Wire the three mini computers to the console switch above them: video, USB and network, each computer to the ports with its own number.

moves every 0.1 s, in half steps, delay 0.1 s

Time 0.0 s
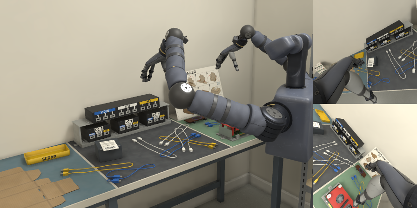C518 R593609735500600500421500562096t515488623i521606624m504606625r487607622l472604602e677607726 L499598639500600500579500438096t515512623i521394624m504394625r487393622l472396602e519592555

hold
R500496500 L500496500
R500488500e500488500 L500488500e500488500
R500476500e500476500 L502476499e500476500
R502466499e500466500 L502464499e500466500
R502456499e498460501 L502456499e501460502
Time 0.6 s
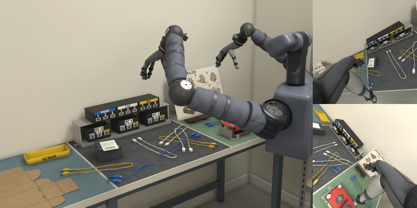C518 R593605735500600500421500562096t515488623i521606624m504606625r487607622l472604602e677604726 L499594639500600500579500438096t515512623i521394624m504394625r487393622l472396602e519590555

R500450500e497454500 L500450500e502454503
R500454500e497458500 L500456500e501458502
R500460500e498462501 L500460500e500462500
R500462500e500460500 L500462500e500460500
R500460500e500458500 L500460500e500460500
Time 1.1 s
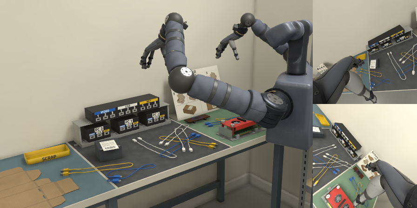C518 R593592735500600500421500562096t515488623i521606624m504606625r487607622l472604602e677591726 L499581639500600500579500438096t515512623i521394624m504394625r487393622l472396602e519576556

R502460499e500460500 L499460498e499462498
R502460499e500460500 L499460498e499460498
R500458500e500458500 L500460500e500458500
R500458500e500458500 L500458500e500458500
R500458500e500458500 L500458500e500458500
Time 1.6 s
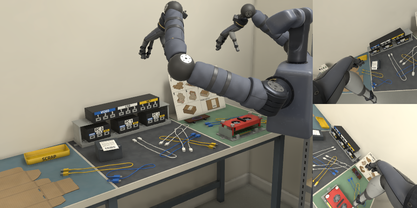C518 R593580735500600500421500562096t515488623i521606624m504606625r487607622l472604602e677579726 L499569639500600500579500438096t515512623i521394624m504394625r487393622l472396602e519565556

R500460500e500458500 L502460499e500458500
R500458500e500458500 L502458499e500460500
R499458498e500460500 L500458500e500460500
R499462498e500460500 L500462500e500460500
R500462500e500462500 L500462500e500460500
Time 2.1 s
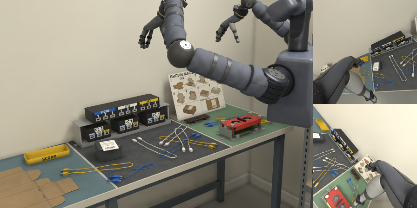C518 R592569735500600500421500562096t515488623i521606624m504606625r487607622l472604602e677568726 L499558639500600500579500438096t515512623i521394624m504394625r487393622l472396602e519554556

R502462499e503462500 L500462500e499462498
R502468499e506462501 L500468500e498464497
R500480500e506474501 L500480500e497474495
hold
L500498500
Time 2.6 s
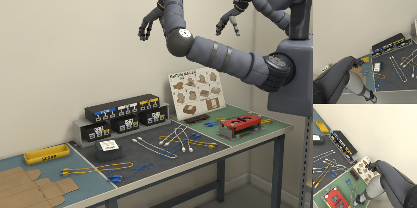C518 R593563735500600500421500562096t515488623i521606624m504606625r487607622l472604602e677561726 L499552639500600500579500438096t515512623i521394624m504394625r487393622l472396602e519546555

hold
hold
hold
hold
R502498499 B502500504
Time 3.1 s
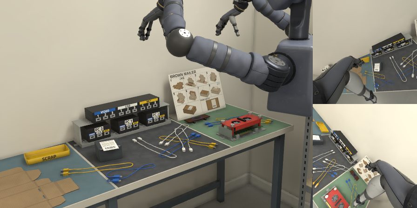C518 R593563735500600500421500562096t515488623i521606624m504606625r487607622l472604602e677561726 L499552639500600500579500438096t515512623i521394624m504394625r487393622l472396602e519546555

B505500511
B508500521
R493500500 L494502499 B512500529
B516501537
L495502496 B519501544
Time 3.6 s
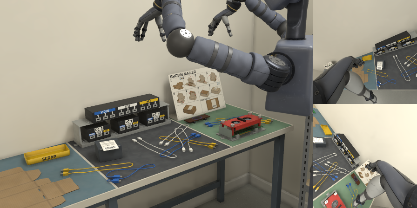C518 R580563733500600500417500556096t515488623i521606624m504606625r487607622l472604602e667561730 L493551631500600500583500444096t515512623i521394624m504394625r487393622l472396602e518546550

B521501550
B524501555
R499500498 B526502562
L499500498 B528502568
B530502571
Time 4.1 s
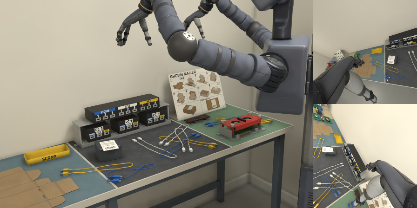C518 R535563722500600500406500535096t515488623i521606624m504606625r487607622l472604602e618561739 L475551602500600500594500465096t515512623i521394624m504394625r487393622l472396602e519546528

L497500495 B532502574
B534503579
B535503581
R499498496 B535503581
B534503580
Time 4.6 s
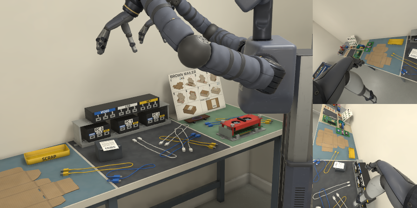C518 R485563692500600500400500505096t515488623i521606624m504606625r487607622l472604602e559561734 L463552560500600500600500494096t515512623i521394624m504394625r487393622l472396602e528546503

B534503581
B534503579
B534503577
L502500499 B532503574
B530502571
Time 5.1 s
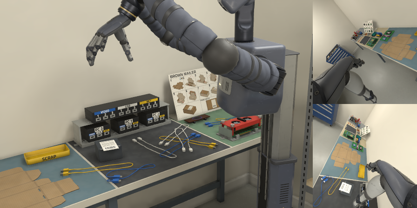C518 R446563649500600500403500475096t515488623i521606624m504606625r487607622l472604602e504560711 L465552516500600500597500525096t515512623i521394624m504394625r487393622l472396602e543546481

B528502566
B526502562
R504498502 B524502556
B521502549
B518501542
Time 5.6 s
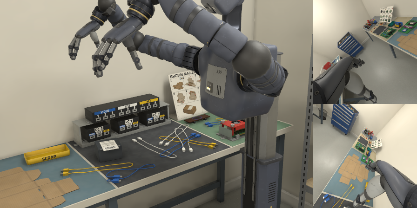C518 R426563610500600500411500454096t515488623i521606624m504606625r487607622l472604602e469560684 L475552485500600500589500546096t515512623i521394624m504394625r487393622l472396602e559546468

R501500504 L501498504 B515501535
B512501528
R503498505 B508501521
R503498505 B505501513
L501498504 B504501506
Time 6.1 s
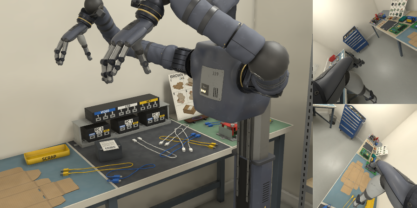C518 R420563593500600500416500446096t515488623i521606624m504606625r487607622l472604602e456561670 L480552473500600500584500554096t515512623i521394624m504394625r487393622l472396602e566546464

B511501502
B522501501
B527501498
R488506489 B521501494
hold
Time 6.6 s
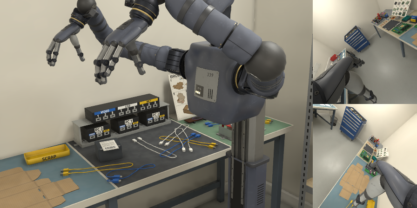C518 R411563585500600500416500445096t515488623i521606624m504606625r487607622l472604602e447561664 L472552466500600500584500555096t515512623i521394624m504394625r487393622l472396602e559546459

hold
hold
hold
hold
hold
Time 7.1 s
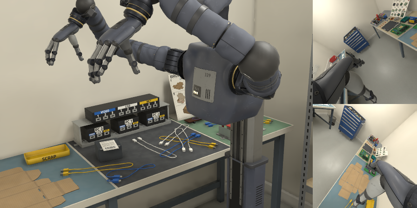C518 R414561590499600499416499446096t515488623i521606624m504606625r487607622l472604602e448561665 L474550470499600499584501554096t515512623i521394624m504394625r487393622l472396602e557546459

hold
hold
hold
hold
R508496504 L508496504 B500500500
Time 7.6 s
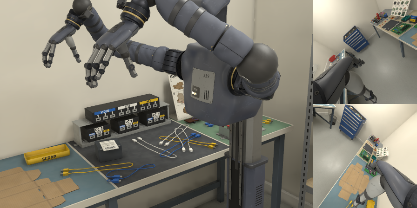C518 R412563588500600500416500446096t515488623i521606624m504606625r487607622l472604602e448561665 L472551468500600500584500554096t515512623i521394624m504394625r487393622l472396602e558546459

R498500497501500502500
R491502491502498503500
R491498491503498508500
R492492496504498509500e494500487
R493486497505496514500e492502486
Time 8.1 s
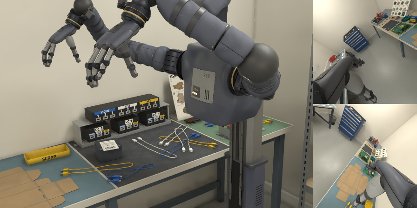C518 R410562586495600502417497445096t515488623i521606624m504606625r487607622l472604602e447561663 L472552467500600500584500554096t515512623i521394624m504394625r487393622l472396602e558546459

R493484493505494518500e491504484
R488484489508494521500e491504484
R482482485509496523500e489502478
R482476485508496526500e487508475
R484472487510494528500e487510475
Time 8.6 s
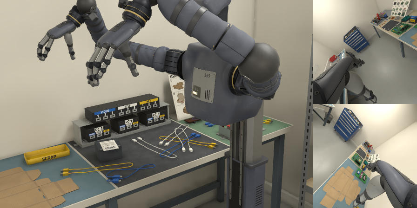C518 R406557584477597508421486441096t515488623i521606624m504606625r487607622l472604602e445561660 L472552467500600500584500554096t515512623i521394624m504394625r487393622l472396602e558546459

R484468487512494531500e488506472
R485464486511496534500e486510466
R485460486510498535500e486514466
R484456487510498535500e486518466
R486452490511500536500e486518463
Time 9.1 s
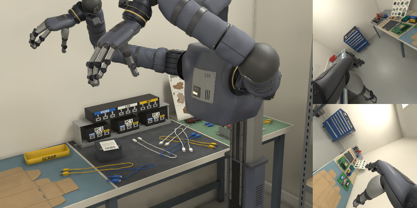C518 R400546580446583516431468435096t515488623i521606624m504606625r487607622l472604602e441565649 L472552467500600500584500554096t515512623i521394624m504394625r487393622l472396602e558546459

R489450495509504537500e487520460
R491448501508506536500e487524458
R493448507507510534500e488530455
R496450515506514533500e489532454
R498454526505518531500e491536453
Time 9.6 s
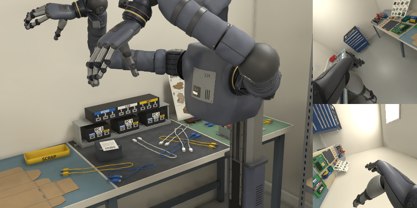C518 R397531582424560526440451437096t515488623i521606624m504606625r487607622l472604602e438572637 L472552467500600500584500554096t515512623i521394624m504394625r487393622l472396602e558546459

R498460536502522528500e493536456
R501470546500526524500e497540453 Le500502500
R503478559498530518500e499546450
R505490570498534514500e503544452
R506506579496538508500e505550455
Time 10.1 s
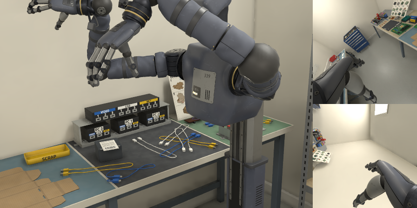C518 R397523596423545545437438453096t515488623i521606624m504606625r487607622l472604602e437583624 L472552467500600500584500554096t515512623i521394624m504394625r487393622l472396602e558546459

R509522586496542501500e508552453
R512538594495546493500e512552455
R519554597494548487500e517552454
R527572598493550480500e519556457
R535586598490552472500e521556461
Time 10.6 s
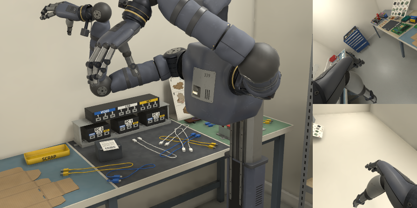C518 R403536623451553569419443487096t515488623i521606624m504606625r487607622l472604602e441598612 L472552467500600500584500554096t515512623i521394624m504394625r487393622l472396602e558546459

R545600598489552466500e527556462
R556614597485554462500e531558464
R567626599480560461500e534560469
R573630600471564466500e534556476
R567624599467564477500e530548486
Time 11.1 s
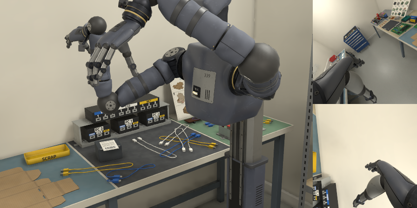C518 R421568650510573567412475540096t515488623i521606624m504606625r487607622l472604602e449614604 L472552467500600500584500554096t515512623i521394624m504394625r487393622l472396602e558546459

R555610596468562493500e522536499
R542594595470562509500e513528508
R534584593473560521500e508520514
R530580591478560528500e505518518
R531578589483562531500e505516521
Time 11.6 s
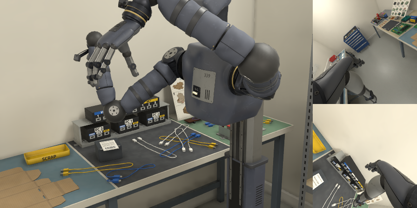C518 R433595674531590530450488586096t515488623i521606624m504606625r487607622l472604602e453621606 L472552467500600500584500554096t515512623i521394624m504394625r487393622l472396602e558546459

R535576585487560531500e505516521
R541574579492560530500e504514519
R545572574494558529500e504514519
R550572568494556526500e504512519
R553570561497556524500e505512518
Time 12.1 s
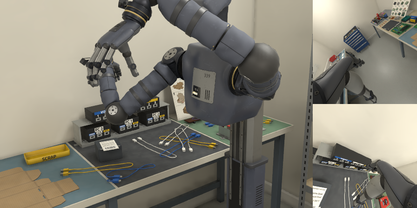C518 R445617693517598507506492600096t515488623i521606624m504606625r487607622l472604602e454625611 L472552467500600500584500554096t515512623i521394624m504394625r487393622l472396602e557546459

R557566553499554520500e506512515
R559562546500550517500e506512513
R559558539502548516500e506510513
R557556533505544514500e507510510
R557552529505540511500e507510510
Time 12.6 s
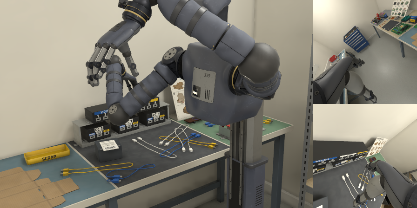C518 R460634705502600502551497586096t515488623i521606624m504606625r487607622l472604602e456628615 L472552467500600500584500554096t515512623i521394624m504394625r487393622l472396602e558546459

R555546522504538509500e505510511
R550542519503536508500e504508509
R546538514502532506500e503506508
R541532510503526505500e505506507
R537528508503522505500e503506505
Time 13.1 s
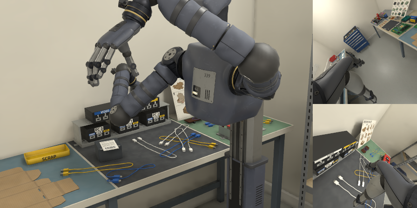C518 R472644710496600505574499567096t515488623i521606624m504606625r487607622l472604602e456629617 L472552467500600500584500554096t515512623i521394624m504394625r487393622l472396602e558546459

R531524505502520503500e503504505
R525518504504518502500e502502503
R520512503503512500500
R514508502501508502500
R508504501
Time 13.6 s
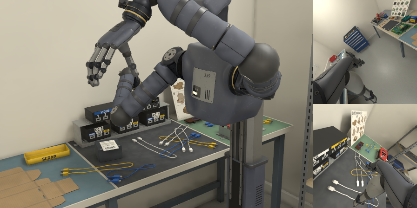C518 R479650712494599509584500554096t515488623i521606624m504606625r487607622l472604602e457630618 L472552467500600500584500554096t515512623i521394624m504394625r487393622l472396602e558546459

hold
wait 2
Rm500497500
Ri498500500m500480498r500487501l500497502
Ri496500500m500453483r500460494l502476507
Ri495500500m502445459r502440468l506444494
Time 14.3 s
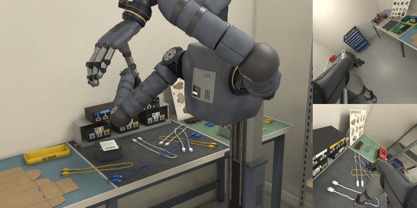C518 R480650712494599509584500554095t515488623i520606624m504591624r487597622l472602604e457631618 L472552467500600500584500554096t515512623i521394624m504394625r487393622l472396602e558546459

Rm503463455r503451451l507441464
Ri498500500m502487469r502478455l504465454
Rr501496477l501493469
Rl500501487
Rt500501500i500498500r500501497
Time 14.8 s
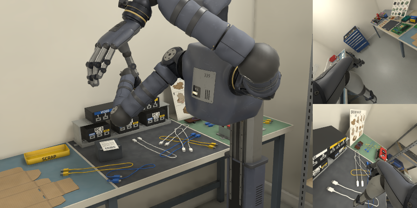C518 R480650712494599509584500554072t515488623i515605624m506544575r490540568l478539563e457630618 L472552467500600500584500554096t515512623i521394624m504394625r487393622l472396602e558546459

R498510501t500510501i500490501
R498522501t500514501i500487501
R498536504t500513499i500485494
R497544507t500512493i500486487
R496550505t500513485i500488484
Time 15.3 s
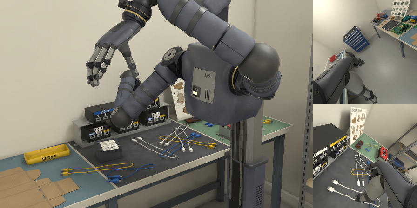C518 R479656712494599509584500554047t515503623i515586621m506544574r490540566l478539560e459632617 L472552467500600500584500554096t515512623i521394624m504394625r487393622l472396602e558546459

R496550505t500510485i501490489
R497550507t501511490i501490496
R497550507t501511495i501490499
R496550505t501509498i500495500
R495550506t500502500i500496500
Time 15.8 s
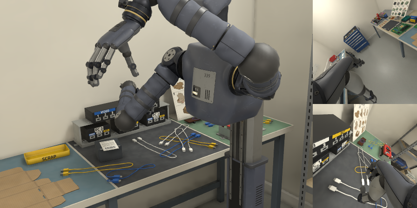C518 R478670714494599509584500554019t516523607i517569608m506544574r490540566l478539560e463636616 L472552467500600500584500554096t515512623i521394624m504394625r487393622l472396602e558546459

R495550506t500499500i500498500
R497550507t500499500
R497550507t501503500
R496550508t500502499i500497499l500500499
R494546509t500501500i500500499
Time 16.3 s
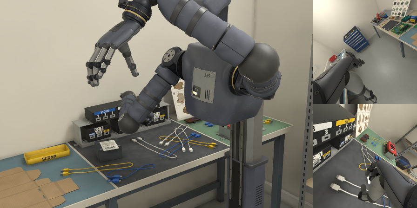C518 R477684716494599509584500554015t517525607i517567608m506544574r490540566l478539560e466639617 L472552467500600500584500554096t515512623i521394624m504394625r487393622l472396602e558546459

R494540509t500501500i500501500
R494532509
R494522512
R496510508t500501500
hold
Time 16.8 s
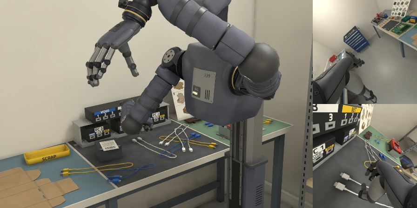C518 R475692718494599509584500554014t517526606i517567608m506544574r490540566l478539559e468641620 L472552467500600500584500554096t515512623i521394624m504394625r487393622l472396602e558546459

R500500500
hold
Rt500501500i500498500
R496512508t500503499i500497499
R492530520500498500500t500501500i500499500
R489544530500496500500t501503499i501497499m500500499
R487552534502494499500t500499500i500500501m499500500
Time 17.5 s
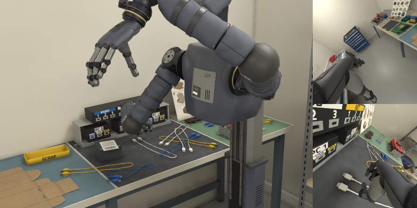C518 R474697721494599509584500555011t517529606i518565607m506544574r490541566l478539559e469642624 L472552467500600500584500554096t515512623i521394624m504394625r487393622l472396602e558546459

R490548524t500502499i500497499m500500499
R495534511500498500500t500499501i500501501m500500501
R500518503t500500501i500501500
Rm500500501
hold
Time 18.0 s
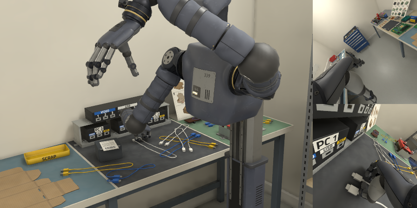C518 R472706726495599509582500557010t517529606i518565608m506543574r490541566l478539559e472644629 L472552467500600500584500554096t515512623i521394624m504394625r487393622l472396602e558546459

hold
hold
hold
R500504500
R500508500
R501510502
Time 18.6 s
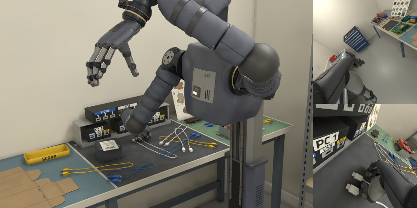C518 R472707725494599509582500557010t517529607i518565608m506543575r490541566l478539559e472644629 L472552467500600500584500554096t515512623i521394624m504394625r487393622l472396602e558546459

R501510502
R500500500
hold
hold
hold
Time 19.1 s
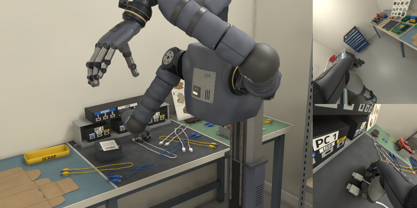C518 R472707726494599509582500557010t517529607i518565608m506544575r490541566l478539559e472644629 L472552467500600500584500554096t515512623i521394624m504394625r487393622l472396602e558546459

Rt501499499
hold
Rt501499500
hold
R500504500
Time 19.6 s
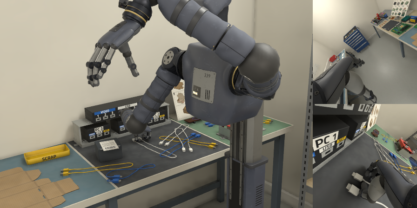C518 R472707726494599509582500557011t518529606i518565608m506543575r490541566l478539559e472644629 L472552467500600500584500554096t515512623i521394624m504394625r487393622l472396602e558546459

hold
hold
hold
Rt500503500i500497500
Rt500505500i500495500
hold
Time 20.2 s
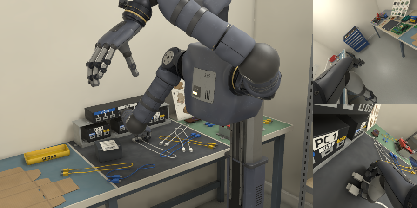C518 R472707725494599509582500557008t518530606i518562608m506543575r490541566l478539559e472644629 L472552467500600500584500554096t515512623i521394624m504394625r487393622l472396602e558546459

Rt500504500i501495500
Rt500503500i501495500
Ri501495500
Rt500502500i500495500
Rt500503500i500495500
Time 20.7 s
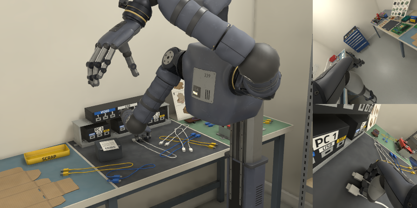C518 R472707726494599509582500557000t517535606i519555608m506543575r490541566l478539559e472644629 L472552467500600500584500554096t515512623i521394624m504394625r487393622l472396602e558546459

Rt500503500i500495500
Rt500499500i500499500
Rt501506496i502494496m500500498r500500499l501501499
Rt502513492i503488491m500500497r500500497l501501498
Rt502518489i503483488m500500497l501500497
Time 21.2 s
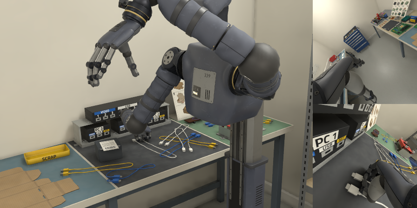C518 R472708725494599509582500557000t518537605i520552607m506543573r490541564l479539558e472644629 L472552467500600500584500554096t515512623i521394624m504394625r487393622l472396602e558546459

Ri503484489m500500497r500500497l501500497
Rm500500497r500500497
Rt502518490m500500497r500500497l500500498
Rm500500497r500500497l500500498
R500498500m500500497l500500498
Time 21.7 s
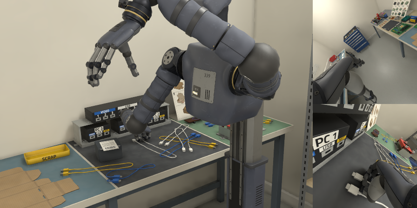C518 R472707725494599509582500557000t518538606i519551607m506544568r490540560l479539554e472644629 L472552467500600500584500554096t515512623i521394624m504394625r487393622l472396602e558546459

R500476500i504484488m500500497r500501497l500501498
R500448500
R500420497501500502500t503518489i504483488m500501497l500501498
R501400494504502502500
R503392490505502504500r500501499l500501499
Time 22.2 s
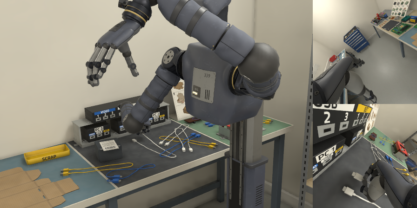C518 R472691725493599510583500556000t517538606i519551608m507545563r490541557l478541551e468641625 L472552467500600500584500554096t515512623i521394624m504394625r487393622l472396602e558546459

R504396488505502504500
R498434487506502505500
R492480489509504506500i504483487r499501499
R490514500
R491530511504500502500
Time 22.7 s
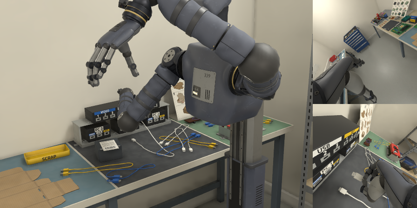C518 R471678723489598516584500555000t518538606i519551608m507545563r490543556l478541551e464638620 L472552467500600500584500554096t515512623i521394624m504394625r487393622l472396602e558546459

R494524512
R496510505
hold
hold
R494516512496502498500
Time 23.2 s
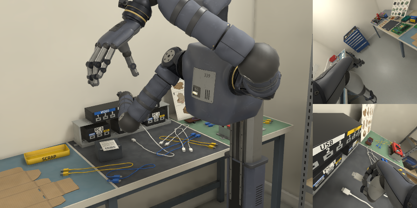C518 R470681724489598517584500555000t518538606i519551608m507545563r490543556l478541551e465639621 L472552467500600500584500554096t515512623i521394624m504394625r487393622l472396602e558546459

R486536525490504497500
R479554539485506496500
R475564547481506494500
R470556548484504494500
R472542544488504496500
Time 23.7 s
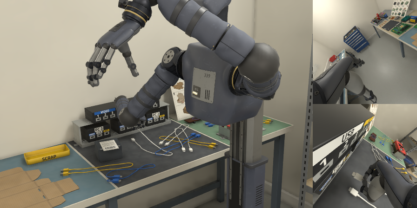C518 R465695734494600505586503551000t518538606i519551608m507545563r490543556l478541551e465637640 L472552468500600500584500554096t515512623i521394624m504394625r487393622l472396602e558546459

R480522534
R486506522
R491502511
R492500510
R494500509
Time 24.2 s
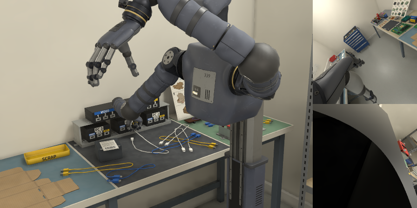C518 R461698740495600502587504550000t518538606i519551608m507545563r490543556l478541551e465635650 L472552467500600500584500554096t515512623i521394624m504394625r487393622l472396602e558546459

R496500508
R497500507
R496498508
R495498511
R494498512
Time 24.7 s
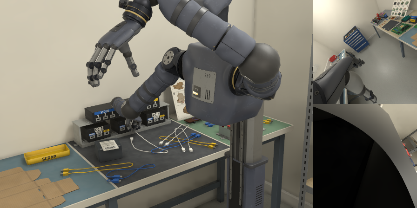C518 R460698740495600502587504550000t517538606i519551608m507545563r490543556l478541551e466634651 L472552467500600500584500554096t515512623i521394624m504394625r487393622l472396602e558546459

hold
hold
R501500502
R507500493
R506500491
Rt502515491i503486490m500501499
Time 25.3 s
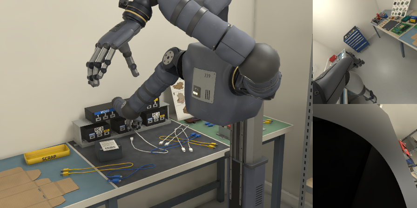C518 R461698740494600502587504550000t517538606i519551608m507545563r490543556l478541551e465635649 L472552468500600500584500554096t515512623i521394624m504394625r487393622l472396602e558546459

Rt502510495i502490494r500501499l500501499
Rt502509496i502491495
hold
R498498501497500500500i502491494l501500501
R497496502
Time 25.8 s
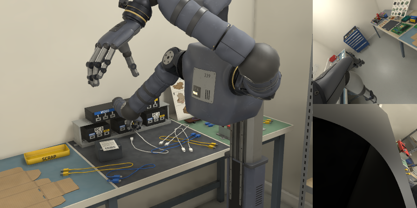C518 R461698739494600502587504550000t517537607i519551608m507546562r490543555l478542550e465635649 L472552467500600500584500554096t515512623i521394624m504394625r487393622l472396602e558546459

R495496506
R494498509
R496498508
R496500508
R495500511t501506497i501494496m500499502r500499501l500499501
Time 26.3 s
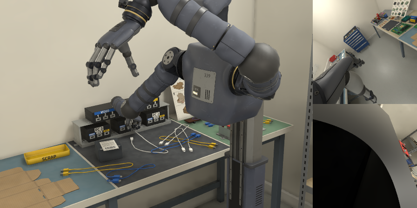C518 R460697740495600501587504550000t517537607i519551608m507546562r490543555l478542551e465634651 L472552467500600500584500554096t515512623i521394624m504394625r487393622l472396602e558546459

Rt501505498i501495497m500499504r500499503l501498502
Rm500499505r500498504l501498503
Rt502506497m500499504r500499504l501499503
Ri502494496
R497498507t503507496i502493495m500500502
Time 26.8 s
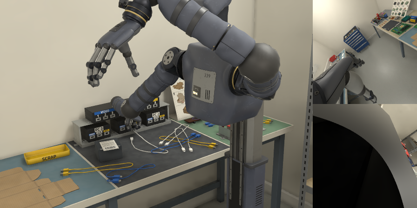C518 R459698741495600501587504550000t515537607i519551609m507544567r490541560l479540554e465634652 L472552467500600500584500554096t515512623i521394624m504394625r487393622l472396602e558546459

R496498508t503508496l500500501
R492498513i499492494
R485496520t501509495
R483496524
R484496526503498500500t504510495i501490494m500500499l501500499
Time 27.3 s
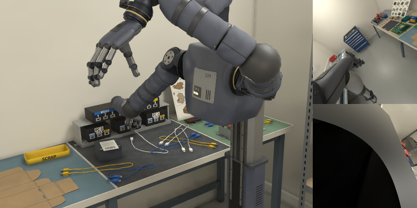C518 R459697741495600500587504549000t514537607i519552609m507544569r490542561l478540555e466633654 L473552467500600500584500554096t515512623i521394624m504394625r487393622l472396602e558546459

R485496530
R483498534t504511494i503488492m500500498r500500499
R482498537i502487491
Rt504512493i503486490r500500499
hold
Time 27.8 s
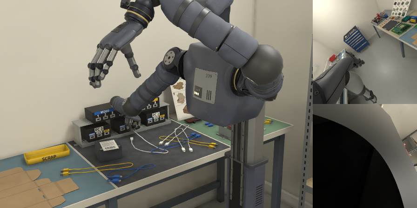C518 R459698741495600500587504549000t515538607i519553610m507544567r490541560l479540554e466633655 L473552466500600500584500554096t515512623i521394624m504394625r487393622l472396602e558546459

Rt504513492i503485489m500500499r500500499l500501499
R484494536
R484494533t505514491i504484488m500500499r500501498
R492494523
R499496513t505515490i504483487m500500499l500500499
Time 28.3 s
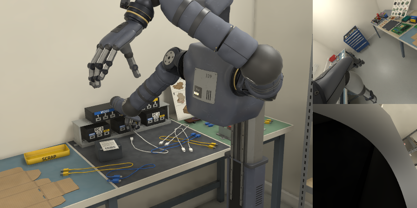C518 R459697741495600500587504549000t515538607i519553610m507544566r490542558l478541553e466633654 L473552466500600500584500554096t515512623i521394624m504394625r487393622l472396602e558546459

R504498502
R509498489t505516489i504482486m500501499r500500499
R514498478
R518498473i504483487m500501499l500501499e493506469
R519498472t502512493i503487491m500500498r500501498l500501498
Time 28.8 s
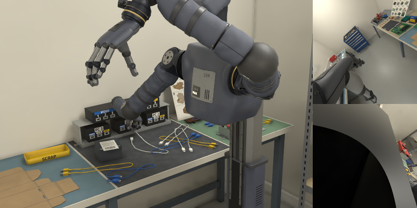C518 R461697739494600501586504550000t517538607i519552609m507545565r490542557l478541552e465635647 L472552468500600500584500554096t515512623i521394624m504394625r487393622l472396602e557546459

R518500473t502509495i502489493
R516502474
R514502478
R510500486
hold
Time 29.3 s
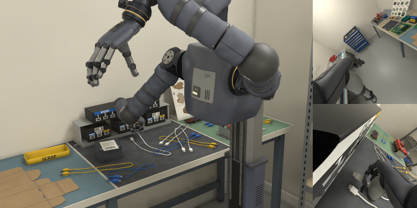C518 R465697732494600501586504550000t517537607i520552609m507545563r490543556l478542551e465637640 L472552468500600500584500554096t515512623i521394624m504394625r487393622l472396602e557546459

hold
hold
R487506524496498505500
R477510543494496509500
R478510542496496508500t502511494
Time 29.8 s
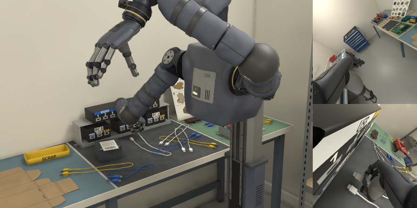C518 R464698735492600500586507551000t517537607i520552609m507545563r490543556l478542551e465636645 L472552467500600500584500554096t515512623i521394624m504394625r487393622l472396602e557546459

R486506529496496505500t502513492i502487491
R490502517t502512493i502488492
R492500510t502510494i502490493
R496500508t501510494
R496500508
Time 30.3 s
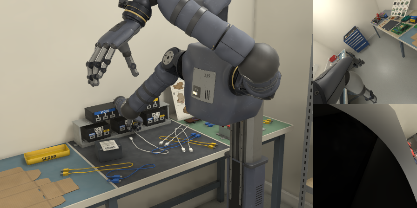C518 R460699741489599497584511553000t517538607i519552609m507545563r490543555l478542551e465634652 L472552467500600500584500554096t515512623i521394624m504394625r487393622l472396602e557546459

R496500508
R496500508
R494498509501500502500t503511494i503488492
R492498510t503513492i503486490
Rt503515491i503484489
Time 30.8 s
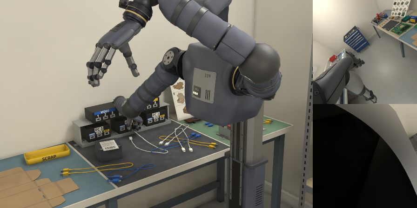C518 R460699742489599497584511552000t516538607i519553609m507545563r490543556l478542551e466634653 L472552467500600500584500554096t515512623i521394624m504394625r487393622l472396602e557546459

Rt504517489i504483487
Rt504518488i504481486
Rt504519487i504481485
R495500506
R500500500
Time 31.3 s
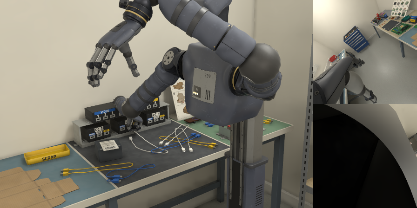C518 R460699742489599497585511552000t516538607i519553609m507545563r490543556l478542551e466634653 L472552467500600500584500554096t515512623i521394624m504394625r487393622l472396602e557546459

R506500491
R505500489
Rt503515490i503484488
Rt502511494i502488492m500501499
Rt502509495i502490493
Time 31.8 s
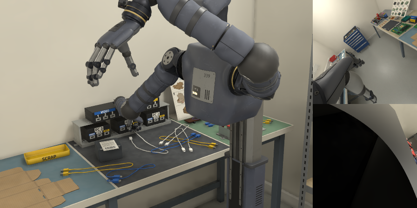C518 R461699740489599497584511553000t517538607i519552609m507545563r490543556l478542551e465635651 L472552467500600500584500554096t515512623i521394624m504394625r487393622l472396602e557546459

hold
R500498500
R498492501
R496488501
R493490505
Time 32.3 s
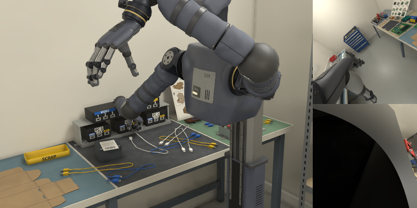C518 R460698740489599497584511553000t517537607i519552609m507546562r490543556l478542551e465634651 L472552467500600500584500554096t515512623i521394624m504394625r487393622l472396602e557546459

R495496506
R496500508
R496500508
R494498509t502512493i503488491m500499501
Rt503513492i503486490
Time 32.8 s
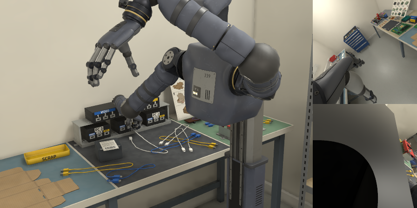C518 R459697741489599497584511552000t516538607i519553609m507546562r490543556l478542551e465633652 L472552467500600500584500554096t515512623i521394624m504394625r487393622l472396602e557546459

Rt503515491i503484489
Rt504517489i504483487
Rt504518488i504481485
R494500509t504519488
hold
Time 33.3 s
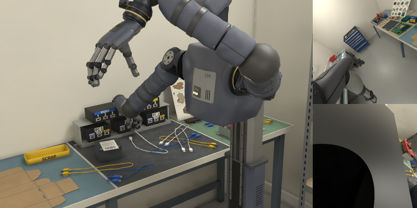C518 R459697741489599497584511552000t516538607i519553609m507545563r490543556l478542551e465633652 L472552467500600500584500554096t515512623i521394624m504394625r487393622l472396602e557546459

hold
R502500499
R506500491
R506502488
Rt503515490i504484488
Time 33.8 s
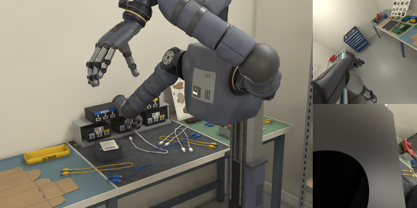C518 R460697740489599498584511553000t517538607i519552609m507545563r490543556l478542551e465634650 L472552467500600500584500554096t515512623i521394624m504394625r487393622l472396602e558546459

Rt502511494i502488492m500501499
Rt502509495i502489493
hold
hold
R501508504
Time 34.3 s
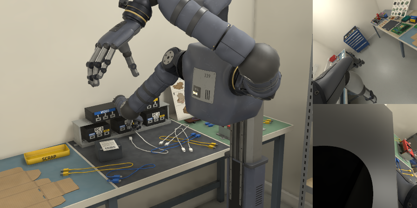C518 R460697739489599497584511553000t517537607i520552609m507546562r490543556l478542551e465634650 L472552467500600500584500554096t515512623i521394624m504394625r487393622l472396602e557546459

R503514508
R501510509
R497502510
R496500508
R496500508
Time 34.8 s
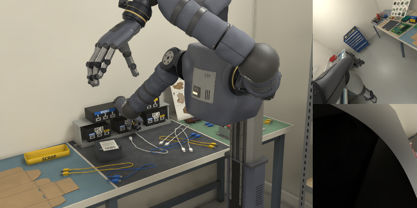C518 R460699741489599497584511552000t517537607i520552609m507546562r490543555l478542551e466634652 L472552467500600500584500554096t515512623i521394624m504394625r487393622l472396602e557546459

R494500509t502512493i502488491m500499501
R494498512t502514492i502486490
Rt503515490i503485488
Rt504517489i504483487
Rt504519488i504482486
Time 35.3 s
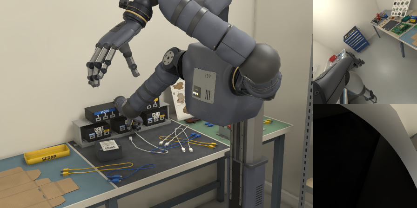C518 R460699742489599497584511552000t516538607i519552609m507545563r490543555l478542551e466634653 L472552467500600500584500554096t515512623i521394624m504394625r487393622l472396602e558546459

Rt504519487i504481485
R496500508
R502500499
R506498491
R506500491
Rt503516490i503485488
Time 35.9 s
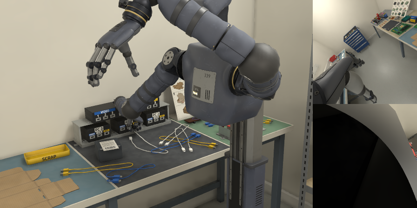C518 R461699741489599498584511553000t517538607i519552609m507545563r490543555l478542551e466635651 L472552467500600500584500554096t515512623i521394624m504394625r487393622l472396602e558546459

Rt502511494i502489492m500501499
Rt502510494i502490493
hold
R500500500
R498496501
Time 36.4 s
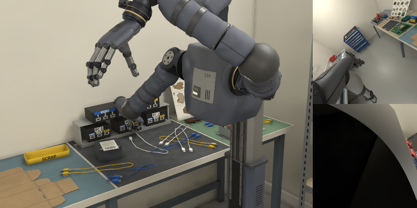C518 R461699740489599497584511552000t517537607i519552609m507546562r490543555l478542551e466635651 L472552467500600500584500554096t515512623i521394624m504394625r487393622l472396602e557546459

R498492504502500499500
R497492507
R497498507
R496500508
R495500506
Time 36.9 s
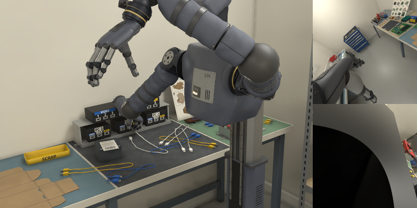C518 R460698741489599498584510553000t517537607i519552609m507546562r490543556l478542551e466634652 L472552467500600500584500554096t515512623i521394624m504394625r487393622l472396602e557546459

R493500507t502512493i503488491m500499501
R494500509t502514492i503486490
R494500509t503515491i504485489
Rt503517489i504483487
Rt504519488i504482486
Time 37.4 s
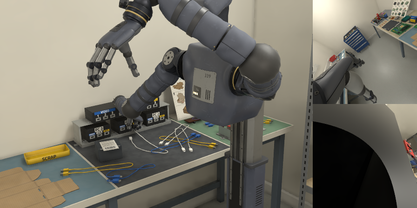C518 R460698742489599498585510552000t516538607i519552609m507545563r490543555l478542551e466634653 L472552467500600500584500554096t515512623i521394624m504394625r487393622l472396602e557546459

Rt504519487i505481485
R495500506
R500500497
R505500489
R506502488e494498487
Rt503515491i504485489m500501500e495496496
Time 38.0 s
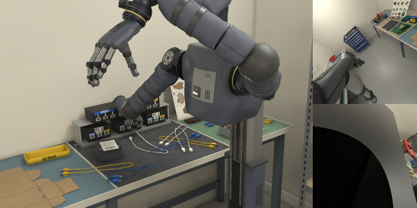C518 R461699740489599498584510553000t517538607i519552609m507545563r490543555l478542551e465635650 L472552468500600500584500554096t515512623i521394624m504394625r487393622l472396602e558546459

R502498499t502510494i502489492m500501499
Rt502510495i502490493
hold
R498500501m500500501
R494500499
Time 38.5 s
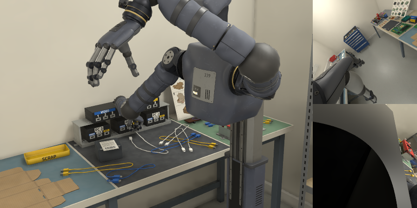C518 R461698740489599498584510553000t517537607i520552609m507546562r490543555l478542551e465634650 L472552467500600500584500554096t515512623i521394624m504394625r487393622l472396602e558546459

R492500499
R492500503
R494498509
R494500509
R496500508
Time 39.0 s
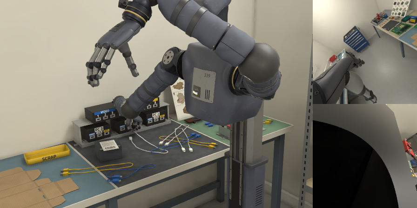C518 R459698741489599498585510552000t517537607i520552609m507546563r490543555l478542551e465634652 L472552467500600500584500554096t515512623i521394624m504394625r487393622l472396602e558546459

R495498511t502512493i502488491
R494500512t502514491i502486489
Rt503516490i503484488
Rt504518489i504483487
R495498511t504519487i504481485
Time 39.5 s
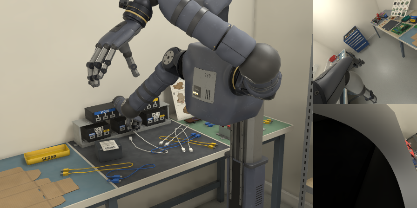C518 R459699741489599498585510552000t516538607i519552609m507546563r490543555l478542551e465633652 L472552467500600500584500554096t515512623i521394624m504394625r487393622l472396602e558546459

hold
R497498507
R503498498
R506500491
R506502491497500500500
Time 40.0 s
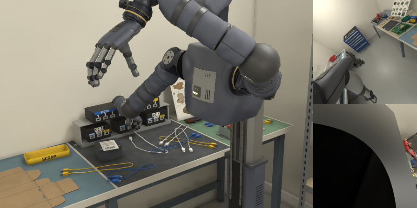C518 R460698741489599498584510553000t516538607i519552609m507546563r490543555l478542551e465634650 L472552467500600500584500554096t515512623i521394624m504394625r487393622l472396602e558546459

R504500495t503515491i503486489m500500499
Rt502510494i502490492
Ri502490493
hold
Rt502510495
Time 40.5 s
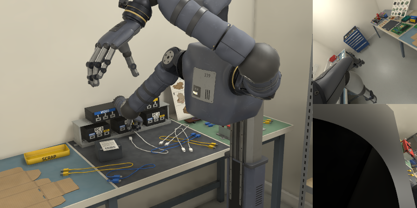C518 R460698740489599497584511552000t517537607i519552609m507546562r490543555l478542551e465634650 L472552467500600500584500554096t515512623i521394624m504394625r487393622l472396602e558546459

R502496503
R503494508
R500496510
R496500508
R496500508
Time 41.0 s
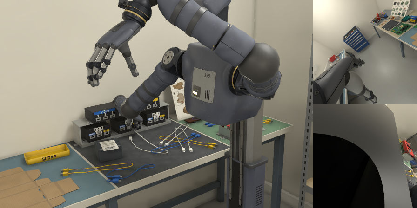C518 R460698741489599497584511552000t517537607i519552609m507546562r490543555l478542551e465633652 L472552467500600500584500554096t515512623i521394624m504394625r487393622l472396602e558546459

R496498508t502510494m500500501
R494498509t503512493i503488491
Rt503514492i503486490
Rt504516490i504484488
Rt504518489i504483487
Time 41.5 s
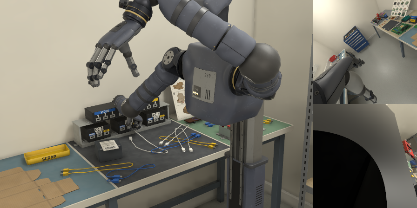C518 R460698741489599497584511552000t516538607i519552609m507546563r490543555l478542551e465633653 L472552467500600500584500554096t515512623i521394624m504394625r487393622l472396602e558546459

R494500509t504519487i504481485
hold
hold
R502500499i504481485
R508500490
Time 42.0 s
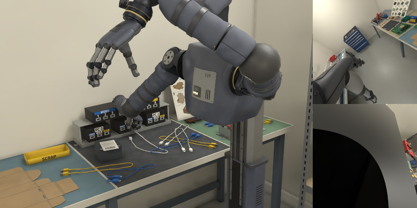C518 R460698741489599497584511552000t516538607i519552609m507546563r490543555l478542551e465633652 L472552467500600500584500554096t515512623i521394624m504394625r487393622l472396602e558546459

R508500490500500500500
Rt503516490i503485488
Rt502511494i502489492m500500499
Rt502510495i502490493
hold
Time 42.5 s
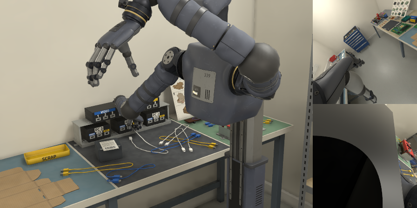C518 R461698740489599497584511553000t517537607i519552609m507546562r490543555l478542551e465634650 L472552467500600500584500554096t515512623i521394624m504394625r487393622l472396602e558546459

R498502501
R496506501
R496508501
R495506503
R493502507
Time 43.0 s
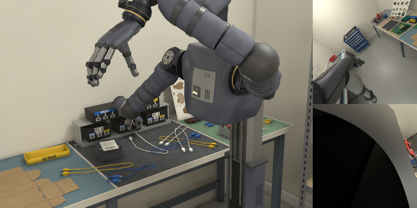C518 R460699740489599497584511552000t517537607i519552609m507546562r490543555l478542551e465634651 L472552467500600500584500554096t515512623i521394624m504394625r487393622l472396602e558546459

R494500509
R496500508
R494498509t503512493i503488492m500500501
R494498509t503514492i503486490
Rt503515491i503485489
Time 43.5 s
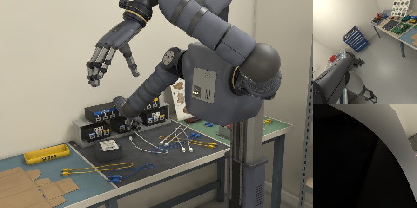C518 R459699741489599497585511552000t516538607i519552609m507546562r490543555l478542551e466634653 L472552467500600500584500554096t515512623i521394624m504394625r487393622l472396602e558546459

R494500509t504517489i504483487
Rt504518488i504482486
Rt504519487i504481485
hold
R500500500
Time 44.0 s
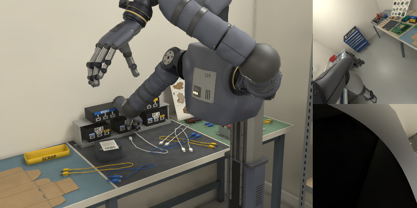C518 R459699741489599497585511552000t516538607i519552609m507546563r490543555l478542551e466634653 L472552467500600500584500554096t515512623i521394624m504394625r487393622l472396602e558546459

R506500491
R505500489
Rt503515490i503484488
Rt502511494i502488492m500500499
Rt502510495i502490493
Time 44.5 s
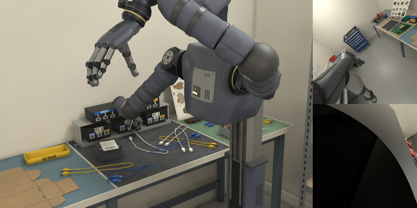C518 R460699740489599497584511553000t517538607i519552609m507546562r490543555l478542551e465634650 L472552467500600500584500554096t515512623i521394624m504394625r487393622l472396602e558546459

R501498502
R500492503t502510494
R497484502
R495486503
R495494506
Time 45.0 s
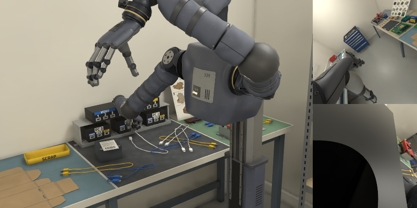C518 R460697740489599497584511552000t517537607i519552609m507546562r490543555l478542551e465634651 L472552467500600500584500554096t515512623i521394624m504394625r487393622l472396602e558546459

R496500508
R496500508
R496500508t502512493i503488491m500500501
R494500509t503513492i503486490
Rt503515491i503485489
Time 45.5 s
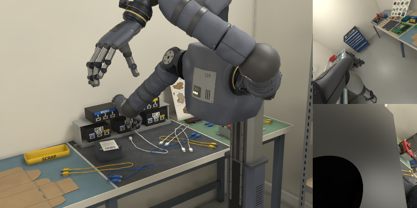C518 R459697741489599497584511552000t516538607i519552609m507546562r490543555l478542551e465633652 L472552467500600500584500554096t515512623i521394624m504394625r487393622l472396602e558546459

Rt504517489i504483487
Rt504518488i504482485
Rt504519487i504481484
R496500508
R502500499
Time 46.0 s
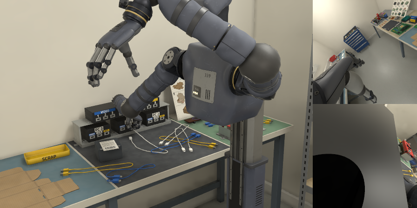C518 R459697741489599497585511552000t516538607i519552609m507546563r490543555l478542551e465633652 L472552467500600500584500554096t515512623i521394624m504394625r487393622l472396602e558546459

R506498491
R506500491
Rt503515491i503484489
Rt502511494i502488492m500500499
Rt502509495i502490493
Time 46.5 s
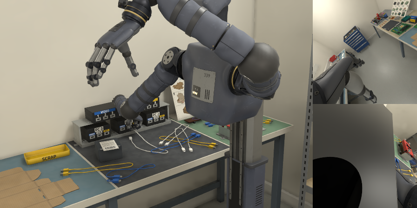C518 R460697740489599497584511553000t517538607i519552609m507546562r490543555l478542551e465634650 L472552467500600500584500554096t515512623i521394624m504394625r487393622l472396602e558546459

R500500500
hold
hold
R508496487508498497500
R516488471515498494500
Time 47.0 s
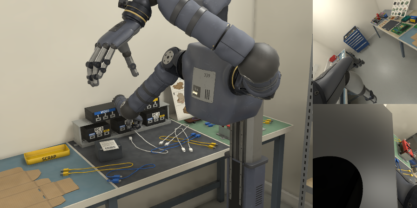C518 R460697740489599498584510553000t517537607i519552609m507546562r490543555l478542551e465634650 L472552468500600500584500554096t515512623i521394624m504394625r487393622l472396602e558546459

R522468455519498496500e495518416
R529448448520498498500
R530442449516498501500t502511494i503489492m500500501
R526444457512500504500t502513493i503487491
R518456470508500504500t502514491i503486489
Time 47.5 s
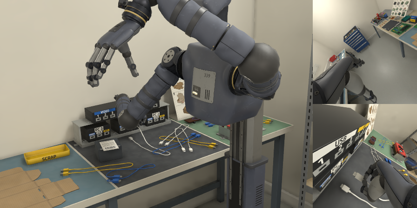C518 R468684727490598515584500555000t517537607i519552609m507545562r490543555l478542551e464638626 L472552467500600500584500554096t515512623i521394624m504394625r487393622l472396602e558546459

R513470481505500504500t503516490i504484488
R508484490t503515491i504485489
Rt502511494i502489492m500500499
Rt501510494i502490493
hold
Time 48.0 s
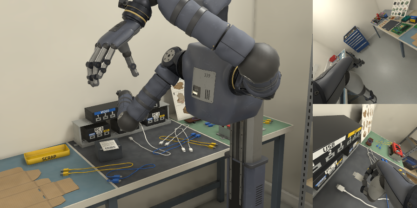C518 R469680724488598517584500555000t517537607i520552609m507546562r490543555l478542551e464638622 L472552467500600500584500554096t515512623i521394624m504394625r487393622l472396602e558546459

Rt502510494m500500501
hold
R500504503
R494518512493500500500
R487536524485500503500
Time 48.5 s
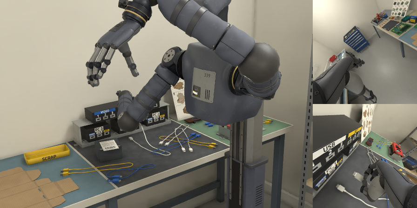C518 R469681725488598515584501555000t517537607i520552609m507546563r490543555l478542551e464638624 L472552467500600500584500554096t515512623i521394624m504394625r487393622l472396602e558546459

R479554537479500505500
R475564544475500506500t501511494i501489492
R475556547476500504500t502513493i502487491
R475544544482500503500t502515491i502486489
R480524534491500501500t502516490i503484488
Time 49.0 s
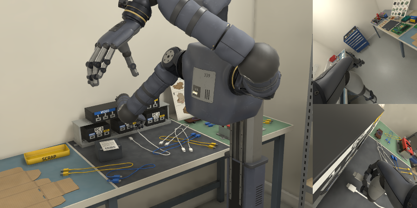C518 R462696736485599496583515553000t517537607i519552609m507546563r490543555l478542551e464635645 L472552468500600500584500554096t515512623i521394624m504394625r487393622l472396602e558546459

R486506522t503518489i504483487
R490498514t503517489
R494498512t502513492i503487491m500500499
R494500509t501510494i502490493
R496500508
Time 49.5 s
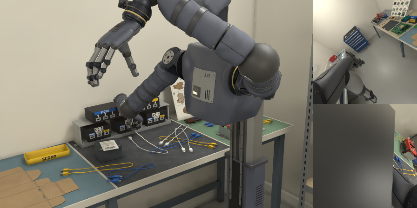C518 R459697740485599494583516553000t517538607i519552609m507546562r490543555l478542551e464633651 L472552467500600500584500554096t515512623i521394624m504394625r487393622l472396602e558546459

R497500507
R496498505m500500501
R496498508t502512493i502488491
R494498509t502514492i502486490
Rt503515491i503485489
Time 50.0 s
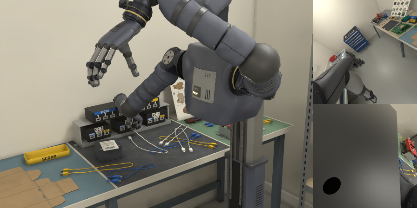C518 R459697741485599494583516553000t516538607i519552609m507546563r490543555l478542551e465633652 L472552467500600500584500554096t515512623i521394624m504394625r487393622l472396602e558546459

R494500509t504517489i504483487
Rt504519488i504482486
Rt505519487i505481485
R496500508
R500500503
R503498498
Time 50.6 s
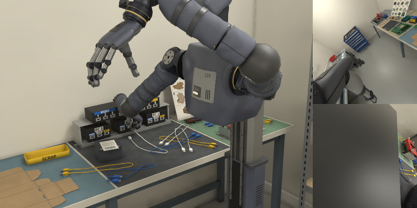C518 R459697741484599495583516553000t516538607i519552609m507546563r490543555l478542551e464633652 L472552467500600500584500554096t515512623i521394624m504394625r487393622l472396602e558546459

R504498495
R501496492t503518489i504483487
Rt503513492i503487490m500500499
R500496497t502510495i502490493
R498498504
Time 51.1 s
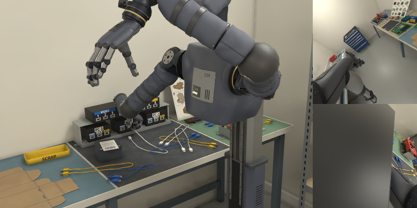C518 R459696740484599495583516553000t516538607i519552609m507546562r490543555l478542551e464633650 L472552467500600500584500554096t515512623i521394624m504394625r487393622l472396602e558546459

R494500509
R494500509
R494500509
Rt503512493i502488491m499500501
Rt503514492i502486490
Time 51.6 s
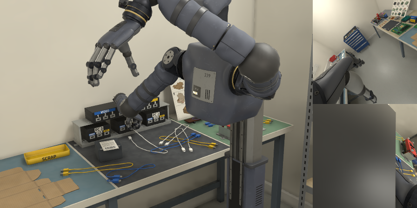C518 R459696741485599494583516553000t516537607i520552609m507545562r490543555l478542551e464632652 L472552467500600500584500554096t515512623i521394624m504394625r487393622l472396602e558546459

Rt504515490i503485488
Rt504517489i504483487
Rt504519488i504482486
R496498508t505520487i505481485
R494500512
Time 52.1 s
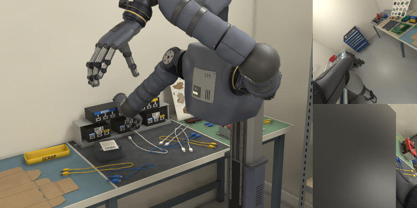C518 R459696741485599494583516553000t515538607i519552609m506545563r490543555l478542551e464632652 L472552467500600500584500554096t515512623i521394624m504394625r487393622l472396602e558546459

R492500513
R492500513
R491500511
hold
hold
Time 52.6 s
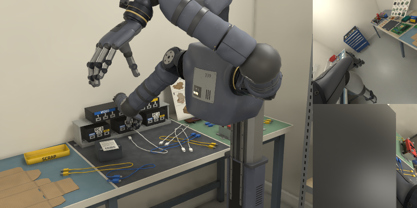C518 R459696741485599494583516553000t514538607i519552609m506545563r490543555l478542551e464632653 L473552467500600500584500554096t515512623i521394624m504394625r487393622l472396602e558546459

hold
hold
R486502515
R483502517
R481500521
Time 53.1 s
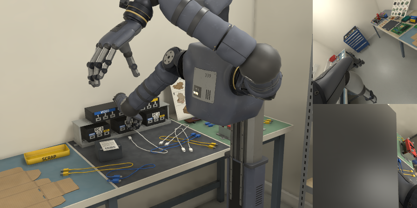C518 R459696741485599494584516552000t514539607i519553610m506545563r490543555l478542551e465632654 L473552467500600500584500554096t515512623i521394624m504394625r487393622l472396602e558546459

R479500522
hold
R478500521
hold
R477500519
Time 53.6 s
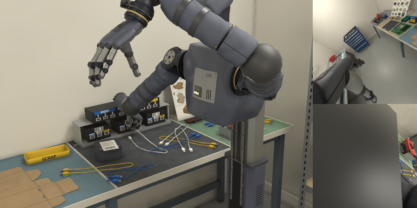C518 R459696742485599494584516552000t513540607i518554610m506546563r490543555l478542551e465632655 L473552467500600500584500554096t515512623i521394624m504394625r487393622l472396602e557546459

hold
R475500517
hold
R474500516
R473500514
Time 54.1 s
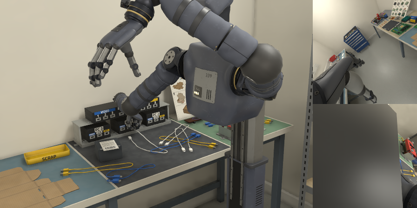C518 R459696742485599494584516552000t513541607i518555610m506546563r490543555l478542551e465632655 L473552466500600500584500554096t515512623i521394624m504394625r487393622l472396602e558546459

R472500512
R472498515
hold
hold
hold
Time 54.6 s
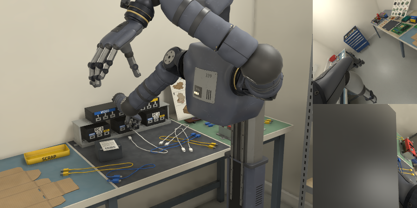C518 R457696740485599494584516552000t515540607i518555610m506546563r490543555l478542551e464632654 L473552466500600500584500554096t515512623i521394624m504394625r487393622l472396602e558546459

hold
hold
R486502512
R496502501
R508506487
R522504475
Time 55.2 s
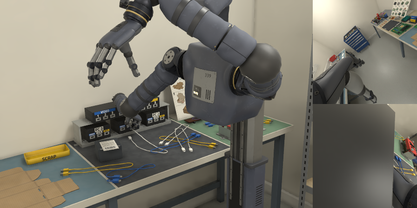C518 R458696739484599495583516553000t516539607i519553609m506545563r490543555l478542551e464633650 L472552467500600500584500554096t515512623i521394624m504394625r487393622l472396602e558546459

R528500470t504517488i505481486
R528496473t503513491i504485489m500500499
R518498480t502509494i502488492
R508502487
hold
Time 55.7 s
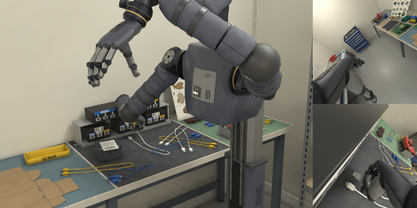C518 R463696733484599495583516553000t517538607i520552609m506545562r490543555l478542551e464636643 L472552467500600500584500554096t515512623i521394624m504394625r487393622l472396602e558546459

R502502499m500500501
hold
hold
hold
hold
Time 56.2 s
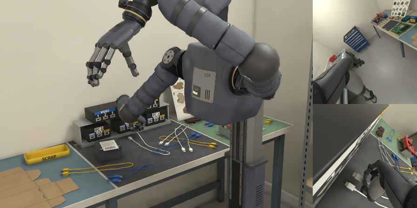C518 R464696733484599495583516553000t517537607i521552609m506545563r490543555l478542551e464636643 L472552467500600500584500554096t515512623i521394624m504394625r487393622l472396602e558546459

hold
hold
hold
hold
hold
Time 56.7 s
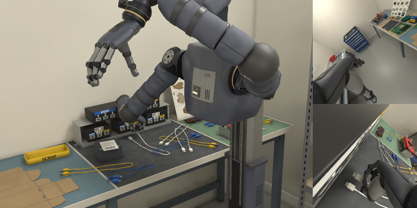C518 R464697733484599495583516553000t517537607i521552609m506545563r490543555l478542551e464636643 L472552467500600500584500554096t515512623i521394624m504394625r487393622l472396602e558546459

hold
hold
hold
hold
hold
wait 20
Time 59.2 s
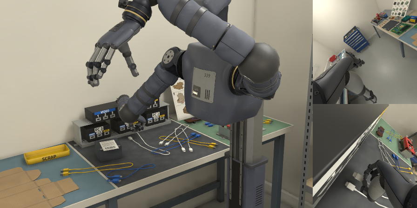C518 R464697733484599495583516553000t517537607i521552609m506545563r490543555l478542551e464636643 L472552467500600500584500554096t515512623i521394624m504394625r487393622l472396602e558546459

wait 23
R492500516498506504500
R484502529493510507500
R485502530495510506500
R491502521496506505500
R493500515
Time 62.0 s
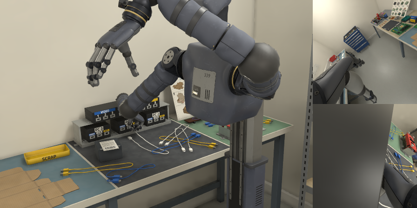C518 R461697739480598492586522547000t517537607i521552609m506545563r490543555l478542551e464633651 L472552468500600500584500554096t515512623i521394624m504394625r487393622l472396602e558546459

R494498509
R495498506
R495500506
R496500508
R497500507
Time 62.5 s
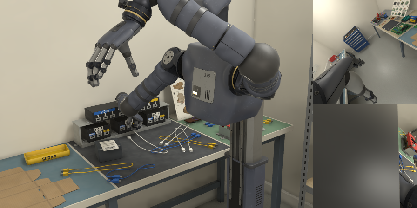C518 R459697741479598492586522547000t517537607i521552609m506545563r490543555l478542551e464632654 L472552467500600500584500554096t515512623i521394624m504394625r487393622l472396602e558546459

R496498508500502500500t502512493i501488492
R494498509t503513492i502487491
Rt503515491i502485489
Rt504517489i504483487
Rt505519488i505482486
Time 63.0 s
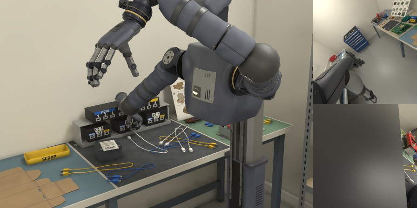C518 R458697741480598492586522546000t515538607i519552609m506545563r490543555l478542551e464631655 L472552467500600500584500554096t515512623i521394624m504394625r487393622l472396602e558546459

Rt505520486i505481484
hold
R499494508
R498492511
R496492515
R493492517
R489494520
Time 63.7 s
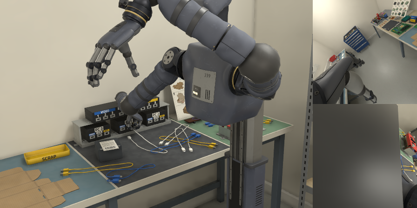C518 R459696741480598491586522546000t514538607i519552609m506545563r490543555l478542551e464630656 L472552467500600500584500554096t515512623i521394624m504394625r487393622l472396602e558546459

R487496524
R486498525
R484498526
hold
R488496521
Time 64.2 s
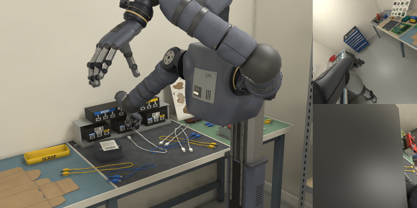C518 R458696743480598491586522545000t513538607i519552609m506545563r490543555l478542551e465630659 L473552466500600500584500554096t515512623i521394624m504394625r487393622l472396602e558546459

hold
hold
R493498515t507519487i505481485
R497498507t506513491i503487489m500500502r500499502l500499501
R498500501500500500500t505503497i501500496m500498507r500498506l501498505e491496494
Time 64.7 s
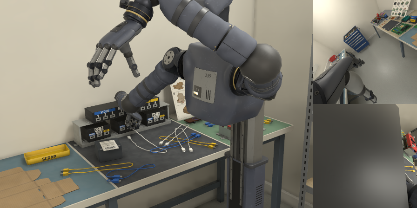C518 R458696743479597492586522545000t514538607i519552609m506545563r490543556l478542551e465630658 L473552467500600500584500554096t515512623i521394624m504394625r487393622l472396602e558546459

R500500497t503494500i499509498m500499507r500499506l501498508
Rt503493501i498510500r500499507
Rt502493501i498509501m500500502r500499505
Rt502495500i500503501m500500502
R502498499m500500502l500500501
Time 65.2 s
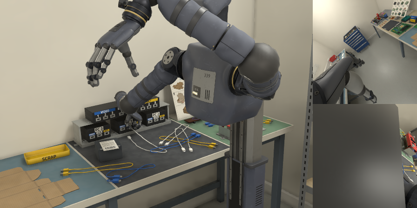C518 R458696742479597492586522545007t517531607i518563608m506544570r490540565l478540559e464630657 L472552467500600500584500554096t515512623i521394624m504394625r487393622l472396602e558546459

R508478490i500499500m500500502
R514456475m500500502
R527444454502500499500t499502500m500500502
R533444435503500498500
R523452428515496494500t499502500m500500501
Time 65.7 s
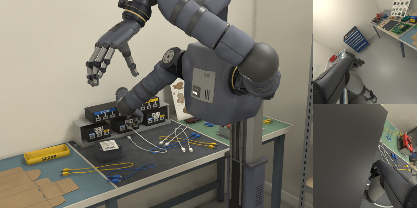C518 R462687735480598492587521545008t518530606i518563608m506544573r490540566l478540559e459631644 L472552468500600500584500554096t515512623i521394624m504394625r487393622l472396602e558546459

R509462430525492490500
R500470437528492490500
R496474446526494492500
R497482458521494492500
R496488471515496494500
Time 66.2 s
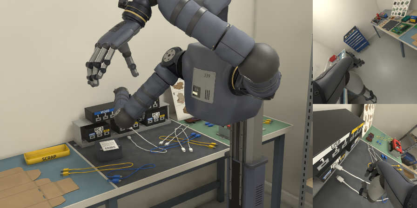C518 R464677719487598513585504553007t518532606i518563608m506544574r490540566l478540559e462636618 L472552467500600500584500554096t515512623i521394624m504394625r487393622l472396602e558546459

R498494487
hold
R500502500
hold
hold
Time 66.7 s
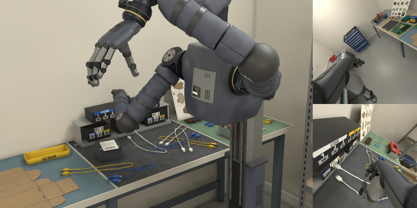C518 R464676717488598518584500554007t518532606i518563608m506544574r490540566l478540559e464636615 L472552467500600500584500554096t515512623i521394624m504394625r487393622l472396602e558546459

hold
R495520511503498500500t500496500i500504500
R489542522504498502500
R487558531504498502500
R487560534505496504500
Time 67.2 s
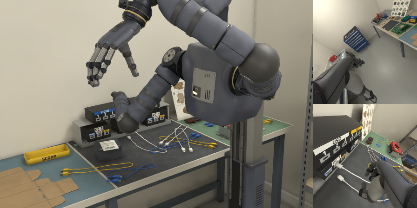C518 R462682720487597519583500555012t517528606i518566608m506544574r490540566l478540559e466639618 L472552467500600500584500554096t515512623i521394624m504394625r487393622l472396602e558546459

R486550529t500499500
R489534520502498503500
R494516509
hold
R500500500
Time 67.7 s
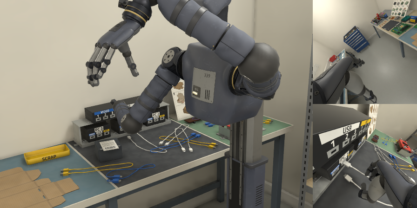C518 R459692725485597521582501557013t518527606i518567608m506544574r490540566l478540559e468641622 L472552467500600500584500554096t515512623i521394624m504394625r487393622l472396602e558546459

hold
R500504503t500501500i500499500
R490518514t500504499i500495498m500500499l501500499
R483534524502500499500t500502500i500498500m500500501l501499500
R480550531t500505498i500495498m500500499r500500499l500500499
R480556531t500500501i500500501m500500501r500500501l500500501
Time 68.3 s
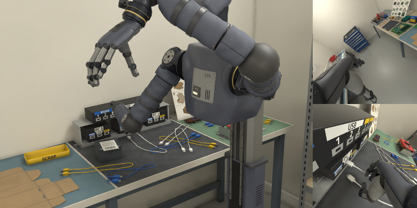C518 R457697729485596522582500557009t518530606i518564607m506544574r490540566l479539559e469642628 L472552467500600500584500554096t515512623i521394624m504394625r487393622l472396602e558546459

R485546520t500499501r500500501
R493532507t500498501i500502501
hold
R502506499
Ri499501500
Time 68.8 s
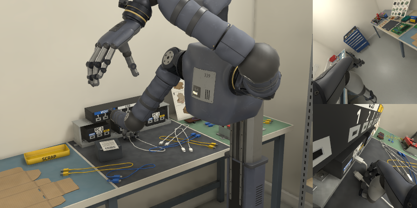C518 R454706732485596522582499557009t518530607i518564608m506544575r490540566l479539560e470643634 L472552467500600500584500554096t515512623i521394624m504394625r487393622l472396602e558546459

hold
hold
hold
R497508502
R493514505
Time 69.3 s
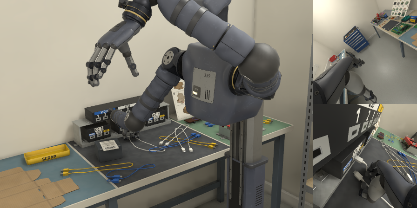C518 R454706732485596522582499557010t518530607i518565608m506544575r490540566l479539560e470643634 L472552467500600500584500554096t515512623i521394624m504394625r487393622l472396602e558546459

R495512506
Ri500500501
hold
hold
Rt500505500i500495500
hold
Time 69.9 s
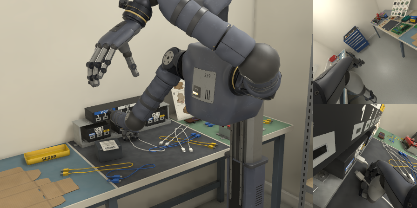C518 R454707733486596523582499557009t518530606i518564608m506544575r490540566l479539560e471643636 L472552467500600500584500554096t515512623i521394624m504394625r487393622l472396602e558546459

Ri501495500
Ri501495500
Rt500501500
Rt500502500i500496500
Rt500501499i500497499m500500499r500500499l500500499
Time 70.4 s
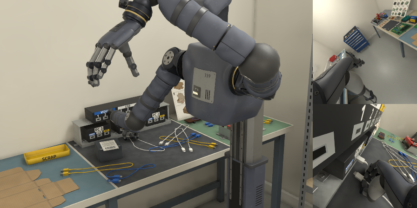C518 R454707734486596523582499557001t518535606i519558608m506544575r490540566l479539560e471643636 L472552467500600500584500554096t515512623i521394624m504394625r487393622l472396602e558546459

Rt501509495i501491495m500500497r500500497l500500497
Rt502515491i503485491
Rt502515491i503486492m500500497r500500497l501500497
Rt502516491m500500497r500500497
Rt502516490i503485491m500500497r500500497l501501498
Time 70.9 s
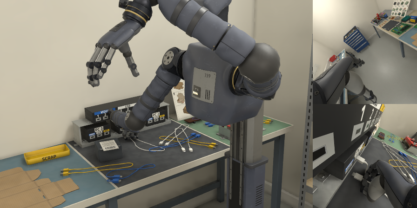C518 R454707734486596523582499557000t518538605i519554607m506544570r490540562l479539556e471643636 L472552467500600500584500554096t515512623i521394624m504394625r487393622l472396602e558546459

R498508497t502517490i503484490m500500497r500500497l500500498
Rm500500497r500500497l500500498
hold
R497504485497498500500t502517489i503483489m500500497r500501498l500501498
R497498465497494500500
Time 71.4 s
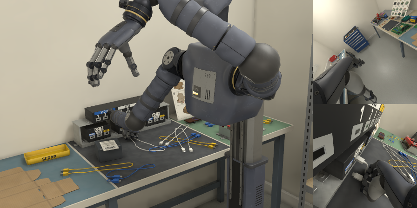C518 R454707733486596522582499557000t518538606i519554608m506544566r491540558l479540553e471643634 L472552467500600500584500554096t515512623i521394624m504394625r487393622l472396602e558546459

R502494450498490501500
R503496442498490501500t503518488i504483488m500501498r499501499l500501499
R503498442500492500500
R502498444500492500500t502515491i503486491m500501498r499501498l500501499
R504500446500490500500t501510494i502490494r500501498l500501499
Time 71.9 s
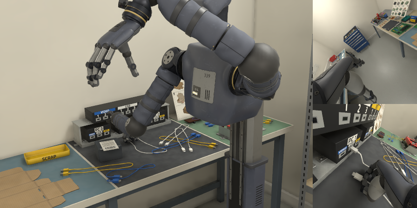C518 R455706718484597520577500564000t517538606i519554608m506545563r490542557l478542551e473645618 L472552467500600500584500554096t515512623i521394624m504394625r487393622l472396602e558546459

R504500446500490500500t501508496i502491495r500501499
R505500445500492500500t501508496r500501499e513496442
R504500443500492500500r500501500e514494444
R503500452500492500500e511492453
R503502469e503490469
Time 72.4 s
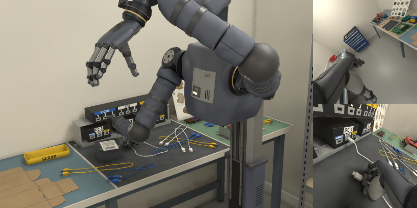C518 R456706703482597519571500570000t517538607i521553609m506545562r490543556l478542551e477644603 L472552467500600500584500554096t515512623i521394624m504394625r487393622l472396602e558546459

R502502486500498500500e497492482
R499502496
hold
R500500500
hold
R502502499
R500506500e493494500
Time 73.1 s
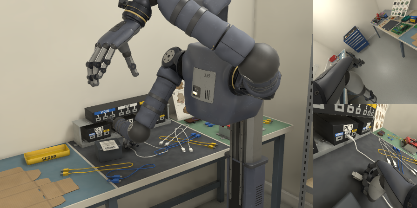C518 R456706701482597519571500571000t517538607i521553609m506545562r490543556l478542551e477643601 L472552467500600500584500554096t515512623i521394624m504394625r487393622l472396602e558546459

R501510502e487492499
R500510500e486492500
R500500500e500500500
Rt502511494i500489493m500500501
hold
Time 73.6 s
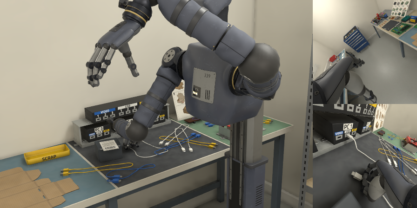C518 R456707701481597518571500571000t517538606i521553609m506545562r490543556l478542551e475641601 L472552467500600500584500554096t515512623i521394624m504394625r487393622l472396602e558546459

hold
hold
hold
hold
Rt502508495i501493495m500500501r500500501l501499501
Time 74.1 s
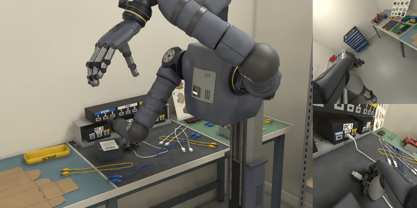C518 R456707702482597519571500571000t516538607i519553608m506545563r490543556l478542551e475642601 L472552467500600500584500554096t515512623i521394624m504394625r487393622l472396602e558546459

Rt501499499i499504498m500499505r500497503l501498503
Rt500489500i498515499m500499509r500497506l500499505
Rt500486499i498518500m500499505r500499505l500498505
Rt499486501i498513501m500500502r500500504l500499503
Rt500493501m500500504l500500502
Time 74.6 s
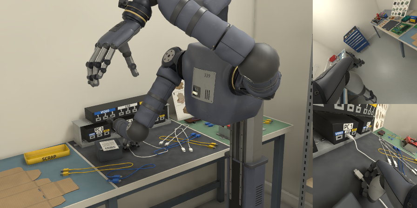C518 R456707702482597518571500571010t517529606i517566607m507544570r490540561l478540556e475642601 L472552467500600500584500554096t515512623i521394624m504394625r487393622l472396602e558546459

Rr500500502l500500502
Rt500499500r500500502
Rr500500502
Rr500500502l501500501
hold
hold
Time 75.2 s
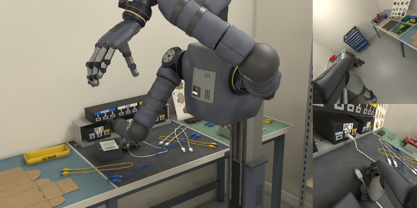C518 R456707702482597518571500571020t517523606i517571608m507544574r490540566l479539559e475642601 L472552467500600500584500554096t515512623i521394624m504394625r487393622l472396602e558546459

Rl500499501
hold
R502486499
R500466497e485484486
R507448493e468466476
R514442485e457450467
R517448483e458446468
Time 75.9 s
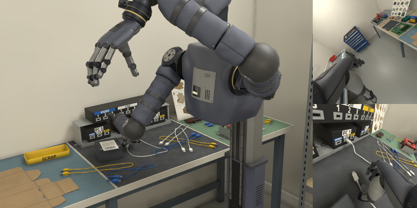C518 R457699701481596518571500571020t517523606i517571608m507544574r490540566l479539560e472638598 L472552467500600500584500554096t515512623i521394624m504394625r487393622l472396602e558546459

R516460484e466454475
R510476490e478470486
R505492497e491486494
hold
hold
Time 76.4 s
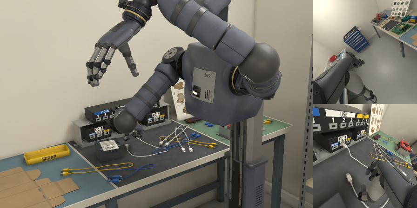C518 R460692698481597518571500571020t517523606i517571608m507544574r490540566l479539560e464628593 L472552467500600500584500554096t515512623i521394624m504394625r487393622l472396602e558546459

R500496500
R500480500502500499500e483480497
R500462500e469462495
R500442500502500499500e471460491
R500430500502500496500e480464489
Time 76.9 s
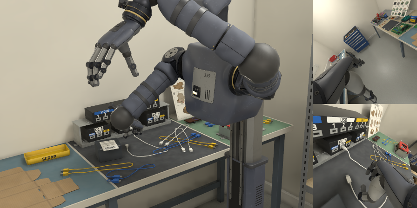C518 R460684698482596519571499571020t517523606i517571608m507544574r490540566l479539560e459622592 L472552467500600500584500554096t515512623i521394624m504394625r487393622l472396602e558546459

R500430500
R500438500502500499500
R500452500502500499500
R500466500
R498484501
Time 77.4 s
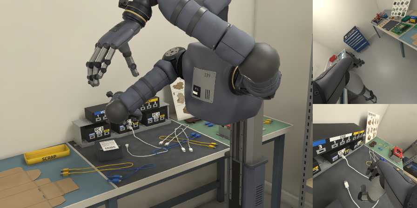C518 R460669697484597521570497571020t517523606i517571608m507544574r490540566l479539560e456615589 L472552467500600500584500554096t515512623i521394624m504394625r487393622l472396602e558546459

hold
R500500500
hold
B501500500
B508500500
R500500500 B521500500
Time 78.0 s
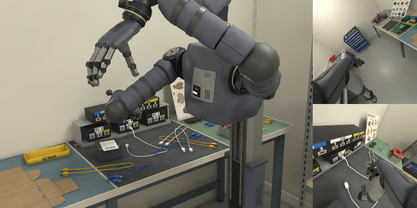C518 R459668697484597521571497571020t517523606i517571608m507544574r490540566l479539560e455615589 L472551467500600500584500554096t515512623i521394624m504394625r487393622l472396602e556546458

B535500500
B546500501
B554500501
B558500501
B556500500
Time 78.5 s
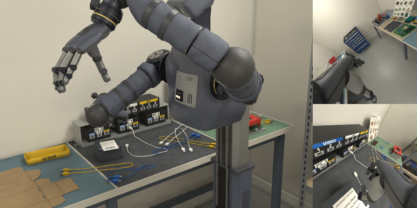C518 R437668683484597521571496571020t517523606i517571608m507544574r490540566l479539560e434615575 L449552453500600500584500554096t515512623i521394624m504394625r487393622l472396602e535546444

B550500500
B540500500
B527500500
B512500500
hold
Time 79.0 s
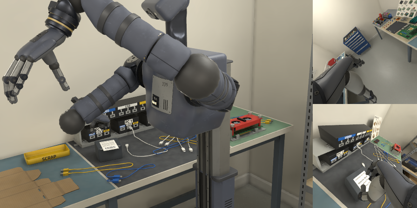C518 R421669673485597521571496571020t517523606i517571608m507544574r490540566l479539560e418615565 L433552442501600500584499554096t515512623i521394624m504394625r487393622l472396602e520546434

hold
hold
hold
hold
hold
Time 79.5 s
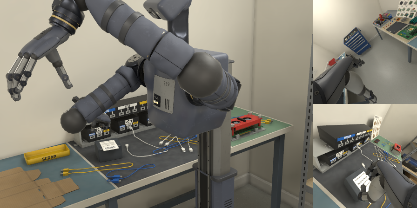C518 R422668673484597521570496571020t517523606i517571608m507544574r490540566l479539560e419615565 L434552443500600500584500554096t515512623i521394624m504394625r487393622l472396602e520546434

hold
hold
Ri500501501
Rt501496507i500506509m499500508
Rt502485515i501518516m498506528
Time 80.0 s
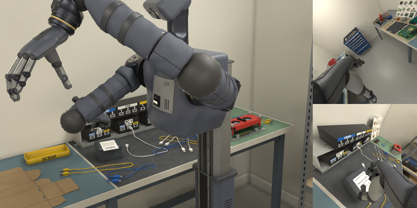C518 R422668674484597521571497571021t517522607i517572609m506544575r490540566l479539560e419615565 L435551443500600500584500554096t515512623i521394624m504394625r487393622l472396602e520546434

Rt500474516i505528514m499532545
Rt500472508i505523506m499555539
Rt498482502i505511501m500551520
Rt498491499i503505499m502532503
Rm502513499
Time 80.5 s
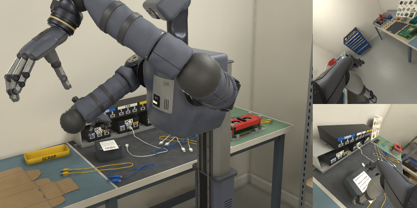C518 R422668673484597521571497571096t516489623i523604625m505602626r490540566l479539560e419615565 L434552443500600500584500554096t515512623i521394624m504394625r487393622l472396602e520546434

hold
hold
hold
R501500492500510500500t500512501i500489501m500493500
R503502480499520498500t500517501i500484501m500488500
R504502470496528498500t499515501i500486501m500488500
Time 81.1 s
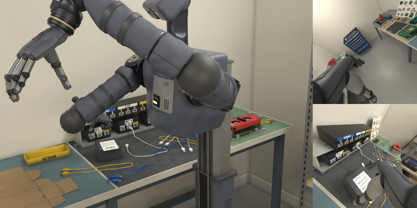C518 R422669672485597521574497567090t516495624i523598625m506602625r490540566l479539560e418613564 L434552443500600500584500554096t515512623i521394624m504394625r487393622l472396602e520546434

R503502466496534498500t499513500i500487500m500488500
R505502465497538500500t500514500i500488500m500488500
R506502464497538500500t500513500i500488500m500488500
R506502464496538498500t500511500i500488500m500488500
R506504464494538499500t500509500i500490500m500488500
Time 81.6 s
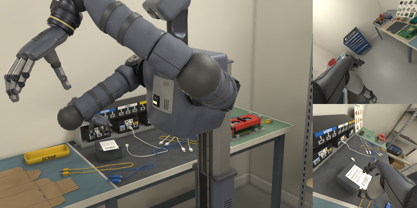C518 R424669663494597522592497540047t515517624i523577625m506582625r490540566l479539560e417609563 L434552443500600500584500554096t515512623i521394624m504394625r487393622l472396602e520546434

R505504465494538499500t500502500i500495500m500489500
R505502465494538499500t500502500i500497500m500495500
R506502464496536501500t500499500i500499500m500500499
R506504464496536501500t501509498i500495499m500497499r500500499l500501499
R506504464496538498500t500503500i501500500m500498500r499500500
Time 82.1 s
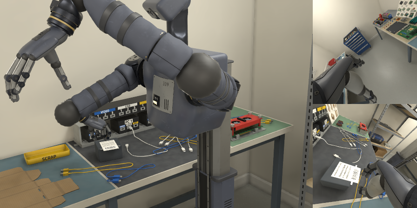C518 R426670653501598519600498505032t515523624i523568625m506571625r490540566l479539560e414606564 L434552443500600500584500554096t515512623i521394624m504394625r487393622l472396602e520546434

R506502464496538498500t501509498i500496499m500496499r500500499e485480513
R506502464496538501500t500498501i500502501m500500501r500500501l501500500
R505502465496538501500
R507504465496536501500
R507504465495536503500i500501500
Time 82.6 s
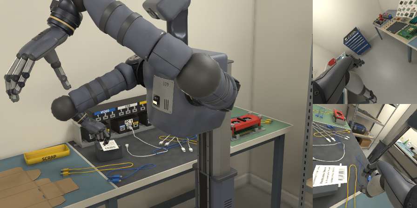C518 R428671643508599514595496470027t515526624i524568626m506569625r490540566l479539559e411601567 L434552443500600500584500554096t515512623i521394624m504394625r487393622l472396602e520546434

R507502465495538503500
R506502464497538502500
R506502464497538502500
R507502465497538502500
R507502465497538502500e490478510
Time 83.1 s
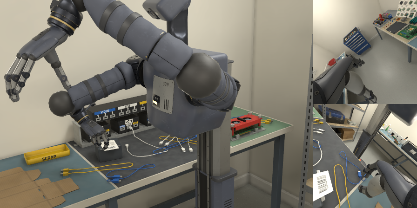C518 R430671632509599508579497438028t515526625i524568626m506569625r490540566l479539559e409597569 L434552443500600500584500554096t515512623i521394624m504394625r487393622l472396602e520546434

R507502465497536502500e488472511
R507504465497536502500e482458520
R509506467497538502500e481460525
R508510473496538505500
R508516480498538504500
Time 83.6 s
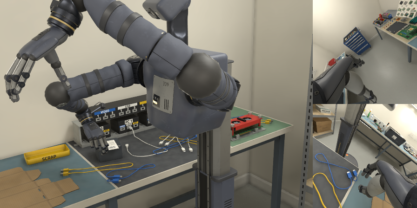C518 R432673623508600502552497415028t515526625i524568626m506569625r490540566l479539559e405589575 L434552443500600500584500554096t515512623i521394624m504394625r487393622l472396602e520546434

R508526490498538504500e494516529
R508534497498536504500e496528532
R507536500498536504500e495526538
R507536500498536504500
R506532501500534503500
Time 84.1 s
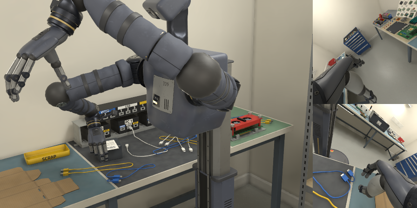C518 R434681621505600498520497402028t515526625i524568626m506569625r490540566l479539559e403594584 L434552443500600500584500554096t515512623i521394624m504394625r487393622l472396602e520546434

R506528501500530503500
R506522501500524503500
R506516501500518503500
R503508500
hold
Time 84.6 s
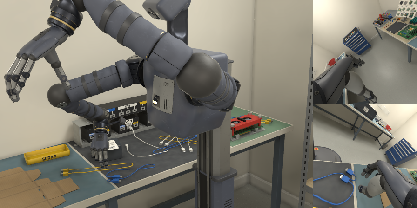C518 R435687621502600496497496400028t515526625i524568626m506569625r490540566l479539559e403597591 L434552443500600500584500554096t515512623i521394624m504394625r487393622l472396602e520546434

R499500498500500500500
hold
R503502500t500501500i500498500m500499500
R516510501m500498500
R530520501
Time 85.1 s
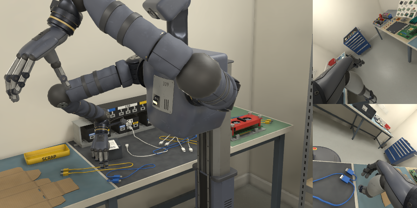C518 R436688621502600496497496400026t515526625i524567626m506568625r490540566l479539559e403598591 L434552443500600500584500554096t515512623i521394624m504394625r487393622l472396602e520546434

R543530499500502500500
R552538500
R543544502e521558502
R529544499e533570477
R516534498e529556475
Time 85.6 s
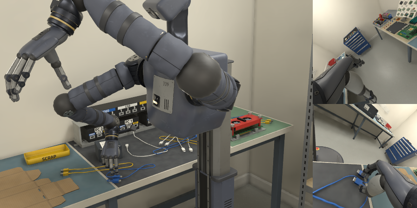C518 R447699621502600496496496400025t515527625i524567626m506567625r490540566l479539559e408612592 L434552443500600500584500554096t515512623i521394624m504394625r487393622l472396602e520546434

R507520500e517530486
R501508504e508514497
R500502510
R500500514
R502500516
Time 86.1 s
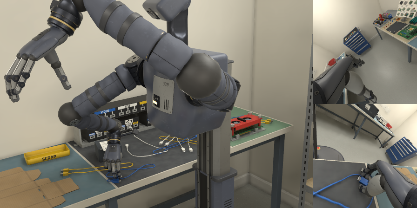C518 R448701623502600496496496400025t515527625i524567626m506567625r490540566l479539559e410617592 L434552443500600500584500554096t515512623i521394624m504394625r487393622l472396602e520546434

R500500514
R500500510
hold
R501500502
hold
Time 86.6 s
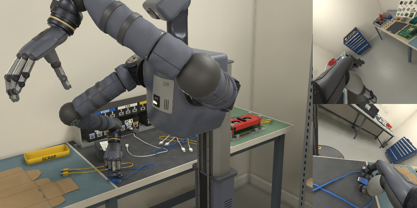C518 R448701625502600496496496400025t515527625i524567626m506567625r490540566l479539559e410617593 L434552443500600500584500554096t515512623i521394624m504394625r487393622l472396602e520546434

hold
hold
R490500500i500501500m500501500
R482500498
R482500498
R487502499
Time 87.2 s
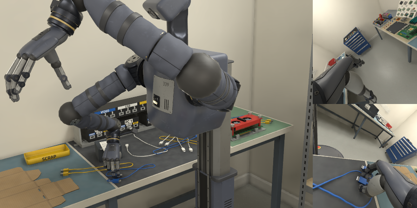C518 R445702625502600496496496400026t515527625i524567626m506568625r490540566l479539559e410616593 L434552443500600500584500554096t515512623i521394624m504394625r487393622l472396602e520546434

R493502500
R497500500
hold
hold
R498506501
R497512500
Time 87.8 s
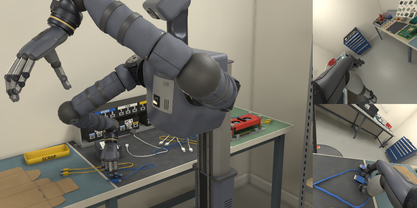C518 R444702625502600496496496400026t515527625i524567626m506568625r490540566l479539559e410616593 L434552443500600500584500554096t515512623i521394624m504394625r487393622l472396602e520546434

hold
R499508498
Rt499499500
hold
hold
hold
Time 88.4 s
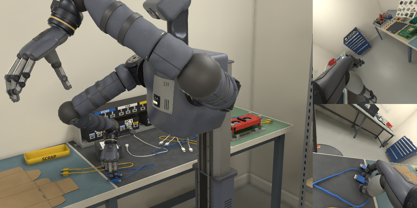C518 R444703625502600497496497400026t515527624i524567626m506568625r490540566l479539559e410616593 L435552443500600500584500554096t515512623i521394624m504394625r487393622l472396602e520546434

Rt500503501i500494500m500495500
hold
Rt500504501i500494500m500495500
Rt500506500i500493500m500494500
Rt500507500i500493500
Rt500502499i500499499m500494500
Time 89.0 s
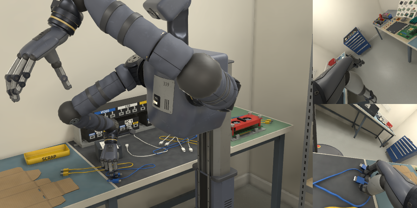C518 R444702625502600498496498400016t515529625i524560626m506560626r490540566l479539559e410616593 L435552443500600500584500554096t515512623i521394624m504394625r487393622l472396602e520546434

Rm500494500
Rm500494500
Rt500505499i499497499m500499499
Rt500515496i499493498m500496497r500500498l500500499
Rt501524493i498490497m499492495r500500497l500500497
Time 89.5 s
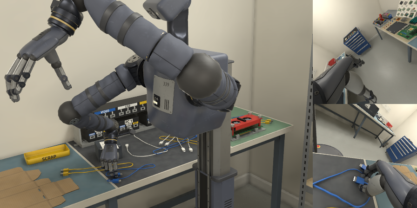C518 R444702625502600497496497400015t516528625i524559625m506556626r490540566l479539559e410616593 L435552443500600500584500554096t515512623i521394624m504394625r487393622l472396602e520546434

Rt502529490i498488496m499489494r500500497
Rt502527491r500500497l501500497
Rr500500497
Rr500500497l500501498
Rt502527490i497487495r500500497l500500498
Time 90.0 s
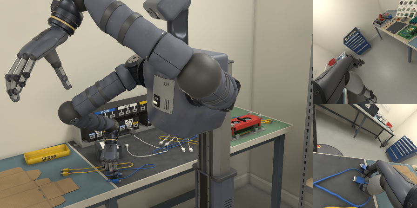C518 R444702625502600497496497400011t515530625i524558625m507555625r490540561l479540555e410616593 L435552443500600500584500554096t515512623i521394624m504394625r487393622l472396602e520546434

hold
R498492497r500501497l500501498
R499466498
R506436508500492500500
R514418524500478497500m499489494r500501499l500501499
R523420536500468497500e487470502
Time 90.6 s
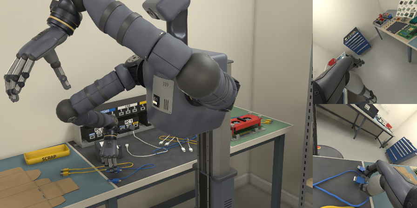C518 R444693626502600497500497400011t515530624i523559625m507555625r490541557l478541552e408611591 L434552443500600500584500554096t515512623i521394624m504394625r487393622l472396602e520546434

R526432540500464497500e485470513
R527442542499462496500r499501499l500500499e484468516
R527446542499460496500e491478511
R525450543500462497500
R528458546502462496500
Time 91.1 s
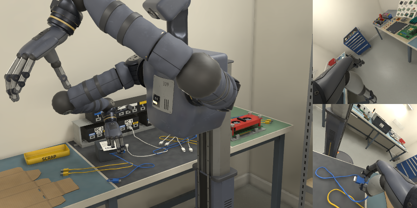C518 R451675637505600499535497406011t515530624i523559625m507555625r490542556l478542551e405605594 L434551443500600500584500554096t515512623i521394624m504394625r487393622l472396602e520546434

R532466553502462496500
R534478559502462496500t502523492i498489496m499490495r500501500
R532484563502462496500t502521493m499492496
R533486565503462498500t502520494i499490497
R535486563503462498500
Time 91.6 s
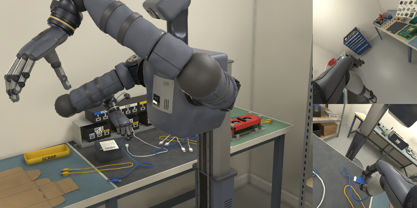C518 R460668653508600503565497424011t515530624i523559626m507555625r490543556l478542551e407611598 L434552443500600500584500554096t515512623i521394624m504394625r487393622l472396602e520546434

R535488563503462498500
R535486563505460497500
R534486562505460497500
R528490564503462498500t502523493i498489496m499490496e523538518
R520492567503462498500e522538521
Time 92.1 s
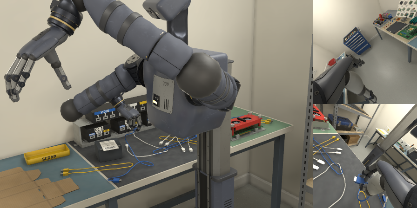C518 R469664670508599509588497453012t515530625i524559626m507555625r490543556l478542551e411619604 L434552443500600500584500554096t515512623i521394624m504394625r487393622l472396602e520546434

R508496567503462498500e517526520
R495500569504462499500t502523492i497488496
R488504570504462499500t502524492i497487496m498489495
R485504569504462499500t502526491i497487495m498488494
R483504570506462501500t503528489i497485494m499487493
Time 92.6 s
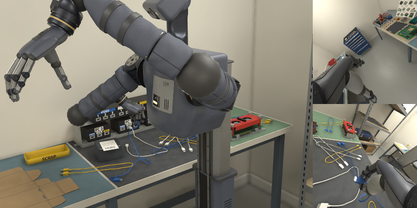C518 R469664689505599514599497487011t515531625i525559626m506555626r490543556l478542551e415625610 L434552443500600500584500554096t515512623i521394624m504394625r487393622l472396602e520546434

R485504572506462501500
R483506570503462500500
R485508569503462500500t503528490
R485516562506462501500
R485530552506462501500
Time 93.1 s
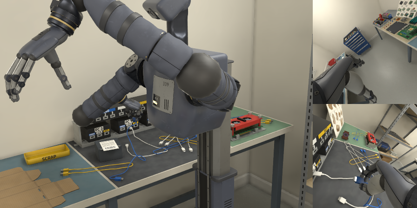C518 R464666709499598517597497523010t515531625i525558626m507554625r490543556l478542551e419628617 L434552443500600500584500554096t515512623i521394624m504394625r487393622l472396602e520546434

R486542539504464502500
R488550528504466502500
R490546517503472500500
R491536511503480500500
R494522509503488500500
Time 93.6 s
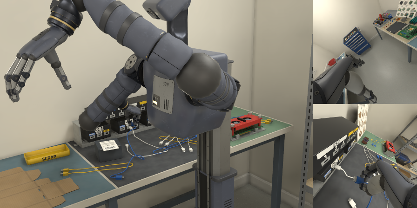C518 R461677718493598519586497551010t515531625i525558626m507554625r490543556l478542551e425634617 L434552443500600500584500554096t515512623i521394624m504394625r487393622l472396602e520546434

hold
hold
hold
hold
hold
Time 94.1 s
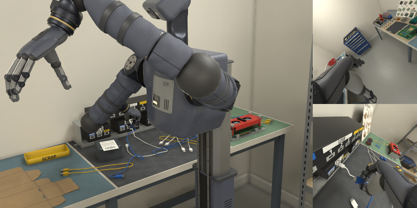C518 R460679718492598519584496554010t515531625i525558626m507554625r490543556l478542551e425635616 L434552443500600500584500554096t515512623i521394624m504394625r487393622l472396602e520546434

hold
hold
R500500500500498500500
hold
hold
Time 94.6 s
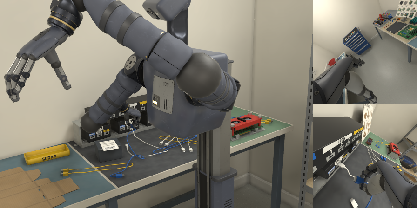C518 R460679718492598519584496555010t515531625i525558626m507554625r490543556l478542551e425635616 L434552443500600500584500554096t515512623i521394624m504394625r487393622l472396602e520546434

hold
hold
hold
hold
hold
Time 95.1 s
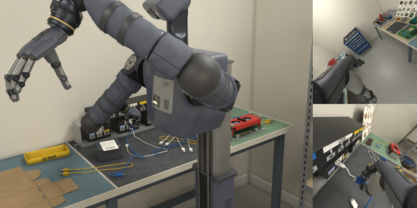C518 R460679718492598519584496555010t515531625i525558626m507554625r490543556l478542551e425635616 L434552443500600500584500554096t515512623i521394624m504394625r487393622l472396602e520546434

hold
R492514513497508500500
R484528529492516499500
R474540543489522498500
R468546552489524498500
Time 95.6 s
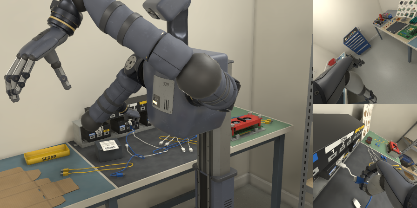C518 R458683722494599516588498548010t515531625i525558626m507554625r490543556l478542551e426633625 L434552443500600500584500554096t515512623i521394624m504394625r487393622l472396602e520546434

R468542555489522498500
R470532551490518497500
R475518537
R483506522
R489500512
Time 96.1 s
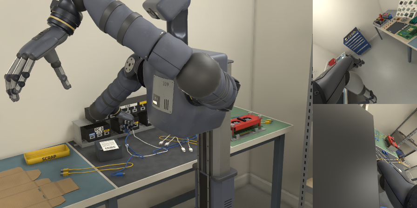C518 R450692734498600509594499534010t515531625i525558626m507554625r490543556l478542551e432629642 L434551443500600500584500554096t515512623i521394624m504394625r487393622l472396602e520546434

R491498511
R492500510
R496502508
R497500507
R497498507
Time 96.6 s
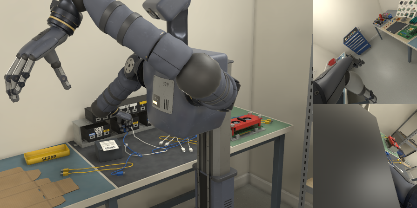C518 R448692737498600509594499534010t514531625i525558626m507554625r490543556l478542551e433628644 L434552443500600500584500554096t515512623i521394624m504394625r487393622l472396602e520546434

R496498505
hold
hold
hold
R496500505
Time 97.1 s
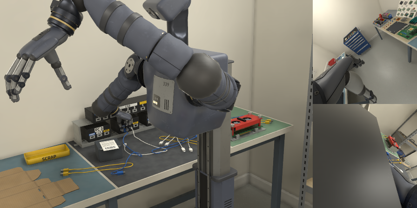C518 R448692737498600509594499534010t514531625i525558626m507554625r490543556l478542551e433628645 L434552443500600500584500554096t515512623i521394624m504394625r487393622l472396602e520546434

hold
hold
hold
R498498501
R503500498
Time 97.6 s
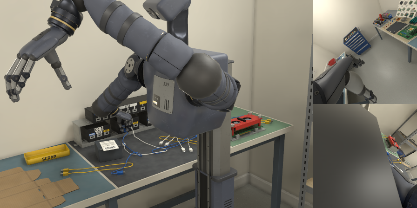C518 R448692737498600509594499534010t514531625i525558626m507554625r490543556l478542551e433628645 L435552443500600500584500554096t515512623i521394624m504394625r487393622l472396602e520546434

R505502497
R504504495t503525491i496487495m498489495
Rt502521493i497489496m498491496
R502502499
R498500504
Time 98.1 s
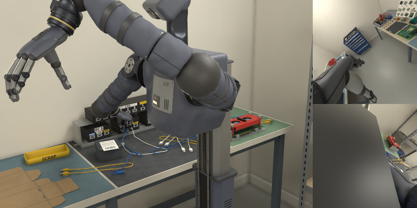C518 R449693736498600509594499535010t514531625i524559626m506554625r490543556l478542551e433629643 L434552443500600500584500554096t515512623i521394624m504394625r487393622l472396602e520546434

R496500508
R496500508
R497500507
hold
Rt504524492i497487496m500489495
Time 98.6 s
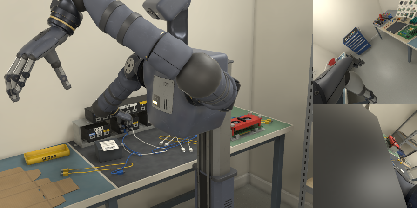C518 R448693737498600509594499535010t513531625i525558626m505554626r490543556l478542551e434628645 L434552443500600500584500554096t515512623i521394624m504394625r487393622l472396602e520546434

Rt504526491i497486495m500488494
Rt504528489i496485494m500487493
R498498504
R496498505
R494498509
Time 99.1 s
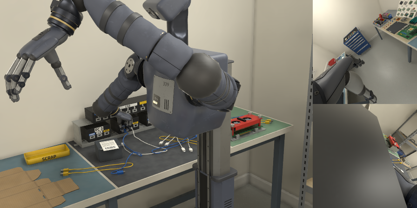C518 R448693737498600509594499534010t514531625i524558626m509554625r490543556l478542551e434628645 L435552443500600500584500554096t515512623i521394624m504394625r487393622l472396602e520546434

Re509502506
hold
hold
hold
R500498497
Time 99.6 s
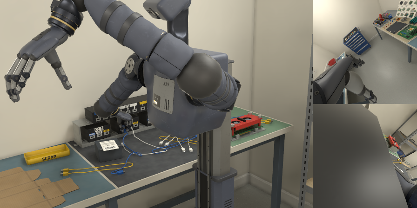C518 R448693737498600508594499534010t514531625i524558626m509554625r490543556l478542551e435629646 L435552443500600500584500554096t515512623i521394624m504394625r487393622l472396602e520546434

R510498486
R516500477
R516500471t502522493i498488496m496491496r500500499
R518498470
R519498472
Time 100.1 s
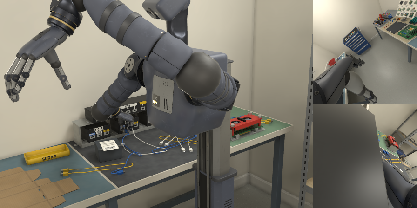C518 R451693733498600509594499535010t515531625i524559626m508553625r490543556l478542551e433631640 L434552443500600500584500554096t515512623i521394624m504394625r487393622l472396602e520546434

R518500473
R517502476
R510502483
R504500495500502500500
hold
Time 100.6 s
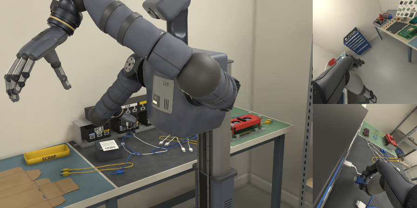C518 R455693726497600509594499534010t515531625i524559627m506553625r490543555l478542550e431634633 L434552443500600500584500554096t515512623i521394624m504394625r487393622l472396602e520546434

hold
R500500500t502524492i497487495m500490495
hold
R498500501t503525492i498486495
R491500511500496497500i498486495
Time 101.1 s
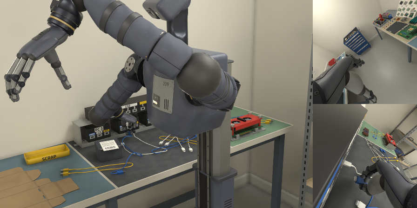C518 R455693727498600509594499534010t515531625i524559626m506553625r490543555l478542550e431634633 L434552443500600500584500554096t515512623i521394624m504394625r487393622l472396602e520546434

R486500525501494494500
R478502535501492494500
R476502536501492494500
R481500528499494496500
R488500518
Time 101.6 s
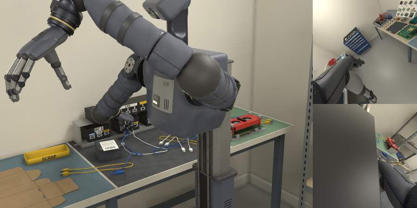C518 R451693734502600510592494539010t515531625i525559626m507553625r490543555l478542550e434632640 L434552443500600500584500554096t515512623i521394624m504394625r487393622l472396602e520546434

R492500510502498499500
R494500509
R494498509500500500500
R494498509
R497500507
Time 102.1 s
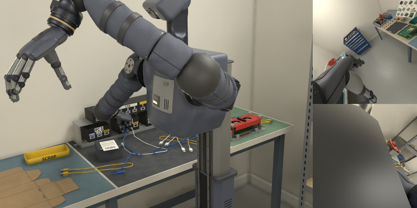C518 R448693737503599510591493540010t515531625i525559626m507553625r490543555l478542550e435631643 L434552443500600500584500554096t515512623i521394624m504394625r487393622l472396602e520546434

R497500507t503526491i496485495m499489495
R496500505t503529489i496484494m498487493
Rt504529489
hold
hold
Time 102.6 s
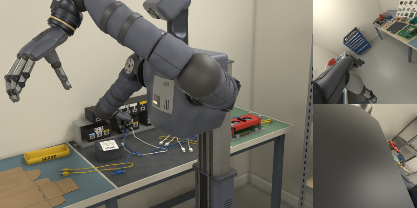C518 R448693738503599510591493540009t513531625i524559627m503553626r490543555l478542550e436631644 L434552443500600500584500554096t515512623i521394624m504394625r487393622l472396602e520546434

hold
hold
R496496505
R494494509
R494494509i497483493m502490494
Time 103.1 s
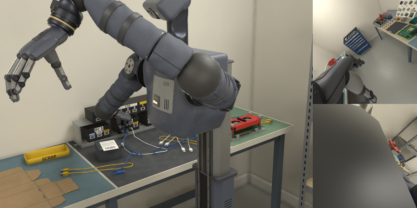C518 R448693738503600509591493540008t512532625i524559627m503552625r490543555l478542550e436631644 L434552443500600500584500554096t515512623i521394624m504394625r487393622l472396602e520546434

Rt502512495i499493497m502496498
Rt502514494i498492496m501494497
Rt500496503i500499501m501503503r500497511l501497509
Rt499497503
Rt499499502r500499508
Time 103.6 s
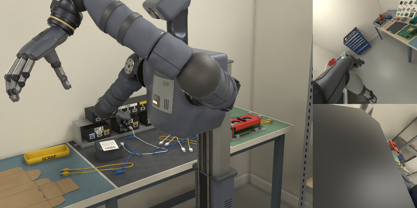C518 R447692739503599510591494540000t516544622i523552625m505548624r490541558l478540553e436630645 L434552443500600500584500554096t515512623i521394624m504394625r487393622l472396602e520546434

R502498496t499500501i500499500m501502501
R512488482500500503500t499494500i500505500m501507500
R523478467498496504500t499487500i501512500m500514500
R531474454498486504500t499484500i500515500m500517500
R532474445500478503500t500488500
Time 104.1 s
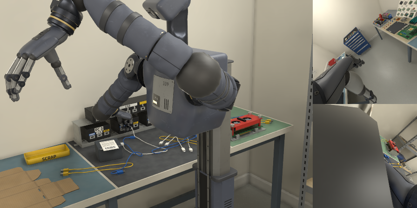C518 R450689734500600509590496542010t515534624i524560626m506560625r490540566l479539559e432633636 L434552443500600500584500554096t515512623i521394624m504394625r487393622l472396602e520546434

R532476448501474502500
R530478452503472500500
R527480459503474500500
R524484464500478500500
R519488472500484500500
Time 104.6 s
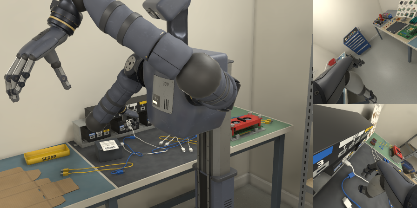C518 R458683721496599510578497563028t515525624i524568626m507568625r490540566l479539559e430638619 L434552443500600500584500554096t515512623i521394624m504394625r487393622l472396602e520546434

R513494481500488500500i500500499
R506498491
hold
hold
Ri500501501
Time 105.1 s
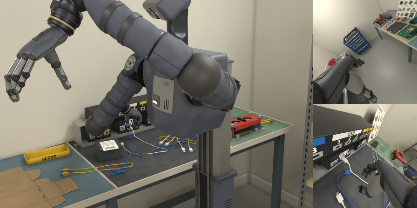C518 R460682717496599510573497568028t515525624i524568625m507568625r490540566l479539559e430639616 L434552443500600500584500554096t515512623i521394624m504394625r487393622l472396602e520546434

Rt500494501i499508502m499495497
Rt499482502i496521502m498482483
Rt500471500i494530499m499476465
Rt500470497i493527496m501483457
Rm501496473
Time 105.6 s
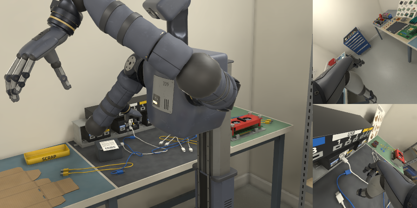C518 R460682717496599510573497568053t515502626i519595627m505545597r490540566l479539559e430639616 L434552443500600500584500554096t515512623i521394624m504394625r487393622l472396602e520546434

Rm501499489
Ri499502500m500500495
Rm500500496
hold
R497502500501502502500t500511502i499488502
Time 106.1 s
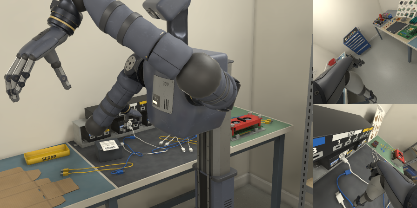C518 R460682717496599510573497568072t515488623i516606624m506543575r490540566l479539559e430639616 L434552443500600500584500554096t515512623i521394624m504394625r487393622l472396602e520546434

R487510502504510502500t500517502
R478520503508518504500t500515501i500486501
R469528507512524506500t500511500i500489500
R461534508512528506500t500511500i500490500
R457536508513532508500t500513500i500490500
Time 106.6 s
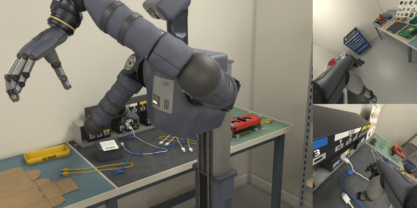C518 R455687719494598517582496556043t515507625i515586626m506544574r490540566l479539559e428637616 L434552443500600500584500554096t515512623i521394624m504394625r487393622l472396602e520546434

R461538508513530508500t500511500i500489500
R470548509509524506500t500509500i500489500
R477550509506518505500t500509500i500487500
R487540506t500509500i500486500
R498526504t500510500i500493500
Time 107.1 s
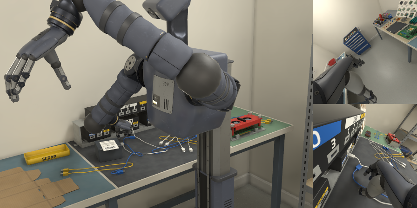C518 R446699721493596527593497536017t515524625i515569626m506544574r490540566l479539559e429638620 L434552443500600500584500554096t515512623i521394624m504394625r487393622l472396602e520546434

R501512502t500505499i500495499
Ri500497499
Rt500505498i501492498m500500499r500500499
R500500500t500502500i500499500m501500500r500499500
Rt501506499i501494498m500500499r500500499l500500499
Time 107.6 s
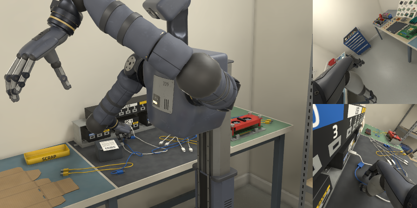C518 R446701722493596527593497536003t515533623i516558624m506544574r490540566l479539559e430638620 L434552443500600500584500554096t515512623i521394624m504394625r487393622l472396602e520546434

Rt500497501i499503501m499500500l500501500
Rt500498501m500500501r500501500
R500504500m500500501r500500501l500500501
R500508500i500502500
R502508499
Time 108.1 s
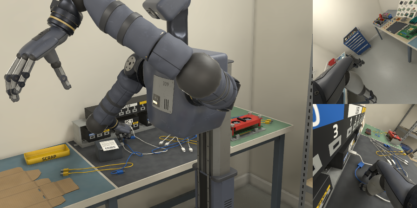C518 R446702722493596527593497536005t515532624i515560625m506544574r490540566l478539560e431638621 L434552443500600500584500554096t515512623i521394624m504394625r487393622l472396602e520546434

R502508499t500501500
R500510500
R500500500
hold
hold
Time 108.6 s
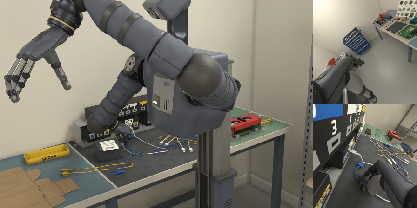C518 R446702721493596527593497536005t515532624i516561625m506544575r490540566l478539560e431639621 L434552443500600500584500554096t515512623i521394624m504394625r487393622l472396602e520546434

hold
hold
hold
hold
hold
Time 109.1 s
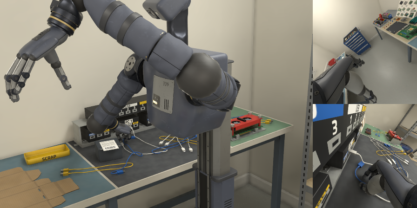C518 R446702722493596527593497536005t515533624i516561625m506544575r490540566l478539560e431639621 L434552443500600500584500554096t515512623i521394624m504394625r487393622l472396602e520546434

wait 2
Rt500504500i500497500
Rt500505500i500496500
Rt500505500i500496500
Rt500505500i501496500
Rt500505500i501496500
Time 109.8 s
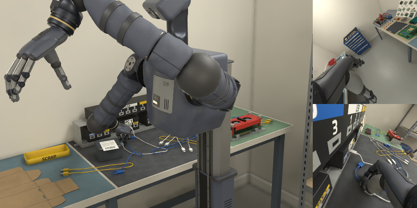C518 R446702722493596527593497536000t515538625i516557625m506544575r490540566l478539560e431639621 L434552443500600500584500554096t515512623i521394624m504394625r487393622l472396602e520546434

Rt500505500i501496500
Rt500506500i500496500
Ri500495500
R500500500t500506499i501494499
R500500500t500505499i501493498
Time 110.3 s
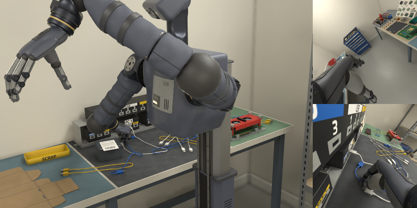C518 R446702722493596527593497536000t515542626i516554626m506544575r490540566l478539560e431639621 L434552443500600500584500554096t515512623i521394624m504394625r487393622l472396602e520546434

Rt500508497i501492497m500500499r500500499l501500499
Rt501514495i502487495m500500497r500500497l501500498
Rt501519493i503482493l501500497
Rm500500497r500500497
Rt502518494m500500497r500500497l501500497
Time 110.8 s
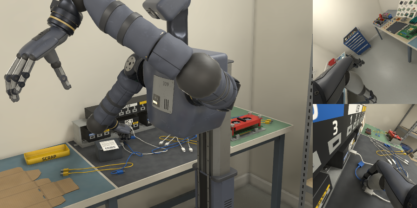C518 R446702722493596527593497536000t515544625i519552626m506544572r490540563l479539557e431639621 L434552443500600500584500554096t515512623i521394624m504394625r487393622l472396602e520546434

Rm500500497r500500497
R500502500m500500497r500500497l500500498
R500504500m500500497r500500497l500500498
Rm500500497l500500498
R500504500m500500497r500501498l500501498
Rm500500497
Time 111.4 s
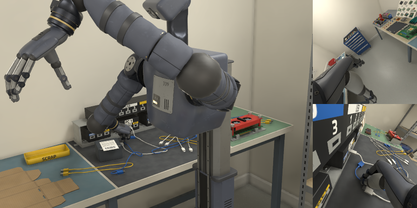C518 R446702722493596527593497536000t515544625i521552626m506544566r490540558l479539553e431639621 L434552443500600500584500554096t515512623i521394624m504394625r487393622l472396602e520546434

Rm500501498r500501499l500501499
Rm500501498r500501499l500501499
R500504500503500500500
R500506500504500502500r499501499l500501499
R500506500505500504500r499501499
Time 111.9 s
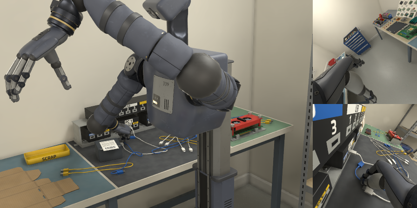C518 R446702722492596529593497536000t515544625i521552626m506545563r490542557l478541551e431639620 L434552443500600500584500554096t515512623i521394624m504394625r487393622l472396602e520546434

R500506500505500504500r499501499
R500506500r500501499
R500506500501502502500
Rr500501500
hold
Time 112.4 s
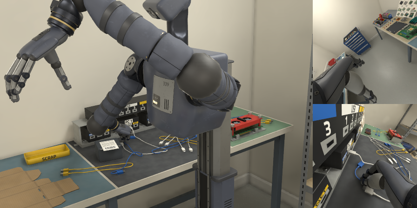C518 R446702721490594531593498535000t515544625i521552626m506545563r490543556l478542551e431639619 L434552443500600500584500554096t515512623i521394624m504394625r487393622l472396602e520546434

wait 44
R500508500
R500510500
hold
hold
hold
hold
R498510501
hold
hold
hold
R508510494497492500500
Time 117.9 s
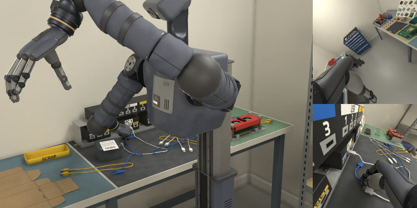C518 R446702721490594531593498535000t515544625i521552626m506545563r490543556l478542551e431639619 L435552443500600500584500554096t515512623i521394624m504394625r487393622l472396602e520546434

R515508487495486496500
R522508482495484496500
R524508478495484496500
R529506475495484496500
R534506471495486496500
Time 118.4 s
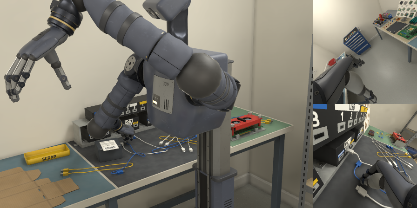C518 R452702717489596527587497548000t516544625i521552626m506545563r490543556l478542551e433642613 L434552443500600500584500554096t515512623i521394624m504394625r487393622l472396602e520546434

R535506470495486496500
R535508470496484498500
R535506470496484498500
R537506469495484496500
R535506470495484496500
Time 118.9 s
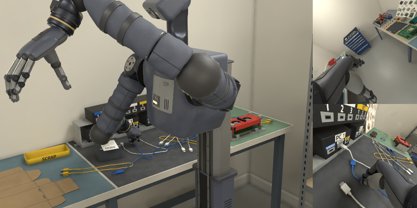C518 R461702709488597522580496560000t516544625i521552626m506545562r490543556l478542551e437646604 L434552443500600500584500554096t515512623i521394624m504394625r487393622l472396602e520546434

R534506471496484498500
R530506477496486498500
R523506481498490497500
R514506488
hold
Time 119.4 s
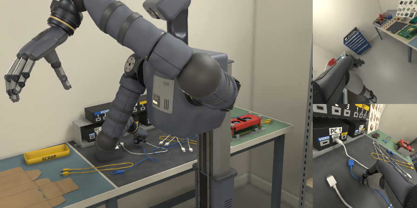C518 R467702704487597519573496568000t516544625i521552626m506545562r490543556l478542551e444649598 L434552443500600500584500554096t515512623i521394624m504394625r487393622l472396602e520546434

hold
hold
hold
hold
R502506496
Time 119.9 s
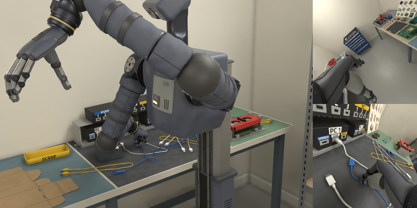C518 R467702704488597519573496568000t516544625i521552626m506545562r490543556l478542551e444649598 L434552443500600500584500554096t515512623i521394624m504394625r487393622l472396602e520546434

R504508485498504501500
R504508475498510501500
R503508466497514500500
R502508464497514500500
R503508466498514501500
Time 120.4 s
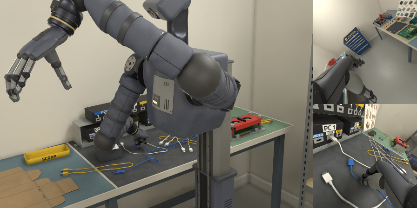C518 R468702698489597520578497562000t516544625i521552626m506545562r490543556l478542551e440647594 L434552443500600500584500554096t515512623i521394624m504394625r487393622l472396602e520546434

R504508468498512501500
R504506470497510500500
R501502477497508500500
R501484487497506500500
R499462498497506500500
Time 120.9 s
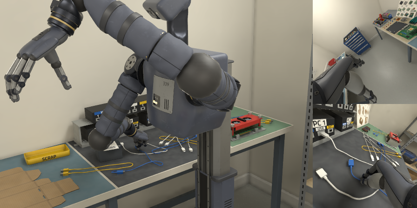C518 R469701692490598520583497555000t514545625i521552626m506545562r490543556l478542551e436644590 L434552443500600500584500554096t515512623i521394624m504394625r487393622l472396602e520546434

R495456511496514498500t502515494i499484493
R493466517493526497500t502517494i499483493
R488478521489530498500
R487482524489530498500t502499499i499499499m500499503r500499502l501499502
R489484522490532497500t503500499m500499506r500498505l501498505
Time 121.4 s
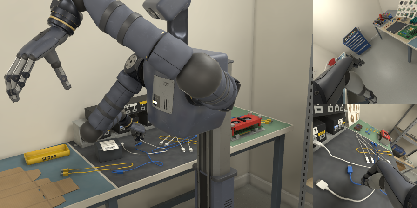C518 R467693695495599515592499539000t512543625i517551625m506545563r490543556l478542551e428639599 L434552443500600500584500554096t515512623i521394624m504394625r487393622l472396602e520546434

R491484521490532497500m500499508r500498507l501498506
R491484521489530498500m500500507r500499506l500499505
R491484521489530498500m500500505r500499504l500500503
R492486520490528497500l500500502
R494488519490524497500r500500502
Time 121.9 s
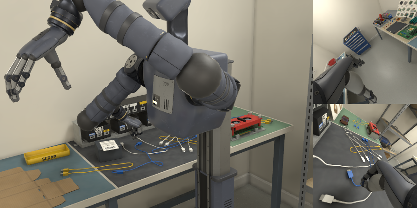C518 R464689701501600506599499510000t513539625i517550625m506544573r490540565l478539558e422632615 L434552443500600500584500554096t515512623i521394624m504394625r487393622l472396602e520546434

R493490515493520497500m500500501r500500501
R495492511496514498500
R498496504497506500500
R500500500498502501500
Rt502503499
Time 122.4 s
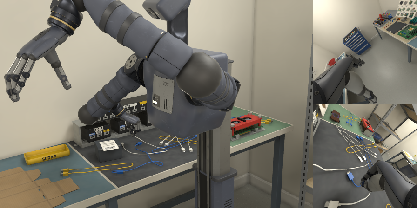C518 R463687704503600501600497497000t513539625i517550625m506544574r490540566l478539559e422629624 L434552443500600500584500554096t515512623i521394624m504394625r487393622l472396602e520546434

Ri500502500
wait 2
Rt501499500i500508502m500500503
Rt501483502i500522504m499500518
Rt499464501i500540502m499519540
Rt502461499i504545498m500550544l500500501
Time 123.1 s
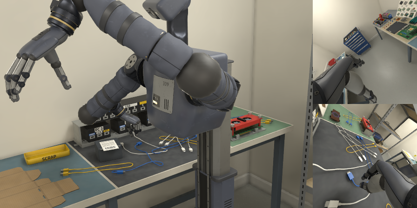C518 R463687704503600501600497497021t514522627i517570629m505546597r490540566l478539559e422629624 L434552443500600500584500554096t515512623i521394624m504394625r487393622l472396602e520546434

Rt501466496i505530497m501559529
Ri503520496
Ri503512496m501518500
hold
hold
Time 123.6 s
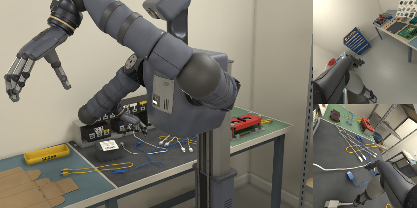C518 R463687704503600501600497497096t515488623i523602625m506606625r490540566l478539560e422629624 L434552443500600500584500554096t515512623i521394624m504394625r487393622l472396602e520546434

Rm500501500
Ri501504499
hold
Rt500508501i501498500m500497500
R501502502500504500500t500512502i500488501m500488500
R502504503500508500500t500514501m500488500
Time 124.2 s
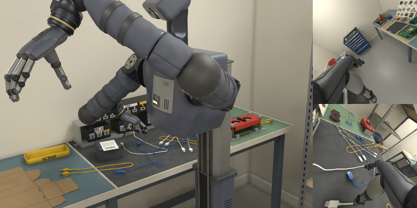C518 R463687704503600501600497496090t515495624i524598627m506601625r490540566l478539560e422629625 L434552443500600500584500554096t515512623i521394624m504394625r487393622l472396602e520546434

R503508505500512500500t500512500i500493499m500488500
R503510505501516502500t500510500i500493499m500488500
R505510507501516502500t500511500i500491500m500488500
R505512507500516500500t500512500i500490500m500488500
R505512507500518500500t500510500i500489500m500488500
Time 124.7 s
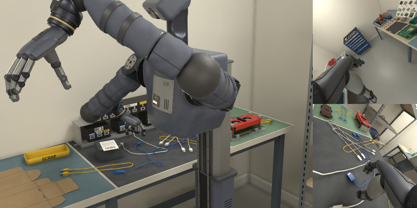C518 R464690705502600501598498482053t515514625i523583626m506581625r490540566l478539560e424628630 L434552443500600500584500554096t515512623i521394624m504394625r487393622l472396602e520546434

R505510507501518502500t500509500i500489500m500488500
R503512505501516502500t500509500i500488500m500495500
R505512507500516500500t500503500i500493500m500495500
R505510507500516500500t500504500i500496500m500496500e519506521
R505510507501516502500t501504499i500497499m500497499l501500499e521510519
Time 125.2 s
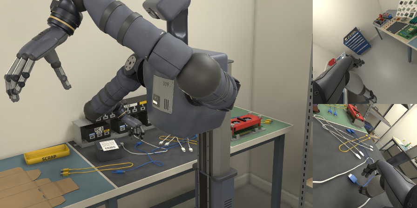C518 R465693707502600501595498468030t515524625i523569626m506570625r490540566l478539560e426627635 L434552443500600500584500554096t515512623i521394624m504394625r487393622l472396602e520546434

R503512505501516502500t500502500i500499500m500499500l501500500e519508521
R505510507501516502500e521506522
R505510507500518503500e522506521
R503512505498518501500e522506521
R503510505500514500500e520504518
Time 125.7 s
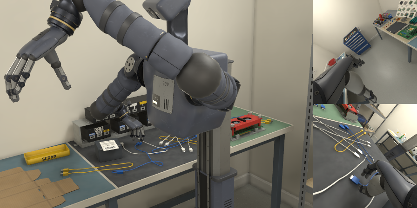C518 R466696708501600501588500453027t515526625i523567626m506568625r490540566l479539560e432630641 L434552443500600500584500554096t515512623i521394624m504394625r487393622l472396602e520546434

R503508505501512502500e518504515
R502506503501510502500e515506511
R502504503500508500500
hold
hold
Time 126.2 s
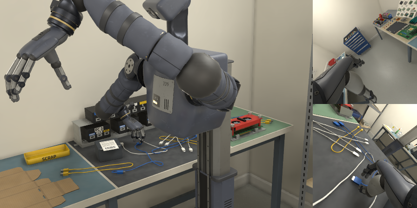C518 R467698709501600502583500445027t515526625i523567626m506568625r490540566l479539560e436631645 L434552443500600500584500554096t515512623i521394624m504394625r487393622l472396602e520546434

hold
R500510500t500501500m500499500e512510499
R501518502e519516499
R502518503e518512502
R501512502e513508501
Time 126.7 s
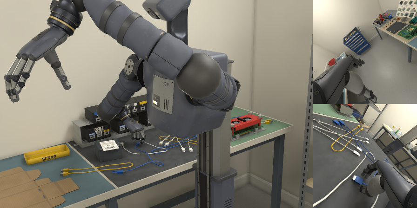C518 R467701710501600501583500445026t515527625i523567626m506567625r490540566l479539560e439633645 L434552443500600500584500554096t515512623i521394624m504394625r487393622l472396602e520546434

R500508500
hold
hold
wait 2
R502504499
R502510499e510508498
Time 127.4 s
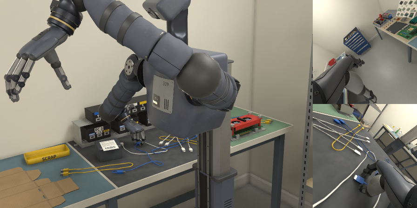C518 R467702710501600502583500445026t515527625i523567626m506567625r490540566l479539560e440634645 L434552443500600500584500554096t515512623i521394624m504394625r487393622l472396602e520546434

Re510508498
hold
hold
hold
Rt501506500i500493500m500495500
R499504498
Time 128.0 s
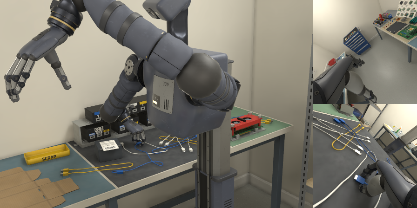C518 R467702710501600502583500445024t514527625i524566626m506566625r490540566l479539560e442634645 L434552443500600500584500554096t515512623i521394624m504394625r487393622l472396602e520546434

Rt501507500i500493500m500495500
Rt500502499i500497499m500495500
Rm500495500
Rm500494500
Rt501508498i499496499m500499499
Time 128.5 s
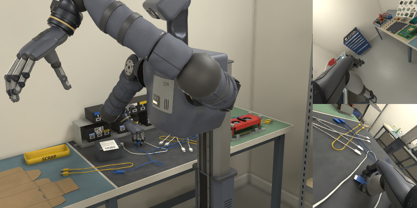C518 R467703710501600502583500445016t515529625i524561626m506558625r490540566l479539560e442635645 L434552443500600500584500554096t515512623i521394624m504394625r487393622l472396602e520546434

Rt501518496i499491498m500497498r500500498l500500498
Rt502525492i498487496m499494496r500500497
Rt503525491i498486495m499491496r500500497l501500497
Rt504525491m499490495r500500497
Rr500500497l501500497
Ri497486495r500500497
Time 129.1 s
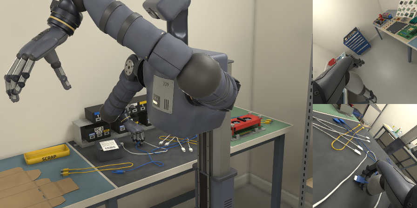C518 R467703709501600502583500445011t514533624i524560626m506557625r490540562l479539556e442635645 L434552443500600500584500554096t515512623i521394624m504394625r487393622l472396602e520546434

hold
Rm500490495r500501497l500500498
R498490501500498500500
R498466501500496500500
R497448502503488500500t504525490r499501498l500501499
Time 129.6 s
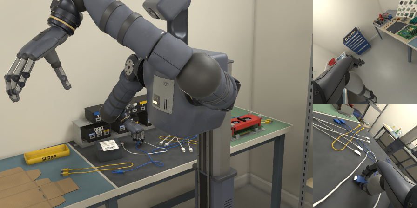C518 R467699710501600502584500446011t514533624i524561626m506557625r490541558l479539553e440634644 L434552443500600500584500554096t515512623i521394624m504394625r487393622l472396602e520546434

R495450503504474499500
R495460503506466498500
R495470506506464498500i497485495r500502499l500501499
R495478506506464498500
R495482506506464498500
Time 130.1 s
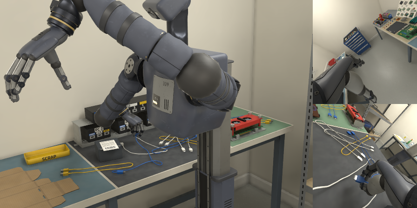C518 R466689711501600507596501473011t514533624i524561626m506557625r490543556l478541551e437638634 L434552443500600500584500554096t515512623i521394624m504394625r487393622l472396602e520546434

R493482507506464501500
R495480506507464500500
R495478506506464498500
R495478506506464498500
R493480507507462500500
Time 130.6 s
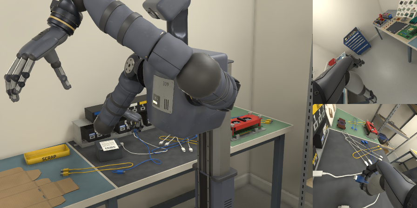C518 R464684713498599512600501507011t514533624i523561626m506557625r490543556l478541551e438643624 L434552443500600500584500554096t515512623i521394624m504394625r487393622l472396602e520546434

R493484507507462500500
R494486509507464500500
R494488512506464501500
R493490515506466501500
R493494515506468501500
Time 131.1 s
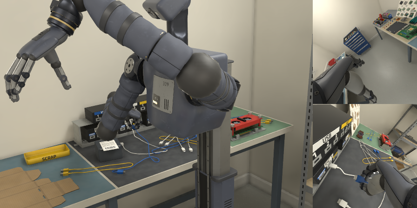C518 R461680716493598517591500541011t514533624i523561626m506557625r490543556l478541551e442647618 L434552443500600500584500554096t515512623i521394624m504394625r487393622l472396602e520546434

R494496512504474502500
R494498509504480502500
R497498507503488500500
hold
hold
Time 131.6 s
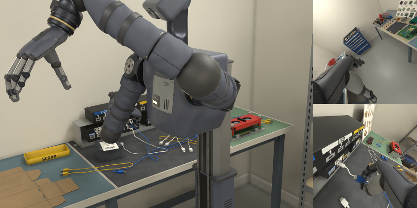C518 R460679719489598518584499555011t514533624i523561626m506557625r490543556l478541551e445649617 L434552443500600500584500554096t515512623i521394624m504394625r487393622l472396602e520546434

hold
R491522511496506501500
R482542523492512499500
R474554533489516495500
R470556538489516495500
R475538534493510497500
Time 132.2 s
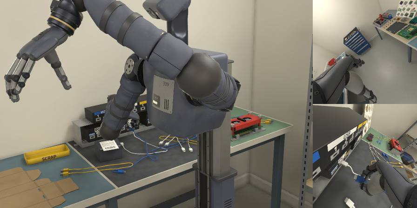C518 R456689723492599512588501547011t514533624i523561626m506557625r490543556l478541551e443645626 L434552443500600500584500554096t515512623i521394624m504394625r487393622l472396602e520546434

R483516524
R492504510500502500500
hold
hold
hold
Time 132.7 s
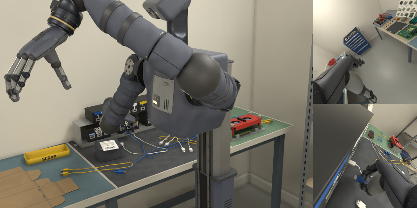C518 R453692728494599511590501543011t514533624i523561626m506557625r490543556l478541551e443643631 L434552443500600500584500554096t515512623i521394624m504394625r487393622l472396602e520546434

hold
hold
R487500519498502494500
R475500537496502491500
R476498536496502491500
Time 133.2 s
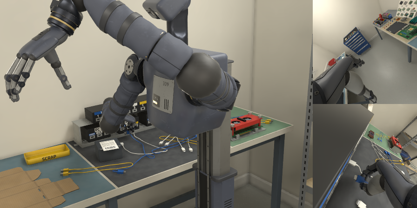C518 R451692730497599510590499543011t514533624i523561626m506557625r490543556l478541551e443641636 L434552443500600500584500554096t515512623i521394624m504394625r487393622l472396602e520546434

R484498526498502494500
R490498517
R492498510500500500500
R495498506
R496498508
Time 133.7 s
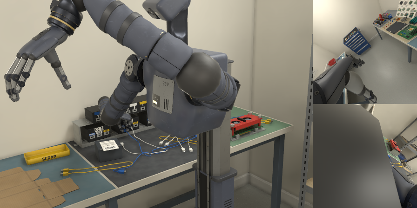C518 R447692736500600508591496542011t514533624i523561626m506557625r490543556l478541551e443637643 L434552443500600500584500554096t515512623i521394624m504394625r487393622l472396602e520546434

R496500508
R496500508
hold
hold
hold
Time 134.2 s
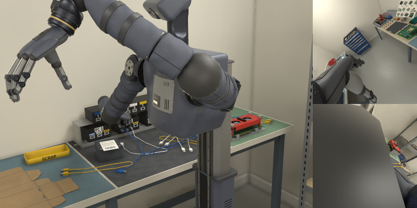C518 R447692737500600508591496542011t512534624i523561626m506558625r490543556l478541551e443636644 L435552443500600500584500554096t515512623i521394624m504394625r487393622l472396602e520546434

R497500500
R500500497
R502498496
hold
R503498498
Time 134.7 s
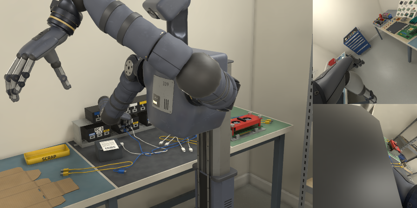C518 R447692736500600508591496542011t513534624i523561626m506558625r490543556l478541551e443637642 L434552443500600500584500554096t515512623i521394624m504394625r487393622l472396602e520546434

hold
hold
hold
R497498502
R495498506
R496498508
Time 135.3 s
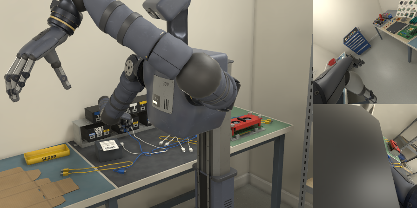C518 R447692736500600508591496542011t513534624i523561626m506558625r490543556l478541551e443637643 L434552443500600500584500554096t515512623i521394624m504394625r487393622l472396602e520546434

R497498507
R497500507
hold
R496500505
hold
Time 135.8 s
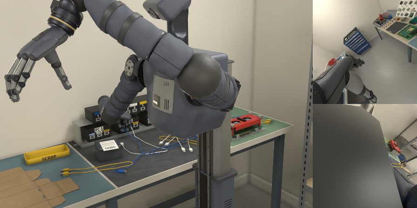C518 R447692737500600508591496542011t512534624i523561626m506558625r490543556l478541551e443636644 L434552443500600500584500554096t515512623i521394624m504394625r487393622l472396602e520546434

hold
R493500507
R492500510
R492500510
hold
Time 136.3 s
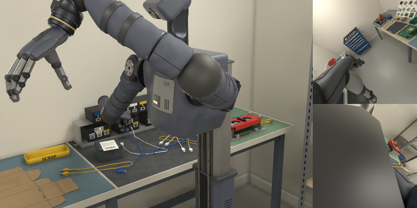C518 R447692737501600508591496541011t511534624i523561626m506559625r490543556l478541551e443636645 L435552443500600500584500554096t515512623i521394624m504394625r487393622l472396602e520546434

hold
R491498509
hold
R487498509
R482500513
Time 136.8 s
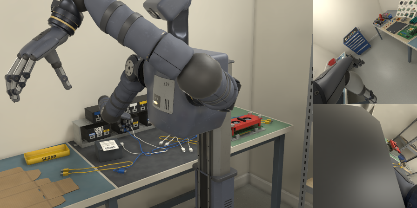C518 R447692737501600507591496541011t510535623i523561626m506559625r490543556l478541551e443635645 L435552443500600500584500554096t515512623i521394624m504394625r487393622l472396602e520546434

R482500513
hold
hold
hold
hold
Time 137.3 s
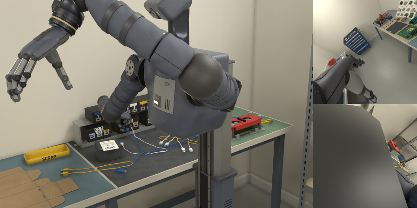C518 R447692737501600507591496541010t510536623i523562627m506560626r490543556l478541551e443635646 L435552443500600500584500554096t515512623i521394624m504394625r487393622l472396602e520546434

R480498514505498504500
R477498516506498505500
R477498519
R478498518
hold
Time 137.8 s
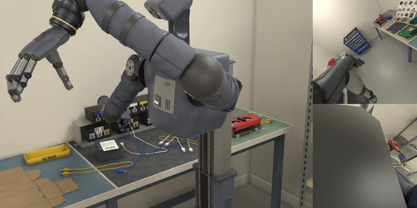C518 R447692738500600508591496541010t509538622i523563627m505562626r490543556l478541551e443635646 L435552442500600500584500554096t515512623i521394624m504394625r487393622l472396602e520546434

hold
hold
hold
R482498510
R486498505
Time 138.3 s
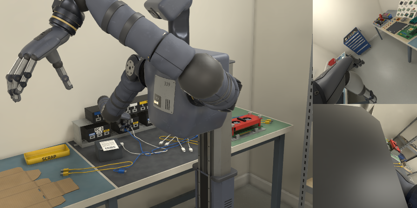C518 R447692737500600509591496541010t509538622i523564627m506563626r490543556l478541551e443635645 L435552443500600500584500554096t515512623i521394624m504394625r487393622l472396602e520546434

R488498501
R492498499
R496498501
hold
L498498504
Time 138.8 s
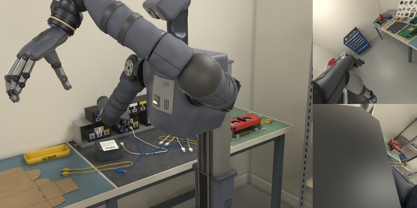C518 R446692736499600509591497542010t511536623i524563627m506560626r490543556l478541551e442637642 L435552443500600500584500554096t515512623i521394624m504394625r487393622l472396602e520546434

hold
hold
hold
hold
L501500502
hold
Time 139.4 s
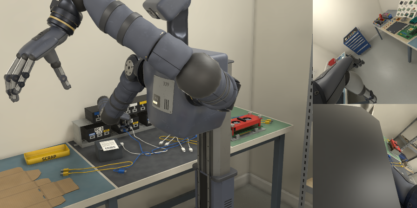C518 R446692736499600509591497542010t510536623i524562627m506560626r490543556l478541551e442637642 L434552443500600500584500554096t515512623i521394624m504394625r487393622l472396602e520546434

R497498502
R503498493
R510500483
R516500477
R518500473
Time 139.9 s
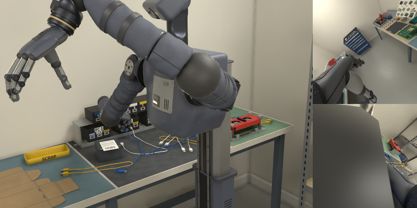C518 R447692734499600510591497542011t512535623i524562627m506559625r490543556l478541551e442639638 L434552443500600500584500554096t515512623i521394624m504394625r487393622l472396602e520546434

R518500473
R518500473
R517500476
R516500477
R510500486
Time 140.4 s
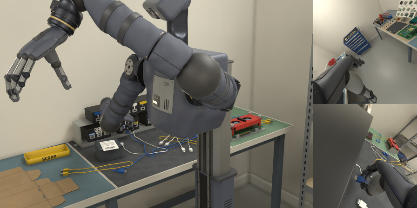C518 R452692727499599510591497542011t512535623i524562627m506559625r490543556l478541551e443643631 L434552443500600500584500554096t515512623i521394624m504394625r487393622l472396602e520546434

hold
hold
R500500500
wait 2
R486500525502506499500
R475500547502510499500
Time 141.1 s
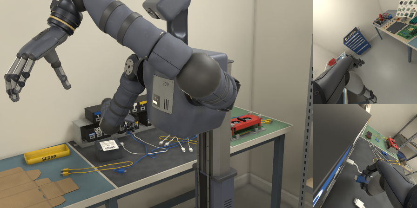C518 R453692726499600510591497541011t512535623i524562627m506559625r490543556l478541551e443643632 L434552443500600500584500554096t515512623i521394624m504394625r487393622l472396602e520546434

R476498546500508500500
R483500531500506500500
R489500520
R494498512
R496498508
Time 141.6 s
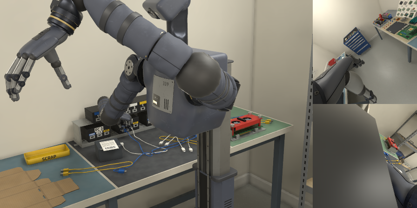C518 R447692735500599510593496536011t512535623i524562627m506559625r490543556l478541551e442637643 L434552444500600500584500554096t515512623i521394624m504394625r487393622l472396602e520546434

R496498508
R495502506
R496500508
hold
hold
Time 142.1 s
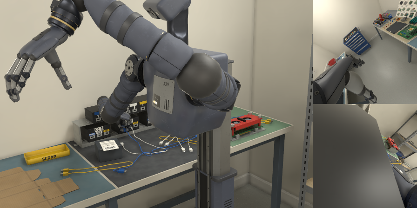C518 R447692737500599510593496536011t512535623i523562627m506559625r490543556l478541551e443636644 L435552443500600500584500554096t515512623i521394624m504394625r487393622l472396602e520546434

R495500506501498502500
hold
hold
R498500501
R500500497
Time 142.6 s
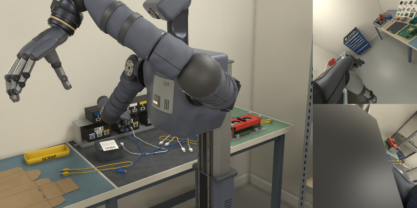C518 R447692736500599510593496536011t512535623i523562627m506559625r490543556l478541551e443636644 L435552443500600500584500554096t515512623i521394624m504394625r487393622l472396602e520546434

R502504496
R503508498
R503508498
R502504499
R500502503
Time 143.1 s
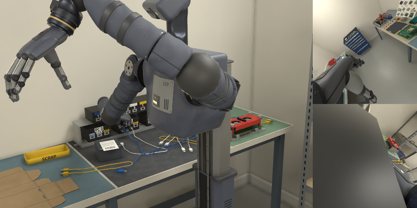C518 R447693736500599511593496536011t512535623i524562627m506559625r490543556l478541551e443637643 L434552443500600500584500554096t515512623i521394624m504394625r487393622l472396602e520546434

R497500507
R496500508
R496500508
R496498508
hold
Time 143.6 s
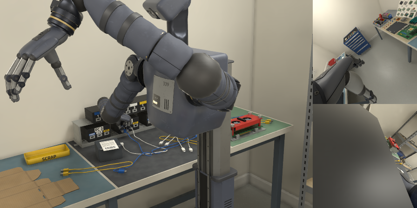C518 R447694737500599510593496536011t512535623i523562627m506559625r490543556l478541551e443636645 L435552443500600500584500554096t515512623i521394624m504394625r487393622l472396602e520546434

hold
R500498503
R502498499
R502498496
R502496496
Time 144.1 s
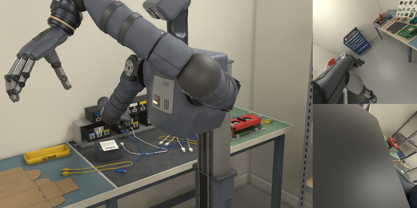C518 R447693736500599511593496536011t512535623i524562627m506559625r490543556l478541551e443637643 L434552443500600500584500554096t515512623i521394624m504394625r487393622l472396602e520546434

hold
hold
R500498503
R497500507
R496500508
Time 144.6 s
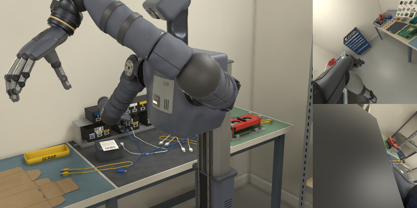C518 R447693736500599511593496536011t512535623i524562627m506559625r490543556l478541551e443636644 L434552443500600500584500554096t515512623i521394624m504394625r487393622l472396602e520546434

R496498508
hold
hold
R496500505
hold
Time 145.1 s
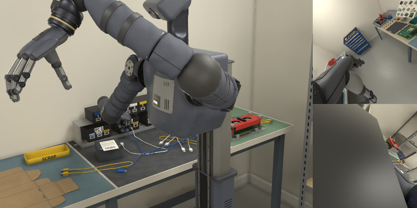C518 R447693737500599510593496536011t512535623i524562627m506559625r490543556l478541551e443636645 L435552443500600500584500554096t515512623i521394624m504394625r487393622l472396602e520546434

hold
R498498501
R502500496
R504504495
R505506497
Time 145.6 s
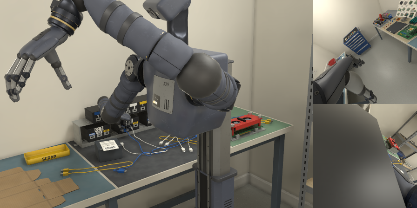C518 R447693736500599511593496536011t512535623i524562627m506559625r490543556l478541551e443637643 L434552443500600500584500554096t515512623i521394624m504394625r487393622l472396602e520546434

R504504499
R503502500
R499500506
R496500508
R496500508
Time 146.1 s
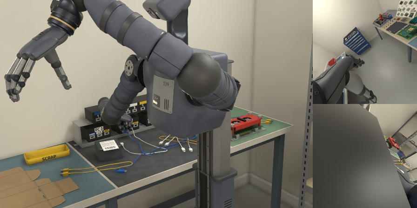C518 R448694737500599511593496536011t512535623i524562627m506559625r490543556l478541551e444636644 L434552443500600500584500554096t515512623i521394624m504394625r487393622l472396602e520546434

R496500508
hold
hold
hold
R498498501
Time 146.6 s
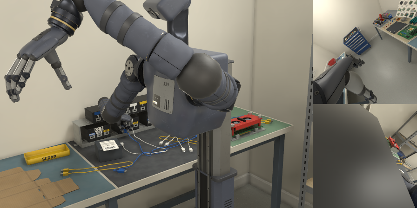C518 R448694737500599510593496536011t512535623i523562627m506559625r490543556l478541551e444636645 L435552443500600500584500554096t515512623i521394624m504394625r487393622l472396602e520546434

R502498496
R502498496
R501496494
R499492496498500501500
R500494497
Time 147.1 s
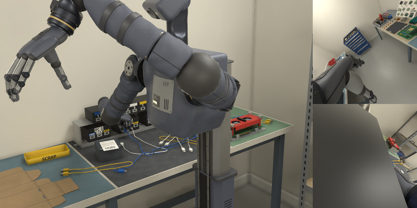C518 R448693736499599510593497536011t512535623i524562627m506559625r490543556l478541551e443637643 L434552443500600500584500554096t515512623i521394624m504394625r487393622l472396602e520546434

R498496504
R495500506
R494500509
R496500508
hold
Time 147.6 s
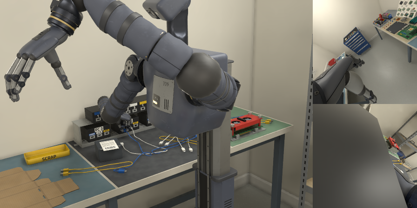C518 R447693737499600509593497536011t512535623i524562627m506559625r490543556l478541551e443636645 L434552443500600500584500554096t515512623i521394624m504394625r487393622l472396602e520546434

hold
hold
R500500500
R504498495503500500500
R503500493510500498500
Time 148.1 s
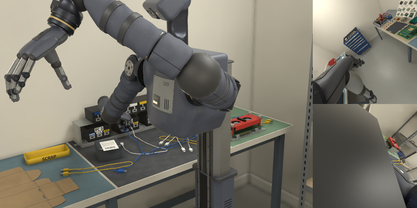C518 R447692736499599510593497536011t512535623i524562627m506559625r490543556l478541551e443637643 L434552443500600500584500554096t515512623i521394624m504394625r487393622l472396602e520546434

R503504493515498494500
R501504494517498493500
R500502497515500494500e499512478
R498502501
R495500506
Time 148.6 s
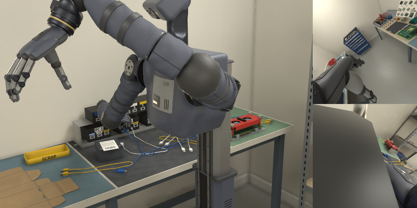C518 R447693736504597523593488536011t513535623i524562627m506559625r490543556l478541551e443640638 L434552443500600500584500554096t515512623i521394624m504394625r487393622l472396602e520546434

R494500509
R496500508
R497498507
hold
hold
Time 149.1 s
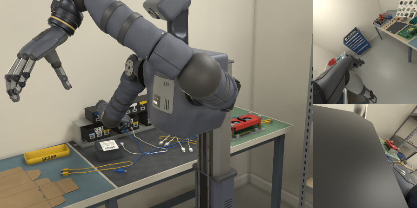C518 R447693737504597522593488535011t512535623i524562627m506559625r490543556l478541551e443639640 L435552443500600500584500554096t515512623i521394624m504394625r487393622l472396602e520546434

R495496506t506526489i497481493m499486493l500501500
R493494507t507529488i497480492m499484492
R491492509
R491490511t507529487
R486492515503498500500t507530487
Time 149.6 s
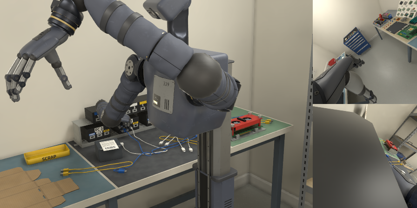C518 R447693737504598522593488535010t512535623i524562627m506559625r490543556l478542551e443639640 L435552443500600500584500554096t515512623i521394624m504394625r487393622l472396602e520546434

R483492517
R479492519
R478492521
R474492523
R471492525 L495500503
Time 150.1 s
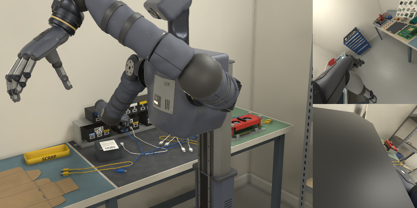C518 R445692738505598522593487535010t512537623i524564627m506560626r490543556l478542551e443637643 L435552443500600500584500554096t515512623i521394624m504394625r487393622l472396602e520546434

hold
hold
hold
hold
R485496513504496502500t507524490i497479493m500483493r500500501l500499500
R493498507501498502500t505510496i499488496m500492496r500498503l501498502
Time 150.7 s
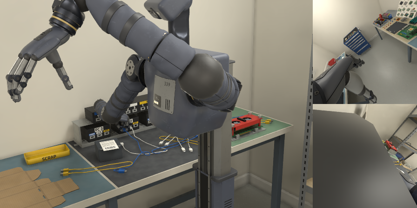C518 R445692738506598521593487534010t511538623i524564627m506561626r490543556l478542551e443637643 L435552442500600500584500554096t515512623i521394624m504394625r487393622l472396602e520546434

R500500503501500502500t504495500i500499498m501503499r500497506l501498506 L490500507
R503500498501500502500t503489501i500503498m501506499r500499505l501498507
R502500496t504489501m501507500r500500503
R500500497500500500500t501492501i499502499m500506501r500500502
R503500498t500498501m500503501r500500502l500500501 L502500499
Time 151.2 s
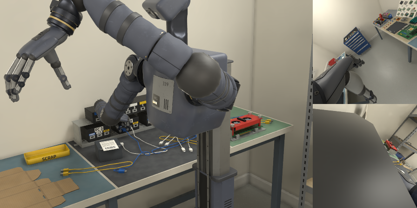C518 R445693738506598521593487534027t515526624i524568625m507568625r490541563l478539559e443637642 L434552443500600500584500554096t515512623i521394624m504394625r487393622l472396602e520546434

Rm500499500r500500502
R501500502t500501500r500500502
R502496499i500499501
R508478490r500500501
R512458475 L503500498
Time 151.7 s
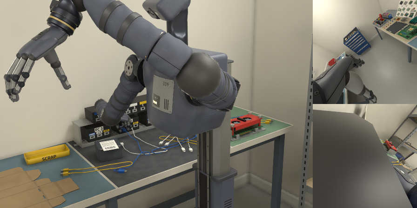C518 R447691737506598521593487534026t515526625i523568626m507567625r490541565l478539559e443638640 L434552444500600500584500554096t515512623i521394624m504394625r487393622l472396602e520546434

R527448454
R541448437498498501500
R544450435495490503500
R541454440490482507500
R535460453487478506500
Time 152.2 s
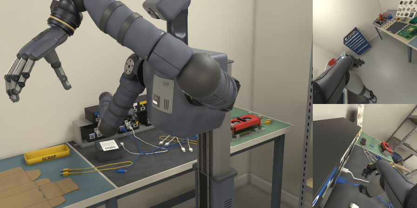C518 R456677722501598518591492541026t515526625i523567626m507567625r490541565l478539559e442645623 L434552443500600500584500554096t515512623i521394624m504394625r487393622l472396602e520546434

R528464463487478506500
R522472472489482505500
R515482480492486506500
R508490490
hold
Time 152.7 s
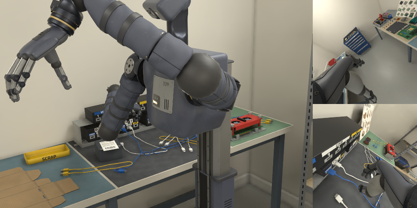C518 R461671715494599509584500555026t515526625i523567626m507567625r490541565l478539559e442647619 L434552443500600500584500554096t515512623i521394624m504394625r487393622l472396602e520546434

R500500500499500498500
hold
B499500500
L500500500 B491500500
R501500502 B476500501
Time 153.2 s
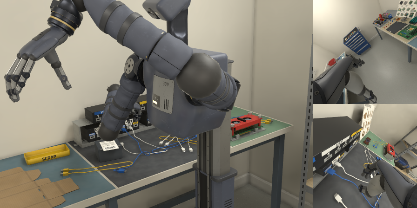C518 R461670715495599509584500555026t515526625i523567626m507567625r490541565l478539559e443647620 L435552443500600500584500554096t515512623i521394624m504394625r487393622l472396602e521546435

B461500502
B451500503
B448500503
B453500502
B465500502
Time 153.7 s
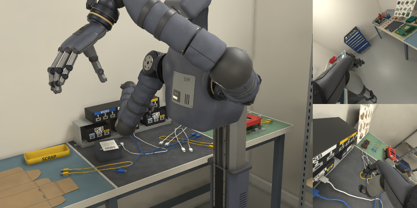C518 R482671729494599509583500555026t515526625i523567626m507567625r490541565l478539559e463647633 L459551458500600499584501555096t515512623i521394624m504394625r487393622l472396602e543546448

B482500501
hold
hold
hold
hold
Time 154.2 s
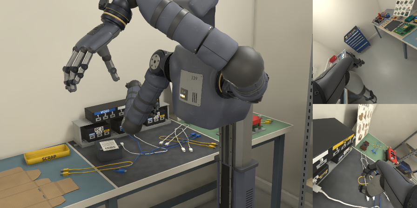C518 R484671730494599509583500556026t515526625i523567626m507567625r490541565l478539559e467647635 L460552458501600500583500555096t515512623i521394624m504394625r487393622l472396602e547546451

hold
hold
hold
hold
hold
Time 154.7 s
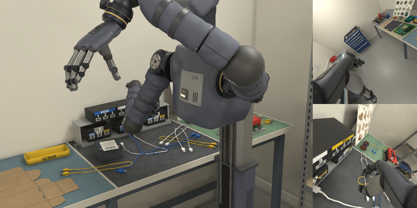C518 R485671731494599509583500556026t515526625i523567626m507567625r490541565l478539559e467647635 L461552459500600500584500555096t515512623i521394624m504394625r487393622l472396602e547546451

R500496500t500501500i500498500
R498472497500494500500t500503499i500497499m500499500
R493444493500488500500t500509498i500495499m500496499r500500499l501500499
R486416488499484498500t500503500i500499500m500499500r500500501l501500500
R484400484499482498500t500506499i500497499m500498499r500500499l500500499
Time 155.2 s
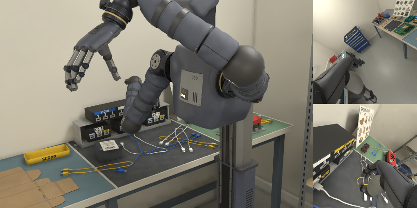C518 R483659729494599508579499562017t515532623i523563625m507565625r490541565l479539559e465645636 L461552459500600500584500555096t515512623i521394624m504394625r487393622l472396602e547546451

R484392484497480500500t500496501i500502500m500501501r500500501l500500501e486482532
R485392486497478500500e483476539
R485392486499478498500e455456534
R481392484497480500500e428432526
R479394481497480500500e419418520
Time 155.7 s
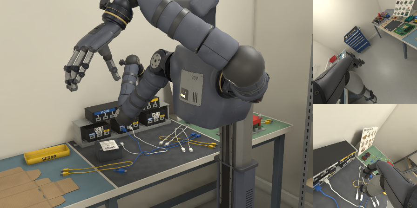C518 R478630725494600506565500576022t515529624i523565625m507566626r490541566l479539560e455635644 L461552459500600500584500555096t515512623i521394624m504394625r487393622l472396602e547546451

R474400474499478498500e425416509
R458424458499476498500e431430475
R439452440499476498500e437444439
R425478428499476498500e449462406
R420492424500478500500e471486403
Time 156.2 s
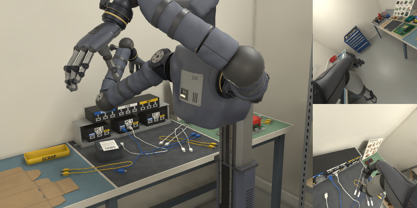C518 R467613714494600504549500587022t515528624i523565625m507566626r490541566l479539560e439620639 L461552459500600500583500555096t515512623i521394624m504394625r487393622l472396602e547546451

R419500423500480500500e483494399
R420502424499480498500e488492393
R420500424499478498500e501498404
R420500424499478498500
R420500424499480498500
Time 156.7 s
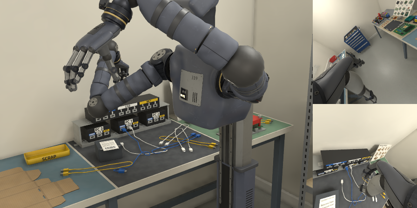C518 R443612691495600503529499596022t515528624i523565625m507566626r490541566l479539560e436618607 L461552459500600500584500555096t515512623i521394624m504394625r487393622l472396602e547546451

R420500424497480500500
R420500424497480500500
R422500423499480498500
R422502423499478498500e522504448
R420500424499478498500
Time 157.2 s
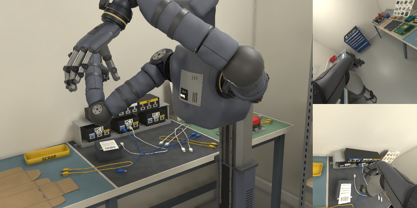C518 R421612669496600501510499600022t515528624i523565625m507566626r490541566l479539560e442618590 L461552459500600500584500555096t515512623i521394624m504394625r487393622l472396602e547546451

R420500424500478500500
R420502424498478501500
R421508426499478498500
R424518431499478498500e515506482
R440542449500478500500e522538507
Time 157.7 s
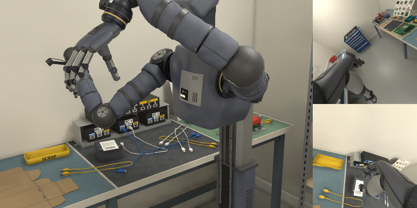C518 R400614649498600500489500599022t515528624i523565625m507566626r490541566l479539560e446618580 L461552459500600500584500555096t515512623i521394624m504394625r487393622l472396602e547546451

R460562472500480500500e529554521
R478562489498486501500e527546518
R490548497498490501500e522536517
R497526500e512522514
R500506500500498500500
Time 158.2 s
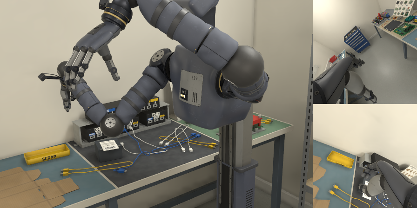C518 R394627644498600500477500597022t515528624i523565625m507566626r490541566l479539560e452629585 L461552459500600500584500555096t515512623i521394624m504394625r487393622l472396602e547546451

hold
hold
R501524502e512518506
R502552503e527536518
R504576502e542550524
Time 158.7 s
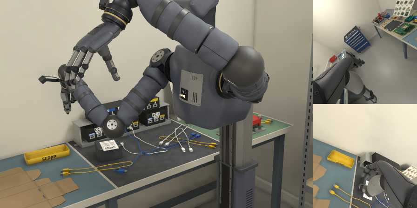C518 R394631644498600500477500597022t515528624i523565625m507566626r490541566l479539560e453630585 L461552459500600500584500555096t515512623i521394624m504394625r487393622l472396602e547546451

R504590502e551558535
R506596501e554556535
R504596502e554550538
R503596500e553542534
R503596500e552540539
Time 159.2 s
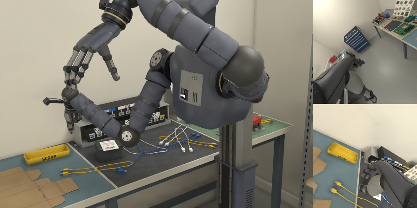C518 R395658645498600500477500597022t515528624i523565625m507566626r490541566l479539560e469646596 L461552459500600500584500555096t515512623i521394624m504394625r487393622l472396602e547546451

R504596499e546532531
R504594502e541524520
R503588500e534520527
R500578500e528520544
R493554500e515512546
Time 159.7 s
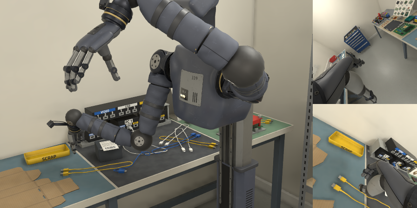C518 R395683645498600500477500597022t515528624i523565625m507566626r490541566l479539560e480653605 L461552459500600500584500555096t515512623i521394624m504394625r487393622l472396602e547546451

R488532496e502504538
R490514497e498502521
hold
hold
hold
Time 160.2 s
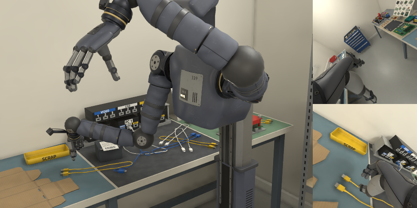C518 R394687644498600500477500597022t515528624i523565625m507566626r490541566l479539560e480654610 L461552459500600500584500555096t515512623i521394624m504394625r487393622l472396602e547546451

hold
hold
R484518499500502500500t500503499m500498499e488496514
R469536495500506500500t500508498i500497499m500496498r500500498l500500499e477492526
R464550494500508500500t500503500i500499500m500498500r500499500l501500500e471490535
R467556494498506501500t500507498i500497499m500497499r500500498l500500498e470490538
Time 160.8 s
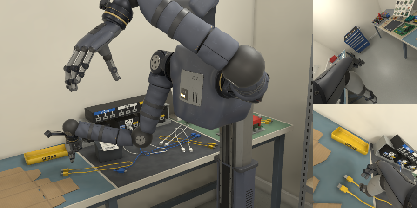C518 R390692644498600500480500598015t515533623i523563625m507563624r490541565l479539559e475653615 L461552459500600500584500555096t515512623i521394624m504394625r487393622l472396602e547546451

R479548495t501513496i499494499m499494498r500500497l501500497e481492528
R493532497t500495501i500501501m500501501r500500501l500500501e491496519
R499514498500500500500l500500502e497500510
Rt500486504i501504501
Rt499489503
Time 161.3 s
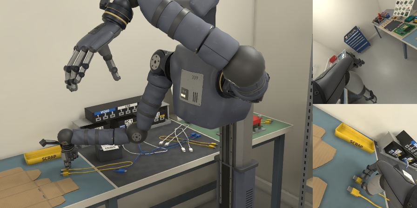C518 R386701643498600499482500598015t516533623i523563625m506563625r490540566l479539559e473652619 L462552458500600500583500555096t515512623i521394624m504394625r487393622l472396602e547546451

hold
R501502502t500499500
R503498500t500503500
Rt500503499
hold
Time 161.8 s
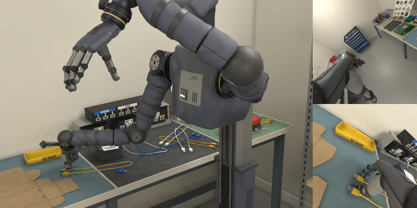C518 R386702643498600499482500598022t515527625i524564625m506564626r490540566l479539560e473652620 L461552459500600500584500555096t515512623i521394624m504394625r487393622l472396602e547546451

Rt500501500
R497498500
hold
hold
hold
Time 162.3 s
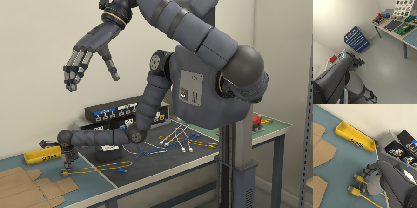C518 R386701643498600499482500598020t515529625i524564625m506564626r490540566l479539560e473652619 L461552459500600500584500555096t515512623i521394624m504394625r487393622l472396602e547546451

R498506501
R495514503
hold
hold
hold
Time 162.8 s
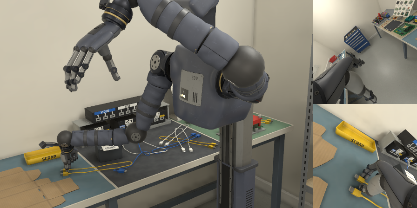C518 R385702643498600499482500598020t514529625i524564625m506563625r490540566l479539560e472651620 L461552459500600500584500555096t515512623i521394624m504394625r487393622l472396602e547546451

R498502501t501501499
R497500502m500501500
R497502502
R497504502
hold
hold
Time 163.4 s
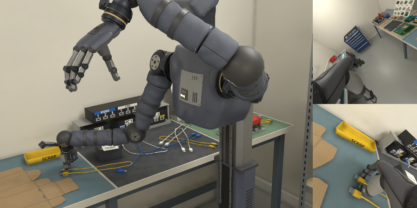C518 R384703644498600500482500598019t515530624i524564625m506563625r490540566l479539560e471651620 L461552459500600500584500555096t515512623i521394624m504394625r487393622l472396602e547546451

R500504500
hold
Rt500502500i500496500m500497500
Rt500503500m500496500
Ri500495500m500496500
Rt500503500i500495500m500496500
Ri500495500m500496500
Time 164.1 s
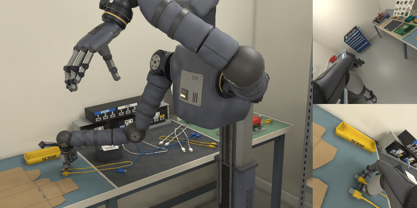C518 R384703644498600500482500598013t515532624i524560626m506560625r490540566l479539560e471651620 L461552459500600500584500555096t515512623i521394624m504394625r487393622l472396602e547546451

Rt500498500i500498499m500495500
Rt501505499i499497499m500498499
Rt502515495i499494497m499496497r500500497l500500498
Rt503524492i498490497m499493496l501500497
Rt502523491i498489496m499491495r500500497
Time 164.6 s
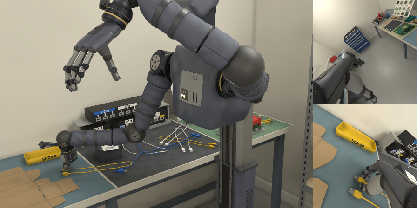C518 R384703644498600500482500598008t515534623i524557625m506557624r490540564l479539558e471651620 L461552459500600500584500555096t515512623i521394624m504394625r487393622l472396602e547546451

Rt503521492m500491496r500500497l501501497
Rt503521492i497488496m500490496r500500497
Rr500500497l500500498
Rt503522491i497487495m499490495r500500497l500500498
hold
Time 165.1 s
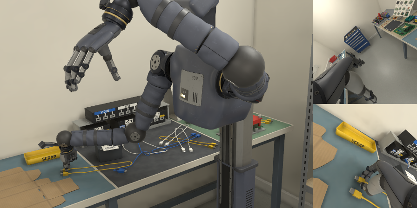C518 R384703644498600500482500598007t514535623i523557626m506556625r490540559l479540554e471651620 L461552459500600500584500555096t515512623i521394624m504394625r487393622l472396602e547546451

R502500499i498487495m499489495r500501498l500501498
R502478499
R503448498500502500500t503519493i498488496m500491496r499501498l500501498
R518422490500506500500t502516495i498490497m501493497
R533410481498510501500t503517494i498489496m501492496r500501499l500501499
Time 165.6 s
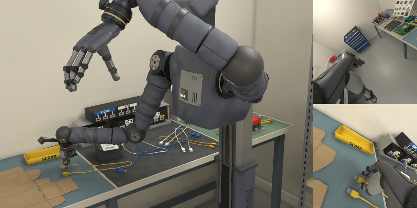C518 R386693643498600500484500599007t514535624i524557626m506556625r490541557l478541551e472651619 L461552459500600500584500555096t515512623i521394624m504394625r487393622l472396602e547546451

R548408474500514503500t503520493i498488495m500490495r500502499
R555412471501516502500t503523492i498487495m499489495
R559416469501518502500t503524491i497487495
R559416469500518503500
R556416468500518503500i497486495m500488494e507498451
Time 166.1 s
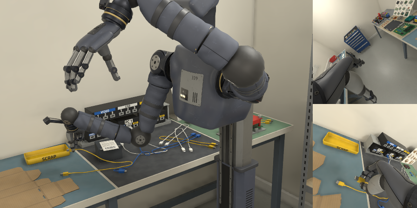C518 R398671636495600500497500600007t514535624i524557626m506556625r490543556l478542551e476653614 L461552459500600500584500555096t515512623i521394624m504394625r487393622l472396602e547546451

R558418471500518503500e504488409
R568424482500520500500e510482393
R578434499500522500500e516482411
R583458527501520502500e526492450
R584480553501520502500e534506486
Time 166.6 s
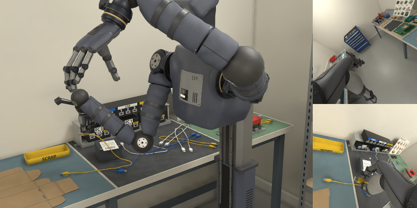C518 R419651633492600501517501599006t514534624i525556626m508556625r490543556l478542551e481650591 L461552458500600500584500555096t515512623i521394624m504394625r487393622l472396602e547546451

R584492568503520500500e535514507
R583496569503518500500
R583496566501518502500
R583496566501518502500
R583496566501518502500
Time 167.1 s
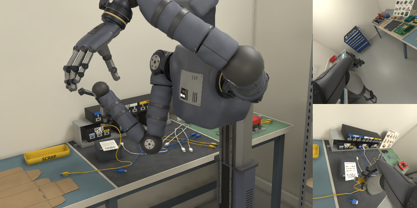C518 R439649650490599503532501595006t514534624i525556626m508556625r490543556l478542551e489653594 L461552459500600500584500555096t515512623i521394624m504394625r487393622l472396602e547546451

R582496567502518503500
R581496570502518503500t503523492m498489495
R578498572503518500500t503518494i497490496m498491496
R571500577503518500500t503519494i497489496m498490496e515512548
R559504583501518502500t503522492i496488495m498489495e513512564
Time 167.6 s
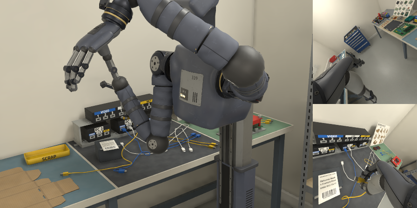C518 R463649671488599506549500587007t514534624i525556626m507556626r490543556l478542551e496657605 L461552459500600500584500555096t515512623i521394624m504394625r487393622l472396602e547546451

R546508593501518502500t503520493i497489496m499490495e506508567
R536512600503518500500t503522492i497487495m499489494e474498543
R533514602504518502500t504525491i497486495m499488494e438490519
R530514599504518502500t504526490m499487494e417484517
R529514597503518500500i496486494e412476528
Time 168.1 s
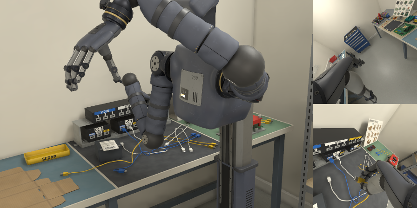C518 R473652698487599509563501578006t514534624i525556626m506556626r490543556l478542551e485656617 L461552459500600500584500555096t515512623i521394624m504394625r487393622l472396602e547546451

R530514599503518500500e417470539
R530518599504520502500e445476554
R526528596504520502500
R516552582504520499500
R504574561504520499500
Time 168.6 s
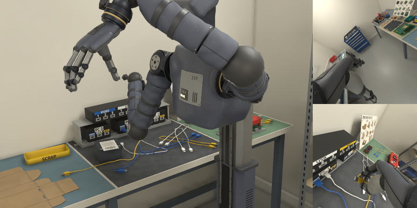C518 R481659724487598513576501565006t514534624i526555626m507556626r490543556l478542551e473651630 L461552459500600500584500555096t515512623i521394624m504394625r487393622l472396602e547546451

R492584537504518502500
R486580522504514502500
R486566512503510500500
R491548509502508499500
R496526505
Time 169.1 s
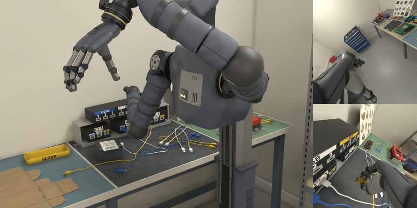C518 R478678730488598517583500555006t514534624i526555626m507556626r490543556l478542551e473651630 L461552459500600500584500555096t515512623i521394624m504394625r487393622l472396602e547546451

hold
hold
hold
hold
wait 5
R492514513499508498500
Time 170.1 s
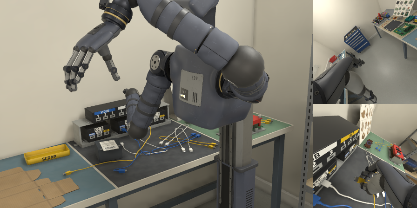C518 R478679731489598517583500555006t514534624i526555626m507556626r490543556l478542551e473651630 L461552459500600500584500555096t515512623i521394624m504394625r487393622l472396602e547546451

R484530529499516496500
R474546543497522492500
R468552549496526491500
R465546551497524492500
R468536549497520495500
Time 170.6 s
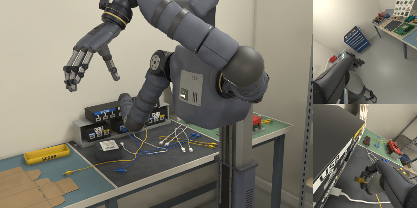C518 R471691742498599516593496538006t514534624i526555626m507556626r490543556l478542551e468644645 L461552459500600500584500555096t515512623i521394624m504394625r487393622l472396602e547546451

R476520536498512497500
R484506523
R490500514
R492498510
R494500509
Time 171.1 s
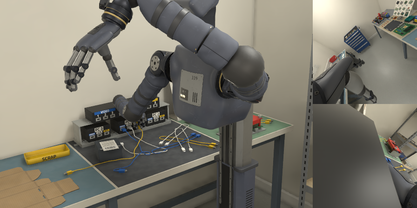C518 R467693748501599515594495532006t514534624i526555626m507556626r490543556l478542551e467639655 L461552459500600500584500555096t515512623i521394624m504394625r487393622l472396602e547546451

R494502509
R496500508
R498500504
R498498504
hold
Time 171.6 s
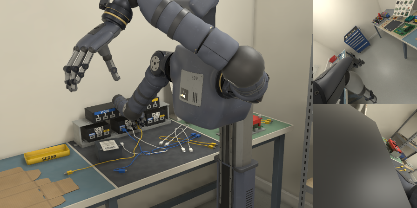C518 R466693749501599515594495532006t513534624i525555626m507556626r490543556l478542551e467638657 L461552459500600500584500555096t515512623i521394624m504394625r487393622l472396602e547546451

hold
hold
hold
R497496502
R493492505
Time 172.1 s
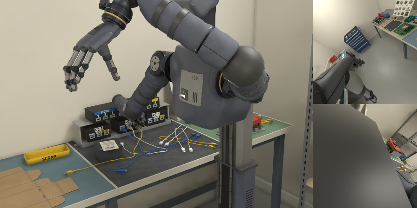C518 R466693750501599515594495532006t513534624i525555626m507556626r490543556l478542551e467637657 L461552459500600500584500555096t515512623i521394624m504394625r487393622l472396602e547546451

R493490507
R491490509
R488492511
R485494513
R484494516
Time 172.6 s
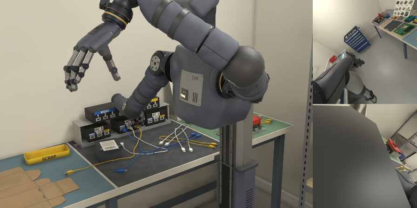C518 R465692750501599514595494532006t513535624i526556626m506556626r490543556l478542551e466636659 L461552459500600500584500555096t515512623i521394624m504394625r487393622l472396602e546546451

R481494518
R478494521
R476494524
hold
R481496518
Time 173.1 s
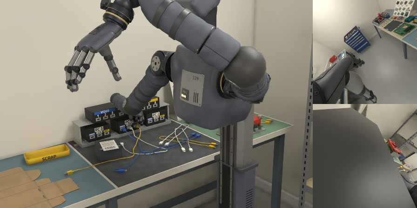C518 R464692751501599514595494532006t513536624i526557626m506557626r490543556l478542551e466634662 L462552458500600500584500555096t515512623i521394624m504394625r487393622l472396602e546546451

R478496518
hold
R480496517i495484494
R486498512t504517494i496489496m500490495r500499502l500499501 L492500506
R495500506501500502500t503503498i498499498m500499497r500498507l501498505
R501500502500500500500t502494500i500505499m500506499r500498506l500499505 L492500506
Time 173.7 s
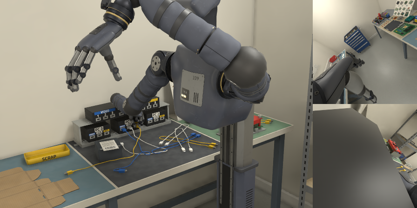C518 R464692751501599514595495532008t513536624i525559627m506559626r490541559l478540553e466634661 L462552458500600500583500555096t515512623i521394624m504394625r487393622l472396602e547546451

R503500498t502492501i499506499m500506500l501499506
R505500497t502492501i499506499m501506500r500500502
R505500497500502500500t501494501i499503500m501502500r500500502l501499503 L502500499
R504498499t500499500i500501500r500500502 L500500500
Ri500499500m500499500r500500502l500500501
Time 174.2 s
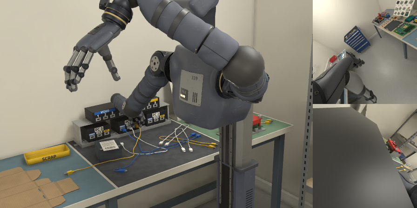C518 R465692751501599514595495531023t516527625i524566625m507565625r490540564l479539559e466635660 L461552459500600500583500555096t515512623i521394624m504394625r487393622l472396602e547546451

Rr500500502
R499498498t499501500
R506478488 L502500499
R514458475t500501500 L503500498
R528450453
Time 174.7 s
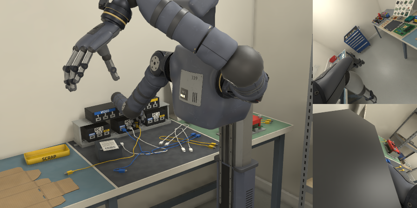C518 R466688749501599514595495531021t515529625i524565625m507565625r490540566l479539560e466637656 L461552459500600500584500555096t515512623i521394624m504394625r487393622l472396602e546546451

R540450435500498500500
R545452432498488501500
R542454438495478503500
R535460449495474503500
R530466459495474503500
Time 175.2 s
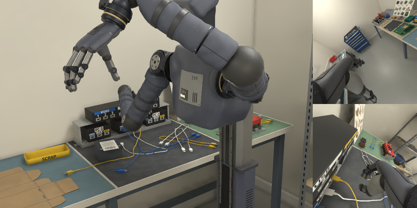C518 R477675732497599512590498544020t515529625i524565625m507565625r490540566l479539560e468647637 L461552459500600500584500555096t515512623i521394624m504394625r487393622l472396602e546546451

R523474469497480502500
R515482480497486502500
R508492490498492501500
hold
R500500500
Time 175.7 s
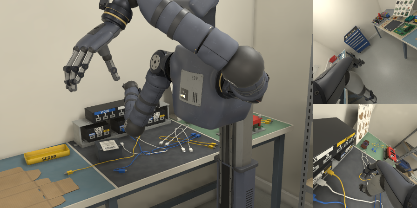C518 R480671727494599509584500555020t515529625i524565625m507565625r490540566l479539560e470649633 L461552459500600500584500555096t515512623i521394624m504394625r487393622l472396602e546546451

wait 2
Rt500496501i500506502m499497498
Rt500483502i498519503m498485486
Rt500469501i495532501m499480468
Rt500466498i495532497m501487461
Rt500476496i494520495m501495467
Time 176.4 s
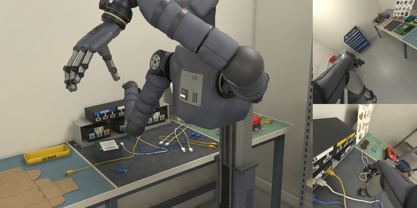C518 R480671727494599509584500554056t515500626i519597627m505544592r490540566l479539560e470649633 L461552459500600500584500555096t515512623i521394624m504394625r487393622l472396602e546546451

Rm501500484
Rm500499493
hold
hold
hold
R488504486t500507501i499497500
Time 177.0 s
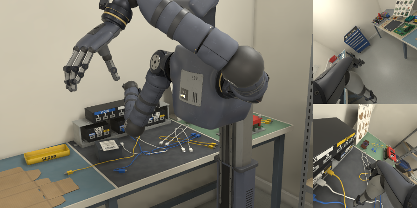C518 R480671727494599510584500554069t515488623i516602625m506543575r490540566l479539560e470649633 L461552459500600500584500555096t515512623i521394624m504394625r487393622l472396602e546546451

R472510471500502500500t500515501i499489500
R456514458t500515499
R447516449500502500500t500512493i500493497e491500455
R445518446500504500500t500512486i500491487
R446520448t501510485i501488483
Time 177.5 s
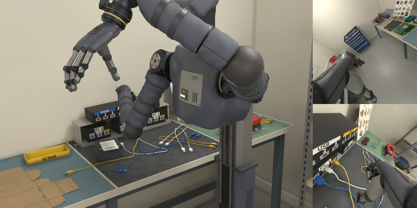C518 R469674716494599510585500552039t515510617i515585621m506543575r490540566l479539560e467649622 L461552459500600500584500555096t515512623i521394624m504394625r487393622l472396602e546546451

R446520448497502500500t501511489i501490486
R446520448498502501500t501512495i501491494
R447528452500504500500t500507498i501491499
R450538457500504500500i501495500
R462546473t500499500i500495500
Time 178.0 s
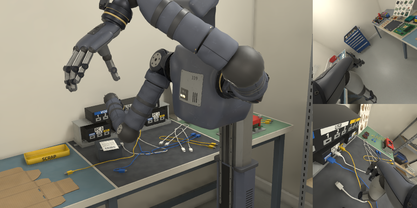C518 R454682702495599510587500550018t516524606i517570608m506543575r490540566l479539560e464646610 L461552459500600500584500555096t515512623i521394624m504394625r487393622l472396602e546546451

R476552490498502501500t500499500i500497500
R488546501t501502500
R496534505500502500500t501504500
R499518506t501503499i501496498m500500499r500500499
Rt502508497i501492497m500500497r500500497l500500497
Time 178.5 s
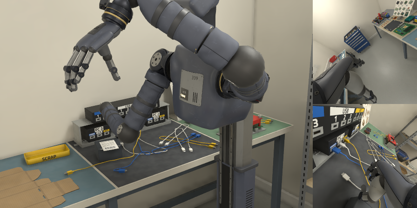C518 R451690701494599510587501549016t516524607i517566608m506543574r490540566l479539560e464646610 L461552458500600500584500555096t515512623i521394624m504394625r487393622l472396602e547546451

Rt502512495i502489495m500500497
Rt501503500i499504502m500501501r500500501l500500501
R498512504500502497500t501501502i499504503
R494504509500508497500t500496502i499503502m500500502
R487506516502516499500t501500499i501495498m500500499r500500499l500500499
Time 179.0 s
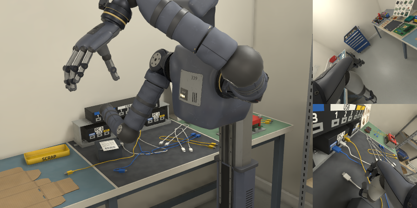C518 R450693703495599509589500546008t517531606i518564608m506544574r490540566l479539560e463646612 L461552459500600500584500555096t515512623i521394624m504394625r487393622l472396602e546546451

R480516527500526500500t501499501i500501500m500500501r500500501l501500500
R474530533499530498500t501499501i499502501m500500501r500500501
R482548527499522498500i499502501l500500501
R493562515499510498500
R501552504
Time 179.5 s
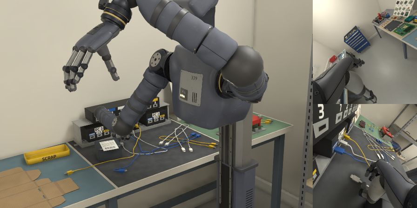C518 R446703709498600509596499529009t518530606i518564608m506543574r490540566l479539560e459643625 L460552459500600500584500555096t515512623i521394624m504394625r487393622l472396602e546546451

R501532502501500502500
R500516500
hold
hold
hold
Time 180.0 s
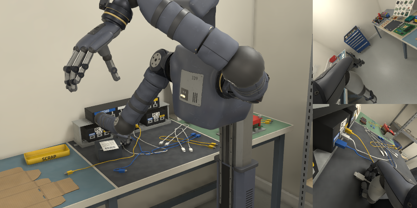C518 R446707709498599510596499528008t518530606i518564608m506543574r490540566l479539560e459644627 L461552459500600500584500555096t515512623i521394624m504394625r487393622l472396602e546546451

hold
hold
R502502499
R502504499i500501500
hold
hold
Rt500500501i500501501
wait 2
Rt500505500i500495500
hold
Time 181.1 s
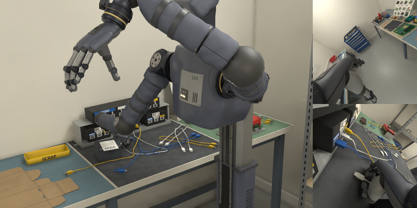C518 R446707709497599510596500529007t518531606i518563608m506543574r490540566l479539560e459644626 L461552459500600500584500555096t515512623i521394624m504394625r487393622l472396602e546546451

hold
Ri501495500
hold
Rt500502500i501496500
Ri500496500
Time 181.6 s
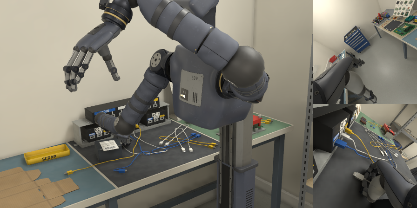C518 R446708709497599510596500529000t518536606i519556607m506543574r490540566l479539560e460644626 L461552459500600500584500555096t515512623i521394624m504394625r487393622l472396602e546546451

Rt500502501i500496501
Rt500498500i499500500
R499504498t500506497i501494497m500500499r500500498l500500498
Rt502514492i503488492m500500497r500500497l501500497
Rt502518489i503484489r500500497
Rt502517490m500500497r500500497l501501497
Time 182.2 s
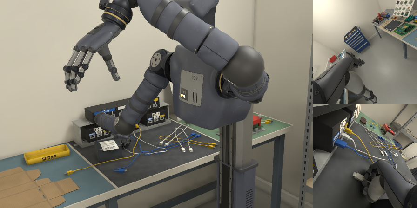C518 R446708709498599510596500529000t518538605i519553607m506543573r490540564l479539558e460644626 L461552459500600500584500555096t515512623i521394624m504394625r487393622l472396602e546546451

Ri503485490m500500497r500500497
Rm500500497r500500497l500500498
Rm500500497r500500497l500500498
Ri503484490m500500497l500500498
R500486500m500500497r500501497l500501498
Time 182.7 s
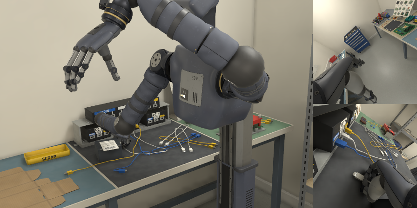C518 R446708709497599510596500529000t518538605i520552607m506543567r490540559l479540554e460644626 L461552459500600500584500555096t515512623i521394624m504394625r487393622l472396602e546546451

R500460500
R504430502501498502500t502516490i503485490m500501497l500501498
R511408502503494500500t501512493i502489493r499501498
R517394503504488502500t501508496i502492496m500501498
R521392502504484502500t501510494i502490494m500501499r499501499l500501499
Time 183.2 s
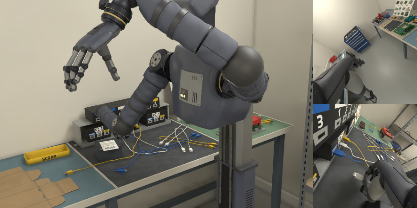C518 R447691709496599511595500532000t518538606i520552608m506544563r490542556l478541551e458643621 L461552459500600500584500555096t515512623i521394624m504394625r487393622l472396602e546546451

R528396505506484501500t502513493i501488492r500502500
R532400507507482503500t502514492i500487491
R544418513507480503500t503516490i503485489
R560452526507480503500t503518489i503484488
R550484533507482503500t503517490
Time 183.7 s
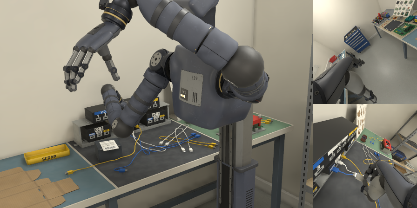C518 R456666712491598515588500548000t517538606i519552608m506545562r490543556l478542550e460645618 L461552459500600500584500555096t515512623i521394624m504394625r487393622l472396602e546546451

R517506535504488502500t502512493i502488492r500500499
R497514527503494500500t502510495i502490494
R494510512t502509495i502491494
R497504502i502491494
hold
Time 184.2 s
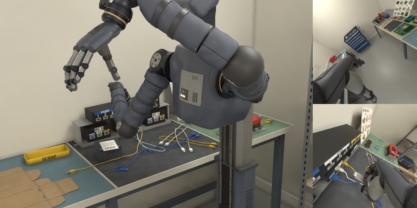C518 R460667718489598517584500555000t516538606i519553609m506545562r490543555l478542550e462646621 L461552459500600500584500555096t515512623i521394624m504394625r487393622l472396602e546546451

hold
hold
hold
hold
hold
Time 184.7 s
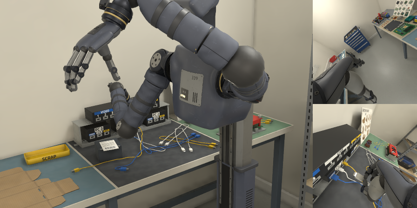C518 R460667718489598518584500554000t517538606i519553609m506545562r490543555l478542550e462646621 L461552459500600500584500555096t515512623i521394624m504394625r487393622l472396602e546546451

R497502507492500499500
R493508517480502497500
R487514526472504495500
R483518531468506496500
R481518533468506496500
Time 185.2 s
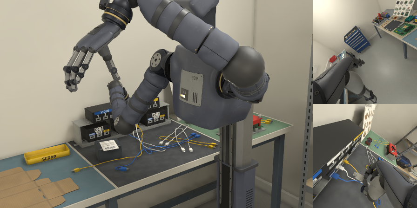C518 R458669722492600503585506552000t517538606i519553609m506545562r490543555l478542550e457641633 L461552459500600500584500555096t515512623i521394624m504394625r487393622l472396602e547546451

R483514531472504498500t502511494i502489493
R484508529482502498500t502513493i502487491
R486504522492500499500t503515492i503486490
R492502513t503514492i503487491
Rt502509495i502491494
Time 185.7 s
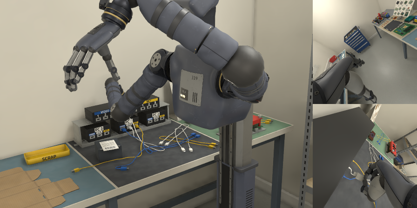C518 R454672728494599484587513548000t517539606i519553609m506545562r490543555l478542550e454634646 L461552459500600500584500555096t515512623i521394624m504394625r487393622l472396602e546546451

hold
hold
R492500513502502496500
R484502526503502490500
R486500525
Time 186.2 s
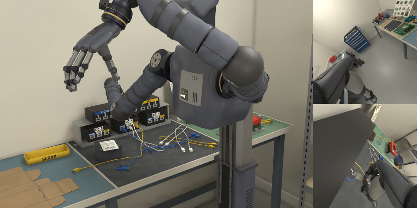C518 R452672730496599486587511548000t516538606i519553609m506545562r490543555l478542550e454632649 L461552459500600500584500555096t515512623i521394624m504394625r487393622l472396602e546546451

R490500517
R494498509502500499500
R496498505
R496500505
R496500505
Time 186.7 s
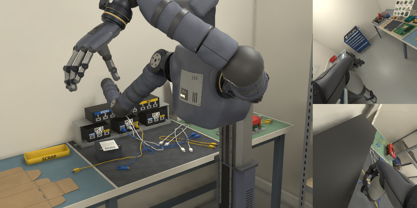C518 R450672734499599487588508548000t516538606i519553609m506545562r490543555l478542550e454630652 L461552459500600500584500555096t515512623i521394624m504394625r487393622l472396602e546546451

R496500508
R496500508t502510494i502490493
Rt503512494i503488492
Rt503514492i503486490
Rt503515491i503485489
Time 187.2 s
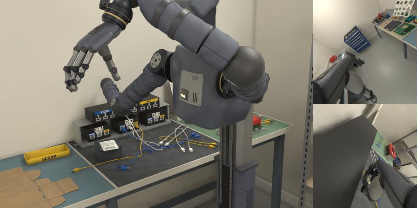C518 R450672735498599487588508548000t516538606i519553609m506545562r490543555l478542550e454630653 L461552458500600500584500555096t515512623i521394624m504394625r487393622l472396602e546546451

Rt504517489i504483487
R496498505t504519488i504482486
R492498510
R492500516
R489500520i504481486
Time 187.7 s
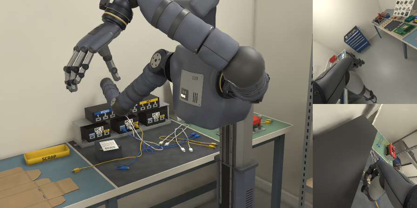C518 R449672735499599486588508548000t516539606i519553609m506545562r490543555l478542550e454630653 L461552458500600500584500555096t515512623i521394624m504394625r487393622l472396602e546546451

R486500522
R484500526
R482502527
hold
hold
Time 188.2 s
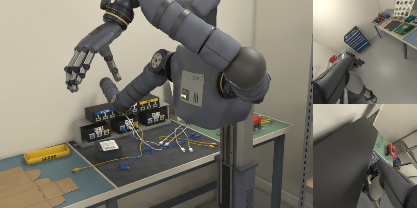C518 R448672737498599486588508547000t513540606i519553609m506545562r490543555l478542550e454627656 L462552458500600500584500555096t515512623i521394624m504394625r487393622l472396602e546546451

R488500521
hold
Ri505480485r500500501
R492500513t506513491i503486489m500500502r500499502l501499502
R497500507500500500500t505501497i501498495m500499506r500499503l501499503
R498500501t504493501i499507498m500497508r500498508l501498507 L494498509
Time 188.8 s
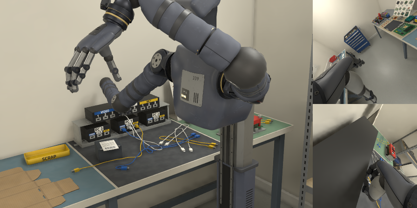C518 R448672737498599487588508547000t514540606i519554609m506545564r490543557l478541551e454628655 L462552458500600500584500555096t515512623i521394624m504394625r487393622l472396602e547546451

R502500499t504492502i499509499m500499508r500499505l500499504
R503500498t503492502i499508500
Rt503494500i500503500m500500502r500500502l500500502
Rm500500502
R499496498i500499500r500500502
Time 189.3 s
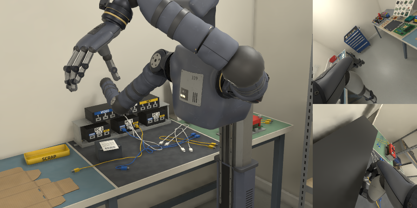C518 R449672736498599486588508547008t518531607i518563608m506543573r490541563l478540557e454629654 L461552459500600500584500555096t515512623i521394624m504394625r487393622l472396602e547546451

R504480492t500501500r500500502l500500501
R513460481t499502500r500499501
R525448463t499502500r500499501l500499501
R534448447503500500500t499502500e484514445
R536460440511496502500e487524426
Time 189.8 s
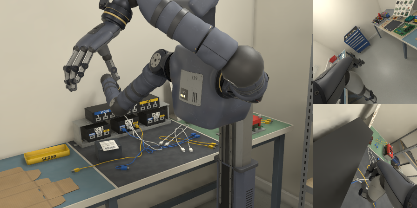C518 R453664731498599487588508547007t518531607i518562608m506543574r490540566l478539559e452631647 L461552459500600500584500555096t515512623i521394624m504394625r487393622l472396602e547546451

R536472440520492503500e505538416
R532482448522492504500e518542421
R526488457522494504500
R520492469518494502500
R514494478513496501500
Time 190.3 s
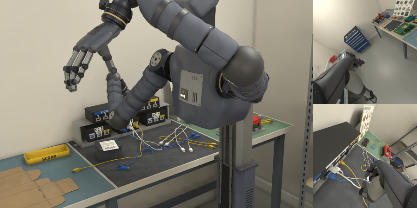C518 R461657717495600505585502553006t518532607i518562608m506543574r490540566l478539559e455641627 L461552459500600500584500555096t515512623i521394624m504394625r487393622l472396602e547546451

R508496490506498501500
hold
hold
hold
hold
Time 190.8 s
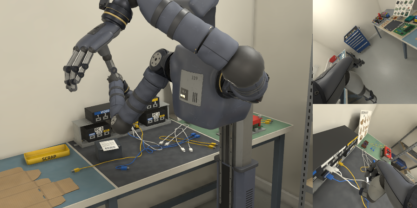C518 R462657716494599509584500555006t518532607i518562608m506543574r490540566l478539559e456642624 L461552459500600500584500555096t515512623i521394624m504394625r487393622l472396602e547546451

R508504501500490500500t500495500i500504500
R517510503500480500500
R528514505500472500500
R532516507500466500500
R535516507500464500500
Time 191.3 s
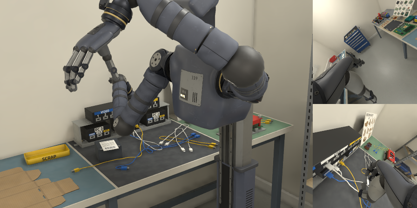C518 R465659716493599508576500565012t517528607i518566608m506543574r490540566l478539559e460644623 L461552459500600500584500555096t515512623i521394624m504394625r487393622l472396602e547546451

R536516509500464500500
R537516508500464500500
R536516506500464500500e552526500
R535518507500464500500e556526502
R536518509500464500500
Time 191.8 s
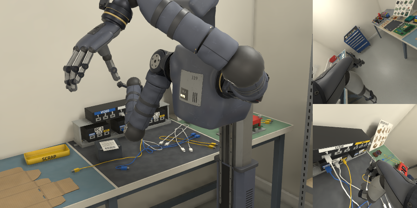C518 R476664718491599504547500588013t518527607i518566608m506543574r490540566l478539559e475652623 L461552459500600500584500555096t515512623i521394624m504394625r487393622l472396602e547546451

R536516509501464502500
R535516507501464502500
R535518507500464500500
R535518507500464500500
R535518507500464500500
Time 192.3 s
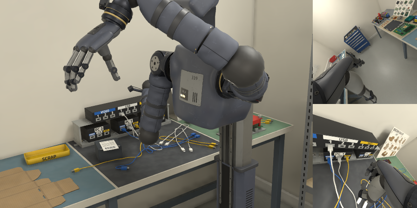C518 R484668720490599501517500599013t518527607i518566608m506543574r490540566l478539559e487656625 L461552459500600500584500555096t515512623i521394624m504394625r487393622l472396602e547546451

R535518507500464500500
R535516507500464500500
R535516507501464502500
R535518507500464503500
R535518507498464501500
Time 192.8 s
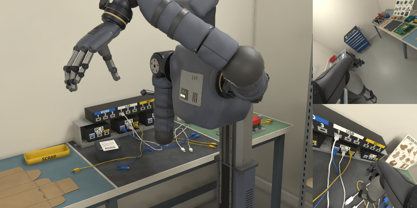C518 R495673723490599498479500598013t518527607i518566608m506543574r490540566l478539559e507658629 L461552459500600500584500555096t515512623i521394624m504394625r487393622l472396602e547546451

R535518507500464500500
R535518507500464500500
R532518507500464500500
R528520505500464500500
R518524502501464502500
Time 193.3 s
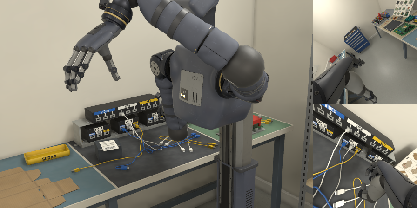C518 R504678724492599494447501585013t518527607i518566608m506543574r490540566l478539559e522656635 L461552459500600500584500555096t515512623i521394624m504394625r487393622l472396602e547546451

R509530499501466502500
R500536497500466500500e518492515
R497538495500464500500e513494515
R497534495500466500500e513494515
R497530495500470500500
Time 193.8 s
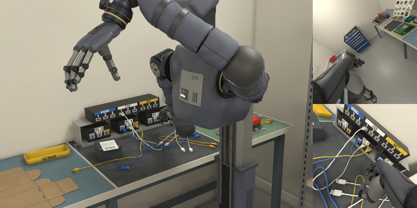C518 R505687724493599492422500563013t518527607i518566608m506543574r490540566l478539559e528654638 L461552459500600500584500555096t515512623i521394624m504394625r487393622l472396602e547546451

R498522497500478500500
R498516497500484500500
R499508498
hold
hold
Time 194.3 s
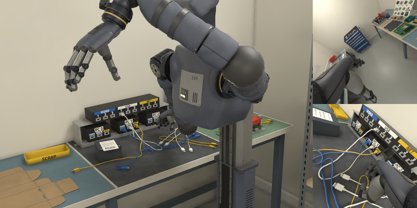C518 R505692723495599491413500550013t518527607i518566608m506543574r490540566l478539559e530653640 L461552459500600500584500555096t515512623i521394624m504394625r487393622l472396602e547546451

R492518486500494500500t500503500i500497500
R483538473500488500500t500505498i500496498m500500499r500500499
R479552466500486500500t500503500i500498500m499500500r499500500
R481554469500488500500t500505498i500495498m500500499r500500499l501500499
R489546478500492500500t500500501i500500501m500500501r500500501l501500500
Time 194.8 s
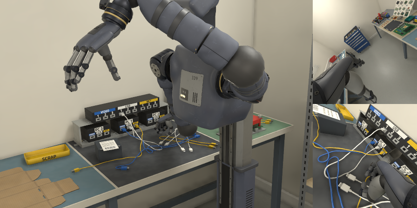C518 R502699718496599491410500544007t518531606i518563607m506543574r490540566l478539559e529654637 L461552459500600500584500555096t515512623i521394624m504394625r487393622l472396602e547546451

R496532491t500503499i500496499m500500499r500500499l500500499e488504494
R500516497t500498501i500502501m500500501r500500501l500500501
R500506500
hold
hold
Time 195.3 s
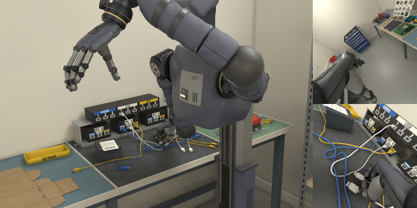C518 R501706715496599490409500540007t518532606i518563607m506543574r490540566l479539560e527655635 L461552459500600500584500555096t515512623i521394624m504394625r487393622l472396602e547546451

Rt500499500
hold
hold
R500504503
R498510504
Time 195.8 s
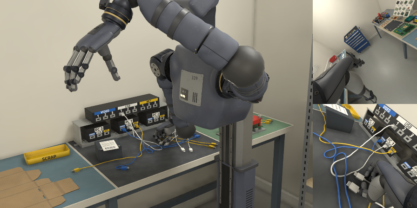C518 R501707715496599490409500541008t518531606i518563607m506543574r490540566l479539560e527655635 L461552459500600500584500555096t515512623i521394624m504394625r487393622l472396602e547546451

R498508504
hold
hold
Rt500504500i500496500
Rt500505500
Ri500495500
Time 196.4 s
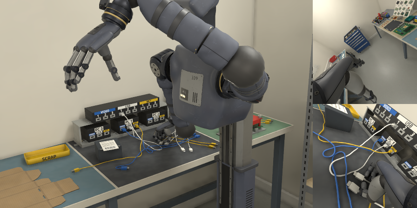C518 R500707716496599490409500541006t518532606i518561608m506543574r490540566l479539560e527655636 L461552459500600500584500555096t515512623i521394624m504394625r487393622l472396602e547546451

Ri501495500
Ri501495500
Rt500502500i501495500
Rt500503500i500495500
Rt500501500i500496500
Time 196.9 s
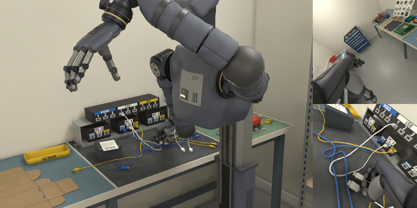C518 R500707716496599490409500541000t518535606i519554608m506543574r490540566l479539560e527655636 L461552459500600500584500555096t515512623i521394624m504394625r487393622l472396602e547546451

Rt500503498i500497498r500500499l500500499
Rt501511494i502490494m500500497r500500497l500500498
Rt502518490i503485489l501500497
Rt502518489i503484488m500500497r500500497
Ri503484489m500500497r500500497l501501497
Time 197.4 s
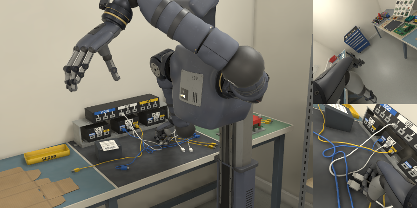C518 R500708716496599490409500541000t518537605i520552607m506543572r490540564l479539557e527655636 L461552459500600500584500555096t515512623i521394624m504394625r487393622l472396602e547546451

Rt502517490m500500497r500500497
Rm500500497r500500497l500500498
Rt502518489m500500497r500500497l500500498
hold
Ri504484488m500500497r500501498l500501498
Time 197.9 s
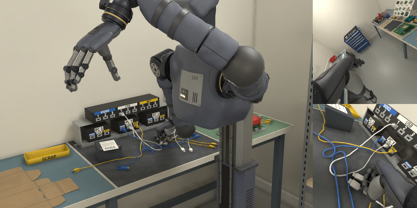C518 R500707716496599490409500541000t518538606i519551607m507543567r490540559l479540553e527655636 L461552459500600500584500555096t515512623i521394624m504394625r487393622l472396602e547546451

hold
hold
R500474500m500501498r499501498l500501499
R501446502498504501500
R503430508498516501500
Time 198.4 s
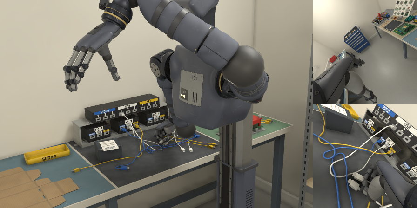C518 R500702716496599490409500542000t518538606i519551607m507544563r490541557l478541552e528654636 L461552459500600500584500555096t515512623i521394624m504394625r487393622l472396602e547546451

R505430511500528503500m500501499r500502499e493504490
R506444513500534503500e485506489
R506458513498538501500e483506490
R506464515498538501500e483506490
R506466515498538501500e480506492
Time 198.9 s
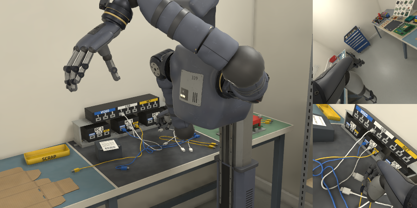C518 R502687719491599491426499568000t518538606i519551607m507545562r490543556l478541551e525656633 L461552459500600500584500555096t515512623i521394624m504394625r487393622l472396602e547546451

R506466515498536501500e479506495
R508466514500536500500e478504496
R508466514500536500500
R505466514498538501500
R508466514498538501500
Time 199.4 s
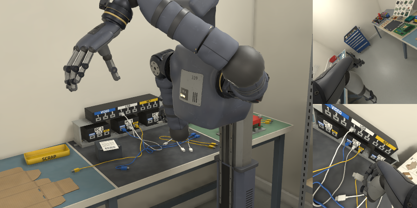C518 R503678723487599494454500589000t517538606i519551607m507545562r490543556l478541551e519657632 L461552459500600500584500555096t515512623i521394624m504394625r487393622l472396602e547546451

R508464514498536501500
R506466515498536501500
R506468515498538501500
R508474519501538502500e463500514
R511482522501536502500e462500515
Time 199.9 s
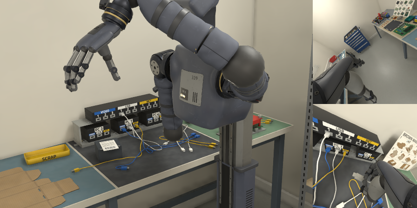C518 R505669728484599498488500599000t517538606i519551607m507545562r490543556l478541551e511657635 L461552459500600500584500555096t515512623i521394624m504394625r487393622l472396602e547546451

R512490528500536500500
R513496532500536500500
R514500534501536502500
R514500534501538502500
R514500534501538502500
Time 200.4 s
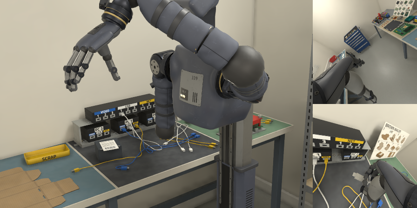C518 R509668737483598504523500597000t517538606i519551607m507545562r490543556l478541551e502656640 L461552459500600500584500555096t515512623i521394624m504394625r487393622l472396602e547546451

R513500532500536500500
R512502531500536500500
R509506530501538502500
R504514527501538502500
R498520521501538502500
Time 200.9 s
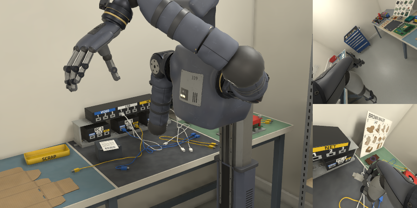C518 R512669745483598510552500585000t517538606i519551607m507545562r490543556l478541551e495654645 L461552459500600500584500555096t515512623i521394624m504394625r487393622l472396602e547546451

R493526517500536500500
R490530514502536499500
R489530512503534500500
R491526511501530502500
R494520509500524500500
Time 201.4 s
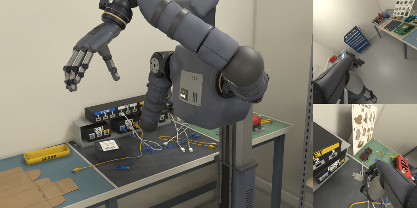C518 R509677749487598516579500561000t517538606i519551607m507545562r490543556l478541551e484650649 L461552459500600500584500555096t515512623i521394624m504394625r487393622l472396602e547546451

R496514508500516500500
R498508504500508500500
R500502500
hold
hold
R500500500
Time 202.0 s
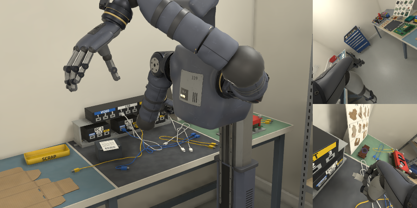C518 R509679750488598517584500555000t517538606i519551607m507545562r490543556l478541551e482649650 L461552459500600500584500555096t515512623i521394624m504394625r487393622l472396602e547546451

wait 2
R494518512496504498500
R487538524491508494500
R481554535487510492500
R476562542486510490500
R471556545486508490500e524468566
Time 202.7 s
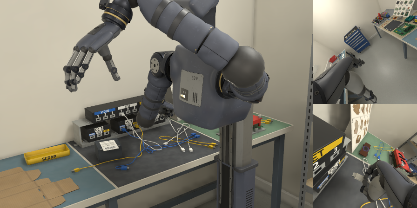C518 R506688756494599510587500550000t517538606i519551607m507545562r490543556l478541551e483644659 L461552459500600500584500555096t515512623i521394624m504394625r487393622l472396602e547546451

R474544543490506492500e529464570
R481524533495504496500
R485508520
R490500514
R492500510e510492515
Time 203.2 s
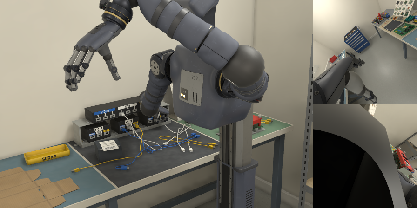C518 R500696765499600504589499546000t517538606i519551607m507545562r490543556l478541551e487637671 L461552459500600500584500555096t515512623i521394624m504394625r487393622l472396602e547546451

R494498509e514494512
R497500507e511494509
R497500507e506494508
R496500505
R495500506
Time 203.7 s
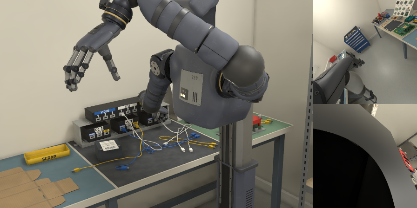C518 R499696767499600504589499546000t517538606i519552607m507545562r490543556l478541551e489635673 L461552459500600500584500555096t515512623i521394624m504394625r487393622l472396602e547546451

R495500506
R496498508
hold
hold
hold
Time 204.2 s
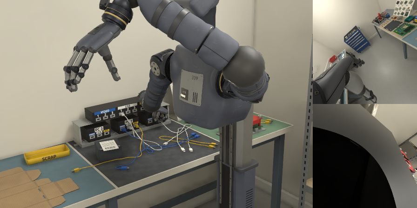C518 R499696767499600504589499546000t517538606i519552607m507545562r490543556l478541551e489635674 L461552459500600500584500555096t515512623i521394624m504394625r487393622l472396602e547546451

R491498509
R488496514
R484496519
R483496522
R482498523
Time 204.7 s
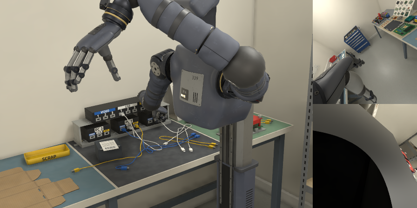C518 R498696768499600504589499546000t515538606i519552607m507545562r490543556l478541551e489632676 L461552458500600500584500555096t515512623i521394624m504394625r487393622l472396602e546546451

R480496527
R480496524
hold
hold
hold
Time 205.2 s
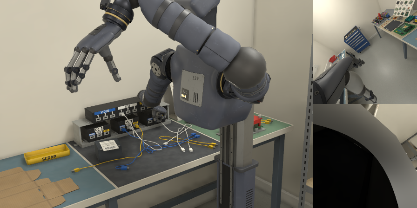C518 R498697769499600504589499546000t515539606i519552608m507545562r490543556l478541551e489630678 L462552458500600500584500555096t515512623i521394624m504394625r487393622l472396602e547546451

R490496514i504483488
R495498506500500500500t505512493i503489492m500500502r500499502l500500501
R498500501t503502498i500500497m500499507r500499503l501498503
R500500497t503495501i499509500m500499507r500498508l501498507
R500500497500500500500t503493501i499510500m500499508r500499505
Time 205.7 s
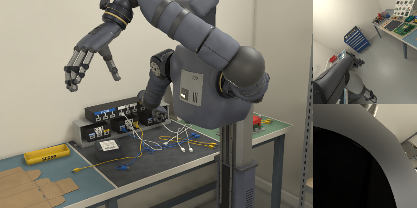C518 R498697769499600504589499545000t515538605i519553607m507545565r490542558l478541553e489632677 L461552459500600500583500555096t515512623i521394624m504394625r487393622l472396602e547546451

Rt502493502i499509501
Rt501495501i499503501m500499503r500500502l500500502
R504496499m500500502 L498500501
R509480491t500501500i500499500r500500502
R513464481
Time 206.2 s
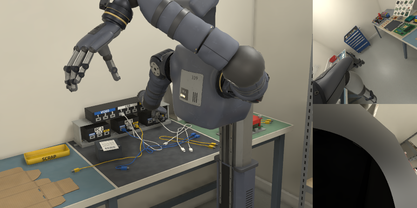C518 R498696768499600504589499545008t518530607i518563608m507543573r490541564l479539559e489633676 L461552459500600500583500555096t515512623i521394624m504394625r487393622l472396602e547546451

R521452463r500499501 L503500498
R530446449i500499500r500499501e505548445
R536444443501496502500
R534442444504492502500
R532444451505490504500
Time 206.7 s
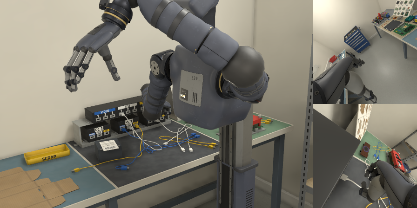C518 R506682757498600505588499547006t518532607i518562608m507543574r490540566l479539559e490646660 L461552459500600500584500555096t515512623i521394624m504394625r487393622l472396602e547546451

R527450459505488504500
R521460468505490504500
R516472477502494503500 L500500500
R509486489
hold
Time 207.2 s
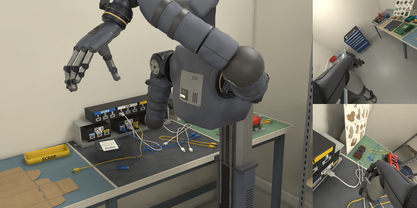C518 R511671747494599509584500554006t518532607i518562608m507543574r490540566l479539559e492650653 L461552459500600500584500555096t515512623i521394624m504394625r487393622l472396602e547546451

hold
hold
hold
R501502494502490499500t499495500i499505500
R502504489500480500500
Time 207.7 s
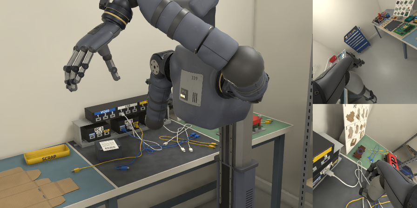C518 R511671748494599509584500555006t518532607i518562608m507543574r490540566l479539559e493650652 L461552459500600500584500555096t515512623i521394624m504394625r487393622l472396602e547546451

R501508484500472500500
R502508482500466500500
R502510479500464500500
R502510479500464500500
R502510479500464500500
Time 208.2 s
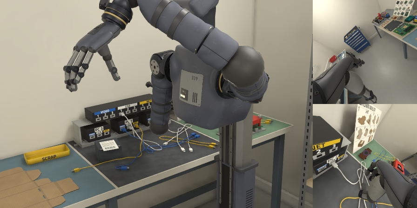C518 R512673743492599507564500577013t517527607i517567608m507543574r490540566l479539559e500655644 L461552459500600500584500555096t515512623i521394624m504394625r487393622l472396602e547546451

R502510479500462500500
R502510479501462502500
R502510479501464502500
R502510479500464500500
R502512479498464501500
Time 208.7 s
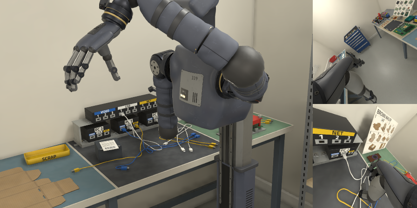C518 R512675737490599505537499593013t517527607i517567608m507543574r490540566l479539559e508657638 L461552459500600500584500555096t515512623i521394624m504394625r487393622l472396602e547546451

R502510482498464501500
R501510480500464500500
R502510479500464500500
R502512479500464500500e530496484
R502510479501464502500e511498488
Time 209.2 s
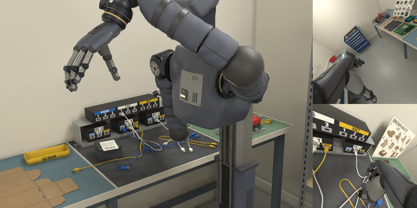C518 R513679731490599500500500600013t517527607i517567608m507543574r490540566l479539559e522657631 L461552459500600500584500555096t515512623i521394624m504394625r487393622l472396602e547546451

R501510480500464503500e500500493
R501512480498464501500e498502497
R501512480500462500500e499502498
R502510479500462500500e498500501
R502510479500464500500e498498504
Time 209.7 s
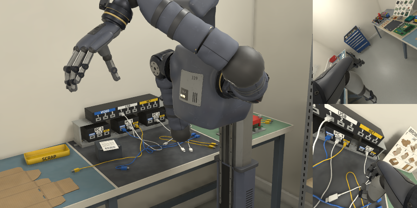C518 R513682725490599497466500594013t517527607i517567608m507543574r490540566l479539559e521657630 L461552459500600500584500555096t515512623i521394624m504394625r487393622l472396602e547546451

R500512483500464500500e508498504
R500514486500464500500e511498509
R499518488500464500500e514496512
R497520492500464500500
R497520495500464500500
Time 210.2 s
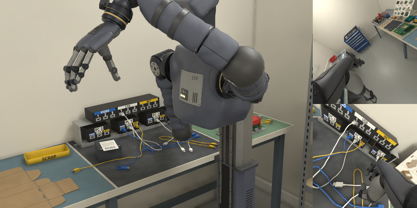C518 R513686721491599494436499577013t517527607i517567608m507543574r490540566l479539559e525656632 L461552459500600500584500555096t515512623i521394624m504394625r487393622l472396602e547546451

R497522495500464500500
R497520495500466500500
R497518495500470500500e527488518
R498514497500476500500
R500510497500484500500
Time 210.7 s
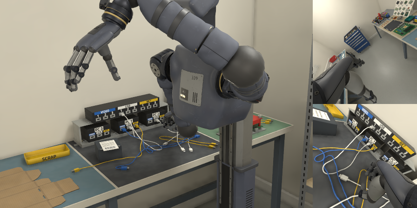C518 R512691720494599491415500553013t517527607i517567608m507543574r490540566l479539559e531653637 L461552459500600500584500555096t515512623i521394624m504394625r487393622l472396602e547546451

R499504498500492500500
hold
R500500500
hold
R499502498t500502499i500499499
R491518487500502500500t501505498i501495498m500500499r500500499l500500499e482508485
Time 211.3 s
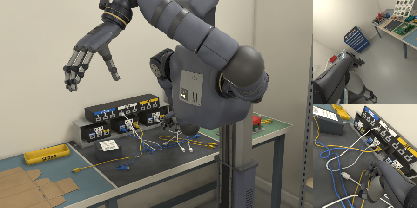C518 R512692719495599491413500549013t517527607i517567608m507543574r490540566l479539559e532653637 L461552459500600500584500555096t515512623i521394624m504394625r487393622l472396602e547546451

R480534475500504500500t500503500i500497500m499500500r500501500l501500500e459518473
R474550467499506498500t501506498i501494498m500500499r500500499l500500499e446522465
R476556466499506498500t500499501i500500501m500500501r500500501l500500501e443520467
R484548477t501503498i501495498m500500499r500500499l500500499e459510477
R494532492t500497501i500502501m500500501r500500501l500500501e484504492
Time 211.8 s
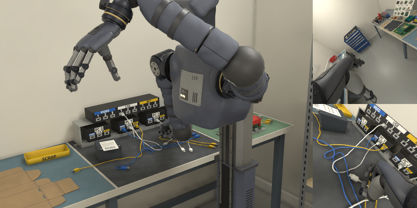C518 R507703712495599491415500552006t518532606i518562607m506543574r490540566l478539559e520657629 L461552459500600500584500555096t515512623i521394624m504394625r487393622l472396602e547546451

R502516499e496500498
hold
R500502500
hold
hold
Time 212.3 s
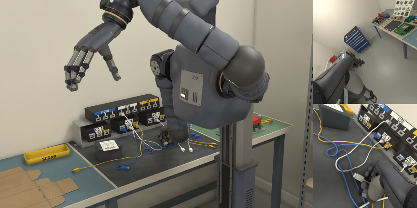C518 R507706711495599491415500552009t518530606i518564608m506543574r490540566l478539560e519657629 L461552459500600500584500555096t515512623i521394624m504394625r487393622l472396602e547546451

Rt499500501
hold
hold
Rt500500499
hold
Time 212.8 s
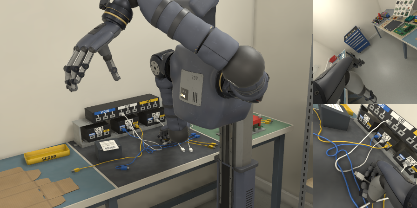C518 R506706712495599491415500552009t517530606i518564608m506543574r490540566l478539560e519657629 L461552459500600500584500555096t515512623i521394624m504394625r487393622l472396602e547546451

R501506502
R501510504
R500508503
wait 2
Rt500505500i500496500
hold
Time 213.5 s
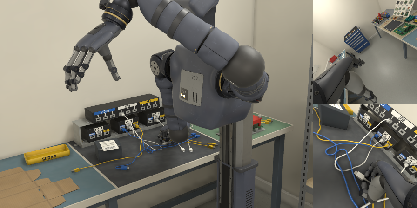C518 R507707712495599491415500552009t517530606i518563607m506543574r490540566l478539560e519657630 L461552459500600500584500555096t515512623i521394624m504394625r487393622l472396602e547546451

Ri500496500
Ri500496500
Rt500502500i500496500
Rt500502500i500496500
Rt500503500i500496500
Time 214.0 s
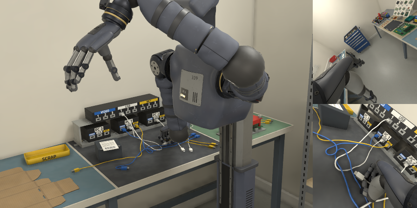C518 R507707712495599491415500552000t517535606i519557607m507543574r490540566l478539560e519657630 L461552459500600500584500555096t515512623i521394624m504394625r487393622l472396602e547546451

Ri500496500
Rt500498500i500496500
Rt501505497i501495497m500500499r500500499l501500499
Rt502513493i502489493m500500497r500500497l501500497
Rt503519489i504485489m500500497
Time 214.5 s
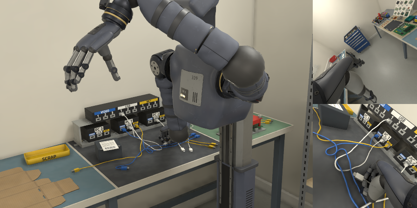C518 R506708712495599491415500552000t517537605i519553607m507543574r490540566l479539559e519657630 L461552459500600500584500555096t515512623i521394624m504394625r487393622l472396602e547546451

Ri503485490m500500497r500500497l501500497
Rm500500497r500500497
Rm500500497r500500497l500500498
Ri503485490m500500497r500500497l500500498
Rm500500497r500500497l500500498
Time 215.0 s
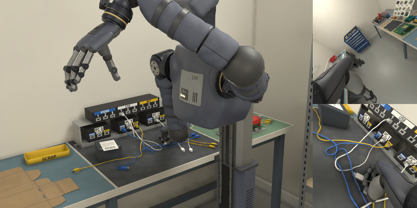C518 R507708712495599491415500552000t517538605i519552606m507543568r490540561l479539555e519657630 L461552459500600500584500555096t515512623i521394624m504394625r487393622l472396602e547546451

R500486500
R500458500500502500500m500500497r500501498l500501498
R497436502500510503500
R492428503500522503500e481504491
R487434502498532501500t503517490i503484490m500501498r499501499l500501499
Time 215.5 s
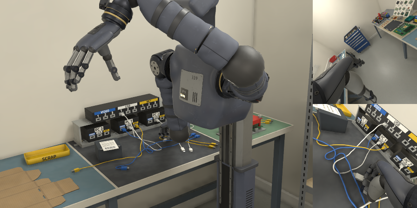C518 R506698712493599491418500557000t517538605i520552607m507544564r491541558l479540552e518657628 L461552459500600500584500555096t515512623i521394624m504394625r487393622l472396602e547546451

R484448502498538501500
R485458503498538501500
R486462505498538501500i503485490m500501500r500501499l500501499
R485462503500538503500t502515491i503487491m500501500e453504489
R485462503500536503500t502510495i502491495m500501499r500501499e450502491
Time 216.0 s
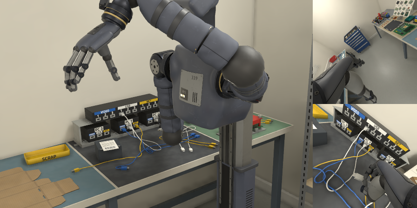C518 R502686713490599493439500579000t517538606i519552607m507545563r490542557l478542551e511659625 L461552459500600500584500555096t515512623i521394624m504394625r487393622l472396602e547546451

R485462503498536501500t501509496i501492496r500501499
R485462503498536501500
R484462502498538501500i502492495m500500501
R485462503498538501500 L500500500
R485462503498536501500
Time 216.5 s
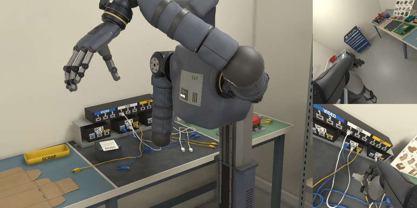C518 R498675714486599496471499596000t517538606i519552608m507546562r490543555l478542551e498658623 L461552459500600500584500555096t515512623i521394624m504394625r487393622l472396602e547546451

R483462504501536502500i500491494e443488503
R482464503501538502500
R480468502498538501500
R476474504498536501500
R470484506500536500500
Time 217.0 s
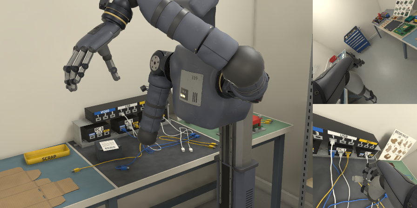C518 R493665715483599501506500600000t516539606i523552608m507546563r490543555l478542551e483655623 L461552459500600500584500555096t515512623i521394624m504394625r487393622l472396602e547546451

R464492508501536502500
R461498508501538502500
R459500507501538502500
R459500507501536502500
R460500509501536502500
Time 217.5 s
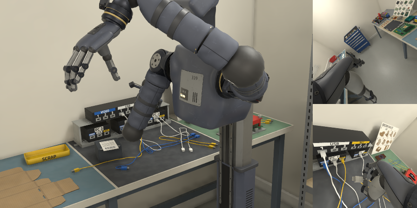C518 R482663717483598508543500590000t516539606i523552608m507546563r490543555l478542551e464647619 L461552459500600500584500555096t515512623i521394624m504394625r487393622l472396602e547546451

R460500509500538500500
R463504509500538500500
R466506514501538502500
R471510518501536502500
R478512521501532502500
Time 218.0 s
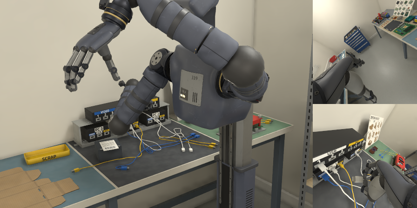C518 R472664720486598515572500569000t516539606i523552608m507546563r490543555l478542551e452638619 L461552459500600500584500555096t515512623i521394624m504394625r487393622l472396602e547546451

R485512520501526502500
R490510514501520502500
R494506509500512500500
R498502504500506500500
R500500500
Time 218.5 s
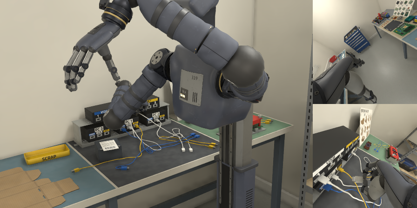C518 R469666725488598518584500555000t516539606i523552608m507546563r490543555l478542551e449635623 L461552459500600500584500555096t515512623i521394624m504394625r487393622l472396602e547546451

hold
hold
hold
R497504510495506496500
R493510517493514493500
R490516527489522491500
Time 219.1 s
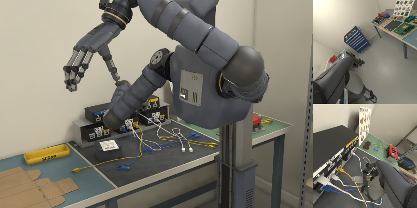C518 R469667726491598516586500551000t516539606i523552608m507546563r490543555l478542551e448634626 L461552459500600500584500555096t515512623i521394624m504394625r487393622l472396602e547546451

R487518531485526489500
R487518534485524489500t503510495
R486516532489520491500t503512493i498490493
R486510529494514495500t503514492i498488492
R486504522496506498500t503513493
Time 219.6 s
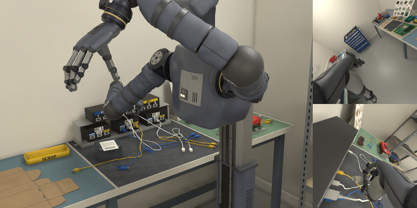C518 R466672734502600505594496533000t515539606i521552608m507546563r490543555l478542551e447628643 L461552459500600500584500555096t515512623i521394624m504394625r487393622l472396602e547546451

R491502511t504511494i501489493
R498500504500500500500t504509495i501491494
hold
Rt503506497i501494496m500499501r500500501l500499501
R500500500t503504498i501495497m500499502r500500502l501499502
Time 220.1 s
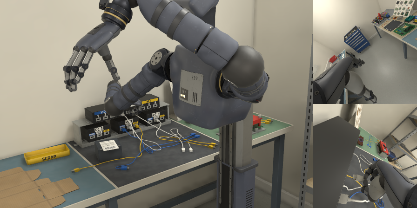C518 R464672736503600504595496531000t515539606i519552608m507546563r490543555l478542551e448627645 L461552459500600500584500555096t515512623i521394624m504394625r487393622l472396602e547546451

Rm500499503r500499503l501499503
hold
R498500501t502507497i501494496m500500502
R487504509
R475506520t503508496i502493495m499500500l500500499
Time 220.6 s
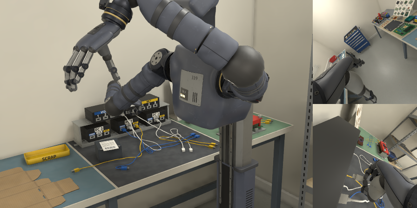C518 R464673736503600504595496531000t515538607i519553609m507544566r490542559l479541554e448627646 L461552459500600500584500555096t515512623i521394624m504394625r487393622l472396602e547546451

R478504521
R489502515t503509496i501491495m500500498r500501499
R495500511
R497498507t502510495m500501498r500501498l500501499
R496498505t502509495i496493496
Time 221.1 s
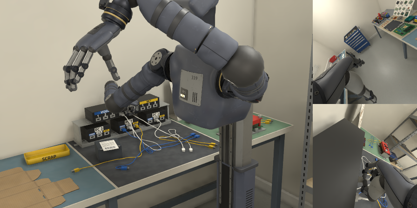C518 R460674740503600504595496531000t516539607i525551608m506544565r490543558l478541553e448625650 L461552459500600500584500555096t515512623i521394624m504394625r487393622l472396602e547546451

R495498506t503510494i496493495
R494500509i497492494m500499500
R494500509t505507496i499493495m500499502r500499501l501499501
R496500508t505505498i500494497m500499503r500499503l501499502
Rm500499504r500499504l501499503
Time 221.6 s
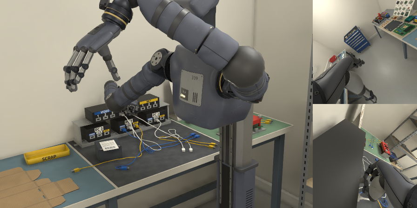C518 R459674741503600504595496531000t513539607i520552609m506544564r490542557l478542552e449625651 L461552458500600500584500555096t515512623i521394624m504394625r487393622l472396602e547546451

Rm500500504l500499503
Ri501494496m500500503r500499502
hold
R504498495
R512498482
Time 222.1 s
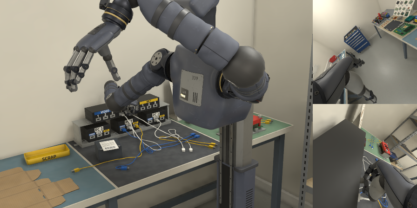C518 R459673741503600504595496531000t512539607i520552609m506544570r490541562l478540556e448625650 L461552458500600500584500555096t515512623i521394624m504394625r487393622l472396602e547546451

R518500473r500500501l501500501
R518500470
R512498479t504506497r499500500l501500500
Rt504507496i501493495m500500498r499501498l500500498
hold
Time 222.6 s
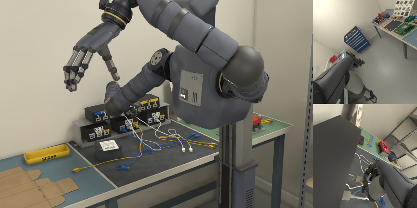C518 R463673735503600505595496531000t514539607i520552609m506544570r490541562l479540556e448628644 L461552458500600500584500555096t515512623i521394624m504394625r487393622l472396602e547546451

Rt504508496i501492495m500500497r500501497l500501498
hold
Rt504509495i499492494m500501498r500501498l500501498
Rt503506497i496496497
hold
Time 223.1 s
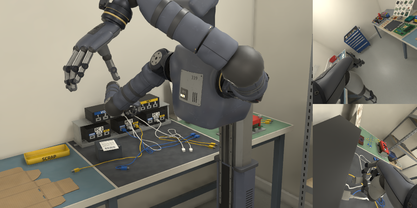C518 R463673735503600504595496531000t515539607i524551608m506544566r490542558l478541553e448628645 L461552459500600500584500555096t515512623i521394624m504394625r487393622l472396602e547546451

Rt503507496i498494496m500500501r500500501l501499501
hold
Rt503508495i501492495m500499500r500499500
Rt503509495m500500499r500500499l500501499
Ri498491494m500500498r500500498
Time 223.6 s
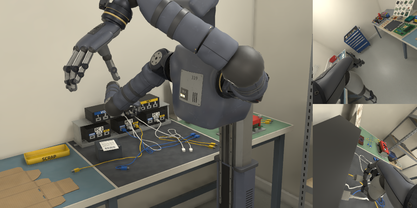C518 R463673735503600504595496531000t516539607i524551609m506544566r490542559l479540554e448628645 L461552459500600500584500555096t515512623i521394624m504394625r487393622l472396602e547546451

Rt502510494r500501498l500501498
hold
Ri498491494m500501498r500501499
hold
R501498494501496502500
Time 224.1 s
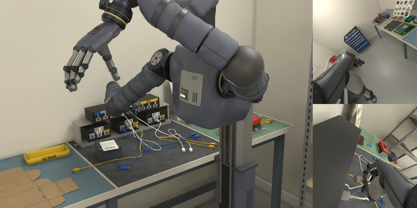C518 R463673735503600504595496531000t515539607i521552609m506545563r490543557l478542551e448628645 L461552459500600500584500555096t515512623i521394624m504394625r487393622l472396602e547546451

R504492485505488504500
R504486475507480507500
R505480469509474509500
R504480468507472507500
R501482467507472507500
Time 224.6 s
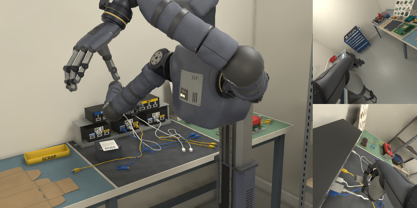C518 R463670730496599510589499546000t514539607i521552609m506545563r490543557l478542551e447632632 L461552459500600500584500555096t515512623i521394624m504394625r487393622l472396602e547546451

R495484469507472507500t505512493i501489492r500500499
R486486470506472505500t504511494i500490493
R482488471503470505500t504510495i501490494
R479488471502470503500
R485490469502472503500
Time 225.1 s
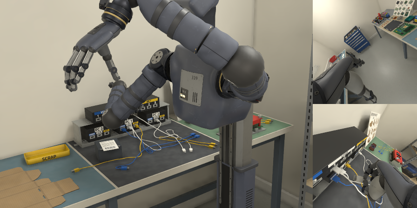C518 R460666722488598513573500569000t514539607i520552609m506545563r490543556l478542551e448635618 L461552459500600500584500555096t515512623i521394624m504394625r487393622l472396602e547546451

R497494468502478503500t505510494
R519504472501492502500
R544516479499512498500
R561524486498526497500
R565526488495530496500
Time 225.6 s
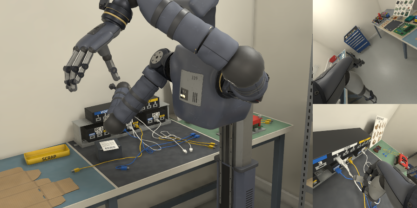C518 R465667715486598513569500573000t514539607i519552609m506545563r490543556l478542551e451637612 L461552459500600500584500555096t515512623i521394624m504394625r487393622l472396602e547546451

R565528491495530496500
R561532493495530496500
R559540500497530495500
R554550511498530497500
R551560518496530498500
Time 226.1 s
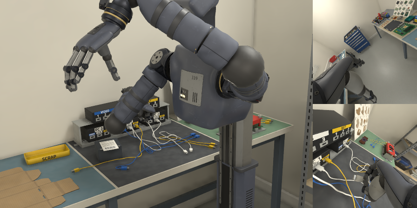C518 R482677713493599512586500551000t514539607i519552609m506545563r490543556l478542551e452638616 L461552459500600500584500555096t515512623i521394624m504394625r487393622l472396602e547546451

R549564522496532498500
R541566527496530498500t505511494i502490493e521516551
R529568534499526498500t505513492i502488491e525514553
R509570540499520498500t506515491i503487490
R485568545500512500500t506516490i503485489
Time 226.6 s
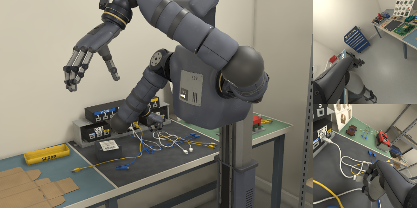C518 R493695721497599511597500526000t514539607i520552609m506545563r490543556l478542551e457641631 L461552459500600500584500555096t515512623i521394624m504394625r487393622l472396602e547546451

R479556537t506518488i503484487
R489536520500502500500t506520487i504482486
R497518507t506518488i504484487
R498506501t506513492i503487491m500500499l500501499
Rt505510495i502491494
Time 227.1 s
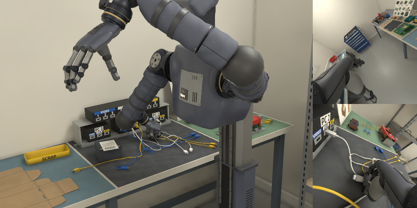C518 R490706727498599510598500522000t514539607i519552609m506545563r490543556l478542551e460642637 L461552459500600500584500555096t515512623i521394624m504394625r487393622l472396602e547546451

hold
hold
Rm500500501
R500502500
R500506500
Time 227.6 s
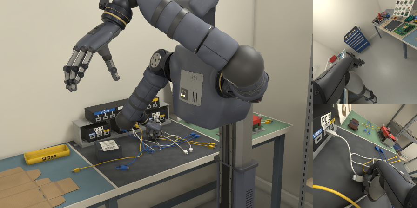C518 R490706727498599510598500522000t514539607i519552609m506545562r490543556l478542550e460642637 L461552459500600500584500555096t515512623i521394624m504394625r487393622l472396602e547546451

R500508500
R502510499e512510499
R500512500t505512493i502489492e518514497
R500500500t506514492i503488491e496496501
Ri503487491
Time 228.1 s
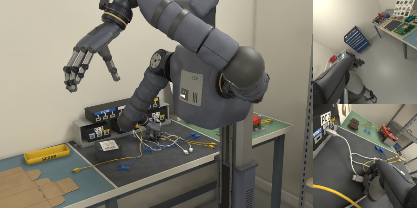C518 R490707727498599511598499522000t514539607i520552608m506545563r490543556l478542550e461643637 L461552458500600500584500555096t515512623i521394624m504394625r487393622l472396602e547546451

hold
hold
hold
hold
Rt505512494i502489493
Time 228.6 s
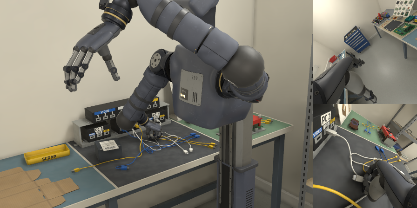C518 R490706727498599510598500522000t514539607i519552608m506545563r490543556l478542550e461642637 L461552459500600500584500555096t515512623i521394624m504394625r487393622l472396602e547546451

Rt505509495i502492494
Rt504503498i500499497m500500502r500499502l500499501
Rt503492500i498511499m500500505r500498506l501499504
Rt502485501i498518500m500498509r500499506l501498506
Rt501484500i498517500m500499505r500499504
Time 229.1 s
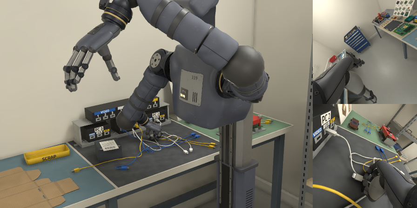C518 R490707727498599510598500522000t516538606i519554607m506545565r490542558l478541552e461642637 L461552459500600500584500555096t515512623i521394624m504394625r487393622l472396602e547546451

Rt500491499i499511500m500500502r500500502
Rt500497499m500500504r500500502l500500502
Ri500501500r500500502
Rr500500502l500500502
Rr500500502
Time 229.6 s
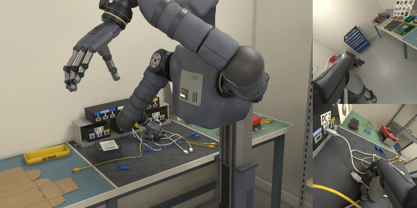C518 R490707727498599510598500522020t517523606i517572607m506544574r490541565l478540558e461642637 L461552459500600500584500555096t515512623i521394624m504394625r487393622l472396602e547546451

Rr500499501
Rr500499501l500499501
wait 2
R500494500l501500500
R502476499500498500500
R502460496500494500500
R504458492500484500500
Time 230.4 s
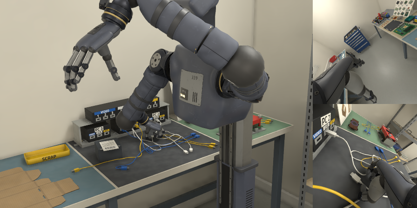C518 R490703727498599511597500523020t517523606i517572607m506544574r490540566l479539559e459641636 L461552459500600500584500555096t515512623i521394624m504394625r487393622l472396602e547546451

R508464490500476500500
R509468489500472500500
R508474487500470500500
R509478489500472500500
R508480490500478500500
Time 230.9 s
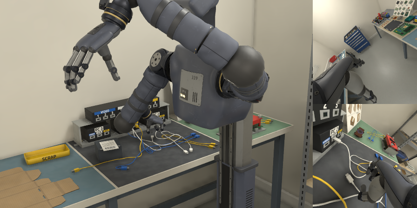C518 R492694724495599510589500545020t517523606i517572607m506544574r490540566l479539559e460643628 L461552459500600500584500555096t515512623i521394624m504394625r487393622l472396602e547546451

R504484492500482500500
R504488495500488500500
R503494498500494500500
hold
hold
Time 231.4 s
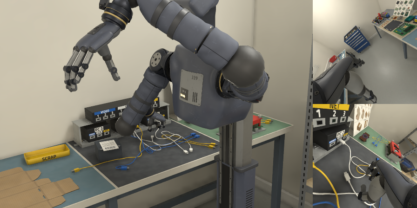C518 R493691723494599509583500556020t517523606i517572607m506544574r490540566l479539559e461645625 L461552459500600500584500555096t515512623i521394624m504394625r487393622l472396602e547546451

R497506502500510500500t500504500i500496500
R493512505500518500500
R490516510500526500500t501504500i501496500
R488520511500532500500i501496500
R486522512500536500500i500496500
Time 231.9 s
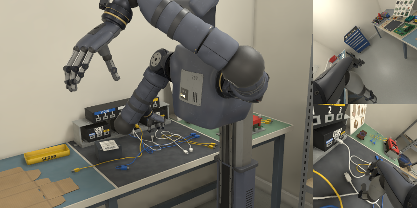C518 R491694724495599510591500542014t517527606i518567607m506544574r490540566l479539559e458642630 L461552459500600500584500555096t515512623i521394624m504394625r487393622l472396602e547546451

R488520511500536500500t500502500
R488520511498534501500t500499500i499500500
R488520511498534501500t500504499i501495499m500500499r500500499l500500499
R488524511500532500500t500502500i500499500m500499500r499500500l500499500
R490530510502526499500t500504499i501496499m500500499r500500499l500500499
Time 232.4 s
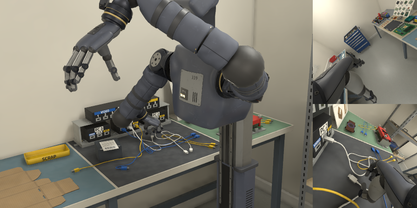C518 R488700727498599510599500511008t518530606i518562607m506544574r490540566l479539559e457638641 L461552459500600500584500555096t515512623i521394624m504394625r487393622l472396602e547546451

R495534506500516500500t500500501i500502501m500500501r500500501l500500501e520506525
R498528504e526516513
R501516502i499502501e520514503
Rt500499500
R500500500
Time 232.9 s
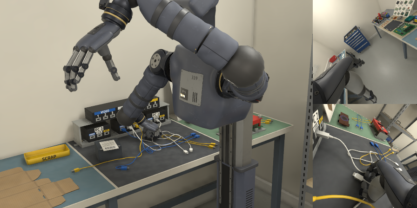C518 R487706729500599511600500501008t518531607i518564608m506543575r490540566l479539560e461640644 L461552459500600500584500555096t515512623i521394624m504394625r487393622l472396602e547546451

hold
hold
hold
R500506500
R498510501
hold
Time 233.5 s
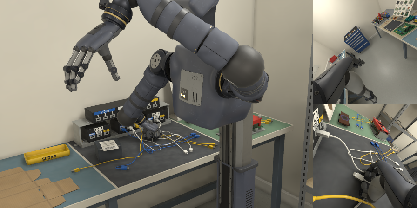C518 R487707729500599511600500501009t517530606i518564608m506543575r490540566l479539560e462640644 L461552459500600500584500555096t515512623i521394624m504394625r487393622l472396602e547546451

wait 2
Rt500504500i501496500
Rt500505500i501495500
hold
Ri500495500
Rt500501500i500495500
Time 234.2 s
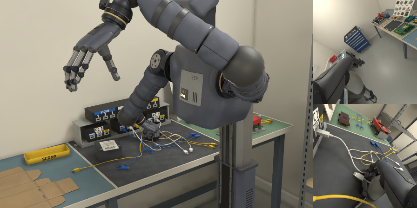C518 R487707729500599511600500501002t518535606i518560608m506543575r490540566l479539560e462640644 L461552459500600500584500555096t515512623i521394624m504394625r487393622l472396602e547546451

Rt500501500i500495500
Rt500502500i501495500
Rt500503500i501495500
Rt500503500i501495499
R498504501t500502498i500496498m500500499r500500499
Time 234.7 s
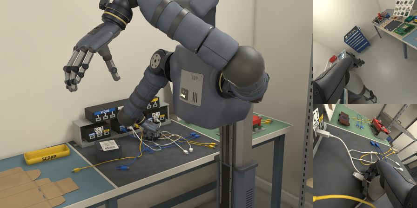C518 R487707729500599511600500501000t517537607i519554609m506543575r490540566l479539560e462640644 L461552459500600500584500555096t515512623i521394624m504394625r487393622l472396602e547546451

Rt501510494i502489493m500500497r500500497l500500498
Rt502517490i503484489l501500497
Rt503518489i504483488m500500497r500500497
Rm500500497r500500497l501501497
Rm500500497r500500497
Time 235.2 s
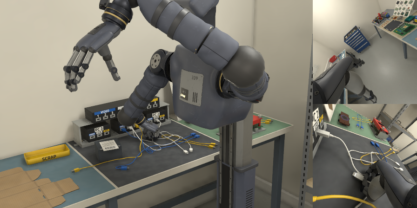C518 R487707729500599511600500501000t518538606i519552607m506543571r490540563l479539557e462640645 L461552459500600500584500555096t515512623i521394624m504394625r487393622l472396602e547546451

Rm500500497r500500497l500500498
Rm500500497r500500497l500500498
R499500498
R499480498m500500497r500501498l500501498
R499454498500498500500
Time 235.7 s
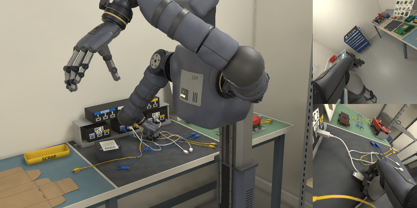C518 R487707729500599510600500501000t518538606i519552607m507543566r490540559l479540553e461640644 L461552459500600500584500555096t515512623i521394624m504394625r487393622l472396602e547546451

R496426498502492499500
R494410495503486500500i504483488m500501498r499501499l500501498
R491404491504478502500
R488404489506474501500
R485406489506470501500r500501499
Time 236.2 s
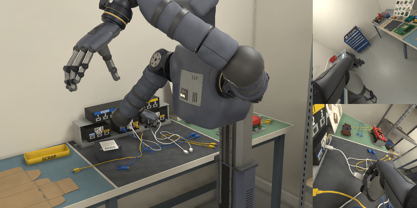C518 R485685727497599513599501514000t518538606i519552608m507544563r490541557l478542551e454638635 L461552459500600500584500555096t515512623i521394624m504394625r487393622l472396602e547546451

R482410488504470499500
R472424481506468501500
R461442476506468501500
R453470479506470501500
R452494487504474502500
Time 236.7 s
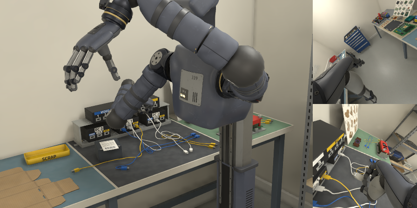C518 R477665723492598517591500542000t518538606i519552608m507544563r490542556l478542551e451637624 L461552459500600500584500555096t515512623i521394624m504394625r487393622l472396602e547546451

R462512505502480503500
R477516519502486503500
R490512517
R497504507500498500500
hold
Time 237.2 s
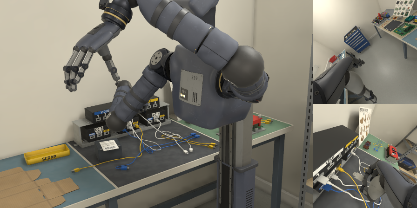C518 R469667724488598517584501554000t518538606i519552608m507544563r490542556l478542551e451638623 L461552459500600500584500555096t515512623i521394624m504394625r487393622l472396602e547546451

hold
hold
hold
hold
R494506512494500499500
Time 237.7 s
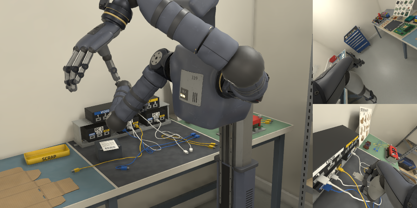C518 R469667724489598517584500554000t518538606i519552608m507544563r490542556l478542551e452638623 L461552459500600500584500555096t515512623i521394624m504394625r487393622l472396602e547546451

R486512525487502499500
R479518537482504498500
R475520544478504496500
R473518548480504497500
R473514546484502499500
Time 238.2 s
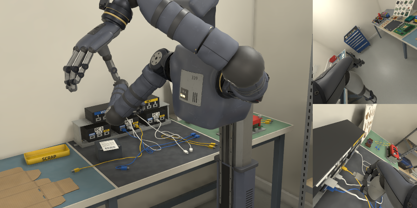C518 R464671732491600503585506552000t518538606i519552608m507544563r490542556l478542551e449632639 L461552459500600500584500555096t515512623i521394624m504394625r487393622l472396602e547546451

R480508534
R487500519
R491498511
R494500509
R494500509
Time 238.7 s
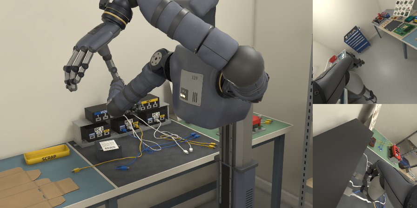C518 R460672739492600498586508551000t518538606i519552608m507544563r490542556l478542551e450629647 L461552459500600500584500555096t515512623i521394624m504394625r487393622l472396602e547546451

R496500508
R497500507
R497500507
R496498505
R495498506
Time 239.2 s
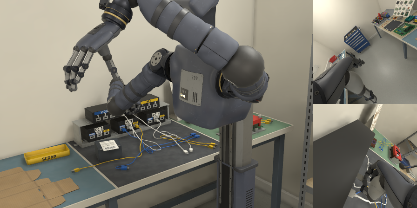C518 R459673741491600498586508551000t517538606i519552608m507544563r490542556l478542551e450628648 L461552459500600500584500555096t515512623i521394624m504394625r487393622l472396602e547546451

hold
R497500507
hold
hold
R492500510
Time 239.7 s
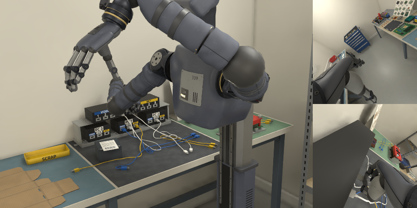C518 R459672741491600498586508551000t517538606i519552608m507544563r490542556l478542551e450628648 L461552458500600500584500555096t515512623i521394624m504394625r487393622l472396602e547546451

R488500514
R485500518
R484500523
R483502524
R480502527t505518488i504482487m500501500r500501499
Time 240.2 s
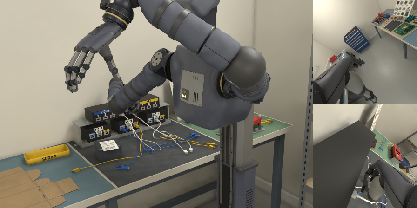C518 R458672742492600498586508550000t515539606i519553608m507544563r490542556l478542551e450627651 L462552458500600500584500555096t515512623i521394624m504394625r487393622l472396602e546546451

hold
hold
hold
R486500522
hold
R487500519t505518488
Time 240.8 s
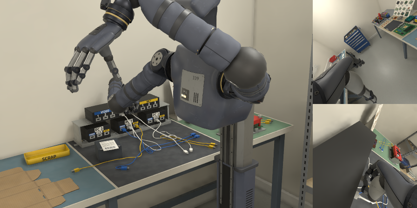C518 R457672743491600498586509550000t515539606i519553609m507545563r490543556l478542551e450627652 L462552457500600500584500555096t515512623i521394624m504394625r487393622l472396602e547546451

R490500514t504513491i503487490m500500502r500499502l500499501
R496500508500500500500t503502497i501499496m500499507r500498506l501499503
R498500501t502494500i499508499r500498509l501498507
R502500499t502493500i499509499l500499505
R503500498t502492501i499509500m500500502r500500504
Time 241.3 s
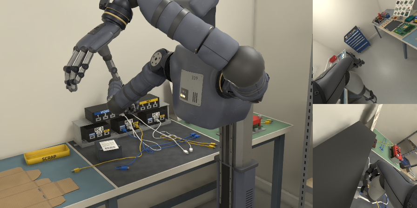C518 R457673743491600498586508550002t517535606i518559607m507544569r490540564l479539557e450627650 L461552459500600500583500555096t515512623i521394624m504394625r487393622l472396602e547546451

Rt502494501i500504500m500500502r500500502l500500502
Rt501499501i500500501m500499504
R500496497t500501500
R508478490t499502500l500500501
R514458478
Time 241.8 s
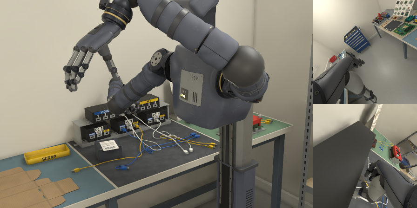C518 R458671741491600498586509550007t518531606i518562608m507543574r490540566l478539559e449627649 L461552459500600500584500555096t515512623i521394624m504394625r487393622l472396602e547546451

R528446456
R540444438502500499500l501500501
R542456431508496497500
R540470432514494495500
R532482445514494495500
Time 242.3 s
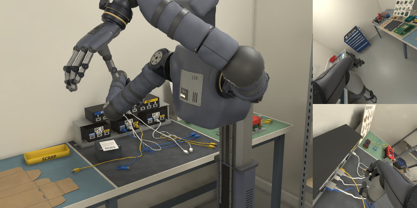C518 R467659728492600502585505552006t517532607i518562608m507543574r490540566l479539560e447630638 L461552459500600500584500555096t515512623i521394624m504394625r487393622l472396602e547546451

R522488462512496496500
R512496482506498498500
hold
hold
hold
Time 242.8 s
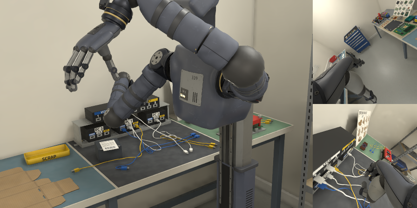C518 R471657721494599509584500555006t517532607i518562608m507543574r490540566l479539560e449635626 L461552459500600500584500555096t515512623i521394624m504394625r487393622l472396602e547546451

R502500499 B501500500
B509500500
B524500499
B539500498
B549500497
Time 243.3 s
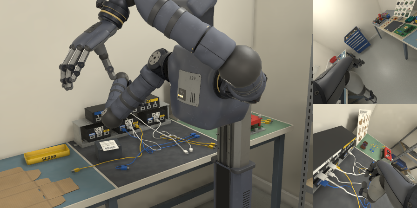C518 R467657719494599509584501554006t517532607i518562608m507543574r490540566l479539560e445635624 L457550457499600499584501555096t515512623i521394624m504394625r487393622l472396602e543546448

B551500497
B547500497
B536500498
B520500499
R510500508
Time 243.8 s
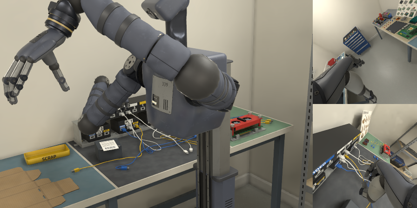C518 R446657705495599509585499553006t517532607i518562608m507543574r490540566l479539560e423635611 L432553442501600500584499554096t515512623i521394624m504394625r487393622l472396602e519546434

hold
hold
hold
hold
R507502495500490500500t500495500i499504500
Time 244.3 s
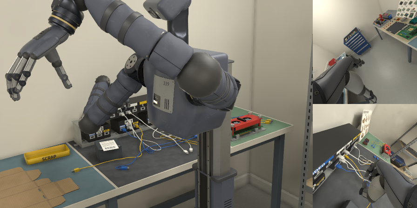C518 R447657706494599509585500553006t517532607i518562608m507543574r490540566l479539560e424635611 L434551443500600500584500554096t515512623i521394624m504394625r487393622l472396602e520546434

R522504497500480500500
R535508497500472500500
R539510497500466500500
R540510494500462500500
R539508492502462499500
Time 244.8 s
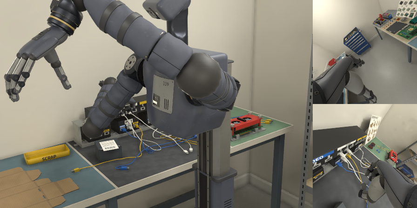C518 R454659705492599507570500572012t517527607i517566608m507543574r490540566l479539560e428639609 L434551443500600500584500554096t515512623i521394624m504394625r487393622l472396602e520546434

R539510492502462499500
R540510494500462500500e548534503
R541510496498462501500
R541510496500462500500
R540510494500462500500
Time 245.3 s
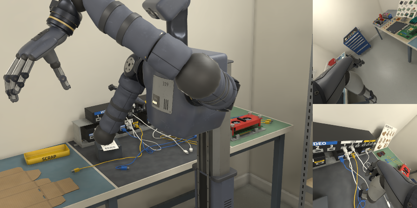C518 R466662703490599504536500593013t517527607i517566608m507543574r490540566l479539560e442648609 L434552443500600500584500554096t515512623i521394624m504394625r487393622l472396602e520546434

R539510492500462500500
R540510494500462500500 L500500500
R540510494500464500500
R540512494500464500500
R540512494498462501500
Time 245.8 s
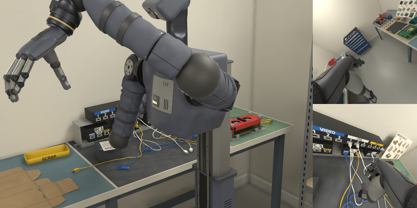C518 R477665701490600501502499600013t517527607i517566608m507543574r490540566l479539560e458655612 L434552443500600500584500554096t515512623i521394624m504394625r487393622l472396602e520546434

R538510495498462501500
R538510495501462502500
R540510494501462502500
R540510494500464500500
R540510494500464500500
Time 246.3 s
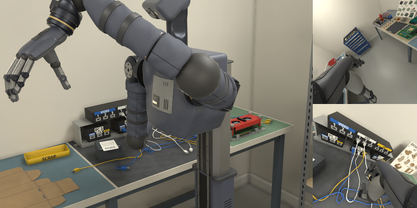C518 R488668699490599497466500594013t517527607i517566608m507543574r490540566l479539560e475657616 L434552443500600500584500554096t515512623i521394624m504394625r487393622l472396602e520546434

R540512494500462500500e575500509
R538510495500462500500e586496503
R540510494500464500500e583492503
R540510494500462500500e580486502
R540510494500462500500e586482501
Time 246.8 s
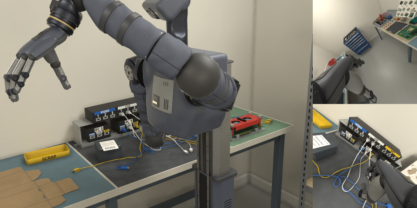C518 R499670698492600494435500576013t517527607i517566608m507543574r490540566l479539560e497656618 L434552443500600500584500554096t515512623i521394624m504394625r487393622l472396602e520546434

R540510494498464501500e567482509
R540512494498464501500e544484518
R537512494500462500500e537482521
R537510494500462500500
R538510495500462500500
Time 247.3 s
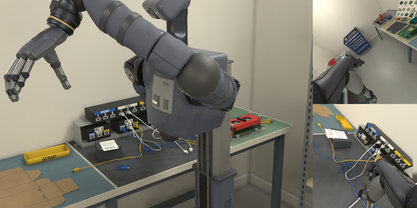C518 R509673696495599491413500549013t517527607i517566608m507543574r490540566l479539560e511651622 L434552443500600500584500554096t515512623i521394624m504394625r487393622l472396602e520546434

R540510494500462500500e532480524
R540510494500462500500e526480526
R537510494500464500500
R533514494500464500500
R528520495500462500500
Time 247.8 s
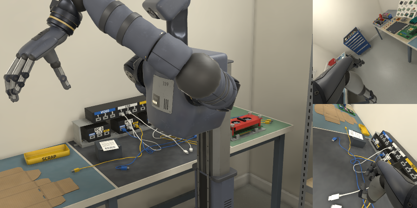C518 R520677694498599490401499516013t517527607i517566608m507543574r490540566l479539560e520645628 L434552443500600500584500554096t515512623i521394624m504394625r487393622l472396602e520546434

R518528495500462500500
R510534493500462500500
R505538494500462500500
R503538493500464500500e516482513
R501536494499466498500e518482512
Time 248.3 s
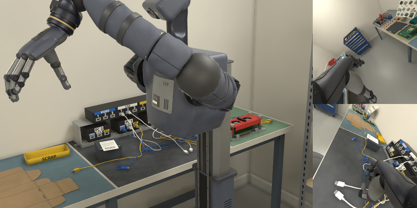C518 R523686692501599490402499480013t517527607i517566608m507543574r490540566l479539560e525640632 L434552443500600500584500554096t515512623i521394624m504394625r487393622l472396602e520546434

R501532494502470499500e515486511
R502524496502476499500e511488509
R502516496500484500500e510488508
R500510500500492500500
R500504500
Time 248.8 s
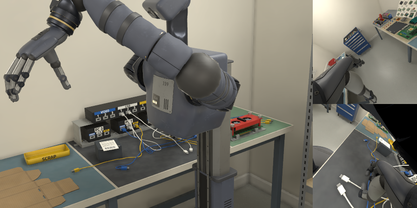C518 R523692691504599490408500461013t517527607i517566608m507543574r490540566l479539560e528637634 L434552443500600500584500554096t515512623i521394624m504394625r487393622l472396602e520546434

hold
hold
R508516487500502500500t500502499i500497499e494510492
R519536475500504500500t501508497i502492496m500500498r500500498l500500498e487520482
R521550468500504500500t500503499i500497499m499500500r500500499l500500499e479524481
R520554469500504500500t501508497i501493497m500500498r500500498l500500498e478522486
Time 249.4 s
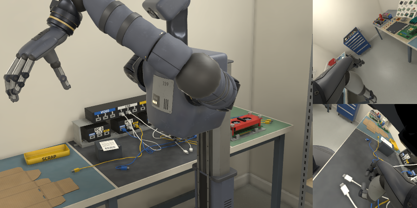C518 R526697688504599490407500463005t518532605i518561606m507543573r490540565l479539559e525640631 L434552443500600500584500554096t515512623i521394624m504394625r487393622l472396602e520546434

R512546479t500498501i500500501m500500501r500500501l500500501e484514494
R504534492i499503502m500500502
R500516500t499496502
hold
hold
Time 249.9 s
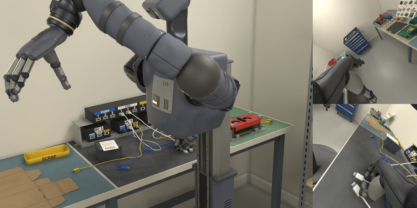C518 R528706684504599490407500464007t518531606i518563608m506543574r490540566l479539559e523642631 L434552443500600500584500554096t515512623i521394624m504394625r487393622l472396602e520546434

hold
R500506500
R500512500
R499512498
R499512498
Rt500499502
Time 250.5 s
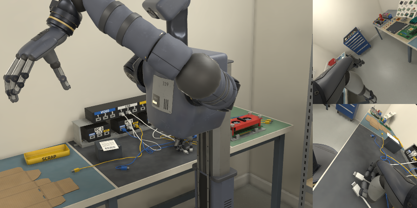C518 R528706684504599491407501464007t517531605i518563608m506543575r490540566l479539559e523642631 L434552443500600500584500554096t515512623i521394624m504394625r487393622l472396602e520546434

hold
hold
Rt500498502
hold
R500510497t500497503
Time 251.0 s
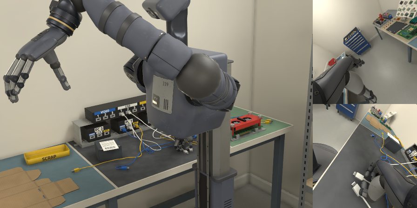C518 R528706684505599491407501464007t518532605i518563608m506543575r490540566l479539559e523642631 L434552443500600500584500554096t515512623i521394624m504394625r487393622l472396602e520546434

R499500498
R499492498498498504500
R501492502498496504500
R500494503498492501500t500500499
R498496501500490500500t500501498
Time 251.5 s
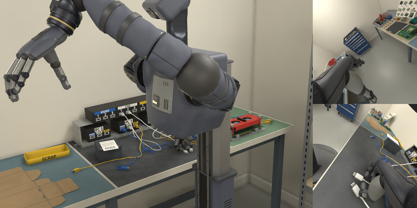C518 R528705685504599490408500462009t518529608i518563608m506543575r490540566l479539559e523641631 L434552443500600500584500554096t515512623i521394624m504394625r487393622l472396602e520546434

R498498501500490500500
R500500503500490500500t500501499e509492506
R498500504500490500500e512490506
R500500503500492500500e511490505
R500500503500492500500e509490506
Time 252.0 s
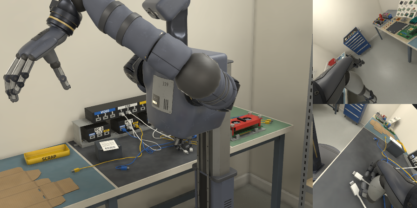C518 R527705685505599490411500454008t518530606i518563608m506543575r490540566l479539559e525640632 L434552443500600500584500554096t515512623i521394624m504394625r487393622l472396602e520546434

R500500500500490500500e507492507
R498500501500490500500e506492505
R500500503500490500500
R500500503500490500500
R500500503501492502500
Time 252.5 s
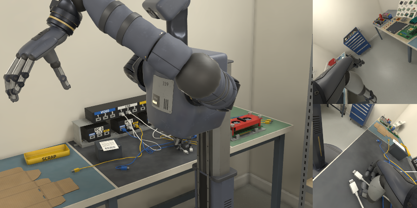C518 R527705686506599491416500445008t518530606i518563608m506543575r490540566l479539559e527637635 L434552443500600500584500554096t515512623i521394624m504394625r487393622l472396602e520546434

R498500501500492500500
R498500501500490500500
R500500503500490500500
R500500503500490500500
R500500503500490500500
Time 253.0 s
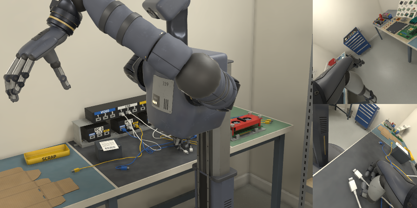C518 R527705686506599492421500438008t518530606i518563608m506543575r490540566l479539559e526636636 L434552443500600500584500554096t515512623i521394624m504394625r487393622l472396602e520546434

R498500501500490500500
R498502501500492500500
R498508501500494500500
R499514498500494500500
R490510492
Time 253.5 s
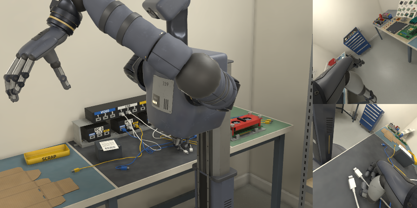C518 R527706686507599492426500432008t518530606i518563608m506543575r490540566l479539559e526636638 L434552443500600500584500554096t515512623i521394624m504394625r487393622l472396602e520546434

R482504485
R484496484
R488490486
R495484496
R505482504
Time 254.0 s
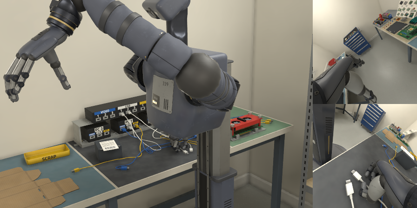C518 R523706683507599493427500431008t518530606i518563608m506543575r490540566l479539559e526638633 L434552443500600500584500554096t515512623i521394624m504394625r487393622l472396602e520546434

R506486505
hold
hold
hold
R503504498500506500500e494506499
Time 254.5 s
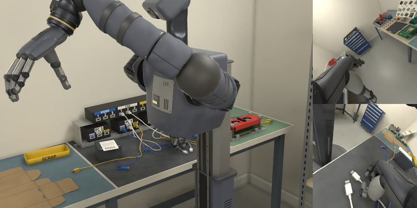C518 R524703684507599492427500432008t518530606i518563608m506543575r490540566l479539559e527638633 L434552443500600500584500554096t515512623i521394624m504394625r487393622l472396602e520546434

R506508498500514500500e489510495
R508512497500518500500e487512495
R509512496500518500500e491510494
R505510494500514500500
R505504497499508498500
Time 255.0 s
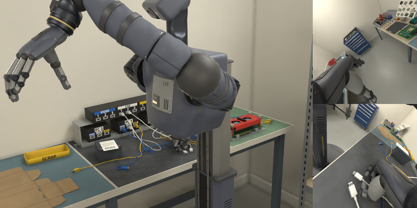C518 R526706683506599491418500443008t518530606i518563608m506543575r490540566l479539559e525640632 L434552443500600500584500554096t515512623i521394624m504394625r487393622l472396602e520546434

hold
R501500502500502500500
R500502500
hold
hold
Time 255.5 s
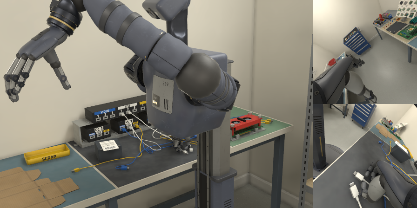C518 R526706683506599491417500444008t518530606i518563608m506543575r490540566l479539559e525640632 L434552443500600500584500554096t515512623i521394624m504394625r487393622l472396602e520546434

hold
R499506498
R499510498
R499508498
hold
R500502500
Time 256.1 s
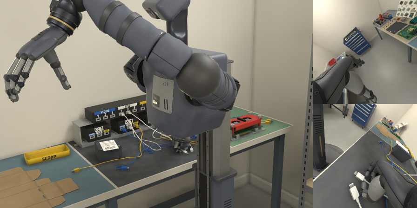C518 R526707683506599491417500444008t518530606i518563608m506543575r490540566l479539559e524640632 L434552443500600500584500554096t515512623i521394624m504394625r487393622l472396602e520546434

hold
hold
Rt500505500i501495500
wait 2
Ri500496500
Rt500501500i500496500
Rt500502500i500501500
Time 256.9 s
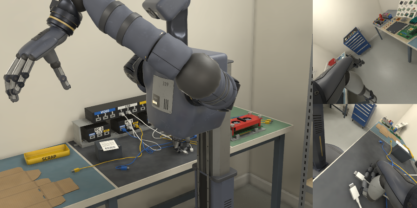C518 R526707683506599491417500444000t518535606i519557607m506543575r490540566l479539559e524640632 L434552443500600500584500554096t515512623i521394624m504394625r487393622l472396602e520546434

Rt500503500
hold
Rt500503501
hold
Rt500503501
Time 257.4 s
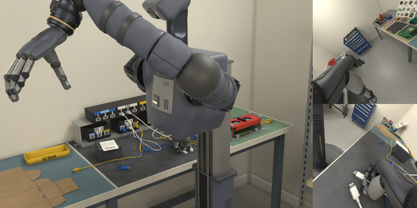C518 R526708683506599491417500444000t518539606i519559607m506543575r490540566l479539559e524640632 L434552443500600500584500554096t515512623i521394624m504394625r487393622l472396602e520546434

Rt500498500
Rt501504497i501494498m500500498r500500499l500500499
Rt501511493i502488494m500500497r500500497l500500497
Rt502516489i503484490m500500497
Rt502516490m500500497r500500497l501501497
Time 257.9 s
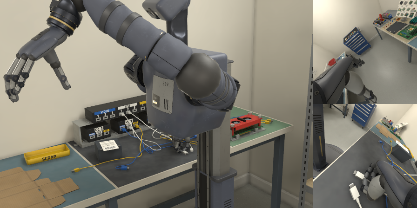C518 R526708682506599491417500444000t518541605i519556607m506543573r490540565l479539558e524640632 L434552443500600500584500554096t515512623i521394624m504394625r487393622l472396602e520546434

Ri503485491m500500497r500500497
Rm500500497r500500497l501501498
Rm500500497r500500497l500500498
Rt502516490m500500497l500500498
Rm500500497r500501497l500500498
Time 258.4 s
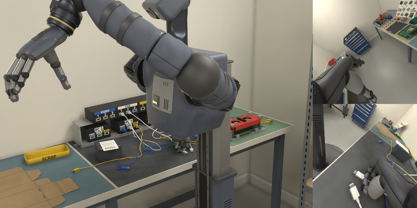C518 R526708682506599491417500444000t518542605i519556607m506543567r490540559l479540554e524640632 L434552443500600500584500554096t515512623i521394624m504394625r487393622l472396602e520546434

R500486500
R498460501m500501497l500501498e493508490
R491436501500508500500i503484490r499501499e502506482
R477424499500522500500t502515491i503486492e522496472
R470426499497532500500t502516489i503484490m500501499r500501499e527494469
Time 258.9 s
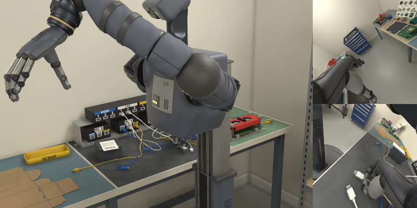C518 R524698683505599491415500448000t518542605i519556607m506544563r490542557l478542551e526641627 L434552443500600500584500554096t515512623i521394624m504394625r487393622l472396602e520546434

R466440500497536500500t502517489r500501499e510504473
R463452499498538501500
R461454500498540501500
R462454502497538500500t503515490i503485490
R464454501497538500500t502511493i502489493r500501499
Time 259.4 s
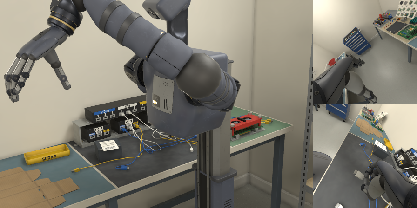C518 R515682683502599488402500480000t518542606i519556608m506545562r490542556l478542551e525644621 L434552443500600500584500554096t515512623i521394624m504394625r487393622l472396602e520546434

R463456499497538502500t501507496i501492496m500500499l500501499e471522484
R457458498498538501500e461526486
R446466499497538500500e449530487
R432476497497538500500t502509495i502491495m500500501l500499501e432534487
R421486495498536501500t502511493i502489493e412538483
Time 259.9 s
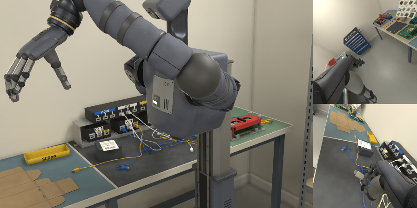C518 R504672682498599486401500512000t517542606i519556608m506545562r490543555l478543550e517649617 L434552443500600500584500554096t515512623i521394624m504394625r487393622l472396602e520546434

R411492492498536501500t502509495i502491495e399536481
R407496492498538501500t501511493i501489493e402528476
R407496492498538501500t501513492i500488492e414520468
R408496491498536501500t503514491i502486491e425514462
R407496492498536501500t502510494i501490494l501501500e434510458
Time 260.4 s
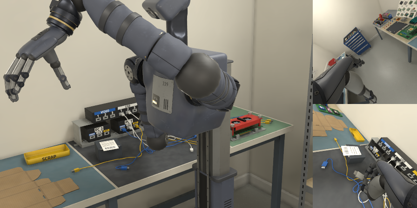C518 R477669680492599486413500549000t517542606i520556608m506545563r490543555l478542551e489658609 L434552443500600500584500554096t515512623i521394624m504394625r487393622l472396602e520546434

R407496492498538501500t502508495i501492495
R408496494498538501500t502508495
R410496497500538503500
R412498503500536503500e403486463
R415500508500536503500e401480467
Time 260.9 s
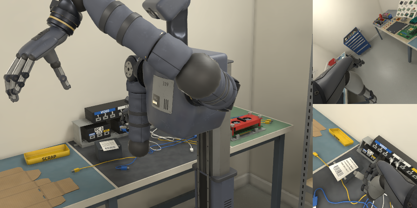C518 R452668679486598489436500577000t517542606i520556608m506545563r490543555l478542551e467658598 L434552443500600500584500554096t515512623i521394624m504394625r487393622l472396602e520546434

R420500512498538501500t502509495i501491495
R420500512498538501500t502511493i501489493
R420500512500538503500t502510494i501490494
R426500513501538502500t501509494
R436500513501536502500t502511493i500489493
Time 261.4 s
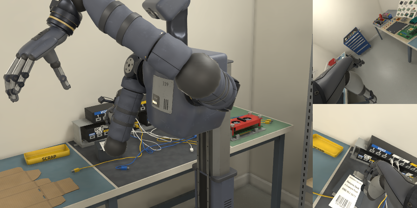C518 R430668682481598493467500594000t518542606i522556608m506545563r490543555l478542551e446650589 L434552443500600500584500554096t515512623i521394624m504394625r487393622l472396602e520546434

R453502513500536500500t502513492i499488492
R478506513500538500500t501512493i498489493
R495508513500538500500t502508495i499492495
R506508513500538500500t502508495
R510508515500538500500t502509495i498491495
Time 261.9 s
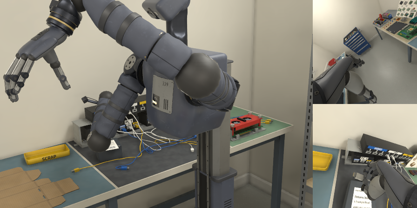C518 R422669686479598500501500600000t517542606i522556608m506545563r490543555l478542551e434642584 L434552443500600500584500554096t515512623i521394624m504394625r487393622l472396602e520546434

R512508516500538500500
R510510515502538499500t502508495i500491495
R510510515502538499500
R510510515500536500500
R510508515500536500500
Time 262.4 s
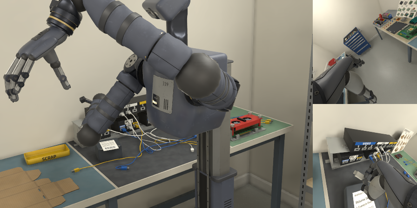C518 R425672690480598508536500593000t517542606i518556608m506545563r490543555l478542551e425634584 L434552443500600500584500554096t515512623i521394624m504394625r487393622l472396602e520546434

R510508515499538498500
R510508515499538498500
R510510515500538500500
R509512516500538500500e487492524
R509510516500536500500e494498526
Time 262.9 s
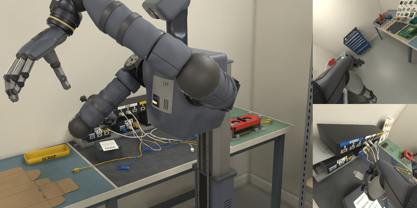C518 R427675695484598514567500575000t517541606i518556608m506545563r490543555l478542551e419628589 L434552443500600500584500554096t515512623i521394624m504394625r487393622l472396602e520546434

R509510516500532500500
R508510514500528500500
R505508511500522500500
R503504505500512500500
hold
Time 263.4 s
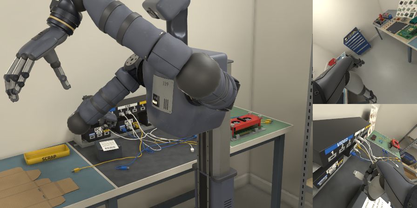C518 R429677698488598518583500555000t517541606i518556608m506545563r490543555l478542551e417627595 L434552443500600500584500554096t515512623i521394624m504394625r487393622l472396602e520546434

R502500499500502500500
R500498500
hold
hold
hold
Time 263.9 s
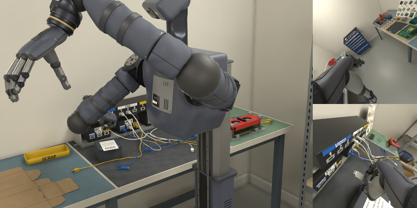C518 R429677698489598518584500554000t517541606i518556608m506545563r490543555l478542551e417627595 L434552443500600500584500554096t515512623i521394624m504394625r487393622l472396602e520546434

R488508521491498501500
R473518541482498503500
R462532561473500504500t502509494i502490494
R457544567471500504500t503511493i503489493l500499500
R468558549480498502500t503513492i503487492
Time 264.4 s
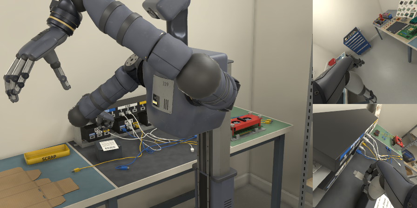C518 R422684709487599500584511554000t517542606i520556608m506545563r490543555l478542551e415624615 L434552443500600500584500554096t515512623i521394624m504394625r487393622l472396602e520546434

R484568523490498502500t503515490i502485490
R495556506t503517489i501485489
R497536500t505518488i504483488
R499518498t504516489i503484489
Rt503512493i502488493m500500499l500501500
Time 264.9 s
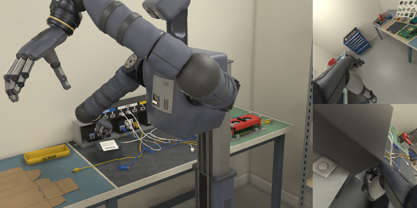C518 R419696712486599496583514554000t516542606i519556608m506545563r490543555l478542551e420627623 L434552443500600500584500554096t515512623i521394624m504394625r487393622l472396602e520546434

Rt503508495i502491495
Rt502509495
hold
Rm500500501
R502498499
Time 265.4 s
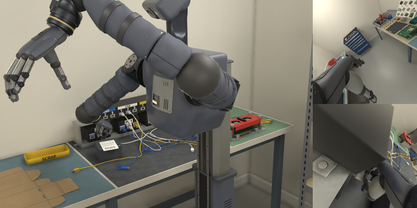C518 R419696712486599496583514554000t516541607i520555608m506545562r490543555l478542551e420627623 L434552443500600500584500554096t515512623i521394624m504394625r487393622l472396602e520546434

R510500498505496497500
R518504495510490493500
R522504489513486491500
R525504490515486490500
R529508496511484492500
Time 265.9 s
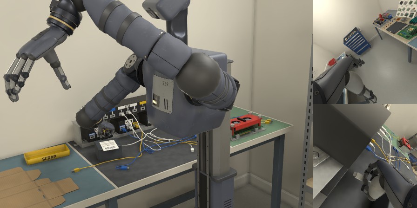C518 R424697711492600503579504562000t516541607i520555608m506545563r490543555l478542551e422631615 L434552443500600500584500554096t515512623i521394624m504394625r487393622l472396602e520546434

R535512505509482496500e515520480
R541516513506480498500e515518490
R541520517503478500500
R543522519501478502500
R541524517501480502500
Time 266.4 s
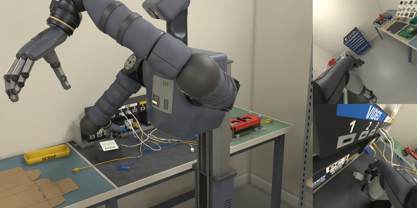C518 R435702714492599507565500576000t516541607i520555609m506545563r490543555l478542551e427637613 L434552443500600500584500554096t515512623i521394624m504394625r487393622l472396602e520546434

R531524513500486500500
R515520507
R504512502
hold
hold
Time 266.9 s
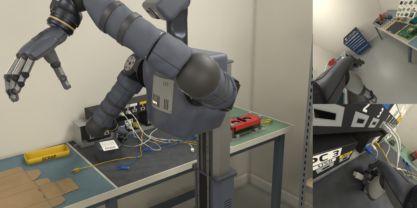C518 R439706716492599506560500580000t516541607i520555609m506545563r490543555l478542551e430640615 L434552443500600500584500554096t515512623i521394624m504394625r487393622l472396602e520546434

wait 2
Rr500500501l501499500
Rt502503497i500496496m500499503r500498502l501498502
Rt502494499i499503498m500499506r500498506l501497504
Rt501488500i499509499m500498508r500497507l500499505
Rt500488501i498510501m500499508r500499507l500499504
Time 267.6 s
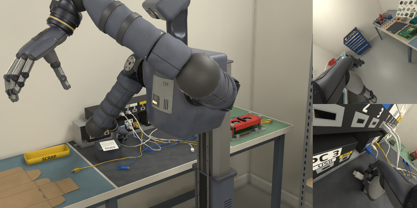C518 R439706716492599506561500580000t518538606i520557607m506544567r490541560l478540554e430640615 L434552443500600500584500554096t515512623i521394624m504394625r487393622l472396602e520546434

Rt500493501i498506501
Rt500498500r500500502l501500502
Rr500500502
Rl500500502
hold
Rl500500501
hold
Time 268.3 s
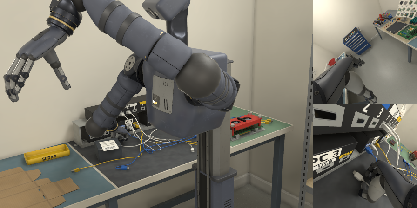C518 R439706716492599506561500580010t518529606i518565608m506543574r490540566l478539559e430640615 L434552443500600500584500554096t515512623i521394624m504394625r487393622l472396602e520546434

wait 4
R497500500501508502500t500501500i500499500
R496500501501516502500
R496500501500520500500
R496498501500522500500
R496498501502518499500
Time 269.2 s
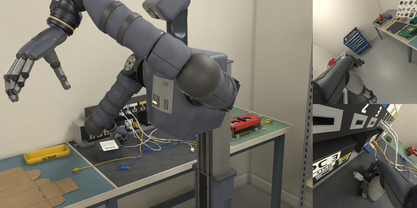C518 R438706716492599508571500570009t518530606i518564608m506543574r490540566l478539559e429638616 L434552443500600500584500554096t515512623i521394624m504394625r487393622l472396602e520546434

R496500501500512500500
hold
hold
hold
R500506500
R500512500
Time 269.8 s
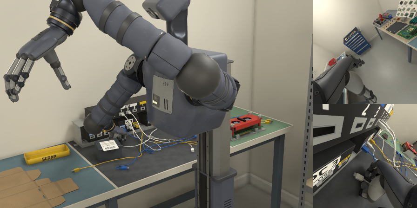C518 R437706716493599508575500566009t518530606i518564608m506543574r490540566l478539559e428638617 L434552443500600500584500554096t515512623i521394624m504394625r487393622l472396602e520546434

R502510499
hold
hold
hold
Rt500504500i501495500
hold
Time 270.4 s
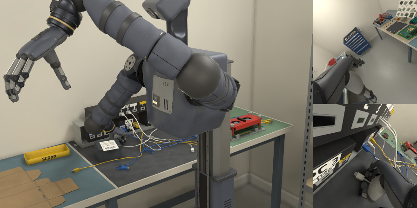C518 R438707716493599508575500566007t518531606i518563608m506543574r490540566l478539559e429638618 L434552443500600500584500554096t515512623i521394624m504394625r487393622l472396602e520546434

Ri501495500
Rt500502500i500495500
Rt500502500
Rt500502500i500496500
Rt500503500i501496500
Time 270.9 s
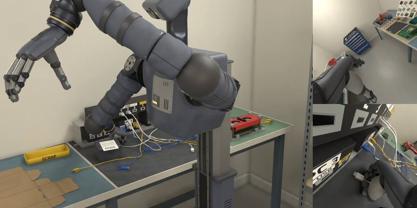C518 R438707716493599508575500566000t518536606i519555607m506543574r490540566l478539559e429638618 L434552443500600500584500554096t515512623i521394624m504394625r487393622l472396602e520546434

Ri501496500
Rt500501499i500498499
Rt501509495i501491495m500500498r500500497l501500499
Rt502516491i503485490m500500497l501500497
Rt502518489i503484489m500500497r500500497
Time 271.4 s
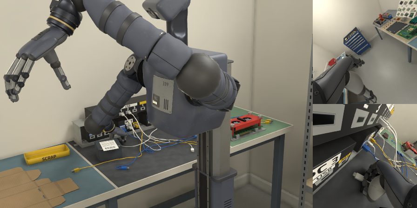C518 R438708716493599508575500566000t518538605i519552607m507543572r490540564l479539558e429638618 L434552443500600500584500554096t515512623i521394624m504394625r487393622l472396602e520546434

Rt502517490m500500497r500500497l500500498
Rm500500497r500500497l500500498
Rm500500497r500500497l500500498
Rt502515491i503486491m500500497r500500497l501501498
Rt501511494i502489494m500500497l500501498
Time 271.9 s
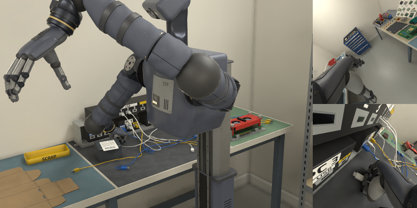C518 R438708716493599508575500566000t518538605i520552607m507543568r490540560l479540554e429638618 L434552443500600500584500554096t515512623i521394624m504394625r487393622l472396602e520546434

R498490501t500507496i501493496m500500497r500501497l500501498
R497472500t501510495i502491495m500500497l500500498
R485458493497506500500m500501498l500501498
R465456481496514501500r499501499
R450462474494520502500i502490494m500502499
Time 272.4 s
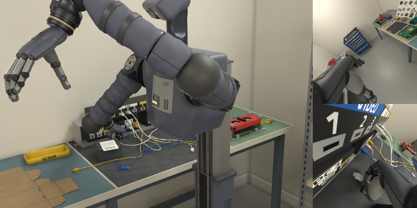C518 R434700714493599507578501563000t518538606i519552608m507544563r490541557l478541551e424634616 L434552443500600500584500554096t515512623i521394624m504394625r487393622l472396602e520546434

R445472470492522503500
R454482476495518503500r500502499
R469490483497512502500t501509495i501492495e482478498
R483494490
R493498497498502501500
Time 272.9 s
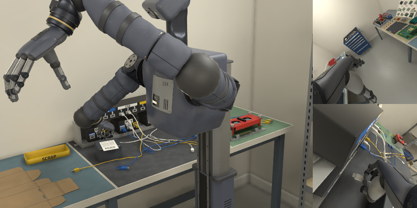C518 R423695708491600504586505551000t517538606i522552608m507546562r490543556l478542551e419628615 L434552443500600500584500554096t515512623i521394624m504394625r487393622l472396602e520546434

hold
hold
hold
hold
R514508510502494499500
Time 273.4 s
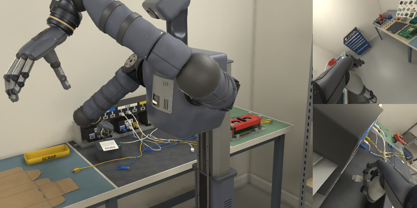C518 R423695708491600504586506551000t517538606i523552608m507546562r490543556l478542551e419628615 L434552443500600500584500554096t515512623i521394624m504394625r487393622l472396602e520546434

R528518519503488498500
R537524525505484497500
R538524527506482498500
R537528525506482498500
R533530523505484497500
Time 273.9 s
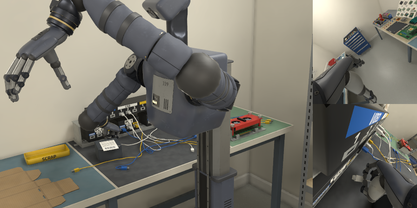C518 R432702715492599507578502563000t517538606i523552608m507546562r490543556l478542551e425634617 L434552443500600500584500554096t515512623i521394624m504394625r487393622l472396602e520546434

R520526515503490498500
R510518508
R504512502
R500504500
hold
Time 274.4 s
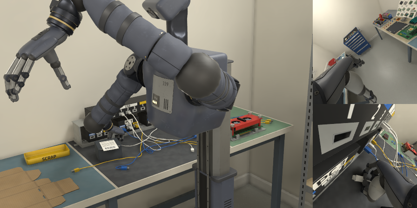C518 R435706717493599508575500566000t517538606i523552608m507546562r490543556l478542551e428637619 L434552443500600500584500554096t515512623i521394624m504394625r487393622l472396602e520546434

hold
Rt502508496
Rt501504497i497496497m500499503r500499502l500499501
Rt501497499i496506499m500499506r500499503l501498506
R500500500500498500500t501491500i497513500m500498508r500498508l501498505
Rt501490502i498513501m500500506r500499505l500499503
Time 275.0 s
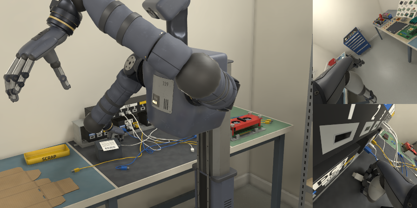C518 R435706717493599508574500567002t518534605i519558607m507544568r490542560l479540555e428637619 L434552443500600500584500554096t515512623i521394624m504394625r487393622l472396602e520546434

Rt500494501m499500506l500500502
Rr500500502
Rl500500502
Rr500500502
Ri500499500l500500502
Rr500499501
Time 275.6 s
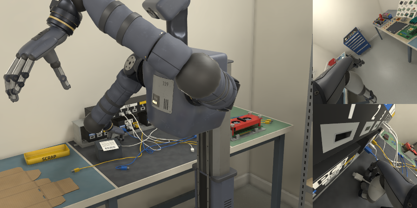C518 R435706717493599508574500567012t518528606i518566608m506544574r490541565l478539559e428637619 L434552443500600500584500554096t515512623i521394624m504394625r487393622l472396602e520546434

Rr500499501l501500501
R500498500
R500488500500498500500
R500478500500494500500
R500478500500492500500
R500482500500494500500
R500488500
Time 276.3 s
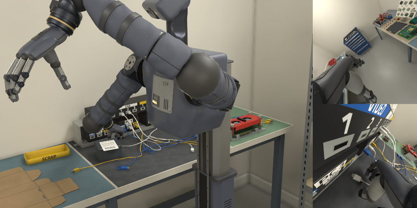C518 R435702717493599508571500570012t518528606i518566608m506544574r490540566l479539559e427636617 L434552443500600500584500554096t515512623i521394624m504394625r487393622l472396602e520546434

hold
hold
hold
R496500505502496503500
R492502510505494504500
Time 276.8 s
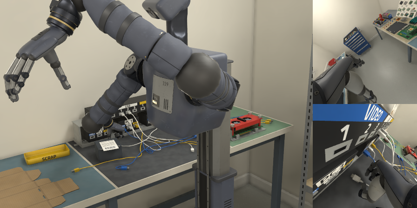C518 R435701717492599508571500571012t518528606i518566608m506544574r490540566l479539559e426636617 L434552443500600500584500554096t515512623i521394624m504394625r487393622l472396602e520546434

R491512511506496505500
R491524511503496505500
R495524506502498503500
R498516504
R500508500
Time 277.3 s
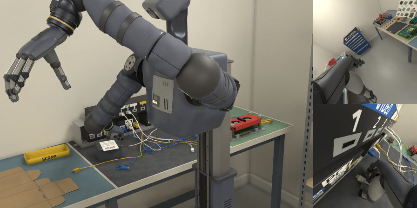C518 R433706720489599511568500573012t518528606i518566608m506544574r490540566l479539559e429638618 L434552443500600500584500554096t515512623i521394624m504394625r487393622l472396602e520546434

hold
hold
R497506500
R496512501
hold
hold
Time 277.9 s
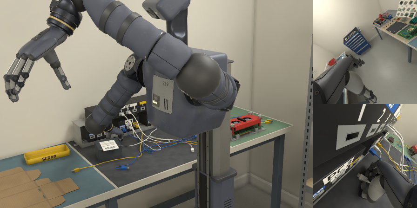C518 R432707720489599511568500573011t518528606i518566608m506544574r490540566l479539559e430638619 L434552443500600500584500554096t515512623i521394624m504394625r487393622l472396602e520546434

R500502500
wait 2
Rt500505500i501495500
hold
Ri500495500
Ri500495500
Rt500500499i500497498
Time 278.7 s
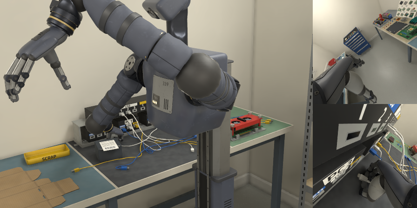C518 R432707720488599511568500573005t518532606i518561608m506544574r490540566l479539559e430638619 L434552443500600500584500554096t515512623i521394624m504394625r487393622l472396602e520546434

Rt501507496i502491495m501500497r500500498l500500498
Rt502515492i503486491r500500497
Rt502516492i503485491m500500497r500500497l501500497
Rt502518491i503483490m500500497r500500497
Rm500500497r500500497l501501498
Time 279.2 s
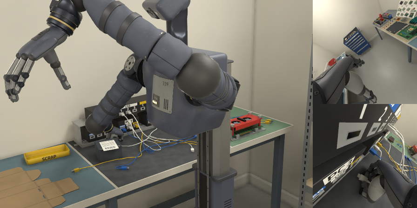C518 R432708720488599511568500573004t518533606i518560607m506544571r490540563l479539557e430638619 L434552443500600500584500554096t515512623i521394624m504394625r487393622l472396602e520546434

Rm500500497r500500497l500500498
Rm500500497r500500497l500500498
Rt501516491i503484491m500500497l500500498
R502492499t501518490i503483489m500500497r500501497l500501498e490492497
R504476495m500500497l500501498
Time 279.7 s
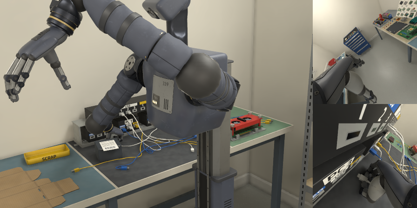C518 R432707720489599511568500573004t518533606i518560608m506544566r491540559l479540553e429638619 L434552443500600500584500554096t515512623i521394624m504394625r487393622l472396602e520546434

R493460490500504500500t501514493i503486492l500501498
R475454478497512500500t501509496i501490495m500501498r499501499
R460460472496518501500t501507496i501491495l500501499
R455472471496518501500t501509496r499502499
R458484476497516500500t501508496
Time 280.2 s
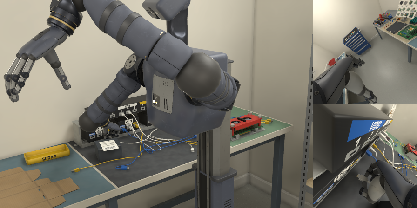C518 R426697715489599510575502566004t518533606i518560608m506545562r490542556l478542551e422632614 L434552443500600500584500554096t515512623i521394624m504394625r487393622l472396602e520546434

R471490484499512498500
R484494492498506501500
R495496496498502501500
hold
R500500500
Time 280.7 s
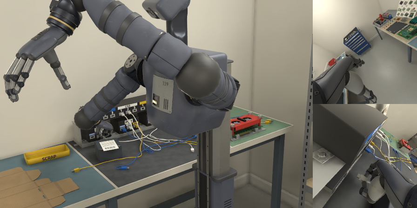C518 R421695711490599509580502560004t518533606i518560608m506545562r490543556l478542551e420630613 L434552443500600500584500554096t515512623i521394624m504394625r487393622l472396602e520546434

hold
hold
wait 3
R492502513501506494500
R484504523501510487500
R486504522499508488500
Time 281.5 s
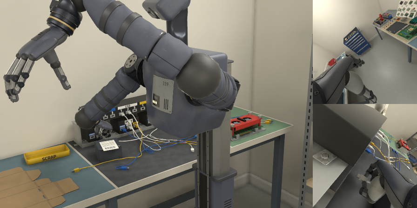C518 R419696714495599510582498558004t518533606i518560608m506545562r490543556l478542551e421630618 L434552443500600500584500554096t515512623i521394624m504394625r487393622l472396602e520546434

R490502517500504493500
R494500512500502497500
R494498509
R496498508
R496500508
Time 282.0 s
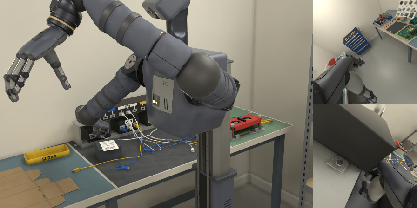C518 R418696717498599510583496556004t518533606i518560608m506545562r490543556l478542551e422629623 L434552443500600500584500554096t515512623i521394624m504394625r487393622l472396602e520546434

R495500506
R496500505
R496500505
R496498508t500509495i502489494
Rt501511494i503488493
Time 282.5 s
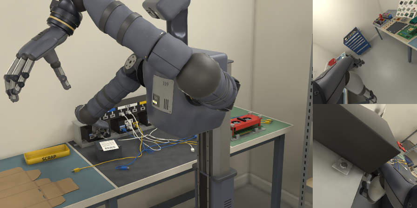C518 R417696718498599510583496556004t517533606i518560608m506545562r490543556l478542551e422629625 L434552443500600500584500554096t515512623i521394624m504394625r487393622l472396602e520546434

Rt502513493i503486492
Rt503515492i503484490
Rt503516492i501483489
R496502501t504516491i501482488
Rt504517490i504482488
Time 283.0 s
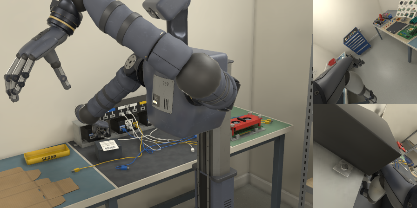C518 R417696719498599510583496556004t516533606i518560609m506545562r490543556l478542551e422629625 L434552443500600500584500554096t515512623i521394624m504394625r487393622l472396602e520546434

hold
hold
hold
hold
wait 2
R493500505501500502500t505520488i505479485
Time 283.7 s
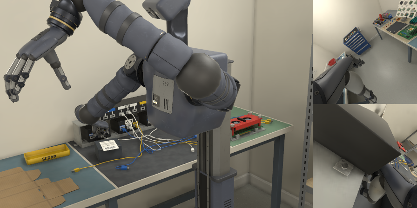C518 R417696719498599510583496556004t516533606i518560609m506545562r490543556l478542551e422629625 L434552443500600500584500554096t515512623i521394624m504394625r487393622l472396602e520546434

R490500510504500502500t505524484i506476481
R488500514505500504500t505525484
R487500516505500504500t505526483i506474480
R487500519507500503500i506475481
R485498520505498504500
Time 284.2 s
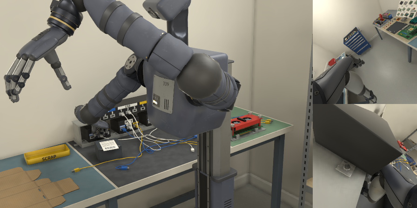C518 R415696720496599514583495555002t513535605i518560609m506545562r490543556l478542551e423629626 L435552442500600500584500554096t515512623i521394624m504394625r487393622l472396602e520546434

hold
R488498514
R488498514503500500500
hold
hold
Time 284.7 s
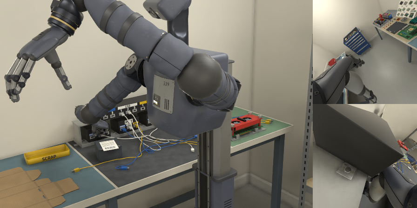C518 R415696721495599515584496554000t511537604i518560608m506545562r490543556l478542551e423629627 L435552442500600500584500554096t515512623i521394624m504394625r487393622l472396602e520546434

R486498508503498500500
R484498502505498504500
R483500500506498505500
R480498499505498504500
R480498499504498502500
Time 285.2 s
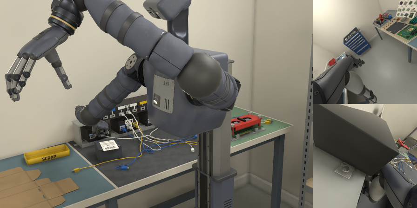C518 R415696721493598519584496554000t512538604i518561609m506545562r490543556l478542551e423630624 L435551443500600500584500554096t515512623i521394624m504394625r487393622l472396602e519546434

hold
hold
hold
R490498500
R499496496e491498487
R503496490e491498480
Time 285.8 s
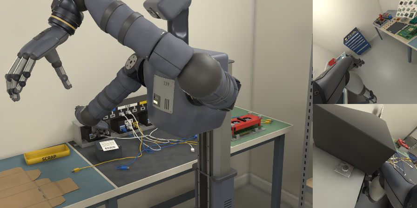C518 R415696721492598519584496554000t512538604i518561609m506545562r490543556l478542551e423631623 L435551443500600500584500554096t515512623i521394624m504394625r487393622l472396602e520546434

R507496483
R514496475
R522498472t505518488i505476484 L502500499
R520500476t504514492i504480488m500501499r500501498l500501499
R513500481t504511494i503484491m500501498
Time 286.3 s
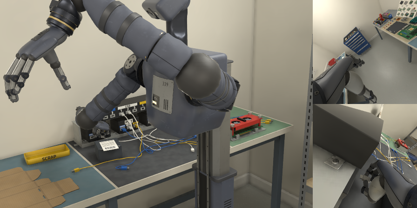C518 R418696715492598520583496555001t515536604i518560608m506545562r490543556l478542551e421632614 L434552443500600500584500554096t515512623i521394624m504394625r487393622l472396602e520546434

R506500488t503510495i502487493m500500499r500501499
R502500496m500500501l500499500
hold
R499500498 L504498499
Rr500500501l501500501
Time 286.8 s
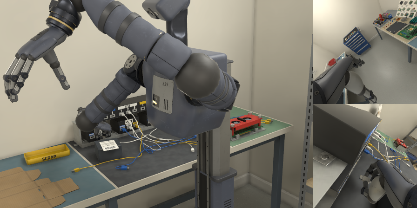C518 R420696713492598520583496555003t515535605i518559609m506546562r490544554l477542550e421632613 L434552443500600500584500554096t515512623i521394624m504394625r487393622l472396602e519546434

hold
hold
R480500489498492501500
R459498477496482501500 L500500500
R449496470496478501500t502510495
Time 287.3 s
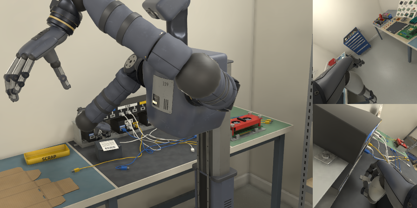C518 R417696711491598518581497559003t515535605i518559609m506546562r490544556l478542551e421632610 L434551443500600500584500554096t515512623i521394624m504394625r487393622l472396602e520546434

R453498472494480502500i502488494e487486478
R474506487494492502500
R500514507494504499500t503509496
R524520520496514498500
R536524526496522498500
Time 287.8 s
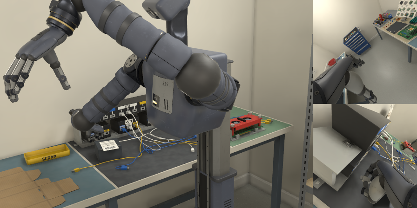C518 R410698708490599513576500565003t514535605i518559609m506546562r490544556l478542551e420630611 L434552443500600500584500554096t515512623i521394624m504394625r487393622l472396602e520546434

R537530528496524498500
R532534524496522498500
R522532517496516498500
R512524511499510498500
R506512505
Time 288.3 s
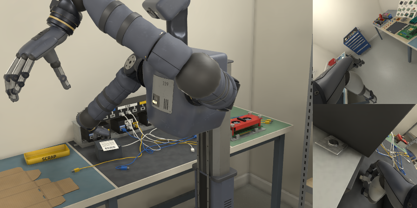C518 R418706714494599511587500550003t514535605i518559609m506546562r490544556l478542551e425632624 L434551443500600500584500554096t515512623i521394624m504394625r487393622l472396602e520546434

R503502500500502500500
hold
hold
Rt501507497i502491496
Rt501502499i501497499
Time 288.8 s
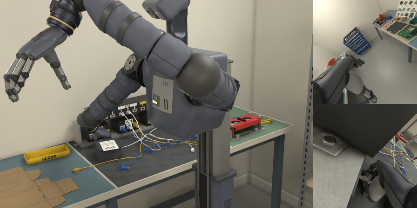C518 R418707714494599511588500548003t514535605i518559609m506546562r490544556l478542551e425632624 L434552443500600500584500554096t515512623i521394624m504394625r487393622l472396602e520546434

Rt500499500i500501500
Rt500498500i499502499
Rt500496501i499502499
Rt500495500i499503499
Rt502495500i500505499m500499505r500498504l500498503 L500500500
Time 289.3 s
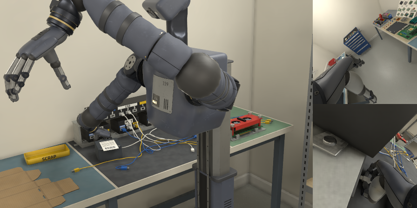C518 R418707714494599511588500548008t514531606i518563609m506546562r490544556l478542551e425632624 L434552443500600500584500554096t515512623i521394624m504394625r487393622l472396602e520546434

Rt503498500i500503499m500499506r500497506l500499503
Rm500498508r500499503l501498506
Rt502500501m500499507r500498504l501500503
Rr500498503l500500503
Rm500500503r500498503l500500502
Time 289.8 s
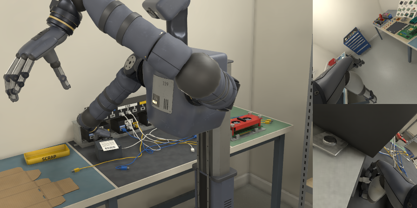C518 R418707714494599511588500548012t517528606i518566608m506543572r490540562l478540556e425632624 L434552443500600500584500554096t515512623i521394624m504394625r487393622l472396602e520546434

R500498500r500500502
R502486496497498500500
R504474492496494498500r500501501l501500501
R511474485496490498500r500501501
R517480478495488496500r500501501l500499501
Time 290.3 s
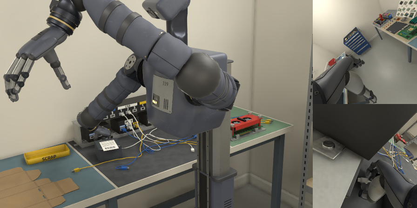C518 R419703713495599509586500551012t517528607i518566608m506543574r490540565l479540559e423631620 L434552443500600500584500554096t515512623i521394624m504394625r487393622l472396602e520546434

R514488478496488498500l500499501e487498468
R510492486499492498500r500500501
R505498494499496498500
hold
hold
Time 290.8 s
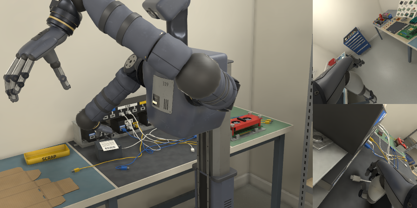C518 R422701709496600506582500557012t517528607i518566608m506543574r490540566l479539560e421631615 L434552443500600500584500554096t515512623i521394624m504394625r487393622l472396602e520546434

hold
hold
R502498499500492500500t500501500
R503498500500484500500t500505498i500496498m500500499r500500499l500500499
R502500503500478500500t500502500i500498500m499500500r500501500l501500500
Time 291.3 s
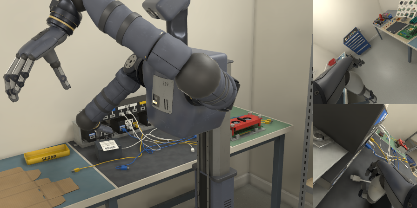C518 R422701709496600506579500562010t517529606i518565607m506543574r490540566l479539559e421632614 L434552443500600500584500554096t515512623i521394624m504394625r487393622l472396602e520546434

R503502505500474500500t501505498i501495498m500500499r500500499l500500499
R505510504500474500500t500499501i500500501m500500501r500500501l500500501
R503518505500478500500t500503499i500496499m500500499r500500499l500500499
R501524504500486500500t500498501i500502501m500500501r500500501l500500501
R498524501
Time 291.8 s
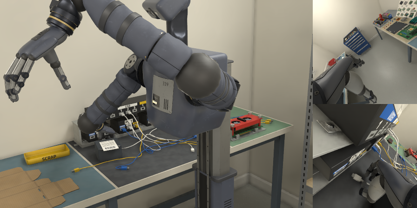C518 R423704710495600504564500577005t518533606i518562607m506543573r490540566l479539559e424635612 L434552443500600500584500554096t515512623i521394624m504394625r487393622l472396602e520546434

R500514500
R500504500
R500500500
hold
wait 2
R501506502
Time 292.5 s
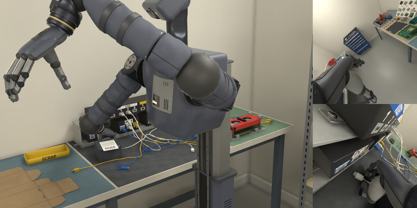C518 R423706710495600504564500577008t518531606i518564607m506543574r490540567l478539560e425635612 L434552443500600500584500554096t515512623i521394624m504394625r487393622l472396602e520546434

R501512502
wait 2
R500502500
Ri499500501
Rt500499501
hold
Rt500504500i500496500
Rt500505500i501495500
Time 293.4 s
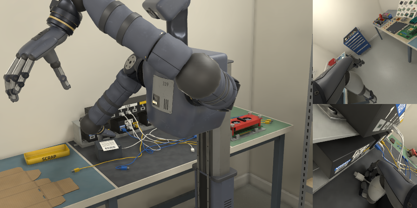C518 R423707710495600505564500577008t518530606i518564608m506543574r490540567l478539560e425636613 L434552443500600500584500554096t515512623i521394624m504394625r487393622l472396602e520546434

hold
Ri501495500
Ri500496500
Rt500501500i500496500
Rt500502500i500496500
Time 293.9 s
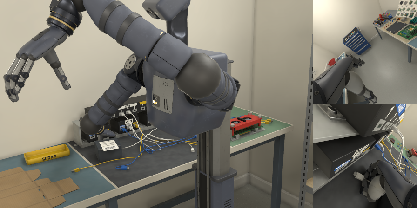C518 R423707710495600505564500577000t518535606i519556607m506543574r490540567l478539560e425636613 L434552443500600500584500554096t515512623i521394624m504394625r487393622l472396602e520546434

Rt500503500i501496500
Rt500499500i500501500
Rt501506497i501494497m500500499r500500498l501500498
Rt501513492i502488492m500500497r500500497l501500497
Rt502518489i503484489r500500497
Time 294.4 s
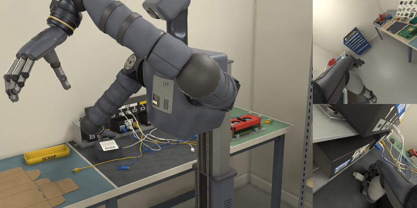C518 R423708710495600505564500577000t518537606i519554607m506543574r490540566l479539560e425636613 L434552443500600500584500554096t515512623i521394624m504394625r487393622l472396602e520546434

Rm500500497r500500497l501500497
Ri503485490m500500497r500500497
Rm500500497r500500497l501500498
Rt502513493i502488493m500500497r500500497l500500498
Rt501508496i502492496m500500497l500500498
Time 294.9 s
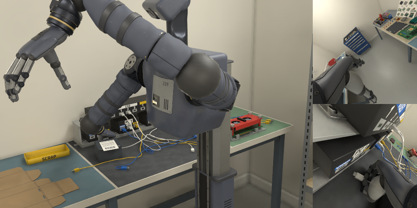C518 R423708710495600505564500577000t518539605i519553607m506543568r490540561l480539555e425636613 L434552443500600500584500554096t515512623i521394624m504394625r487393622l472396602e520546434

R500498500t501509495i502491495m500500497r500501497l500500498
R502476499500502500500t501511494i501489494m500500497l500501498
R503454498500506500500e476478490
R502460496498512501500t502512493i502488493m500501498r499501499l500501499
R499476496497518502500l500501499
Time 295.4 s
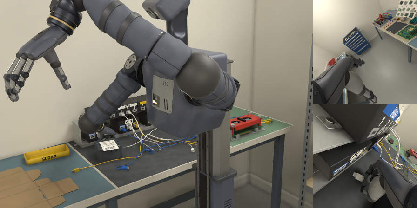C518 R423702710494600504567500575000t517538606i519553608m507543564r491541557l479540552e422632612 L434551443500600500584500554096t515512623i521394624m504394625r487393622l472396602e520546434

R499486498496522501500m500501499r500501499
R499488498496522501500
R500490500496520501500
R499490498496520501500r499501499l500501500
R498488497496522501500
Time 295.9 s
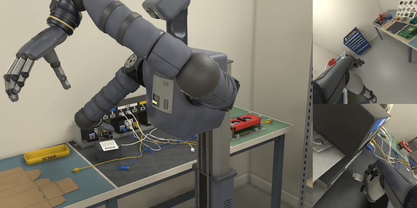C518 R423698709494600502580504560000t517538606i520552608m506545563r490542556l478541551e419629616 L434552443500600500584500554096t515512623i521394624m504394625r487393622l472396602e520546434

R498488497497522502500
R499492498498516501500
R500496500498510501500
R500498500
hold
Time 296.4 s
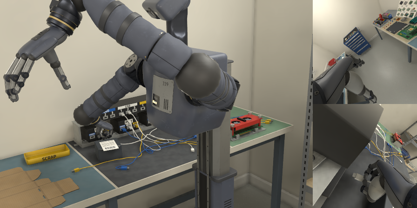C518 R423696709493600501588506548000t517538606i520552608m506545563r490542556l478542551e418627619 L434552443500600500584500554096t515512623i521394624m504394625r487393622l472396602e520546434

hold
hold
hold
R495502511499506498500
R491504519500512497500
R491504519502510499500
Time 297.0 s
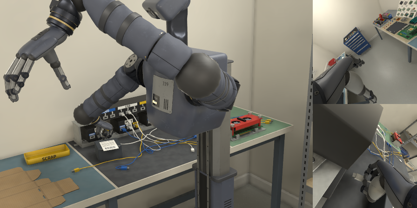C518 R422696710494600501589505545000t517538606i520552608m506545563r490542556l478542551e419626622 L434552443500600500584500554096t515512623i521394624m504394625r487393622l472396602e520546434

R492502513500508500500
hold
hold
R500500500
hold
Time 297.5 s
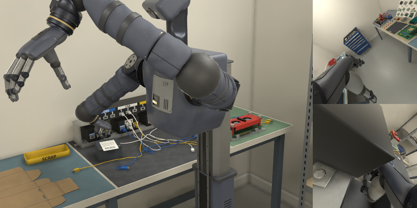C518 R421696712494600501591505540000t517538606i520553608m506545563r490542556l478542551e420626625 L434552443500600500584500554096t515512623i521394624m504394625r487393622l472396602e520546434

hold
hold
hold
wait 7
R501500502
R501500504
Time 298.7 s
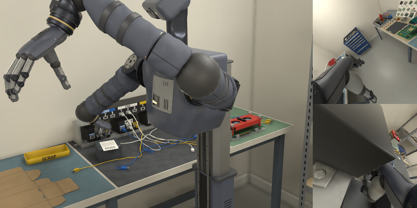C518 R420697712494600501591505541000t517538606i520553608m506545563r490542556l478542551e420626626 L434552443500600500584500554096t515512623i521394624m504394625r487393622l472396602e520546434

R499500508
R495500511
R494500509
R496500508
R497500507
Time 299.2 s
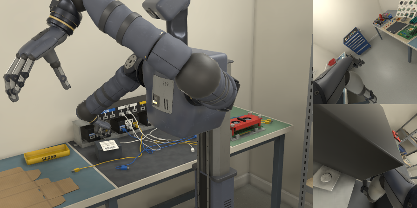C518 R420697715494600501591505541000t517538606i520553608m506545563r490542556l478542551e421625629 L434552443500600500584500554096t515512623i521394624m504394625r487393622l472396602e520546434

R496498505
R495498506t503516491i502485490r500501500
R496500508t504518489i503483488
R496500508t505521486i504481485
Rt505523484i505478482
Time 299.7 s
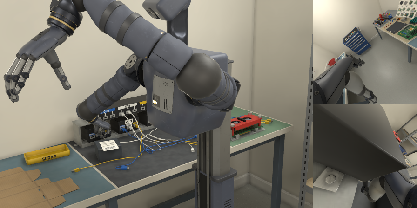C518 R419697715494600501591505541000t515539606i519553609m507545563r490543556l478542551e421625630 L434552443500600500584500554096t515512623i521394624m504394625r487393622l472396602e520546434

Rt506525482i506476480
Rt506526480i506475478
R497498507t506525481i506476479
R495494511503500500500t506523483i506477481
R492492516t506522484
R489492520504500502500i506478482
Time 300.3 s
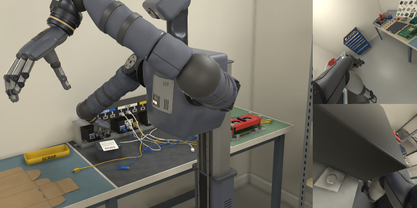C518 R419696715494600501591505541000t515539606i519553609m507545563r490543556l478542551e421625630 L434552443500600500584500554096t515512623i521394624m504394625r487393622l472396602e520546434

R487496524t506521485i505479483
R486498525504500502500
R484498529504498502500i505479484
R482498527504498502500t508520486
hold
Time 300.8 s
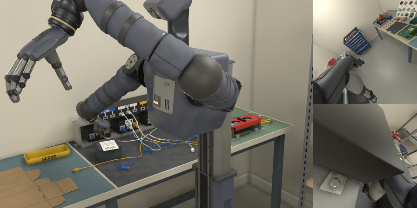C518 R418696717493600503591505540000t513540606i519553609m507545563r490543556l478542551e422625632 L435552442500600500584500554096t515512623i521394624m504394625r487393622l472396602e520546434

R489498522
hold
hold
R493498515t506514490i503485488m500500502r500499502l501499501
R497498507500500500500t505502496i501498495m500500504r500499503l500499503
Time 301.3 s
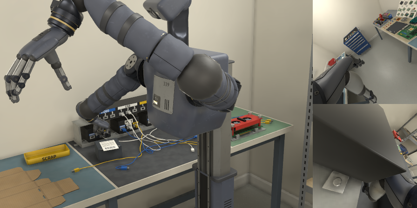C518 R417696717492600504591506540000t513540607i519553609m507545563r490543556l478542551e421625631 L435552442500600500584500554096t515512623i521394624m504394625r487393622l472396602e520546434

R498498501t504493500i499507498m500498508r500498508l500498504
R502498499t504492500i499509499m500499509e493494493
R503498498t504492502i499508501m500500506l500500502
Rt503494501i499503501m500500502r500500502l501500502
Rm500500501r500500502
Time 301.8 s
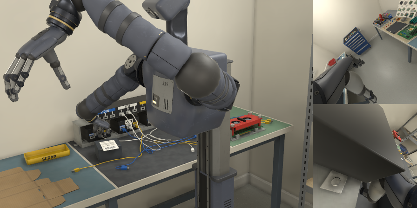C518 R418696717492600504591506540006t517532606i518563608m507543573r490541564l478540556e420624630 L434552443500600500584500554096t515512623i521394624m504394625r487393622l472396602e519546434

R499498498t502498500i500499500l500500502
R504480492t500501500l500500502
R512460482t499502500
R520444469
R526434457
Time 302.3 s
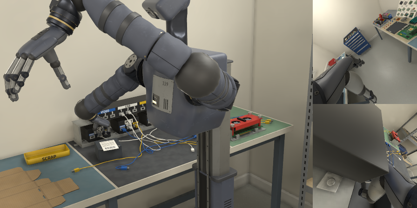C518 R419690714492600503591506540007t518531607i518562608m507543574r490541566l478540559e417623623 L434551443500600500584500554096t515512623i521394624m504394625r487393622l472396602e519546434

R530434449502496499500l501499501
R532440448503492498500
R533450450505486497500e486494422
R532462451507482495500e493498424
R527472459507484495500e501502436
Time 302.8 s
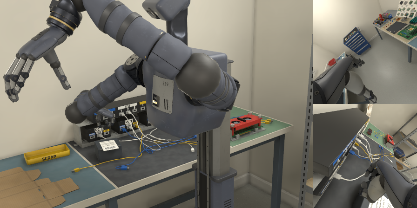C518 R428674701493600506588503548006t518532606i518562608m507543574r490541566l479539560e412621603 L434552443500600500584500554096t515512623i521394624m504394625r487393622l472396602e519546434

R520480469505488497500e504502453
R510490486503494498500
R503498498502498499500
hold
hold
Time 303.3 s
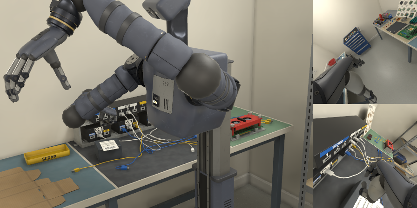C518 R431670696495599509584500554006t518532606i518562608m507543574r490541566l479539560e413621596 L434552443500600500584500554096t515512623i521394624m504394625r487393622l472396602e520546434

B499500500
B494500500
B483500500
B471500500
B460500500
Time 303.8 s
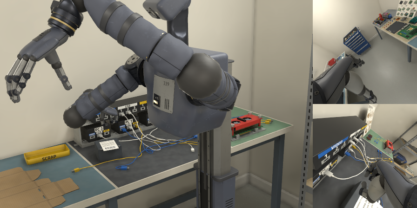C518 R433671697495599510584499554006t518532606i518562608m507543574r490541566l479539560e415621598 L435552444501600500584499554096t515512623i521394624m504394625r487393622l472396602e522546436

B451500501
B444500501
B439500501
B436500501
R500500500 B435500501
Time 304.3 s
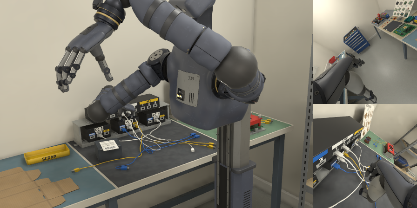C518 R457671712495599509584499554006t518532606i518562608m507543574r490541566l479539560e438621613 L460552459500600500584500554096t515512623i521394624m504394625r487393622l472396602e545546451

B436500501
B440500501
B446500501
B454500500
B463500500
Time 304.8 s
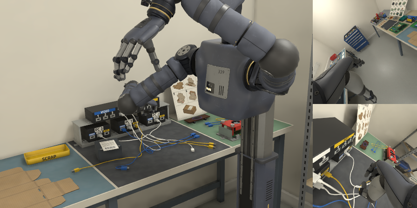C518 R487671732494599509584500555006t518532606i518562608m507543574r490541566l479539560e470621633 L491551479500600500584500555096t515512623i521394624m504394625r487393622l472396602e578546471

B475500500
B487500500
hold
hold
hold
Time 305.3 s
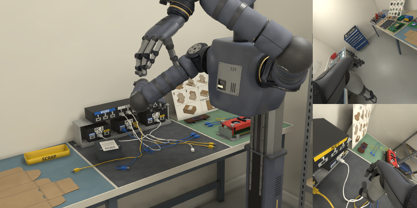C518 R494671736494599509584500555006t518532606i518562608m507543574r490541566l479539560e476621637 L499551484500600500584500555096t515512623i521394624m504394625r487393622l472396602e584546475

hold
hold
hold
Rt500497505i499504506m499500505
Rt500486514i498517515m499503521
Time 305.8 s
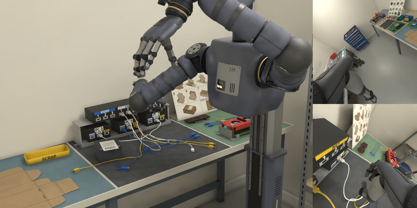C518 R494671736494599509584500555006t518531607i518563608m507543574r490541566l479539560e476621637 L498551484500600500584500554096t515512623i521394624m504394625r487393622l472396602e584546475

Rt501470517i502532516m498525542
Rt501467511i503535508m499550544
Rt498473503i506523501m501556526
Rt497485498i505510498m502535506
Ri504503499m501517499
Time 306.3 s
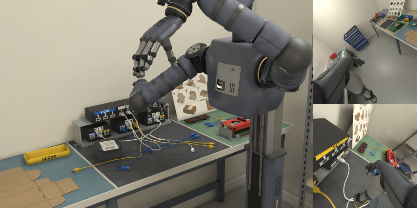C518 R494671736495599509584500555093t517492624i521604625m505596626r490541566l479539560e476621637 L498551484500600500584500554096t515512623i521394624m504394625r487393622l472396602e584546475

hold
hold
hold
R512500496500510500500t499510501i500492501m500495500
R525502494498520501500t500518501i500484501m500487500
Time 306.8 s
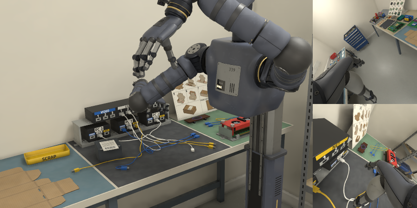C518 R494671736495599509584499554096t515489623i524605624m506606625r490541566l479539560e476621637 L498552484500600500584500554096t515512623i521394624m504394625r487393622l472396602e584546475

R537504491497528500500t500517501i500485501m500487500
R545504488497534500500t500515500i500488500m500488500
R548504488497536500500t500514500i500488500m500488500
R549504490497536500500t500513500i500488500m500488500
R551504489497536500500t500511500i500488500m500488500
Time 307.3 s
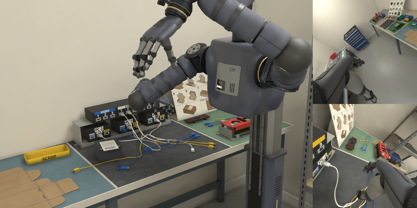C518 R504672734497600509595500531058t515512624i524584625m506587625r490541566l479539560e475620641 L498552484500600500584500554096t515512623i521394624m504394625r487393622l472396602e584546475

R550504487497536500500t500508500i500489500m501488500
R549504490497538500500t500501500i500495500m501489500
R549504490497538500500t500501500i500496500m500495500
R551504489497536500500t500502500m500497500
R550504487497536500500t500499500i500499500m499500500
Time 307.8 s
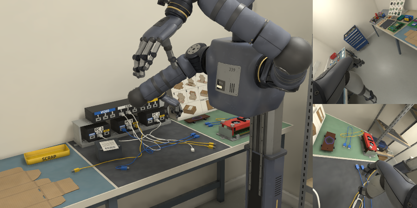C518 R519673730500600507600501492032t515523624i524569625m506570625r490541566l479539560e475619651 L498552484500600500584500554096t515512623i521394624m504394625r487393622l472396602e584546475

R548504488498536501500t500507499i499495499m500495499r500500499l500500499
R548506488498536501500t500502500i500499500m500499500r500499500l500501500
R545510491497536500500t500507499i500496499m500497499r500500499l500500499
R538516495496536501500t500498501i500502501m500501501r501500500l500500501
R527528500496536501500r501500500
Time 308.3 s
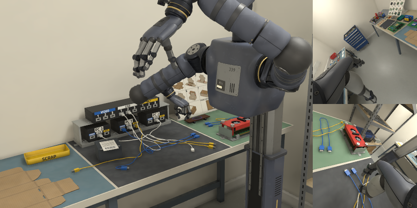C518 R532675727501600504591501459023t515528624i524565625m506567624r490540566l479539559e477619662 L498552484500600500584500554096t515512623i521394624m504394625r487393622l472396602e584546475

R518538505497536500500r500500501
R511542505498534501500t500499500i500501500m500501500r499500500
R506538505498530501500
R505530504498522501500
R504522502500516500500
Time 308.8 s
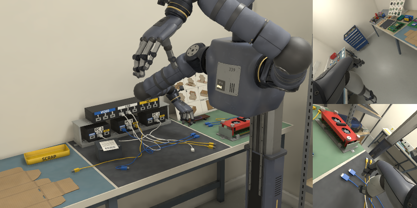C518 R536685728502600501574500433028t515525624i523568626m506569625r490540566l479539560e481619674 L498552484500600500584500554096t515512623i521394624m504394625r487393622l472396602e584546475

hold
R501502502500502500500
R500500500
hold
hold
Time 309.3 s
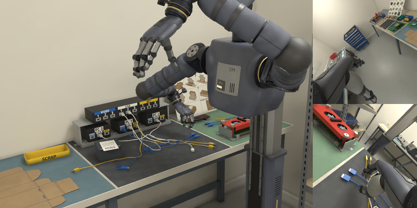C518 R536687728502600501571500429028t515525624i523568626m506569625r490540566l479539560e482619675 L498552484500600500584500554096t515512623i521394624m504394625r487393622l472396602e584546475

hold
R514516510501498502500t500503499i500497499m500498499l500500499
R525536519501494502500t501509498i500494498m500495498r500500498l500500498e529526516
R532550524500494500500t500504499i500497499m500498499r501500500l500500499e547552508
R531556523500494500500t501509498i500496499m500496499r500500498l501500498e562572498
R523546516t501514496i499494499m500494498r500500497l501501497e554560494
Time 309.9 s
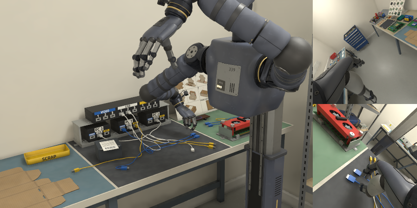C518 R541695732501600501573500432018t516531623i523564624m506565624r490540565l478539559e492629677 L498552484500600500584500554096t515512623i521394624m504394625r487393622l472396602e584546475

R511532505i499494498m500494498e534536493
R502516499t499489503i501505502m500504502r500500502l500500502e517516496
Ri501508502r500500502l500499503
Rt498481505r500500502
Rt498483504r500500502l500500501
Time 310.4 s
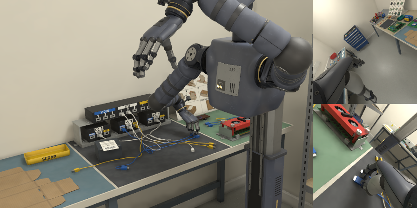C518 R544700734501600502574500433015t516536622i524565625m506565625r490540565l479539559e496634676 L498552483500600500584500554096t515512623i521394624m504394625r487393622l472396602e584546475

Rt499488502
Rr500500501
Rt500502500
Rt500505499m500502501
Rt500506499
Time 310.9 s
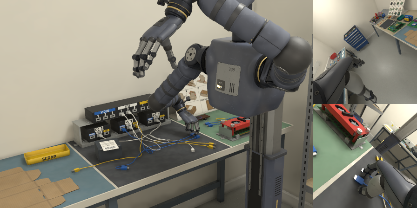C518 R543701734501600502574500433029t515522625i524567625m506566625r490540566l478539559e497634676 L498552484500600500584500554096t515512623i521394624m504394625r487393622l472396602e584546475

R498504501
R497512502
R498514501
Rm500503501
hold
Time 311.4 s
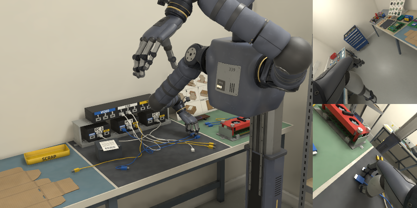C518 R543702734501600502574500433024t515527624i524567625m506564625r490540566l478539559e497634677 L498552484500600500584500554096t515512623i521394624m504394625r487393622l472396602e584546475

R499506498m500504501
Rm500505502
hold
Rt500501500m500504502
Rt500505500i500496500m500497501
Rm500496500
Rt500505500i500496500m500495500
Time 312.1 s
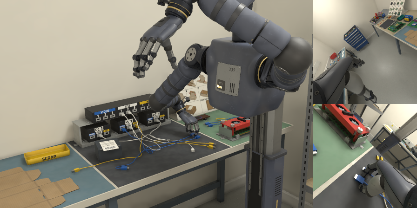C518 R543702734501600501574500433019t515530624i524565625m506563625r490540566l478539559e497634677 L498552484500600500584500554096t515512623i521394624m504394625r487393622l472396602e584546475

Rt501500500i500501500m500496500
Rt500499500i500501500m500496501
Rm500496501
Rt500501500m500501500
Rt501510497i499495499m500498498r500500499l500500499
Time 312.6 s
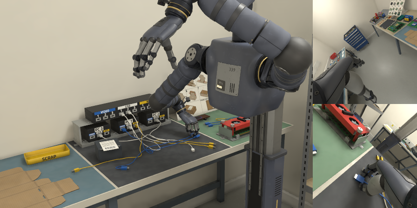C518 R543703734501600502574500433015t515530624i524565625m506556625r490540566l478539559e497634677 L498552483500600500584500554096t515512623i521394624m504394625r487393622l472396602e584546475

Rt502519493i499491497m499494496r500500497l501500497
Rt502524491i498489496m499490495
Rr500500497l501501497
Ri499489497r500500497
Ri499489497r500500497l500500498
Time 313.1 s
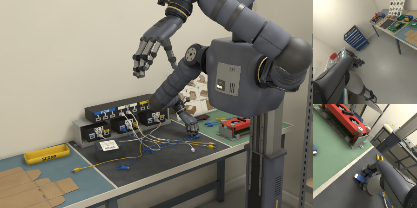C518 R543703734501600502574500433011t515534623i523563625m506556624r490540563l479540556e497634677 L498552484500600500584500554096t515512623i521394624m504394625r487393622l472396602e584546475

Rr500500497l500500498
hold
Rr500501497l500501498
R500486500e506510491
R498462501e505512487
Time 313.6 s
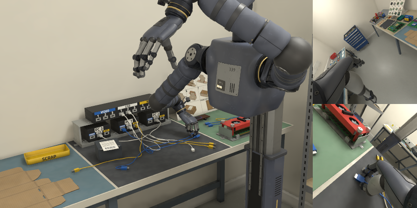C518 R543702734501600502574500433011t515534623i523563625m506556624r490541558l479541552e497635676 L498552484500600500584500554096t515512623i521394624m504394625r487393622l472396602e584546475

R495436503500490500500r499501499l500501498
R486424505500478500500
R480430507500470500500e471486479
R477444509500468500500i498488496r500501499e473488480
R478454511500466500500e481494477
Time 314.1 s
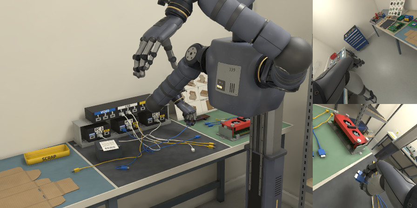C518 R539684735500600502586501449011t515534623i523563625m506556624r490542557l478542551e492634670 L498552484500600500584500555096t515512623i521394624m504394625r487393622l472396602e584546475

R480458509499466498500
R480458509499466498500
R478458511500466500500
R480460509501468502500
R481464508500472500500
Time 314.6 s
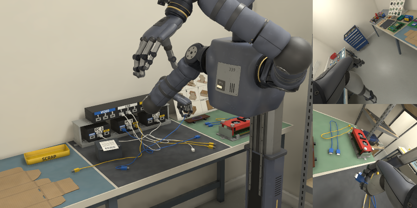C518 R533673738500600502598500479011t515534623i523563625m506556624r490542556l478542551e489634664 L498552484500600500584500554096t515512623i521394624m504394625r487393622l472396602e584546475

R485472506500478500500
R489480505500482500500
R495488503
R498494501500496500500
hold
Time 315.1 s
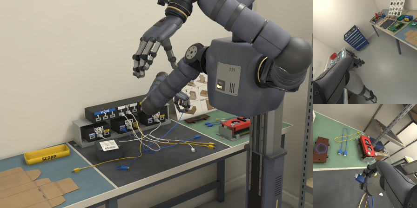C518 R530668739500600502600500492011t515534623i523563625m506556624r490542556l478542551e489634662 L498552484500600500584500554096t515512623i521394624m504394625r487393622l472396602e584546475

hold
hold
B503500500
B511500500
B520500500
B530500499
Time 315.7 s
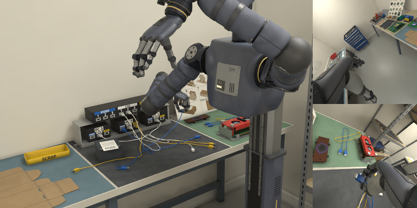C518 R529668738499600501600501492011t515534623i523563625m506556624r490542556l478542551e485634659 L497551483500600500584500554096t515512623i521394624m504394625r487393622l472396602e580546473

B539500499
B547500499
B553500499
B559500498
B563500498
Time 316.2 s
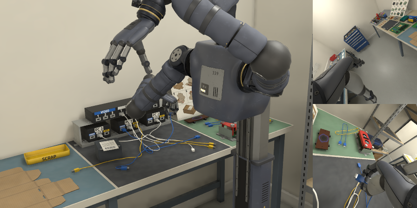C518 R508668725500600502600500492011t515534623i523563625m506556624r490542556l478542551e463634646 L475551469500600500584500554096t515512623i521394624m504394625r487393622l472396602e557546458

B566500498
B568500498
B569500498
B568500499
B566500499
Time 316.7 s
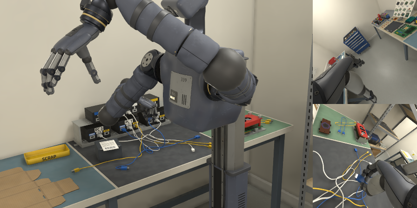C518 R478668705500600502600500491011t515534623i523563625m506556624r490542556l478542551e433634626 L443552450500600500584500554096t515512623i521394624m504394625r487393622l472396602e526546439

B562500499
B556500498
B550500498
B543500499
B535500499
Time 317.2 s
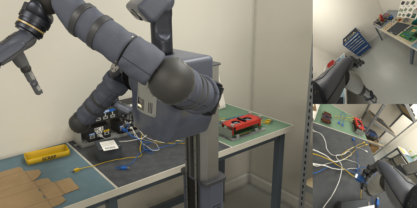C518 R452668688500600502600500491011t515534623i523563625m506556624r490542556l478542551e408634611 L416552433500600500585500553096t515512623i521394624m504394625r487393622l472396602e500546423

B526500499
B517500500
hold
hold
hold
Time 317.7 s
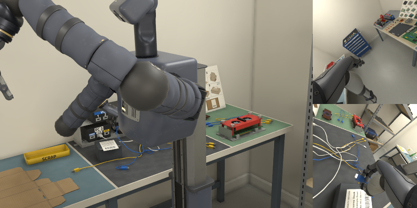C518 R444668683500600502600500491011t515534623i523563625m506556624r490542556l478542551e401634607 L407552428501600500585500553096t515512623i521394624m504394625r487393622l472396602e493546419

hold
hold
hold
R484500502503490500500
R467500506506480501500
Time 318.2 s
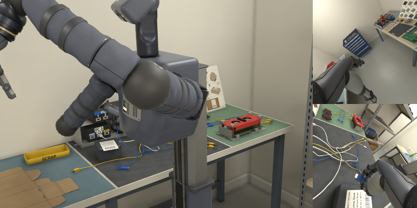C518 R444668683500600502600500491011t515534623i523563625m506556624r490542556l478542551e401634606 L408552428500600500585500553096t515512623i521394624m504394625r487393622l472396602e493546419

R454500508508472501500
R445500509510466500500
R440500508510464500500
R440502508511464502500
R448510512511464502500
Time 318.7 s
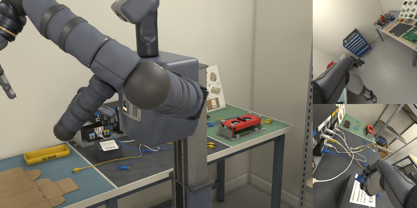C518 R432668686498600509598500517011t515534623i523563625m506556624r490542556l478542551e401636597 L408552428500600500585500553096t515512623i521394624m504394625r487393622l472396602e493546419

R458520517510464503500
R471530521510466503500
R481534521510470503500
R488530518508476504500
R494522512505484504500
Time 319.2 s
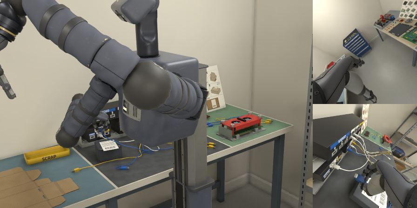C518 R420675691491598517587499550011t515534623i523563625m506556624r490542556l478542551e407641590 L408552428500600500585500553096t515512623i521394624m504394625r487393622l472396602e493546419

R496512505501492502500
hold
hold
hold
hold
R484502523497500495500
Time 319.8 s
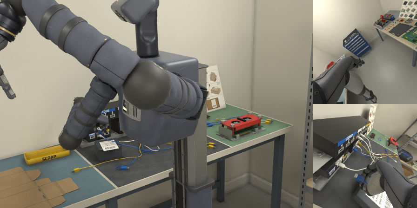C518 R420677692489598517584500554011t515534623i523563625m506556624r490542556l478542551e408642590 L408552428500600500585500553096t515512623i521394624m504394625r487393622l472396602e493546419

R467506547491500487500
R457516567486500480500
R451528573488502479500
R465550551492502486500
R484564523497500495500
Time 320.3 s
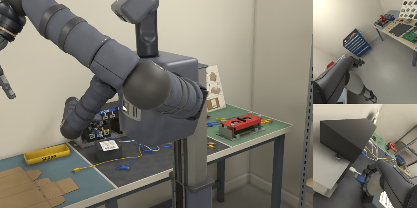C518 R410684707504600508584492554011t515534623i523563625m506556624r490542556l478542551e406637610 L408551429500600500585500553096t515512623i521394624m504394625r487393622l472396602e493546419

R495554506
R496530505
R493514507
R492506510
R494502509
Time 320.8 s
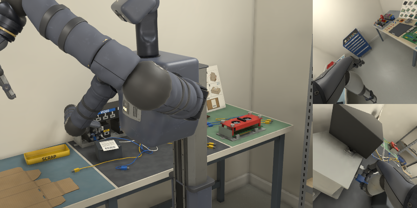C518 R408692709504600508584492554011t515534623i523563625m506556624r490542556l478542551e409637614 L408552428500600500585500553096t515512623i521394624m504394625r487393622l472396602e493546419

R496500508
R496498505
R496498505
hold
hold
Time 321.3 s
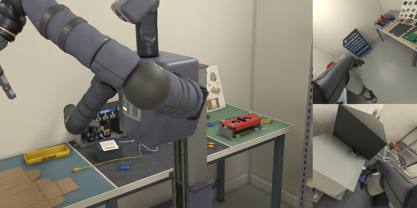C518 R407692711504600508584492554011t514534623i523563625m506556624r490542556l478542551e409636616 L408552428500600500585500553096t515512623i521394624m504394625r487393622l472396602e493546419

hold
hold
R493498505503500500500t504527489i499485495m500487494r500501500
R490498510504500502500t504528488
R486498512505498504500t504529488
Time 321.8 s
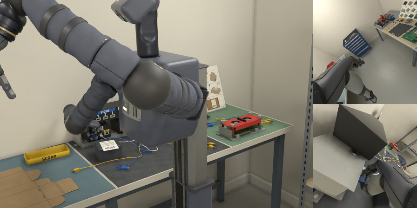C518 R407692711504600508584492553011t515534623i523564625m507556624r490543556l478542551e409636616 L408552428500600500585500553096t515512623i521394624m504394625r487393622l472396602e493546419

R483500514505498504500i498484494m498486493
R482500515505498504500t504529487
R478500518505498504500
R477500519506498505500
R480500517
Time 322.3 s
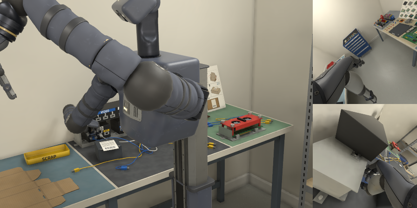C518 R406692713502599511585492553010t512536623i524565626m504557625r490543556l478542551e409636618 L409552428500600500585500553096t515512623i521394624m504394625r487393622l472396602e493546419

R479500515505498504500
hold
R479500515504496502500
hold
R482500513t507527488i497482494
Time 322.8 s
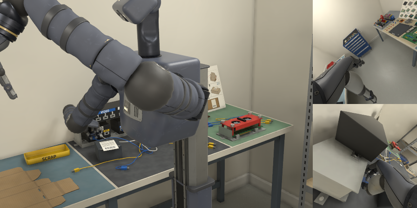C518 R405692713502599512585492553010t511537623i524565626m503558625r490543556l478542551e409636618 L409552428500600500585500553096t515512623i521394624m504394625r487393622l472396602e493546419

R487500509502498503500t506519493i498486496m502488495r500499502l500499501
R493500505501500502500t505503499i499495499m503500499r500496504l501499503
R498500501t504491501i500501499m502508500r500498508l501498507
R502500499500500500500t503489501i500502499m502509500r500499507l500499505
R503500500t502489501m501509501 L497500502
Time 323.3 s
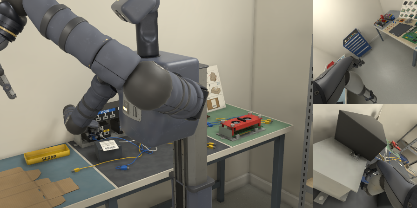C518 R405692712502599513585492552021t515530624i524569625m505563624r490540564l479540557e409637616 L408552428500600500585500553096t515512623i521394624m504394625r487393622l472396602e494546419

R506496501t500496501m502508502r500500502l500500502
R510480493i500499500m501505501
R513462481m500499500r500500501
R522452462l500500501 L500500500
R532450448
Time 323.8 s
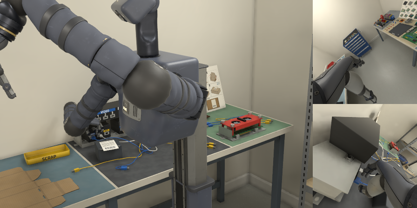C518 R408686710501599513585492552028t515526625i524568625m507569626r490540566l478540558e408637613 L408551429500600500585500553096t515512623i521394624m504394625r487393622l472396602e493546419

R536452440500500503500
R540454438498498504500m500499500 L502500499
R537460442496498505500 L503500498
R533464450495498506500
R527472462495498506500
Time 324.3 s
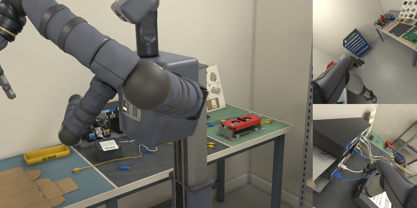C518 R418674694497599511584496553027t515526625i524568625m506567625r490540566l478540559e406640596 L408552428500600500585500553096t515512623i521394624m504394625r487393622l472396602e493546419

R519480472496498505500
R510490486
hold
hold
hold
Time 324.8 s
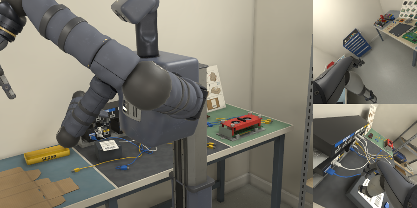C518 R421670689494599509584500555027t515526625i524568625m506567625r490540566l478540559e405640592 L408552428500600500585500553096t515512623i521394624m504394625r487393622l472396602e493546419

hold
B496500500
B486500500
B471500501
B458500503
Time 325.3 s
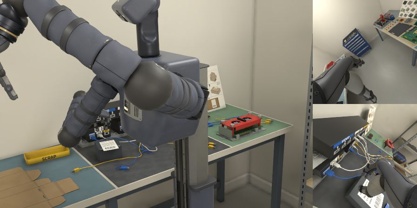C518 R425670691495599509584499554027t515526625i524568625m506567625r490540566l478540559e410640595 L411553430501600500585499553096t515512623i521394624m504394625r487393622l472396602e499546422

B448500504
L513492508 B442500504
B442500504
B446500504
B455500503
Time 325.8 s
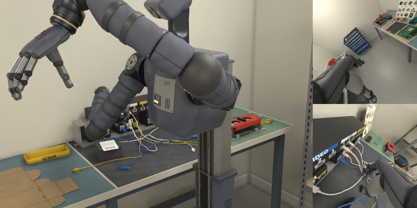C518 R450670708494599509583500556027t515526625i524568625m506567625r490540566l478540559e435640610 L440551447500600500584500554096t515512623i521394624m504394625r487393622l472396602e525546438

B466500502
B481500501
hold
hold
hold
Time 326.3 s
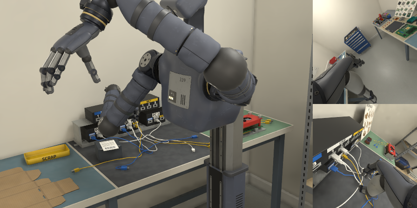C518 R457670712494599509583500556027t515526625i524568625m506567625r490540566l478540559e443640614 L449551451500600500584500555096t515512623i521394624m504394625r487393622l472396602e534546443

hold
hold
hold
hold
hold
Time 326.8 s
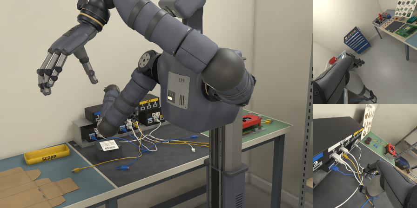C518 R457670712494599509583500556027t515526625i524568625m506567625r490540566l478540559e443640615 L449551452500600500584500555096t515512623i521394624m504394625r487393622l472396602e534546443

hold
hold
R512500499500490500500t500503499m500499499
R523500498500480500500t501510497i499496499m500496498r500500499l501500499
R534500496500472500500t500504499i500499500m500498500r500501500l501499500
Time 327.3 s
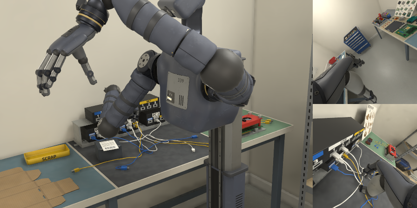C518 R459671712494599508579500562022t515530624i524567625m506566624r490540566l478540559e444642613 L448551452500600500584500555096t515512623i521394624m504394625r487393622l472396602e534546443

R539500492499466498500t501509498i499496499m500496499r500500498l501500499
R540500494499462498500t501515495i499493498m499493497r500500497l500500497
R543500494500462500500t499495502i500500501m500501501r500500501l500500501
R543500494500462500500m500504502r500500502l500500502
R543500494499462498500t499488503l500500502
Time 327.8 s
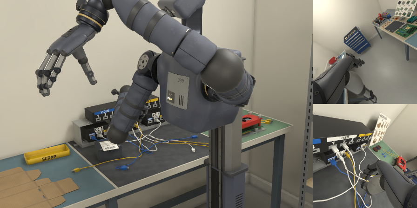C518 R470671710492600505553500585017t515532624i523564625m506564625r490540566l479539559e455649611 L448552451500600500584500555096t515512623i521394624m504394625r487393622l472396602e534546443

R541500496499464498500l500500501
R540500494500464500500
R541502493500462500500e571526504
R543502494500462500500
R543500494500464500500
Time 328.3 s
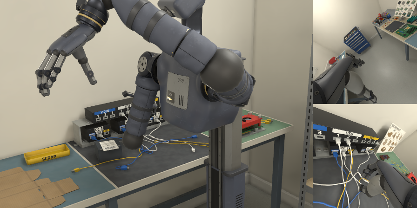C518 R480671709492600502524500597022t515528624i523565626m506565625r490540566l479539560e469655611 L448552451500600500584500555096t515512623i521394624m504394625r487393622l472396602e534546443

R541500496500464500500
R540502494499462498500
R540500494499462498500
R541500493500462500500
R543500494500464500500
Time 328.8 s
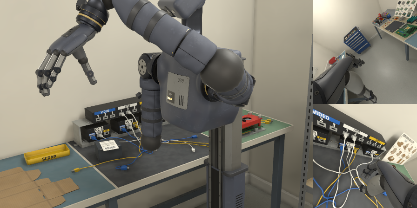C518 R493671707493600499485500599022t515528624i523565626m506565625r490540566l479539560e492659614 L448552451500600500584500555096t515512623i521394624m504394625r487393622l472396602e533546443

R541500496500464500500e554498514
R540502494500462500500e540498518
R540502494500462500500e534496520
R540502494500464500500e538494520
R540500494500464500500e538492522
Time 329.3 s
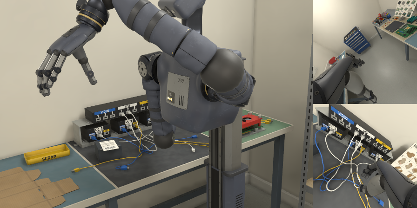C518 R504671705494600497452500588022t515528624i523565626m506565625r490540566l479539560e504658619 L448551451500600500584500555096t515512623i521394624m504394625r487393622l472396602e534546443

R541500493500462500500e539492524
R541500496500462500500e537490525
R541500496502462499500e541488523
R540500494502464499500e542486522
R541502493499464498500e544484521
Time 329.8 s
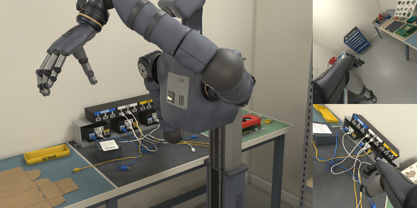C518 R515671704496600496424499565022t515528624i523565626m506565625r490540566l479539560e515655625 L448552451500600500584500555096t515512623i521394624m504394625r487393622l472396602e534546443

R541502493499462498500e547482521
R541500493500462500500e547480521
R541500496500464500500e544480521
R541500496502464499500e539480521
R540502494502462499500e533480523
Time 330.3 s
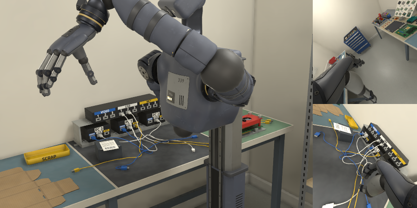C518 R526672702498600495406500535022t515528624i523565626m506565625r490540566l479539560e527650630 L448552451500600500584500555096t515512623i521394624m504394625r487393622l472396602e534546443

R540502494500462500500e532478524
R540500494500464500500e541472517
R541500493500464500500e556464510
R541500493500462500500e562458505
R543500494502462499500e561456506
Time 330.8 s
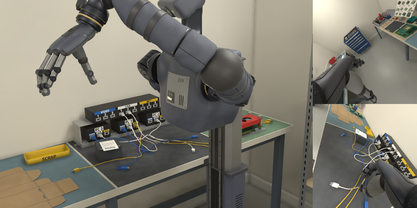C518 R537672700500600495400500500022t515528624i523565626m506565625r490540566l479539560e540641634 L448552451500600500584500555096t515512623i521394624m504394625r487393622l472396602e533546443

R543500494503464500500e555454508
R540502494501464502500e549454510
R540502494500462500500e545452512
R540500494500462500500e539452514
R537504494500464500500e529458514
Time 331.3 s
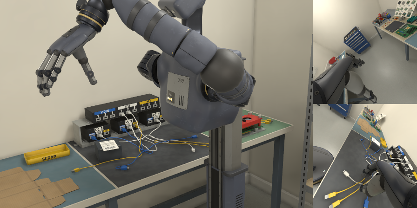C518 R549672699501600497406500465022t515528624i523565626m506565625r490540566l479539560e553628638 L448552451500600500584500555096t515512623i521394624m504394625r487393622l472396602e534546443

R530512494502464499500e522466514
R521522495502462499500e512476516
R512532496501462502500e501486519
R507538495501462502500
R505538497500464500500
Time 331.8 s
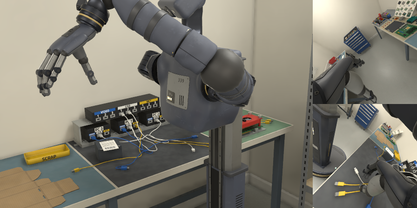C518 R554679697501600498424500435022t515528624i523565626m506565625r490540566l479539560e555623642 L448552451500600500584500555096t515512623i521394624m504394625r487393622l472396602e534546443

R505536497500466500500
R505532497500470500500e488506514
R503524498500476500500e487510509
R502518499500484500500e489510505
R500510500502492499500
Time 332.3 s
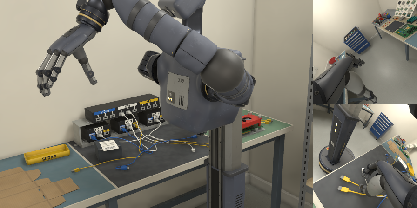C518 R555687696501600499443500418022t515528624i523565626m506565625r490540566l479539560e552624646 L448552451500600500584500555096t515512623i521394624m504394625r487393622l472396602e534546443

hold
R500500500500500500500
hold
hold
R513516491500496500500t500501500i500498499e495506496
R525534480500494500500t500506499i500496499m500498499r500500499l500500499e490516492
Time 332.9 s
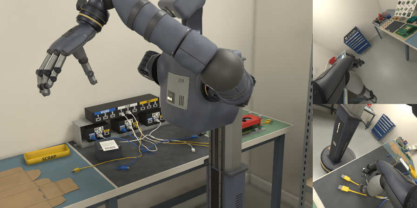C518 R556688696502600499445500416022t515528624i523565625m506565625r490540566l479539560e552625645 L448551451500600500584500555096t515512623i521394624m504394625r487393622l472396602e534546443

R530550474500494500500t500501500i500499500m500501500r499500500l501500500e484522492
R530556477500494500500t501506498i500497499m500497499r500500499l500500499e480522499
R518548485t501512496i499495498m500494498r500500497l500500497e481518504
R508532494t501514496i499493498m500493498l501500497e485512506
R502516499r500500497l501501497e491506504
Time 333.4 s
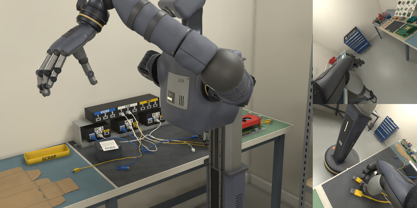C518 R562700691501600499448500415006t516539621i523559624m506560623r490540564l479539557e548629645 L448552451500600500584500555096t515512623i521394624m504394625r487393622l472396602e534546443

R499508498t499487504i501506502m500505502r500500502l500500502e496502501
Rt499482506i501508503r500500502l500500504
Rt499479506i501507502r500500502l500499503
Rt499479505i500502500r500500502
Rt499486502
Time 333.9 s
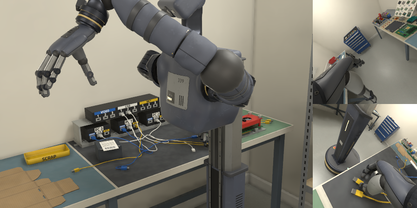C518 R562701691501600499448500414024t515525625i524564626m506564625r490540565l479539559e547630646 L448552451500600500584500555096t515512623i521394624m504394625r487393622l472396602e534546443

Rt500497500
Rt500506499
Rt500509499
R502502499t500507499
R504512502
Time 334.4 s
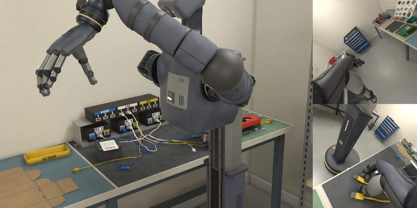C518 R562702691501600499448500415021t515528625i523564625m506564625r490540566l479539559e547630646 L448552451500600500584500555096t515512623i521394624m504394625r487393622l472396602e534546443

R503516505
hold
hold
Rt500499500
Rt500504499i500498499m500498499r500500499l500500499
Rt501509498i500495499m500495499r500500497l501500497
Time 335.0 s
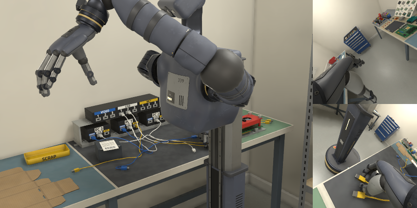C518 R563703691502600499448500414018t515531624i523564625m506564625r490540566l479539559e546629647 L448552451500600500584500555096t515512623i521394624m504394625r487393622l472396602e534546443

Rt501512496i499494498m500494498
Rt500496501i500502501m500502501r500500501l500500501
Rt500492502l500500502
Rt500492503i501504502m500505502
R499504498t500492502l500500501
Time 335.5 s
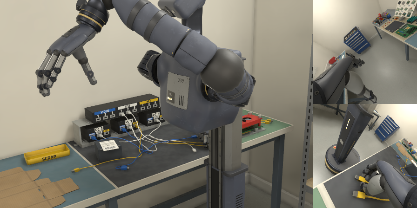C518 R563703691501600499448500414014t515533623i523562625m506562625r490540566l479539559e546629647 L448552451500600500584500555096t515512623i521394624m504394625r487393622l472396602e534546443

R500502500i501504501
R498506501t499494501m500502501
R498508501t499495501
hold
Ri500501500
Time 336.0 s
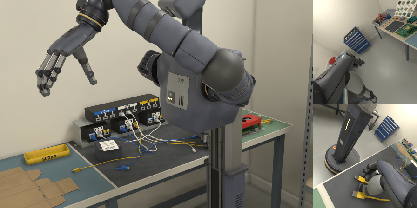C518 R563703691501600499448500415020t515529625i524565626m506564625r490540566l479539560e546629647 L448552451500600500584500555096t515512623i521394624m504394625r487393622l472396602e534546443

hold
hold
Rt499505500i500494500m500495500
hold
Rt499506500i500493500m500494500
Rt499507499i500493499m500494499
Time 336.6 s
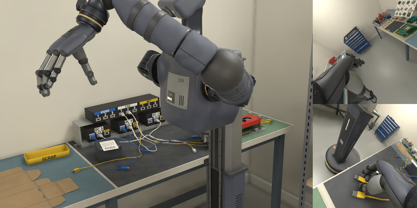C518 R563702692502600500448501415013t516532625i524559626m506559626r490540566l479539560e546629647 L448552451500600500584500555096t515512623i521394624m504394625r487393622l472396602e534546443

Rt499508499i500493500m500494500
Rt499503499i499499500m500495500
Rt500512496i498496498m500497498r500500499l500500499
Rt501522492i498492496m500494496r500500497l501501498
Rt502529488i498488495m499491494l501501497
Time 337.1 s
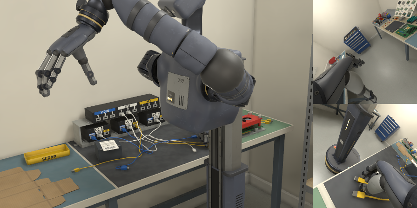C518 R563703692502600500448501414008t516533625i524557626m506556625r490540565l479539558e546629647 L448552451500600500584500555096t515512623i521394624m504394625r487393622l472396602e534546443

Rt502527489r500500497
Rm499490495r500500497l500500498
Ri497488495r500500497l500500498
Rr500500497l500500498
Rr500500497l501501498
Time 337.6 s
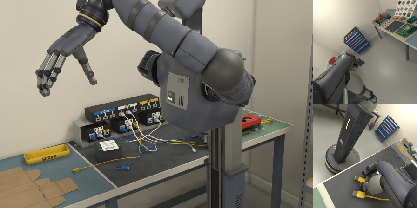C518 R563703692502600499448500414007t515534624i524556625m506556625r490540560l479540555e546629647 L448552451500600500584500555096t515512623i521394624m504394625r487393622l472396602e534546443

hold
R497492500r500501498l500501498
R497466500e505508482
R493442507500510500500e517494483
R481434518500524500500r499501499l500501499e529474492
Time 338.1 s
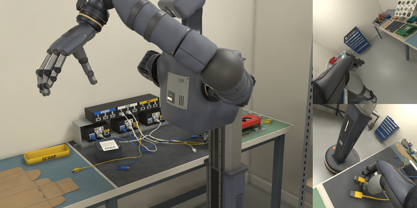C518 R562698692501600499447500415007t515535624i524557625m506556625r490541557l479541552e547630646 L448551452500600500584500555096t515512623i521394624m504394625r487393622l472396602e534546443

R474440528497532500500e522472504
R469458532497536500500e505486511
R466468536498538501500r500502499l500500499
R466472536500538500500
R468472535500538500500
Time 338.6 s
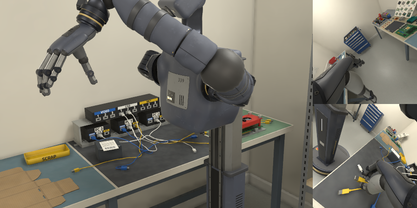C518 R553684701502600497421500438007t515535624i524557625m506556625r490543556l478542551e550626647 L448551452500600500584500555096t515512623i521394624m504394625r487393622l472396602e534546443

R470470533500538500500
R471470532500538500500
R470472533499538498500e500500503
R468472535497538500500
R470472533498536501500
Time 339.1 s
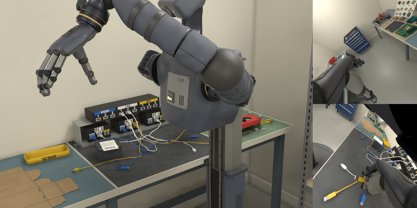C518 R545676710501600495405500470007t515535624i524557625m506556625r490543556l478542551e548626648 L448552451500600500584500555096t515512623i521394624m504394625r487393622l472396602e534546443

R467474530500536500500e498506497
R468474527500538500500
R467480519500538500500
R465486513498538501500e476534483
R465492505497538500500e467542481
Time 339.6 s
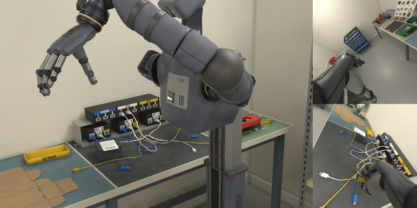C518 R536670716499600494400500505007t515535624i524557625m506556625r490543556l478542551e546631646 L448551451500600500584500555096t515512623i521394624m504394625r487393622l472396602e534546443

R463496504497538500500e469540477
R462496502498538501500e468538476
R464494501498538501500e470534475
R464494501498536501500e465534478
R464496501498536501500e462534480
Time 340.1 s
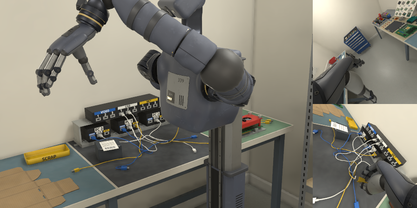C518 R526668717497600493408500540007t515535624i524557625m506556625r490543556l478542551e537641640 L448551451500600500584500555096t515512623i521394624m504394625r487393622l472396602e534546443

R462496502498538501500e463532479
R462494502498538501500e467528477
R464494501498536501500e467524477
R464496501498536501500e465524478
R461496500498538501500e462524480
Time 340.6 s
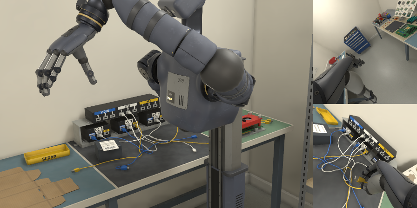C518 R516667717493600493428500569007t515535624i524557625m506556625r490543556l478542551e527648634 L448551451500600500584500555096t515512623i521394624m504394625r487393622l472396602e534546443

R461494500498538501500
R462494502500536503500
R464496501500536503500
R459496497498538501500
R454496493498538501500
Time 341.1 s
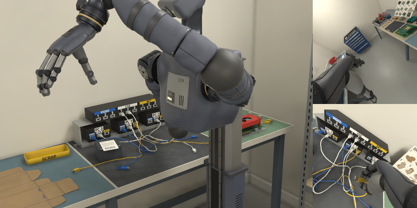C518 R505666717489599495457500590007t515535624i524557625m506556625r490543556l478542551e516654629 L448551451500600500584500555096t515512623i521394624m504394625r487393622l472396602e534546443

R450498488500538503500e436520474
R444500483501536502500e428518470
R440502481501536502500
R439502482500536503500
R441500483500538503500
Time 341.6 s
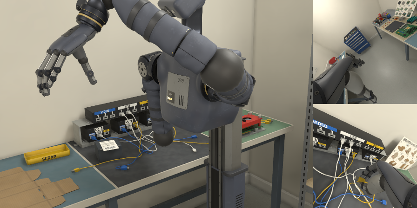C518 R490666713486599500490499600007t515535624i524557625m506556625r490543556l478542551e498658621 L448552451500600500584500555096t515512623i521394624m504394625r487393622l472396602e534546443

R440500481501538502500
R440500481501536502500
R440500481500536503500
R440500481498538501500
R440500481500538500500
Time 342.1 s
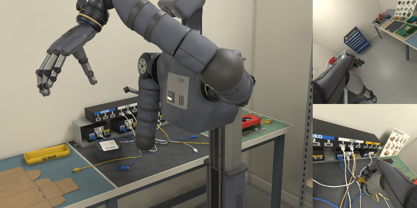C518 R473666708484599505526499597007t515535624i524557625m506556625r490543556l478542551e477657612 L448552451500600500584500555096t515512623i521394624m504394625r487393622l472396602e534546443

R441500483501538502500
R440502481500536503500
R440502481500536503500
R441502483501538502500
R440510488501538502500
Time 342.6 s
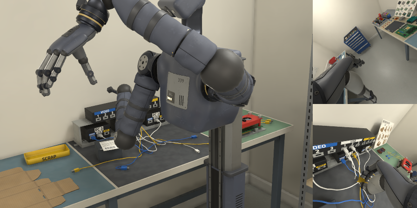C518 R457666703485598511558500581007t515535624i524557625m506556625r490543556l478542551e457649603 L448552451500600500584500555096t515512623i521394624m504394625r487393622l472396602e534546443

R439522497501538502500
R441534503501536502500e460476502
R445542509501532502500e469482512
R454540511501526502500e475484517
R465530510501520502500e480488517
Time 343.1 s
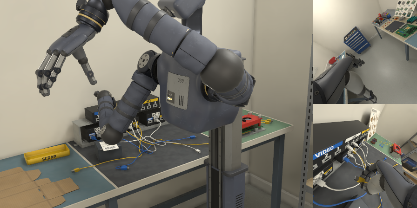C518 R441675704488598517580500560007t515535624i524557625m506556625r490543556l478542551e447643603 L448551451500600500584500555096t515512623i521394624m504394625r487393622l472396602e534546443

R479518505500514500500e488492514
R491508501
hold
hold
hold
hold
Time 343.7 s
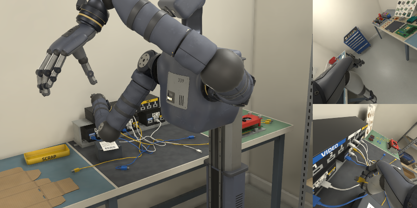C518 R439677705489598517584500555007t515535624i524557625m506556625r490543556l478542551e445642605 L448552451500600500584500555096t515512623i521394624m504394625r487393622l472396602e534546443

R486502522496508498500
R471508545494518495500
R459516563491524491500
R452524571489524488500
R463540555491518491500
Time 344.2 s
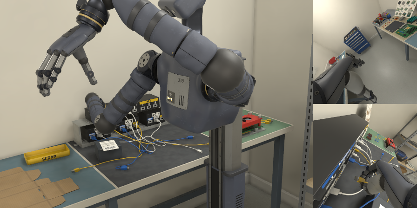C518 R431680717498599512591497541007t515535624i524557625m506556625r490543556l478542551e438635624 L448552451500600500584500555096t515512623i521394624m504394625r487393622l472396602e534546443

R482564530495510496500
R492564510
R495540506
R495518506
R494506509
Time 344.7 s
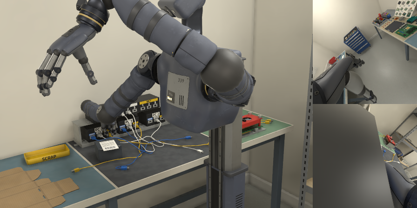C518 R428693721500599510593496537007t515535624i524557625m506556625r490543556l478542551e440633636 L448552451500600500584500555096t515512623i521394624m504394625r487393622l472396602e534546443

R492502510
R494500509
R495500506
R496500505
hold
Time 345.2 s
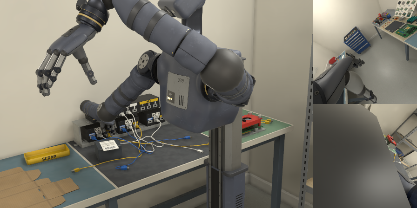C518 R426693724500600510593496537007t515535624i524557625m506556625r490543556l478542551e440631639 L448552451500600500584500555096t515512623i521394624m504394625r487393622l472396602e534546443

hold
hold
R497498502501500502500
R493494505
R492492506503500500500
R493492507
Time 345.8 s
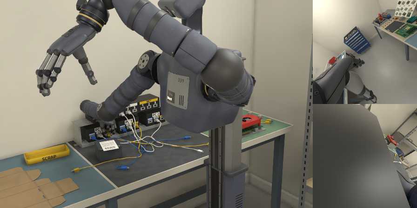C518 R426692724500599510593497537007t514535624i524557626m506556625r490543556l478542551e440631639 L448552451500600500584500555096t515512623i521394624m504394625r487393622l472396602e534546443

R490496510502500503500
R488496511
R485496513504500502500
R483496517
R479496519504498502500
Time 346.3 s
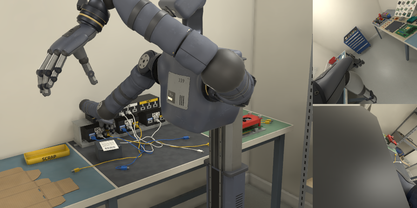C518 R424692725499599511593497536007t515536624i524558626m505557625r490543556l478542551e440629642 L449552451500600500584500555096t515512623i521394624m504394625r487393622l472396602e533546443

R479496519
R480496517505498504500
hold
hold
hold
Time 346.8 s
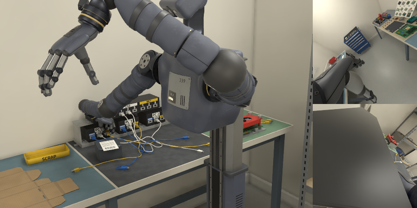C518 R424692725499599512593497536006t514539623i525560626m505560626r490543556l478542551e440629643 L449552451500600500584500555096t515512623i521394624m504394625r487393622l472396602e533546443

R491498511501498502500t504521491
R496500505t503514495i497488496m501490496r500499502l500499501
R500500500500500500500t502501499i499497498m501499498r500499504l501498505
R503500498t501492501i499504499m501504500r500497507l500499506
Rt501491501i500504499m500505500r500498507l501499507
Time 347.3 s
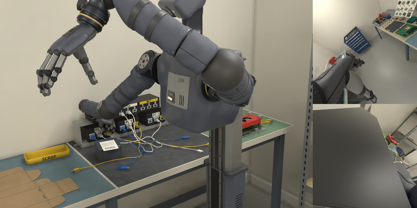C518 R424692725499599512593497536009t514537624i524561626m506560625r490542559l478540554e440630640 L448552451500600500584500555096t515512623i521394624m504394625r487393622l472396602e534546443

R502496496t501491500i500504499m500505500
R506478488t500496500i500502500m500502500
R514460478t500499500r500500502
R524450458t500501500r500500501
R537448442i500499500e492520415
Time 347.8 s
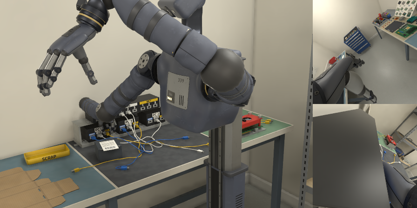C518 R426686722498599512593497536022t515528624i524565625m506565625r490540566l479539559e438633631 L448551451500600500584500555096t515512623i521394624m504394625r487393622l472396602e534546443

R543450433500494500500
R543454433498486501500
R539460444497480502500
R532466455497478502500
R523476467498480501500
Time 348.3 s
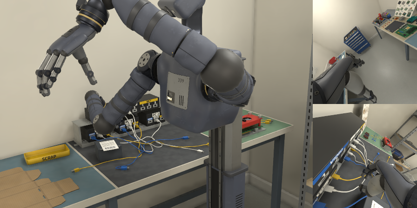C518 R437674705495599511588499547021t515529624i524564625m506565625r490540566l479539559e440638610 L448552451500600500584500555096t515512623i521394624m504394625r487393622l472396602e534546443

R517484476497486500500
R509490489497492500500
R502496496
hold
hold
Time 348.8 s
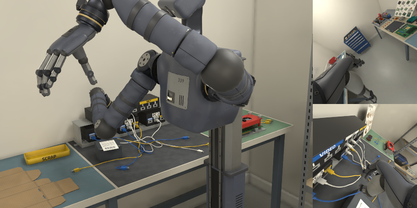C518 R440671701494599509584500555021t515529624i524564625m506565625r490540566l479539559e442639606 L448552451500600500584500555096t515512623i521394624m504394625r487393622l472396602e534546443

R501500494500492500500t500496500i500504500m500503500
R501500487500480500500
R500500483500470500500t500497500m500503500
R501500480500464500500
R501500477500462500500
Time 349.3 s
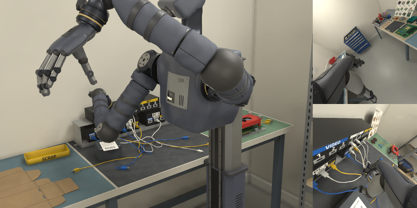C518 R440671697493599507571500571028t515525624i524568625m506568625r490540566l479539559e446642600 L448552451500600500584500555096t515512623i521394624m504394625r487393622l472396602e534546443

R501500477500462500500
R501500477502462499500
R500502476499462498500
R500502476499462498500
R501500477500462500500
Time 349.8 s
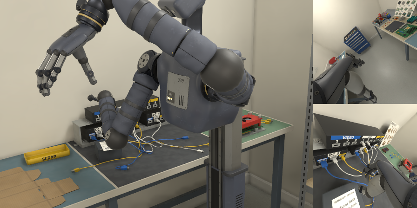C518 R440671691492600504541500591028t515525624i524568625m506569625r490540566l479539559e456647592 L448552451500600500584500555096t515512623i521394624m504394625r487393622l472396602e534546443

R501500477500462500500e525506473
R501500477500462500500e503492466
R500502476500462500500e492484464
R500502476499462498500e491484470
R500502476499462498500e492486474
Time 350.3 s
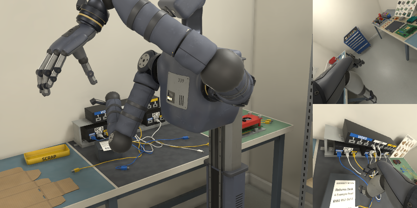C518 R440671684491600500506500600028t515525624i524568625m506569625r490540566l479539559e458645584 L448552451500600500584500555096t515512623i521394624m504394625r487393622l472396602e534546443

R498500477500462500500e492486479
R500500476500462500500e492488481
R500500476499462498500e491488487
R501500477500462497500e489490491
R499500478502462499500e487490492
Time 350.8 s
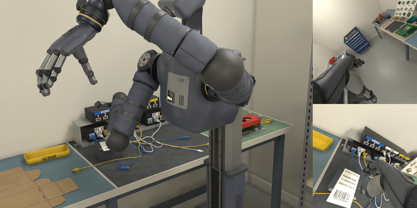C518 R440671677493600498470500596028t515525624i524568625m506569625r490540566l479539559e455642579 L448552451500600500584500555096t515512623i521394624m504394625r487393622l472396602e534546443

R498502477500462500500e485490496
R500500476500462500500e483488500
R501500477500460500500e481488504
R500502476500460500500e479488508
R498502477500462497500e477488509
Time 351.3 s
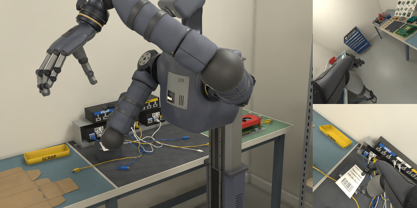C518 R440672671494600496438500578028t515525624i524568625m506569625r490540566l479539559e451639579 L448551451500600500584500555096t515512623i521394624m504394625r487393622l472396602e534546443

R498500477500462497500e476488512
R500500476500462500500e474488516
R501500477500462500500e489498515
R499500478500462500500e509514513
R500502476500462500500e518520512
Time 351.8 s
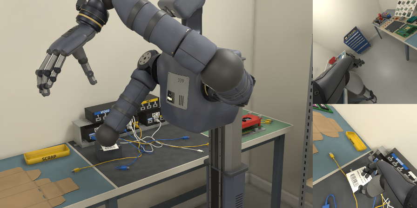C518 R439671665496600495416500555028t515525624i524568625m506569625r490540566l479539559e446637582 L448552451500600500584500555096t515512623i521394624m504394625r487393622l472396602e534546443

R500502476499462498500e504508512
R500500476499462498500e498504514
R498500477500462500500e509512513
R500502476500460500500e520520511
R500500476500460500500
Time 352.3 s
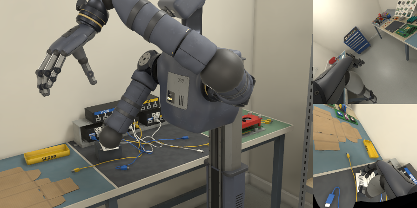C518 R439672657499600495401500517028t515525624i524568625m506569625r490540566l479539559e450641585 L448552451500600500584500555096t515512623i521394624m504394625r487393622l472396602e534546443

R500500476501462502500
R499500478501464502500e561538511
R498500480500462500500e619566524
R501502477500462500500e647566538
R503502473498462501500e632548544
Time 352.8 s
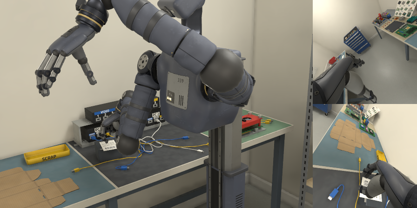C518 R439672651501600496402501481028t515525624i524568625m506569625r490540566l479539559e473653591 L448552451500600500584500555096t515512623i521394624m504394625r487393622l472396602e533546443

R502502474498462501500e604530547
R499502474500462500500e584518546
R497502475501462502500e571512548
R498502477500462503500e561508548
R500506483498464501500e555502554
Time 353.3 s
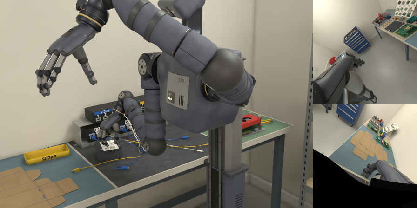C518 R439672644502600497415501447028t515525624i524568625m506569625r490540566l479539559e496659604 L448552451500600500584500555096t515512623i521394624m504394625r487393622l472396602e533546443

R502510489498464501500e553498561
R504518495498462501500e553496565
R503522498500462503500e549492570
R504524499501462502500e546486573
R504522499501462502500e540480574
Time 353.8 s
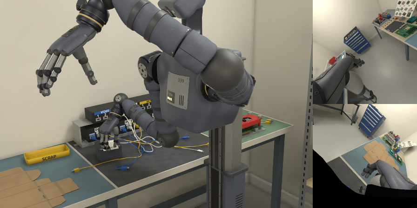C518 R440677643503600499439500421028t515525624i524568625m506569625r490540566l479539559e509657622 L448552451500600500584500555096t515512623i521394624m504394625r487393622l472396602e534546443

R503522500498462501500e534476576
R504524499498462501500e527472576
R504524499501462502500e522470577
R503524500501462502500e514468576
R503522500498466501500e506468567
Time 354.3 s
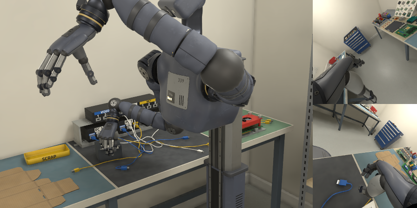C518 R441684642502600500472501404028t515525624i524568625m506569625r490540566l479539559e516649643 L448552451500600500584500555096t515512623i521394624m504394625r487393622l472396602e534546443

R504518499498470501500e502470555
R503514500501476502500e497478541
R503510500500482500500e496484530
Re498492514
hold
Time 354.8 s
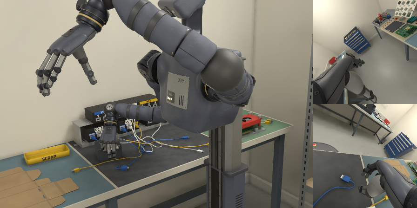C518 R442687642502600500491500400028t515525624i524568625m506569625r490540566l479539559e515643654 L448551451500600500584500555096t515512623i521394624m504394625r487393622l472396602e534546443

hold
R516516498501494502500t500503500i500499500m500498500
R532536497501488502500t501511498i499495499m500495498r500501498l500500499
R542550497500484500500t500504499i500498499m500498499r500501500l500499500e528482512
R538554498498486501500t500498500i500500501m500500501r500500501e525478519
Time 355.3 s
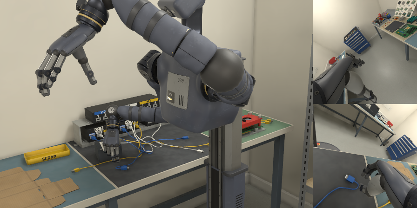C518 R448694642502600500499500400018t516532623i523565624m506565624r490541565l479539559e520642654 L448552451500600500584500555096t515512623i521394624m504394625r487393622l472396602e534546443

R524546500498492501500t499495501i500502501m500502501l500500501
R510532500500496500500
R502516499
hold
R500500500
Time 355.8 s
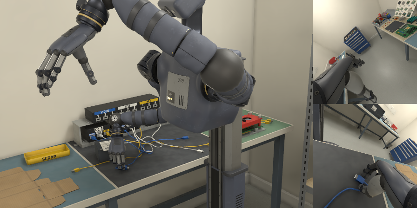C518 R451701642502600500503500400025t515527624i523567626m506567625r490540566l478539560e521641655 L448552451500600500584500555096t515512623i521394624m504394625r487393622l472396602e534546443

hold
hold
hold
R499506498
R498510497
R499508498
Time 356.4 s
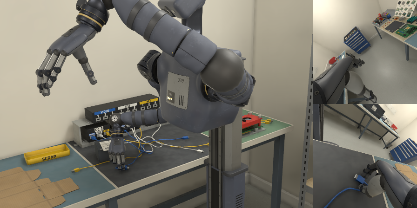C518 R451702642501600500503500400025t515527624i523567625m506567625r490540566l478539560e521641654 L448552451500600500584500555096t515512623i521394624m504394625r487393622l472396602e534546443

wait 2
Ri501500500
Rt500500501
hold
Rt500503500i500496500m500496500
Rt500505500i500495500
Rt500506500i500495500m500495500
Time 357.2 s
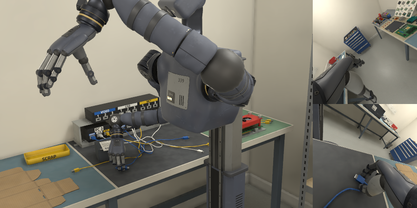C518 R451702642501600500503500400020t515528625i524563625m506564625r490540566l478539560e521641654 L448552451500600500584500555096t515512623i521394624m504394625r487393622l472396602e534546443

Ri500495500m500495500
Rt500502499i499499500
Rm500495500
Rt500504499i499498499m500500499
Rt501514497i499494498m500497498r500500499l501500499
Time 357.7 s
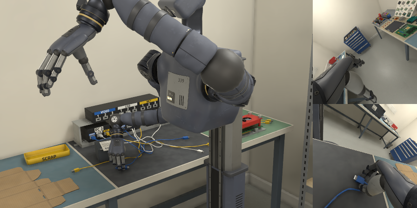C518 R451703642501600501503500400016t515529625i523561626m506558625r490540566l478539560e521641654 L448552451500600500584500555096t515512623i521394624m504394625r487393622l472396602e534546443

Rt502522494i499490497m500494497r500500497l501500497
Rt503526491i498486496m499491496
Rr500500497l501500497
Rt503525490m499492496r500500497l501500497
Ri498486495m500492496r500500497
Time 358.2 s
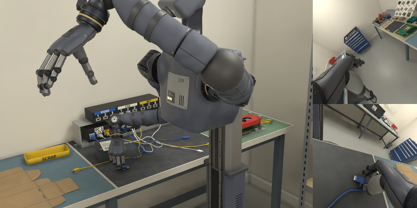C518 R451702642501600500503500400011t514533624i524560626m505557624r490540562l479539556e521641654 L448552451500600500584500555096t515512623i521394624m504394625r487393622l472396602e534546443

R500504500r500500497l500500498
hold
R500500500m499491496r500501497l500500498
R501476502500502500500
R501450502500504500500
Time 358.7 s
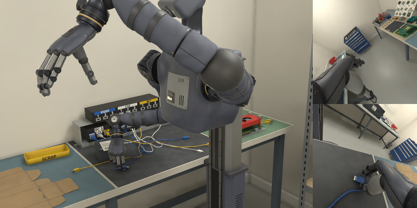C518 R450701642501600500502500400010t514533624i525560626m506556624r491541558l479539553e521641655 L448552451500600500584500555096t515512623i521394624m504394625r487393622l472396602e534546443

R499438506500516500500t504525491r499501499l500501499
R497442510499530498500e523486506
R498456511498536497500e526480509
R496472512499538498500r500501499l500501499e524486500
R495480513499538498500e524498486
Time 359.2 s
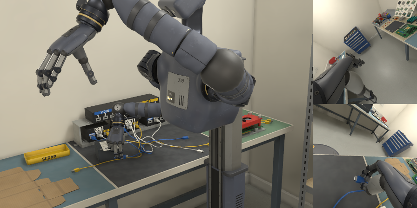C518 R450687644502600499477499403010t514533624i525560626m505556624r490542557l478541552e527637656 L448551451500600500584500555096t515512623i521394624m504394625r487393622l472396602e534546443

R496480512499538498500
R496480512500538497500
R496478512500536497500
R496478512500536500500
R496480512500538500500
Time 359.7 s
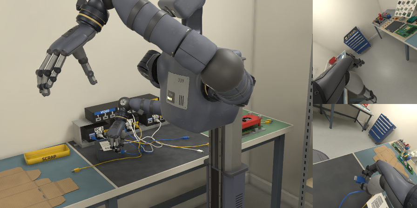C518 R449682647503600497444500417010t514533624i525560626m505556624r490542556l478541551e533637651 L448552451500600500584500555096t515512623i521394624m504394625r487393622l472396602e534546443

R496480512499538498500
R496480512499536498500
R495480513499536498500
R496480512499538498500e509510471
R496478512500538500500
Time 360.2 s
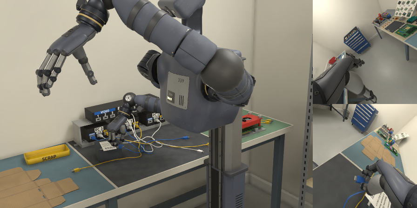C518 R448676651504600495419500442010t514533624i525560626m505556624r490542556l478541551e537639644 L448552451500600500584500555096t515512623i521394624m504394625r487393622l472396602e534546443

R496478512500538500500e517496486
R496480512499538498500e525476507
R496480512497536500500e530466518
R496480512498536501500e529464521
R496478512498538501500e528462522
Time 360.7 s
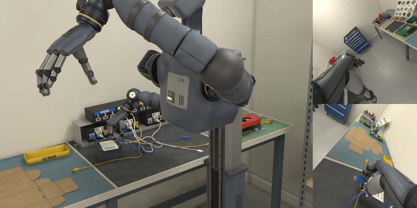C518 R446670654502600492404500474010t514533624i525560626m505556624r490542556l478541551e543633646 L448552451500600500584500555096t515512623i521394624m504394625r487393622l472396602e534546443

R496478512497538500500e522472514
R496478512499538498500e515480507
R496480512500538500500e512486504
R496482512498538501500e511486505
R496484515497536500500e505492504
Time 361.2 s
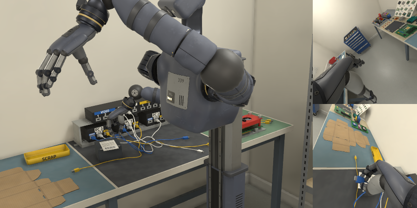C518 R445665657499600491400500509010t513533624i525560626m505556624r490542556l478541551e548627648 L448552451500600500584500555096t515512623i521394624m504394625r487393622l472396602e533546443

R495488518498536501500e501496502
R495494521498538501500e500502497
R493498522498538501500e494510495
R492500523498538501500e489514495
R493500522500538500500e484520492
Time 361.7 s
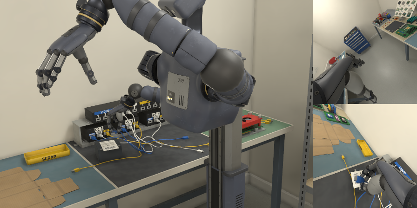C518 R443663663495599490410499543010t513533624i525560626m505556624r490542556l478541551e547628648 L448552451500600500584500555096t515512623i521394624m504394625r487393622l472396602e534546443

R493500522500538500500e483522493
R493500522498538501500
R493500525498536501500
R493500525498536501500
R492500523500538500500
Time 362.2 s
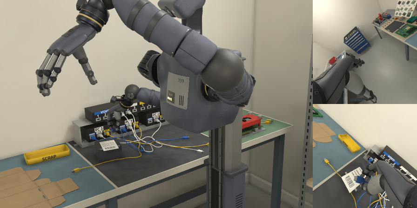C518 R442663669491599491428499569010t513533624i525560626m505556624r490542556l478541551e542634645 L448552451500600500584500555096t515512623i521394624m504394625r487393622l472396602e534546443

R492500523500538500500
R493500522498538501500
R493500522498536501500
R493500522500536500500
R492500523500538500500
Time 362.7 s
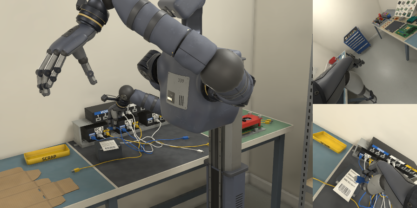C518 R439663676487599494460500592010t513533624i525560626m505556624r490542556l478541551e530645640 L448552451500600500584500555096t515512623i521394624m504394625r487393622l472396602e534546443

R492500523501538502500
R492500523501538502500e457518498
R493500522500538500500
R493500522501536502500
R493500522501536502500
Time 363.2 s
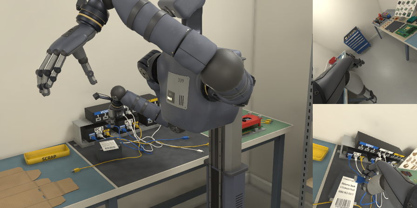C518 R437663682484599500495499600010t513533624i525560626m505556624r490542556l478541551e517650639 L448552451500600500584500555096t515512623i521394624m504394625r487393622l472396602e534546443

R492498523501538502500
R492500523500538503500
R491500521498536501500
R493500522500536500500
R493500522501538502500
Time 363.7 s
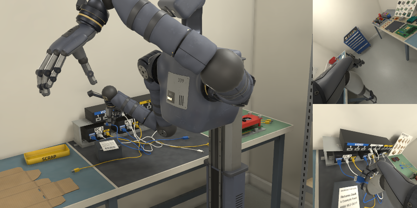C518 R435663688483598505529500596010t513533624i525560626m505556624r490542556l478541551e503654638 L448552451500600500584500555096t515512623i521394624m504394625r487393622l472396602e534546443

R493500522501538502500
R492500523501538502500e442504494
R491502521501538502500e432506477
R489506520501536502500e423506464
R488508518500536500500e418502457
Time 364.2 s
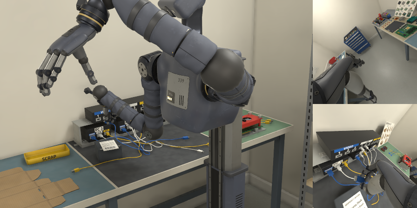C518 R433664694484598512561500579010t513533624i525560626m505556624r490542556l478541551e486655633 L448551451500600500584500555096t515512623i521394624m504394625r487393622l472396602e534546443

R489510515503538500500e420496459
R490510514503534500500e427492466
R492510513501528502500e440490474
R496504508500518500500e464492486
hold
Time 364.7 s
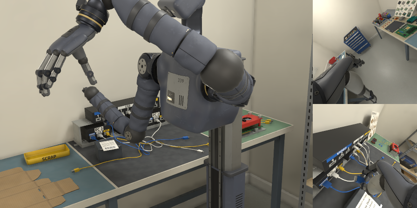C518 R430666698488598516580500559010t513533624i525560626m505556624r490542556l478541551e469653625 L448552451500600500584500555096t515512623i521394624m504394625r487393622l472396602e534546443

R500500500
hold
hold
R498502504501506502500
R496502505501512502500e477494492
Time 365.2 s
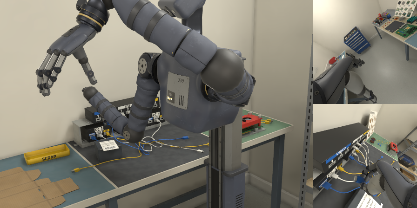C518 R430666698488598517582500558010t513533624i525560626m505556624r490542556l478541551e468653625 L448552451500600500584500555096t515512623i521394624m504394625r487393622l472396602e534546443

R498502504
hold
hold
hold
hold
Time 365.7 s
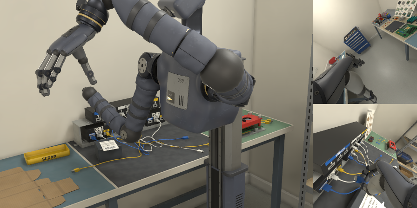C518 R430667699488598517584500555010t513533624i525560626m505556624r490542556l478541551e466652624 L448552451500600500584500555096t515512623i521394624m504394625r487393622l472396602e534546443

hold
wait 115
R498500501499502498500
R489500512497508495500e466486504
R480500527494514492500e438470509
R470504538491520487500e416452520
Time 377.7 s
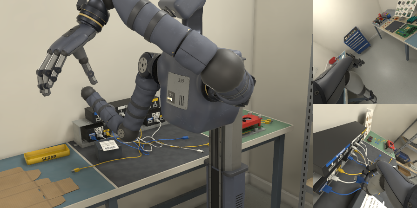C518 R428667702493599515587499550010t513533624i525560626m505556624r490542556l478541551e459649625 L448551451500600500584500555096t515512623i521394624m504394625r487393622l472396602e534546443

R466504546488524484500e407436534
R462504551488524486500e409424544
R465502551492520489500e424420549
R474502540495512493500e452440539
R483500524e474466523
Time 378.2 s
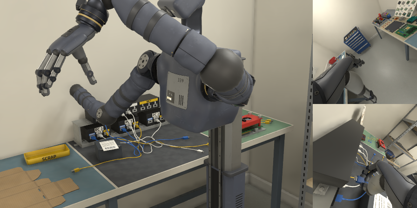C518 R420668713506600507594492534010t513533624i525560626m505556624r490542556l478541551e440634634 L448551451500600500584500555096t515512623i521394624m504394625r487393622l472396602e534546443

R490500514500500500500e485480510
R492500510e490484507
R494500509e493488507
R494500509
R496500508
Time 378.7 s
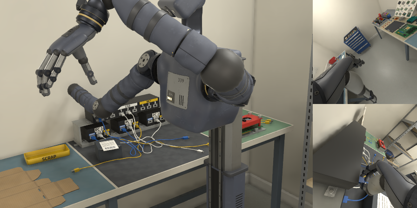C518 R417668717507600506594492533010t513533624i525560626m505557624r490542556l478541551e435627638 L448552451500600500584500555096t515512623i521394624m504394625r487393622l472396602e534546443

R497498507
hold
R496500505
hold
hold
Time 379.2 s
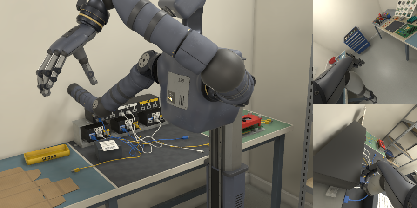C518 R417668717507600506594492533010t512534624i525561626m505557624r490542556l478541551e435626639 L448552451500600500584500555096t515512623i521394624m504394625r487393622l472396602e534546443

R501500502
R503500498
R505502497
R505502497
hold
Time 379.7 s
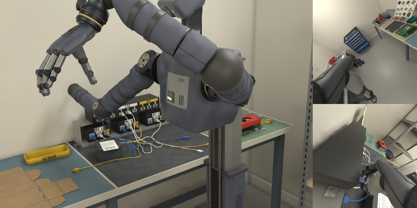C518 R418668717506600506594492533010t513533624i525560626m505557624r490542556l478541551e436627638 L448552452500600500584500555096t515512623i521394624m504394625r487393622l472396602e534546443

hold
R500500503
R497500507
R496500508
R496500505
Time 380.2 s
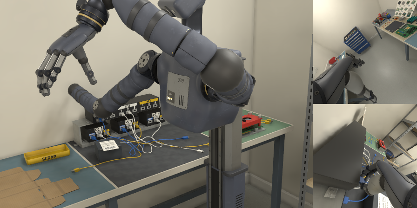C518 R418668717507600506594492533010t513534624i525560626m505557624r490542556l478541551e436627638 L448552451500600500584500555096t515512623i521394624m504394625r487393622l472396602e534546443

R496498505
hold
hold
hold
R502500499
R504500495
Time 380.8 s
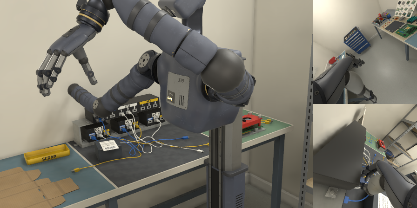C518 R417668717507600506594492533010t513534624i525561626m505557624r490542556l478541551e436627639 L448552451500600500584500555096t515512623i521394624m504394625r487393622l472396602e534546443

R504500495499500496500
R502500496499500491500
R500500497499502491500
R499502498498502494500
R497500502
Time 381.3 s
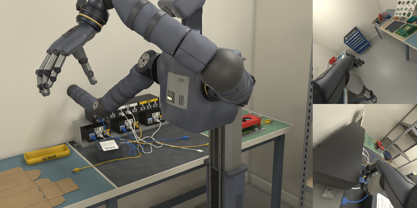C518 R418668716511599506594488533010t513534624i525561626m505557624r490542556l478541551e436626639 L448552451500600500584500555096t515512623i521394624m504394625r487393622l472396602e534546443

R495500506499500498500
R494500509
R496500508
hold
R498498504
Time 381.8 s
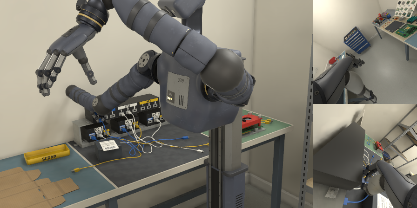C518 R417668718513599505594486533010t513534624i525561626m505557624r490542556l478541551e435624642 L448552451500600500584500555096t515512623i521394624m504394625r487393622l472396602e534546443

hold
hold
R495500506t505529488i496483494m500489495r500501499l500501500
R490498510t506531486i496482493m500488494
R486498512t506531486i496481493m500487494
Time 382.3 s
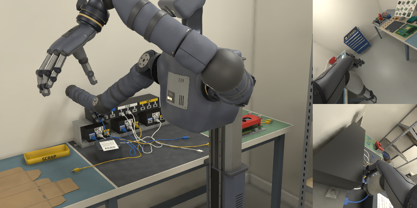C518 R417668718513599504594486532010t512535624i524561626m505557624r490543556l478542551e435623643 L448552451500600500584500555096t515512623i521394624m504394625r487393622l472396602e534546443

R485500513t507531486
R483500517
R482500520
R481502518
R479500519i497478491m499485493
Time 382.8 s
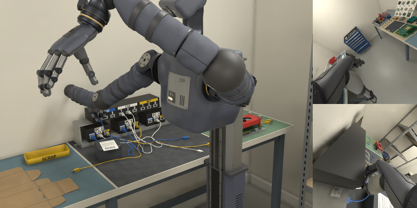C518 R415668719514599504594485532009t512537623i524563627m506559625r490543556l478542551e434619647 L449552451500600500584500555096t515512623i521394624m504394625r487393622l472396602e533546443

hold
R481502518
hold
hold
R490502510501498502500t508527488
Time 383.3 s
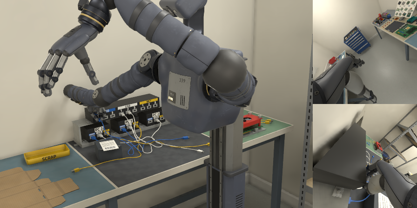C518 R414668720514599504594485532009t510539623i525564627m504560626r490543556l478542551e434617648 L449552450500600500584500555096t515512623i521394624m504394625r487393622l472396602e533546443

R496500505501500502500t507518492i497483494m502487494r500499502l500499501
R498500501500500500500t506501499i498494497m502498498r500498507l501498505
R499500498t504490501i499502498m502507500r500498506
R499500498500500500500t504488501i499503498m501508500r500499507
Rt502489502i499502499m501508501r500499505l500500502
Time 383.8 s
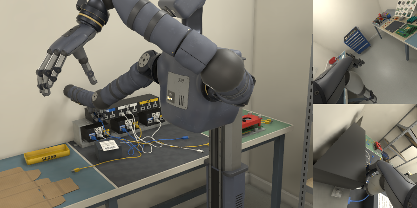C518 R415668719515599503594485531017t514533624i524567626m506563625r490541562l479540556e434619646 L448552451500600500584500555096t515512623i521394624m504394625r487393622l472396602e534546443

Rt500495500m501505500r500500502
Rt500499500m501503500r500500501l500500502
Rt500501500m500499500
R503496498i500499500
R508476487l500500501
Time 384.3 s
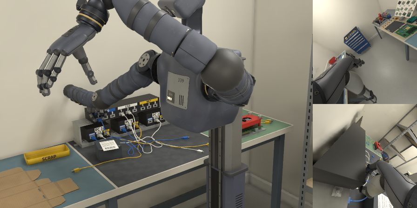C518 R415668719515599503594485531028t515526624i524568625m507569625r490540566l478540558e434620646 L448552451500600500584500555096t515512623i521394624m504394625r487393622l472396602e534546443

R518454473e484518445
R532446448e474520411
R546452426501496502500l501499501e472520383
R548470425501486509500e481518372
R544488435503478515500e498522382
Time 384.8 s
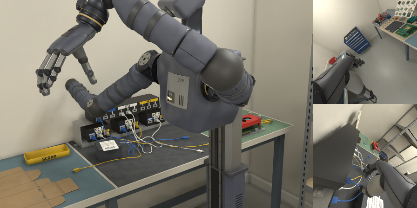C518 R422657707512599504593487534026t515526625i524567625m507568625r490540566l479539559e429625621 L448551451500600500584500555096t515512623i521394624m504394625r487393622l472396602e534546443

R538498449504474517500e513526403
R530504462504474517500
R520504473504480512500
R515502482503486508500
R508502490501494504500
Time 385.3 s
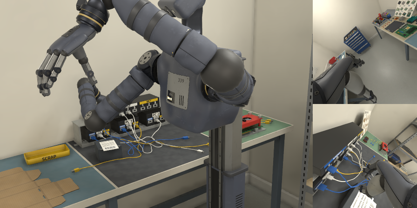C518 R430657696496600508585499553026t515526625i524567625m507568625r490540566l479539560e433631603 L448552451500600500584500555096t515512623i521394624m504394625r487393622l472396602e533546443

hold
R500500500500500500500
hold
hold
B494500500
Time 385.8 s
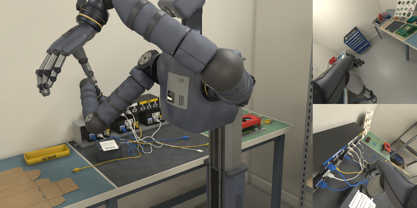C518 R430657695495599509584500554026t515526625i524567625m507568625r490540566l479539560e433631602 L448552451500600500584500555096t515512623i521394624m504394625r487393622l472396602e534546443

B485500500
B474500500
B464500500
B455500500
B447500500
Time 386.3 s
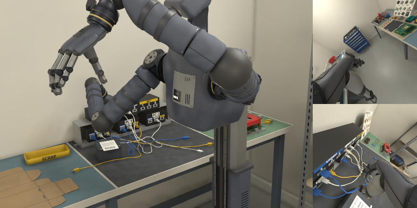C518 R441657702495599509584499554026t515526625i524567625m507568625r490540566l479539560e446631610 L458552458501600500584500555096t515512623i521394624m504394625r487393622l472396602e546546451

B441500500
B437500501
B434500501
B433500500
B434500500
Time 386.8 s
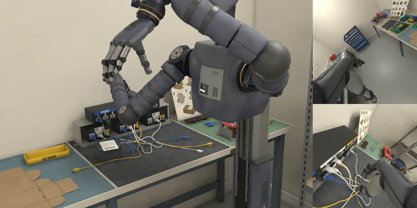C518 R466657718495599509584500554026t515526625i524567625m507568625r490540566l479539560e469631625 L483552474500600500584500555096t515512623i521394624m504394625r487393622l472396602e569546466

B436500500
B441500500
B447500500
B455500500
B463500500
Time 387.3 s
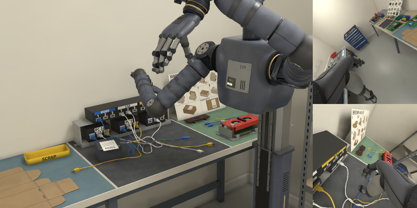C518 R496657738494599508584500554026t515526625i524567625m507568625r490540566l479539560e501631646 L514551495500600500584500555096t515512623i521394624m504394625r487393622l472396602e601546487

B473500500
B483500500
hold
hold
R495502496500502500500t500499500i500501500 B500500500
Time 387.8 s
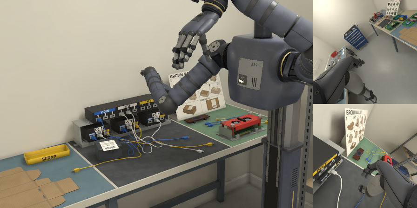C518 R505657744494599508584500554026t515526625i524567625m507568625r490540566l479539560e508631650 L523551500500600500584500555096t515512623i521394624m504394625r487393622l472396602e608546492

R501504494500510500500
R510508493500518500500
R513512491499528498500
R511516485497534500500
R509518481497538500500
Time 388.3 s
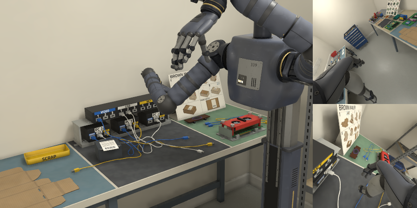C518 R507659742496600509592500540028t515525625i524568625m507568625r490540566l479539560e506629651 L523551500500600500584500555096t515512623i521394624m504394625r487393622l472396602e608546492

R509520481499538498500
R510520483499536498500
R513518484498536501500e481478508
R514518485498538501500e473466507
R512518482497538500500e478470511
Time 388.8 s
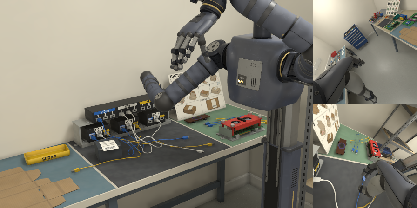C518 R510664737499600508600500506028t515525625i524568625m507568625r490540566l479539560e502624653 L523552500500600500584500555096t515512623i521394624m504394625r487393622l472396602e608546492

R512518482497538500500e476466512
R512518482498536501500e478468513
R511518485498536501500e482472515
R513518484497538500500e479464519
R513518484498538501500e484470519
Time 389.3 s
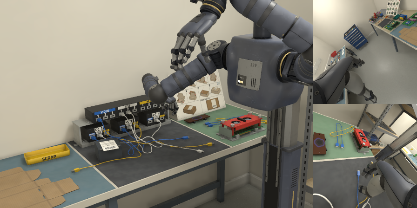C518 R513669732502600506596500470028t515525625i524568625m507568625r490540566l479539560e496616657 L522552500500600500584500555096t515512623i521394624m504394625r487393622l472396602e608546492

R513518484500536500500e491482519
R511518485498536501500e487474524
R510518483498536501500e486470525
R512518482498538501500e492480523
R513518484498538501500
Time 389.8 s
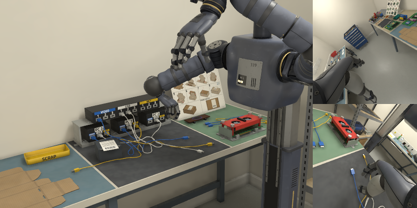C518 R516675727503600504580500439028t515525625i524568625m507568625r490540566l479539560e493609663 L522552500500600500584500555096t515512623i521394624m504394625r487393622l472396602e608546492

R513518484498536501500
R513518484498536501500
R511520488498538501500
R510522493498538501500
R510524498498536501500
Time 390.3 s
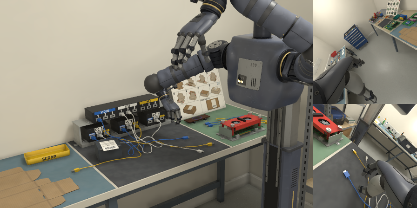C518 R519680723503600502553500415028t515525625i524568625m507568625r490540566l479539560e494609669 L523552500500600500584500555096t515512623i521394624m504394625r487393622l472396602e608546492

R510524500498536501500
R508522501500534503500
R507520503500530503500
R506516501500524500500
R504512499500516500500
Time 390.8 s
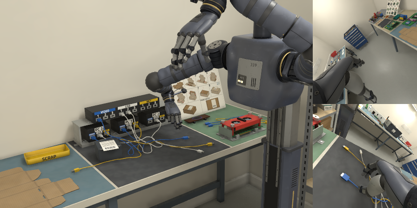C518 R521686723502600500524500403028t515525625i524568625m507568625r490540566l479539560e495609678 L523552500500600500584500555096t515512623i521394624m504394625r487393622l472396602e608546492

R502506499500508500500
hold
hold
R517516503501502502500t500501500i500501500
R533536506501504502500i500499500m500499500
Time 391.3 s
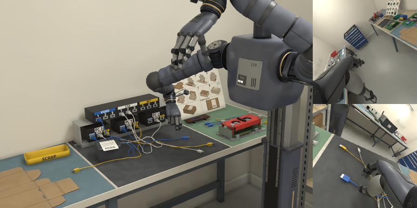C518 R522688723502600500519500402028t515525625i524568625m507568625r490540566l479539560e496609679 L522552500500600500584500555096t515512623i521394624m504394625r487393622l472396602e608546492

R542550507500504500500
R539554504500504500500t500501500
R524546503
R510532500
R503516500
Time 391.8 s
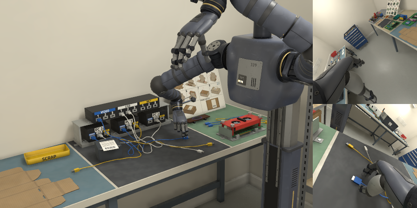C518 R531700725502600500516500401026t515527625i524567625m507567625r490540566l479539560e501616684 L523551500500600500584500555096t515512623i521394624m504394625r487393622l472396602e608546492

hold
hold
hold
R500506500
R500510500
R500508500
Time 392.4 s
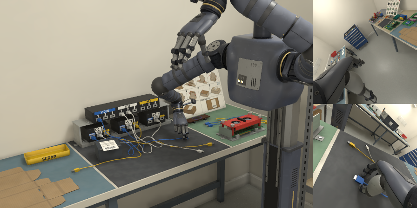C518 R531702725502600500516500401025t515527625i524567625m507567625r490540566l479539560e502617684 L523552500500600500584500555096t515512623i521394624m504394625r487393622l472396602e608546492

hold
hold
hold
R499500498
hold
hold
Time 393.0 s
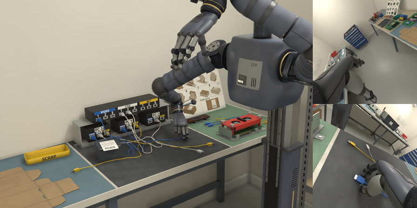C518 R531703724502600501516500401025t515527625i524567625m507567625r490540566l479539560e502617684 L523552500500600500584500555096t515512623i521394624m504394625r487393622l472396602e608546492

R499502498
R499504498
hold
Rt499500499
hold
Rt499504500i500497500m500496500
Ri500496500
R498502501t500504500i500496500m500496500
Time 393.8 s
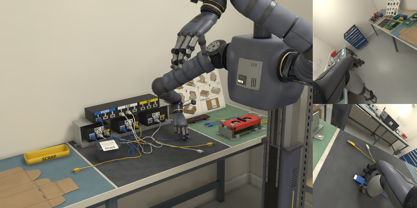C518 R531703724502600501516500401023t515528624i524566625m507565625r490540566l479539560e502617684 L523552500500600500584500555096t515512623i521394624m504394625r487393622l472396602e608546492

Rt500505500i500496500m500495500
Rt500505500i500496500
Rt500501500i500498500m500495500
Rt501505498i500498499m500498499
Rt501515496i499494498m499495498r500500498l500500498
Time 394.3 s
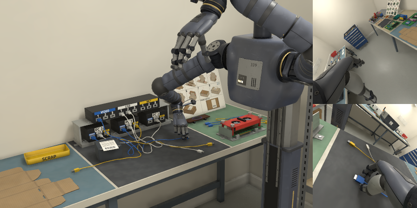C518 R530702724502600501516501401016t515529625i524562626m507559625r490540566l479539560e502617684 L523552500500600500584500555096t515512623i521394624m504394625r487393622l472396602e608546492

Rt502524492i498490497m499493496r500500497
Rt503524492i498488496m499492496r500500497l501500497
Rt503523491m500491496r500500497
Rt503523491i498487496r500500497l501501497
Rr500500497
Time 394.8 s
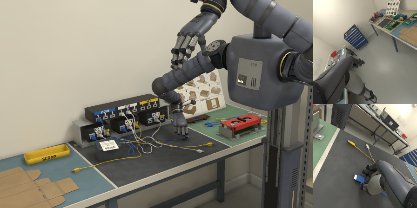C518 R530703724502600501516500401011t514533624i524562625m506557624r490540562l479539556e502617684 L523552500500600500584500555096t515512623i521394624m504394625r487393622l472396602e608546492

Rt503523491m499491496r500500497l500500498
Rt503524491m499490496r500500497l500500498
R500498500
R500476500
R500450500500496500500i498486495m499490495r499501499l500501499
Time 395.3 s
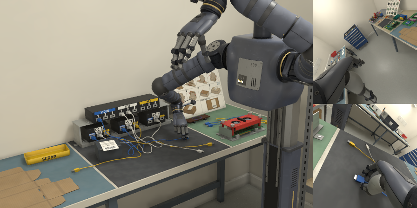C518 R530702724502600500516500401011t514534624i524562626m507557625r491540558l479540553e501616683 L523552500500600500584500555096t515512623i521394624m504394625r487393622l472396602e608546492

R497440502500484500500
R494444502500472500500e480478475
R492458503500464500500i497486495r500501499l500501499
R491474504500462500500
R491482504499464498500
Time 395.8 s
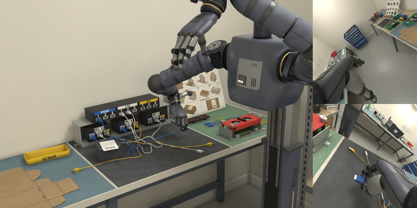C518 R529688725501600501537501407011t514534624i525562626m506557625r490541557l478541551e497612676 L523552500500600500584500555096t515512623i521394624m504394625r487393622l472396602e608546492

R492482506499464498500r500502499
R492482503500462500500
R492482503500462500500
R492482503500464500500
R492482503500464500500
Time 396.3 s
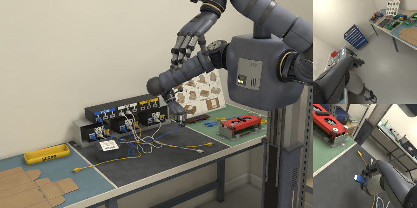C518 R527683726501600501567500426011t514534624i525562626m506557625r490543556l478542551e496614668 L523552500500600500584500555096t515512623i521394624m504394625r487393622l472396602e608546492

R491482504500464500500
R492482506500464500500
R493480505500464500500
R492482503500464500500
R492482503500462500500
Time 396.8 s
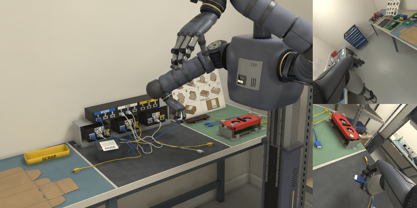C518 R525679727501600501586500450011t514534624i525562626m506557625r490543556l478542551e496614661 L522552500500600500584500555096t515512623i521394624m504394625r487393622l472396602e608546492

R492482503502462499500
R491482504502464499500
R492482506500464500500e501498470
R493480505500464500500
R492480503500464500500
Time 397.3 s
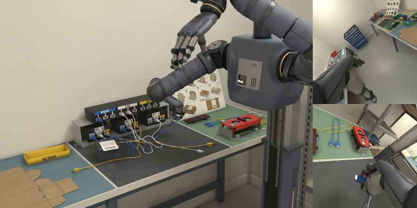C518 R522673728500600501599500486010t514534624i525562626m506556624r490543556l478542551e497615650 L522552500500600500584500555096t515512623i521394624m504394625r487393622l472396602e608546492

R492482503500464500500
R492482503500464500500
R492482506500462500500
R491482504500462500500
R492480503500464500500
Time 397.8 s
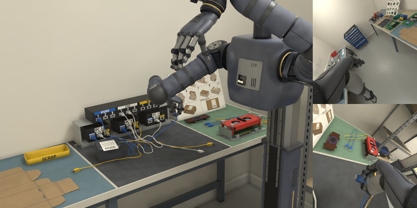C518 R520669729500600501599500517010t514534624i525562626m506556624r490543556l478542551e498616643 L523552500500600500584500555096t515512623i521394624m504394625r487393622l472396602e608546492

R493482505500464500500
R493484505500466500500
R495484503502470499500
R494488502502478499500
R497492502500484500500
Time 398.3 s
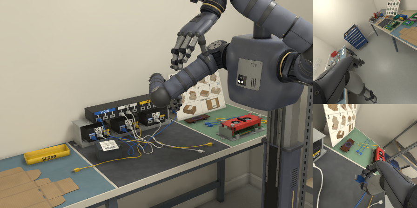C518 R518664730500600501587500550010t514534624i525562626m506556624r490543556l478542551e501617636 L523552500500600500584500555096t515512623i521394624m504394625r487393622l472396602e608546492

R498496501
hold
hold
hold
B503500500
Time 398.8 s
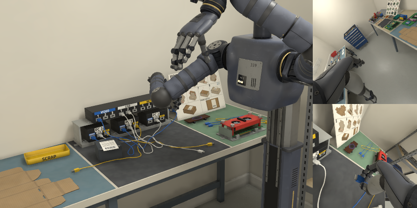C518 R517663731500600501584500554010t514534624i525562626m506556624r490543556l478542551e501617635 L522552500500600500584500555096t515512623i521394624m504394625r487393622l472396602e608546492

B511500500
B522500500
B534500499
B544500499
B552500499
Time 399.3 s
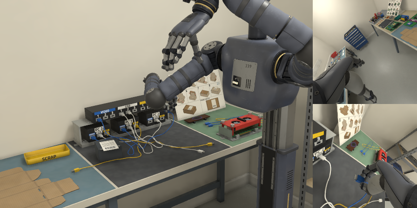C518 R506663723499600501584500554010t514534624i525562626m506556624r490543556l478542551e490617628 L511551493500600500584500555096t515512623i521394624m504394625r487393622l472396602e596546484

B558500499
B563500499
B565500499
B564500499
B561500499
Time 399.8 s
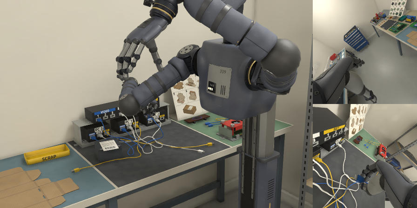C518 R478663705500600501585500553010t514534624i525562626m506556624r490543556l478542551e461617610 L482552474500600500584500554096t515512623i521394624m504394625r487393622l472396602e568546466

B557500499
B550500499
B541500499
B530500500
B519500500
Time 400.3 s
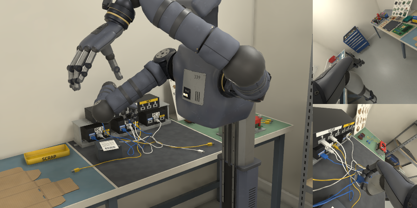C518 R458663692500600501585499553010t514534624i525562626m506556624r490543556l478542551e443617598 L461552461501600500584500554096t515512623i521394624m504394625r487393622l472396602e549546454

hold
hold
hold
hold
hold
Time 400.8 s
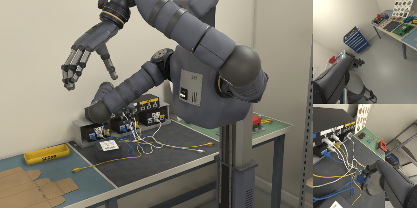C518 R456663691499600501585500553010t514534624i525562626m506556624r490543556l478542551e439617595 L460551461500600500584500554096t515512623i521394624m504394625r487393622l472396602e545546451

hold
R494500516504500502500
R492500537509500506500
R486502554513498508500
R482506561514498510500
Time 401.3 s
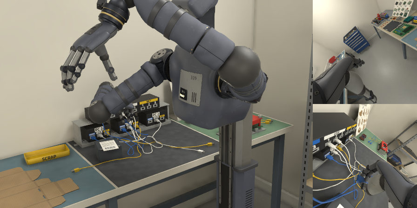C518 R454663696497600506585500553010t514534624i525562626m506556624r490543556l478542551e439618598 L459552460500600500584500554096t515512623i521394624m504394625r487393622l472396602e545546451

R478510559514498510500
R478512552513500508500
R482512537512500506500
R487512524508498504500
hold
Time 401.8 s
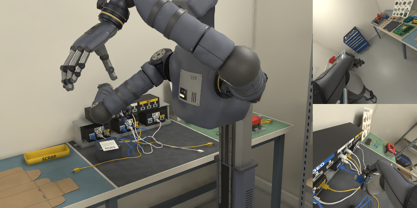C518 R448666710490598517584499554010t514534624i525562626m506556624r490543556l478542551e439622607 L459552460500600500584500554096t515512623i521394624m504394625r487393622l472396602e545546451

R500502503501500502500
hold
hold
hold
R493502507495504496500
R487502519490508490500
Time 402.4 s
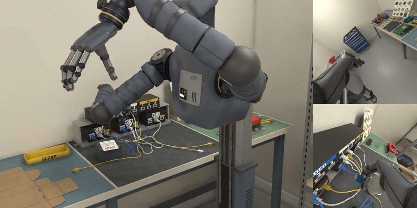C518 R447667711490598517585500553010t514534624i525562626m506556624r490543556l478542551e439622609 L459552460500600500584500554096t515512623i521394624m504394625r487393622l472396602e545546451

R479502529487512485500
R474504536485514482500
R473504538485516482500
R474504540485514482500
R473504541484512484500
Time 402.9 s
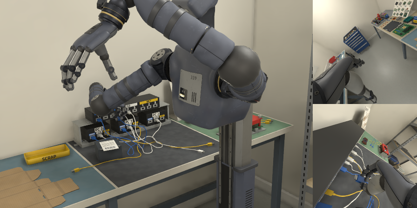C518 R441668720508600503590491543010t514534624i525562626m506556624r490543556l478542551e436618629 L459552460500600500584500554096t515512623i521394624m504394625r487393622l472396602e545546451

R473504541486510488500
R480502534493506493500
R484502523499502498500
R488500514
R491500509
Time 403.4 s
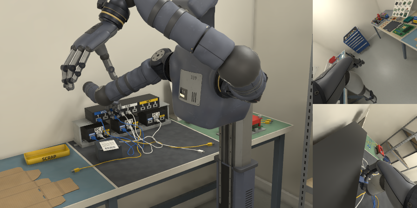C518 R436669728515599497592488538010t514534624i525562626m506556624r490543556l478542551e438614645 L459551460500600500584500554096t515512623i521394624m504394625r487393622l472396602e545546451

R494500509
R496500508
R496500508
R496500505
hold
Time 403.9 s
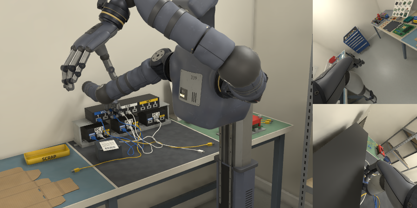C518 R435668729514599497592488538010t513534624i525562626m506556624r490543556l478542551e439613648 L459552460500600500584500554096t515512623i521394624m504394625r487393622l472396602e545546451

hold
R498500504
hold
hold
R496500505
R496500508
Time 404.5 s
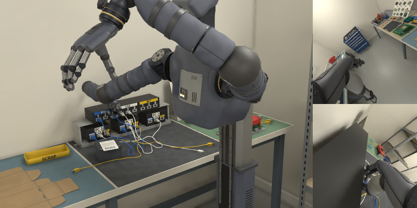C518 R435668729514599497592488538010t513534624i525562626m506556624r490543556l478542551e439613648 L459552460500600500584500554096t515512623i521394624m504394625r487393622l472396602e545546451

hold
hold
hold
R491502509t506529488i497483494m499488494
R485500513t506530487
R482500515t506530487
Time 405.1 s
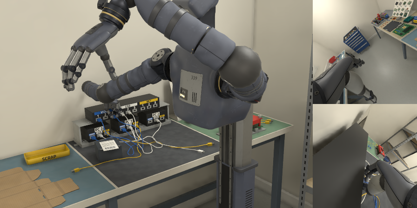C518 R435668730515599496592488538009t513535624i525562626m505556624r490543556l478542551e439612650 L460552460500600500584500554096t515512623i521394624m504394625r487393622l472396602e545546451

R481502518i496481493m500487494
R478504521t506530487
R476504522
R479506519
Ri496478492m500483492
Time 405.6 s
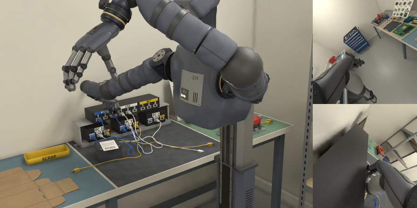C518 R433668731515599496592487537009t511538623i525564627m505559626r490543556l478542551e441611655 L460552459500600500584500554096t515512623i521394624m504394625r487393622l472396602e545546451

hold
hold
R486504512501498502500
R495502506t506519492i496483494m499488494r500499502l500499501
R498502501500498500500t504502498i498494497m500500498r500499503l501498505
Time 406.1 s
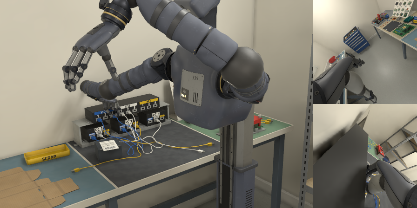C518 R433668731515599496592487537009t512538623i526564627m507559626r490543556l478542551e440611653 L460552459500600500584500554096t515512623i521394624m504394625r487393622l472396602e545546451

R500500497500500500500t503490501i499502499m500508500r500498508e491498484
R499498496t503489501i499503499m500509500r500499505l501499506
Rt502488501m500509501
Rt500495501i499501499r500500502l500499502
R502500499t500499500i499500499m500501500l500500502
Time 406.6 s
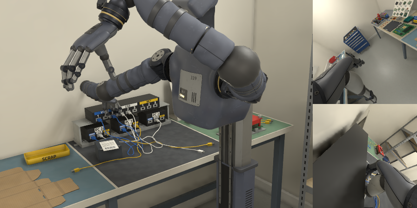C518 R433668730515599496592487537028t515525624i524568626m506568625r490541563l479539558e439611651 L459552460500600500584500554096t515512623i521394624m504394625r487393622l472396602e545546451

Rm500499500r500500502l500500501
R502496499t500501500i500499500r500500502 L498500501
R509476489m500499500
R518456473 L502500499
R532446448
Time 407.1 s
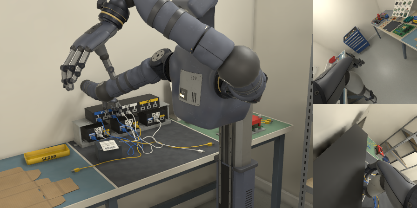C518 R434666730515599496592487537027t515526625i523568625m506568625r490541566l479539560e438611649 L459551460500600500584500554096t515512623i521394624m504394625r487393622l472396602e544546451

R543450428501498502500
R544470427507490510500e484514387
R541490440511480519500
R536500450512478521500
R531504461513482518500
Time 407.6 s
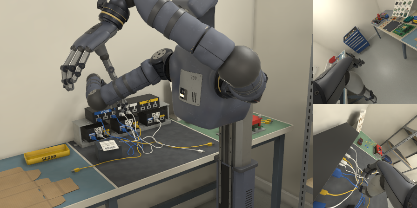C518 R444656714507600501590493544027t515526625i524567625m506568625r490541566l479539560e433614622 L459552460500600500584500554096t515512623i521394624m504394625r487393622l472396602e545546451

R522504472509486513500
R516502481507490510500
R508502490
hold
R500500500
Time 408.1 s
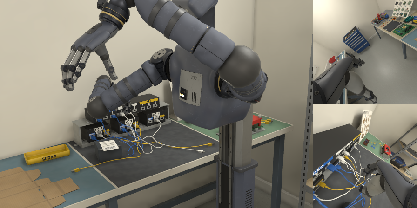C518 R449657707494599509584500554027t515526625i524567625m506568625r490541566l479539560e435617608 L459552460500600500584500554096t515512623i521394624m504394625r487393622l472396602e545546451

hold
hold
hold
B496500500
B486500500
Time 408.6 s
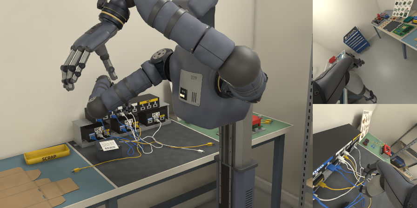C518 R449657707495599509584500554027t515526625i524567625m506568625r490541566l479539560e436617608 L459552460500600500584500554096t515512623i521394624m504394625r487393622l472396602e545546451

B471500500
B458500500
B448500501
B442500501
B442500501
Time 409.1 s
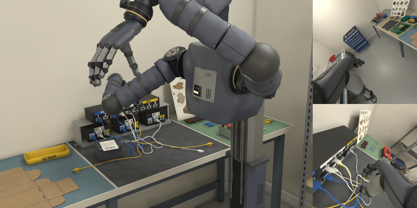C518 R469657720495599509584500554027t515526625i524567625m506568625r490541566l479539560e455617621 L480551473500600500584500554096t515512623i521394624m504394625r487393622l472396602e565546464

B446500501
B455500501
B466500500
B481500500
hold
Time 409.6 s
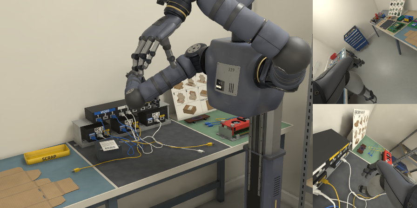C518 R487657732494599509584500554027t515526625i524567625m506568625r490541566l479539560e473617633 L499551485500600500584500554096t515512623i521394624m504394625r487393622l472396602e583546476

hold
hold
hold
hold
hold
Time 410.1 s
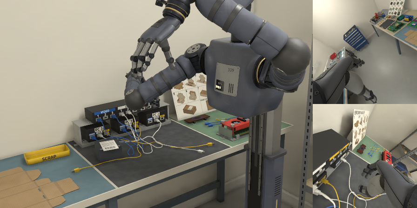C518 R486657731495599509584500554027t515526625i524567625m506568625r490541566l479539560e473617632 L497552484500600500584500554096t515512623i521394624m504394625r487393622l472396602e583546476

hold
hold
hold
hold
R525504514500490500500t500499500i500501500m500501500
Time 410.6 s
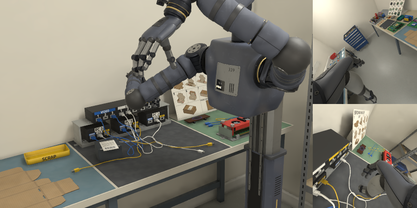C518 R486657731495599509584500554027t515526625i524567625m506568625r490541566l479539560e473617632 L497552484500600500584500554096t515512623i521394624m504394625r487393622l472396602e583546476

R551508528500480500500
R574510539499472498500
R587512547499468498500
R592514550499466498500
R592514550499464498500
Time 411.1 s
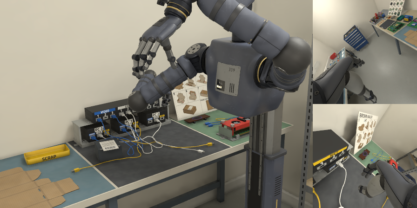C518 R506660742493600506568500574029t515525625i524568625m506569625r490541566l479539560e476623642 L497552484500600500584500554096t515512623i521394624m504394625r487393622l472396602e583546476

R593514552500464497500e537546570
R593514549500464497500e549550573
R593514549500464497500e557546577
R592514550499464498500e565542582
R592514550499464498500e572538581
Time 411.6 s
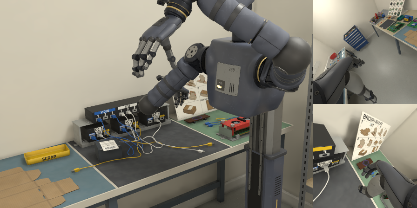C518 R531664755494600503539500592029t515525625i524568625m506569625r490541566l479539560e490635663 L498551484500600500584500554096t515512623i521394624m504394625r487393622l472396602e583546476

R591514549500464497500e578532580
R591514549500464497500e589532574
R589512550500464497500e628548557
R583510549500466497500e673562530
R582512543500470497500e690552513
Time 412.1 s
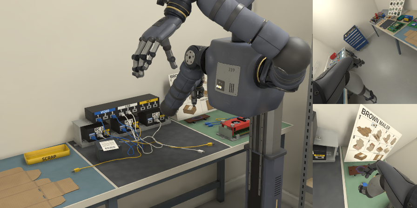C518 R554668769495600501506499600029t515525625i524568625m506569625r490541566l479539560e521646680 L497551484500600500584500554096t515512623i521394624m504394625r487393622l472396602e583546476

R585514541500470497500e685524512
R590514544502466499500e672494518
R584522543500464500500e654474521
R574534539499464498500e630464518
R551550528500468497500e599466509
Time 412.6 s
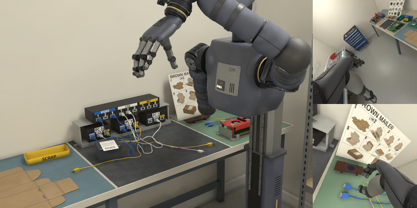C518 R577673781497600499474501597029t515525625i524568625m506569625r490541566l479539560e565644686 L498552484500600500584500554096t515512623i521394624m504394625r487393622l472396602e583546476

R524562513502470499500e569474498
R504564499502474499500e546484492
R495556496502482499500e529490492
R493538497502490499500e515496494
hold
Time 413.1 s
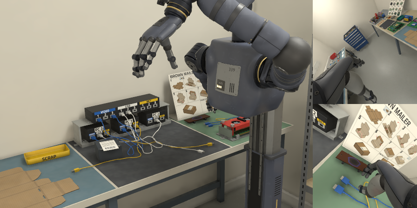C518 R580686782499600499455500589029t515525625i524568625m506569625r490541566l479539560e577639686 L498552484500600500584500554096t515512623i521394624m504394625r487393622l472396602e583546476

R499504498
hold
hold
hold
R487518492500506500500t500501500i500501500
R477538484500514500500t500508498i500498499m500497499r500500499l500500499
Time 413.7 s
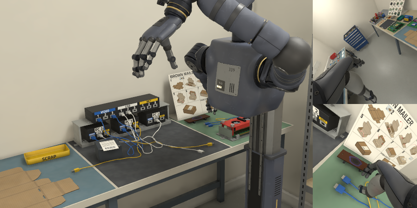C518 R579688782499600500457500590029t515525625i524569625m506569625r490541566l479539560e576641684 L498551484500600500584500554096t515512623i521394624m504394625r487393622l472396602e583546476

R472552481498516501500t500502500i500498500m500498500r500499500l501500500
R473556482500516500500t500507498i500497500m500497499r500500499l500500499
R482548488t501515496i499493499m500493498r500500497l500500498
R492532496t500497501i500500501m500500501r500500501l500500501
R500514500l500500501
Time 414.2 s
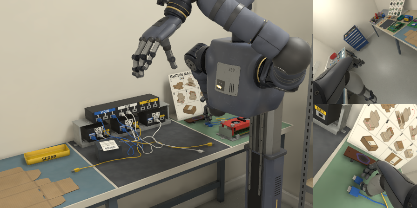C518 R573700778499600500466500594011t516537622i523563625m506563624r490540564l479539558e571646679 L497552484500600500584500554096t515512623i521394624m504394625r487393622l472396602e583546476

Ri501503501
Rt499493501
R498502501
hold
Rt500499500
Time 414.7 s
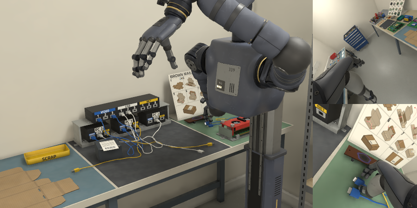C518 R573701778499600499466500594026t515525625i524566626m506566626r490540566l478539559e571646679 L498552484500600500584500554096t515512623i521394624m504394625r487393622l472396602e583546476

hold
Rt500501500
hold
R500502500t500502500
R504508499
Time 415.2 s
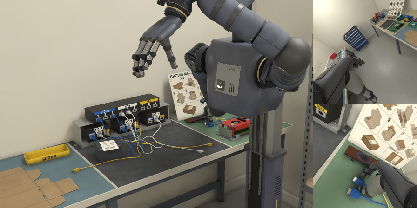C518 R573702778499600499466500594026t515525625i524566626m506566626r490540566l478539559e571646679 L498552484500600500584500554096t515512623i521394624m504394625r487393622l472396602e583546476

R507512500
Rt500501500
R502504499t500501500m500501500
Rt500501500
Rt500501500
hold
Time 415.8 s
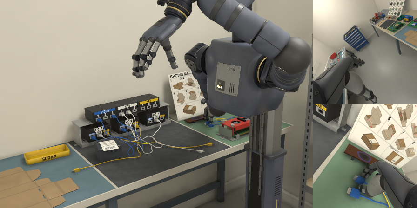C518 R574703778498600500466500594025t515527625i524566626m506567625r490540566l478539559e571646679 L498552484500600500584500554096t515512623i521394624m504394625r487393622l472396602e583546476

hold
Rt499506500i500494500m500495500
hold
Rt500506500i500494500m500495500
Rt500506500i500494500m500495500
Rt500507500i500494500m500495500
Rt500508499i500493499m500494499
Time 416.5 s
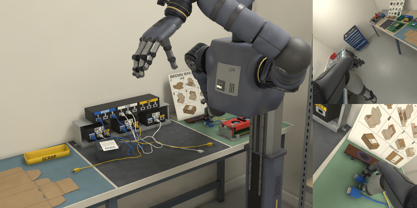C518 R574702778498600500466500594012t515532625i524558626m506559626r490540566l478539559e571646679 L498552484500600500584500554096t515512623i521394624m504394625r487393622l472396602e583546476

Rt500504499i499497499m500494500
Rt500506498i499497499m500499499
Rt501516495i498494498m500497498r500500498l500500499
Rt502525491i498489496m500493495r500500497l501500497
Rt503528489i497487495m499489495
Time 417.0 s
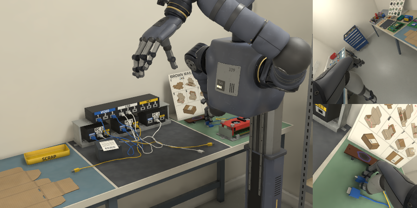C518 R574702778499600499466500594006t515535625i524555626m506556625r490540565l478539559e571646679 L498552484500600500584500554096t515512623i521394624m504394625r487393622l472396602e583546476

Rr500500497l501501497
Rm499490495r500500497
Rr500500497l500500498
Ri497487495r500500497l500500498
R500500500
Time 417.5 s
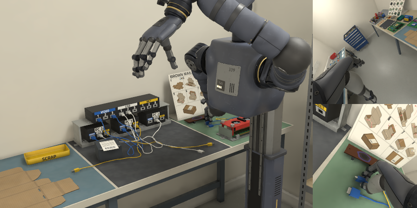C518 R574703778498600500466500594004t514535625i524554626m506555625r491540561l479540555e571646679 L498552484500600500584500554096t515512623i521394624m504394625r487393622l472396602e583546476

Rt503527489m499490495r499501497l500501498
hold
hold
R500502500r500501499l500501499
Rt503525490i497489495m499491495
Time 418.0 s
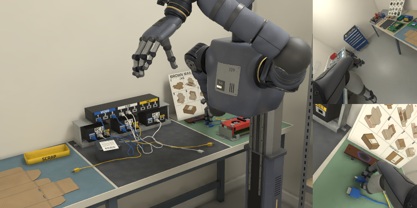C518 R574702778498600500466500594004t514535625i525554626m506555625r490541557l478541552e571646679 L498552484500600500584500554096t515512623i521394624m504394625r487393622l472396602e583546476

Rt502512495i498498498m500500498r500500502l500500502
Rt501496499i499509499m500510500r500499506l501498505
Rt501489500i500513500m500513501l501498506
Rt501487500i500513500m500511501
Rt500488500i500509500r500500502l500499503
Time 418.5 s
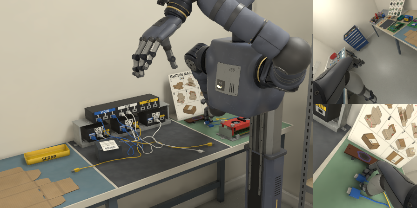C518 R574703778499600499466500594020t515530624i524565625m506566625r490540563l479539557e571646679 L498551484500600500584500554096t515512623i521394624m504394625r487393622l472396602e583546476

Rt500493500i500503500r500500502l500500502
Rt500500501i500499500r500500502
Rr500500502
Rt500503500
Rm500499500
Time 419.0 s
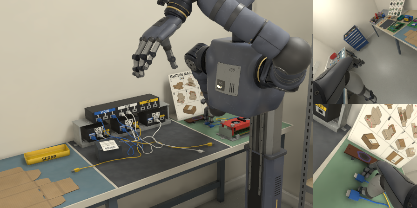C518 R574703778499600499466500594031t515524624i524569625m506570625r490540566l479539560e571646679 L498552484500600500584500554096t515512623i521394624m504394625r487393622l472396602e583546476

Rt500503499
R497498502
R491492501
R488490504
R491494509t500499500
R494496512
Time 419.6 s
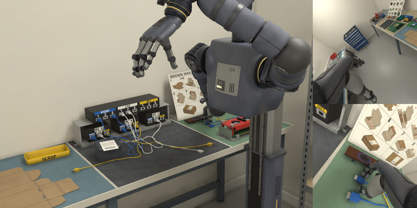C518 R572701779499600499466500594028t515525624i524569625m506569625r490540566l479539560e571646680 L498552484500600500584500554096t515512623i521394624m504394625r487393622l472396602e583546476

R496498512
R496500512
R495500513
R498496511
R505490504
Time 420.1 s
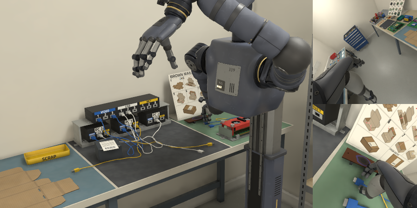C518 R571701782498600499466500594029t515524624i524569625m506569625r490540566l479539560e570644682 L498551484500600500584500554096t515512623i521394624m504394625r487393622l472396602e583546476

R509488499
hold
hold
hold
hold
R500506497t500501500m500499500
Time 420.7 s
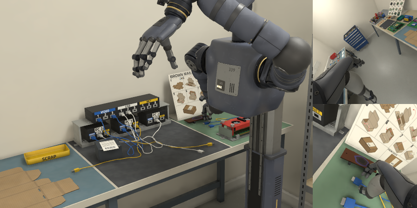C518 R572699782499600500466500594029t515524624i524569625m506569625r490540566l479539560e571644683 L498552484500600500584500554096t515512623i521394624m504394625r487393622l472396602e583546476

R500510493t501509499i499496500m500496499r500500498l500500499
R501512492t500502500i500499500m500499500r500500499l500499500
R501508494t501510498i499494499m500495499r500500498l500500498
Rt499497501i500501500m500501501r500500501l500500501
hold
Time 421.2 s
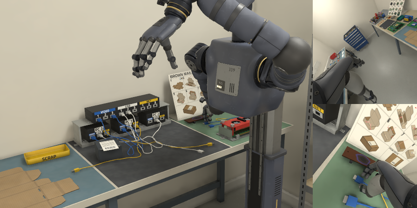C518 R572701780499600500466500594018t516532623i523565625m506565624r490540564l478539558e571645681 L498552484500600500584500554096t515512623i521394624m504394625r487393622l472396602e583546476

hold
R500506500
R497512500
R497510500
hold
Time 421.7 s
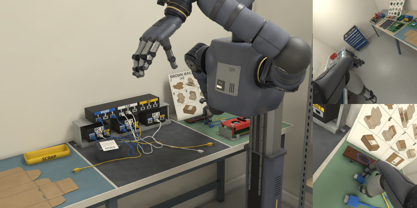C518 R572703780498600500466500594026t515526624i523567625m506567625r490540566l478539560e571645682 L498552484500600500584500554096t515512623i521394624m504394625r487393622l472396602e583546476

hold
Rt501500500m500501500
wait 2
Rt501505500i500496500m500495500
hold
Rt500506500i500496500m500495500
Rt500505500i500496500m500495500
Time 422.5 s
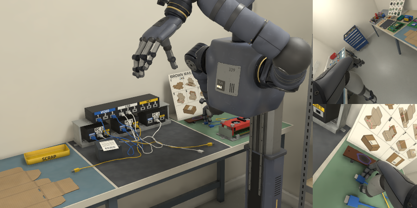C518 R572703780499600499466500594020t515529625i523564625m506563625r490540566l478539560e571645682 L498552484500600500584500554096t515512623i521394624m504394625r487393622l472396602e583546476

Rt500506500i500496500m500495500
Rt500501500i500499500m500495500
Rt501511497i499497499m500497498r500500499l501500499
Rt502520493i499492497m500494496r500500497l501500497
Rt503526490i498488496m500492496
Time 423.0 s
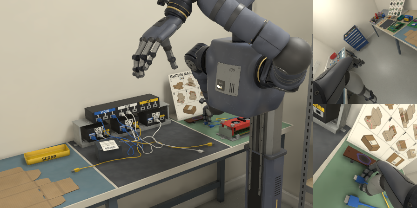C518 R572703780499600499466500594013t515532625i523562625m506558625r490540565l479539559e571645682 L498552484500600500584500554096t515512623i521394624m504394625r487393622l472396602e583546476

Rt503525491m499491496r500500497l501500497
Rr500500497l501500497
Rt503524491i498487496m499491496r500500497
Rr500500497l500500498
hold
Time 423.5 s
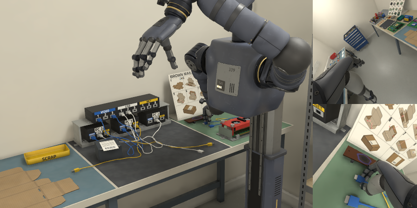C518 R572703780498600500466500594011t514534624i523562626m505557624r490540560l479539554e571645682 L498552484500600500584500554096t515512623i521394624m504394625r487393622l472396602e583546476

Rm500490496r500501497l500500498
R500490500
R499464498
R480450485498500501500t503525490i498486495r499501499l500501499e495512479
R452456460500502503500e479528456
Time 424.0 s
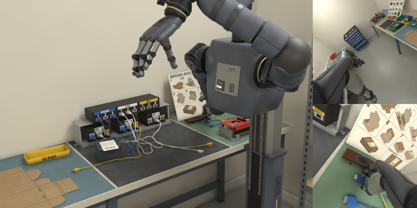C518 R570696779498600499466500594011t514534624i523562626m506557625r490541557l479540552e571646679 L498551485500600500584500554096t515512623i521394624m504394625r487393622l472396602e583546476

R431472441498508504500e465540437
R420484434498514504500r500501499l500501499e453540430
R415490435499522506500e441538429
R416486437499528506500e429532430
R419482437497532507500e420526434
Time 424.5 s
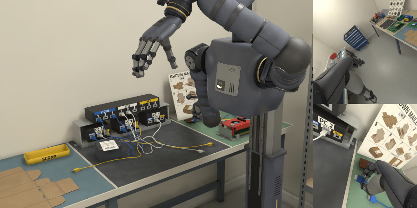C518 R549691762494600500482499598011t514534624i523562626m506557625r490542556l478541551e557656661 L498552484500600500584500554096t515512623i521394624m504394625r487393622l472396602e583546476

R417480438497534507500e414518436
R423478446499534506500e411510443
R433478457499534506500
R444480469501536504500
R452480480501536504500
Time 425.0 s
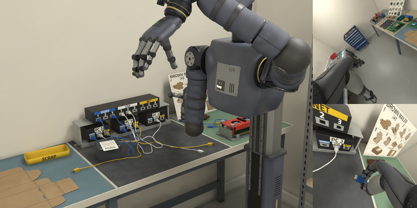C518 R530685748488599502515499599011t514534624i523562626m506557625r490542556l478541551e533658646 L498552484500600500584500554096t515512623i521394624m504394625r487393622l472396602e583546476

R455480485501536504500
R458480486501536504500
R458480486501536504500
R458480486502536503500
R458480486502536503500
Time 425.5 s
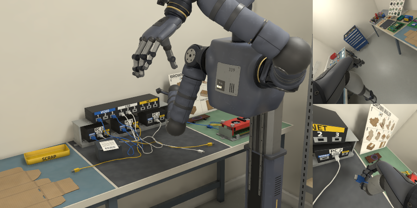C518 R518679745486599508547499588011t514534624i523562626m506557625r490542556l478541551e512652641 L498552484500600500584500554096t515512623i521394624m504394625r487393622l472396602e583546476

R458482486502536503500
R457488491502536503500
R454498498501536504500
R455504502500536503500
R457510506501532502500
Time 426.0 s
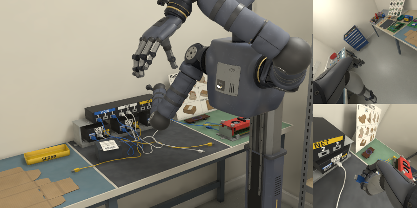C518 R506677743486598515574500567011t514534624i523562626m506557625r490542556l478541551e496643639 L498552484500600500584500554096t515512623i521394624m504394625r487393622l472396602e583546476

R463512506503526500500
R473510507500520500500
R485506503500512500500
R494502502
hold
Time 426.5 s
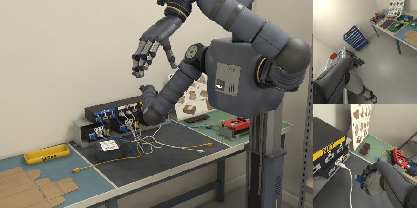C518 R500679744489598518584500554011t514534624i523562626m506557625r490542556l478541551e491639641 L498552484500600500584500554096t515512623i521394624m504394625r487393622l472396602e583546476

hold
hold
hold
R489512512496506498500
R480528527491510494500
R469542543487512492500
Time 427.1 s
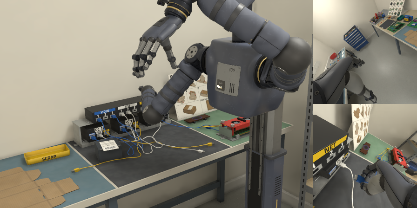C518 R498682747491598515586500551011t514534624i523562626m506557625r490542556l478541551e490638646 L498552484500600500584500554096t515512623i521394624m504394625r487393622l472396602e583546476

R464548553485514493500
R464540553488514494500
R467530547491510494500
R477516533495504496500
R486504522
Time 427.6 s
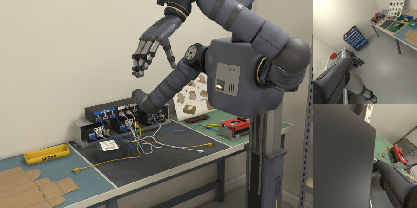C518 R489692759499600506591499543011t514534624i523562626m506557625r490542556l478541551e490633668 L497551485500600500584500554096t515512623i521394624m504394625r487393622l472396602e583546476

R490500514
R492500510
R494500509
R494500509
R495500506
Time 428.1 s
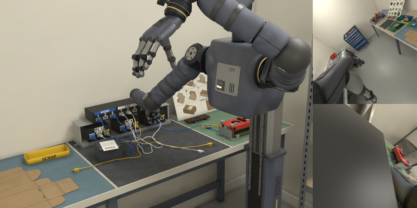C518 R487692762498600506590499543011t514534624i523562626m506557625r490542556l478541551e490632672 L498552484500600500584500554096t515512623i521394624m504394625r487393622l472396602e583546476

R496498505
hold
hold
hold
R500500500
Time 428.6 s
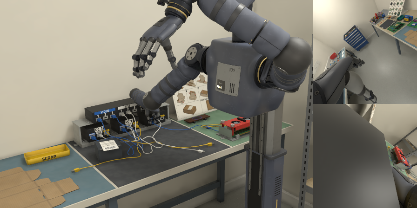C518 R487692762498600506591499542011t513534624i523562626m506557625r490542556l478541551e490631673 L498552484500600500584500554096t515512623i521394624m504394625r487393622l472396602e583546476

R502500496
R504502495
R504502495
R503502498
hold
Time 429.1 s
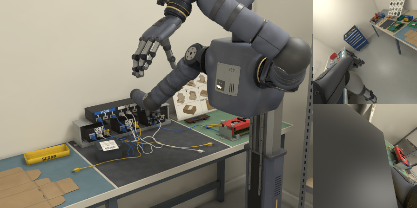C518 R488692761498600506590499543011t513534624i523562626m506557625r490542556l478541551e490632671 L498552484500600500584500554096t515512623i521394624m504394625r487393622l472396602e583546476

R500502503
R497500507
R496500508
R495500506
hold
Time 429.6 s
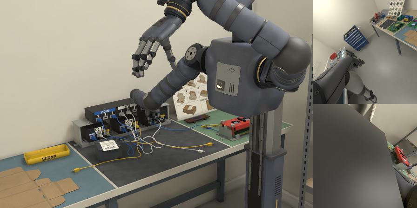C518 R487693763498600506590499543011t513534624i523562626m506557625r490542556l478541551e491632673 L498552484500600500584500554096t515512623i521394624m504394625r487393622l472396602e583546476

R498498504
hold
hold
R496498505
R496500508
hold
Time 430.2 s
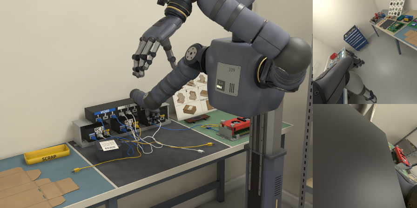C518 R487693763498600505590499543011t513534624i523562626m506557625r490542556l478541551e491631674 L498552484500600500584500554096t515512623i521394624m504394625r487393622l472396602e583546476

hold
hold
R499498498
R503498493
R504500492
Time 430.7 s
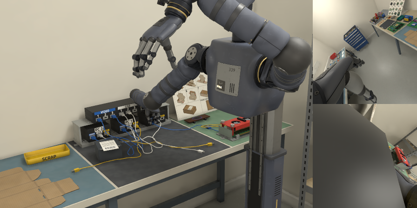C518 R487693762498600506590499543011t513534624i523562626m506557625r490542556l478541551e491632672 L498551484500600500584500554096t515512623i521394624m504394625r487393622l472396602e583546476

R505500494
R505500497
hold
R500502503
R496500508
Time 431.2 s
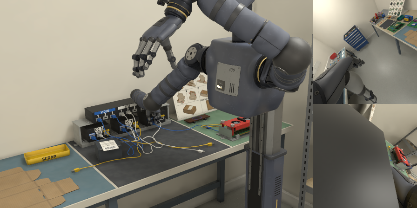C518 R488693762498600506590499543011t513534624i523562626m506557625r490542556l478541551e491632671 L498552484500600500584500554096t515512623i521394624m504394625r487393622l472396602e583546476

R496500508
R497498507
R498498504
hold
R498500504
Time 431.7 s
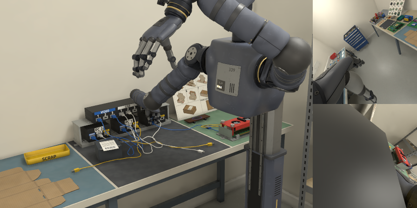C518 R487693763498600506590499543011t513534624i523562626m506557625r490542556l478541551e491632673 L498552484500600500584500554096t515512623i521394624m504394625r487393622l472396602e583546476

hold
hold
R510496486
R520494466
R525494453
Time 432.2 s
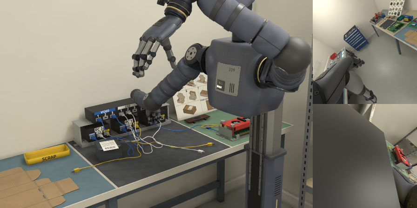C518 R490692760498600506590499543010t513534624i523562626m506557625r490542556l478541551e490634668 L498551485500600500584500554096t515512623i521394624m504394625r487393622l472396602e583546476

R525492453e491512445
R522494462
R514498475
R506500488
hold
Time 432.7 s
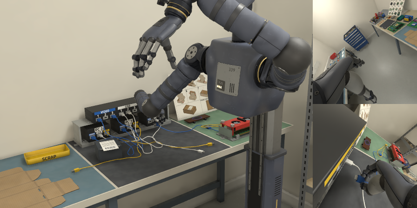C518 R494691751498600506590499543010t513534624i523562626m506557625r490542556l478541551e489636658 L498552484500600500584500554096t515512623i521394624m504394625r487393622l472396602e583546476

hold
hold
hold
R493500515
R484502529
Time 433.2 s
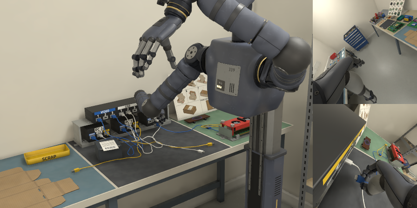C518 R494691752498600506590499543010t513534624i523562626m506557625r490542556l478541551e489636659 L498552484500600500584500554096t515512623i521394624m504394625r487393622l472396602e583546476

R478504538
R476504539
R483502531
R491500519
R492500510
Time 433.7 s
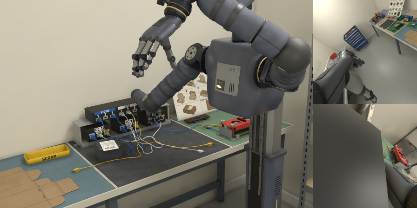C518 R489692760498600506590499543010t513534624i523562626m506557625r490542556l478541551e490633670 L498551485500600500584500554096t515512623i521394624m504394625r487393622l472396602e583546476

R494500509
R494500509
R494500509
R496500508
R497498507
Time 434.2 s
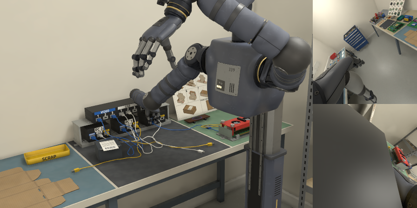C518 R487692762498600506590499543010t513534624i523562626m506557625r490542556l478541551e491631673 L498552484500600500584500554096t515512623i521394624m504394625r487393622l472396602e583546476

R496498505
hold
hold
hold
R500498500
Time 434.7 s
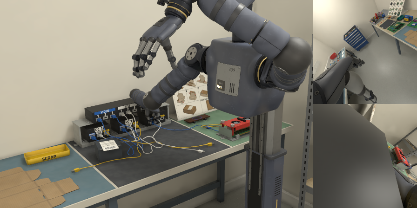C518 R487692762498600505591499543010t513534624i523562626m506557625r490542556l478541551e491631673 L498552484500600500584500554096t515512623i521394624m504394625r487393622l472396602e583546476

R502498496
R505502497
R508504497
R506504498
hold
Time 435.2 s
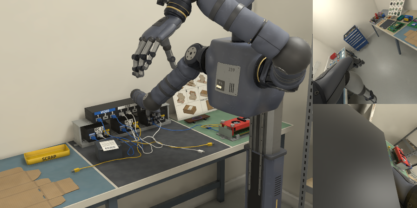C518 R488693762498600506590499543010t513534624i523562626m506557625r490542556l478541551e491632671 L498552484500600500584500554096t515512623i521394624m504394625r487393622l472396602e583546476

R500502503
R497500507
R496500508
R496500508500502500500
hold
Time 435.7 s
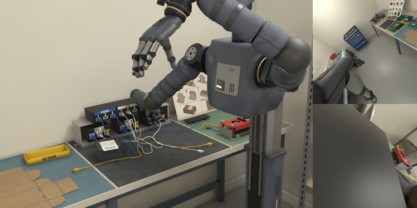C518 R488693763498600506591499542010t513534624i523562626m506557625r490542556l478541551e491632673 L498552484500600500584500554096t515512623i521394624m504394625r487393622l472396602e583546476

hold
hold
hold
R496496505501500502500t506529488i498483494m499487493r500501500l500501500
R495492506504500502500t506530487m499486493
R493490507i497482494
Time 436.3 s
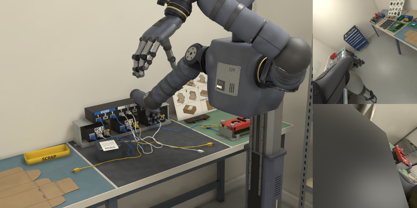C518 R488693763498600506591499542010t512535624i524562626m505557625r490542556l478541551e491631674 L498552484500600500584500554096t515512623i521394624m504394625r487393622l472396602e583546476

R491490509504498502500t506531486i497482493
R489492512505498504500
R486496515505500504500
R483496517505500504500
R481496521508498504500
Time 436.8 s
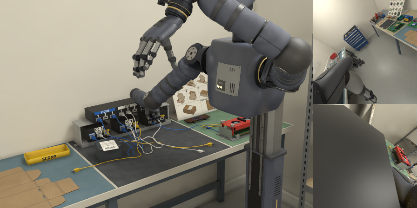C518 R487692763497600508591500541010t511535624i523562626m504557625r490543556l478542551e491631674 L498552484500600500584500554096t515512623i521394624m504394625r487393622l472396602e583546476

R477498523
R474496526506498505500
R475496527
hold
hold
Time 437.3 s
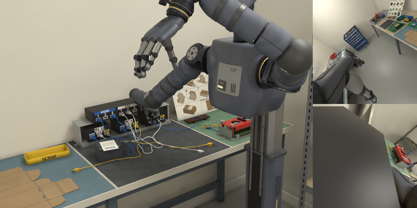C518 R485691764496599510591500541010t511537623i524564626m503559625r490543556l478542551e491630675 L499552483500600500584500554096t515512623i521394624m504394625r487393622l472396602e583546476

hold
R491500511504498502500t507528487
R496500505503500500500t506519492i498485495m502488494r500499502l500499501
R498500501500500500500t505503499i499495498m502499498r500499504l501497503
R502500499t503491501i499502499m502507500r500497507l501499505
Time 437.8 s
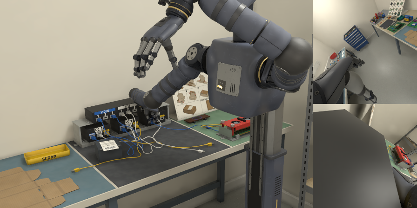C518 R485691764496599510591499540010t512536623i524564626m504559625r490542557l478541552e491631674 L498552484500600500584500554096t515512623i521394624m504394625r487393622l472396602e583546476

R502498499501500502500t503489501i499503499m501509501r500498507l501499504
R502494496t502489501m501509501
R506480491t501495500i500502499m501506500l500500502
R512466479t500499500i500501500m501501500r500500502l500500502
R522456462t500501500m500499500e479502446
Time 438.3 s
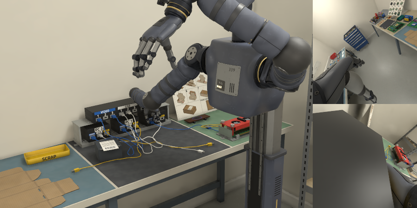C518 R486688763496599510591500541029t515525624i523568625m506570625r490540565l478540557e489632669 L498551484500600500584500554096t515512623i521394624m504394625r487393622l472396602e583546476

R534454447i500499500m500498500l500500501
R540454438500496500500l500500501
R541458437500492500500
R539460444499486498500
R533462453499482498500l501499501
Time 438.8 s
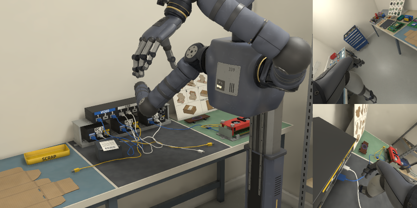C518 R496676748495599510590500545027t515526624i523567625m506568625r490540566l478540559e486634650 L498552484500600500584500554096t515512623i521394624m504394625r487393622l472396602e583546476

R525470463500484500500
R518480473500490500500
R510490486500494500500
hold
hold
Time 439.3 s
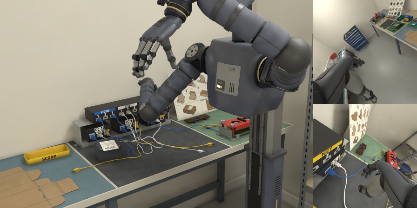C518 R501670740494599509584500554027t515526624i523567625m506568625r490540566l479539560e487635642 L498552484500600500584500554096t515512623i521394624m504394625r487393622l472396602e583546476

hold
hold
B499500500
B491500500
B477500500
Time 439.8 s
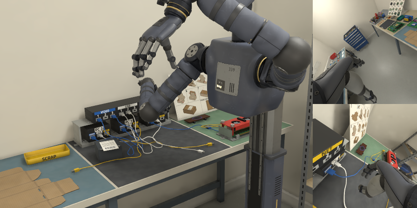C518 R501671741494599509584500554027t515526624i523567625m506568625r490540566l479539560e488635643 L498552484500600500584500554096t515512623i521394624m504394625r487393622l472396602e584546476

B461500500
B451500500
B447500500
B450500500
B460500500
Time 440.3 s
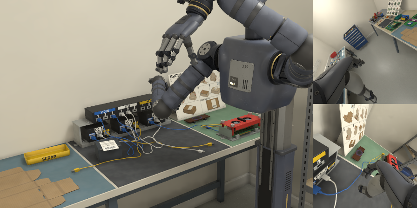C518 R521671754494599509584501554027t515526624i523567625m506568625r490540566l479539560e509635657 L519551498500600500584500554096t515512623i521394624m504394625r487393622l472396602e605546490

B474500500
B490500499
B499500492
B502500480
R500500500 L496500501 B501500466
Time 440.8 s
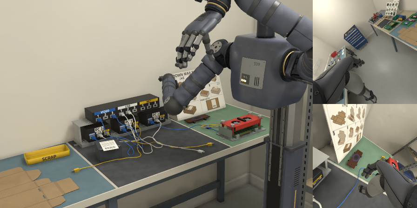C518 R530670759494599509584500554027t515526624i523567625m506568625r490540566l479539560e515635661 L525551503500600500584500554096t515512623i521394624m504394625r487393622l472396602e610546494

B500500454
R505502507 L502496510 B499500444
B499500436
B500500430
R502500499500502500500 B500500426
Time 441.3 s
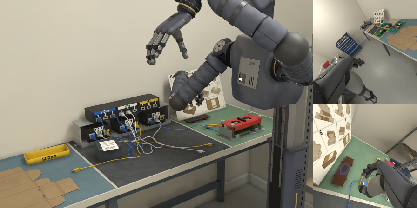C518 R560671775496599510594500535027t515526624i523567625m506568625r490540566l479539560e527635684 L501551525500600500594500535096t515512623i521394624m504394625r487393622l472396602e579546499

L497500500 B500500425
B500500426
R501500502 B500500430
B500500436
L502500496 B500500445
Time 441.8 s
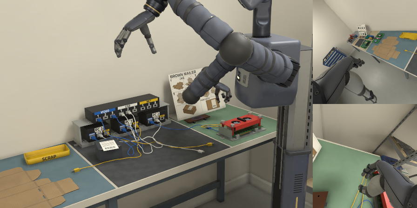C518 R603671785499599511600500507027t515526624i523567625m506568625r490540566l479539560e546635707 L478551561500600500600500508096t515512623i521394624m504394625r487393622l472396602e547546514

B500500455
R499498498 B500500467
R499498498 L502500496 B500500480
R497498500
R496500498500498500500 L501500494
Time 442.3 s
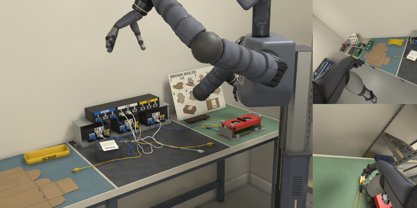C518 R624671785500599511600500494027t515526624i523567625m506568625r490540566l479539560e555635714 L472551580500600500600500495096t515512623i521394624m504394625r487393622l472396602e536546522

hold
hold
hold
R501500502
hold
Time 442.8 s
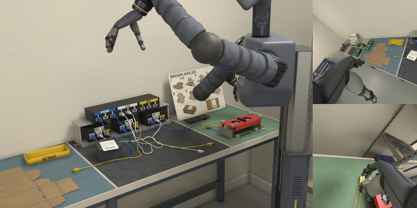C518 R623671785500599511600500495027t515526624i523567625m506568625r490540566l479539560e555635713 L472551579500600500600500495096t515512623i521394624m504394625r487393622l472396602e536546522

L500500500
hold
hold
R500502500 L500502500
R500512500e500512500 L501512502e500512500
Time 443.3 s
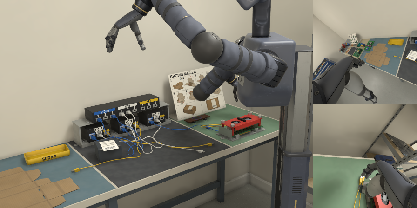C518 R623671785500599511600500495027t515526624i523567625m506568625r490540566l479539560e555635713 L472552579500600500600500495096t515512623i521394624m504394625r487393622l472396602e536546522

R500528500e500528500 L500528500e500528500
R500540500e500540500 L499540498e500540500
R500542500e500542500 L499542498e500542500
R500534500e498538501 L500534500e501536502
R500518500e498522501 L501516502e500520503
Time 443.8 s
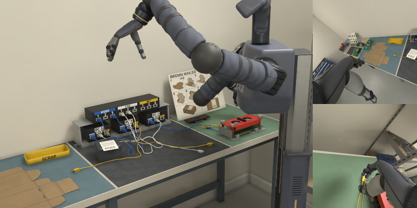C518 R623680785500599511600500495027t515526624i523567625m506568625r490540566l479539560e555645713 L472561579500600500600500495096t515512623i521394624m504394625r487393622l472396602e536555522

L503502500
hold
hold
hold
R506502498498508501500t500498500i500502500m500502500
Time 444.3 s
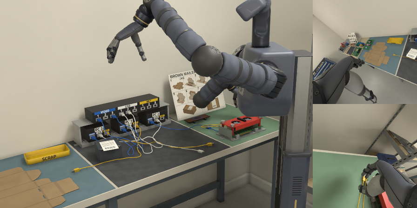C518 R624681785500599511600500495027t515526624i523567625m506568625r490540566l479539560e555646713 L472561579500600500600500495096t515512623i521394624m504394625r487393622l472396602e536556522

R513504498498518501500t500491500i500509500m500509500
R518504497496526501500
R520506498494532502500
R523506498494534502500 L500500500
R524506496494534502500
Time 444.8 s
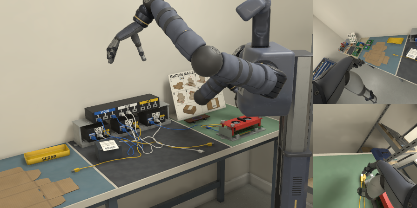C518 R628682784501600507596501471044t515517624i523576625m506576625r490540566l479539560e558643722 L472562579500600500600500495096t515512623i521394624m504394625r487393622l472396602e536556522

R524506496497534502500
R522506497497532502500
R524506496494532502500
R524506496494534502500
R525510494495534503500
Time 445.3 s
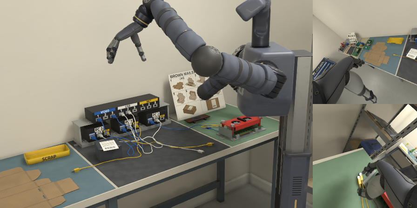C518 R635684783501600502582501442045t515517624i523576625m506577625r490540566l479539560e564639732 L472562579500600500600500495096t515512623i521394624m504394625r487393622l472396602e536556522

R526516492493534505500
R526522489493532507500
R528524488491530509500
R527524486491528509500
R524524486494526509500
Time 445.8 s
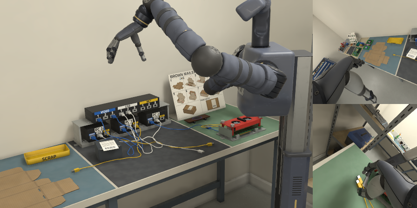C518 R641689780495600496563500422045t515517624i523576625m506577625r490540566l479539560e573636740 L472562579500600500600500495096t515512623i521394624m504394625r487393622l472396602e536556522

R519520489496520508500
R513512494496514505500
R507506495498508501500
hold
hold
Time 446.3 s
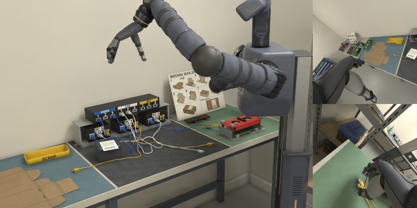C518 R644693778490599494551500414045t515517624i523576625m506577625r490540566l479539560e581634744 L472562579500600500600500495096t515512623i521394624m504394625r487393622l472396602e536556522

hold
hold
R491524491
R481546484
R484546487
R493532493
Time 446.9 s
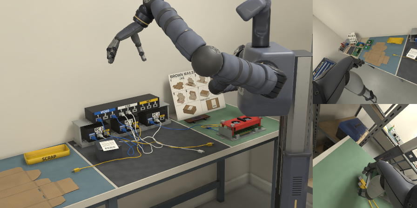C518 R642700776490599494551500414045t515517624i523576625m506577625r490540566l479539560e580637742 L472562579500600500600500495096t515512623i521394624m504394625r487393622l472396602e536556522

R497520495
R496508498
Rl499501500
hold
R496500501
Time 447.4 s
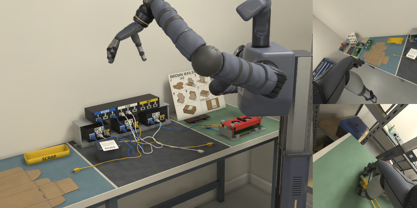C518 R642702775489599493551500414045t515517624i523576625m506577625r490540566l479539559e580638742 L472562579500600500600500495096t515512623i521394624m504394625r487393622l472396602e536556522

R495500511500500500500
R493500525498500501500
R489498530500500500500
R485498530502500499500
R479500529
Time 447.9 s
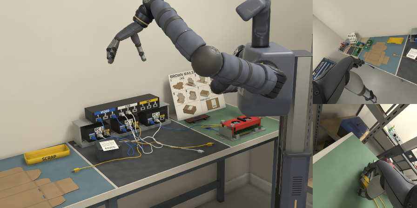C518 R639702781489599493552500414045t515517624i523576625m506577625r490540566l478540560e583636744 L472562579500600500600500495096t515512623i521394624m504394625r487393622l472396602e536556522

R478500528503502498500
R478498528502502496500
R477498526502502496500
R476500524502502496500
R476502524503502498500
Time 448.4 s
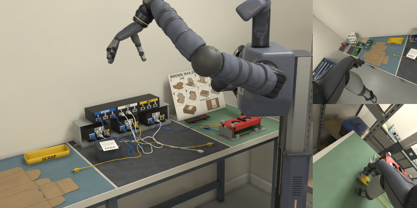C518 R633702788492600495550499414045t515517624i523576625m506577625r490540566l478540560e584633746 L472562579500600500600500495096t515512623i521394624m504394625r487393622l472396602e536556522

R476500524505502497500
R476498524504502495500
R481500521502502496500
R486500515
R493500507500502500500
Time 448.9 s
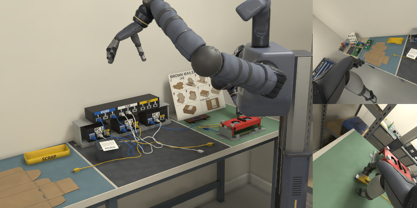C518 R627702794495600497549500413045t515517624i523576625m506577625r490540566l478540560e585631748 L472562579500600500600500495096t515512623i521394624m504394625r487393622l472396602e536556522

R497496502
R500480497502500499500
R500464490e464490494
R487458482502498496500
R477458477504496492500
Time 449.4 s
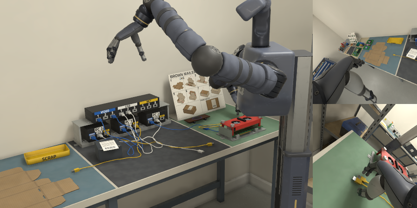C518 R626696793497600498549500413045t515517624i523576625m506577625r490540566l478540560e578629747 L472561579500600500600500495096t515512623i521394624m504394625r487393622l472396602e536556522

R475464478504494492500
R481474484503496493500
R491488491
hold
R500500500
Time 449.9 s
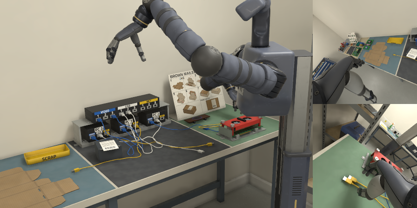C518 R622690789502600501551500414045t515517624i523576625m506577625r490540566l478540560e569630742 L472562578500600500600500495096t515512623i521394624m504394625r487393622l472396602e536556522

R500500500
hold
hold
R514506512500498500500t500509500i500492500m500492500
R530514525t500504500i500499500m500499500
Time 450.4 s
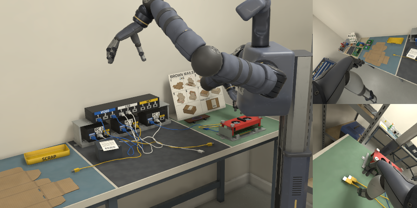C518 R623691790502600501552500414041t515519625i523574625m506575625r490540566l478540560e570630743 L472562578500600500600500495096t515512623i521394624m504394625r487393622l472396602e536556522

R545522537500496500500t500513497i500495499m500494498r500501498l501500498
R549528542t499504500i500496500m500495500r500501500l500499500
R540536536502496499500i500497501m500496501
R526540523t500500501i500497501m500497501r500500501l500500501
R512534511501498502500t500503500i500498500
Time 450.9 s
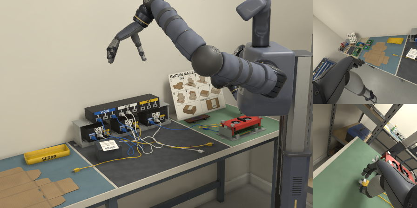C518 R634699799502600501554500416027t515526624i523569626m506568625r490541566l478539559e587630749 L472561579500600500600500495096t515512623i521394624m504394625r487393622l472396602e536556522

R505522504t502516496i499492498m500492497r500500498l501501498
R503512500t500504499i500497499m500497499r500500499l501500500
R500504503t500496501i500500501m500501501l500500501
R491500511i501503501r500500501
R482498520e523496506
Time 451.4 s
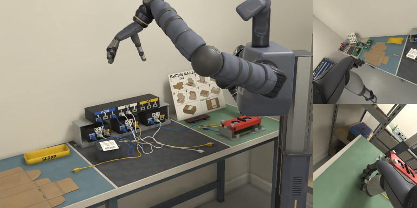C518 R633702801501600501554500416021t515530624i523566626m506565625r490540566l479539560e592629750 L472562579500600500600500495096t515512623i521394624m504394625r487393622l472396602e536556522

R478500518e522498504
R475500510
R471500504
R468500496
R470500492
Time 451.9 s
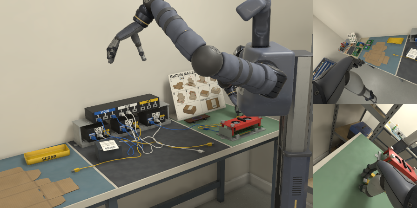C518 R626702803501600501554500416023t515528624i524566625m506566625r490540566l479539560e592629751 L472562579500600500600500495096t515512623i521394624m504394625r487393622l472396602e536556522

R473498492
R484492492
R495484489
R499488491
hold
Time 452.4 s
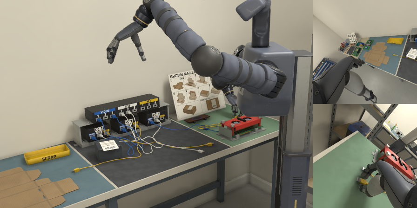C518 R622700801501600501554500416023t515528624i524566625m506566625r490540566l479539560e584631748 L472562579500600500600500495096t515512623i521394624m504394625r487393622l472396602e536556522

R500500500
hold
hold
R498502497500494500500t500501500i500498500m500499500
R493504493500488500500
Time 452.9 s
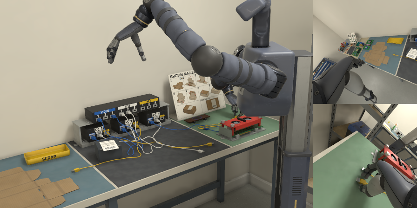C518 R622700801501600501556500417023t515528624i524566625m506566625r490540566l479539560e584631747 L472562579500600500600500495096t515512623i521394624m504394625r487393622l472396602e536556522

R488504489500484500500m500499500
R490504490502484499500
R491504491502486499500
R497502495500490500500
R499502498
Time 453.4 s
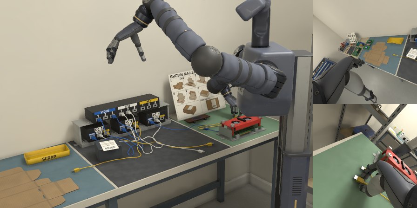C518 R620701798501600502566500425021t515529624i524564625m506565625r490540566l479539560e577635742 L472562579500600500600500495096t515512623i521394624m504394625r487393622l472396602e536556522

hold
hold
hold
R502506499
R502510499
R502508499
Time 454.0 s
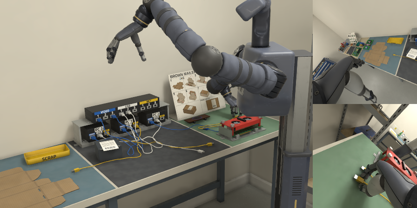C518 R620702798501600502566500425021t515529624i524564625m506565625r490540566l479539560e577635742 L472562579500600500600500495096t515512623i521394624m504394625r487393622l472396602e536556522

R500508500500500500500
R500506500
hold
hold
Rt500505500i500495500m500495500
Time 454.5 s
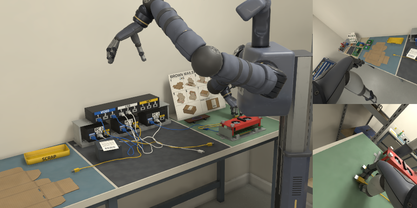C518 R620703798502600502566500425020t515529624i524564625m506564625r490540566l479539560e578636742 L472562578500600500600500495096t515512623i521394624m504394625r487393622l472396602e536556522

hold
Rt500505500i500495500m500495500
Rt500506500i500495500m500495500
Rt500506500i500495500m500495500
Rt500502500i500499500m500495500
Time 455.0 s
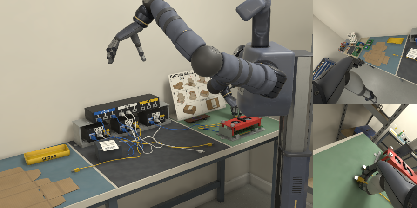C518 R620702798502600502566501425010t515533625i524558626m506556626r490540566l479539560e578636742 L472562578500600500600500495096t515512623i521394624m504394625r487393622l472396602e536556522

Rt500505499i499497499m500499500
Rt501514496i498493498m499496498r500500499l500500499
Rt502524492i498488496m499491495r500500497l500500497
Rt503529489i497486495m499488494l501500497
Rr500500497
Rr500500497l501501498
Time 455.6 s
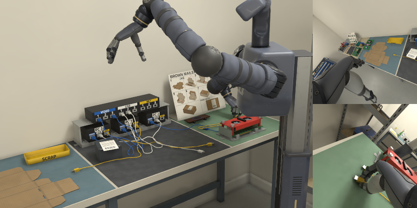C518 R620702798502600502566500425006t515534625i524557626m506555625r490540563l479539557e578636742 L472562578500600500600500495096t515512623i521394624m504394625r487393622l472396602e536556522

Rt503528488i497486494l500500498
Rr500500497l500500498
Rl500500498
R499490498r500500497l500501498
R499464498
R499438496500492500500r499501498l500501498
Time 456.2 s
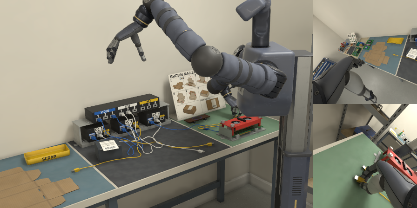C518 R620701798501600502566500425006t514535625i524557626m506555625r491540558l479540553e576635742 L472562579500600500600500495096t515512623i521394624m504394625r487393622l472396602e536556522

R499426488500478500500e449498477
R497430482500468500500
R495444482499466498500r500501499l500501499
R495454482499464498500
R496458483500464500500
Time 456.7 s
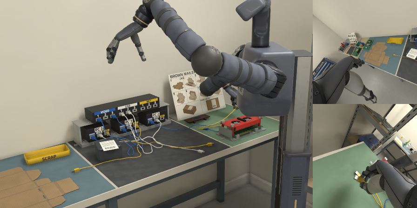C518 R619683795501600502582500443006t514535625i524557626m506555625r490542556l478542551e564637733 L472562578500600500600500495096t515512623i521394624m504394625r487393622l472396602e536556522

R497460482500464500500r500502499
R496458481499464498500
R495460482499464498500
R496464483500468500500
R498470487500474500500
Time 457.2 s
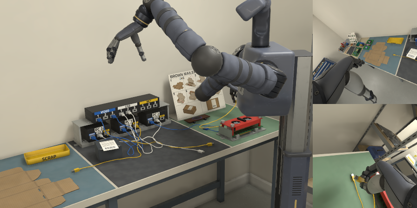C518 R618672790501600502597500474006t514535625i524557626m506555625r490543556l478542551e558641723 L472562579500600500600500495096t515512623i521394624m504394625r487393622l472396602e536556522

R499478491500480500500
R499488496500488500500
R500494497
hold
R500500500
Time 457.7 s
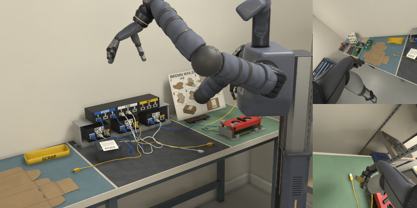C518 R618668788500600502599500486006t514535625i524557626m506555625r490543556l478542551e557642721 L472562579500600500600500495096t515512623i521394624m504394625r487393622l472396602e536556522

hold
hold
B500500503
B500500512
B500500526
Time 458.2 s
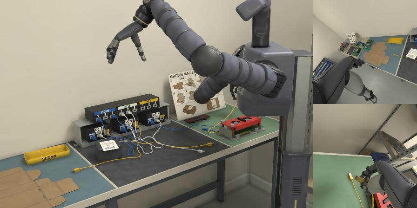C518 R617668788500600502599500487006t514535625i524557626m506555625r490543556l478542551e556642720 L472562578500600500600500496096t515512623i521394624m504394625r487393622l472396602e537556521

R499498498 B500500540
R498498497 L500500493 B500500551
R498498497500498500500 B500500560
L502500496 B500500568
R499500498 B500500573
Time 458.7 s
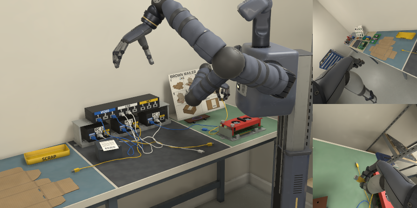C518 R587668785500600502600500505006t514535625i524557626m506555625r490543556l478542551e538642706 L482562552500600500599500514096t515512623i521394624m504394625r487393622l472396602e560556507

B500500575
R500500500 L502500499 B500500574
B500500572
B500500567
B500500560
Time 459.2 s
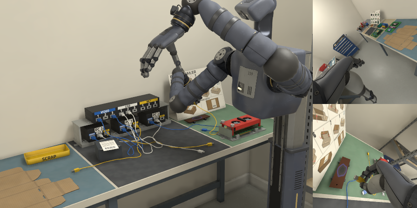C518 R544668771499600502595500533006t514535625i524557626m506555625r490543556l478542551e518642681 L508562518500600500591500541096t515512623i521394624m504394625r487393622l472396602e594556495

R501500502 B500500550
R501500502 L500500503 B500500539
B500500526
R502500503 L498500504 B500500512
L496500505
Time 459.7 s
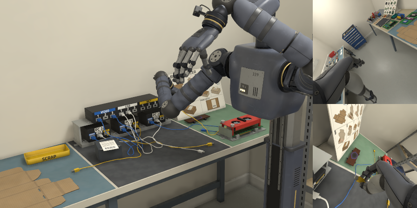C518 R522668758499600502588500547006t514535625i524557626m506555625r490543556l478542551e512642668 L525562502500600500584500554096t515512623i521394624m504394625r487393622l472396602e611556493

hold
L498498501
R502500499500502500500
hold
hold
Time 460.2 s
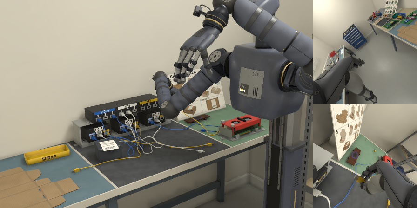C518 R523668758499600502589500546006t514535625i524557626m506555625r490543556l478542551e512642668 L524562503500600500584500554096t515512623i521394624m504394625r487393622l472396602e610556494

hold
R496506483505496504500
R490514468512492506500
R486530476517490510500
R485544496520490511500
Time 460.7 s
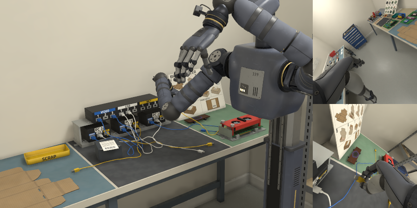C518 R521670754496600508587500549006t514535625i524557626m506555625r490543556l478542551e514645660 L524561503500600500584500554096t515512623i521394624m504394625r487393622l472396602e610556494

R487548509516492508500
R490538514509494506500
R495522511
R500506503501498502500
hold
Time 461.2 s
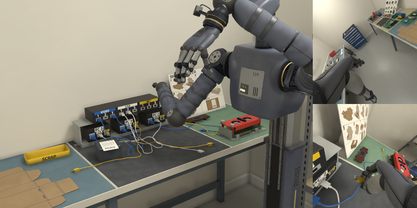C518 R518680757489598517584500554006t514535625i524557626m506555625r490543556l478542551e519649656 L524561503500600500584500554096t515512623i521394624m504394625r487393622l472396602e610556494

R500498497
hold
hold
hold
hold
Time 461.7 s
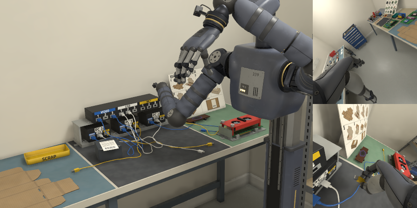C518 R518679756489598517584500555006t514535625i524557626m506555625r490543556l478542551e519649656 L525562503500600500584500554096t515512623i521394624m504394625r487393622l472396602e610556494

R492512513498504497500
R481528528494508492500
R472544544491512487500
R466552553490514485500
R465546554491512487500
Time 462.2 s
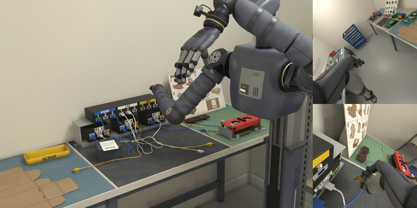C518 R514687763497599513587497549006t514535625i524557626m506555625r490543556l478542551e516646669 L525562502500600500584500554096t515512623i521394624m504394625r487393622l472396602e610556494

R468532549493508490500
R477516533497504495500
R485506520
R490500514
R494500512
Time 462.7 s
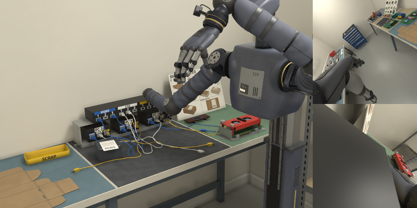C518 R508693772504600508589493544006t514535625i524557626m506555625r490543556l478542551e515642682 L525562503500600500584500554096t515512623i521394624m504394625r487393622l472396602e610556494

R494500509
R493500507
R495500506
R498500504
R498500504
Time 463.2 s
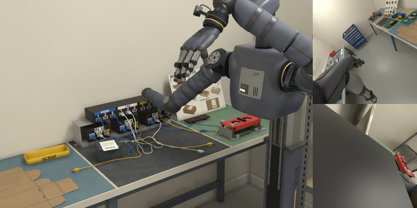C518 R506693775504600508589493544006t514535625i523557626m506555626r490543556l478542551e515641686 L525562503500600500584500554096t515512623i521394624m504394625r487393622l472396602e610556494

hold
hold
hold
R497496502501500502500
R495494503
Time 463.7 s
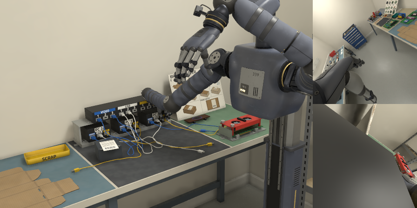C518 R506693775503600509589493544006t514535625i523557626m506555626r490543556l478542551e515641686 L525562503500600500584500554096t515512623i521394624m504394625r487393622l472396602e610556494

R493494507504500502500
R491494509
R490494510504500502500
R488496511505500504500
R485496513505498504500
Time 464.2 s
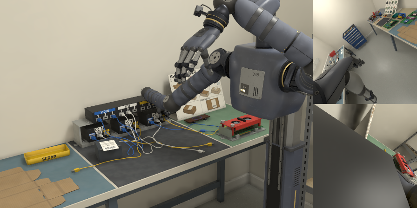C518 R505692776502599511590494543006t513535625i523558626m506555625r490543556l478542551e515640686 L525562502500600500584500554096t515512623i521394624m504394625r487393622l472396602e610556494

R482496515505498504500
R480498517505498504500
R478498518505498504500
R478496518505498504500
hold
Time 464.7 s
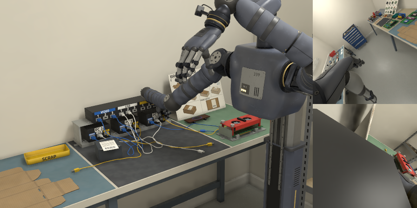C518 R504692777501599512590494543006t513538624i523560627m505557626r490543556l478542551e515640688 L526562502500600500584500554096t515512623i521394624m504394625r487393622l472396602e610556494

hold
R489498512504498502500t505524490
R496500505503500500500t504517493i498488495m500491495r500499502l500499501
R500500503t503503498i500497498m501500498r500498506l501498505
R503500498500500500500t502493500i500504499m501506499r500499506
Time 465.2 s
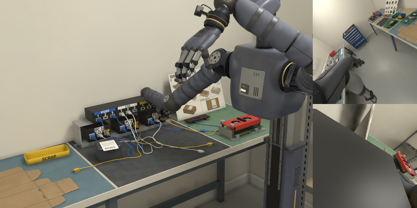C518 R504692777502599513590493542007t513537624i523560626m505558625r490543557l478541552e515640687 L525562503500600500584500554096t515512623i521394624m504394625r487393622l472396602e610556494

Rt502492500i500505499m501507500r500498507l500499503
R502496496t502492501m500507501l500500502
R508480490t500496501m500503501r500499503
R513464481t500499500r500500502l500500502
R525456463t500501500m500499500
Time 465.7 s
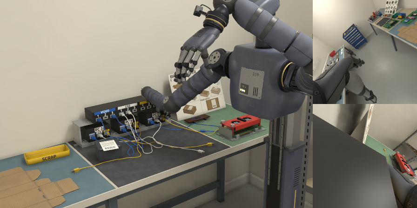C518 R506688774501599513590494542022t515528625i524565625m506566626r490540565l478540557e514641683 L525562503500600500584500554096t515512623i521394624m504394625r487393622l472396602e610556494

R534454444
R538454436498496501500i500499500l501500501
R541456437498492504500
R539458444496488505500
R534460451496486505500l500499501
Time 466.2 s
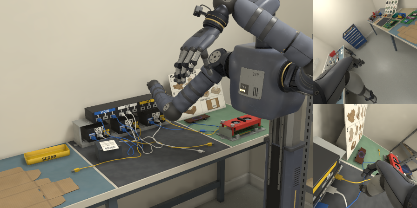C518 R515677760498599512588496546021t515529625i524564625m506565625r490540566l479540559e514645668 L525562503500600500584500554096t515512623i521394624m504394625r487393622l472396602e610556494

R526468464498488504500
R519478475497490502500
R510488486
hold
R498500501500500500500
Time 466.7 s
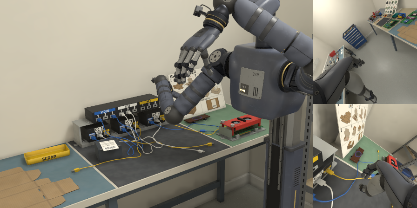C518 R520670753495599509584500554021t515529625i523564625m506565625r490540566l479539560e515646658 L525562503500600500584500554096t515512623i521394624m504394625r487393622l472396602e610556494

hold
B500500499
B500500493
B500500481
R501502502 B500500467
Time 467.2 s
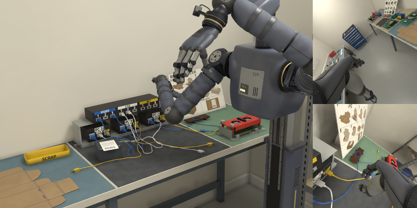C518 R523670755495599509585500552021t515529625i523564625m506565625r490540566l479539560e516646661 L522562504500600500585500552096t515512623i521394624m504394625r487393622l472396602e607556494

R502502503 L496500505 B500500455
B500500445
R502502503 B500500436
L500498503 B500500430
B500500426
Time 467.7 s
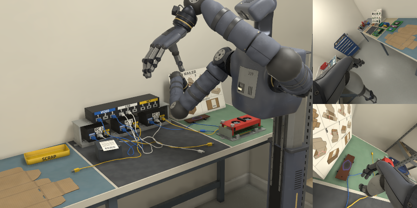C518 R554671772497599510595500533021t515529625i523564625m506565625r490540566l479539560e527646682 L498562528500600500595500532096t515512623i521394624m504394625r487393622l472396602e579556499

B500500425
B500500426
B500500430
B500500437
B500500445
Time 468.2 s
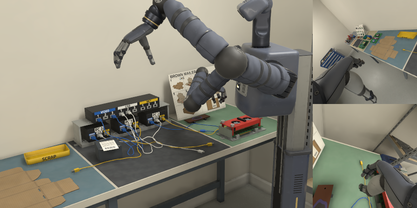C518 R596671784500599510600500506021t515529625i523564625m506565625r490540566l479539560e545646704 L477561564500600500600500506096t515512623i521394624m504394625r487393622l472396602e547556514

B500500456
R499498498 B500500468
L501500494 B500500481
hold
R496498498 L501502494
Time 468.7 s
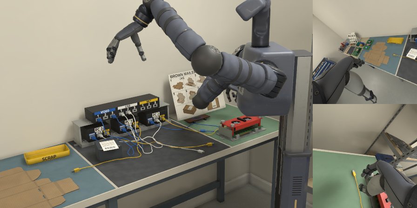C518 R613671786501599510600500495021t515529625i523564625m506565625r490540566l479539560e554646711 L472561579500600500600500495096t515512623i521394624m504394625r487393622l472396602e536556522

hold
hold
hold
hold
hold
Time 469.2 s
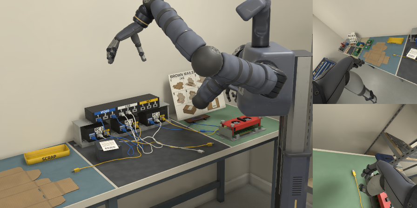C518 R612671786501599511600500496021t515529625i523564625m506565625r490540566l479539560e554646711 L472562579500600500600500496096t515512623i521394624m504394625r487393622l472396602e536556522

hold
R502504499500508500500t500499500i500501500m500501500
R503512498498518501500
R508518497497526502500
R509522496496532501500
R508522494496534501500
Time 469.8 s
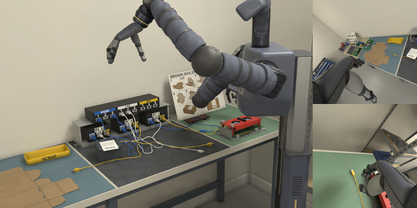C518 R613673785501600509598500481022t515528625i524565625m506566625r490540566l479539560e554644714 L472562578500600500600500496096t515512623i521394624m504394625r487393622l472396602e536556522

R509522496498534501500
R509524496498534501500
R509524496497534502500
R507524495497534502500
R508522494497534502500
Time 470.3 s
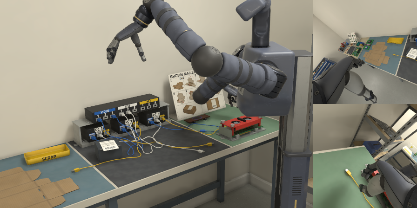C518 R615680783502600505587501451022t515528625i524565625m506566625r490540566l479539560e556641722 L472562578500600500600500496096t515512623i521394624m504394625r487393622l472396602e536556522

R510522498497534502500
R510520500497534502500
R511518502497532502500e514476537
R511514505498528501500e508468539
R508510504498522501500e507476531
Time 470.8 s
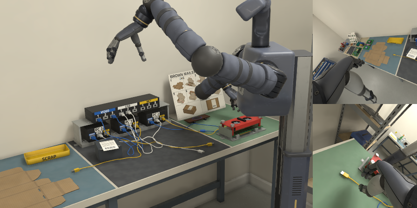C518 R618686783502600502567500426022t515528625i524565625m506566625r490540566l479539560e560635732 L472562578500600500600500496096t515512623i521394624m504394625r487393622l472396602e536556522

R507508503498514501500e512488521
R504504502
R501500502500502500500
hold
hold
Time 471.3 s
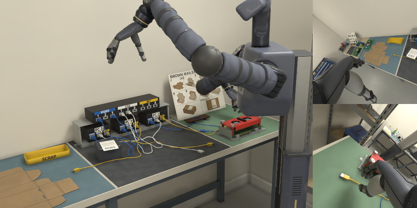C518 R619687784502600501560500420022t515528625i524565625m506566625r490540566l479539560e562634734 L472562578500600500600500496096t515512623i521394624m504394625r487393622l472396602e536556522

R517518507500496500500t500501500i500501500m500499500
R533536516500490500500t500506499i500499500m500497499r500500499
R541550520501486502500t500501500m500499500r499500500
R539556521501488502500
R526548513500492500500
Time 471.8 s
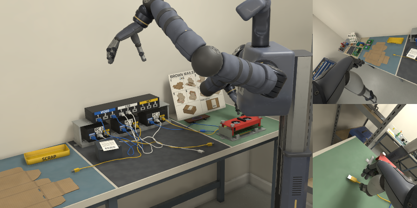C518 R627697788501600501567500425019t515530624i524564625m506564625r490540566l479539560e570637737 L472562579500600500600500496096t515512623i521394624m504394625r487393622l472396602e536556522

R511532505
R500516500r501500500
hold
hold
hold
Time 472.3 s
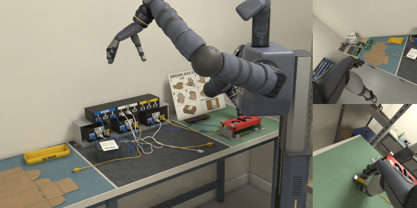C518 R628701788501600501568500426020t515529625i523564625m506564625r490540566l479539560e572638737 L472562578500600500600500496096t515512623i521394624m504394625r487393622l472396602e536556522

R500506500
R500510500
R500508500
hold
hold
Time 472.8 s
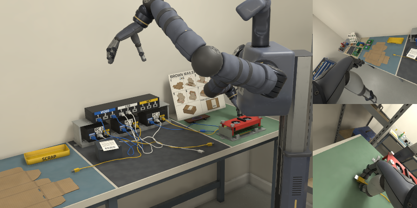C518 R628703789501600501568500426020t515529624i523564625m506564625r490540566l479539560e572639737 L472562578500600500600500496096t515512623i521394624m504394625r487393622l472396602e536556522

Rt500501500
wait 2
Rt500506500i500496500m500495500
hold
Rt500506500i500496500m500495500
Rt500507499i500496500m500495500
Rt500507499i500496500m500495500
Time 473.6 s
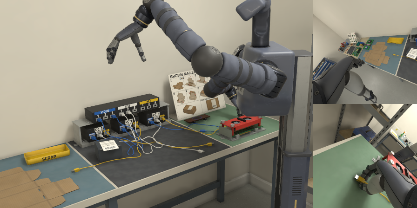C518 R628702789501600502568500426011t515533625i524560625m506558626r490540566l479539560e572639737 L472562578500600500600500496096t515512623i521394624m504394625r487393622l472396602e536556522

Rt500502499i500501500m500494500
Rt501508498i499497499m500498499
Rt502517494i499493497m499495496r500500497l500501498
Rt503526490i498489496m499491494l501500497
Rt503526489i498488495m499489494r500500497l501501497
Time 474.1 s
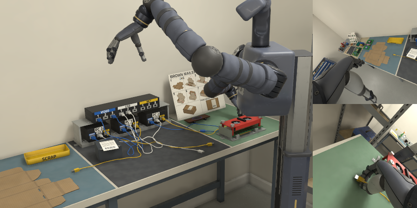C518 R628703789501600501568500426007t515536624i524559625m506556625r490540564l479539558e572639737 L472562578500600500600500496096t515512623i521394624m504394625r487393622l472396602e536556522

Rt503525490i498488496r500500497l501501498
Rl500500498
Rr500500497l500500498
Rl500500498
Rr500500497l500501498
R499488498
R499464498r499501498l500501498
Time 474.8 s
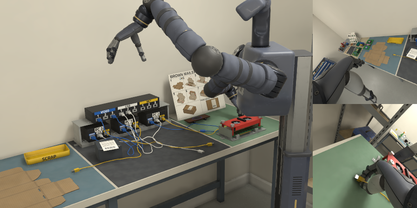C518 R628702788501600501568500426006t515536624i524559625m506556625r491540558l479541553e572639737 L472562578500600500600500496096t515512623i521394624m504394625r487393622l472396602e536556522

R497438500500492500500
R493420500500480500500
R487422499500470500500r500501499l500501499
R483434500500466500500
R483446500500464500500e463498475
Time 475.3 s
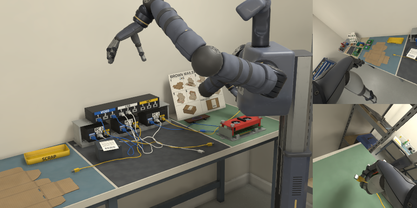C518 R626685788501600502579500439006t515536624i524559625m506556625r490541557l478542551e565637734 L472562578500600500600500496096t515512623i521394624m504394625r487393622l472396602e536556522

R486450500500464500500r500502499
R486450500500464500500
R483450500499464498500
R484452499499466498500
R486456500500468500500
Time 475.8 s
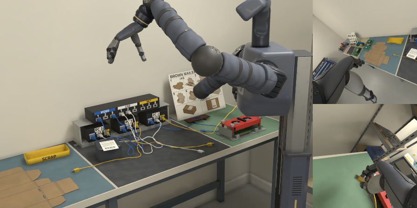C518 R621669789501600501596500471006t515536624i524559625m506556625r490543556l478542551e556637726 L472562578500600500600500496096t515512623i521394624m504394625r487393622l472396602e536556522

R488464501500474500500
R493472500500480500500
R496482501500488500500
hold
hold
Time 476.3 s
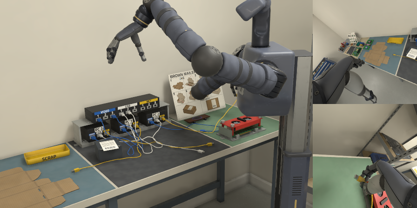C518 R619663789500600502599500487006t515536624i524559625m506556625r490543556l478542551e554637724 L472562578500600500600500496096t515512623i521394624m504394625r487393622l472396602e536556522

R500500500500500500500
hold
B500500503
B500500512
B500500526
R499500498 L501500494 B500500540
R498498497 B500500552
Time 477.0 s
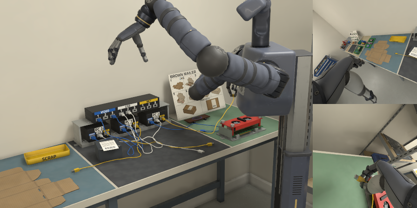C518 R607663789500600502600500494006t515536624i524559625m506556625r490543556l478542551e547637719 L475562569500600499600500503096t515512623i521394624m504394625r487393622l472396602e544556516

B500500561
R499498498 B500500568
R499500498 L502500499 B500500572
R500500500500498500500 B500500575
B500500575
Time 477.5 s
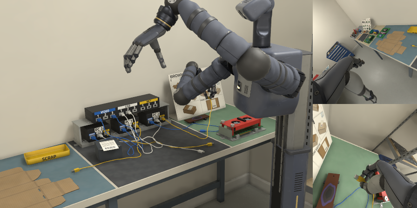C518 R565663780500600502598500520006t515536624i524559625m506556625r490543556l478542551e525637698 L494562534500600500596500528096t515512623i521394624m504394625r487393622l472396602e574556501

B500500572
B500500566
B500500558
B500500548
B500500536
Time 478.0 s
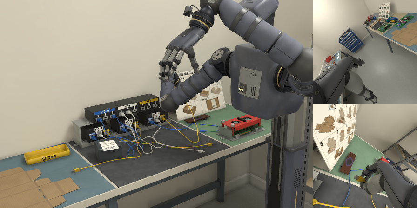C518 R530663763499600502590500543006t515536624i524559625m506556625r490543556l478542551e510637674 L519562507500600500587500550096t515512623i521394624m504394625r487393622l472396602e604556494

R501502502 B500500523
L498500504 B500500510
R502500503 L496500505
R502500503500502500500
hold
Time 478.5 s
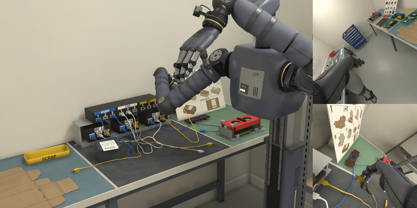C518 R524663760499600502589500546006t515536624i524559625m506556625r490543556l478542551e508637669 L524562503500600500585500553096t515512623i521394624m504394625r487393622l472396602e609556494

hold
hold
hold
L500498500
hold
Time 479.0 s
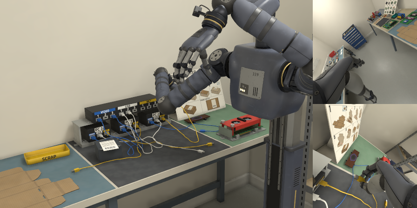C518 R524663760499600502589500546006t515536624i524559625m506556625r490543556l478542551e508637669 L524562503500600500585500553096t515512623i521394624m504394625r487393622l472396602e609556494

hold
R487500485503498500500
R470500467505496504500
R454500452509496506500
R444498444509496506500
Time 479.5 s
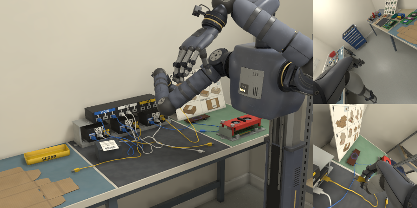C518 R518663754497600506588500548006t515536624i524559625m506556625r490543556l478542551e508638662 L524562504500600500585500553096t515512623i521394624m504394625r487393622l472396602e609556494

R441500441509494506500
R442502445512492506500
R442508460512492506500
R446512475510494508500
R461516496506496505500
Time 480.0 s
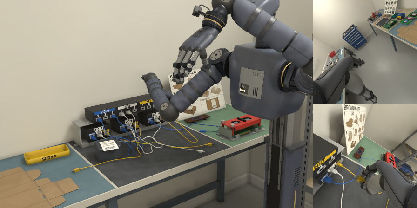C518 R503664742491598515585500553006t515536624i524559625m506556625r490543556l478542551e510638646 L524562503500600500585500553096t515512623i521394624m504394625r487393622l472396602e609556494

R478516513505496504500
R492510516
hold
hold
hold
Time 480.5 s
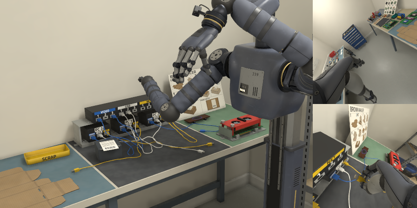C518 R499667744489598517584500555006t515536624i524559625m506556625r490543556l478542551e511639647 L524562503500600500585500553096t515512623i521394624m504394625r487393622l472396602e609556494

hold
hold
hold
R492502513495504493500
R482504527491506487500
R470504541487508482500
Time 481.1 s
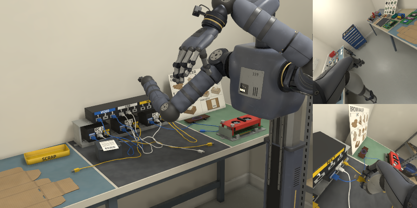C518 R498667746492598515585498553006t515536624i524559625m506556625r490543556l478542551e508637652 L524562503500600500585500553096t515512623i521394624m504394625r487393622l472396602e609556494

R464506550483508480500
R462506554485508482500
R465506551488506484500
R475502537494504492500
R484500523
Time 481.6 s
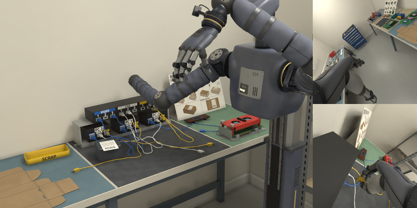C518 R490669758510599503587490548006t515536624i524559625m506556625r490543556l478542551e503629675 L524562504500600500585500553096t515512623i521394624m504394625r487393622l472396602e609556494

R490500514
R492500510
R494500509
R494500509
R496500508
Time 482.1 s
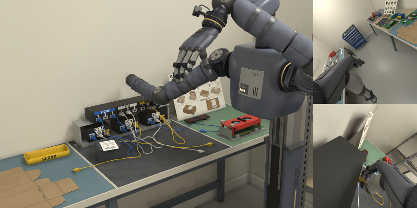C518 R487669761509600503587490548006t515536624i524559625m506556625r490543556l478542551e503627678 L524562503500600500585500553096t515512623i521394624m504394625r487393622l472396602e609556494

R498500504
hold
R498500501
hold
hold
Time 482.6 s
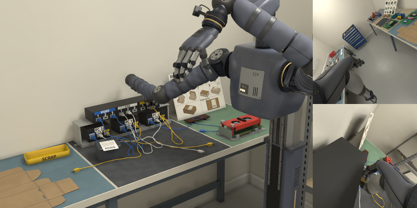C518 R487669762509600503587490548006t514536624i524559626m506556625r490543556l478542551e503626680 L524562503500600500585500553096t515512623i521394624m504394625r487393622l472396602e609556494

R495498506
R491496509
R488496511
R485498513
R484500516
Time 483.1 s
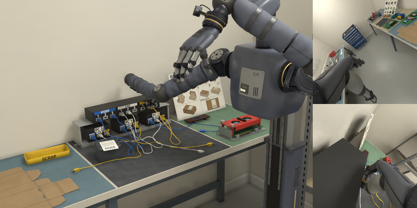C518 R485668763510599502588490547006t514537624i524560626m505556625r490543556l478542551e502625682 L524562503500600500585500553096t515512623i521394624m504394625r487393622l472396602e609556494

R483500517
R478500521
R476500524
hold
R480502524
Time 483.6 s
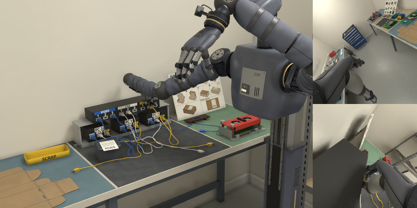C518 R484668763510599501588490546006t513539624i524562626m504558626r490543556l478542551e503623685 L525562502500600500585500553096t515512623i521394624m504394625r487393622l472396602e609556494

hold
hold
R478500525t505525488i497482493m501484492
R475500527t506530485i497479492m501482491
hold
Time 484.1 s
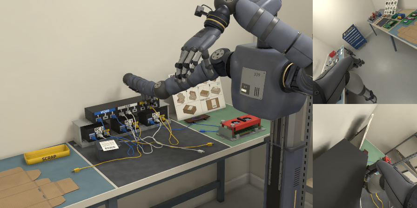C518 R484668763511599501588490546006t514541623i525563627m505559626r490543556l478542551e503623686 L525562502500600500585500553096t515512623i521394624m504394625r487393622l472396602e609556494

Rm500480490
Rt504530484i494478491
hold
R482500515t508529485
R491500509500496500500t508520491i499483494m506484492r500499502l500499501
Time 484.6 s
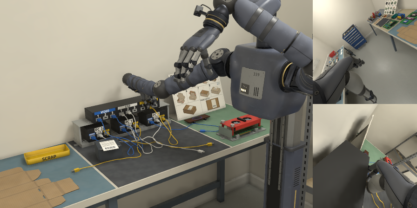C518 R483668765510599503588490546005t510541623i521563627m499559626r490543556l478542551e503622687 L525562503500600500585500553096t515512623i521394624m504394625r487393622l472396602e609556494

R498502501498500501500t506502498i501493497m506495496r500499504l501498505
R502502499t504490501i501500498m505504498r500497507
R503502498500500500500t503488501i501501499m502505499r500498507l500499503
Rt502488502m502505500l500500502
R503494498t500495501m502504501
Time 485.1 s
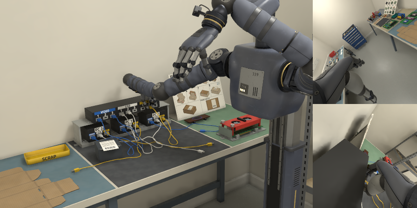C518 R484668764510599502588490546020t515529624i524565625m506564625r490540564l478540556e502624684 L524562503500600500584500553096t515512623i521394624m504394625r487393622l472396602e609556494

R508478490r500500502l500500502
R512462479t500501500m500499500
R523454459t500501500
R537456442l500500501e493514427
R543466433501498504500
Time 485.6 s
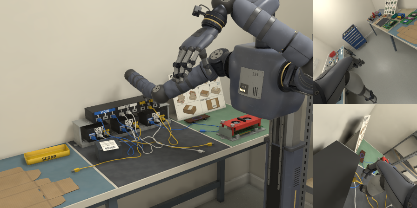C518 R488660758510599502588490546021t515529625i524564625m507565625r490540566l478540558e501625678 L524562504500600500585500553096t515512623i521394624m504394625r487393622l472396602e609556494

R545478432504494509500l501499501
R542492438508490514500l501499501
R536500450509488516500
R528504463506490513500
R519504475504494509500
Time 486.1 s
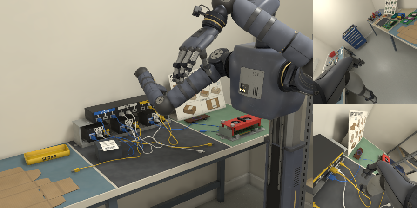C518 R499656742498600508585498553021t515529625i524564625m507565625r490540566l479539559e505632654 L524562503500600500585500553096t515512623i521394624m504394625r487393622l472396602e609556494

R508502487
hold
R500500500500500500500
hold
hold
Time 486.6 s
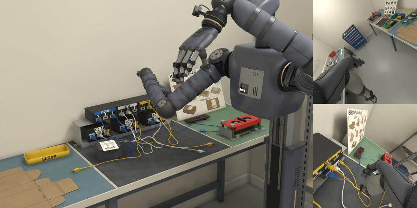C518 R500657740494599509584500554021t515529625i524564625m507565625r490540566l479539559e507634649 L524562503500600500585500553096t515512623i521394624m504394625r487393622l472396602e609556494

R527504503500494500500t500496500i500504500m500504500
R555510505499486498500
R579516505499480498500
R593520508499476498500t500499500
R602520509498474497500
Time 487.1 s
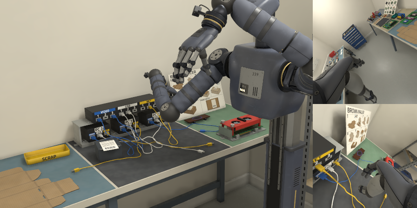C518 R516660741494600507576500565028t515525625i524568625m507568625r490540566l479539559e513641646 L524562503500600500585500553096t515512623i521394624m504394625r487393622l472396602e609556494

R601520507498472497500
R601520507498472497500
R601520507498474497500
R601520507498474497500e551546520
R601520507499474498500e559550525
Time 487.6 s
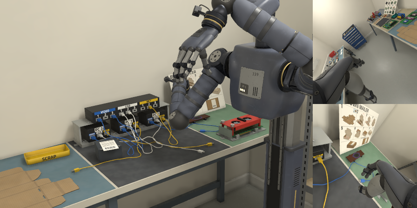C518 R543666743495600504557500582029t515525625i524568625m507568625r490540566l479539559e524652649 L524562503500600500585500553096t515512623i521394624m504394625r487393622l472396602e609556494

R601520507499474498500e563546527
R601522507498474497500e568542528
R596528508499472496500e577542522
R585540509500470497500e581538511
R555556505499472498500e571526489
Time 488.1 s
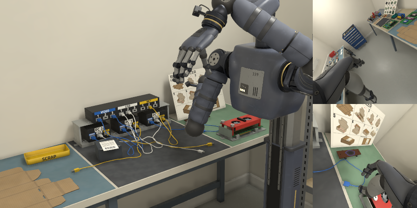C518 R570674745497600502533500594029t515525625i524568625m507568625r490540566l479539559e544663655 L524562503500600500585500553096t515512623i521394624m504394625r487393622l472396602e609556494

R524568503499474498500
R503562500499480498500
R494546502500488497500e502498482
R494524502502494499500e487494492
hold
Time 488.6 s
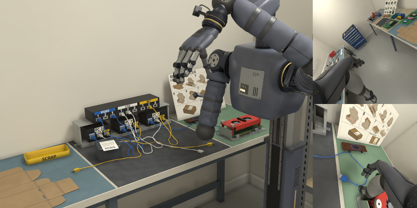C518 R572687746498600501518500598029t515525625i524568625m507569625r490540566l479539559e550665650 L524562503500600500585500553096t515512623i521394624m504394625r487393622l472396602e609556494

hold
hold
R482516503t500502500i500499500
R463536506500498500500t500506499i499497499m500497499r500500499l500500499
R454550508t500501500i500499500m500499500r499500500l500500501
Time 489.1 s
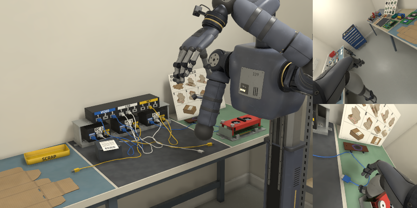C518 R568691747498600501517500599025t515527624i524567625m507568625r490540566l479539559e548664648 L524562503500600500585500553096t515512623i521394624m504394625r487393622l472396602e609556494

R459556507m500499500l500500501
R472548505e474490494
R490532502e467488501
R498516501r501500500e478492503
Re494496502
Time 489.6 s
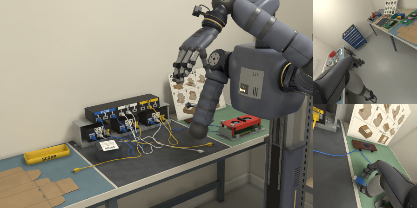C518 R562701748498600501517500599026t515527624i524567625m507567625r490540566l479539560e542662647 L524562503500600500585500553096t515512623i521394624m504394625r487393622l472396602e609556494

R502500499
hold
hold
hold
R502506499
R502512499
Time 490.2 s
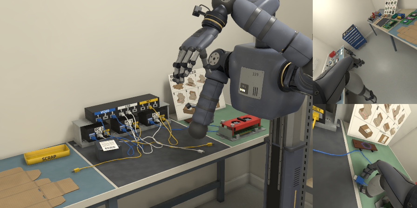C518 R562701748498600501517500599026t515527624i524567625m507567625r490540566l479539560e542661646 L524562503500600500585500553096t515512623i521394624m504394625r487393622l472396602e609556494

hold
R502504499
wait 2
Rt499500500
hold
Rt499504500i500496500m500496500
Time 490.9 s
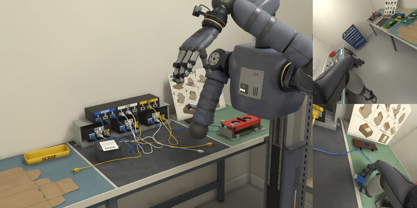C518 R563703747498600501517500599025t516527624i524567625m507567625r490540566l479539560e543662646 L524562503500600500585500553096t515512623i521394624m504394625r487393622l472396602e609556494

Rt499505500i500495500
Ri500494500m500495500
Rt500506500i500494500m500495500
Rt500506500i500494500m500495500
Rt500501499i499500499m500495500
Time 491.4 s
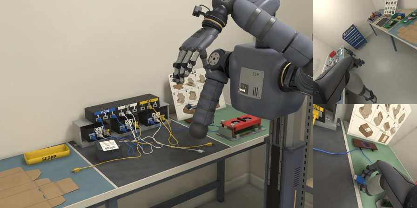C518 R563702747498600501517500599016t515530625i525561626m507559625r490540566l479539560e543662646 L524562503500600500585500553096t515512623i521394624m504394625r487393622l472396602e609556494

Rm500495500
Rm500495500
Rm500495500
Rt500506499i500499500m499498499l500500499
Rt501516496i499494499m499495497r500500497l500500497
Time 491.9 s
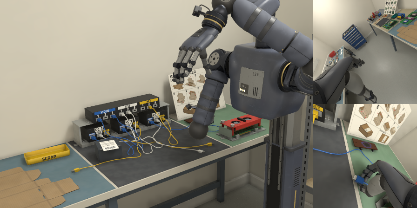C518 R563703748498600501517499599014t515529624i523562625m507554625r490540566l479539560e543662646 L524562503500600500585500553096t515512623i521394624m504394625r487393622l472396602e609556494

Rt502524492i499490497m499491495l501500497
Rt502525491i499489496m499489494r500500497
Rr500500497l501501497
Rt502524491i498489496
Rr500500497l500500498
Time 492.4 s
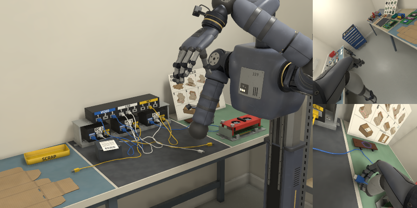C518 R563703747498600501517500599011t516531624i524561625m505554625r491540562l479540556e543662646 L524562503500600500585500553096t515512623i521394624m504394625r487393622l472396602e609556494

Rr500500497l500500498
R498498501
R498476501r499501497l500501498
R498446501500502500500
R493418500500512500500
R484402499500522500500t502524491m500489494r500501499l500501499
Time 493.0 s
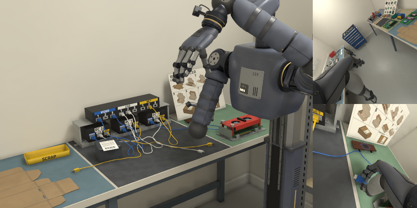C518 R562695747498600501518500598011t515532624i523561625m505554625r490541557l479541552e539660648 L524562503500600500585500553096t515512623i521394624m504394625r487393622l472396602e609556494

R477400499500530500500
R474408498498534501500
R476420497497534500500i498488496r500501499
R479430498499530498500
R484444499500524500500
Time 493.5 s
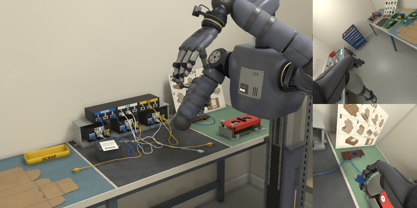C518 R556670747498600501546500589011t515532624i523561625m506554625r490542556l478542551e520649655 L524562503500600500585500553096t515512623i521394624m504394625r487393622l472396602e609556494

R490460500500518500500
R496478501
R500494500500502500500
R500500500
hold
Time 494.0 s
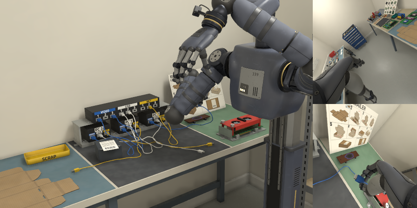C518 R554663747498600501555500584011t515532624i523561625m506554625r490542556l478542551e516646657 L524562503500600500585500553096t515512623i521394624m504394625r487393622l472396602e609556494

R500500500
B505500500
B514500500
B523500500
B532500501
B541500501
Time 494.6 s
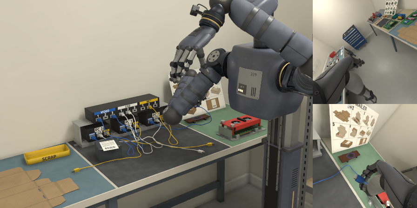C518 R549663743498600501555500584011t515532624i523561625m506554625r490542556l478542551e508646652 L519561500500600500585500553096t515512623i521394624m504394625r487393622l472396602e601556489

B549500501
B555500501
B561500501
B565500501
B567500501
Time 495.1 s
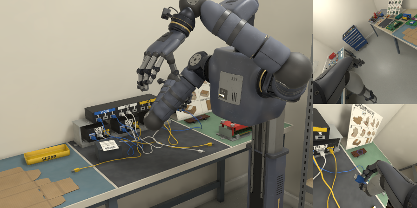C518 R524663727498600501555500584011t515532624i523561625m506554625r490542556l478542551e482646635 L494561484500600500584500554096t515512623i521394624m504394625r487393622l472396602e576556472

B568500501
B569500501
B568500501
B565500501
B560500501
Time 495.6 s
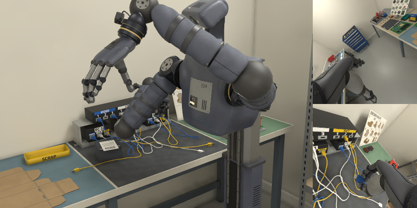C518 R492663707498600501554500584011t515532624i523561625m506554625r490542556l478542551e451646615 L462562463500600500584500554096t515512623i521394624m504394625r487393622l472396602e545556452

B554500501
B548500501
B541500501
B533500500
B523500500
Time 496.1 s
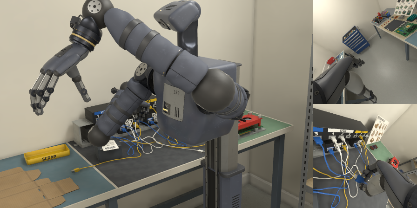C518 R470663693499600501554500584011t515532624i523561625m506554625r490542556l478542551e433646603 L442562449500600500584500554096t515512623i521394624m504394625r487393622l472396602e527556441

B513500500
hold
hold
hold
hold
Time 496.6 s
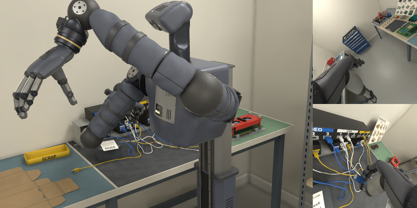C518 R465663690498600501554500584011t515532624i523561625m506554625r490542556l478542551e427646599 L437561446500600500584500554096t515512623i521394624m504394625r487393622l472396602e522556437

hold
hold
hold
hold
R478500493502506503500
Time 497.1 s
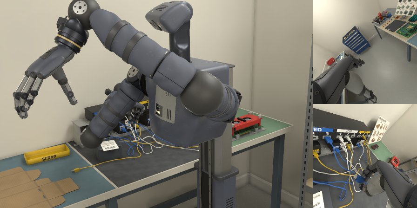C518 R465663689498600501554500584011t515532624i523561625m506554625r490542556l478542551e427646600 L436562446500600500584500554096t515512623i521394624m504394625r487393622l472396602e522556437

R450500484503514505500
R425500480506522508500
R416500488509528509500
R428500519510530510500e477472492
R448502551510530510500
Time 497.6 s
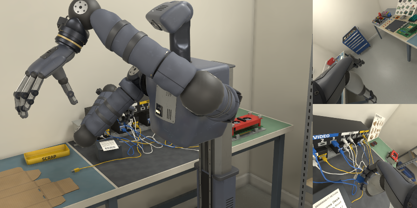C518 R448663687493599507568499573011t515532624i523561625m506554625r490542556l478542551e421638590 L436562446500600500584500554096t515512623i521394624m504394625r487393622l472396602e522556437

R467508572509528509500
R479512574507524507500
R483514556506518505500
R483516534505512504500
R489510515502506503500
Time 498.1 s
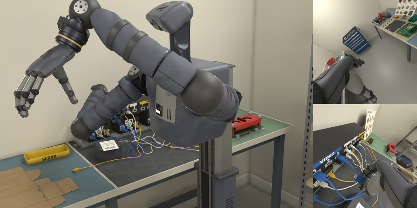C518 R440666704489598516583500556011t515532624i523561625m506554625r490542556l478542551e418636603 L436561446500600500584500554096t515512623i521394624m504394625r487393622l472396602e522556437

R498502504501502502500
hold
hold
hold
hold
R489502512495504496500
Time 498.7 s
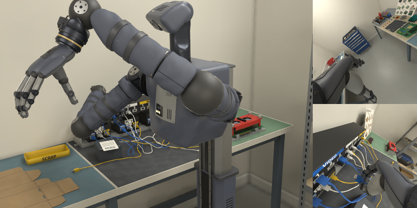C518 R439667705489598517584500555011t515532624i523561625m506554625r490542556l478542551e418636604 L437562446500600500584500554096t515512623i521394624m504394625r487393622l472396602e522556437

R480502527489506491500
R473504541482506485500
R467506550477508482500
R463506555478508483500
R466504553484506487500
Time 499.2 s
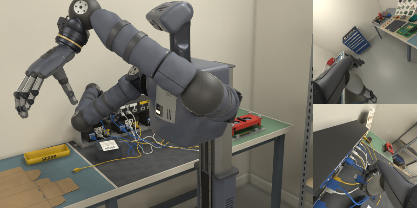C518 R433668714501600503587497550011t515532624i523561625m506554625r490542556l478542551e416630622 L436562446500600500584500554096t515512623i521394624m504394625r487393622l472396602e522556437

R475502537
R484500523499500498500
R490500514500500500500
R492500510
R494500509
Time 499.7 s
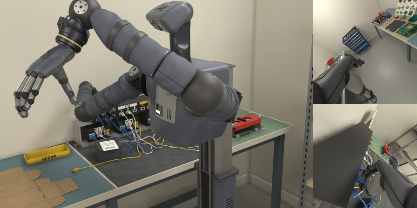C518 R428668722506600498588496548011t515532624i523561625m506554625r490542556l478542551e417627631 L437562446500600500584500554096t515512623i521394624m504394625r487393622l472396602e522556437

R494500509
R496500508
R496500505
hold
hold
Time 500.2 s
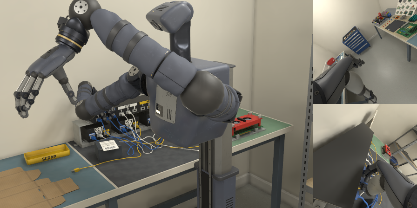C518 R427668723506600498588496548011t515532624i523561625m506554624r490542556l478542551e417626633 L437562446500600500584500554096t515512623i521394624m504394625r487393622l472396602e522556437

hold
R496500505
R496500508
hold
hold
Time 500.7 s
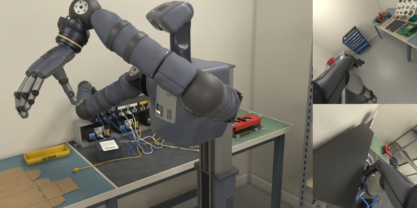C518 R427668724506600497588496548010t514532624i523561625m506554624r490542556l478542551e418626633 L437562446500600500584500554096t515512623i521394624m504394625r487393622l472396602e522556437

hold
R491500509t504528489i499486495m499487494r500501500
R486500512t504530487i498485494m499486493
R482500515t505531487i498484494
R478502518m498486493
R473502521
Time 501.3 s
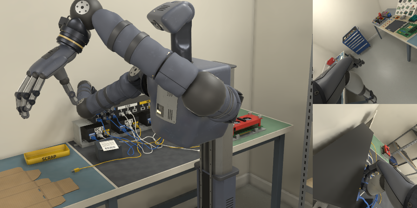C518 R426668724506600497588496547009t513533624i524561626m506554625r490543556l478542551e418625636 L438562445500600500584500554096t515512623i521394624m504394625r487393622l472396602e522556437

R472504522
hold
R480506517
hold
hold
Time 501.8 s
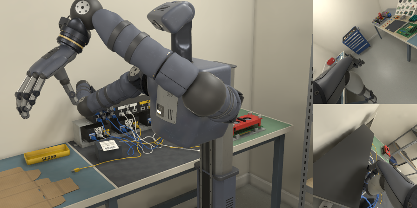C518 R424668726507600497588495547009t511534624i524563626m501554625r490543556l478542551e418624637 L437562445500600500584500554096t515512623i521394624m504394625r487393622l472396602e522556437

Rt507530487i497481493m504484492
R489504508501498502500t507526489i498484494m504487493
R495502503t505512496i499492497m504497497r500498503l500499501
R498500501500500500500t503496500i499501499m502508499r500498505l500499504
R500500500t502492501i499504499m501512500r500498508l501498507
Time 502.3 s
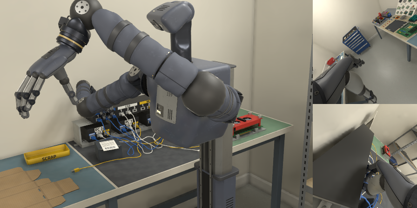C518 R425668725507600497588495547011t513535624i525564626m505556625r490541558l478541552e418625636 L437562445500600500584500554096t515512623i521394624m504394625r487393622l472396602e522556437

R500498500t502490501m501513500r500499507
Rt501494501i499502500m502510501l500499504
Rt500498500m502507501
Ri500499500m501500500l500500501
Rm500497500
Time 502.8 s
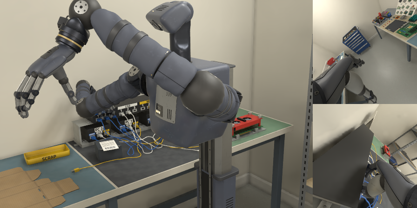C518 R425667725507600497588495547029t515526624i523569626m507571625r490540566l478539559e418625635 L437562446500600500584500554096t515512623i521394624m504394625r487393622l472396602e522556437

R500498497
R506482491
R513462481
R525454463
R537456445
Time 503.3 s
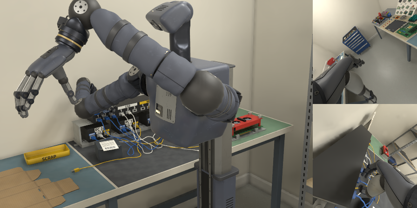C518 R428661721507600497588495547027t515526624i524567625m507568625r490540566l479539560e416625631 L436562446500600500584500554096t515512623i521394624m504394625r487393622l472396602e522556437

R542466434505498504500
R542478431507494507500
R540492438510492510500
R535502449512492514500
R525506463511492512500
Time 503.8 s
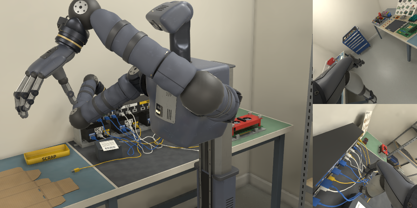C518 R438656704498600505586499552027t515526624i524567625m507568625r490540566l479539560e415631611 L437562446500600500584500554096t515512623i521394624m504394625r487393622l472396602e522556437

R519504475507494507500
R511502488505498504500
hold
R500502500500500500500
hold
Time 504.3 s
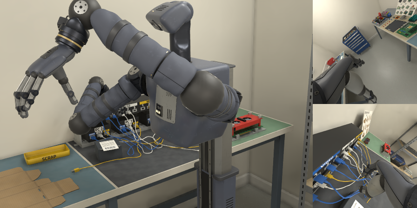C518 R440657701494599509584500554027t515526624i524567625m507568625r490540566l479539560e415632606 L437562446500600500584500554096t515512623i521394624m504394625r487393622l472396602e522556437

B499500500
B493500500
B481500500
B468500500
B456500500
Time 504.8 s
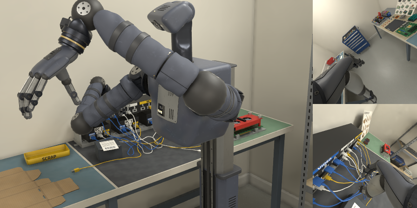C518 R445657704495599510584499554027t515526624i524567625m507568625r490540566l479539560e422632610 L441563449501600500584499554096t515512623i521394624m504394625r487393622l472396602e528556441

B447500499
B440500499
B438500499
B439500500
B443500500
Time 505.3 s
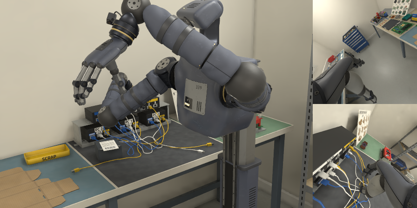C518 R471657721494599509584500554027t515526624i524567625m507568625r490540566l479539560e443632624 L467561466500600500584500554096t515512623i521394624m504394625r487393622l472396602e549556455

B449500499
B459500499
B471500500
B485500500
hold
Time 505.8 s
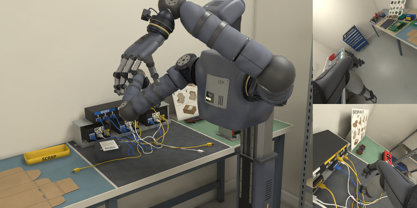C518 R491657734494599509584501554027t515526624i524567625m507568625r490540566l479539560e465632638 L487561479500600499584501554096t515512623i521394624m504394625r487393622l472396602e571556469

hold
hold
hold
hold
hold
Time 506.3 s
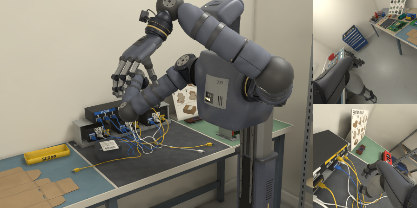C518 R490657733494599509584500554027t515526624i524567625m507568625r490540566l479539560e465632638 L485562478500600500584500554096t515512623i521394624m504394625r487393622l472396602e571556469

hold
hold
hold
hold
R483504483500492500500t500502500i500499500m500498500
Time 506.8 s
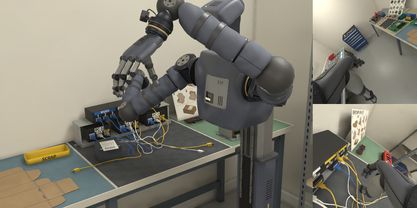C518 R490657733494599509584500554027t515526624i524567625m507568625r490540566l479539560e465632638 L485562478500600500584500554096t515512623i521394624m504394625r487393622l472396602e571556469

R462508460500480500500t501512497i499494498m499494498r500501498l500500498
R444510441499472498500t500504499i500498499m500498499r499500500l501500500
R432510431499468498500t501512497i499494499m500494498r500500498l500500499
R428512426499466498500t500499501i500501501m500500501r500500501l500500501
R428514426499464498500t500507498i500497499m500496499r500500498l500500498
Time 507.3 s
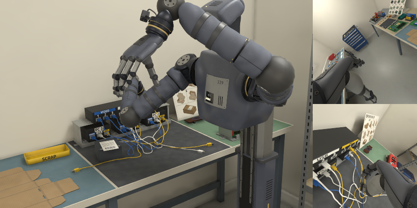C518 R474660717493600507568499573010t516537622i523562624m506562624r490540565l479539559e468634618 L485562478500600500584500554096t515512623i521394624m504394625r487393622l472396602e571556469

R429514427499464498500t499491502i501504501m500504501r500500501l500500501
R428514429497466500500t499492502
R428512429497466500500r500500502e540514445
R428512429499464498500m500501501e556542465
R428514429499464498500e565556484
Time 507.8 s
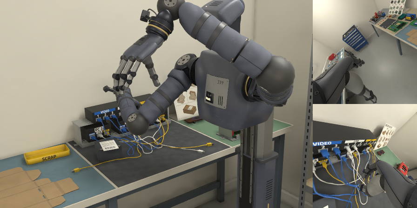C518 R455663697493600504540499592022t515529624i524566625m506566625r490540566l478539560e479638602 L485562478500600500584500554096t515512623i521394624m504394625r487393622l472396602e571556469

R428514429499466498500e562556498
R429514427499466498500e557552511
R427514427497464500500e548548523
R427514427497464500500e539542531
R428514429499466498500e529536538
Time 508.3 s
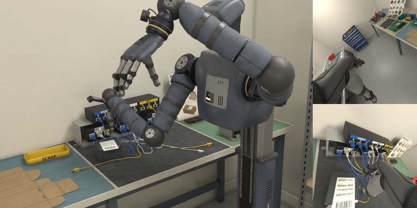C518 R437666679494600501511500599022t515528624i524566625m506565625r490540566l478539560e491649603 L485562478500600500584500554096t515512623i521394624m504394625r487393622l472396602e571556469

R428512429499466498500e519530545
R426512430499464498500e510526552
R426514430499464498500e499514540
R429516430499464498500e489500515
R432522435500464500500e488494501
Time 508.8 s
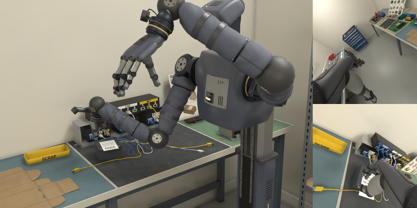C518 R416671657498600500475500597022t515528624i524566625m506565625r490540566l478539560e495656614 L485562478500600500584500554096t515512623i521394624m504394625r487393622l472396602e571556469

R439532445500466500500e495500513
R456548462500468500500e506514543
R472560481500470500500e515524560
R484556492498478501500e517522559
R492542499498484501500e515516548
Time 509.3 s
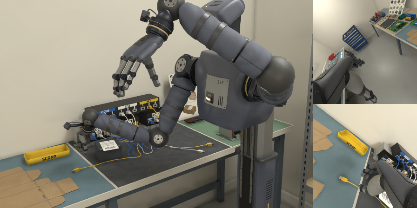C518 R406683647499600500450500587022t515528624i524566625m506565625r490540566l478539560e496658621 L485562478500600500584500554096t515512623i521394624m504394625r487393622l472396602e571556469

R497524502e508508529
hold
hold
hold
hold
hold
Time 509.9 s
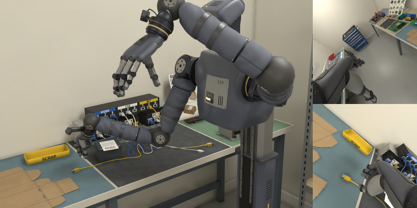C518 R405687647499600499446500584022t515528624i524566625m506565625r490540566l478539560e498660628 L485562478500600500584500554096t515512623i521394624m504394625r487393622l472396602e571556469

R485516493500498500500t500503500i500499500m500498500e492498513
R472536485t501508498i499497499m500496498r500500498l501500499e484494526
R469550483500498500500t500501500i500498500m500499500r499500500l501500500e480492534
R471556486r500500501e480492524
R480546492r500500501e487494509
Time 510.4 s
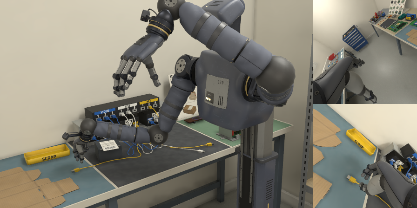C518 R400696644499600499445500584016t515532624i524564625m506563625r490540566l479539559e494659633 L485562478500600500584500554096t515512623i521394624m504394625r487393622l472396602e571556469

R492530496
R499514498
hold
hold
hold
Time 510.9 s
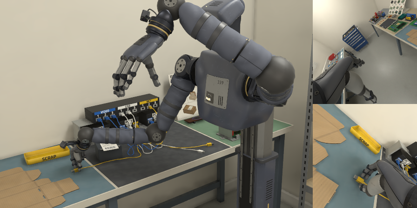C518 R398701643499600499445500583019t515530624i524564625m506564625r490540566l479539560e493658633 L485562478500600500584500554096t515512623i521394624m504394625r487393622l472396602e571556469

R500506500
R499512498
hold
hold
Rt501499500
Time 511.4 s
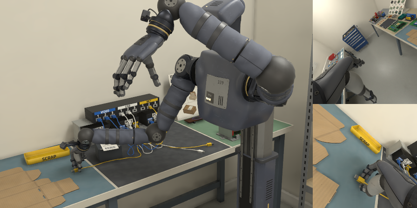C518 R398703643498600499445500584019t514530624i524564625m506564625r490540566l479539560e493658633 L485562478500600500584500554096t515512623i521394624m504394625r487393622l472396602e571556469

R500504500
hold
Rm500501500
Rt501503500i500496500m500496500
Rt501504500i500495500
Ri500495500m500495500
Rt500504500i500495500m500495500
Rt500504500i500494500m500495500
Rt500499500i500500499m500495500
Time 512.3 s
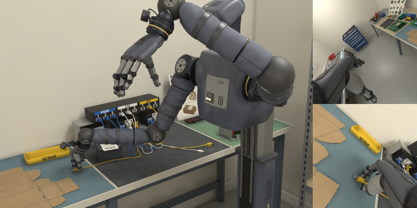C518 R398702643498600499445500584010t515532625i524558626m506557625r490540566l479539560e493658633 L486562478500600500584500554096t515512623i521394624m504394625r487393622l472396602e571556469

Rt500502500i499499500m500499500
Rt501511497i498494498m500497498r500500499l500500499
Rt502520493i498488496m499493496r500500497l500500497
Rt503526489i498486494m499489494
Rt503525490r500500497l501500497
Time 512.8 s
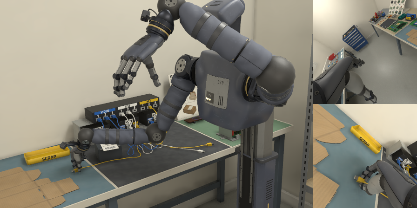C518 R398702643498600499445500584007t514534624i524557626m506555625r490540564l479539558e493658633 L486562478500600500584500554096t515512623i521394624m504394625r487393622l472396602e571556469

Ri497487495r500500497
Rr500500497l501501498
Rr500500497l500500498
hold
Rr500501497l500500498
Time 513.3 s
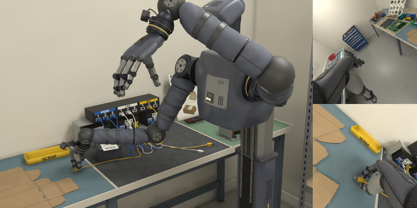C518 R398703643498600499445500584006t514534624i525556626m506555625r490540560l479539554e493658633 L485562478500600500584500554096t515512623i521394624m504394625r487393622l472396602e571556469

hold
R502500499
R502476499r500501499l500501499
R503448500500502500500
R516422501500512500500e495496513
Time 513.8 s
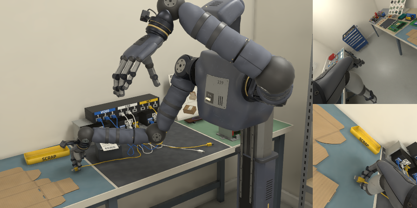C518 R398697643498600499445500584006t514535624i525556626m506555625r490541557l478541552e493658633 L485562478500600500584500554096t515512623i521394624m504394625r487393622l472396602e571556469

R533410499500524500500i496486495r499501499l500501499e495498511
R546414499500532503500e500500493
R550424499498536501500
R552436505500538500500
R554446514500538500500
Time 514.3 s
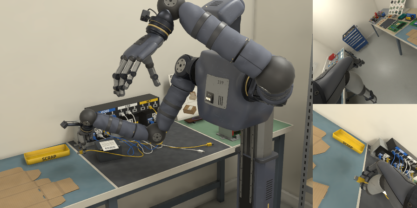C518 R409676643496600499471500596006t514535624i523557626m506555625r490542556l478542551e493658631 L485562478500600500584500554096t515512623i521394624m504394625r487393622l472396602e571556469

R557460526500538503500
R559470535500538503500
R560478541501538502500e519506472
R562482542501536502500e520504449
R562484542501538502500e518500446
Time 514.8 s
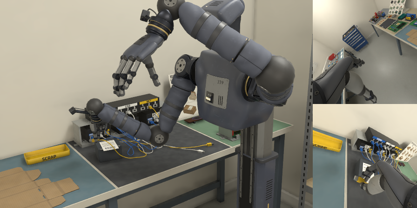C518 R425668653493600501505500600006t514535624i523557626m506555625r490542556l478542551e497660625 L485562478500600500584500554096t515512623i521394624m504394625r487393622l472396602e571556469

R563484544501538502500e514498454
R563484544501538502500e508496460
R561484545501538502500e505494465
R563484548502538503500e503494473
R565486554502536503500e501496484
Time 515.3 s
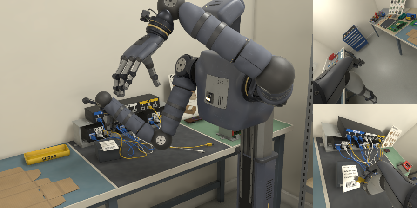C518 R442663665491599504540500592006t514535624i523557626m506555625r490542556l478542551e500658615 L485562478500600500584500554096t515512623i521394624m504394625r487393622l472396602e571556469

R568488565504534502500e501500502
R570492575504532502500e501506519
R570496583504530502500e498506521
R567496585502528503500e488498511
R565496582502528503500e475484496
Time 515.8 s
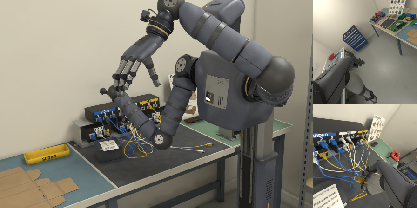C518 R460661686489599509565500576006t514535624i523557626m506555625r490542556l478542551e499659617 L485562478500600500584500554096t515512623i521394624m504394625r487393622l472396602e571556469

R566498580504526502500e460476489
R566498580504524502500e453474496
R564500584504524502500e462486526
R561502587503518500500
R559506591503512500500
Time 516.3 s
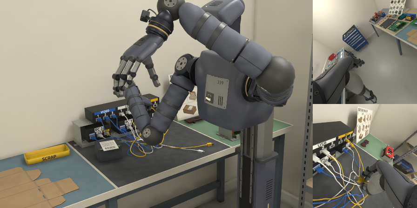C518 R476661706489599513579501561006t514535624i523557626m506555625r490542556l478542551e490654619 L485562478500600500584500554096t515512623i521394624m504394625r487393622l472396602e571556469

R557506592503510500500
R553508590503508500500
R540512584504506502500
R527516576504504502500e508504560
R513518560
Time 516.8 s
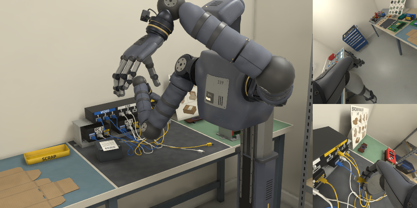C518 R489664730489598516584501555006t514535624i523557626m506555625r490542556l478542551e488655638 L485562478500600500584500554096t515512623i521394624m504394625r487393622l472396602e571556469

R501516543503500500500
R498510521
R499504506
hold
hold
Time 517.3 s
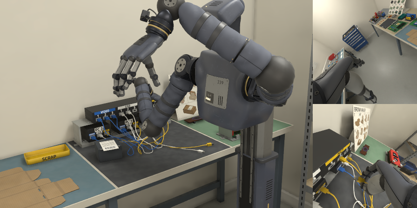C518 R490667738489598517584500555006t514535624i523557626m506555625r490542556l478542551e489656645 L485562478500600500584500554096t515512623i521394624m504394625r487393622l472396602e571556469

hold
hold
R491500511497506495500
R481502525490512490500
R473504541484516484500
R467506550482520481500
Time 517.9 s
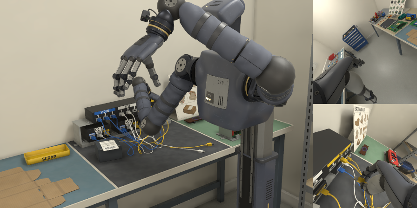C518 R488667741495599513587498550006t514535624i523557626m506555625r490542556l478542551e485651653 L485562478500600500584500554096t515512623i521394624m504394625r487393622l472396602e571556469

R465506554482520481500
R465504551484516484500e463436573
R473502538491508491500e470448548
R483502524
R490500517
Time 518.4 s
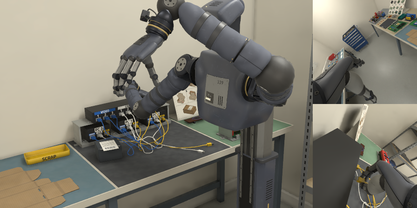C518 R480668754509600500592491538006t514535624i523557626m506555625r490542556l478542551e478638669 L485562478500600500584500554096t515512623i521394624m504394625r487393622l472396602e571556469

R492500513
R494500509
R496502508
R496500508
hold
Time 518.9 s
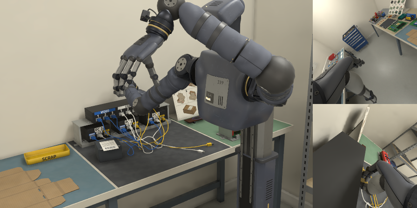C518 R478669757509600500592492538006t514535624i523557626m506555625r490542556l478542551e478637672 L485562478500600500584500554096t515512623i521394624m504394625r487393622l472396602e571556469

R500498503
hold
hold
hold
R493500505
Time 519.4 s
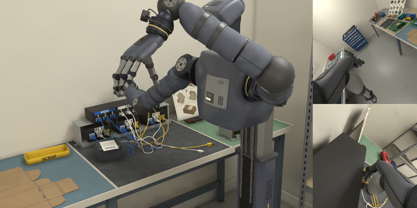C518 R478668757509600500592492538006t513535624i523556626m506555625r490542556l478542551e478636672 L485562478500600500584500554096t515512623i521394624m504394625r487393622l472396602e571556469

R490500507
R488500511
R485502513
R485502513
R482500515
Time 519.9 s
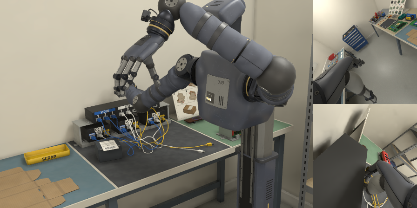C518 R476668758509600500592491538006t513535624i523557626m506555625r490542556l478542551e478634674 L486562477500600500584500554096t515512623i521394624m504394625r487393622l472396602e571556469

R478502518
R478502521
R478502521
hold
hold
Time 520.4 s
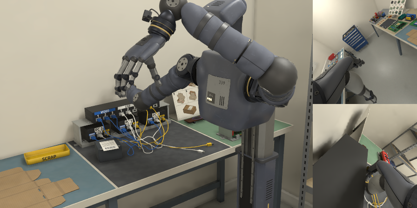C518 R475668759510600499592491537006t512538623i523560627m506558626r490542556l478542551e477633676 L486562477500600500584500554096t515512623i521394624m504394625r487393622l472396602e571556469

hold
hold
R489500508501498502500r500501500
R495500503t504513495i499488495m500491495r500500502l500499501
R498500501500500500500t503500499i500498497m500500498r500498507l501498505
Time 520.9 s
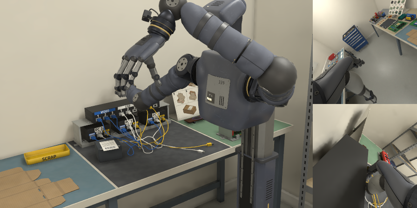C518 R475668759510600499592491537006t513538623i524559627m506558626r490542557l478541551e477633675 L486562478500600500584500554096t515512623i521394624m504394625r487393622l472396602e571556469

R502500499t502492501i500504498m500506499r500498508l500499505
R500498497t502491501i499505499m500506500r500499506l500499504
R502494496500500500500t502492502i499504500m501506501r500499503
R508476487t500497500m500502500r500500502l501500502
R517458476i500500501 L500500500
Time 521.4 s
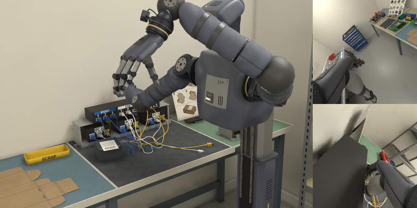C518 R476666758510599500592491537022t515528625i523565625m506566625r490540565l478539557e477634674 L485562478500600500584500554096t515512623i521394624m504394625r487393622l472396602e571556469

R529452455t500501500i500499500m500499500l501500502e477508450
R541454437501498502500e461502424 L500500500
R544468427503492505500e474516411 L500500497
R544484430507484510500
R537496442509480513500
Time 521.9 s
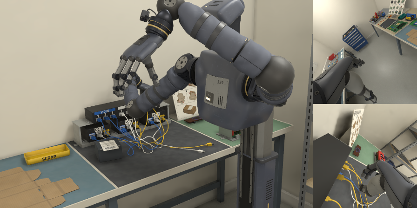C518 R486656742505600503590494543020t515529625i523564625m506565625r490540566l479539559e472639655 L485562478500600500584500554096t515512623i521394624m504394625r487393622l472396602e571556469

R532502455509480513500
R524504468506484513500
R517502478504488509500
R508500490
hold
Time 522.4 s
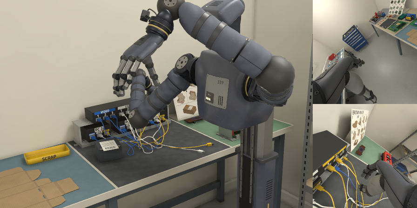C518 R491657734494599509584500554020t515529625i523564625m506565625r490540566l479539559e474644643 L485562478500600500584500554096t515512623i521394624m504394625r487393622l472396602e571556469

hold
B499500500
R500500500 B492500500
B479500500
B464500500
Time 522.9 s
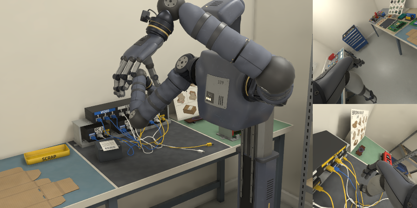C518 R494657736495599509584499554020t515529625i523564625m506565625r490540566l479539559e478644646 L487563479501600500584499554096t515512623i521394624m504394625r487393622l472396602e574556471

B453500501
B445500501
B442500501
B444500500
B450500500
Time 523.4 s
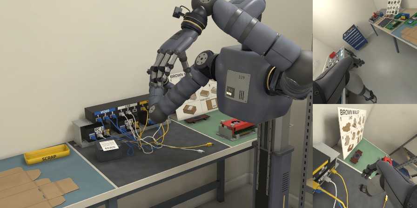C518 R519657752494599508584500554020t515529625i523564625m506565625r490540566l479539559e502644661 L514561496500600500584500554096t515512623i521394624m504394625r487393622l472396602e598556486

B460500500
B473500501
R495500496502500499500 B488500500
hold
hold
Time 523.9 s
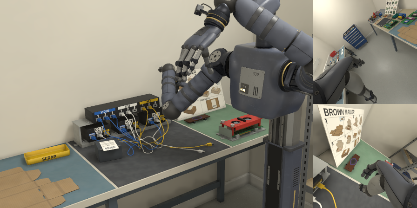C518 R530657759494599509584500554020t515529625i523564625m506565625r490540566l479539559e512644668 L524561503500600500584500554096t515512623i521394624m504394625r487393622l472396602e609556493

hold
hold
hold
hold
hold
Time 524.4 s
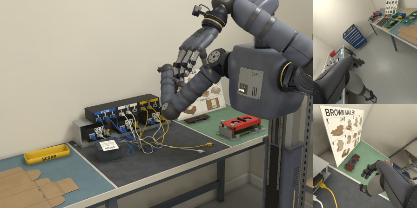C518 R529657759495599509584500554020t515529625i523564625m506565625r490540566l479539559e512644667 L524561503500600500584500554096t515512623i521394624m504394625r487393622l472396602e609556493

hold
R504502485500510500500t500499500i500501500m500501500
R512506472500520500500
R514510458498528501500
R516512450497534500500
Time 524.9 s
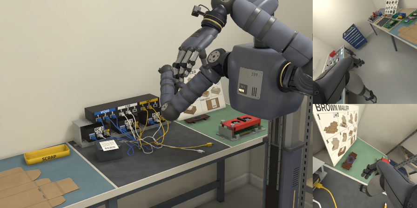C518 R531658754496599509589500546022t515528625i523565625m506565625r490540566l479539559e512644665 L523562502500600500584500554096t515512623i521394624m504394625r487393622l472396602e609556493

R517514444497536500500
R517514444497536500500
R520512445497538500500e480478465
R520512445497538500500e476470466
R518514446497536500500e480470468
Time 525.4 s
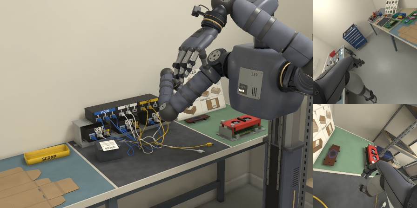C518 R536662738499600508600500509022t515528625i523565625m506566625r490540566l479539559e508639654 L523562502500600500584500554096t515512623i521394624m504394625r487393622l472396602e609556493

R518514446497536500500e475464468
R517514444497538500500e472458471
R520514445497538500500e473454475
R520512445497536500500e481464479
R518512446497536500500e487476482
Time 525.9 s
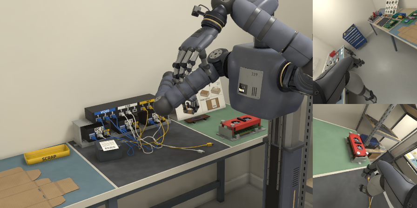C518 R541665723501600506597500475022t515528625i523565625m506566625r490540566l479539559e502629647 L523562502500600500584500554096t515512623i521394624m504394625r487393622l472396602e609556493

R518514446498538501500e482466485
R520514445498538501500e481460487
R520512445497536500500e483462490
R518512446497536500500e479456495
R518514446498538501500e483462497
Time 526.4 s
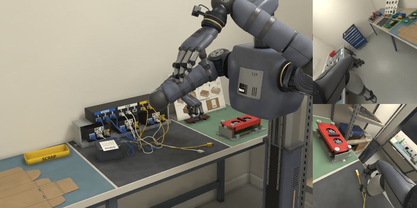C518 R546669709503600504584500446022t515528625i523565625m506566625r490540566l479539559e499622644 L523562502500600500584500554096t515512623i521394624m504394625r487393622l472396602e609556493

R518514446498538501500
R517518451498536501500
R517526461497536502500
R514538475497536502500
R512546489498536501500
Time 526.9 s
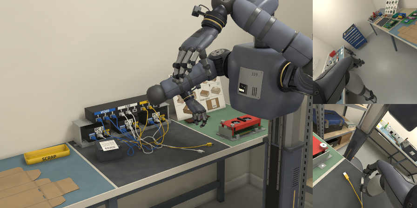C518 R551676696502600502558500418022t515528625i523565625m506566625r490540566l479539559e496617646 L523562502500600500584500554096t515512623i521394624m504394625r487393622l472396602e609556493

R510548500498534501500
R508546504498530501500
R505536504498524501500
R506524501500516500500
R503512500501508502500
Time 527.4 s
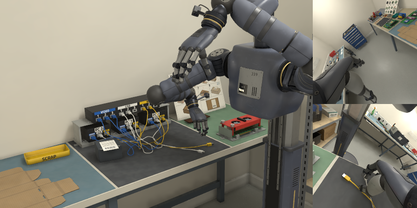C518 R553687696502600500535499406022t515528625i523565625m506566625r490540566l479539559e496620657 L523562502500600500584500554096t515512623i521394624m504394625r487393622l472396602e609556493

R500504500
R500500500500500500500
hold
R503502500t500501500m500499500
R515518504
R527536508
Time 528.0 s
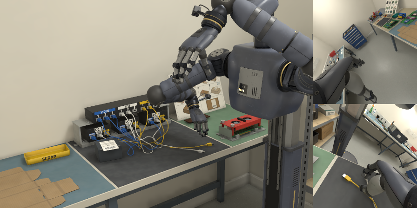C518 R553688696502600501534500406021t515529625i523565625m506565625r490540566l479539559e497622658 L523562502500600500584500554096t515512623i521394624m504394625r487393622l472396602e609556493

R533548509
R533554509
R522546507
R508532501
R502516499
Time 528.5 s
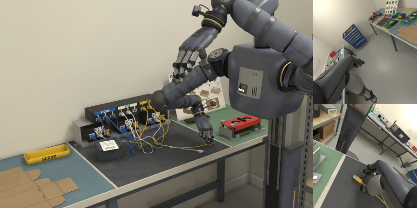C518 R561700698502600500534500406021t515529625i523565625m506565625r490540566l479539559e501629663 L523561502500600500584500554096t515512623i521394624m504394625r487393622l472396602e609556493

hold
hold
hold
R500506500
R502510499
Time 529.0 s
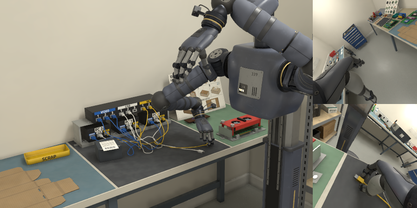C518 R561702698502600501534500406021t515529625i523565625m506565625r490540566l479539559e501629663 L523562502500600500584500554096t515512623i521394624m504394625r487393622l472396602e609556493

R502508499
hold
hold
hold
Rt500505500i500496500m500496500
Rm500495500
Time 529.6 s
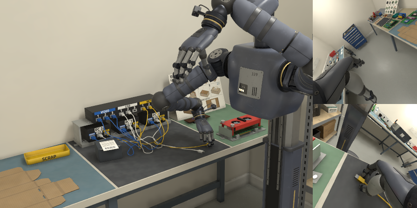C518 R561703698502600501534500406019t515529625i523564625m506563625r490540566l479539559e501630663 L523562502500600500584500554096t515512623i521394624m504394625r487393622l472396602e609556493

Rt500506500i500495500m500495500
Rt500507499i500495500m500495500
Rt501507499i500495500m500495500
Rt501502499i500500499m500495500
Rt501506498i500497499m500498499
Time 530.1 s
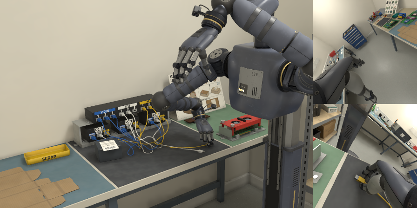C518 R561702698502600501534500406010t514533625i524559626m506557626r490540566l479539559e501630663 L523562502500600500584500554096t515512623i521394624m504394625r487393622l472396602e609556493

Rt502516495i499493498m500496497r500500498l500500499
Rt502524491i498489496m499492495r500500497l500500497
Rt503525490i497487495m499490495r500500497
Ri498488495r500500497l501501498
Rr500500497l501501498
Rr500500497l501501498
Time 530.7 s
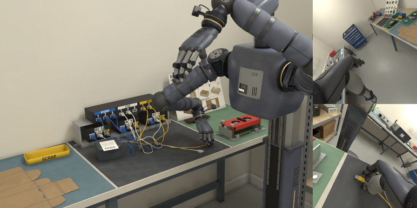C518 R561703698502600501534500406006t515535624i524558625m506556625r490540562l479540556e501630663 L523562502500600500584500554096t515512623i521394624m504394625r487393622l472396602e609556493

hold
Rr500501497l500500498
R500498500
R500476503r500501497l500500498
R499450506500496500500e491488494
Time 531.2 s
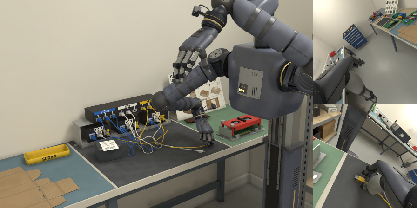C518 R561701698502600501534500406006t515536624i525558625m506556625r490541558l479541552e501629663 L523562502500600500584500554096t515512623i521394624m504394625r487393622l472396602e609556493

R496432525500486500500e491488494
R492428547500474500500t503524491r500501499l500501499
R492440562500468497500
R491454567500464497500
R488462567502464499500
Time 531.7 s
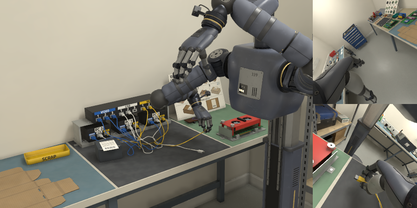C518 R559684710503600501555500417006t514536624i525558625m506556625r490542556l478542551e499627664 L523562502500600500584500554096t515512623i521394624m504394625r487393622l472396602e609556493

R485464562502464499500
R480468555503464498500
R477472548503464498500
R472476544503462498500
R471478542503464498500
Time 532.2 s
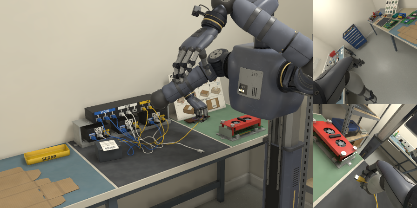C518 R553676725503600504580500440006t514536624i525558625m506556625r490542556l478542551e500628663 L523562502500600500584500554096t515512623i521394624m504394625r487393622l472396602e609556493

R471478542504464499500
R473478541506464498500
R472478540505464497500
R470478538503464498500
R467480533504464499500
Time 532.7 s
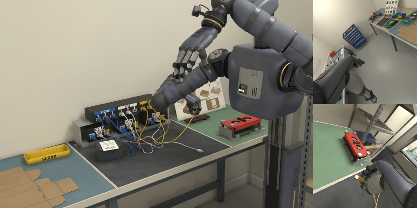C518 R546670735503600509595500467006t514536624i525558625m506556625r490542556l478542551e500629661 L523562502500600500584500554096t515512623i521394624m504394625r487393622l472396602e609556493

R464484528504464499500
R458486520504464499500
R457488515506464501500
R456490514506464501500
R455492512506464501500
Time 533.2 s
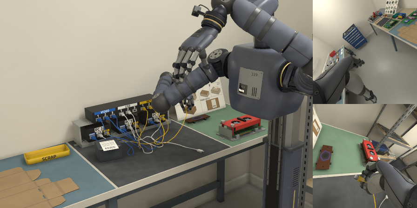C518 R534666742499599514600500504006t514536624i525558625m506556625r490542556l478542551e501630654 L523562502500600500584500554096t515512623i521394624m504394625r487393622l472396602e609556493

R455492512506464501500
R456490514506464501500
R454492515506464501500
R450496516504466502500
R445504516504468502500
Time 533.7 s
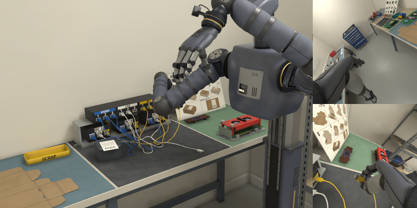C518 R520664746493598517593500537006t514536624i525558625m506556625r490542556l478542551e503631648 L523562502500600500584500554096t515512623i521394624m504394625r487393622l472396602e609556493

R445508519504470502500
R451512517504476502500
R462512515503484500500
R479508508501492502500
hold
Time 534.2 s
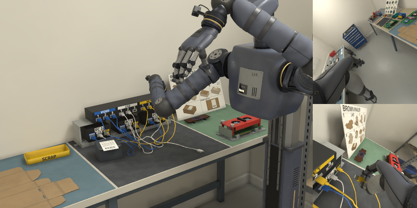C518 R509667750489598518584500554006t514536624i525558625m506556625r490542556l478542551e504633648 L523562502500600500584500554096t515512623i521394624m504394625r487393622l472396602e609556493

hold
hold
hold
hold
R490502514495504493500
R481502528489508488500
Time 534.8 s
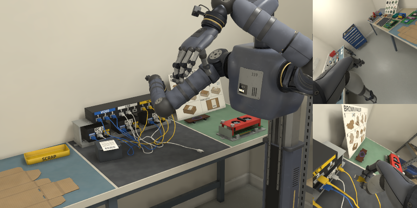C518 R509667750489598517584500554006t514536624i525558625m506556625r490542556l478542551e503632650 L523562502500600500584500554096t515512623i521394624m504394625r487393622l472396602e609556493

R473504541484510484500
R466506549482512481500
R462506554485512482500
R464504553487510485500
R474502540491506491500
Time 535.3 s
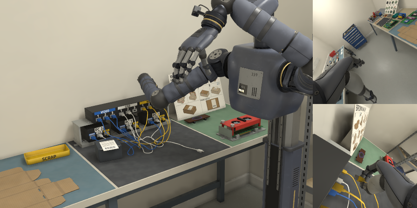C518 R500668762506600504589493545006t514536624i525558625m506556625r490542556l478542551e500626673 L523562502500600500584500554096t515512623i521394624m504394625r487393622l472396602e609556493

R486500525
R490500514
R492500510
R494500509
R494500509
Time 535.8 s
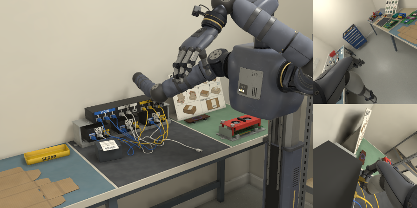C518 R497668767509600501589491544006t514536624i525558625m506556625r490542556l478542551e500624680 L523562502500600500584500554096t515512623i521394624m504394625r487393622l472396602e609556493

R495500506
R496500505
hold
hold
hold
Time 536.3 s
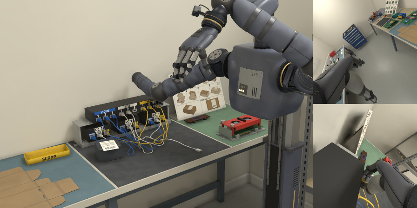C518 R496668769509600501589492544006t514536624i525558625m506556625r490542556l478542551e500623682 L523562502500600500584500554096t515512623i521394624m504394625r487393622l472396602e609556493

R496496505
R491494509
R488496511
R486498512
R483498514
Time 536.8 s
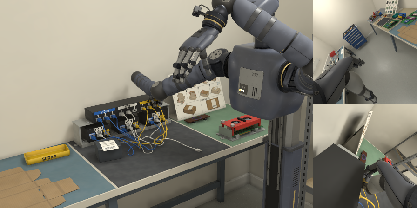C518 R495668769509600500590492544006t513536624i525559625m506556625r490542556l478542551e500622684 L524562502500600500584500554096t515512623i521394624m504394625r487393622l472396602e609556493

R481500518
R478500521
R476500524
hold
Ri497484495m500486494r499501499
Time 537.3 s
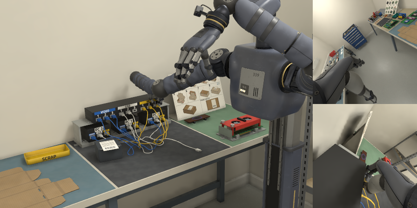C518 R494668770510600499590492543006t513539623i525562626m505559626r490542556l478542551e501621687 L525562501500600500584500554096t515512623i521394624m504394625r487393622l472396602e609556493

hold
hold
hold
Rt505521491i496482494m501484492
R483500517t506524489i496481493m501483491
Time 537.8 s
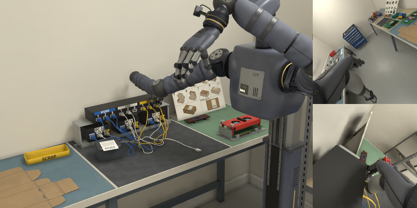C518 R493668770509600500590491543006t512540623i524562627m504560627r490543556l478542551e501621687 L524562501500600500584500554096t515512623i521394624m504394625r487393622l472396602e609556493

R481500518t507529485i496478491m501480489
R479500519t507529485i496477491
R478500521t507529485
Rm499478488
hold
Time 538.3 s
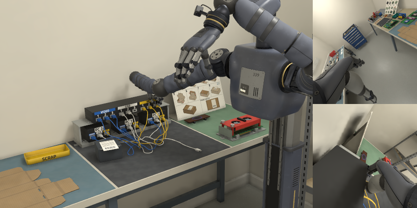C518 R493668771510600499590491542006t513541623i524562627m506561627r490543556l478542551e501621688 L525562501500600500584500554096t515512623i521394624m504394625r487393622l472396602e609556493

hold
R487500509
R495500503501498502500t507521490i499481493m502482490r500500502l500499501
R500500500499500498500t505504498i500492497m502493495r500499504l501498503
R502500499499500498500t504491501i500501498m501503498r501498508l501498507
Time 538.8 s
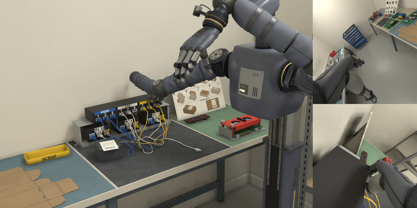C518 R493668771510599500590491542006t512540623i525562627m505560626r490542558l478541552e501621687 L524561502500600500584500554096t515512623i521394624m504394625r487393622l472396602e609556493

R500500497t503489502i499503499m501505499r500499505l500499504
R502496496t502489501i499503499l500500502
R506478488t500494501m501503500r500500502l500500502
R514460478t500499500m501501500l501499503
R526454457i500499500r500500502l501500502
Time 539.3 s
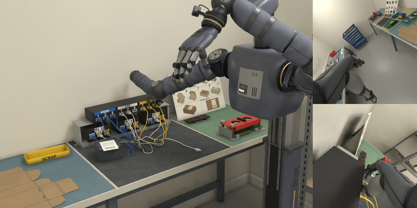C518 R495664768510600500590491543022t515528625i523565625m506565625r490541564l478539558e499622683 L523562502500600500584500554096t515512623i521394624m504394625r487393622l472396602e609556493

R538456439m500499500r500500502e486506424
R545466429502496506500r500499501
R545478429505490511500
R541492440509486513500
R534500451509486513500
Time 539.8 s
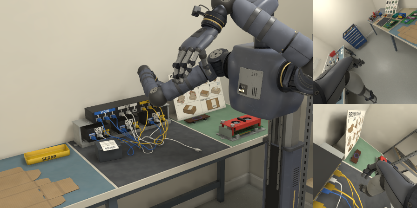C518 R506656751502600505587496548021t515529624i523564625m506564625r490540566l479539559e499626659 L523562502500600500584500554096t515512623i521394624m504394625r487393622l472396602e609556493

R526504464508488511500
R518504477506492508500
R511502488503496505500
hold
hold
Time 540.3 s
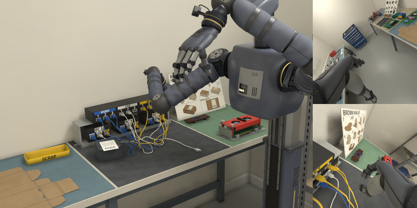C518 R510657746494599510584500554020t515529624i523564625m506564625r490540566l479539559e501629649 L523562502500600500584500554096t515512623i521394624m504394625r487393622l472396602e609556493

hold
R498496501 L500496500
R500484500e498480501 L500484500e500484500
R500470500e497464500 L501468502e500468500
R501456502e498456501 L501456502e498458501
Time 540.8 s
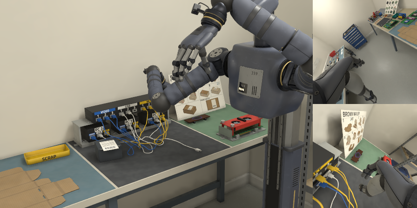C518 R509653746494599509584500554020t515529624i523564625m506564625r490540566l479539559e501624649 L523558502500600500584500554096t515512623i521394624m504394625r487393622l472396602e609552493

R503446500e497454502 L503446500e497454502
R502450499e498456501 L500450500e498454501
R500458500e500458500 L500458500e500458500
R500460500e501458502 L500460500e502460499
R500458500e501458502 L502458499e502458499
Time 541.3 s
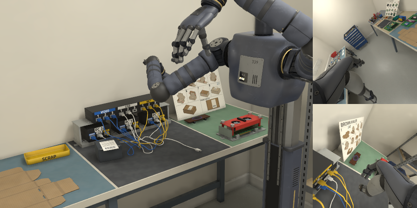C518 R510640746495599509584500554020t515529624i523564625m506564625r490540566l479539559e500612650 L523545502500600500584500554096t515512623i521394624m504394625r487393622l472396602e608540494

R500458500e500458500 L502456499e500456500
R500464500e500460500 L500462500e502460499
R500476500e502466499 L500476500e503468498
Re503484500 L500492500
hold
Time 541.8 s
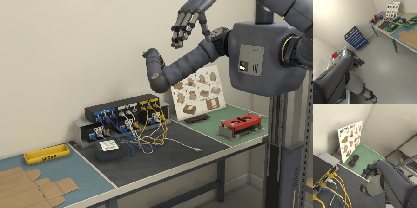C518 R510633746494599509584500554020t515529624i523564625m506564625r490540566l479539559e501604649 L523537502500600500584500554096t515512623i521394624m504394625r487393622l472396602e609531493

hold
hold
hold
B501500500
B506500500
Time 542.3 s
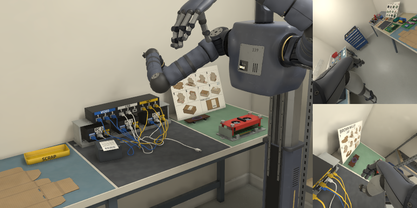C518 R510633746495599509584500554020t515529624i523564625m506564625r490540566l479539559e501604649 L523537502500600500584500554096t515512623i521394624m504394625r487393622l472396602e609532493

B516500500
B526500500
B535500500
B544500500
B551500500
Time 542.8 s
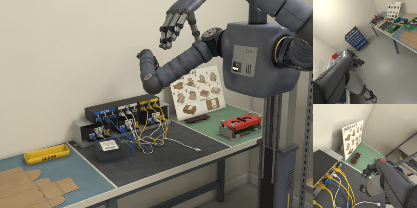C518 R497632738494599509584500554020t515529624i523564625m506564625r490540566l479539559e488604641 L511537494500600500584500554096t515512623i521394624m504394625r487393622l472396602e596532485

B557500500
B561500500
B565500500
B566500500
B566500500
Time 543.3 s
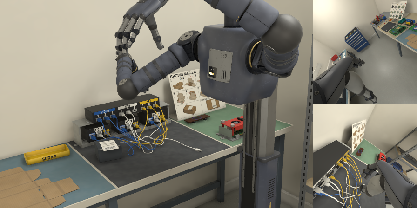C518 R468632719494599509584500554020t515529624i523564625m506564625r490540566l479539559e460604623 L482537476500600500584500554096t515512623i521394624m504394625r487393622l472396602e568532467

B565500500
B562500500
B557500500
B551500500
B544500500
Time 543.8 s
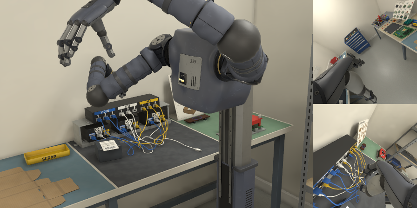C518 R443633703495599509584499554020t515529624i523564625m506564625r490540566l479539559e437604608 L456538459500600500584500554096t515512623i521394624m504394625r487393622l472396602e545532452

B536500500
B527500500
B517500500
B507500500
hold
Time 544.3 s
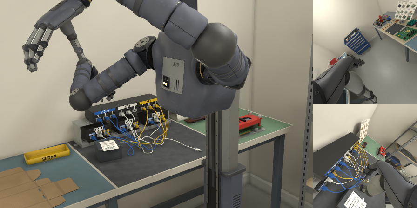C518 R430633694495599510584499554020t515529624i523564625m506564625r490540566l479539559e421604598 L443538450501600500584499554096t515512623i521394624m504394625r487393622l472396602e529532442

hold
hold
hold
hold
hold
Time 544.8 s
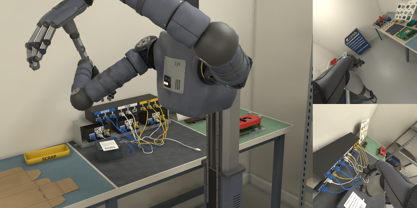C518 R430633695495599509584500554020t515529624i523564625m506564625r490540566l479539559e422604598 L444537451500600500584500554096t515512623i521394624m504394625r487393622l472396602e530532442

hold
hold
hold
hold
Rt499497501i500506502m500497498
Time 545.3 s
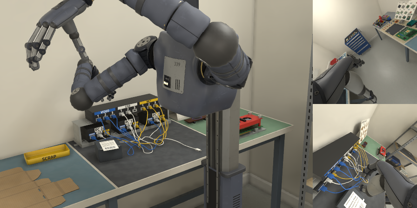C518 R431632695494599509584500554020t515529624i523564625m506564625r490540566l479539559e422604598 L444537451500600500584500554096t515512623i521394624m504394625r487393622l472396602e530532442

Rt499485502i498518503m499486487
Rt500471501i495531501m499482471
Rt501466498i494532497m500484460
Rt501474496i494522495m501493469
Rm501500482
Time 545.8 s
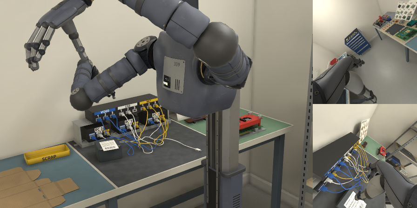C518 R431632695494599509584500554065t515493624i517602625m506543583r490540566l479539559e422604598 L444537451500600500584500554096t515512623i521394624m504394625r487393622l472396602e530532442

Rm500500492
Rt500498500m500500496
hold
hold
R513504501500490500500t500507502i500494502
R527510500500480500500t500516501i500483500
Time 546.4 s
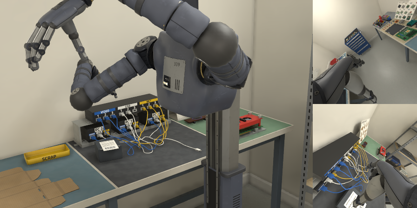C518 R430632695495599509584500554072t515487623i515606623m506543574r490540566l479539559e422604598 L444537451500600500584500554096t515512623i521394624m504394625r487393622l472396602e530532442

R536516499500470500500t500515500i500483497
R543518499500464500500t500511496i500487491
R549520500500462500500t500509491i501488484
R550520502500462500500t500511484i501489487
R550520502500462500500t500510486i501490493
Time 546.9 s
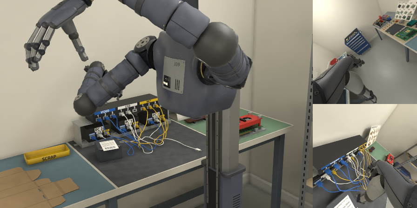C518 R442637695492599507563500578036t516510618i516579611m506543574r490540566l479539559e427611594 L444537451500600500584500554096t515512623i521394624m504394625r487393622l472396602e530532442

R549520500500462500500t501511492i501491499
R549520500500462500500t501510497i500495500
R549520500500462500500t501504499i501495500e543550516
R549518500500462500500i500497500
R549518500500462500500t500499500
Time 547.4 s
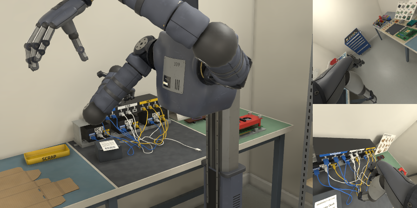C518 R454642695490599504535500594018t517523606i517569608m506543574r490540566l479539559e435620596 L444537451500600500584500554096t515512623i521394624m504394625r487393622l472396602e530532442

R547520501500462500500t500503500
R547520501500460500500t500504500
R547520501500460500500t500501499i500498499
R547520501500462500500t500504498i501494497m500500498r500501498l500500499
R547520501498462501500t500501500i500498499m500501500r500501500l500500501
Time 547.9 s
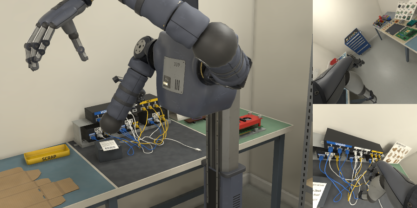C518 R468648695490599500496500600014t517525606i517566607m506543574r490540566l479539559e453635605 L444537451500600500584500554096t515512623i521394624m504394625r487393622l472396602e530532442

R549520500498462501500t501505499i501497499m500500498r500500499l500500499
R549518500501462502500t500500501i499503501m500500501r500500501l500500501
R547518501501462502500t500499501i499503501
R547520501500462500500r500500501
R549520500500462500500
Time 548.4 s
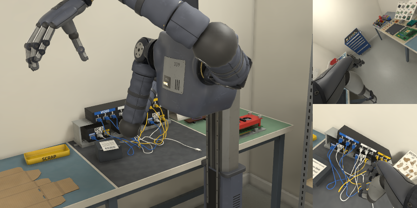C518 R481654695490599496460500592012t517528606i517566607m506543574r490541566l479539560e472642613 L444537451500600500584500554096t515512623i521394624m504394625r487393622l472396602e530532442

R549520500500462500500
R547520501500462500500
R547520501500462500500e586504515
R547520501500462500500e603500508
R549520500498462501500e593496510
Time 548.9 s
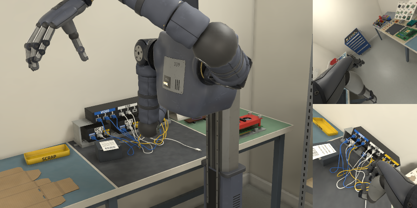C518 R494659695493599493430500571013t517527606i517566607m506543574r490540566l479539560e495644617 L444537451500600500584500554096t515512623i521394624m504394625r487393622l472396602e530532442

R549520500498462501500
R547520501500462500500
R547520501500462500500
R547520501500462500500e538486527
R548520498500462500500e534486527
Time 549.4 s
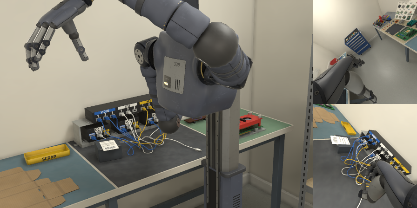C518 R506664695495599490411500545013t517527606i517566607m506543574r490540566l479539560e510642622 L444537451500600500584500554096t515512623i521394624m504394625r487393622l472396602e530532442

R546520499500462500500
R547520501500462500500
R549520500500462500500e538480527
R548520498500462500500e537478525
R547520501502462499500e549472522
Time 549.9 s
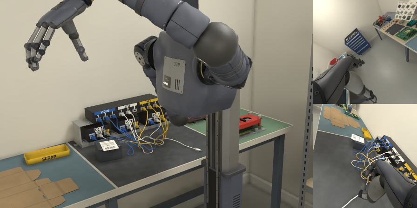C518 R521670695499599489400499507013t517527606i517566607m506543574r490540566l479539560e523635631 L444537451500600500584500554096t515512623i521394624m504394625r487393622l472396602e530532442

R547520501502462499500e555468520
R548520498500462500500e549468522
R546520499500462500500e540468526
R538526498500462500500
R528534498500462500500
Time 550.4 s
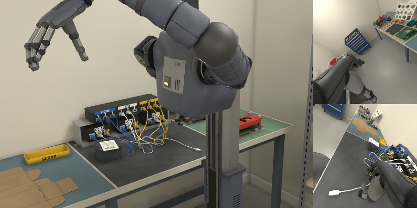C518 R534676695503599490404500471013t517527606i517566607m506543574r490540566l479539560e535627637 L444537451500600500584500554096t515512623i521394624m504394625r487393622l472396602e530532442

R515542497500462500500
R508546497502462499500
R505544494502466499500e507486517
R505540494500470500500e506488515
R505530497500476500500
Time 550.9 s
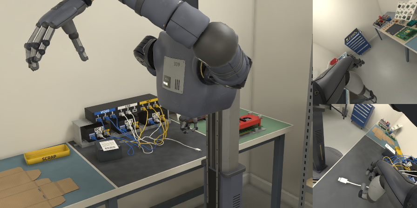C518 R537688693506599492420500440013t517527606i517566607m506543574r490540566l479539560e537623643 L444537451500600500584500554096t515512623i521394624m504394625r487393622l472396602e530532442

R502522496500482500500
R502512499
R500504500
hold
hold
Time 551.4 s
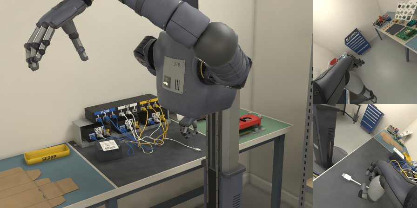C518 R538692693507599492427500432013t517527606i517566607m506543574r490540566l479539560e536623644 L444537451500600500584500554096t515512623i521394624m504394625r487393622l472396602e530532442

R509518489500500500500t500503500i500497500
R517538478t501505499i501496499m500500499r500500499l500500499
R520552473500498500500t500502500i500498500m500500501r500499500l501500500
R518556477t501505498i501495498m500500499r500500499l501500499
R511546485t500499501i500500501m500500501r500500501l500500501
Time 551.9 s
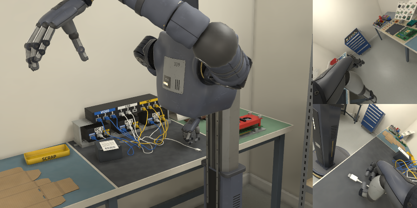C518 R542702688507599492427500432007t518531606i518563607m506543574r490540566l479539559e536623644 L444537451500600500584500554096t515512623i521394624m504394625r487393622l472396602e530532442

R505532494t500503499i500496499m500500499r500500499l500500499
R500516500t499498501i499502501m500500501r500500501l500500501
hold
hold
Rt500499500
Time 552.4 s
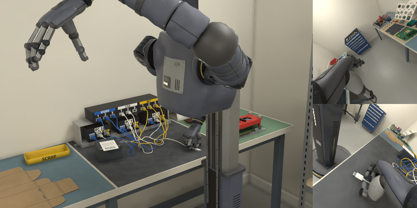C518 R542706687507599492427500431007t517531606i518563608m506543574r490540566l479539560e534623646 L444537451500600500584500554096t515512623i521394624m504394625r487393622l472396602e530532442

hold
hold
R502506499
R500512497l500500499
R500508497
hold
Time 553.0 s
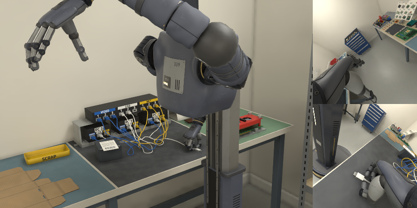C518 R542707687507599492427500432008t517531606i518563607m506543574r490540566l479539560e534623646 L444537451500600500584500554096t515512623i521394624m504394625r487393622l472396602e530532442

hold
R500502500
hold
Rt501499501
Rt500504501i500497501
Ri500496501
Rt500504500i501495500
Ri501495500
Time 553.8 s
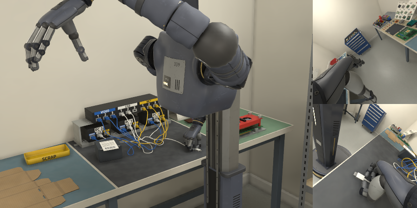C518 R542707687507599492427500431003t517534607i518561608m506543574r490540566l479539559e534623646 L444537451500600500584500554096t515512623i521394624m504394625r487393622l472396602e530532442

Rt500502500i500495500
Ri500495500
Rt500502500i500495500
Rt500503500i500495500
Rt501502498i501498498r500500499
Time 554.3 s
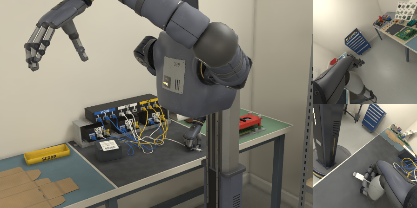C518 R542707687507599492427500431000t517536606i519554608m506543574r490540566l479539559e534623646 L444537451500600500584500554096t515512623i521394624m504394625r487393622l472396602e530532442

Rt501510494i502491494m500500498r500500497l500500498
Rt502517490i503485490m500500497
Rt502517490i503484490m500500497r500500497l501501497
Ri503484490m500500497r500500497
Rm500500497r500500497l501501498
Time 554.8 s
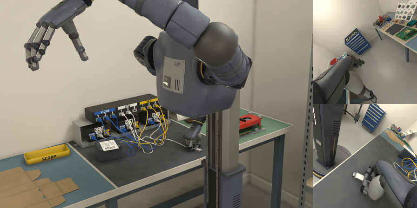C518 R542708687507599492427500431000t517538605i519552607m506543571r490540562l479540556e534623646 L444537451500600500584500554096t515512623i521394624m504394625r487393622l472396602e530532442

Rt502517489m500500497r500500497l500500498
Rm500500497r500500497l500500498
hold
R502498499i504484489m500500497r500501497l500501498
R510482490
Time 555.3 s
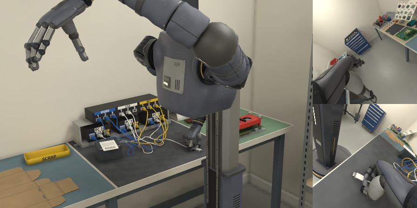C518 R543707687507599492427500431000t517538606i519552607m506543566r491540558l479541553e534623646 L444537451500600500584500554096t515512623i521394624m504394625r487393622l472396602e530532442

R521466478500502500500e518510456
R530464467t502514492i503487492m500501498r499501499l500501498e513516449
R534472461500502500500t502511494i502490494e507516454
R534480464500502500500t502510495m500501498r500501499e502512464
R526484472499502498500t502508496i502492495m500501499r500502499e499510474
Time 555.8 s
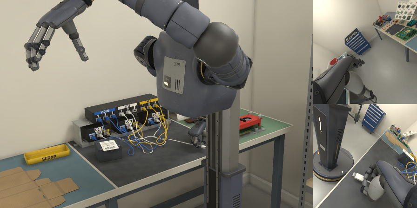C518 R550700679507600493426500433000t517538606i519552608m506544563r490542556l478542551e537626634 L444537451500600500584500554096t515512623i521394624m504394625r487393622l472396602e530532442

R516492484499502498500e500506486
hold
hold
hold
R485486510500510500500t502510494i502490494e487508502
R469472522500520500500t502512493i503488493e475516503
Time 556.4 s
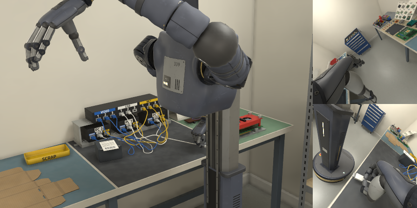C518 R552698677507599492425500434000t517538606i519552608m506545562r490543555l478542550e536628632 L444537451500600500584500554096t515512623i521394624m504394625r487393622l472396602e530532442

R456460531500530500500t502513493e478514501
R448454534500536500500i503488492e492506496
R445452536500538500500e495504493
R448456534498538501500t502516491i503486490e489508495
R451464527498538501500t503518489i504483488e478516496
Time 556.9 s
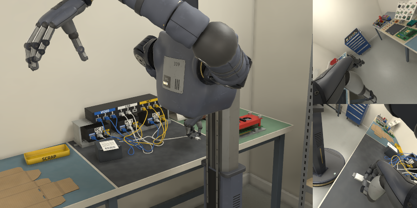C518 R539687686505599490408501460000t517538606i519552608m506545562r490543555l478542550e532631632 L444537451500600500584500554096t515512623i521394624m504394625r487393622l472396602e530532442

R455474522500538500500t503519488i504482487e467520494
R458480520500538500500t503519487e457522494
R458482517500538500500t502516491i503485490e452524495
R460482516500538500500t502513493i503488492e454522493
R460482516500538500500e466516487
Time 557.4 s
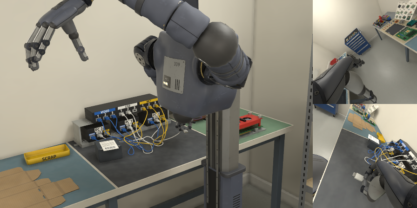C518 R527680691501599489400500495000t517538607i519552608m506545562r490543555l478542550e521636630 L444537451500600500584500554096t515512623i521394624m504394625r487393622l472396602e530532442

R462482515498538501500t502514492e477514482
R462482515498538501500e475514481
R460482516500538500500e472514481
R458480517500538500500e469512480
R459482514500538500500e469512480
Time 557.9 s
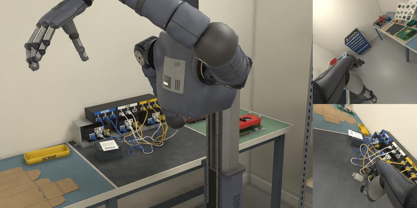C518 R516675695497599489405500530000t517538607i519552608m506545562r490543555l478542550e514640625 L444537451500600500584500554096t515512623i521394624m504394625r487393622l472396602e530532442

R460482516500538500500e467510481
R463484516498538501500e470510482
R467484516500538503500e471508484
R473486517501538502500e474508484
R477488519500538500500e475506486
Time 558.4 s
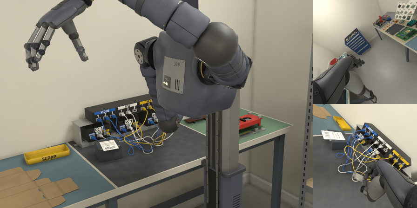C518 R506670699493599490420500560000t517538607i519552608m506545562r490543555l478542550e507642621 L444537451500600500584500554096t515512623i521394624m504394625r487393622l472396602e530532442

R477490519498536501500e469506490
R478490521501536502500e459506494
R479490519501538502500e452506495
R479490519500538500500
R479490519498538501500
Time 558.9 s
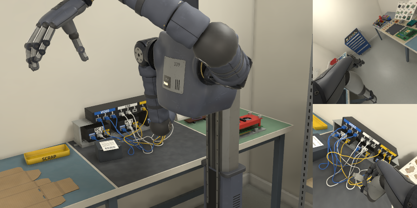C518 R499667705488599493449499586000t517538607i519552608m506545562r490543555l478542550e495644619 L444537451500600500584500554096t515512623i521394624m504394625r487393622l472396602e530532442

R478490518498538501500
R478490518500538500500
R479490519500538500500
R479490519500538500500e439492504
R479492519500538500500
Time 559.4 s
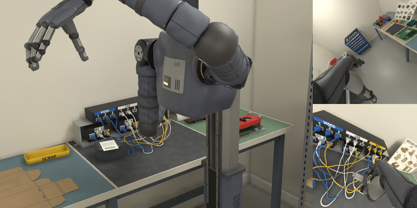C518 R494665710485599497479500598000t517538607i519552608m506545562r490543555l478542550e484644618 L444537451500600500584500554096t515512623i521394624m504394625r487393622l472396602e530532442

R479492519501538502500t502515491i503486490
R481494518501538502500t502514492i503487491
R484496516500538500500
R487496516500536500500
R490498517501536502500
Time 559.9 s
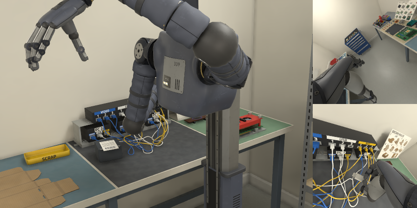C518 R488663716484599503519500598000t517538607i519552608m506545562r490543555l478542550e466639620 L444537451500600500584500554096t515512623i521394624m504394625r487393622l472396602e530532442

R487500516501538502500
R487500516501538502500
R487498516501538502500
R487498516501538502500
R487500516500538500500
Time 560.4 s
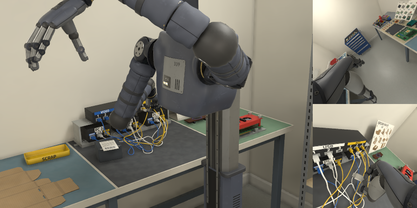C518 R485662720484598510552500586000t517538607i519552608m506545562r490543555l478542550e451632622 L444537451500600500584500554096t515512623i521394624m504394625r487393622l472396602e530532442

R487502519500538500500
R484506523501538502500
R482512527501534502500
R481516528501530502500
R483514524501524502500
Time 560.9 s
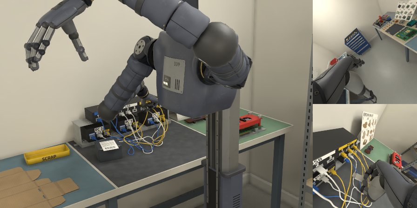C518 R481664727488598515577500563000t517538607i519552608m506545562r490543555l478542550e441624629 L444537451500600500584500554096t515512623i521394624m504394625r487393622l472396602e530532442

R487512519501518502500
R494506512
hold
hold
hold
hold
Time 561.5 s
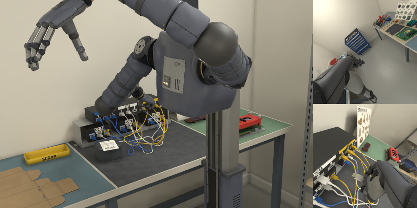C518 R479666730488598517584500555000t517538607i519552608m506545562r490543555l478542550e439622631 L444537451500600500584500554096t515512623i521394624m504394625r487393622l472396602e530532442

hold
R494506512493504497500
R486512522486508498500
R484514529483510497500
R484514529484510494500
R484514529485508496500
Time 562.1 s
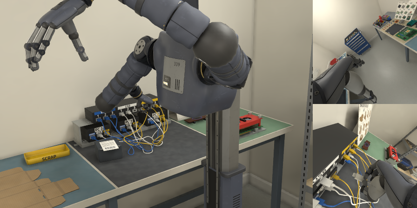C518 R476669735491599508587504549000t517538607i519552608m506545562r490543555l478542550e440618641 L444537451500600500584500554096t515512623i521394624m504394625r487393622l472396602e530532442

R484514526485508496500
R487510519486506498500
R492506513492504499500
R497502507
R498500501
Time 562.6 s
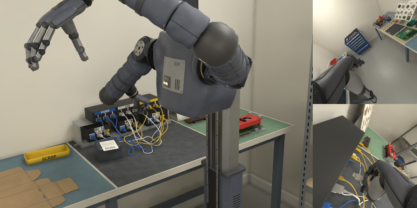C518 R473672740494600498590506544000t517538607i519552608m506545562r490543555l478542550e443615649 L444537451500600500584500554096t515512623i521394624m504394625r487393622l472396602e530532442

hold
hold
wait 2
R491502519
R481502535501498502500
R483500531
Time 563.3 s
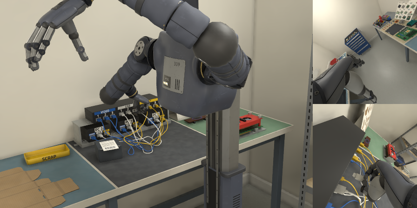C518 R471672742494600498590506544000t517538607i519552608m506545562r490543555l478542550e444614653 L444537451500600500584500554096t515512623i521394624m504394625r487393622l472396602e530532442

R490502517e512502511
R494500509503500500500e513508505
R496500505e512508504
R496500505e508502504
R496500505e505500507
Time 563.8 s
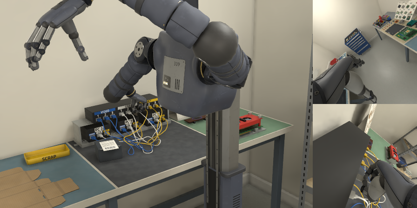C518 R469672746494600499589506545000t517538607i519552608m506545562r490543555l478542550e447615655 L444537451500600500584500554096t515512623i521394624m504394625r487393622l472396602e530531442

R496498508e502498506
R496498508t503516490i503485489
Rt504519488i504483487
Rt505521486i505481485
Rt505523483i505479482
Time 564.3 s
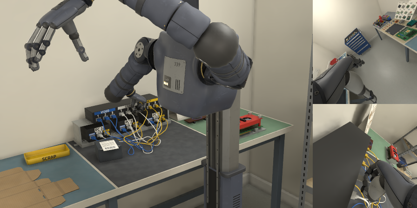C518 R468672747494600499589506545000t516538607i519552608m506545562r490543555l478542550e447615655 L444537451500600500584500554096t515512623i521394624m504394625r487393622l472396602e530532442

R496500505t506525481i506477480
R495500506t506526480i506476479
R494500512
R492500516e513498515
R488500521e519500516
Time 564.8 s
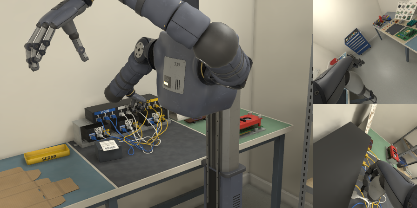C518 R468672747494600499589506545000t515539606i519552608m506545562r490543555l478542550e449615656 L444537451500600500584500554096t515512623i521394624m504394625r487393622l472396602e530531442

R484500523e518498519
R483500524e515496518
R480502527e514494520
Rt508526479i507475477
R483502522
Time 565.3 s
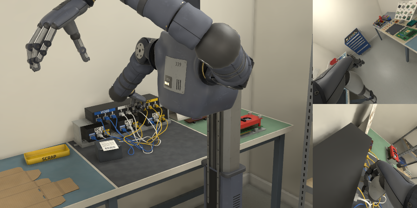C518 R467672749494600499590506544000t514540607i519553609m506545562r490543555l478542550e452615659 L445537450500600500584500554096t515512623i521394624m504394625r487393622l472396602e530532442

hold
hold
R490500514500498500500t508525480
R496500508500500500500t507519486i505481484m500500502r500499502l501499502
R498500501t504504495i501496494m500499507r500498506l501499503
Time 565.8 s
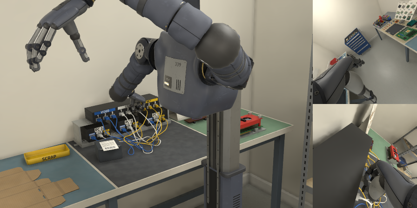C518 R467672749494600499590506544000t514540607i519553609m506545563r490543556l478542550e452616658 L445537450500600500584500554096t515512623i521394624m504394625r487393622l472396602e530532442

R502500496t503493500i499507498m500497508r500499506l501498507
R502500496t504491502i499509500m500499508r500498507l500499504
Rt503491502i499509501r500499505
Ri499504501m500500502r500499503l500500502
R502496499t502497499m500500502
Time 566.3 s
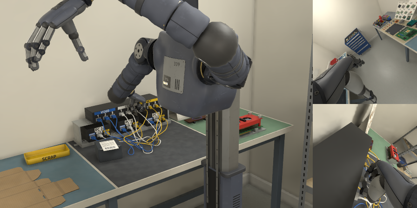C518 R467672748494600499590506544007t518531607i518563608m507543573r490540565l478540556e451616657 L444537451500600500584500554096t515512623i521394624m504394625r487393622l472396602e530532442

R506478491t500501499i500499500r500500501
R514458478l500500501
R528446456t499502500l500499501
R541444437502498499500
R544458430507492500500
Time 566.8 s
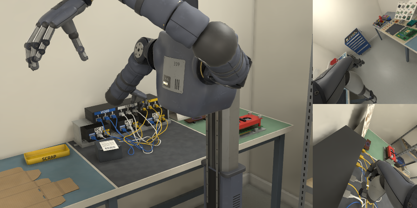C518 R472663742494600499590506544007t518531606i518562608m507543574r490540566l478539559e447619648 L444537451500600500584500554096t515512623i521394624m504394625r487393622l472396602e530532442

R540472432513486498500
R532482445513486498500
R524488464509488499500
R513496484504494499500
R504500495
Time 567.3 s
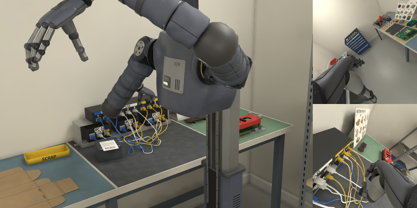C518 R481657728494599508584500554006t518531606i518562608m507543574r490540566l478539559e446626633 L444537451500600500584500554096t515512623i521394624m504394625r487393622l472396602e530532442

hold
R500500500500500500500
hold
R503496498t499495500i499505500
R511480488t499488500i499513499
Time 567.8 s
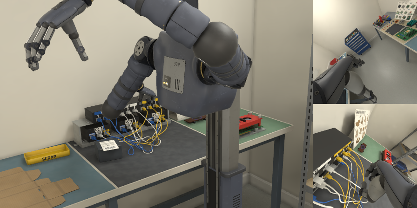C518 R481657727494599508584500554007t518531606i518563608m507543574r490540566l478539559e446626633 L444537451500600500584500554096t515512623i521394624m504394625r487393622l472396602e530532442

R522462475t497482506i497520507
R527454466t498481514i498523518
R528454463t499476516i499525515
R530458462t501476510i501519506
R533462460
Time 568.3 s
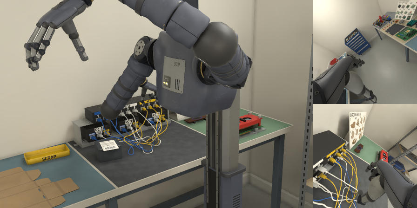C518 R487646720494599509584500554055t515501623i515598625m507543575r490540566l478539559e444626630 L444537451500600500584500554096t515512623i521394624m504394625r487393622l472396602e530532442

R534466459500500500500t499492499i500504499
R536466457
R536468457t499499500
R534470459e508508497
R531474464
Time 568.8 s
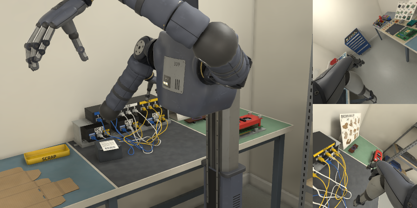C518 R496638709494599509584500554070t515489623i515605624m507543575r490540566l478539559e444627629 L444537451500600500584500554096t515512623i521394624m504394625r487393622l472396602e530532442

R525478470
R515488482
hold
hold
hold
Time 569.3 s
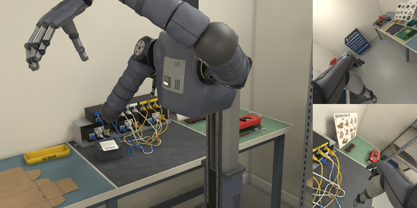C518 R501633703494599509584500554070t515489623i515605624m507543575r490540566l478539559e445627629 L444537451500600500584500554096t515512623i521394624m504394625r487393622l472396602e530532442

hold
hold
hold
hold
hold
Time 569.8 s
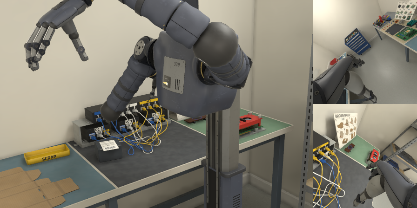C518 R501633703494599509584500554070t515489623i515605624m507543575r490540566l478539559e446627629 L444537451500600500584500554096t515512623i521394624m504394625r487393622l472396602e530532442

hold
hold
hold
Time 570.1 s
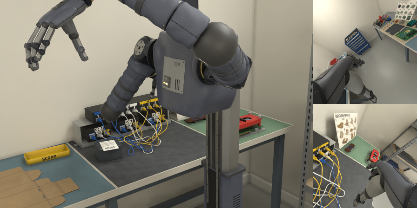C518 R501633703494599509584500554070t515489623i515605624m507543575r490540566l478539559e446627629 L444537451500600500584500554096t515512623i521394624m504394625r487393622l472396602e530532442

hold
hold
hold
hold
hold
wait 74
done
